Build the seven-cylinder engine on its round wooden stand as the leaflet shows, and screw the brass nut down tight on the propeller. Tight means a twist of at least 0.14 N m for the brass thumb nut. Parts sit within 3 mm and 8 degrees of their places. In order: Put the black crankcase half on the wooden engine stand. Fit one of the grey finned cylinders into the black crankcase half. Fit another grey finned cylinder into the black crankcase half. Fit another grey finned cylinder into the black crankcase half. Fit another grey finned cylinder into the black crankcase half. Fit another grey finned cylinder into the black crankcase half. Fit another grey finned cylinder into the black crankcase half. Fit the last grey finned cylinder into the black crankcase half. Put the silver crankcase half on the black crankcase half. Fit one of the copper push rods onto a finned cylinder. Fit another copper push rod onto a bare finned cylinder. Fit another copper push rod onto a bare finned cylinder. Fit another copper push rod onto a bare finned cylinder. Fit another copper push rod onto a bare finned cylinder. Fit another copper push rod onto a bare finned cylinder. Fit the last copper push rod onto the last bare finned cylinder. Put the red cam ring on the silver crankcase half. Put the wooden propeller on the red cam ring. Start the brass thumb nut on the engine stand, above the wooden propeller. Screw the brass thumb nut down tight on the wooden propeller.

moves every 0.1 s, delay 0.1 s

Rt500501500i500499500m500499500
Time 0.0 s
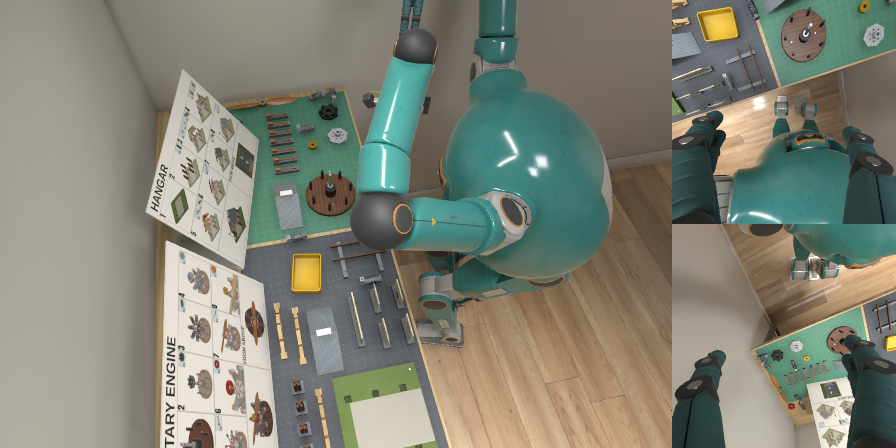C559 R542667487500600500484500401126t500425646i512574647m488574647e592640532 L533687410501600500517500599126t500575645i512426647m488426647e517650340

R498505499t500509500i500491500m500491500
R494513498t500512500i500488500m500488500
R487526496t500511499i500489499m500489499
R481538494t500508499i500490499m500490499
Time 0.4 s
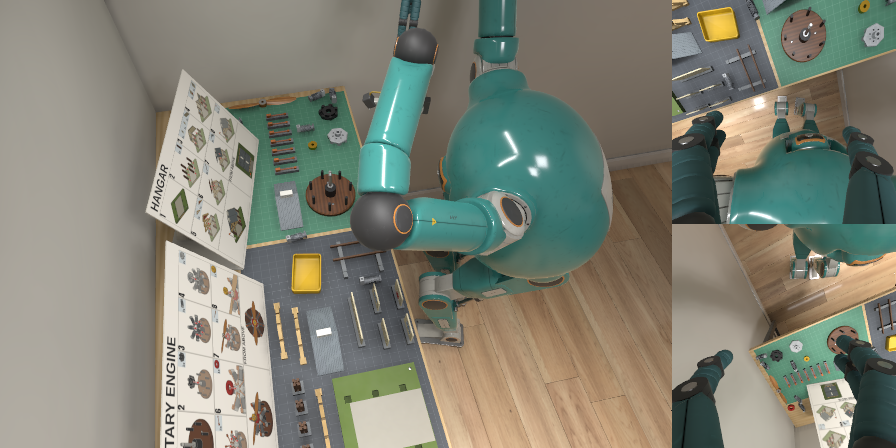C559 R539673486500600500483500401108t500437646i512562647m488562647e591640532 L533687410501600500517500599126t500575645i512426647m488426647e517650340

R477546493t500506500i500489500m500489500
R477548492500499500500t500506500i500488500m500488500e483503500
R477548492t500506500i500495500m500495500e479504500
R476548492t500507500i500495500m500495500e475507500
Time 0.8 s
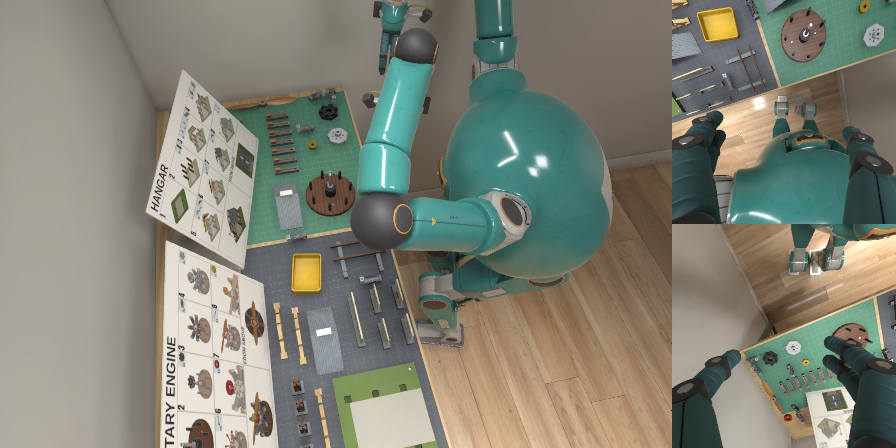C559 R530691483501600500484501401089t500444646i512550647m488550647e586641532 L533687410501600500517500599126t500575645i512426647m488426647e517650340

R476549492t500508500e473508499
R477548492499499501500t500500501i500496500m500496500e471510499
R479544493t500508501i500489500m500489500e472512500
R482539494t500501500i500499500m500499500e474513500
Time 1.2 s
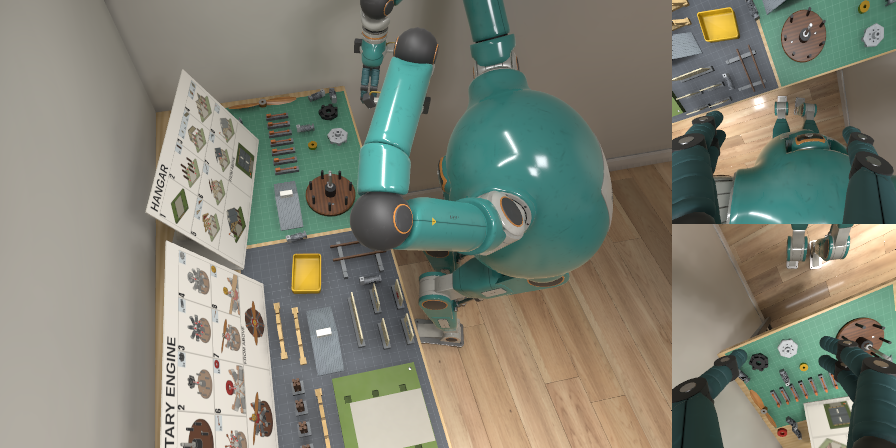C559 R520712479501600500485500401080t500449646i512546647m488546647e574644531 L533687410501600500517500599126t500575645i512426647m488426647e517650340

R488529496t500508499i500496500m500496500e482510499
R494520497t500500499i500505500m500505500e490506499
R498511499
hold
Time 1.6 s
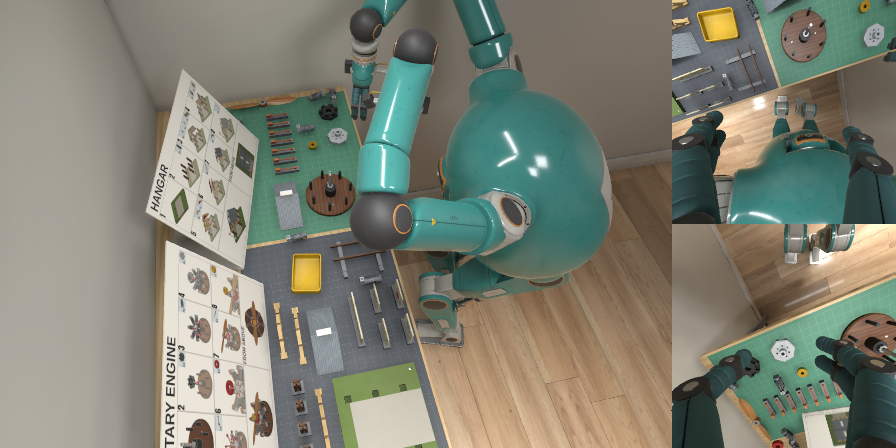C559 R515724477500600500485500401072t500455646i512544647m488544647e566648530 L533687410501600500517500599126t500575645i512426647m488426647e517650340

hold
Rt500499500
R500500500
B500501501
B499505504
B499510509
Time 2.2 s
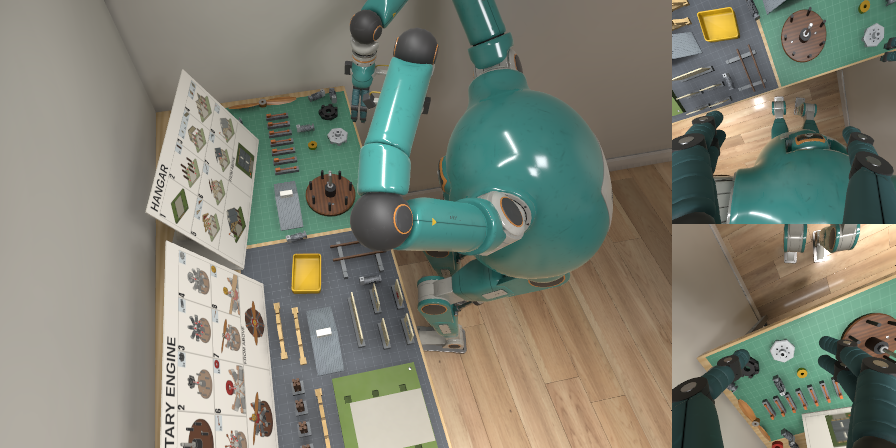C559 R515724477500600500485500401076t500453645i512546647m488546647e565649530 L533687410501600500516500599126t500575645i512426647m488426647e517650340

B498515513
B498519517
B497523520
B496527524
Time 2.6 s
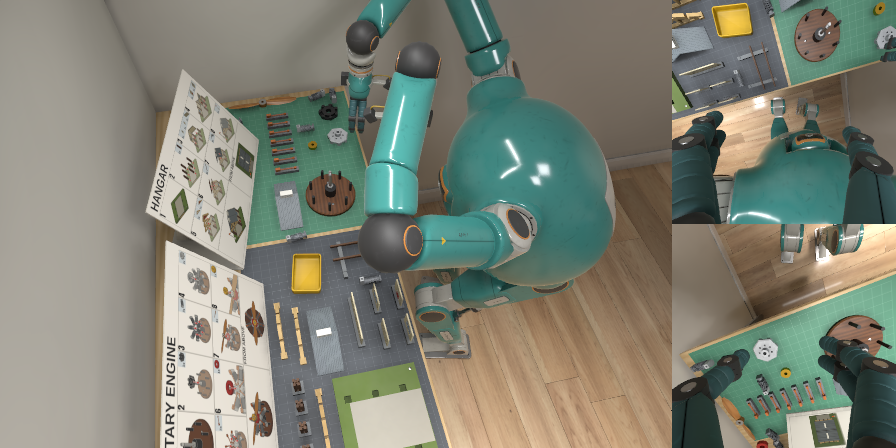C559 R513724466500600500489500401076t500453645i512546647m488546647e561649523 L533687400501600500512500599126t500575645i512426647m488426647e519650331

B496530526
B496533529
B495535531
B495536532
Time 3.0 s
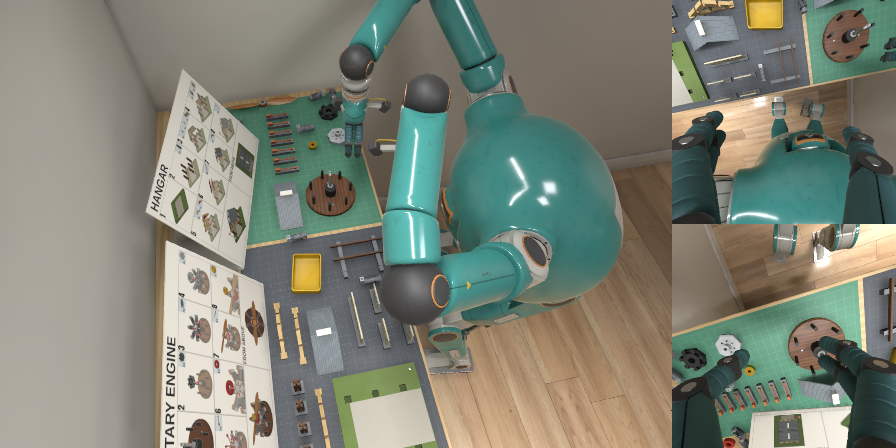C559 R509724445500600500497500400076t500453645i512546647m488546647e553649506 L535687380501600500504500600126t500575645i512426647m488426647e527650311

B495537532
B495537532
B495537532
B495536532
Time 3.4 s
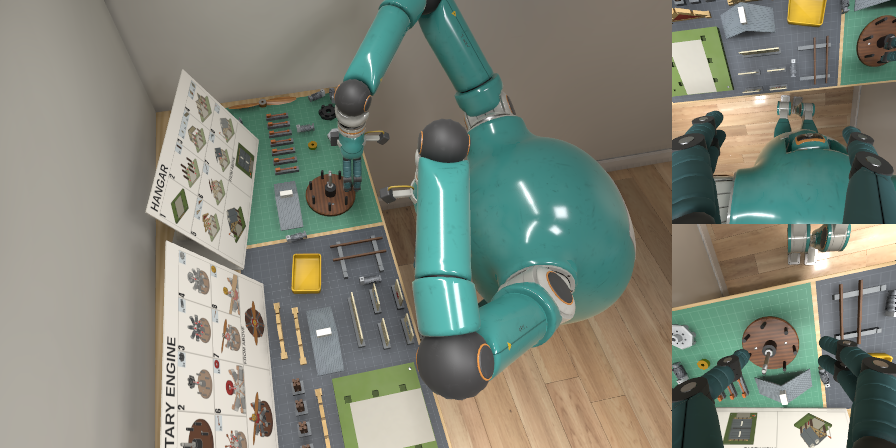C559 R507724418500600500507500400076t500453645i512546647m488546647e545649484 L539687357501600500494500600126t500575645i512426647m488426647e538650288

B495534530
B495531528
B496528525
B497525522
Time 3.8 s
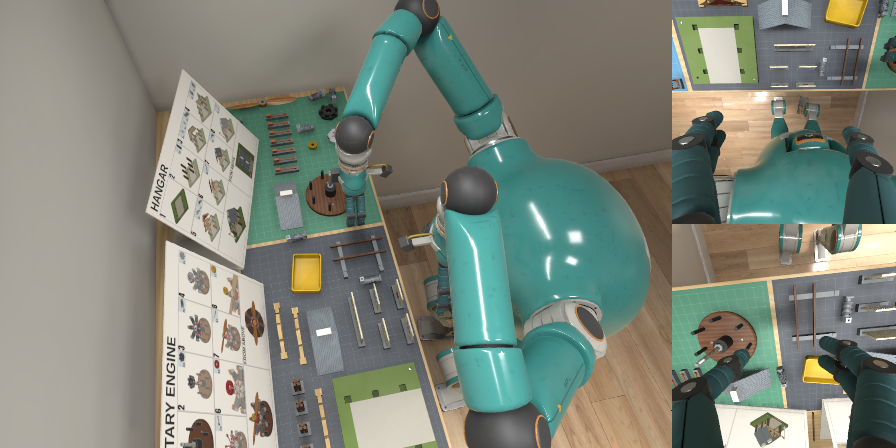C559 R508724395500600500516500401076t500453645i512546647m488546647e540649463 L545687336501600500485500599126t500575645i512426647m488426647e550650267

B497521519
B498517515
B499512511
B499507506
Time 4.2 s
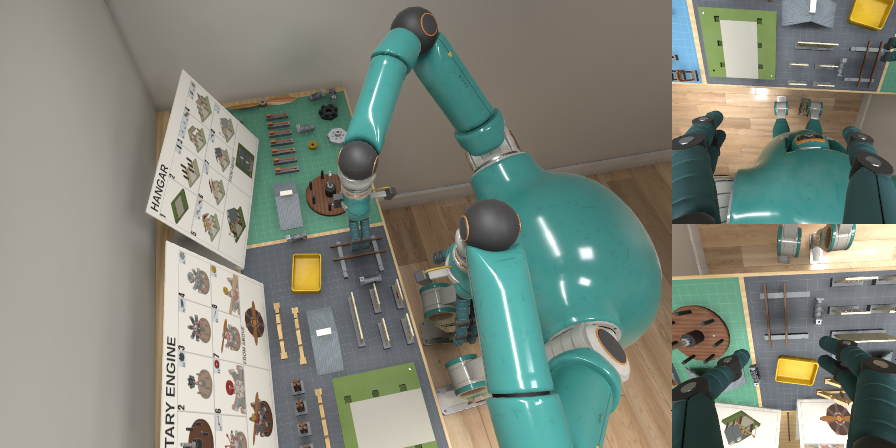C559 R509724381500600500521500402076t500453645i512546647m488546647e537649449 L550687325501600500480500598126t500575645i512426647m488426647e559650254

hold
hold
hold
hold
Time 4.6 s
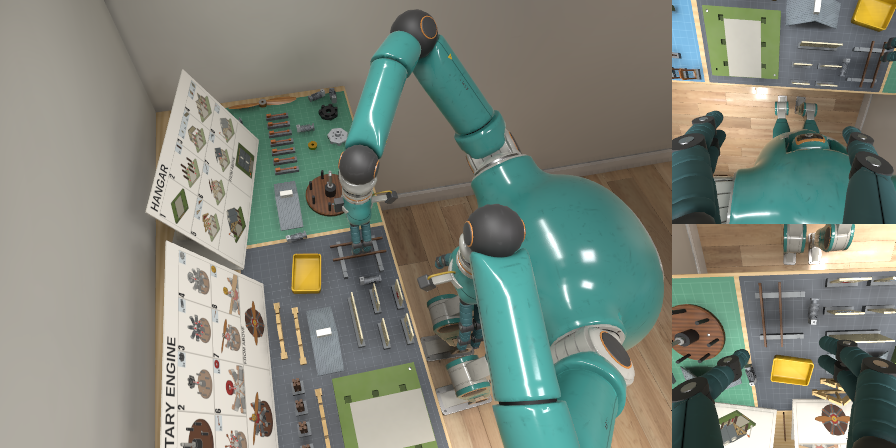C559 R509724380500600500522500402076t500453645i512546647m488546647e537649447 L550687324501600500480500598126t500575645i512426647m488426647e561650252

hold
hold
hold
R499501509500502500500
R498502521500504500500
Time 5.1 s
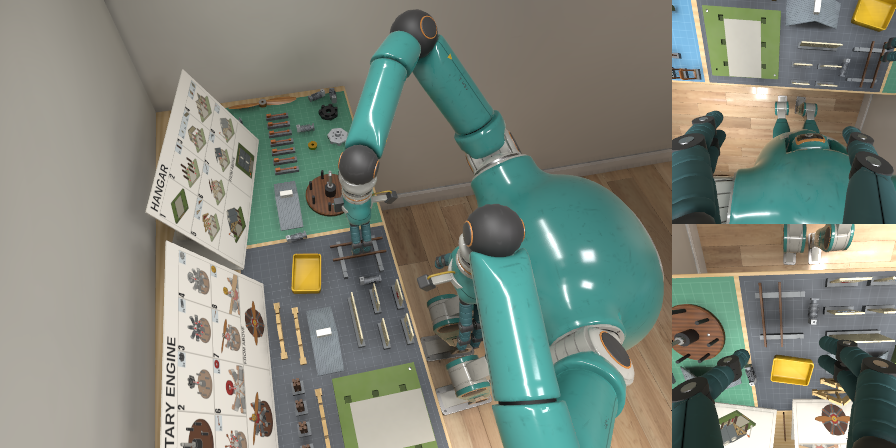C559 R509724379500600500522500402076t500453645i512546647m488546647e537649447 L550687323501600500479500598126t500575645i512426647m488426647e561650252

R496502536500506500500
R494503548500509500500
R493504554500513500500e515527546
R494505555501515500500e516533547
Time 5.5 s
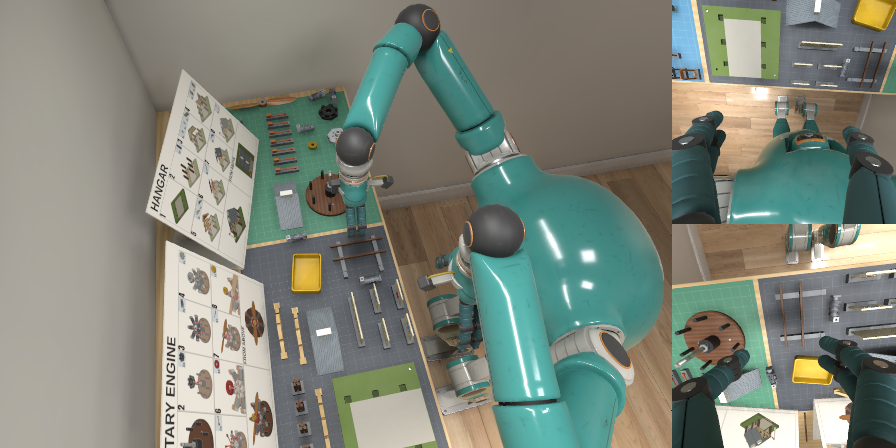C559 R508725394500600499513499401076t500453645i512546647m488546647e541653460 L550687323501600500480500598126t500575645i512426647m488426647e561650252

R494505555501516500500
R493504556501517500500
R493504555501518500500
R493504555501519500500
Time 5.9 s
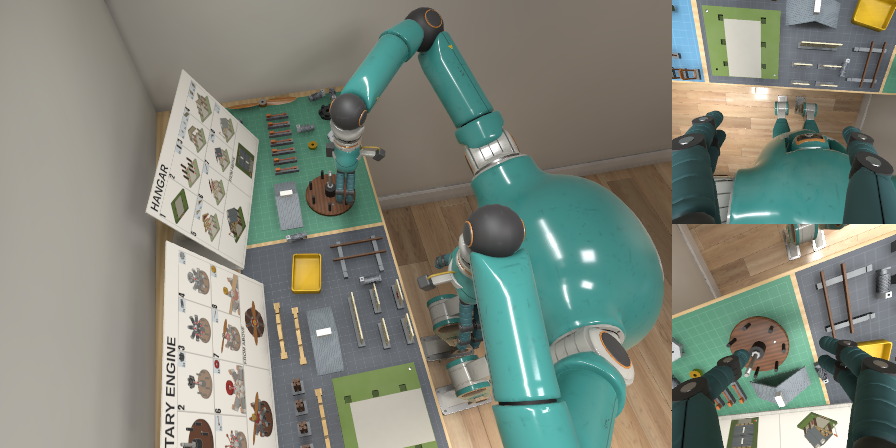C559 R505727418500600499489499401077t500453645i512546647m488546647e548670479 L550687323501600500479500598126t500575645i512426647m488426647e561650252

R493504556501520500500
R493504557501521500500
R493504556502520500500e517534514
R493503556502520500500e519519510
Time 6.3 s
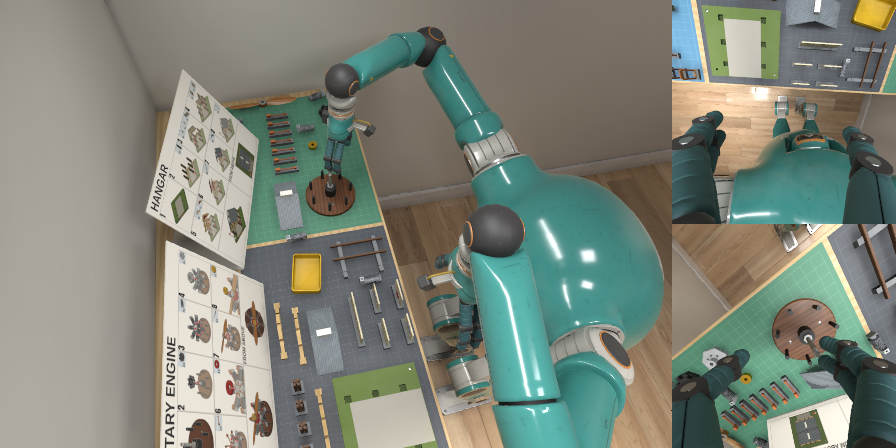C559 R502729442500600499461499408077t500453645i512546647m488546647e555691490 L550687323501600500479500598126t500575645i512426647m488426647e561650252

R493503557501520500500e521508508
R493503557501520500500e519501506
R493503556502519500500e516495504
R493503556502518500500e513496503
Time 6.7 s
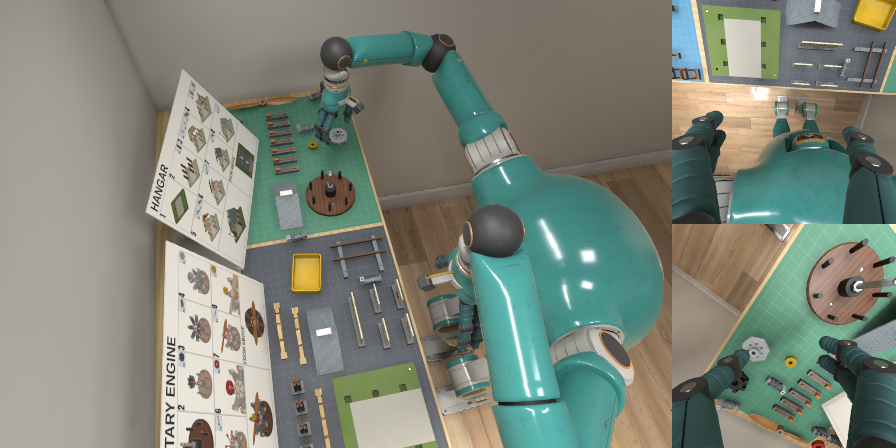C559 R498731465500600499436499423077t500453645i512546647m488546647e563697494 L550687323501600500479500598126t500575645i512426647m488426647e561650252

R493504557501517501500e508499502
R493506556501516501500
R493513553501514500500
R494521547501512500500
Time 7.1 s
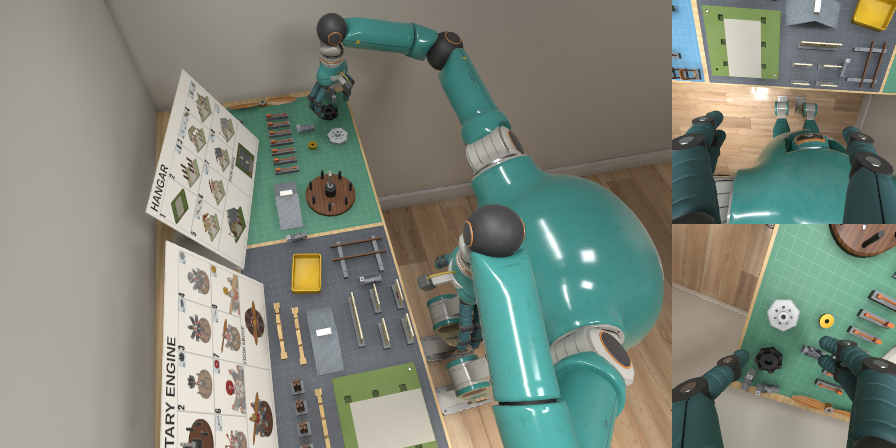C559 R496733489500600499419499442077t500453645i512546647m488546647e567696495 L550687323501600500479500598126t500575645i512426647m488426647e561650252

R495529534502509500500
R497532520502506501500
R498525509501503501500
R499517503
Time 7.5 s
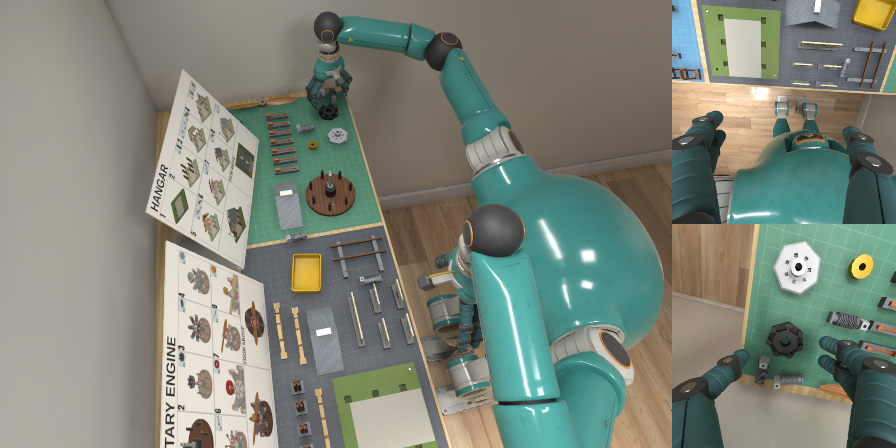C559 R493745504500600500411500454077t500453645i512546647m488546647e567697495 L550687323501600500479500598126t500575645i512426647m488426647e561650252

R499508500
hold
R500500500
hold
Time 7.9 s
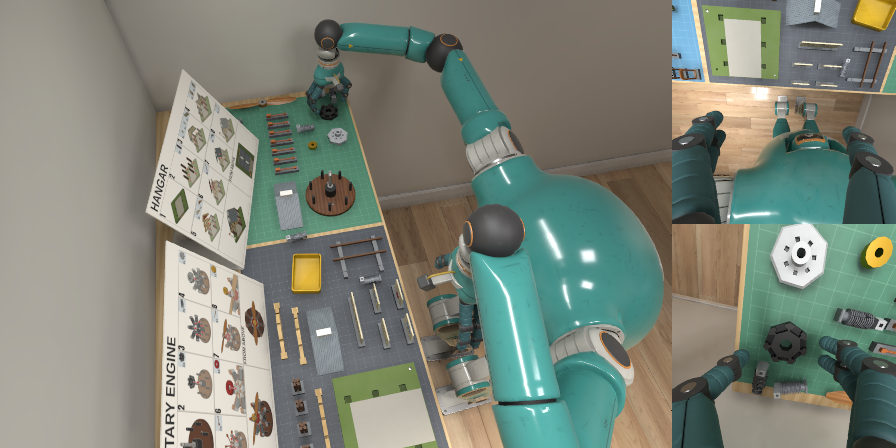C559 R493749505500600500411500455077t500453645i512546647m488546647e567698495 L550687323501600500479500598126t500575645i512426647m488426647e561650252

hold
R500506500
R499513500
R499516500
R499515501
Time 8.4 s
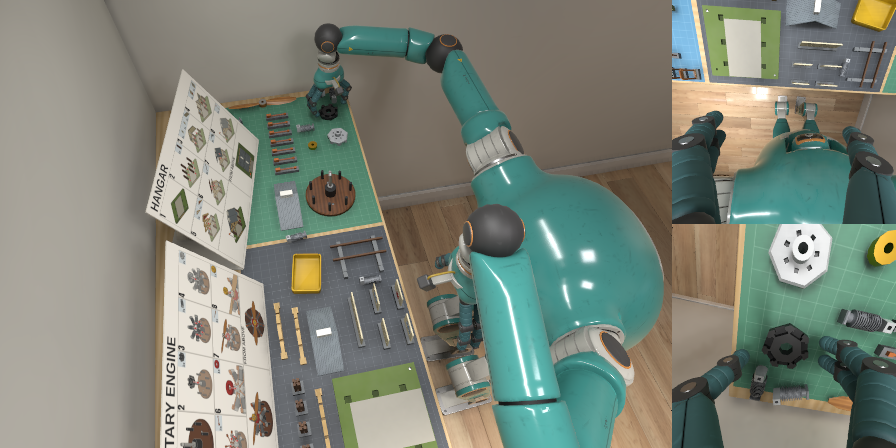C559 R493754505500600500411500455077t500453645i512546647m488546647e567698495 L550687323501600500480500598126t500575645i512426647m488426647e561650252

R500513500
R500509500
R500505500
hold
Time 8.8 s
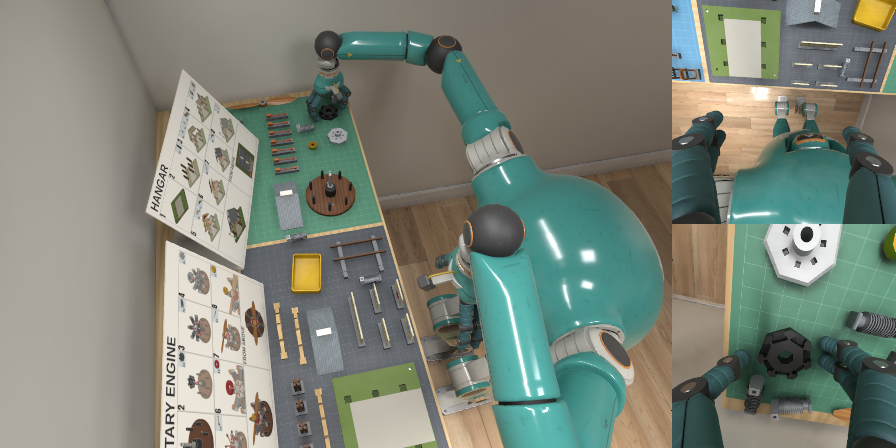C559 R493757505500600500411500455076t500453645i512546646m488546647e567699495 L550687323501600500480500598126t500575645i512426647m488426647e561650252

hold
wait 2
R500501500t500505500i500495500m500495500
R499500501
Rt500505500i500495500m500495500
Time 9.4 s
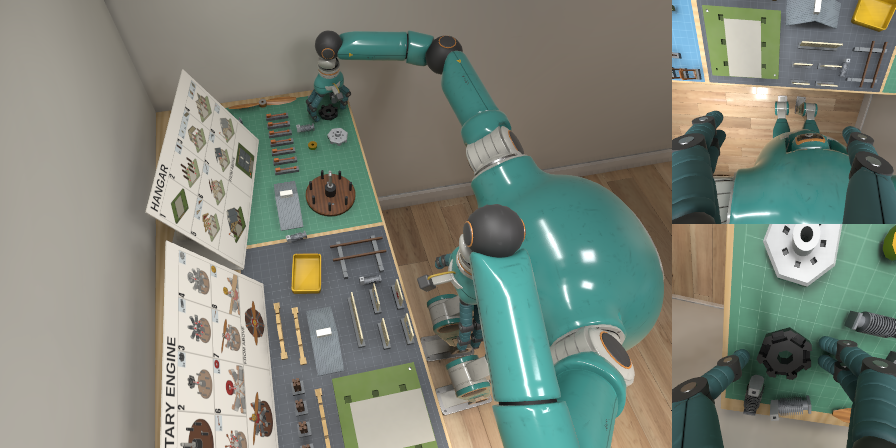C559 R493758505499600500411499455075t500454645i512546646m488546647e567699495 L550687323501600500479500598126t500575645i512426647m488426647e561650252

R500500500t500505500i500495500m500495500
Rt500505500i500495500m500495500
Rt500505500i500495500m500495500
Rt500505500i500495500m500495500
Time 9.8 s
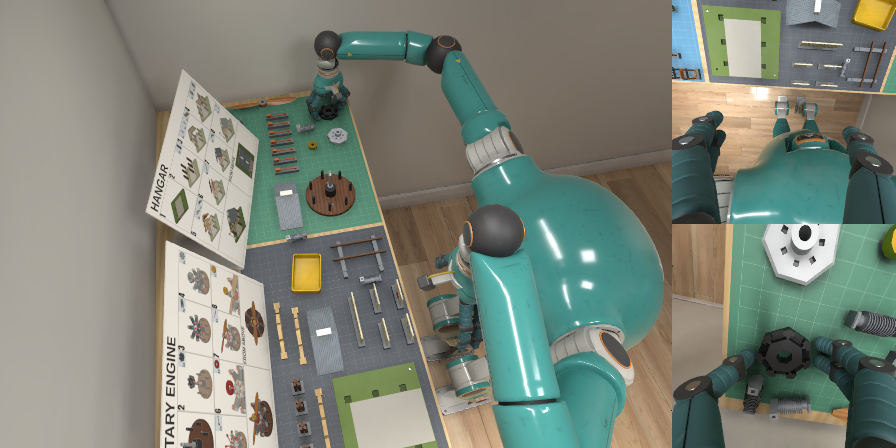C559 R492757505500600500411500455061t500461645i512539646m488539647e567699495 L550687323501600500479500598126t500575645i512426647m488426647e561650252

Rt500505500i500495500m500495500
Rt500500499i500495500m500499500
Rt500503500i500498500m500498500
R500499500t500508499i500496500m500495500
R500496500t500512498i500493499m500492499
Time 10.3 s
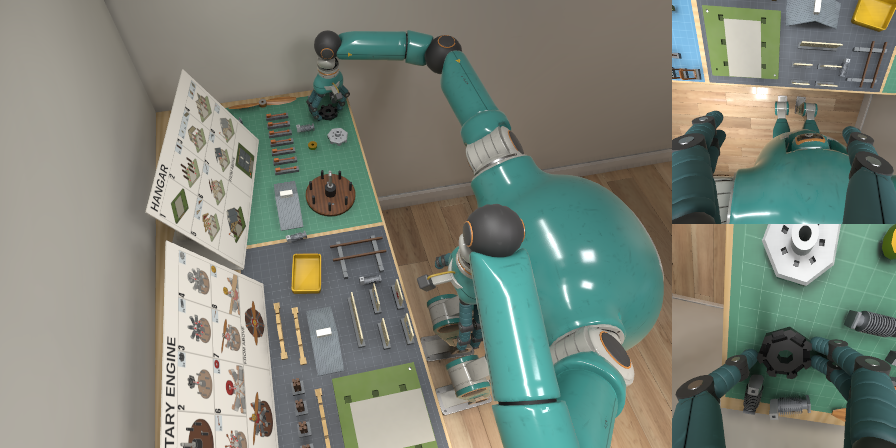C559 R493757505500600500411500455056t500463645i512536646m488537647e567699495 L550687323501600500479500598126t500575645i512426647m488426647e561650252

R500491500t500512498i500492499m500491499
R500484499t500512498i500490499m500490499
R500477496500498500500
R500470483500491500500
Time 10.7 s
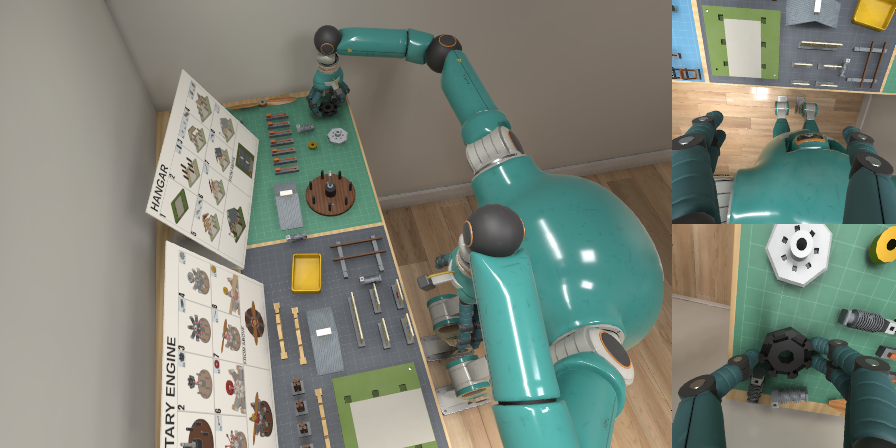C559 R493752505500600500411500455054t500465645i512536647m488536647e567698495 L550687323501600500479500598126t500575645i512426647m488426647e561650252

R501466470500483499500
R501471458500475499500
R501479450500470500500
R501486446500466500500
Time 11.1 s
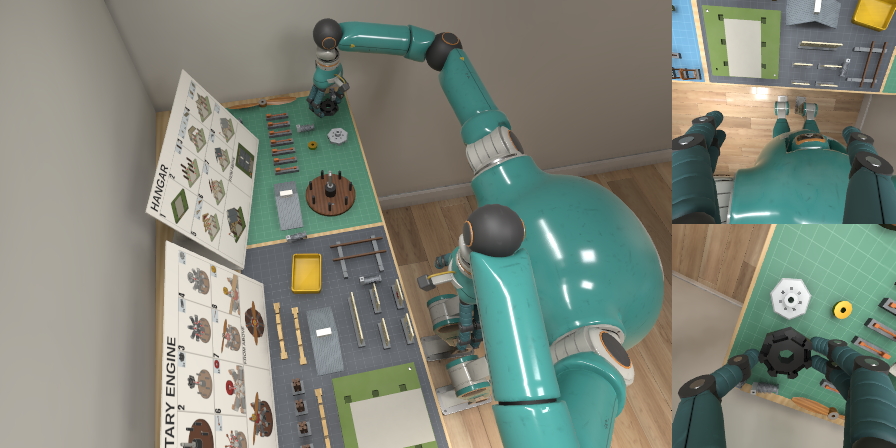C559 R493740491500600500428500431054t500465645i512536647m488536647e567697495 L550687323501600500479500598126t500575645i512426647m488426647e561650252

R501489445500464499500
R501489445500465499500
R502489445499467499500
R502490445499472499500
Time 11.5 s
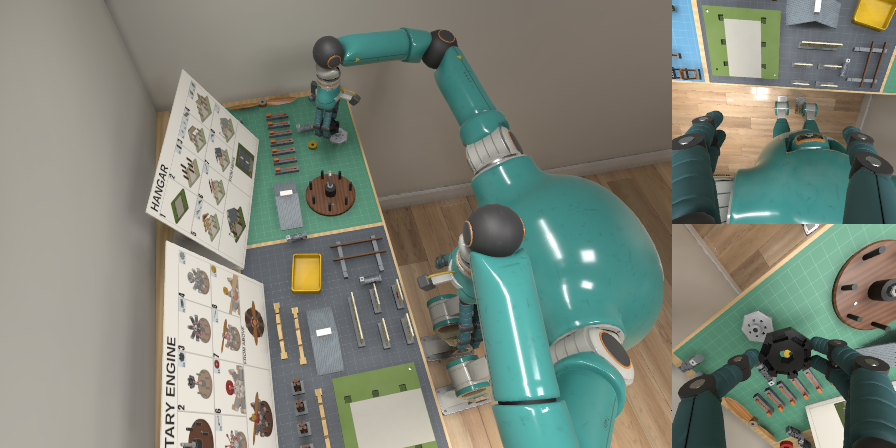C559 R494734467500600501472501404054t500465645i512536647m488536647e563693493 L550687323501600500479500598126t500575645i512426647m488426647e561650252

R501490445499479500500
R501490445499488500500
R501490447
R501493454
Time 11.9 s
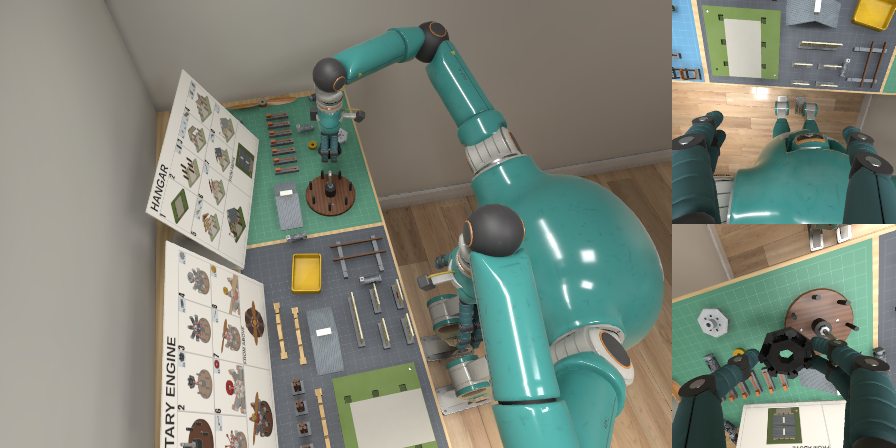C559 R495730443500600501498501400054t500465645i512536647m488536647e555684489 L550687323501600500479500598126t500575645i512426647m488426647e561650252

R501496462
R501501475499500500500
R501505487
R500504495
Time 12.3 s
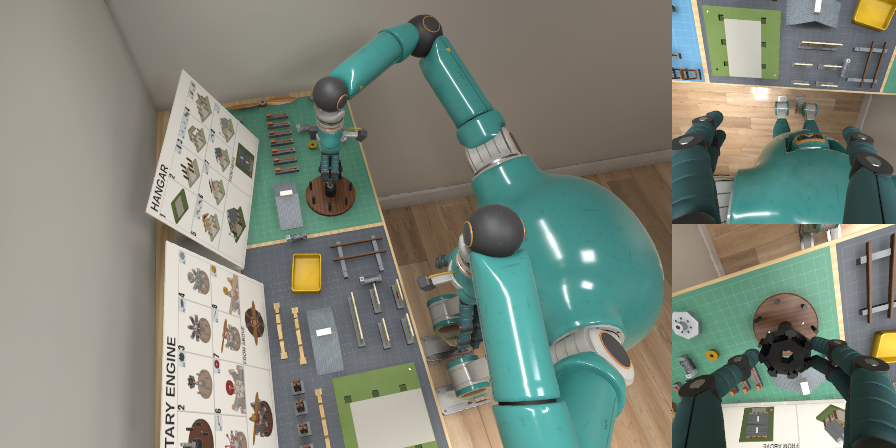C559 R496729429500600501498501400054t500465645i512536647m488536647e549675482 L550687323501600500480500598126t500575645i512426647m488426647e561650252

R499501499499500500500
R500500500
hold
R500500500
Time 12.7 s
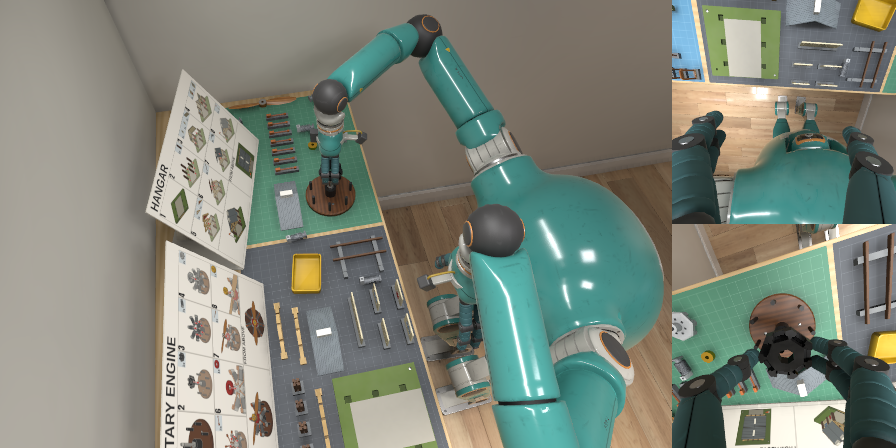C559 R496730428500600500498500400054t500465645i512536647m488536647e548675481 L550687323501600500480500598126t500575645i512426647m488426647e561650252

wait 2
R499501502
R499502503499501500500
R499502504499502501500
R500503504499502501500
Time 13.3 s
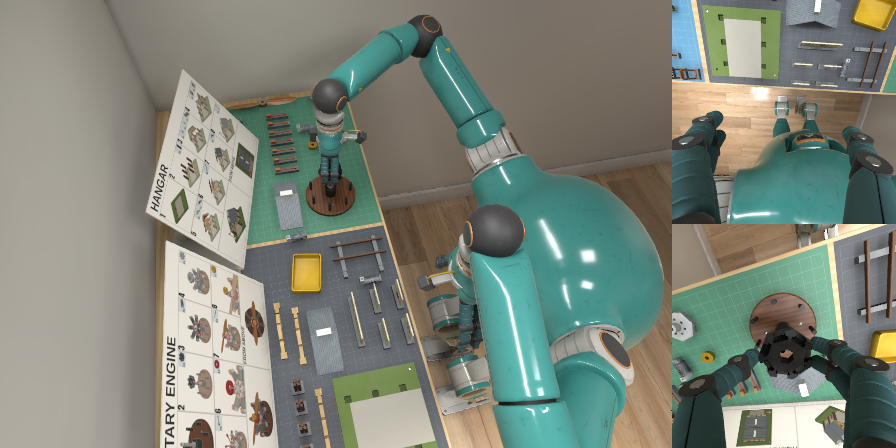C559 R495730429500600499497499400054t500465645i512536647m488536647e549675482 L550687323501600500479500598126t500575645i512426647m488426647e561650252

R500509502
R500517501
R500521500
R500522500
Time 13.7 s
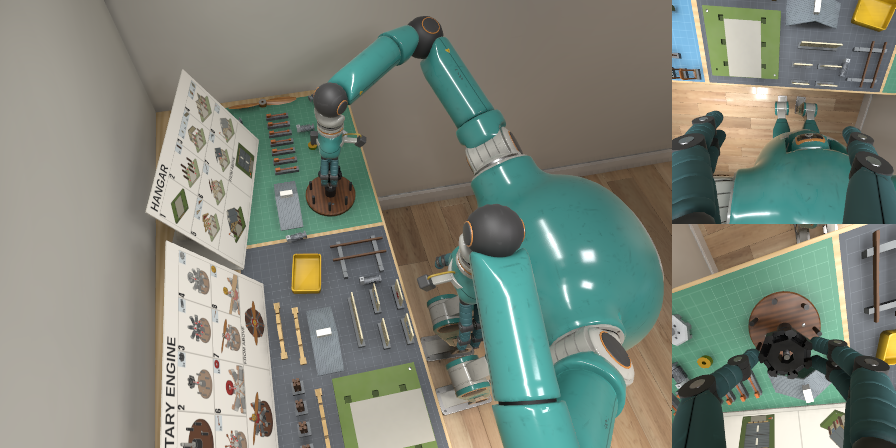C559 R495736430499600499496499400054t500465645i512536647m488536647e549677483 L550687323501600500479500598126t500575645i512426647m488426647e561650252

R500520500
R500517500
R501512499
R501508500
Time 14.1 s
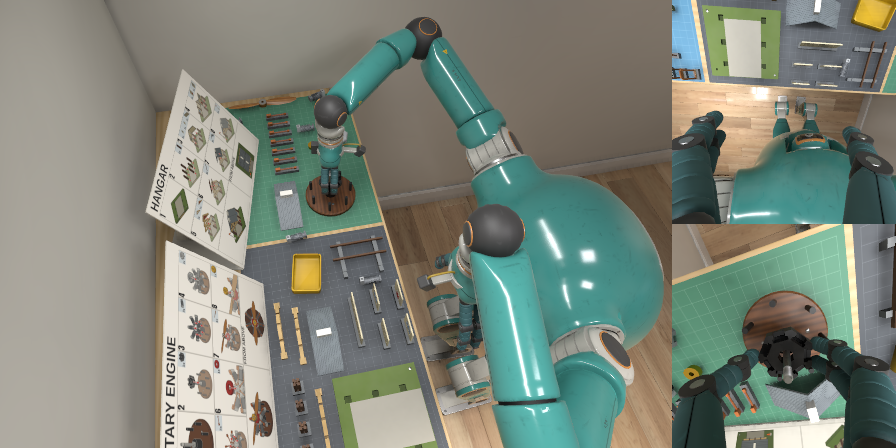C559 R495743430499600499496499400054t500465645i512536647m488536647e549678483 L550687323501600500479500598126t500575645i512426647m488426647e561650252

R500505500
R500504500
hold
R500501500
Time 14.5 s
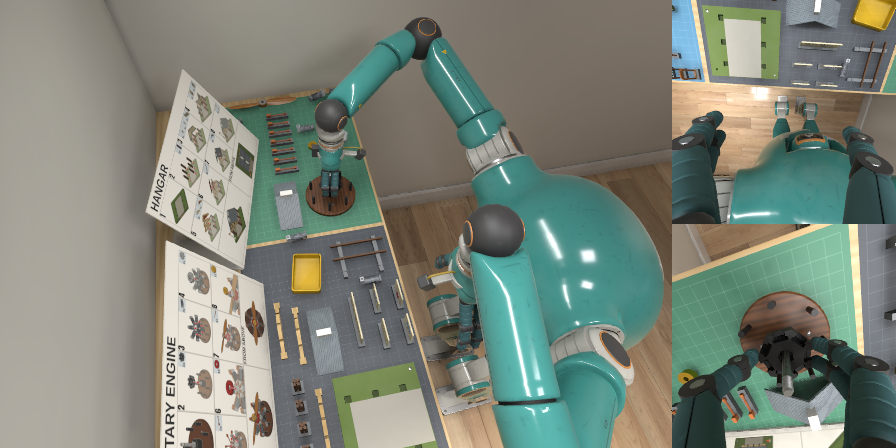C559 R495746430499600499496499400054t500465645i512536647m488536647e549678483 L550687323501600500479500598126t500575645i512426647m488426647e561650252

hold
hold
hold
R500501500
R500502500
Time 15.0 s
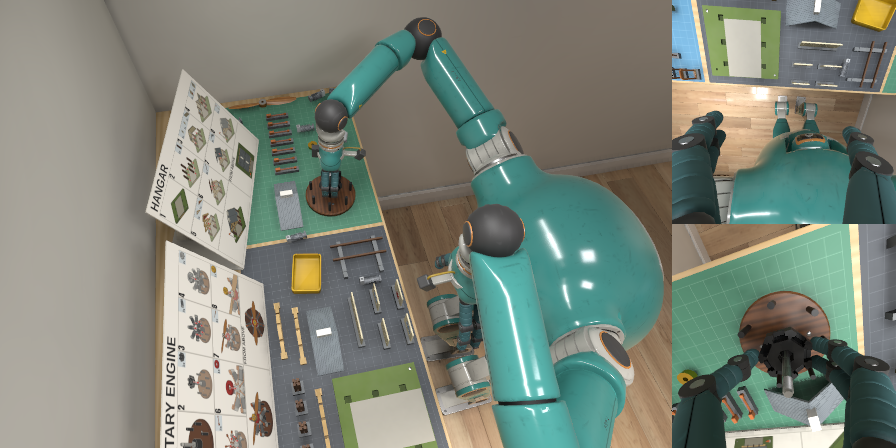C559 R495746430499600499496499400054t500465645i512536647m488536647e549678483 L550687323501600500480500598126t500575645i512426647m488426647e561650252

R500504500
R500505500
hold
R500501500
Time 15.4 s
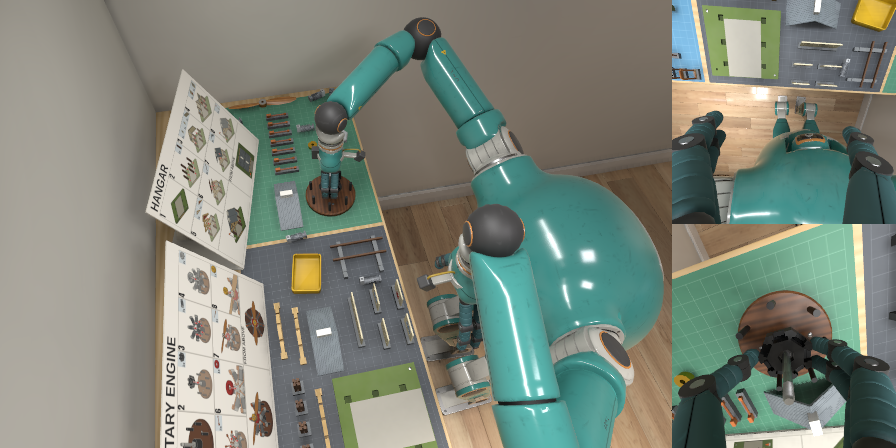C559 R495747430499600499496499400054t500465645i512536647m488536647e548678483 L550687323501600500479500598126t500575645i512426647m488426647e561650252

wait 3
Rt500506499i500495499m500495499
Rt500501500i500499500m500499500
Rt500498500i500502500m500502500
Rt500497500i500503500m500503500
Rt500496500i500504500m500504500
R500501500t500493500i500506500m500506500
Ri500504500m500504500
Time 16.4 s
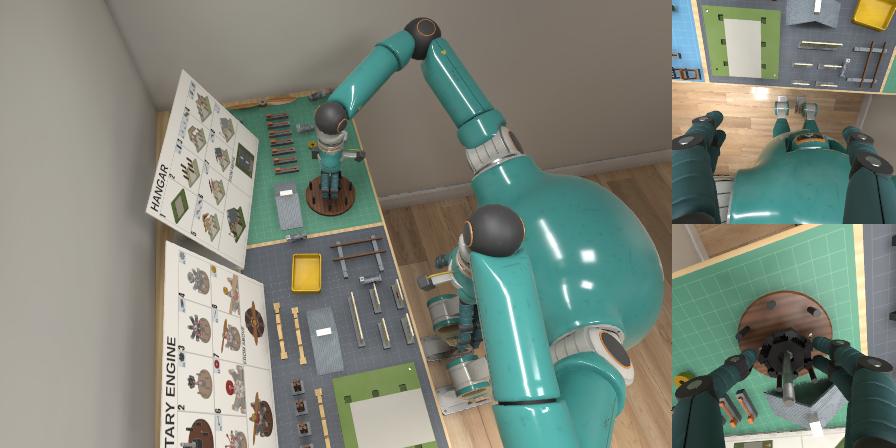C559 R495748430499600499496499400064t500459645i512541647m488541647e548678483 L550687323501600500479500598126t500575645i512426647m488426647e561650252

hold
Rt500499500
hold
R500497500
R500492500
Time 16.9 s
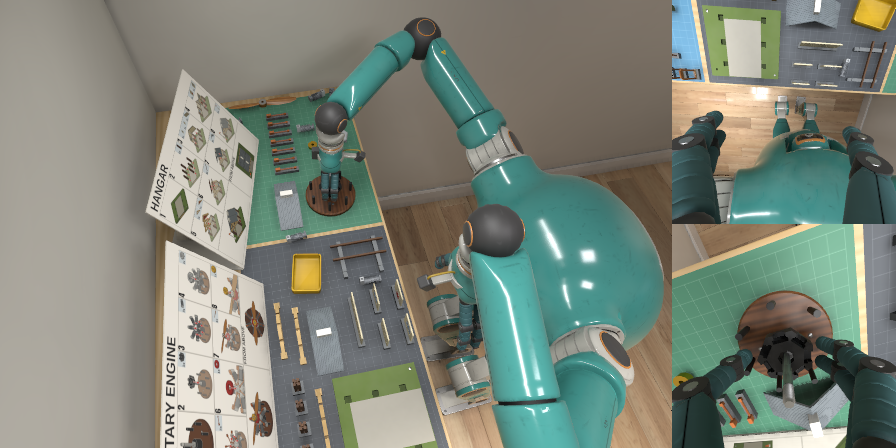C559 R495748430499600499496499400070t500456645i512543647m488543647e548678483 L550687323501600500479500598126t500575645i512426647m488426647e561650252

R500486500
R500481500
R500478500
R500476500
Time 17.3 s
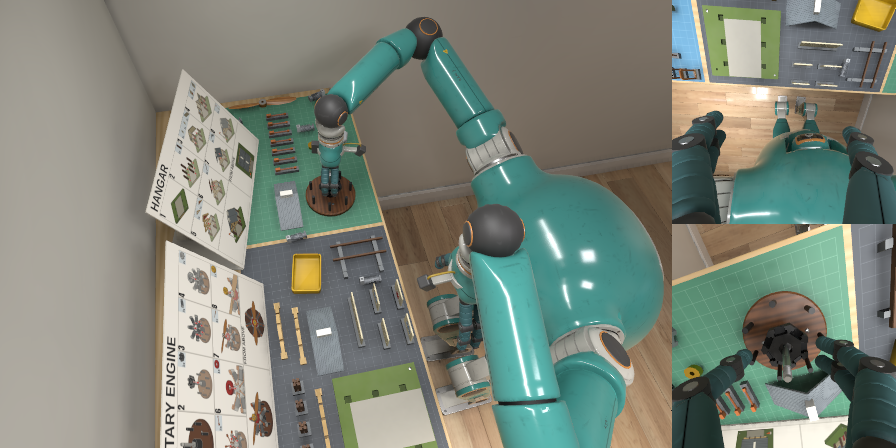C559 R495740430499600499496498400070t500456645i512543647m488543647e549678483 L550687323501600500480500598126t500575645i512426647m488426647e561650252

R500478500
R500484500
R499491500
hold
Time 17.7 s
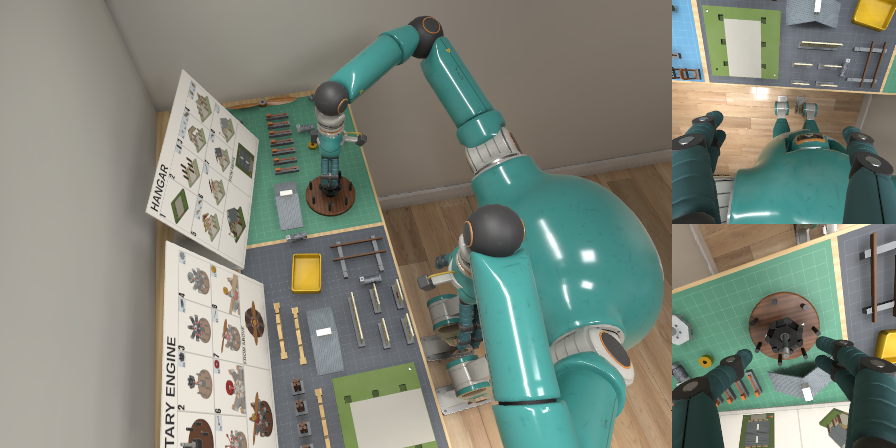C559 R495733430499600498496498400070t500456645i512543647m488543647e550677483 L550687323501600500479500598126t500575645i512426647m488426647e561650252

R500500500
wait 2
R499493503t500509500i500492500m500492500
R497486508t500512500i500488500m500488500
R492488523500499500500t500512500i500488500m500488500
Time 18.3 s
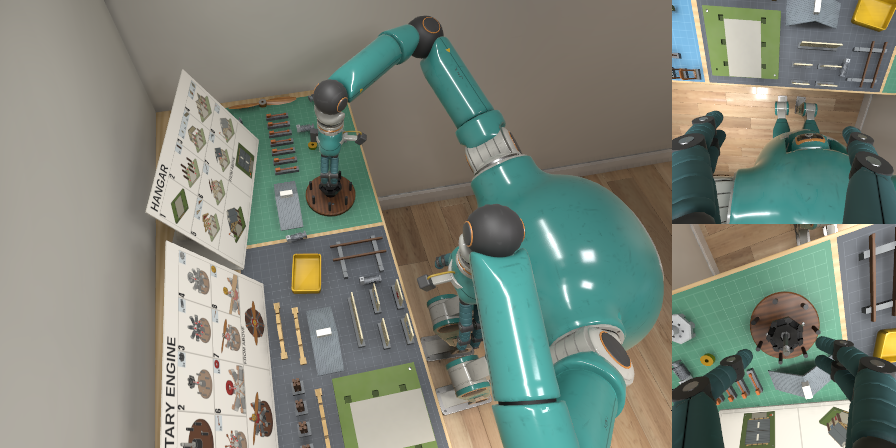C559 R495731431499600499496499400066t500458646i512541647m488541647e550677483 L550687323501600500479500598126t500575645i512426647m488426647e561650252

R487496538501498500500t500512500i500488500m500488500
R484507546501498500500t500502500i500499500m500499500
R484514547501498499500t500505499i500496499m500496499
R484517548501498499500t500504500i500496500m500496500e506507505
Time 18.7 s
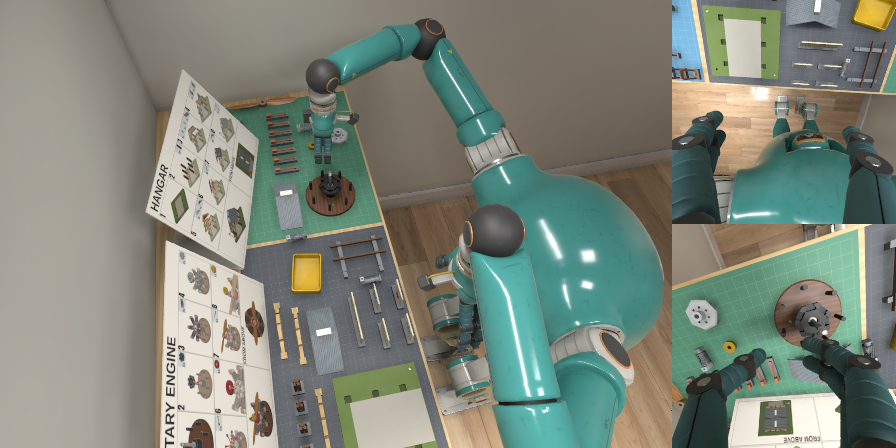C559 R489730447499600499499499400041t500471646i512529647m488529647e553682487 L550687323501600500480500598126t500575645i512426647m488426647e561650252

R484518548501498500500t500505500m500495500e505504503
R484518547501498501500t500504500i500496500m500495500
R484518547501498500500m500498499
R484517546501498500500t500507499i500495499m500495499
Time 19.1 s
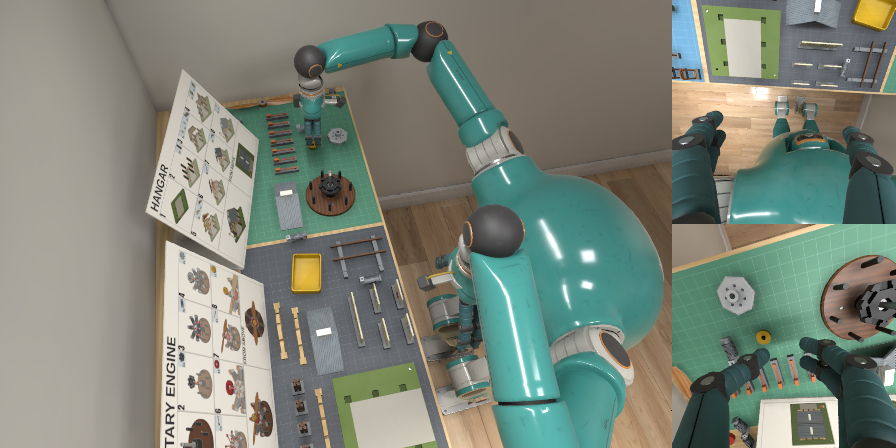C559 R483737465500600499501499400031t500476645i512524647m488524647e554684488 L550687323501600500479500598126t500575645i512426647m488426647e561650252

R485518545501498500500t500501500i500499500m500499500
R487518539t500504499i500496500m500496500
R489516530501499501500t500497501i500500501m500500501
R493513519
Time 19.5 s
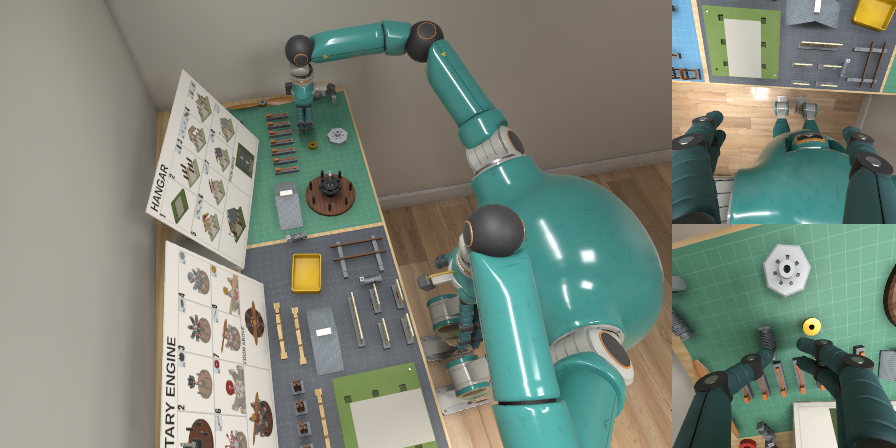C559 R476746486501600499504499400023t500480645i512521646m488521646e549681484 L550687323501600500479500598126t500575645i512426647m488426647e561650252

R497510509
R499506503501500500500i500501500m500501500
hold
hold
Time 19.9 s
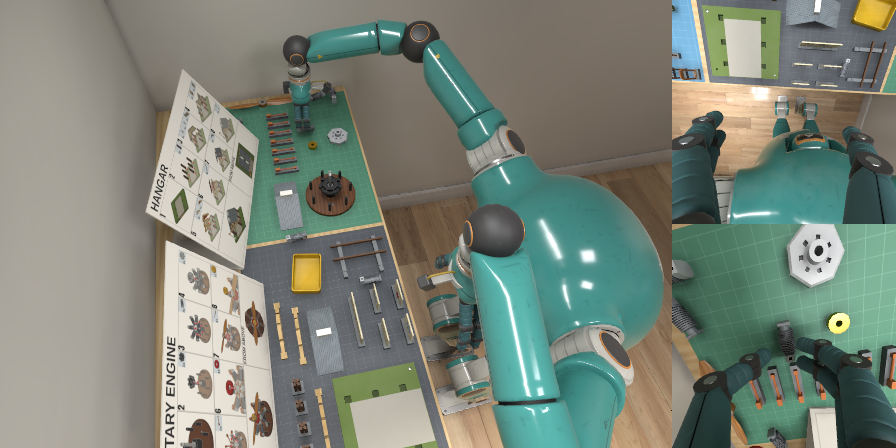C559 R474749489500600500504500400027t500477646i512522647m488521647e548680483 L550687323501600500480500598126t500575645i512426647m488426647e561650252

hold
hold
R500506498
R500513498
R500517498500501500500
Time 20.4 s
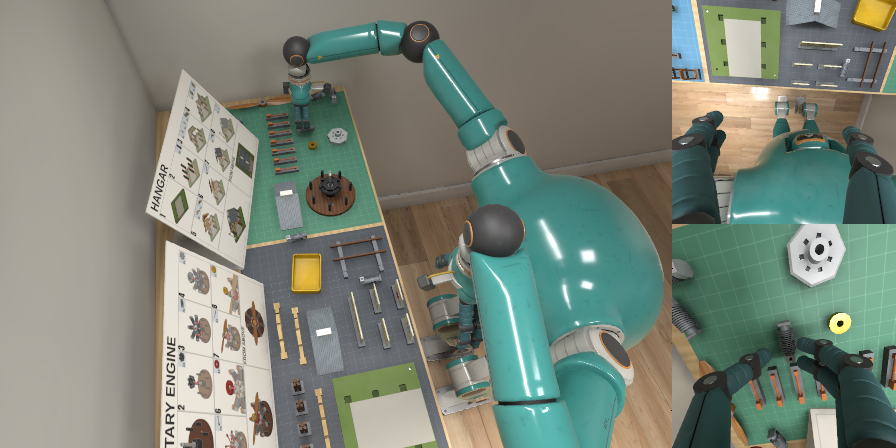C559 R474750489500600500504500400027t500477646i512522647m488522647e548680483 L550687323501600500480500598126t500575645i512426647m488426647e561650252

R500517498
R500514499
R500509500
R500504500
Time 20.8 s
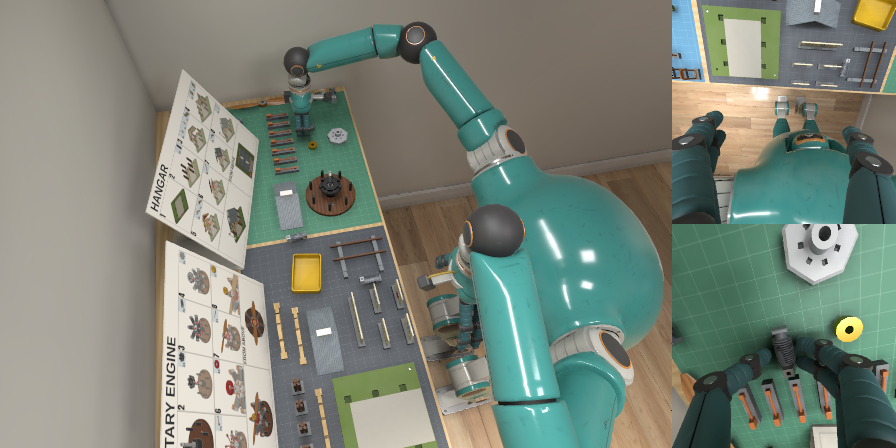C559 R474757488500600500503500400027t500477646i512521647m488521646e546680482 L550687323501600500479500598126t500575645i512426647m488426647e561650252

R500504501
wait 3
R500501501t500506499i500496500m500496500
R500499501t500506500
Ri500495500m500495500
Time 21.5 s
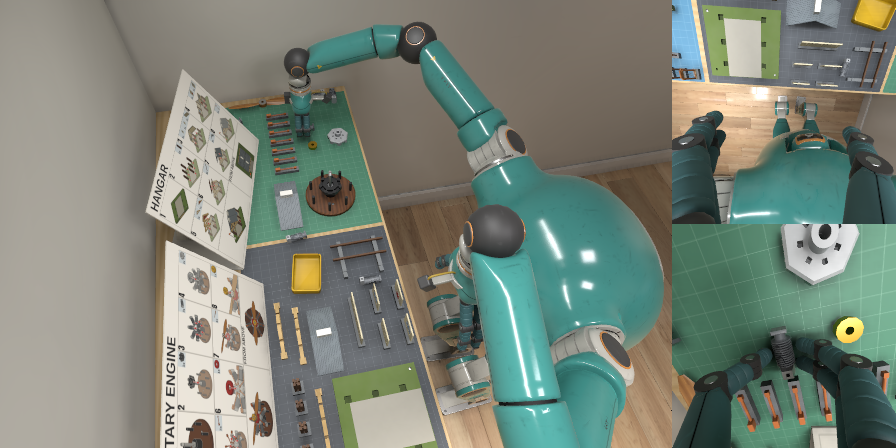C559 R474757488500600500503500400023t500480645i512520646m488520646e546680482 L550687323501600500479500598126t500575645i512426647m488426647e561650252

Rt500505500i500495500m500495500
Rt500500499i500495500m500501500
R500499500t500501500i500499500m500499500
Rt500505498i500498499m500496499
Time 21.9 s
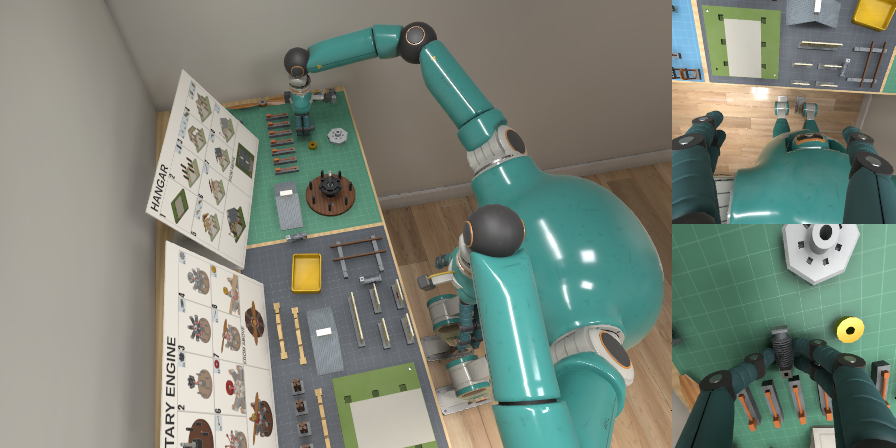C559 R474757488500600500503500400018t500482646i512516647m488518647e546680482 L550687323501600500479500598126t500575645i512426647m488426647e561650252

Rt500509497i500496498m500493498
R500499500t500511496i500494497m500492497
R500494500t500509497
R500487499i500494498
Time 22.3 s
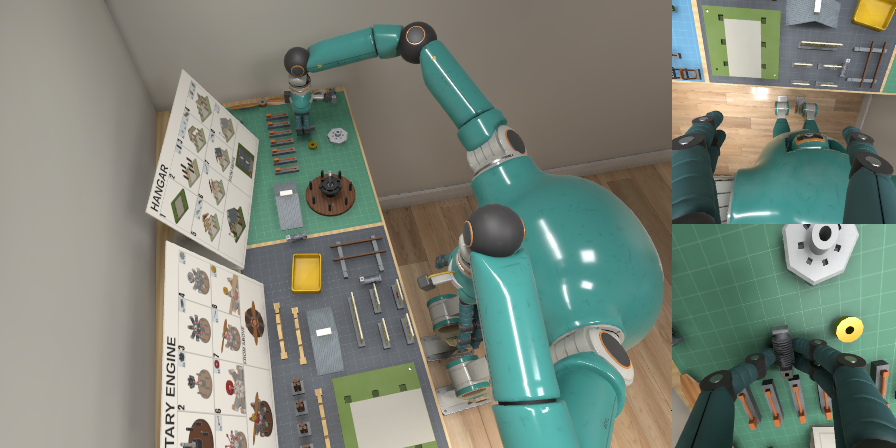C559 R474756488500600500503500400016t500484645i512516646m488517647e547680482 L550687323501600500479500598126t500575645i512426647m488426647e561650252

R501476496500501500500
R501466490500503500500m500493498
R503467476500506500500
R505473461500509500500
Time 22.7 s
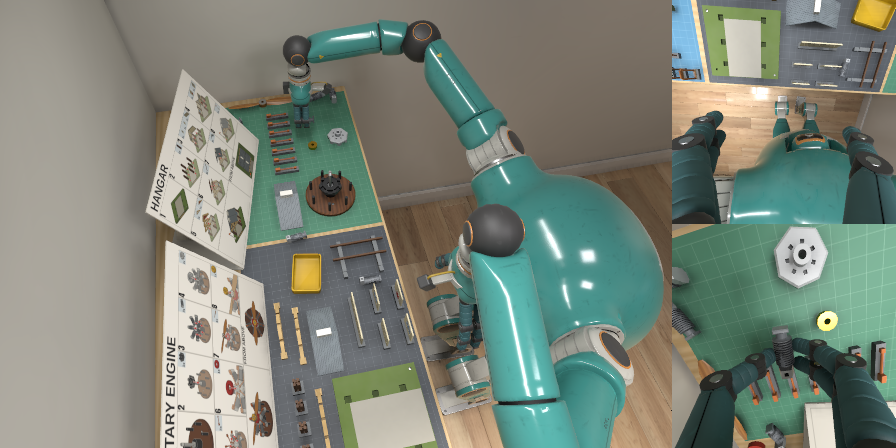C559 R475743483500600500499500400016t500484645i512516646m488517647e550681485 L550687323501600500480500598126t500575645i512426647m488426647e561650252

R507484452500511500500
R507494448499512500500
R507500446499513500500
R508501445499514500500
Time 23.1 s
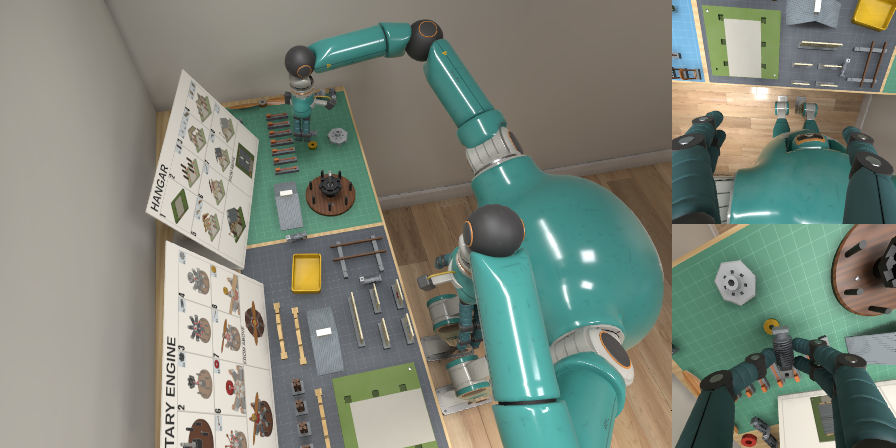C559 R478739464499600500484500401016t500484645i512516646m488517647e550680485 L550687323501600500479500598126t500575645i512426647m488426647e561650252

R508502447499514499500
R508502449499512499500
R507503455499509500500
R505504463499507500500e489492489
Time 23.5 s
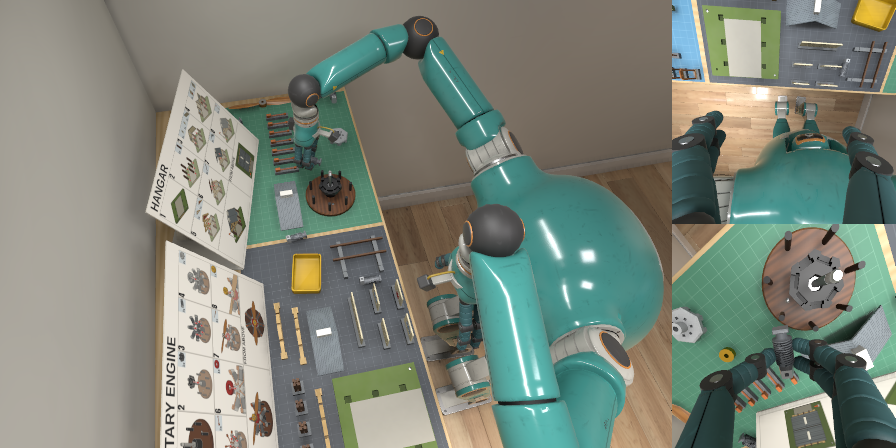C559 R481740442500600501465501406016t500484645i512516646m488517647e546675480 L550687323501600500479500598126t500575645i512426647m488426647e561650252

R503506477
R502508488
R501505496
R500502499
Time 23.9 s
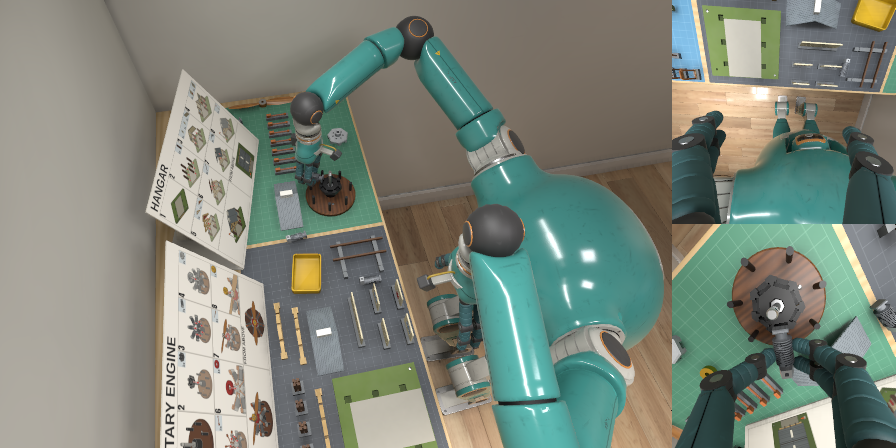C559 R483743433500600500461500408016t500484645i512516646m488517647e543672476 L550687323501600500480500598126t500575645i512426647m488426647e561650252

hold
R500500500500501500500
hold
hold
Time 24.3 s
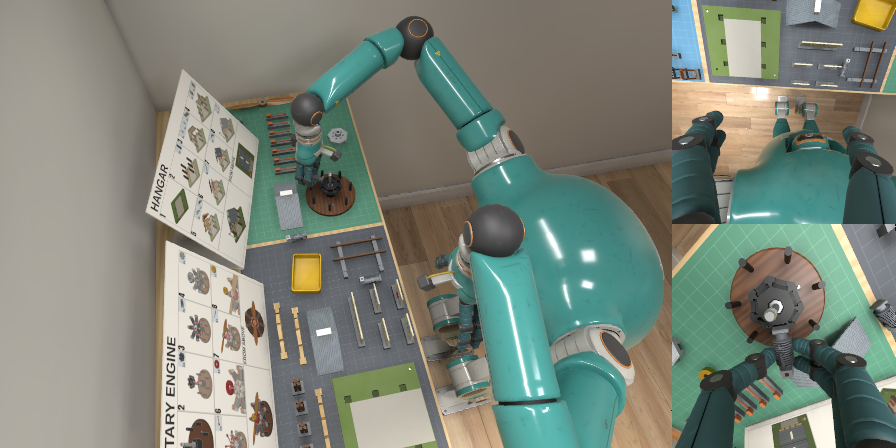C559 R483743433500600500460500408016t500484645i512516646m488517647e542672476 L550687323501600500479500598126t500575645i512426647m488426647e561650252

hold
R500500500499498500500
R500500500499497499500
R499500500499497499500
R499500500499497499500
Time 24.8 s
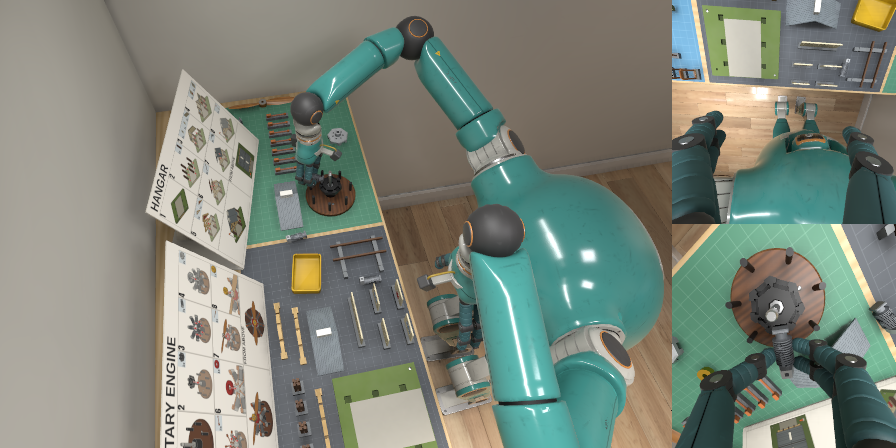C559 R483743433501600499462499407016t500484645i512516646m488517647e543672476 L550687323501600500479500598126t500575645i512426647m488426647e561650252

R500502500499498499500
R500504500
R500505500
R500506500
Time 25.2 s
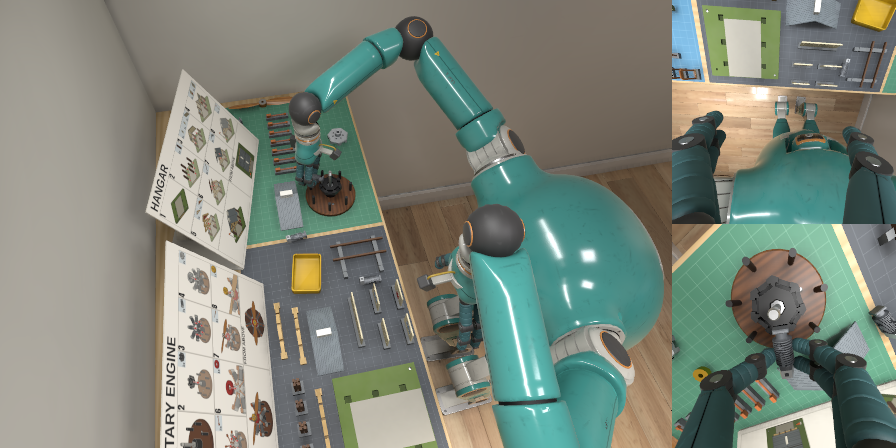C559 R483744433502600498465499406016t500484645i512516646m488517647e542672476 L550687323501600500479500598126t500575645i512426647m488426647e561650252

R500506500
R500505500
R500503500
hold
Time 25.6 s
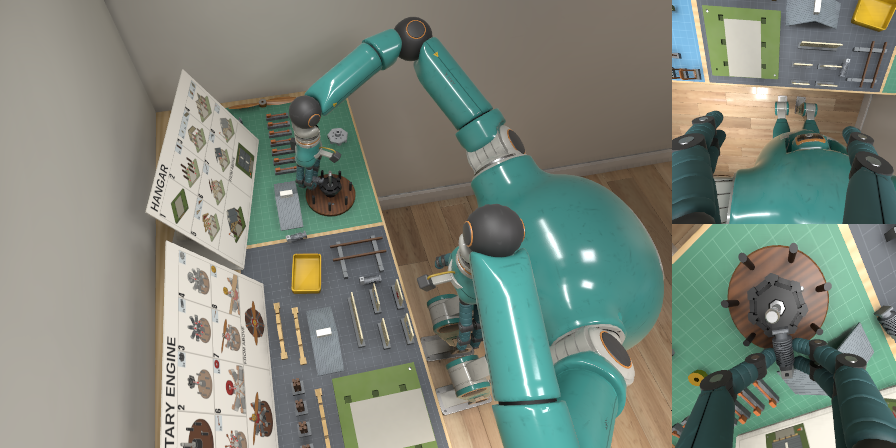C559 R483746433502600498465499406016t500484645i512516646m488517647e542673476 L550687323501600500479500598126t500575645i512426647m488426647e561650252

R500501500
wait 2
Rt500504499i500497499m500496499
Rt500501500i500499500m500499500
Rt500499500i500502500m500502500
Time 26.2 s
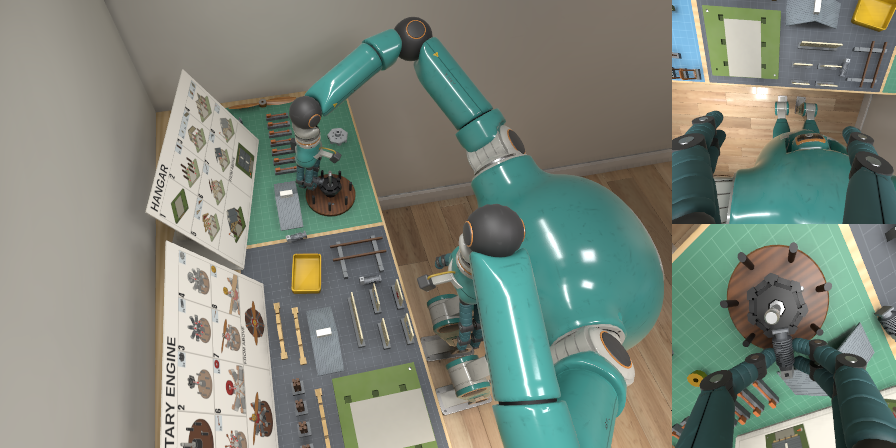C559 R483746433502600498465499406016t500483645i512516646m488517647e542673476 L550687323501600500480500598126t500575645i512426647m488426647e561650252

Rt500497500i500503500m500503500
Rt500496500i500504500m500504500
R500501500
Rm500501500
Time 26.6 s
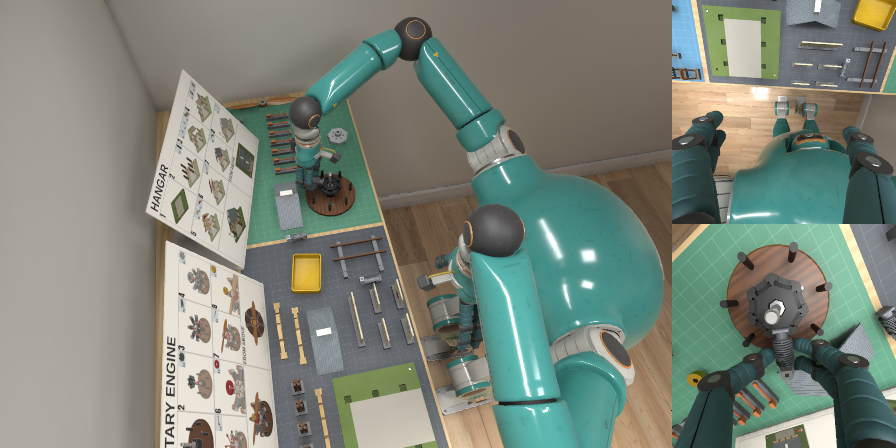C559 R483746433502600498465499406022t500480646i512519646m488520647e542673476 L550687323501600500479500598126t500575645i512426647m488426647e561650252

Rt500499500
R500497500
R500491500
R500486500
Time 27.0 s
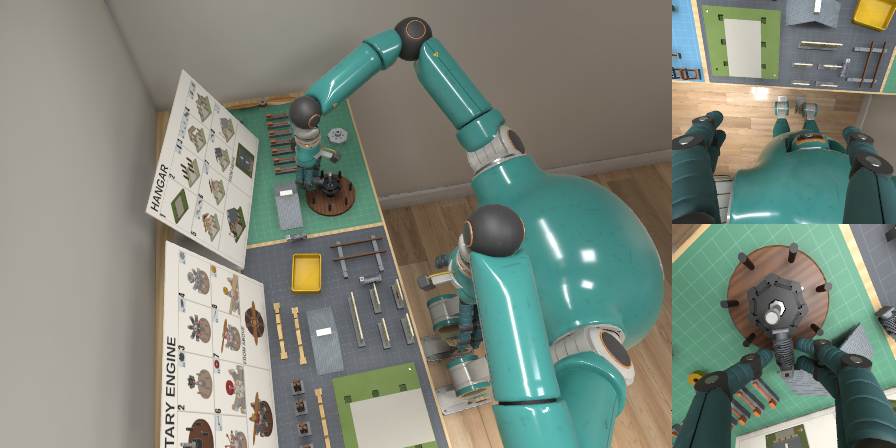C559 R483746433502600498465499406026t500478646i512521647m488522647e542673476 L550687323501600500479500598126t500575645i512426647m488426647e561650252

R500482500
R504476500500498500500
R511467500500496500500
R514468501500486500500
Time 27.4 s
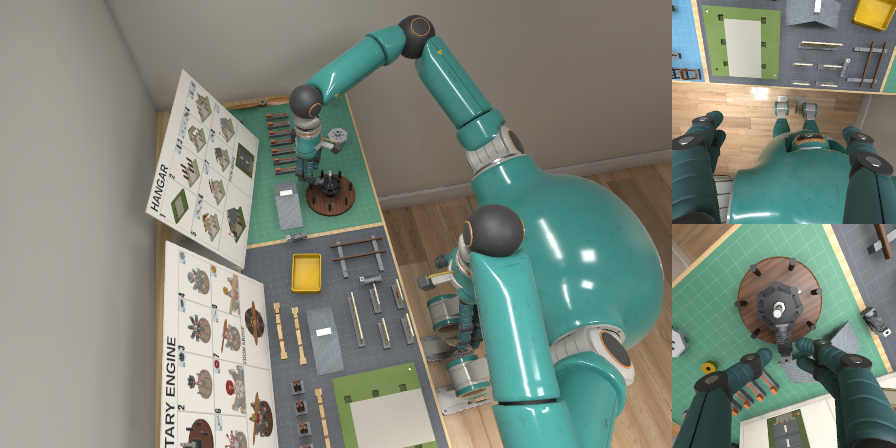C559 R484736433502600498467499406026t500478646i512521647m488521647e543672477 L550687323501600500479500598126t500575645i512426647m488426647e561650252

R513478501500471501500
R510488501501460501500
R508491501501457501500
R509492501501456500500
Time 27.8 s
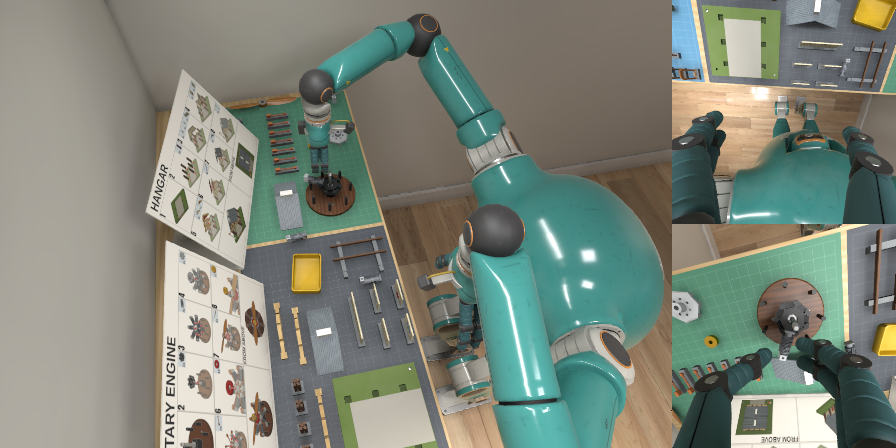C559 R489728433501600499512499401026t500478646i512521647m488521647e547673480 L550687323501600500479500598126t500575645i512426647m488426647e561650252

R509493500500457500500
R508493500500458500500
R508493501500458501500
R508494501501463501500
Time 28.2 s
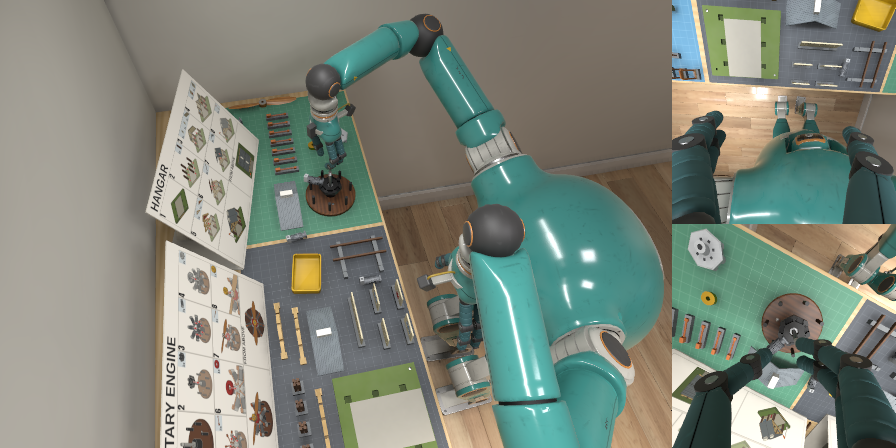C559 R493724434501600499569499428026t500478646i512521647m488521647e549675482 L550687323501600500479500598126t500575645i512426647m488426647e561650252

R507495500501470500500
R506496500501475500500
R506496500500477500500
R506498501500482500500
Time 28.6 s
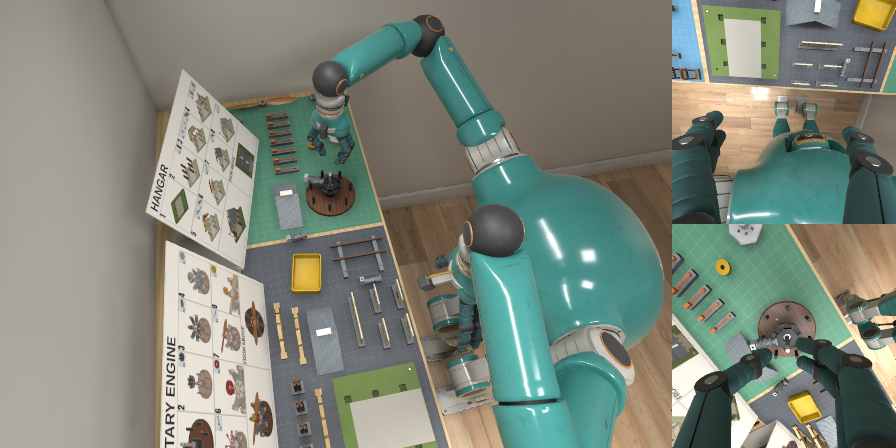C559 R496722434500600500593500465026t500478646i512521647m488521647e550676483 L550687323501600500479500598126t500575645i512426647m488426647e561650252

R505503501500489500500
R504505500500494500500
hold
hold
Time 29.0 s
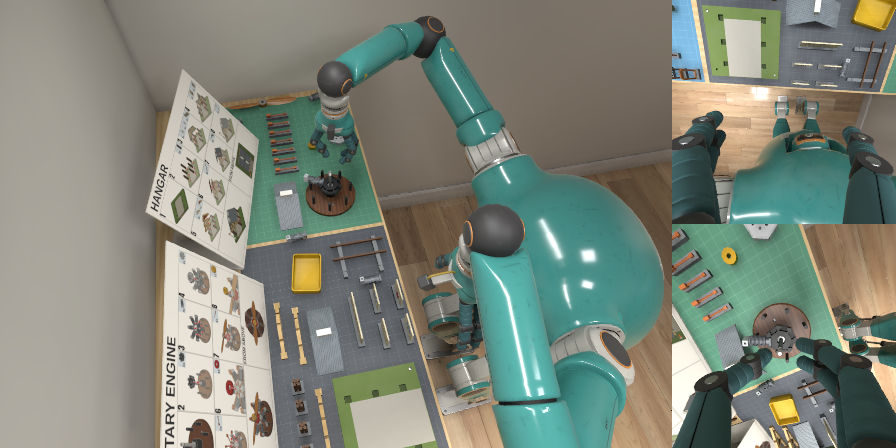C559 R498723434500600500598500480026t500478646i512521647m488521647e551678485 L550687323501600500479500598126t500575645i512426647m488426647e561650252

hold
B501498503
B504493511
B508485522
B512478533
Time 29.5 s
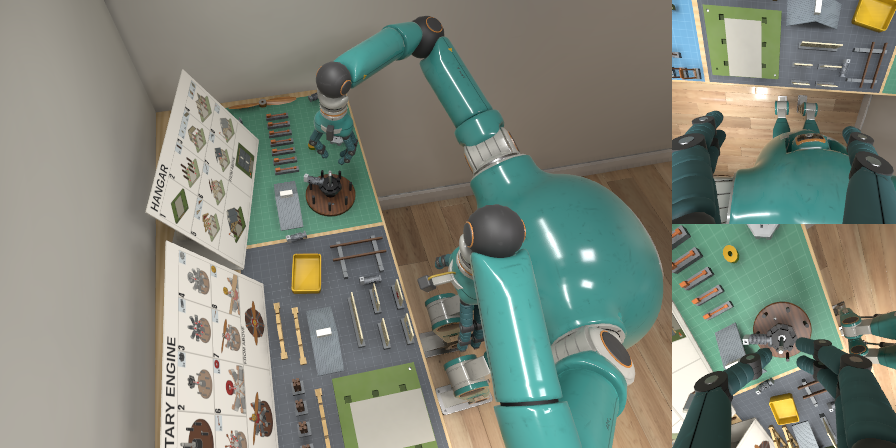C559 R497723433500600500598500481026t500478646i512521647m488521647e549678485 L550687323500600500478500598126t500575645i512426647m488426647e561650252

B516473541
B518469546
R499500500 B518468548
B517470546
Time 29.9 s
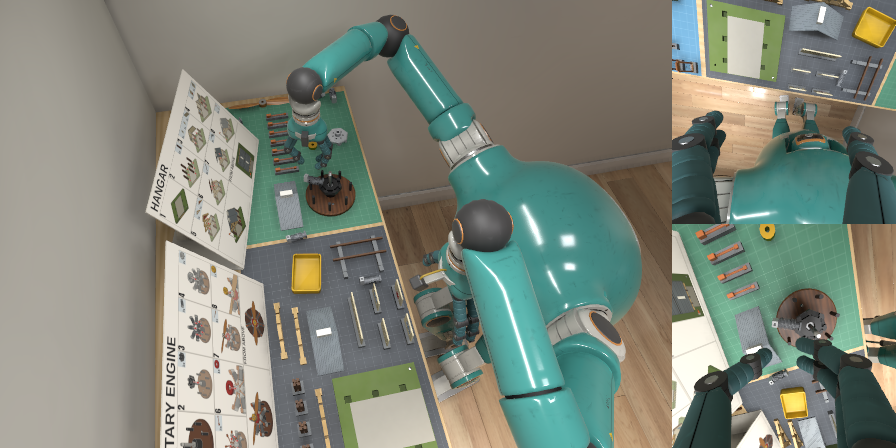C559 R480723428500600500600500492026t500478646i512521647m488521647e526678486 L546687325500600500467500594126t500575645i512426647m488426647e566650256

B516473542
B513478534
B509485524
B504492513
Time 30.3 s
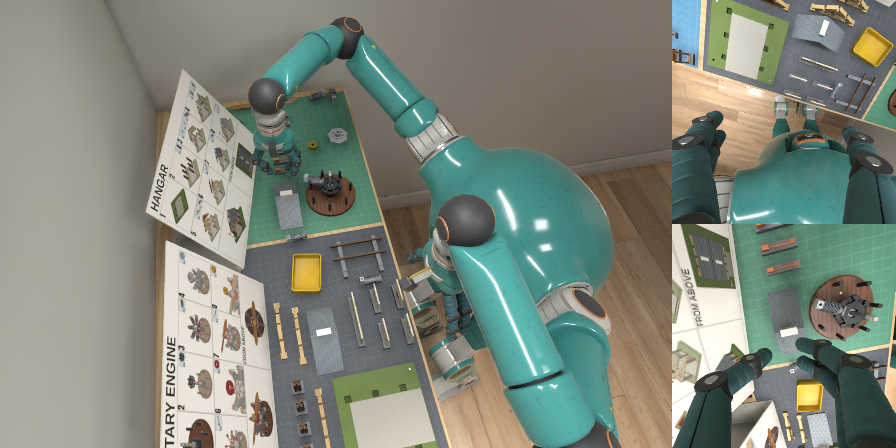C559 R463723421500600500600500505026t500478646i512521647m488521647e502678483 L541687327501600500455500590126t500575645i512426647m488426647e570650261

hold
hold
hold
hold
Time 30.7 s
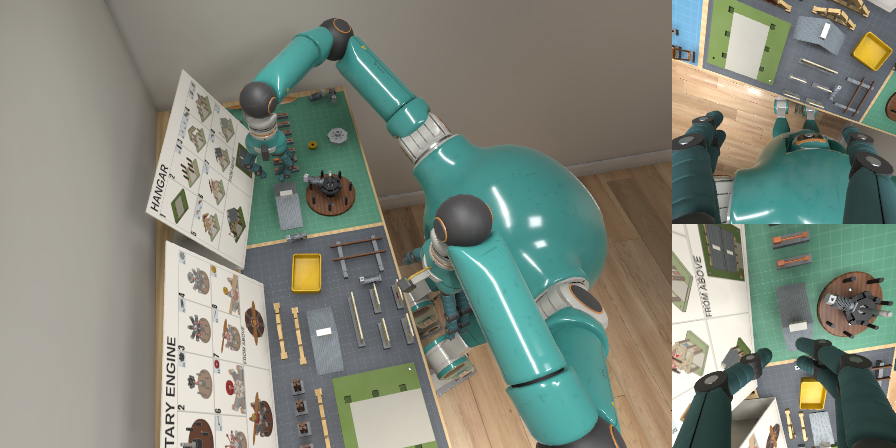C559 R461723419500600500600500507026t500478646i512521647m488521647e498678482 L541687327500600500453500588126t500575645i512426647m488426647e571650261

hold
hold
hold
R496499508500502500500t500499500i500501500
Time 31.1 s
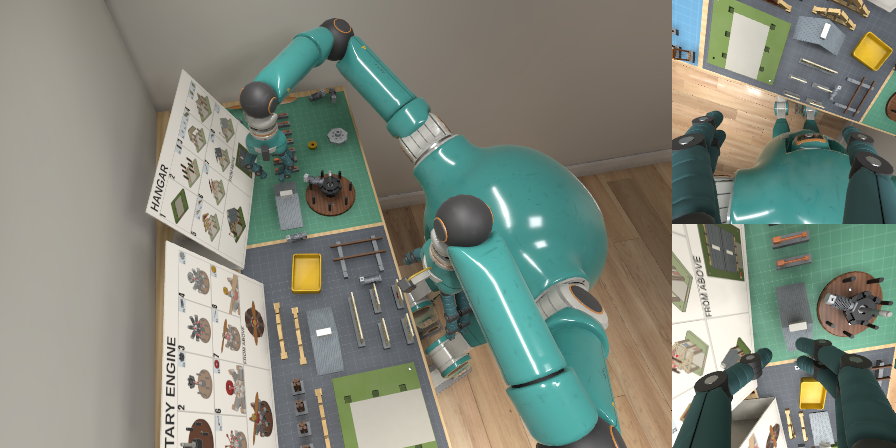C559 R460723419500600500600500507026t500478646i512521647m488521647e498678483 L541687327501600500453500588126t500575645i512426647m488426647e571650261

R490498518500504500500
R483497531499508500500
R478496542499512499500
R476496547500516499500
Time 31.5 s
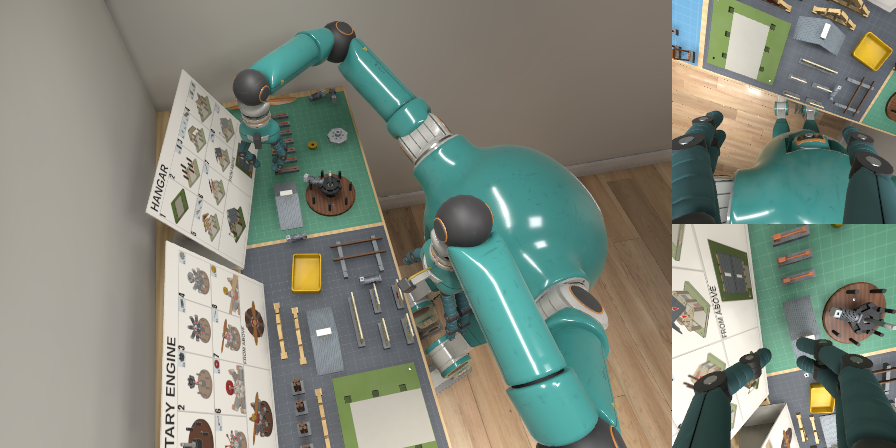C559 R455722429500600499600500498027t500477646i512521647m488521647e499682486 L541687327500600501453500588126t500575645i512426647m488426647e571650261

R475496548500518499500
R474495548500520499500
R474495549500522499500
R474495549500523499500
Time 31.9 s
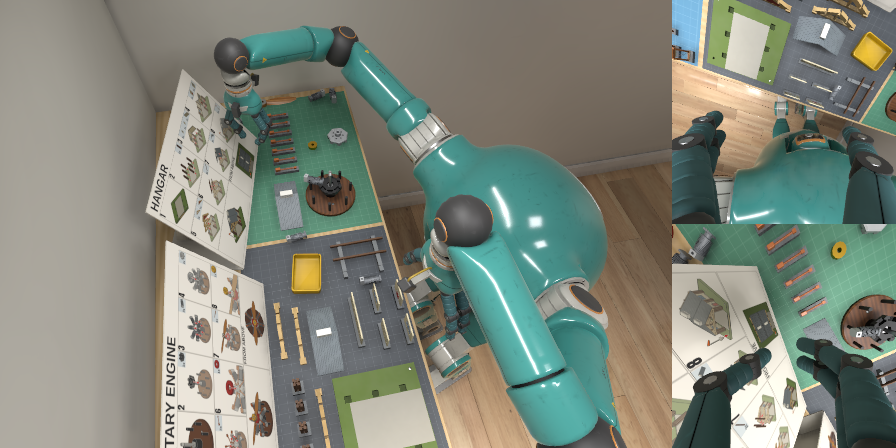C559 R444720449502600497596497471027t500477646i512522647m488521647e501688489 L541687327500600501453500588126t500575645i512426647m488426647e571650261

R474495549500523499500
R474495549500523499500
R474496548500523499500
R476498544501521499500
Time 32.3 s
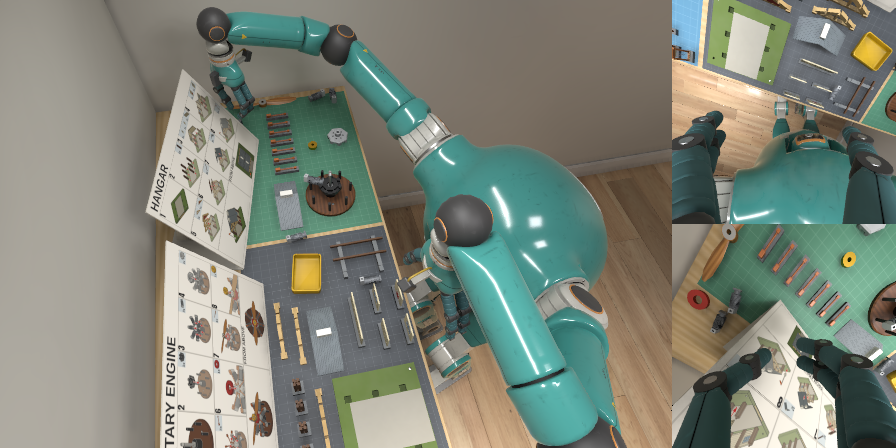C559 R433718470504600494580494440027t500477646i512522647m488521647e500686488 L541687327500600501453500588126t500575645i512426647m488426647e571650261

R479499540501518498500
R482502533501516499500
R487508523501512500500
R491514517501509500500
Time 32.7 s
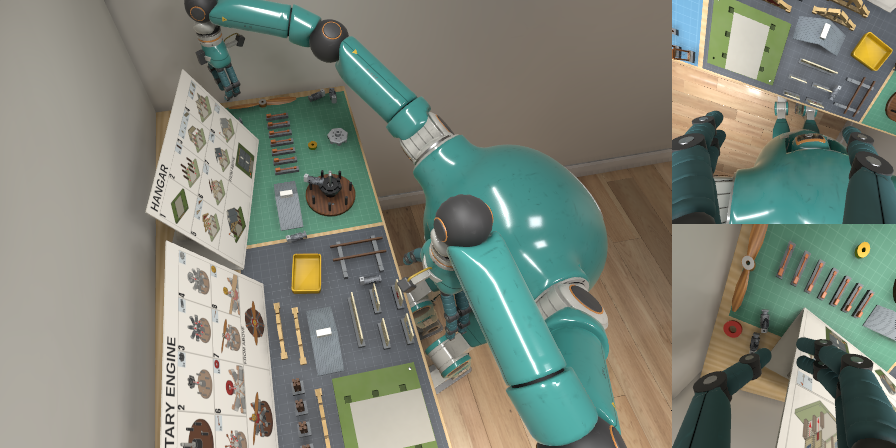C559 R424719487505600493560492420027t500477646i512522647m488521647e493675476 L541687327500600500453500588126t500575645i512426647m488426647e571650261

R492516515501508499500
R492517514500509499500
R493527511500511500500
R494542509500513500500
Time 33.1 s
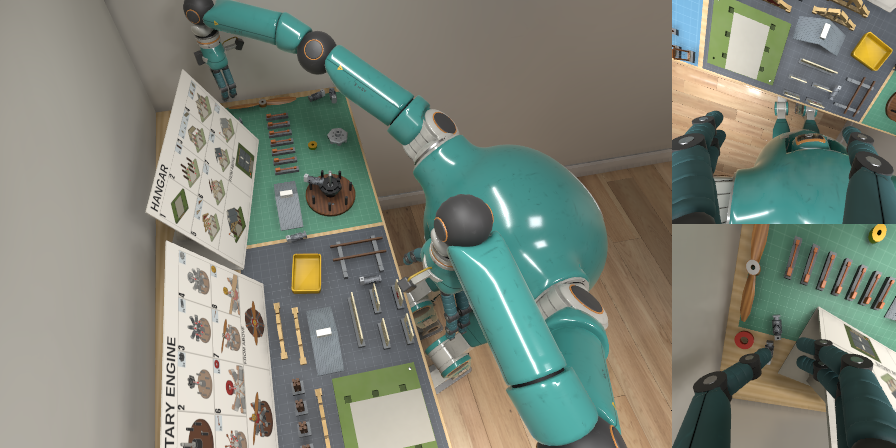C559 R421726492505600492550491414027t500477646i512522647m488521647e488677470 L541687327500600500453500588126t500575645i512426647m488426647e571650261

R498547506500512499500
R500542503500508499500
R500530500500504500500
R500520499
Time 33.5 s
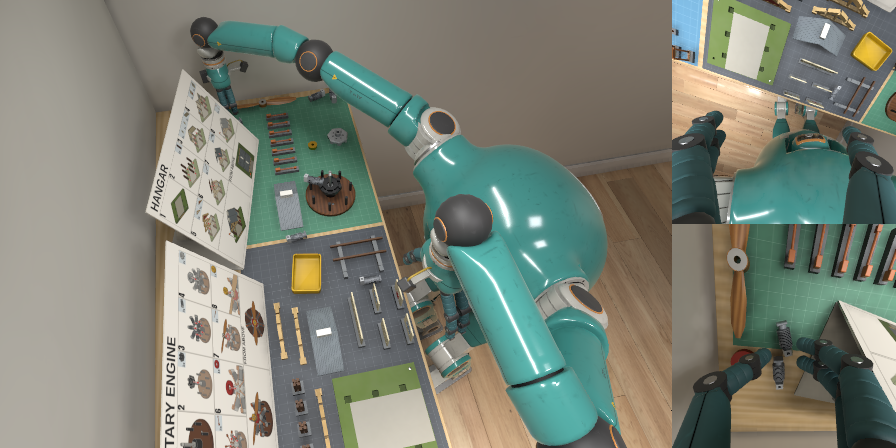C559 R420744494505600492537490408027t500477646i512522647m488521647e487683470 L541687327500600500453500588126t500575645i512426647m488426647e571650261

R500511499
hold
hold
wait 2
R499506499
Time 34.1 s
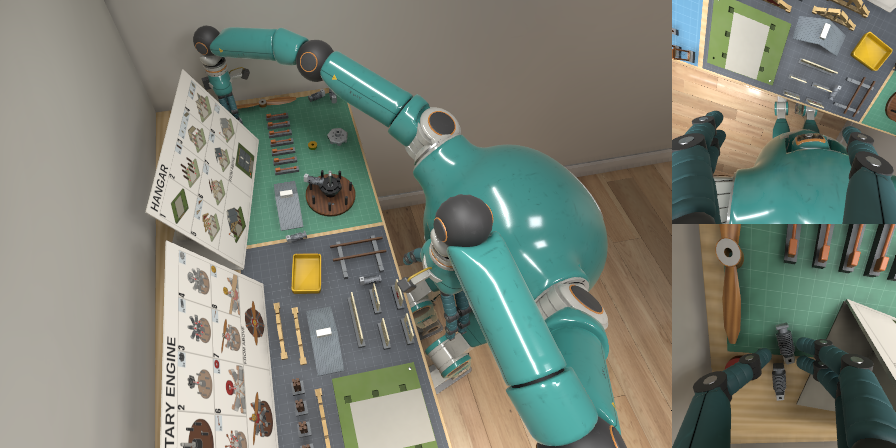C559 R420748493505600492536491407027t500477646i512522647m488521647e487684471 L541687327501600501453500588126t500575645i512426647m488426647e571650261

R498512498
R498515497
R499515497
R500513498
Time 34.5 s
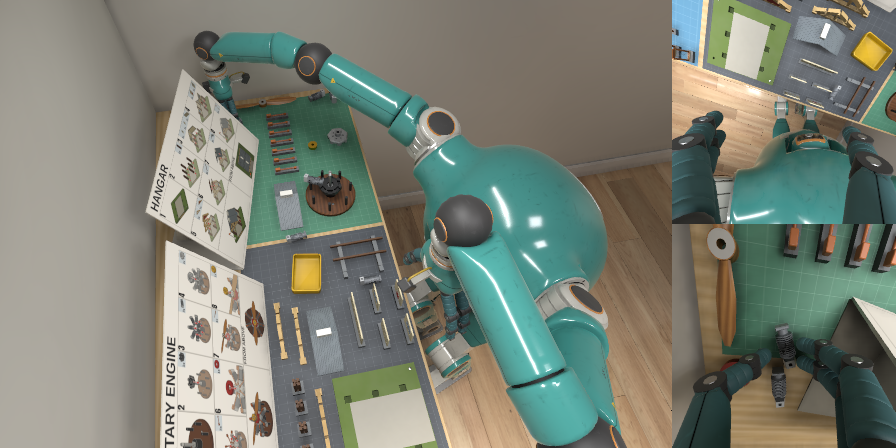C559 R420753492505600492536491407027t500477646i512522647m488521647e486686470 L541687327501600500453500588126t500575645i512426647m488426647e571650261

R500509499
R500505499
hold
hold
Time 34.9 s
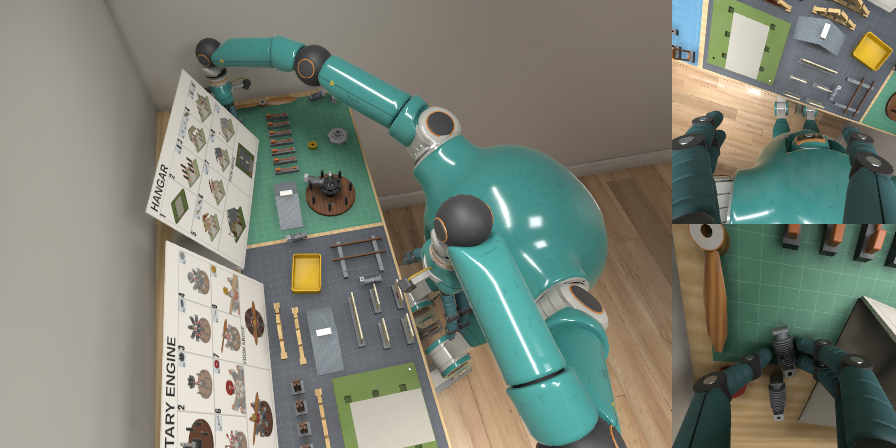C559 R420756492505600492536491407027t500478646i512522647m488521647e486687470 L541687327500600501453500588126t500575645i512426647m488426647e571650261

hold
Rt500499500
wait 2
R500500500t500504500i500495500m500494500
R501499501500502500500
Rt500505500i500495500m500494500
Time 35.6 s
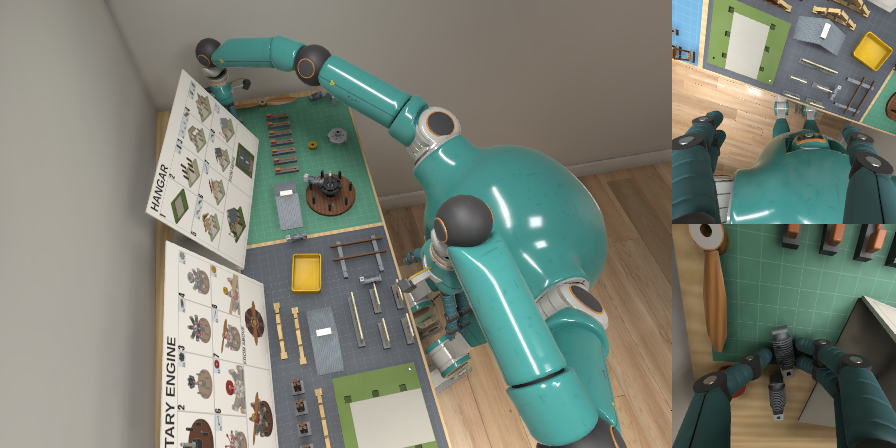C559 R420756492505600492536491407023t500479645i512519647m488519647e486686470 L541687327501600500453500588126t500575645i512426647m488426647e571650261

Rt500505500i500495500m500494500
Rt500499500i500495500m500499499
Rt500501500i500499500m500497499
Rt500505498i500498499m500495498
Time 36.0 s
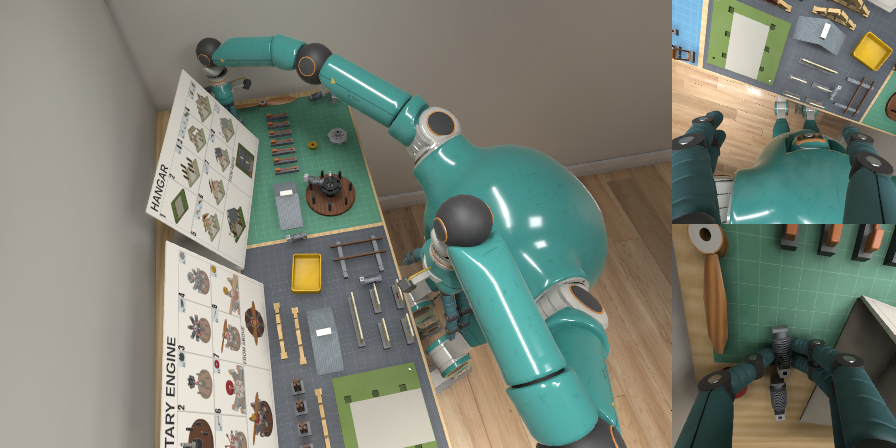C559 R420756492504600492535491407018t500480646i512515647m488516647e486686471 L541687327501600500453500588126t500575645i512426647m488426647e571650261

Rt500510497i500497498m500494498
R500499500t500511496i500494497m500492497
R499494500i500494498
R499486501
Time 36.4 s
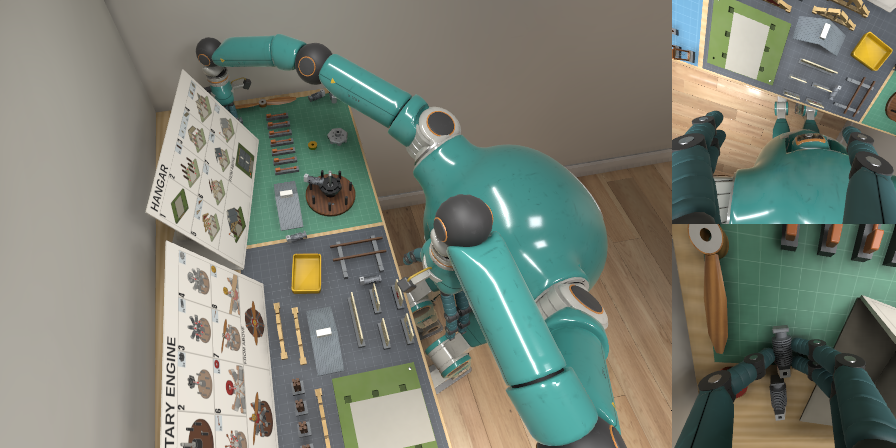C559 R420756492504600492535491407016t500482645i512515646m488515647e486686471 L541687327501600500453500588126t500575645i512426647m488426647e571650261

R499474502500498500500t500509497
R499463502500495500500
R500454500500490500500
R502449498500485501500
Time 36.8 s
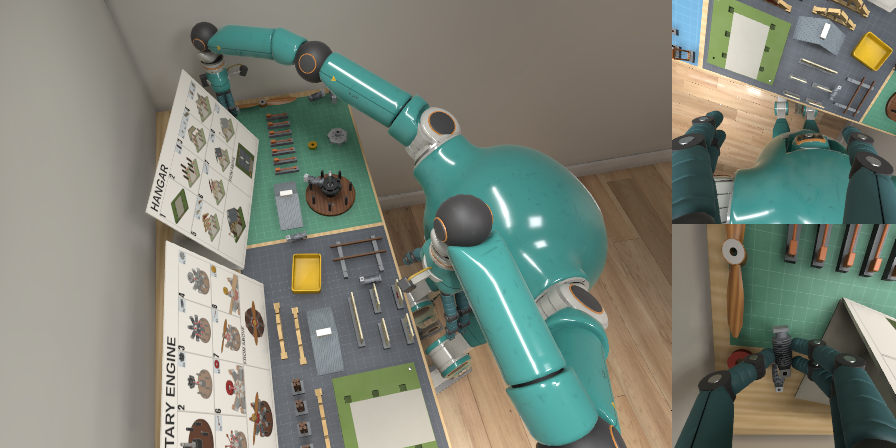C559 R419743493504600492540491409016t500482645i512515646m488515647e486684470 L541687327501600500453500588126t500575645i512426647m488426647e571650261

R505453494500483501500
R508460492500483501500e514483512
R510467489499483501500e517490518
R513476485499484501500
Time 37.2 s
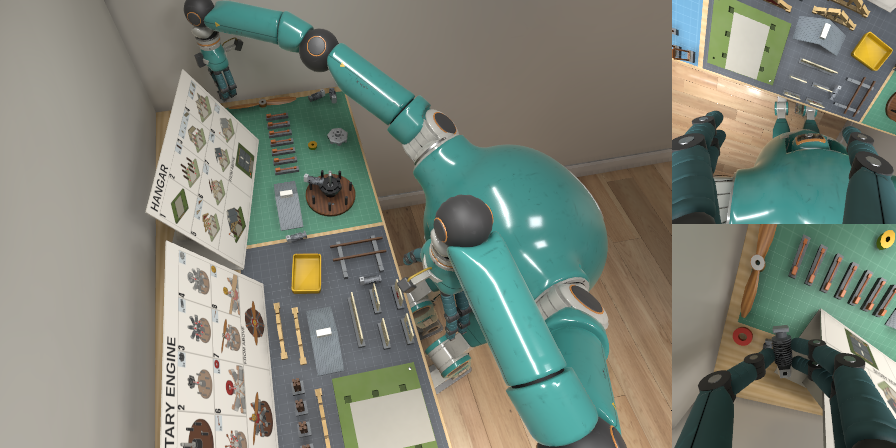C559 R422724490504600493561492421016t500482645i512515646m488515647e489677471 L541687327501600501453500588126t500575645i512426647m488426647e571650261

R515485481500485501500
R516488480500485502500
R519491476500483502500
R526496468500478501500e515527522
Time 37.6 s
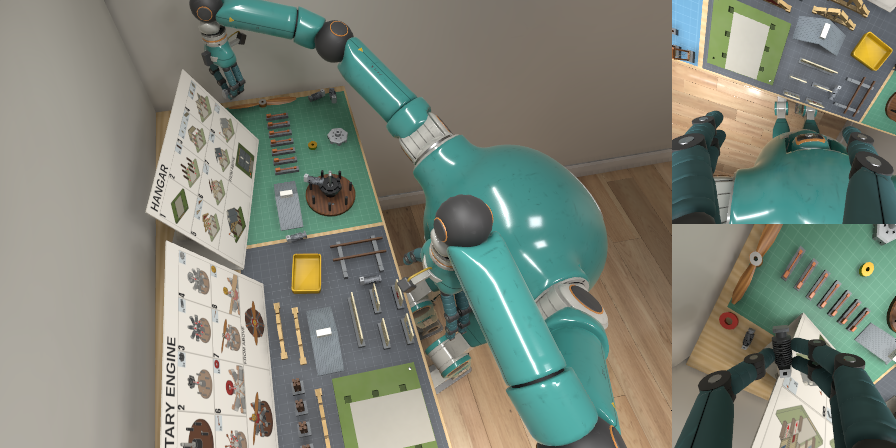C559 R429717483503600493578493438016t500482645i512515646m488515647e498680483 L541687327501600501453500588126t500575645i512426647m488426647e571650261

R532500461500473501500e514525519
R535502458500470502500e514519516
R534503455500468502500e514510512
R533503454500467500500
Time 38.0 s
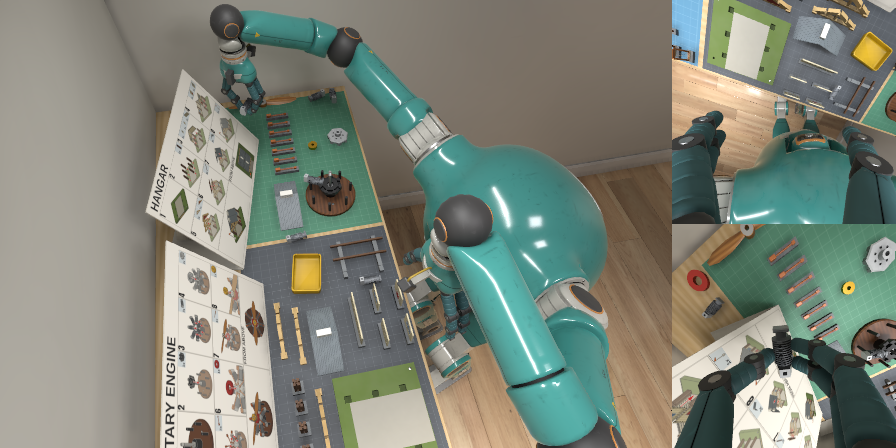C559 R442717466501600496597498474016t500482645i512515646m488515647e504691492 L541687327501600501453500588126t500575645i512426647m488426647e571650261

R531503452500467500500
R528503450500468500500
R527504449500469500500
R525504448500469500500
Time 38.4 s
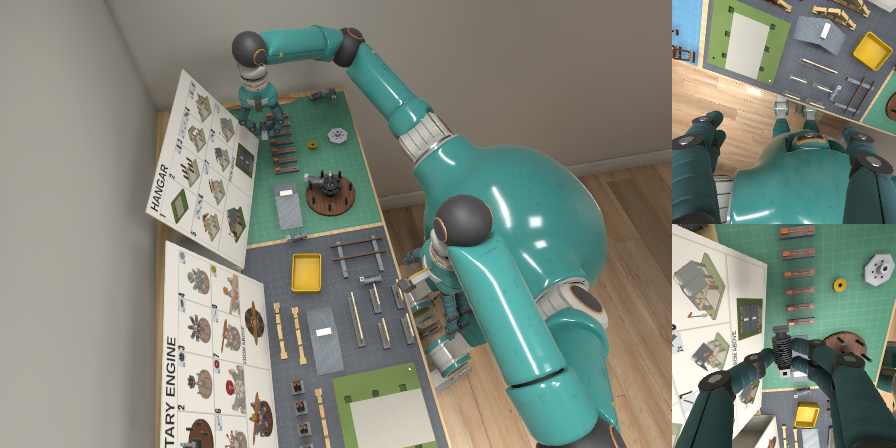C559 R455718446500600498598500521016t500482645i512515646m488515647e505692493 L541687327501600500453500588126t500575645i512426647m488426647e571650261

R523503448500470499500
R522503447500472499500
R520504447500474499500
R519504446500477499500
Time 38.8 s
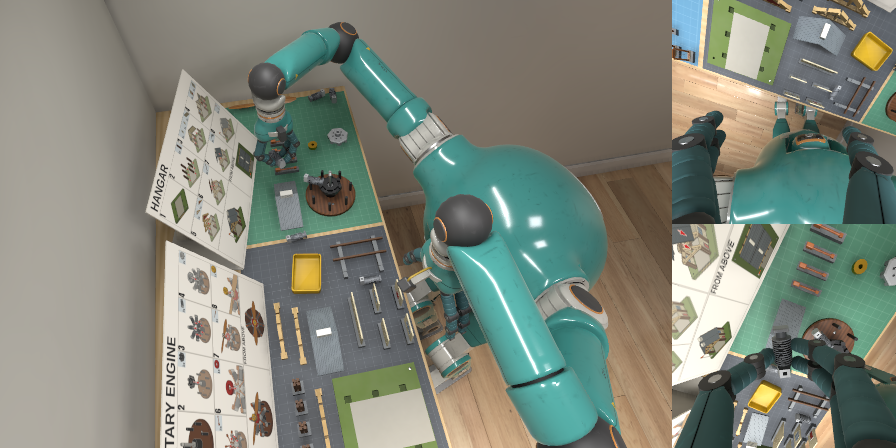C559 R465719424499600500580501560016t500482645i512515646m488515647e501685488 L541687327501600500453500588126t500575645i512426647m488426647e571650261

R518504449500480499500
R516505456499484499500
R513507465499489499500
R508510478499494499500
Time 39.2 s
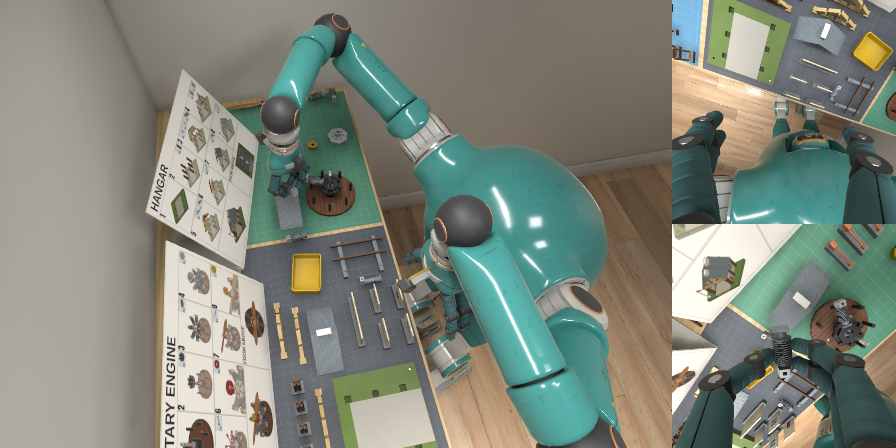C559 R473720405499600500561500579016t500482645i512515646m488515647e496671477 L541687327501600500453500588126t500575645i512426647m488426647e571650261

R504509490499497499500
R501505497
hold
hold
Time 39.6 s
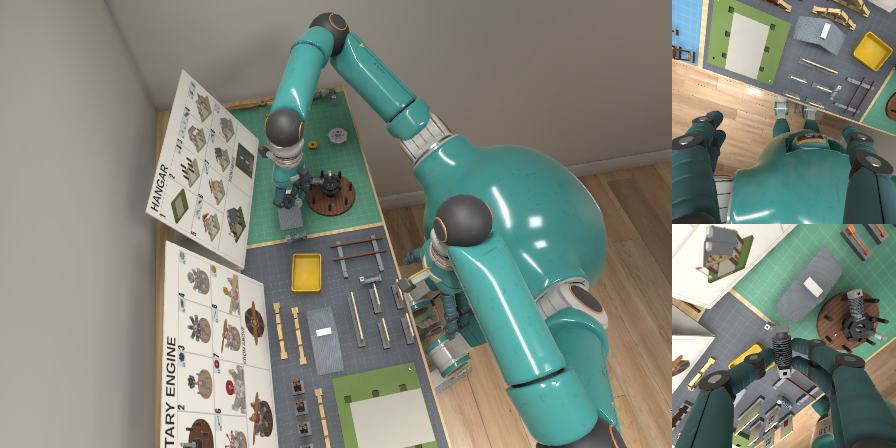C559 R474723400500600500557500582016t500482645i512515646m488515647e495668472 L541687327501600500453500588126t500575645i512426647m488426647e571650261

hold
B497504492
B491511477
B485519459
B480525445
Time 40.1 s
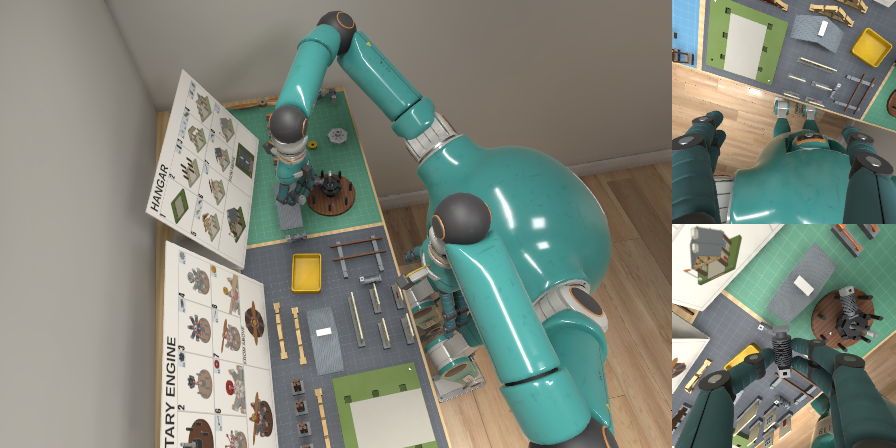C559 R480723406500600500563500578016t500482645i512515646m488515647e506668477 L542687329501600500459500591126t500575645i512426647m488426647e568650261

R502499499 B478529438
B479529440
B481525448
B486517462
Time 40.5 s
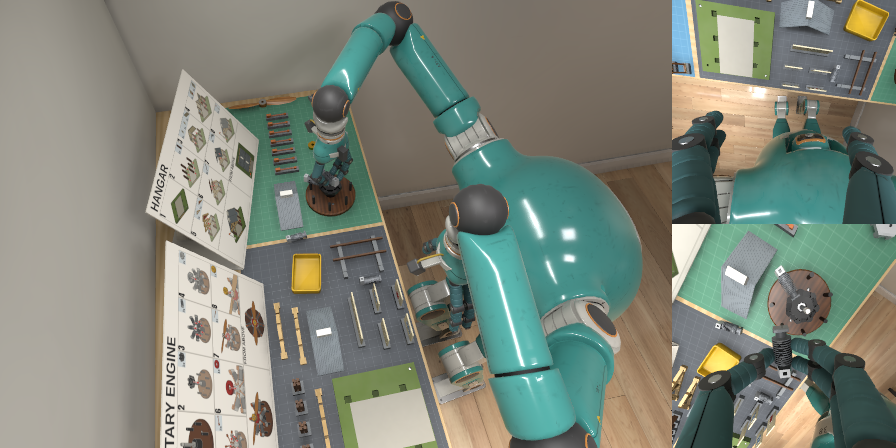C559 R498723417500600500574501567016t500482645i512515646m488515647e530668483 L547687331501600500474500597126t500575645i512426647m488426647e562650261

B493509479
hold
hold
hold
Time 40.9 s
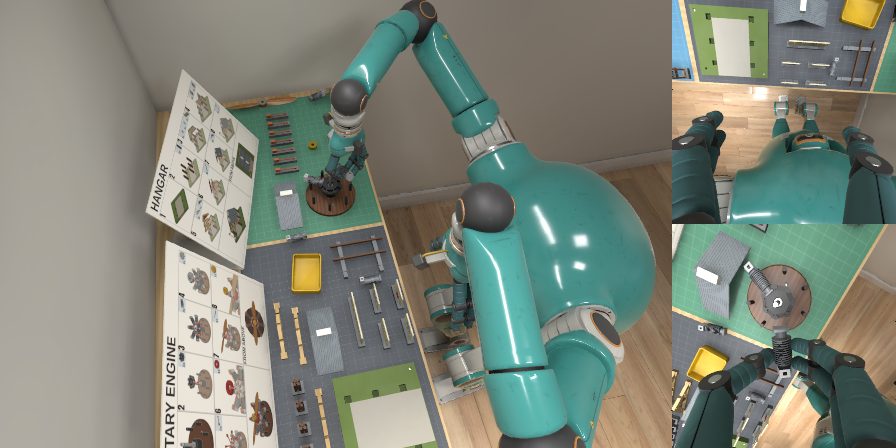C559 R504723421499600500578501563016t500482645i512515646m488515647e544668485 L548687332501600500480500598126t500575645i512426647m488426647e559650261

hold
Ri500494498m500493498
hold
hold
R500506500
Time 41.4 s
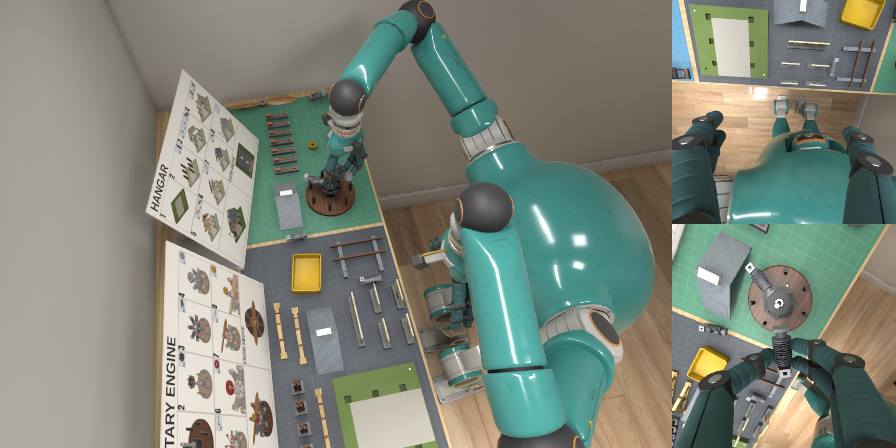C559 R504723421500600500578500563016t500482645i512515646m488515647e544668485 L548687332501600500479500598126t500575645i512426647m488426647e559650261

R500514500
R501524500501499499500
R501531500501498499500
R501531500501498499500
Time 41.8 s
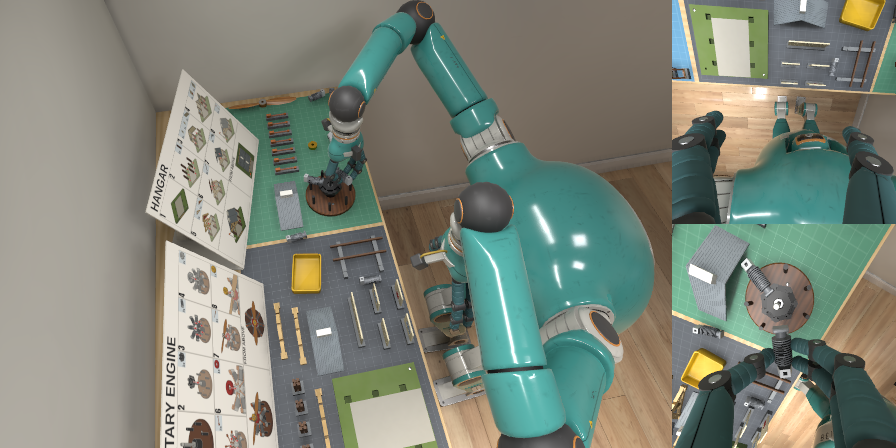C559 R504731421501600501577499564016t500482645i512515646m488516647e542669484 L548687332501600500479500598126t500575645i512426647m488426647e559650261

R500526501
R500518500500499500500
R500511500
R500505500
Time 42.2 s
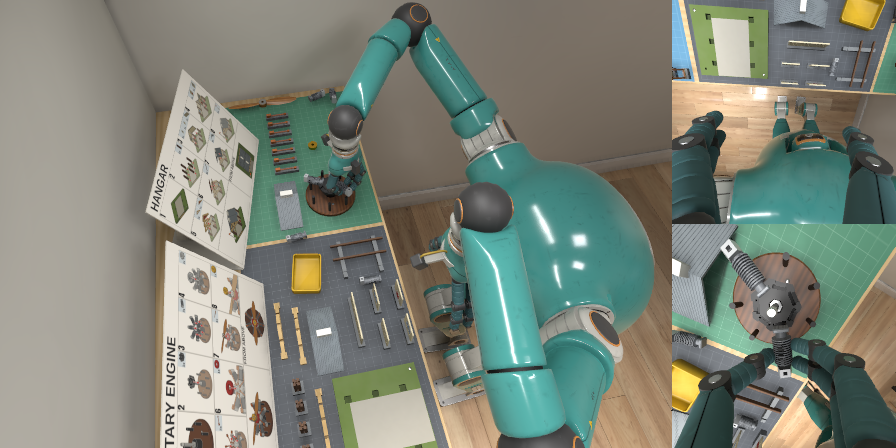C559 R504741421501600502576498565016t500482645i512515646m488516647e541669483 L548687332501600500479500598126t500575645i512426647m488426647e559650261

R500502500
hold
hold
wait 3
R500500501499497500500
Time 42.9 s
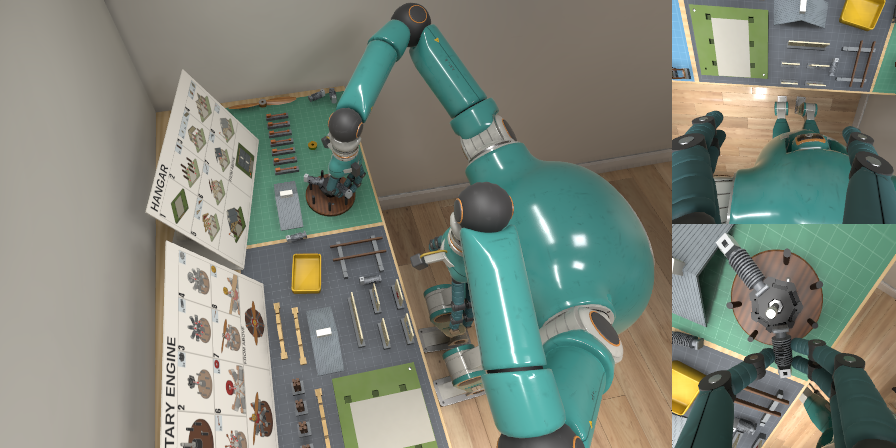C559 R504742421501600501576498565016t500482645i512515646m488516647e541669483 L548687332501600500479500598126t500575645i512426647m488426647e559650261

R500500501498495500500
R501500501498494499500
R501500501499494499500
R500503501
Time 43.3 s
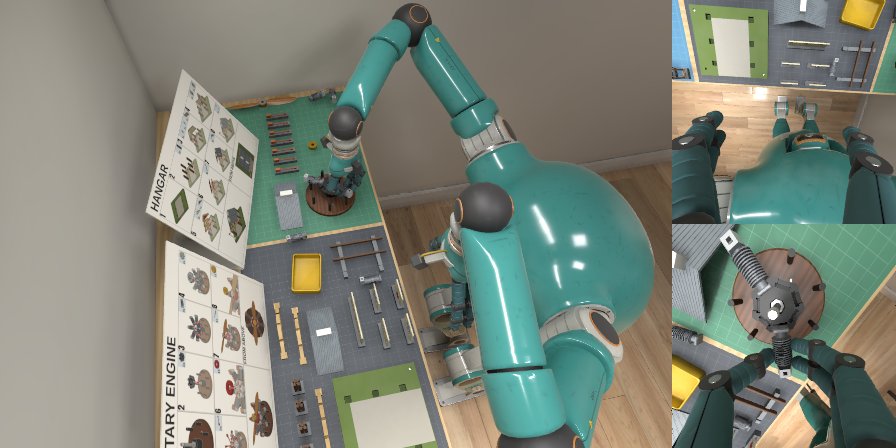C559 R504742421502600499572499570016t500482645i512515646m488516647e542670485 L548687332501600500479500598126t500575645i512426647m488426647e559650261

R500506501499499500500
R500507500
R500506500500500500500
R500506500
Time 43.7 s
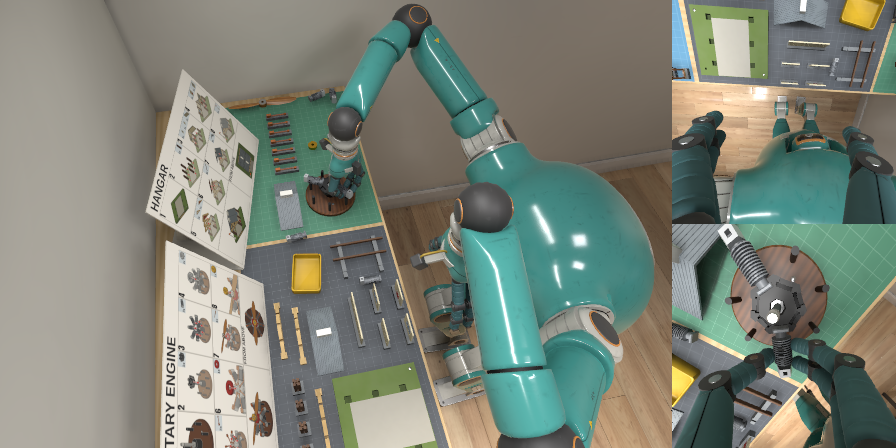C559 R505744422502600498569500572016t500482645i512515646m488516647e542671485 L548687332501600500479500598126t500575645i512426647m488426647e559650261

R500506500
hold
hold
hold
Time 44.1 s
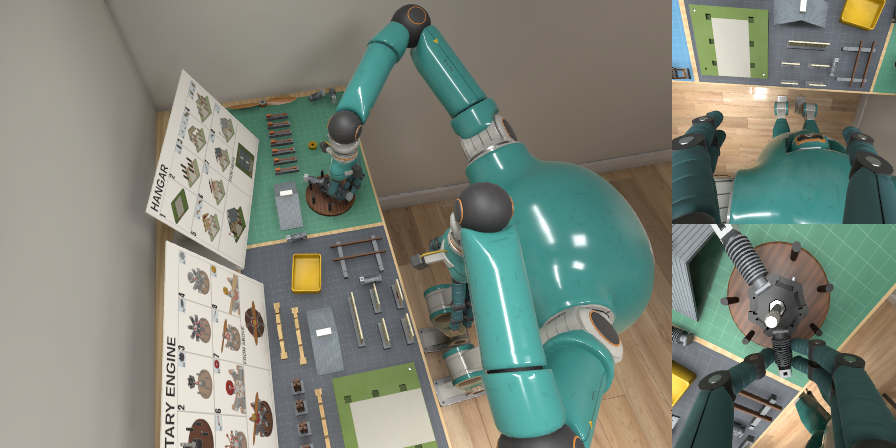C559 R505746422502600499569499572016t500482645i512515646m488516647e541671485 L548687332501600500479500598126t500575645i512426647m488426647e559650261

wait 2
Rt500505498i500497499m500496499
Rt500501500i500499500m500499500
R500501500t500498500i500502500m500501500
Rt500497500i500503500m500503500
Rt500496500i500504500m500504500
hold
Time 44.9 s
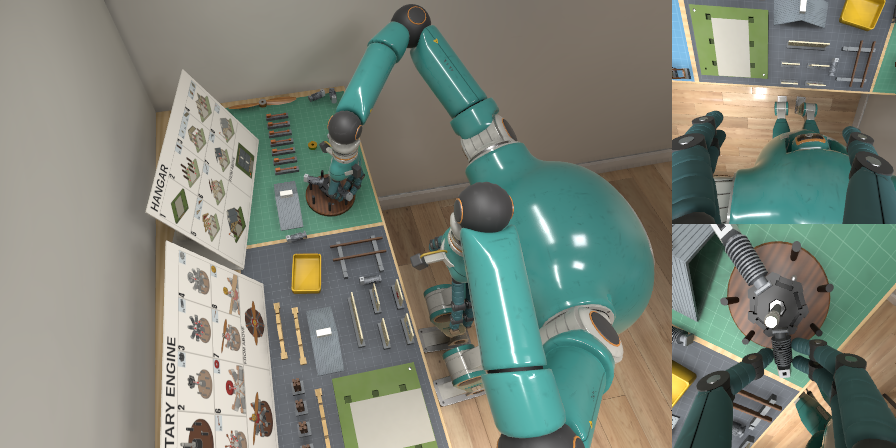C559 R505746422502600499570500572020t500480646i512517646m488517647e541671485 L548687332501600500479500598126t500575645i512426647m488426647e559650261

Rt500499500i500503500m500504500
Rm500502499
R500497500
R500492500i500501500
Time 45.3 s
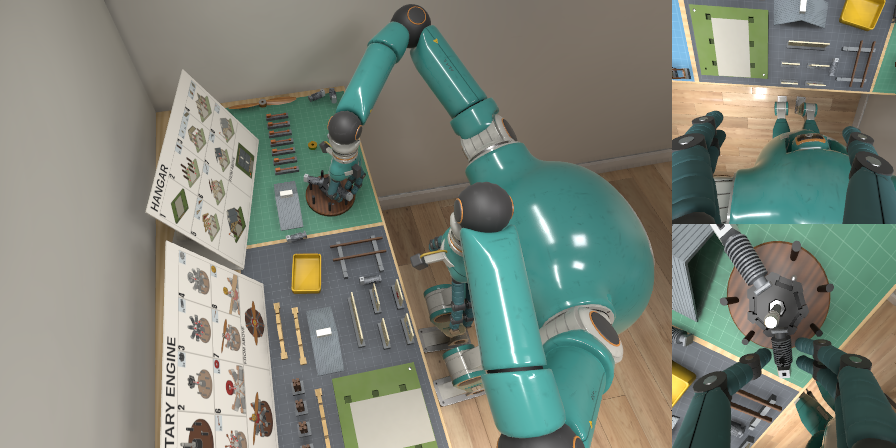C559 R505746422502600499569499572026t500477646i512520646m488521647e541671485 L548687332501600500479500598126t500575645i512426647m488426647e559650261

R500486500
R500483500
R499476503500503500500
R497466509501507500500
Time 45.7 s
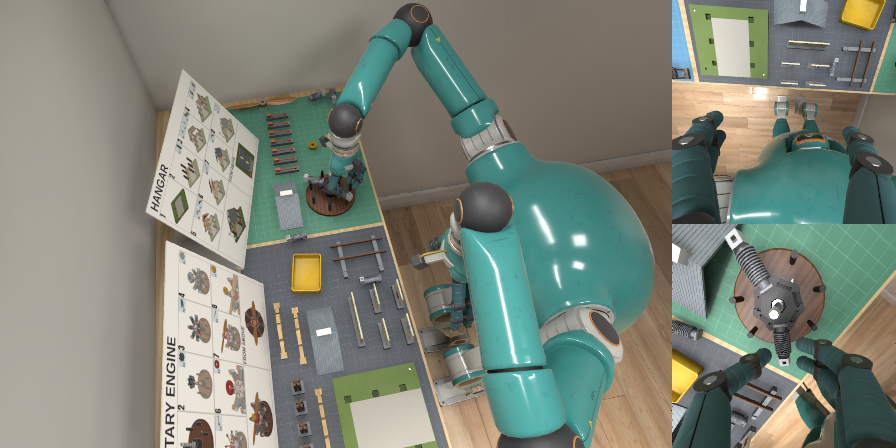C559 R505740422502600499570500572027t500478646i512521646m488521646e542670485 L548687332501600500479500598126t500575645i512426647m488426647e559650261

R495465521502512500500
R493474535502517499500
R491488546502521499500
R489500551503523500500
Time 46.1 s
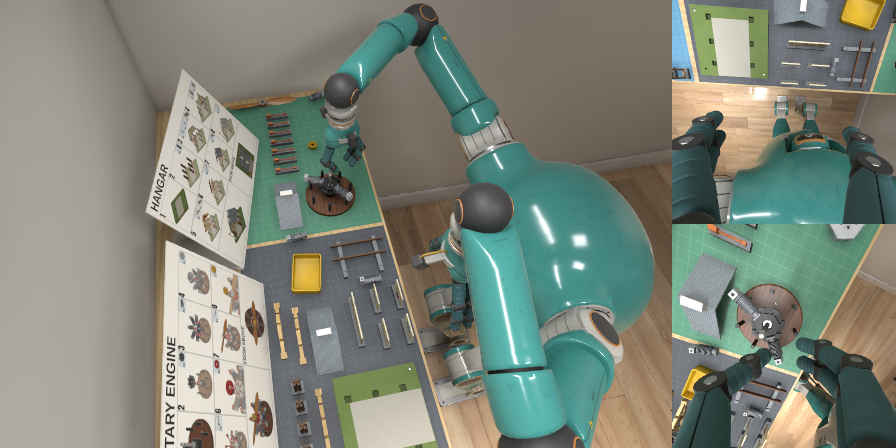C559 R502727433502600500583498556027t500478646i512521646m488521646e547674490 L548687332501600500479500598126t500575645i512426647m488426647e559650261

R489507552504525500500
R489510553504527500500e514522513
R490511552504528501500e513518510
R490511552505529501500
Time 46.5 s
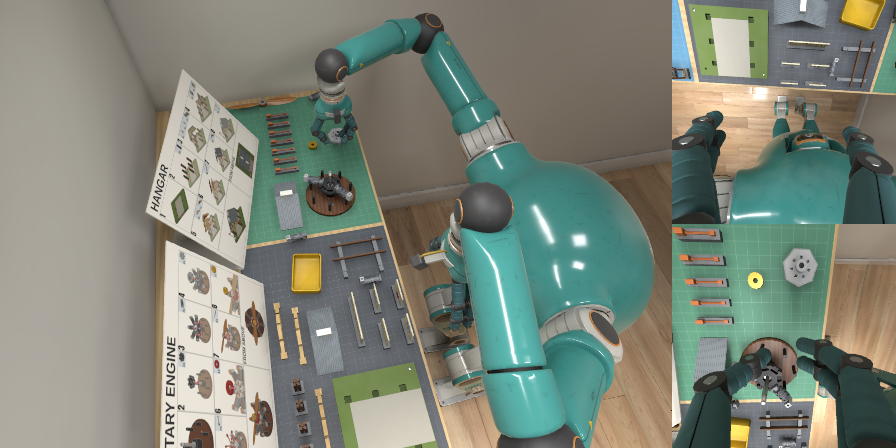C559 R497730456503600503598496520027t500478646i512521646m488521646e553685497 L548687332501600500479500598126t500575645i512426647m488426647e559650261

R489510552505530502500
R489510552505529502500
R490510553505529502500
R489510553505529502500
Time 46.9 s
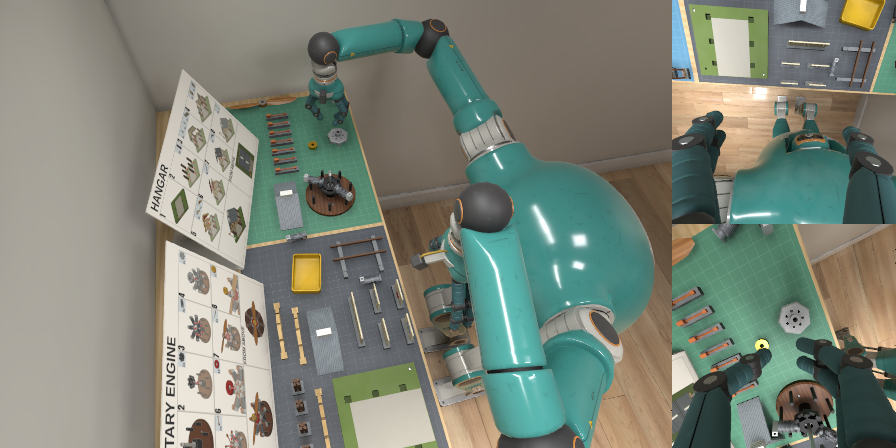C559 R493734478503600508597498477027t500478646i512521646m488521646e558691501 L548687332501600500479500598126t500575645i512426647m488426647e559650261

R489510553504527503500
R489510552504525503500
R490511552504523503500
R489511551504521503500
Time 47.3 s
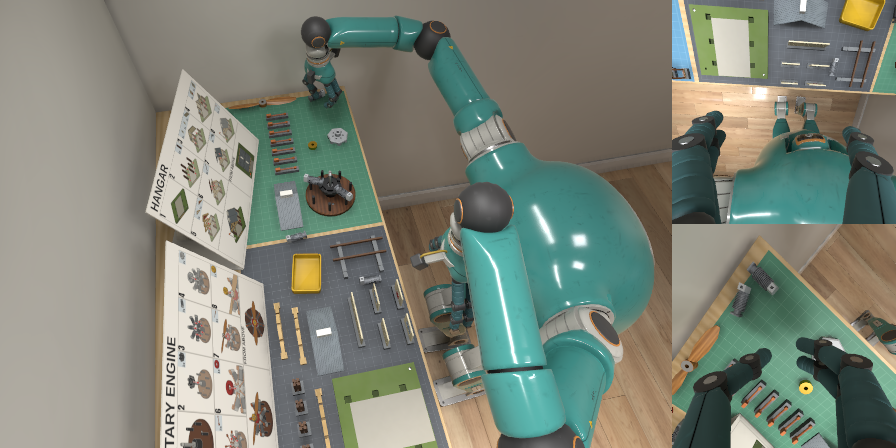C559 R488738501504599511580503440027t500478646i512521646m488521646e559693501 L548687332501600500479500598126t500575645i512426647m488426647e559650261

R490514546504517502500
R492516537503513502500
R495516526502508502500e494491496
R497514514
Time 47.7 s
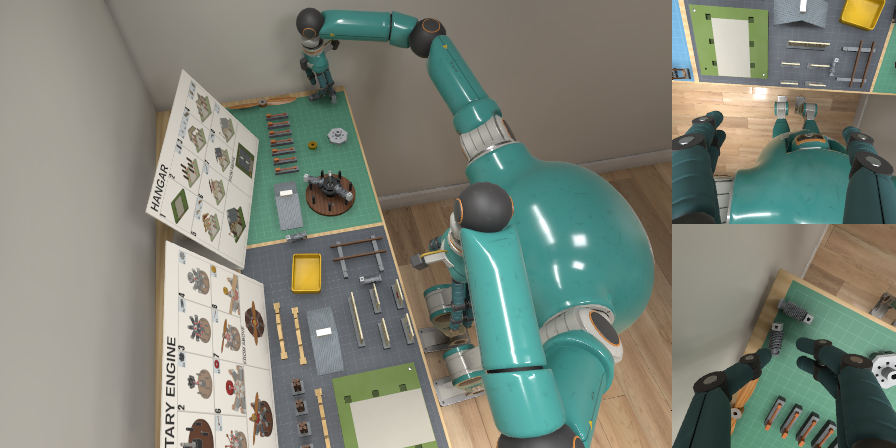C559 R484745520504599513563508423027t500478646i512521646m488521646e555689499 L548687332501600500479500598126t500575645i512426647m488426647e559650261

R499510506
R500505501
hold
hold
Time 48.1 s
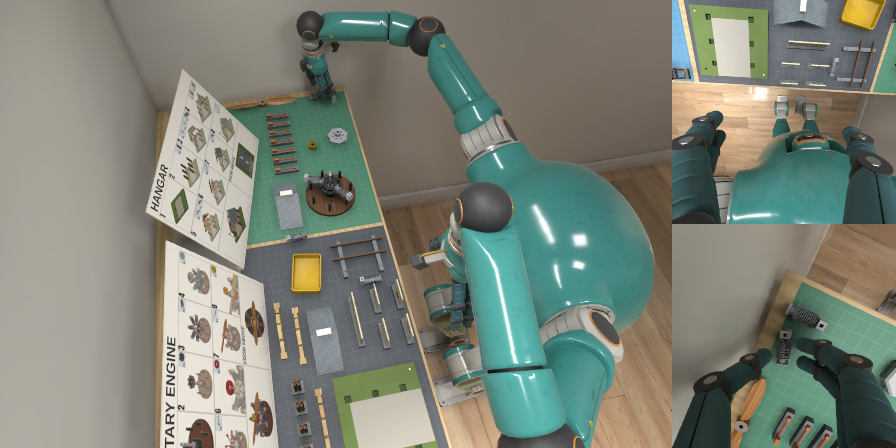C559 R484748521504599514563509423027t500478646i512521646m488521646e555688499 L548687332501600500479500598126t500575645i512426647m488426647e559650261

hold
hold
R500507500t500499500i500501500
R499514500
R500517501
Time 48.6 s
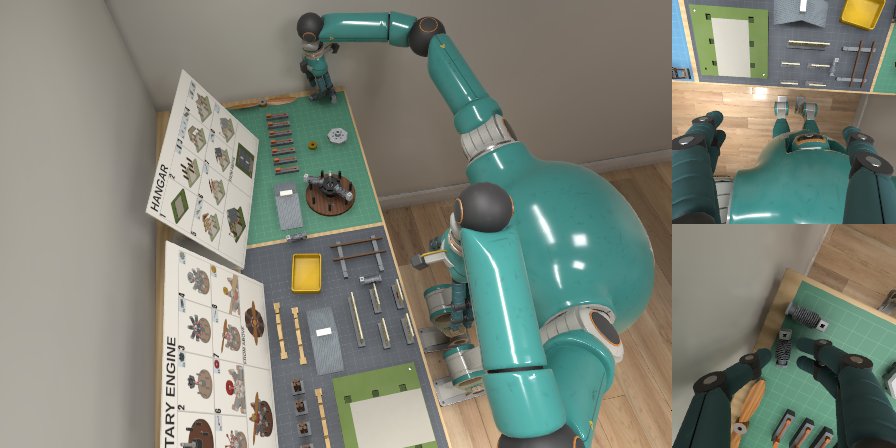C559 R484751521504599514563509423027t500477646i512522647m488521646e555688499 L548687332501600500479500598126t500575645i512426647m488426647e559650261

R500517501
R500514501
R500509501
R500505501
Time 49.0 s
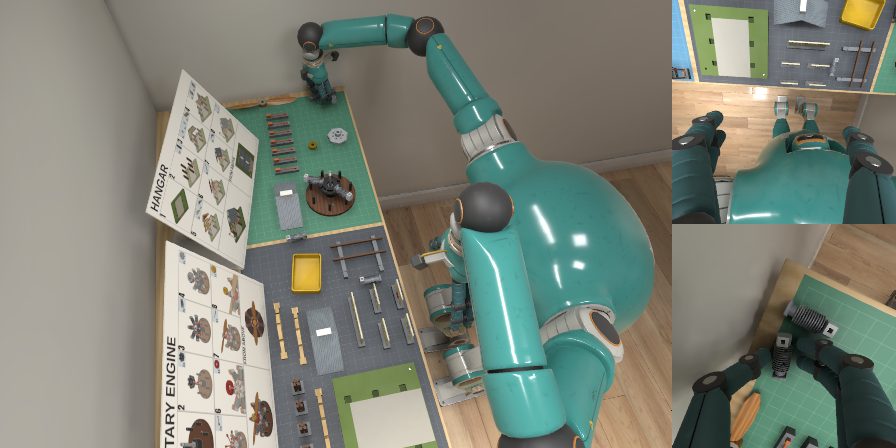C559 R484756522504599515563509423028t500477646i512522647m488521646e554688499 L548687332501600500479500598126t500575645i512426647m488426647e559650261

hold
Rm500501501
hold
Rm500502502
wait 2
R501501502500501500500t500506500i500495500m500497501
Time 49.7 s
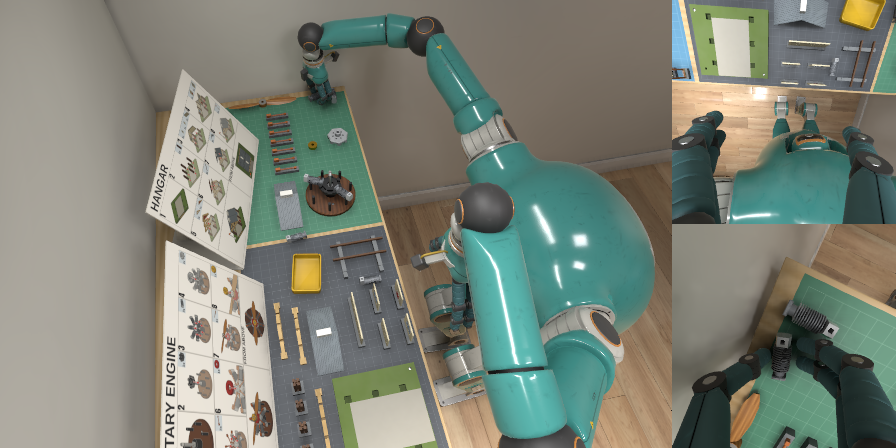C559 R484757522504599514563509423028t500477646i512522647m488521646e554688498 L549687332501600500479500598126t500575645i512426647m488426647e559650261

R501500502m500496501
R501500502t500506500i500495500m500495500
Rt500506500i500495500m500495500
Rt500501500i500499500m500495500
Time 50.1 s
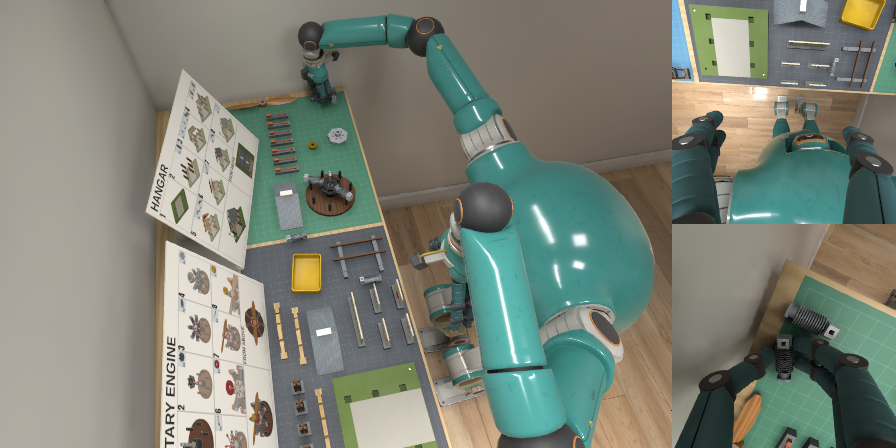C559 R484756522504599514562508422018t500482646i512518647m488517647e554688499 L548687332501600500479500598126t500575645i512426647m488426647e559650261

Rt500503498i500498499m500498499
Rt500507497i500495498m500496498
Rt500510496i500493497m500494497
R500499500
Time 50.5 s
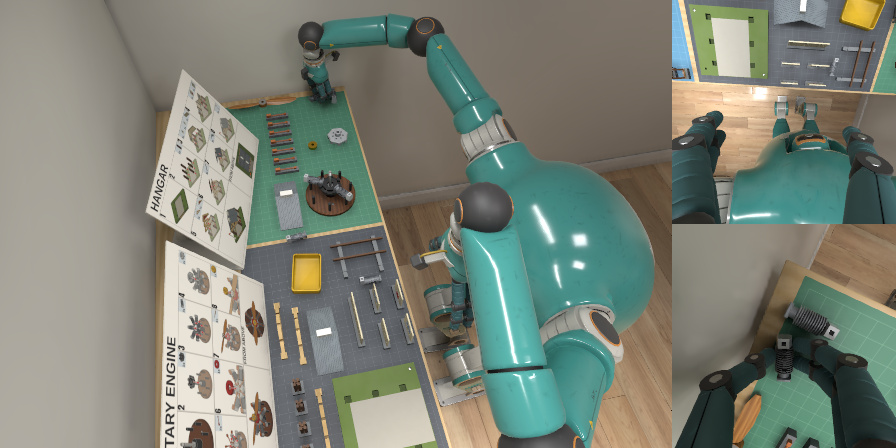C559 R484756522504599514562509422017t500483645i512517647m488516647e554688499 L548687332501600500479500598126t500575645i512426647m488426647e559650261

R499494499i500493498
R499487498
R499478495
R500471489500499500500
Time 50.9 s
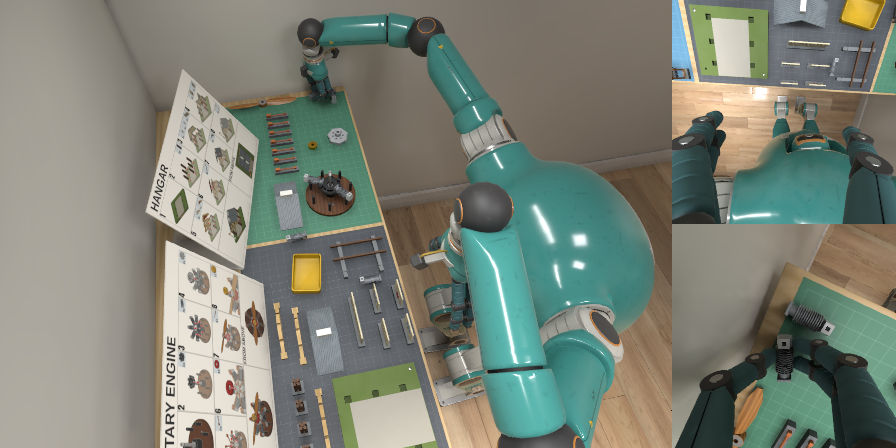C559 R484751521504599514562509422016t500484645i512517647m488516646e555689499 L548687332501600500479500598126t500575645i512426647m488426647e559650261

R502468478500496499500
R505469468500494499500
R507476458499492499500
R509486452499490498500
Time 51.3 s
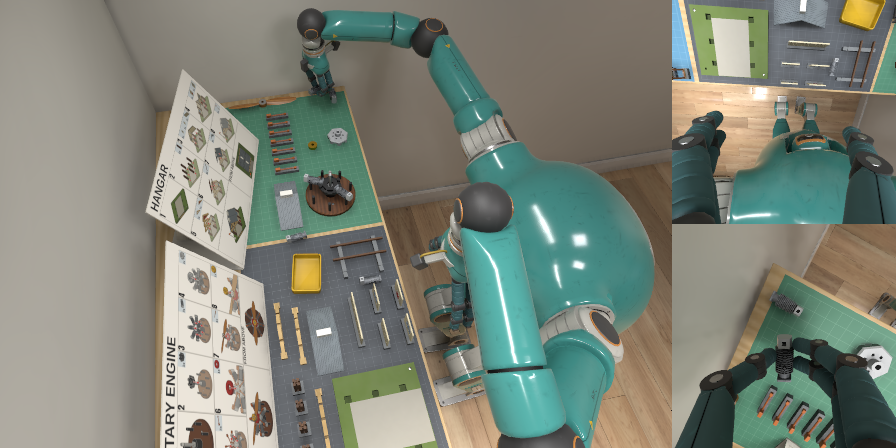C559 R485739511503599514567508427016t500484645i512517647m488516646e557690500 L548687332501600500479500598126t500575645i512426647m488426647e559650261

R510493450499489498500
R510496449498488498500
R511498449497488498500
R510498449498488498500
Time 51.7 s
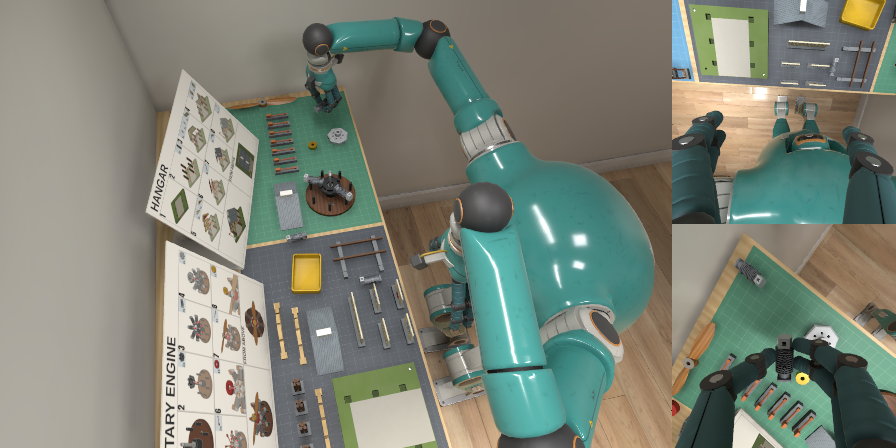C559 R490736489503599513579506439016t500484645i512517647m488516646e559692501 L548687332501600500479500598126t500575645i512426647m488426647e559650261

R511498449498487498500
R511497449498487498500
R511497449497488498500
R510498449497489498500
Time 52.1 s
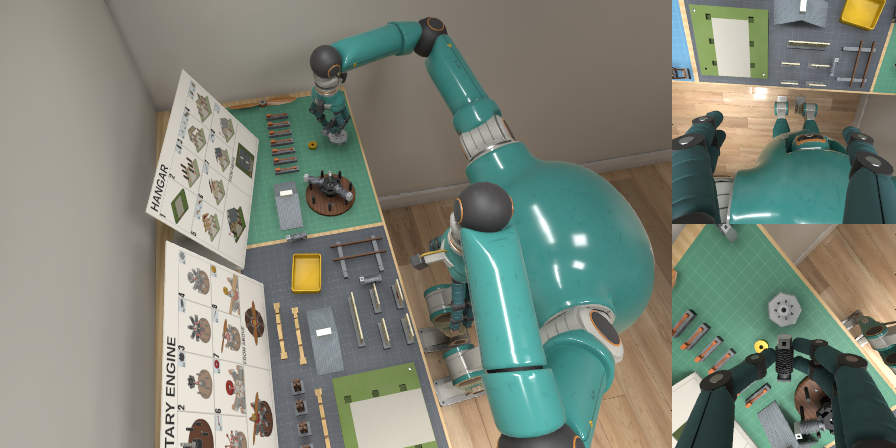C559 R495735467503599513589503455016t500484645i512517647m488516646e556689500 L548687332501600500479500598126t500575645i512426647m488426647e559650261

R510500450498490499500
R510503452498492499500
R508509460498494499500
R506514471499496499500
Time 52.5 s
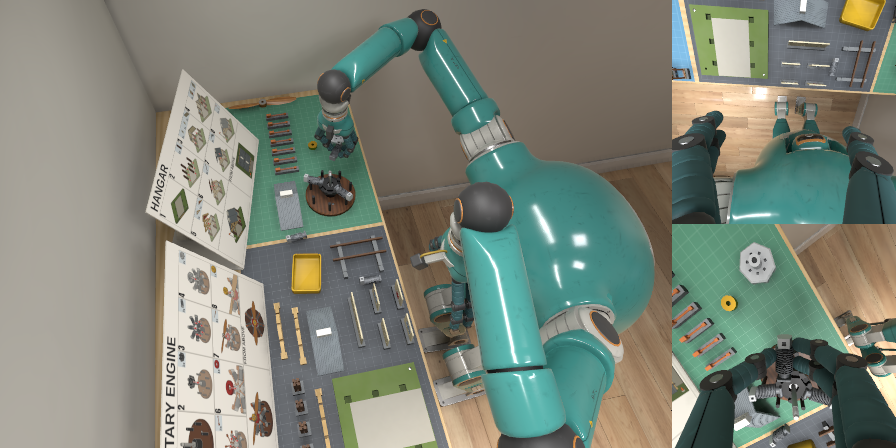C559 R500736445503599511595501468016t500484645i512517647m488516646e549678493 L548687332501600500479500598126t500575645i512426647m488426647e559650261

R504515484
R502512494499499500500
R500507499
R499503500499500500500
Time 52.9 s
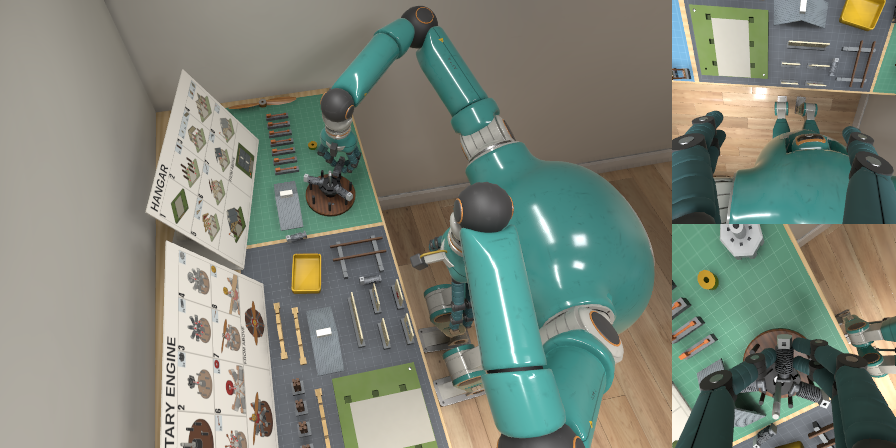C559 R501741440503599511596501471016t500484645i512517647m488516646e547676491 L548687332501600500479500598126t500575645i512426647m488426647e559650261

hold
R500500500
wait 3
R500500500501502500500
R500500500501505500500
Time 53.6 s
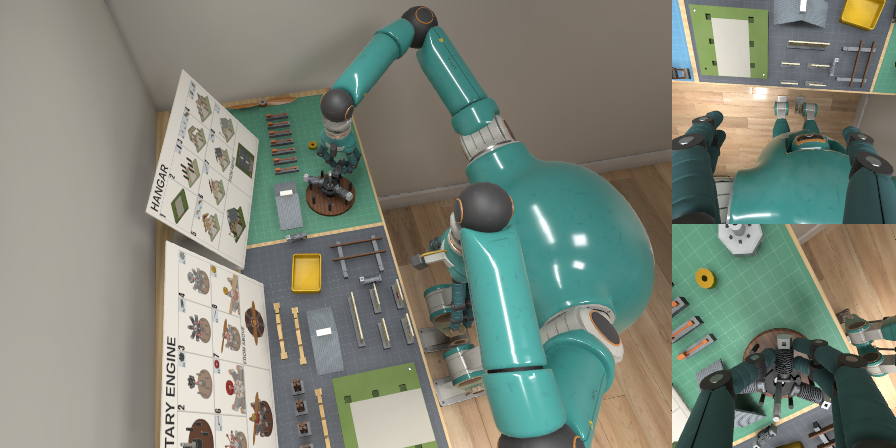C559 R501741440503599510595500470016t500484645i512517647m488516646e547676491 L548687332501600500479500598126t500575645i512426647m488426647e559650261

R500500500501506500500
R499500500502506500500
R499501500502506500500
R500501500501505500500e498501499
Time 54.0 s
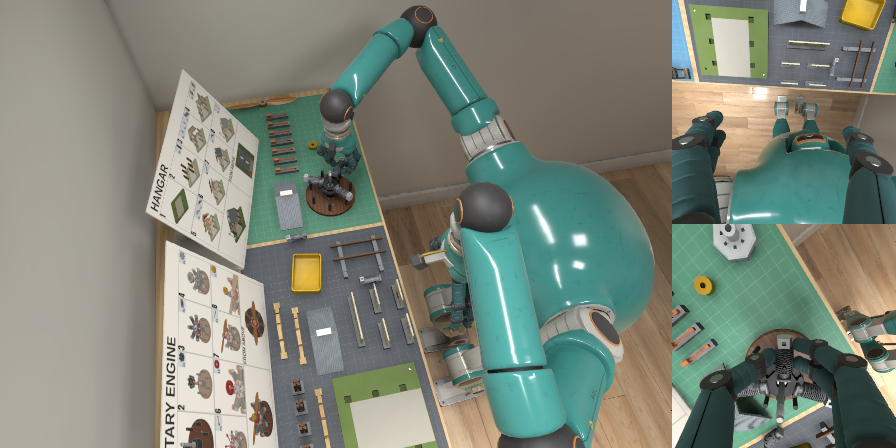C559 R501741441504599512593501463016t500484645i512517647m488516646e546675490 L548687332501600500479500598126t500575645i512426647m488426647e559650261

R500503500
R500506500500501500500
R500506500
R500506500
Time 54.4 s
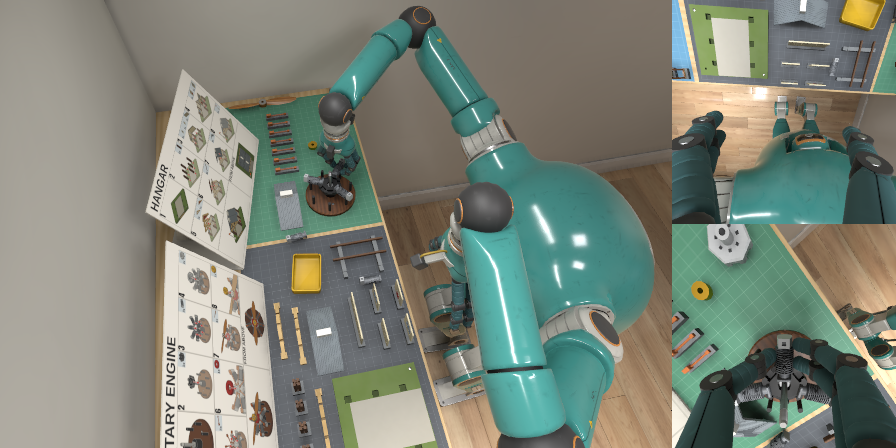C559 R501743440504599513591501458016t500484645i512517647m488516646e545675490 L548687332501600500479500598126t500575645i512426647m488426647e559650261

R500506500
R500506500
hold
R500501500
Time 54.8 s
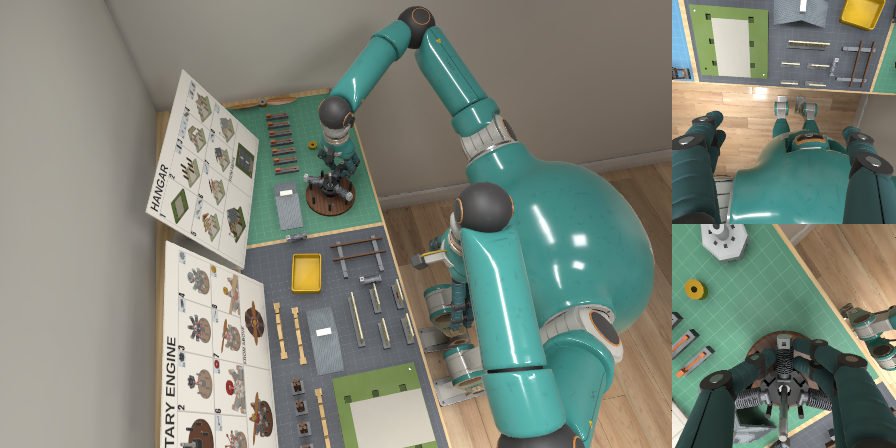C559 R500746440504599513591501458016t500484645i512517647m488516646e545675490 L548687332501600500479500598126t500575645i512426647m488426647e559650261

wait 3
Rt500504499i500496499m500497499
Rt500501500i500499500m500499500
Rt500498500i500502500m500501500
Rt500497500i500503500m500503500
R500501500t500497500i500504500m500504500
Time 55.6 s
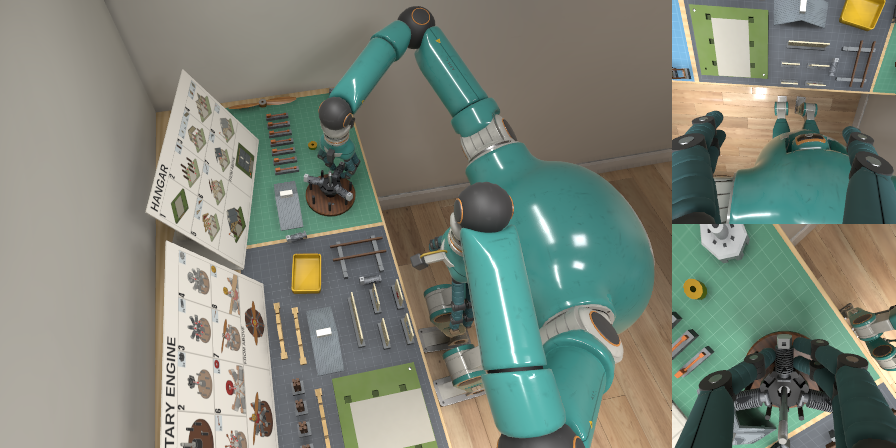C559 R500745440504599513591502458019t500482646i512519647m488517647e545675490 L548687332501600500479500598126t500575645i512426647m488426647e559650261

Ri500502500
Rt500498500
Rt500498500
R500497500
R500492500
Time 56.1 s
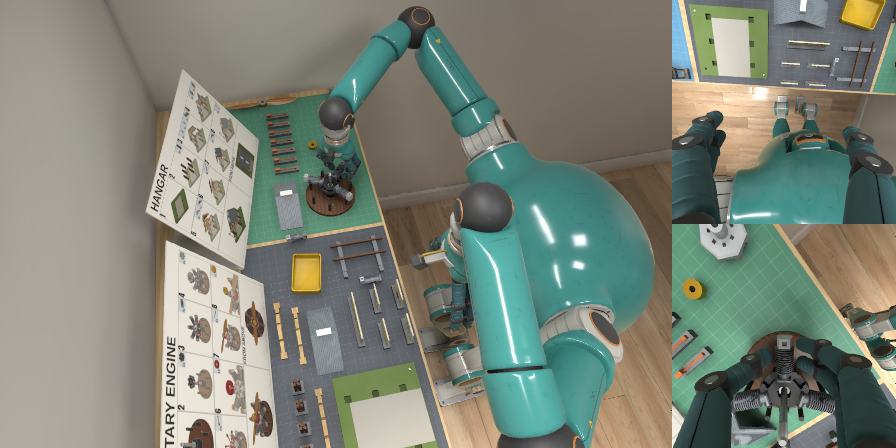C559 R501746440504599513591501458026t500478646i512521647m488521647e545675490 L548687332501600500479500598126t500575645i512426647m488426647e559650261

R500487500
R500484501
R499482510500505501500
R498481525500514502500
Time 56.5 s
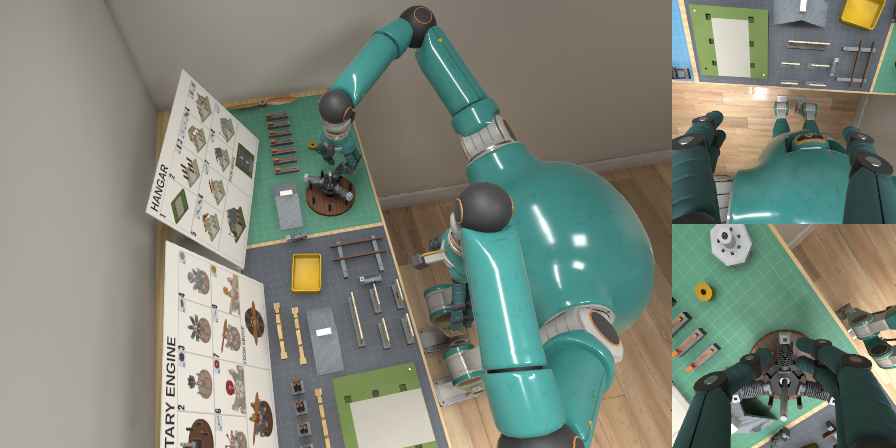C559 R500740441504599513591502458026t500478646i512521647m488521647e546675490 L548687332501600500479500598126t500575645i512426647m488426647e559650261

R498485538500524503500
R498493546500532504500
R498499549500538505500e523529517
R498502547500540505500e521525513
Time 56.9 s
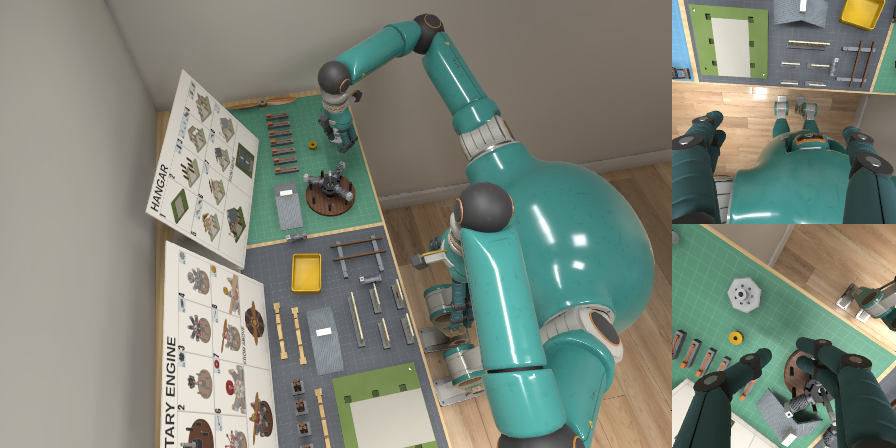C559 R499735458504599510567505426026t500478646i512521647m488521647e553686498 L548687332501600500479500598126t500575645i512426647m488426647e559650261

R498503545500541505500
R497502542500541505500
R498502541499541504500e513511505
R498502540499541503500e514503504
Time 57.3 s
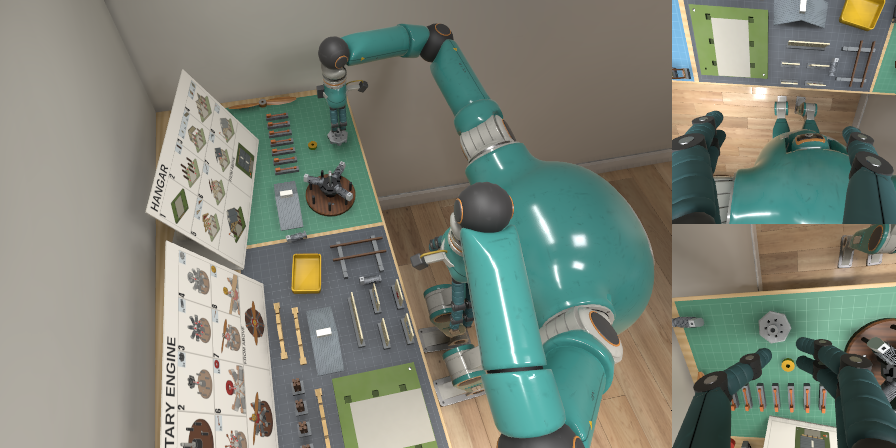C559 R498736479502600506504506400026t500478646i512521647m488521647e564697503 L548687332501600500479500598126t500575645i512426647m488426647e559650261

R498503540499541503500e512501503
R499503540499541503500e511503503
R498502542499540503500e510499502
R498503544499541503500e506494501
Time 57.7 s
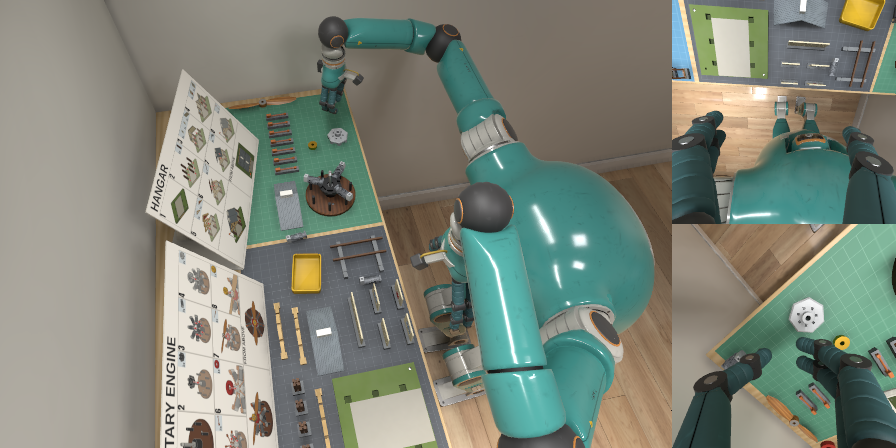C559 R497737494501600503452503413026t500478646i512521647m488521647e568698504 L548687332501600500479500598126t500575645i512426647m488426647e559650261

R498505546499540502500e503497500
R498509548499538502500
R498516543499531501500
R499521531500521501500
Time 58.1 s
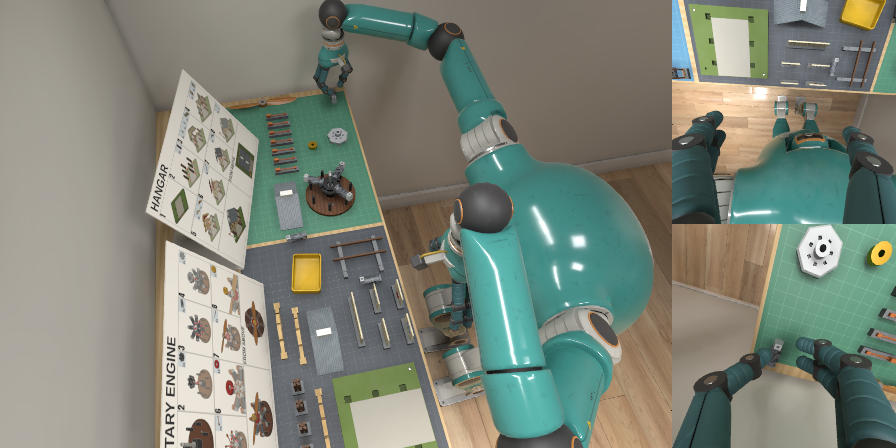C559 R496740514500600500411500454026t500478646i512521647m488521647e569696505 L548687332501600500479500598126t500575645i512426647m488426647e559650261

R499522518500512500500
R500518508
R499511502
R500505499501500501500
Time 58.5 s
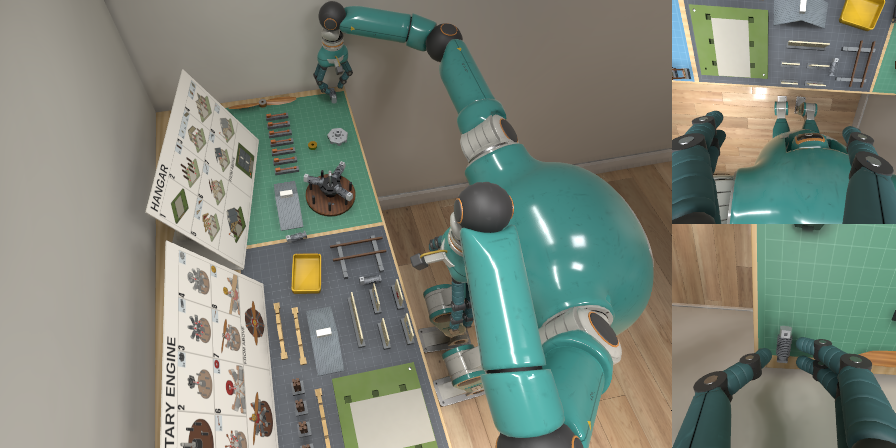C559 R496749521501600499405500469026t500478646i512521647m488521647e568697504 L548687332501600500479500598126t500575645i512426647m488426647e559650261

hold
hold
hold
hold
R500507501t500499500i500501500m500501500
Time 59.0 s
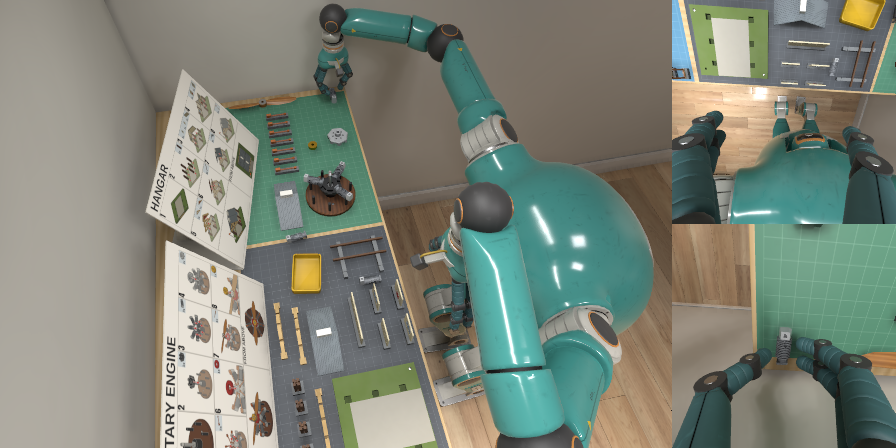C559 R496749521500600500405500469026t500478646i512521647m488521647e569698505 L548687332501600500479500598126t500575645i512426647m488426647e559650261

R501513501
R501517501
R501517501
R500514500
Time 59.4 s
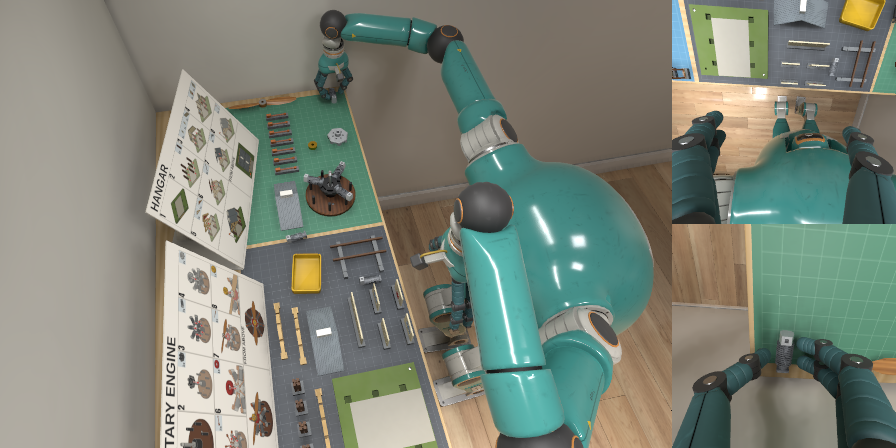C559 R496755521500600500405500469028t500477646i512522647m488522647e569698505 L548687332501600500479500598126t500575645i512426647m488426647e559650261

R500509500
R500505500
hold
hold
hold
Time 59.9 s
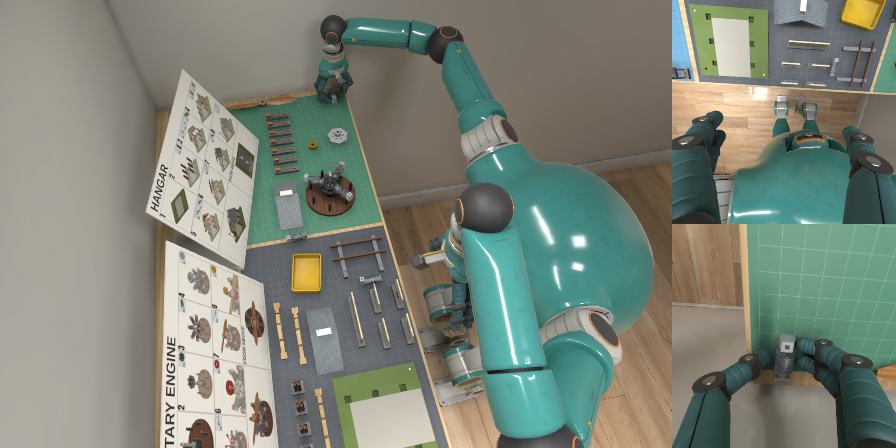C559 R496757521500600500405500469028t500477646i512522647m488522647e569699505 L548687332501600500479500598126t500575645i512426647m488426647e559650261

hold
R500501500500499499500t500505500i500495500m500495500
R500500500
Rt500505500i500495500m500495500
Rt500505500i500495500m500495500
Rt500501500i500499500m500495500
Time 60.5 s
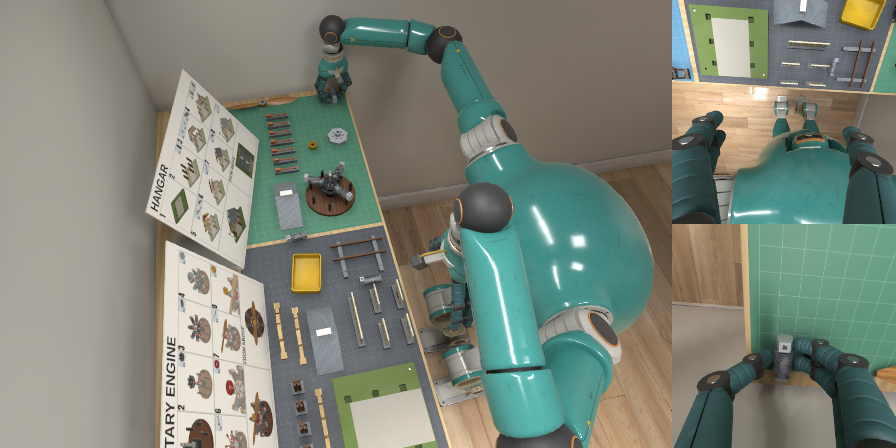C559 R496757521500600500405500468020t500481646i512518647m488517647e569699505 L548687332501600500479500598126t500575645i512426647m488426647e559650261

R500500500m500498500
Rt500505498i500496499m500498499
Rt500509497i500494498m500496498
R500499500t500511496i500492497m500494497
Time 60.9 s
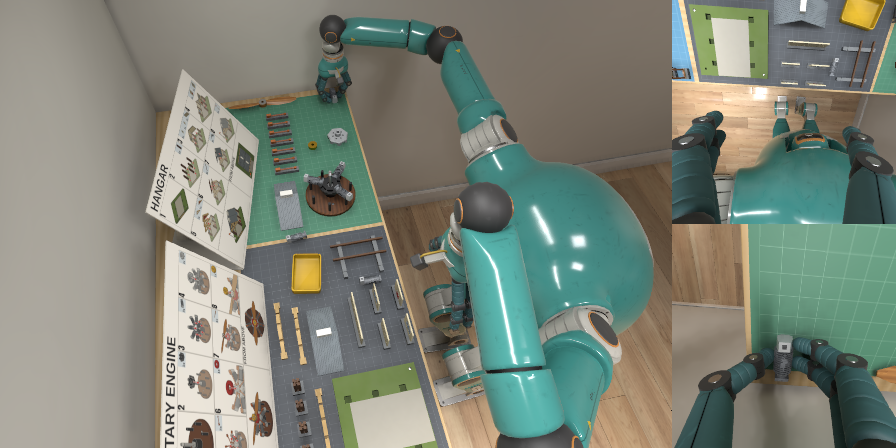C559 R496757521500600500405500468018t500482646i512518647m488515647e569699505 L548687332501600500479500598126t500575645i512426647m488426647e559650261

R500493500
R500486499m500493498
R500475496500498500500t500509497
R501466491500494500500
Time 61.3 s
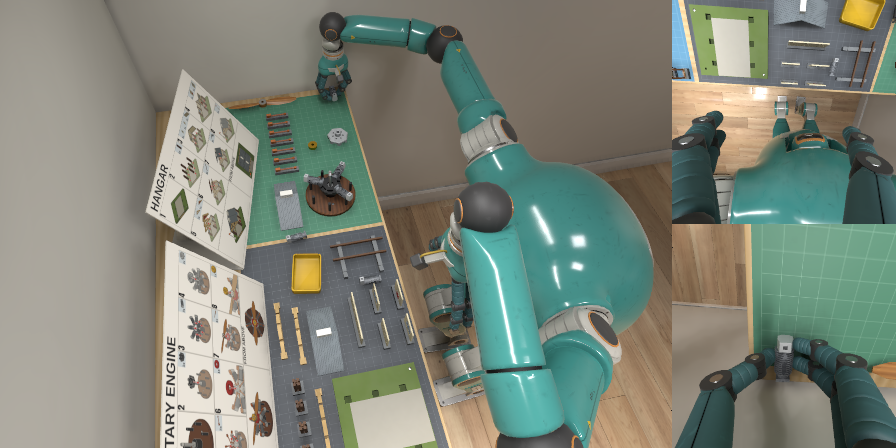C559 R496753521500600500405500468016t500483645i512517647m488515647e569698505 L548687332501600500479500598126t500575645i512426647m488426647e559650261

R502464477500488500500
R504468463500482500500
R505479453500477500500
R506490447499473499500
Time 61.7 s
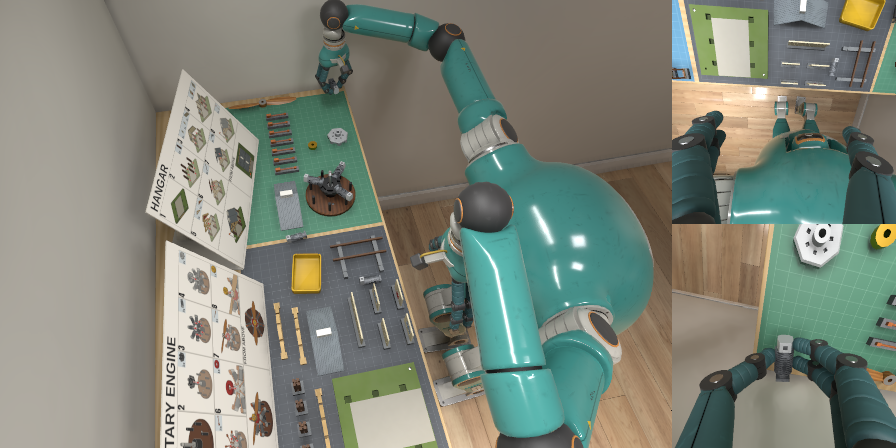C559 R497740512500600500412500452016t500483645i512517647m488515647e570697505 L548687332501600500479500598126t500575645i512426647m488426647e559650261

R506495445499470499500
R506497445499468499500
R506497444499467499500
R506497444499467500500
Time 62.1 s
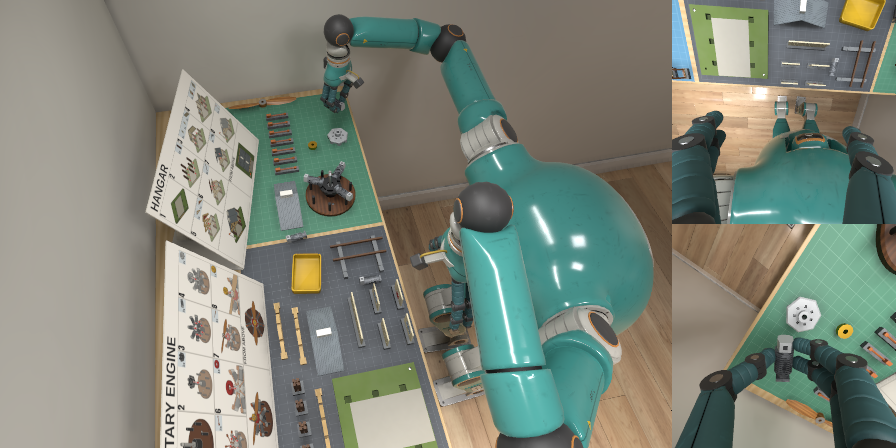C559 R500737489500600501441501420016t500483645i512517647m488515647e570698505 L548687332501600500479500598126t500575645i512426647m488426647e559650261

R506497444499467500500e489488497
R506498445499467499500
R506498445499469499500
R506498444499471500500
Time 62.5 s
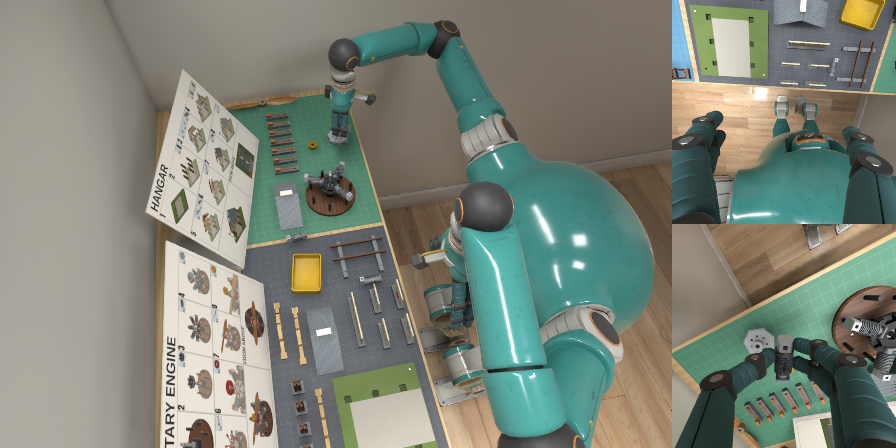C559 R503735465500600501486501401016t500483645i512517647m488515647e565693503 L548687332501600500479500598126t500575645i512426647m488426647e559649261

R506499444499473500500
R506503447499476499500
R505510456499482499500
R504517467499489500500
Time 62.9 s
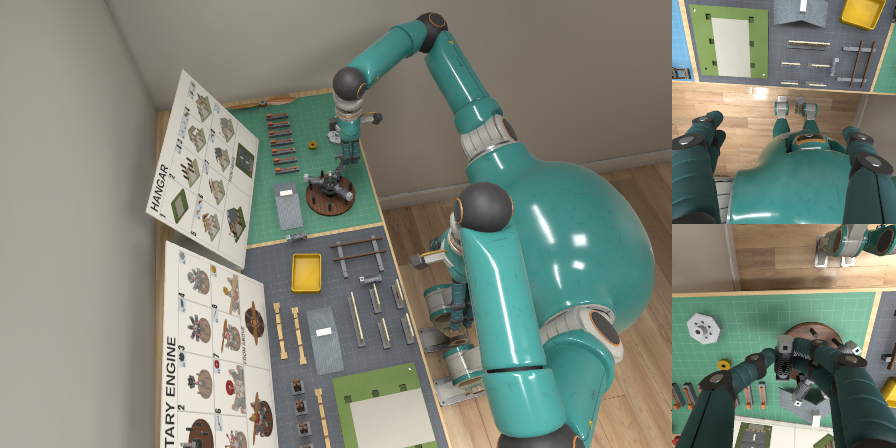C559 R506735442500600501526501404016t500483645i512517647m488515647e554684498 L548687332501600500479500598126t500575645i512426647m488426647e559650261

R502518482499495500500
R501514493
R500508499
hold
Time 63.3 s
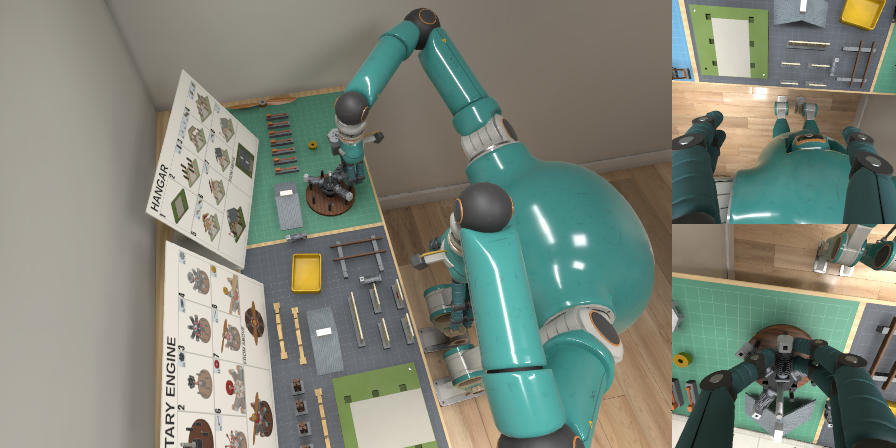C559 R507742432501600501536500407016t500483645i512517647m488515647e549679494 L548687332501600500479500598126t500575645i512426647m488426647e559650261

hold
hold
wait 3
R500500500499501500500
R500500500499503500500
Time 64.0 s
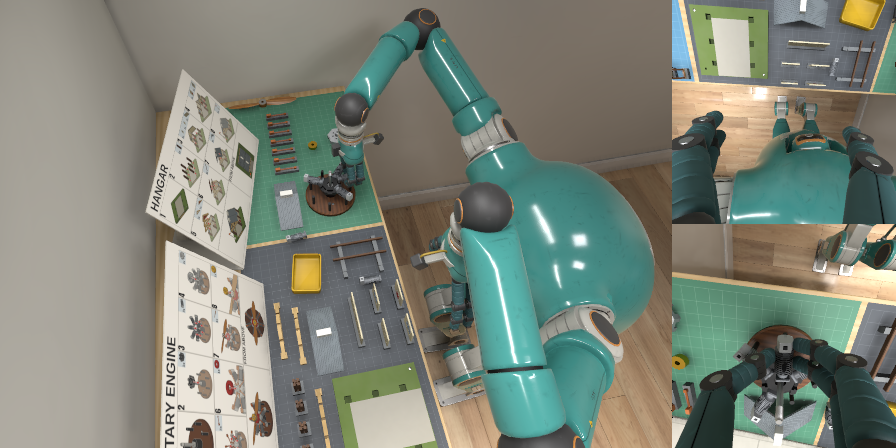C559 R507742432500600500536500407016t500483645i512517647m488515647e549679494 L548687332501600500479500598126t500575645i512426647m488426647e559650261

R500500499499504500500
R499501499499504500500
R500503500499503500500
R500505500
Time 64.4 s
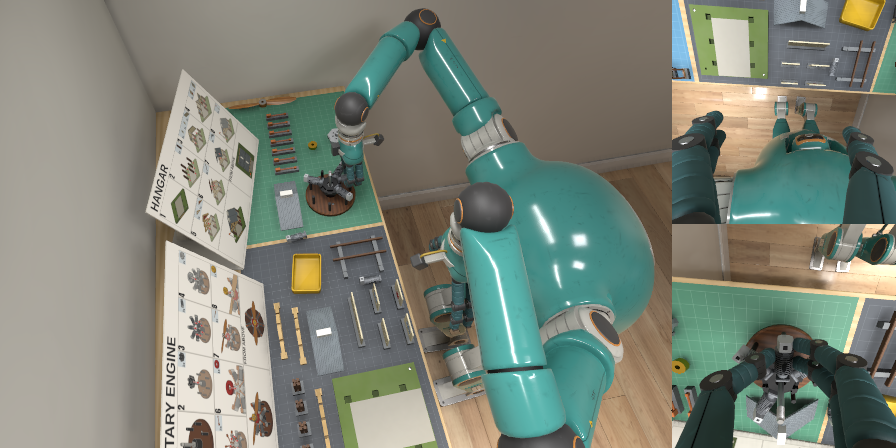C559 R507743432500600499531499405016t500483645i512517647m488515647e550680494 L548687332501600500479500598126t500575645i512426647m488426647e559650261

R500506500
R500507500
R500507500
R500506500
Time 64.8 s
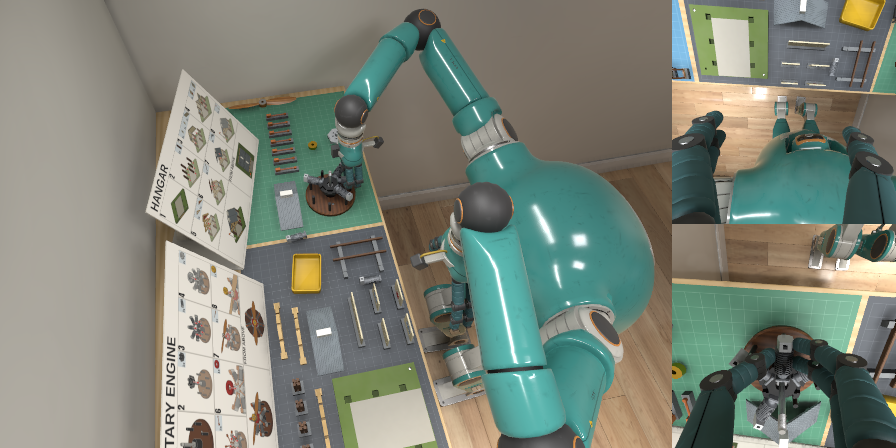C559 R507746432500600498530498405016t500483645i512517647m488515647e550680494 L548687332501600500479500598126t500575645i512426647m488426647e559650261

hold
hold
R500501500
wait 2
Rt500504499i500496499m500496499 L496507504500504500500t500492500i500509500m500509500
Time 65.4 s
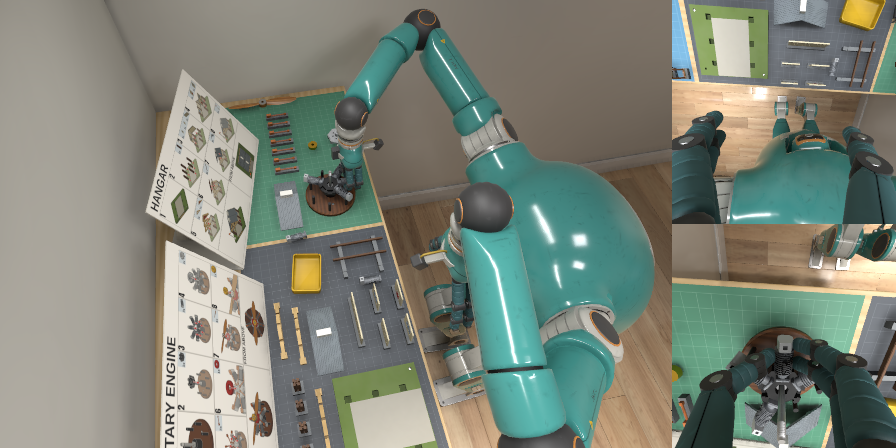C559 R507746432500600498530498405016t500483645i512517646m488515647e550680494 L548687332501600500479500598126t500575645i512426647m488426647e559650261

Rt500501500i500499500m500499500 L492517510500509500500t500488500i500512500m500512500
Rt500499500i500502500m500502500 L486529517500517500500t500489500i500511500m500511500
Rt500497500i500503500m500503500 L481538522500525500500t500492500i500511500m500511500
Rt500496500i500504500m500504500 L479543525500533500500t500493500i500511500m500511500e467523520
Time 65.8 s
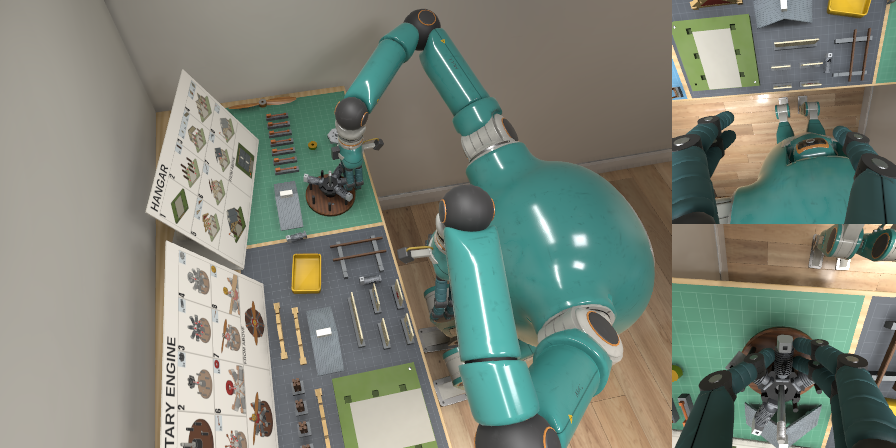C559 R507746432500600498530498405019t500482646i512518647m488516647e550680494 L544696337501600500498500600107t500563646i512439647m488439647e553653263

Rm500504500 L479544525500538501500t500494500i500511500m500511500e468526521
Ri500501500 L479544525500541501500t500494500i500511500m500511500e469530522
L479544525500543500500t500493500i500511500m500511500e470535522
L479543525500543500500t500492500i500511500m500511500e474534523
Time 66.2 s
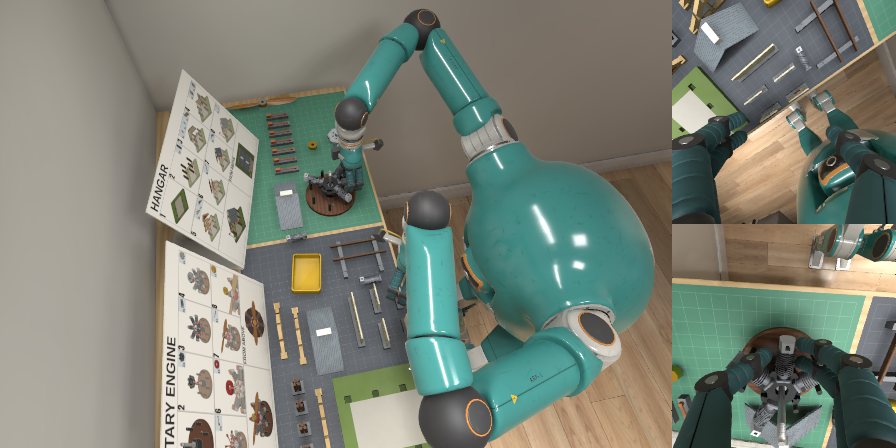C559 R507747432500600498530498405025t500478646i512521647m488520647e550680494 L535716348501600499553500585086t500555646i512452647m488452647e539664273

L479544526501542501500t500492500i500504500m500504500e478533524
R500496500 L479544525501539501500t500491500i500504500m500504500
R500491500 L479543524500536501500t500491500
R500488500m500501500 L482539521500528501500t500501500
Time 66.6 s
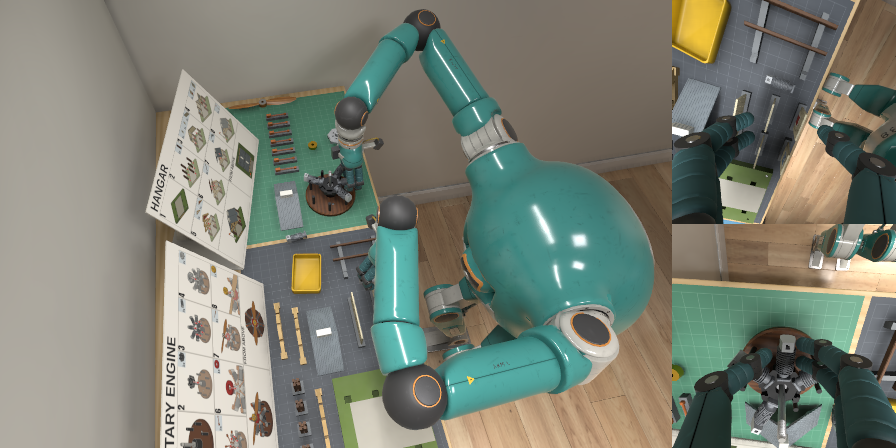C559 R507746432500600498530498405026t500478646i512521647m488520647e550680494 L525735359501600500592499539068t500545646i512460647m488460647e529679283

R500486501 L486534517500520501500t500493499i500509499m500509499
R497480506 L491524510500512500500t500499499i500501499m500501499
R493474513 L495515505501505500500t500490499i500506499m500506499
R489468521501499500500 L498508502t500499500i500497500m500497500
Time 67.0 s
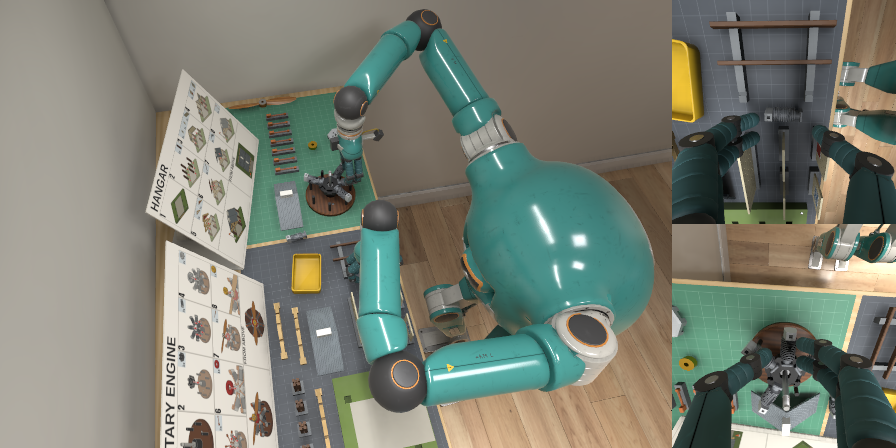C559 R506736435500600498530498405026t500478646i512521647m488521647e551681495 L520748365501600500599499514057t500539645i512465646m488465646e524690291

R488467525502498500500
R488471524
R490478521
R493490514501500501500
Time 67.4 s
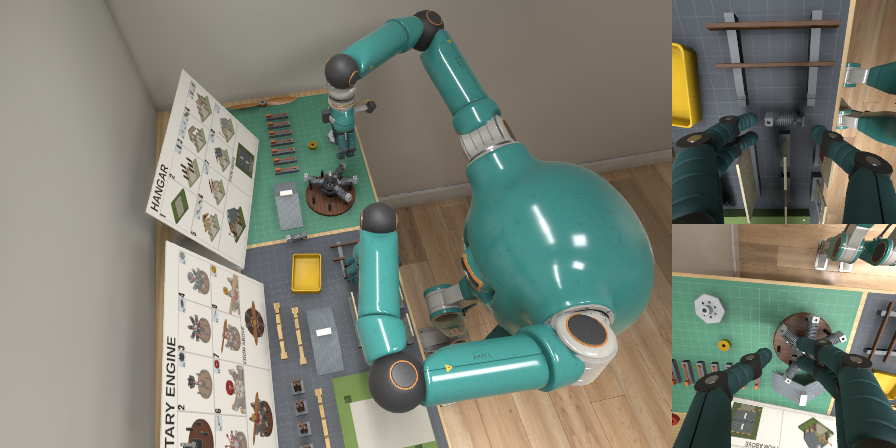C559 R501724445500600499532499405026t500478646i512521647m488521647e553682496 L520749366500600500599500514059t500539645i512463646m488463646e524691290

R496500508
hold
R499501501 L500500500500501500500
hold
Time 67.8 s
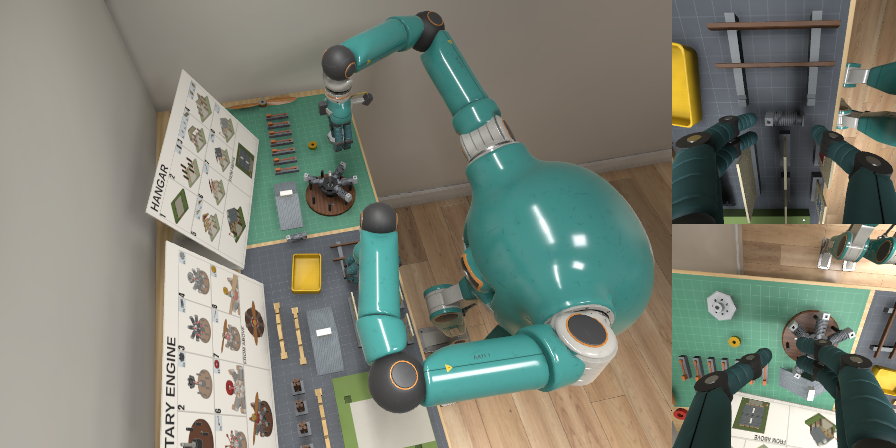C559 R500724447499600500532500405026t500478646i512521647m488521647e553683497 L520749366500600500599500514059t500539645i512463646m488463646e524691290

R500500500
L500501500
L501506500500499500500
L501512500
L501516500500499500500
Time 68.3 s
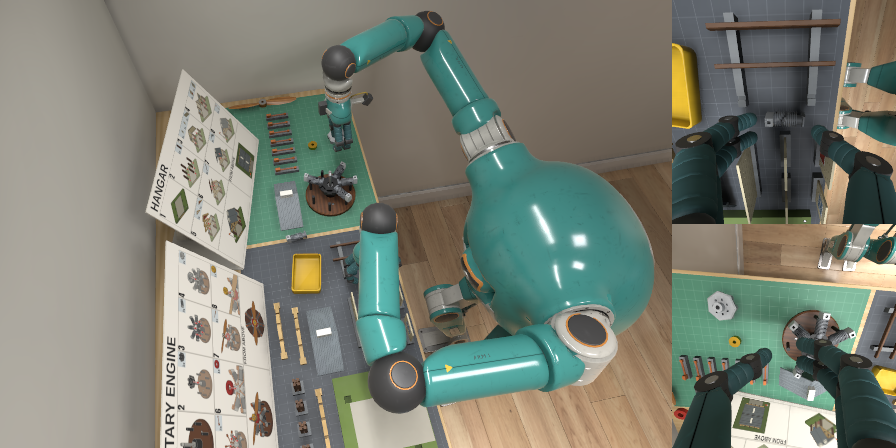C559 R500724447499600500532500405026t500478646i512521647m488521647e553683497 L520751366500600500599500514059t500539645i512463646m488463646e524692290

L501517500
L501513500
L500509500
L500505500
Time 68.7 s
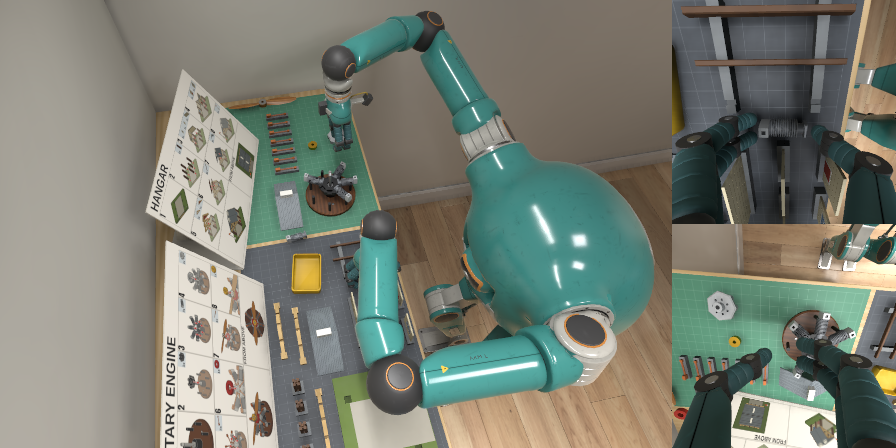C559 R500724447499600500532500405026t500478646i512521647m488521647e553683497 L520756366500600500599500514059t500539645i512463646m488463646e524695291

hold
L500500500
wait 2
L500500500500499500500t500495500i500505500m500505500
hold
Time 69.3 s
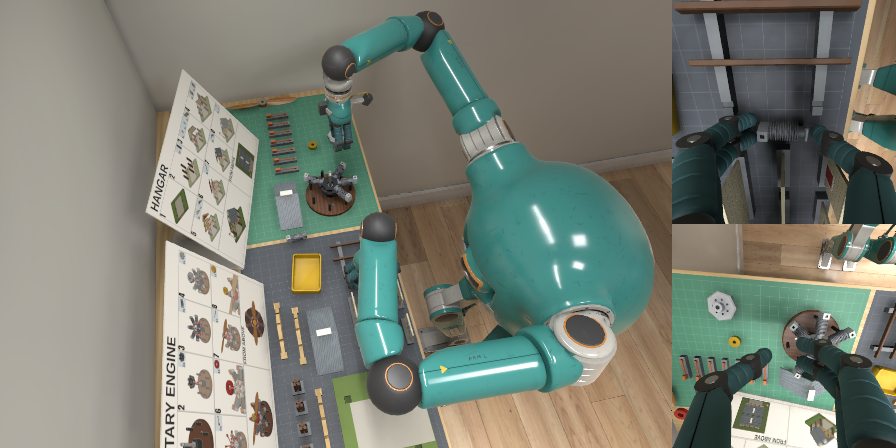C559 R500724447499600500532500405026t500478646i512521647m488521647e553683497 L520758366500600500599500514059t500539645i512463646m488463646e524696291

Lt500495500i500505500m500505500
Lt500495500i500505500m500505500
Lt500495500i500505500m500505500
Lt500499500i500500501m500500501
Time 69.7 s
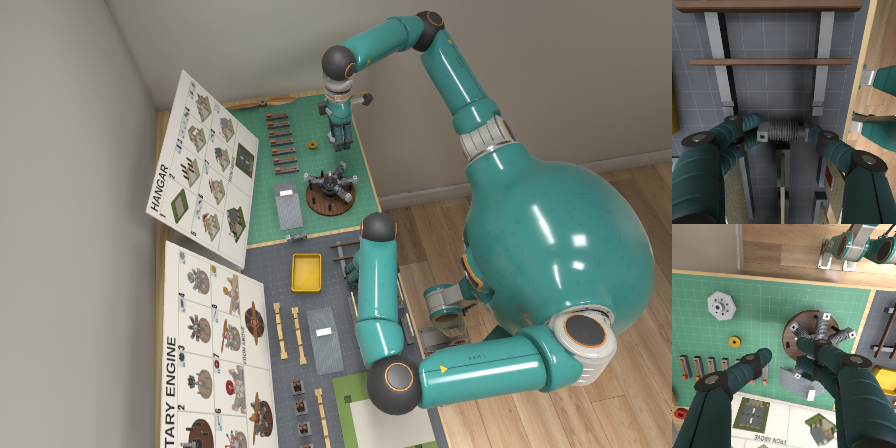C559 R500724447499600500532500405026t500478646i512521647m488521647e553683497 L520758366500600500599500515049t500534646i512468646m488468646e524696291

Lt500496499i500502500m500502500
Lt500493498i500505499m500504499
R499500500 L499500499t500490498i500507498m500507498
R492499497500501500500 L500494499t500491498
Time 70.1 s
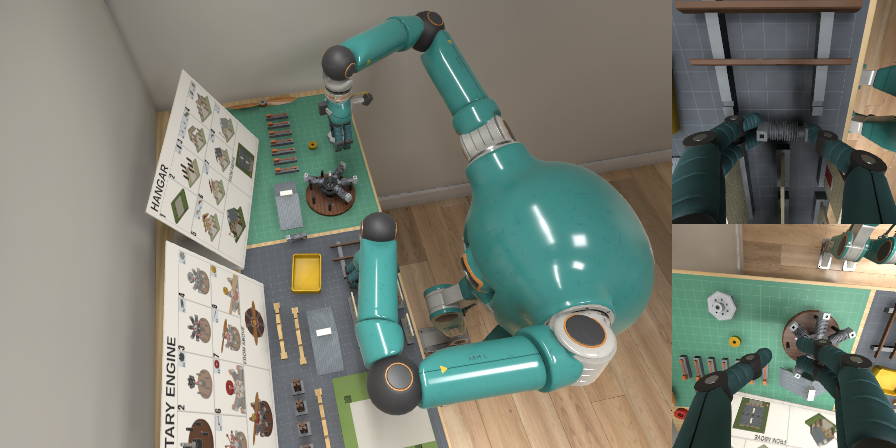C559 R500724447499600500532500405026t500478646i512521647m488521647e553683497 L520758366500600500599500515047t500532645i512468647m488468647e524696291

R483498492500503500500 L500486500i500508499m500507499
R470497486500506500500 L500480500t500491498
R459497482500509500500 L500478500
R453497480500511500500e469472466 L499478500499499500500
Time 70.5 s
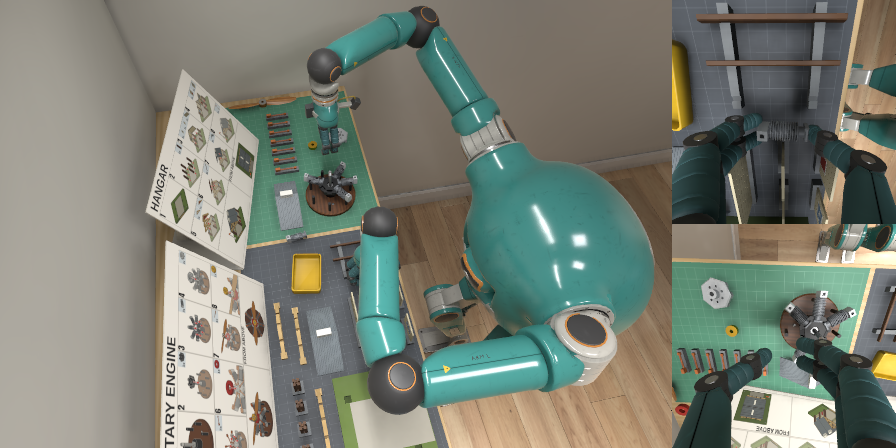C559 R490723443500600500526500403026t500478646i512521647m488521647e548677492 L520751365500600500599500515046t500532645i512468647m488469646e524693290

R453497480500511500500e468478463 L496478498499496500500
R459499482500509500500e472485466 L485477490500488500500
R467500485500507501500 L473477480501478500500
R478504490 L464478473500469500500
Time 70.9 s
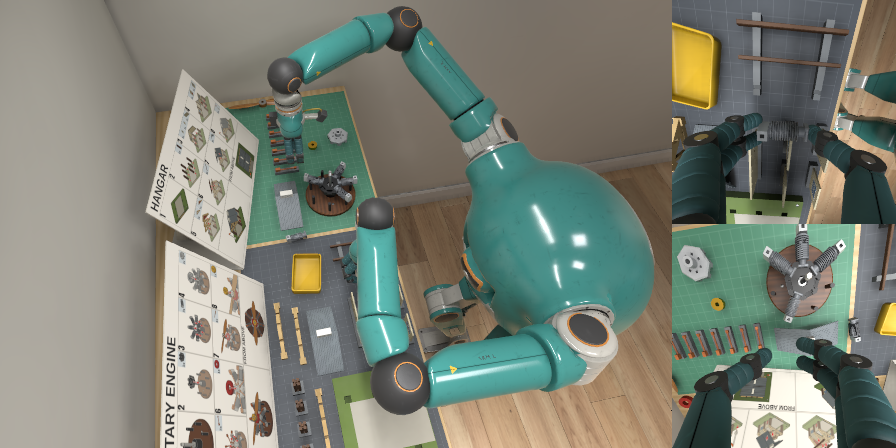C559 R470722434501600500510500401026t500478646i512521647m488521647e533666473 L514740361500600500594500533046t500532645i512468647m488469647e526686287

R489506495500502501500 L461481471500462500500e508485483
R496505499 L461482472500458501500
L462483472500458501500
L462483472500458500500
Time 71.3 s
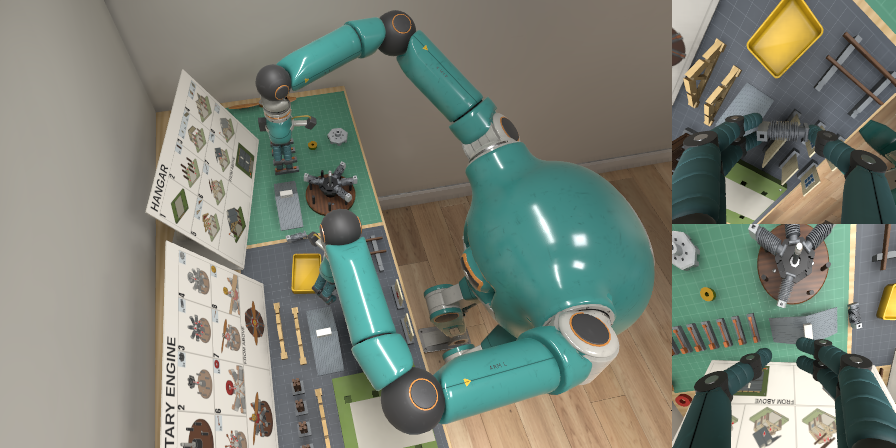C559 R467724432500600500508500400026t500478646i512521647m488521647e531665471 L499733350500600500566500576046t500532645i512468647m488469647e528682282

L461483472500458500500
L460483471500459501500
L460483471499462501500
L465486474499470501500
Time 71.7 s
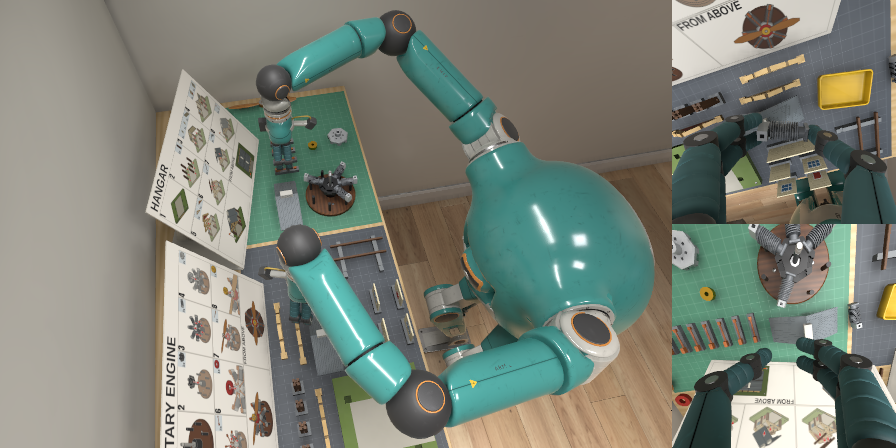C559 R467724432500600500509500400026t500478646i512521647m488521647e531665471 L482726337500600500509500600046t500532645i512469647m488469647e530679280

L471490480500480501500
L481497487500489501500
L490503492499495501500
L496504497
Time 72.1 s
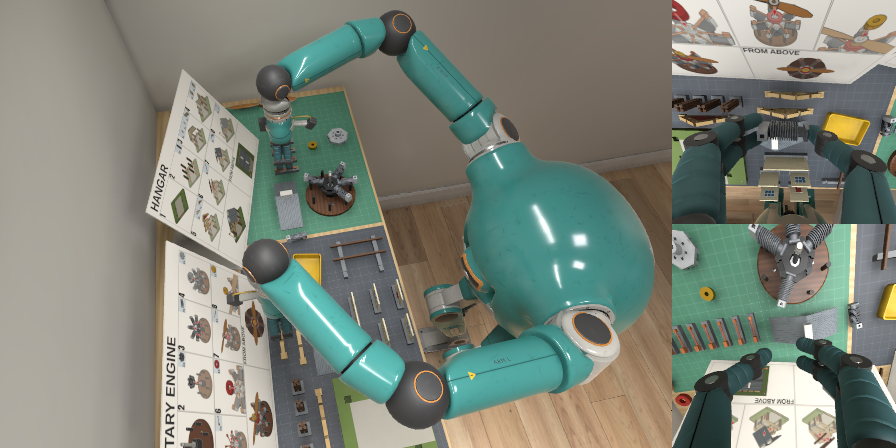C559 R467724432500600500509500400026t500478646i512521647m488521647e531665471 L472723330500600500482500598046t500532645i512468647m488469647e529677283

L499502499
L500501500500500500500
L500500500
hold
hold
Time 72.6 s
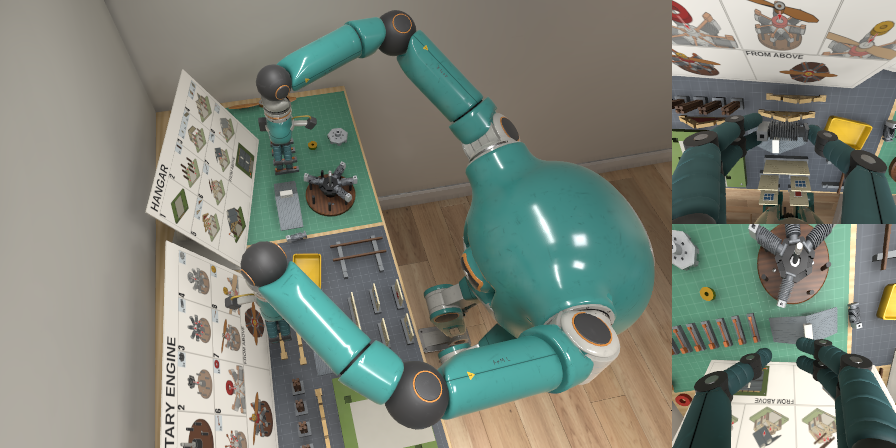C559 R467724432500600500509500400026t500478646i512521647m488521647e531665471 L471723329500600500481500598046t500532645i512468647m488469647e529678283

hold
B500498499
B501494497
B501488494
B501481491
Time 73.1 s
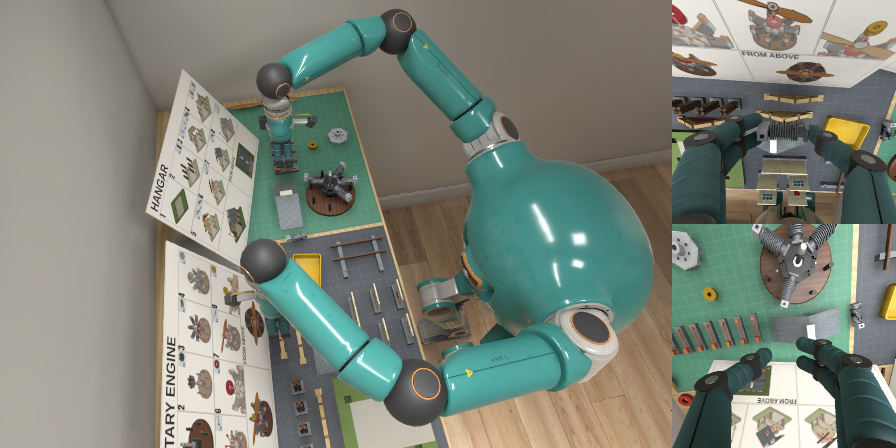C559 R467723434500600500508500400026t500478646i512521647m488521647e531665472 L470723331500600500482500598046t500532645i512468647m488469647e528678284

B501475488
B501471485
B502468483
B502466483
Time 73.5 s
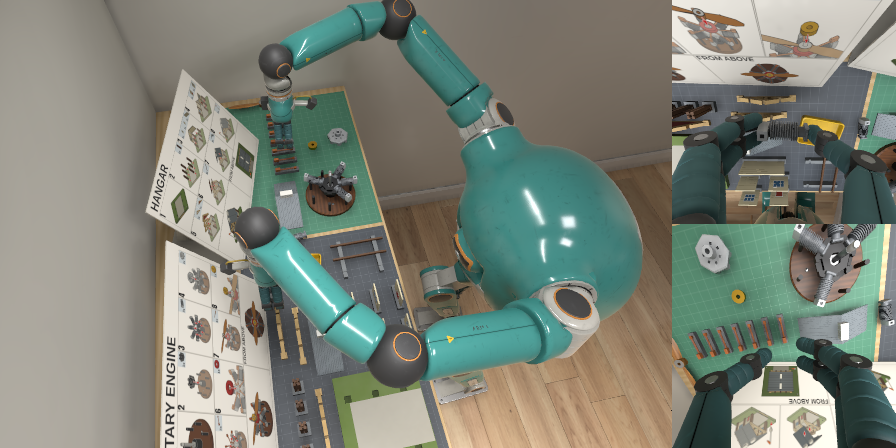C559 R467723454500600500503500400026t500478646i512521647m488521647e533665489 L466723351500600500487500599046t500532645i512468647m488469647e521678302

B502465483
B501466482
B501468483
B501471485
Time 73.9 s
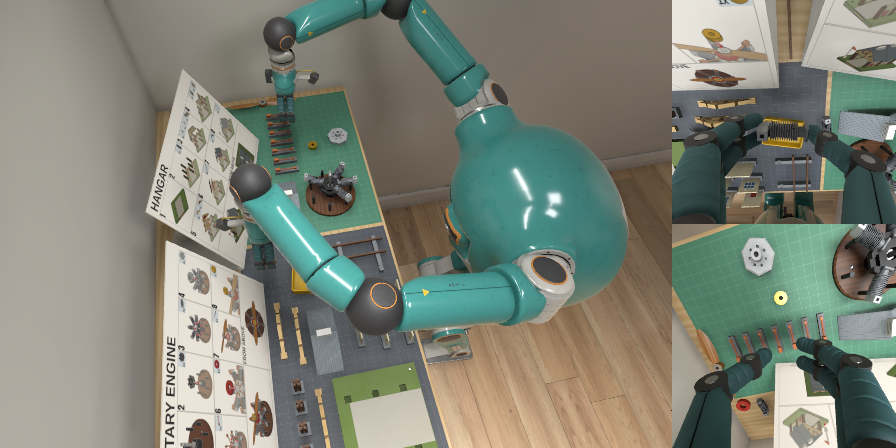C559 R468724476500600500498500400026t500478646i512521647m488521647e536665508 L461723373500600500492500600046t500532645i512469647m488469647e514678321

B502475487
B501480490
B501486493
B500493496
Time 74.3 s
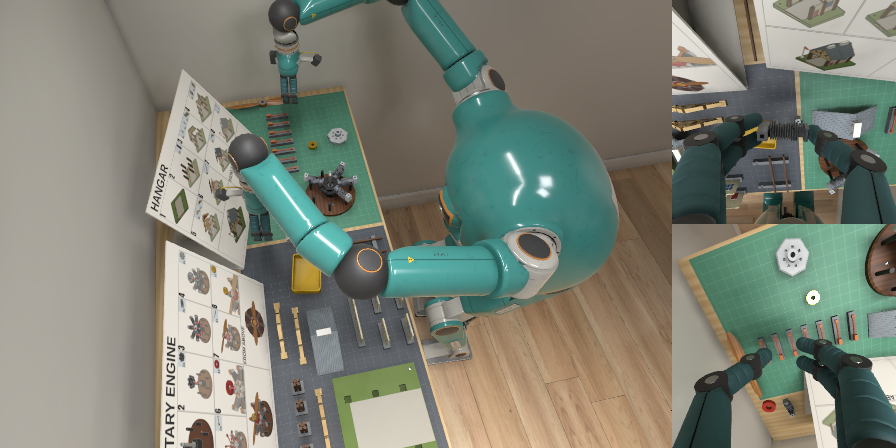C559 R469724490500600500495500400026t500478646i512521647m488521647e538665519 L459723387500600499495501600046t500532645i512469647m488469647e510678333

hold
hold
hold
hold
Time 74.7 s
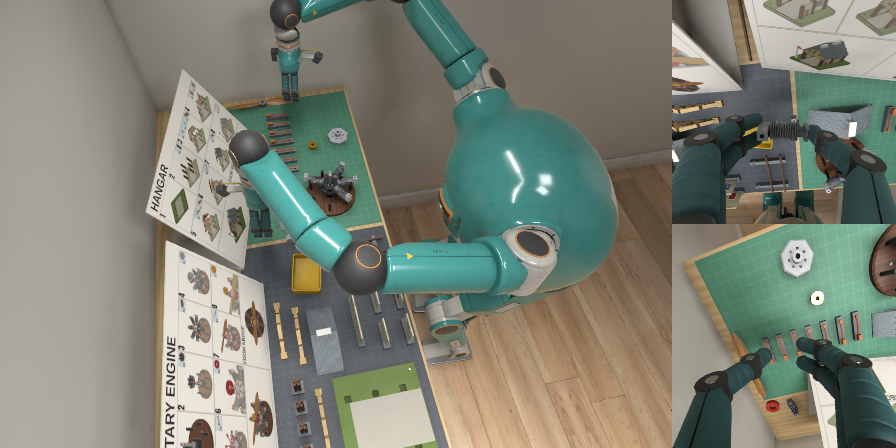C559 R469723490500600500495500400026t500478646i512521647m488521647e538665520 L459723387500600500495500600046t500532645i512468647m488469647e510678334

hold
L500507500
L500516500500501500500
L500528501500502500500
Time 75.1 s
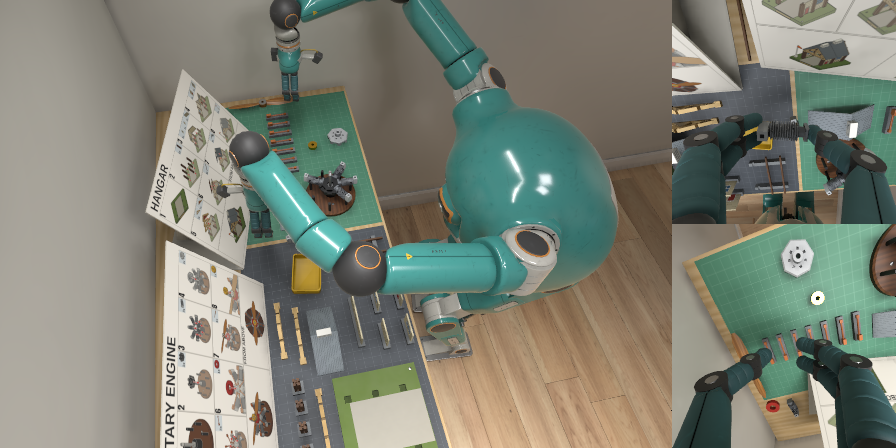C559 R469724490500600500495500400026t500478646i512521647m488521647e538665520 L459727388500600500496500600046t500532645i512469647m488469647e509679333

L500538501500503500500
L500544501500503500500
L499544501501503500500
L500539501501503500500
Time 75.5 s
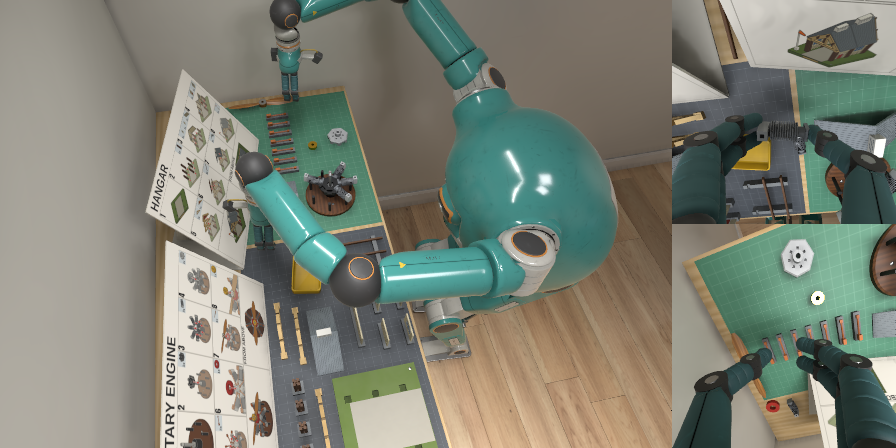C559 R469724490500600500495500400026t500478646i512521647m488521647e538665520 L459742388500600499499501600046t500532645i512469647m488469647e508686332

L500532500500502500500
L501524500
L500517501
L500512500
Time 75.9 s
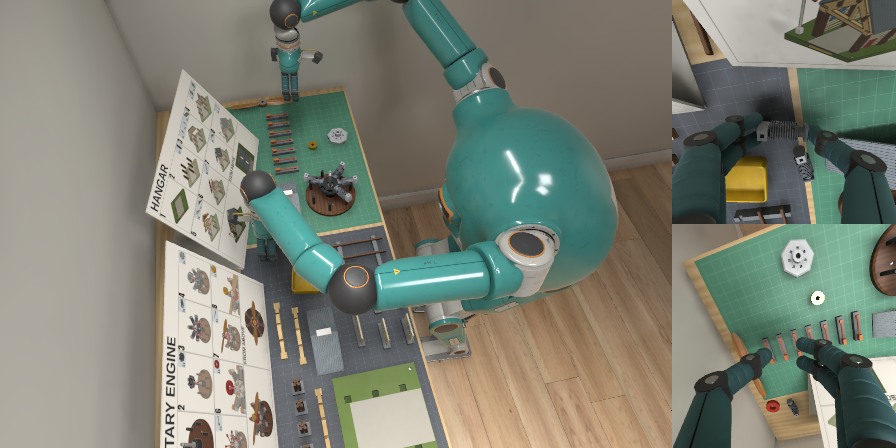C559 R469724490500600500495500400026t500478646i512521647m488521647e538665520 L459755388500600500502500600046t500532645i512469647m488469647e508693331

L500509500
L500505500
hold
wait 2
L500501500
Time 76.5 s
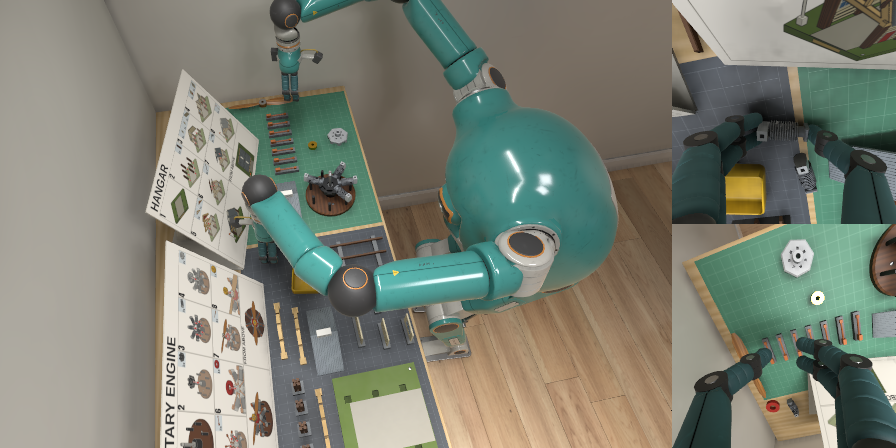C559 R469724490500600500495500400026t500478646i512521647m488521647e538665520 L459758388500600500502500600047t500533645i512468647m488469646e507695331

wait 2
Lt500496499i500504499m500503499
Lt500501500i500501500m500501500
Lt500501500i500498500m500498500
Lt500502500i500497500m500497500
Lt500503500i500495500m500495500
Lt500505500i500494500m500494500
Lt500506500i500494500m500494500
Li500495500m500495500
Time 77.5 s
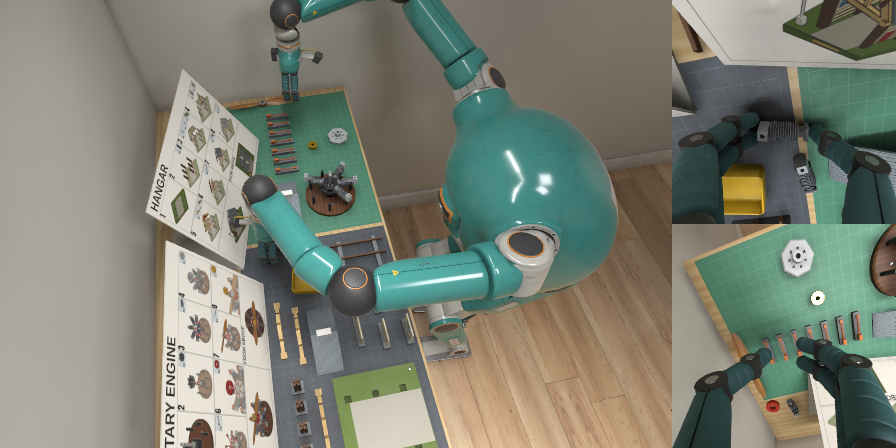C559 R469724490500600500495500400026t500478646i512521647m488521647e538665520 L459758388500600500502500600056t500537645i512464646m488464646e507695331

Lt500504500m500496500
hold
L500498500
L500494500t500498500i500501500m500501500
L500489500t500494500i500505500m500505500
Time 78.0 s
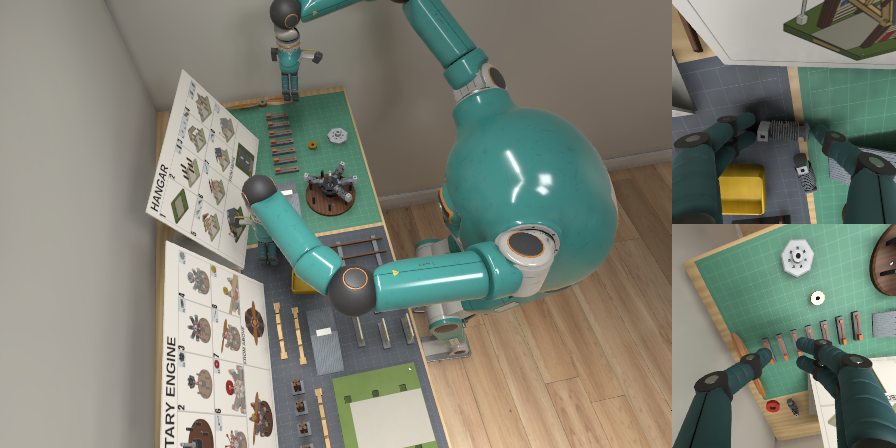C559 R469724490500600500495500400026t500478646i512521647m488521647e538665520 L459758388500600500502500600064t500542645i512460646m488460646e507695331

L500486500t500490499i500507499m500508499
L500486500t500498500i500501500m500501500
L500488500t500503500i500498500
L500493500m500496501
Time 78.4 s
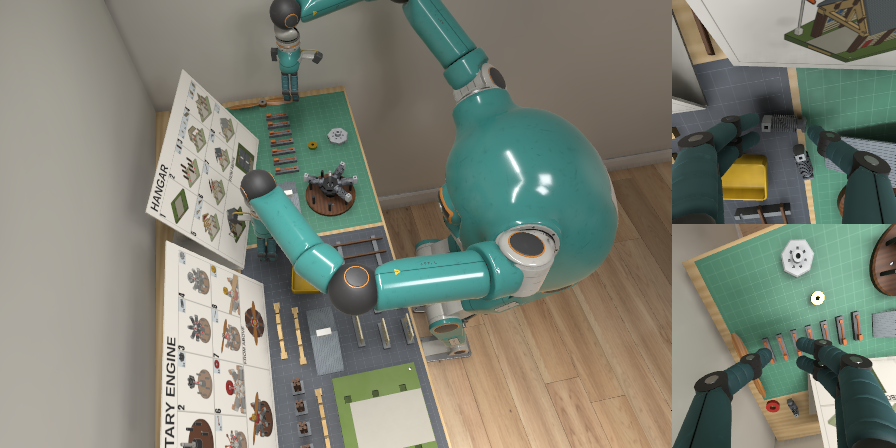C559 R469724490500600500495500400026t500478646i512521647m488521647e538665520 L459752388500600500502500600052t500535645i512465646m488466646e508693331

hold
Lm500499500
hold
hold
L500498500500506500500t500492500i500508500m500508500
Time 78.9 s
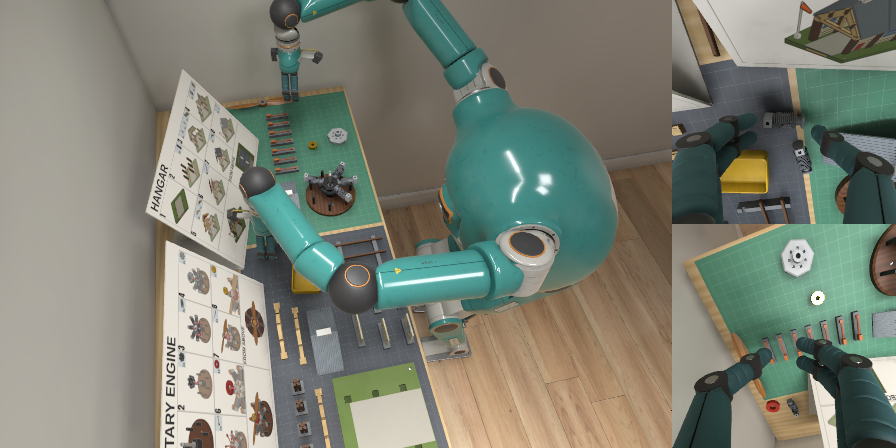C559 R469724490500600500495500400026t500478646i512521647m488521647e538665520 L459751388500600500502500600059t500539645i512463646m488462646e508692331

L500497500500513500500t500488500i500512500m500512500
L500496500500517500500t500488500i500512500m500512500
L500497500500519500500t500499500i500501500m500501500
L500497500500520500500t500496499i500503499m500503499
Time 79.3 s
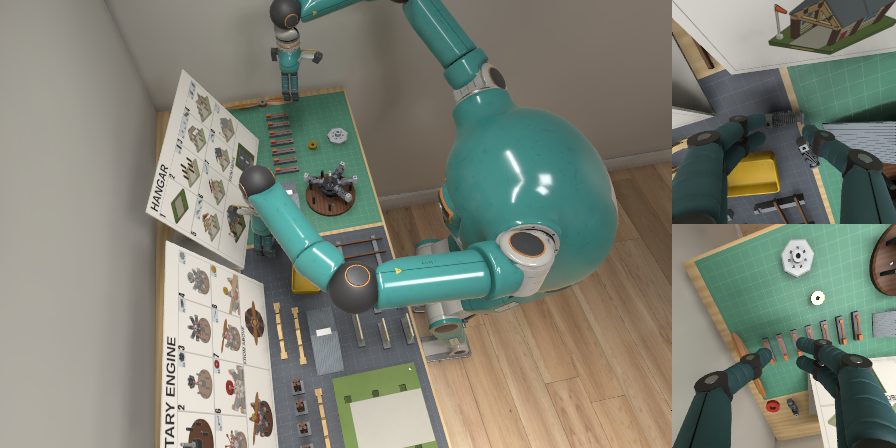C559 R469724490500600500495500400026t500478646i512521647m488521647e538665520 L459749388500600500525500597038t500528645i512473646m488473647e508691331

L500497500500520500500t500497500i500503500m500503500
L500497500499520500500m500505500
L500497500499520499500t500497501i500503501
L500497500500520499500t500499500i500501500m500501500
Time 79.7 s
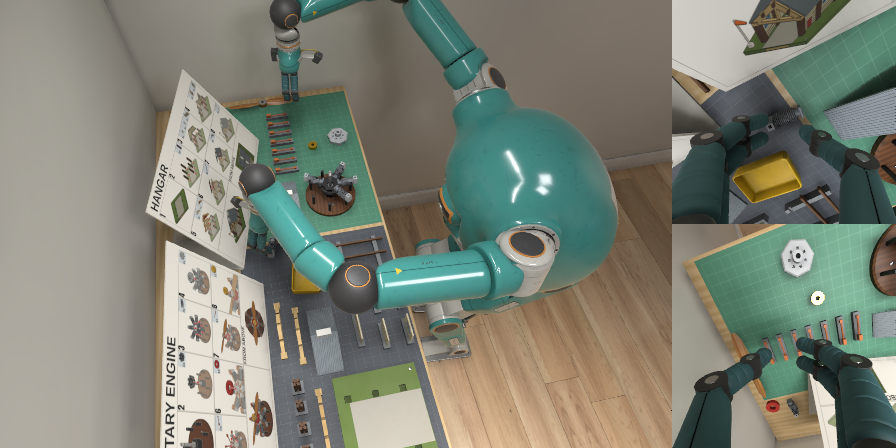C559 R469724490500600500495500400026t500478646i512521647m488521647e538665520 L459748388500600500553500585031t500525645i512476646m488476646e508691331

L500498500500520500500t500495499i500504499m500504499
L500498499500520500500t500499500i500501500m500501500
L500498499500521500500t500496499i500503499m500503499
L500498499500522500500t500500501i500500501m500500501
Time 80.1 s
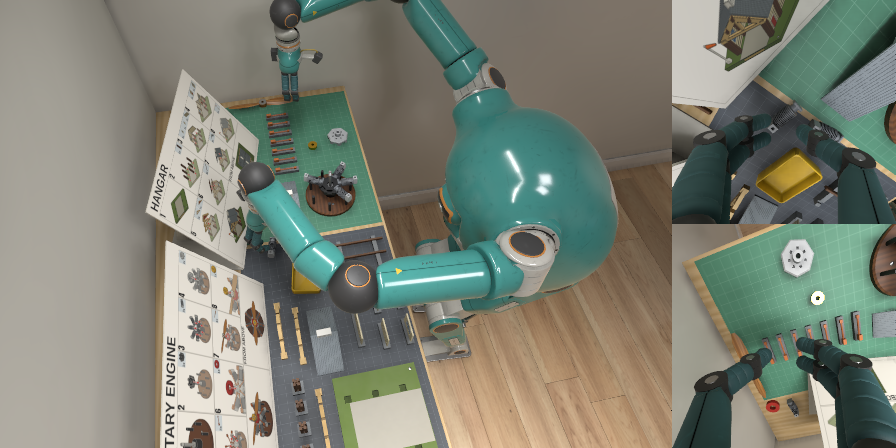C559 R469724490500600500495500400026t500478646i512521647m488521647e538665520 L459747388500600500573500568027t500522645i512478646m488478646e508691331

L500498499500523500500t500501501
L500500498500523500500
L501502498500522500500t500501500
L500503499499520500500
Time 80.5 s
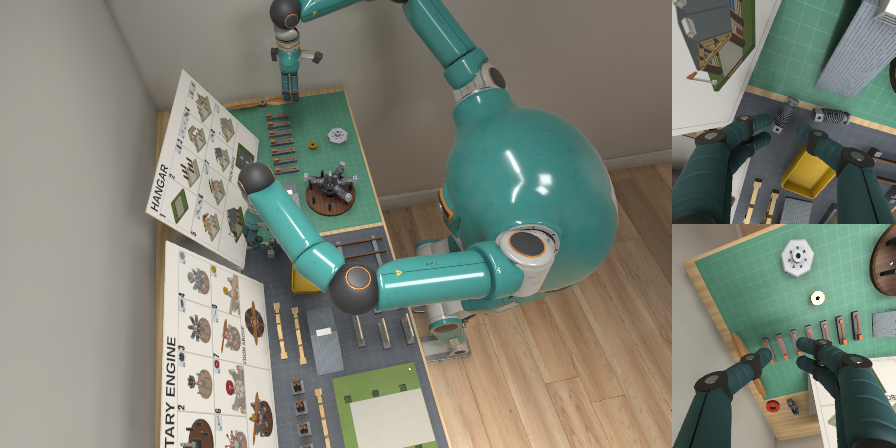C559 R469724490500600500495500400026t500478646i512521647m488521647e538665520 L459747387500600500593500535027t500523646i512478647m488478647e508692330

L500504499499519500500
L500506500500514499500
L500506500500508499500
L500504500500503500500
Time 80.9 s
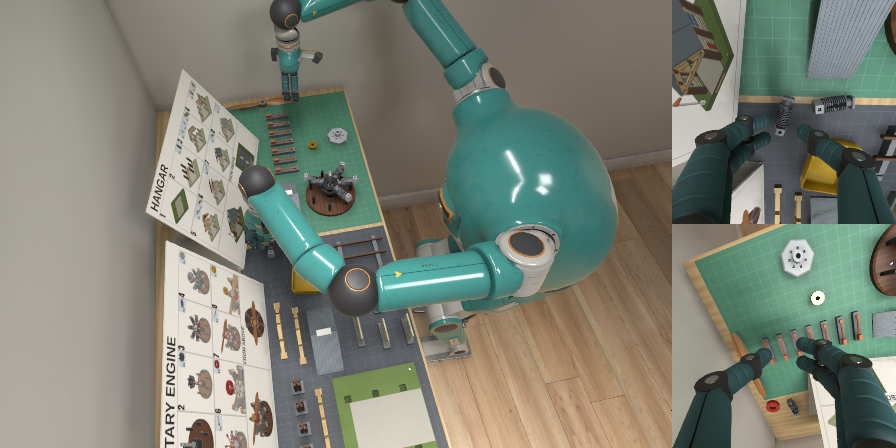C559 R469724490500600500495500400026t500478646i512521647m488521647e538665520 L459749387500600500599500516028t500523645i512478647m488478647e508693330

hold
hold
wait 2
L500506500
L500513500
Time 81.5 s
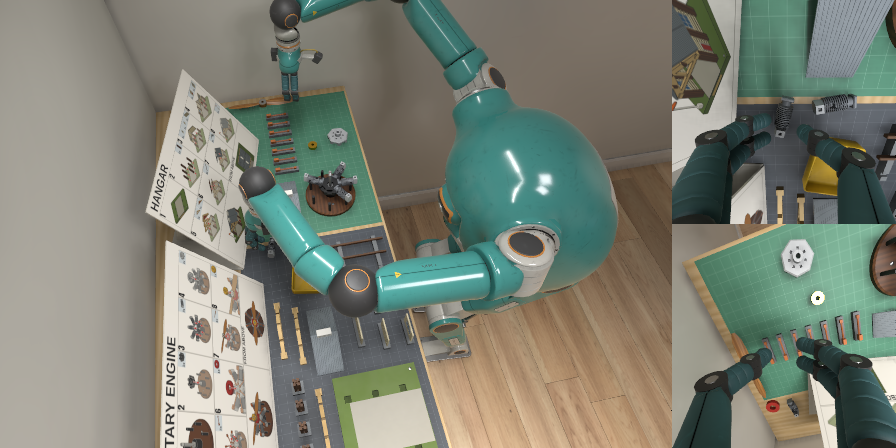C559 R469724490500600500495500400026t500478646i512521647m488521647e538665520 L459750387500600500599500514028t500523645i512478647m488478647e508693330

L500517500
L500517501e500505500
L500513501
L500509500
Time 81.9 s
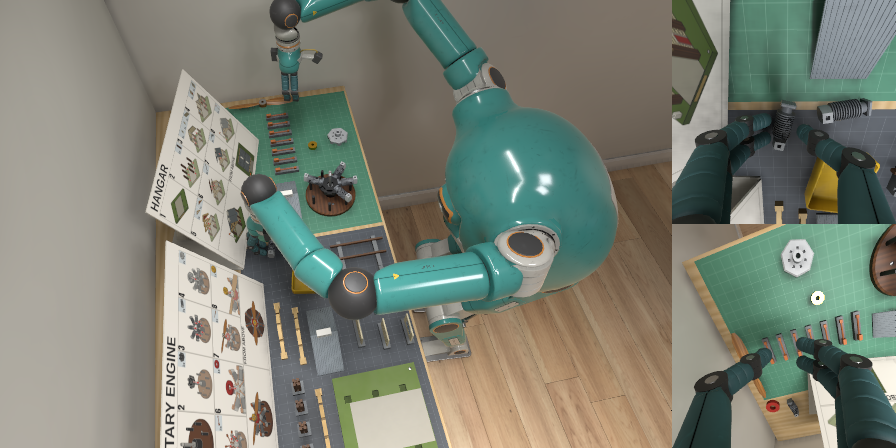C559 R469723490500600500495500400026t500478646i512521647m488521647e538665520 L459757387500600500599500515028t500523645i512478647m488478647e508696330

L500505500
hold
hold
L500503500
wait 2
L500501500t500495500i500505500m500506500
L499500500
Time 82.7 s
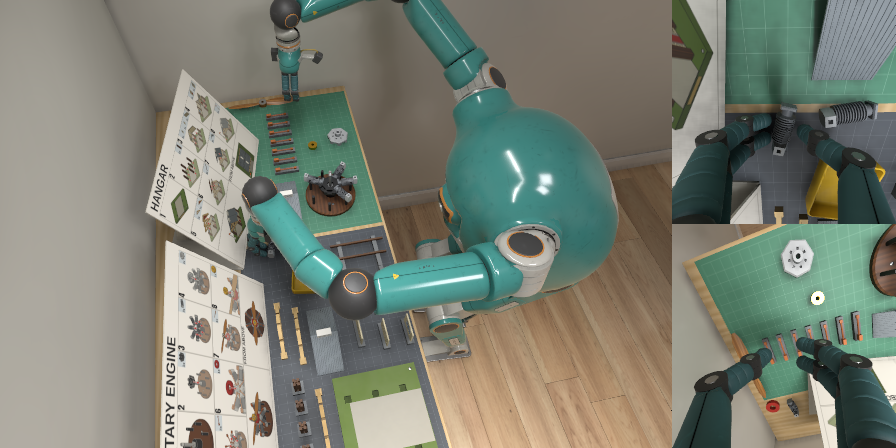C559 R469724490500600500495500400026t500478646i512521647m488521647e538665520 L459758387500600500599500515026t500522645i512479647m488479647e508697330

L499499500i500506500m500506500
Lt500495500i500506500m500506500
Lt500501500i500506500m500501500
Lt500499500i500501500m500502499
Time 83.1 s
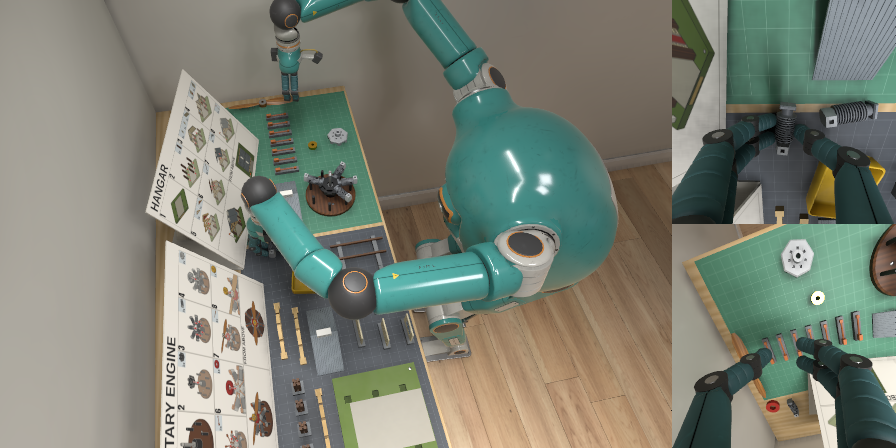C559 R469724490500600500495500400026t500478646i512521647m488521647e538665520 L459757387500600500599500515018t500519646i512484647m488483648e508697330

Lt500495498i500502498m500505498
Lt500491497i500504498m500507498
Lt500489496i500506497m500508497
L500495500
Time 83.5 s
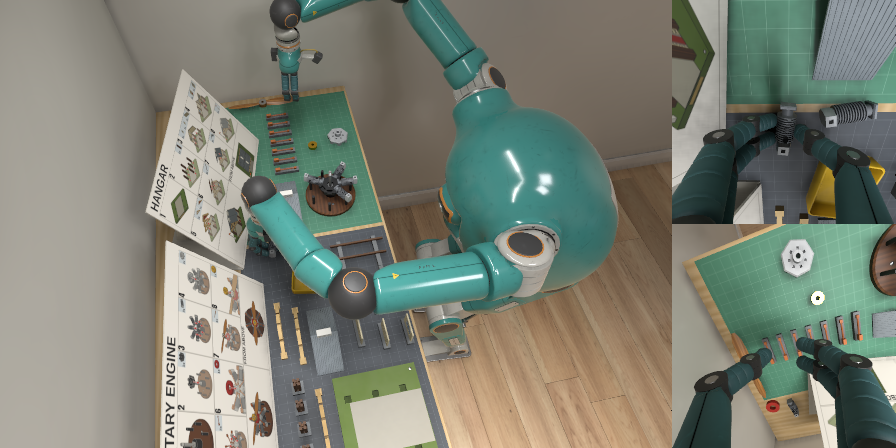C559 R469724490500600500495500400026t500478646i512521647m488521647e538665520 L459757387500600500599500515016t500518645i512485647m488484647e508696330

L501488500t500491497
L503479502i500506498
L506472506
L515469513
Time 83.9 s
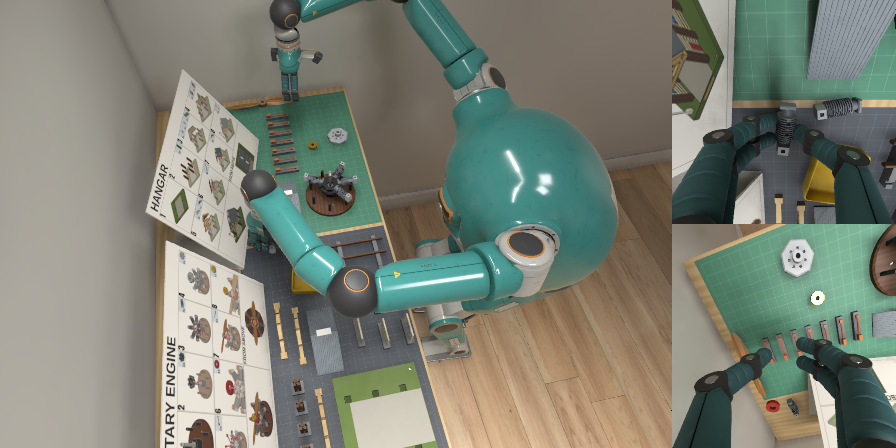C559 R469724490500600500495500400026t500478646i512521647m488521647e538665520 L460749388500600500599500514016t500518645i512485646m488484647e508692330

L525470521
L533477527
L536484530
L538489531
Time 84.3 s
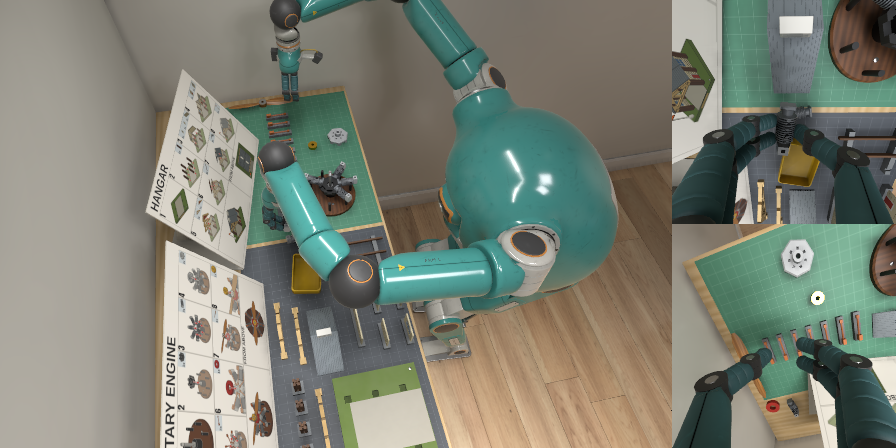C559 R469724490500600500495500400026t500478646i512521647m488521647e538665520 L471740397500600500599500514016t500518645i512485646m488484647e508687332

L538491531
L538494531
L536498530e498494518
L529507525e499498515
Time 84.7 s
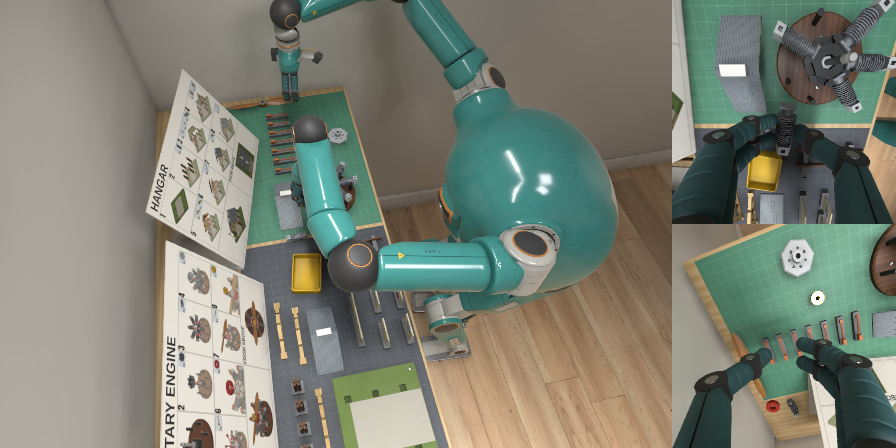C559 R469723490500600500495500400026t500478646i512521647m488521647e538665520 L489736413500600499599500514016t500518645i512485646m488484647e507684340

L520514518
L511516509
L504512503501500500500
L501507500
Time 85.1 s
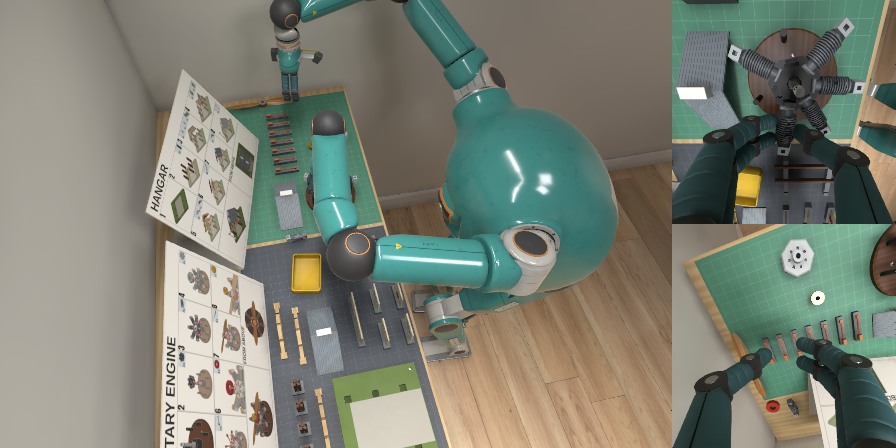C559 R469724490500600500495500400026t500478646i512521647m488521647e538665520 L495741418500600499599500514016t500518645i512485646m488484647e507685344

hold
hold
hold
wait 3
L499501500500503500500
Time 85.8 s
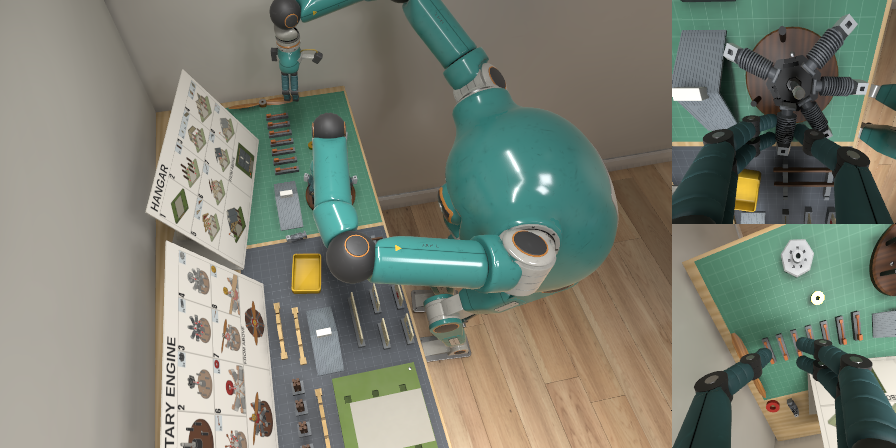C559 R469724490500600500495500400026t500478646i512521647m488521647e538665520 L495743418500600500599500515016t500518645i512485646m488484647e507686343

L498501500501506500500
L499501499501507500500
L499500499501507500500
L499500500501507500500
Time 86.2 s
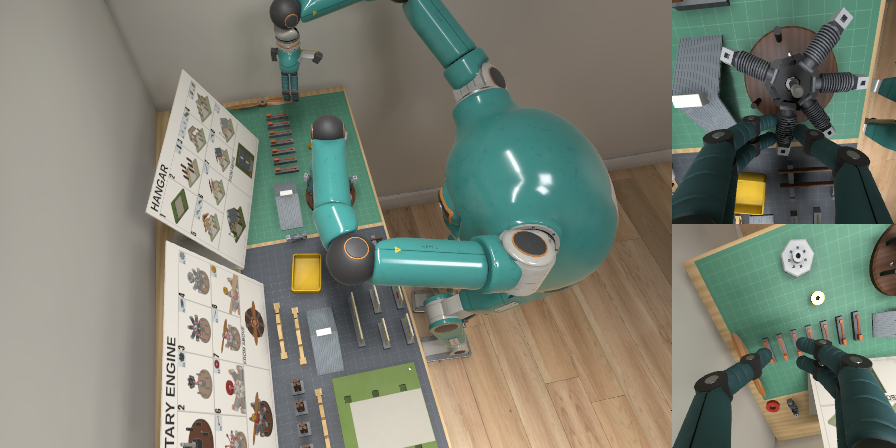C559 R469724490500600500495500400026t500478646i512521647m488521647e538665520 L494743417500600501600500505016t500518645i512485646m488484647e507687342

L498501500501506500500
L499503500
L500505500501501500500
L501507500
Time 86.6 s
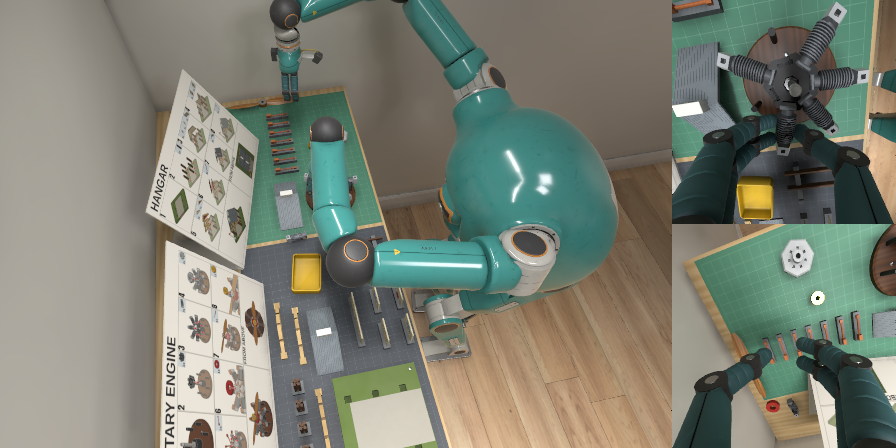C559 R469724490500600500495500400026t500478646i512521647m488521647e538665520 L494744417500600503600500500016t500518645i512485646m488484647e507688342

L500507499
L500506500
L500505500
L500504500
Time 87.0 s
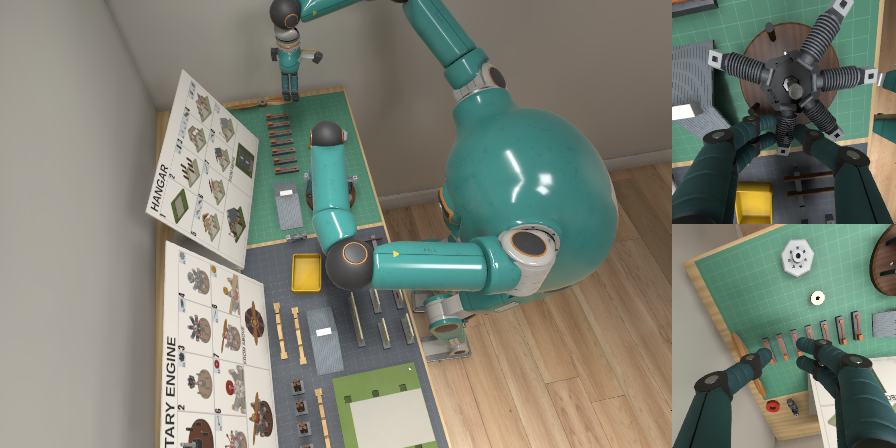C559 R469724490500600500495500400026t500478646i512521647m488521647e538665520 L494747417500600503600500499016t500518645i512485646m488484647e506690341

hold
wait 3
Lt500495498i500503499m500504499
Lt500500499i500501500m500501500
Lt500502500i500498500m500499500
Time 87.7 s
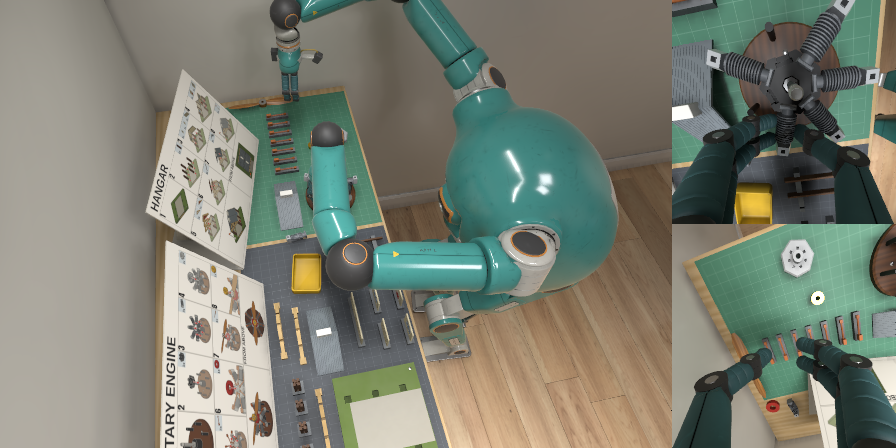C559 R469724490500600500495500400026t500478646i512521647m488521647e538665520 L494747417500600503600500499016t500518645i512485646m488484647e506690341

Lt500503500i500497500m500497500
Lt500503500i500496500m500496500
hold
Lt500501500i500497500m500497500
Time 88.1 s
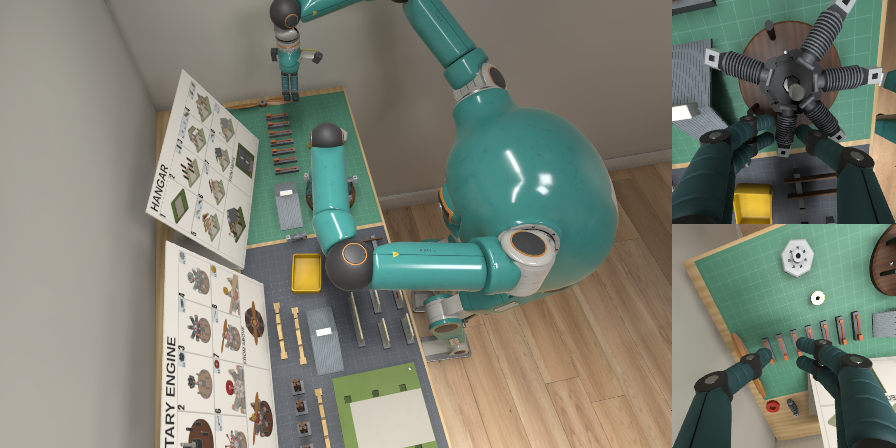C559 R469724490500600500495500400026t500478646i512521647m488521647e538665520 L494747417500600503600500499023t500522645i512482646m488481647e506690341

hold
L500497500i500498500
L500492500
L499486500
L499483500
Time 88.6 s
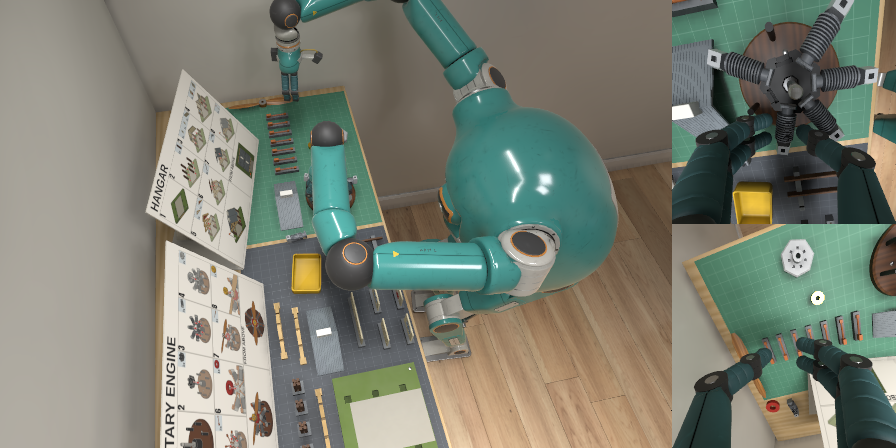C559 R469724490500600500495500400026t500478646i512521647m488521647e538665520 L494745417500600503600500499026t500522645i512479646m488479647e507688341

L497483497500493500500
L493485492500480500500
L490489488501468500500
L489496487501461500500
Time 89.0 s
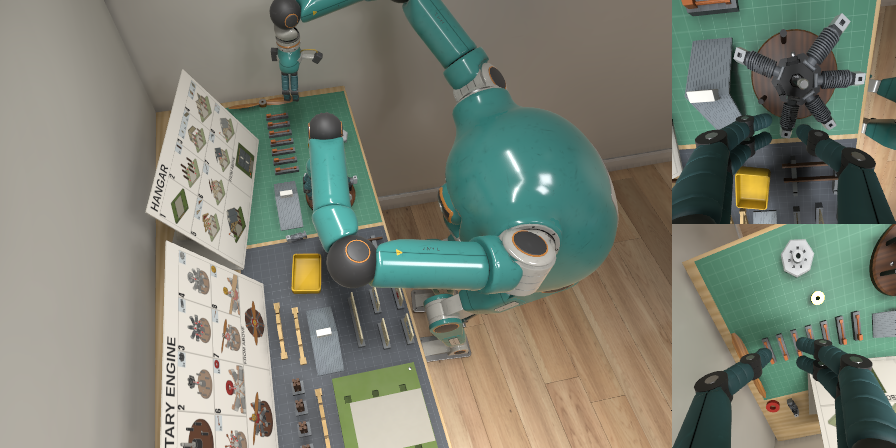C559 R469724490500600500495500400026t500478646i512521647m488521647e538665520 L492739416499600503599500513026t500522645i512479646m488479647e507685340

L489500487502459500500e502495488
L490502489502458500500e503495489
L491504489502459500500e502497490
L491505489502459500500e502498491
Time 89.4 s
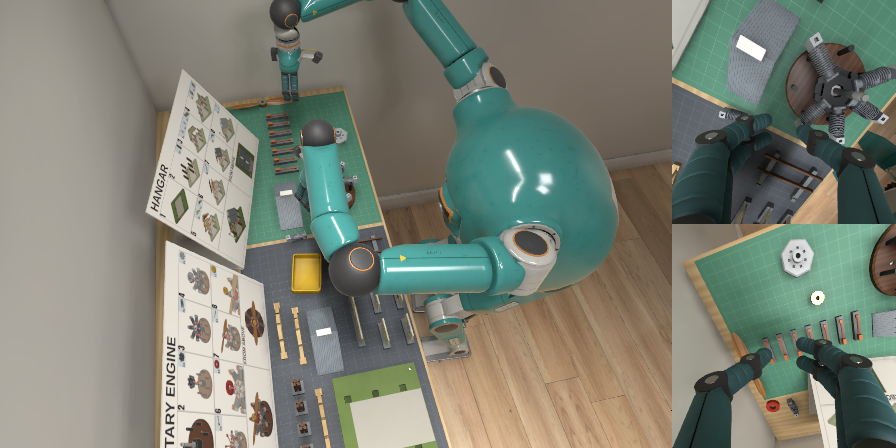C559 R469724490500600500495500400026t500478646i512521647m488521647e538665520 L488738410497600504574499567026t500522645i512479646m488479647e508683335

L490505489503458500500
L491506489503458500500
L489507487503459500500
L486509484503461500500
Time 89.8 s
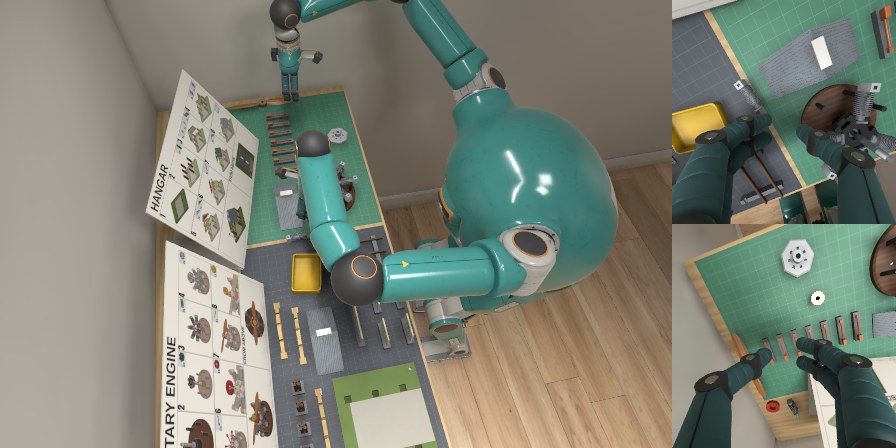C559 R469724490500600500495500400026t500478646i512521647m488521647e538665520 L484740406495600505521496598026t500522645i512479646m488479647e509683331

L483511481503471500500
L480514478502486500500
L483515481
L490513489
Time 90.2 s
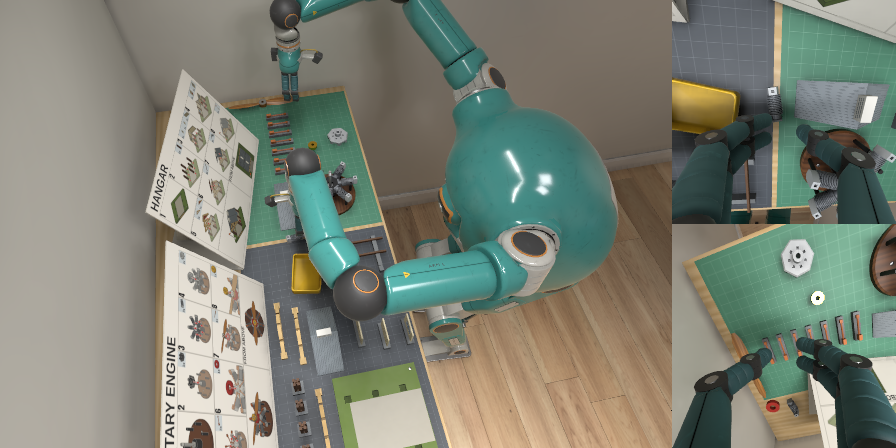C559 R469724490500600500495500400026t500478646i512521647m488521647e538665520 L476746396493600506480492598026t500522645i512479646m488479647e510687324

L495509496
hold
hold
hold
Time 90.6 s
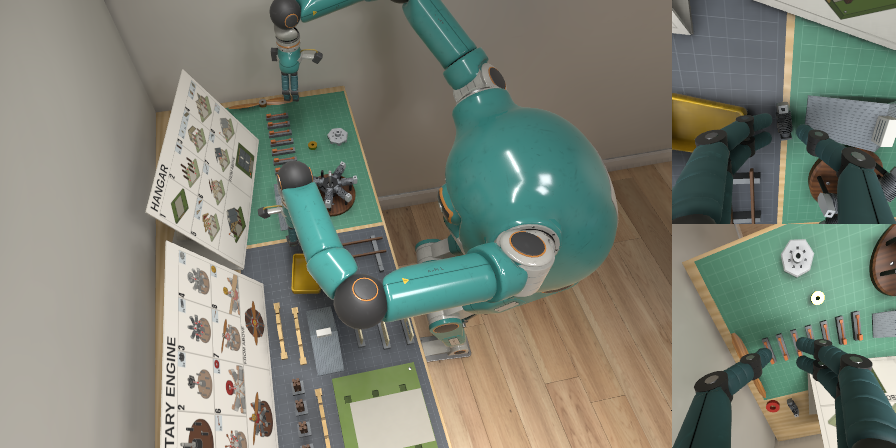C559 R469724490500600500495500400026t500478646i512521647m488521647e538665520 L474749395493600506480492598026t500522645i512479646m488479647e510688323

hold
hold
L499506501t500501500i500499500m500499500
L498513501
L498517501
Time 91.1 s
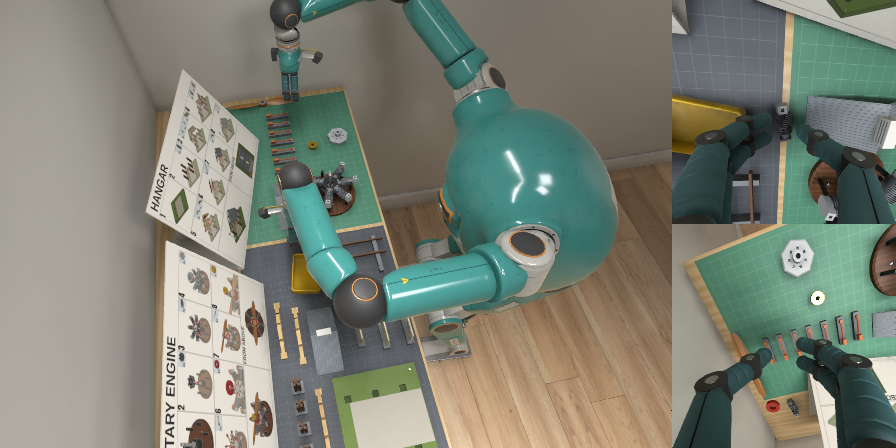C559 R469724490500600500495500400026t500478646i512521647m488521647e538665520 L474751395493600506480492598027t500523645i512479646m488478647e510689323

L498517501
L499514501
L499510501
Le500498501
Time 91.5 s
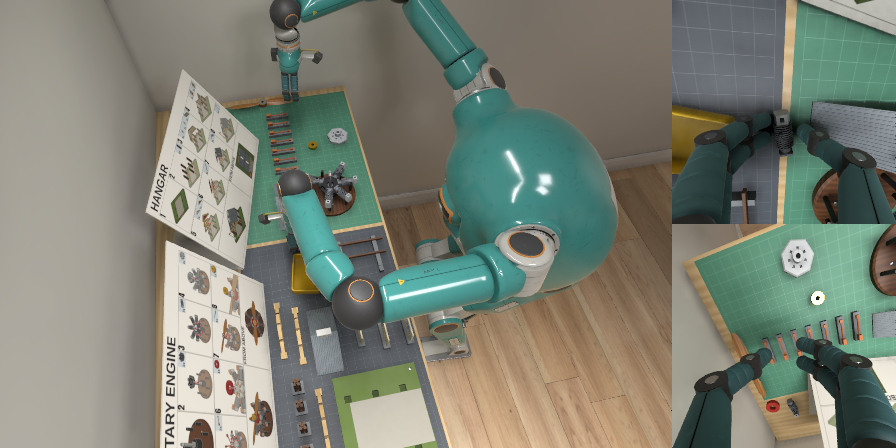C559 R469724490500600500495500400026t500478646i512521647m488521647e538665520 L473757395493600506480492598028t500523645i512478646m488478647e509692324

L500504500
hold
hold
hold
L499501500500501500500t500496500i500504500m500503501
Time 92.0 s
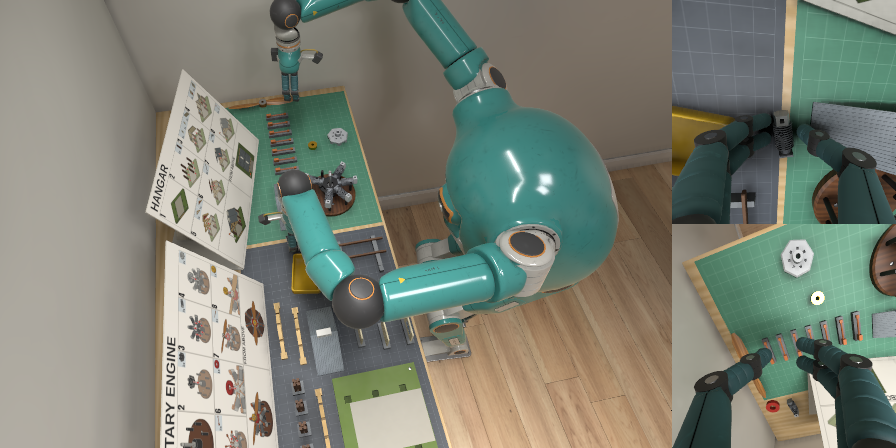C559 R469724490500600500495500400026t500478646i512521647m488521647e538665520 L473757395493600506480493598028t500523645i512478646m488478646e509692324

L499499500i500505500
Lt500496500m500504500
L499500500t500496500i500505500m500505500
Lt500496500i500505500m500505500
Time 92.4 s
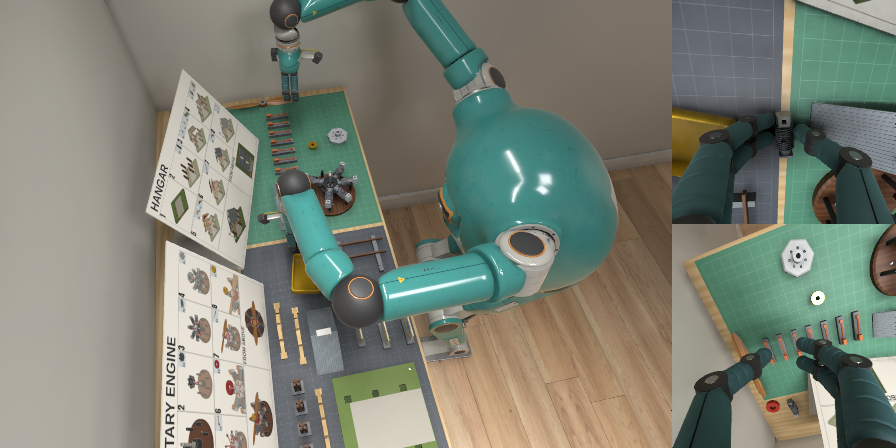C559 R469724490500600500495500400026t500478646i512521647m488521647e538665520 L472757395493600506481493598020t500519645i512482647m488481647e509691325

Lt500501500i500500499m500505500
Lt500499500i500501500m500501500
Lt500495499i500504499m500502499
L500499500t500491497i500506498m500503498
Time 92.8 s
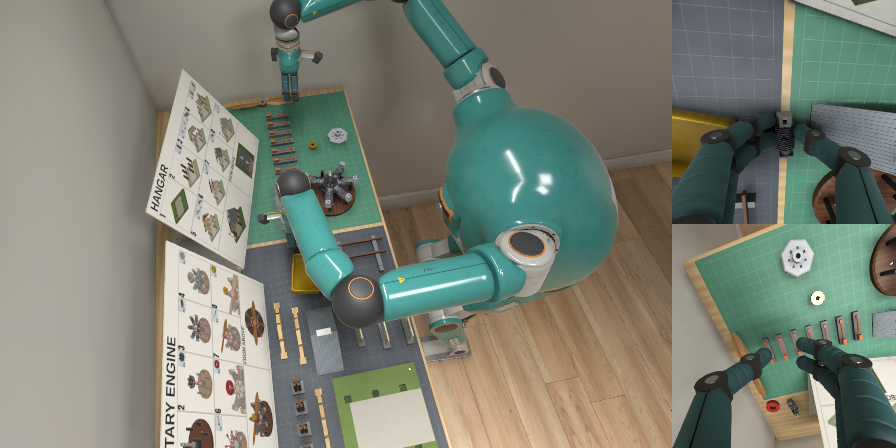C559 R469724490500600500495500400026t500478646i512521647m488521647e538665520 L472757395493600506481492598018t500519646i512483647m488485647e509692324

L501494499i500507498m500505498
L501487500t500492497i500507498m500506498
L504477505499504500500
L507469512499509500500i500508497
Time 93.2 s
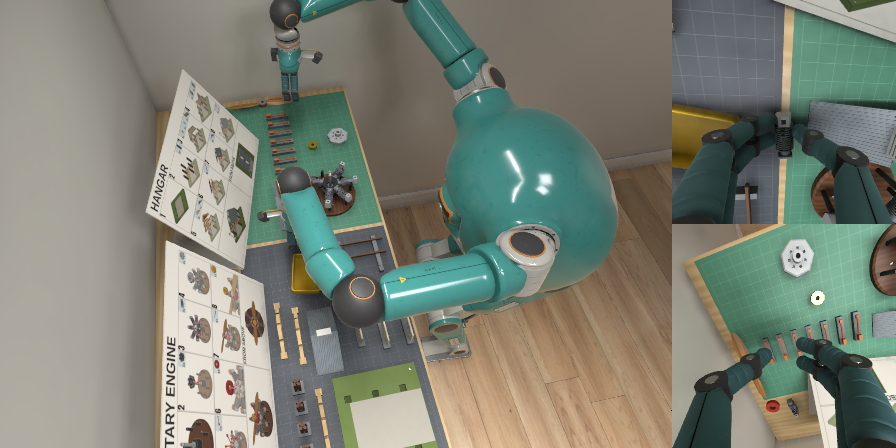C559 R469724490500600500495500400026t500478646i512521647m488521647e538665520 L473753395493600506481493598016t500517645i512483647m488485646e510690324

L510466524499518500500
L514467534498526500500t500492497
L516469541497534500500m500506498
L516471542497538501500
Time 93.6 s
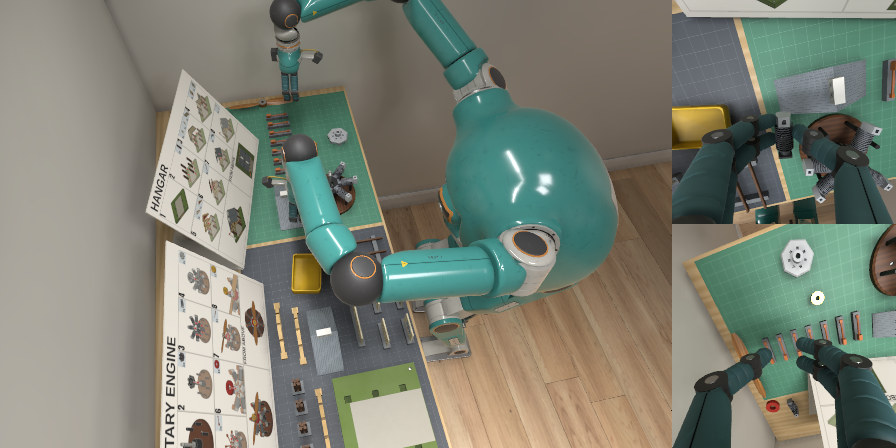C559 R469724490500600500495500400026t500478646i512521647m488521647e538665520 L478739407494600506513495599016t500517645i512484647m488485646e509684332

L516472542498540501500
L516473542498541500500
L516477544498541500500
L516484544498540500500
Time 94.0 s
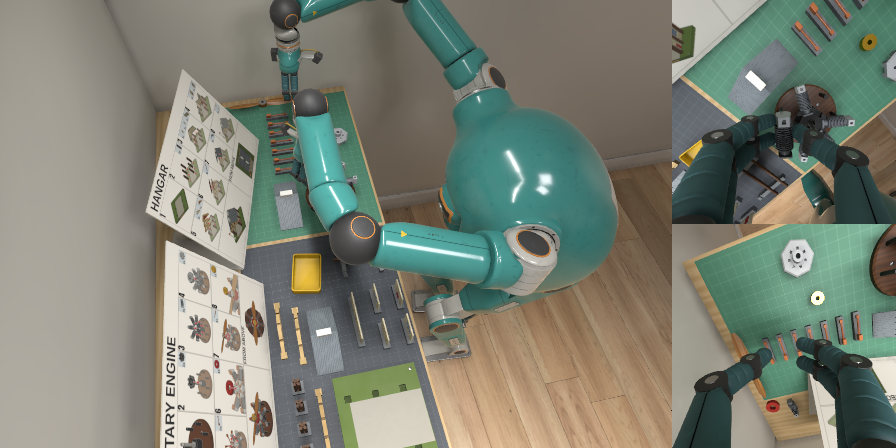C559 R469724490500600500495500400026t500478646i512521647m488521647e538665520 L485727425497600505567498574016t500517645i512484647m488485646e508679349

L515505538499537500500
L511527530500532500500
L506537518500524500500
L503536508500515501500
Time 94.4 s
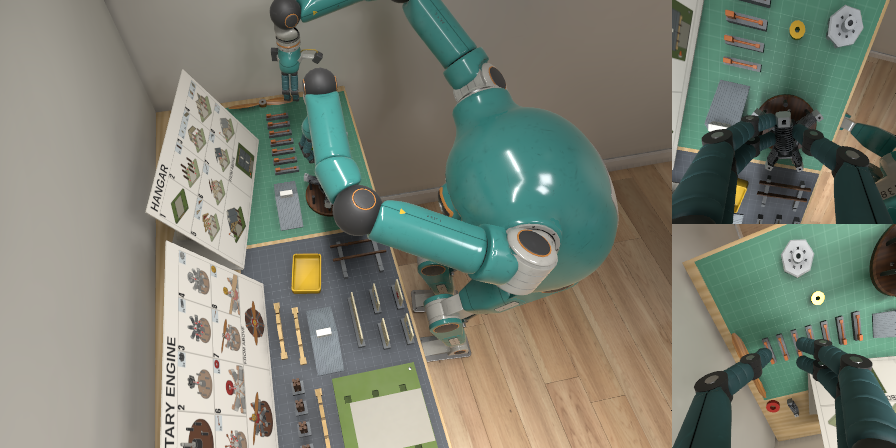C559 R469724490500600500495500400026t500478646i512521647m488521647e538665520 L491734441500600505596499528016t500517645i512484647m488485646e509683366

L501527502500507501500
L500517500
L500508500
hold
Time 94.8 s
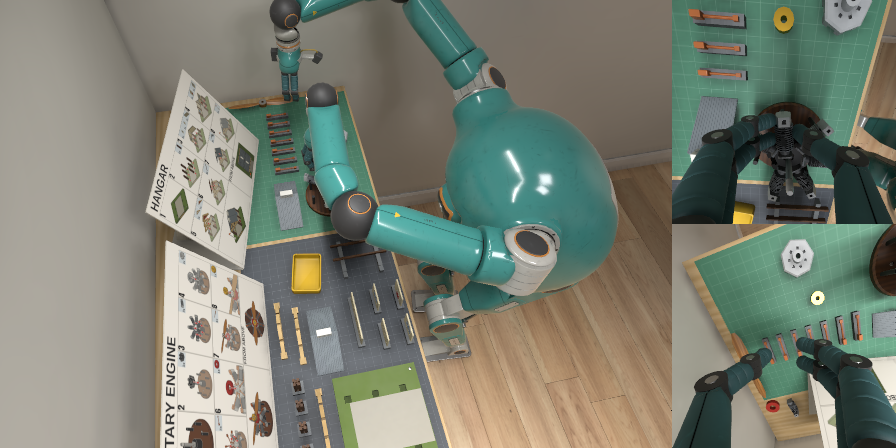C559 R469724490500600500495500400026t500478646i512521647m488521647e538665520 L491742441500600505598499522016t500517645i512484647m488485646e508687366

hold
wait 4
L500500500501499499500
L500500500502497499500
L500500500502495499500
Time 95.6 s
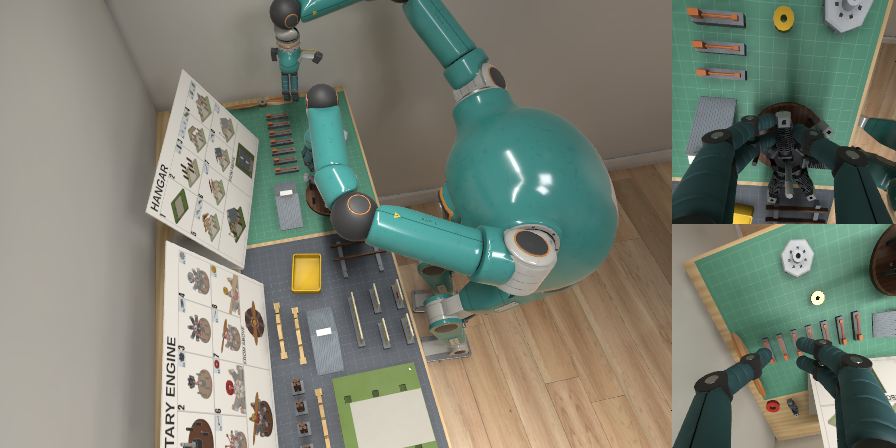C559 R469724490500600500495500400026t500478646i512521647m488521647e538665520 L491742442500600505597499523016t500517645i512484647m488485646e508688366

L500500500502495499500
L499503500
L499505500
L500506500
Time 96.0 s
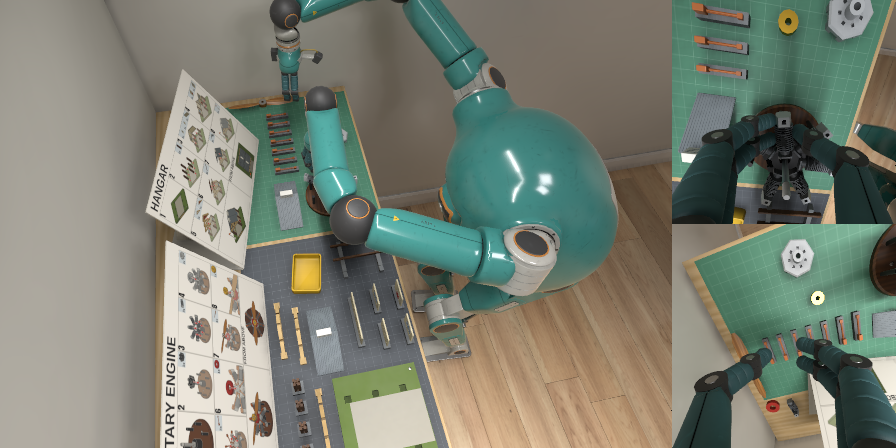C559 R469724490500600500495500400026t500478646i512521647m488521647e538665520 L491742442501600508596497528016t500517645i512484647m488485646e508689364

L500506499
L500507499
L500506500
hold
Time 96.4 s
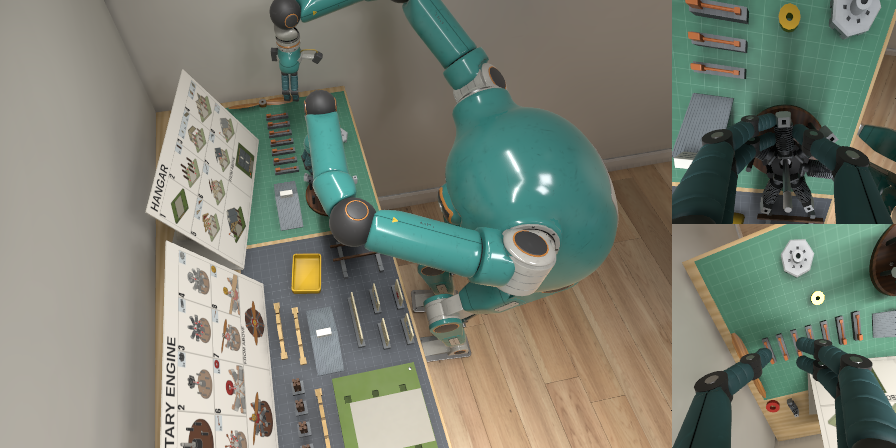C559 R469724490500600500495500400026t500478646i512521647m488521647e538665520 L491745441501600508596497528016t500517645i512484647m488485646e508690364

L500501500
hold
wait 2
Rt500499500i500501500m500501500 Lt500496499i500504499m500503499
Lt500499500i500501500m500501500
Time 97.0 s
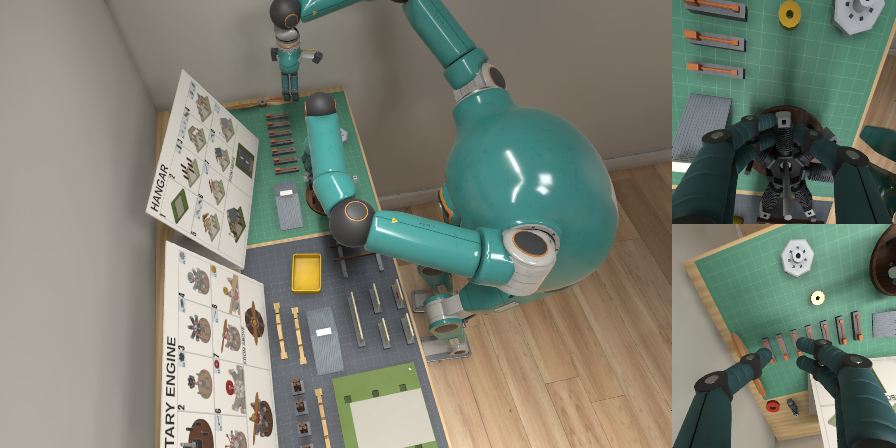C559 R469724490500600500495500400026t500478646i512521647m488521647e538665520 L491746441501600508596497528016t500517645i512484647m488485646e508691364

Lt500502500i500498500m500498500
Lt500503500i500497500m500497500
Lt500503500i500496500m500496500
hold
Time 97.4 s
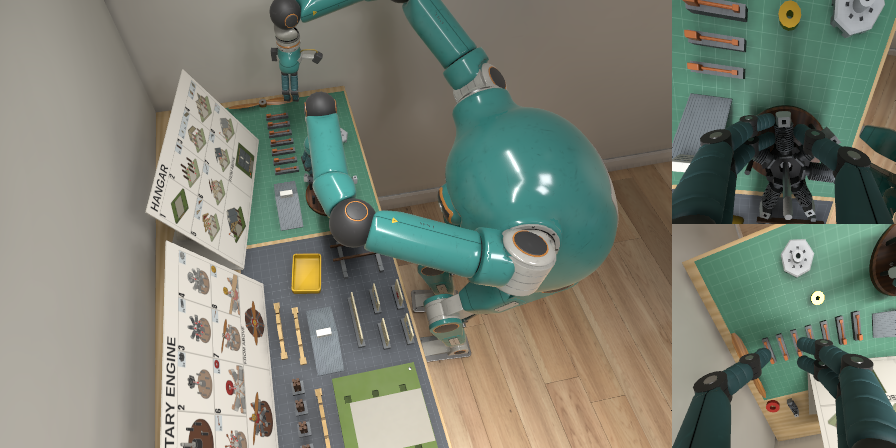C559 R469724490500600500495500400028t500477646i512522647m488522647e538665520 L491746441501600508596497528020t500519646i512482647m488483646e508691364

hold
hold
hold
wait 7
L500498500
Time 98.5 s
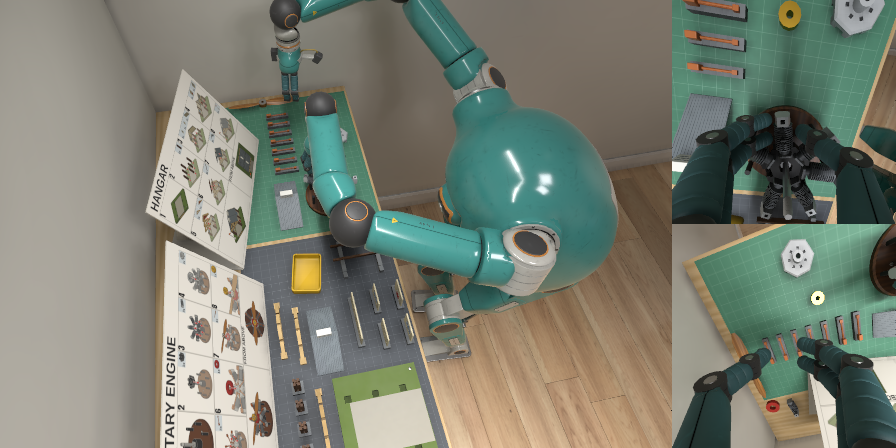C559 R469724490500600500495500400028t500477646i512522647m488522647e538665520 L491746441501600508596497528025t500521646i512479647m488480647e508691364

L500493500
R503500497500498500500 L500488500m500499500
R507499491500493500500 L500486500
R513498483500484500500 L500481496t500501500
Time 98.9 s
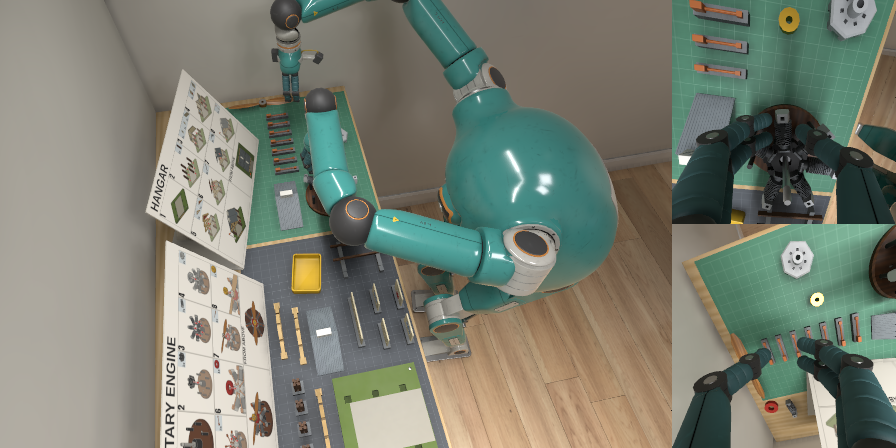C559 R471723488500600500499500400028t500477646i512522647m488522647e538665520 L491742442501600508596497528025t500521646i512479647m488479647e508688364

R519497475500474500500 L501472490500498500500
R523496470500466500500e503498501 L502469478500497500500e500479479
R523496470500462500500e503500502 L503474463499495499500
R522498472500462499500 L502482452499493499500
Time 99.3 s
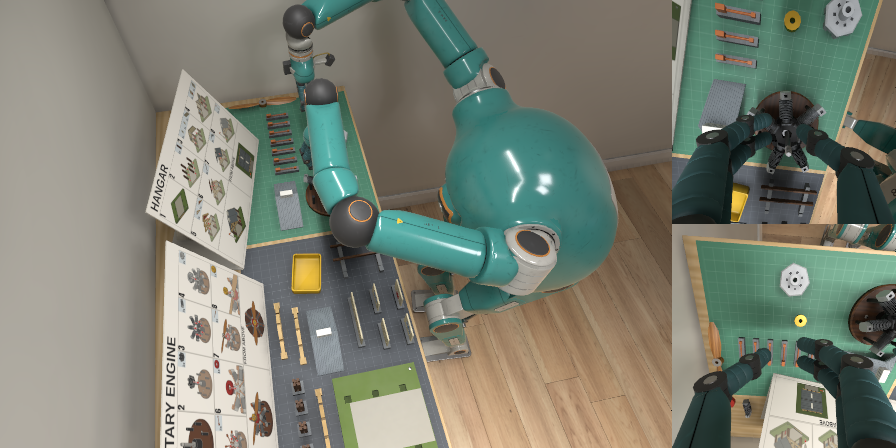C559 R479722478499600500538501408028t500477646i512522647m488522647e540664521 L491731435500600508595497531026t500522646i512479647m488479647e508683360

R522498472500463499500 L502490447499493499500
R522498472500466499500 L503495445499492499500
R520500475499473500500 L504496446499491499500
R515503481499482500500 L504497446498491499500
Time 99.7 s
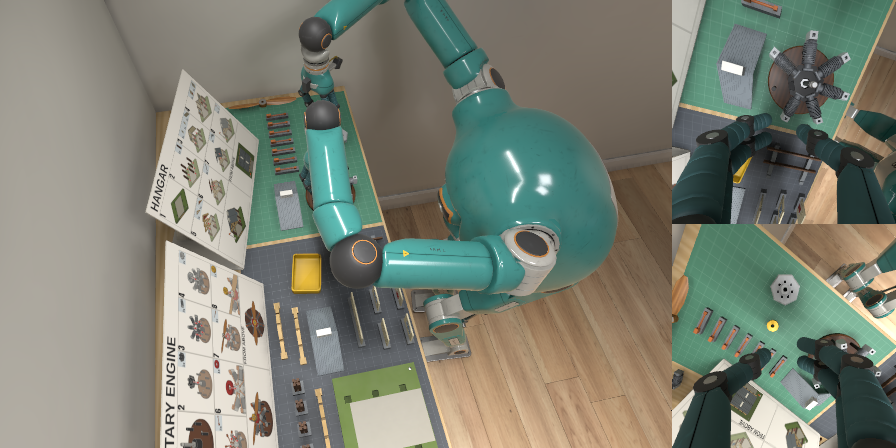C559 R489722465499600500582501443028t500477646i512522647m488522647e541663520 L493727409500600507590497544026t500522646i512479647m488479647e510680332

R509506489500491499500 L503497446498491499500
R504506495500497499500 L503497446498490499500
L503496446498490499500e520496456
R500501500500500500500 L504496446498490499500e524495456
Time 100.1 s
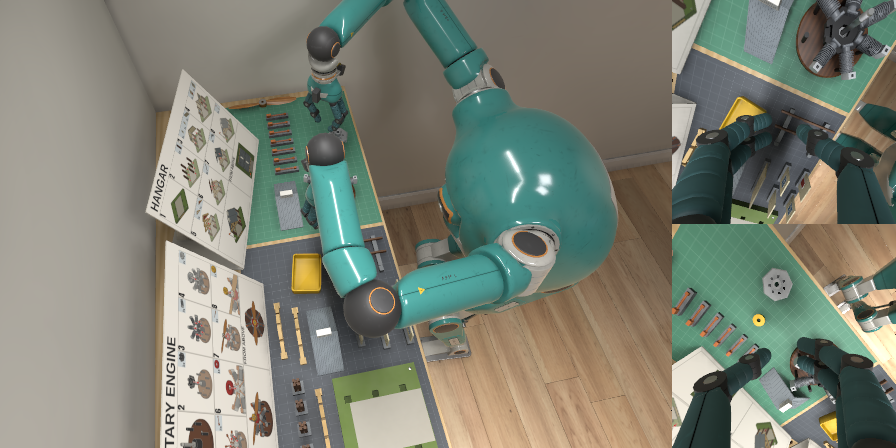C559 R492724462500600500587500450028t500477646i512522647m488522647e540662519 L494725385500600505582497557026t500522646i512479647m488479647e517679312

L504497446498490499500e527497457
L503497446498490499500
L503496446499490499500
L503496446499490500500
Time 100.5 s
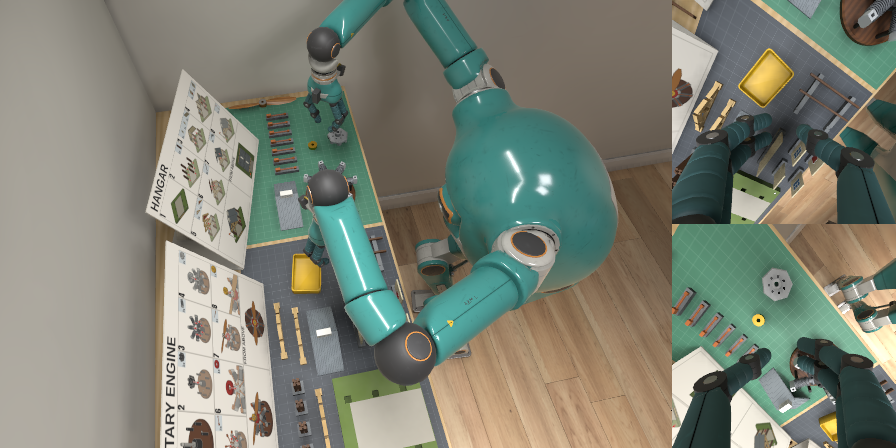C559 R492724462500600500587500450028t500477646i512522647m488522647e540663519 L496724364500600503574498567026t500522646i512479647m488479647e526679298

L503496445498491500500
L503497446498492500500
L503497446499493500500e537497475
L503498450499494499500
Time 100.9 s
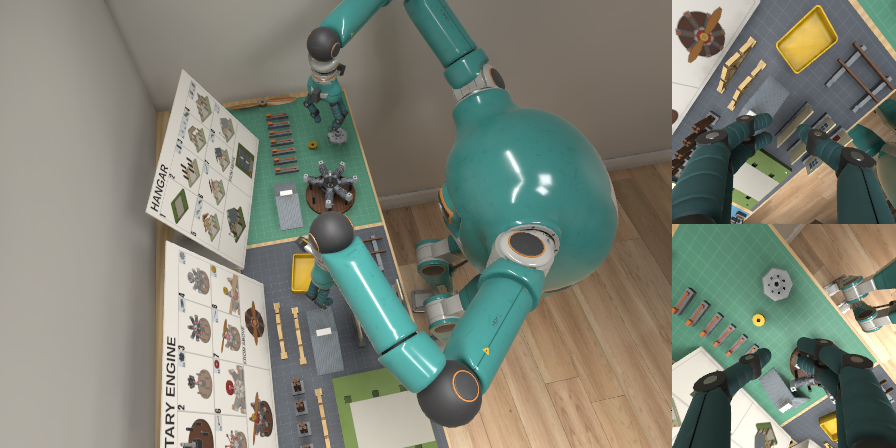C559 R492724462500600500587500450028t500477646i512522647m488522647e540663519 L498722341500600501565499576026t500522646i512479647m488479647e541679284

L503499457499495500500
L502503469499497500500
L501506482
L500506492
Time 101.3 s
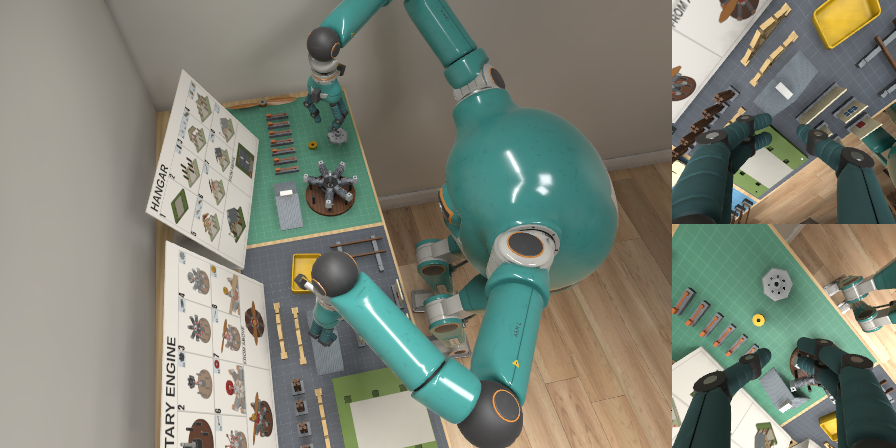C559 R492724462500600500587500450028t500477646i512522647m488522647e540662519 L499723324500600501560499580026t500522646i512479647m488479647e555679276

hold
hold
hold
B501500504
B504499515
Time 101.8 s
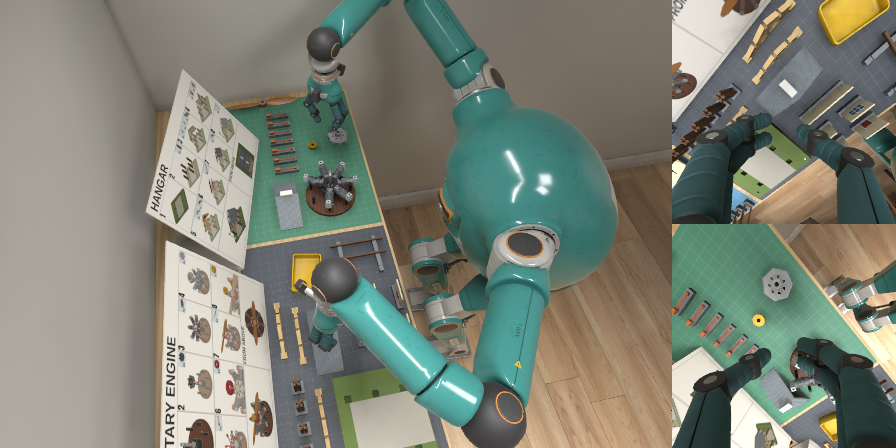C559 R492724462500600500587500450028t500477646i512522647m488522647e540662519 L499724323500600501560500580026t500522646i512479647m488479647e556679276

B509496531
B513494546
B517493558
B519493566
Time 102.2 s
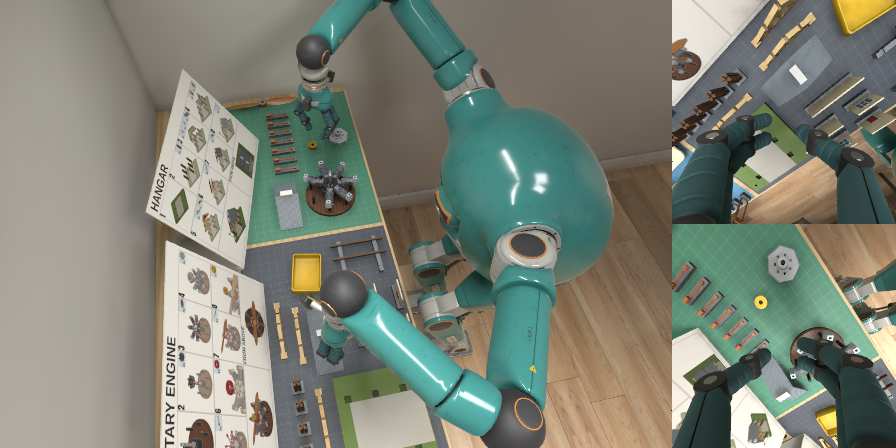C559 R484724454500600500591500458028t500477646i512522647m488522647e527662515 L503724316500600500553500585026t500522646i512479647m488479647e563679273

B520493570
B520493568
B518493563
B515494553
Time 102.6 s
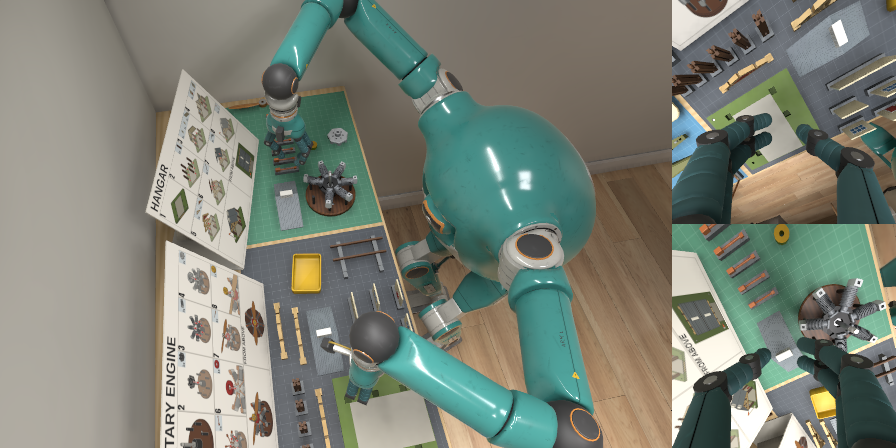C559 R467724427500600500598500479028t500477646i512522647m488522647e493662494 L516724297500600500532500595026t500522646i512479647m488479647e587679269

B511495540
B507497526
hold
hold
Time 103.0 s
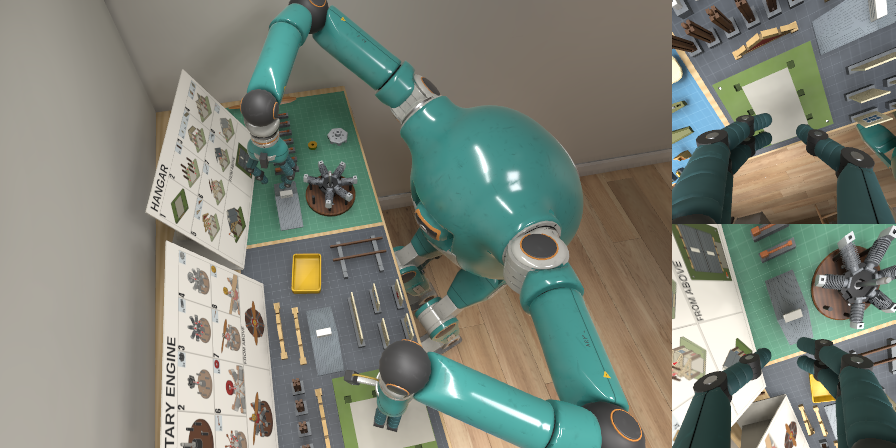C559 R461724414500600500599500489028t500477646i512522647m488522647e482662486 L524724290500600500522500597026t500522646i512479647m488479647e595679269

R500499502 B500500500
R497499508500501500500
R492499517500503500500
R487497531500507500500
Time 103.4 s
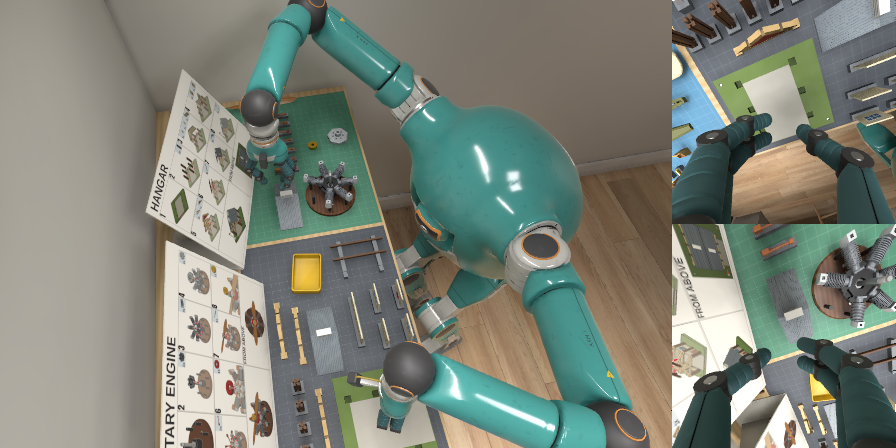C559 R460723416500600500599500489028t500477646i512522647m488522647e483663488 L525724289500600500522500598026t500522646i512479647m488479647e596679269

R484496543499510500500
R481496548499512500500
R480496550499514499500
R480496550500515499500
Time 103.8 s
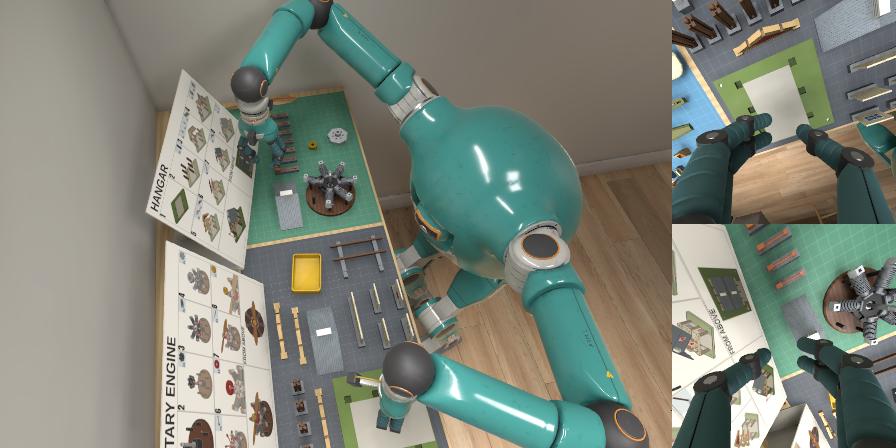C559 R454722431500600499597500476028t500477646i512522647m488522647e486669499 L525724289500600500522500598026t500522646i512479647m488479647e596679269

R480496550500517500500
R480496550500518500500
R480496549499518499500
R478496549499519499500
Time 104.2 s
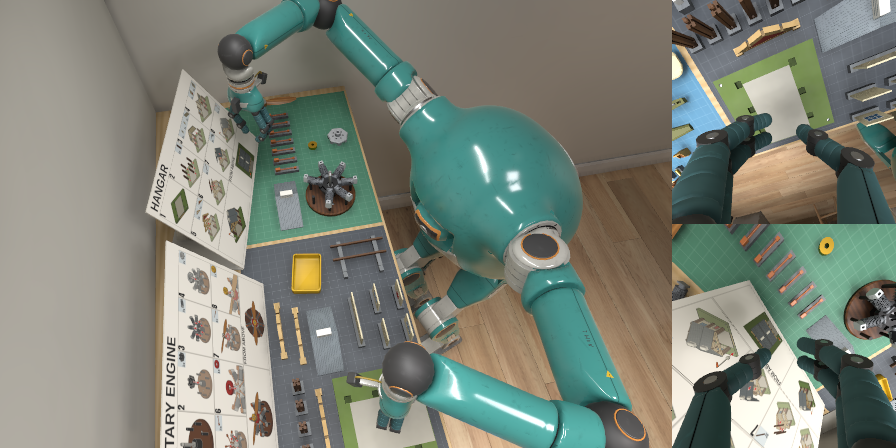C559 R445720453501600497588498453028t500477646i512522647m488522647e491678511 L525724289500600500522500598026t500522646i512479647m488479647e596679269

R476496549500519499500
R475496548500519499500
R473496545500519499500
R468496542500519499500
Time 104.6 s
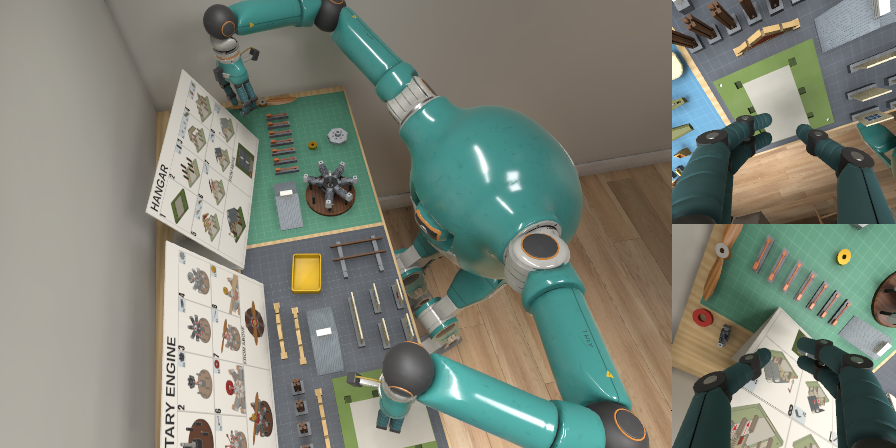C559 R435719474502600494571495430028t500477646i512522647m488522647e494683515 L525724289500600500522500598026t500522646i512479647m488479647e596679269

R464496538500519499500
R462499528500517499500
R461501517501514499500e476480462
R462509510501513499500
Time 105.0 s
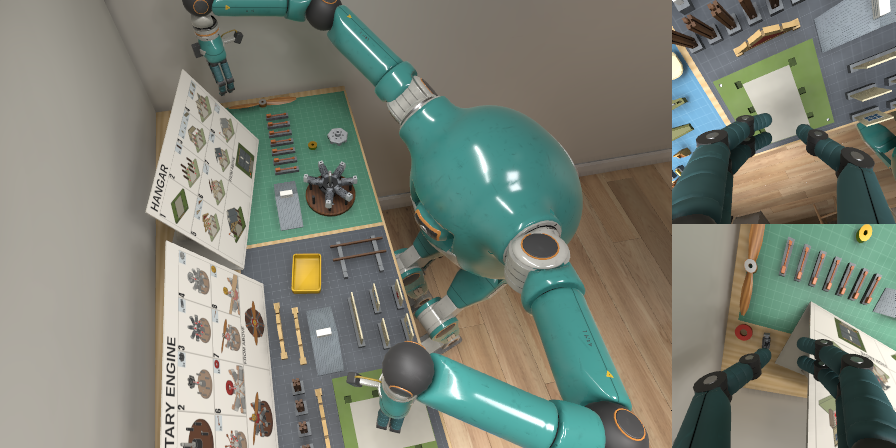C559 R420717490503600492549492413028t500477646i512522647m488522647e490676508 L525724289500600500522500598026t500522646i512479647m488479647e596679269

R466527504500514499500
R472541500500514500500
R482549498500512500500
R490549496500510500500
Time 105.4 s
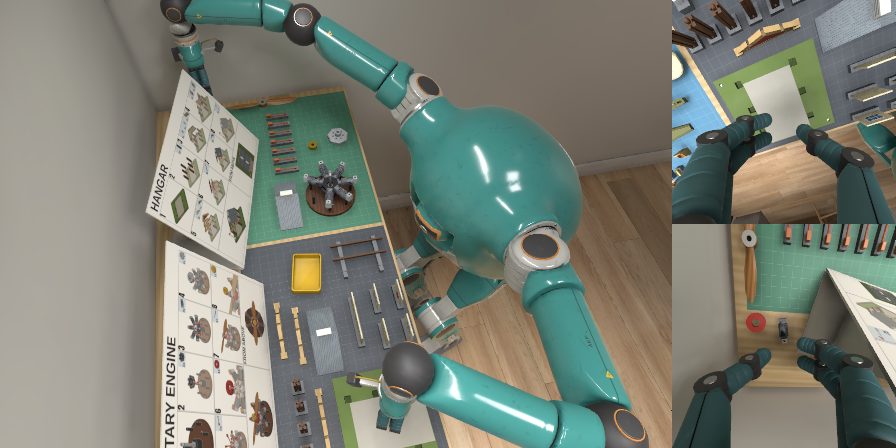C559 R406727492504600492530491405028t500477646i512522647m488522647e478676491 L525724289500600500522500598026t500522646i512479647m488479647e596679269

R496543496500507500500
R499533497500504500500
R500523498
R500513498
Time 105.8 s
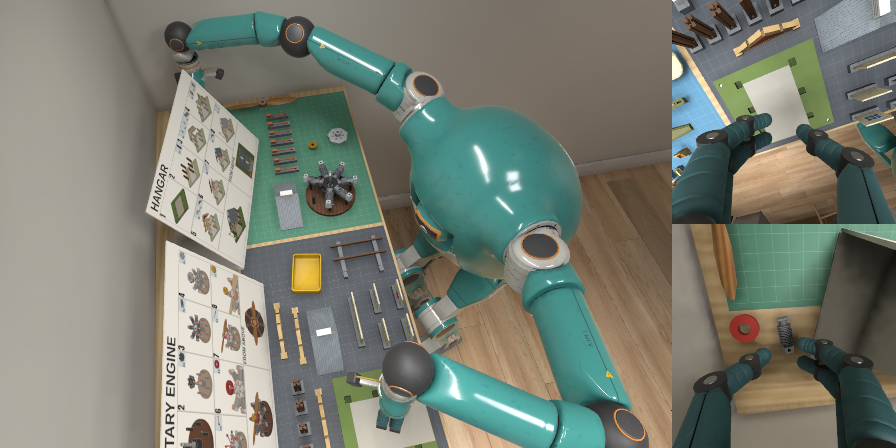C559 R403745491504600491519491402028t500477646i512522647m488522647e476682490 L525724289500600500522500598026t500522646i512479647m488479647e596679269

hold
R500501500
hold
hold
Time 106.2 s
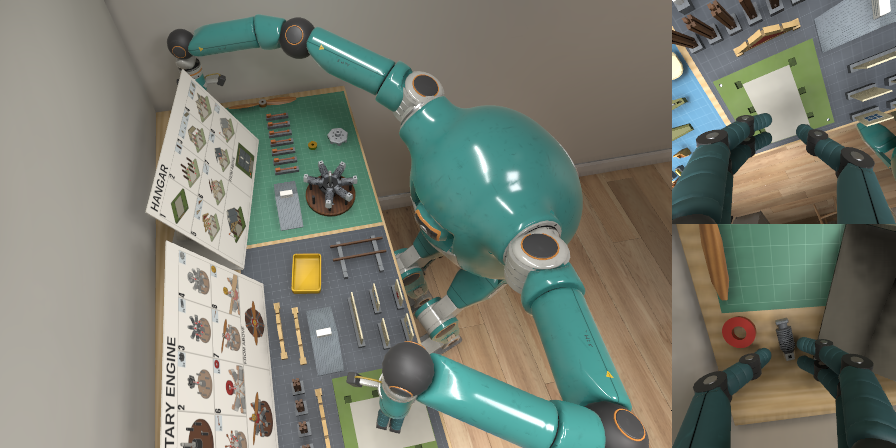C559 R403749491503600491519491402028t500477646i512522647m488522647e476683490 L525724289500600500522500598026t500522646i512479647m488479647e596679269

hold
R501506499
R501512498500501500500
R502516498
R501516498
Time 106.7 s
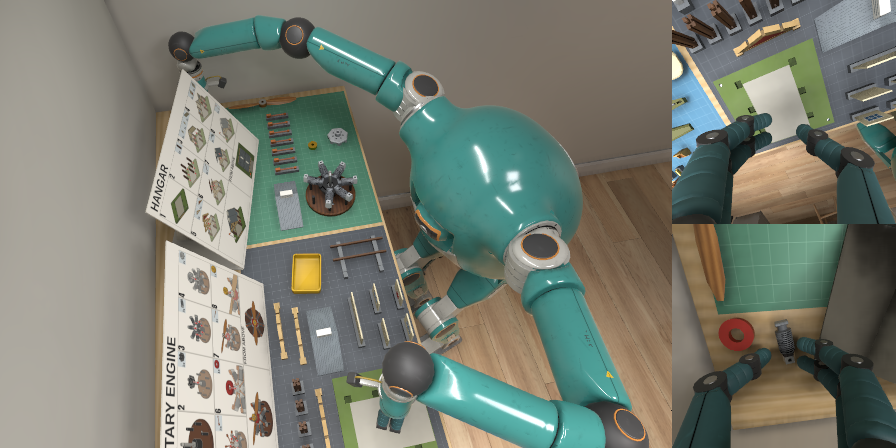C559 R404751490503600491518491402028t500477646i512522647m488522647e476683490 L525724289500600500522500598026t500522646i512479647m488479647e596679269

R501513499
R501509499
R501505500
hold
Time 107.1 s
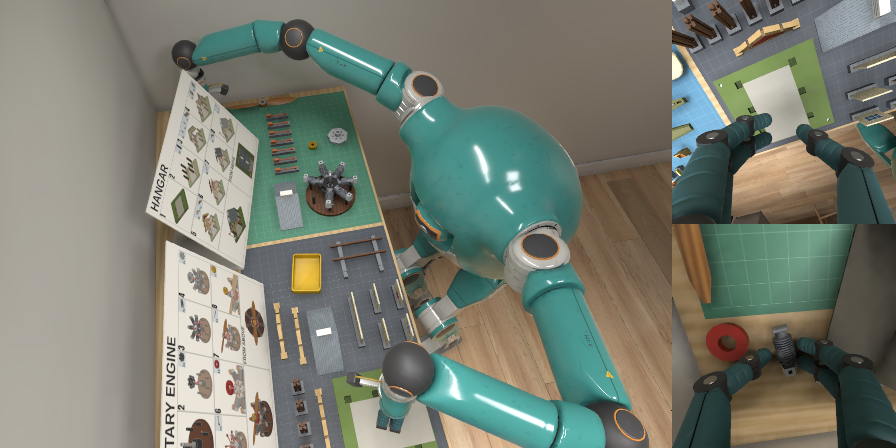C559 R404756490503600491518491402028t500477646i512522647m488522647e475684491 L525724289500600500522500598026t500522646i512479647m488479647e596679269

Rt500499500
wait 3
R502501500t500503501i500494500m500494500
R503499500
R502499500t500504501i500494500m500494500
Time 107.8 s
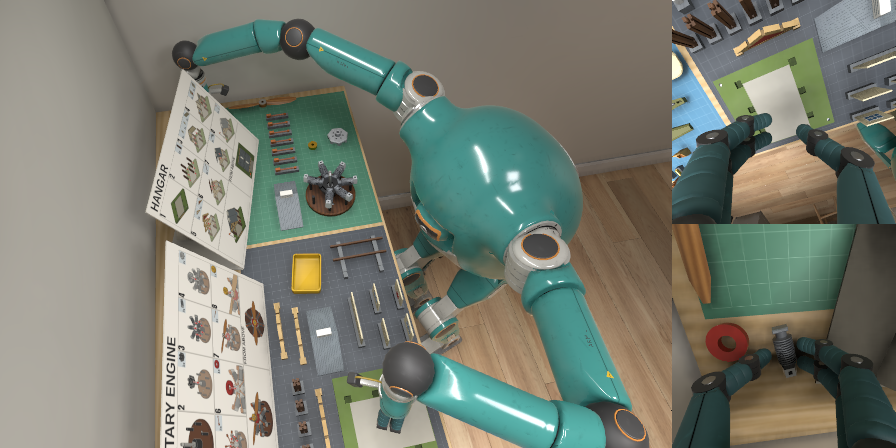C559 R404757490503600492518491402026t500478645i512521647m488521647e476684491 L525724289500600500522500598026t500522646i512479647m488479647e596679269

R501499500t500505500i500494500m500494500
Rt500506500i500494500m500497500
Rt500501499i500494499m500499499
Rt500505498i500497498m500496498
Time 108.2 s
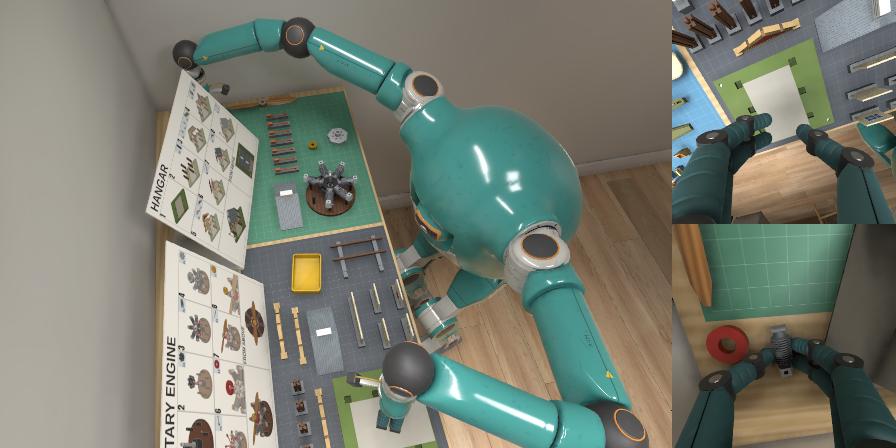C559 R405756490503600491518491402017t500481646i512515647m488516648e476684492 L525724289500600500522500598026t500522646i512479647m488479647e596679269

Rt500508496i500496497m500493497
R500499500t500512496i500494497m500492497
R500494501
R500486501t500510497
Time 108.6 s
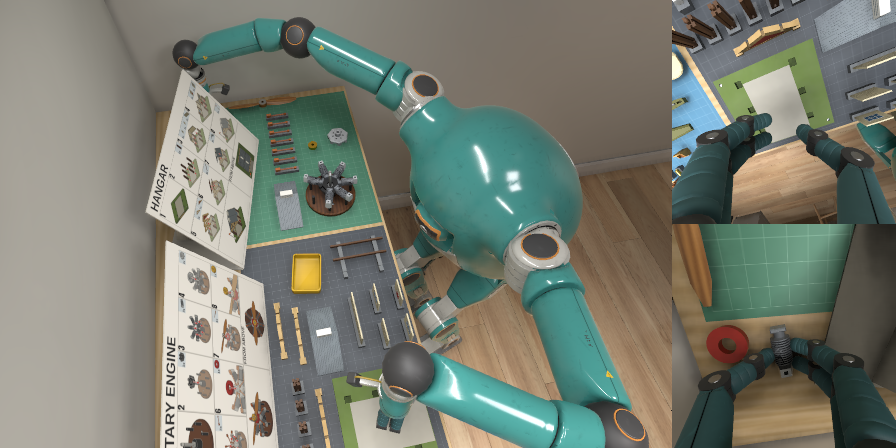C559 R405756490503600491518491402016t500482646i512514646m488516647e476684492 L525724289500600500522500598026t500522646i512479647m488479647e596679269

R499475502
R499464503
R501455504
R503449505501499501500
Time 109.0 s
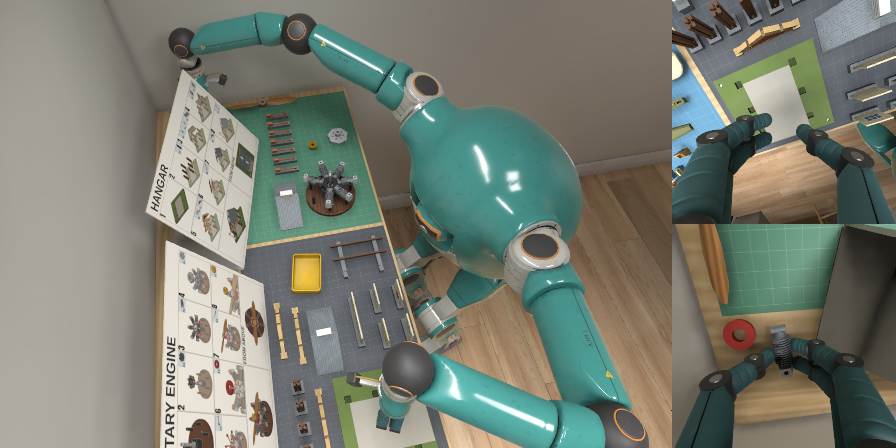C559 R404746491503600491518491402015t500482646i512514646m488516647e477681492 L525724289500600500522500598026t500522646i512479647m488479647e596679269

R507447506502498501500
R513450507502498500500
R525462507
R535475506501498500500
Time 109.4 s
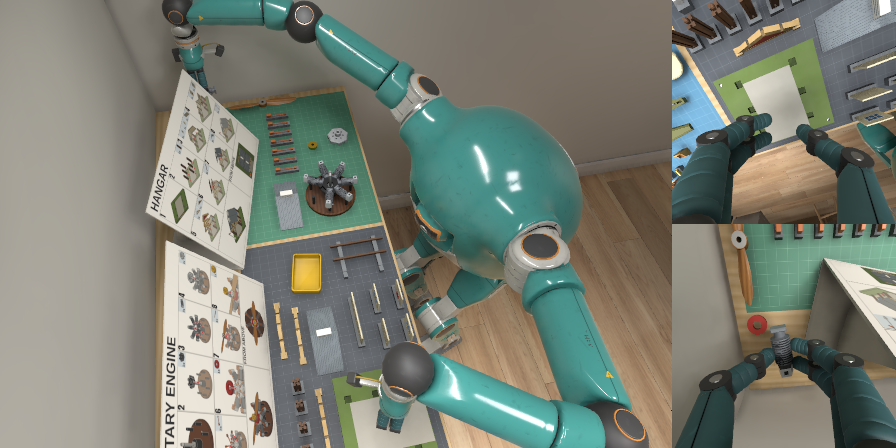C559 R408724493502600493520493402015t500482646i512514646m488516647e481674494 L525724289500600500522500598026t500522646i512479647m488479647e596679269

R539488494501497501500
R540498477502498501500
R536503463502498501500e514521523
R529504455502498500500
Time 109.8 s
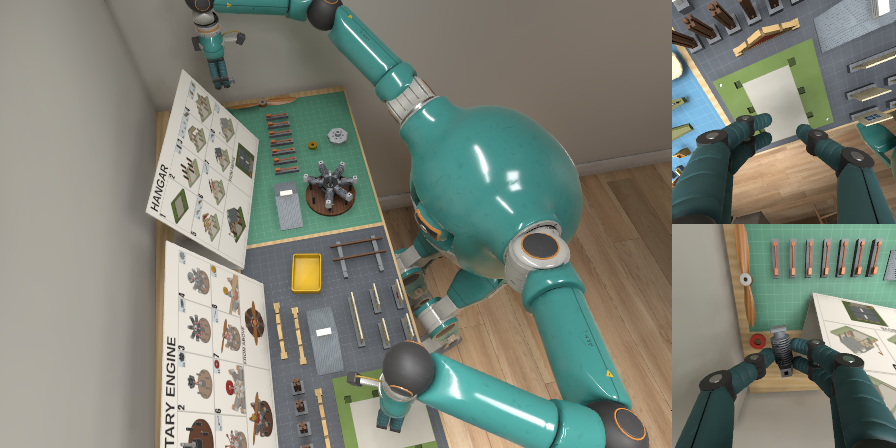C559 R424717491501600495523495403015t500482646i512514646m488516647e492681513 L525724290500600500522500598026t500522646i512479647m488479647e596679269

R524504450501498499500
R520504447501497499500
R517505447
R516505447500498500500
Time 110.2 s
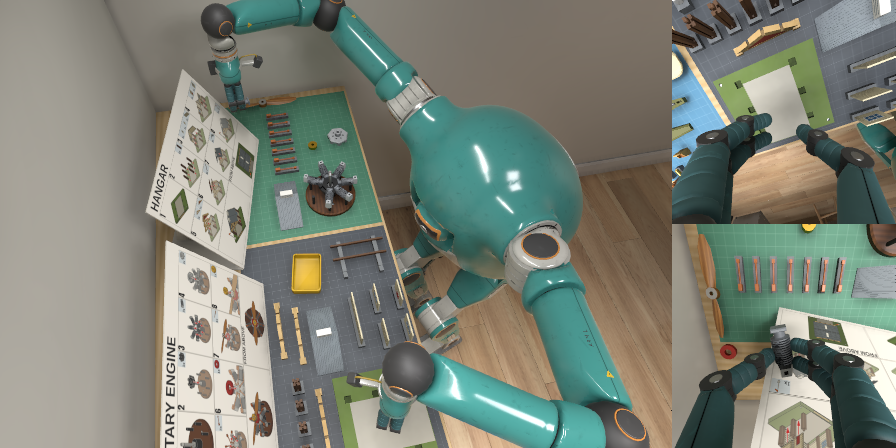C559 R435719471500600499527499404015t500482646i512514646m488516647e493681514 L525724289500600500522500598026t500522646i512479647m488479647e596679269

R515506454
R513506461500499500500
R508508474
R504509486
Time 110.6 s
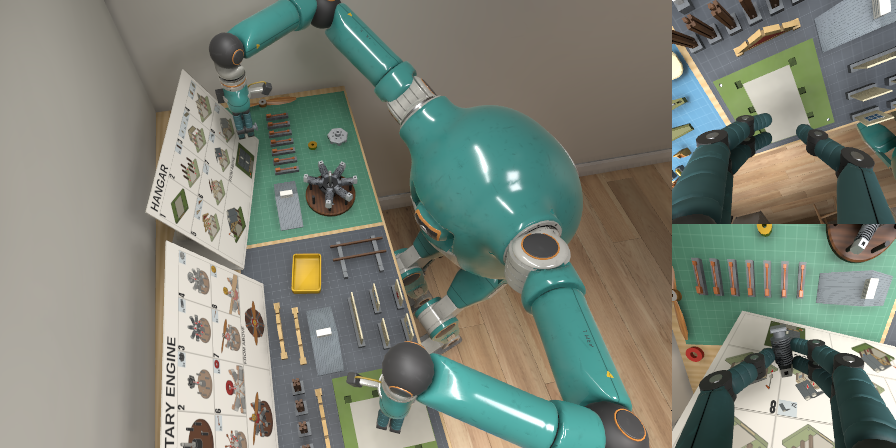C559 R442721450499600501529501404015t500482646i512514646m488516647e489673506 L525724289500600500522500598026t500522646i512479647m488479647e596679269

R502507495
hold
hold
hold
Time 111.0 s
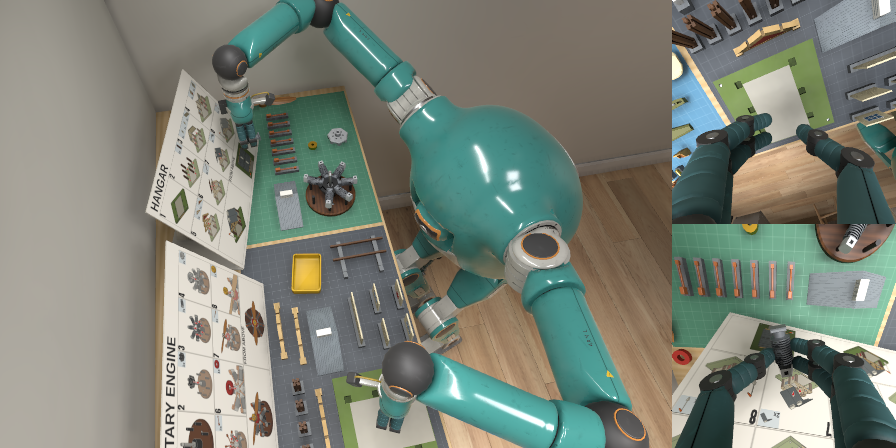C559 R442724448500600500529500404015t500482646i512514646m488516647e489673506 L525724289500600500522500598026t500522646i512479647m488479647e596679269

B499501501
B493506504
B483513509
B473520514
R504497499 B465526518
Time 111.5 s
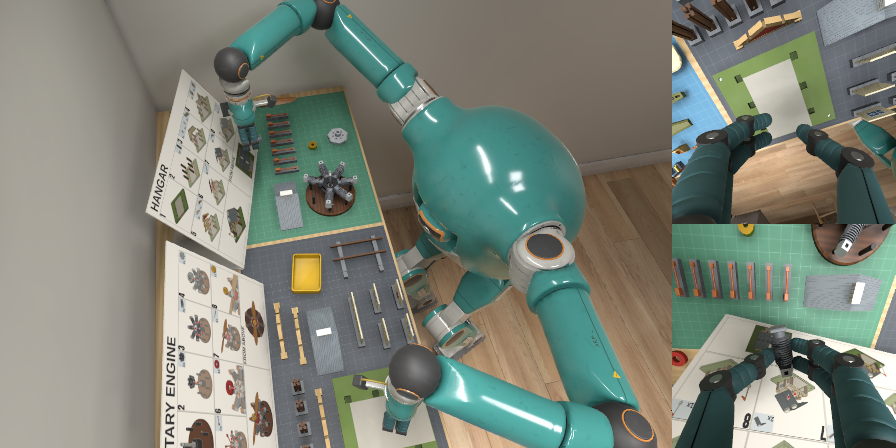C559 R445724445500600500530500405015t500482646i512514646m488516647e492673504 L529724288500600500521500598026t500522646i512479647m488479647e602679269

B459530521
B457531523
B457531523
B460529521
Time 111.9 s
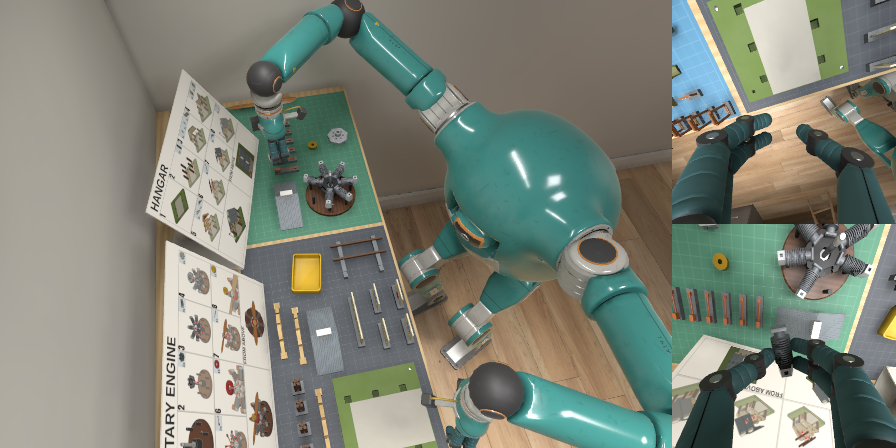C559 R465724433500600500536500407015t500482646i512514646m488516647e507673495 L558724282500600500515500599026t500522646i512479647m488479647e631679267

B466525518
B474520514
B483513509
B492505504
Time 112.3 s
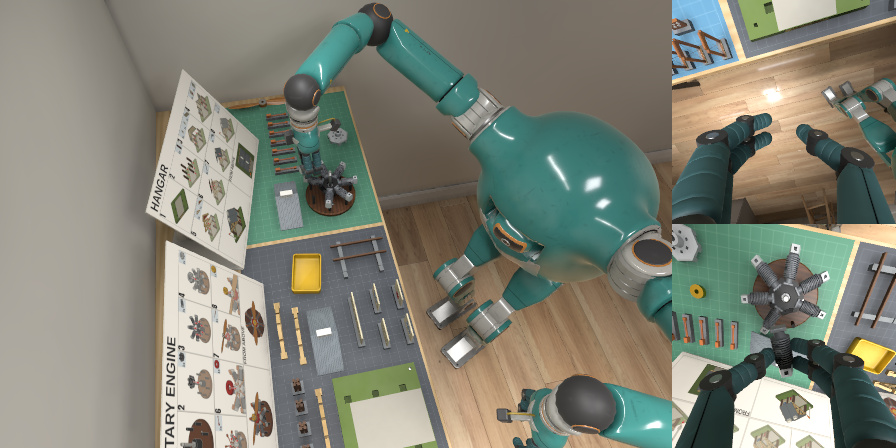C559 R483723424499600500541500409015t500482646i512514646m488516647e521673488 L585724278499600500509500600026t500522646i512479647m488479647e657679267

hold
hold
hold
hold
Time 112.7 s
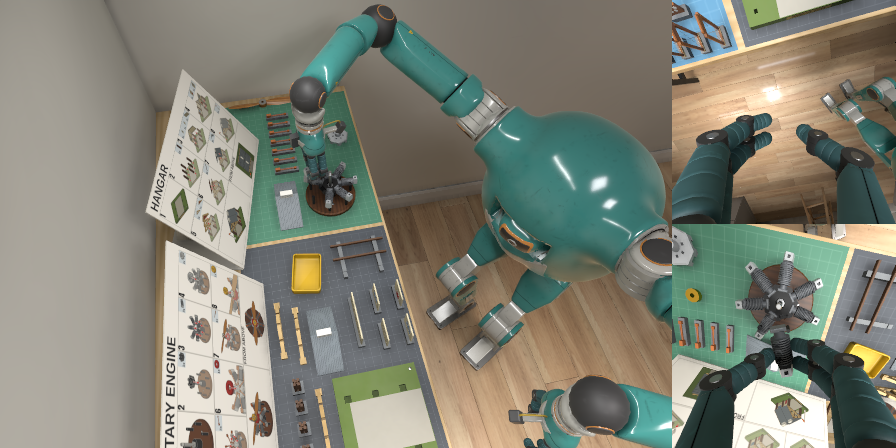C559 R484724423500600500541500409015t500482646i512514646m488516647e523673487 L587724278500600500508500600026t500522646i512479647m488479647e661679268

hold
hold
hold
R500506500
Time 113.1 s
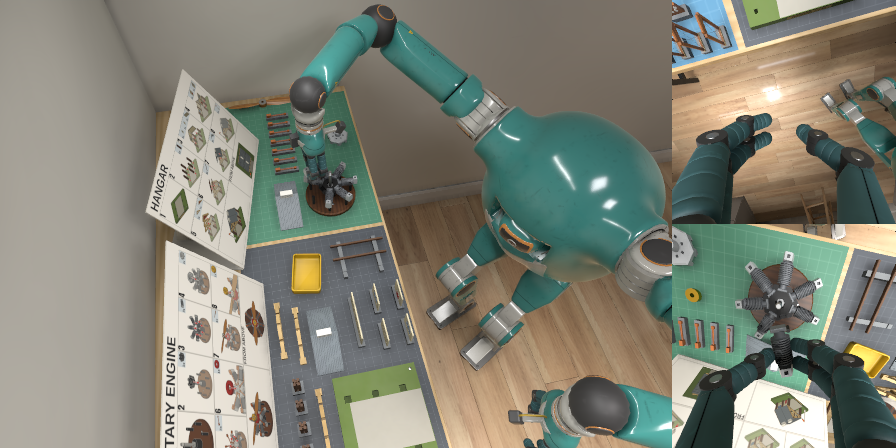C559 R484724423500600500541500409015t500482646i512514646m488516647e523673487 L587724278500600500508500600026t500522646i512479647m488479647e661679268

R500514500
R500524500499499499500
R500531500
R500531499499499499500
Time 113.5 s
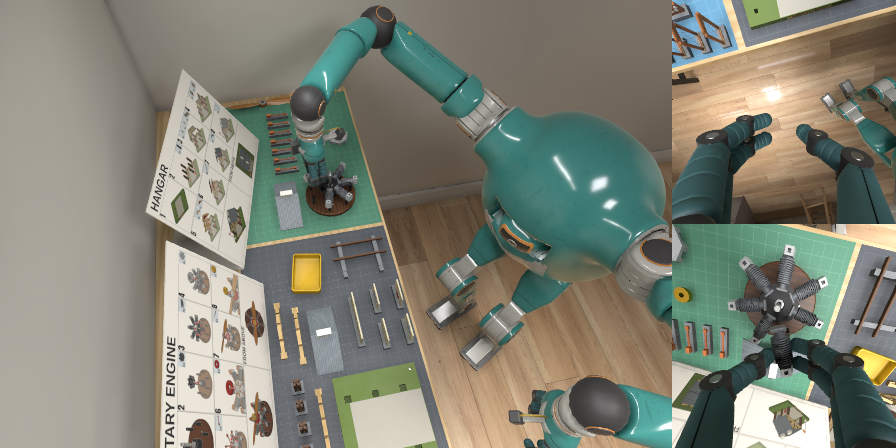C559 R484731423501600499542499409015t500482646i512514646m488516647e523674488 L587724278500600500508500600026t500522646i512479647m488479647e661679268

R500527499
R500519500499499500500
R500512500
R500505500
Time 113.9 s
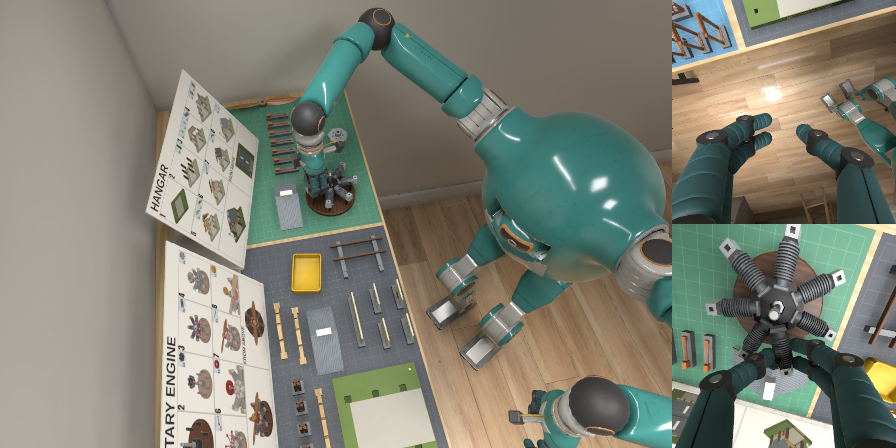C559 R484741423501600498543498410015t500482646i512514646m488516647e522675488 L587724278500600500508500600026t500522646i512479647m488479647e661679268

hold
R500500500
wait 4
R500500499501499499500
R500501498502498499500
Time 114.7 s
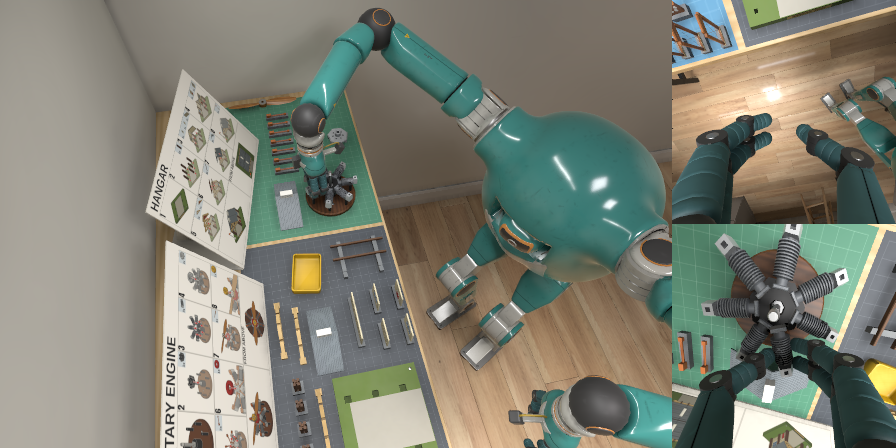C559 R484742423501600498543498410015t500482646i512514646m488516647e522675488 L587724278500600500508500600026t500522646i512479647m488479647e661679268

R500501497502497499500
R500501497502497498500
R500502498
R500505499
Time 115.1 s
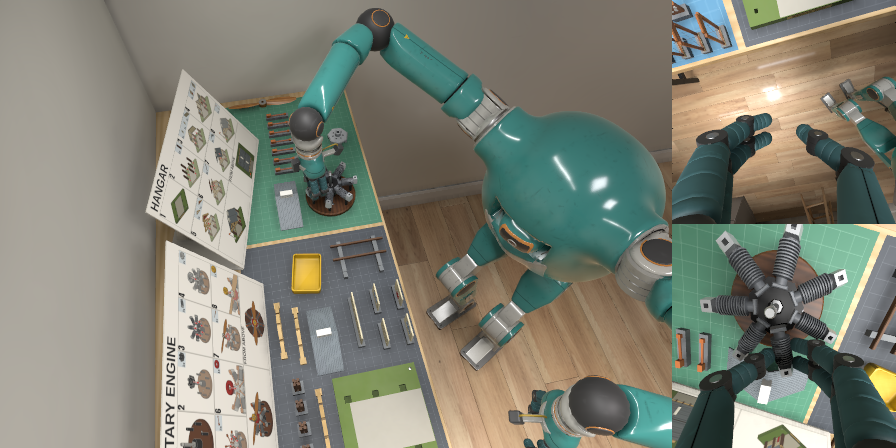C559 R484742422503600501546499411015t500482646i512514646m488516647e521673484 L587724278500600500508500600026t500522646i512479647m488479647e661679268

R500506500
R500506500
R500506500
R500506500
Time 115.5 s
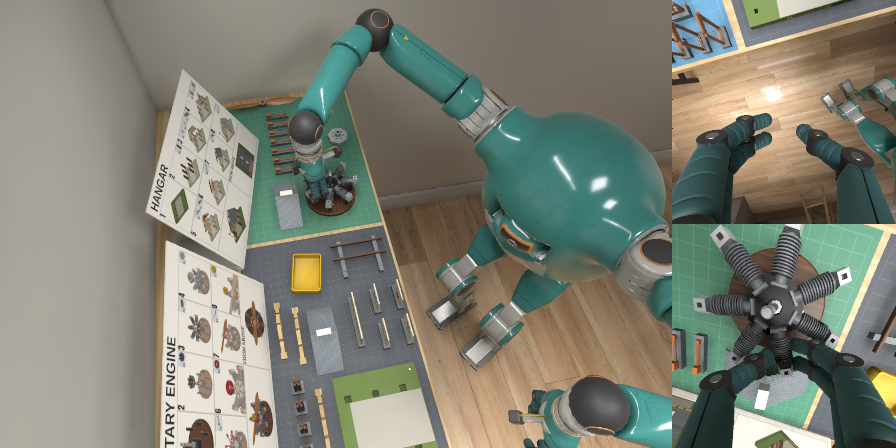C559 R484745422504600501547500412015t500482646i512514646m488516647e520673484 L587724278500600500508500600026t500522646i512479647m488479647e661679268

hold
hold
hold
R500502501
hold
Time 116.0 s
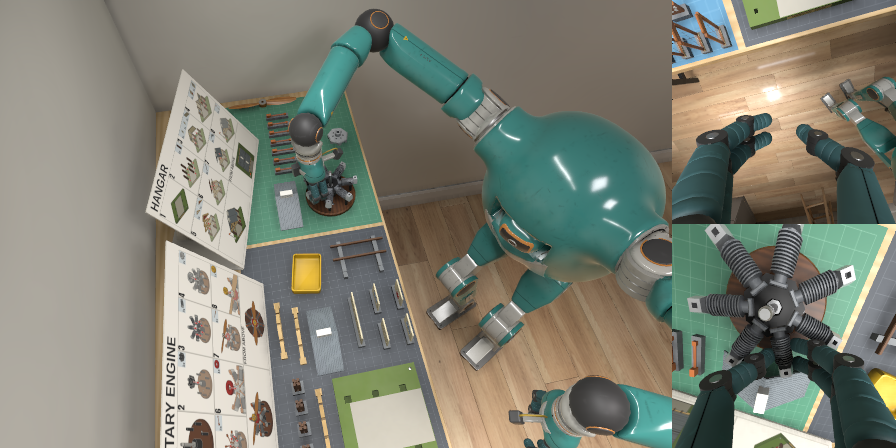C559 R484746422504600501547500412015t500482646i512514646m488515646e520673483 L587724278500600500508500600026t500522646i512479647m488479647e661679268

hold
R500502500t500505498i500497499m500496499
Rt500499500i500499500m500499500
Rt500499500i500502500m500502500
Rt500498500i500503500m500503500
Rt500497500i500504500m500504500
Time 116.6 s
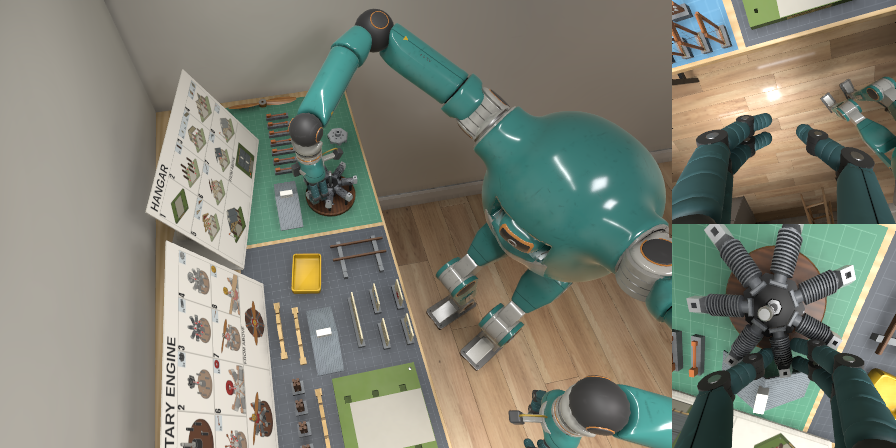C559 R484746422504600501547500412018t500480646i512515646m488517647e520673483 L587724278500600500508500600026t500522646i512479647m488479647e661679268

Rt500497500i500504500m500504500
R500500500i500504500
hold
R500497500
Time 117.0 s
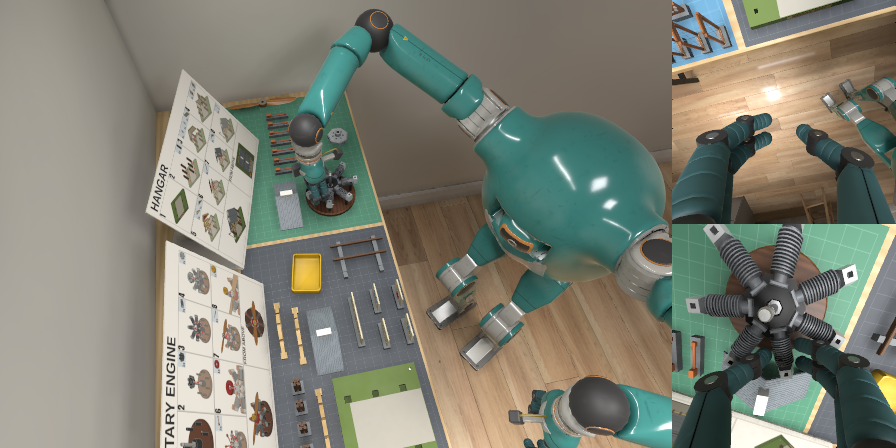C559 R484746422504600501547500412025t500477646i512519646m488520647e520673483 L587724278500600500508500600026t500522646i512479647m488479647e661679268

R500492500
R500488500
R500485500
R500478502500501500500
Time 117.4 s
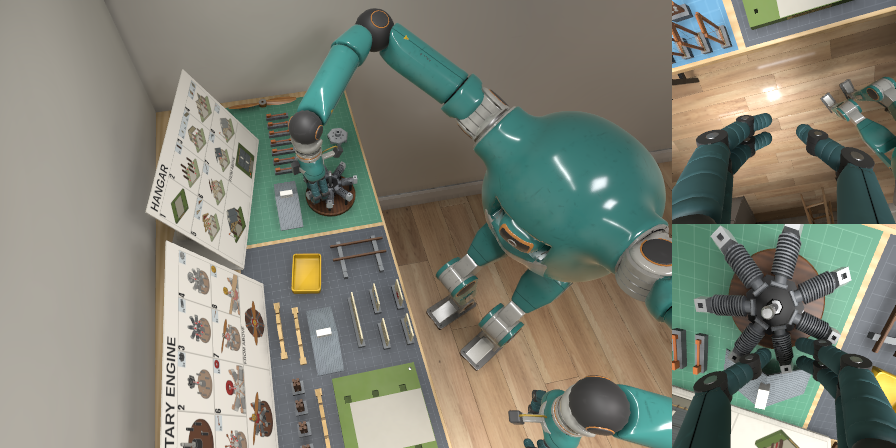C559 R484743422504600501547499412026t500477646i512521646m488521647e521673484 L587724278500600500508500600026t500522646i512479647m488479647e661679268

R501469506500503500500
R504467516500505501500
R508473531500508501500
R511487542500510501500
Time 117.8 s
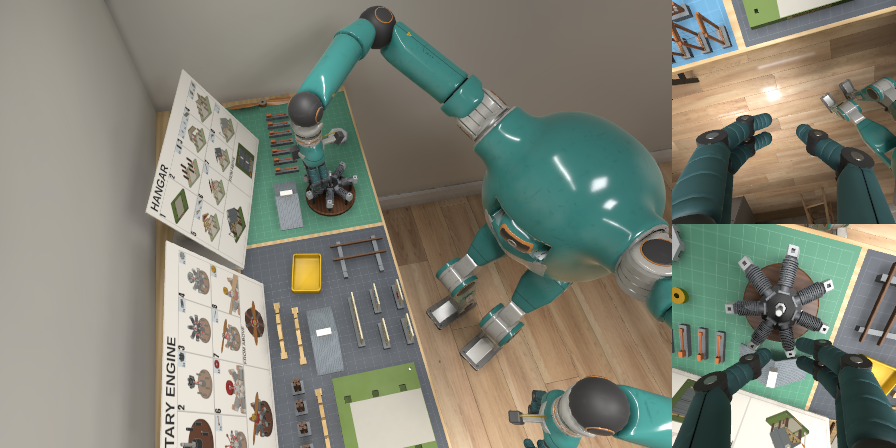C559 R485732425503600501543499410027t500477646i512521646m488521647e523674488 L587724278500600500508500600026t500522646i512479647m488479647e661679268

R512502547501511500500e517540536
R512512548501512500500e520542533
R513515548501512501500e525539531
R513515547501512501500e530531529
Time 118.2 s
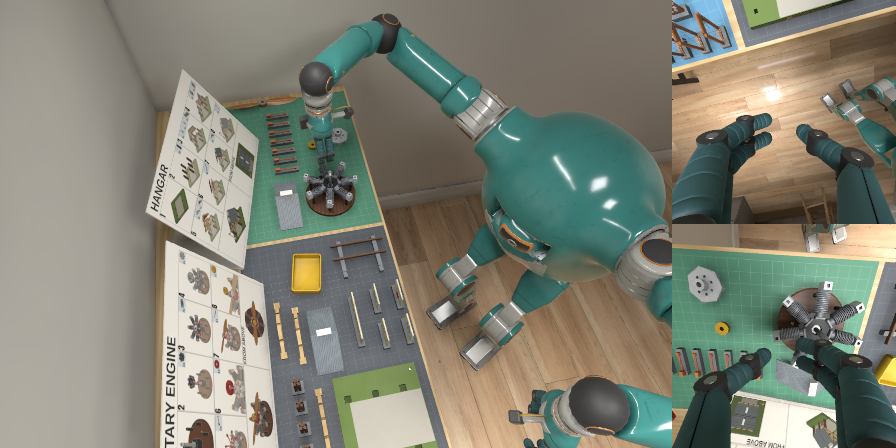C559 R491731447502600500526500403027t500477646i512521646m488521647e533696507 L587724278500600500508500600026t500522646i512479647m488479647e661679268

R513516548501512501500e536517527
R512515547500512501500e539506525
R512515546500510500500e543498524
R511514542501508500500e539492519
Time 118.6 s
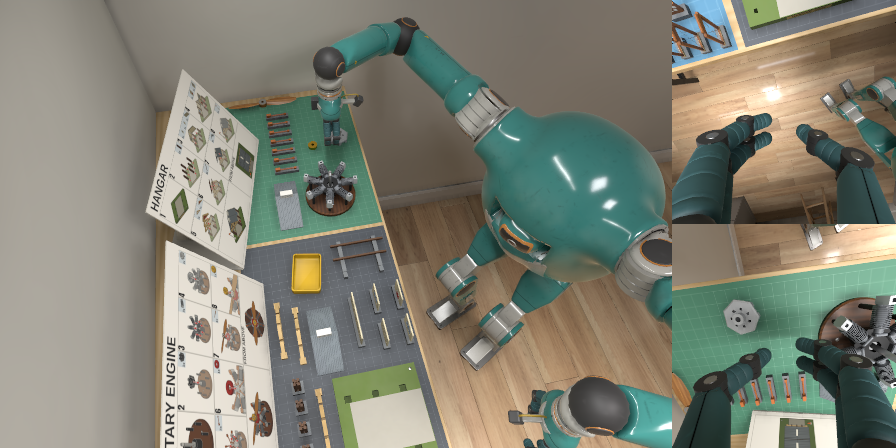C559 R496738467500600499508499400027t500477646i512521646m488521647e550700519 L587724278500600500508500600026t500522646i512479647m488479647e661679268

R510514536501506500500e531497513
R506512525500504501500e523501509
R503511514e512503504
R502508506501501500500e505504502
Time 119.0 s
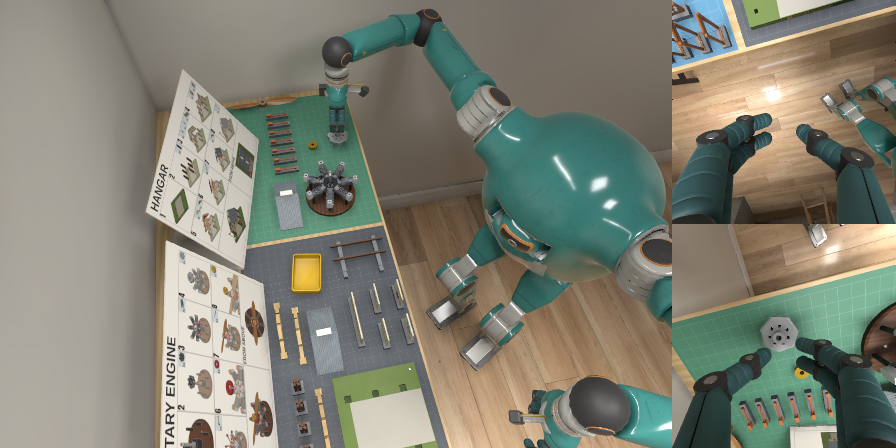C559 R499743480500600500501500400027t500477646i512521646m488521647e559699523 L587724278500600500508500600026t500522646i512479647m488479647e661679268

Re502502501
hold
hold
hold
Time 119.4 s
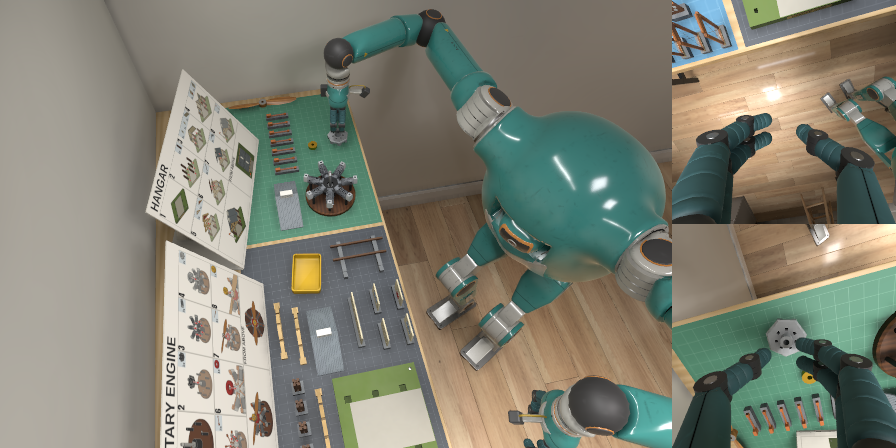C559 R500746482500600500500500400027t500477646i512521646m488521647e560700523 L587724278500600500508500600026t500522646i512479647m488479647e661679268

hold
R500506499t500499499i500503500m500502500
R500513498
R501516498t500499500i500502500
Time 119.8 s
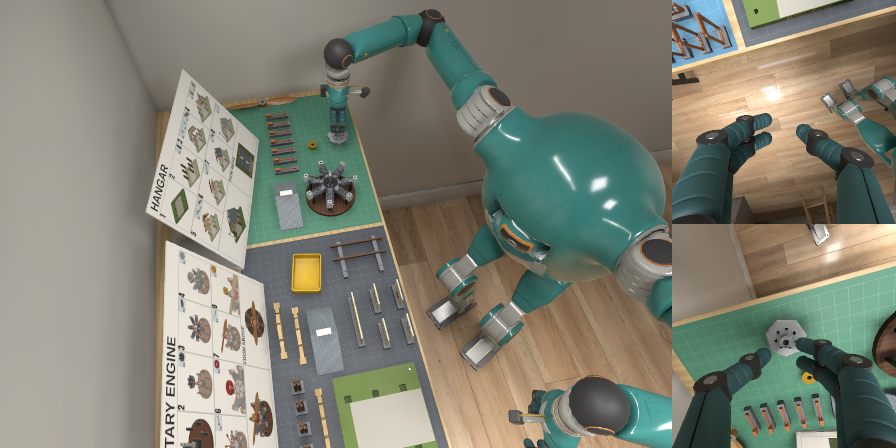C559 R500747481500600501500501400028t500477645i512522646m488522647e560701523 L587724278500600500508500600026t500522646i512479647m488479647e661679268

R501516498499500500500
R500514499
R500510500
hold
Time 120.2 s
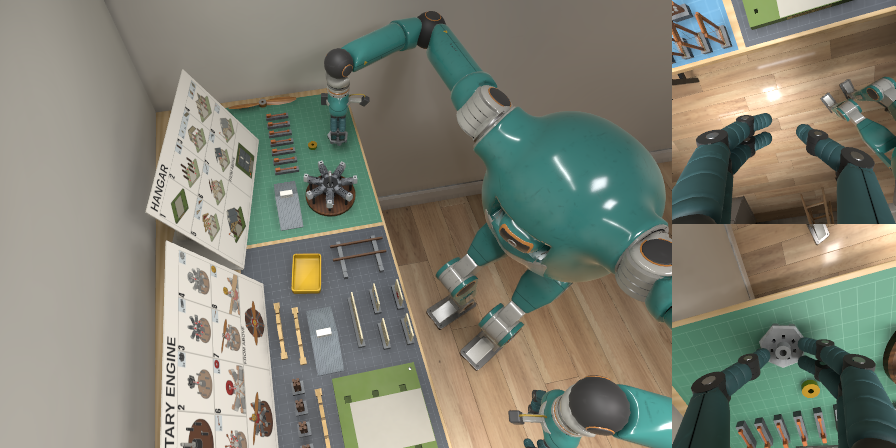C559 R500753481500600500500500400030t500476646i512523646m488523647e561702524 L587724278500600500508500600026t500522646i512479647m488479647e661679268

R500501500
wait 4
R500500500
Rt500499500
hold
hold
Rt500505500i500496500m500495500
R499500500
Rt500506500i500496500m500495500
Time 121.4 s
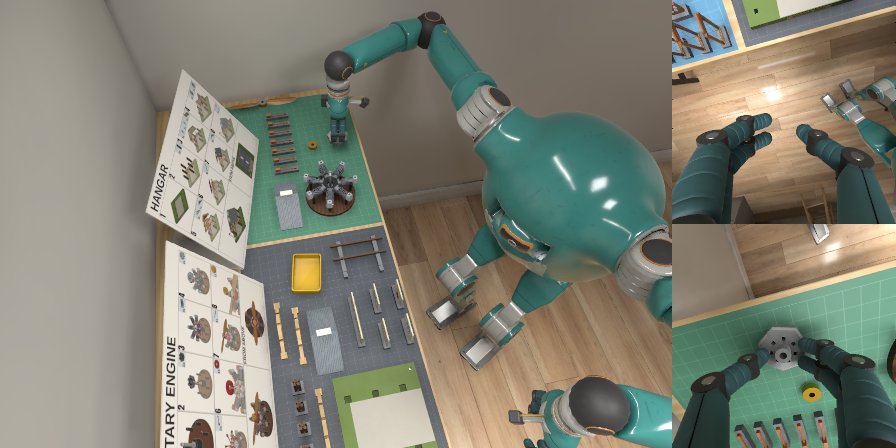C559 R500754481500600500500500400029t500476646i512522646m488522647e561702524 L587724278500600500508500600026t500522646i512479647m488479647e661679268

Rt500506500i500495500m500495500
Rt500506500m500495500
Rt500501500i500495500m500495500
Rt500503499i500499500m500499500
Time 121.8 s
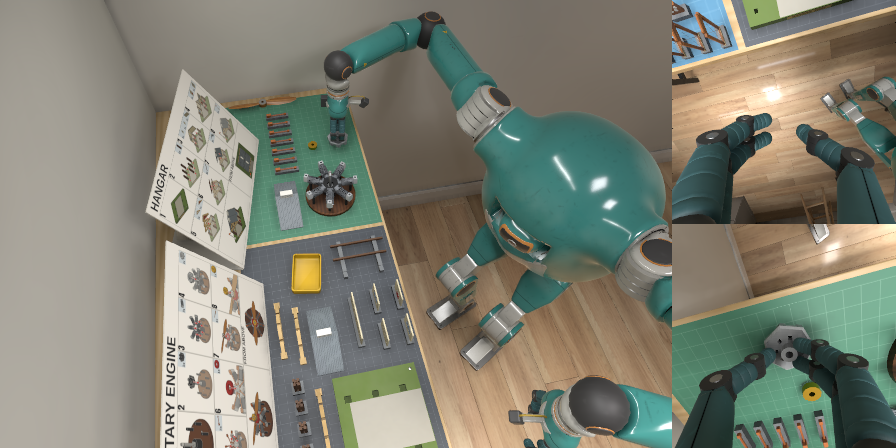C559 R499754481500600500500500400018t500482646i512518647m488516647e561702524 L587724278500600500508500600026t500522646i512479647m488479647e661679268

Rt500507498i500496499m500496499
Rt500508497i500495498m500495498
Rt500508497m500494498
R500499500t500507497i500493498m500494498
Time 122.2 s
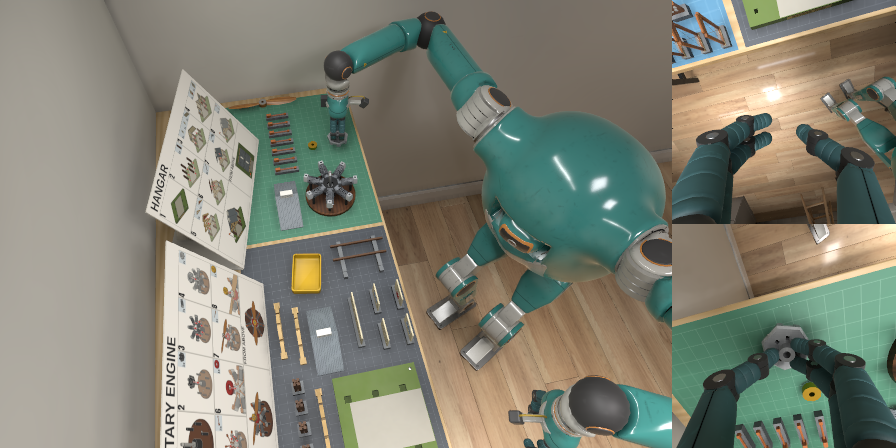C559 R499754481500600500500500400010t500487645i512515646m488513646e561702524 L587724278500600500508500600026t500522646i512479647m488479647e661679268

R500494500
R500487500
R500477496m500496499
R499468490
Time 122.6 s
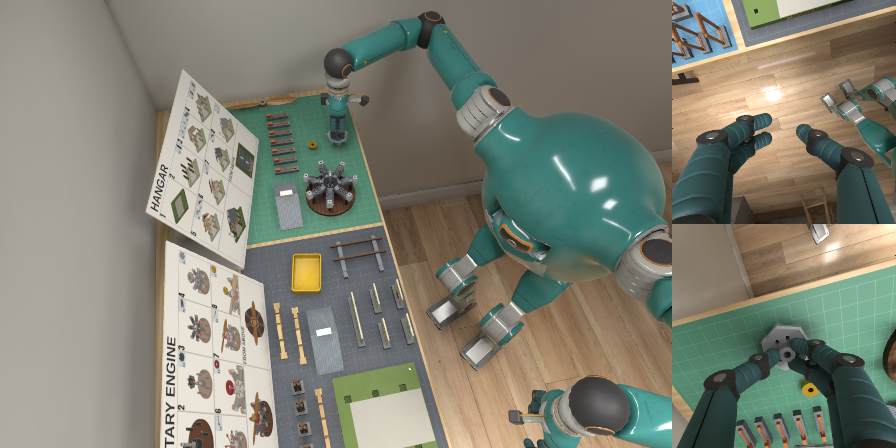C559 R500750481500600500500500400008t500488645i512514646m488511646e560701523 L587724278500600500508500600026t500522646i512479647m488479647e661679268

R498464478500497500500e483481493
R496466466500495500500e475474488
R496474456501493499500e469476484
R495480451500493499500e465482480
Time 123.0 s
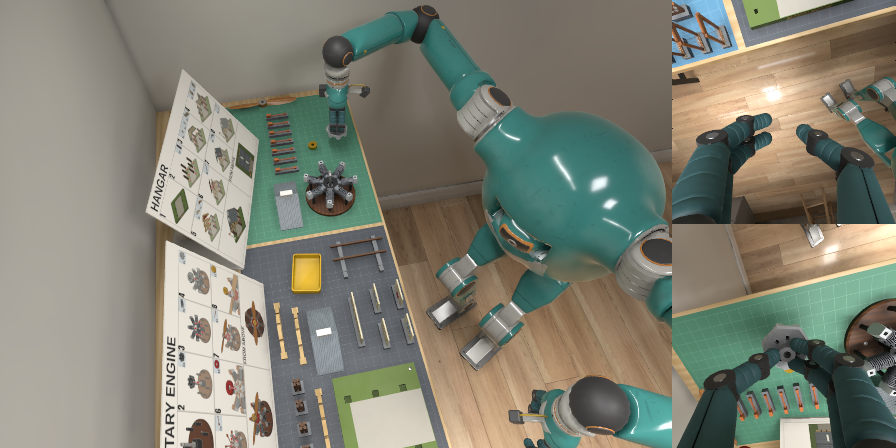C559 R499737472499600500504500400008t500488645i512514646m488511646e554694521 L587724278500600500508500600026t500522646i512479647m488479647e661679268

R495483449499492500500e465484477
R495484449499492500500e466483474
R495486449500492500500e467482471
R495486451500493500500e470481469
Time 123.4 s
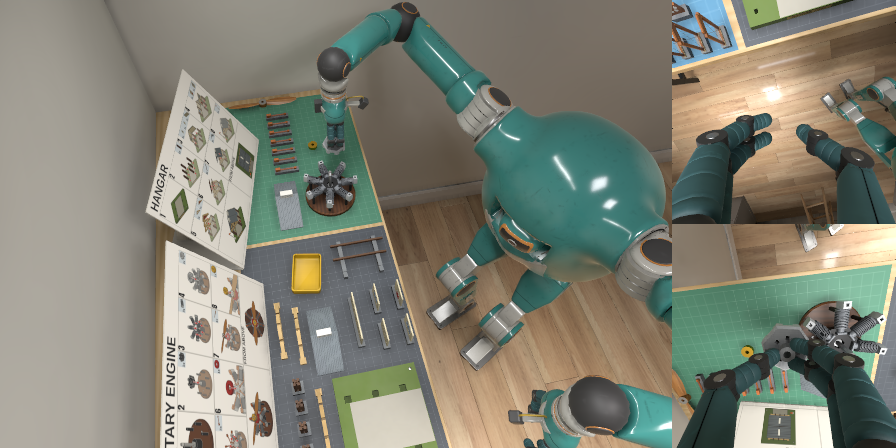C559 R497728448500600500517500401008t500488645i512514646m488511646e535684507 L587724278500600500508500600026t500522646i512479647m488479647e661679268

R496489457499495500500e476484472
R496494465499497500500
R497500478500498500500
R499504489
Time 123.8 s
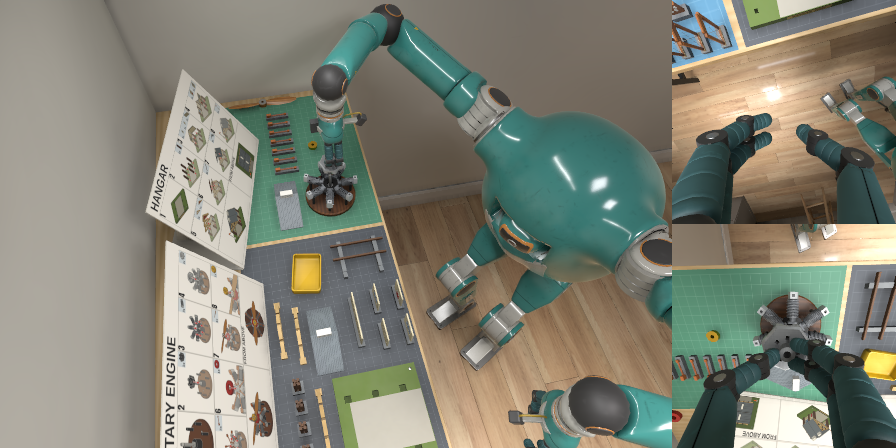C559 R495724430500600500523500403008t500488645i512514646m488511646e527679496 L587724278500600500508500600026t500522646i512479647m488479647e661679268

R500504496
R500502499499500500500
hold
hold
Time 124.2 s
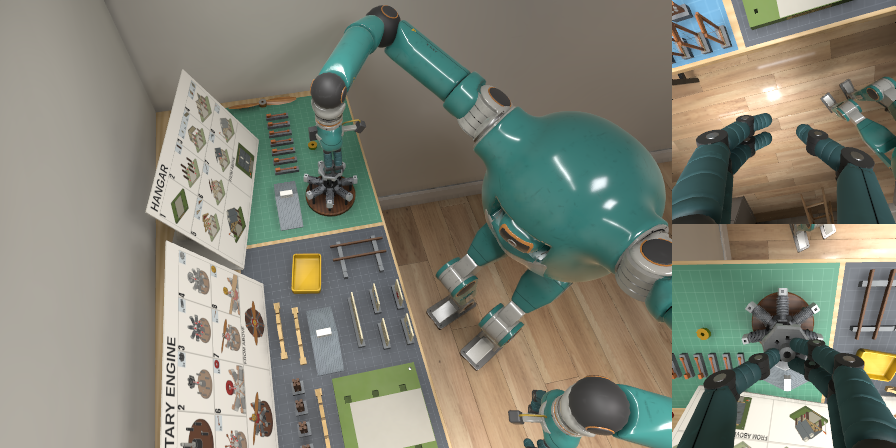C559 R495725429500600500524500403008t500488645i512514646m488511646e526679496 L587724278500600500508500600026t500522646i512479647m488479647e661679268

hold
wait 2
R500500502500499500500
R499501504499497500500
R499501504499497499500
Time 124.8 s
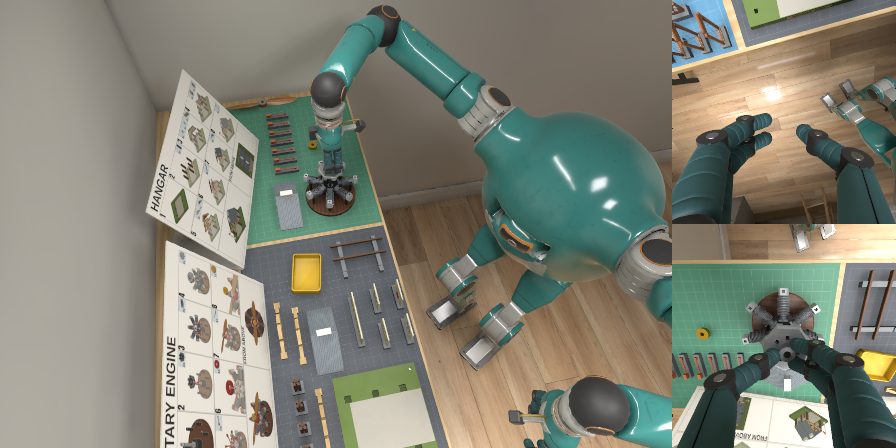C559 R495726429500600500525500403008t500488645i512514646m488511646e526679496 L587724278500600500508500600026t500522646i512479647m488479647e661679268

R499502504499497499500
R500503502
R500504500t500507498i500493497
R500505500
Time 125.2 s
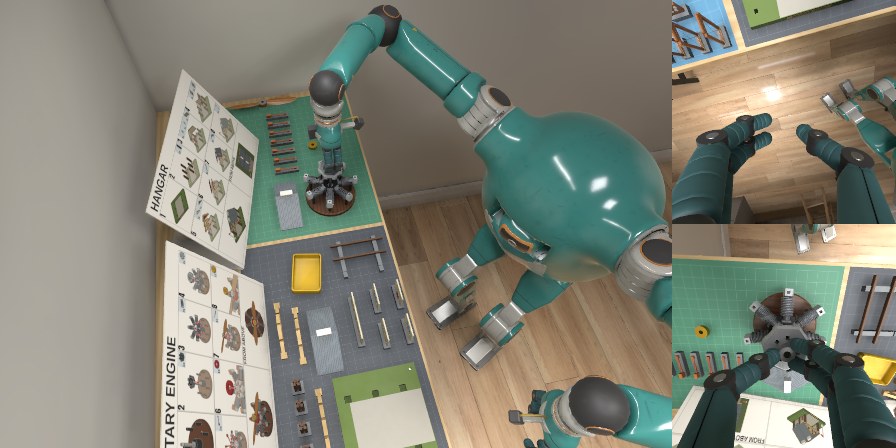C559 R495727430501600498529498404008t500488645i512514646m488511646e527680497 L587724278500600500508500600026t500522646i512479647m488479647e661679268

R500505500
hold
R500501500
hold
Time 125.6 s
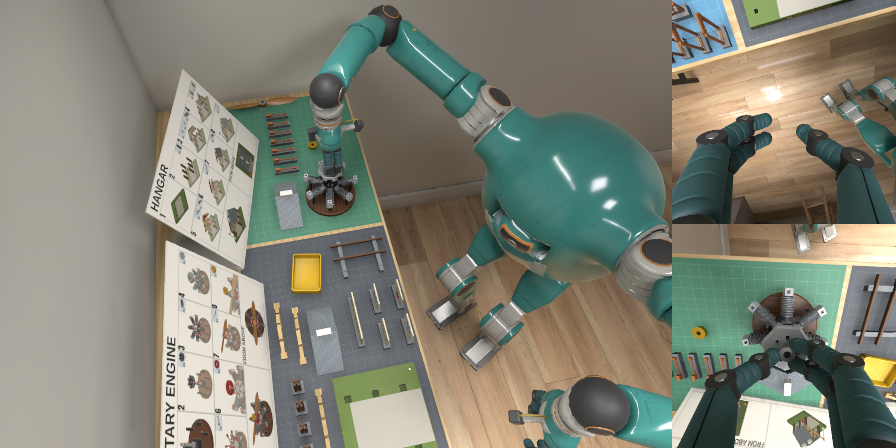C559 R495728430501600498528498404008t500488645i512514646m488511646e527680497 L587724278500600500508500600026t500522646i512479647m488479647e661679268

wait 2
R500502500
R500505500
R500506500
R500505500
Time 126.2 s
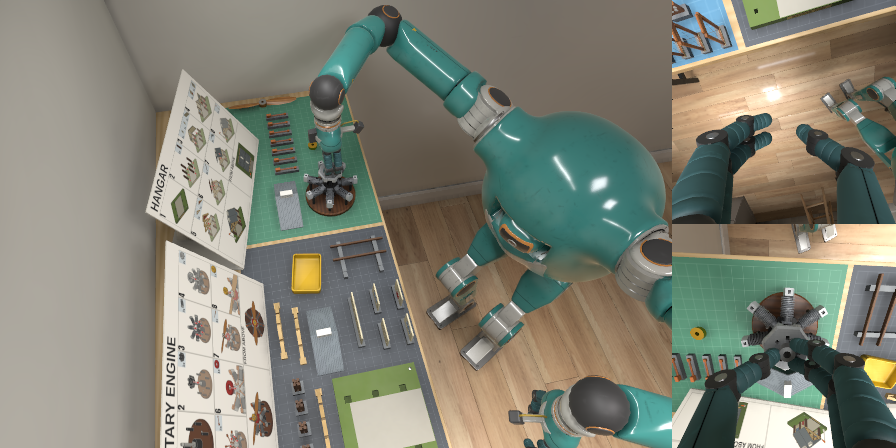C559 R495730430501600499528498404008t500488645i512514646m488511646e527680497 L587724278500600500508500600026t500522646i512479647m488479647e661679268

R500505500
R500504500
R500504501
hold
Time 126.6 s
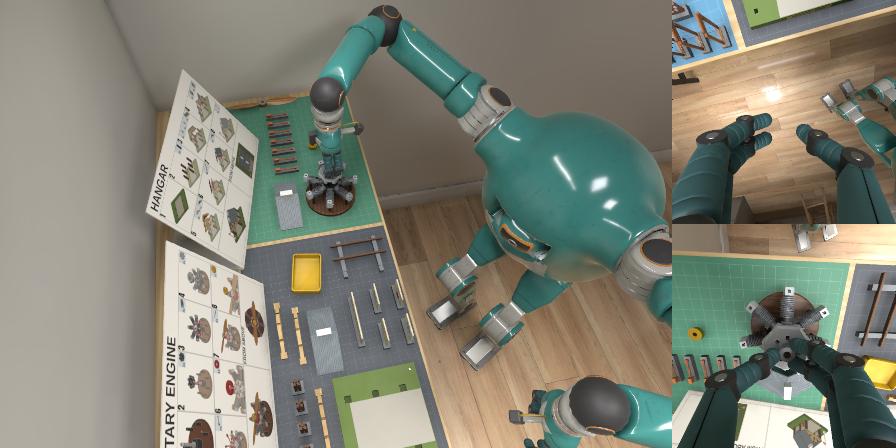C559 R495731430501600498528498404008t500488645i512514646m488511646e527680498 L588724278500600500508500600026t500522646i512479647m488479647e661679268

hold
R500501500
R501499499
R501498499
hold
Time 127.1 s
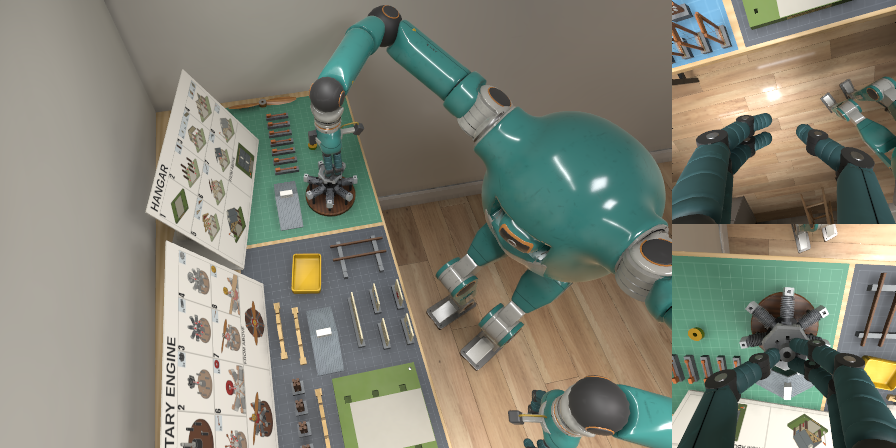C559 R495730430501600499528498404008t500488645i512514646m488511646e527680498 L587724278500600500508500600026t500522646i512479647m488479647e661679268

R500500500
R500502500
R500503500
R500503500
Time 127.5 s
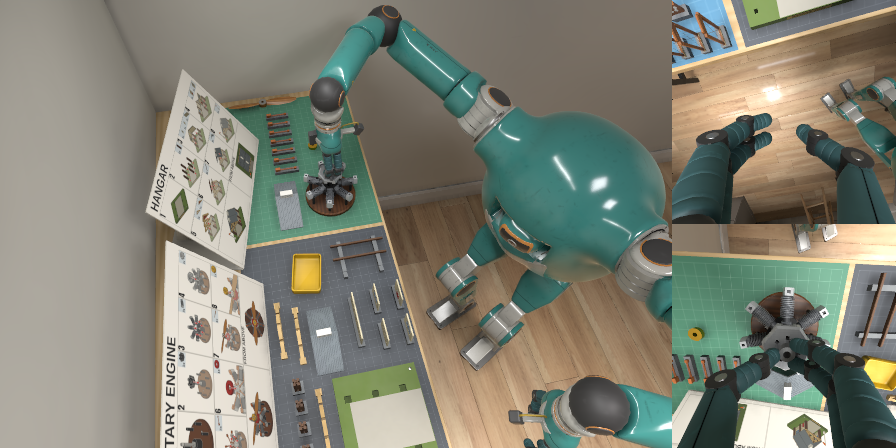C559 R495731430501600499528498404008t500488645i512514646m488511646e527680498 L587724278500600500508500600026t500522646i512479647m488479647e661679268

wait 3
R500501500
R500499500
R500498500
hold
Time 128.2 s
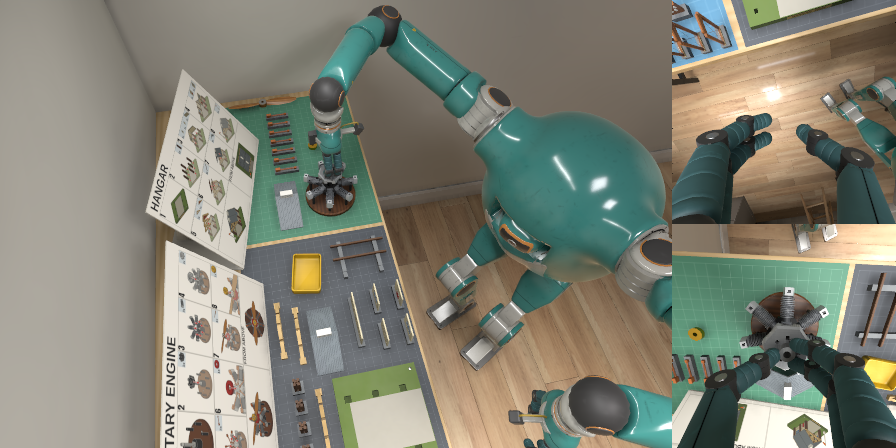C559 R495730430501600499528498404008t500488645i512514646m488511646e527680498 L587724278500600500508500600026t500522646i512479647m488479647e661679268

R500501500
R500503500
R500503500
R500503500
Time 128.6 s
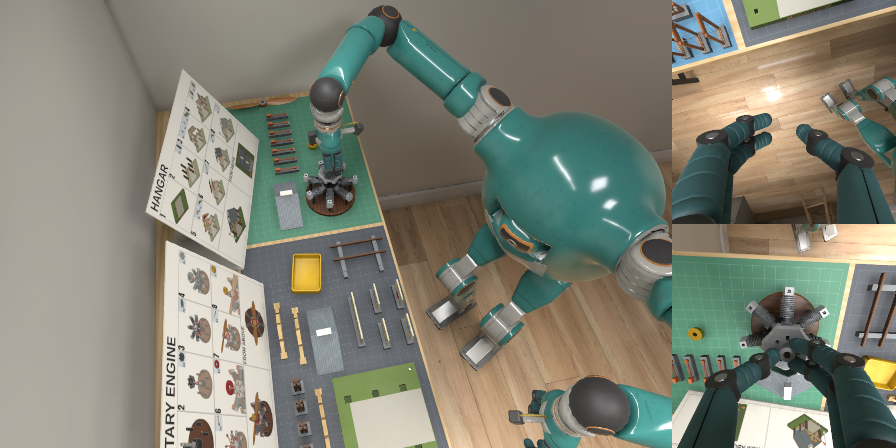C559 R495731430501600498528498404008t500488645i512514646m488511646e527680498 L587724278500600500508500600026t500522646i512479647m488479647e661679268

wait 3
R500501501
R500499501
R499498501
hold
R500501500
R500503500
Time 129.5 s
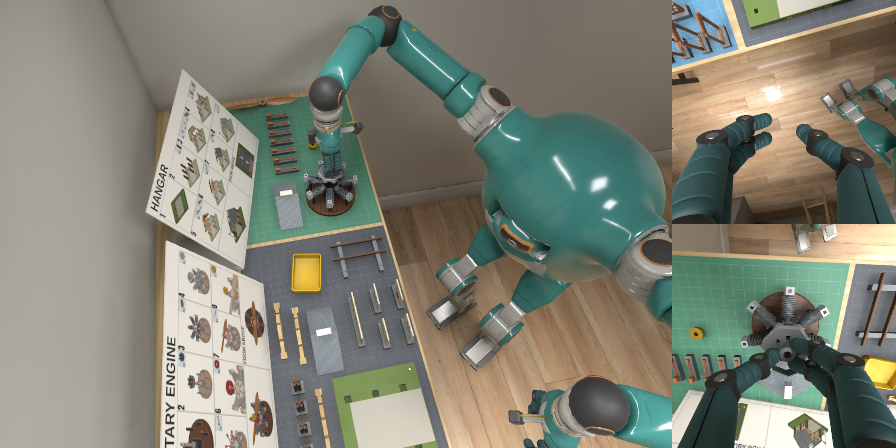C559 R494730430501600498528498404008t500488645i512514646m488511646e527680498 L587724278500600500508500600026t500522646i512479647m488479647e661679268

R500503500
R500502500
hold
R500501501
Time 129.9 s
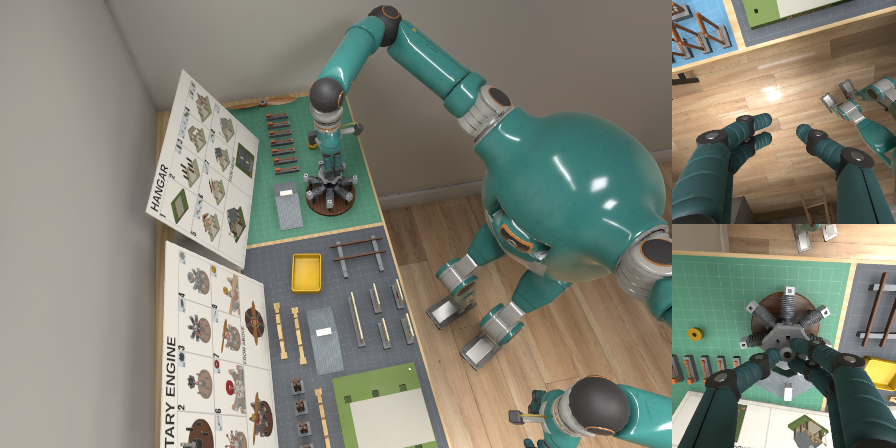C559 R494731430501600499528498404008t500488645i512514646m488511646e527680498 L587724278500600500508500600026t500522646i512479647m488479647e661679268

hold
Rt500508496i500493498
R500500500
hold
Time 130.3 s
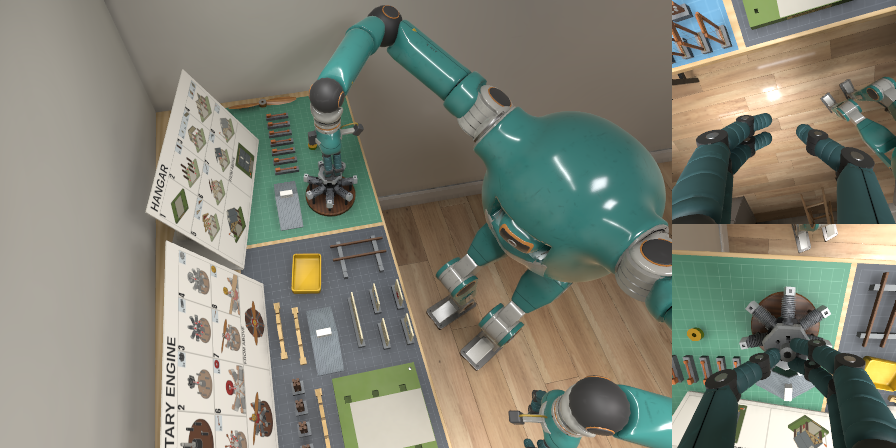C559 R494731430501600498528498404007t500489645i512515646m488511646e528680498 L587724278500600500508500600026t500522646i512479647m488479647e661679268

R500501500
R500507500
R500513500
R500515501
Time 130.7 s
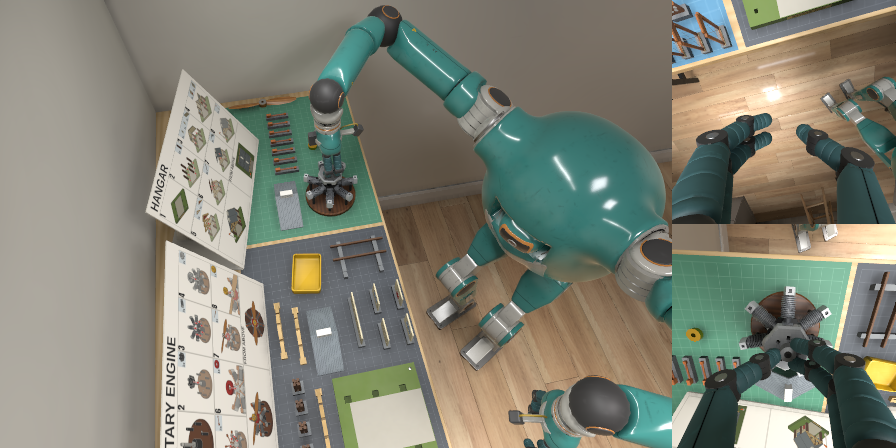C559 R494733430501600498528498404007t500489644i512515646m488511646e528680498 L587724278500600500508500600026t500522646i512479647m488479647e661679268

R500513501
R500510500
R500508500
R500507500
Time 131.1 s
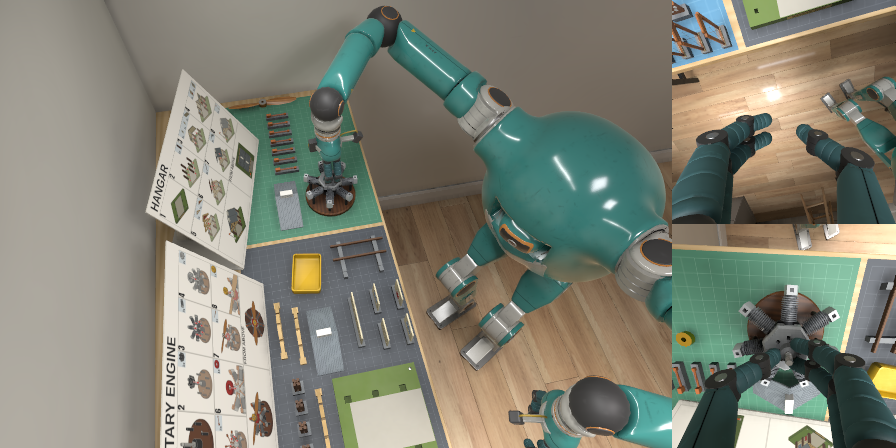C559 R494738430501600499528498404007t500489644i512515646m488512646e528681498 L587724278500600500508500600026t500522646i512479647m488479647e661679268

R500506501
R500504500
hold
hold
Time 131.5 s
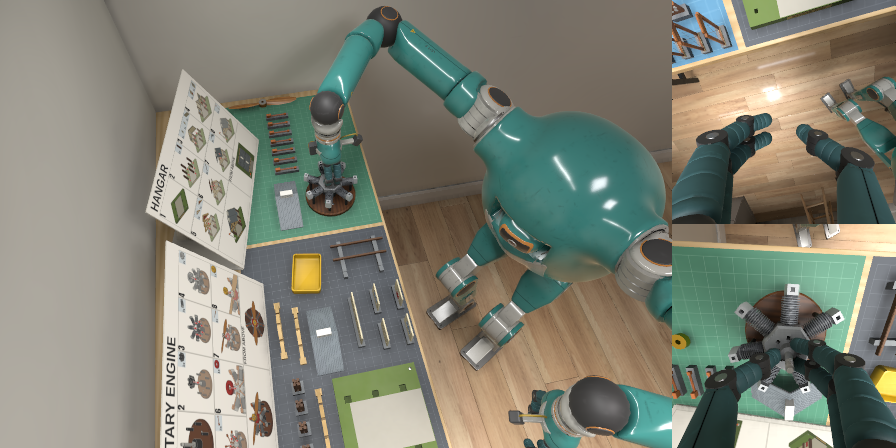C559 R494740430501600498528498404007t500489644i512515646m488511646e528681498 L587724278500600500508500600026t500522646i512479647m488479647e661679268

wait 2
R500501501500498500500
R500501501500496500500
R500501500500496500500
R500501500500497500500
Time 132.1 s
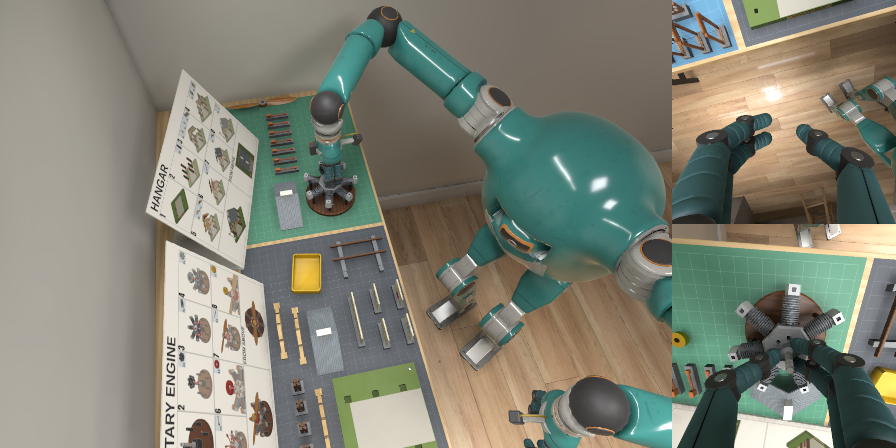C559 R494740430501600498531498405007t500489644i512515646m488511646e528681498 L587724278500600500508500600026t500522646i512479647m488479647e661679268

hold
R500501501501501500500
R500501501501502500500t500506498i500491497
hold
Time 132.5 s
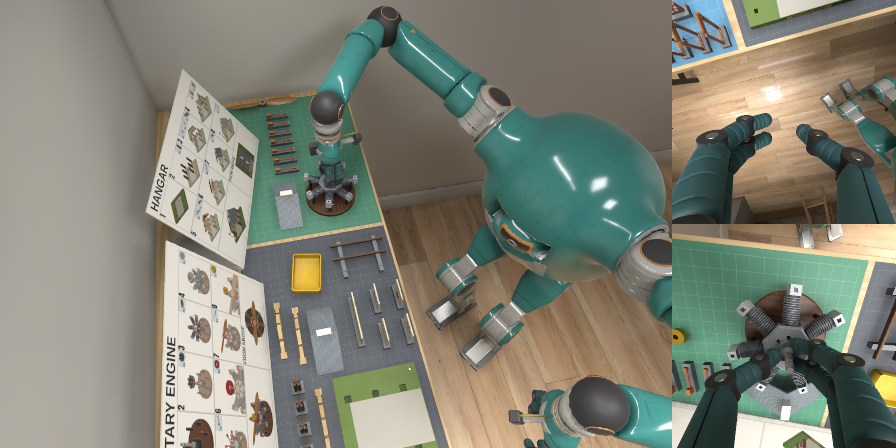C559 R494740430501600499532498405007t500489644i512515646m488511646e527681498 L587724278500600500508500600026t500522646i512479647m488479647e661679268

hold
Rt500503499i500496499m500498499
Rt500500499i500499500m500499500
Rt500498500i500502500m500501500
Rt500497500i500503500m500503500
Rt500496500i500504500m500504500
Rt500491500i500508500m500510500
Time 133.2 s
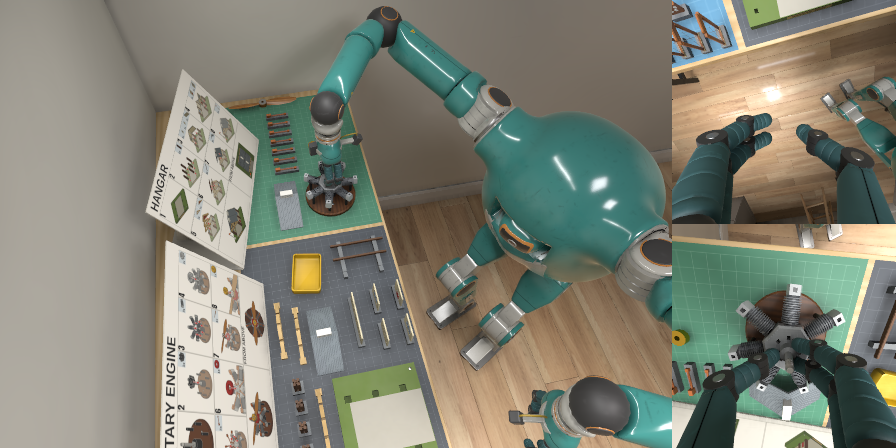C559 R494740430501600499532498405011t500487644i512517646m488513646e527681498 L587724278500600500508500600026t500522646i512479647m488479647e661679268

Rt500484501i500514500m500516500
Rt500484501i500514500m500516500
Rt500491500i500512500m500513500
R500501499t500499500i500508500m500508500
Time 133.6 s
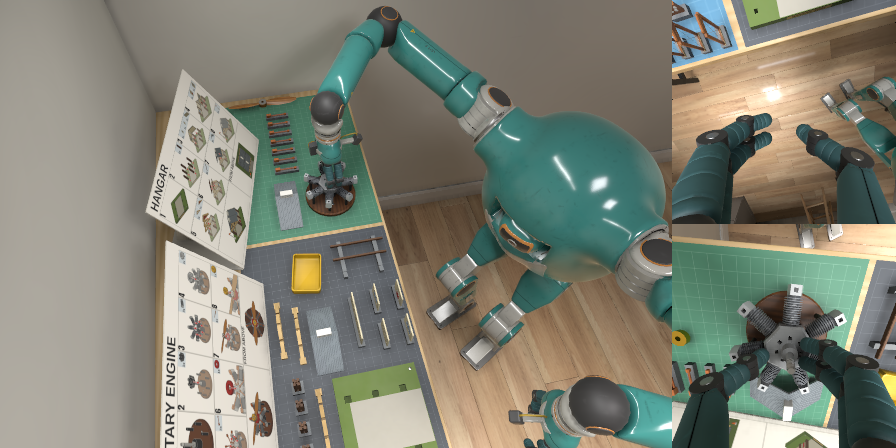C559 R494741431501600499532499405037t500473645i512528646m488526646e528681498 L587724278500600500508500600026t500522646i512479647m488479647e661679268

R500498499t500502500
R500491500i500497501m500498501
R500483500i500493501m500494501
R500476500t500501500i500492500
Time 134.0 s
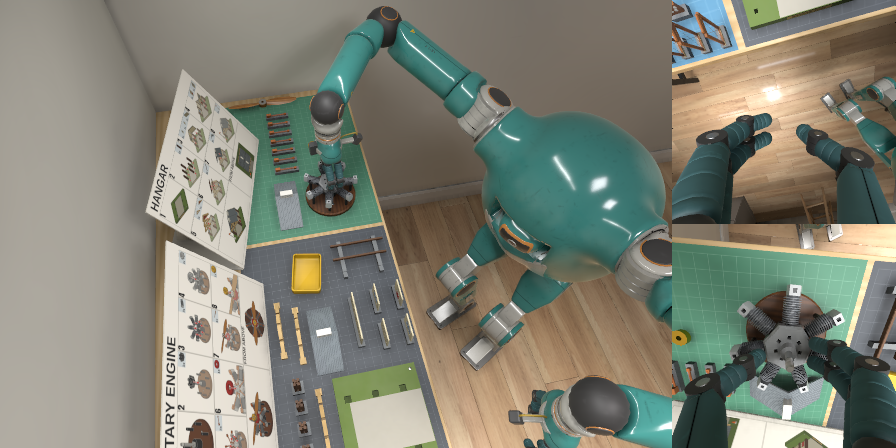C559 R494739431501600499532499405045t500471645i512534646m488533646e528681498 L587724278500600500508500600026t500522646i512479647m488479647e661679268

R500475500i500495500m500496500
R500480500
R500488500
hold
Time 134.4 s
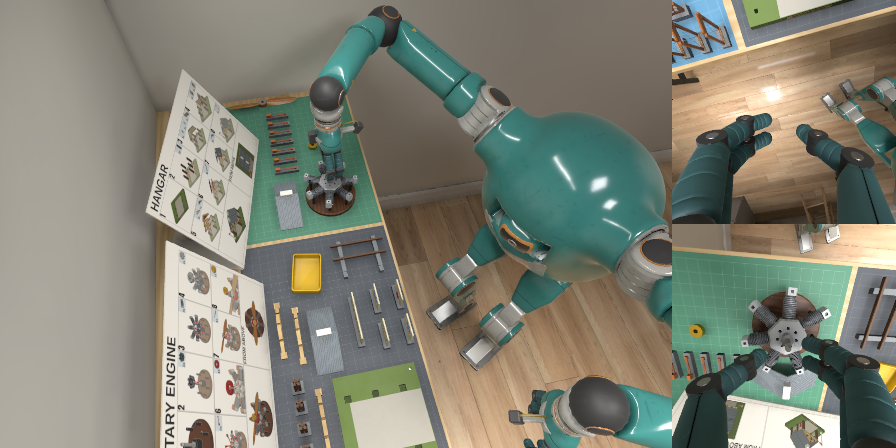C559 R494730431501600499532498405038t500472645i512527647m488527647e527680498 L587724278500600500508500600026t500522646i512479647m488479647e661679268

hold
hold
hold
R494497503500503500500t500503500i500496500m500496500
R486495507500506500500t500507500i500493500m500493500
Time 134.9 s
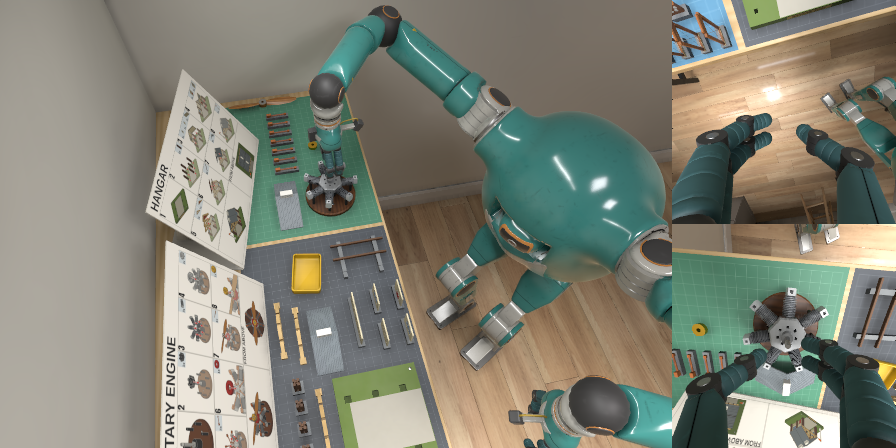C559 R494728431501600499532498405037t500472645i512527647m488527647e527680498 L587724278500600500508500600026t500522646i512479647m488479647e661679268

R473502514500513500500t500503499i500497499m500497499
R463513521501520500500t500501501i500497500m500497500
R458520524501525500500t500503501i500495500m500495500
R457522524501528501500i500496500m500496500
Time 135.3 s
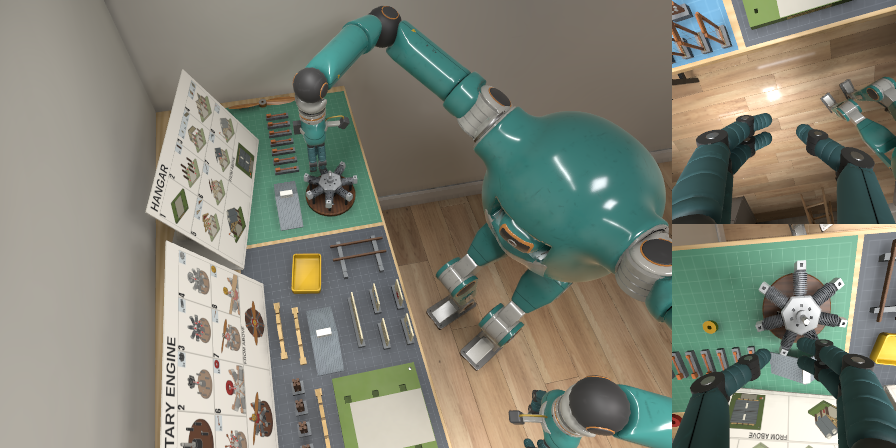C559 R484730436501600499513499401028t500477645i512522646m488522646e527680497 L587724278500600500508500600026t500522646i512479647m488479647e661679268

R458523524501528501500t500505500i500496500m500496500
R460523523501526501500t500504499
R465522520500521501500t500502500
R471519516500515502500t500503499i500498499m500498499
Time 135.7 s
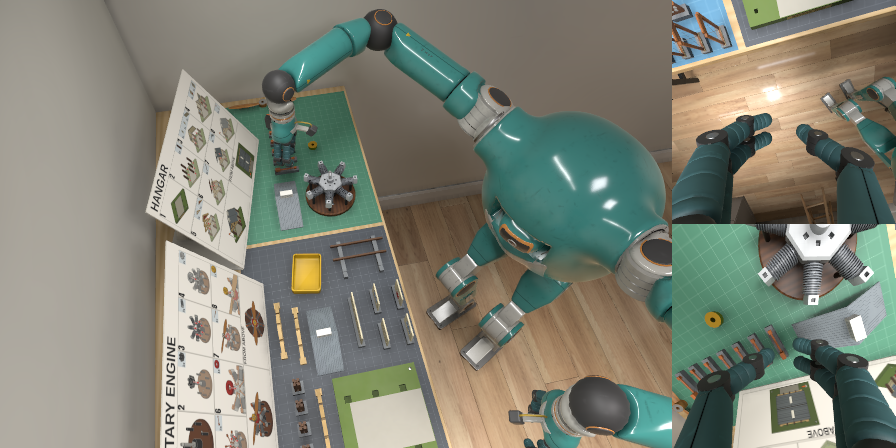C559 R466739446501600500473500404019t500481646i512517646m488518646e524680493 L587724278500600500508500600026t500522646i512479647m488479647e661679268

R482516510500509502500t500501500i500499500m500499500
R491512505500504501500t500499500
R497507502t500499501
Rt500499500
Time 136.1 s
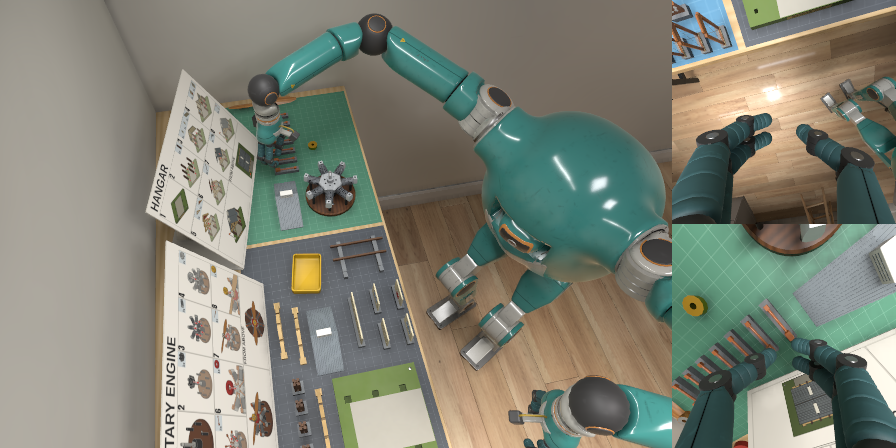C559 R457747451500600500458500409017t500483645i512516646m488516646e521679488 L587724278500600500508500600026t500522646i512479647m488479647e661679268

hold
hold
hold
R501505497i500501500
R501511495500501500500
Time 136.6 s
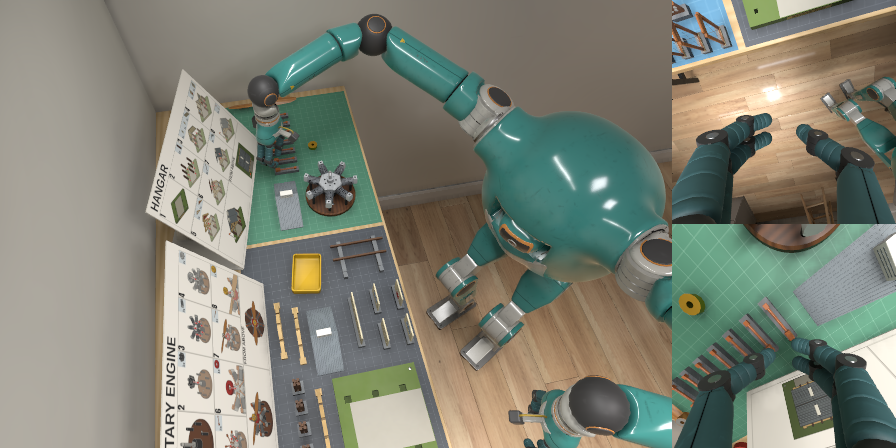C559 R457747451500600500458500409017t500482645i512516646m488516646e521679489 L587724278500600500508500600026t500522646i512479647m488479647e661679268

R501515496
R501515497
R501513498
R500509499
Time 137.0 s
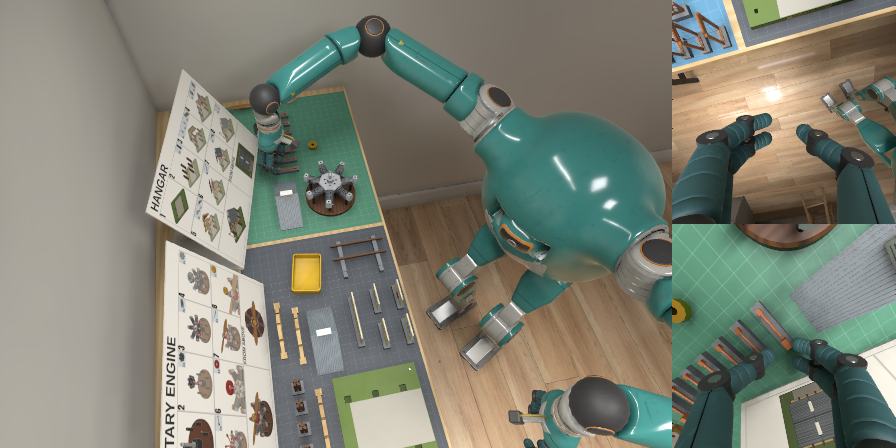C559 R457753450500600500458500409017t500482645i512517646m488516646e520680487 L587724278500600500508500600026t500522646i512479647m488479647e661679268

R500504500
R500501500
hold
hold
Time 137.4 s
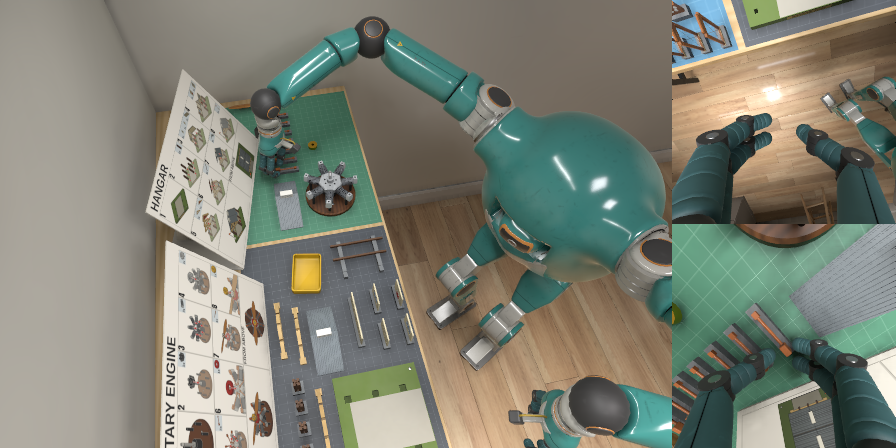C559 R457755449500600500458500409018t500482645i512517646m488516646e520680487 L587724278500600500508500600026t500522646i512479647m488479647e661679268

hold
Rt500504500i500495500m500495500
hold
R499500500t500504500i500495500m500495500
Rt500504500i500495500m500495500
Rt500504500i500495500m500495500
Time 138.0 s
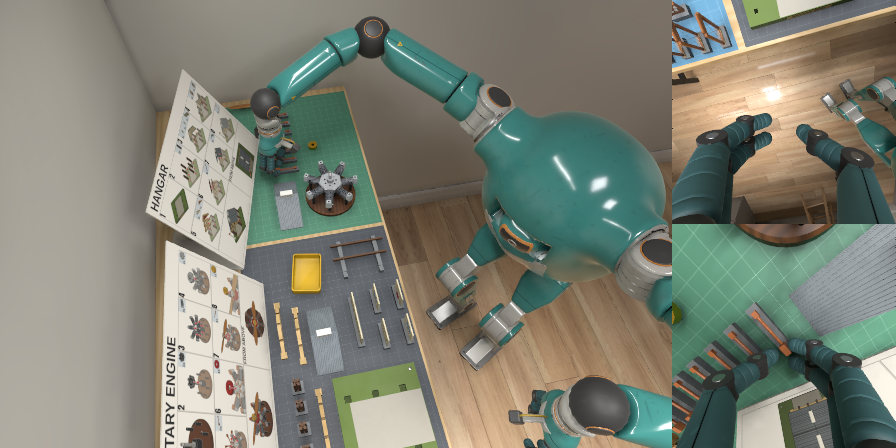C559 R457755449500600500458500409008t500486645i512512647m488511647e520680487 L587724278500600500508500600026t500522646i512479647m488479647e661679268

Rt500504500i500495500m500495500
Rt500504500i500500499m500495500
Rt500502500i500501499
Rt500502499i500495498m500499499
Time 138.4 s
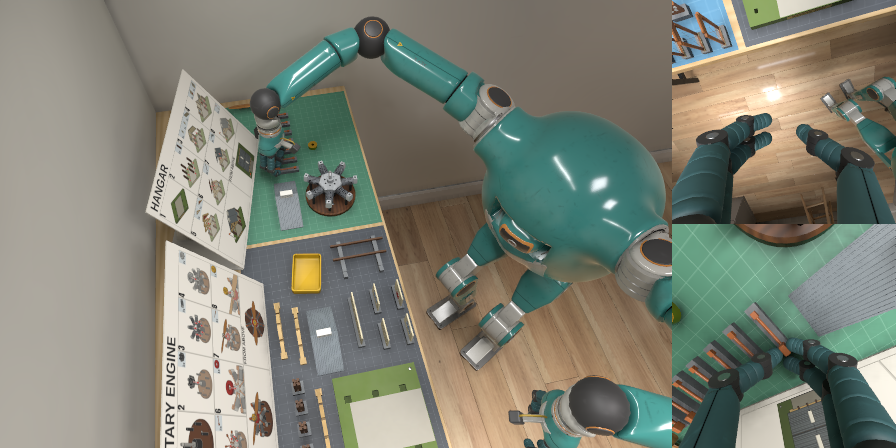C559 R457755449500600500458500409001t500490645i512511647m488506647e520680487 L587724278500600500508500600026t500522646i512479647m488479647e661679268

Rm500499499
Ri500493499
Rt500502499
hold
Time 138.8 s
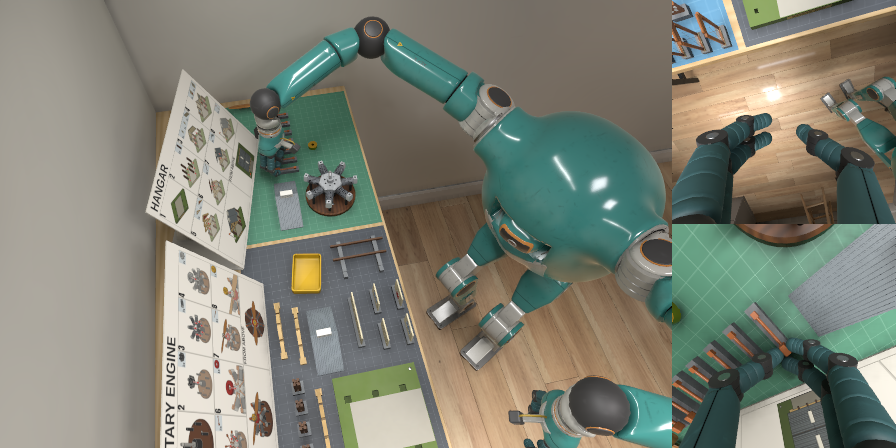C559 R457755449500600500458500409000t500491645i512510647m488505646e520680487 L587724278500600500508500600026t500522646i512479647m488479647e661679268

hold
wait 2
R500496500
R500491500
R501484500
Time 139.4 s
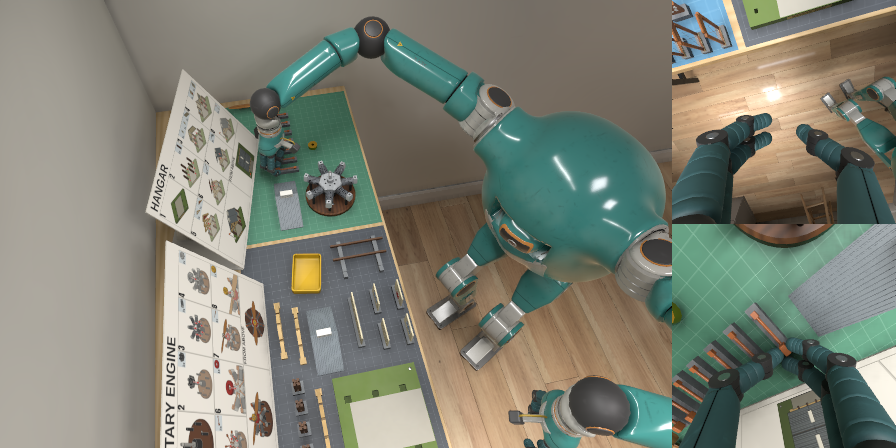C559 R457754449500600500458500409000t500491645i512510648m488505646e520680487 L587724278500600500508500600026t500522646i512479647m488479647e661679268

R502478497500499500500
R508469489499491499500
R515462480498482497500
R524466470496476497500
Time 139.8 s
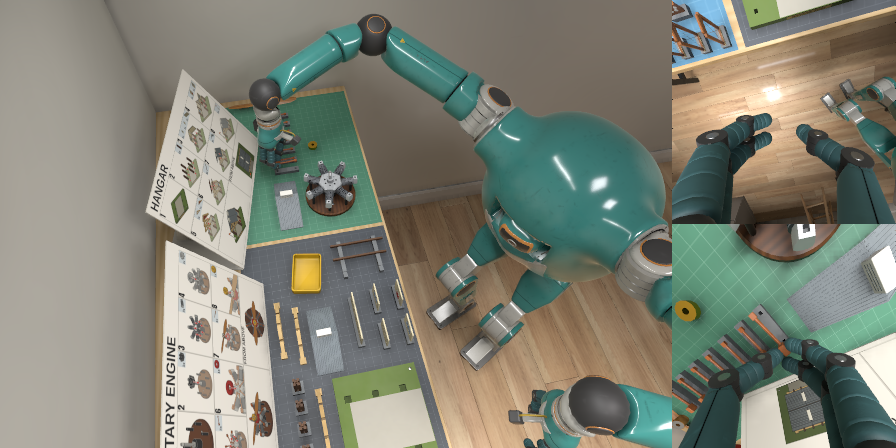C559 R459745447500600499463499407000t500491645i512509647m488504646e521679488 L587724278500600500508500600026t500522646i512479647m488479647e661679268

R530475462495474497500
R532483459496479498500t500503499i500495498m500499500
R533490459498487498500
R529501464499494499500t500502499
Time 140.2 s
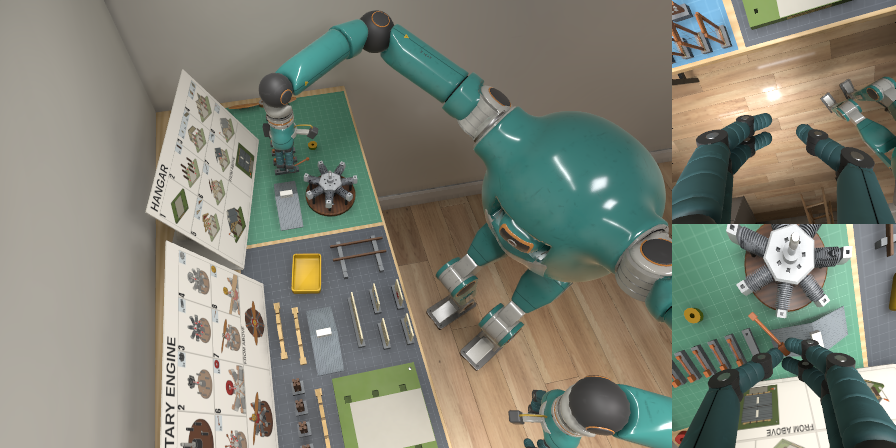C559 R471733432505600494496494400000t500491645i512509647m488504646e521677488 L587724278500600500508500600026t500522646i512479647m488479647e661679268

R522511472
R512516485
R504515495i500496498
R501509499
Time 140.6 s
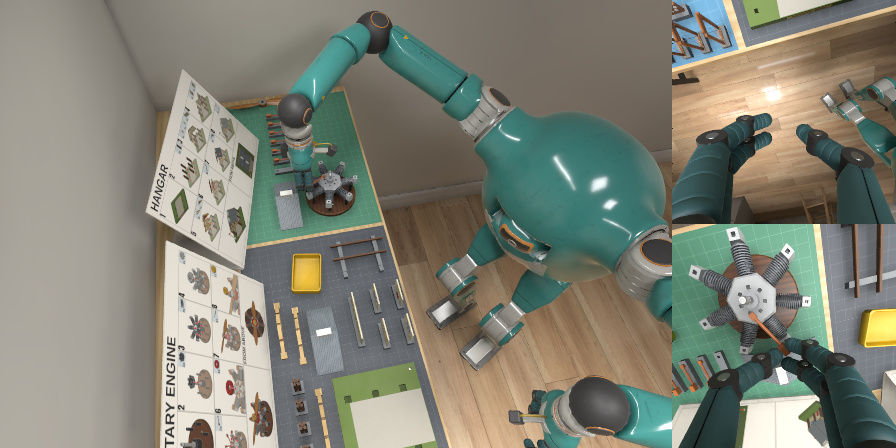C559 R480736420505600494502494400000t500490645i512509647m488504646e520675485 L587724278500600500508500600026t500522646i512479647m488479647e661679268

hold
R500500500
hold
hold
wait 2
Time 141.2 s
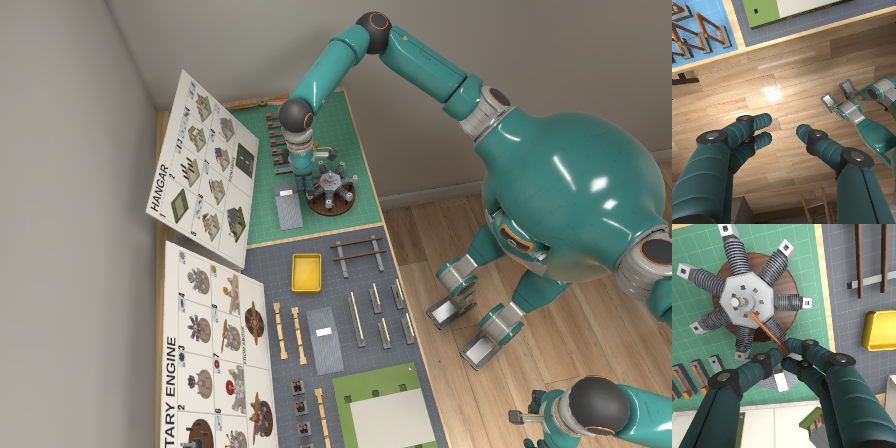C559 R481738420506600494501494400000t500490645i512509647m488504646e520676485 L587724278500600500508500600026t500522646i512479647m488479647e661679268

R500500500500502500500
R499500501499503499500
R499500501499504499500
R499500501500504500500
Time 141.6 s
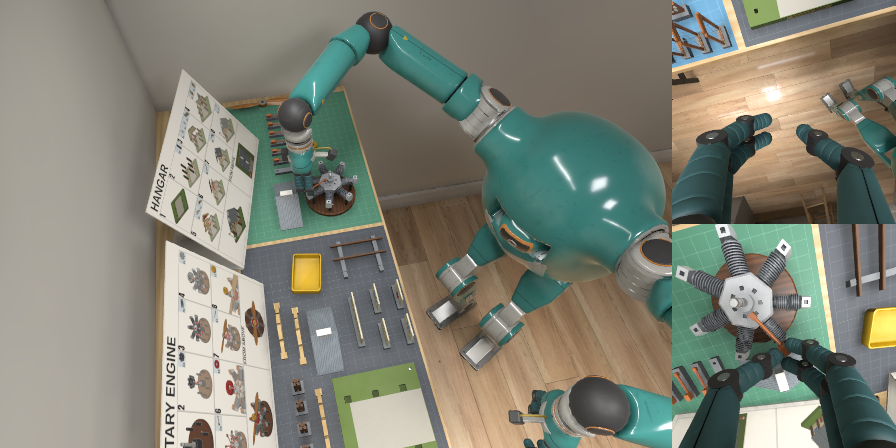C559 R480738420506600493498493400000t500490645i512509647m488504646e520676485 L587724278500600500508500600026t500522646i512479647m488479647e661679268

R500501500
R500503500500501500500
R500505500
R500505500
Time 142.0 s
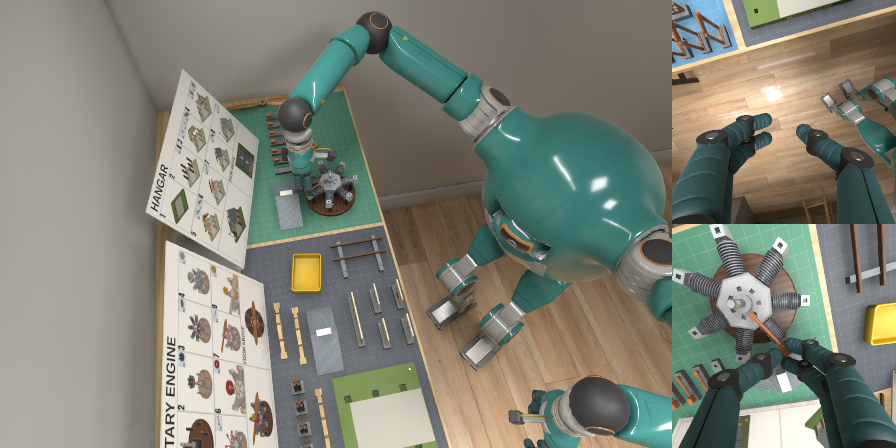C559 R480739420506600493495493400000t500490645i512509647m488504646e520676485 L587724278500600500508500600026t500522646i512479647m488479647e661679268

R500504500
R500504500
hold
hold
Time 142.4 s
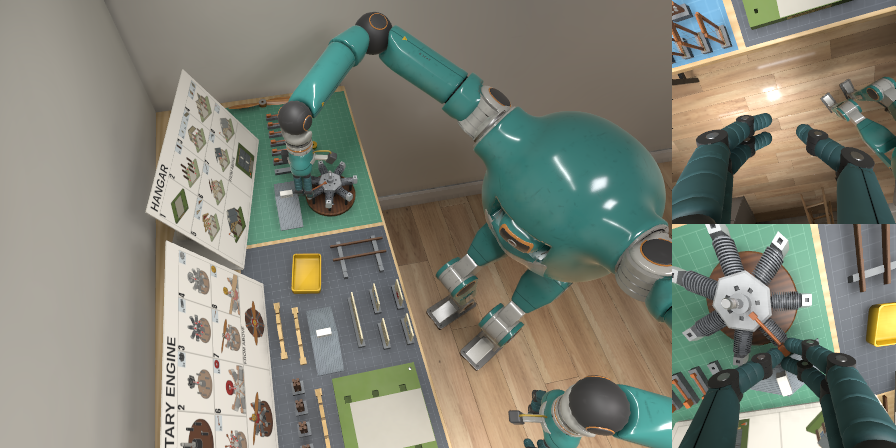C559 R480741420506600493495493400000t500491645i512509647m488504646e520676485 L587724278500600500508500600026t500522646i512479647m488479647e661679268

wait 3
Rt500501500i500498499
Rt500499500i500499500
Rt500498500i500501500m500502500
Rt500497500i500503500m500503500
Rt500496500i500504500m500505500
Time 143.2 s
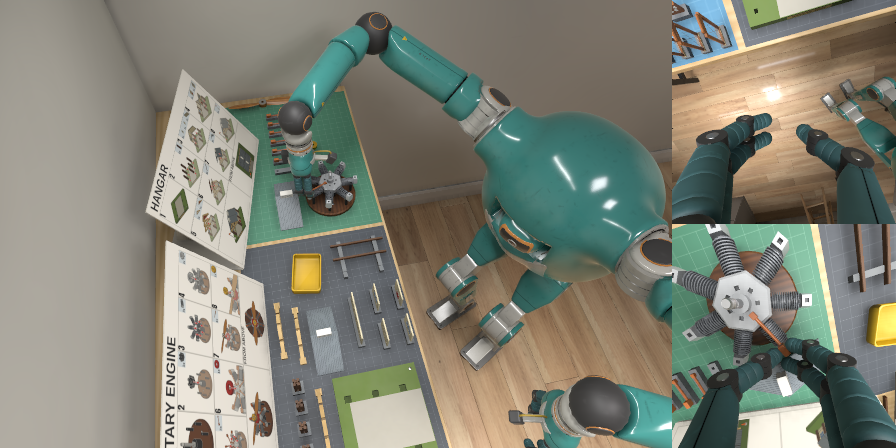C559 R480741420506600493495493400001t500489645i512510647m488504646e520676485 L587724278500600500508500600026t500522646i512479647m488479647e661679268

Rt500493500i500507500m500510500
Rt500496501m500510501
Ri500503500
Rt500499500
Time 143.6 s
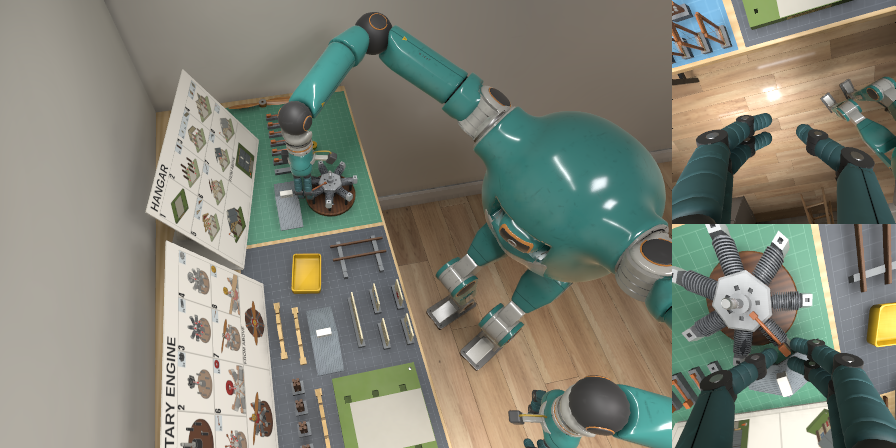C559 R480741420506600493495493400014t500483645i512516647m488513646e520676485 L587724278500600500508500600026t500522646i512479647m488479647e661679268

hold
R500497500
R500492500
R498485503
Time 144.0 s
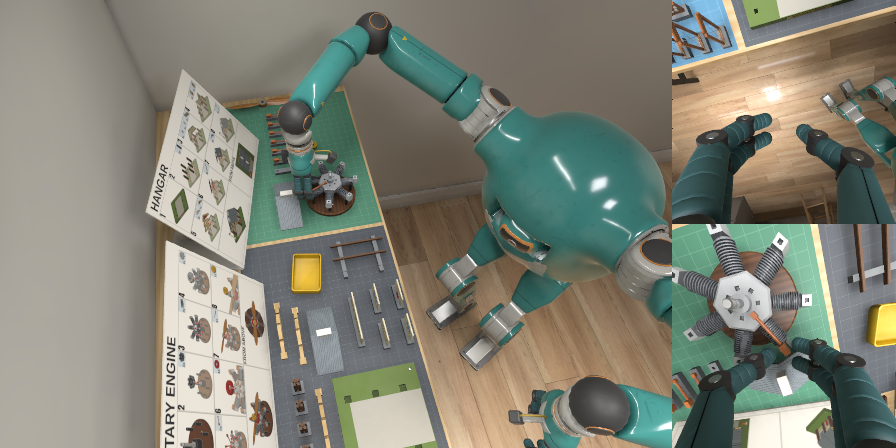C559 R480740420506600493495493400017t500483645i512517647m488516647e520676485 L587724278500600500508500600026t500522646i512479647m488479647e661679268

R496478507
R489481518501503500500
R479492533502508501500
R472504543503512501500
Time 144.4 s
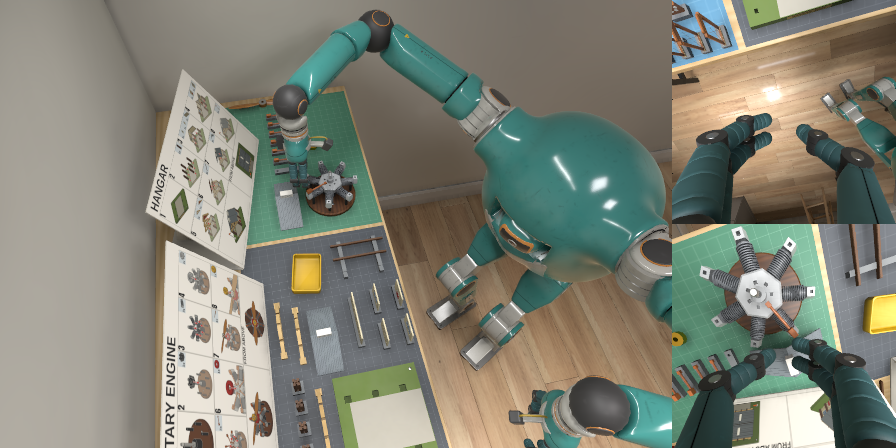C559 R475733428505600493490494401017t500482645i512517647m488516647e522676488 L587724278500600500508500600026t500522646i512479647m488479647e661679268

R471513545504514501500
R472517544504515502500
R472518544504515502500
R474518541503513502500
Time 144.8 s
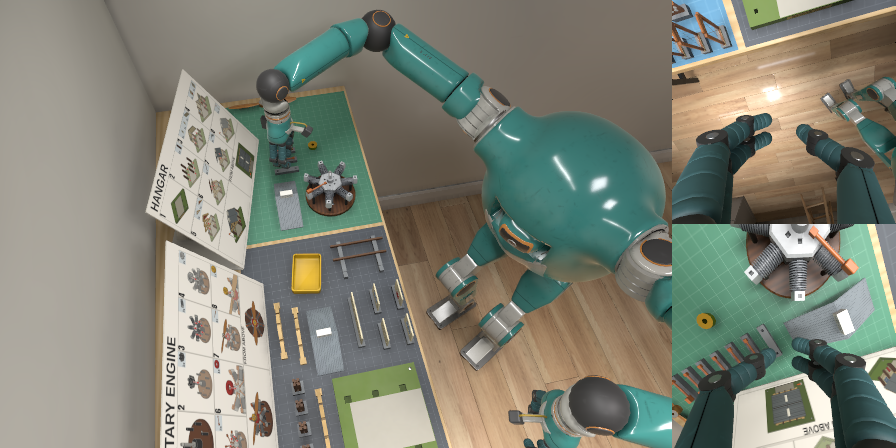C559 R464738445503600497471498404017t500482645i512517647m488516647e523678491 L587724278500600500508500600026t500522646i512479647m488479647e661679268

R478517535502510502500
R484515526502506502500
R491512514502503501500
R496508505
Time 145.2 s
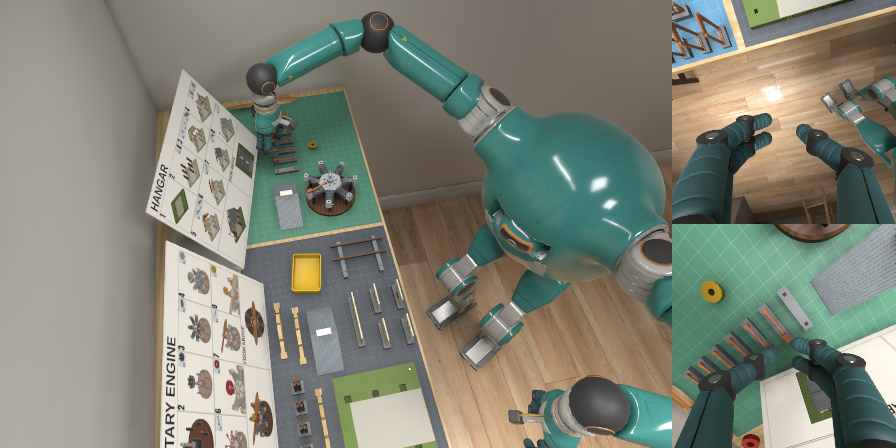C559 R456745459501600500459500409017t500482645i512517647m488516647e523680491 L587724278500600500508500600026t500522646i512479647m488479647e661679268

R499504502
hold
R500501500
hold
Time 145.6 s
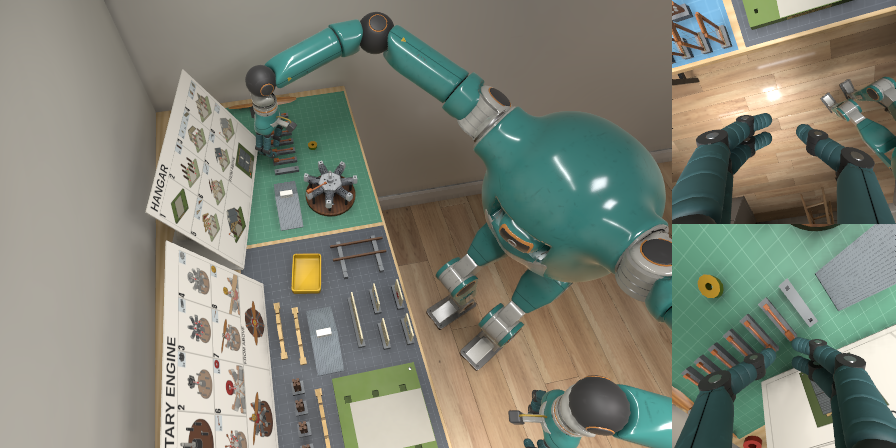C559 R455747460500600500458500409017t500482645i512517647m488516647e522680491 L587724278500600500508500600026t500522646i512479647m488479647e661679268

hold
hold
R501505498
R501511495500501500500
R501515495
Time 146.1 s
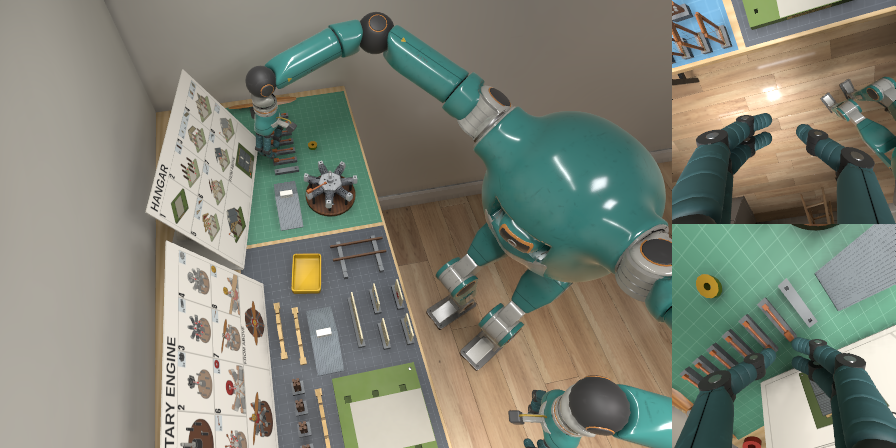C559 R455748459500600500458500409017t500482645i512517647m488516647e522680490 L587724278500600500508500600026t500522646i512479647m488479647e661679268

R500516497
R500514499
R500509499499500501500
hold
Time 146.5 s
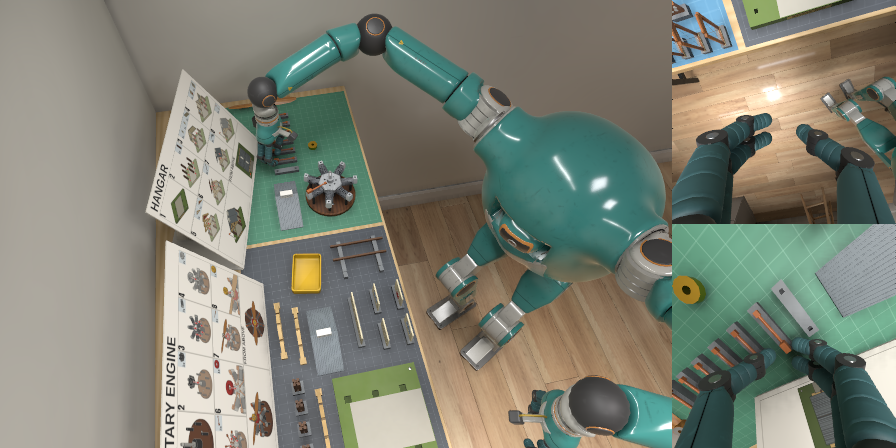C559 R455754458500600501458501409017t500482645i512517647m488516647e521680489 L587724278500600500508500600026t500522646i512479647m488479647e661679268

R500502501
R500501500
hold
hold
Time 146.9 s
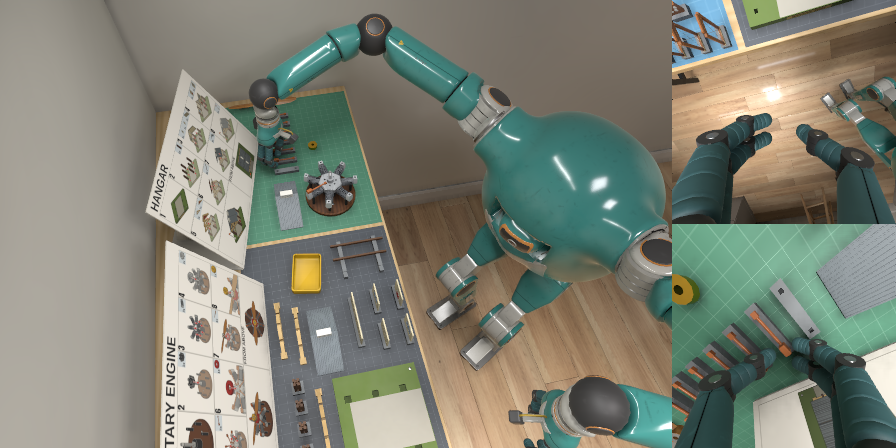C559 R455755458500600500458500409017t500482645i512517647m488516647e521680489 L587724278500600500508500600026t500522646i512479647m488479647e661679268

hold
Rt500504500i500494499m500495500
R500499500
Rt500504501i500494500m500495500
R500500501500501500500t500504500i500495500m500495500
Rt500505500i500495500m500495500
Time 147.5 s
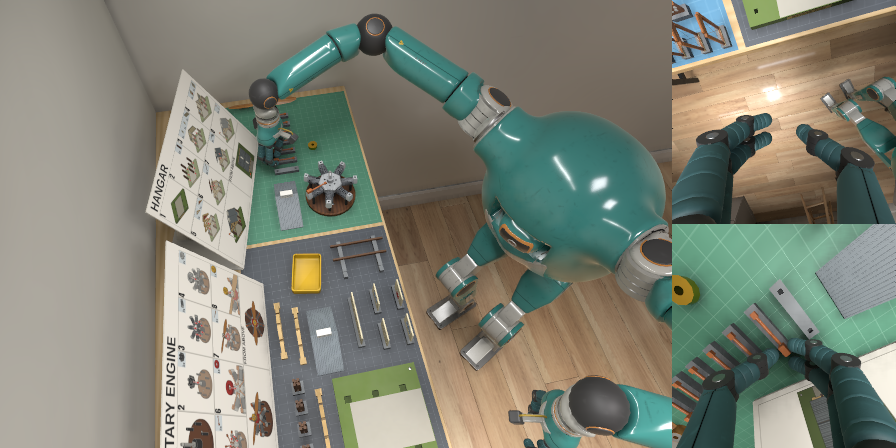C559 R455755457500600500458500409008t500486645i512511646m488512647e521680489 L587724278500600500508500600026t500522646i512479647m488479647e661679268

Rt500506500i500499500m500494500
Rt500505500
Rt500502499i500496499m500498499
Rt500502498i500494498
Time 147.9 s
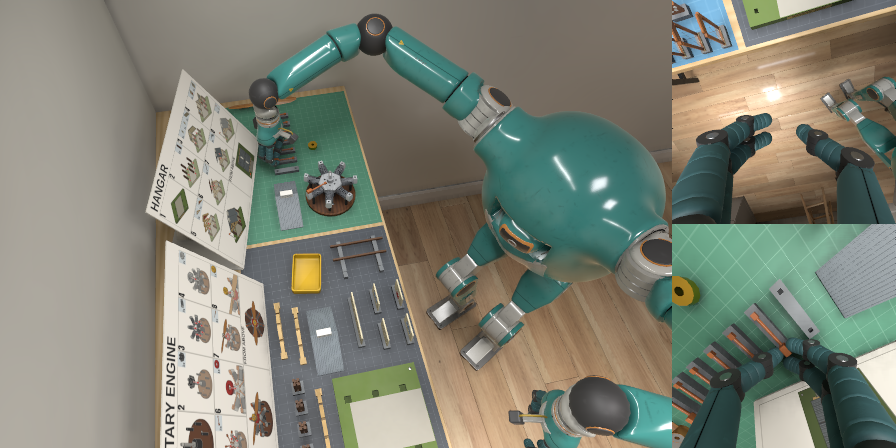C559 R455755458500600500457500410000t500491646i512511647m488505647e521680489 L587724278500600500508500600026t500522646i512479647m488479647e661679268

Rt500501498
R499499500
R500496500i500495498
R500492500
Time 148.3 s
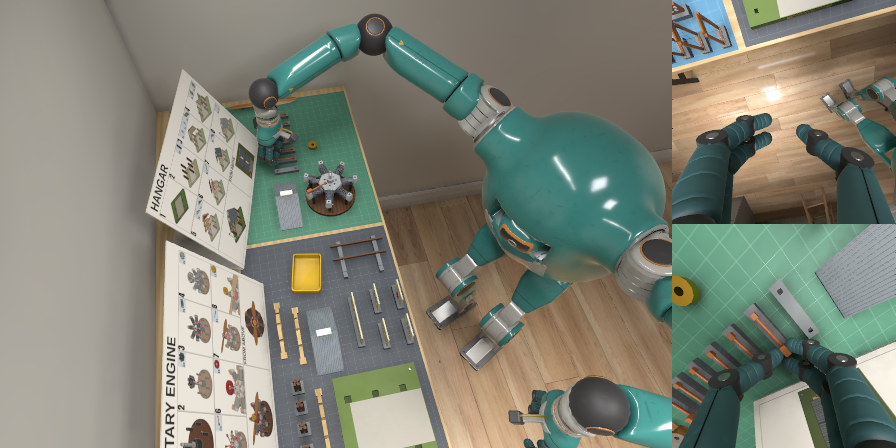C559 R455755458500600500457500410000t500491645i512510647m488505646e521680489 L587724278500600500508500600026t500522646i512479647m488479647e661679268

R501486499500499500500
R503481495500498500500
R511475486500492499500
R519471476500485499500
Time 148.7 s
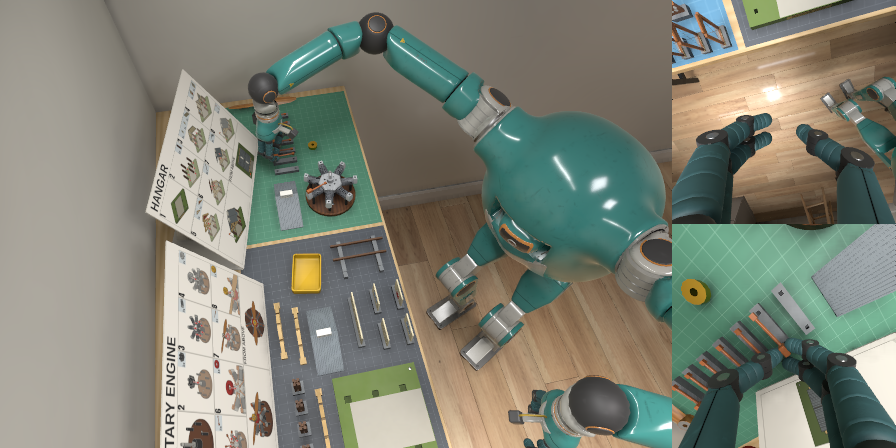C559 R456749457500600500458500409000t500490645i512509647m488505646e522680490 L587724278500600500508500600026t500522646i512479647m488479647e661679268

R524471469500478499500
R528473465500474498500
R529475464500471497500
R529476463500468497500
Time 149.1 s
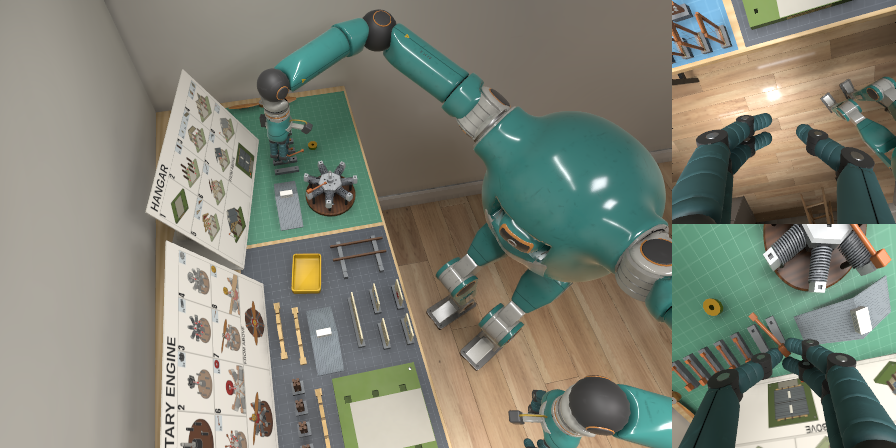C559 R466737445501600500487500401000t500490645i512509647m488505646e523679492 L587724278500600500508500600026t500522646i512479647m488479647e661679268

R530476463499467497500t500503499i500495498m500499499
R530477463498467497500i500496499
R530478463498468497500
R530483463498470497500m500501500
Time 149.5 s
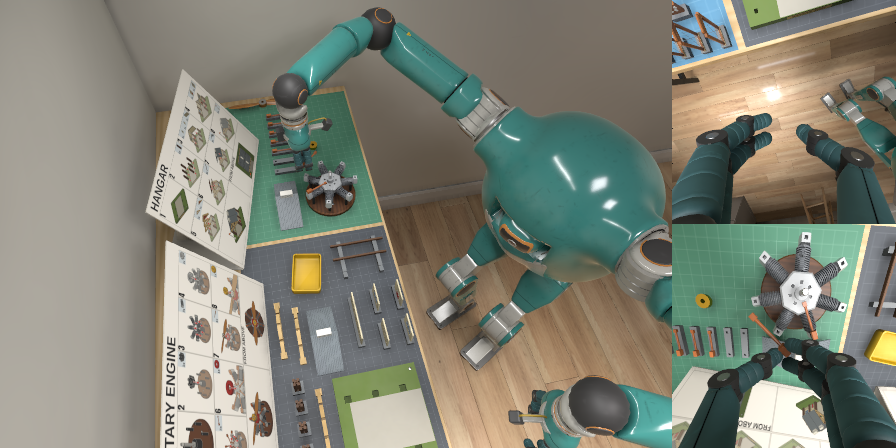C559 R479727429505600500535498406000t500490645i512509647m488504645e522675488 L587724278500600500508500600026t500522646i512479647m488479647e661679268

R527501466498473497500t500502500e494494485
R523520471498476498500
R515531482499482498500
R507532492499489499500
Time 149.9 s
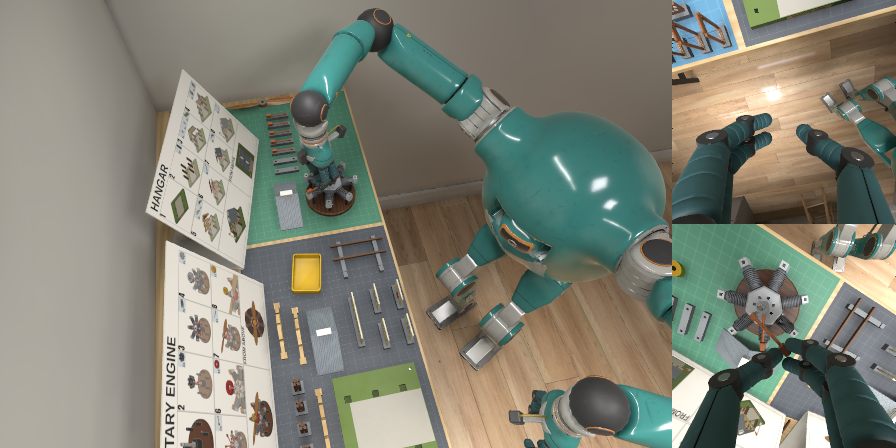C559 R491727415508600501570495429000t500490646i512509647m488505645e520671481 L587724278500600500508500600026t500522646i512479647m488479647e661679268

R502525498499495499500t500503498i500495497m500499500
R501516500t500503499i500495498
R500507500499500500500
R500503500
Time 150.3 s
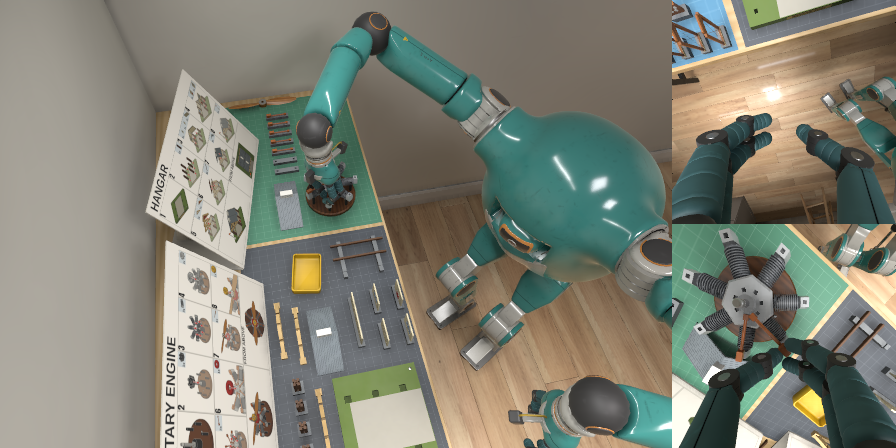C559 R493737412509600501577493437000t500490645i512509647m488505645e519672480 L587724278500600500508500600026t500522646i512479647m488479647e661679268

hold
R500500500
hold
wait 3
R499500500501501500500
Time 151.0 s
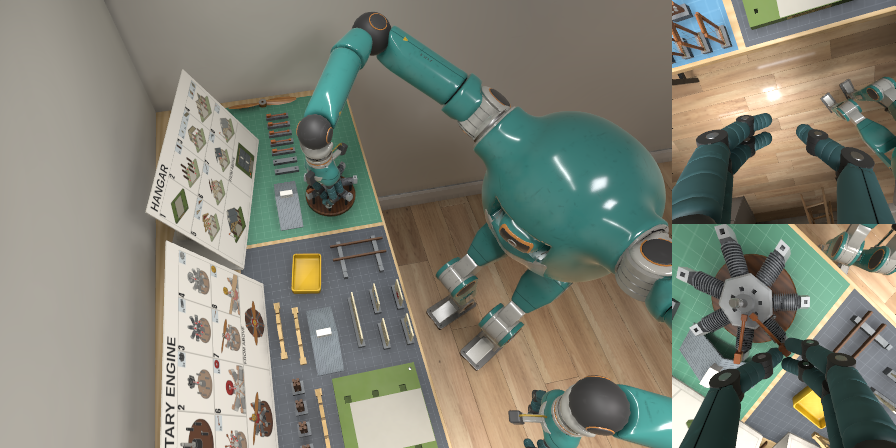C559 R493738412509600500577493437000t500491646i512509647m488504645e519672480 L587724278500600500508500600026t500522646i512479647m488479647e661679268

R499502500
R500504500
R500505500
R500505500
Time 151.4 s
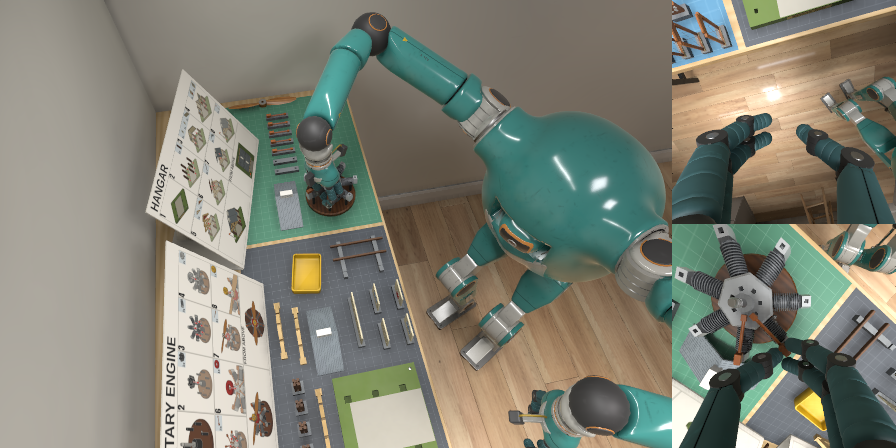C559 R493739412509600501576494436000t500491646i512509647m488504645e519672479 L587724278500600500508500600026t500522646i512479647m488479647e661679268

R500504500
R501503500
R501502500
hold
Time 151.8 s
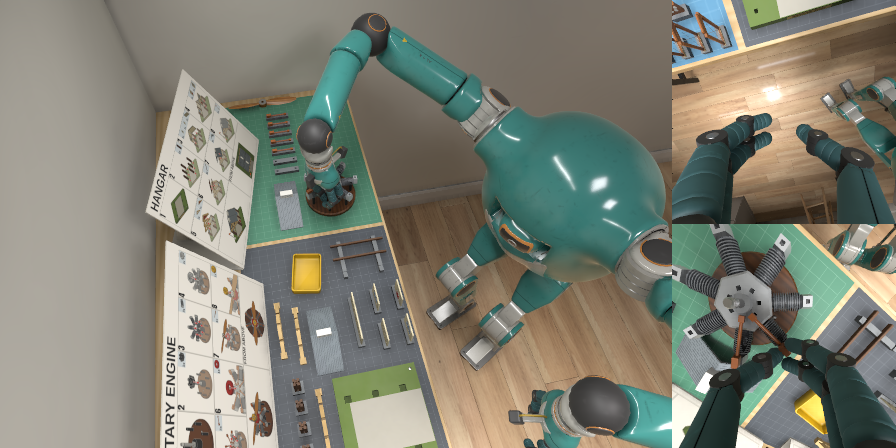C559 R493741412509600501576494436000t500491646i512509647m488504645e518672479 L587724278500600500508500600026t500522646i512479647m488479647e661679268

hold
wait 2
R500496500
R500493500
R499494500500501499500
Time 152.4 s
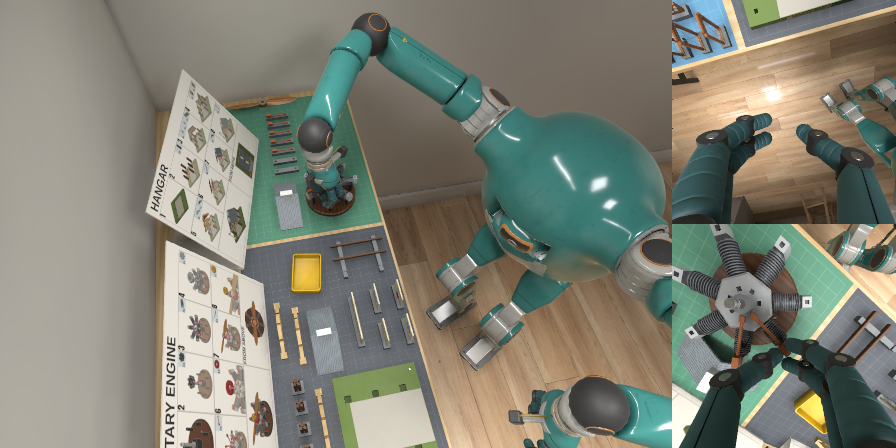C559 R493740412509600501576494436000t500491646i512509647m488504645e519672479 L587724278500600500508500600026t500522646i512479647m488479647e661679268

R499498500500502499500
hold
R500502500
R500503500
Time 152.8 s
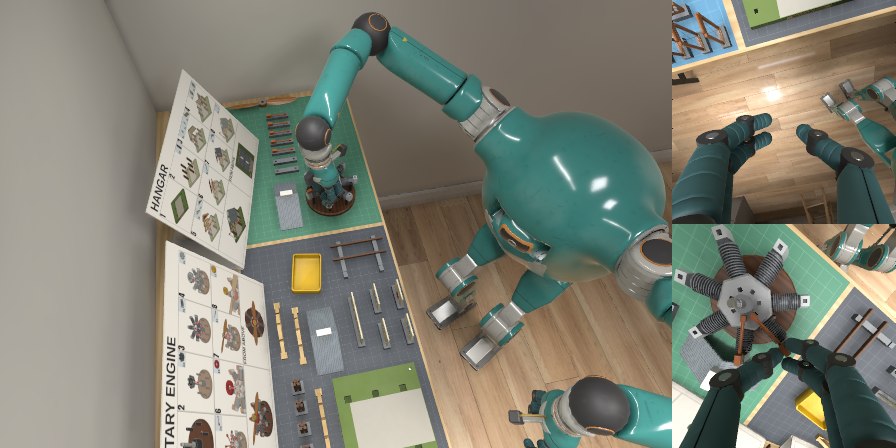C559 R493739412510599501575493435000t500491646i512509647m488504645e519672479 L587724278500600500508500600026t500522646i512479647m488479647e661679268

R500504500
R500504500
R500504500
hold
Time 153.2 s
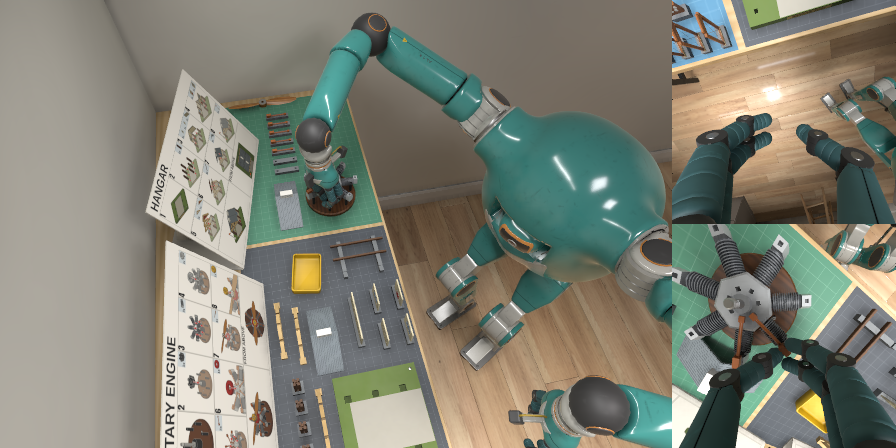C559 R493740412510599501575493434000t500491646i512509647m488504645e518672479 L587724278500600500508500600026t500522646i512479647m488479647e661679268

R500501500
hold
hold
hold
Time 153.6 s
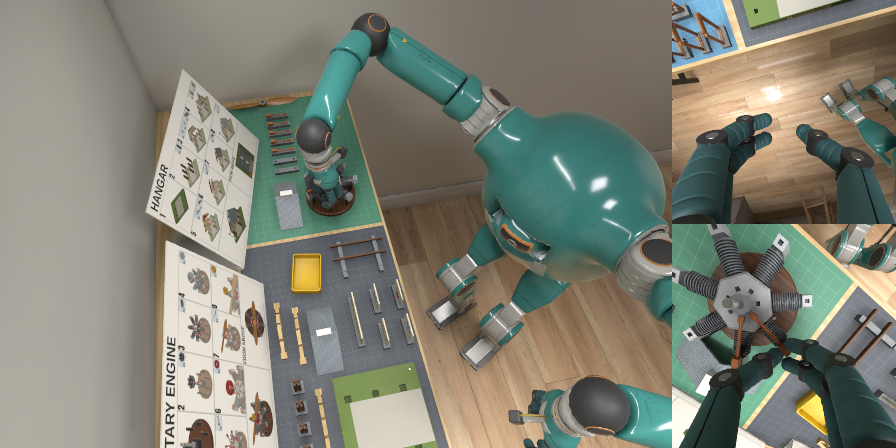C559 R493741412510600501575493435000t500491646i512509647m488504645e518672479 L587724278500600500508500600026t500522646i512479647m488479647e661679268

Rt500501499i500498499
Rt500499500i500499500
Rt500498500i500502500m500502500
Rt500497500i500503500m500503500
Rt500496500i500504500m500505500
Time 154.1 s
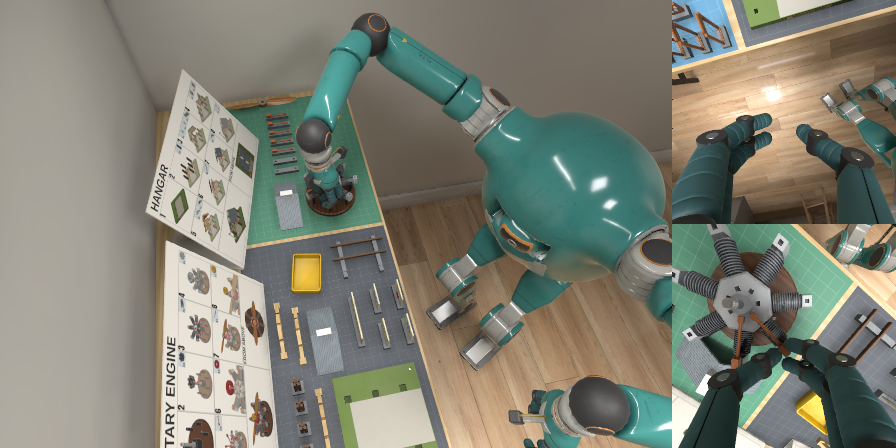C559 R493741412510600501575493435002t500489646i512510647m488505645e518672479 L587724278500600500508500600026t500522646i512479647m488479647e661679268

Rt500493500i500507500m500509501
Rt500495500m500509501
Ri500503499
hold
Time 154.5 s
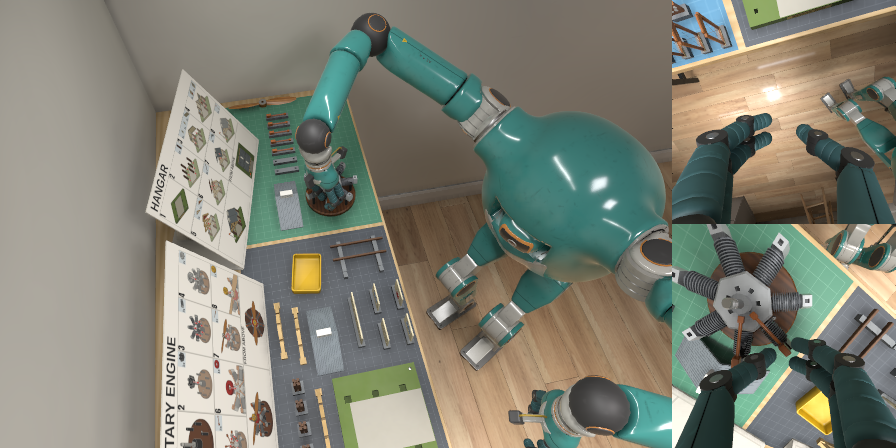C559 R493741412510600501575493435015t500483646i512516647m488514646e518672479 L587724278500600500508500600026t500522646i512479647m488479647e661679268

hold
R500497500m500501500
R500492500
R499485502
R496479506500501500500
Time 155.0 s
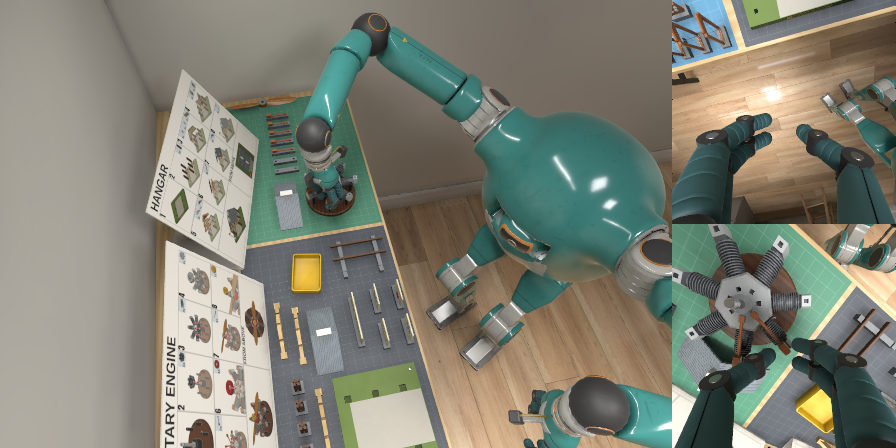C559 R493739412510600501575493435017t500482646i512516646m488516646e519672479 L587724278500600500508500600026t500522646i512479647m488479647e661679268

R489479516500507501500
R479486530501515502500
R471496541502522502500
R469505544503528502500
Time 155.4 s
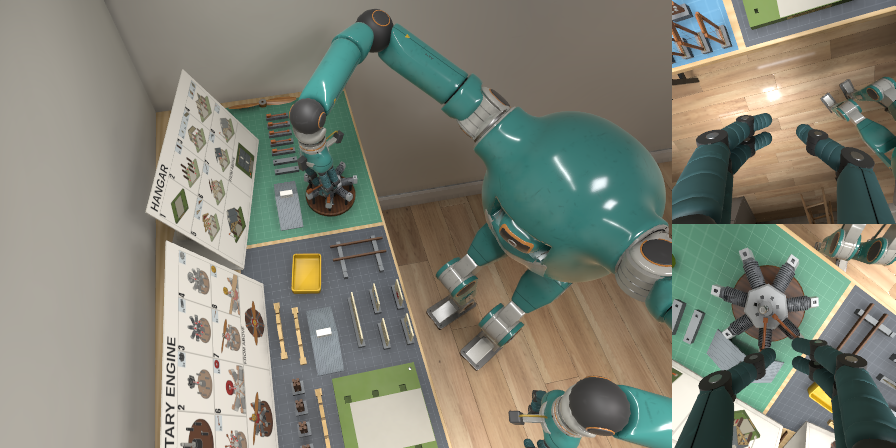C559 R486731422508600500565495424017t500482646i512516646m488516646e521674486 L587724278500600500508500600026t500522646i512479647m488479647e661679268

R469510544503532502500
R470511544502534503500
R470511544502535503500
R469511544502536503500
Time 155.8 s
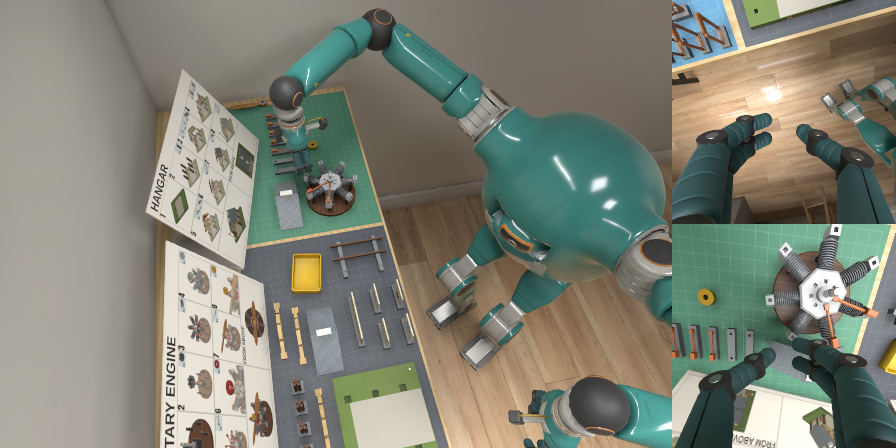C559 R473735441505600500522499402017t500482646i512516646m488516646e524679493 L587724278500600500508500600026t500522646i512479647m488479647e661679268

R469511544502534503500
R470511544501531503500
R473513540501525503500
R477514533501519502500
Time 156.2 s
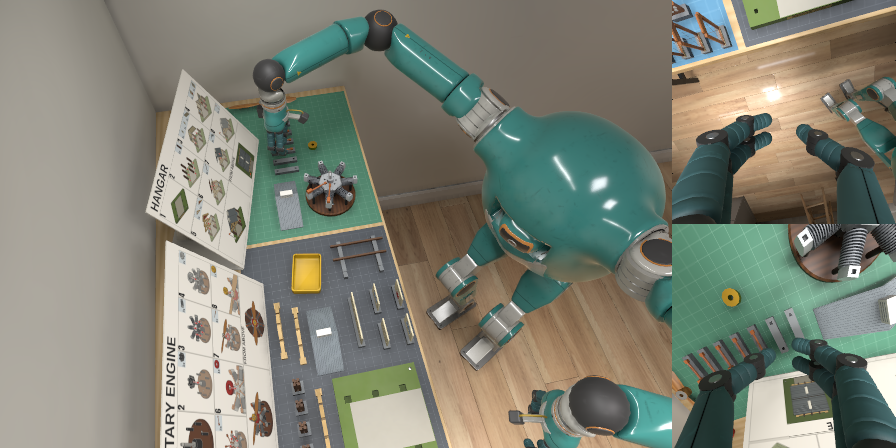C559 R461740457502600500478500403017t500482646i512516646m488516646e524681494 L587724278500600500508500600026t500522646i512479647m488479647e661679268

R484514523500512502500
R491513513500506501500
R497510505
R499505500
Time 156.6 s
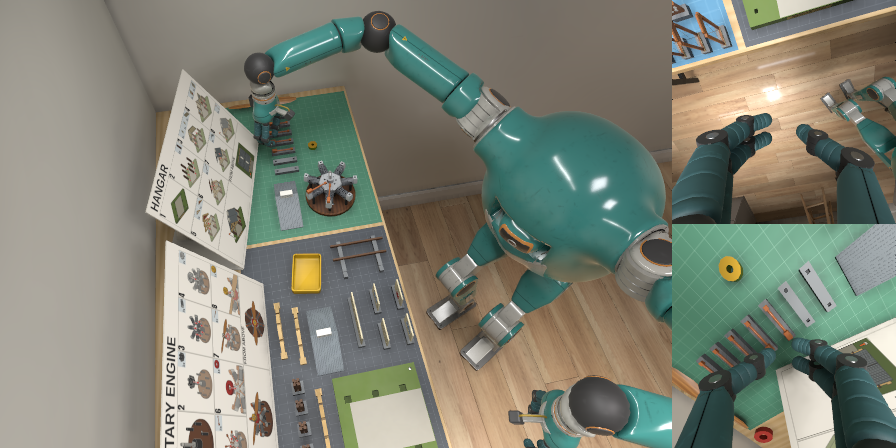C559 R453746468500600500458500409017t500482646i512516646m488516646e523681493 L587724278500600500508500600026t500522646i512479647m488479647e661679268

hold
hold
hold
hold
R501505498
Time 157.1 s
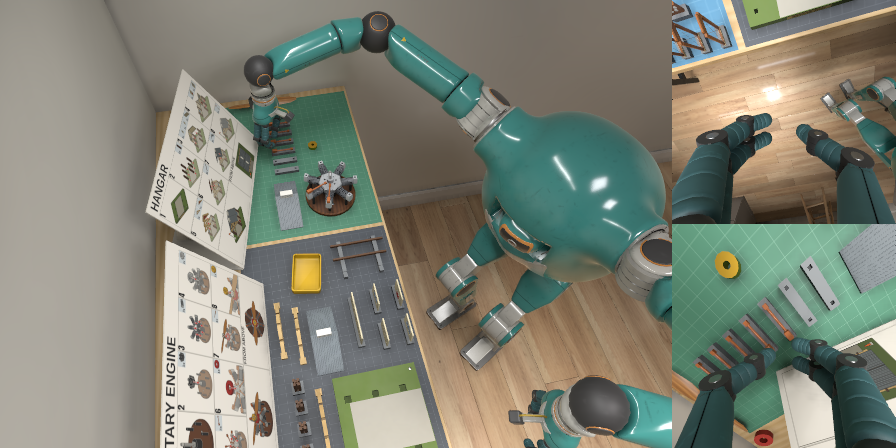C559 R453747468500600500458500409017t500482646i512516646m488516646e523680492 L587724278500600500508500600026t500522646i512479647m488479647e661679268

R501511496500501500500
R501515496
R501516497
R501513498
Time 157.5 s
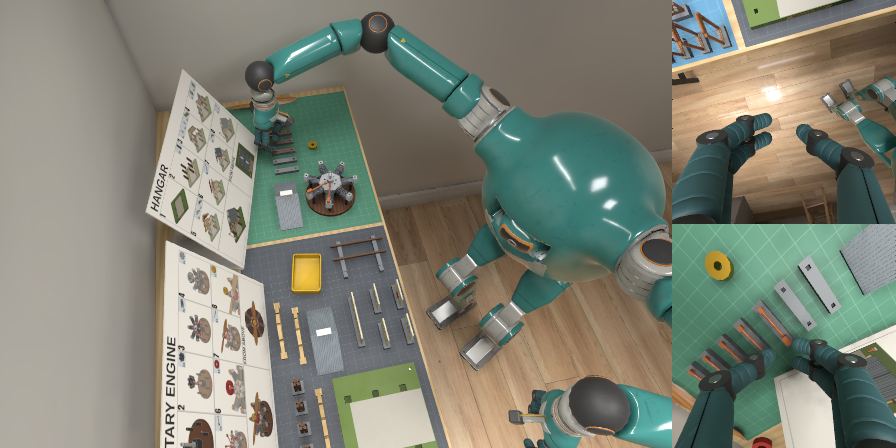C559 R453752467500600500457500410017t500482646i512516646m488516646e522680491 L587724278500600500508500600026t500522646i512479647m488479647e661679268

R501509500
R500505500
hold
hold
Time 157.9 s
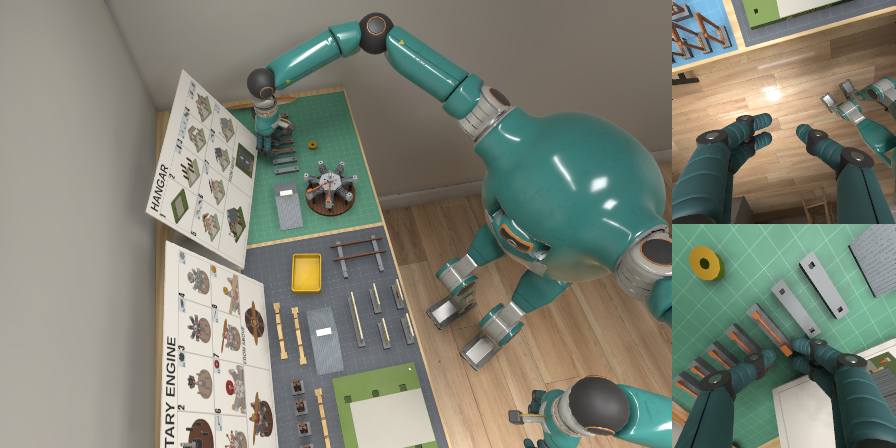C559 R454755466500600500457500410017t500482646i512516646m488516646e522680491 L587724278500600500508500600026t500522646i512479647m488479647e661679268

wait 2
Rt500505500i500496500m500496500
hold
R499500500t500505500i500496500m500496500
Rt500505500i500496500m500496500
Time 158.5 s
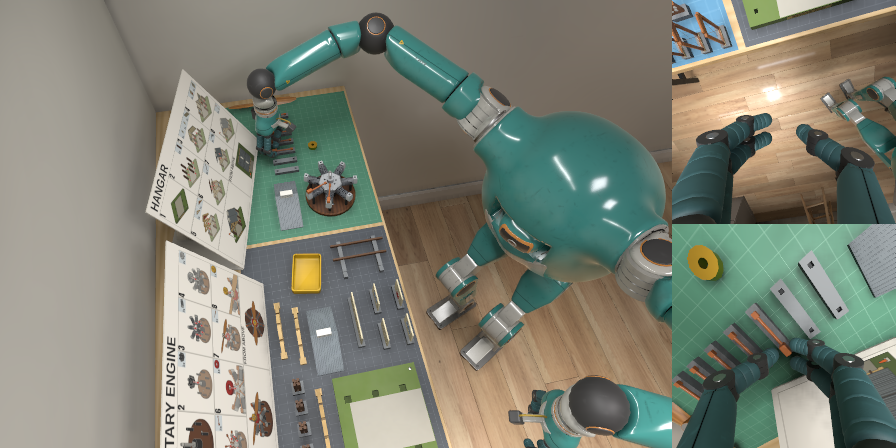C559 R453755466500600500457500410009t500487646i512513646m488513646e522680491 L587724278500600500508500600026t500522646i512479647m488479647e661679268

Rt500505500i500496500m500496500
Rt500505500i500496500m500496500
Rt500505500i500501500m500496500
Rt500500499m500496501
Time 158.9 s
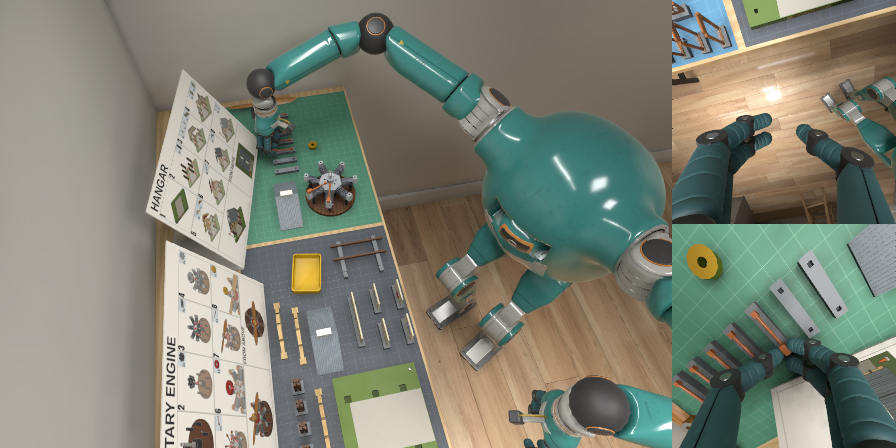C559 R453755466500600500457500410002t500491646i512511647m488509646e522680491 L587724278500600500508500600026t500522646i512479647m488479647e661679268

Rt500501499i500499499m500498500
R500500500t500504498i500495499m500499499
Rt500507498i500493498m500498498
hold
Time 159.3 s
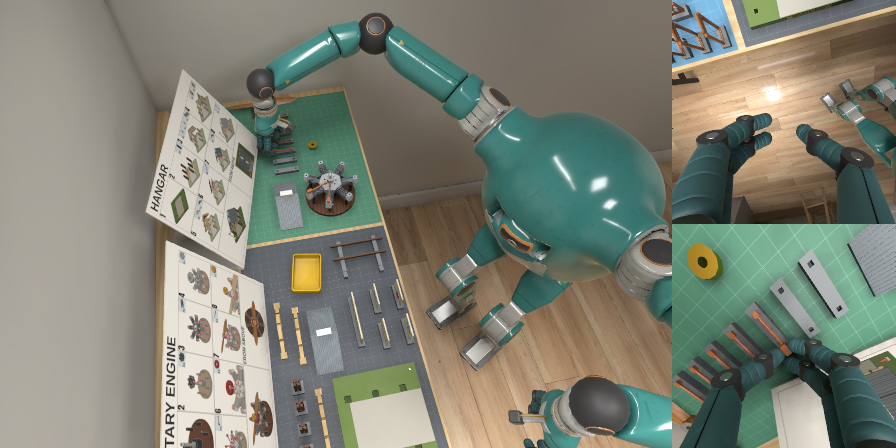C559 R453755466500600500457500410000t500493645i512511647m488506646e522680491 L587724278500600500508500600026t500522646i512479647m488479647e661679268

Rt500505498
hold
hold
hold
hold
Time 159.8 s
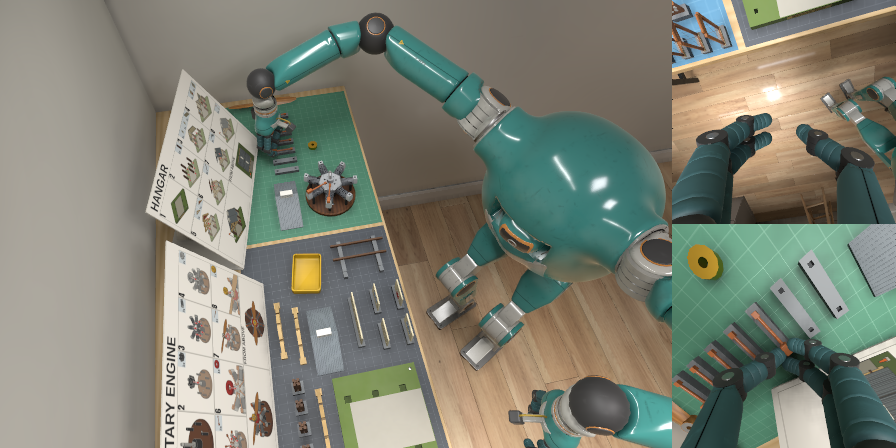C559 R453755466500600500457500410000t500494645i512511647m488505645e522680491 L587724278500600500508500600026t500522646i512479647m488479647e661679268

hold
R500496500
R500491500
R500487500
R502483498500499500500
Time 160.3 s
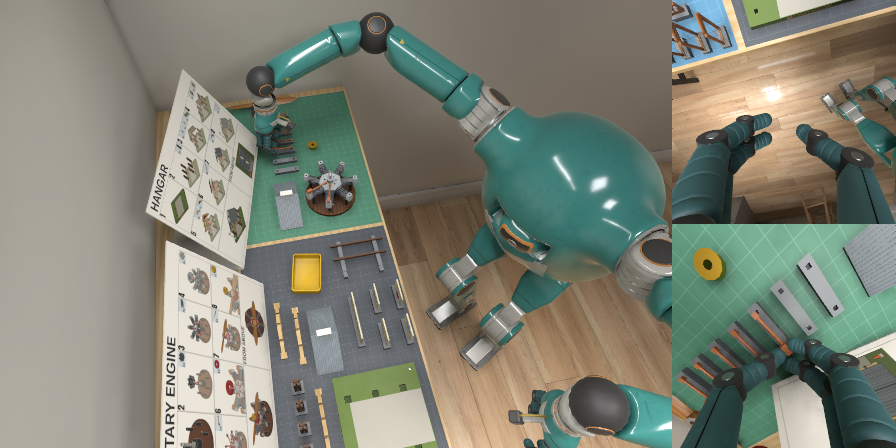C559 R453752466500600500457500409000t500494645i512511647m488505645e522680491 L587724278500600500508500600026t500522646i512479647m488479647e661679268

R509475491501493500500
R517468484501485500500
R525470477501476499500
R531475471501469499500
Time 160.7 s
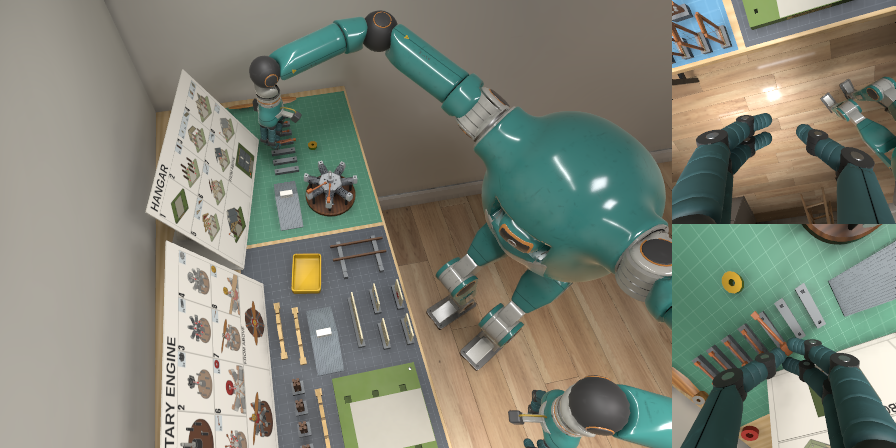C559 R458741462500600500472500404000t500494645i512511647m488505645e525682495 L587724278500600500508500600026t500522646i512479647m488479647e661679268

R533479468501464498500
R534482468501461498500
R533484468501459497500
R532485470501460497500
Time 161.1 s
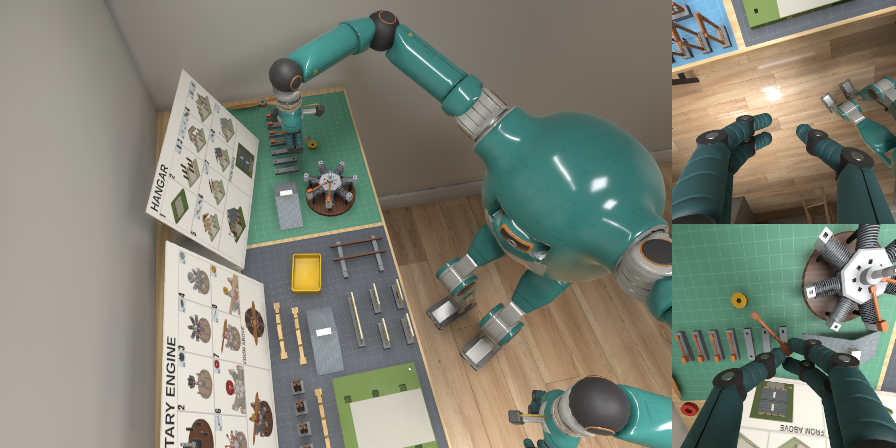C559 R473732448500600502527502404000t500494645i512511647m488505645e527684498 L587724278500600500508500600026t500522646i512479647m488479647e661679268

R531485470501460497500
R531486471500459496500
R530485471500460496500
R531485470500460497500
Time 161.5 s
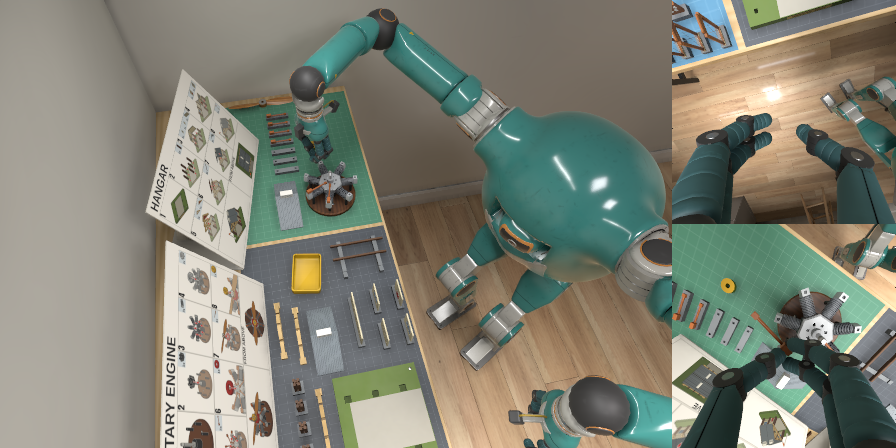C559 R488725434503600505582500443000t500494645i512511647m488505645e525679495 L587724278500600500508500600026t500522646i512479647m488479647e661679268

R533488469500460497500
R534493468500461496500t500503499i500493497
R530509471500465496500
R525526476499469496500e495494489
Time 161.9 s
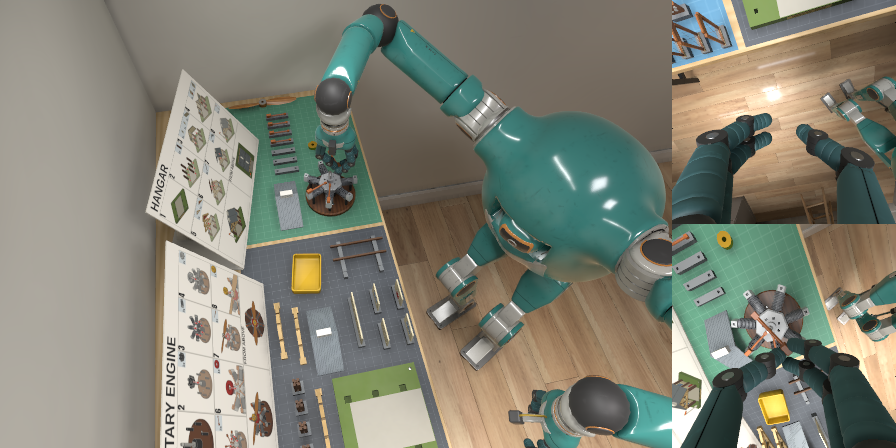C559 R501722423503600507600497490000t500493645i512511647m488505645e524674490 L587724278500600500508500600026t500522646i512479647m488479647e661679268

R516534486499477497500e495501493
R507533494499485498500
R502524498499493499500
R500515500
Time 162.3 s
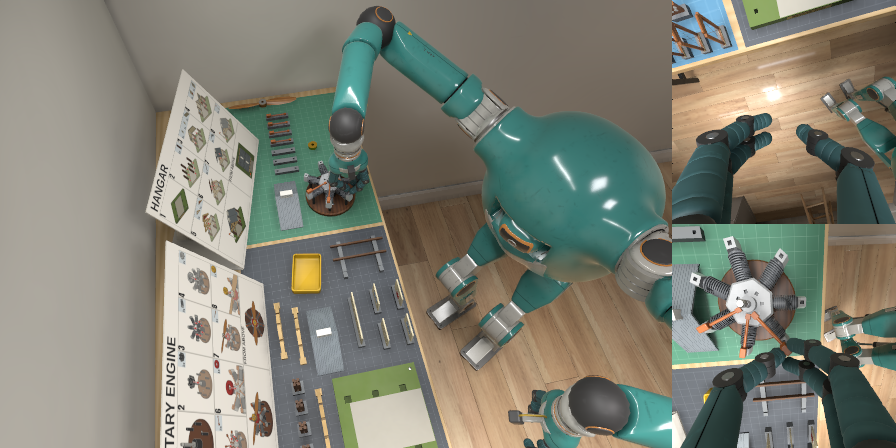C559 R507735417505600508598494521000t500493646i512511647m488505645e522672485 L587724278500600500508500600026t500522646i512479647m488479647e661679268

R500508500
hold
hold
hold
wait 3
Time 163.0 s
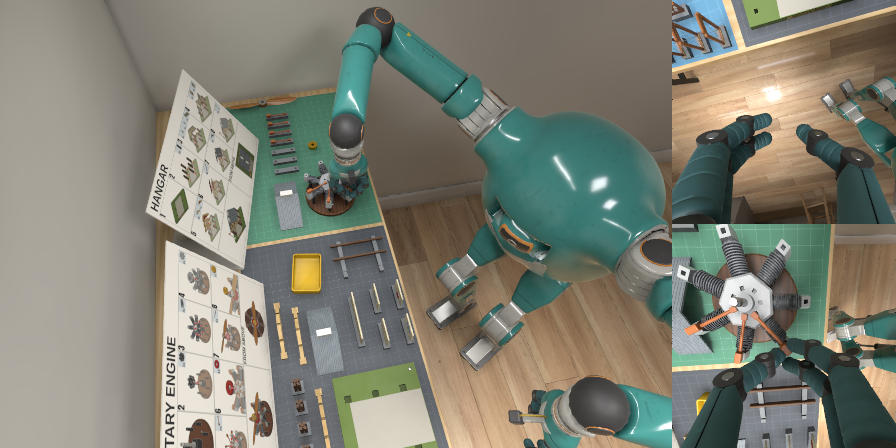C559 R507738417505600507598494521000t500493646i512511647m488505645e521673485 L587724278500600500508500600026t500522646i512479647m488479647e661679268

R499500500500501500500
R499500500500503500500
R499502500
R500504500
R500504500
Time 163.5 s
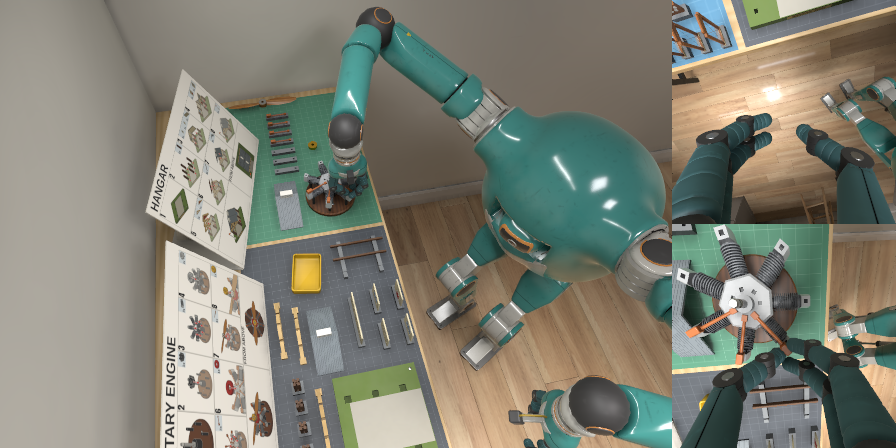C559 R507739417505600507598494518000t500493646i512511647m488505645e521673485 L587724278500600500508500600026t500522646i512479647m488479647e661679268

R500504500
R500504500
R500504500
hold
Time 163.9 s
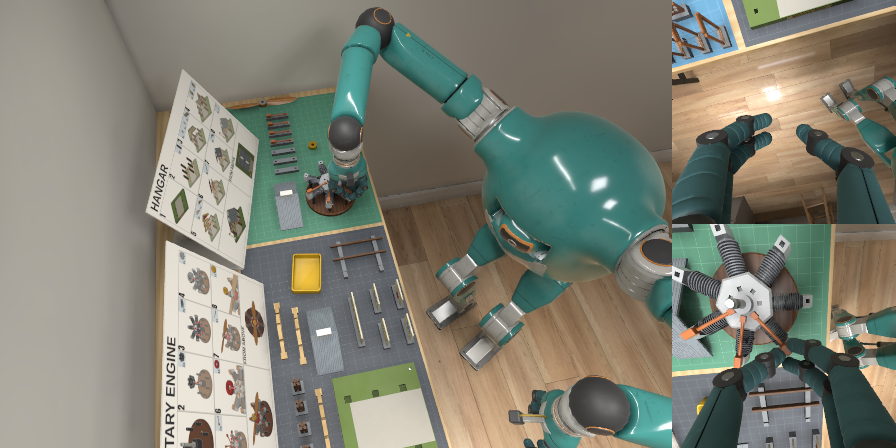C559 R507741417505600507598494519000t500493646i512511647m488505645e521673485 L587724278500600500508500600026t500522646i512479647m488479647e661679268

R500501500
hold
hold
hold
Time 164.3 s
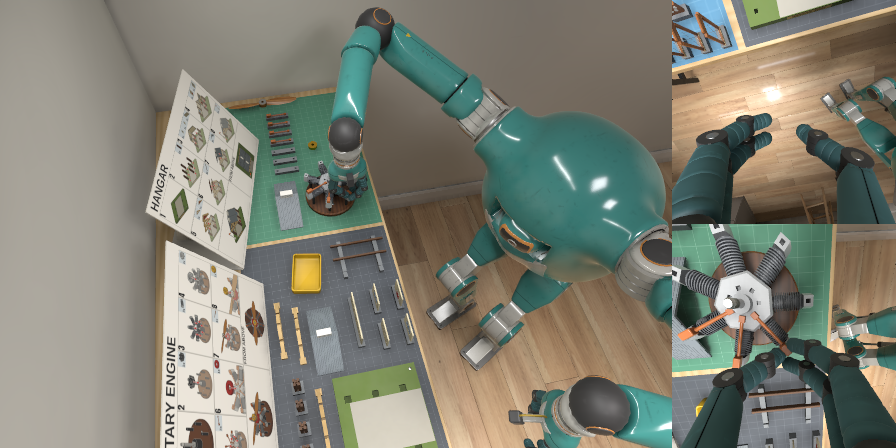C559 R507741417505600507598494519000t500493646i512511646m488505645e521673485 L587724278500600500508500600026t500522646i512479647m488479647e661679268

hold
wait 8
Rt500503499i500496499
Rt500501500i500499500
Rt500499500i500501500m500501500
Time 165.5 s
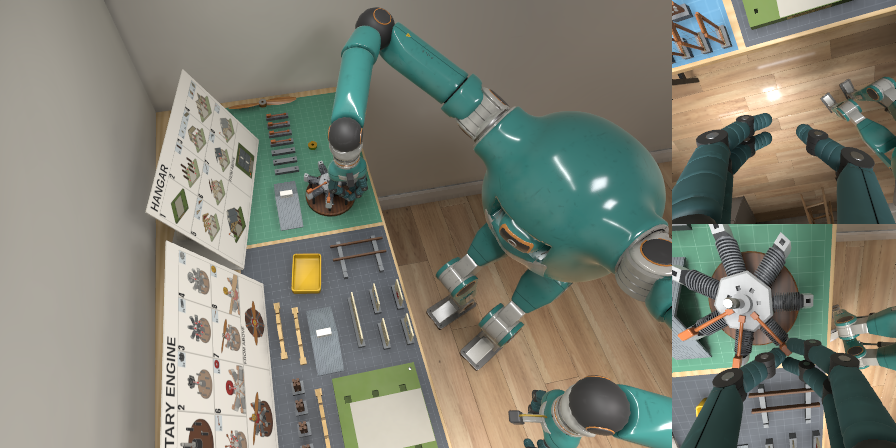C559 R507741417505600507598494519000t500493646i512511647m488505645e521673485 L587724278500600500508500600026t500522646i512479647m488479647e661679268

Rt500497500i500502500m500503500
Rt500496499i500504499m500505500
Rt500491500i500506500m500507501
Rt500491500i500506500m500508501
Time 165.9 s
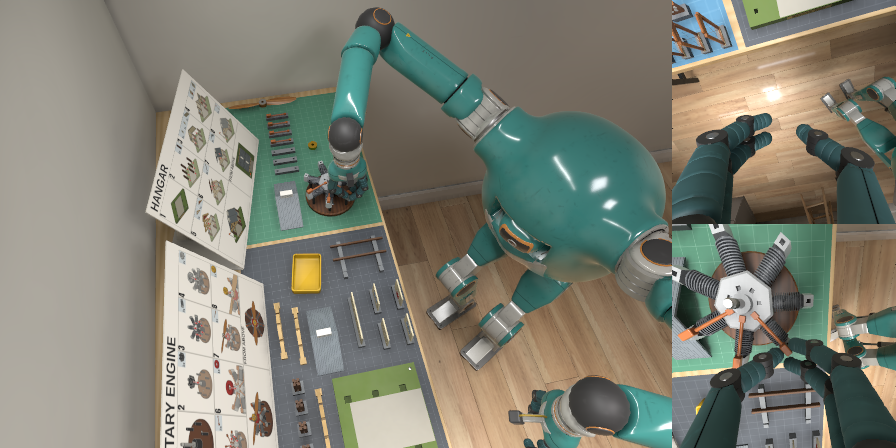C559 R507741417505600507598494519003t500491645i512513647m488507645e521673485 L587724278500600500508500600026t500522646i512479647m488479647e661679268

Rt500494500i500502500
Ri500499500m500504501
hold
R500498500m500502500
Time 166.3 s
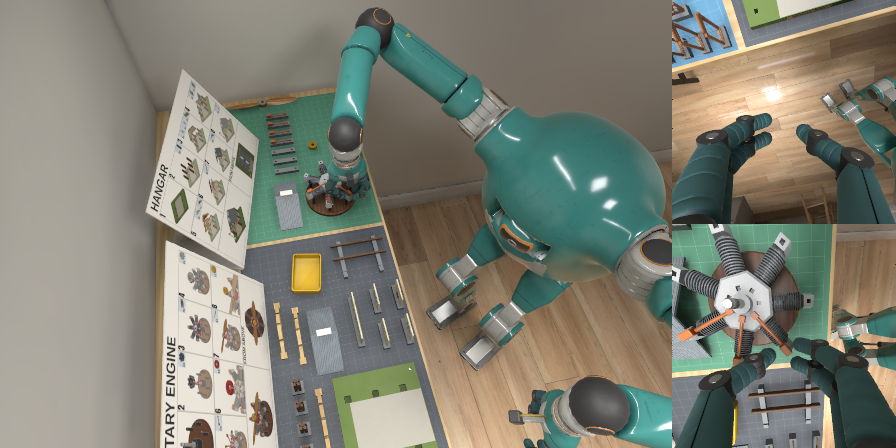C559 R507741417505600507598494519017t500482645i512517647m488515646e521673485 L587724278500600500508500600026t500522646i512479647m488479647e661679268

R500493500m500501500
R499485500
R498477502
R492473508
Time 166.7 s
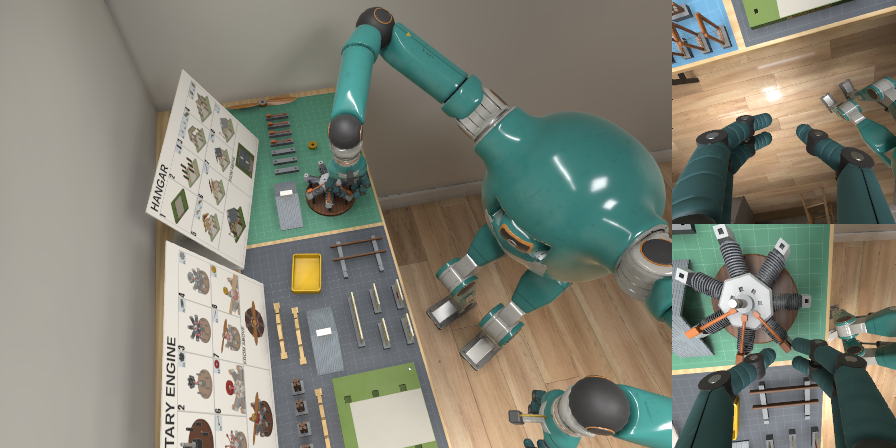C559 R506738417505600507598494519017t500482645i512517647m488516646e522673485 L587724278500600500508500600026t500522646i512479647m488479647e661679268

R481475521
R471483532501501500500
R466497538501503500500
R465508538501509501500
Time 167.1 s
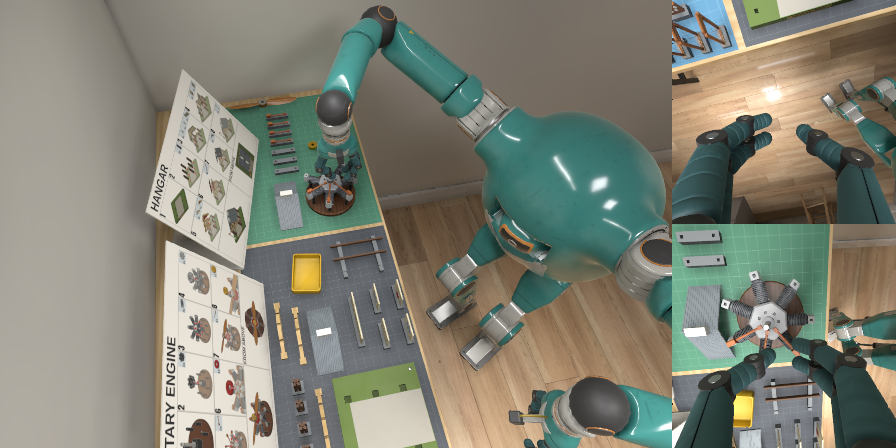C559 R499728425505600507598494518017t500482645i512517647m488516646e524676490 L587724278500600500508500600026t500522646i512479647m488479647e661679268

R465512538501524503500
R468512536501536504500
R471511532501541504500
R474510528501542504500
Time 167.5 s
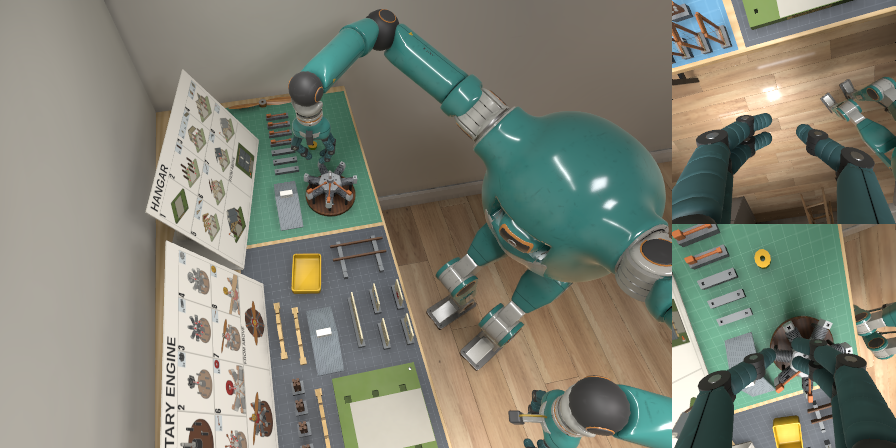C559 R484732441505600506599496486017t500482645i512517647m488516646e526683497 L587724278500600500508500600026t500522646i512479647m488479647e661679268

R476509526500543504500e504503505
R477508525500543504500
R478508525500543503500
R478508524500542503500
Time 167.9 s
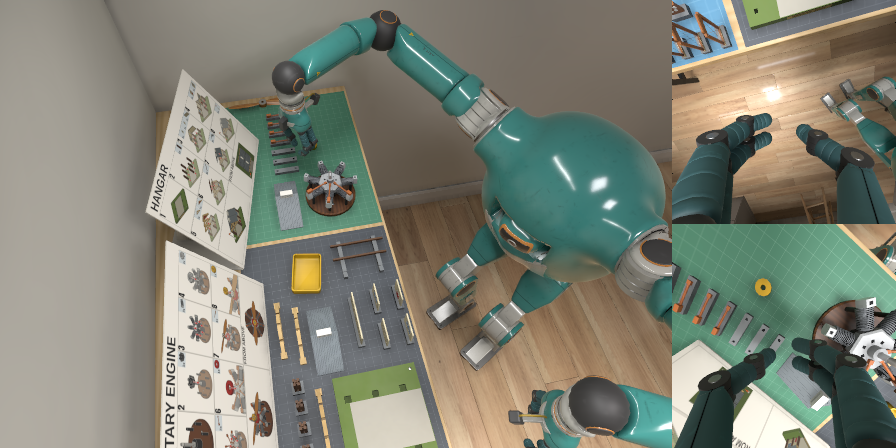C559 R473736453503600504570501429017t500482645i512517647m488516646e528685500 L587724278500600500508500600026t500522646i512479647m488479647e661679268

R477509525500543503500
R476509526500543503500
R475510528499542502500
R475511529499539502500
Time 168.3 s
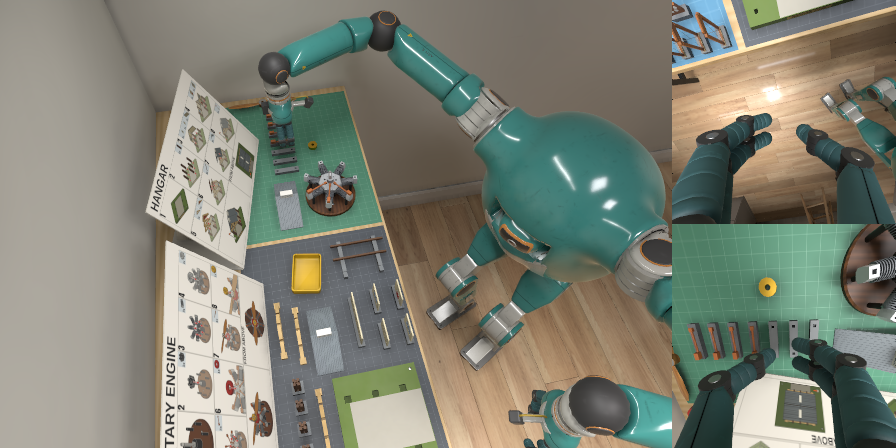C559 R463740464502600502514502401017t500482645i512517647m488516646e527685499 L587724278500600500508500600026t500522646i512479647m488479647e661679268

R476512528499534502500
R480512522500526501500
R487511514500515501500
R493508507500506501500
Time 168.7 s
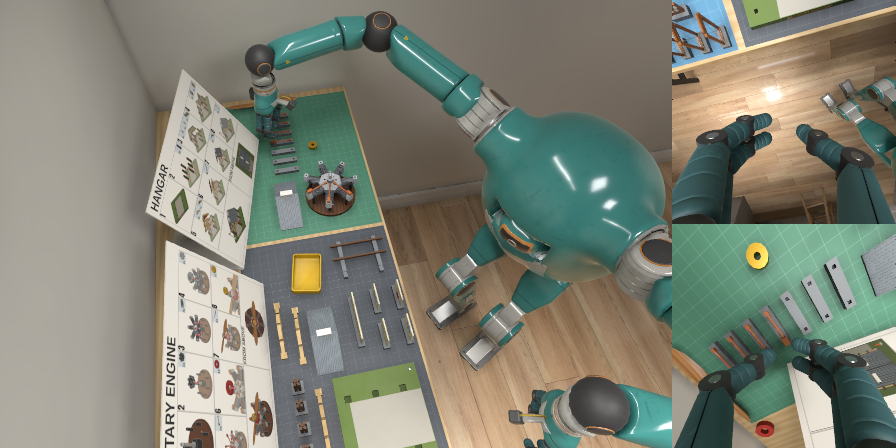C559 R453745475501600500463500407017t500482645i512517647m488516646e524682495 L587724278500600500508500600026t500522646i512479647m488479647e661679268

R498505502
hold
hold
hold
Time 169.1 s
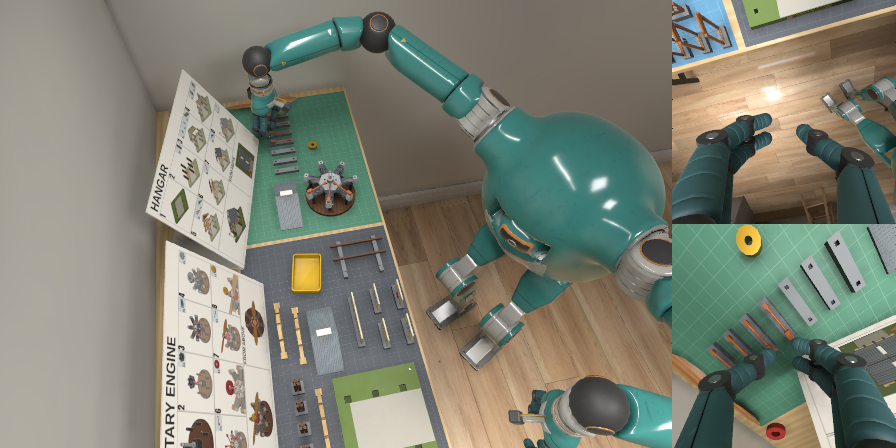C559 R451747477500600500458500409017t500482645i512517647m488516646e524681493 L587724278500600500508500600026t500522646i512479647m488479647e661679268

hold
R501505498
R502511496500501500500
R501515496
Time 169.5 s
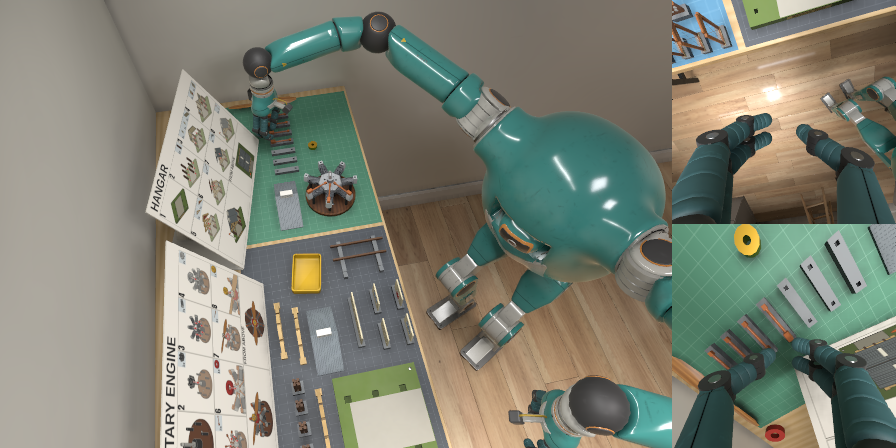C559 R451749476500600500458500409017t500482645i512517647m488516646e524681493 L587724278500600500508500600026t500522646i512479647m488479647e661679268

R501515497
R501513498
R500509499
R500505500
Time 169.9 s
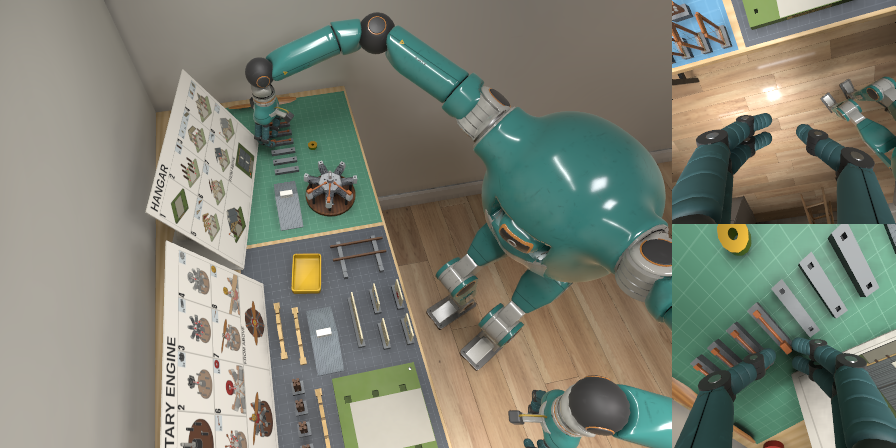C559 R452754475500600500458500409017t500482645i512517647m488516646e523681493 L587724278500600500508500600026t500522646i512479647m488479647e661679268

hold
hold
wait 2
Rt500505500i500495500m500495500
hold
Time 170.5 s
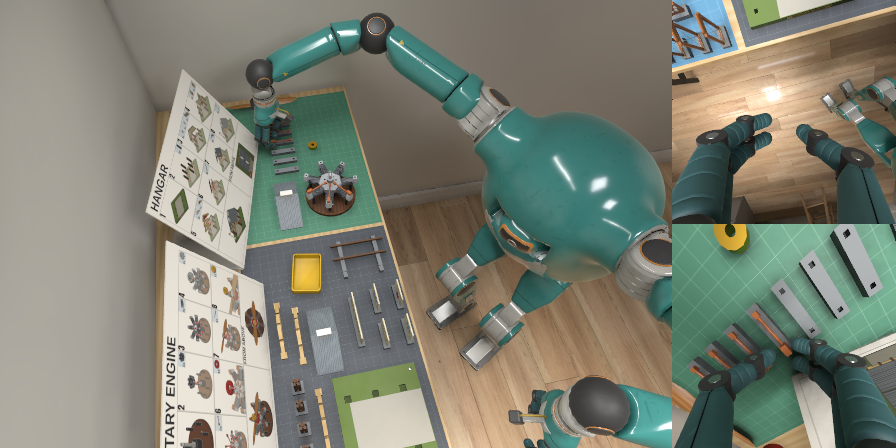C559 R452755475500600500458500409017t500482645i512516647m488516647e523681492 L587724278500600500508500600026t500522646i512479647m488479647e661679268

Rt500505500i500495500m500495500
Rt500505500i500495500m500495500
Rt500505500i500495500m500495500
Rt500505500i500499500m500495500
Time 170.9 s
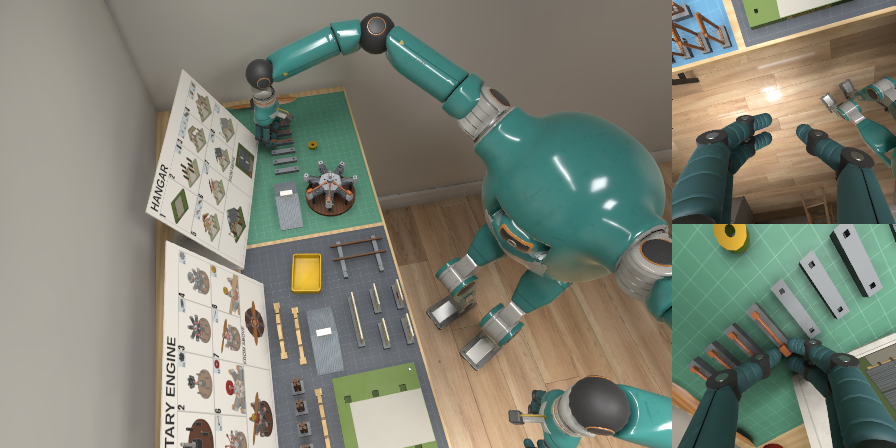C559 R452755475500600500458500409004t500489645i512511647m488510647e523681492 L587724278500600500508500600026t500522646i512479647m488479647e661679268

Rt500502500i500500499m500495500
Rt500502499i500495498m500499499
Ri500494498m500499499
Rt500503499i500493498
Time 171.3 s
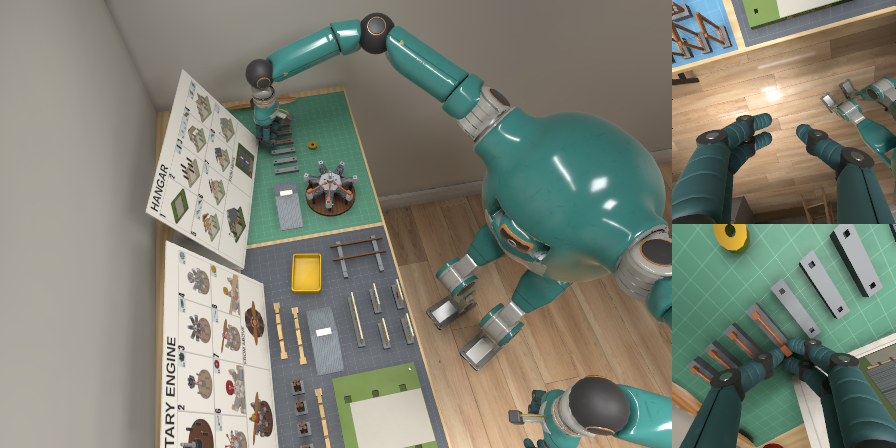C559 R452755475500600500458500409000t500491645i512511647m488505646e523681492 L587724278500600500508500600026t500522646i512479647m488479647e661679268

hold
hold
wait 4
R500496501
R500491501
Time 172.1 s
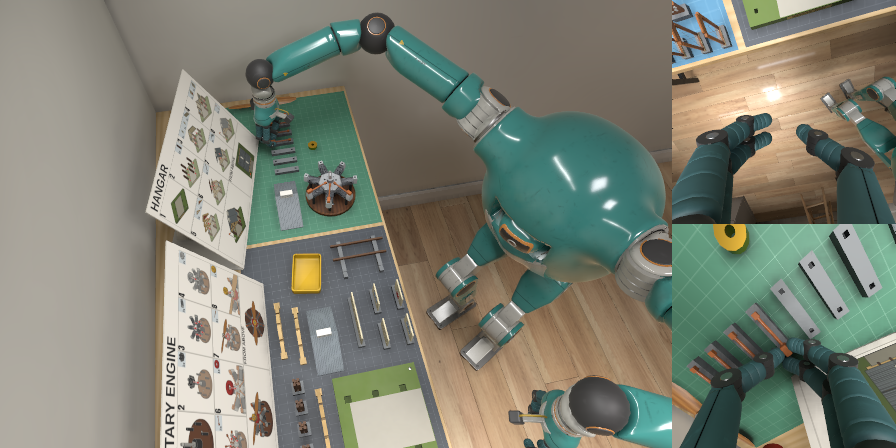C559 R452755475500600500458500409000t500492645i512511647m488505646e523681493 L587724278500600500508500600026t500522646i512479647m488479647e661679268

R500485500
R502482497500498500500
R505480494500486500500
R509480492500471501500
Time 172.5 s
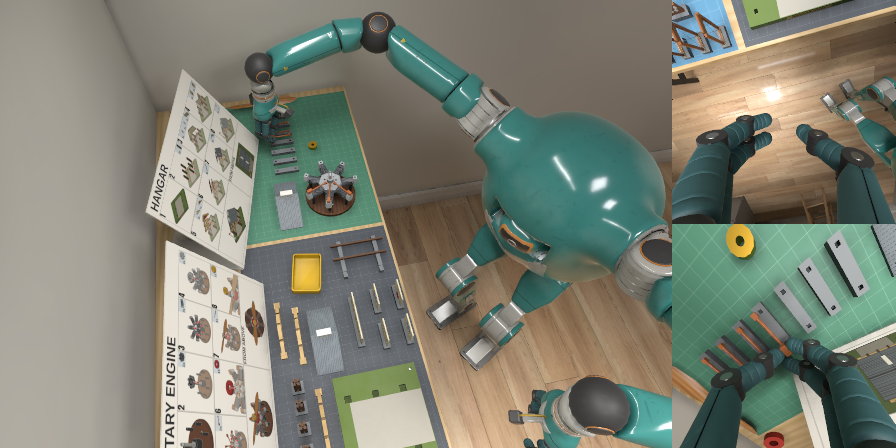C559 R452748474500600500461500408000t500492646i512510647m488505646e524682495 L587724278500600500508500600026t500522646i512479647m488479647e661679268

R511483491500462501500
R511487491500459500500
R511490491501458500500e506503507
R511492491501458500500m500499500
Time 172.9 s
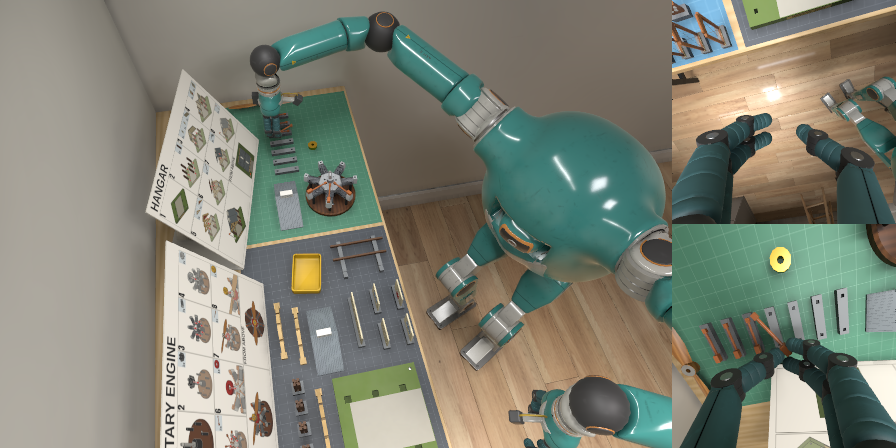C559 R457741471499600499517500401000t500492646i512510647m488505646e527685500 L587724278500600500508500600026t500522646i512479647m488479647e661679268

R511494492501458500500t500504498i500493498m500498499
R509493492500457501500
R510495492500457501500t500505497m500498499
R510496492501458500500t500505498i500492497
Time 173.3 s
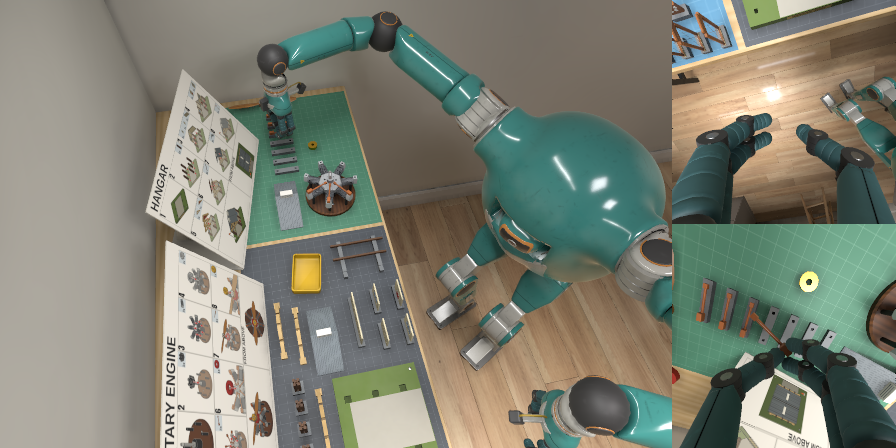C559 R461739468498600499566501425000t500492645i512510648m488504645e529687502 L587724278500600500508500600026t500522646i512479647m488479647e661679268

R510496492501458500500t500504498
R509496492501457501500
R509496493501457501500
R510497493501458501500e504502504
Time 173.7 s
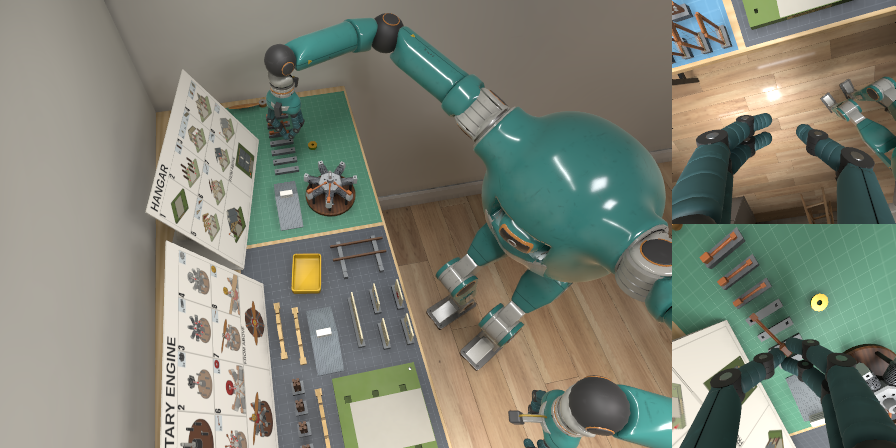C559 R465737464497600498598503479000t500492645i512510648m488504645e530690504 L587724278500600500508500600026t500522646i512479647m488479647e661679268

R509497492501458501500
R509497492502458501500
R509496493502458501500
R510497493501457501500
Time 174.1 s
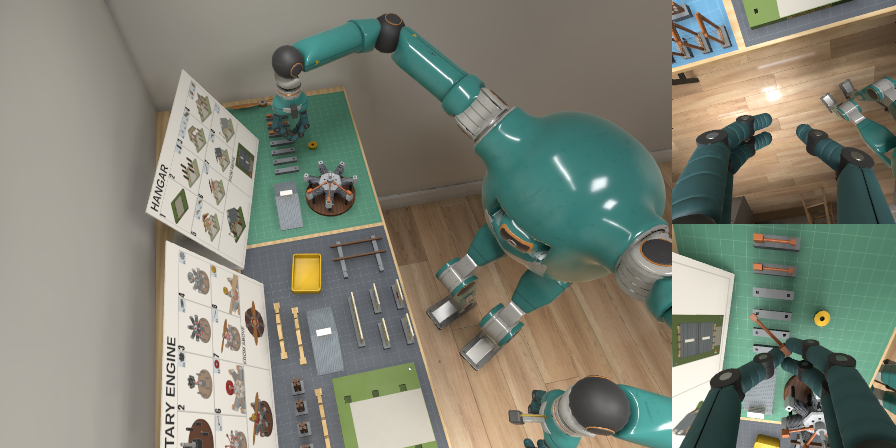C559 R469736461496600498591504541000t500492645i512510648m488504645e531691505 L587724278500600500508500600026t500522646i512479647m488479647e661679268

R510497493501457501500
R509496492502458502500
R509496492502458502500
R509497493502457502500
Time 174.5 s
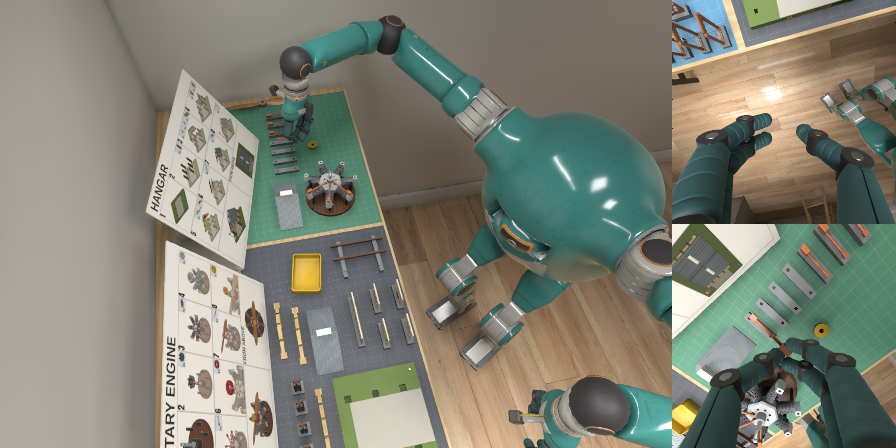C559 R474734458495600497541505591000t500492645i512510648m488504645e532693507 L587724278500600500508500600026t500522646i512479647m488479647e661679268

R510497493502458502500e502501502
R510497492503458501500e501500501
R511497491503457501500e501501501
R511497491502457502500e501502501
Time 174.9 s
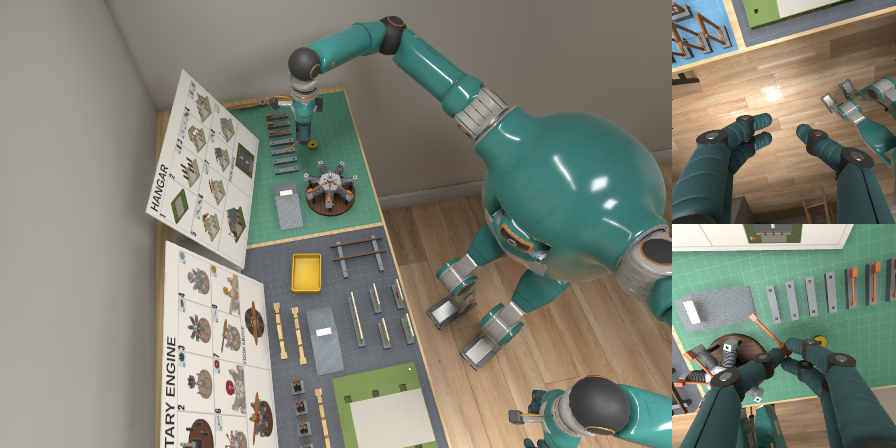C559 R478733455494600497487502599000t500492645i512510648m488504645e533694507 L587724278500600500508500600026t500522646i512479647m488479647e661679268

R512497491502458502500
R513498490503458502500
R514501489503458502500
R514503489503459502500
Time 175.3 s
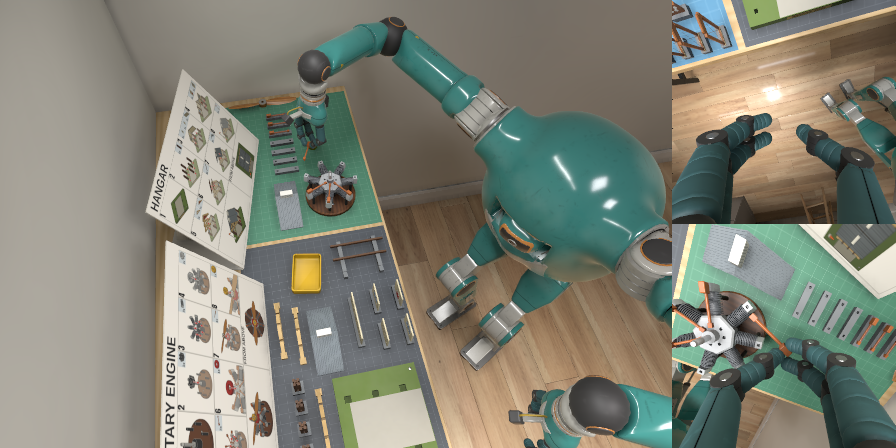C559 R483732451493600496430498572000t500492645i512510648m488504645e533695508 L587724278500600500508500600026t500522646i512479647m488479647e661679268

R513508490502465501500
R511512491502474501500
R507514494501486501500t500503499i500493497
R503513498500495500500t500502500i500494498m500501501
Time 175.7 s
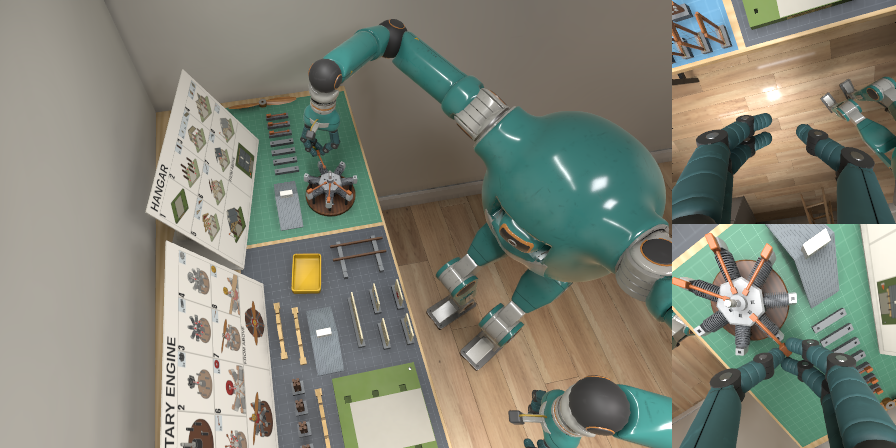C559 R489736446492600496403493525000t500492645i512510648m488504645e534698509 L587724278500600500508500600026t500522646i512479647m488479647e661679268

R500508500
hold
hold
hold
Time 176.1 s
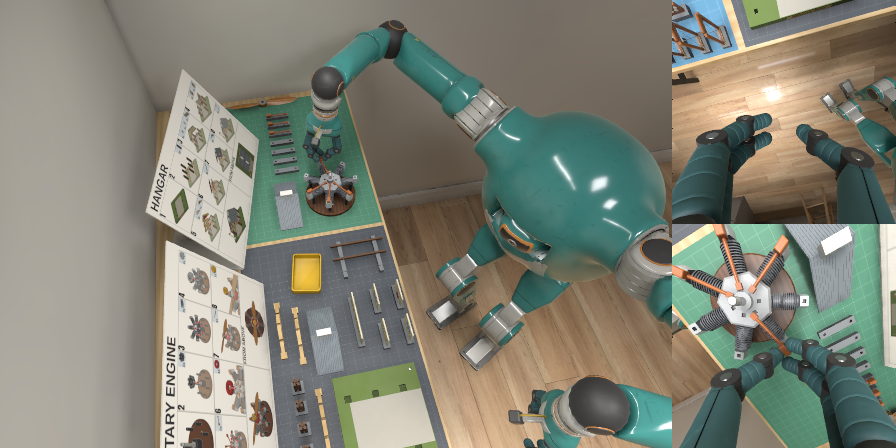C559 R489738446492600496403493523000t500491646i512509648m488505646e534698509 L587724278500600500508500600026t500522646i512479647m488479647e661679268

hold
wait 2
R501500499500502500500
R502500498500504500500
R502502499
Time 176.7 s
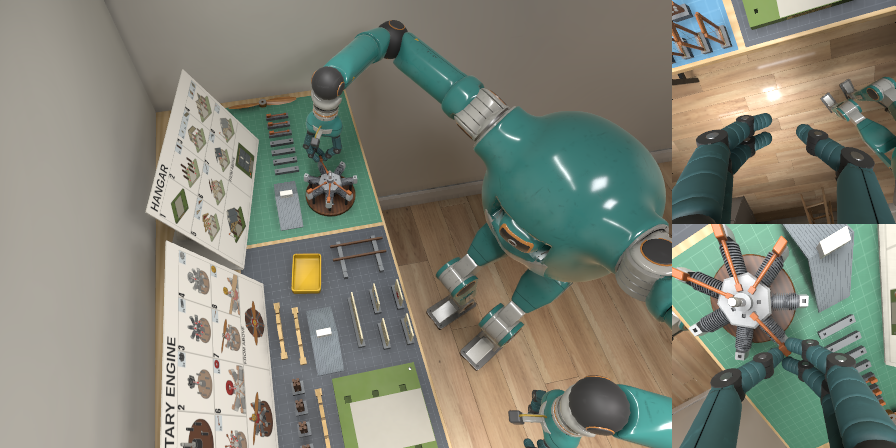C559 R489738446492600496403493525000t500491646i512509648m488505646e534698509 L587724278500600500508500600026t500522646i512479647m488479647e661679268

R501504500
R500505500
R500505500
R500505500
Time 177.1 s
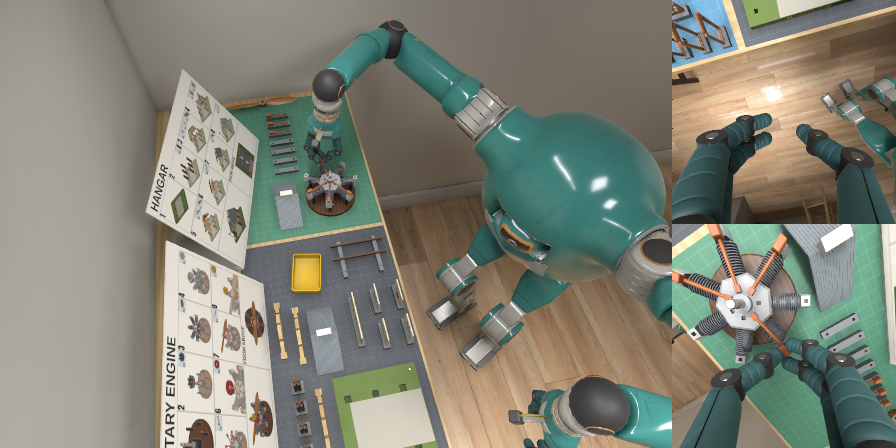C559 R490740445492600496404493527000t500491646i512509648m488505646e534698509 L587724278500600500508500600026t500522646i512479647m488479647e661679268

R500504500
hold
R500501500
hold
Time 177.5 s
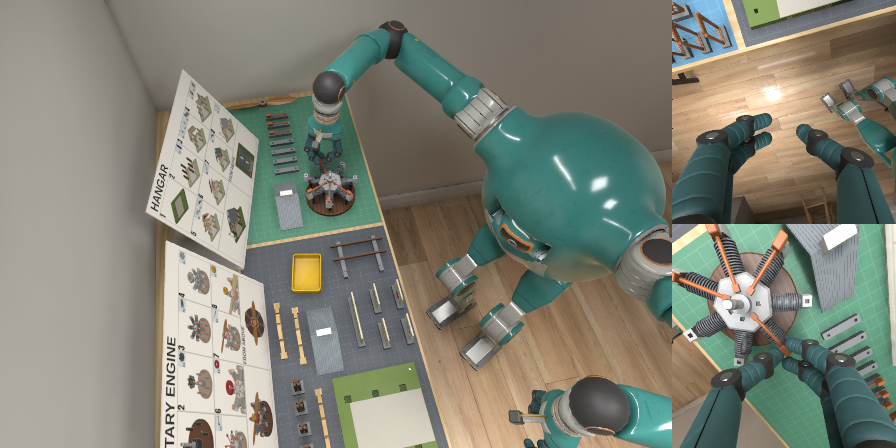C559 R490741445492600496404493527000t500491646i512509648m488505646e535699509 L587724278500600500508500600026t500522646i512479647m488479647e661679268

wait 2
R500501500
Rt500504498m500499499
Rt500502499i500497499
Rt500499500i500499500m500501500
Rt500498500i500501500m500502501
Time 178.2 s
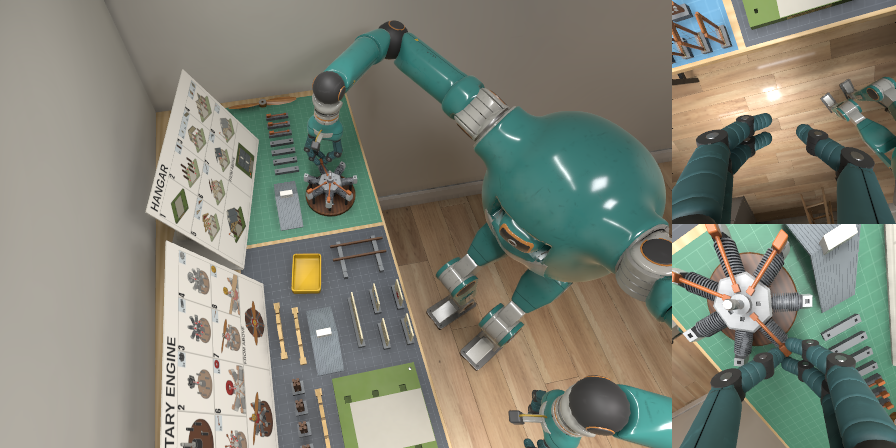C559 R490741445492600496404493527000t500492646i512510648m488504645e535699509 L587724278500600500508500600026t500522646i512479647m488479647e661679268

Rt500497500i500503500m500504501
Rt500496500i500504499m500505500
Rt500492500i500508499m500509500
Ri500506499m500509500
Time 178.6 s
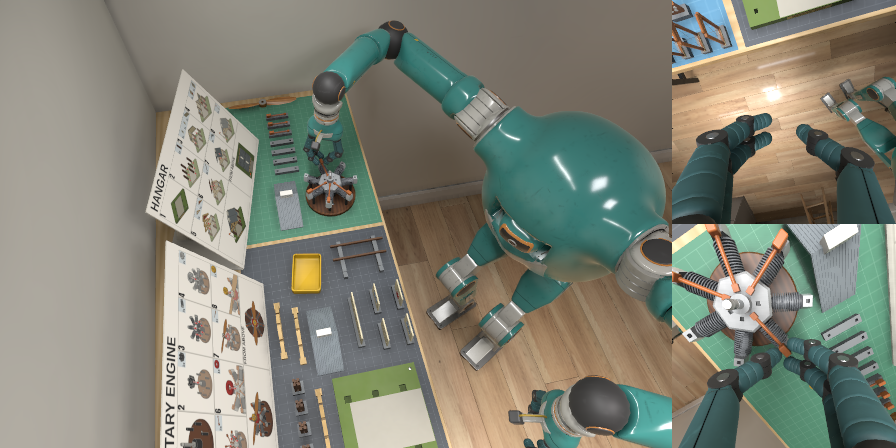C559 R490741445492600496404493527004t500488646i512512648m488507646e535699509 L587724278500600500508500600026t500522646i512479647m488479647e661679268

Rt500496500i500503500m500507501
hold
hold
R500497500
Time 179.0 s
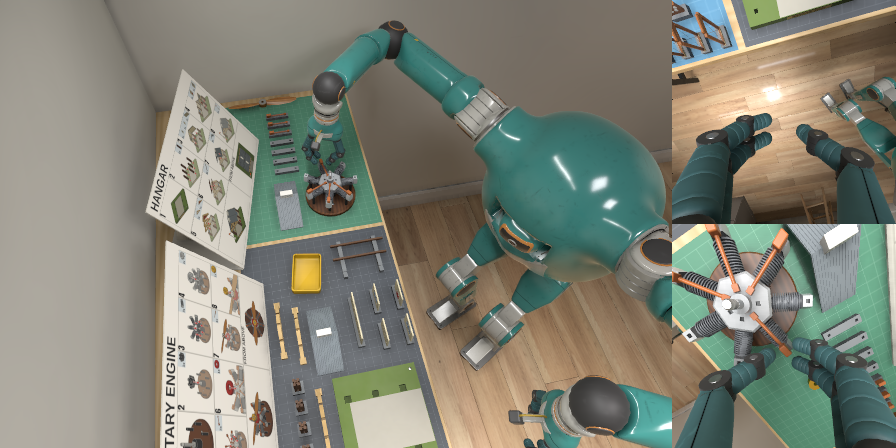C559 R490741445492600496404493527017t500482646i512517647m488516647e535699509 L587724278500600500508500600026t500522646i512479647m488479647e661679268

R500492500
R497488503
R493486507
R484489515e500495499
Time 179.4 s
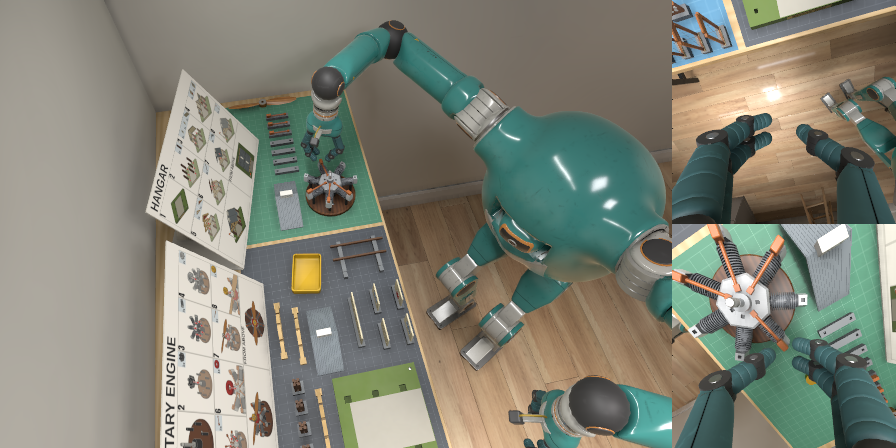C559 R489738446492600496404493527017t500482646i512517647m488516647e534698509 L587724278500600500508500600026t500522646i512479647m488479647e661679268

R472496526501500500500
R465502534501503499500
R463506536500508499500
R463508535501513498500
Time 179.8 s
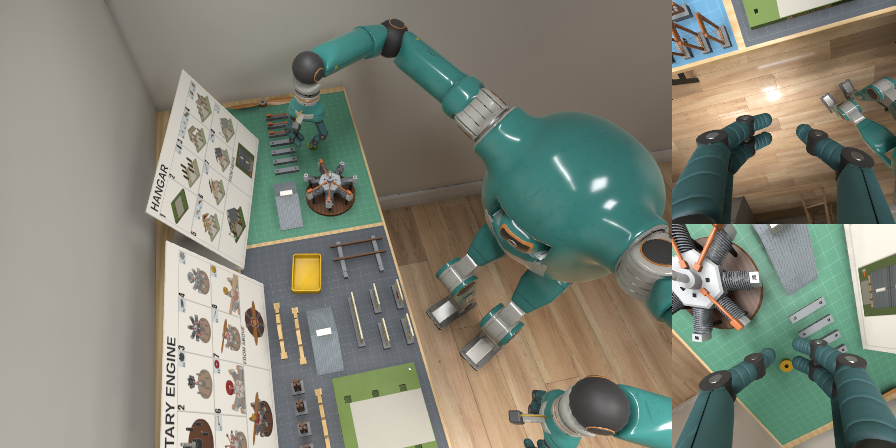C559 R477736458493600496405495530017t500482646i512517647m488516647e534697509 L587724278500600500508500600026t500522646i512479647m488479647e661679268

R463509535501517497500
R463509535501519497500
R464510534502520497500
R468511531502517498500
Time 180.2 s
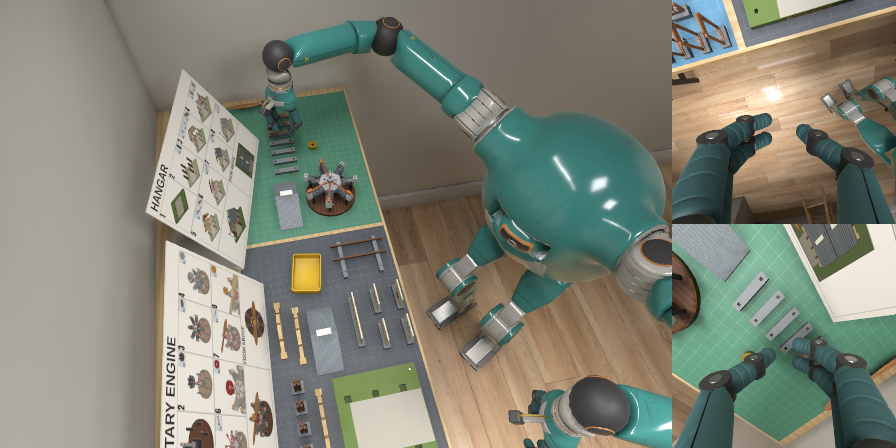C559 R461740473498600498415499553017t500482646i512517647m488516647e531693505 L587724278500600500508500600026t500522646i512479647m488479647e661679268

R473513526502513499500
R482513518501508499500
R490511509
R496509504
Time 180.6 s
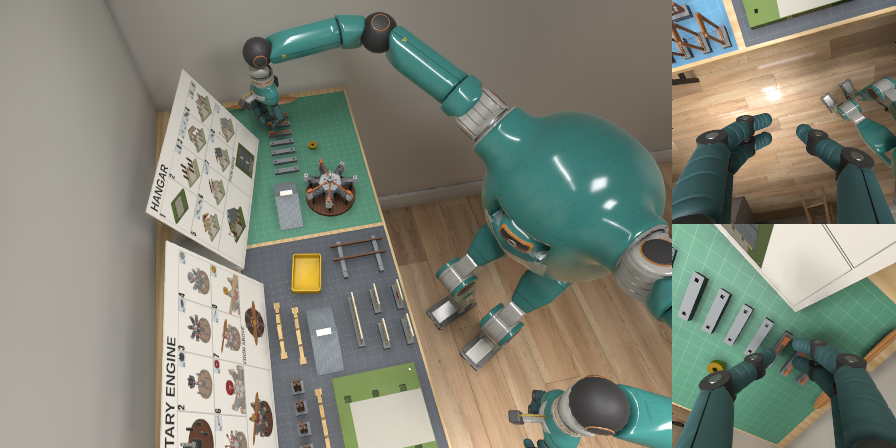C559 R451745482501600500425501566017t500482646i512517647m488516647e525683496 L587724278500600500508500600026t500522646i512479647m488479647e661679268

hold
hold
hold
hold
hold
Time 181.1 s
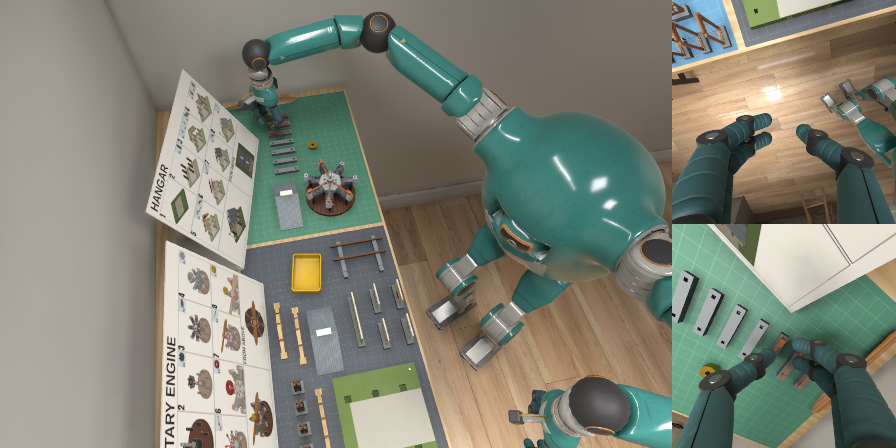C559 R450747483500600500425500566017t500482646i512517647m488516647e524682494 L587724278500600500508500600026t500522646i512479647m488479647e661679268

R500506497500501500500
R500512495
R500515496
R500515497500501501500
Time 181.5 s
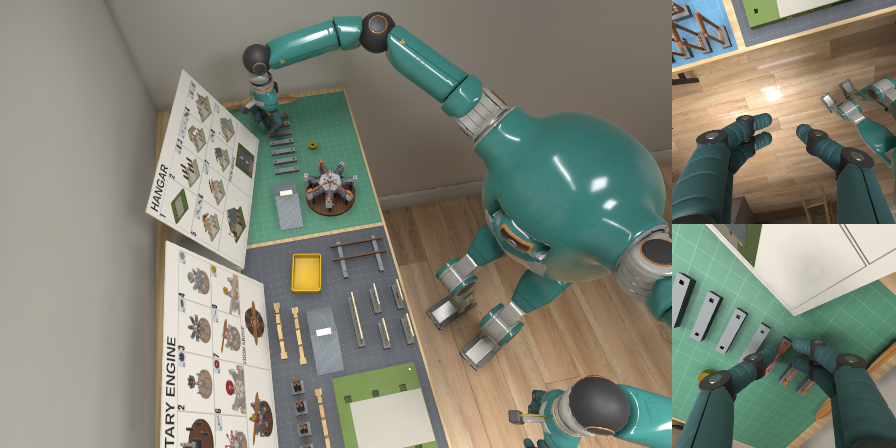C559 R450750481500600500426500567017t500482646i512517647m488516647e523681493 L587724278500600500508500600026t500522646i512479647m488479647e661679268

R500513498
R500509499500500500500
R500504500
R500501500
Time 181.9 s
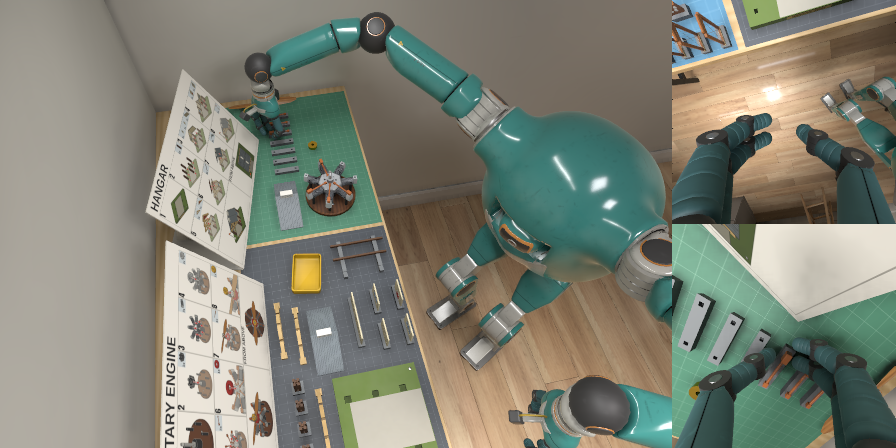C559 R450755481500600500426500567017t500482646i512517647m488516647e523681492 L587724278500600500508500600026t500522646i512479647m488479647e661679268

hold
hold
hold
Rt500506500i500494500m500495500
R500501501
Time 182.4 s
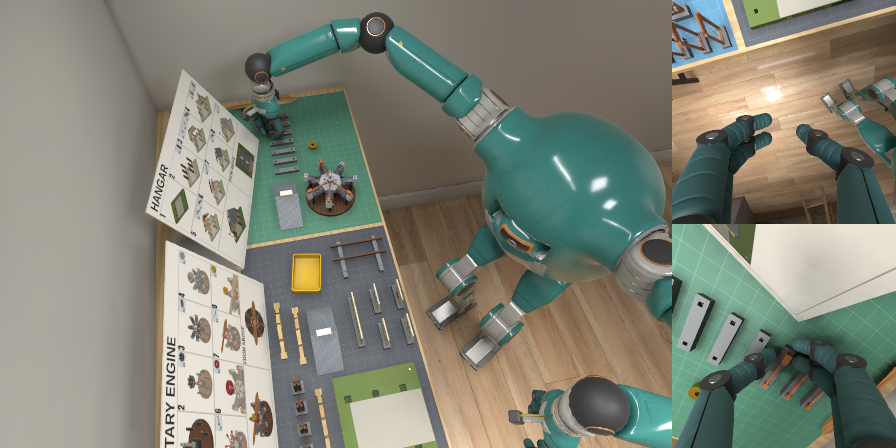C559 R450755481500600500426500567017t500482646i512517647m488516647e523681492 L587724278500600500508500600026t500522646i512479647m488479647e661679268

Rt500506500i500494500m500495500
Rt500506500i500494500m500495500
Rt500506500i500494500m500495500
Rt500505500i500494500m500500499
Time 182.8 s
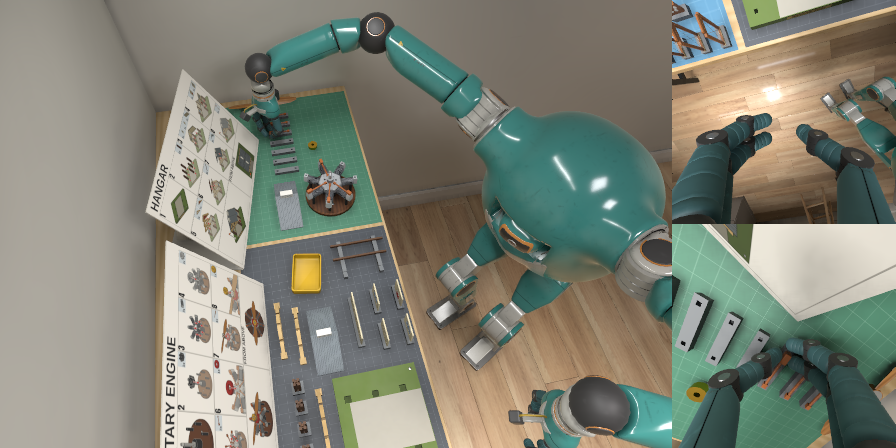C559 R450755481500600500426500567003t500490646i512509647m488511647e523681492 L587724278500600500508500600026t500522646i512479647m488479647e661679268

Rt500502498i500498498m500497498
Rt500504497i500498498m500494497
Rt500502498i500500499m500495498
Rt500503499i500499500m500494499
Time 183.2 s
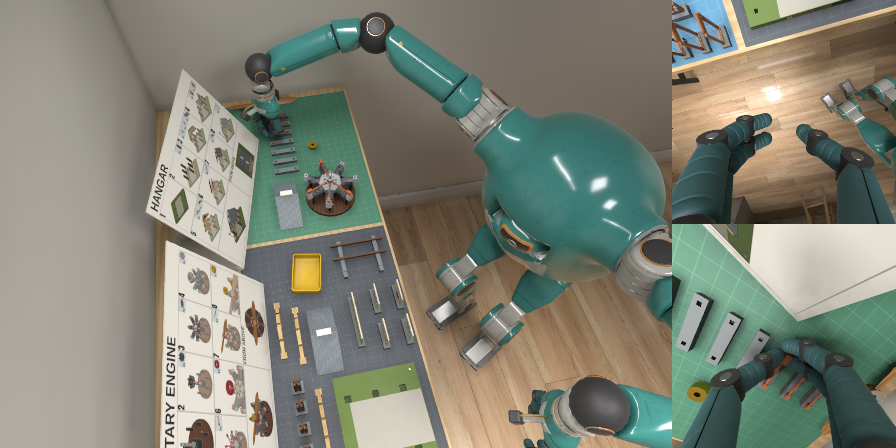C559 R450755481500600500426500567000t500492645i512505646m488511647e523681492 L587724278500600500508500600026t500522646i512479647m488479647e661679268

R500499500
R500496500
R500492500
R500487499
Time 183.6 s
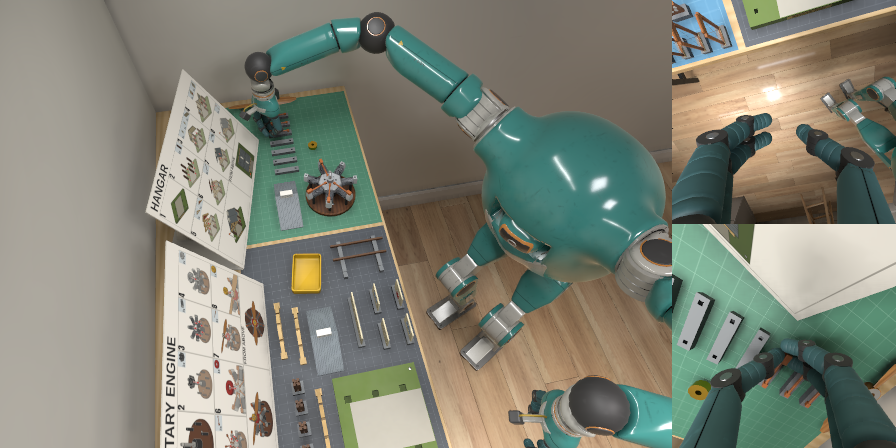C559 R450754481500600500426500567000t500492645i512505646m488510647e523681492 L587724278500600500508500600026t500522646i512479647m488479647e661679268

R501482496
R507475487500503500500
R513470477501506500500
R518473467502509499500
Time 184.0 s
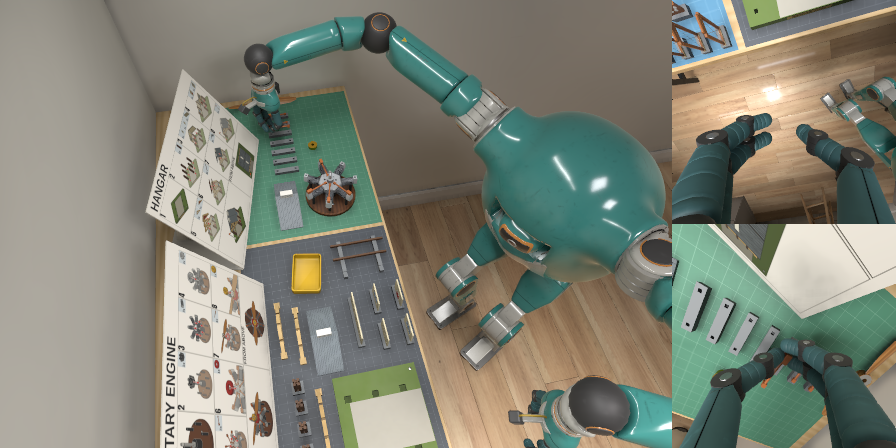C559 R452745477499600500428500569000t500492645i512505646m488510647e525683496 L587724278500600500508500600026t500522646i512479647m488479647e661679268

R522479460502511499500
R524485457502513499500
R525487456502515499500
R525488455503515499500m500494498
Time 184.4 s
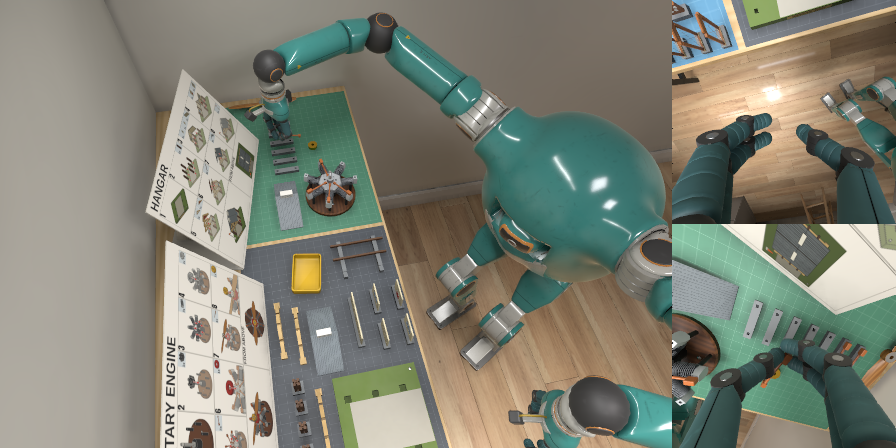C559 R462737460501600504441497581000t500492645i512505646m488510647e526685498 L587724278500600500508500600026t500522646i512479647m488479647e661679268

R525489455503514499500t500504499
R525491456502513499500i500499499m500494497
R524496458501512500500
R520506466500509500500t500504498
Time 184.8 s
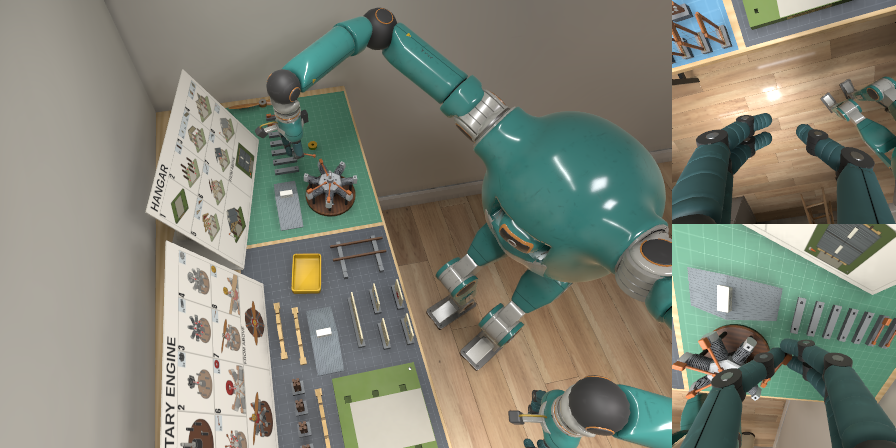C559 R473732441502600508458493591000t500492646i512504645m488510647e524678492 L587724278500600500508500600026t500522646i512479647m488479647e661679268

R515514475500505499500m500494498
R508516487e496498493
R502513495
R500508500t500503499i500500501m500494498
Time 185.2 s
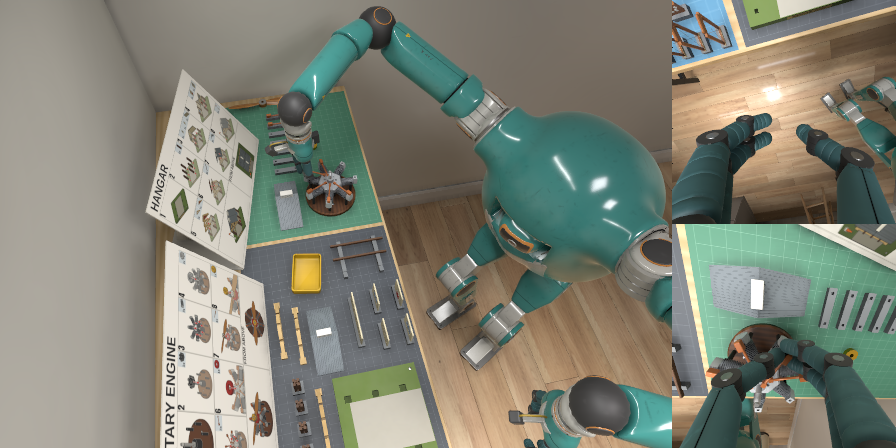C559 R479737432503600509464492593000t500492645i512504645m488510647e522673487 L587724278500600500508500600026t500522646i512479647m488479647e661679268

Rt500502499i500501501m500495498
hold
hold
hold
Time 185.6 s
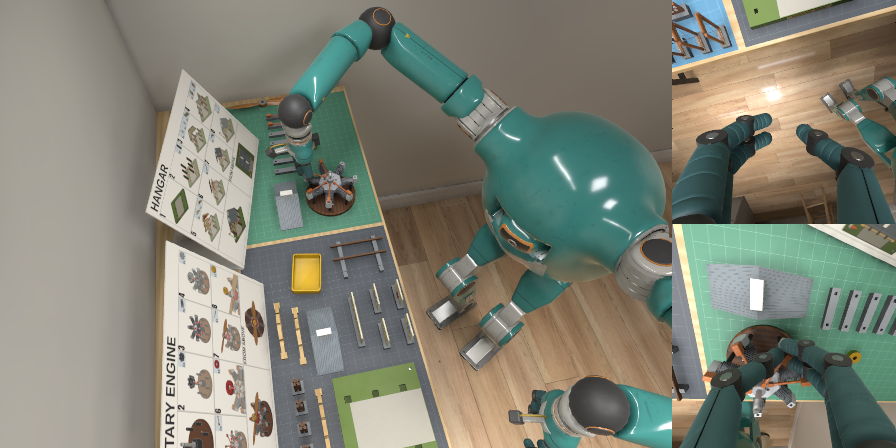C559 R479739432503600509464493593000t500492645i512505646m488510647e522674487 L587724278500600500508500600026t500522646i512479647m488479647e661679268

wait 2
R499500500500500501500
hold
R499501499
R500502500
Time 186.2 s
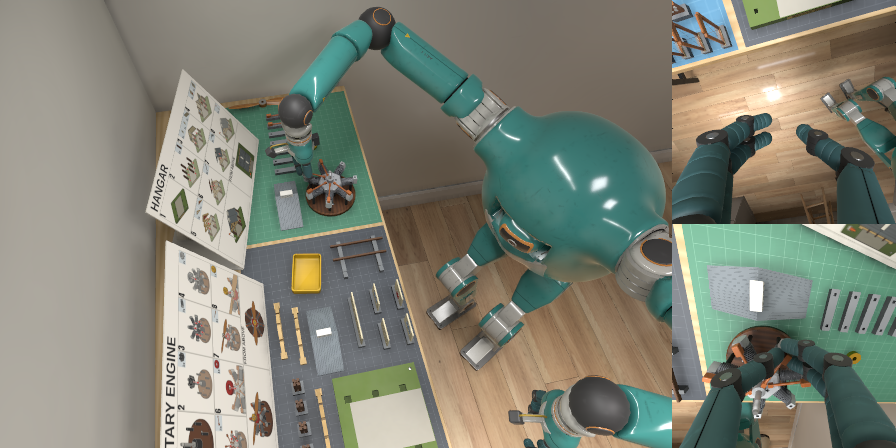C559 R478739432502600509465493593000t500492645i512505646m488510647e522674487 L587724278500600500508500600026t500522646i512479647m488479647e661679268

R500504500
R500504500
R500504500
R500504500
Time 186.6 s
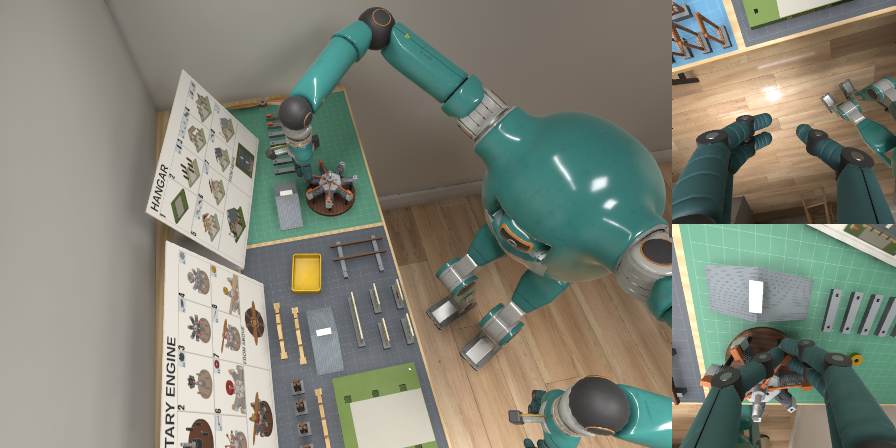C559 R478740432502600509465493593000t500492645i512505646m488510647e522674487 L587724278500600500508500600026t500522646i512479647m488479647e661679268

hold
hold
hold
hold
hold
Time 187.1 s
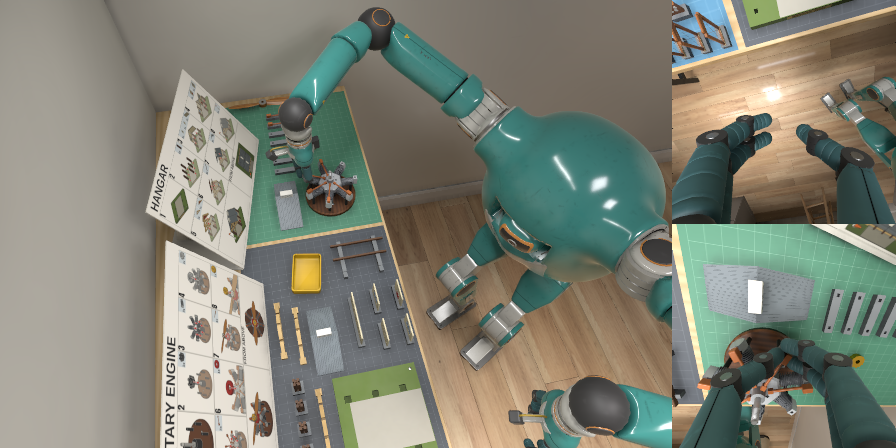C559 R478741432502600509465493593000t500492645i512505646m488510647e522674487 L587724278500600500508500600026t500522646i512479647m488479647e661679268

R500496500
R500492500
R500493500501498500500
R500498500501497500500
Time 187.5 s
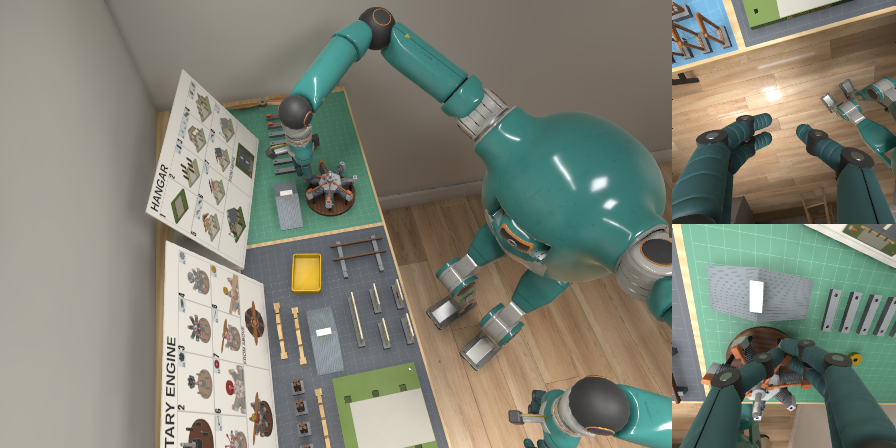C559 R478739432502600509464493593000t500492645i512505646m488510647e522674487 L587724278500600500508500600026t500522646i512479647m488479647e661679268

R500501500500498500500
R500502500
R500503500
R500504500
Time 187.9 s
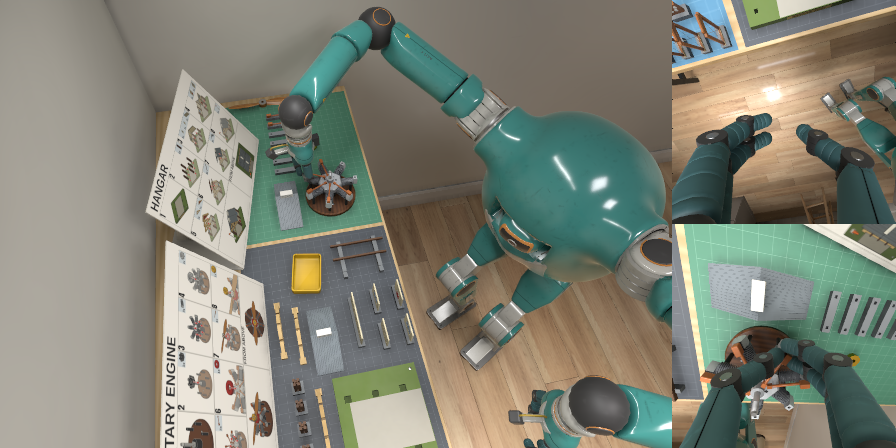C559 R478739432502600509462492592000t500492645i512505646m488510647e522674487 L587724278500600500508500600026t500522646i512479647m488479647e661679268

R500505500
R500504500
hold
hold
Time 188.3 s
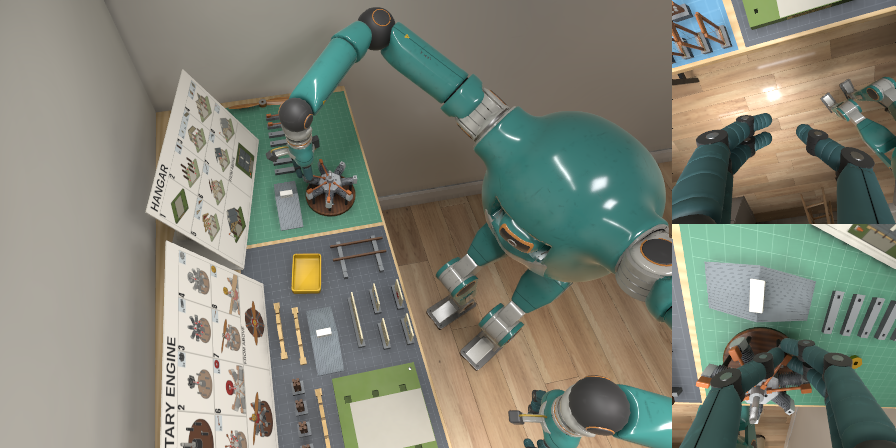C559 R478741432502600509462492592000t500492645i512505646m488510647e522674486 L587724278500600500508500600026t500522646i512479647m488479647e661679268

hold
hold
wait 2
R500501500
hold
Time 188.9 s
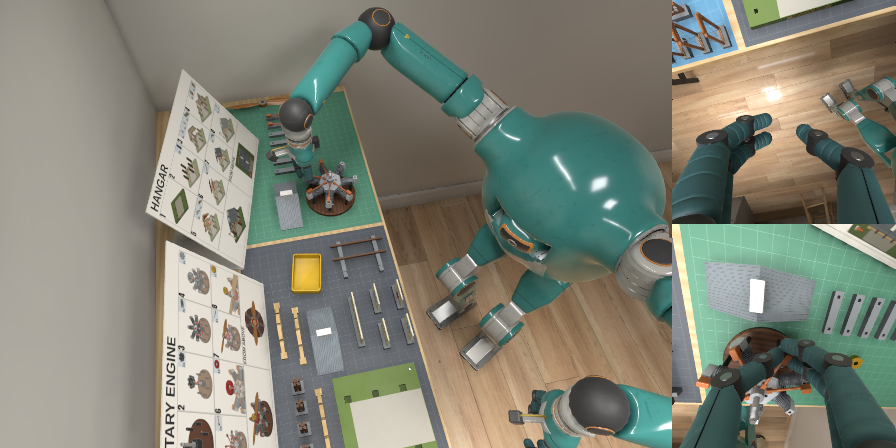C559 R478741432502600509462492592000t500492645i512505646m488510647e522674486 L587724278500600500508500600026t500522646i512479647m488479647e661679268

hold
hold
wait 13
Rt500501500m500497499
Rt500501500m500499500
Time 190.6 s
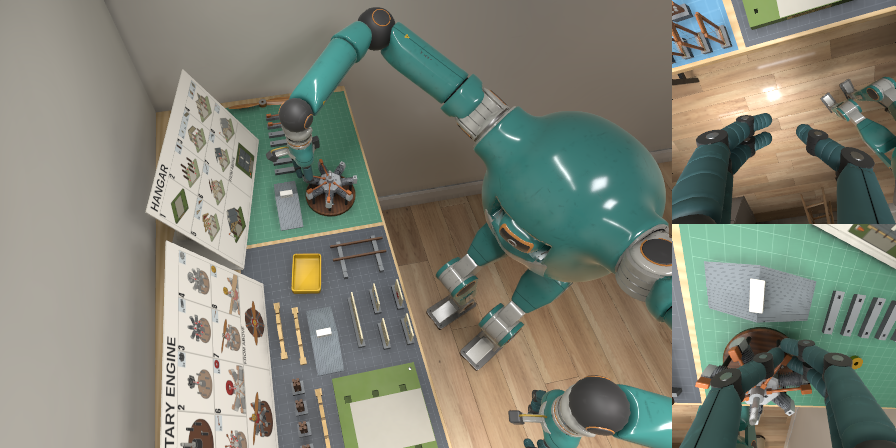C559 R478741432502600509462492592000t500492645i512505646m488510647e522674486 L587724278500600500508500600026t500522646i512479647m488479647e661679268

Rt500498500i500502500m500502500
Rt500497500i500503500m500503500
R500500500t500496500i500505500m500504500
Rt500492500i500509501m500507500
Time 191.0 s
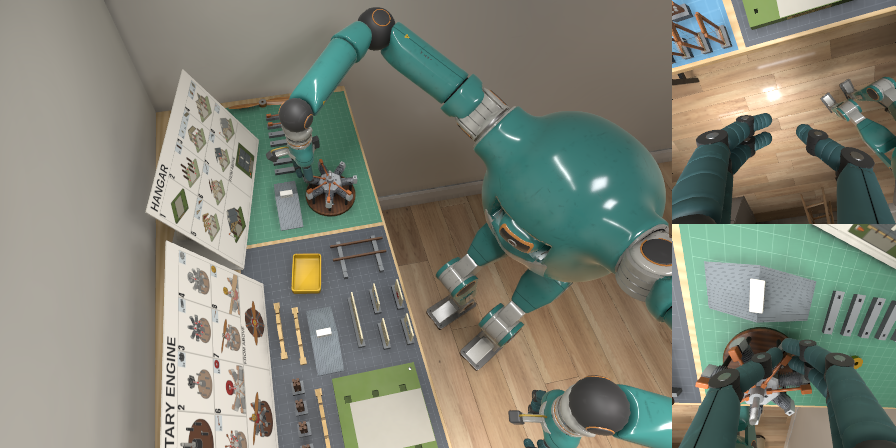C559 R478741432502600509462492592003t500489646i512507646m488512647e522674486 L587724278500600500508500600026t500522646i512479647m488479647e661679268

Rt500494500i500509501m500504500
hold
hold
hold
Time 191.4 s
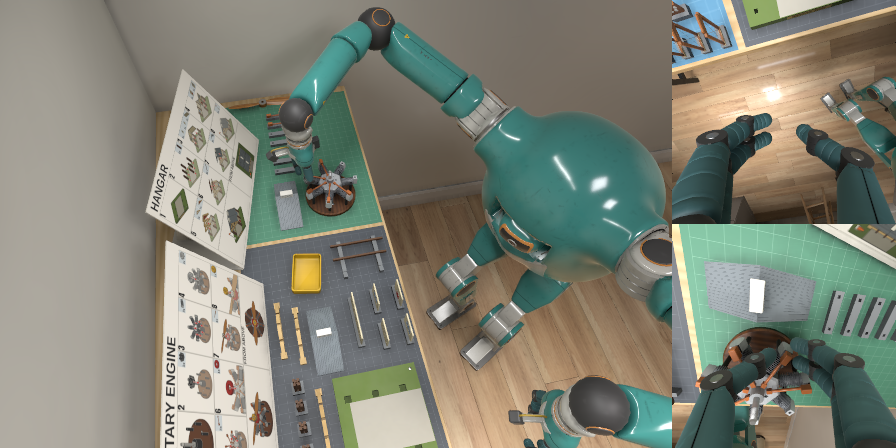C559 R478741432502600509462492592016t500483646i512516647m488517647e522674486 L587724278500600500508500600026t500522646i512479647m488479647e661679268

R500497500
R500491500
R498487504
R494485512
R488488525
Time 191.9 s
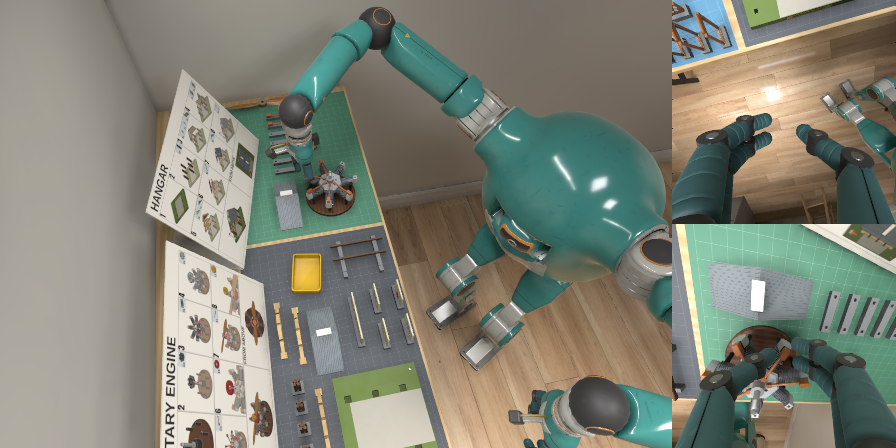C559 R478738433502600509462492592017t500483646i512516647m488517647e522674487 L587724278500600500508500600026t500522646i512479647m488479647e661679268

R481494538
R479500543500507501500
R481502539501520502500
R485502531501531503500
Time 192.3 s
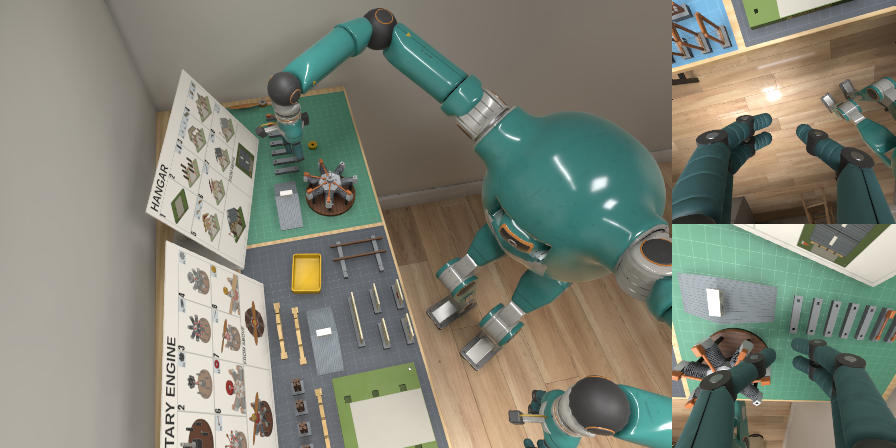C559 R471735447502600508465493594017t500483646i512516647m488517647e524679494 L587724278500600500508500600026t500522646i512479647m488479647e661679268

R489501524500538504500
R491502520500541504500
R491502518500543504500
R492501516500543504500
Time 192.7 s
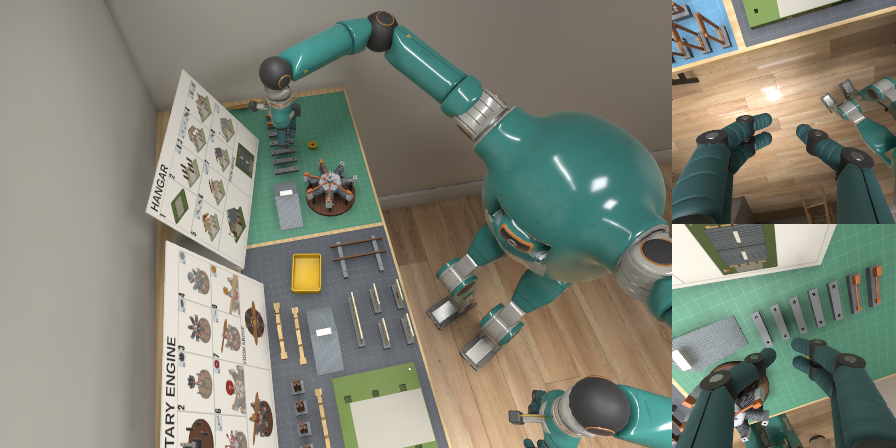C559 R465736459502600507526493596017t500483646i512516647m488517647e526684497 L587724278500600500508500600026t500522646i512479647m488479647e661679268

R493501515500542503500
R493501514500542503500
R493501514500543503500
R493501514500543503500
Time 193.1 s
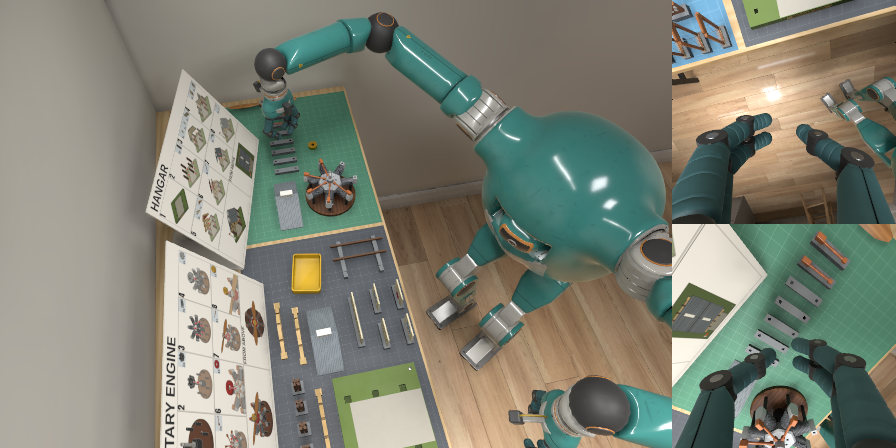C559 R462736465502600506573495568017t500483646i512516647m488517647e526685498 L587724278500600500508500600026t500522646i512479647m488479647e661679268

R493501514499543503500
R494501513499543503500
R494501513500543503500e502499501
R493501513500543503500e500497499
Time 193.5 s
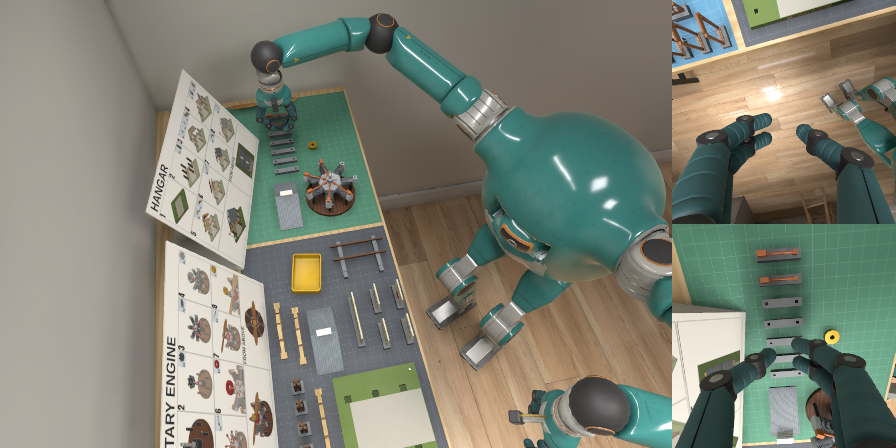C559 R459737472501600504600499502017t500483646i512516647m488517647e526686499 L587724278500600500508500600026t500522646i512479647m488479647e661679268

R493501513499543502500e500498499
R494501514499543502500e500500500
R494501514499542502500e499498499
R493502514499542502500
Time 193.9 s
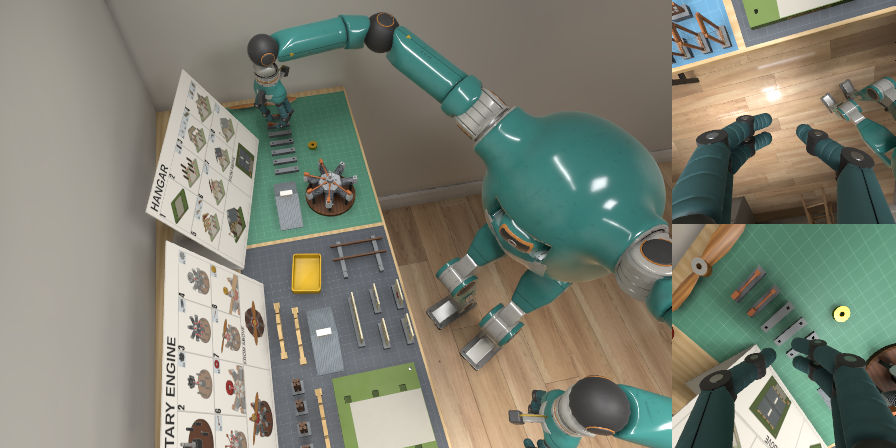C559 R456737477501600503585501448017t500483646i512516647m488517647e526685499 L587724278500600500508500600026t500522646i512479647m488479647e661679268

R493502514499542502500
R493502515500543501500
R493503516500543501500
R492505517499543501500
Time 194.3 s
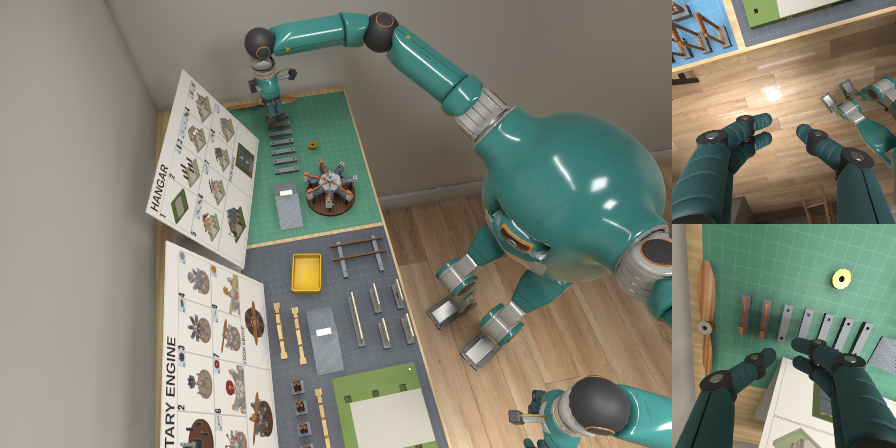C559 R453738483500600502538502407017t500483646i512516647m488517647e526684498 L587724278500600500508500600026t500522646i512479647m488479647e661679268

R492507518499543501500
R491510517499539501500
R492514515499532501500
R495515511500521501500
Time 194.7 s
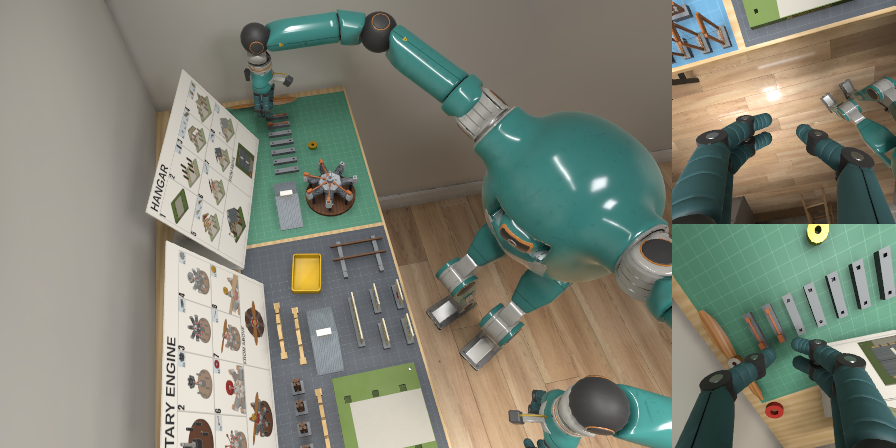C559 R449742491500600500471500404017t500483646i512516647m488517647e523681493 L587724278500600500508500600026t500522646i512479647m488479647e661679268

R497514506500509501500
R499511503500502500500
hold
hold
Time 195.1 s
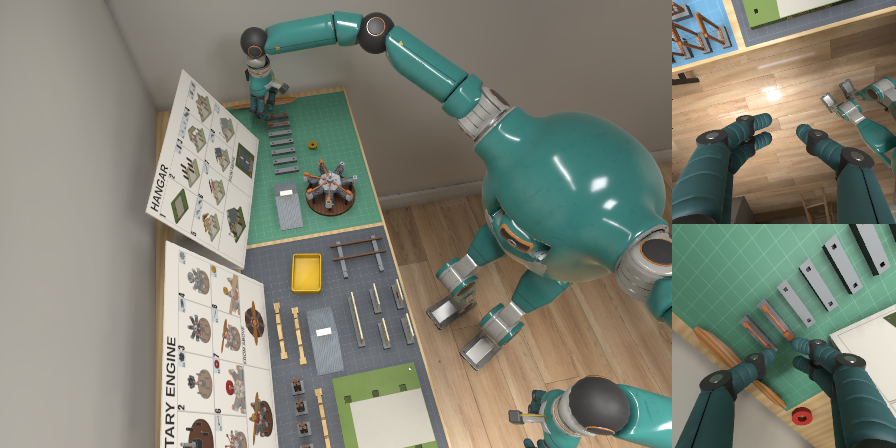C559 R448747493500600500458500409017t500483646i512516647m488517647e522681492 L587724278500600500508500600026t500522646i512479647m488479647e661679268

R500500499
hold
hold
hold
R500506499
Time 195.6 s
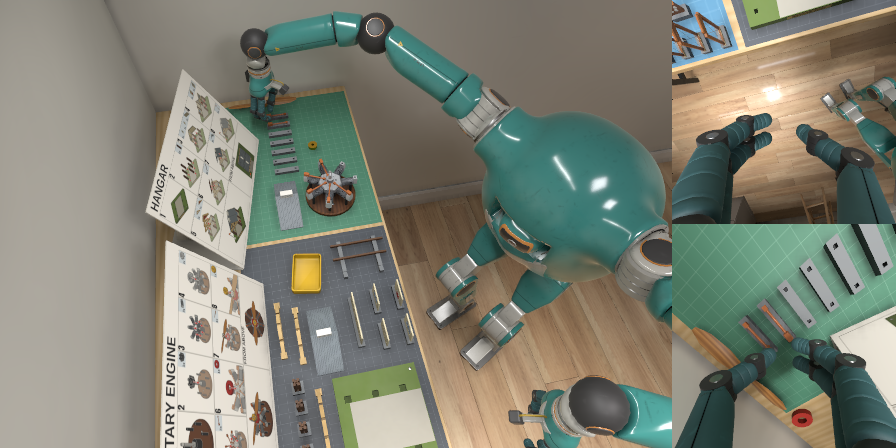C559 R448747493500600500458500409017t500483646i512516647m488517647e522681491 L587724278500600500508500600026t500522646i512479647m488479647e661679268

R500512497
R500515497500501500500
R500515497
R501513498
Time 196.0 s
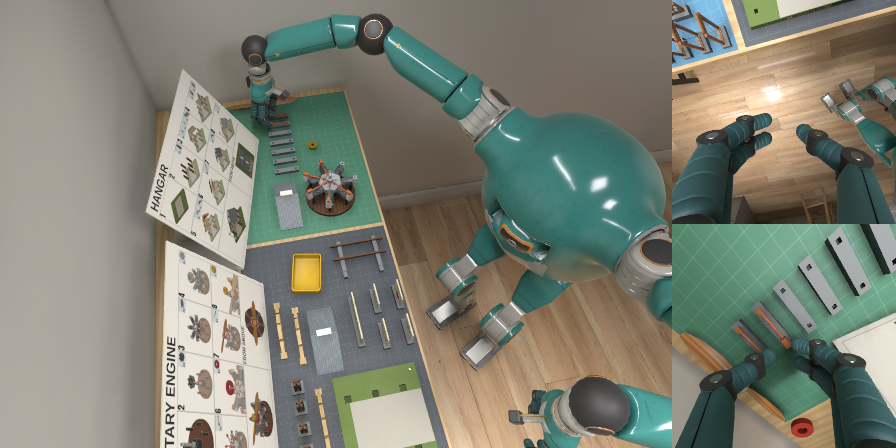C559 R448752492500600500457500410017t500483646i512516647m488517647e522680490 L587724278500600500508500600026t500522646i512479647m488479647e661679268

R501509500
R500505501
hold
hold
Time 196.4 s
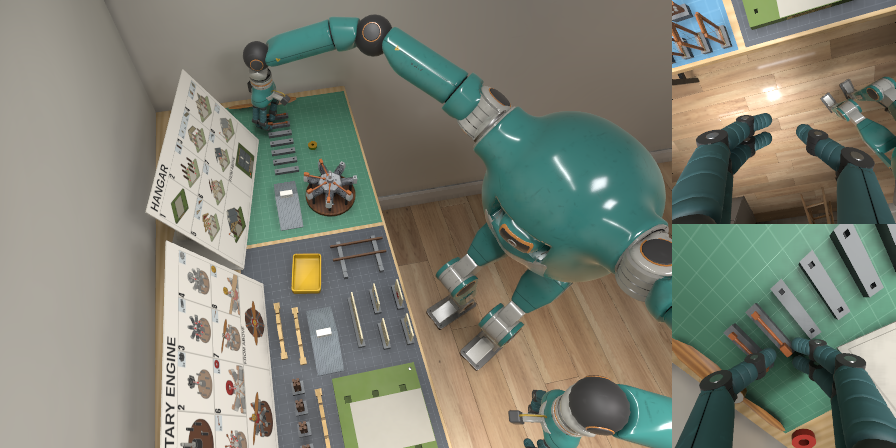C559 R448755492500600500457500410017t500483646i512516647m488517647e521681490 L587724278500600500508500600026t500522646i512479647m488479647e661679268

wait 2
Rt500506500i500495500m500494500
R499499500
Rt500506500i500495500m500493500
Rt500506500i500494500m500493500
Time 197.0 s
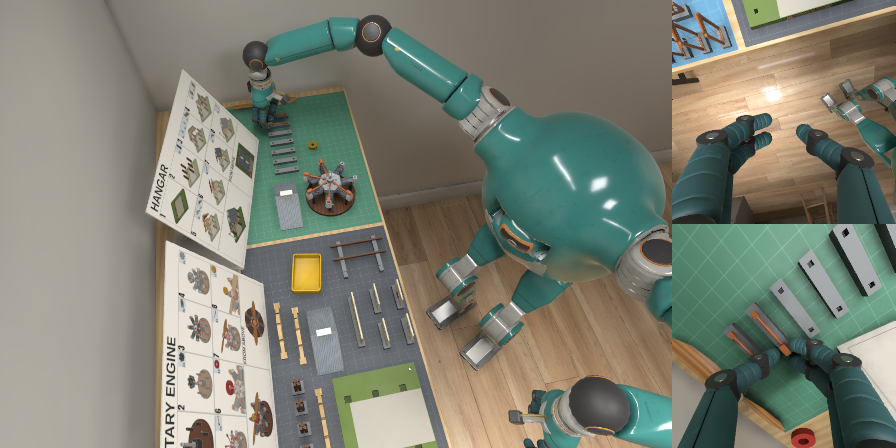C559 R448755492500600500457500410008t500488646i512512647m488512647e521680489 L587724278500600500508500600026t500522646i512479647m488479647e661679268

Rt500506500i500494500m500493500
Rt500502499i500498499m500498499
Rt500502498i500497498m500498498
hold
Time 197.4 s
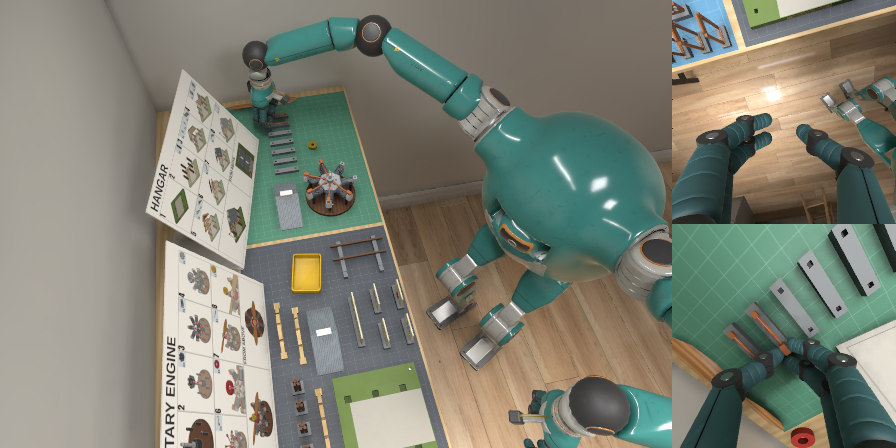C559 R448755492500600500457500410000t500491646i512511648m488506647e521680489 L587724278500600500508500600026t500522646i512479647m488479647e661679268

Rt500505499i500494498m500497499
Rt500504499
Ri500493498
R500496500
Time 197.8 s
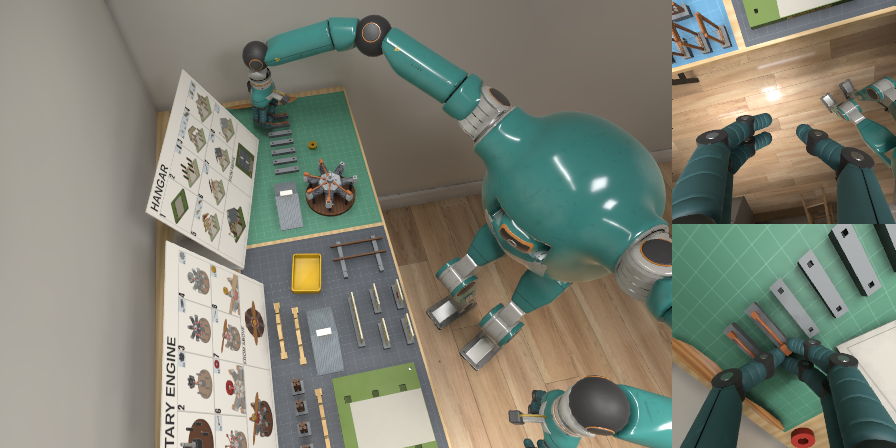C559 R448755492500600500457500410000t500492645i512511647m488504646e521680489 L587724278500600500508500600026t500522646i512479647m488479647e661679268

R500491500
R501485499
R503480497500499500500
R511475488500491500500
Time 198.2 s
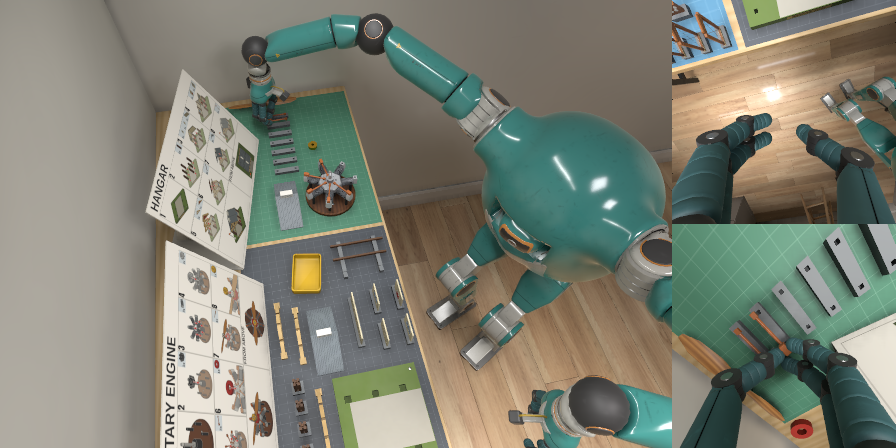C559 R448749491500600500458500409000t500492646i512510647m488504646e523681492 L587724278500600500508500600026t500522646i512479647m488479647e661679268

R518471480500481500500e517521529
R524473475501472500500
R531477470502465500500
R533482467502460500500t500504499m500499500
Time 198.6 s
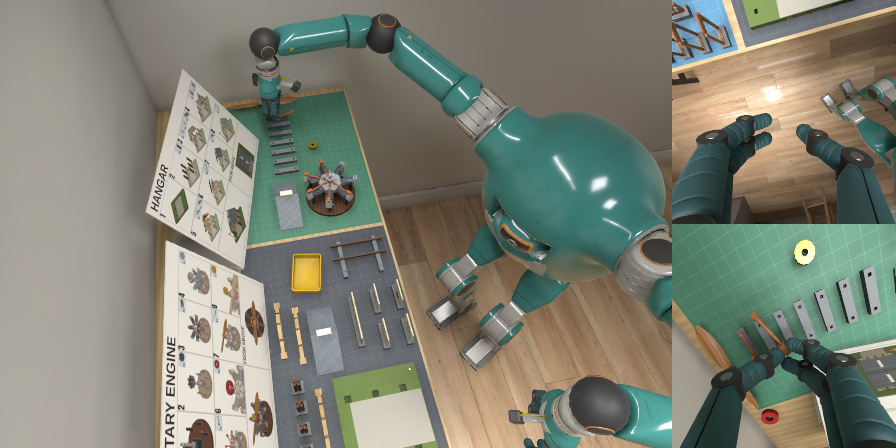C559 R457739483499600501488501401000t500492646i512510647m488504646e528688501 L587724278500600500508500600026t500522646i512479647m488479647e661679268

R533485469502458499500t500505498i500493497
R531488470501458498500m500498499
R529489471501457498500t500506498i500492497
R528489472502457497500
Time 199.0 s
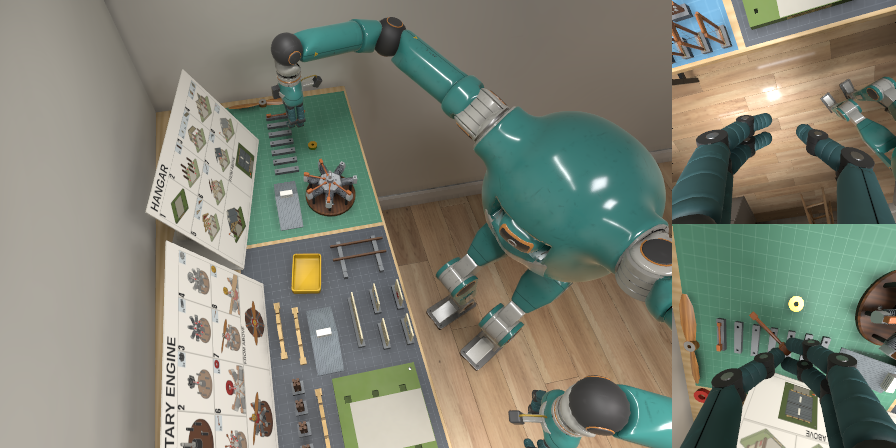C559 R471732470498600503548504413000t500492646i512510647m488503645e532695507 L587724278500600500508500600026t500522646i512479647m488479647e661679268

R528490473502458497500
R527490473502458497500t500504498i500493497m500499500
R526490473501458498500
R526489473501458497500t500503498
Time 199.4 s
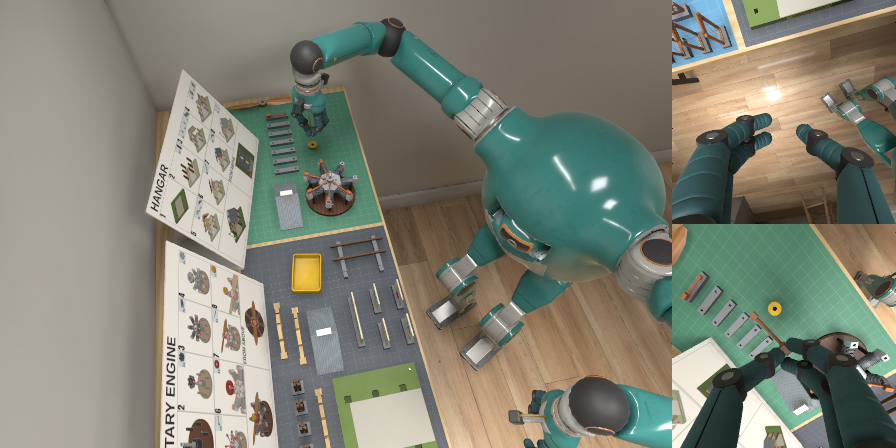C559 R483728459498600505591504459000t500492646i512510647m488503646e532695507 L587724278500600500508500600026t500522646i512479647m488479647e661679268

R527489474502458497500t500503499i500494498m500500499
R528489473502458497500m500501500
R528489472502458497500
R530490471502458497500
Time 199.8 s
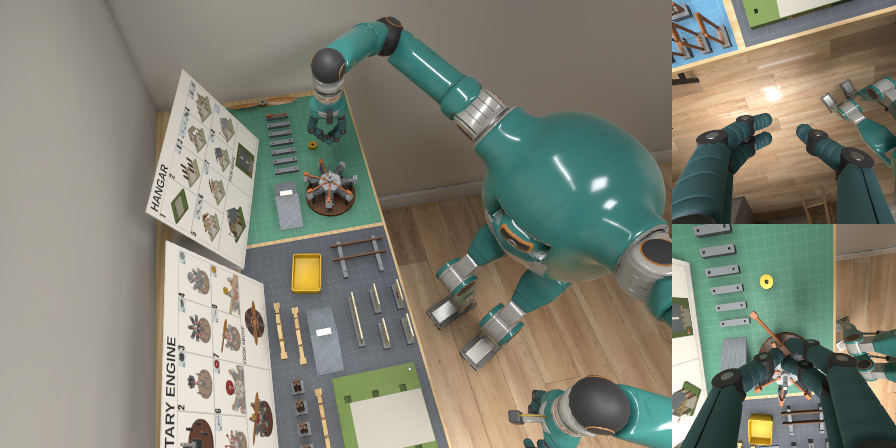C559 R496722446498600507596500529000t500492646i512510647m488504645e530691504 L587724278500600500508500600026t500522646i512479647m488479647e661679268

R532493469502459497500
R531506470502460497500
R528523473502462496500
R519533481501469496500
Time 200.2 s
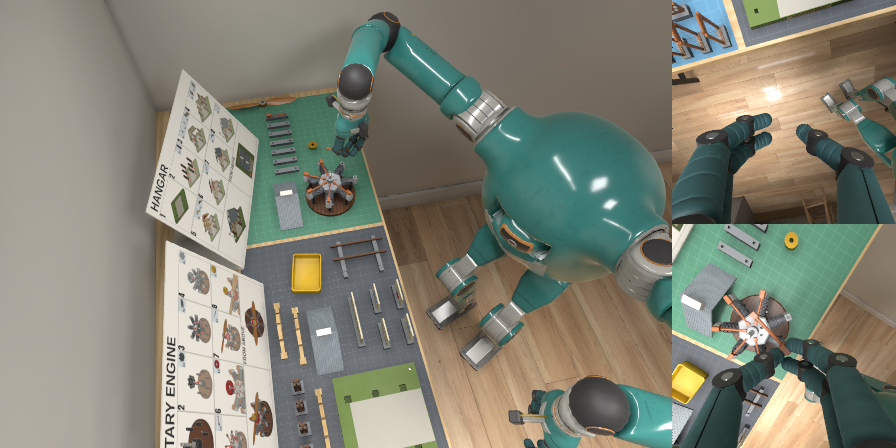C559 R510725433497600509562495578000t500492646i512510647m488504646e527685499 L587724278500600500508500600026t500522646i512479647m488479647e661679268

R510535490500479498500t500505498m500498500
R504530496500488499500i500493497
R501520499t500506497i500492497m500498499
R500510500t500505498i500493497
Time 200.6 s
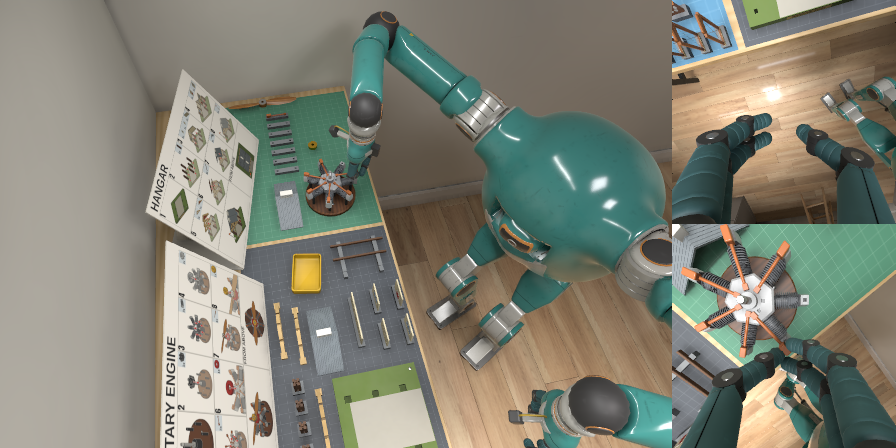C559 R512737431497599510544493589000t500492646i512510647m488503646e526685499 L587724278500600500508500600026t500522646i512479647m488479647e661679268

R500504500t500503499i500494498m500500499
hold
hold
Rm500500501
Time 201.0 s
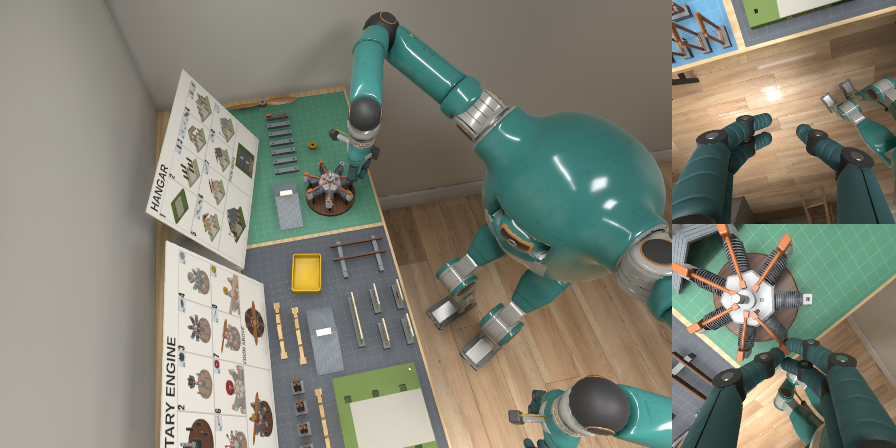C559 R512738431497600509545493589000t500492646i512510647m488504646e527685499 L587724278500600500508500600026t500522646i512479647m488479647e661679268

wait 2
R499500501499501499500e502499501
R499500502499502499500
R499502502499502499500
R499503501
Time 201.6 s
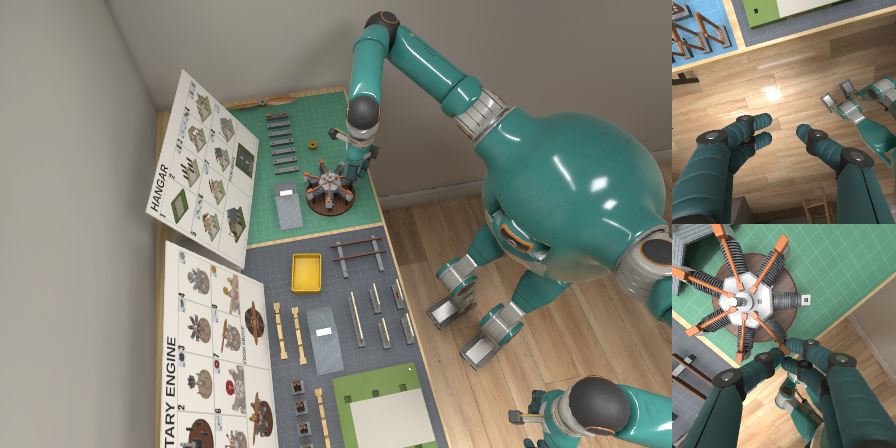C559 R512739431498600508546493588000t500492646i512510647m488504646e527685499 L587724278500600500508500600026t500522646i512479647m488479647e661679268

R500504500
R500504500
R500504500
R500504500
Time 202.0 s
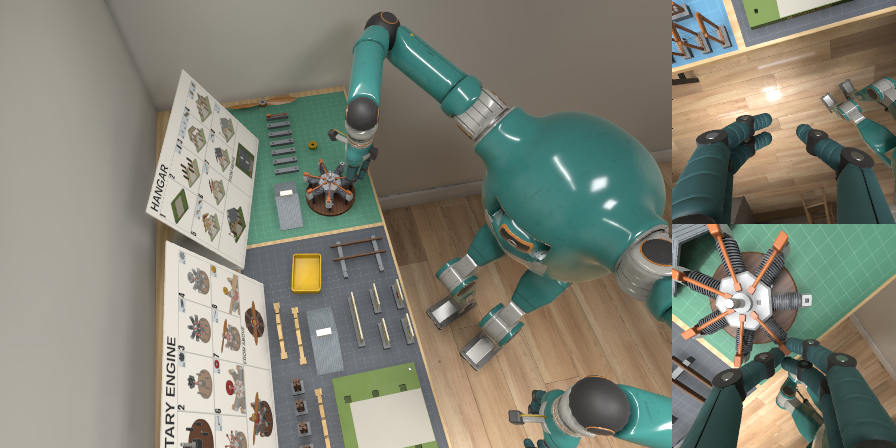C559 R512740431499600508547494588000t500492646i512510647m488504646e527686500 L587724278500600500508500600026t500522646i512479647m488479647e661679268

hold
R500501500
hold
hold
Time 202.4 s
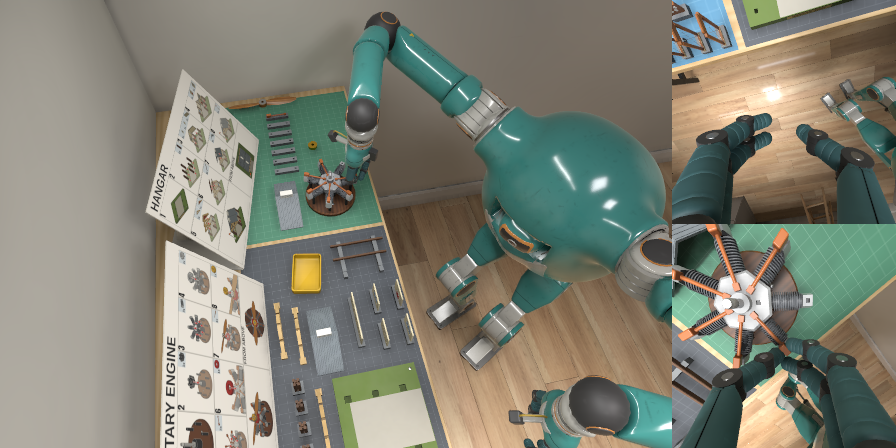C559 R512741431499600508547494588000t500492646i512510647m488504646e527686500 L587724278500600500508500600026t500522646i512479647m488479647e661679268

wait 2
Rt500504498i500493497m500499499
Rt500505498
Ri500492497m500498499
Rt500503499i500494498m500499500
Rm500500501
Rm500501500
hold
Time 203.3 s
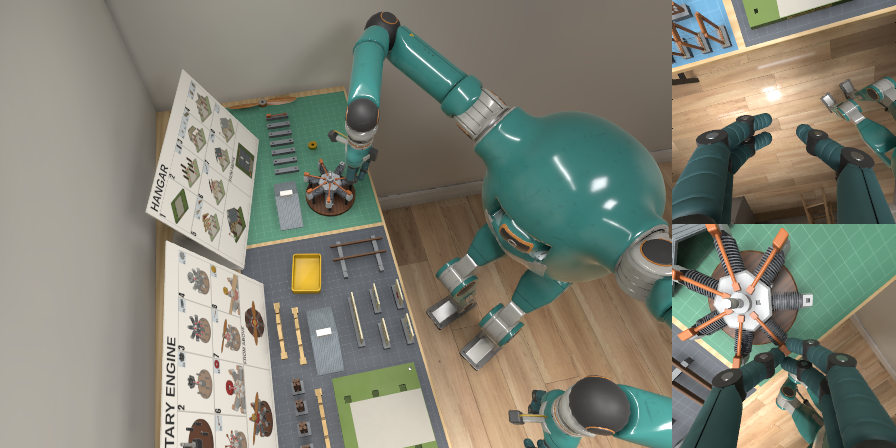C559 R512741431499600508547494588000t500492646i512510647m488503646e527686500 L587724278500600500508500600026t500522646i512479647m488479647e661679268

Rt500504498m500499499
Ri500493497
hold
Rt500503499i500494498
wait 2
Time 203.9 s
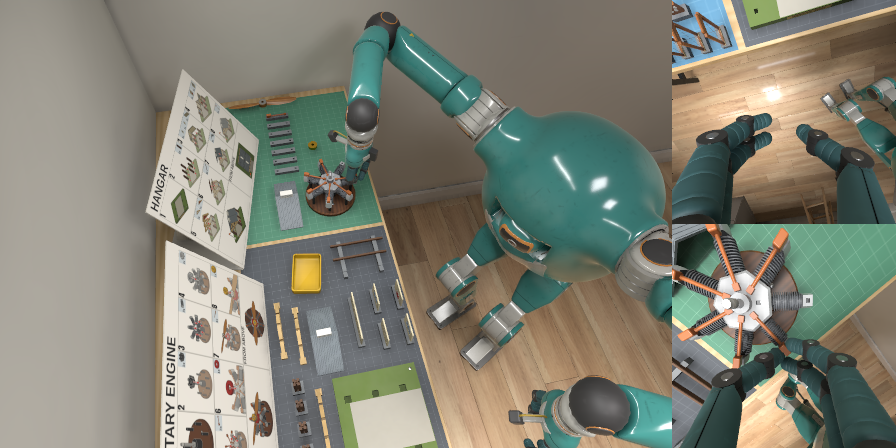C559 R512741431499600508547494588000t500492646i512510647m488503646e527686500 L587724278500600500508500600026t500522646i512479647m488479647e661679268

Rt500502499i500496498
Rt500501500i500499500m500500501
Rt500499500i500501500m500501500
Rt500497500i500502500m500503500
Rt500496500i500503500m500504500
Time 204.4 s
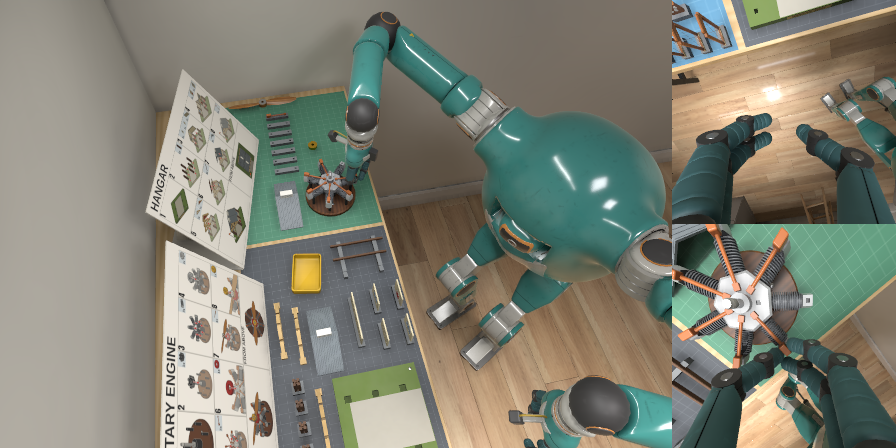C559 R512741431499600508547494588000t500491646i512511648m488504646e527686500 L587724278500600500508500600026t500522646i512479647m488479647e661679268

Rt500494500i500505500m500507500
Rt500493499i500506499m500510500
Ri500503499
Rt500497500m500506501
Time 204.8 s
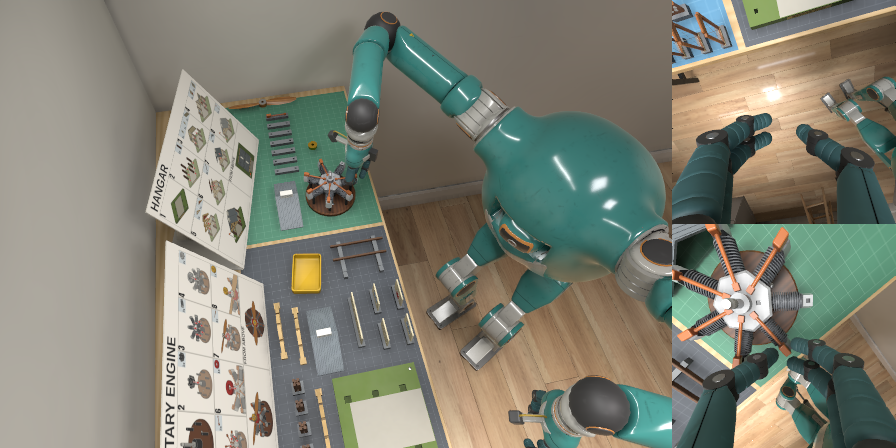C559 R512741431499600508547494588014t500484645i512517647m488513646e527686500 L587724278500600500508500600026t500522646i512479647m488479647e661679268

hold
R500498500
R500494500
R498489502m500501500
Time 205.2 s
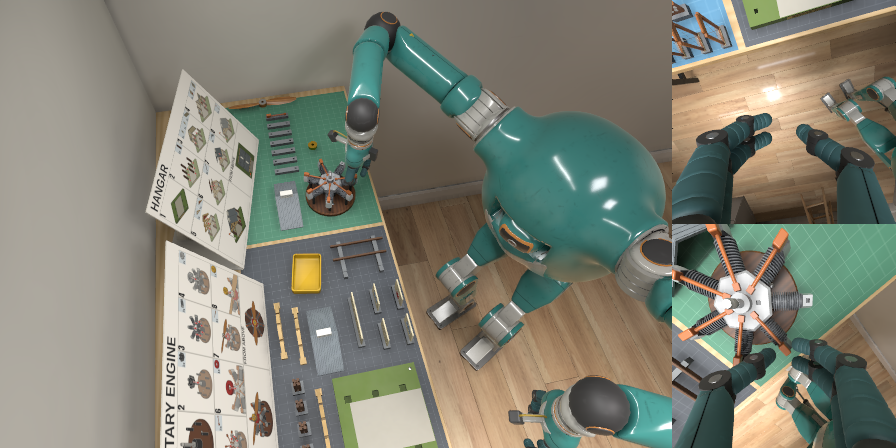C559 R512740431499600508547494588017t500482646i512517647m488516647e527686500 L587724278500600500508500600026t500522646i512479647m488479647e661679268

R492485508
R484486517
R474492528501500500500
R466498537501501500500
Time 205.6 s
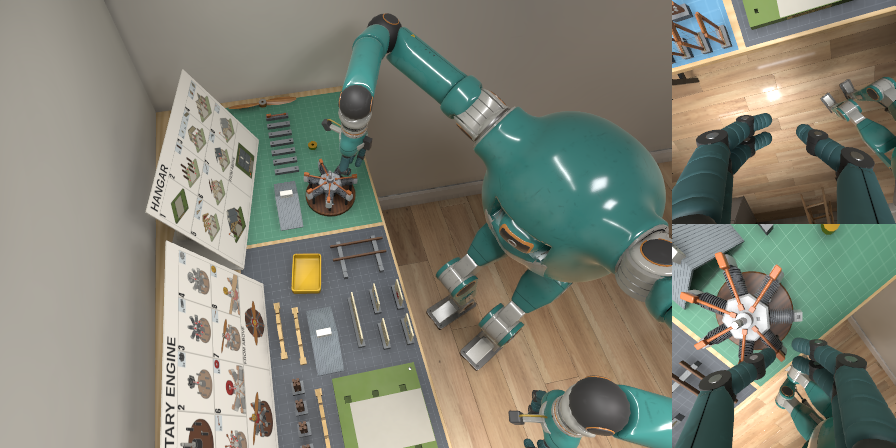C559 R507735436499600508547494588017t500482646i512517647m488517647e528688502 L587724278500600500508500600026t500522646i512479647m488479647e661679268

R463501540501503500500e512518515
R464502540500509501500e511511511
R467502537500523503500
R469503534499536504500e508499506
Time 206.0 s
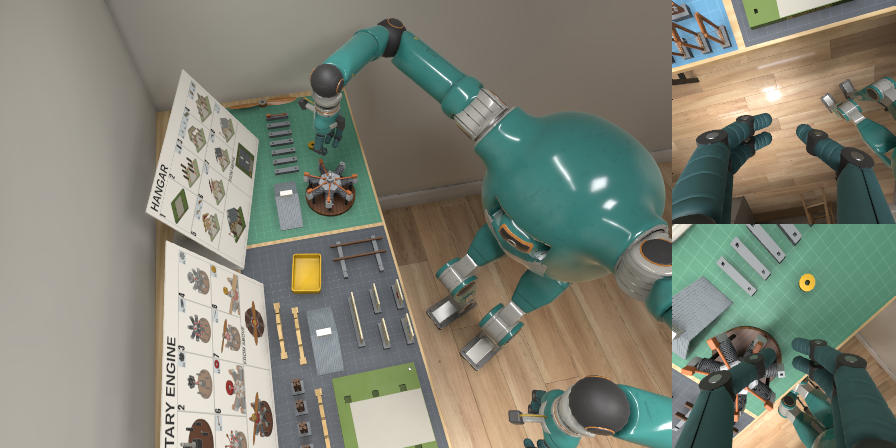C559 R491735453500600507556494583017t500482646i512517647m488517647e533696507 L587724278500600500508500600026t500522646i512479647m488479647e661679268

R472503530499542503500
R476502527499542503500
R478501523499542503500
R479502522499543503500
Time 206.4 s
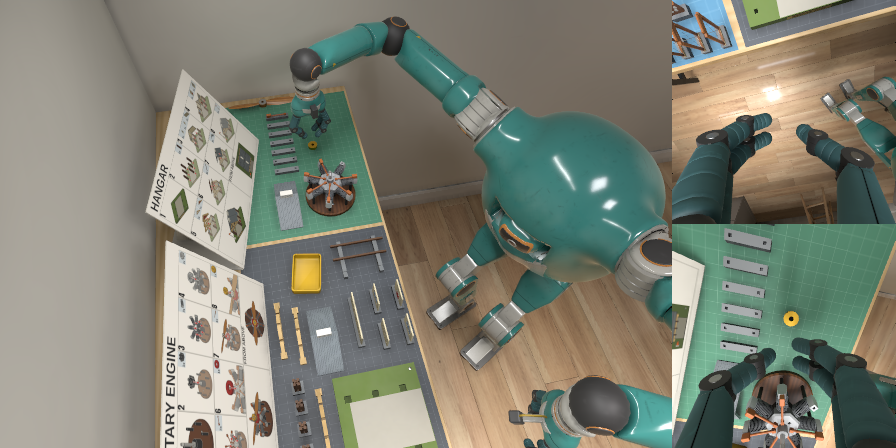C559 R480736465500600505593498536017t500482646i512517647m488517647e535696509 L587724278500600500508500600026t500522646i512479647m488479647e661679268

R481502521499542503500
R482501521499542503500
R481501521499542502500
R481502520499542502500
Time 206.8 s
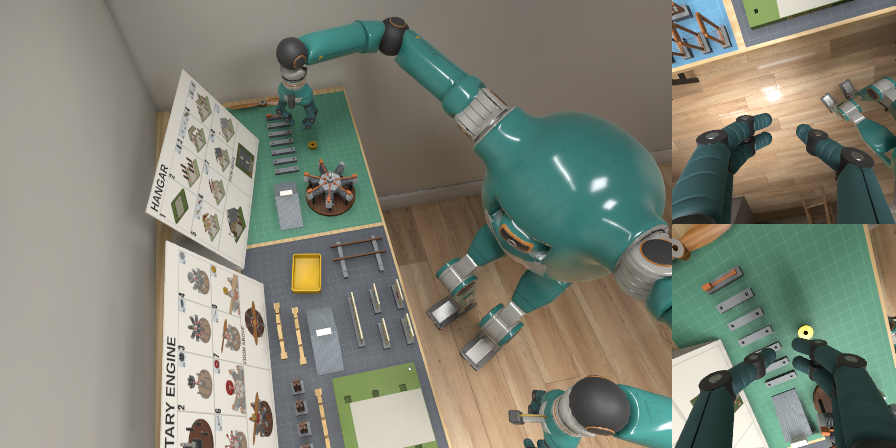C559 R471737474500600504596502473017t500482646i512517647m488517647e535696509 L587724278500600500508500600026t500522646i512479647m488479647e661679268

R481502520499542502500
R482501520499542502500e495492495
R482501521499542502500e495488494
R481502521499543501500e494490492
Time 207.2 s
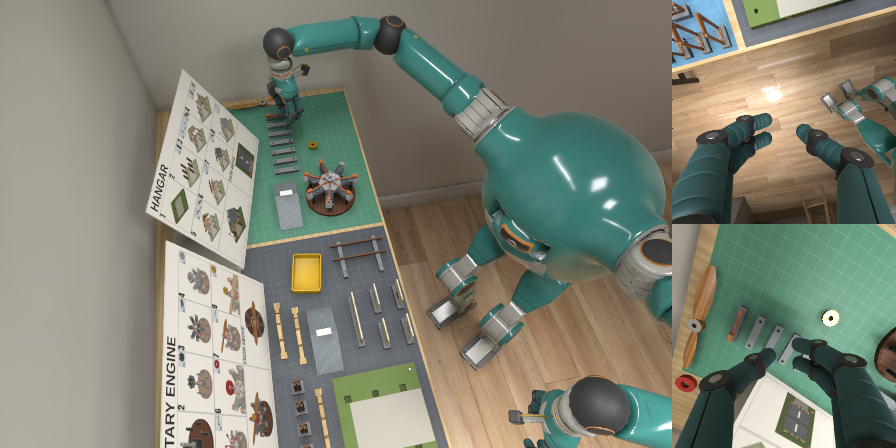C559 R462738484500600502555502416017t500482646i512517647m488517647e532692506 L587724278500600500508500600026t500522646i512479647m488479647e661679268

R480502522499543501500e490490489
R478503523499542501500
R477506525499541500500
R478509525499538500500
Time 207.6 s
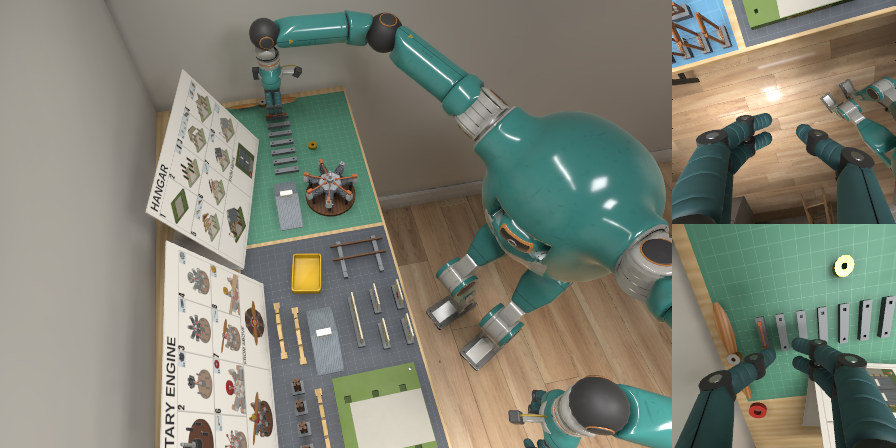C559 R454739493501600500502500400017t500482646i512517647m488517647e529688502 L587724278500600500508500600026t500522646i512479647m488479647e661679268

R483510521500528501500
R487512517500519501500
R489513513500514500500
R492513507500509501500
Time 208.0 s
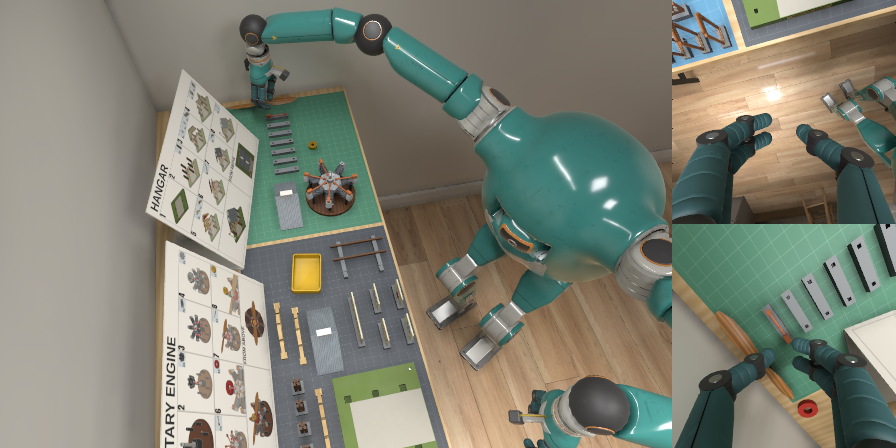C559 R447743501501600500463500407017t500482646i512517647m488517647e521680489 L587724278500600500508500600026t500522646i512479647m488479647e661679268

R496513502500503501500
R499508501
hold
hold
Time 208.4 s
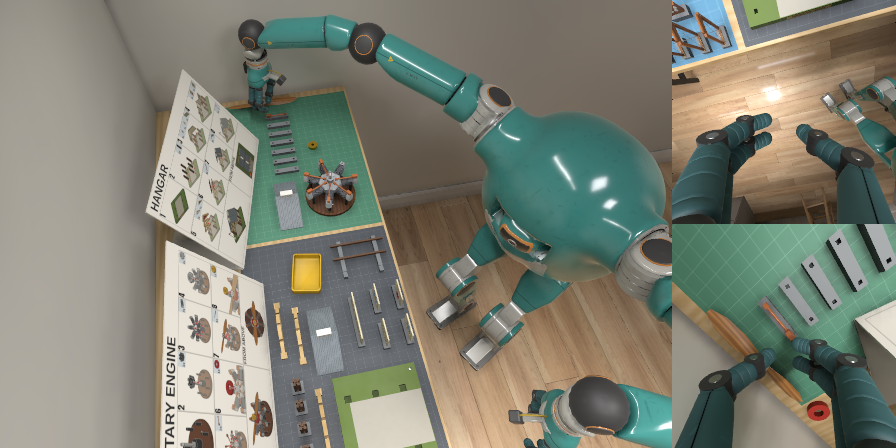C559 R445747502500600500458500409017t500482646i512517647m488517647e517682483 L587724278500600500508500600026t500522646i512479647m488479647e661679268

hold
hold
R501505498
R502511495500501500500
R502514495
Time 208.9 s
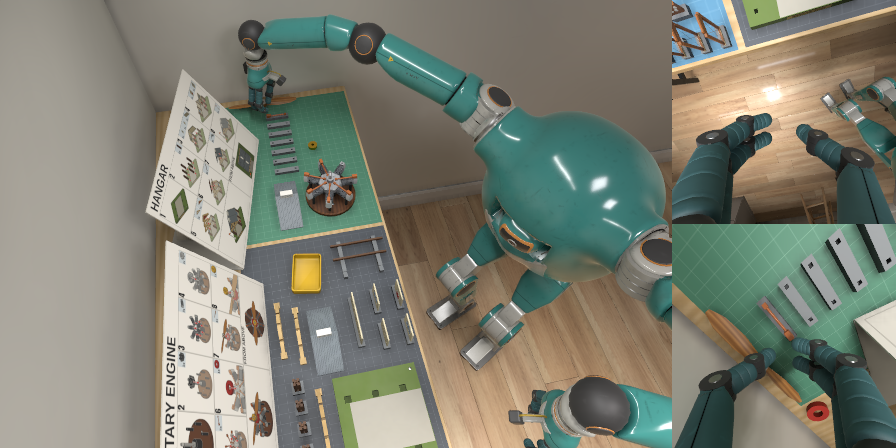C559 R445748502500600500459500409017t500482646i512517647m488517647e517682484 L587724278500600500508500600026t500522646i512479647m488479647e661679268

R502514496
R501511498
R500508500
R499505500
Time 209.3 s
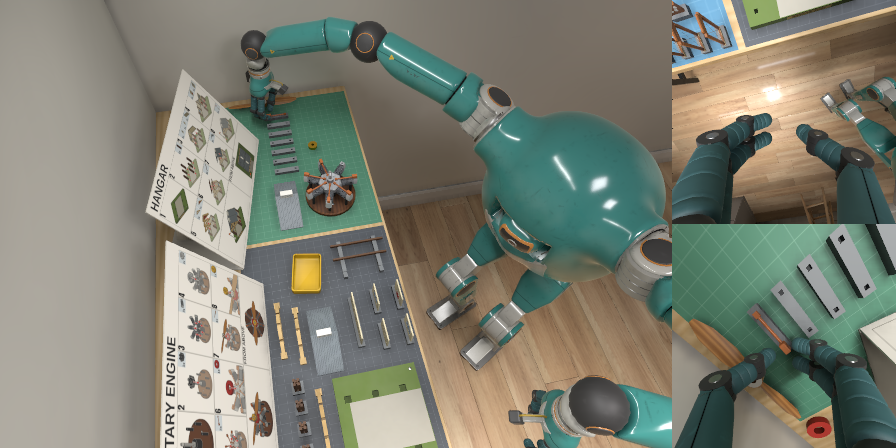C559 R446754500500600500458500409017t500482646i512517647m488517647e518682485 L587724278500600500508500600026t500522646i512479647m488479647e661679268

hold
hold
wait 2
Rt500505500i500495500m500495500
hold
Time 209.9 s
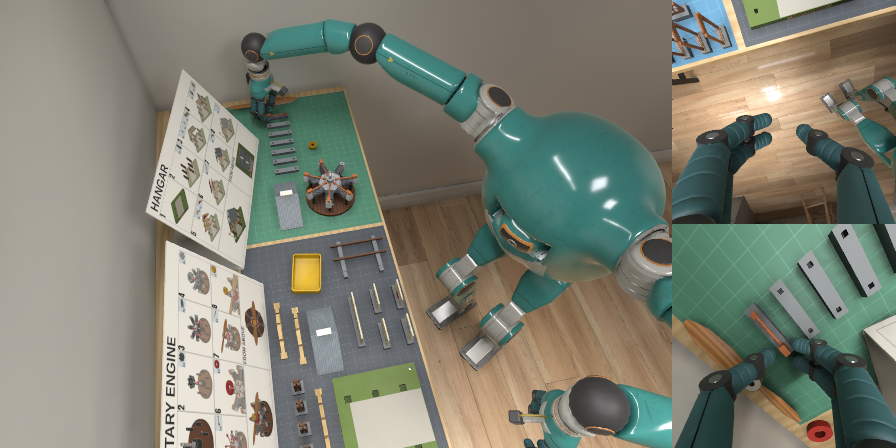C559 R446755500500600500458500409017t500482646i512517647m488517647e518682484 L587724278500600500508500600026t500522646i512479647m488479647e661679268

R500500501t500505500i500495500m500495500
Rt500505500i500495500m500495500
Rt500505500i500495500m500495500
Rt500505500i500500499m500495500
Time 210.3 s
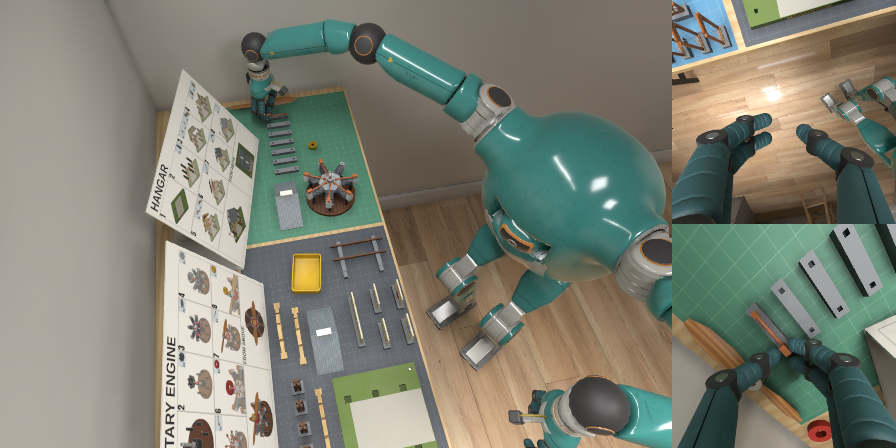C559 R446755500500600500458500409006t500488646i512512647m488511647e518682484 L587724278500600500508500600026t500522646i512479647m488479647e661679268

Rt500501500m500495500
Rt500503498i500496498m500499499
Rt500503498i500494499m500499499
Rt500502499
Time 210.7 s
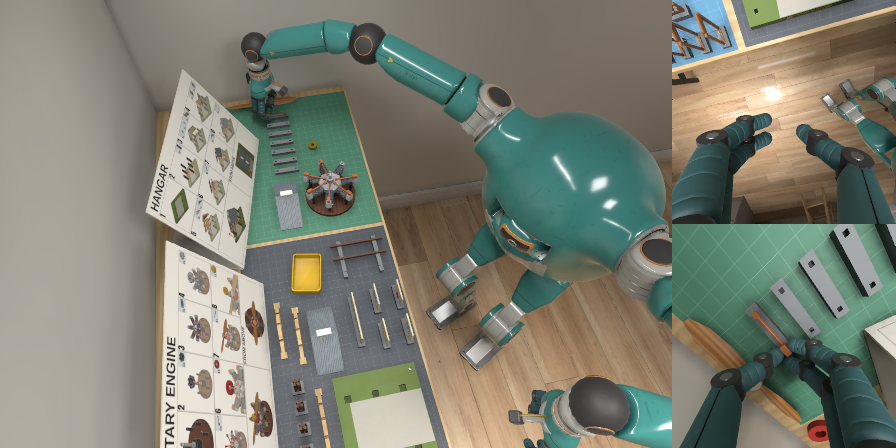C559 R446755500500600500458500409000t500491646i512512646m488506647e518682484 L587724278500600500508500600026t500522646i512479647m488479647e661679268

hold
hold
Rt500502499
hold
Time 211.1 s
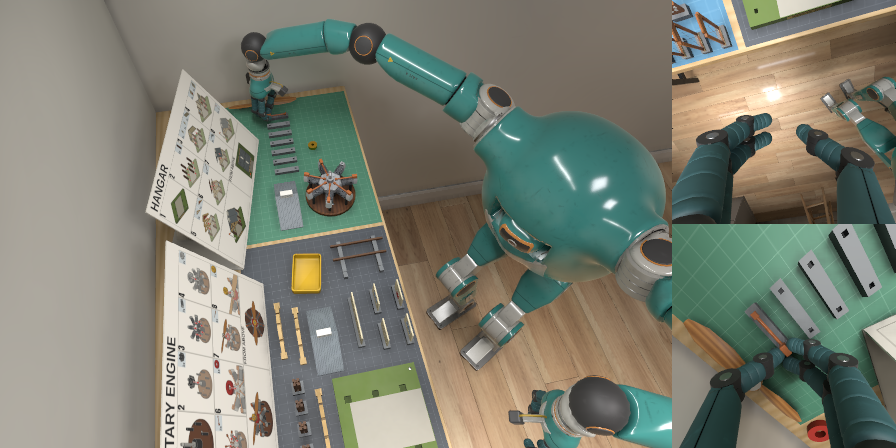C559 R446755500500600500458500409000t500492645i512511647m488506646e518682484 L587724278500600500508500600026t500522646i512479647m488479647e661679268

hold
hold
R500496500
R501491500
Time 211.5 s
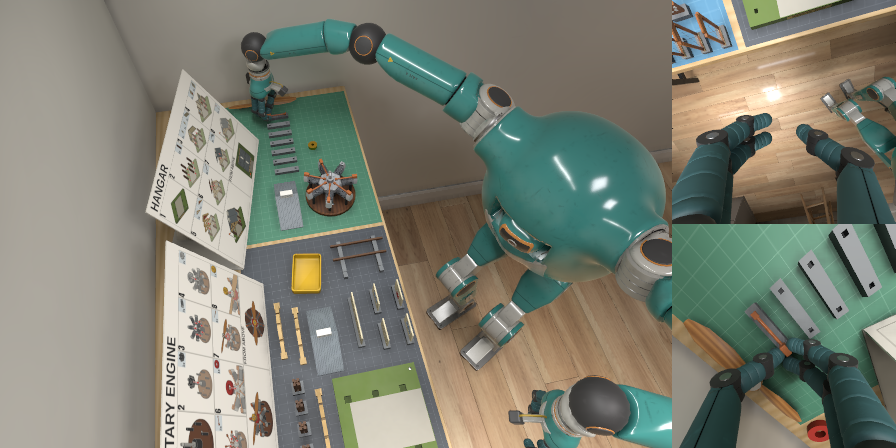C559 R446755500500600500458500409000t500492645i512511647m488506646e518682484 L587724278500600500508500600026t500522646i512479647m488479647e661679268

R501485500
R501481498500499500500
R505479494500491499500
R509479490500483500500
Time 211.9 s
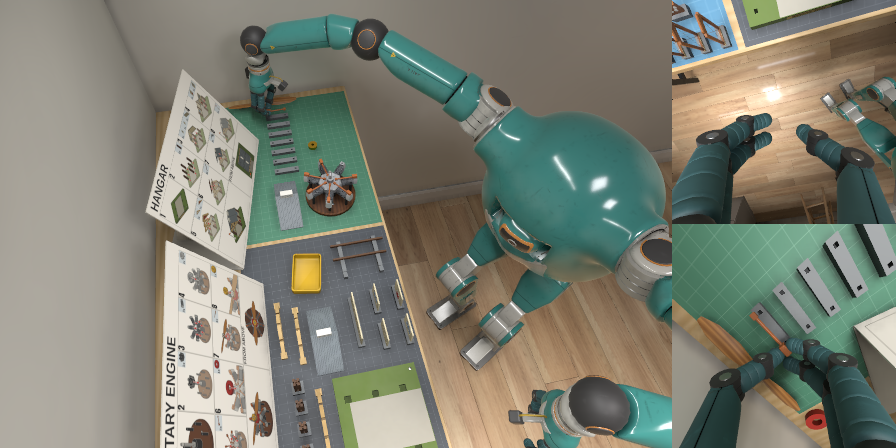C559 R446749500500600500458500409000t500492645i512510647m488506646e519680486 L587724278500600500508500600026t500522646i512479647m488479647e661679268

R510478488500479501500
R513480484501472501500e516520529
R518483481501464500500e516522524
R523486479502458500500t500503499i500495498e516520522
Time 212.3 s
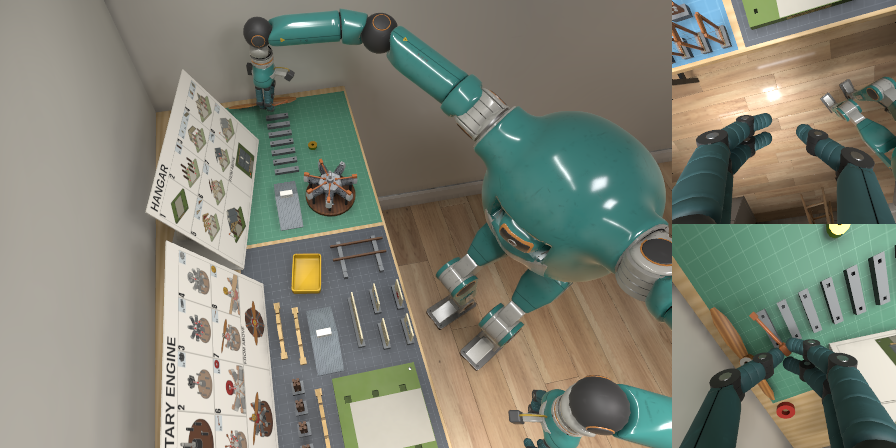C559 R452740494500600500494500400000t500492645i512510647m488506646e528688501 L587724278500600500508500600026t500522646i512479647m488479647e661679268

R522490478501456501500
R521495480501457500500
R520496479501457500500t500504499
R519496480501457500500i500494497m500499499
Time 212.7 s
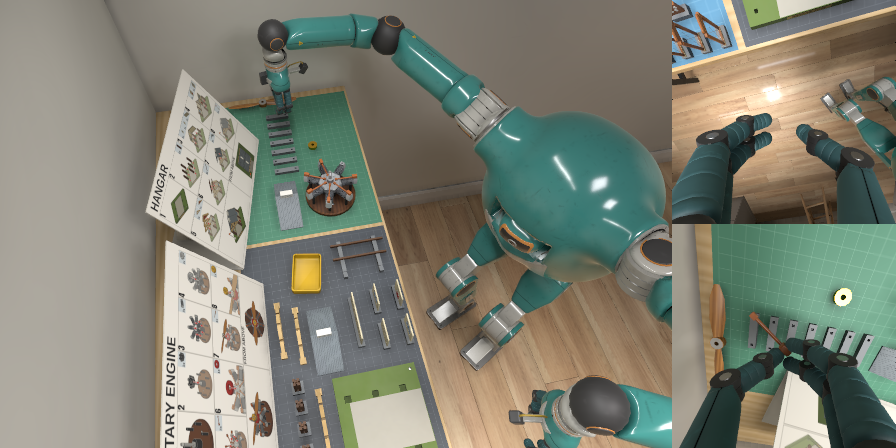C559 R461736486498600501550502413000t500492645i512510647m488506646e532693506 L587724278500600500508500600026t500522646i512479647m488479647e661679268

R519497481502457499500t500502499i500495498m500500499
R519497481502457499500
R518497481502457499500m500501501
R518497482502457499500
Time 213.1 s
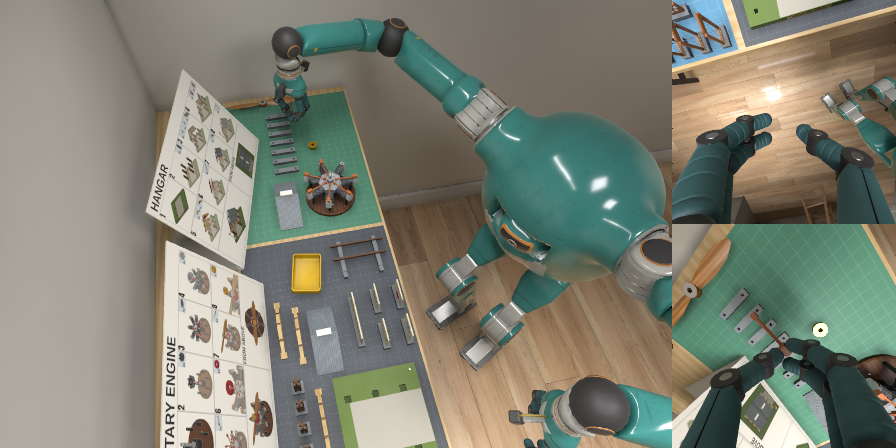C559 R469735478496600502592504461000t500491645i512510647m488505645e535697509 L587724278500600500508500600026t500522646i512479647m488479647e661679268

R518497482502457499500e506497504
R518497483502457499500e508493505
R518497482502457499500
R518497481502457499500t500503499
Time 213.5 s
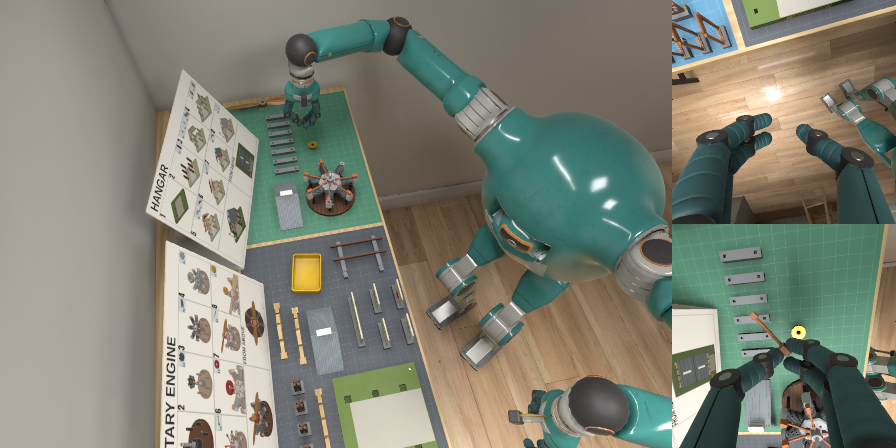C559 R477733470495600503597504525000t500491645i512510647m488506646e538697511 L587724278500600500508500600026t500522646i512479647m488479647e661679268

R518497481502457499500t500504498m500499499
R519497481503457499500i500494498m500498499e502495501
R520496481503457499500t500505498e502493501
R521496480503457499500e501494500
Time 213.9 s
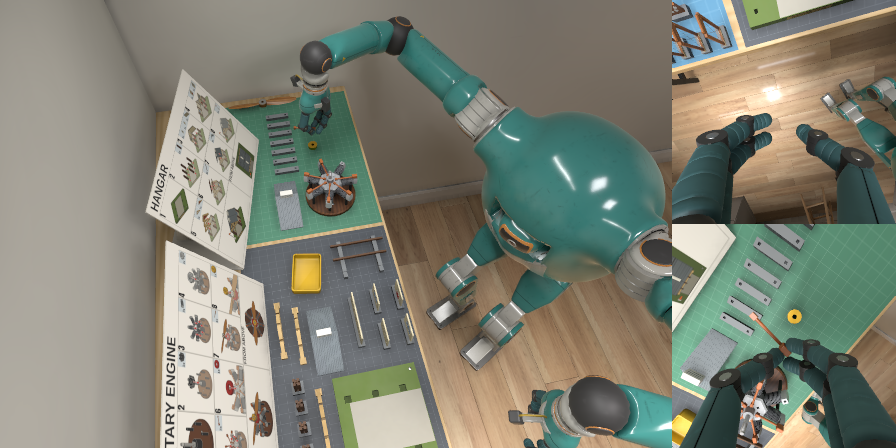C559 R485732462494600503562501578000t500492645i512510647m488505645e538697512 L587724278500600500508500600026t500522646i512479647m488479647e661679268

R522497478503457499500
R523498477503457499500t500503499
R525499475503458499500
R524507476503463499500t500504499
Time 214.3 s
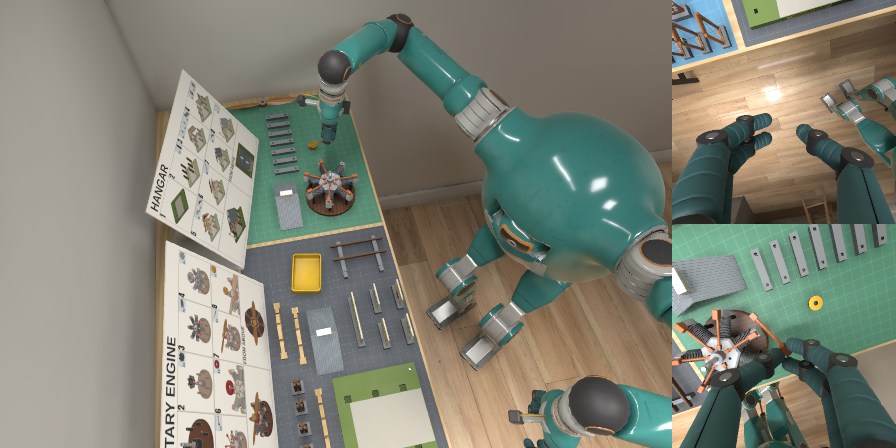C559 R495731453493600503502497600000t500492645i512510647m488505645e538695511 L587724278500600500508500600026t500522646i512479647m488479647e661679268

R522515478502470499500t500503499
R515518485501481499500m500501500
R507516493t500502499i500495498
R502511499500498500500
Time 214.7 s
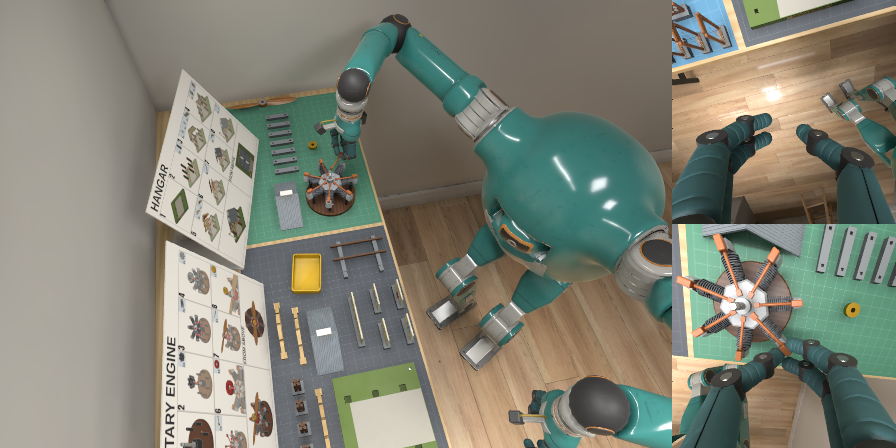C559 R504736444492600504459493591000t500492645i512510647m488505645e536694510 L587724278500600500508500600026t500522646i512479647m488479647e661679268

hold
hold
hold
hold
hold
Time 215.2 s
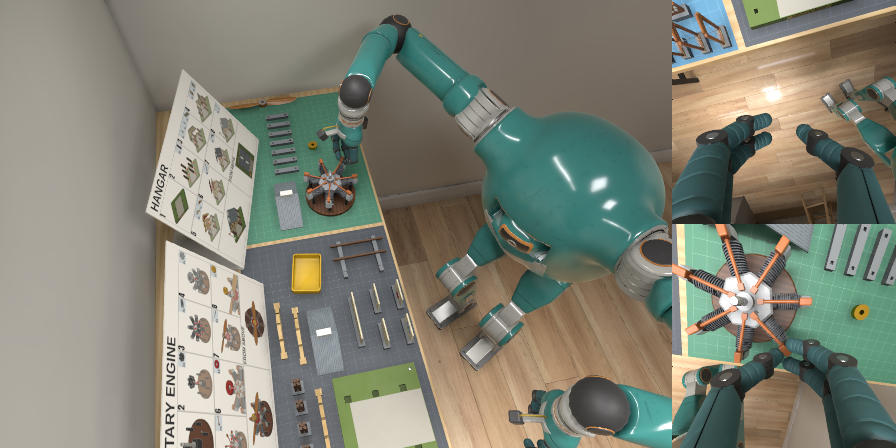C559 R504738444492600504457493590000t500492645i512510647m488505645e536695510 L587724278500600500508500600026t500522646i512479647m488479647e661679268

hold
R500500500500502500500
R500501499500503499500
R500502499
R500504500
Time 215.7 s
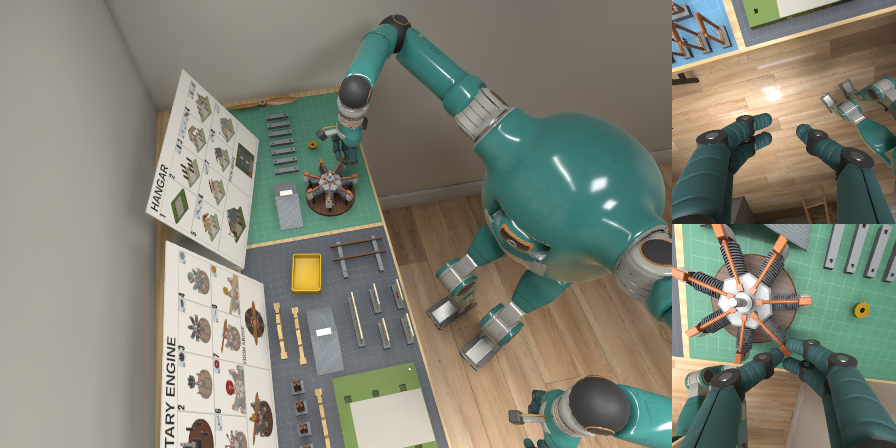C559 R504739444493600504459493591000t500492645i512510647m488505645e536695510 L587724278500600500508500600026t500522646i512479647m488479647e661679268

R500505500
R500504500
R500504500
R500504500
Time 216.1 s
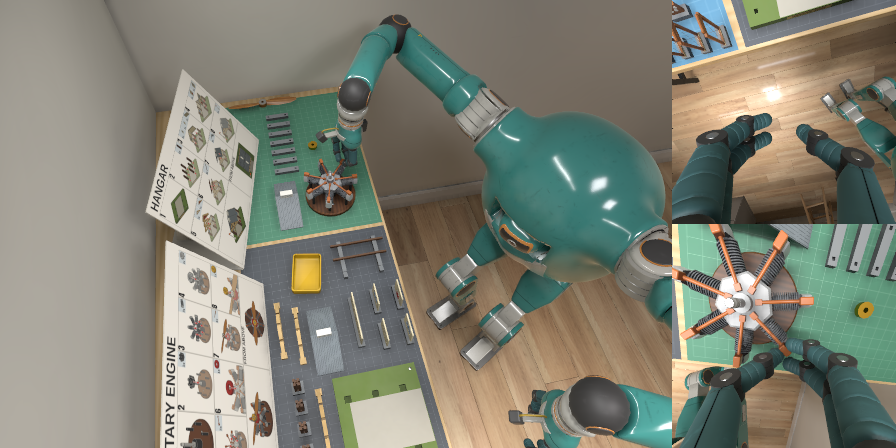C559 R504740444493600504459493591000t500492645i512510647m488505645e536695510 L587724278500600500508500600026t500522646i512479647m488479647e661679268

hold
R500501500
hold
hold
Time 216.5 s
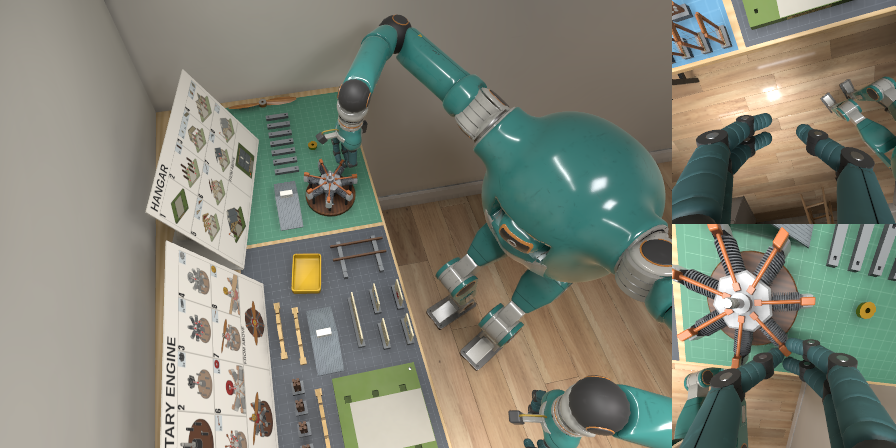C559 R504741444493600504459493591000t500492645i512510647m488505645e536695510 L587724278500600500508500600026t500522646i512479647m488479647e661679268

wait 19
Ri500496498
Rt500501499i500498499
Rt500499500i500501500
Rt500498500i500502500m500502500
Rt500497500i500503500m500504500
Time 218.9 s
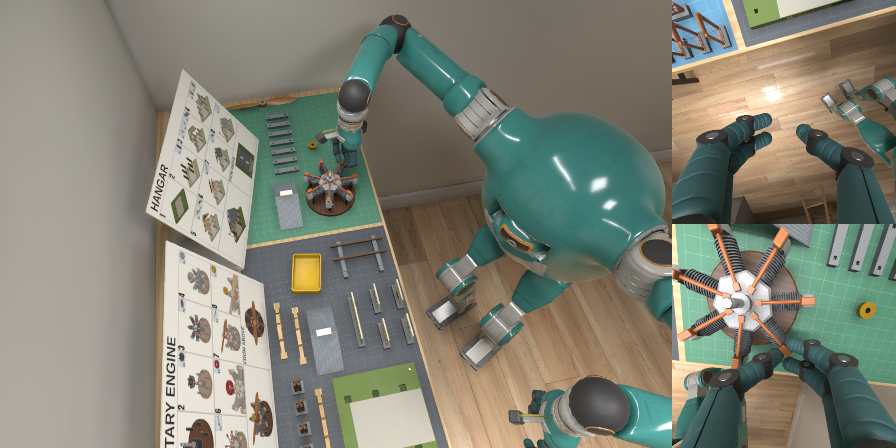C559 R504741444493600504459493591000t500491645i512511647m488506645e536695510 L587724278500600500508500600026t500522646i512479647m488479647e661679268

Rt500496500i500504500m500505500
Rt500493500i500506500m500508501
Ri500504500m500507501
Ri500502500
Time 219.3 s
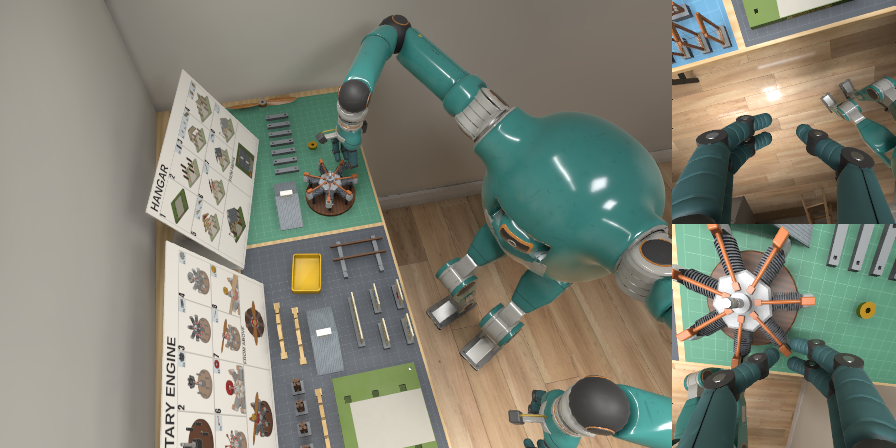C559 R504741444493600504459493591012t500485645i512516647m488512646e536695510 L587724278500600500508500600026t500522646i512479647m488479647e661679268

Rm500503501
hold
R500495500
R500489500
R500482500
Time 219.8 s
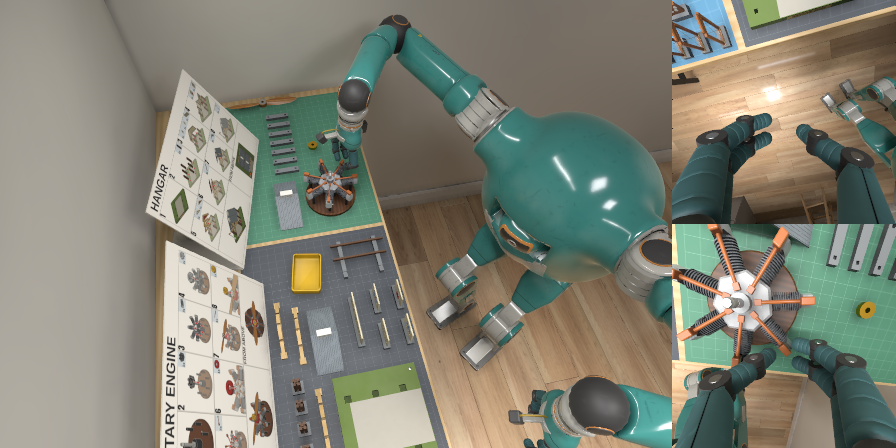C559 R504741444493600504459494591017t500483645i512517647m488516647e536695510 L587724278500600500508500600026t500522646i512479647m488479647e661679268

R499475500
R499476500
R500482500500500500500e499493499
R500490500
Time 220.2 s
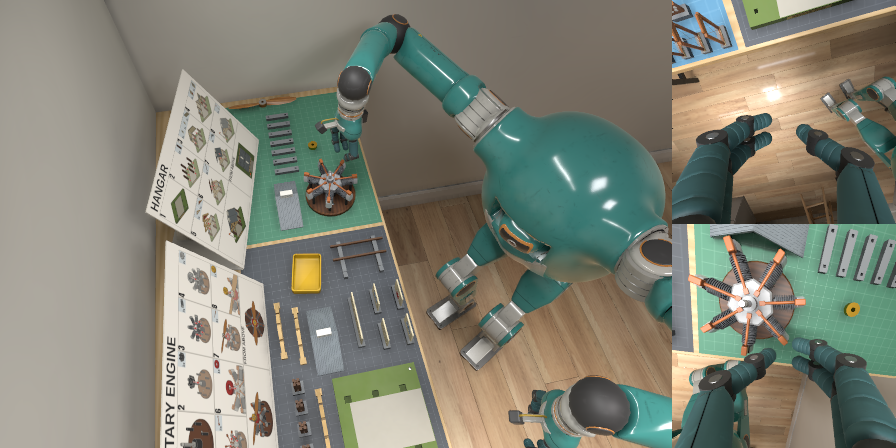C559 R504731444493600504459494591017t500483645i512517647m488516647e535694509 L587724278500600500508500600026t500522646i512479647m488479647e661679268

hold
hold
hold
hold
R500494500t500493500i500506500m500507500
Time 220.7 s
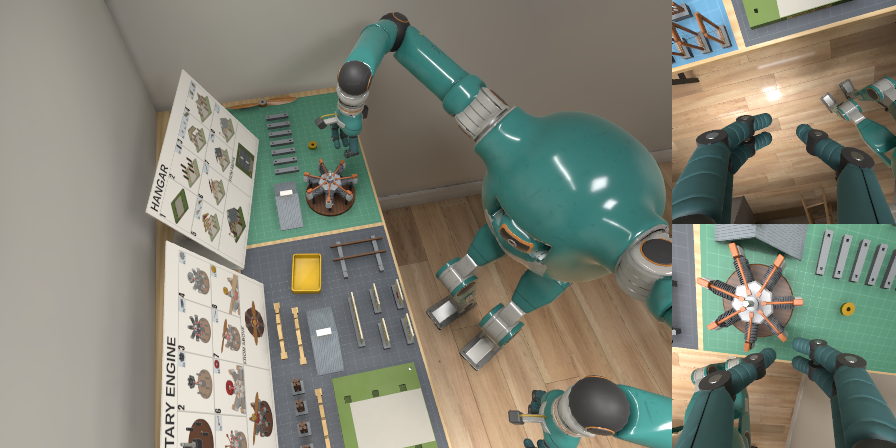C559 R504729444493600504459494591017t500483645i512517647m488516647e535692508 L587724278500600500508500600026t500522646i512479647m488479647e661679268

R500489500500502500500t500485500i500515500m500515500
R499488498499511500500t500483500i500516500m500517500
R498490495498523500500
R497492493497533501500
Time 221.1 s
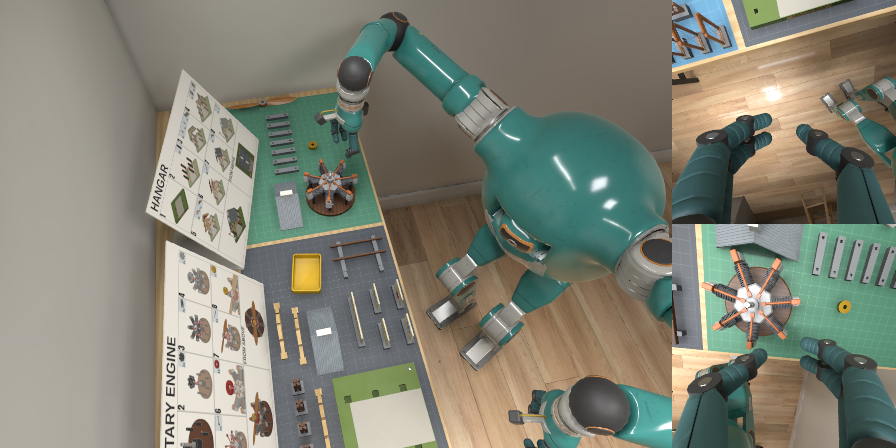C559 R504725444493600504466494594041t500470646i512528647m488528647e534691508 L587724278500600500508500600026t500522646i512479647m488479647e661679268

R496495493496540501500
R496497493496544500500
R497498493497544499500
R497498493497544500500
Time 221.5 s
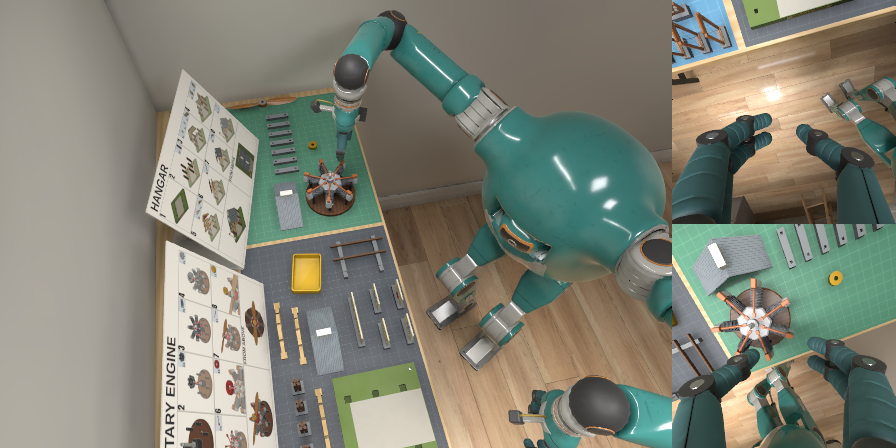C559 R503723441494600503521499598053t500464645i512534647m488534647e532688505 L587724278500600500508500600026t500522646i512479647m488479647e661679268

R496498493497544500500
R497499494497544500500
R497499494497544500500
R497499494497544500500
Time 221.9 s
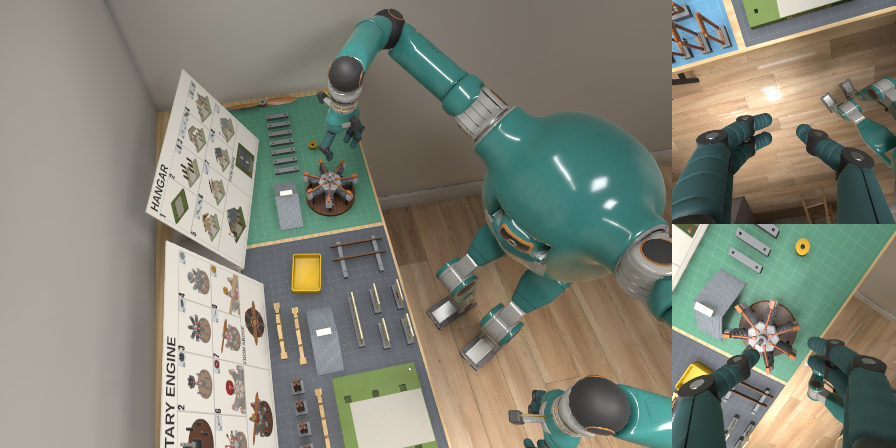C559 R501722438496600502577502564053t500464645i512534647m488534647e530686503 L587724278500600500508500600026t500522646i512479647m488479647e661679268

R497499494498544499500
R497499493498545499500
R496499493498544500500
R496500493498543500500
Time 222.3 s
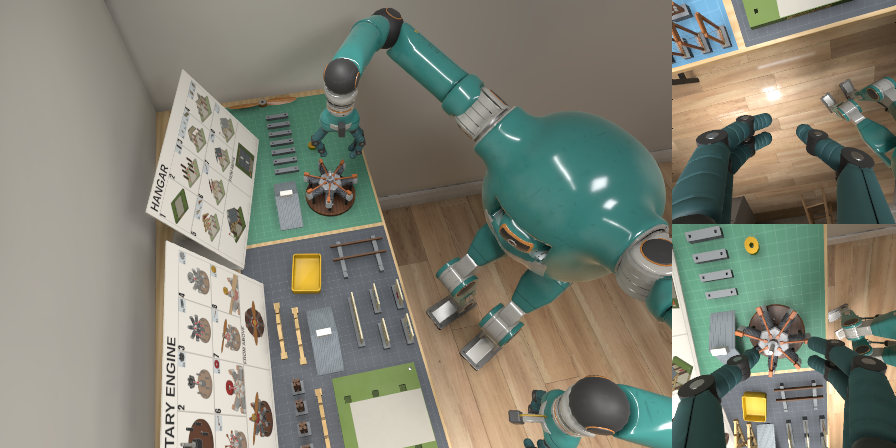C559 R500721435498600501600502503053t500464645i512534647m488534647e529684501 L587724278500600500508500600026t500522646i512479647m488479647e661679268

R497500493498542499500
R497500494499536499500
R497500495499530499500
R497501495499525499500
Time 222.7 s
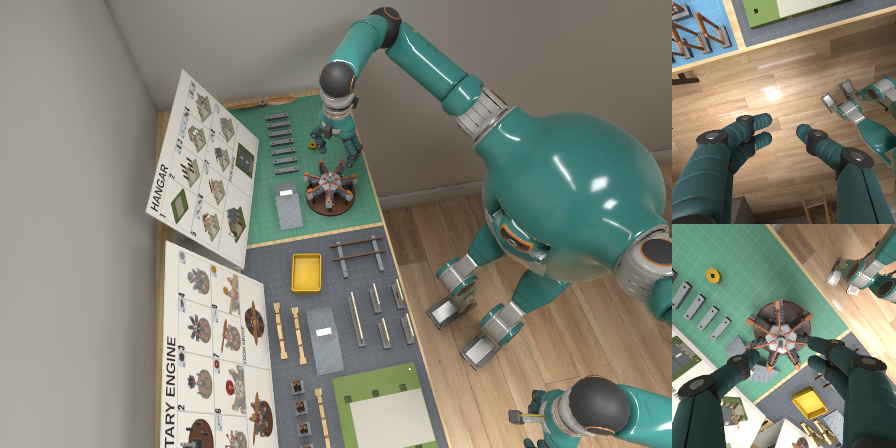C559 R499721432499600500584501446053t500464645i512534647m488534647e527682498 L587724278500600500508500600026t500522646i512479647m488479647e661679268

R498503495500521500500
R499505496500515500500
R499506498500509500500
R499504499500504500500
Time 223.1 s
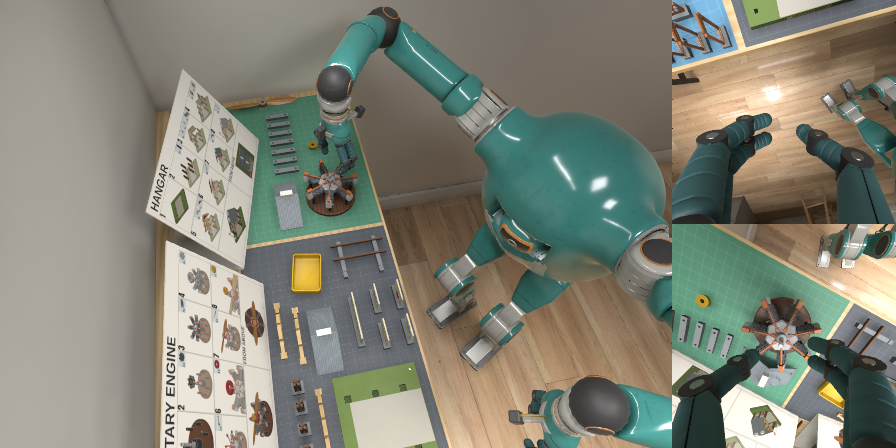C559 R498723430500600500561500421053t500464645i512534647m488534647e526680497 L587724278500600500508500600026t500522646i512479647m488479647e661679268

hold
hold
hold
B503498500
B511492500
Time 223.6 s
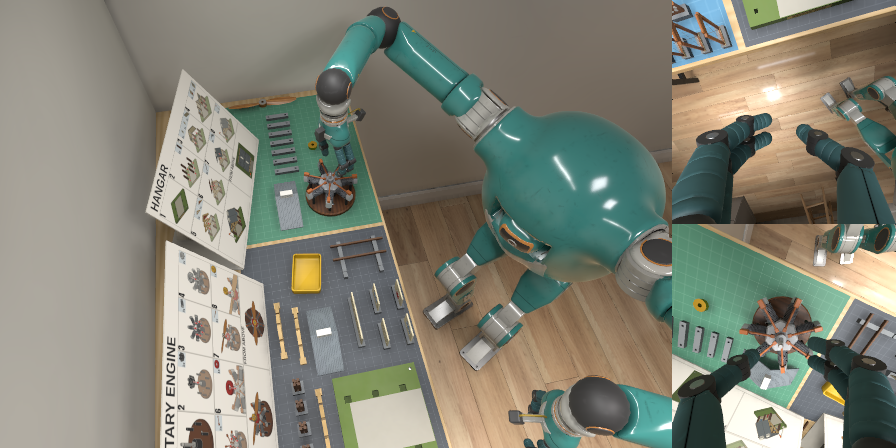C559 R497724429500600500560500420053t500464645i512534647m488534647e526680497 L587724278500600500508500600026t500522646i512479647m488479647e661679268

R499501500 B522485500
B533478499
B540472499
B545469499
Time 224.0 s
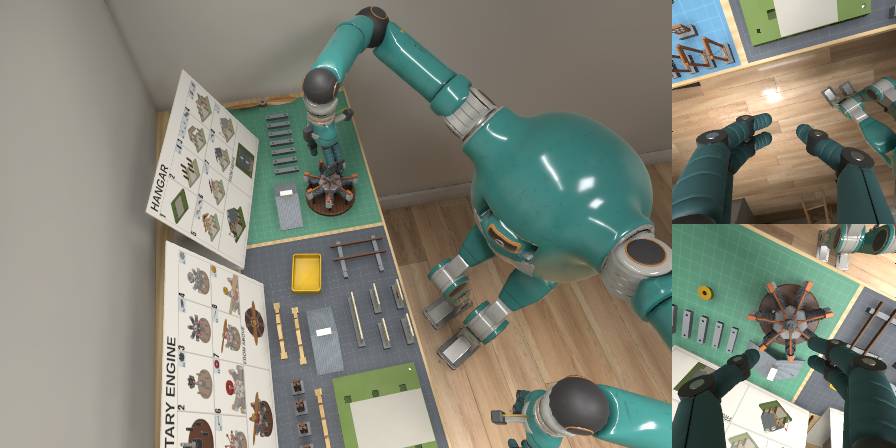C559 R488723429499600500560501420053t500464645i512534647m488534647e516681497 L578724278499600500508500600026t500522646i512479647m488479647e650679267

B546468499
B543470499
B537474499
B529480500
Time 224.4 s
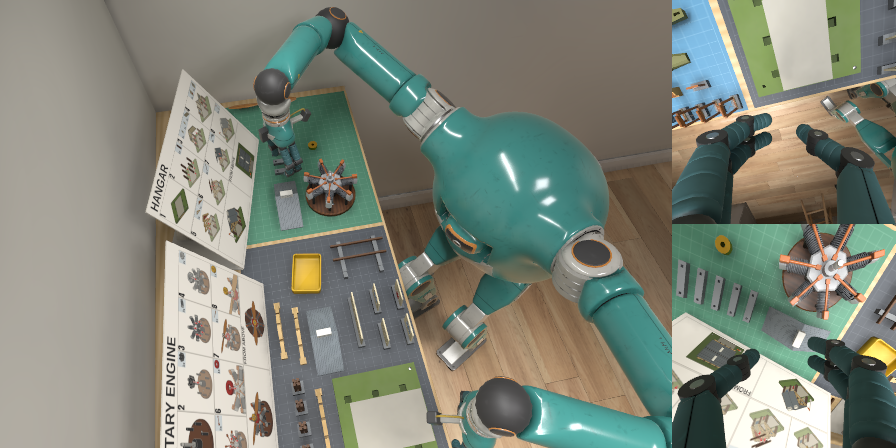C559 R463724429500600500559500420053t500464645i512534647m488534647e493680496 L553724277500600500509500600026t500522646i512479647m488479647e626679267

B519487500
B508495500
hold
hold
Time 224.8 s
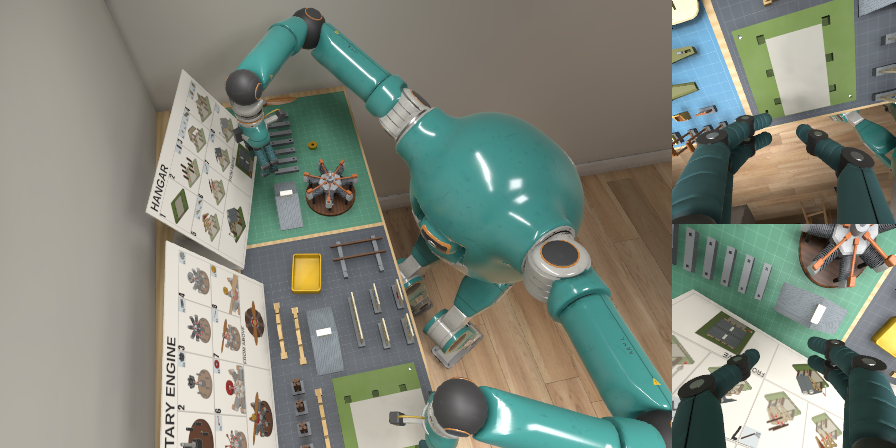C559 R452724429500600500559500420053t500464645i512534647m488534647e482680496 L541724277500600500509500600026t500522646i512479647m488479647e615679267

hold
hold
hold
hold
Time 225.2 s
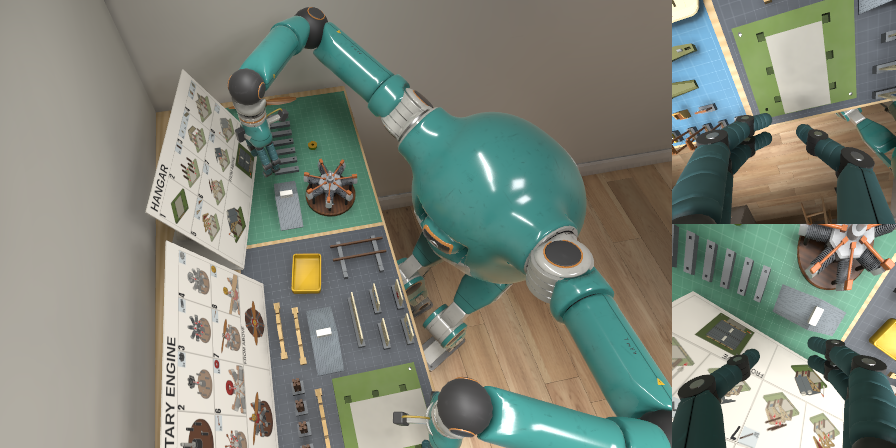C559 R453724429500600500559500420053t500464645i512534647m488534647e482680496 L542724277500600500509500600026t500522646i512479647m488479647e616679267

hold
R499493503500502500500
R497486509500504500500
R493486524500507500500
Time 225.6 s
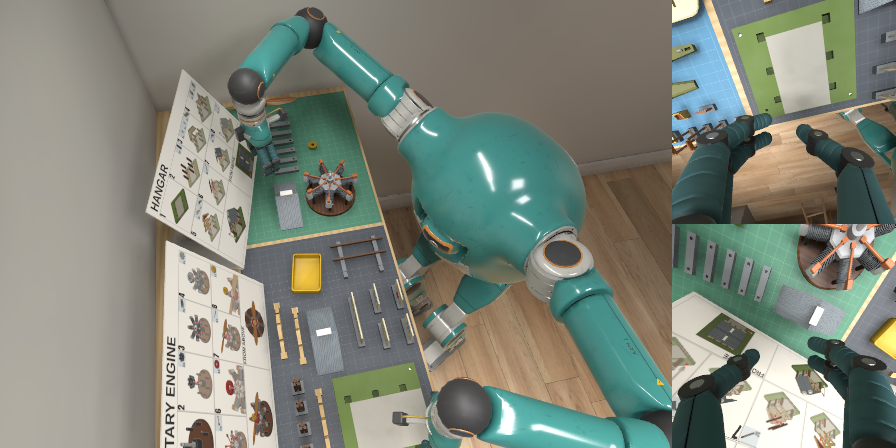C559 R453723430500600500559500419053t500464645i512534647m488534647e482681496 L542724277500600500509500600026t500522646i512479647m488479647e616679267

R489491539500511500500
R487498547500514500500
R486503550500516500500
R486506550501518500500e518516519
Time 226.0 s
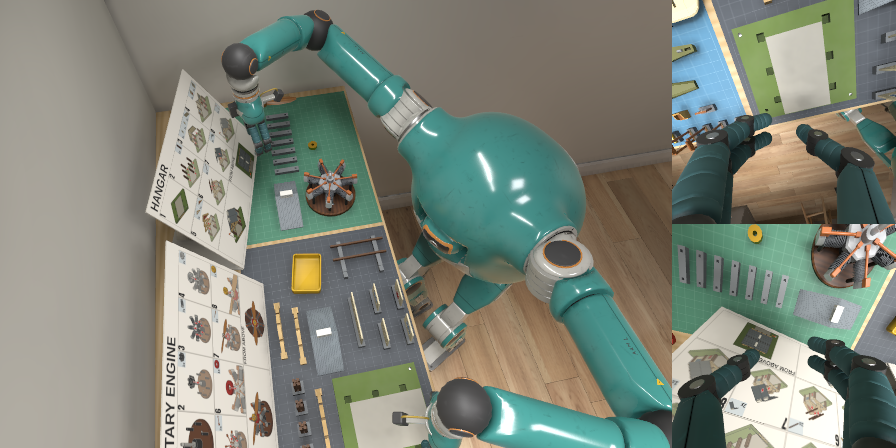C559 R448719447500600499543500410053t500464645i512534647m488534647e488690505 L542724277500600500509500600026t500522646i512479647m488479647e616679267

R486507549501520500500e520506517
R486507550501521500500e523499517
R485507550501522501500e522492514
R484507549501522501500e518489510
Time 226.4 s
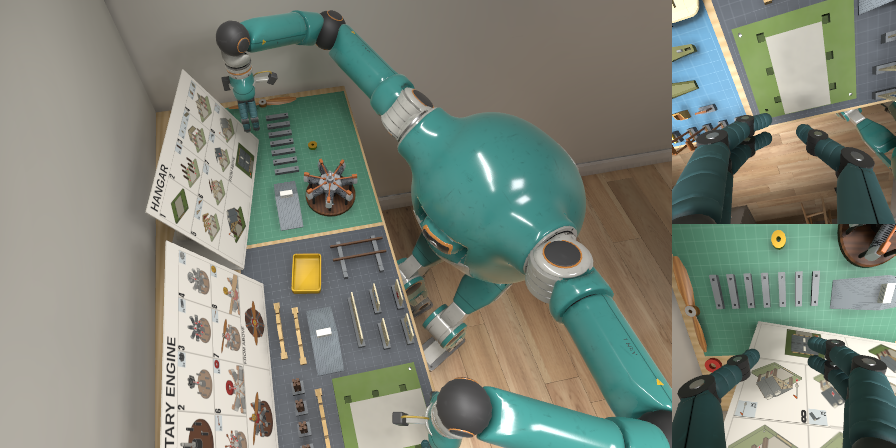C559 R442721466500600499518499402053t500464645i512534647m488534647e495692511 L542724277500600500509500600026t500522646i512479647m488479647e616679267

R482507549501522500500e513489506
R479507547500522500500e505494502
R476507545500522501500e500496499
R471507541501521501500
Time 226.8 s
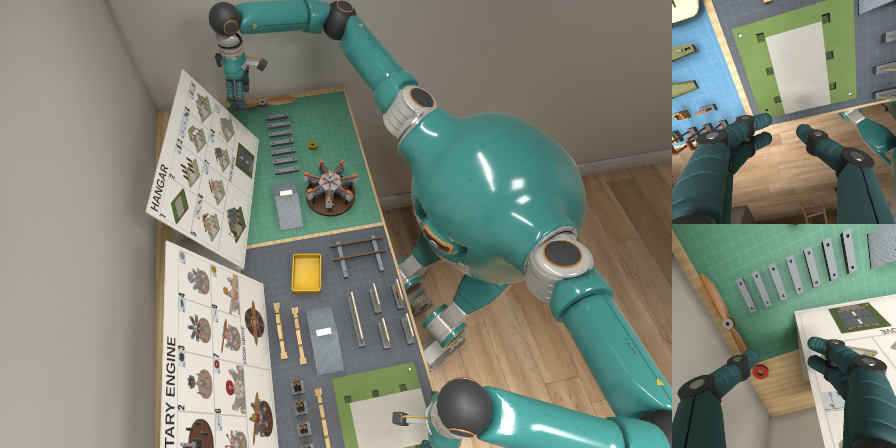C559 R434725487501600500485500401053t500464645i512534647m488534647e500688514 L542724277500600500509500600026t500522646i512479647m488479647e616679267

R465507536501520500500
R458510526501519500500
R455516515501517501500
R462527507501515501500
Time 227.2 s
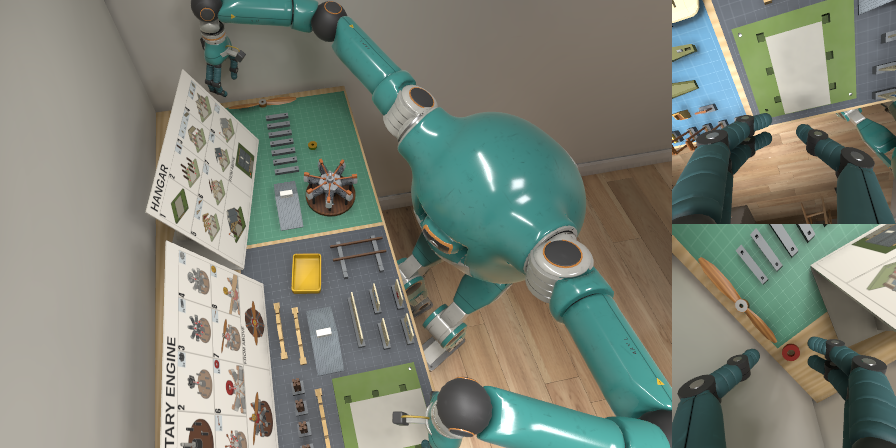C559 R419728502501600499455500411053t500464645i512534647m488534647e492684507 L542724277500600500509500600026t500522646i512479647m488479647e616679267

R472536504501513501500
R483538503500510501500
R491535501500506501500
R497526500
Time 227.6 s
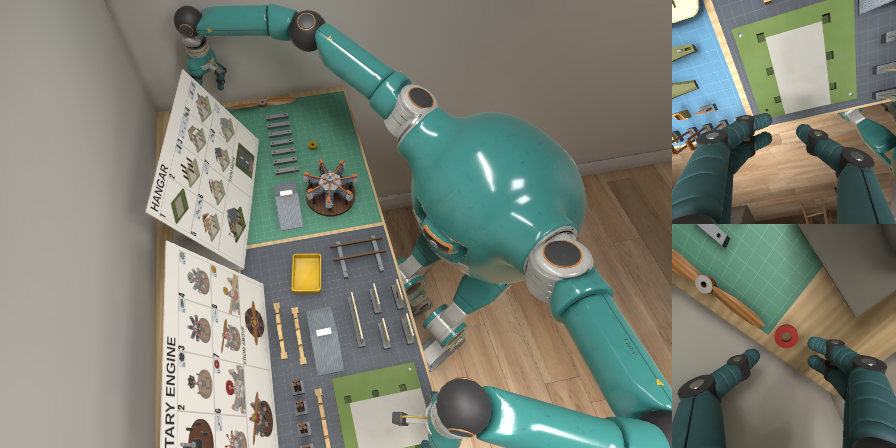C559 R407743505500600500438500422053t500464645i512534647m488534647e480682494 L542724277500600500509500600026t500522646i512479647m488479647e615679267

R499516500
R499507499
hold
hold
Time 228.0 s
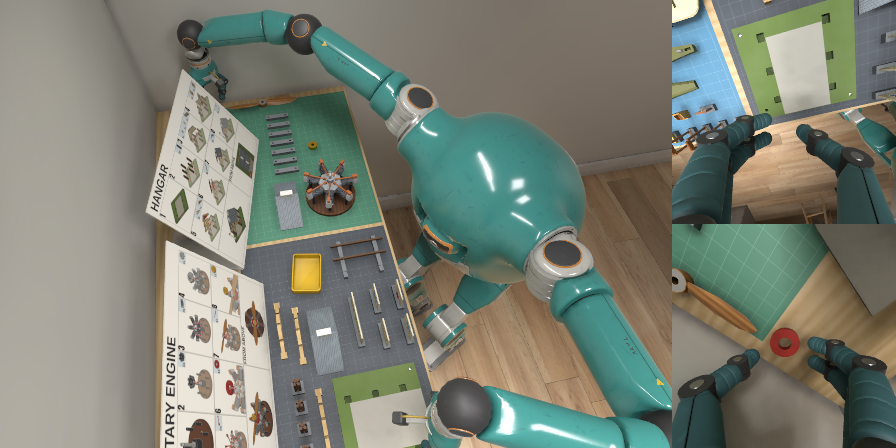C559 R406749504500600500437500422053t500464645i512534647m488534647e479683493 L542724277500600500509500600026t500522646i512479647m488479647e616679267

R500500500
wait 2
R500506501
R500512501500501500500
R500515501
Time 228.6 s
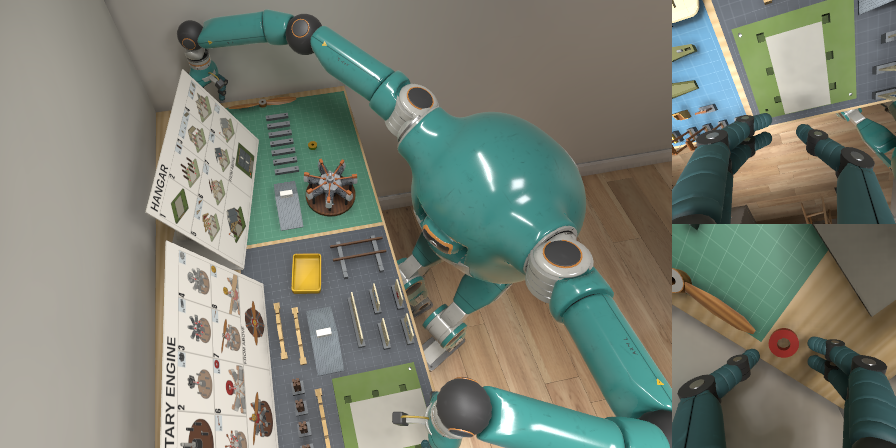C559 R406751505500600500437500422053t500464645i512534647m488534647e479683493 L542724277500600500509500600026t500522646i512479647m488479647e616679267

R500515501
R500513501
R500509500
R500504500
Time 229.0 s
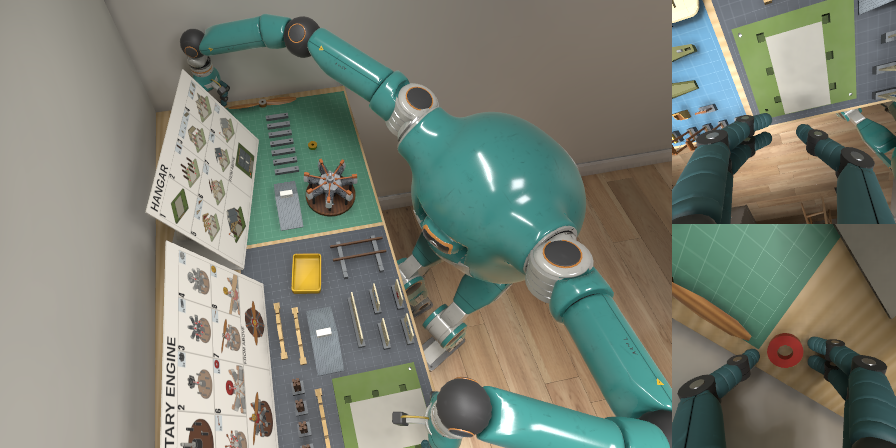C559 R406757505500600500436500423053t500464645i512534647m488534647e478684492 L542724277500600500509500600026t500522646i512479647m488479647e616679267

Ri500501500
hold
Ri500502500
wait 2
Rt500505500i500496500m500495500
R500500500
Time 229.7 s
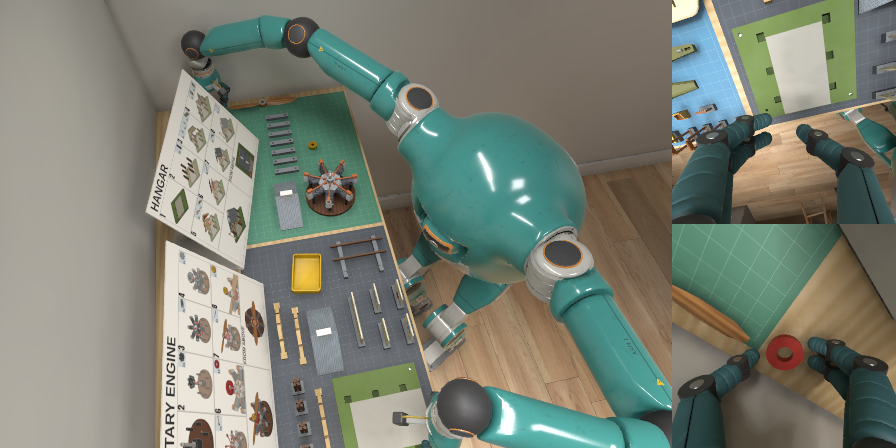C559 R406757505499600500436499423051t500465645i512533646m488534647e478684492 L542724277500600500509500600026t500522646i512479647m488479647e616679267

Rt500505500i500495500m500495500
Rt500505500i500495500m500495500
Rt500505500i500495500m500495500
Rt500505500i500496500m500495500
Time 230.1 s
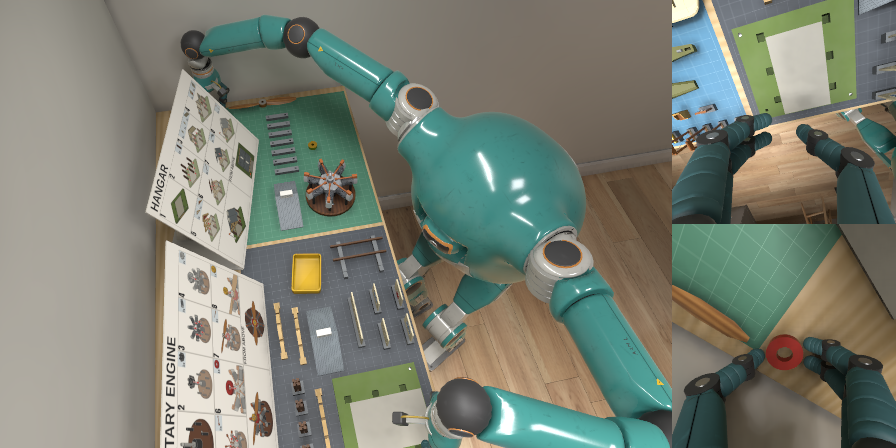C559 R406757505500600500436500423039t500472645i512527646m488528647e478684492 L542724277500600500509500600026t500522646i512479647m488479647e616679267

Rt500505500i500496500m500495500
Rt500501500i500496500m500495500
Rt500501500i500499500m500499500
Rt500505499i500498500m500497499
R500500501t500509498i500496499m500495499
R500496500t500510497i500494498m500493498
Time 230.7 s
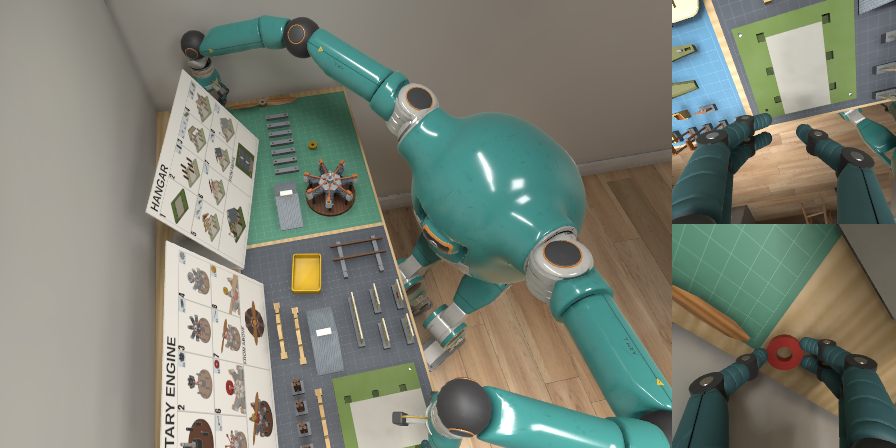C559 R406757505500600500436500423034t500474646i512525647m488526647e478684492 L542724277500600500509500600026t500522646i512479647m488479647e616679267

R500492500
R500487500t500509497i500493498m500492498
R500481500
R502468498500497500500m500492498
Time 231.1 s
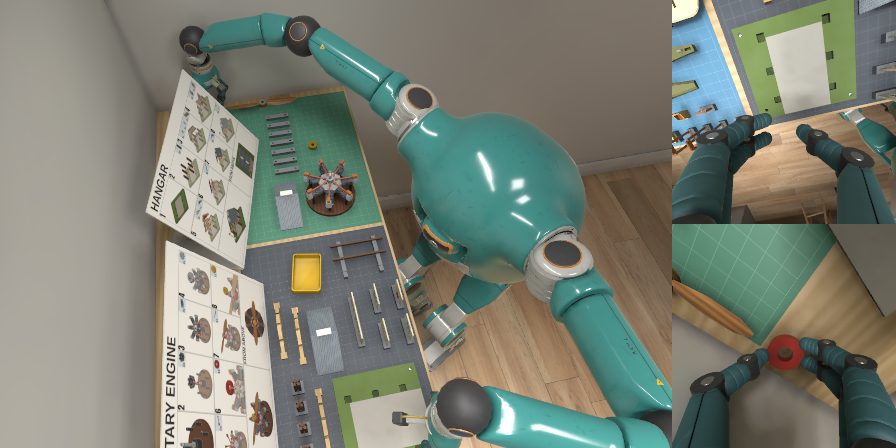C559 R406753505500600500436500423033t500475645i512525646m488526647e479683492 L542724277500600500509500600026t500522646i512479647m488479647e616679267

R506457497500493499500
R515454495500489499500
R523457492500487500500
R534468488500485500500
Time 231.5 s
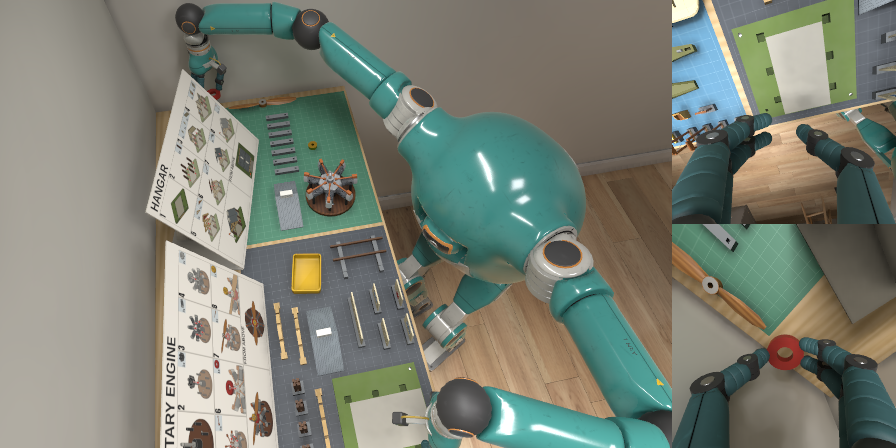C559 R410735503500600500446500416033t500475645i512524646m488526647e483683498 L542724277500600500509500600026t500522646i512479647m488479647e616679267

R543480483500483500500
R544489475500481500500
R540494467500480499500e524509518
R534496459500479499500e517496510
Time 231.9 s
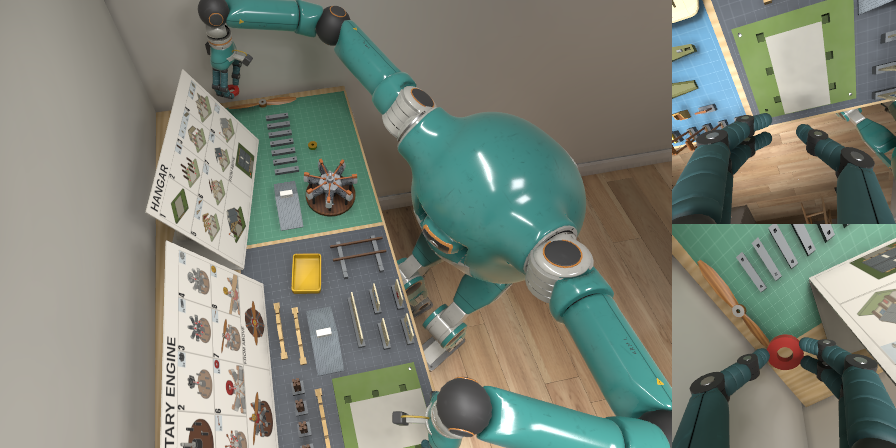C559 R430727493499600500473500404033t500475645i512524646m488526647e499691513 L542724277500600500509500600026t500522646i512479647m488479647e616679267

R530497454500478498500e510495505
R527497452500477498500e501497500
R525497450499476499500
R523498449499476499500
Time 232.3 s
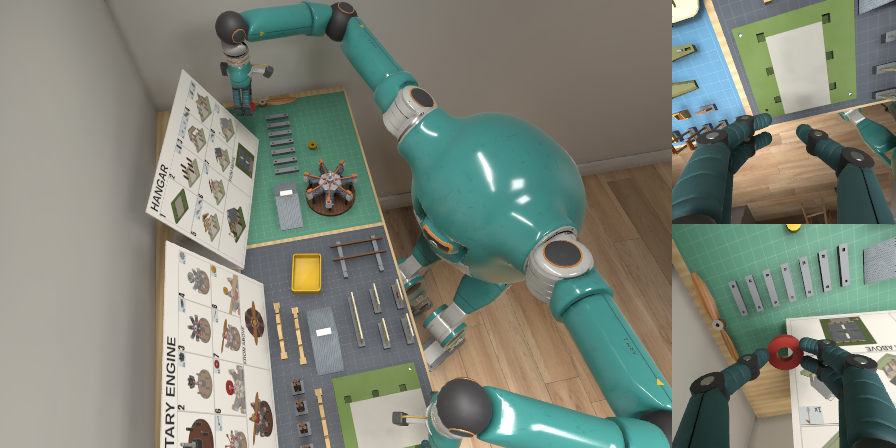C559 R440725476499600501502501400033t500475645i512524646m488526647e501689515 L542724277500600500509500600026t500522646i512479647m488479647e616679267

R521497449499477499500
R519497449500478498500
R518497449500478498500
R518497449499478499500
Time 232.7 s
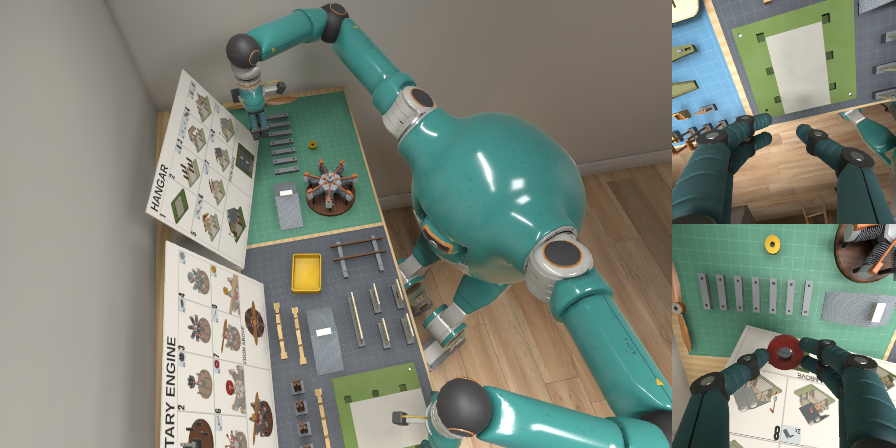C559 R450724452500600501539501408033t500475645i512524646m488526647e493686509 L542724277500600500509500600026t500522646i512479647m488479647e615679267

R518497449499479500500
R518497449499481499500
R517496449499482499500
R517497450499484500500
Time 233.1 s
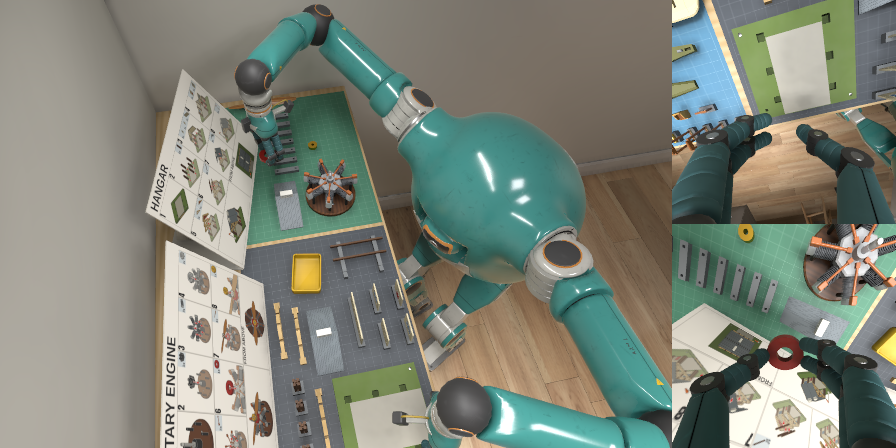C559 R457722432500600500562500421033t500475645i512524646m488526647e486682501 L542724277500600500509500600026t500522646i512479647m488479647e615679267

R517497452500485500500
R514499458500488499500
R511501465499492499500
R507505478499495500500
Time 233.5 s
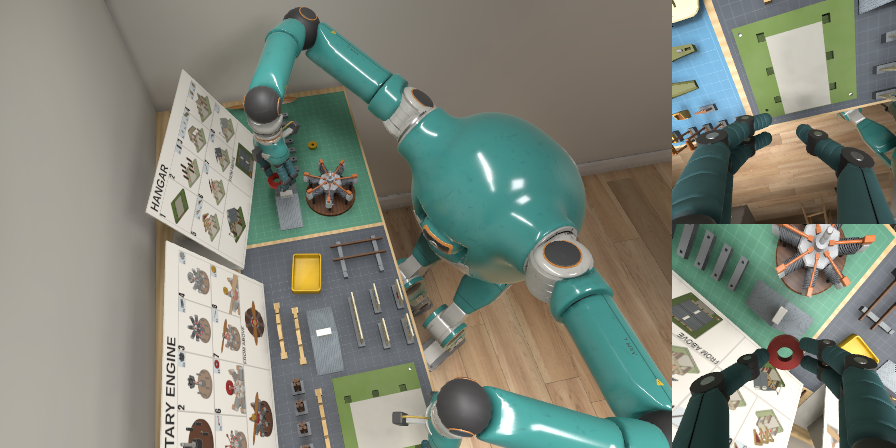C559 R464722413500600501576500435033t500475645i512524646m488526647e478674487 L542724277500600500509500600026t500522646i512479647m488479647e615679267

R504507489
R502505496
hold
hold
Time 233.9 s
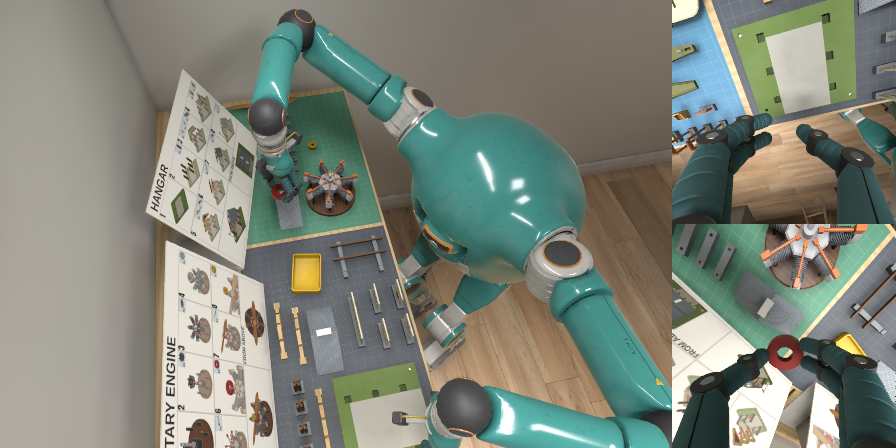C559 R466724408500600500578500438033t500475645i512524646m488526647e476672482 L542724277500600500509500600026t500522646i512479647m488479647e615679267

B499501499
B491504494
B477510484
B463516474
B455520467
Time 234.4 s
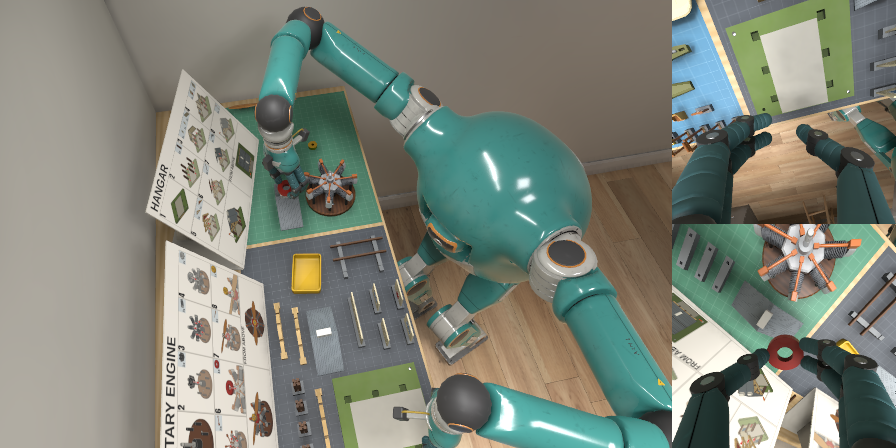C559 R474724415501600500575500434033t500475645i512524646m488526647e489672489 L545724281500600501513499599026t500522646i512479647m488479647e619679267

B454521466
B460518471
B472512480
B487505490
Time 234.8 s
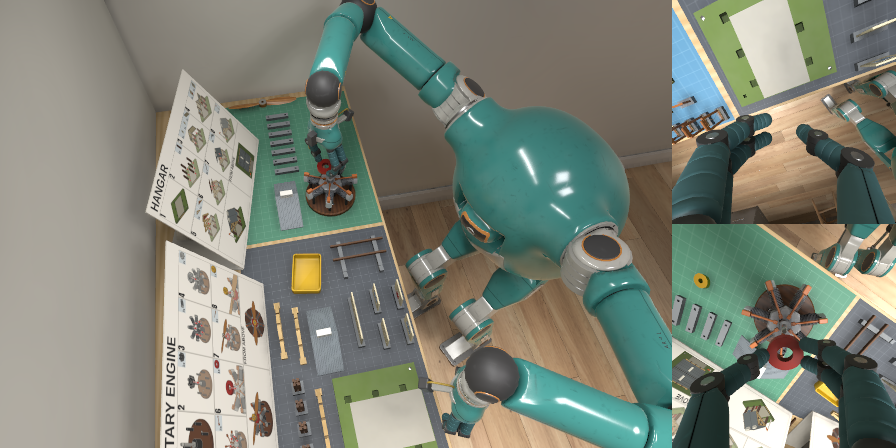C559 R494723428500600500570500428033t500475645i512524646m488526647e511672499 L554724288500600500521500598026t500522646i512479647m488479647e624679269

hold
R496502500
hold
hold
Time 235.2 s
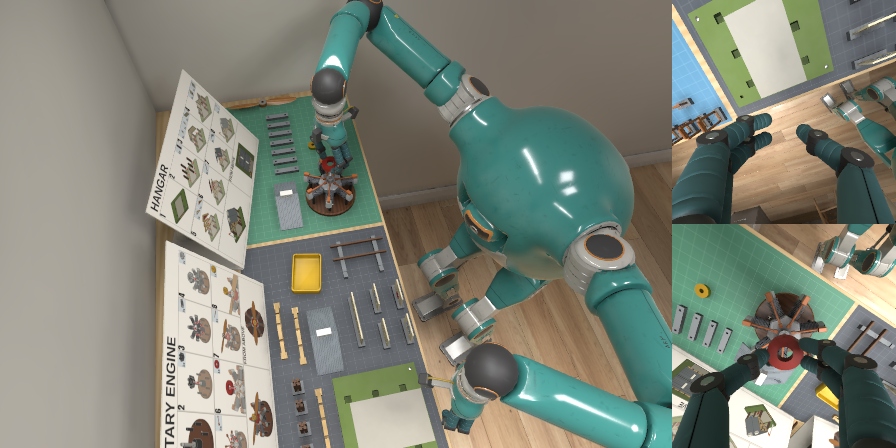C559 R495724430500600500569500428033t500475645i512524646m488526647e516672501 L553724289500600500522500598026t500522646i512479647m488479647e625679269

hold
hold
hold
R500508499
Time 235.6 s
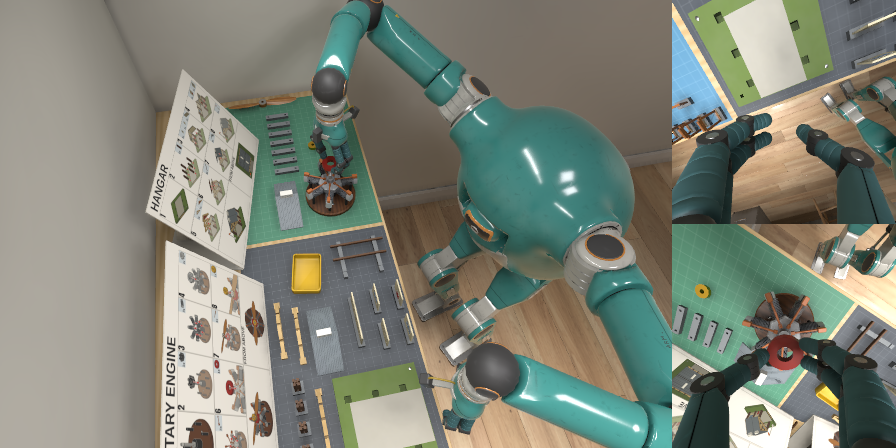C559 R495724430500600500569500428033t500475645i512524646m488526647e516672501 L554724289500600500522500598026t500522646i512479647m488479647e625679269

R499515499500499500500
R499516499
R500513499500499500500
R500507500
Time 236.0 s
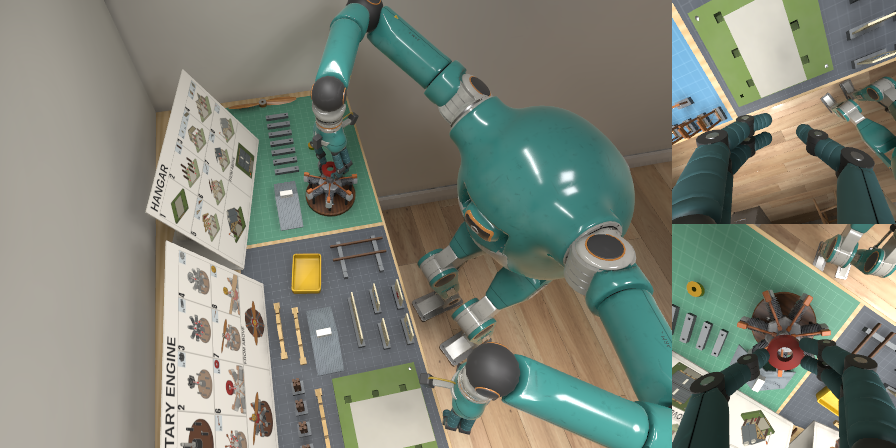C559 R495729429500600500570500428033t500475645i512524646m488526647e515673501 L554724289500600500522500598026t500522646i512479647m488479647e625679269

R500502500
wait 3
R500500500
hold
hold
R499500501499500500500
R499501502
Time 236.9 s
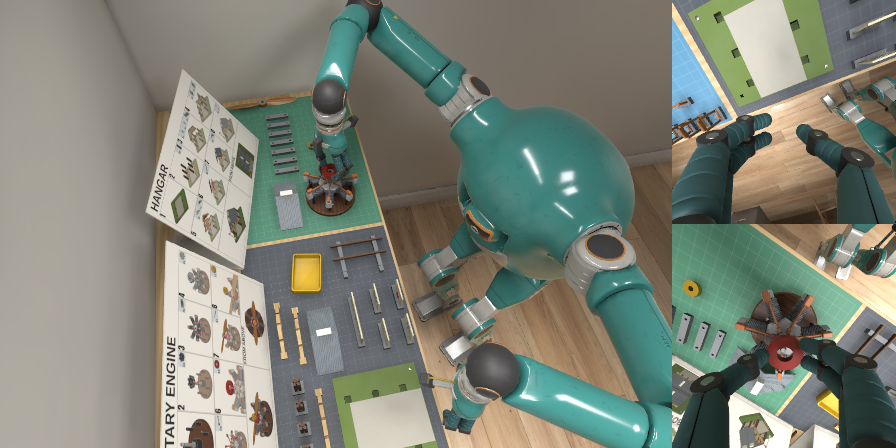C559 R495730429500600500570500429033t500475645i512524646m488526647e515673501 L554724289500600500522500598026t500522646i512479647m488479647e625679269

R500505502
R500509501
R500511500
R501512500
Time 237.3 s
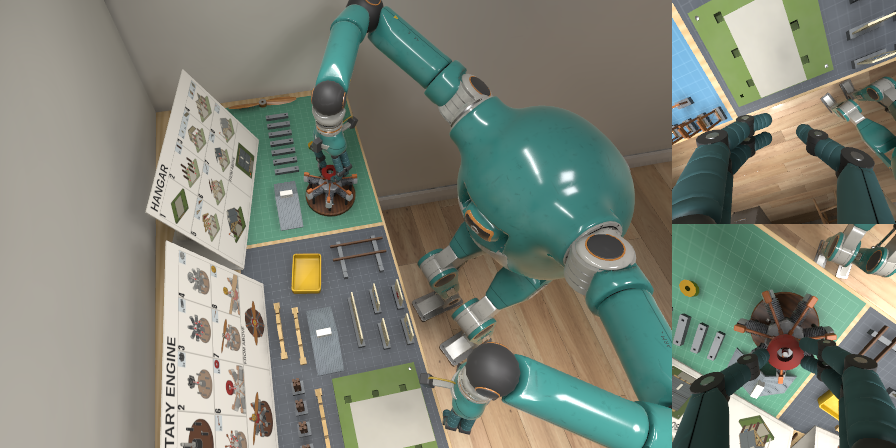C559 R495734430500600499570500428033t500475645i512524646m488526647e516674502 L554724289500600500522500598026t500522646i512479647m488479647e625679269

R501510500
R500507500
R499504500
R500502500
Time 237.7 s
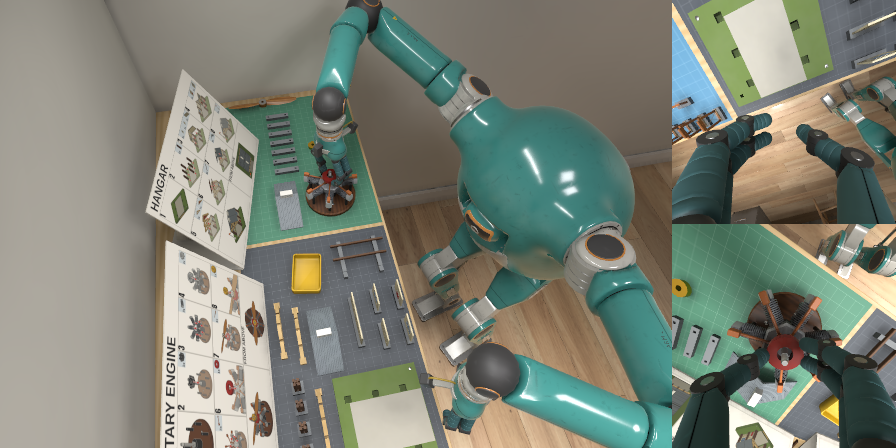C559 R495737430500600499570500429033t500475645i512524646m488526647e515674502 L554724289500600500522500598026t500522646i512479647m488479647e625679269

R500502500
R500502500
R500502500
hold
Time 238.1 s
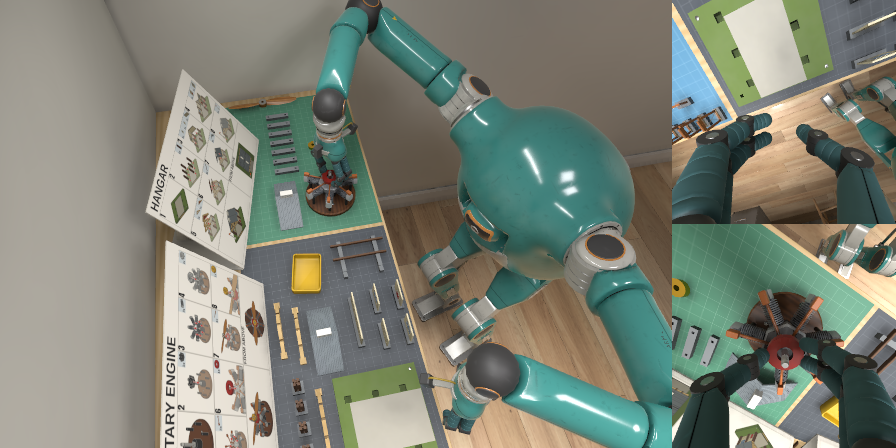C559 R495738430500600499570500428033t500475645i512524646m488526647e515674502 L554724289500600500522500598026t500522646i512479647m488479647e625679269

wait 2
R500501500
R500502500
R500503500
R500503500
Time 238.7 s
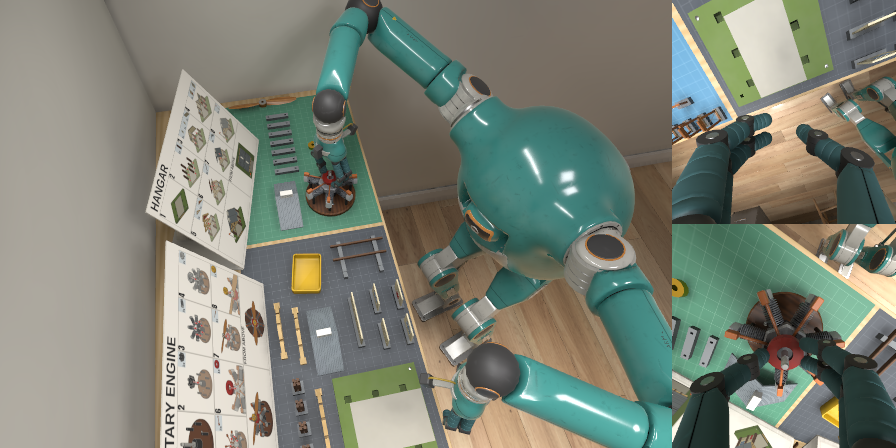C559 R495738430500600499570500428033t500475645i512524646m488526647e515674502 L554724289500600500522500598026t500522646i512479647m488479647e625679269

hold
R500501500
hold
hold
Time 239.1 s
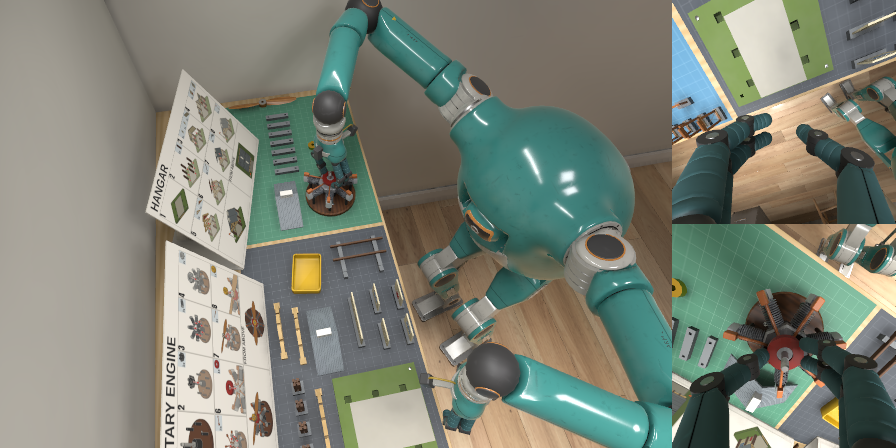C559 R495739430500600499570500428033t500475645i512524646m488526647e515674502 L554724289500600500522500598026t500522646i512479647m488479647e625679269

hold
Rt500504499i500497499m500496499
Rt500500501i500499500m500499500
Rt500499500i500502500m500502500
Rt500498500i500503500m500503500
Rt500497499i500504500m500504500
Rt500494500i500505500m500505500
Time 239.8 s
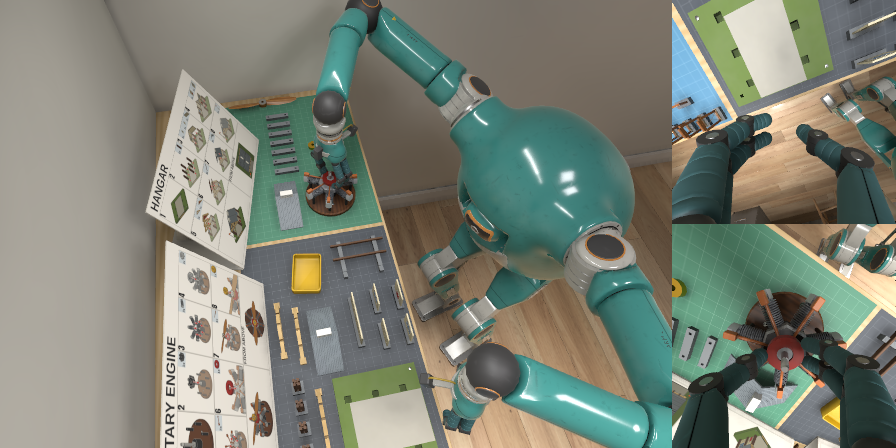C559 R495739430500600499570500428037t500473646i512527646m488528647e515674502 L554724289500600500522500598026t500522646i512479647m488479647e625679269

Rm500503500
hold
hold
hold
R500498500
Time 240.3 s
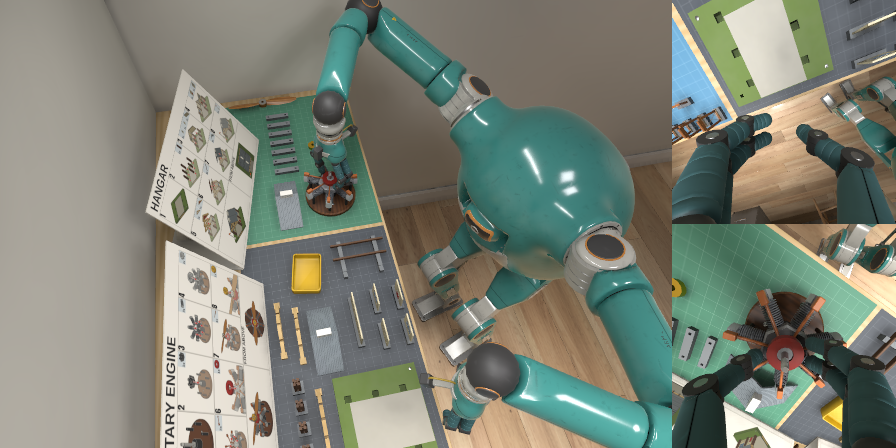C559 R495739430500600499570500428047t500468646i512531646m488531647e515674502 L554724289500600500522500598026t500522646i512479647m488479647e625679269

R500494500
R500489500
R500486500
R500486500
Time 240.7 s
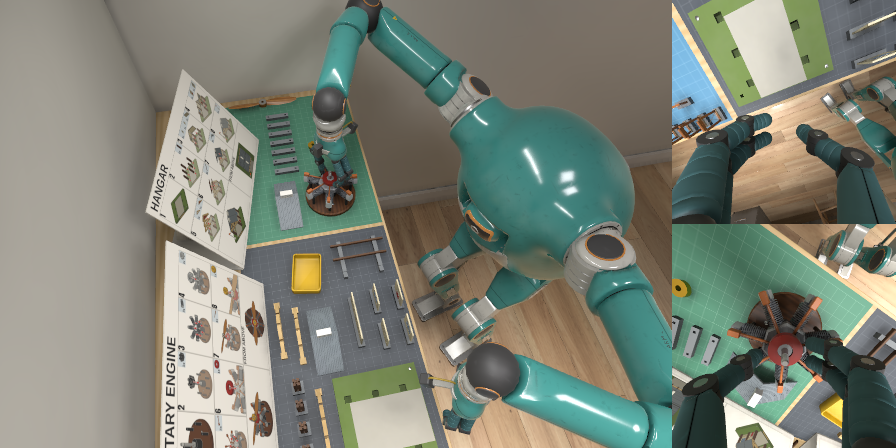C559 R495736430500600499570500429047t500468646i512531646m488531647e515674502 L554724289500600500522500598026t500522646i512479647m488479647e625679269

R500489500
R500493500
R500497500
hold
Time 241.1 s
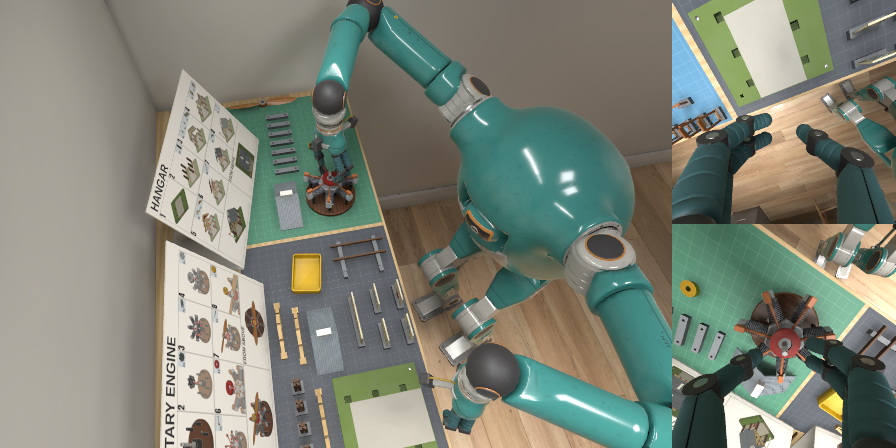C559 R495732430500600499570500429047t500468646i512531646m488531647e516673502 L554724289500600500522500598026t500522646i512479647m488479647e625679269

hold
R496497506500495500500t500492500i500508500m500508500
R490494514500488501500t500483500i500517500m500517500
R482497525500477501500t500477500i500524500m500523500
R477501534501467500500t500481500i500520500m500519500
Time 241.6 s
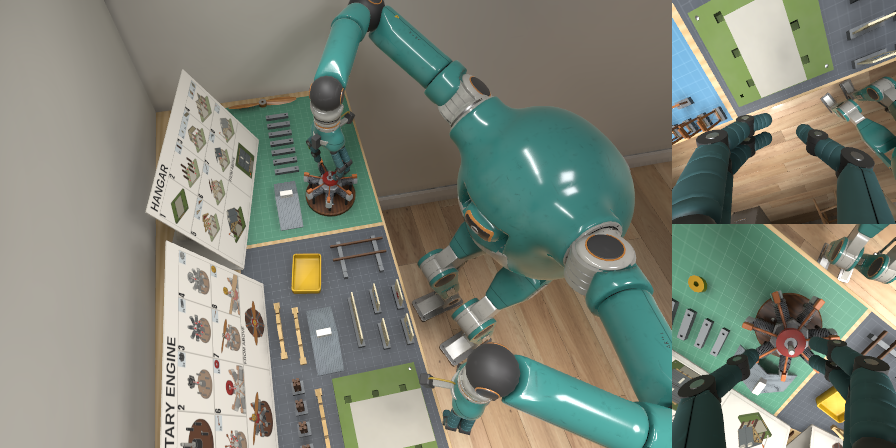C559 R493730433500600499576500435061t500460646i512539647m488539647e517674504 L554724289500600500522500598026t500522646i512479647m488479647e625679269

R475504536501461500500
R477505534501459501500m500505499
R479506531501458501500
R479505530501458501500
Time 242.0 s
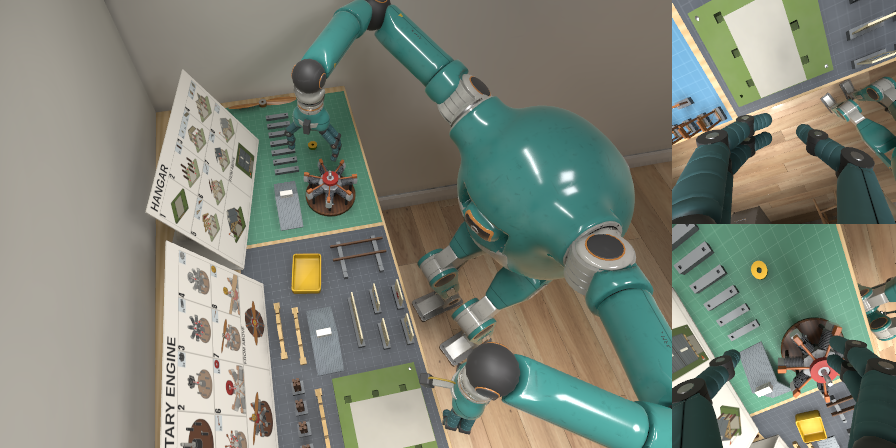C559 R483732447500600499599500483099t500442646i512558647m488557647e522678511 L554724289500600500522500598026t500522646i512479647m488479647e625679269

R480505529501458500500
R480505528501458500500
R480505528501458501500
R480505529501458501500e505501504
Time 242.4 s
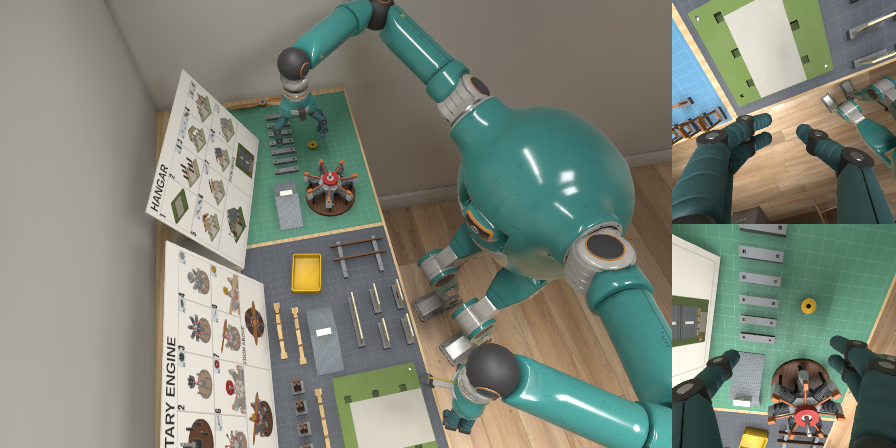C559 R473734461500600499586500551100t500441646i512558647m488558646e525682516 L554724289500600500522500598026t500522646i512479647m488479647e625679269

R480505531501458500500
R479506533501458500500
R475506535500458501500
R473507538501460500500
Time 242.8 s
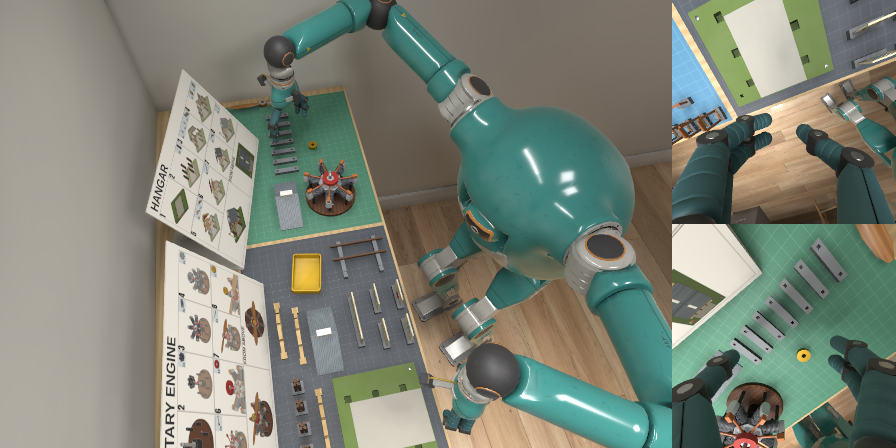C559 R465736473500600500547500588100t500441646i512558647m488558646e526682516 L554724289500600500522500598026t500522646i512479647m488479647e625679269

R472508541501469500500
R471508542501480500500
R471509543501490501500
R472511541
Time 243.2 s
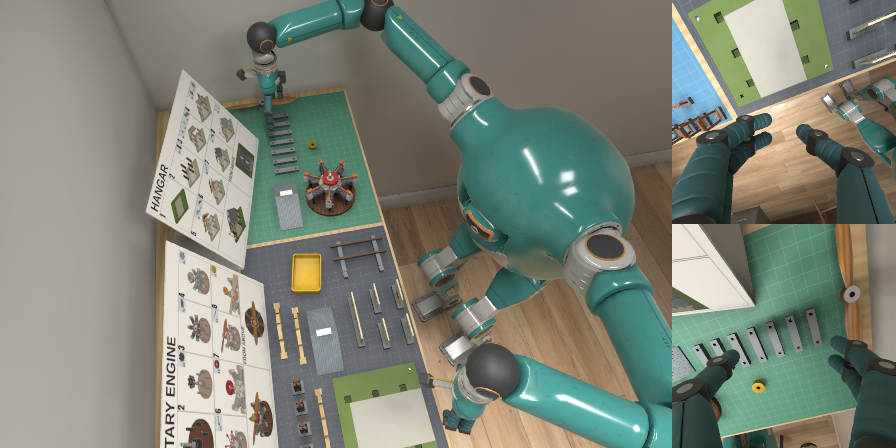C559 R452740490501600500503500600100t500441646i512558647m488558646e523681514 L554724289500600500522500598026t500522646i512479647m488479647e625679269

R477515535
R482518526
R490517515
R496513506
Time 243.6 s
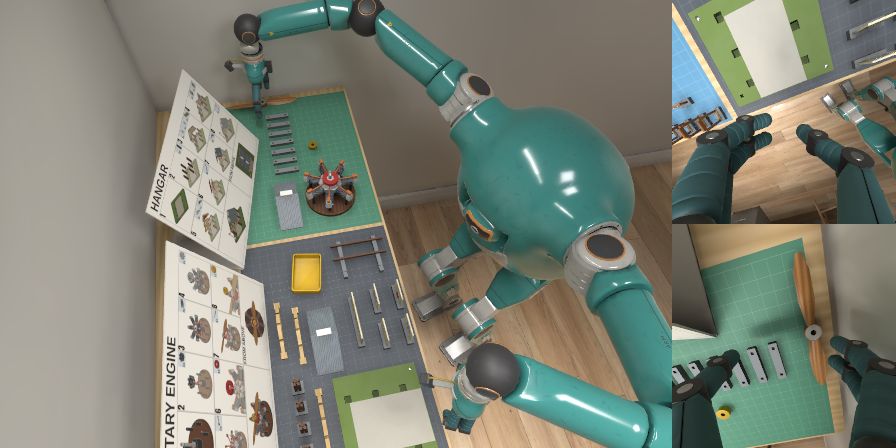C559 R442746505500600500500500600100t500441646i512558647m488558646e517680507 L554724289500600500522500598026t500522646i512479647m488479647e625679269

R499507501500500500500
hold
R500501500
hold
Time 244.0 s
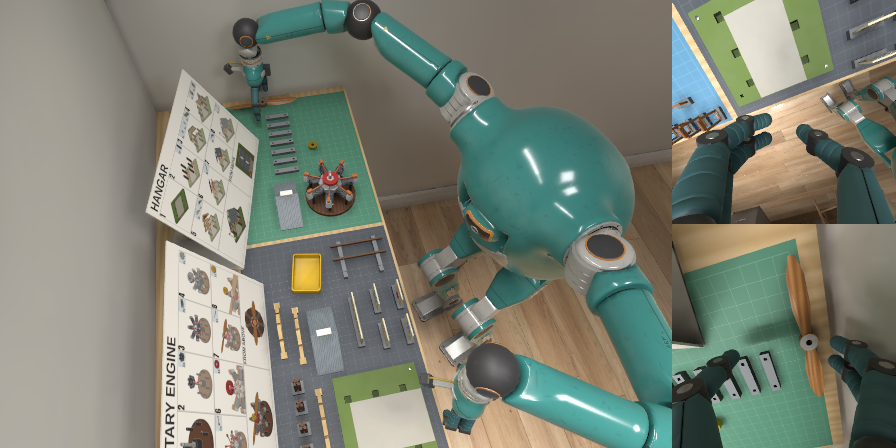C559 R441749506500600500500500600100t500441646i512558647m488558646e515681505 L554724289500600500522500598026t500522646i512479647m488479647e625679269

hold
hold
R500506499
R500513499
R500516498500501500500
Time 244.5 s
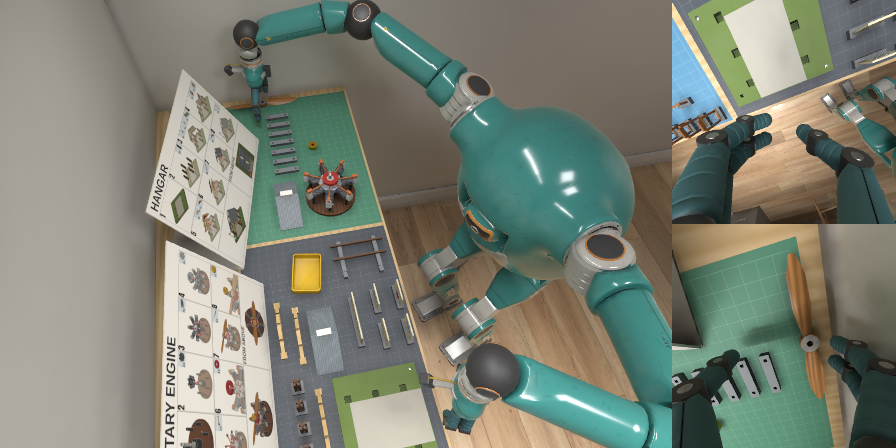C559 R441751506500600500501500600100t500441646i512558647m488558646e515681505 L554724289500600500522500598026t500522646i512479647m488479647e625679269

R500515499
R500511499
R500508500
hold
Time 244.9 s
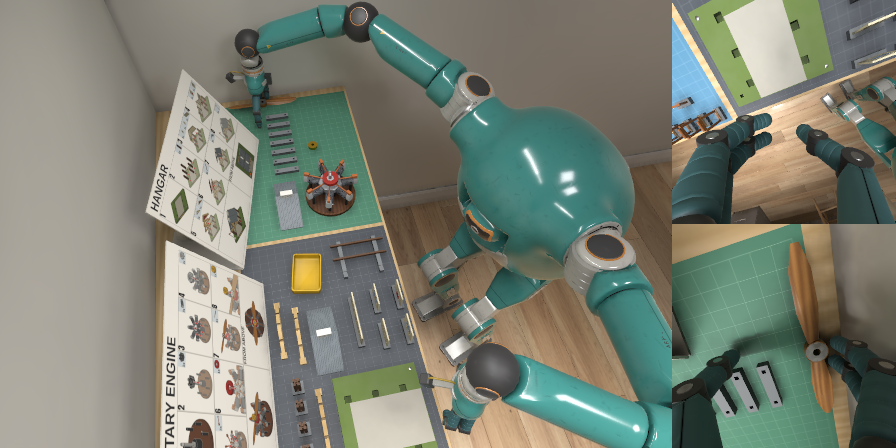C559 R441757506500600500501500600100t500441646i512558647m488558646e514682504 L554724289500600500522500598026t500522646i512479647m488479647e625679269

R500501500
R500501500
hold
hold
R500502500t500499499
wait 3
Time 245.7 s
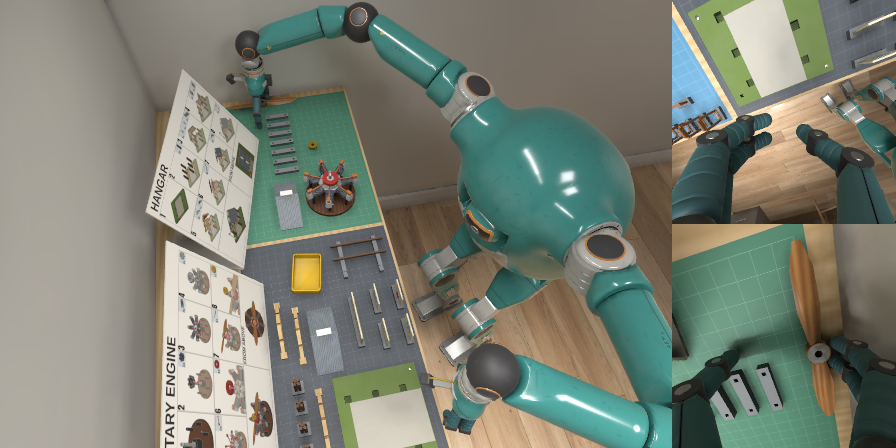C559 R441757506500600500501500600100t500441645i512558647m488558647e514682504 L554724289500600500522500598026t500522646i512479647m488479647e625679269

hold
R500502500
hold
Rt500499501m500500501
Ri500499500
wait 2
R500501501
R499500500i500501500
R498499497
R496499493t500501499m500500499
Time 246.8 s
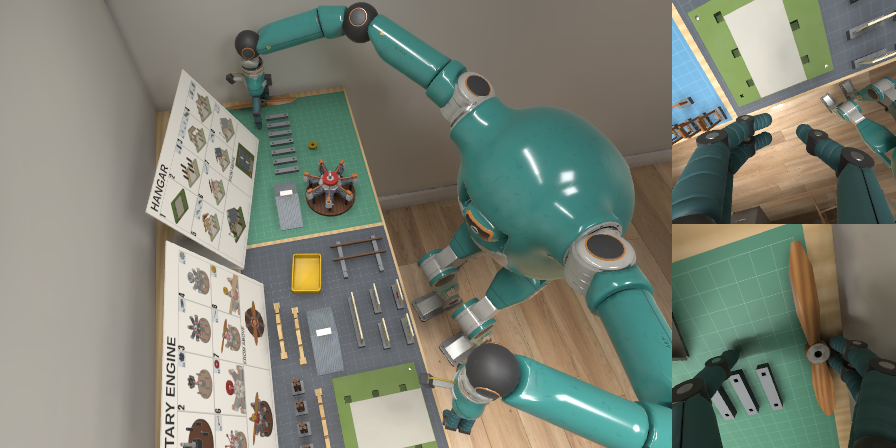C559 R441757505500600500501500600101t500440646i512558647m488558647e514682504 L554724289500600500522500598026t500522646i512479647m488479647e625679269

R494500489
R493500487
R493500487
R494500488
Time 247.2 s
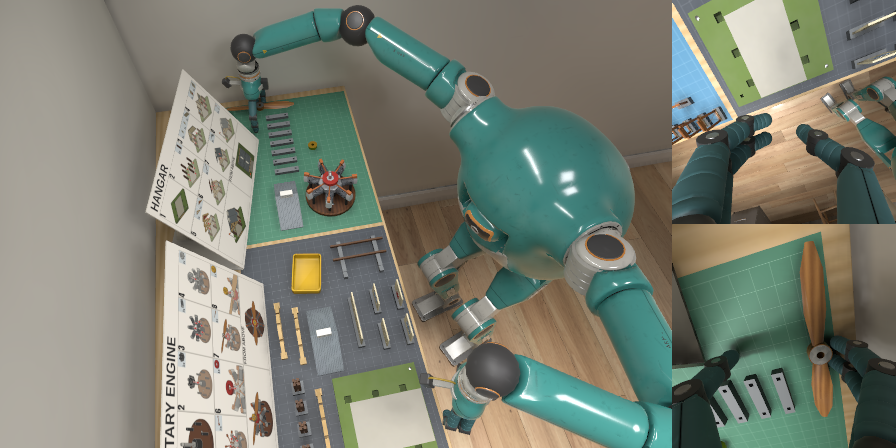C559 R438757500500600500501500600100t500441645i512558647m488558646e511682500 L554724289500600500522500598026t500522646i512479647m488479647e625679269

R495500491
R496499493
R498495498
R500490502
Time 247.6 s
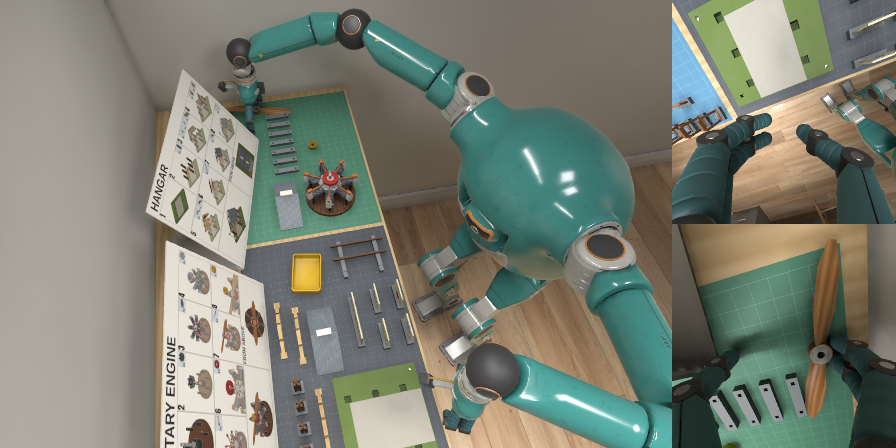C559 R436757497500600500501500600100t500441645i512558647m488558646e509682497 L554724289500600500522500598026t500522646i512479647m488479647e625679269

R500489502
R500490501
R500494500
hold
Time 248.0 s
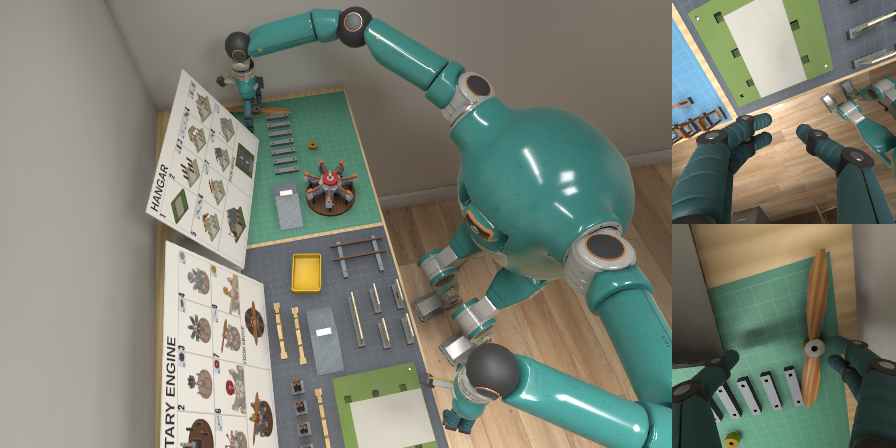C559 R436752498500600500501500600100t500441645i512558647m488558646e510681498 L554724289500600500522500598026t500522646i512479647m488479647e625679269

R500500500
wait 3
R500497500t500508500i500491500m500491500
R500495500t500512500i500488500m500487500
R500493501i500488500m500487500
R500493502t500507500i500488500m500487500
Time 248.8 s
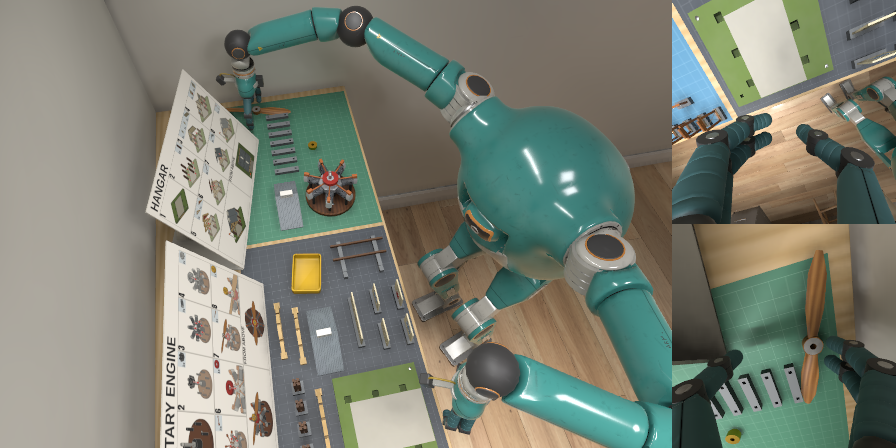C559 R436751498500600500501500600086t500448645i512551647m488551646e510680498 L554724289500600500522500598026t500522646i512479647m488479647e625679269

R500492504i500488500m500487500
R500492506t500505500i500488500m500488500
R501494509500501500500t500507500i500488500m500488500
R501496511t500509500i500488500m500489500
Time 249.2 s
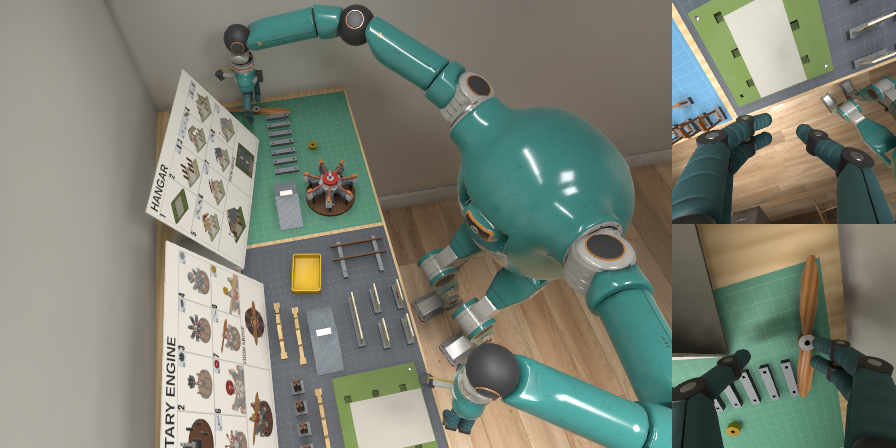C559 R436748499500600500501500600064t500455645i512537647m488535646e511680498 L554724289500600500522500598026t500522646i512479647m488479647e625679269

R501498513500502500500t500512500i500494500m500495500
R501501514t500512500i500495500m500496500
R501503511t500511500i500496500
R500504507t500501500i500496500m500496500
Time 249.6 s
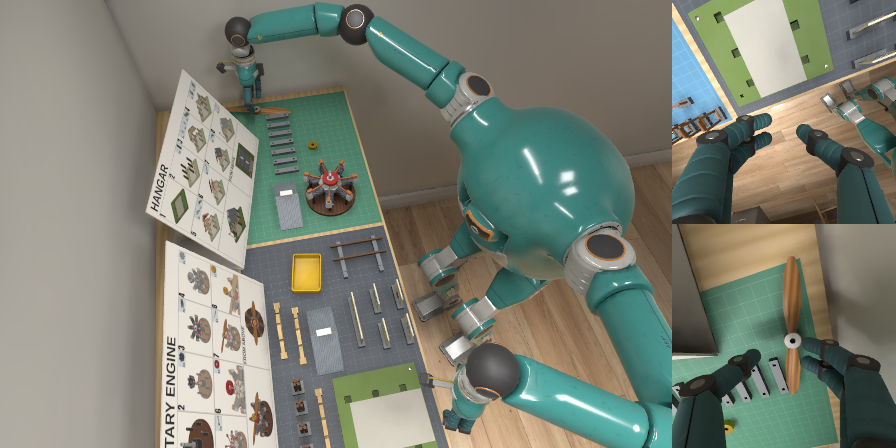C559 R437747505500600500504500600042t500468645i512527647m488526646e511680499 L554724289500600500522500598026t500522646i512479647m488479647e625679269

R500505504501501500500t500502500i500498500m500499500
R500505501t500502500i500499500
R500503500t500506499i500497499m500498499
Rt500501500i500499500m500499500
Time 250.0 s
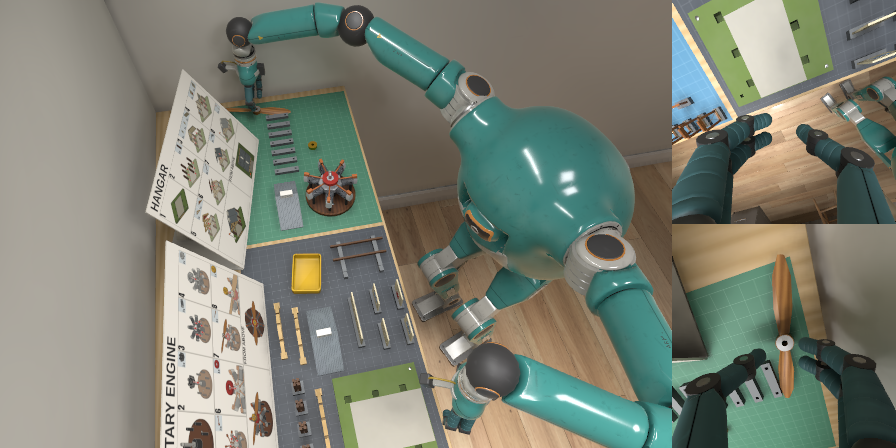C559 R437749507500600500504500600035t500472645i512524647m488524646e511681499 L554724289500600500522500598026t500522646i512479647m488479647e625679269

Rt500503500i500498500m500497500
Rt500500501i500502501m500501501
Ri500502500
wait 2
R500506500
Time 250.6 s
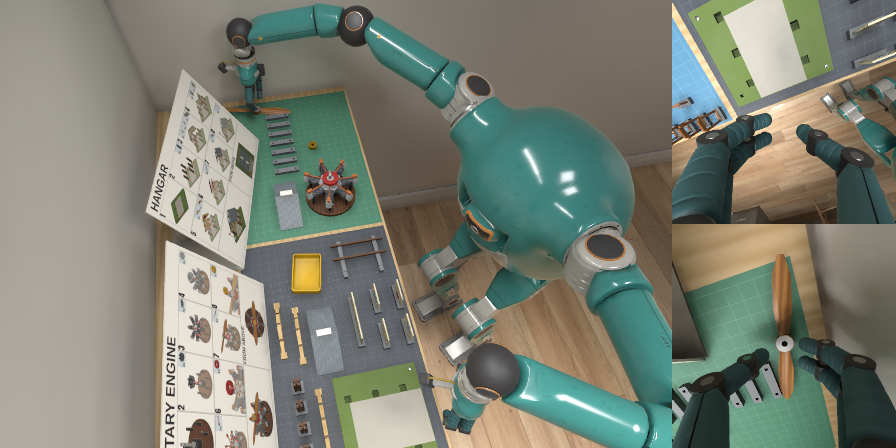C559 R437749507500600501504499600032t500475646i512524646m488523647e511681499 L554724289500600500522500598026t500522646i512479647m488479647e625679269

R500513499
R500516499499500499500
R500515500
R500513500
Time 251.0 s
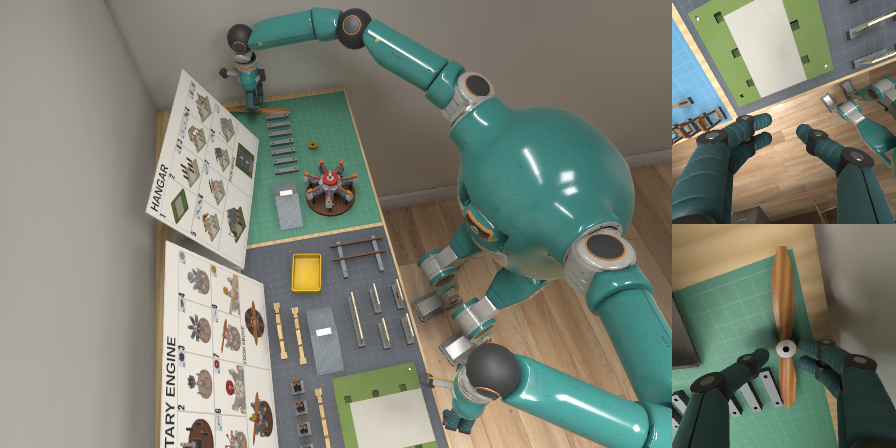C559 R437754506501600500504500600032t500475646i512524646m488524647e510682498 L554724289500600500522500598026t500522646i512479647m488479647e625679269

R501509500
R501505500
hold
hold
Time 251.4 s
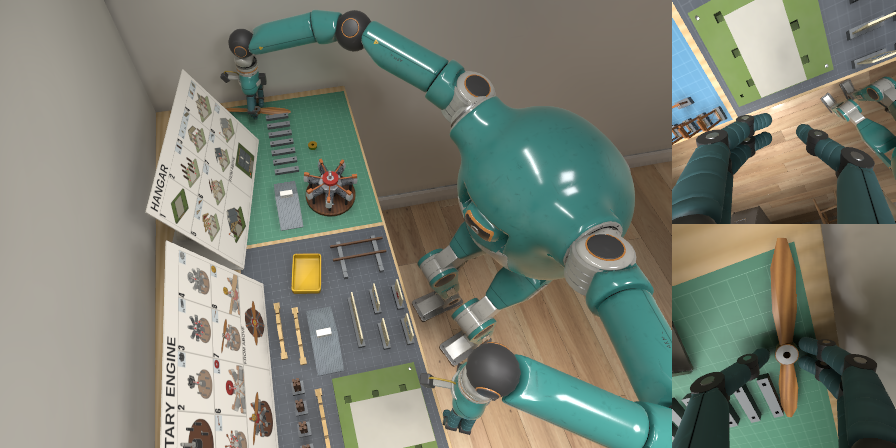C559 R437757506500600499505501600032t500475645i512524646m488524646e509683498 L554724289500600500522500598026t500522646i512479647m488479647e625679269

hold
Rt500499500m500501500
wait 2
R499501501t500505500i500495500m500495500
R499500501
Rm500495500
Rt500505500i500495500m500495500
Rt500505500m500495500
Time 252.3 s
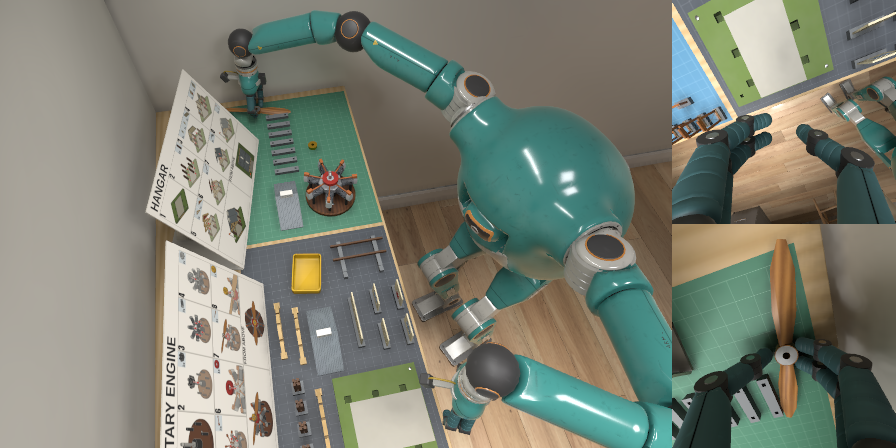C559 R437757506501600499504501600024t500479645i512520646m488519647e509684497 L554724289500600500522500598026t500522646i512479647m488479647e625679269

Rt500505500i500496500m500495500
Rt500501500i500499500m500499500
Rt500506498i500496499m500496498
Rt500511496i500493498m500492497
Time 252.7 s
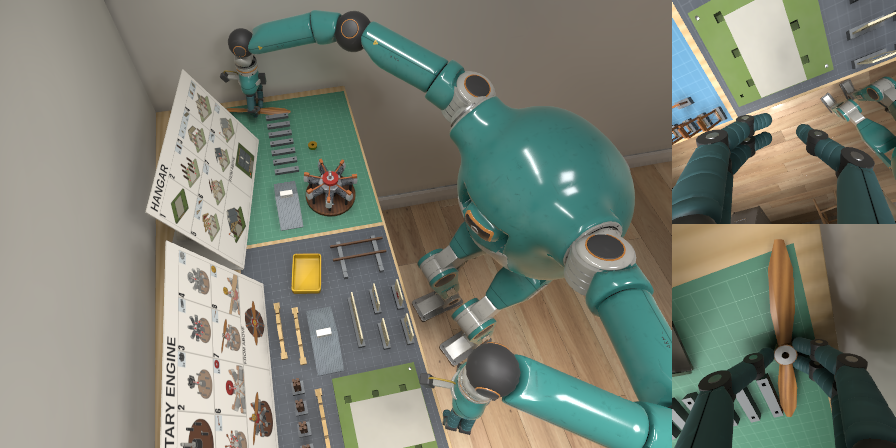C559 R437757506500600499504500600019t500481646i512517647m488517647e509684497 L554724289500600500522500598026t500522646i512479647m488479647e625679269

Rt500514494i500490496m500489496
hold
Rt500513495i500490496m500489496
R499500500
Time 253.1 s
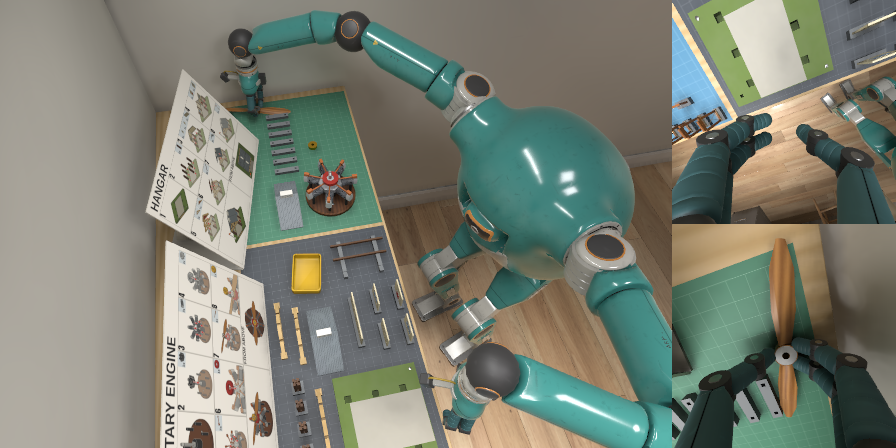C559 R437757507501600500505500600017t500483645i512517646m488517647e509684497 L554724289500600500522500598026t500522646i512479647m488479647e625679269

hold
hold
hold
R500497500
R500492500
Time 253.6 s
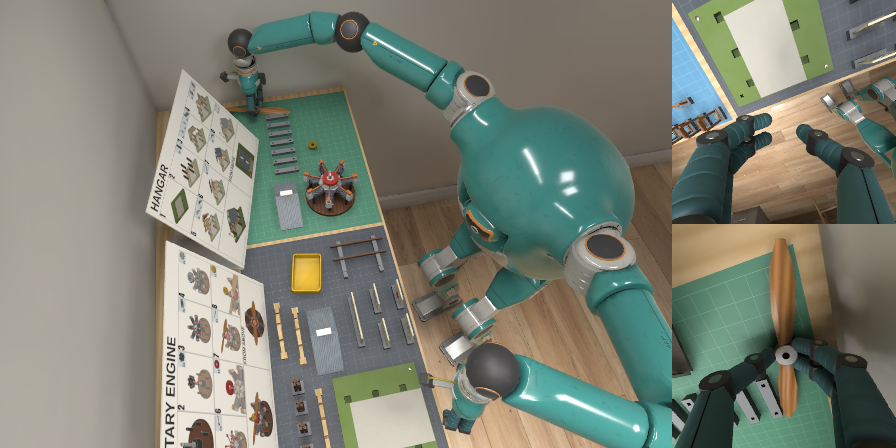C559 R436757507501600500505500600017t500483645i512517646m488517647e509684497 L554724289500600500522500598026t500522646i512479647m488479647e625679269

R500486500
R502482498
R508473491
R516466483
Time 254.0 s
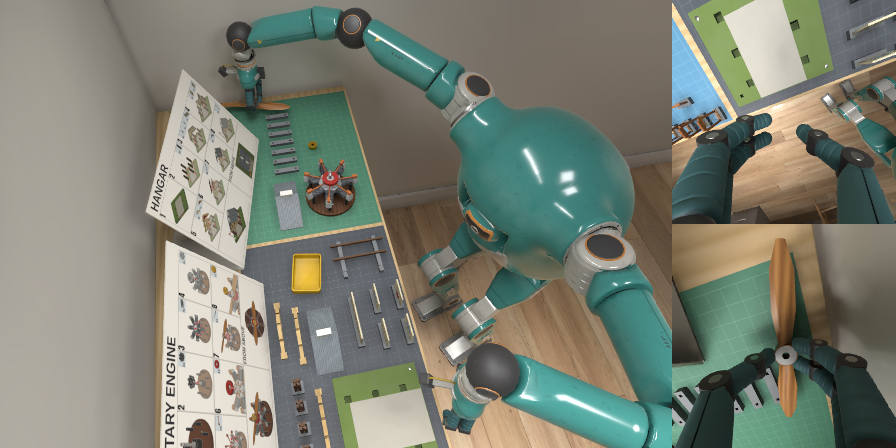C559 R437750506501600500505500600017t500483645i512517646m488517647e510682498 L554724289500600500522500598026t500522646i512479647m488479647e625679269

R524469475
R531476469500499500500
R533481466500492500500
R533484465500484500500
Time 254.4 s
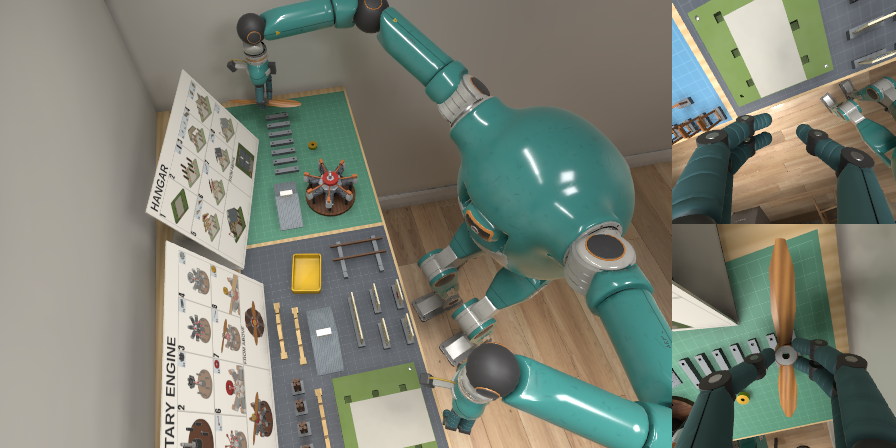C559 R449738495500600500502500600017t500483645i512517646m488517647e520680511 L554724289500600500522500598026t500522646i512479647m488479647e625679269

R531486463500473499500
R528487463500464499500
R524489464499460499500
R521490466499459498500
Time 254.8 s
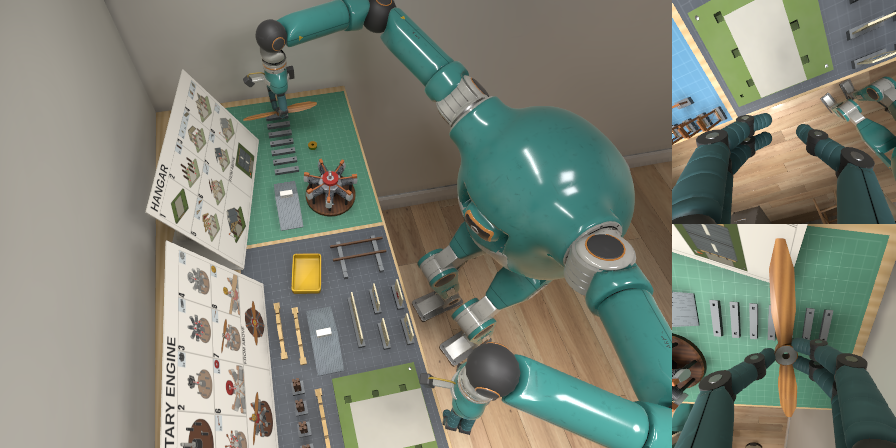C559 R462732479499600501460499592017t500483645i512517646m488517647e525684517 L554724289500600500522500598026t500522646i512479647m488479647e625679269

R518490467500459498500
R515490466500459499500
R513490466500460499500
R512490464499460499500
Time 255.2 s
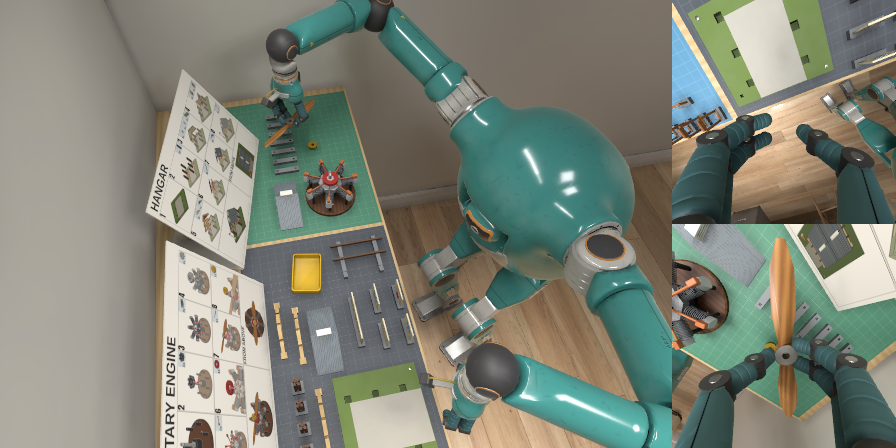C559 R470727463500600501411500545017t500483645i512517646m488517647e523681514 L554724289500600500522500598026t500522646i512479647m488479647e625679269

R512490462499460499500
R512490460500462500500
R511492463500469500500
R509495469499477500500
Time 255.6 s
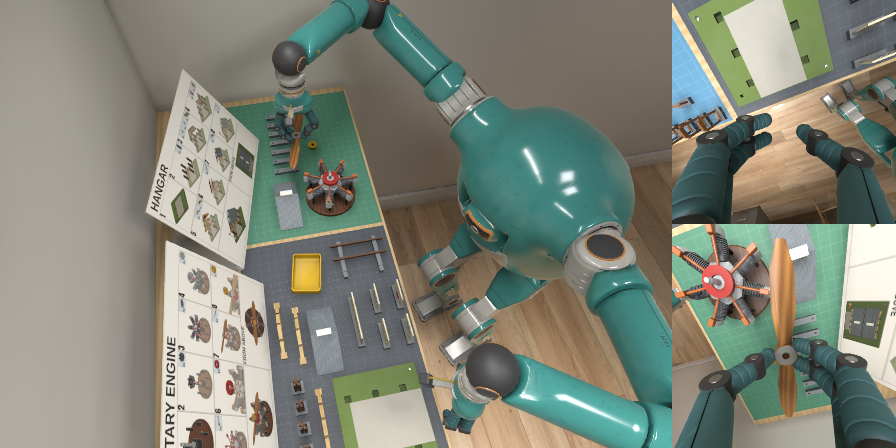C559 R475723447500600501400500492017t500483645i512517646m488517647e519674506 L554724289500600500522500598026t500522646i512479647m488479647e625679269

R506500480499487500500
R503504490500495500500
R501505496500498499500
hold
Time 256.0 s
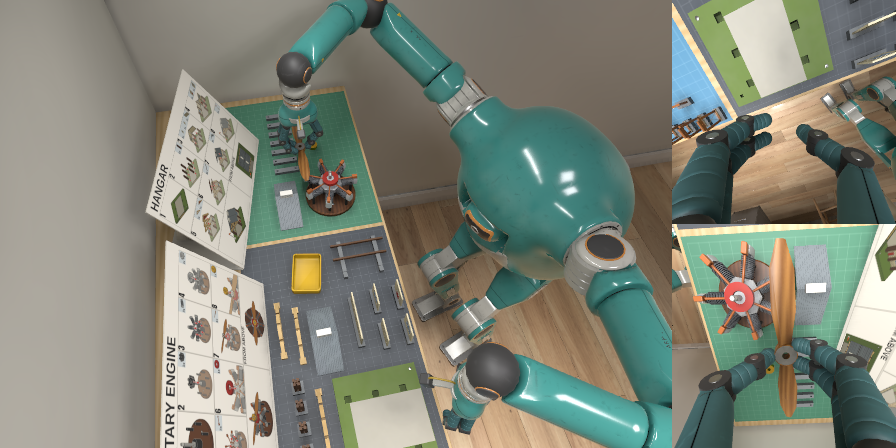C559 R477723441500600500402500480017t500483645i512517646m488517647e518671503 L554724289500600500522500598026t500522646i512479647m488479647e625679269

R500500500
hold
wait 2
B499502500
B496508500
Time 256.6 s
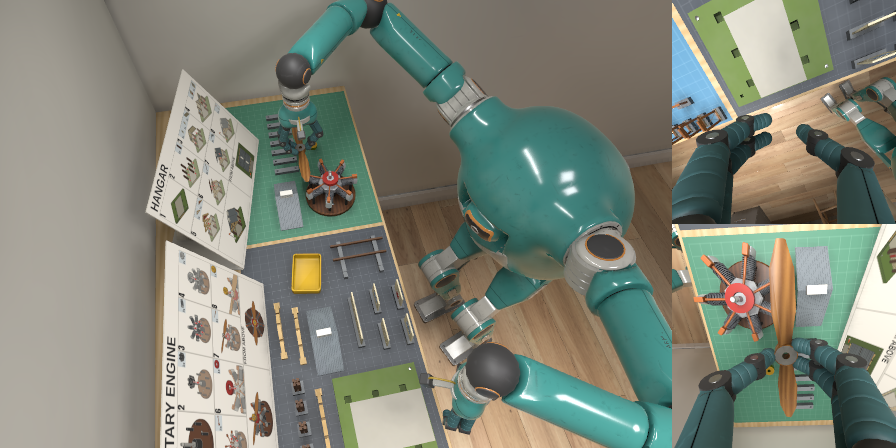C559 R477724441501600500402501479017t500483645i512517646m488517647e518671503 L554724289500600500522500598026t500522646i512479647m488479647e625679269

B491517500
B486524500
B484528500
B484529500
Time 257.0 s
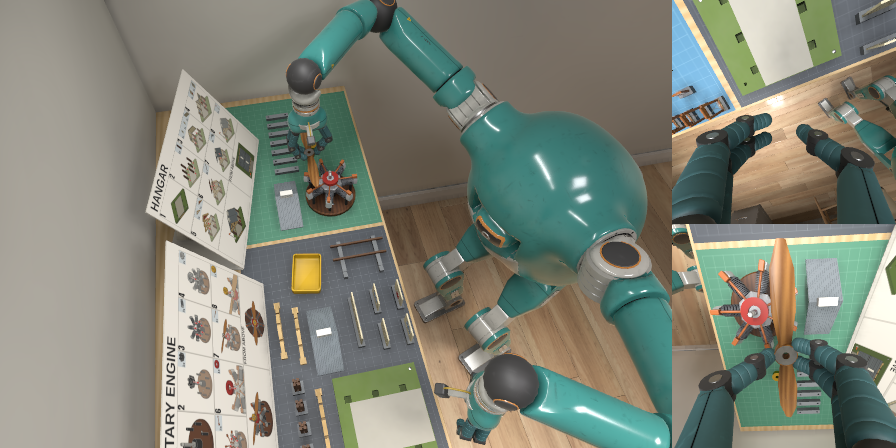C559 R484724436501600500402501479017t500483645i512517646m488517647e524671499 L561724284500600500522500598026t500522646i512479647m488479647e631679265

B485526500
B488520500
B493512500
hold
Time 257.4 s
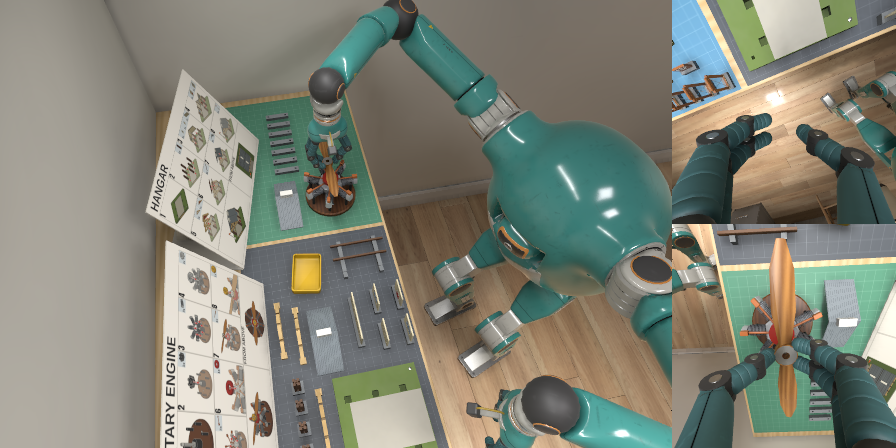C559 R495723429500600500402500479017t500483645i512517646m488517647e535671492 L572724278500600501522500598026t500522646i512479647m488479647e642679258

hold
hold
hold
hold
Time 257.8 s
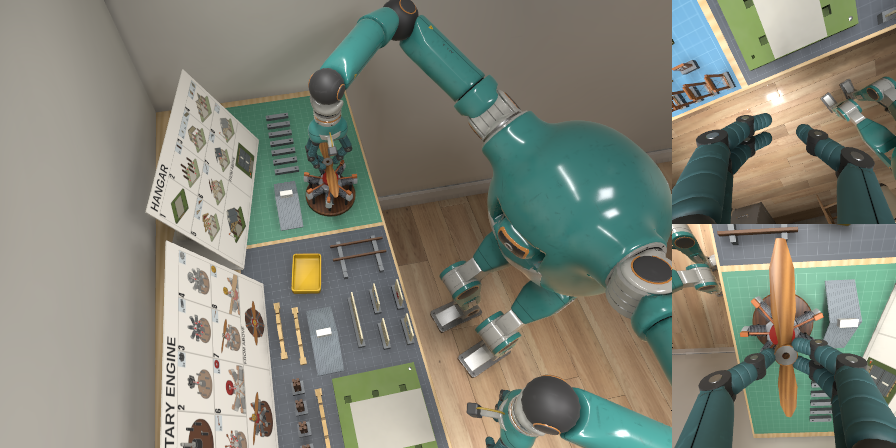C559 R494724430501600500402501479017t500483645i512517646m488517647e535671492 L571724278500600500522500598026t500522646i512479647m488479647e643679258

hold
hold
R500507501
R501512501
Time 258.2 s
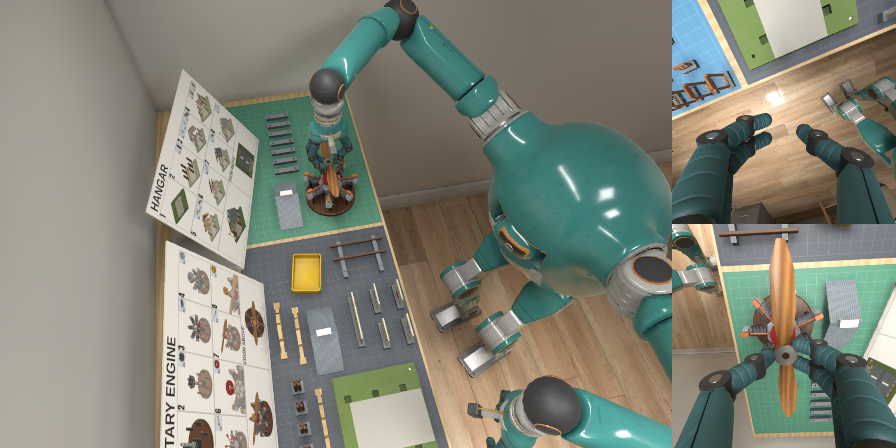C559 R495724430500600500402500479017t500483645i512517646m488517647e535671492 L572724278500600500522500598026t500522646i512479647m488479647e643679258

R502513501
R501511500
R500507500
hold
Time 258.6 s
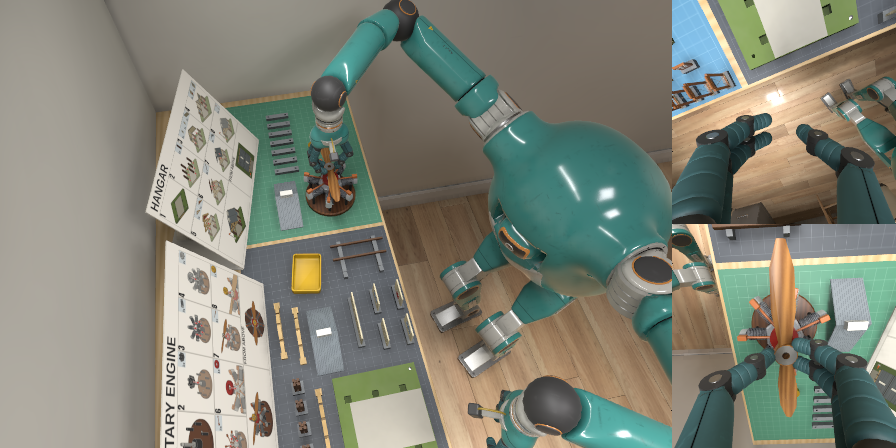C559 R495729430501600500402501479017t500483645i512517646m488517647e536672493 L572724278500600500522500598026t500522646i512479647m488479647e643679258

R500500500500500501500
hold
hold
hold
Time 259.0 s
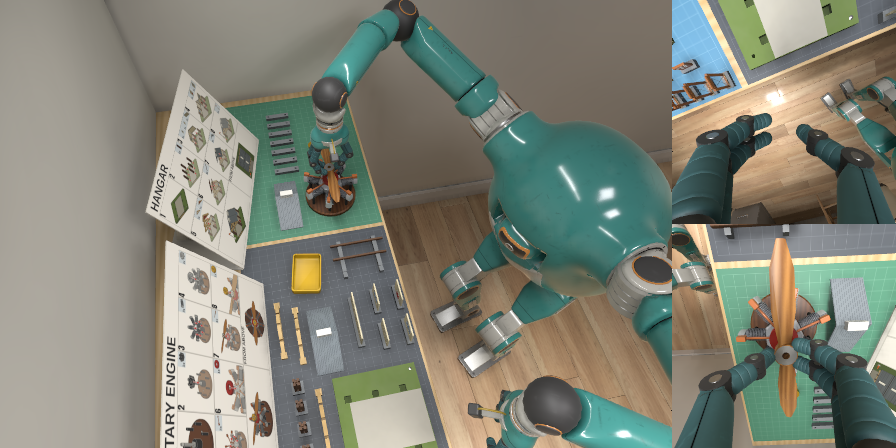C559 R495729430500600500402500479017t500483645i512517646m488517647e536672493 L572724278500600500522500598026t500522646i512479647m488479647e643679258

hold
R501500499
R502501499
R502502499500500499500
R501504500
R500506500
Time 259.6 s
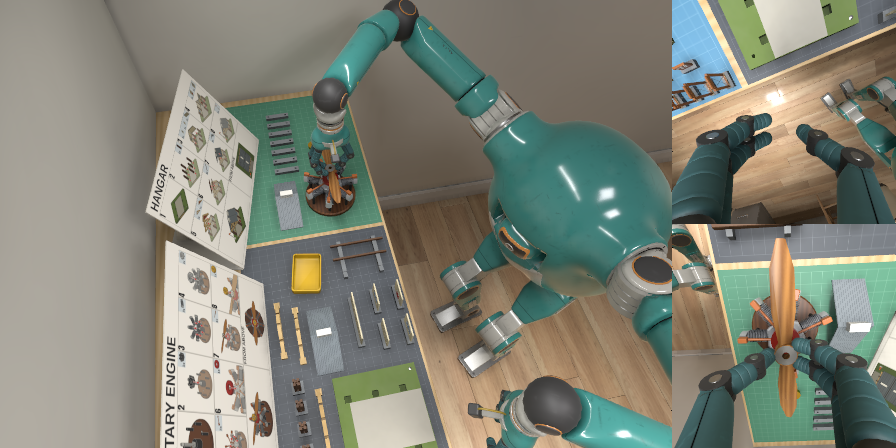C559 R496730429501600500402501480017t500483645i512517646m488517647e536672493 L572724278500600500522500598026t500522646i512479647m488479647e643679258

R500505500
R500504500
hold
hold
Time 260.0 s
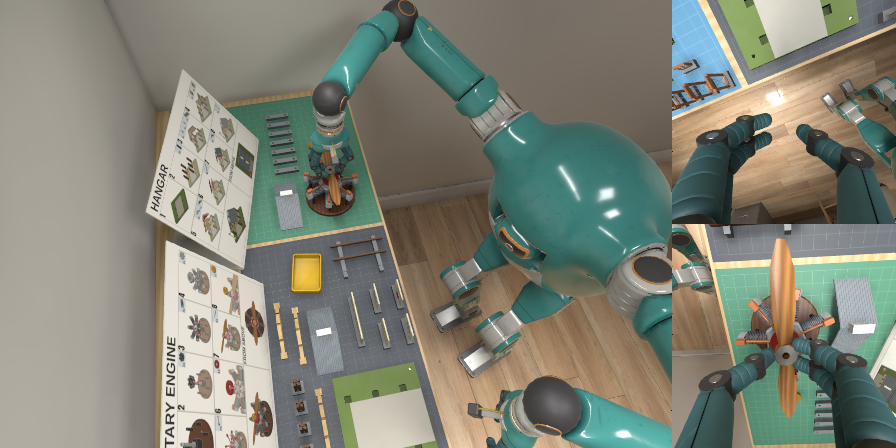C559 R496732430501600500402501480017t500483645i512517646m488516647e535673493 L572724278500600500522500598026t500522646i512479647m488479647e643679258

hold
R501503500
R501505500
R500505500
R500504500
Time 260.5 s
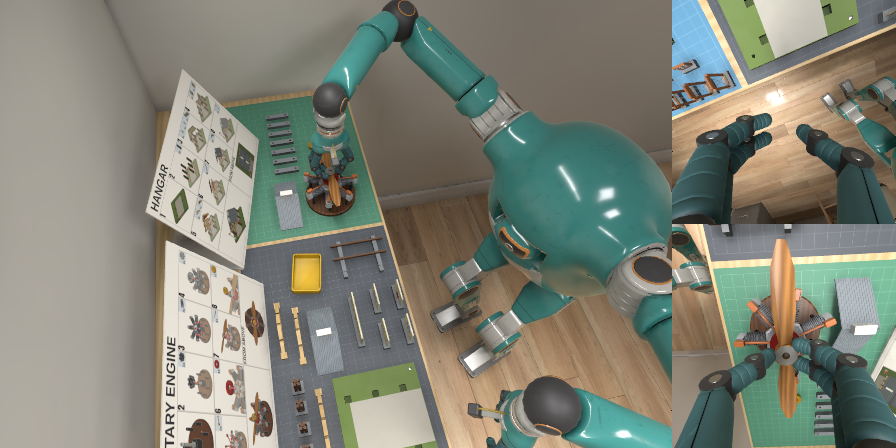C559 R496733429501600500402501480017t500483645i512517646m488516647e535673493 L572724278500600500522500598026t500522646i512479647m488479647e643679258

R501505500
R501505500
R500504500
hold
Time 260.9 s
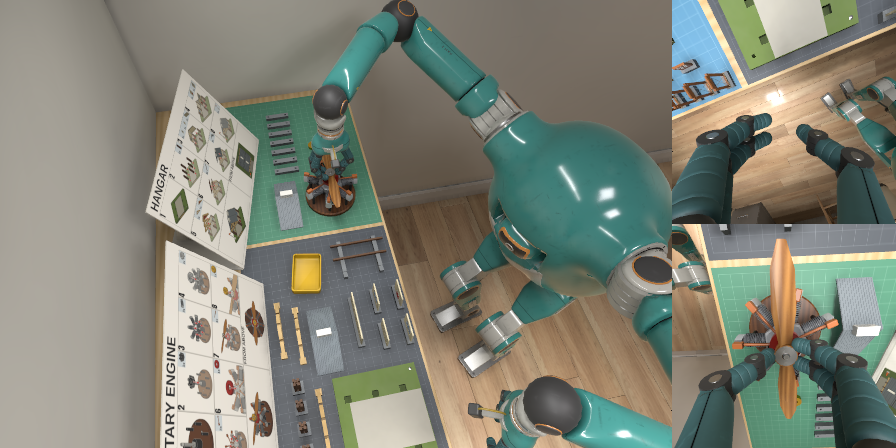C559 R496734429500600500402500479016t500483645i512516646m488516646e535673493 L572724278500600500522500598026t500522646i512479647m488479647e643679258

hold
R500501501
R500498500
R500498500
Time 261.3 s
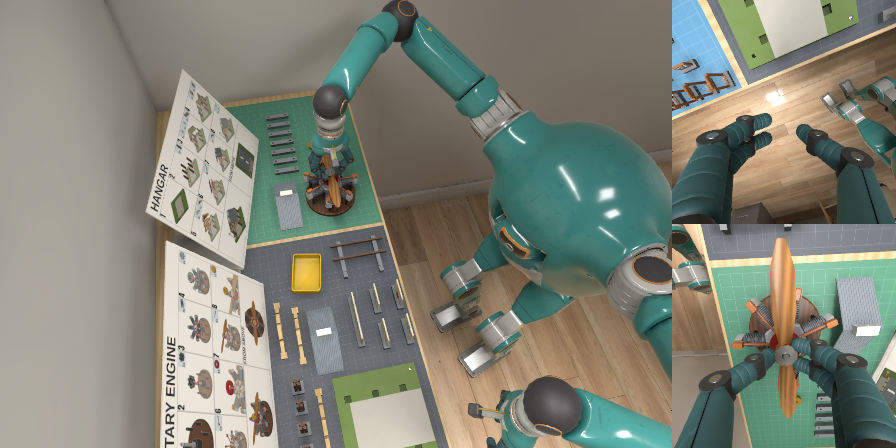C559 R496734430501600500402501480016t500483645i512516646m488516646e535673493 L572724278500600500522500598026t500522646i512479647m488479647e643679258

hold
R500500500
R500502500
R500504500
R500504500
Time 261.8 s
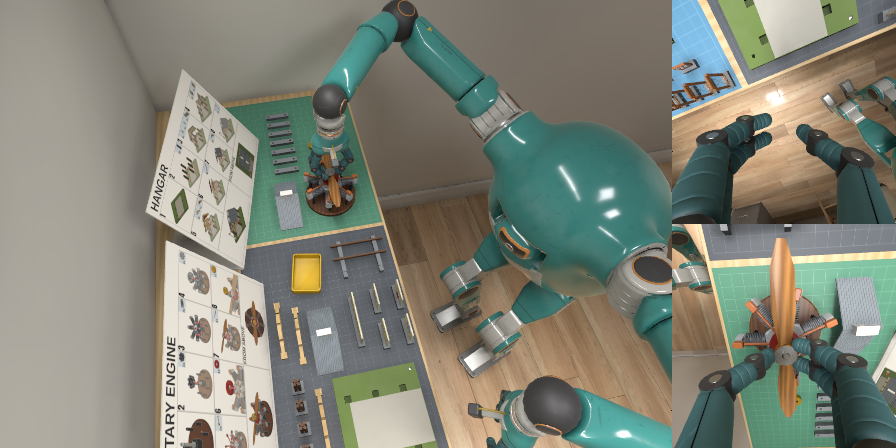C559 R496734430501600500402501480016t500483645i512516646m488516646e535673493 L572724278500600500522500598026t500522646i512479647m488479647e643679258

hold
hold
hold
R501500500
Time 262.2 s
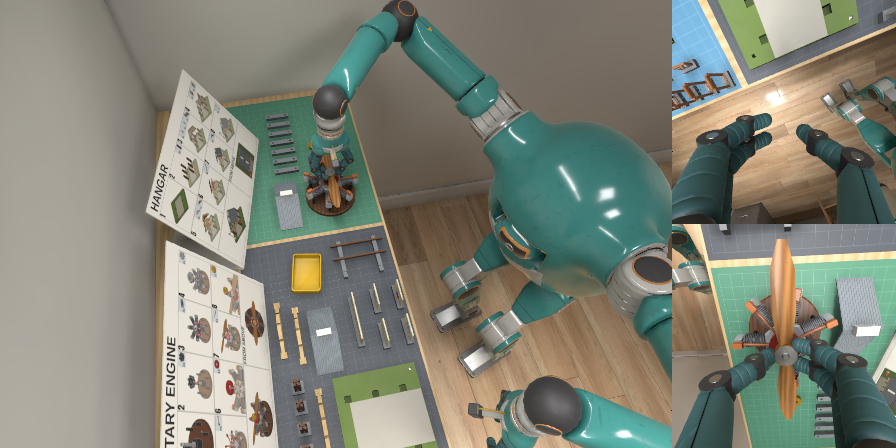C559 R496734429500600500402500480016t500483645i512516646m488516646e535673493 L572724278500600500522500598026t500522646i512479647m488479647e643679258

R501498501
R501498501
hold
R501500500
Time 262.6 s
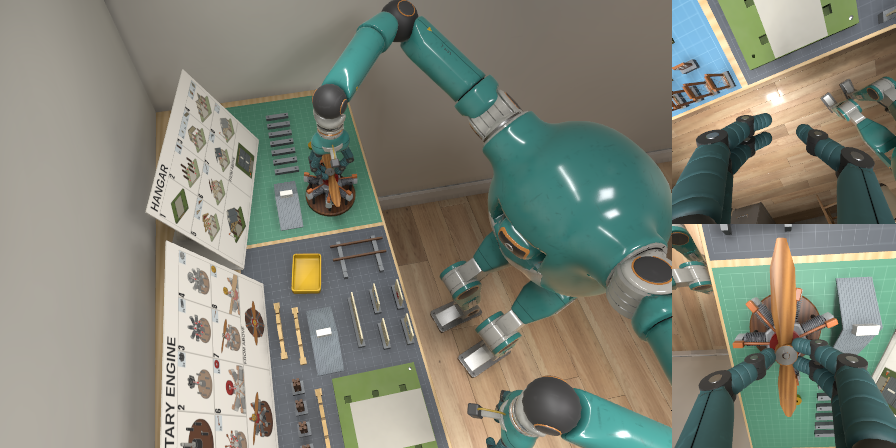C559 R496734430501600500402501480017t500483645i512517646m488517646e535673493 L572724278500600500522500598026t500522646i512479647m488479647e643679258

R501502500
R501503500
R501504500
hold
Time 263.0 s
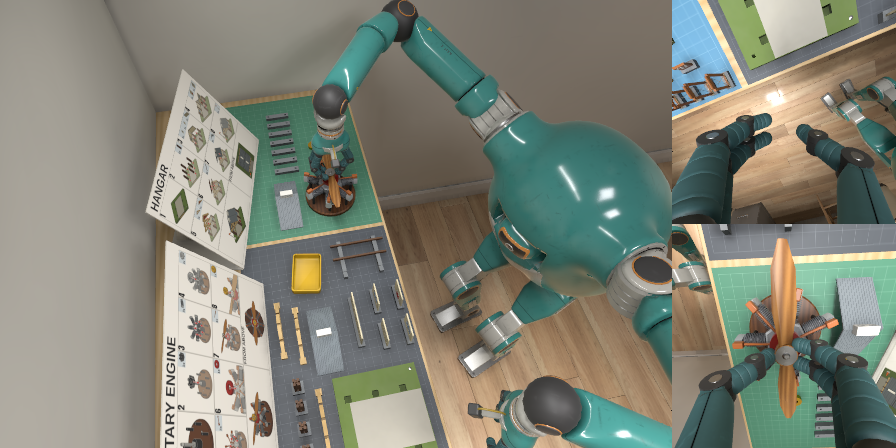C559 R496734429500600500402500480016t500483645i512517646m488517646e535673493 L572724278500600500522500598026t500522646i512479647m488479647e643679258

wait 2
R500500500
R500498500
R500498500
hold
R500500500
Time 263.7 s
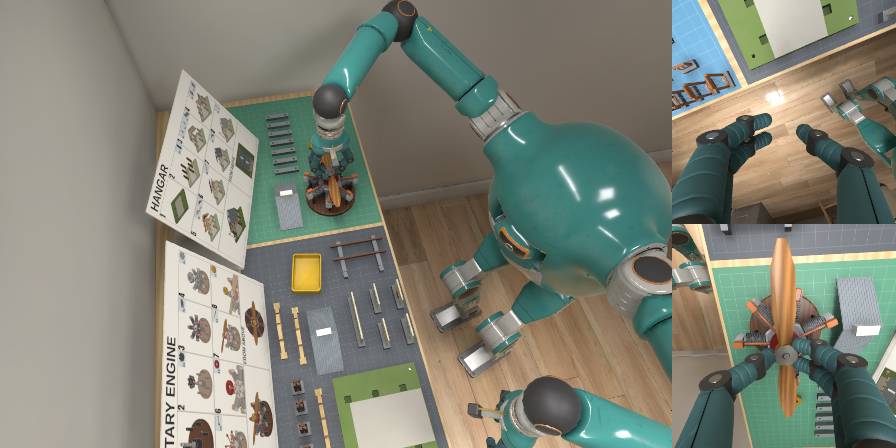C559 R496734430501600500402501480016t500483645i512517646m488517646e535673493 L572724278500600500522500598026t500522646i512479647m488479647e643679258

R500502500
R500504500
R500504500
hold
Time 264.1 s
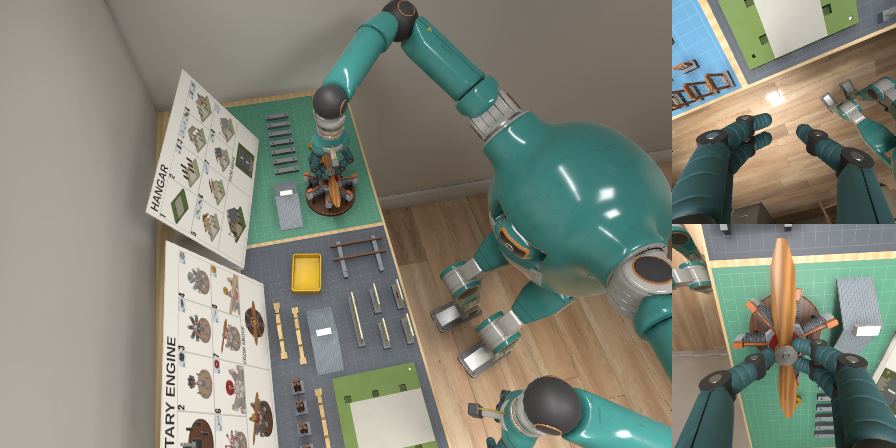C559 R496734429500600500402500480016t500483645i512517646m488516646e535673493 L572724278500600500522500598026t500522646i512479647m488479647e643679258

R500504500
hold
hold
R500500500
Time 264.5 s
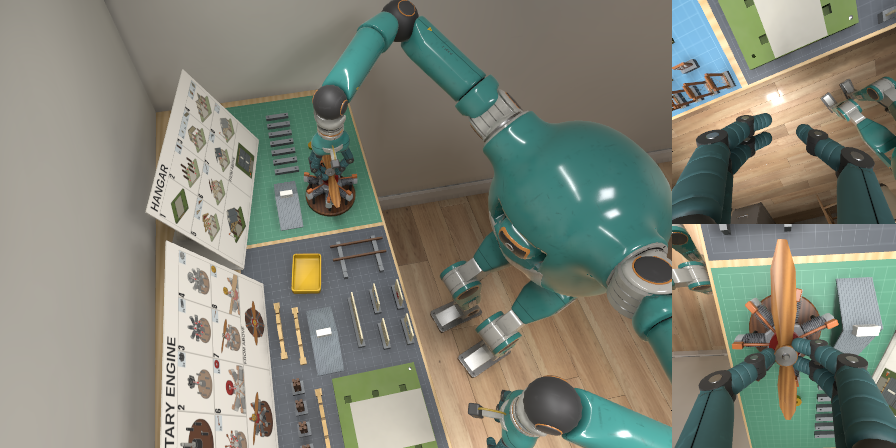C559 R496734429500600500402500480016t500483645i512516646m488516646e535673493 L572724278500600500522500598026t500522646i512479647m488479647e643679258

R500498499
R500498499
hold
R501500500
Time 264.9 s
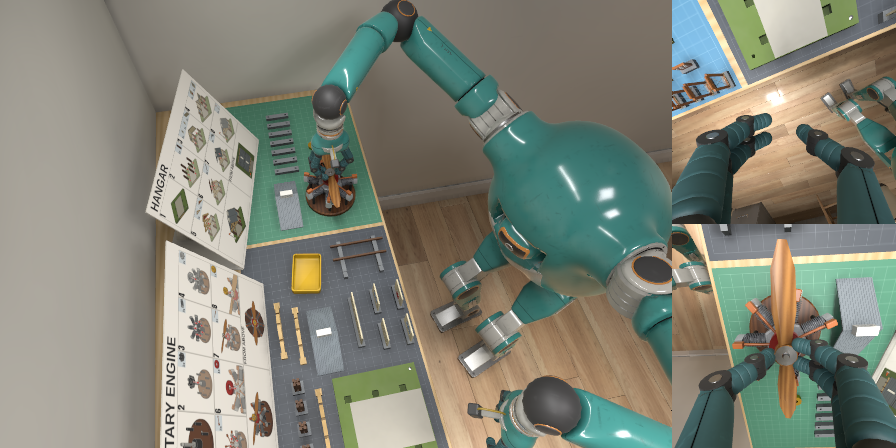C559 R496734429501600500402501480016t500483645i512517646m488516646e535672492 L572724278500600500522500598026t500522646i512479647m488479647e643679258

R501502500
R500503499
R500504499
hold
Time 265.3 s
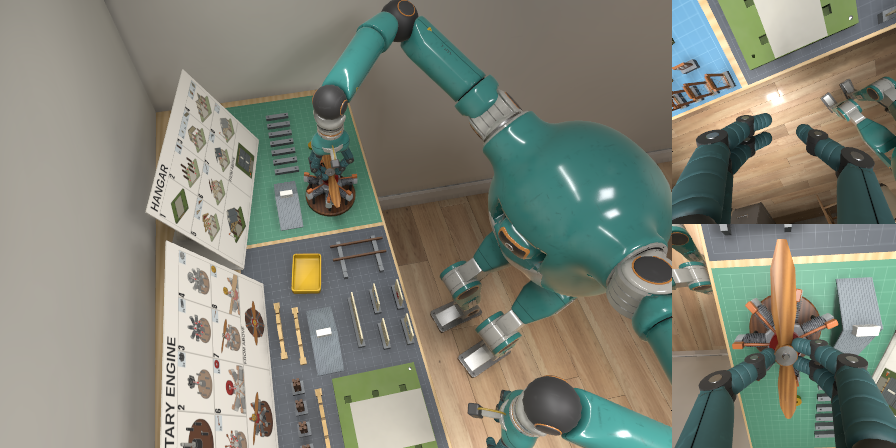C559 R496734429500600500402500480016t500483645i512517646m488516646e535673492 L572724278500600500522500598026t500522646i512479647m488479647e643679258

hold
hold
R500500501
R500498502
R500498501
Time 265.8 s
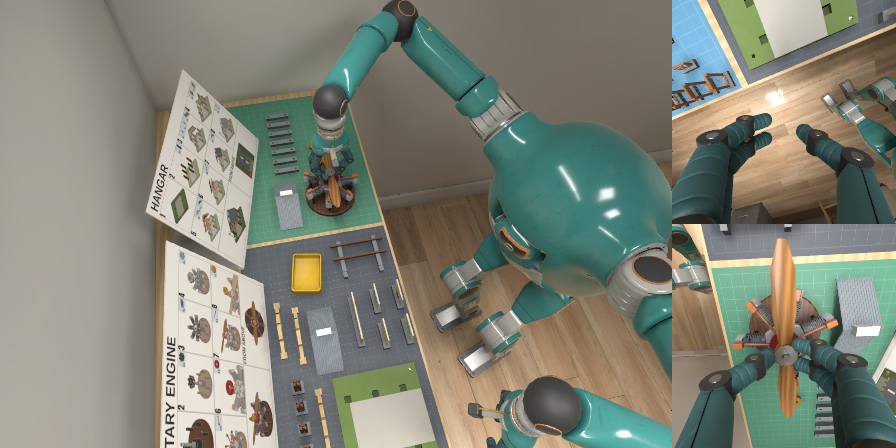C559 R496734429500600500402501480016t500483645i512517646m488516646e535673492 L572724278500600500522500598026t500522646i512479647m488479647e643679258

hold
R500501500
R500503500
R500504500
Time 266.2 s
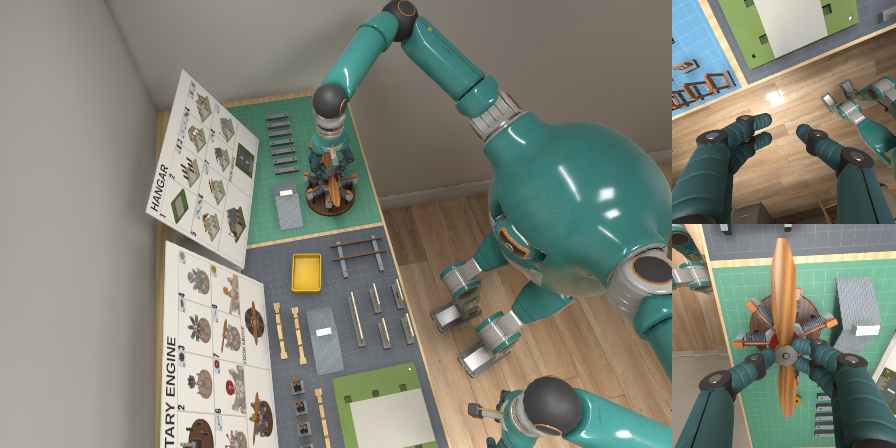C559 R496734430501600500402501480016t500483645i512517646m488516646e535673493 L572724278500600500522500598026t500522646i512479647m488479647e643679258

R500503500
R500504501
hold
hold
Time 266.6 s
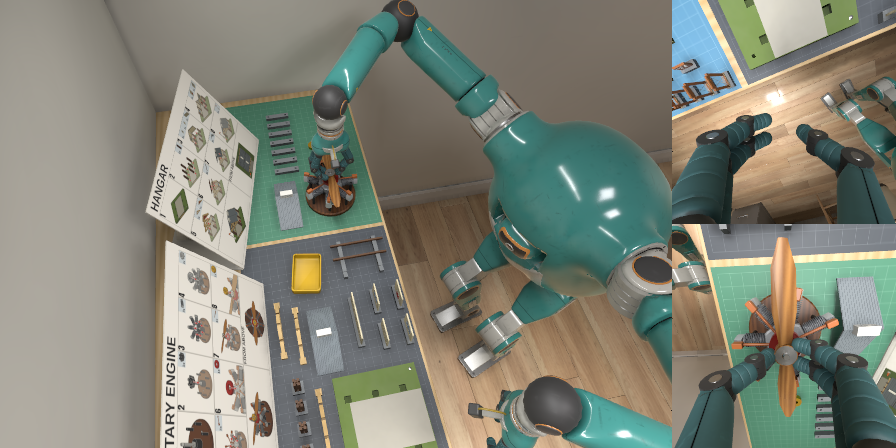C559 R496735430500600500402500480016t500483645i512517646m488516646e535673493 L572724278500600500522500598026t500522646i512479647m488479647e643679258

hold
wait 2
R500502500
R500504500
R500504500
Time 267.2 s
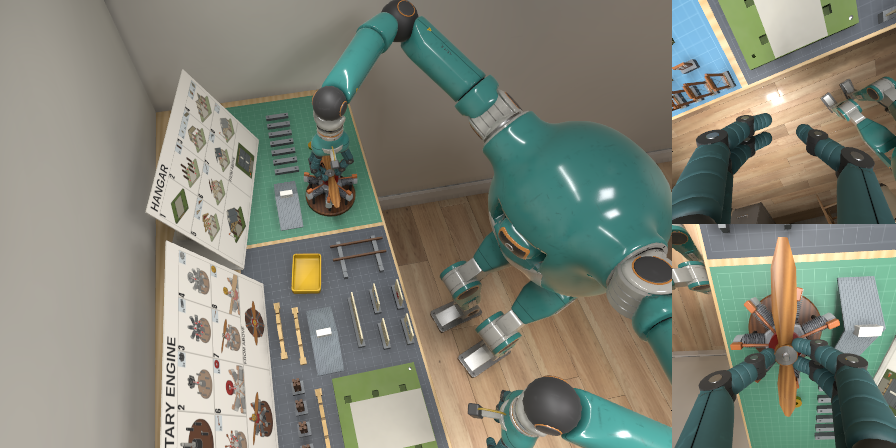C559 R495736430501600500402501480016t500483645i512517646m488516646e535673493 L572724278500600500522500598026t500522646i512479647m488479647e643679258

R500503500
hold
R500501501
hold
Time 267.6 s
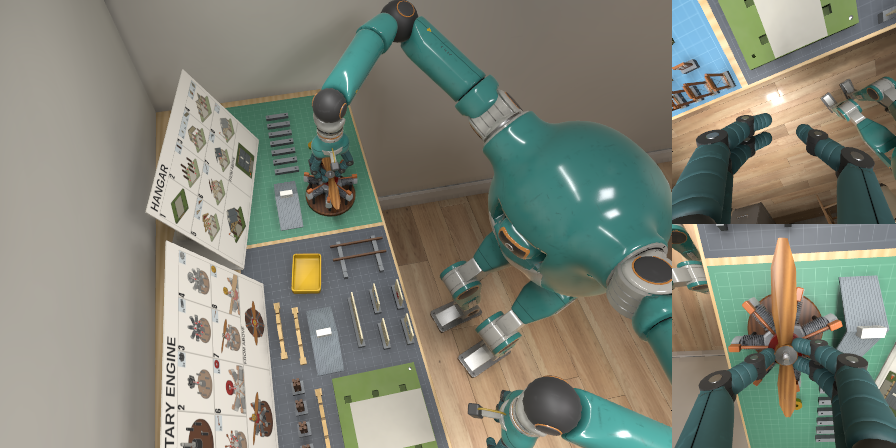C559 R495737430501600500402501480016t500483645i512517646m488516646e535673493 L572724278500600500522500598026t500522646i512479647m488479647e643679258

hold
R500501500
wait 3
Rt500506498i500495499m500494498
Rt500501500i500499500m500499500
Rt500499500i500501500m500502500
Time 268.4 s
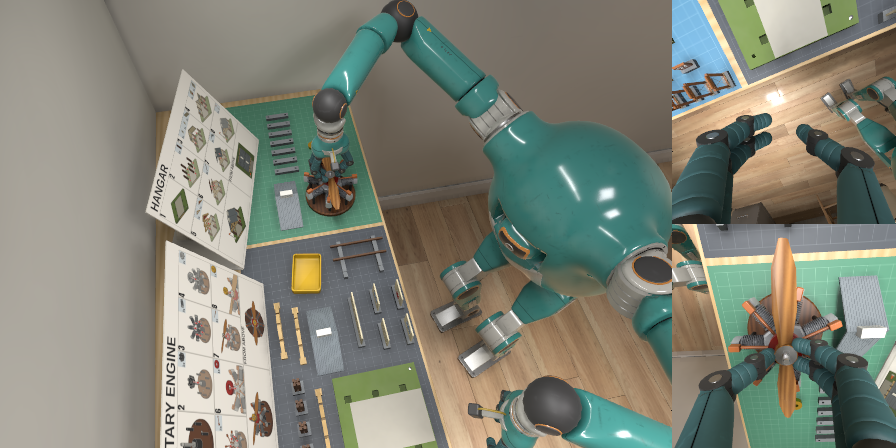C559 R495737430500600500402500480017t500482645i512517646m488517646e535673493 L572724278500600500522500598026t500522646i512479647m488479647e643679258

Rt500498500i500503500m500503500
Rt500496500i500504500m500504500
Rt500494500i500507500m500506500
Ri500507500m500507500
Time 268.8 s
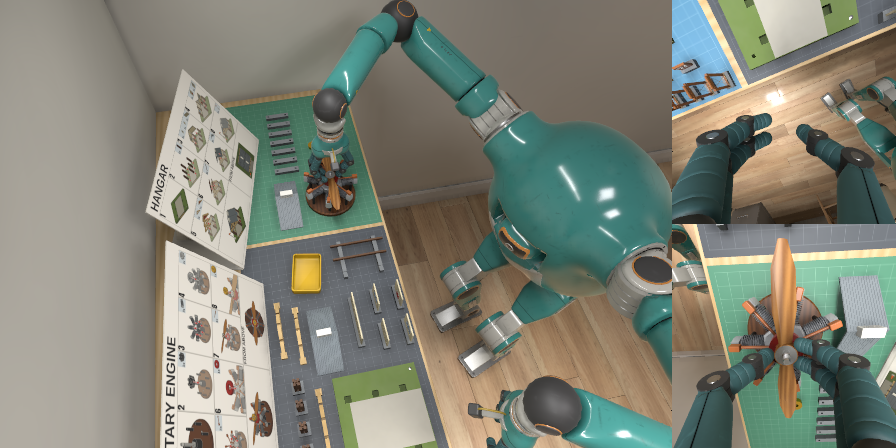C559 R496737430500600500402500480022t500480646i512519646m488519646e535673493 L572724278500600500522500598026t500522646i512479647m488479647e643679258

R500501500i500507501m500507501
Ri500506501m500506501
Rt500499500i500501501m500502501
R500497500i500498500m500499500
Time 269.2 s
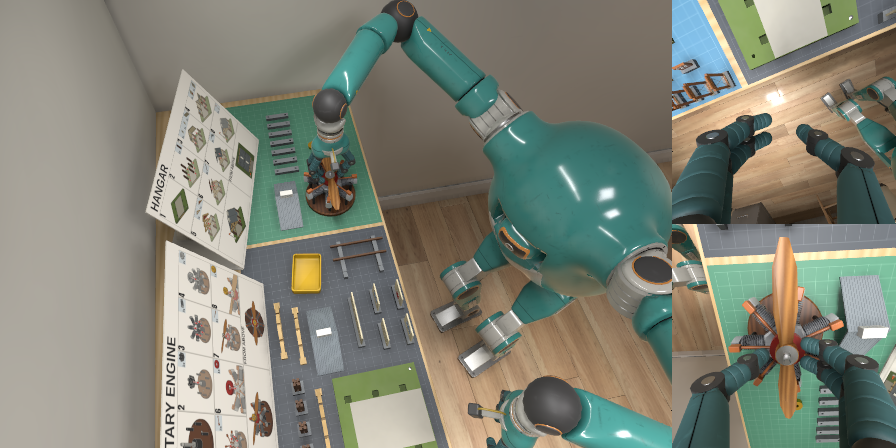C559 R496737430501600500402501480035t500475646i512527647m488527647e535673493 L572724278500600500522500598026t500522646i512479647m488479647e643679258

R500492500m500498500
R499487502
R498484507500501500500
R494486519500503500500
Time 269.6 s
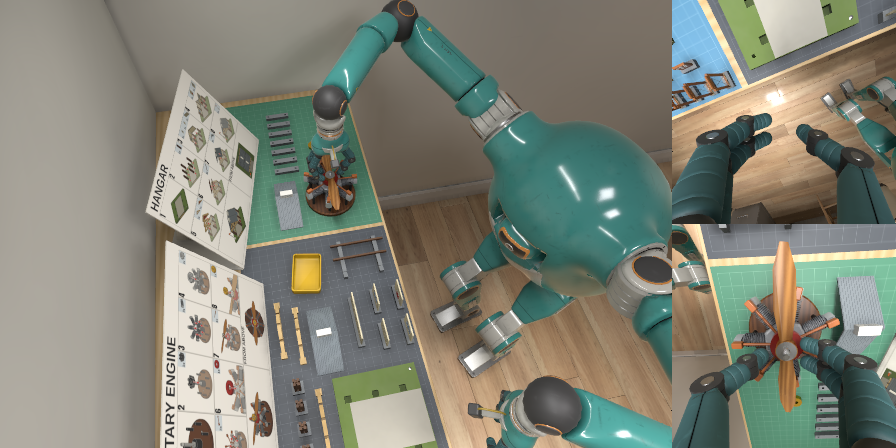C559 R495734430500600500402500480034t500474646i512525647m488525647e536673493 L572724278500600500522500598026t500522646i512479647m488479647e643679258

R489491534501506500500
R486497544501509500500
R486502548500511500500
R486506549500513500500
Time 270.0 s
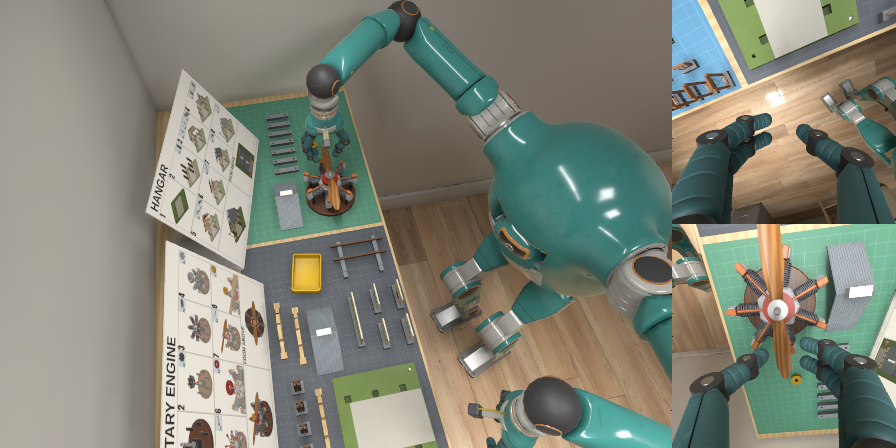C559 R490730446501600500401501490034t500474646i512525647m488525647e540681502 L572724278500600500522500598026t500522646i512479647m488479647e643679258

R485508548501513501500e513516516
R486514544501512501500e512512513
R488523540501511500500e510513511
R491529530500509500500
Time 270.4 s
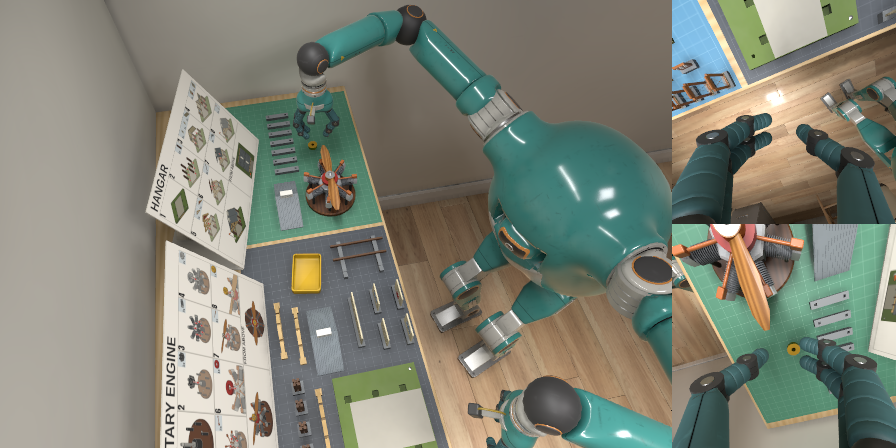C559 R484735465500600500400500509034t500474646i512525647m488525647e545688508 L572724278500600500522500598026t500522646i512479647m488479647e643679258

R494531518500505500500
R497526508501503501500
R499519503
R501511501500500500500
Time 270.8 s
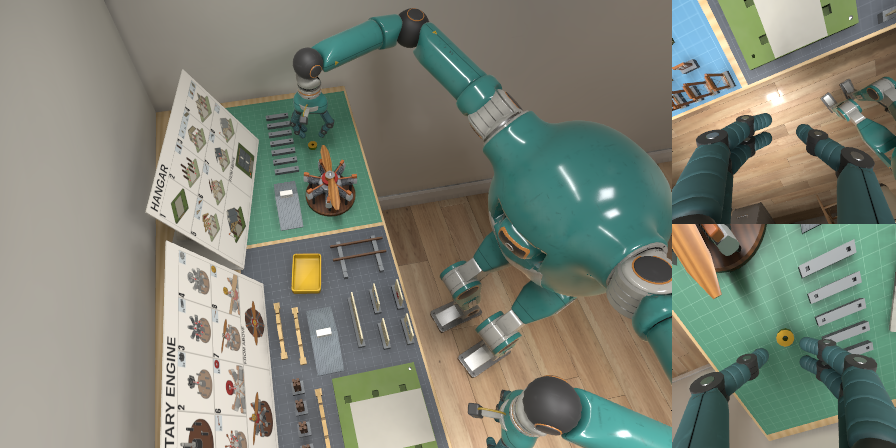C559 R482746472500600500401500516034t500474646i512525647m488525647e547690510 L572724278500600500522500598026t500522646i512479647m488479647e643679258

R501504500
hold
hold
hold
hold
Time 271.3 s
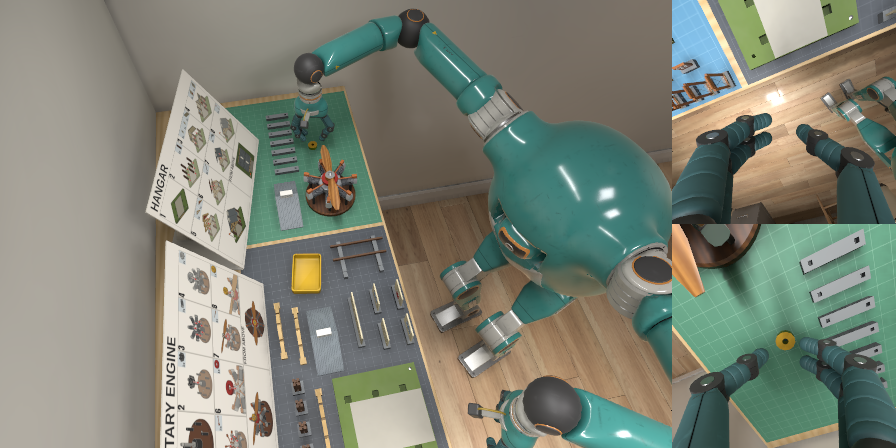C559 R482749473500600500401500516034t500474646i512525647m488525647e547691510 L572724278500600500522500598026t500522646i512479647m488479647e643679258

R499506499
R500512498
R500516498
R500516498
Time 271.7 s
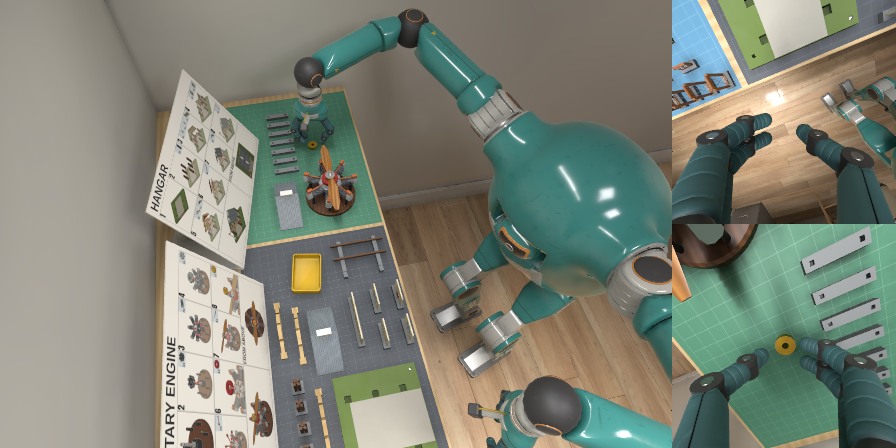C559 R482752472500600500401500516034t500474646i512525647m488525647e546690510 L572724278500600500522500598026t500522646i512479647m488479647e643679258

R500513499
R500509500
R500505500
hold
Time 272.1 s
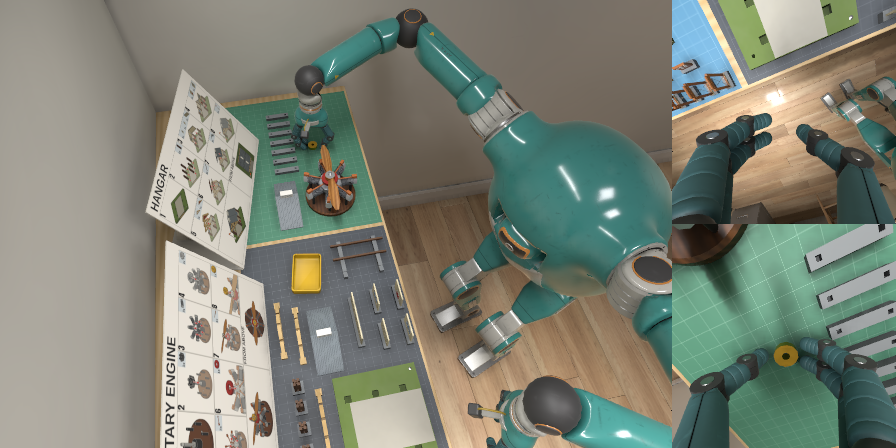C559 R482757472500600500401500516034t500474646i512525647m488525647e546690509 L572724278500600500522500598026t500522646i512479647m488479647e643679258

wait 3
Rt500505500i500495500m500494500
R499500500
Rt500506500i500495500m500494500
Rt500506500i500495500m500494500
Rt500505500i500495500m500494500
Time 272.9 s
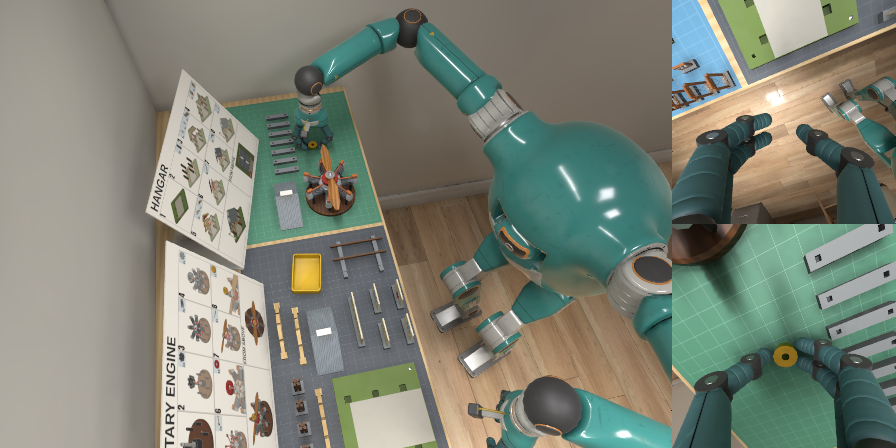C559 R482757472500600500401500516023t500480646i512520647m488519647e546690509 L572724278500600500522500598026t500522646i512479647m488479647e643679258

Rt500501500i500495500m500499500
Ri500494500
Rt500503499i500499500m500497499
Rt500508497i500497498m500493498
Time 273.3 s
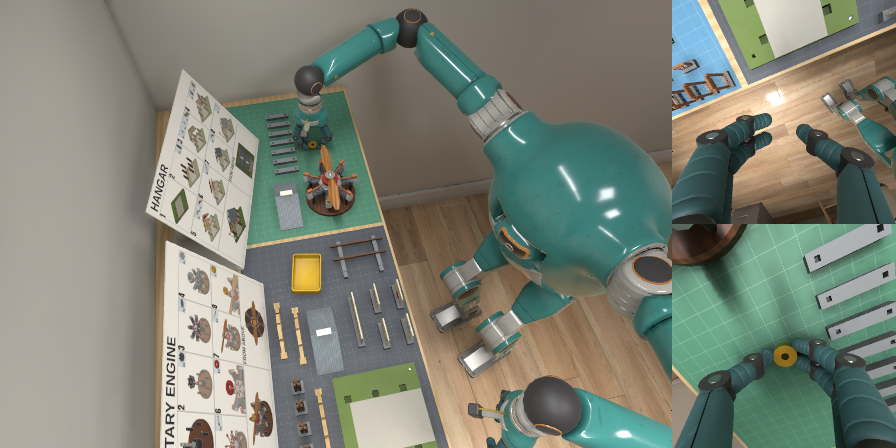C559 R482757472500600500401500516019t500481646i512516647m488518647e546690509 L572724278500600500522500598026t500522646i512479647m488479647e643679258

Rt500512496i500494497m500490497
R500500500i500493497
R500496500
R500491500
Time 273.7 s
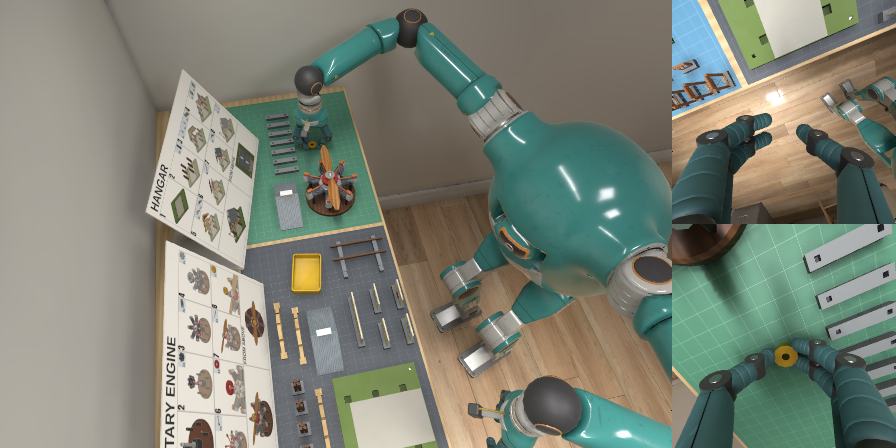C559 R482757472500600500401500516017t500483646i512516646m488517647e546690509 L572724278500600500522500598026t500522646i512479647m488479647e643679258

R500485500i500493497m500490496
R500480499500499500500t500511496
R501468495500494500500i500492498
R504458488500488500500m500490497
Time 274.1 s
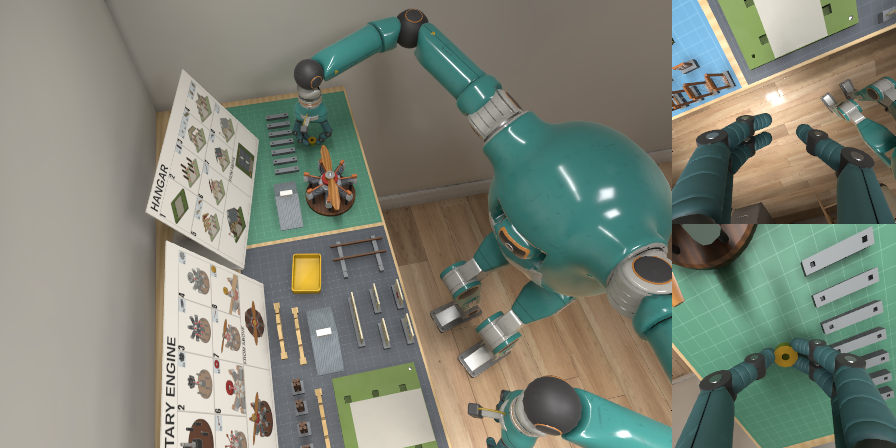C559 R482751471500600500401500515016t500483646i512515646m488517647e546690510 L572724278500600500522500598026t500522646i512479647m488479647e643679258

R507456477500481500500
R510462466501476500500t500513495i500491496m500489496
R513473457501473500500m500488496
R515484451500472499500
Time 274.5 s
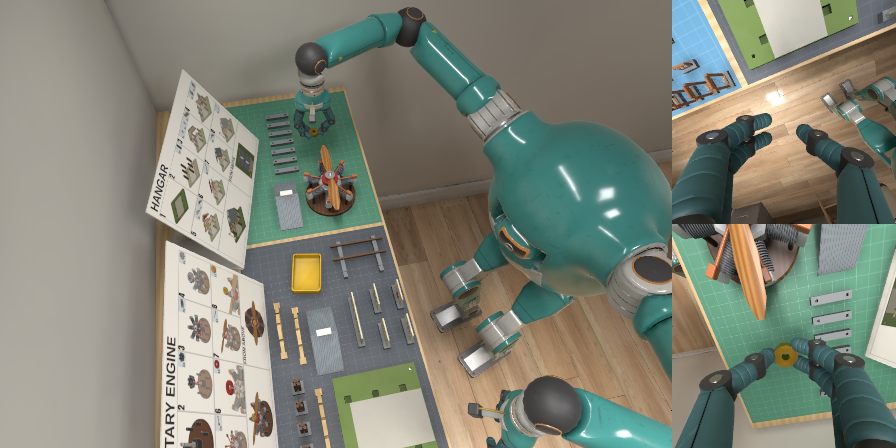C559 R485734462499600500401499489016t500483646i512515647m488517647e544687507 L572724278500600500522500598026t500522646i512479647m488479647e643679258

R516490449500473499500i500491497
R516492450500475499500t500514495
R514494456499480500500
R512497464499486500500
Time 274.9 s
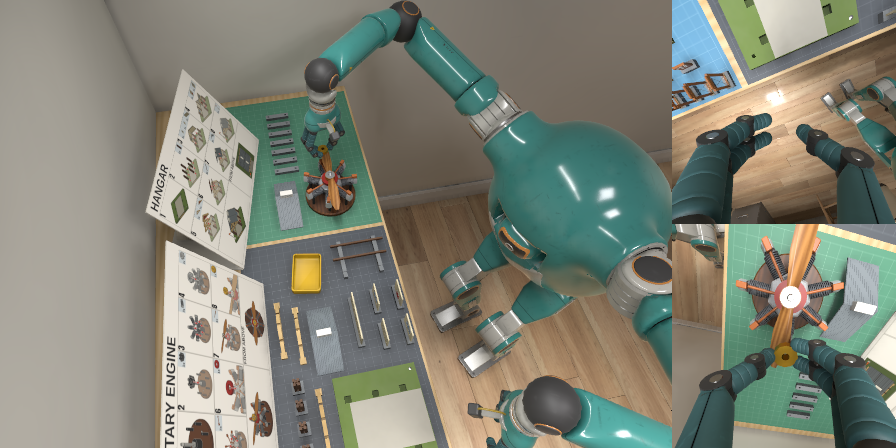C559 R492728441500600501413500451016t500483646i512515646m488517647e538677498 L572724278500600500522500598026t500522646i512479647m488479647e643679258

R508502477499492500500
R504506488499496499500
R501505496
R500501499500500500500
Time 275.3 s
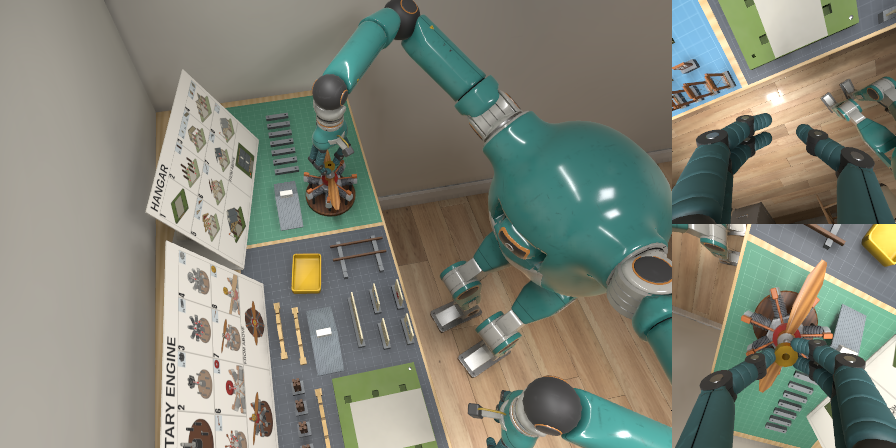C559 R495728430500600500421500439016t500483646i512515646m488517647e536671493 L572724278500600500522500598026t500522646i512479647m488479647e643679258

hold
hold
R500500500
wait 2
R500500500500500502500
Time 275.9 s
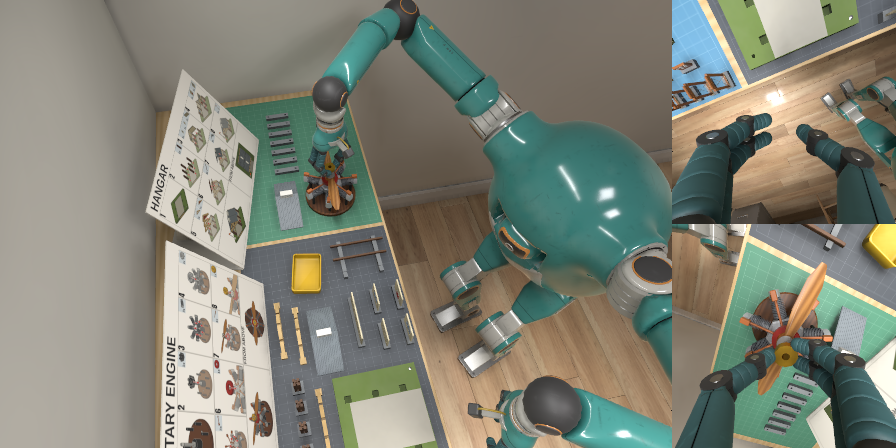C559 R495729430500600500421500439016t500483646i512515646m488517647e536671492 L572724278500600500522500598026t500522646i512479647m488479647e643679258

R500500500501500503500
R501500500502500503500
R501501500502500503500
R500503500
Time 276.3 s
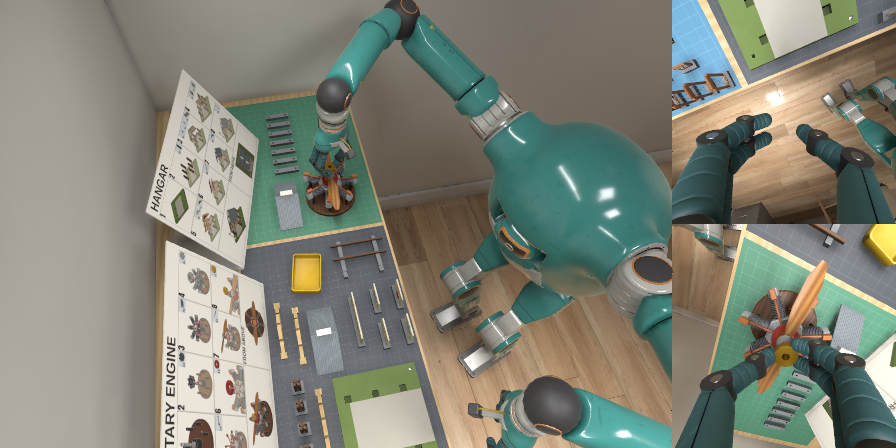C559 R496729430495600502421498439016t500483646i512515646m488517647e536671493 L572724278500600500522500598026t500522646i512479647m488479647e643679258

R500505500
R500506500
R500505500
R500503500
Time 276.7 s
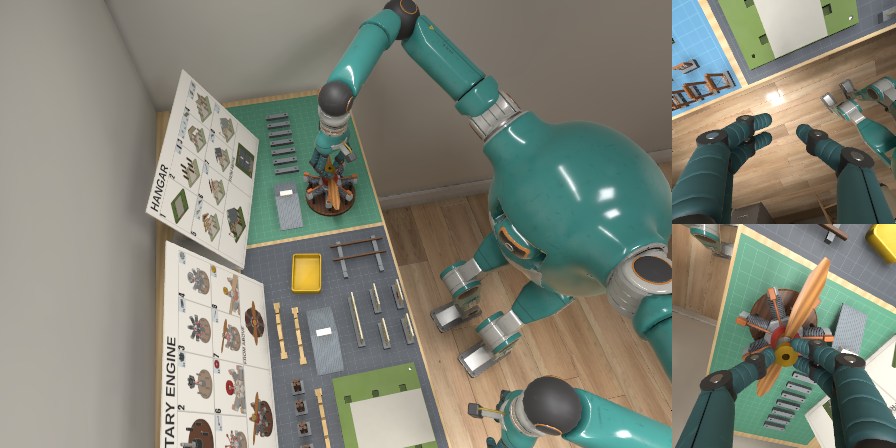C559 R496731430495600502421498439016t500483646i512515646m488517647e536672493 L572724278500600500522500598026t500522646i512479647m488479647e643679258

hold
hold
hold
R500501500
R500502500
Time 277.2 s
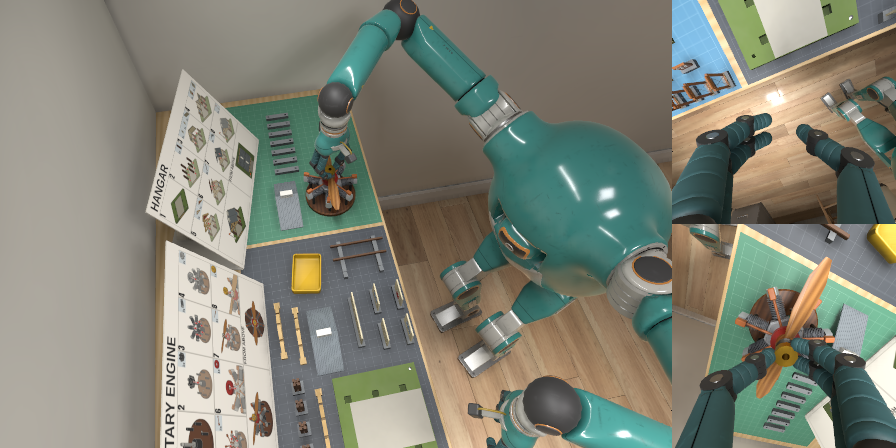C559 R496732430495600502421498439016t500483646i512515646m488517647e536672493 L572724278500600500522500598026t500522646i512479647m488479647e643679258

R500502500
R500502500
hold
hold
hold
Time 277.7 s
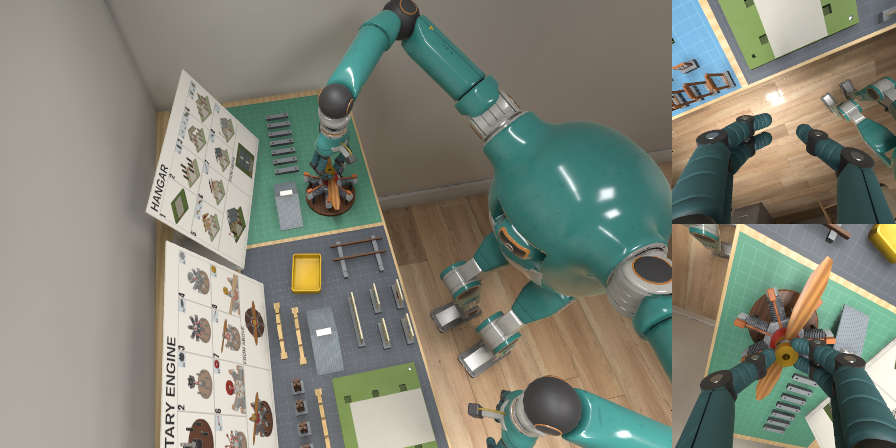C559 R496732430495600502421498439016t500483646i512515646m488517647e536672493 L572724278500600500522500598026t500522646i512479647m488479647e643679258

R500501500
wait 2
R500501500500524500500e497503498
R500501499500547500500
R499501499500556500500
R499501499500558500500
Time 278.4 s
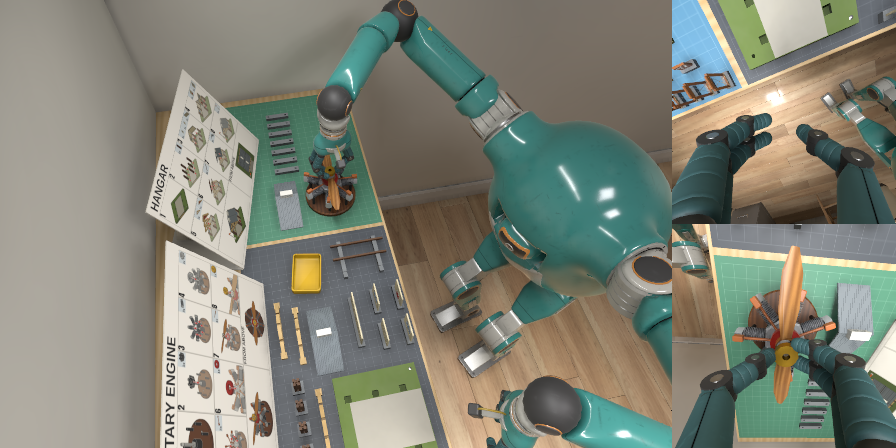C559 R496732429497600505401498489016t500483646i512515646m488517647e535671491 L572724278500600500522500598026t500522646i512479647m488479647e643679258

R499501500500559500500
R499501500500558500500
R499501500499558500500
R499501501499557500500
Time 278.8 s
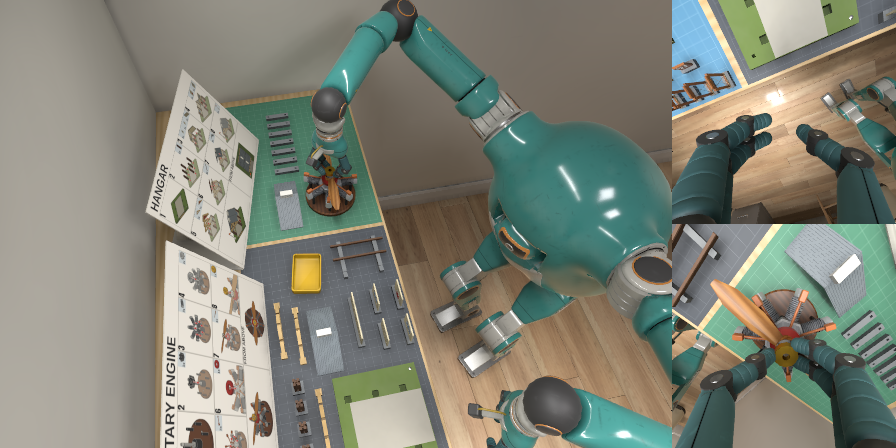C559 R495732429502600505428498569016t500483646i512515646m488517647e534669489 L572724278500600500522500598026t500522646i512479647m488479647e643679258

R499501501500557500500
R499501501500558500500
R500501501500558500500
R500501502500558500500
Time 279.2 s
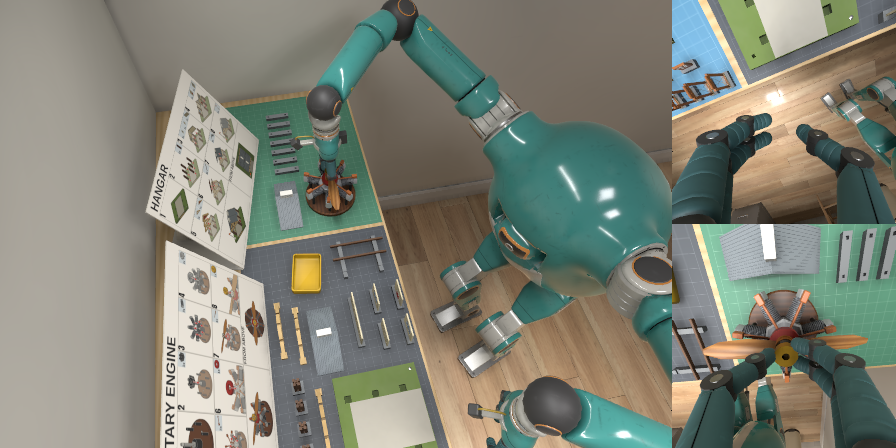C559 R495732429505600502494498600016t500483646i512515646m488517647e534669489 L572724278500600500522500598026t500522646i512479647m488479647e643679258

R500501502500557500500e501505505
R500501502500558500500
R501502502499558499500
R501501501499558500500
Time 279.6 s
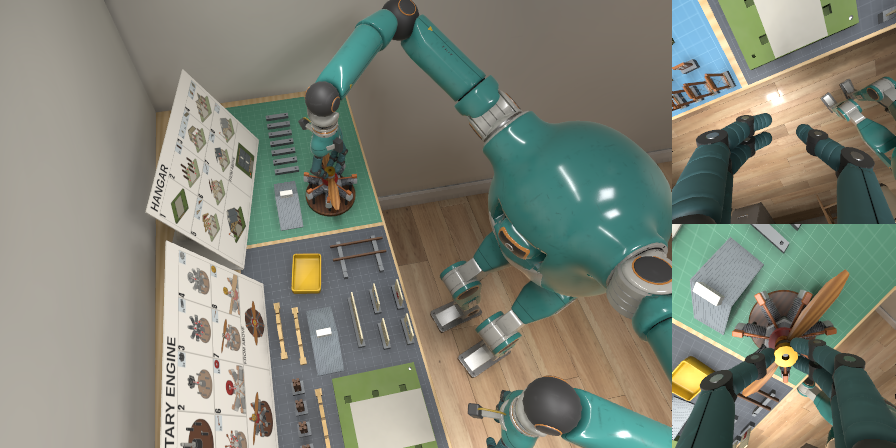C559 R494732429505600498572498569016t500483646i512515646m488517647e535670491 L572724278500600500522500598026t500522646i512479647m488479647e643679258

R501501501500557500500
R501501501500557500500
R502501501500558500500
R502501501499558500500
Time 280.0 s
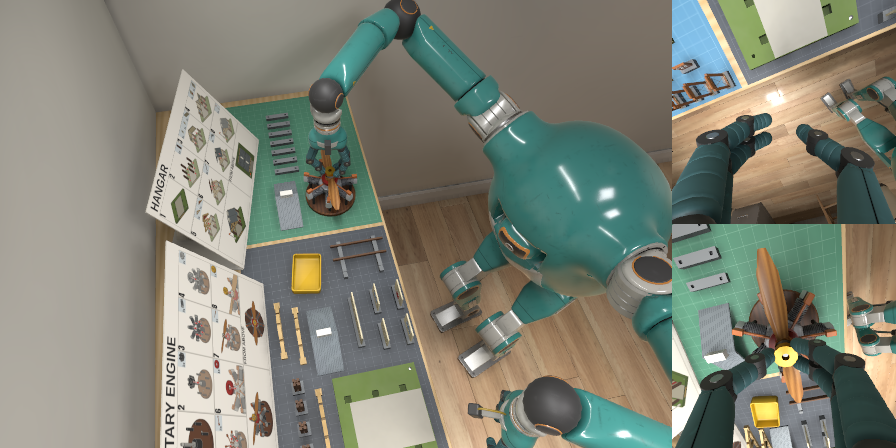C559 R495732430501600495600498491016t500483646i512515646m488517647e537672494 L572724278500600500522500598026t500522646i512479647m488479647e643679258

R502501500499558499500
R502501500499558499500
R502501500500557500500
R501501499500557500500e499502500
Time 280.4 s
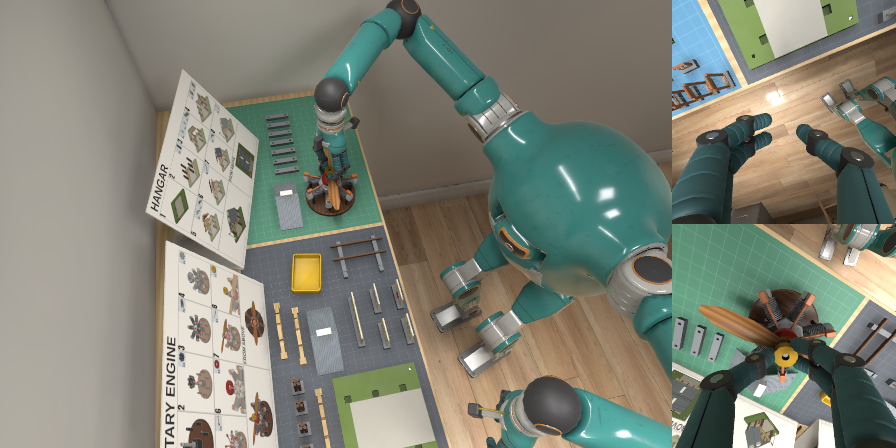C559 R495733430497600495558497419016t500483646i512515646m488517647e538673495 L572724278500600500522500598026t500522646i512479647m488479647e643679258

R501501499500558500500
R501501499499554500500
R501501499499534500500
hold
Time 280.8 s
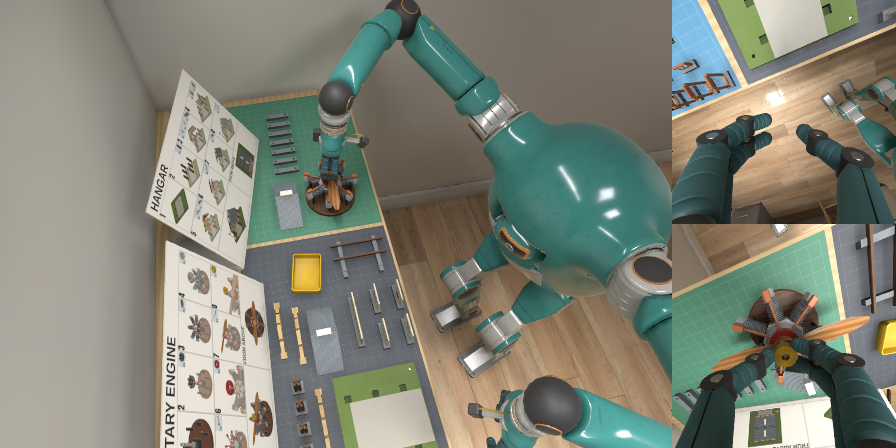C559 R495733430494600498480497402016t500483646i512515646m488517647e537673495 L572724278500600500522500598026t500522646i512479647m488479647e643679258

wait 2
Rt500507498i500496499m500494498
Rt500501500i500499500m500499500
R500501500500498500500t500499500i500501500m500501500
R500501500500494500500t500497500i500503500m500502500
R500501500501477500500t500496500i500504500m500504500
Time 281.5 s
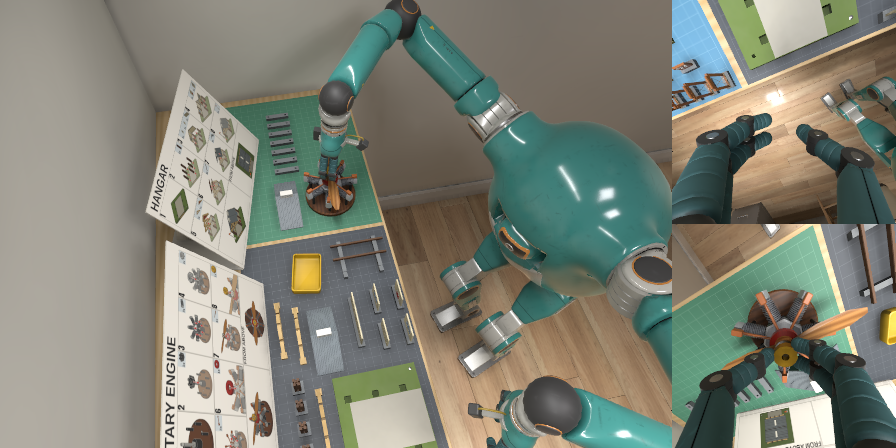C559 R495733430494600498480497402019t500481646i512516647m488518647e537673495 L572724278500600500522500598026t500522646i512479647m488479647e643679258

R499500500501457500500t500493500i500507500m500507500
R499500500500446500500t500495499m500506499
R499500500500444500500m500503499
R498500500500444500500
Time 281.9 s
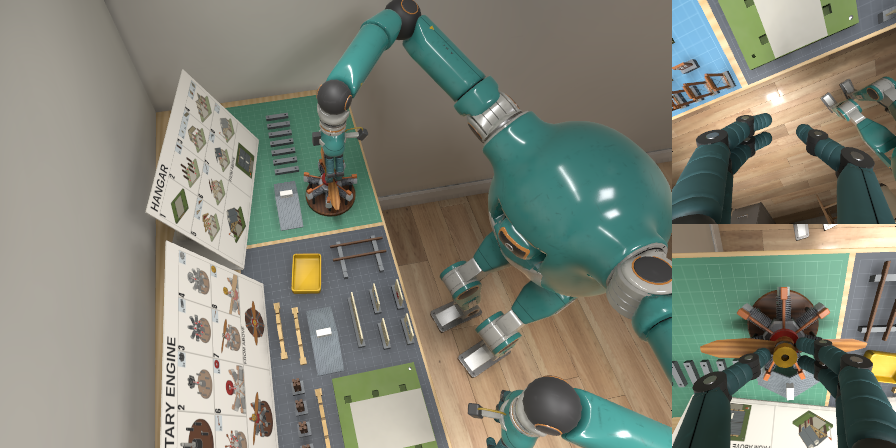C559 R495733430496600496532498405030t500475646i512522647m488524647e537673495 L572724278500600500522500598026t500522646i512479647m488479647e643679258

R498500500500445500500m500499500
R499500500500444500500
R500500500500444501500
R499500499500444501500
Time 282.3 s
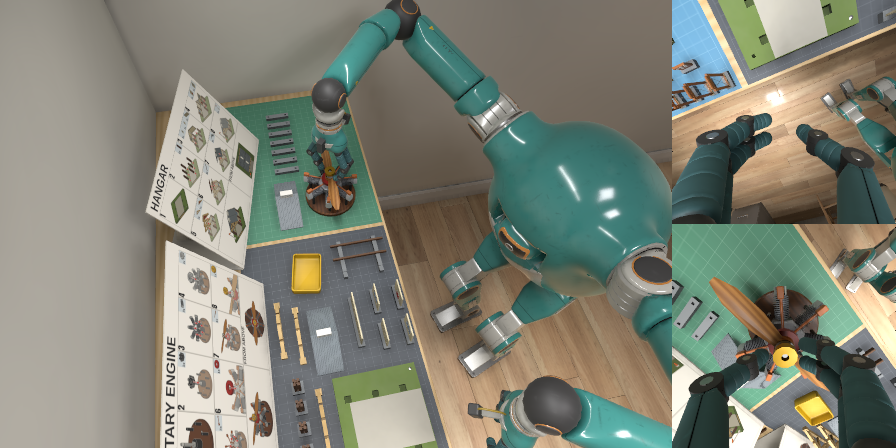C559 R495733430501600494592497460032t500475645i512524647m488524647e537673495 L572724278500600500522500598026t500522646i512479647m488479647e643679258

R499500499501444500500
R500500499501444500500e496497493
R500500499500444500500
R500500499500444500500
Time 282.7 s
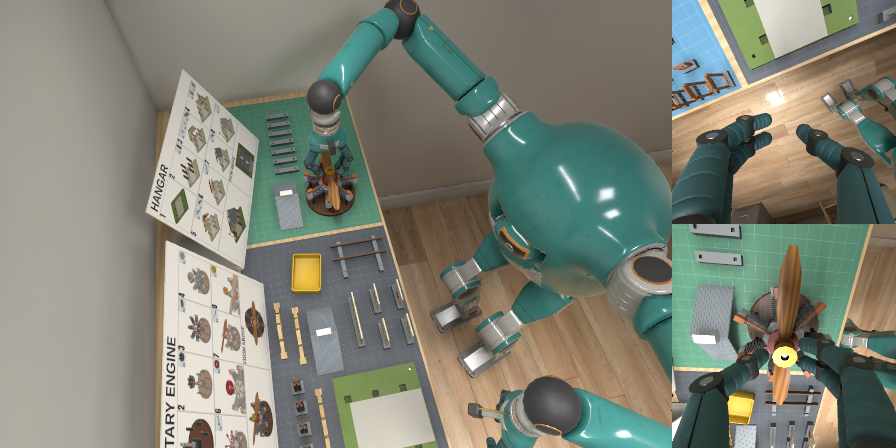C559 R495733429505600497586497550032t500475645i512524647m488524647e536671491 L572724278500600500522500598026t500522646i512479647m488479647e643679258

R500499499500444500500
R501500499500444500500
R501500499500444500500
R501500499500444501500
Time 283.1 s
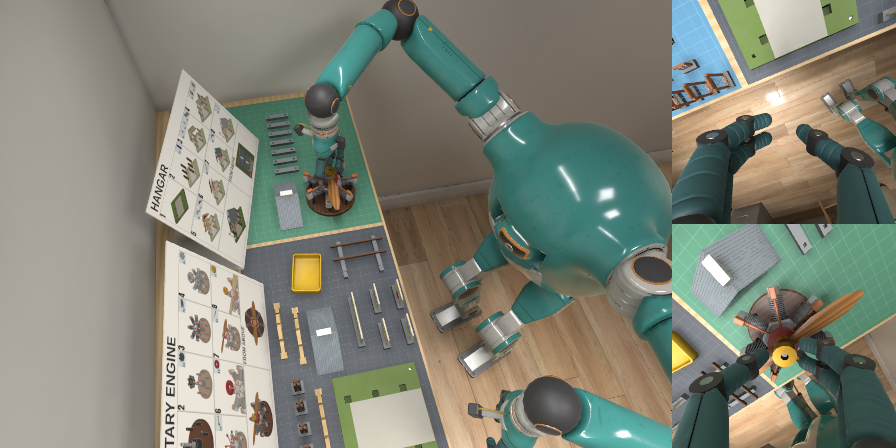C559 R495733429506600501531498595032t500475645i512524647m488524647e535669489 L572724278500600500522500598026t500522646i512479647m488479647e643679258

R501500500500444500500
R501500500500443500500e498503500
R501500500500444500500
R501500500500444500500
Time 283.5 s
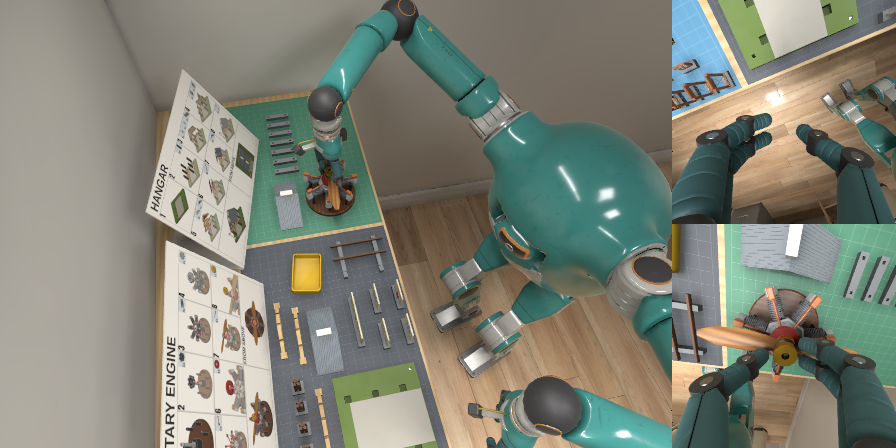C559 R495733429503600504450498586032t500475645i512524647m488524647e534669489 L572724278500600500522500598026t500522646i512479647m488479647e643679258

R501500500500444500500
R501500501500445501500
R500500501500444501500
R500500501501444500500
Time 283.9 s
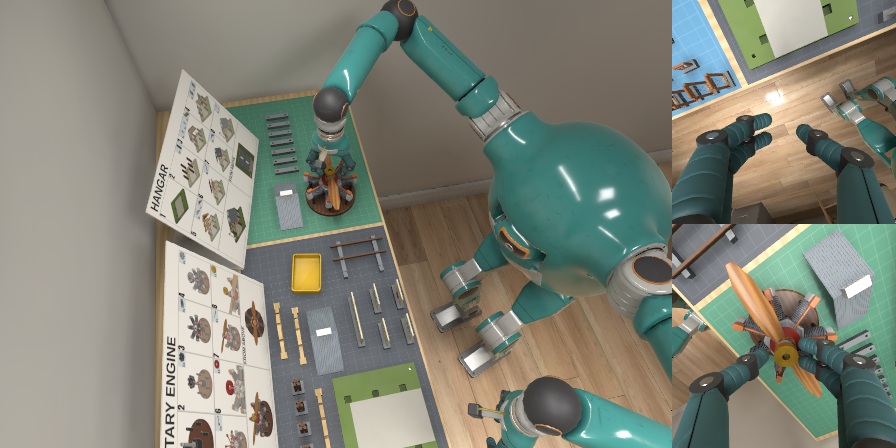C559 R495733429498600505402497521032t500475645i512524647m488524647e535670490 L572724278500600500522500598026t500522646i512479647m488479647e643679258

R500499501501444500500
R501500501500444500500
R500500501500448500500
R500500501501467500500
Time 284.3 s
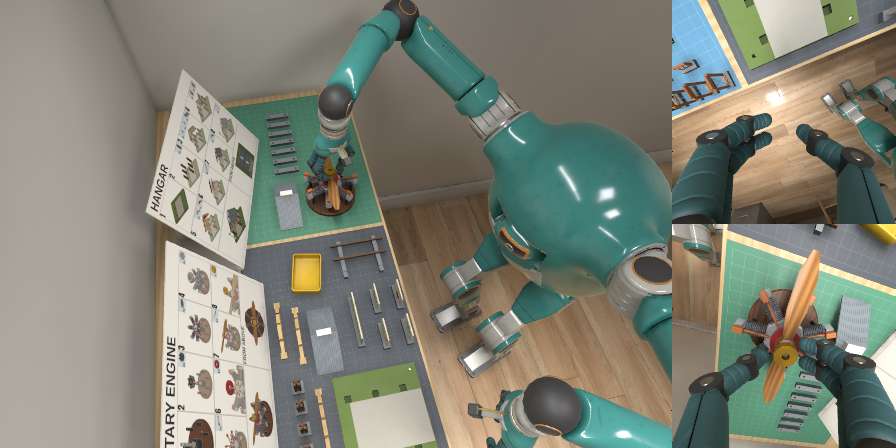C559 R496733430495600502425497434032t500475645i512524647m488524647e536673494 L572724278500600500522500598026t500522646i512479647m488479647e643679258

R500500500
hold
hold
Rt500504500i500496500m500496500
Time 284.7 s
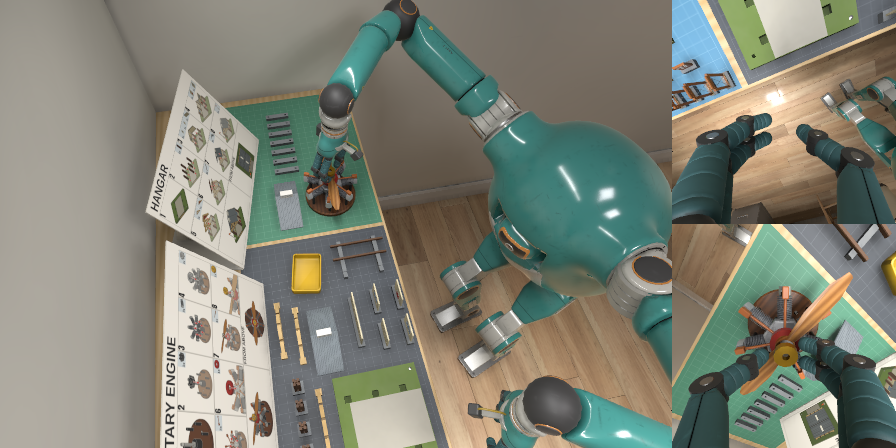C559 R496733430494600501439498421032t500475645i512524647m488524647e536673494 L572724278500600500522500598026t500522646i512479647m488479647e643679258

Ri500495500m500495500
R500500500500501500500t500504500i500495500m500495500
Rt500504500i500495500m500495500
R500500500500501500500t500504500i500495500m500495500
R500500500500505500500t500504500i500495500m500499500
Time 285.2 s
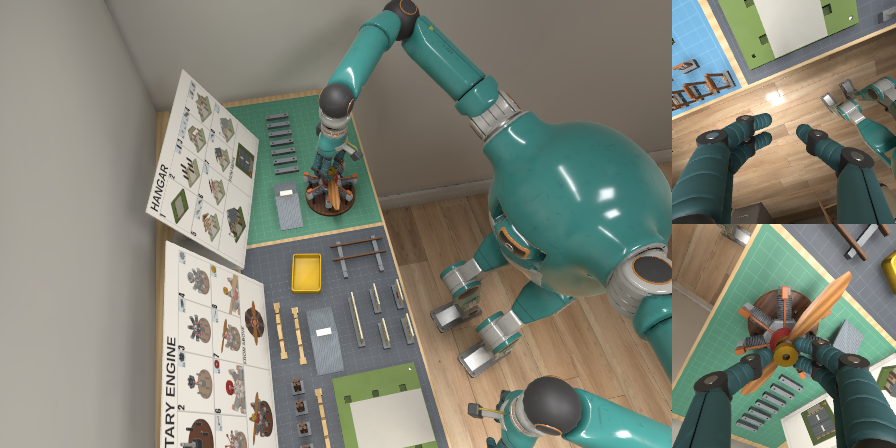C559 R495733430494600501438498421021t500480645i512518647m488519647e536673494 L572724278500600500522500598026t500522646i512479647m488479647e643679258

R500500500500523500500t500501500i500499500m500498499
R500500500499542500500t500504498i500497498m500495498e497500496
R500500499499552500500t500505498i500496498m500493498
R500501499500555500500t500505498m500493498
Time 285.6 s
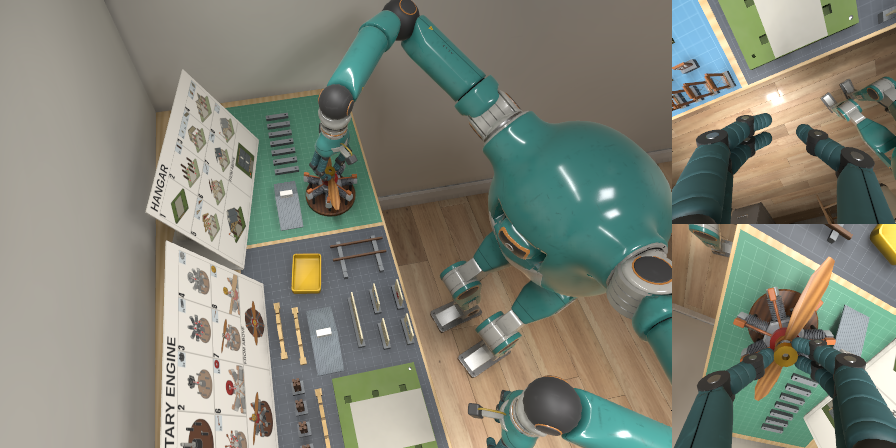C559 R496733429495600503416497445019t500481645i512516647m488518647e536672493 L572724278500600500522500598026t500522646i512479647m488479647e643679258

R499500499500556500500i500496499
R499500500499557500500t500506498
R499500500499556500500t500507498i500495499m500493498
R500500500500556500500
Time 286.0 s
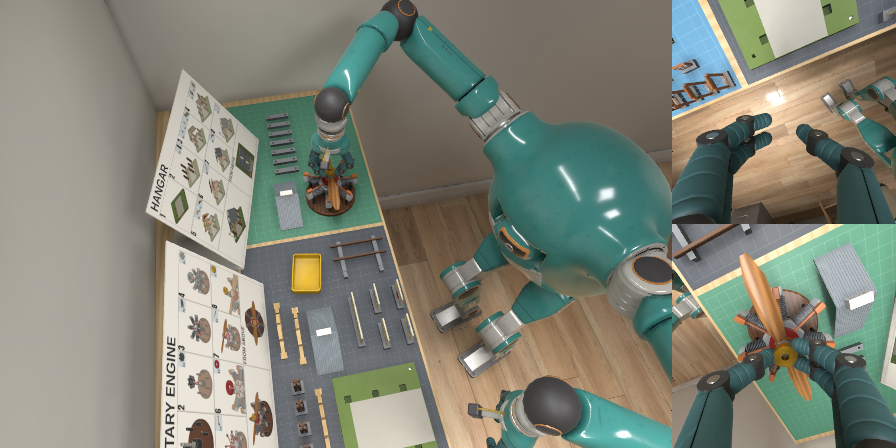C559 R495733429499600505403497525017t500482645i512515646m488517647e535670490 L572724278500600500522500598026t500522646i512479647m488479647e643679258

R500500500500556500500i500495498
R499500501500556500500e499502500
R499501501500556500500
R500500501499556500500
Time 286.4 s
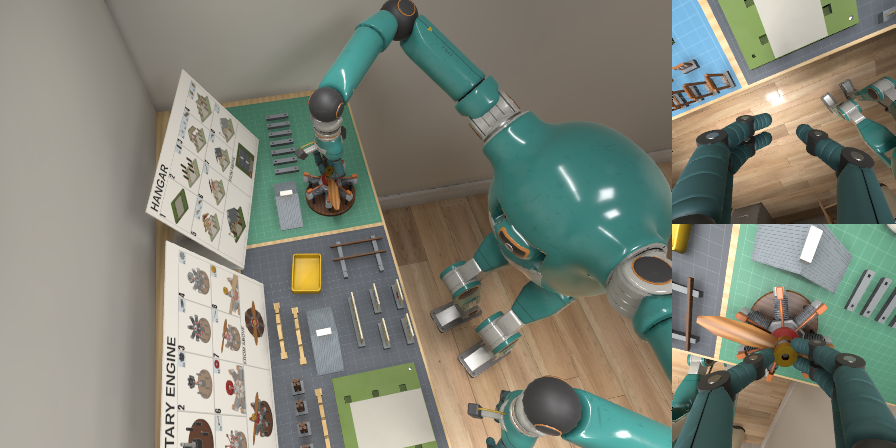C559 R495733429504600504463497593017t500482645i512515646m488517647e534669489 L572724278500600500522500598026t500522646i512479647m488479647e643679258

R500500501499556500500
R500500501500556500500
R500500501500556500500
R500500501500556500500
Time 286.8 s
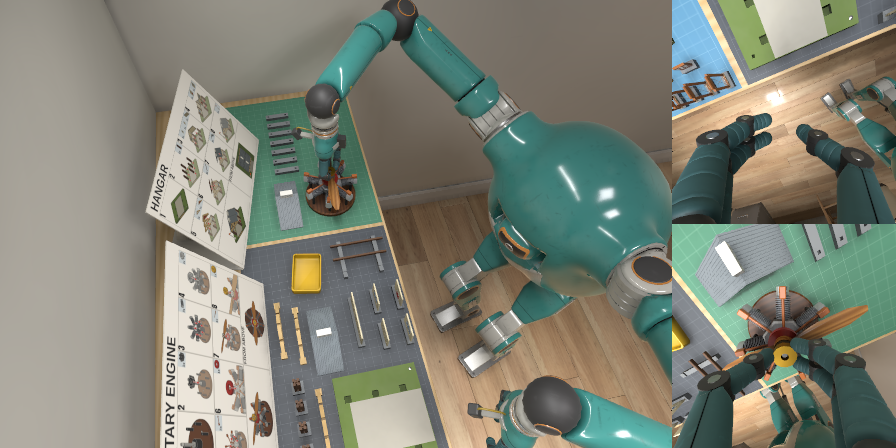C559 R495733429505600500544498590017t500482645i512515646m488516646e535670490 L572724278500600500522500598026t500522646i512479647m488479647e643679258

R500500501499556500500
R501500501499556500500
R501500501500556500500
R501500501500556500500
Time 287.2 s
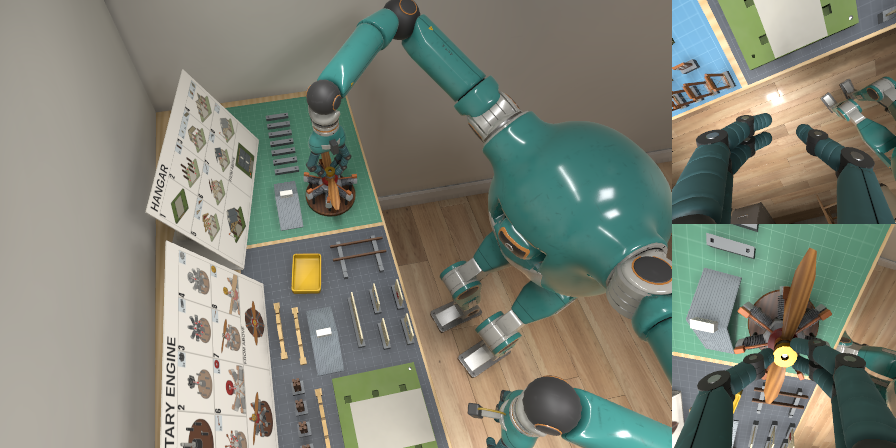C559 R495733430504600496593498538017t500482645i512515646m488516646e536671493 L572724278500600500522500598026t500522646i512479647m488479647e643679258

R501500501500556500500
R501500500499557500500
R501500500499556500500
R501500500499556499500
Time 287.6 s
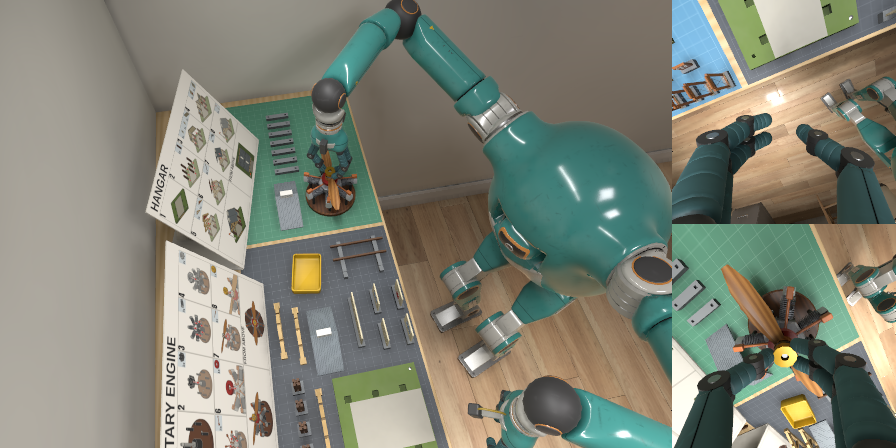C559 R495733430499600494585498447017t500482645i512515646m488516646e538673495 L572724278500600500522500598026t500522646i512479647m488479647e643679258

R501500500500556499500e499503501
R501500500500556500500
R501500500500557500500
R501500500499553500500
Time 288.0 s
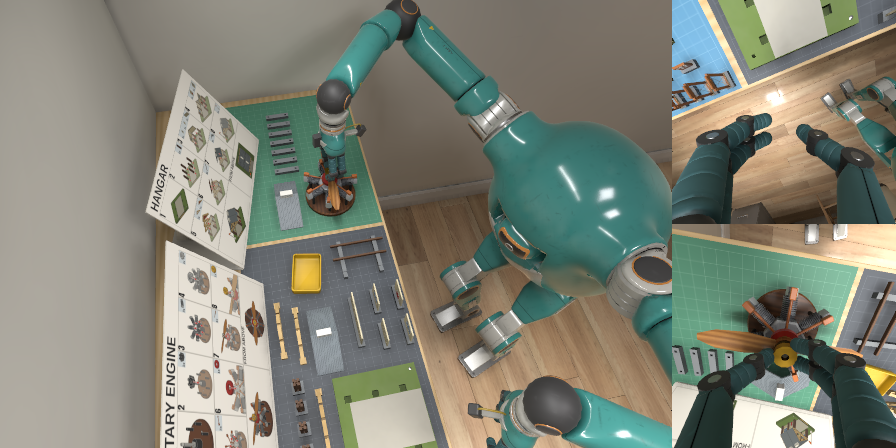C559 R495733430496600496528498404017t500482645i512515646m488517647e537674496 L572724278500600500522500598026t500522646i512479647m488479647e643679258

R501500500499533500500
R500500500500512500500
R500500500
hold
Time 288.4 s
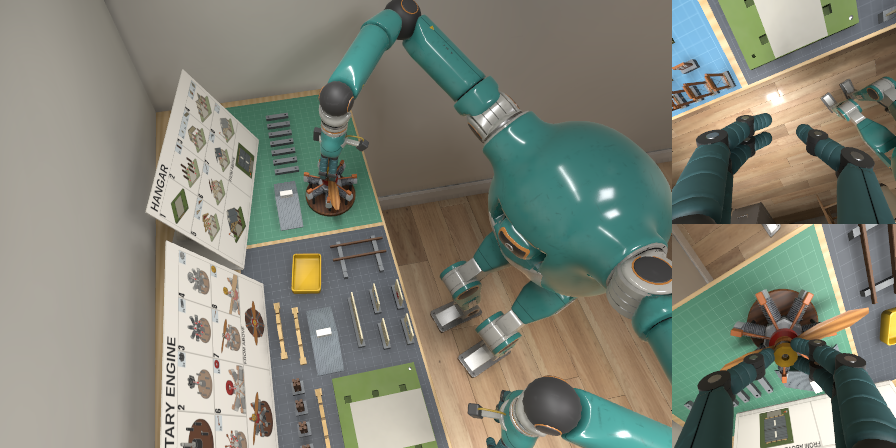C559 R495733430494600499478497402017t500482645i512515646m488517647e537673495 L572724278500600500522500598026t500522646i512479647m488479647e643679258

hold
Rt500507497i500496499
hold
R501500501
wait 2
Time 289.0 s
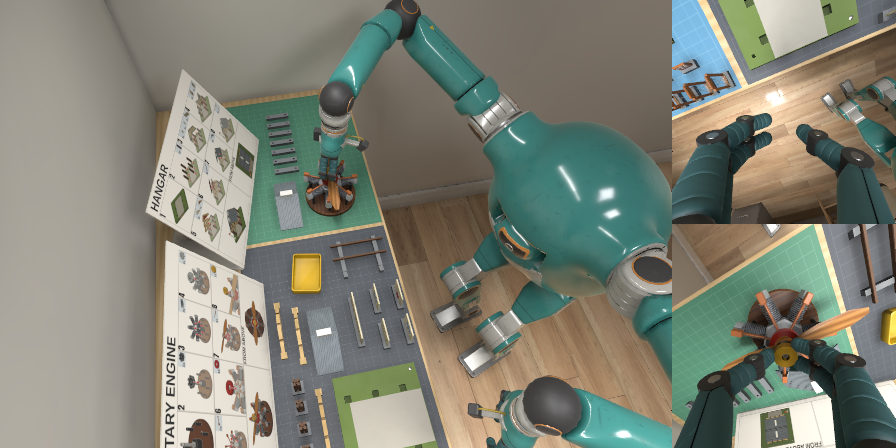C559 R495733430494600499478497402017t500483645i512516646m488517647e537673495 L572724278500600500522500598026t500522646i512479647m488479647e643679258

Rt500505498i500497499m500495498
R500500500500499500500t500502500i500499500m500498500
Rt500499500i500501500m500501500
R501500500500495500500t500498500i500502500m500502500
R500500501500477500500t500497500i500503500m500503500
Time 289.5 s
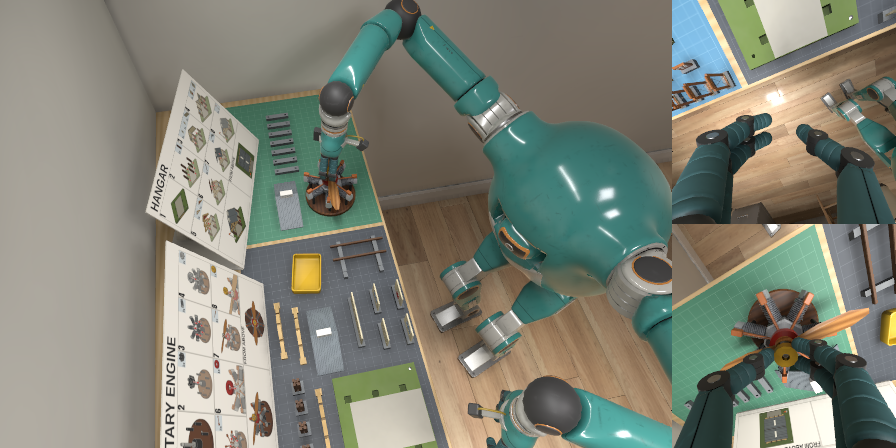C559 R495733430494600499480497402019t500481645i512517647m488519647e537673495 L572724278500600500522500598026t500522646i512479647m488479647e643679258

R500500501500457500500t500496500i500504500m500504500
R499500501501447500500t500496500i500506500m500505499
R499500500501445500500t500497500m500503499
R499500499501444500500t500498500
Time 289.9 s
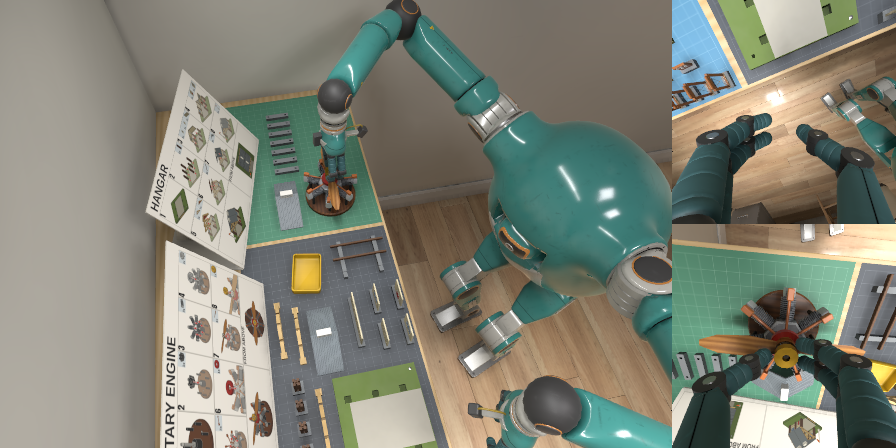C559 R495733430497600495550498414029t500477645i512523647m488524646e538674496 L572724278500600500522500598026t500522646i512479647m488479647e643679258

R499500500500444500500
R499500500500444500500
R499500500500444500500
R499499499501444500500
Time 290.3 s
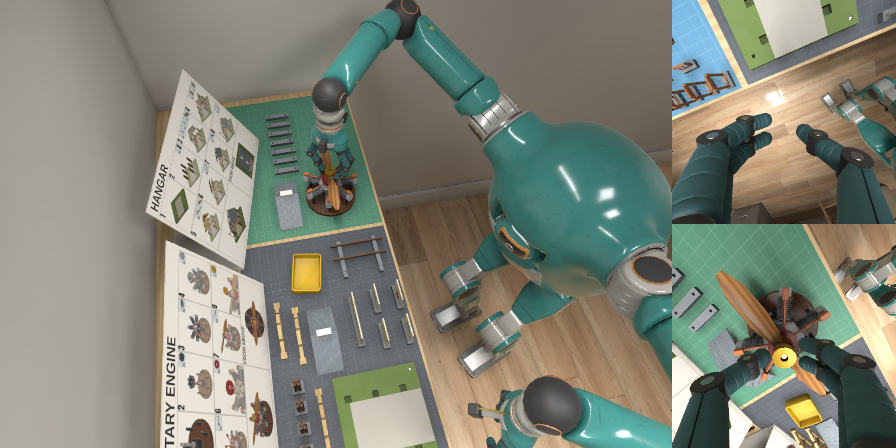C559 R495733430501600494598497480031t500476645i512524647m488524646e537673495 L572724278500600500522500598026t500522646i512479647m488479647e643679258

R499500499501444500500e496497494
R499500499500444500500
R500500499500444500500
R500499499500444501500
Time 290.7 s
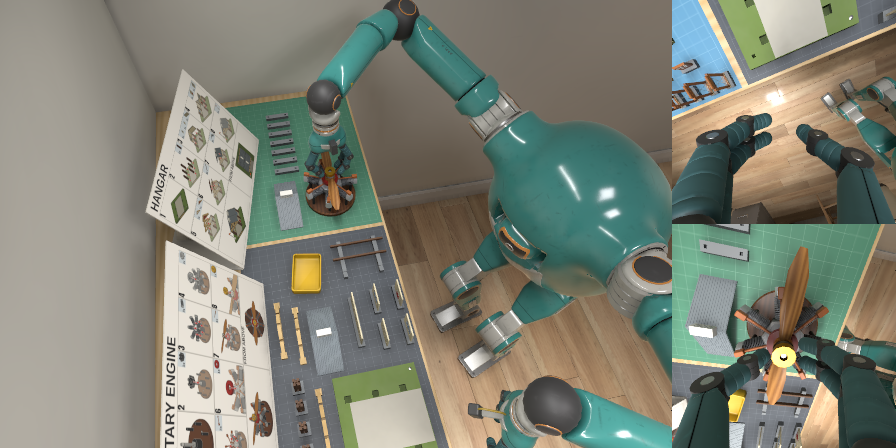C559 R495733430505600497586497550031t500476645i512524647m488524646e536672493 L572724278500600500522500598026t500522646i512479647m488479647e643679258

R500500499500444500500
R500500499500444500500
R501500499500443500500
R501500499500443500500
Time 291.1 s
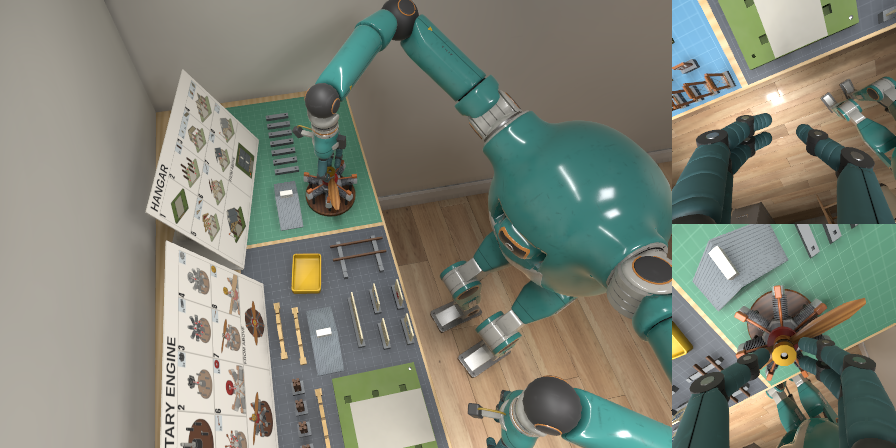C559 R495733429506600501520498598031t500476645i512524647m488524646e535670490 L572724278500600500522500598026t500522646i512479647m488479647e643679258

R501500500501444500500
R501500500501444501500
R501500500500445500500
R501500500500444500500e500506504
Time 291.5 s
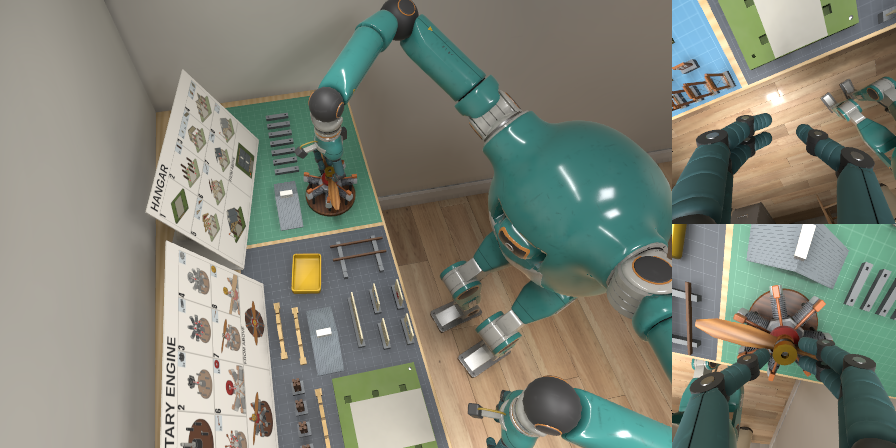C559 R495733429502600505433497574031t500476645i512524647m488524646e535669489 L572724278500600500522500598026t500522646i512479647m488479647e643679258

R501500500500444500500
R501500501500444500500
R501499500500444500500
R501500501500444500500
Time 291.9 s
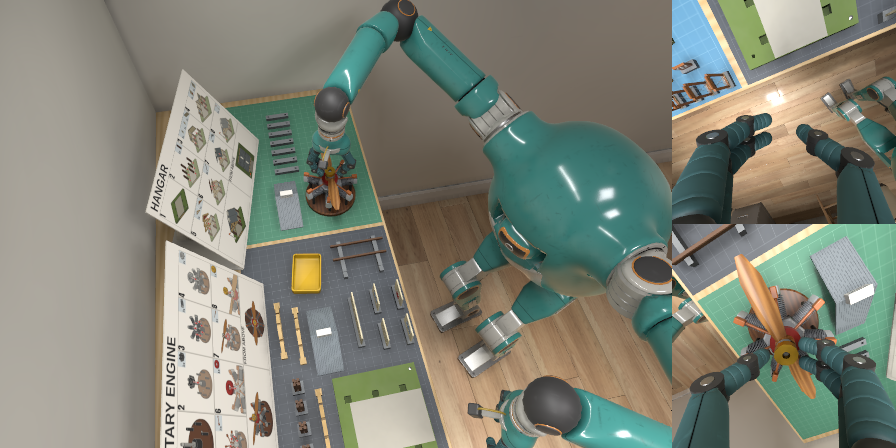C559 R496733429498600505401497510031t500476645i512524647m488524646e535671490 L572724278500600500522500598026t500522646i512479647m488479647e643679258

R500500501501444500500
R500500501501444500500
R500500501500448500500
R500500501500468500500
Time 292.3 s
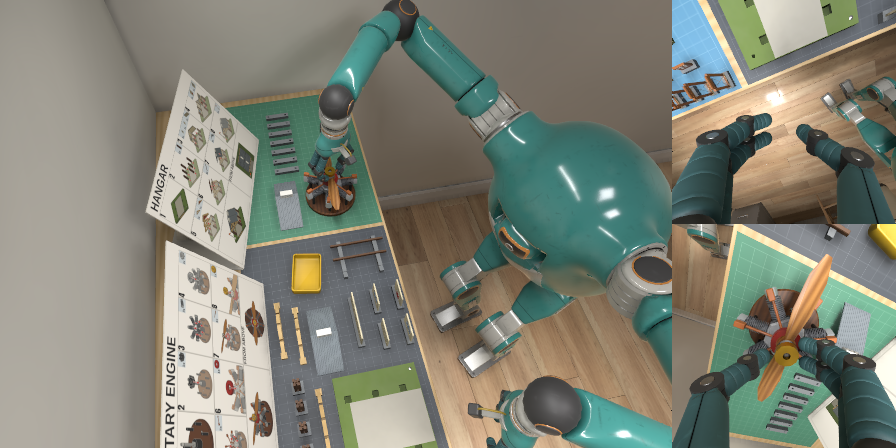C559 R496733430495600502426497433031t500476645i512524647m488524646e536672493 L572724278500600500522500598026t500522646i512479647m488479647e643679258

R500500500500488500500
hold
hold
R500500500500501500500t500503500i500496500m500497500
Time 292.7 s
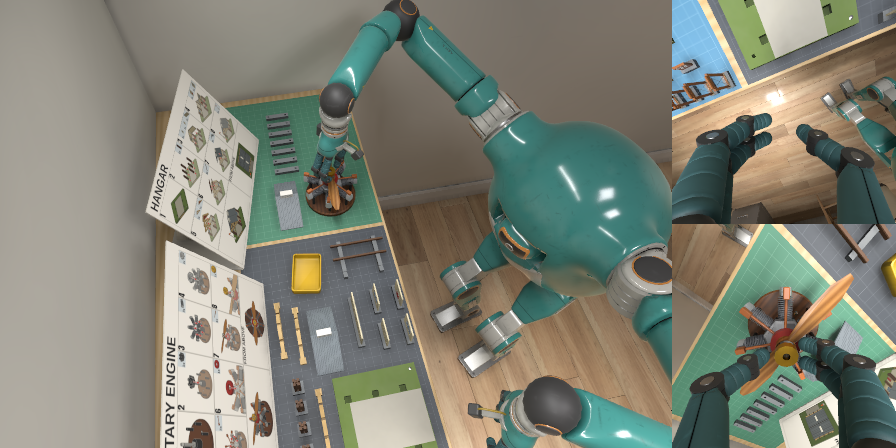C559 R496733430494600501440497420031t500476645i512524647m488524646e536673494 L572724278500600500522500598026t500522646i512479647m488479647e643679258

Rt500504500i500495500m500496500
R500500500500501500500t500504500i500495500
Rt500504500i500495500m500496500
R500500500500501500500t500504500i500495500m500496500
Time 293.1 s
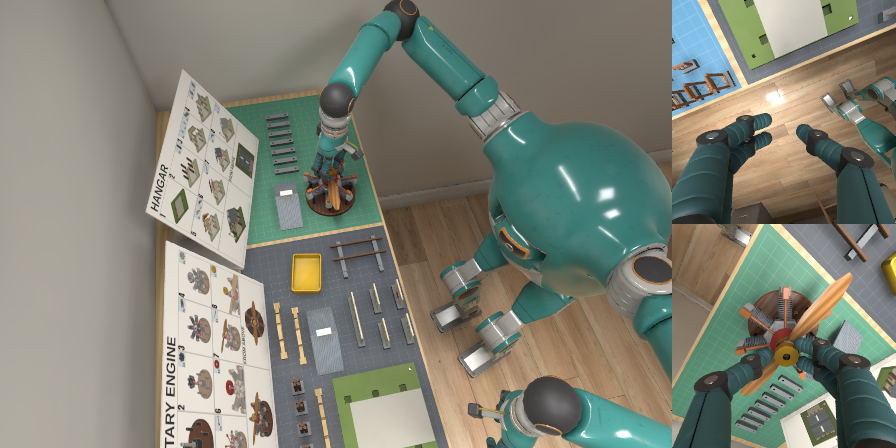C559 R496733430494600501439497421023t500480645i512519647m488521646e536673494 L572724278500600500522500598026t500522646i512479647m488479647e643679258

R500500500500505500500t500504500i500495500m500496500
R500500500500523500500t500501500i500499500m500499500
R500500500500542500500t500503499i500497499m500497499
R500500500500552500500t500506498i500495498m500494498
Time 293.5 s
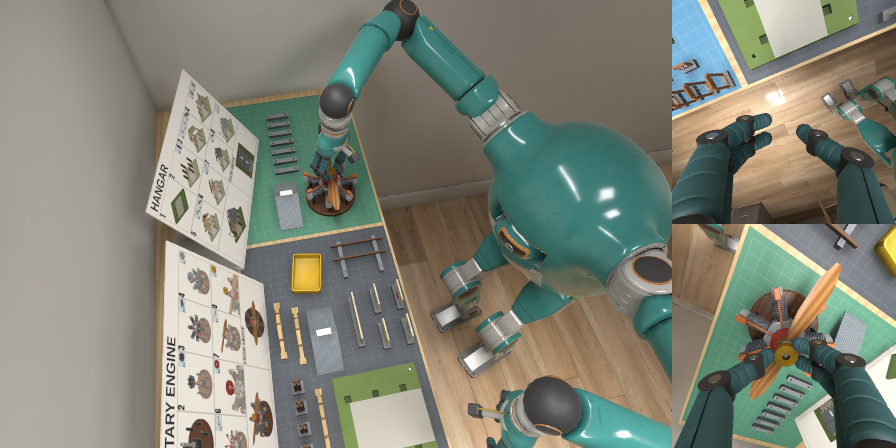C559 R496733429495600503417497445019t500482645i512517647m488520647e536672493 L572724278500600500522500598026t500522646i512479647m488479647e643679258

R500500500500556499500t500507497i500494497m500493497e496498494
R499500500500556500500t500508497i500493497m500492497
R499500500500556500500i500493498m500492498
R499500500499556500500m500493498
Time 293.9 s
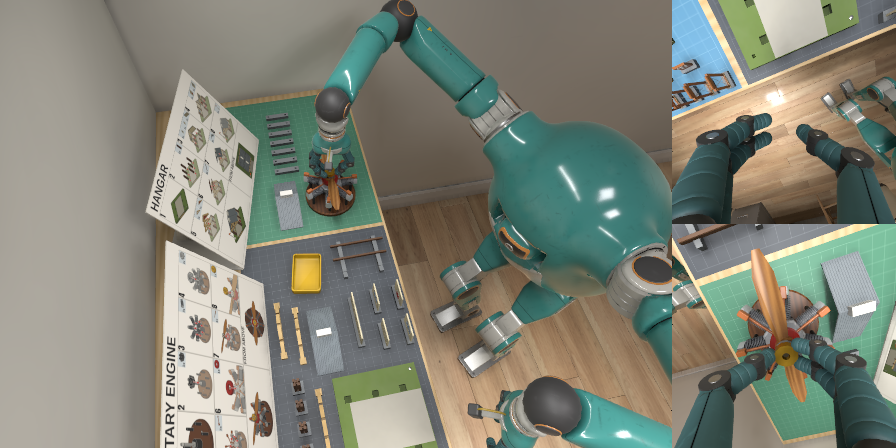C559 R496733429498600506401497514017t500483645i512516646m488518646e535671491 L572724278500600500522500598026t500522646i512479647m488479647e643679258

R499500501499556500500
R500500501500556500500
R500500501500556500500
R500500502500557500500
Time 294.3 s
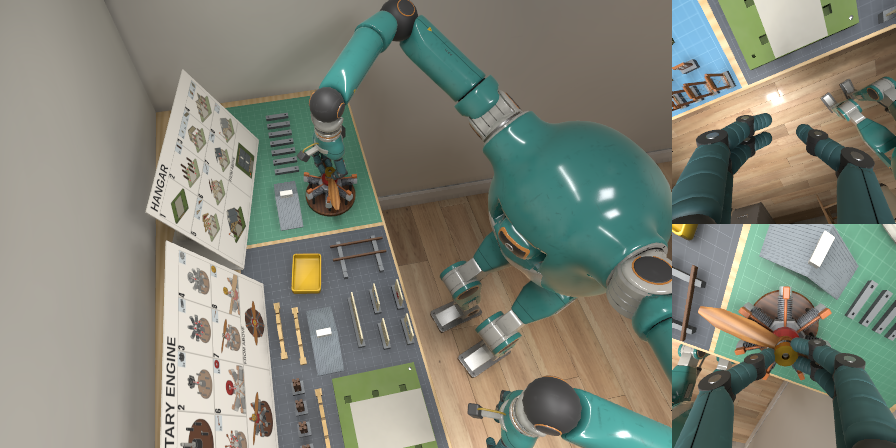C559 R495733429502600505444497583017t500483645i512515647m488518646e534669489 L572724278500600500522500598026t500522646i512479647m488479647e643679258

R500500502500557500500
R500500502500556499500
R501500502499556499500
R501500502500556500500i500495498m500495499e502506507
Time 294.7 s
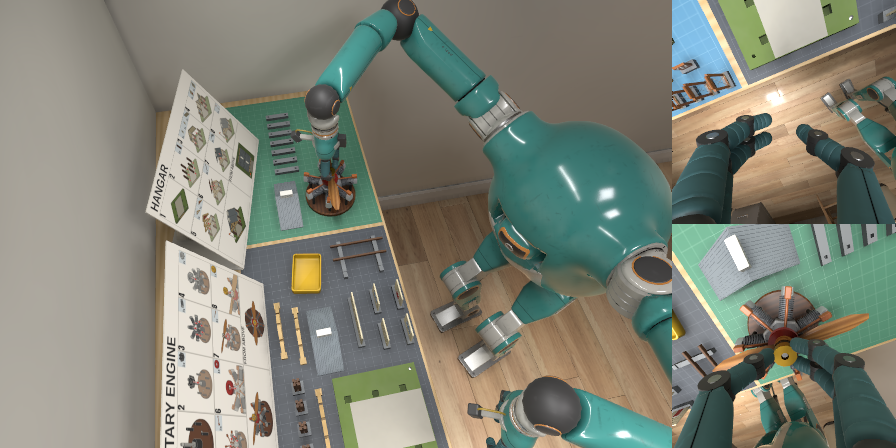C559 R495733429506600501524498597017t500482645i512515646m488517646e535669489 L572724278500600500522500598026t500522646i512479647m488479647e643679258

R501500502500556500500
R501500501500556500500
R501500501500556500500
R502500501499556500500
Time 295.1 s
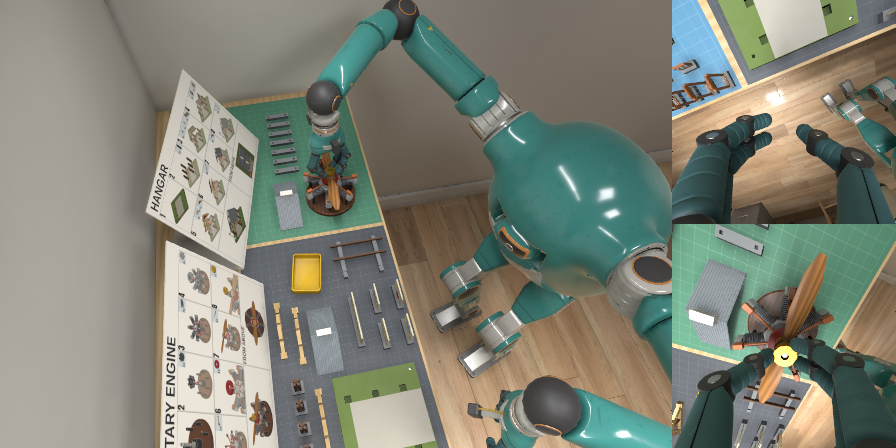C559 R495733430504600497588498547017t500482645i512514646m488517646e536671492 L572724278500600500522500598026t500522646i512479647m488479647e643679258

R502500501499557500500
R502500501500556500500
R502500501500556499500
R502500501499556500500
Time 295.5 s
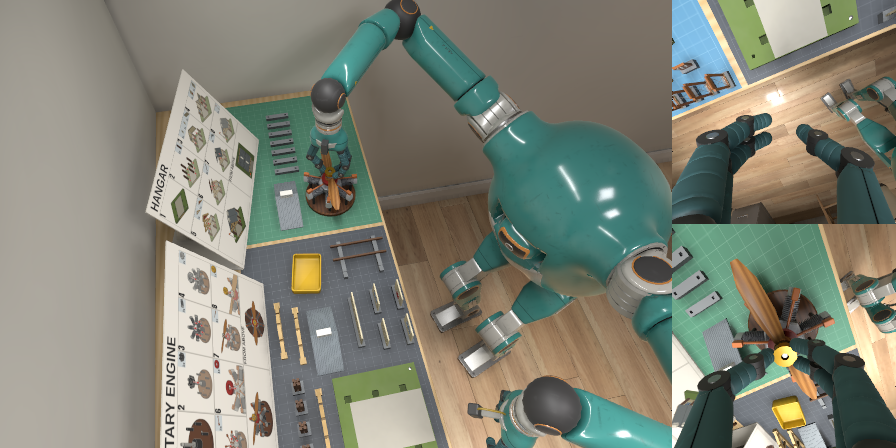C559 R495733430500600495594498466017t500482645i512514646m488517646e537673495 L572724278500600500522500598026t500522646i512479647m488479647e643679258

R501500500499556500500
R501500500500556500500
R502500500500557500500
R502500500499557500500e499501499
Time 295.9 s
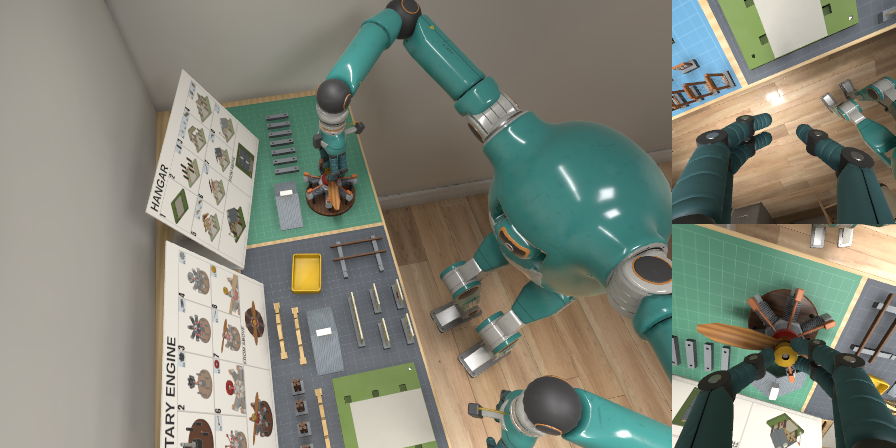C559 R495733430496600496538498407017t500482645i512515646m488518646e538673496 L572724278500600500522500598026t500522646i512479647m488479647e643679258

R501500500499552500500
R501500500500533499500
R501499500500512500500
R500500500
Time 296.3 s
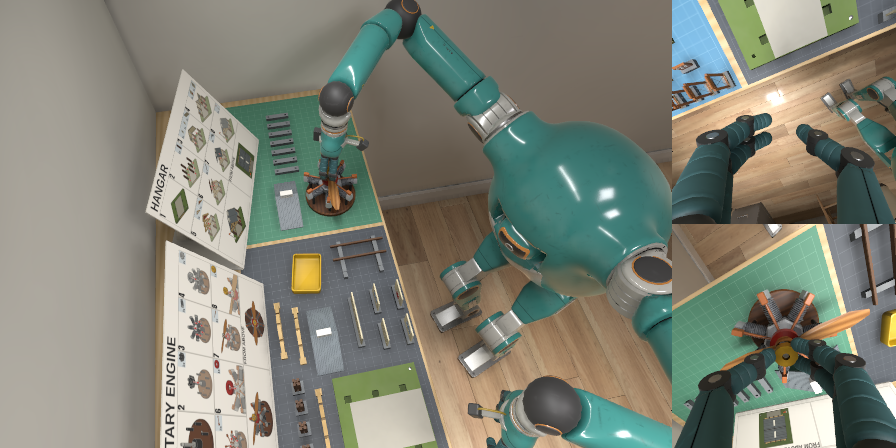C559 R495733430494600499478498402017t500483645i512515646m488518647e537672495 L572724278500600500522500598026t500522646i512479647m488479647e643679258

hold
Rt500506498i500496499m500495498
Rt500502500i500499500m500498500
R500500500500499499500t500499500i500501500m500501500
Rt500498500i500502500m500502500
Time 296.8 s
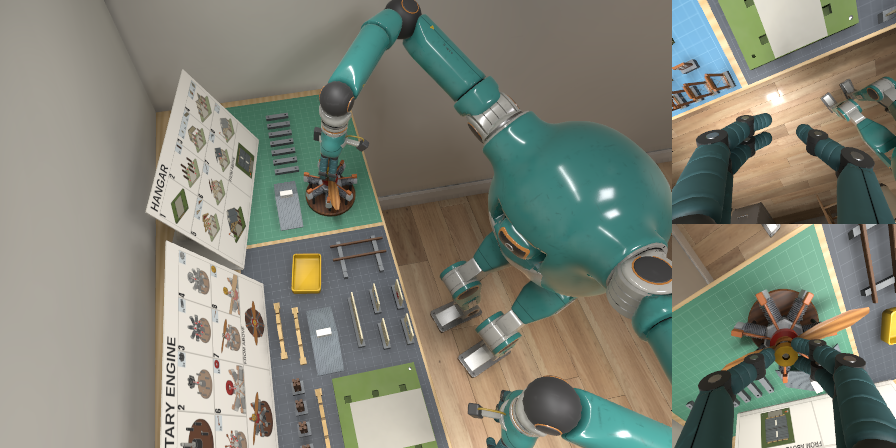C559 R495733430494600499478497402018t500482645i512516647m488519647e537672495 L572724278500600500522500598026t500522646i512479647m488479647e643679258

R500500500500495500500t500497500i500503500m500503500
R500500500500477500500t500496500i500504500m500504500
R500500501500457500500t500495500i500506500m500505500
R499500501500447500500m500503500
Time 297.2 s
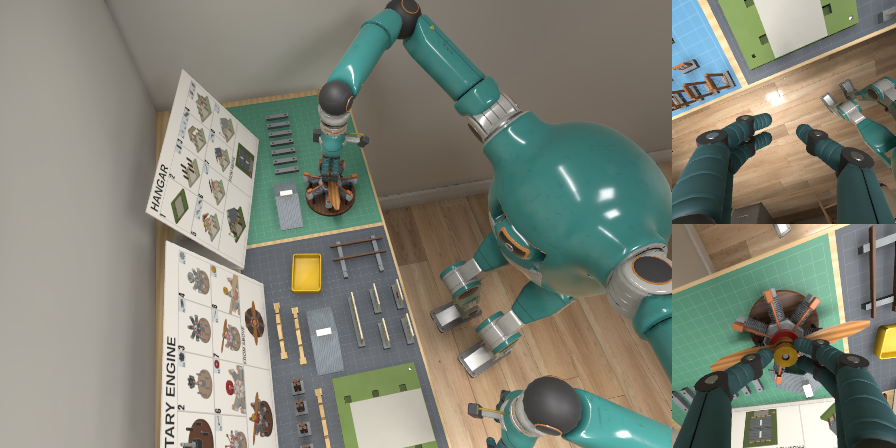C559 R495733430496600497512497401027t500478645i512521647m488523647e537673495 L572724278500600500522500598026t500522646i512479647m488479647e643679258

R499500500500445501500m500501500
R499500500500444501500
R499500500501444500500
R499500500501444500500
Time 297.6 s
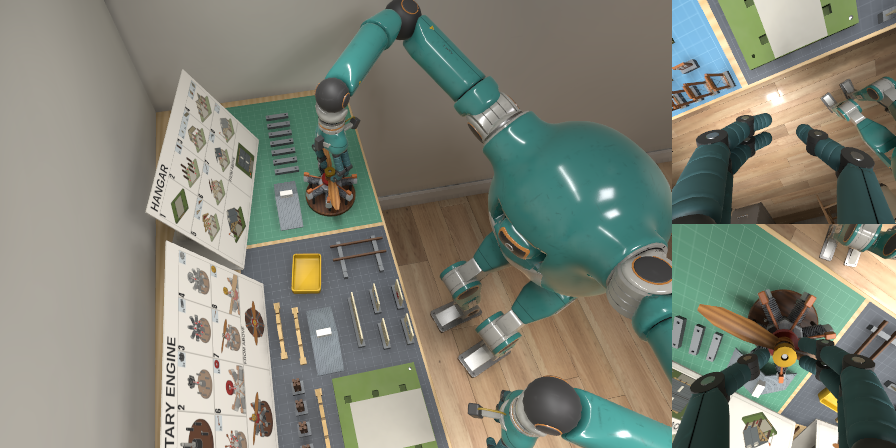C559 R495733430498600494575497434031t500476645i512523647m488524647e538674496 L572724278500600500522500598026t500522646i512479647m488479647e643679258

R499500499500444500500e497499496
R499500499500444500500
R499500500501444500500
R499499499501444500500
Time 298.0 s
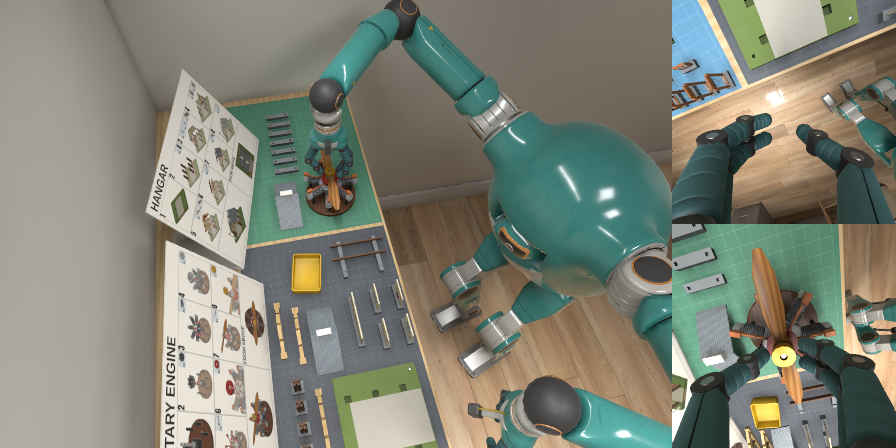C559 R495733430503600495599497511031t500476645i512524647m488524647e537673494 L572724278500600500522500598026t500522646i512479647m488479647e643679258

R500500499500444500500
R500500499500444500500
R500500499500444500500
R501500499500444500500
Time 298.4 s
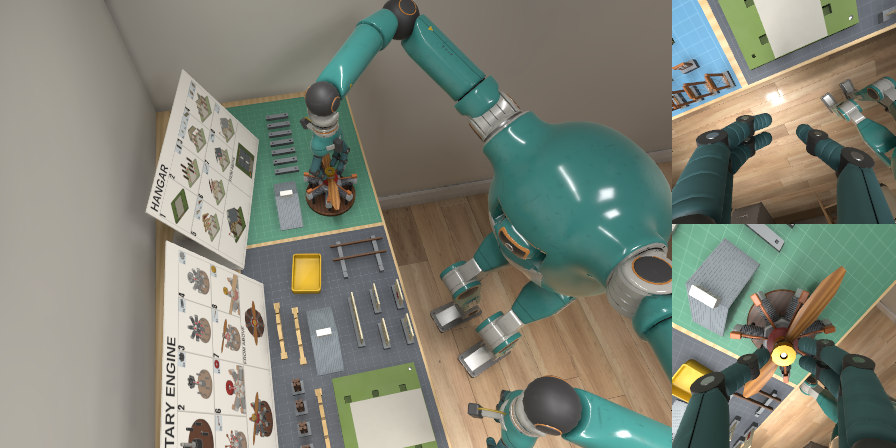C559 R495733429506600499558497581031t500476645i512524647m488524647e535670491 L572724278500600500522500598026t500522646i512479647m488479647e643679258

R501500499500444500500e497501497
R501500499500444500500
R501500500500444500500
R501499500500443501500
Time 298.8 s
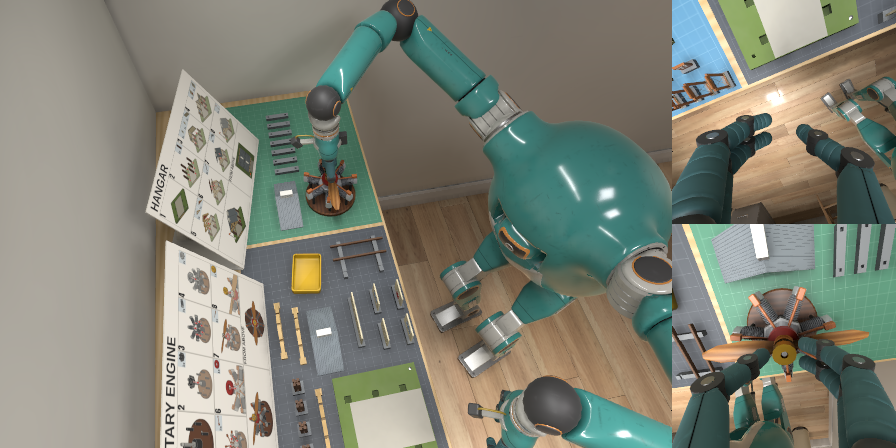C559 R495733429505600503479498598031t500476645i512524647m488524647e534669489 L572724278500600500522500598026t500522646i512479647m488479647e643679258

R501500500500444500500
R501500500500444500500
R501500500500444500500
R501500500500444500500
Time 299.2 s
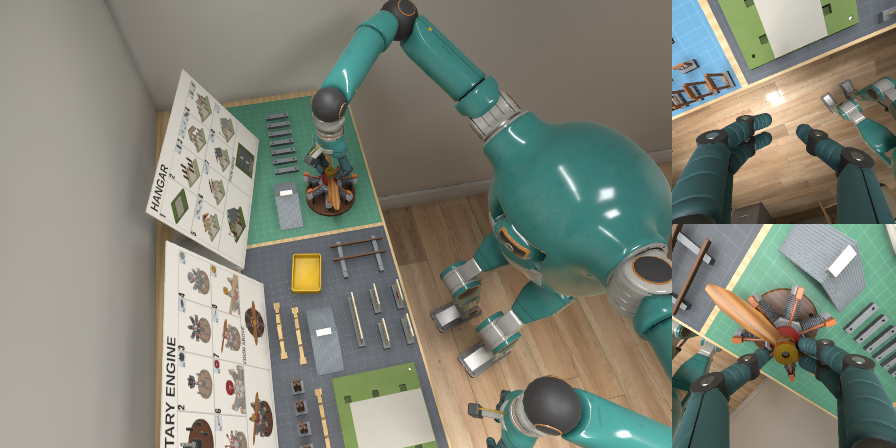C559 R496733429500600505413498550031t500476645i512524647m488524647e535669489 L572724278500600500522500598026t500522646i512479647m488479647e643679258

R501500501501444500500
R501499501500444500500
R500499501500444500500
R500500501500444500500
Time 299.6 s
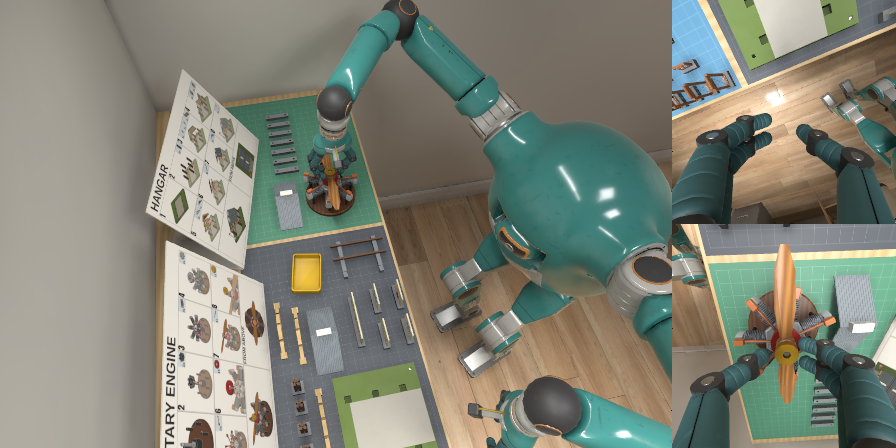C559 R496732430496600504405498469031t500476645i512524647m488524647e535671492 L572724278500600500522500598026t500522646i512479647m488479647e643679258

R500500501500448500500
R500500501500467500500
hold
R500500500500498500500
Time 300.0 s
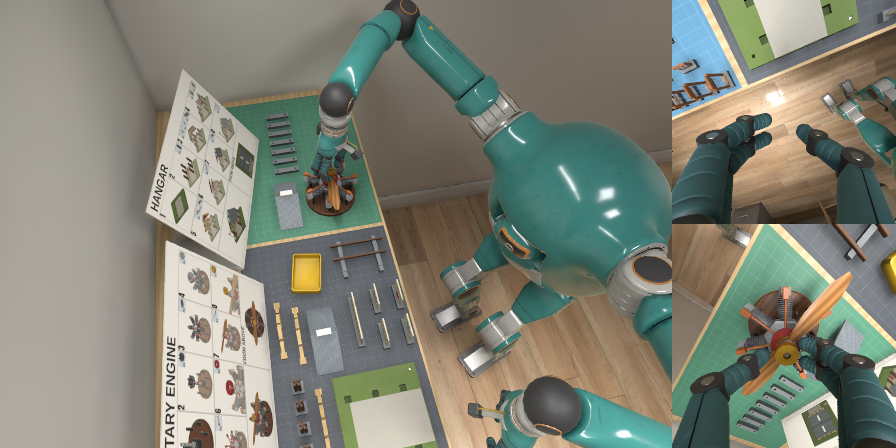C559 R496733430495600501440497420031t500476645i512524647m488524647e536673494 L572724278500600500522500598026t500522646i512479647m488479647e643679258

hold
hold
Rt500504500i500495500m500495500
R500500500500501500500t500505500m500494500
Rt500505500i500495500m500494500
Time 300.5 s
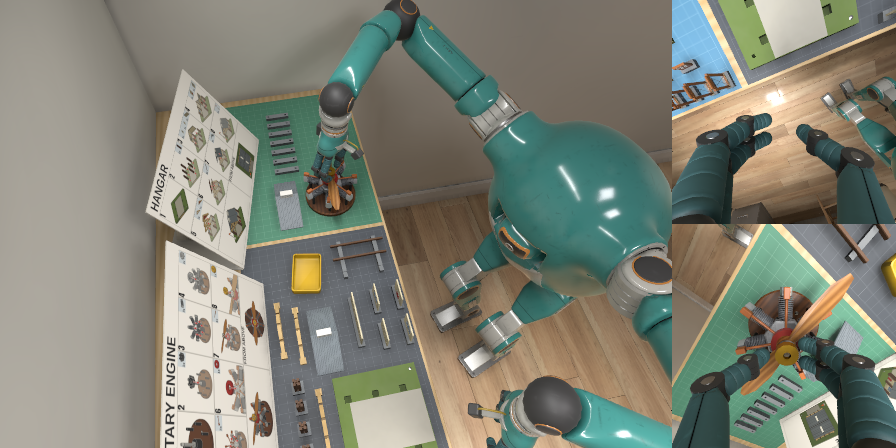C559 R496733430495600501440497420029t500476645i512523647m488523647e537673494 L572724278500600500522500598026t500522646i512479647m488479647e643679258

R500500500501501500500t500505500i500495500m500494500
Rt500505500i500494499m500499499
R500501500500505500500t500501500i500499499m500498499
R500501500499523500500t500503498i500497498m500495498e498502499
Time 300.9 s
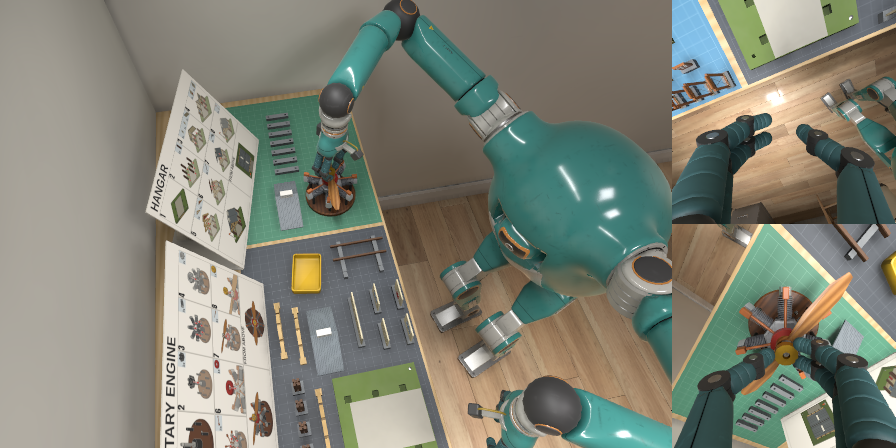C559 R496732430495600501439498421020t500482646i512518647m488519647e536672494 L572724278500600500522500598026t500522646i512479647m488479647e643679258

R500500499500542500500t500506497i500495498m500492498
R500500500500552500500i500496499
R500500500500556500500i500496499
R499500500500557500500t500506498i500495499m500492498
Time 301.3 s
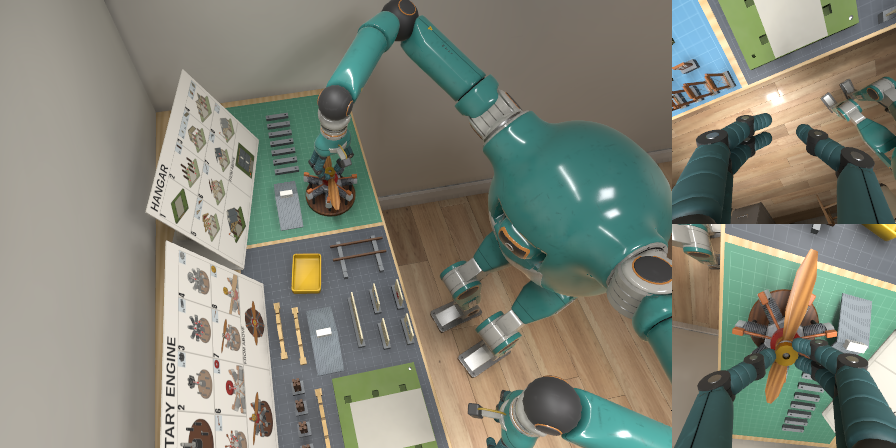C559 R496733429496600504407498463018t500483645i512517646m488519647e535672492 L572724278500600500522500598026t500522646i512479647m488479647e643679258

R499500500500556500500t500507497m500491497
R500500500500556500500
R500500501499557500500
R500500501499556500500e499502500
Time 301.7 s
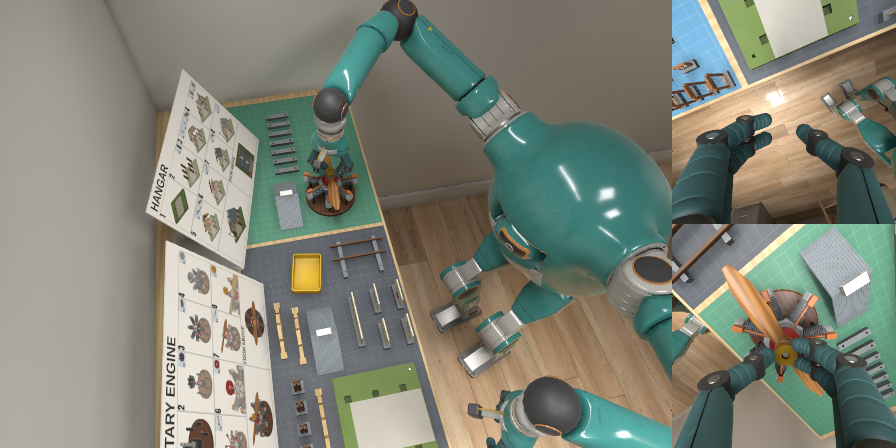C559 R495733429500600506410497544017t500483645i512516646m488518647e534669489 L572724278500600500522500598026t500522646i512479647m488479647e643679258

R500500501500556500500
R500500502500557499500
R500500502500556500500
R500500502500556500500
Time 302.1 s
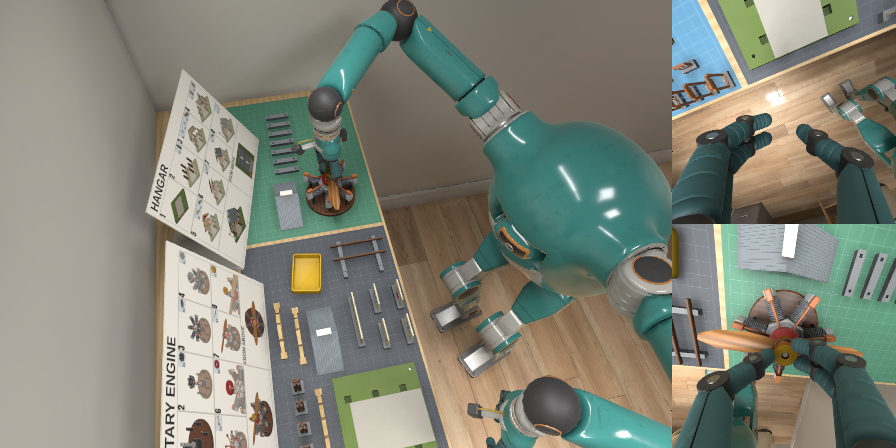C559 R495733429504600504473498596017t500482645i512515646m488518646e534669489 L572724278500600500522500598026t500522646i512479647m488479647e643679258

R501500501499556500500
R501500501499556500500
R501500501499557500500t500509497i500498499m500494498
R501500501500557499500
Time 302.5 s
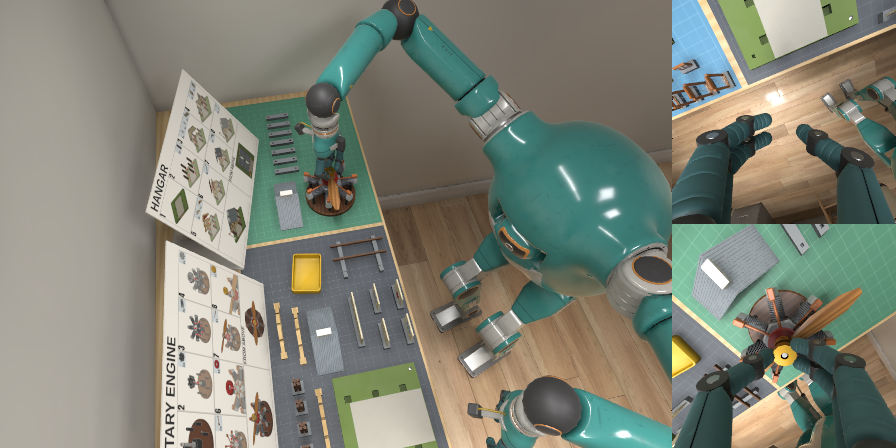C559 R495733429505600499561498579017t500481645i512515646m488517646e536670491 L572724278500600500522500598026t500522646i512479647m488479647e643679258

R501500501500556499500
R501500501499556500500e502509508
R501500501499556500500
R502500501500557500500
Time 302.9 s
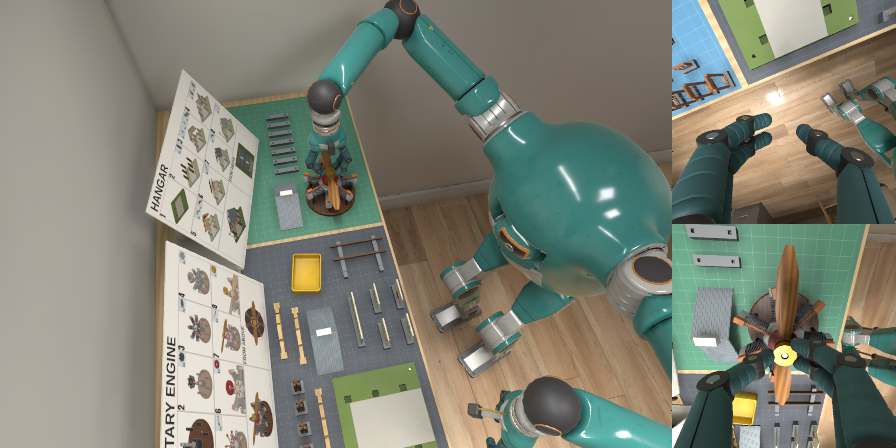C559 R495733430502600495600498507017t500482645i512515646m488517646e537673494 L572724278500600500522500598026t500522646i512479647m488479647e643679258

R502500501500557500500
R502500501499556500500
R501499500499556500500
R501500500500556499500
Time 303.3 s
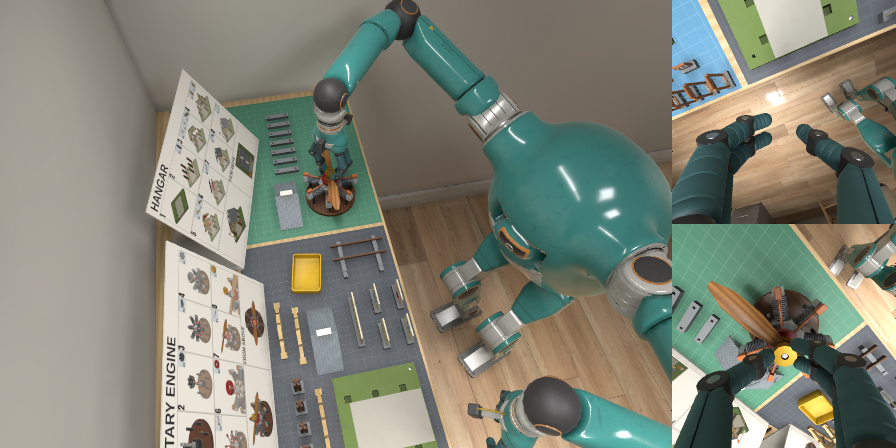C559 R495733430498600494579498438017t500482645i512515646m488518646e537674496 L572724278500600500522500598026t500522646i512479647m488479647e643679258

R502500500500556499500
R502499500500556500500
R501499500500552500500
R501500500500533500500
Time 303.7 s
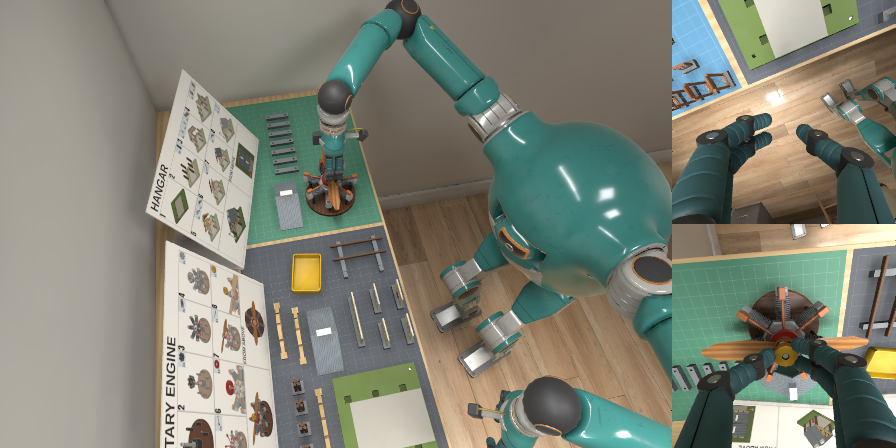C559 R495733430495600498497498400017t500483645i512516646m488519647e537672495 L572724278500600500522500598026t500522646i512479647m488479647e643679258

R501500500500513500500
Ri500496499m500491497
hold
Rt500505498i500497499m500493498
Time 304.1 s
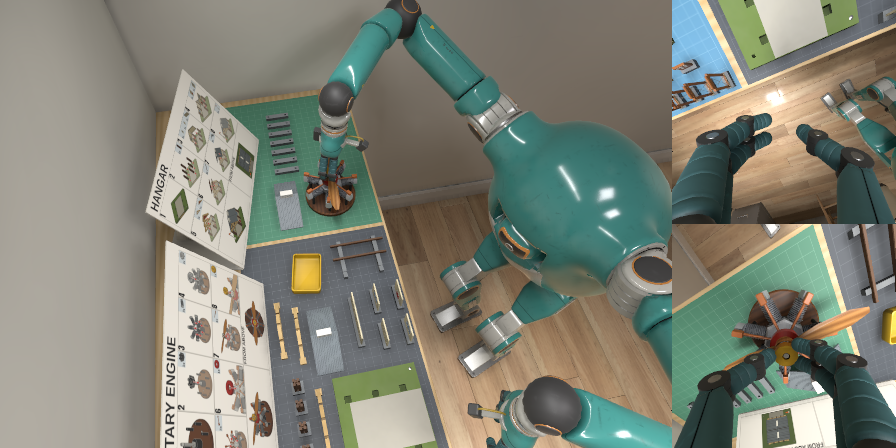C559 R495733430495600499477498403017t500483645i512516646m488519647e537672495 L572724278500600500522500598026t500522646i512479647m488479647e643679258

R500499500500499500500t500502500i500499500m500498500
Rt500499500i500501500m500501500
R500500500500499500500t500498500i500502500m500502500
R500500500500495500500t500497500i500503500m500503500
R500500500500477500500t500496500i500504500m500504500
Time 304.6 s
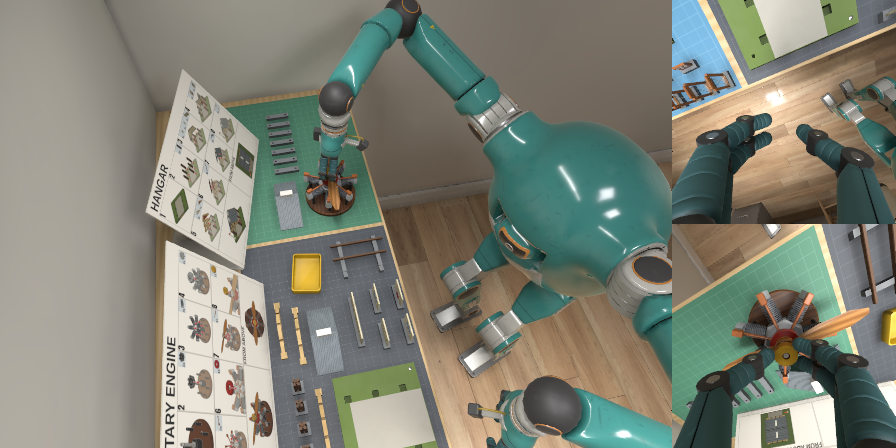C559 R495733430495600499479498402021t500481645i512518646m488521647e537672494 L572724278500600500522500598026t500522646i512479647m488479647e643679258

R499500501500457500500i500504500
R499500501500447500500t500497500i500504500
R499500500500444500500t500498500
R499500500500444500500t500498500
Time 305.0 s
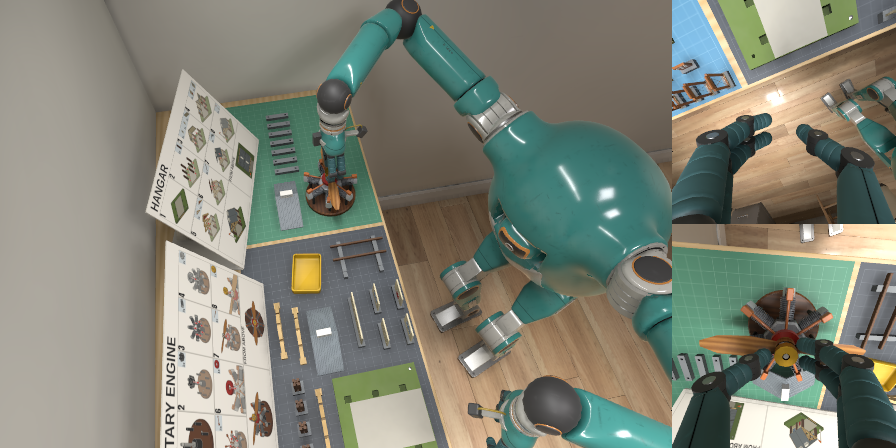C559 R495733430497600496541497409029t500477645i512522646m488524647e538673496 L572724278500600500522500598026t500522646i512479647m488479647e643679258

R499500500500444500500e498502499
R499500500501444501500
R499500500501444501500
R499499499500444500500
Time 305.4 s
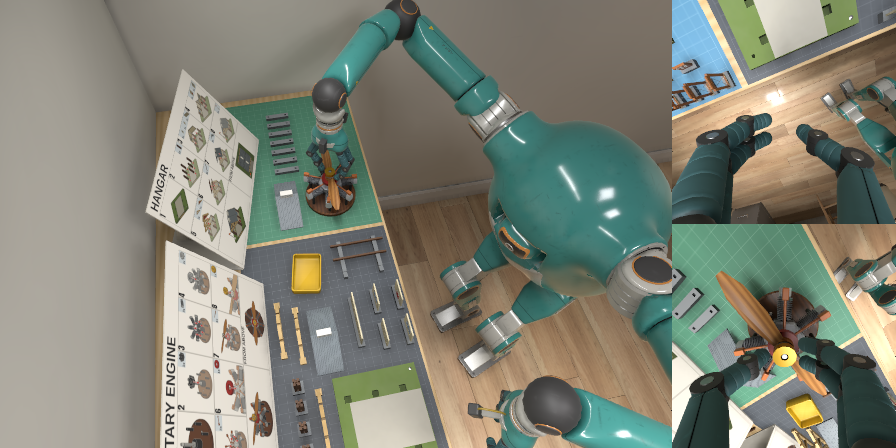C559 R495733430500600495595498469031t500475645i512523646m488524647e537673495 L572724278500600500522500598026t500522646i512479647m488479647e643679258

R500500499500444499500
R500501499500444500500
R500500499500444501500
R500500499501444501500
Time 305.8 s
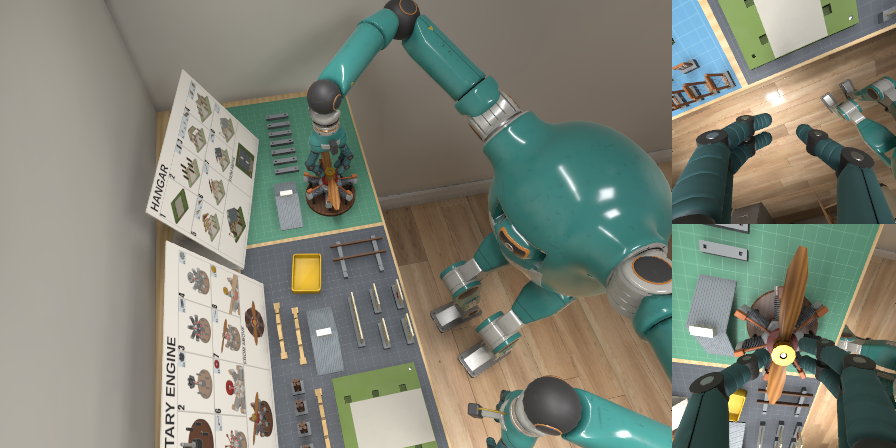C559 R495733430505600496587498550031t500475645i512523646m488524647e536671493 L572724278500600500522500598026t500522646i512479647m488479647e643679258

R500500499501444500500e496498494
R500500499500444500500
R500500499500444500500
R501499499500443500500
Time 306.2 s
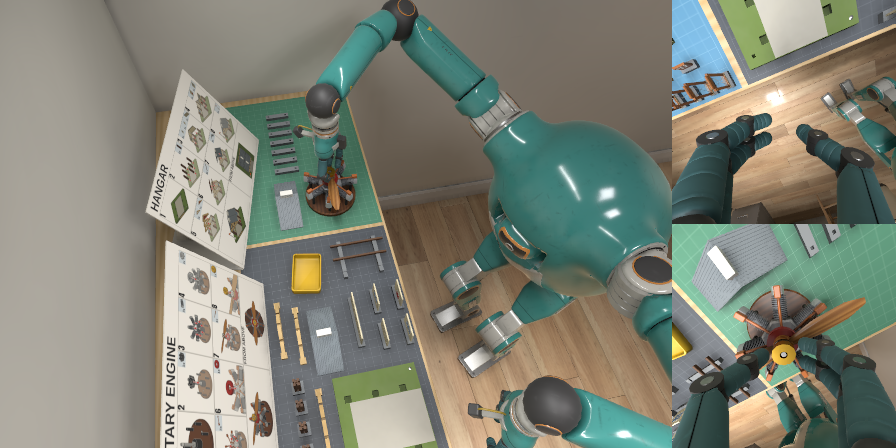C559 R495733429505600502511498599031t500475645i512523646m488524647e535670490 L572724278500600500522500598026t500522646i512479647m488479647e643679258

R501500499500443500500
R501500500500444500500
R501500500501444500500
R501499500501444500500
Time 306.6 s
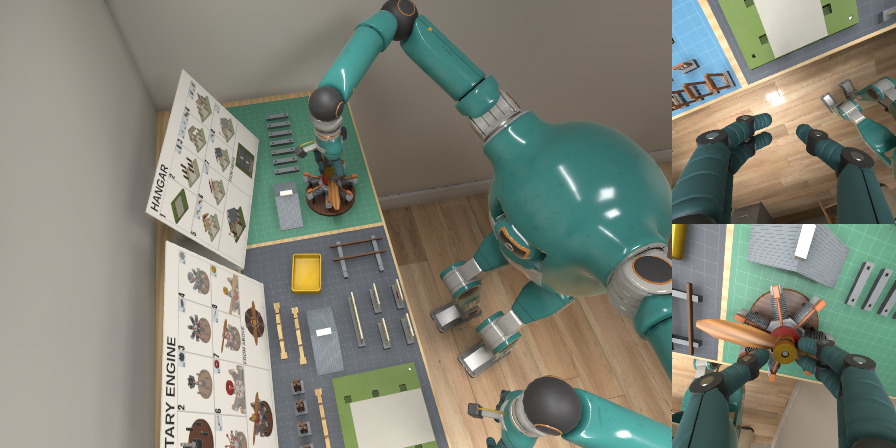C559 R495733429503600505441498581031t500475645i512523646m488524647e534669489 L572724278500600500522500598026t500522646i512479647m488479647e643679258

R501499500500448500500
R501500501500467500500
hold
R500500500
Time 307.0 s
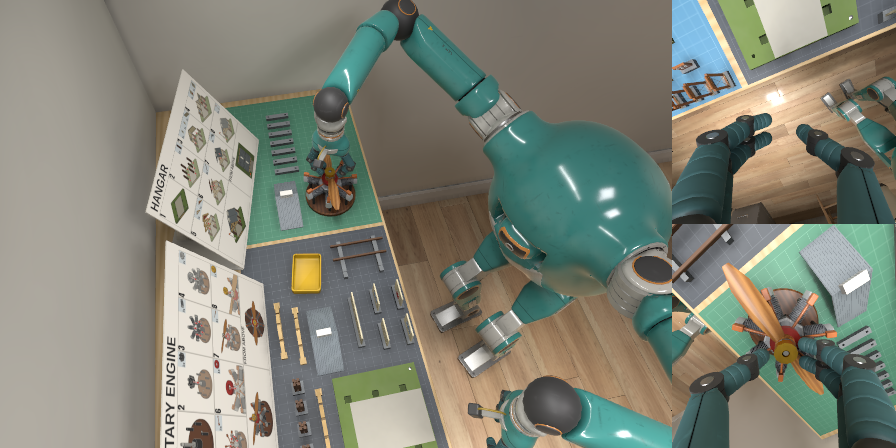C559 R496733429499600506406497533031t500475645i512523646m488524647e535669490 L572724278500600500522500598026t500522646i512479647m488479647e643679258

hold
Rt500503500i500496500m500494499
Rt500504500
Rt500504500i500496500m500494499
R500500500500501500500t500504500i500496500m500495500
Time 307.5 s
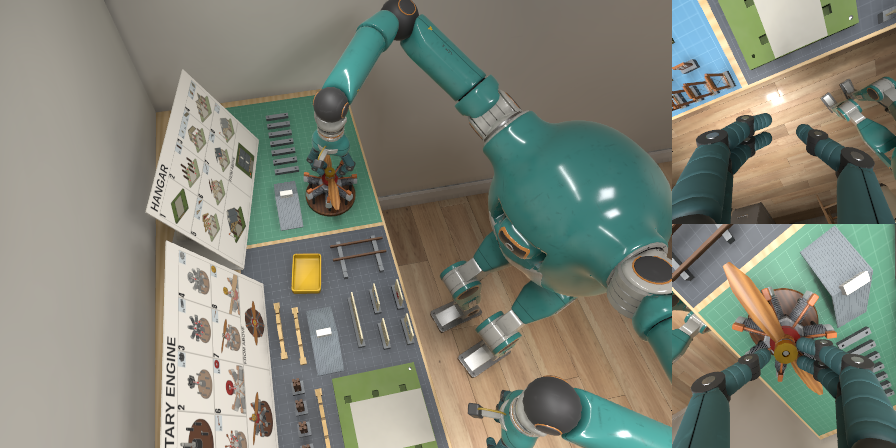C559 R496733429499600506406497533025t500478645i512520646m488520646e535669490 L572724278500600500522500598026t500522646i512479647m488479647e643679258

Rt500504500i500496500m500496500
R500500500500501500500t500504500i500495500m500496500
R500500500500505500500t500499500i500499500m500499500
R500501500499524500500t500507497i500494498m500494498e499503500
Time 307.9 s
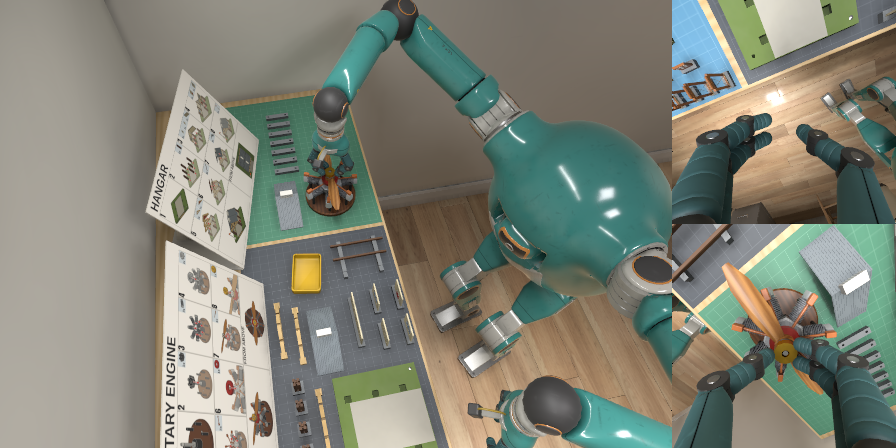C559 R495732429499600506406497534019t500481645i512518647m488517647e535669490 L572724278500600500522500598026t500522646i512479647m488479647e643679258

R500501500499544500500t500516493i500488495m500487495
R499501500500554500500
R499500500500557500500t500516493i500487495m500488495
R499500501500558500500t500518493i500487495m500487495
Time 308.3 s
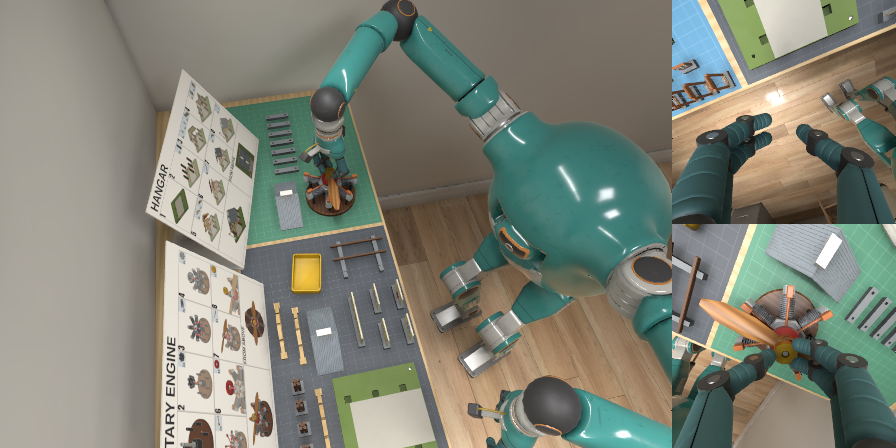C559 R495733429502600505438498578016t500483644i512516646m488515646e534669489 L572724278500600500522500598026t500522646i512479647m488479647e643679258

R499500501500559500500t500520491i500485494m500485494
R499500501500558500500
R499501502499559500500e501506506
R500500502499558500500
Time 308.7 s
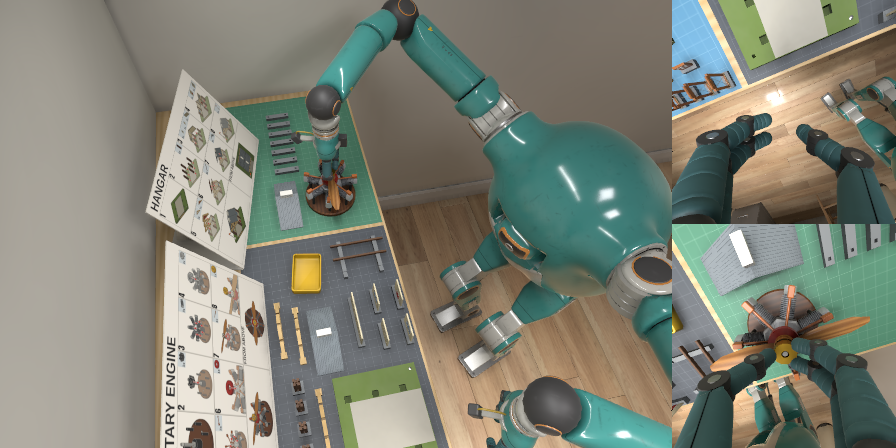C559 R495733429505600502519497598015t500483644i512516646m488514646e535669489 L572724278500600500522500598026t500522646i512479647m488479647e643679258

R500500502500558500500
R500501502500559500500
R501501503500559500500
R501500503500558500500
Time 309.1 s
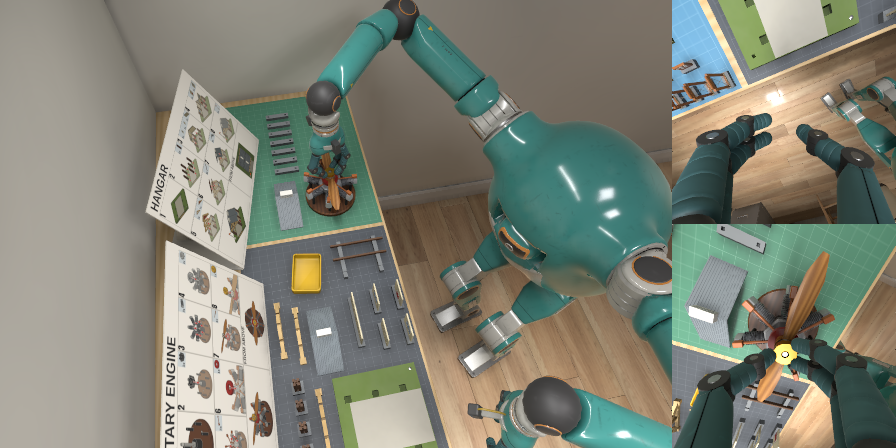C559 R495733429504600496587498548015t500483644i512516646m488514646e536671492 L572724278500600500522500598026t500522646i512479647m488479647e643679258

R501501502500558499500
R502501502500558499500
R502501502500554500500
R502501501500535500500i500488495m500484493
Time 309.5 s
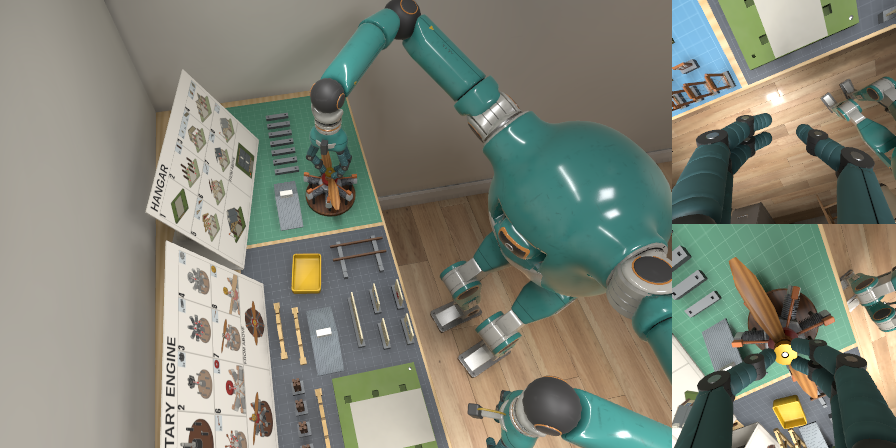C559 R495733430500600494594498465016t500483645i512515645m488516646e537672495 L572724278500600500522500598026t500522646i512479647m488479647e643679258

R500500499i500491497m500481492
hold
hold
R499500498499510500500
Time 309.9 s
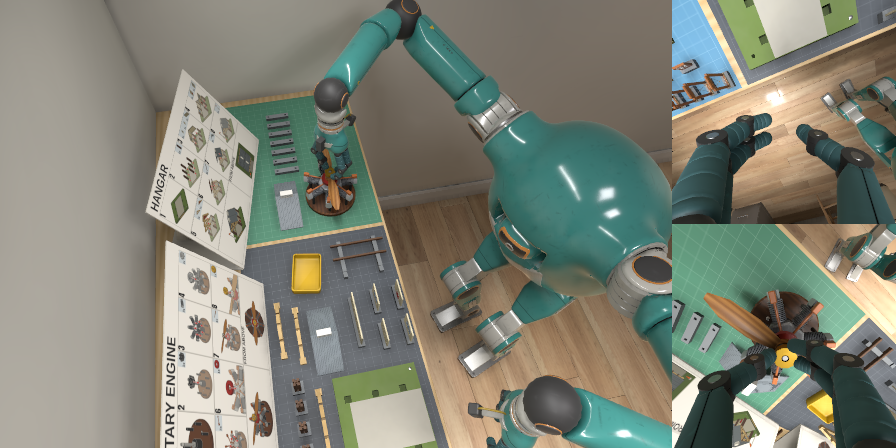C559 R495733431499600495579498438014t500483644i512512645m488518646e537673496 L572724278500600500522500598026t500522646i512479647m488479647e643679258

R499500498499520500500
R499500498500523501500i500494498m500480492
R499500498500522501500
R498500498500515501500i500496498m500478491
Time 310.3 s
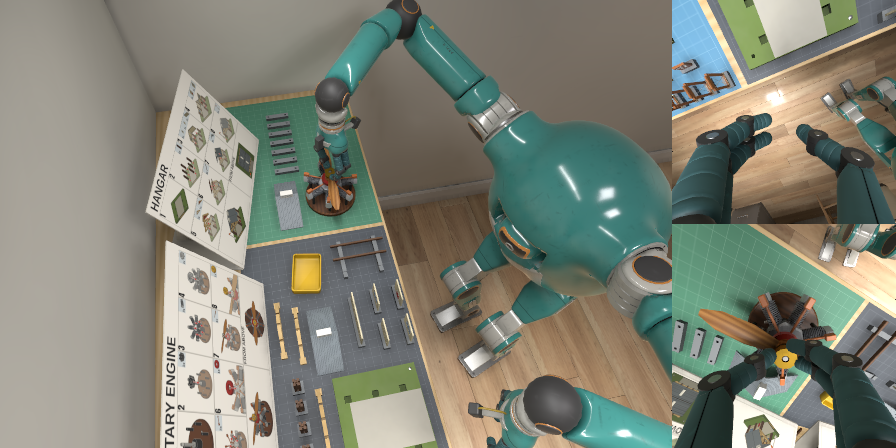C559 R496733431498600495563497422014t500483644i512510644m488519647e538674496 L572724278500600500522500598026t500522646i512479647m488479647e643679258

hold
hold
R498500498499500500500t500515494i500497499m500483494
Rt500505498i500499499m500494498
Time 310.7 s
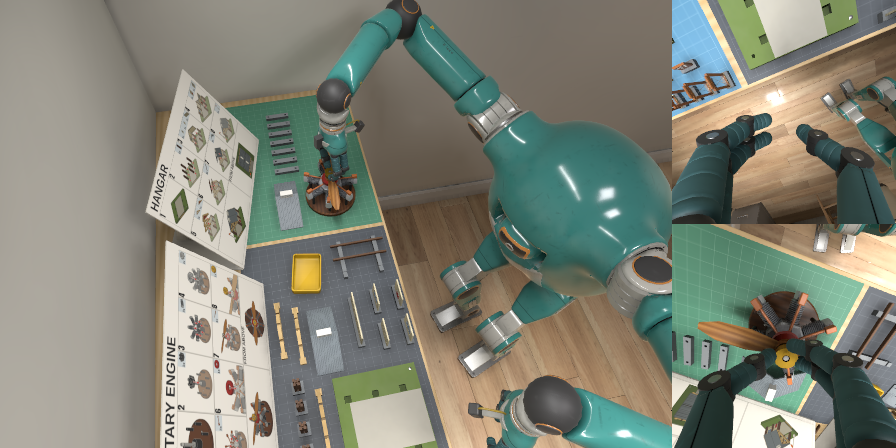C559 R496733430497600496553498415014t500483644i512511644m488519647e538673496 L572724278500600500522500598026t500522646i512479647m488479647e643679258

R499500498500499500500t500499500i500501500m500501500
Rt500498500i500502500m500502500
Rt500497500i500503500m500503500
R499500499499496501500t500497500i500504500m500504500
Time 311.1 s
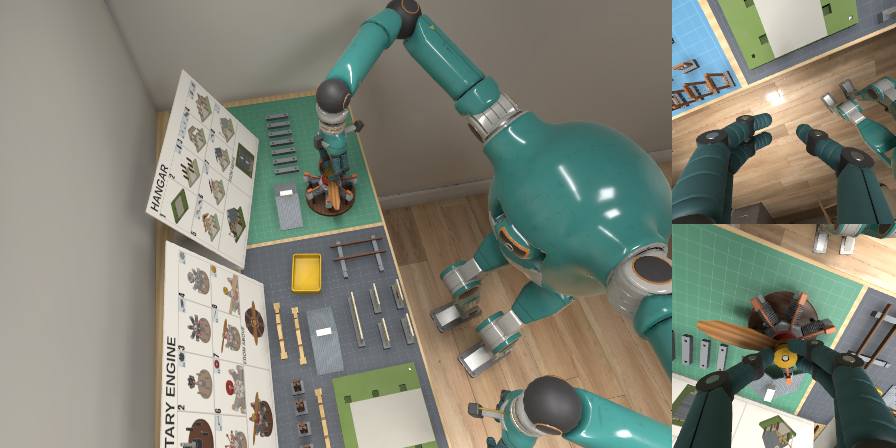C559 R496733430498600496554498416019t500480645i512513644m488521647e538673495 L572724278500600500522500598026t500522646i512479647m488479647e643679258

R498500500500478501500t500495500i500510501m500503500
R498500500500460500500t500497500i500511502
R499501500500451500500e498501498
R500501500500452500500i500503501
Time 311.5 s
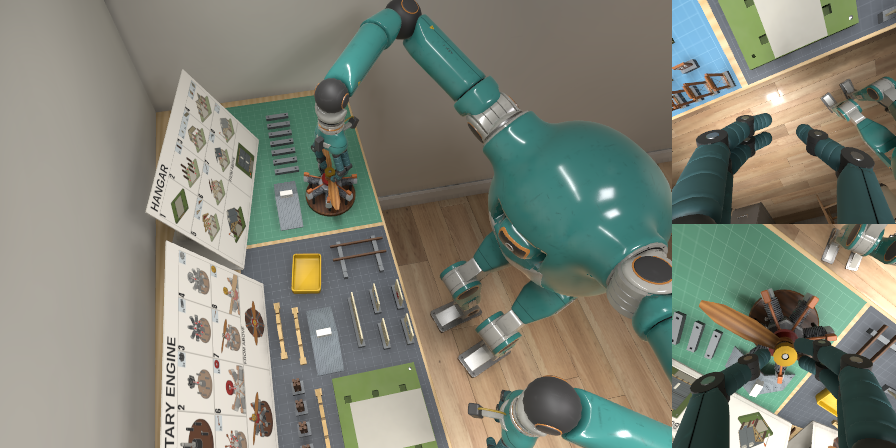C559 R495733430499600494577498436029t500476645i512521645m488524647e537673495 L572724278500600500522500598026t500522646i512479647m488479647e643679258

R500501500500469500500t500499501
hold
hold
hold
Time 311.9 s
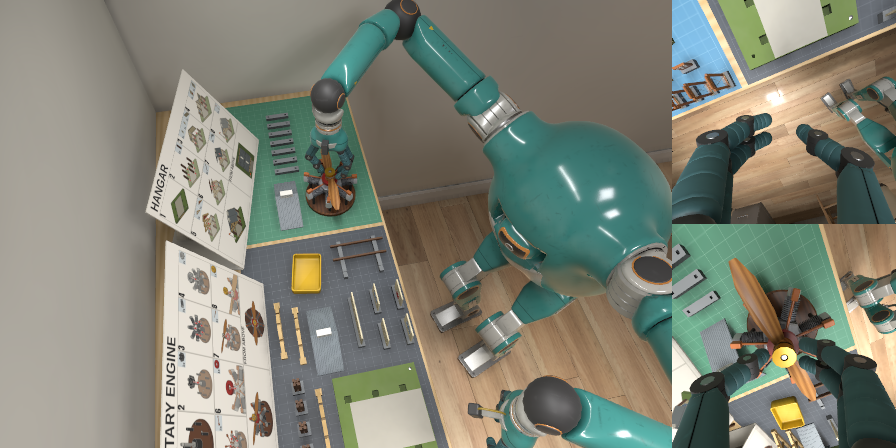C559 R495733430501600494597497477032t500475646i512524646m488524647e537673495 L572724278500600500522500598026t500522646i512479647m488479647e643679258

Rt500506500i500496500m500495500
hold
R500500500500501500500t500506500i500495500m500495500
Ri500496500m500494500
R500500500500501500500t500501499i500496500m500495500
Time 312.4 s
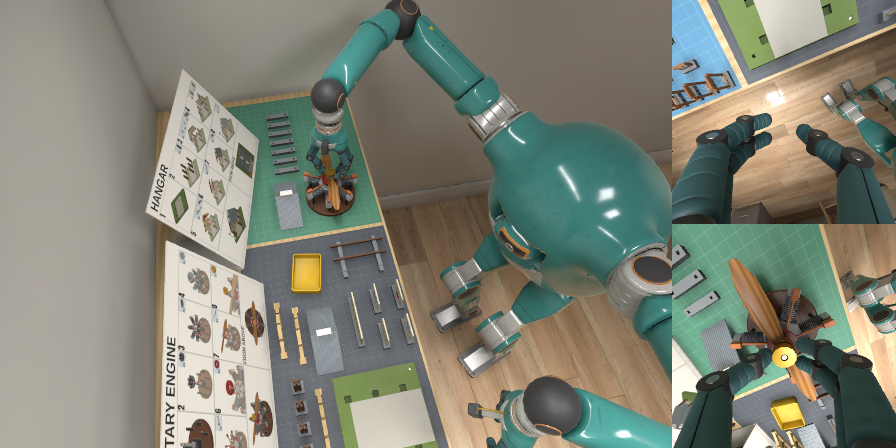C559 R495733430501600494597498476023t500480646i512520646m488519647e537673495 L572724278500600500522500598026t500522646i512479647m488479647e643679258

Rt500500499i500495500m500497500
R500500500500501500500m500500499
Ri500495500
R500500500500501500500i500499500m500498499
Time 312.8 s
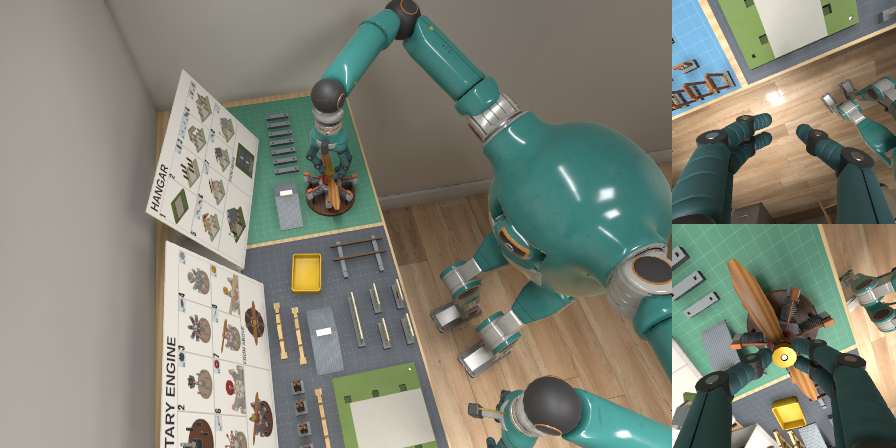C559 R495733430501600494597497475020t500479646i512515647m488518647e537673495 L572724278500600500522500598026t500522646i512479647m488479647e643679258

Rt500509497i500495498m500491498
R500500500500501500500t500518493i500489495m500485495
Rt500520492i500486494m500484494
Rt500515494i500490496m500488495
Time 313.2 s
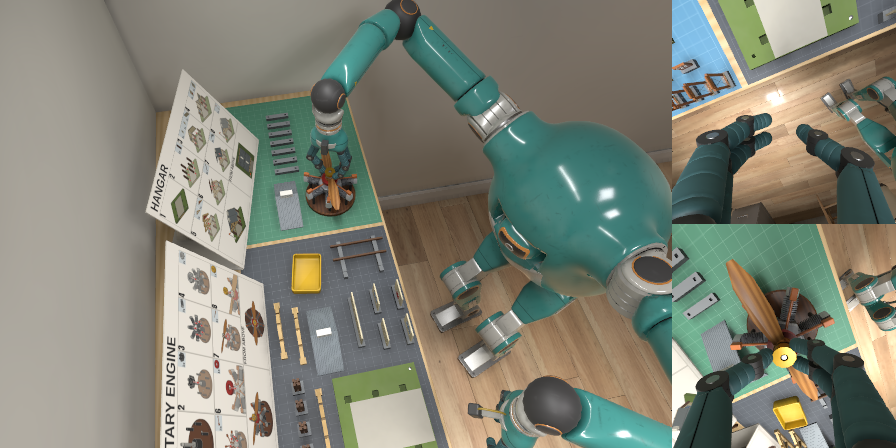C559 R495734430501600494596497474016t500481645i512513646m488516646e537673495 L572724278500600500522500598026t500522646i512479647m488479647e643679258

Rt500517493i500489496m500486495
R500499500500501500500t500520491i500486494m500483493
R500499500500507500500t500521490i500485494
R500499500500513500500
R501499500500515500500i500486494m500482493
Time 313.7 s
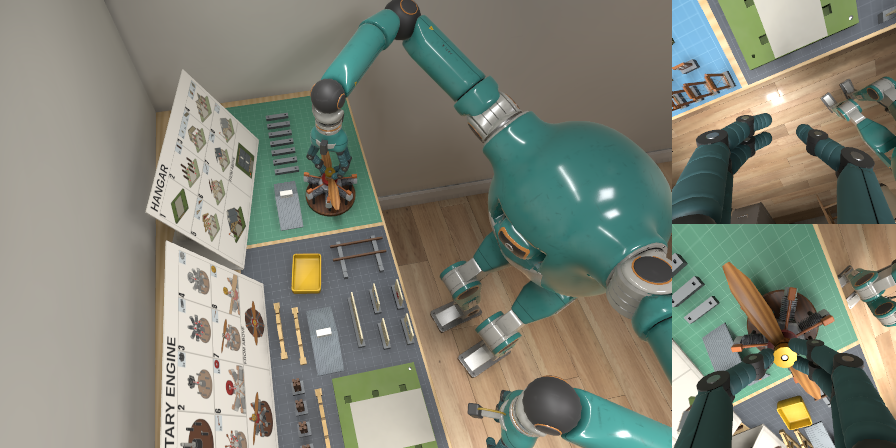C559 R495734430501600494594497467015t500482645i512513646m488516646e537673495 L572724278500600500522500598026t500522646i512479647m488479647e643679258

R501499500500516500500
R500499500500516500500
R500499499500515500500
R499499499500509500500i500490495m500480491
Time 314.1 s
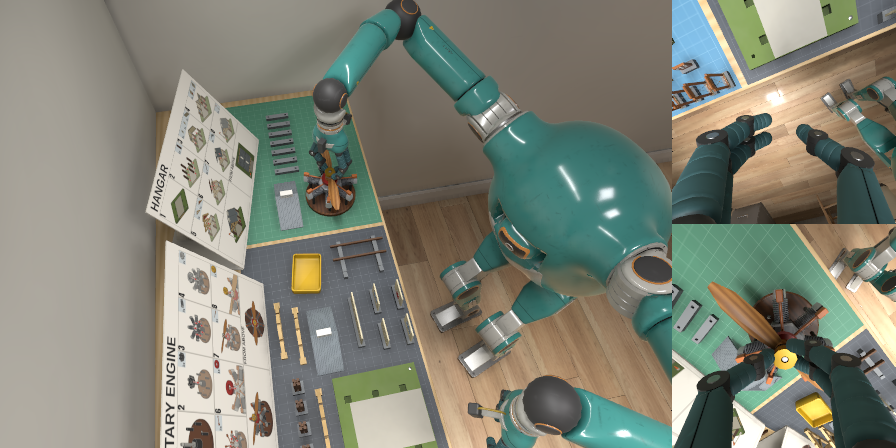C559 R495734430500600495583497445014t500483644i512510645m488517647e537674496 L572724278500600500522500598026t500522646i512479647m488479647e643679258

hold
R499499498500501501500
hold
hold
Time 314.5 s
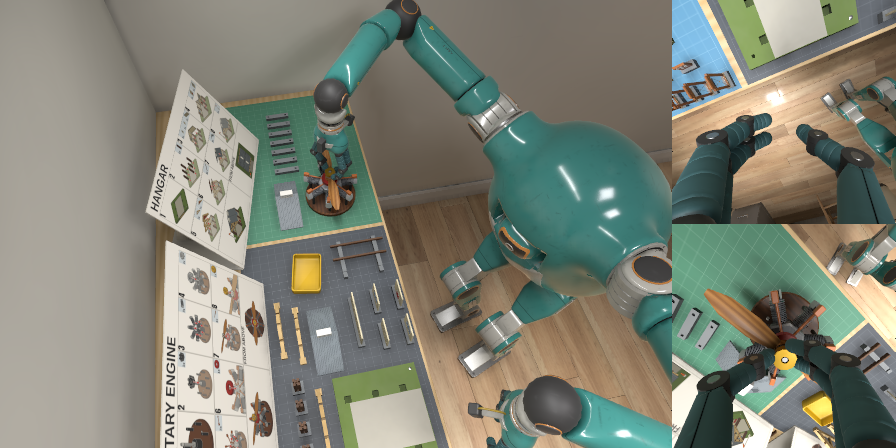C559 R495734431499600495582498442013t500483644i512510645m488517647e537674496 L572724278500600500522500598026t500522646i512479647m488479647e643679258

R498499498499505500500
R498499498499510500500
R499499498500512500500
R498499498500511501500t500519492i500492497m500478491
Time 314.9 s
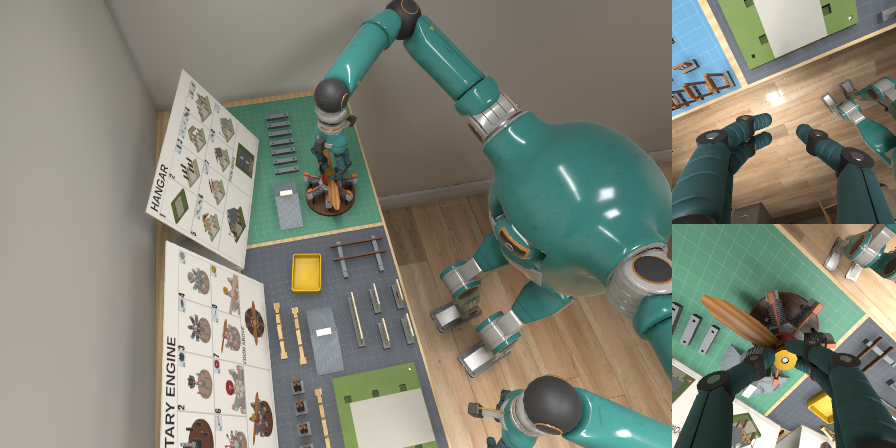C559 R496734431499600495576497435013t500483644i512509644m488518647e537674496 L572724278500600500522500598026t500522646i512479647m488479647e643679258

R498499498500507501500
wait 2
Rt500514494i500496498m500483494
Rt500505498i500499499m500494498
Rt500499500i500501500m500501500
Rt500498500i500502500m500502500
Rt500497500i500503500m500503500
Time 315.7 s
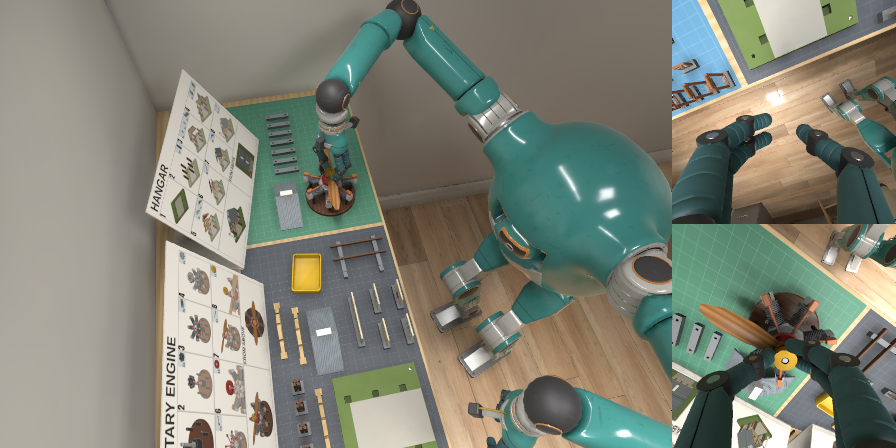C559 R496734431498600495571498430017t500481645i512510645m488520647e538674496 L572724278500600500522500598026t500522646i512479647m488479647e643679258

R498499498499501500500t500496500i500504500m500503500
Rt500488501i500517501m500510500
Rt500490501i500521501
hold
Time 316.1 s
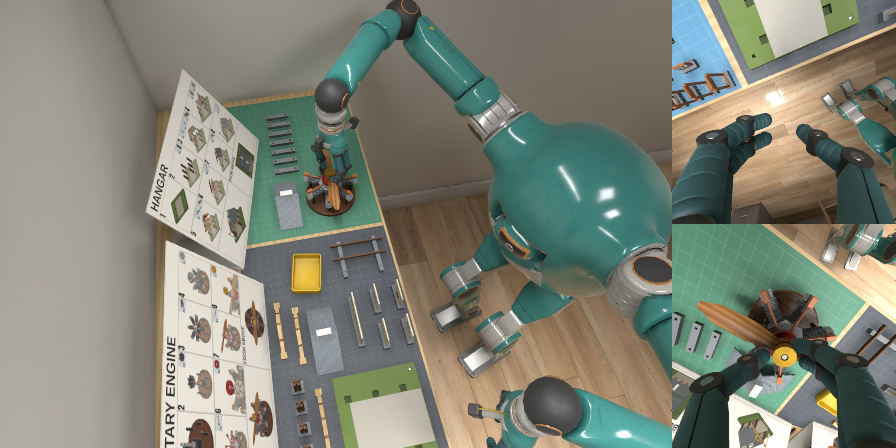C559 R495733430498600494570497429038t500471645i512524646m488528647e537674496 L572724278500600500522500598026t500522646i512479647m488479647e643679258

Ri500507500
Ri500501500
Rt500499500i500499500
R500499500
R500495500
R500488500
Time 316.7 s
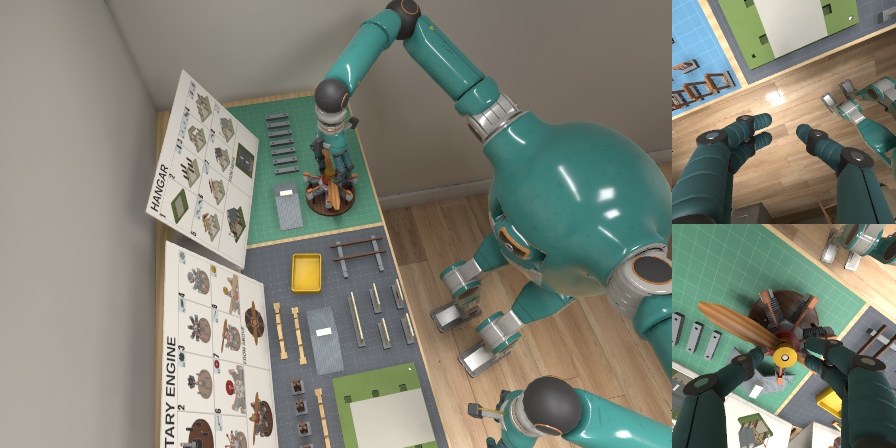C559 R495733430498600494570497429045t500469645i512531646m488531647e538674496 L572724278500600500522500598026t500522646i512479647m488479647e643679258

R502481501
R505475503
R510467505
R515462508
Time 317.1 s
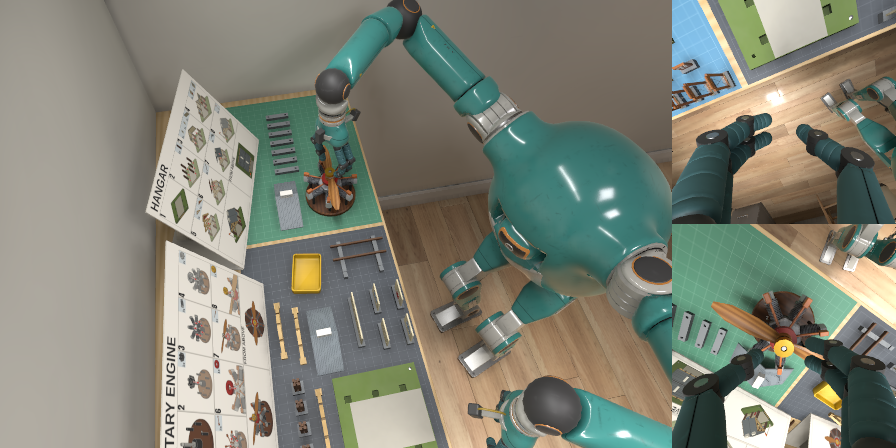C559 R496726431498600494570497429045t500469645i512531646m488531647e538674496 L572724278500600500522500598026t500522646i512479647m488479647e643679258

R518465510
R519474510
R515483507501500500500
R510490505
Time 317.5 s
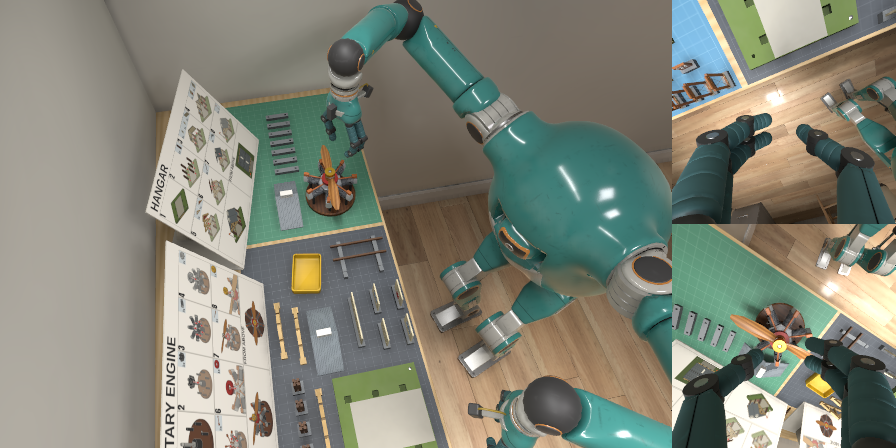C559 R504710435498600494571497429045t500469645i512531646m488531647e540678500 L572724278500600500522500598026t500522646i512479647m488479647e643679258

hold
R501499500
hold
R500500500
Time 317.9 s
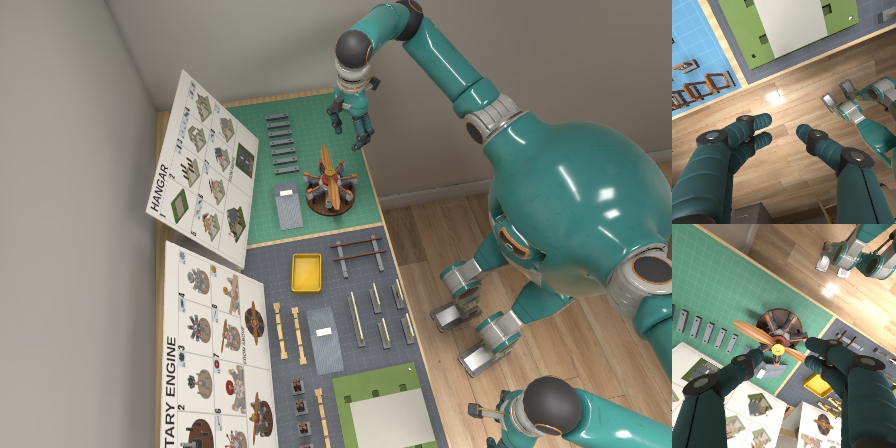C559 R506709436498600495571498429045t500469645i512531646m488531647e540678501 L572724278500600500522500598026t500522646i512479647m488479647e643679258

hold
hold
hold
hold
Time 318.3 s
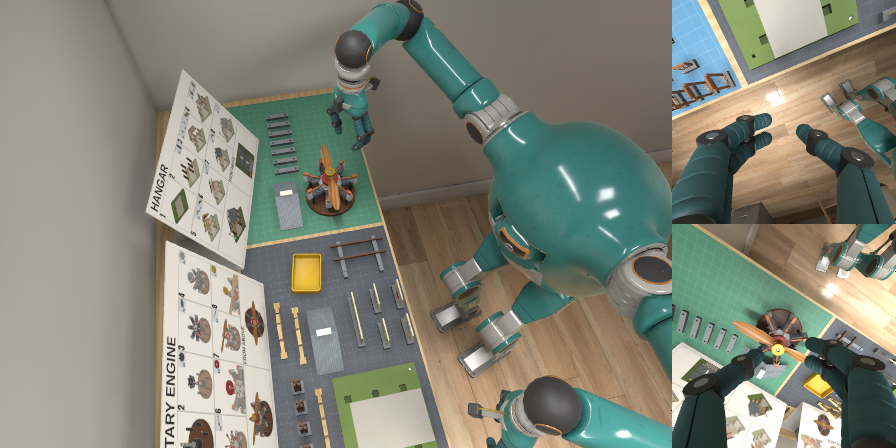C559 R506709436498600495571498429045t500469645i512531646m488531647e540678501 L572724278500600500522500598026t500522646i512479647m488479647e643679258

hold
hold
hold
hold
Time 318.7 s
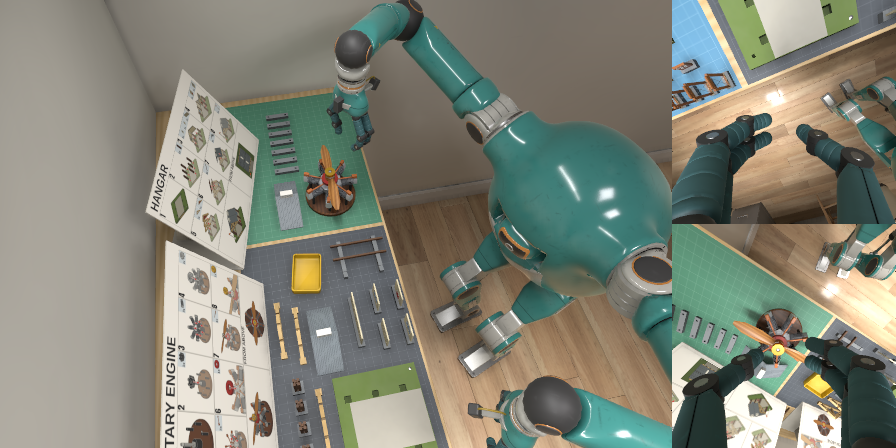C559 R506709436498600495571498429045t500469645i512531646m488531647e540678501 L572724278500600500522500598026t500522646i512479647m488479647e643679258

done
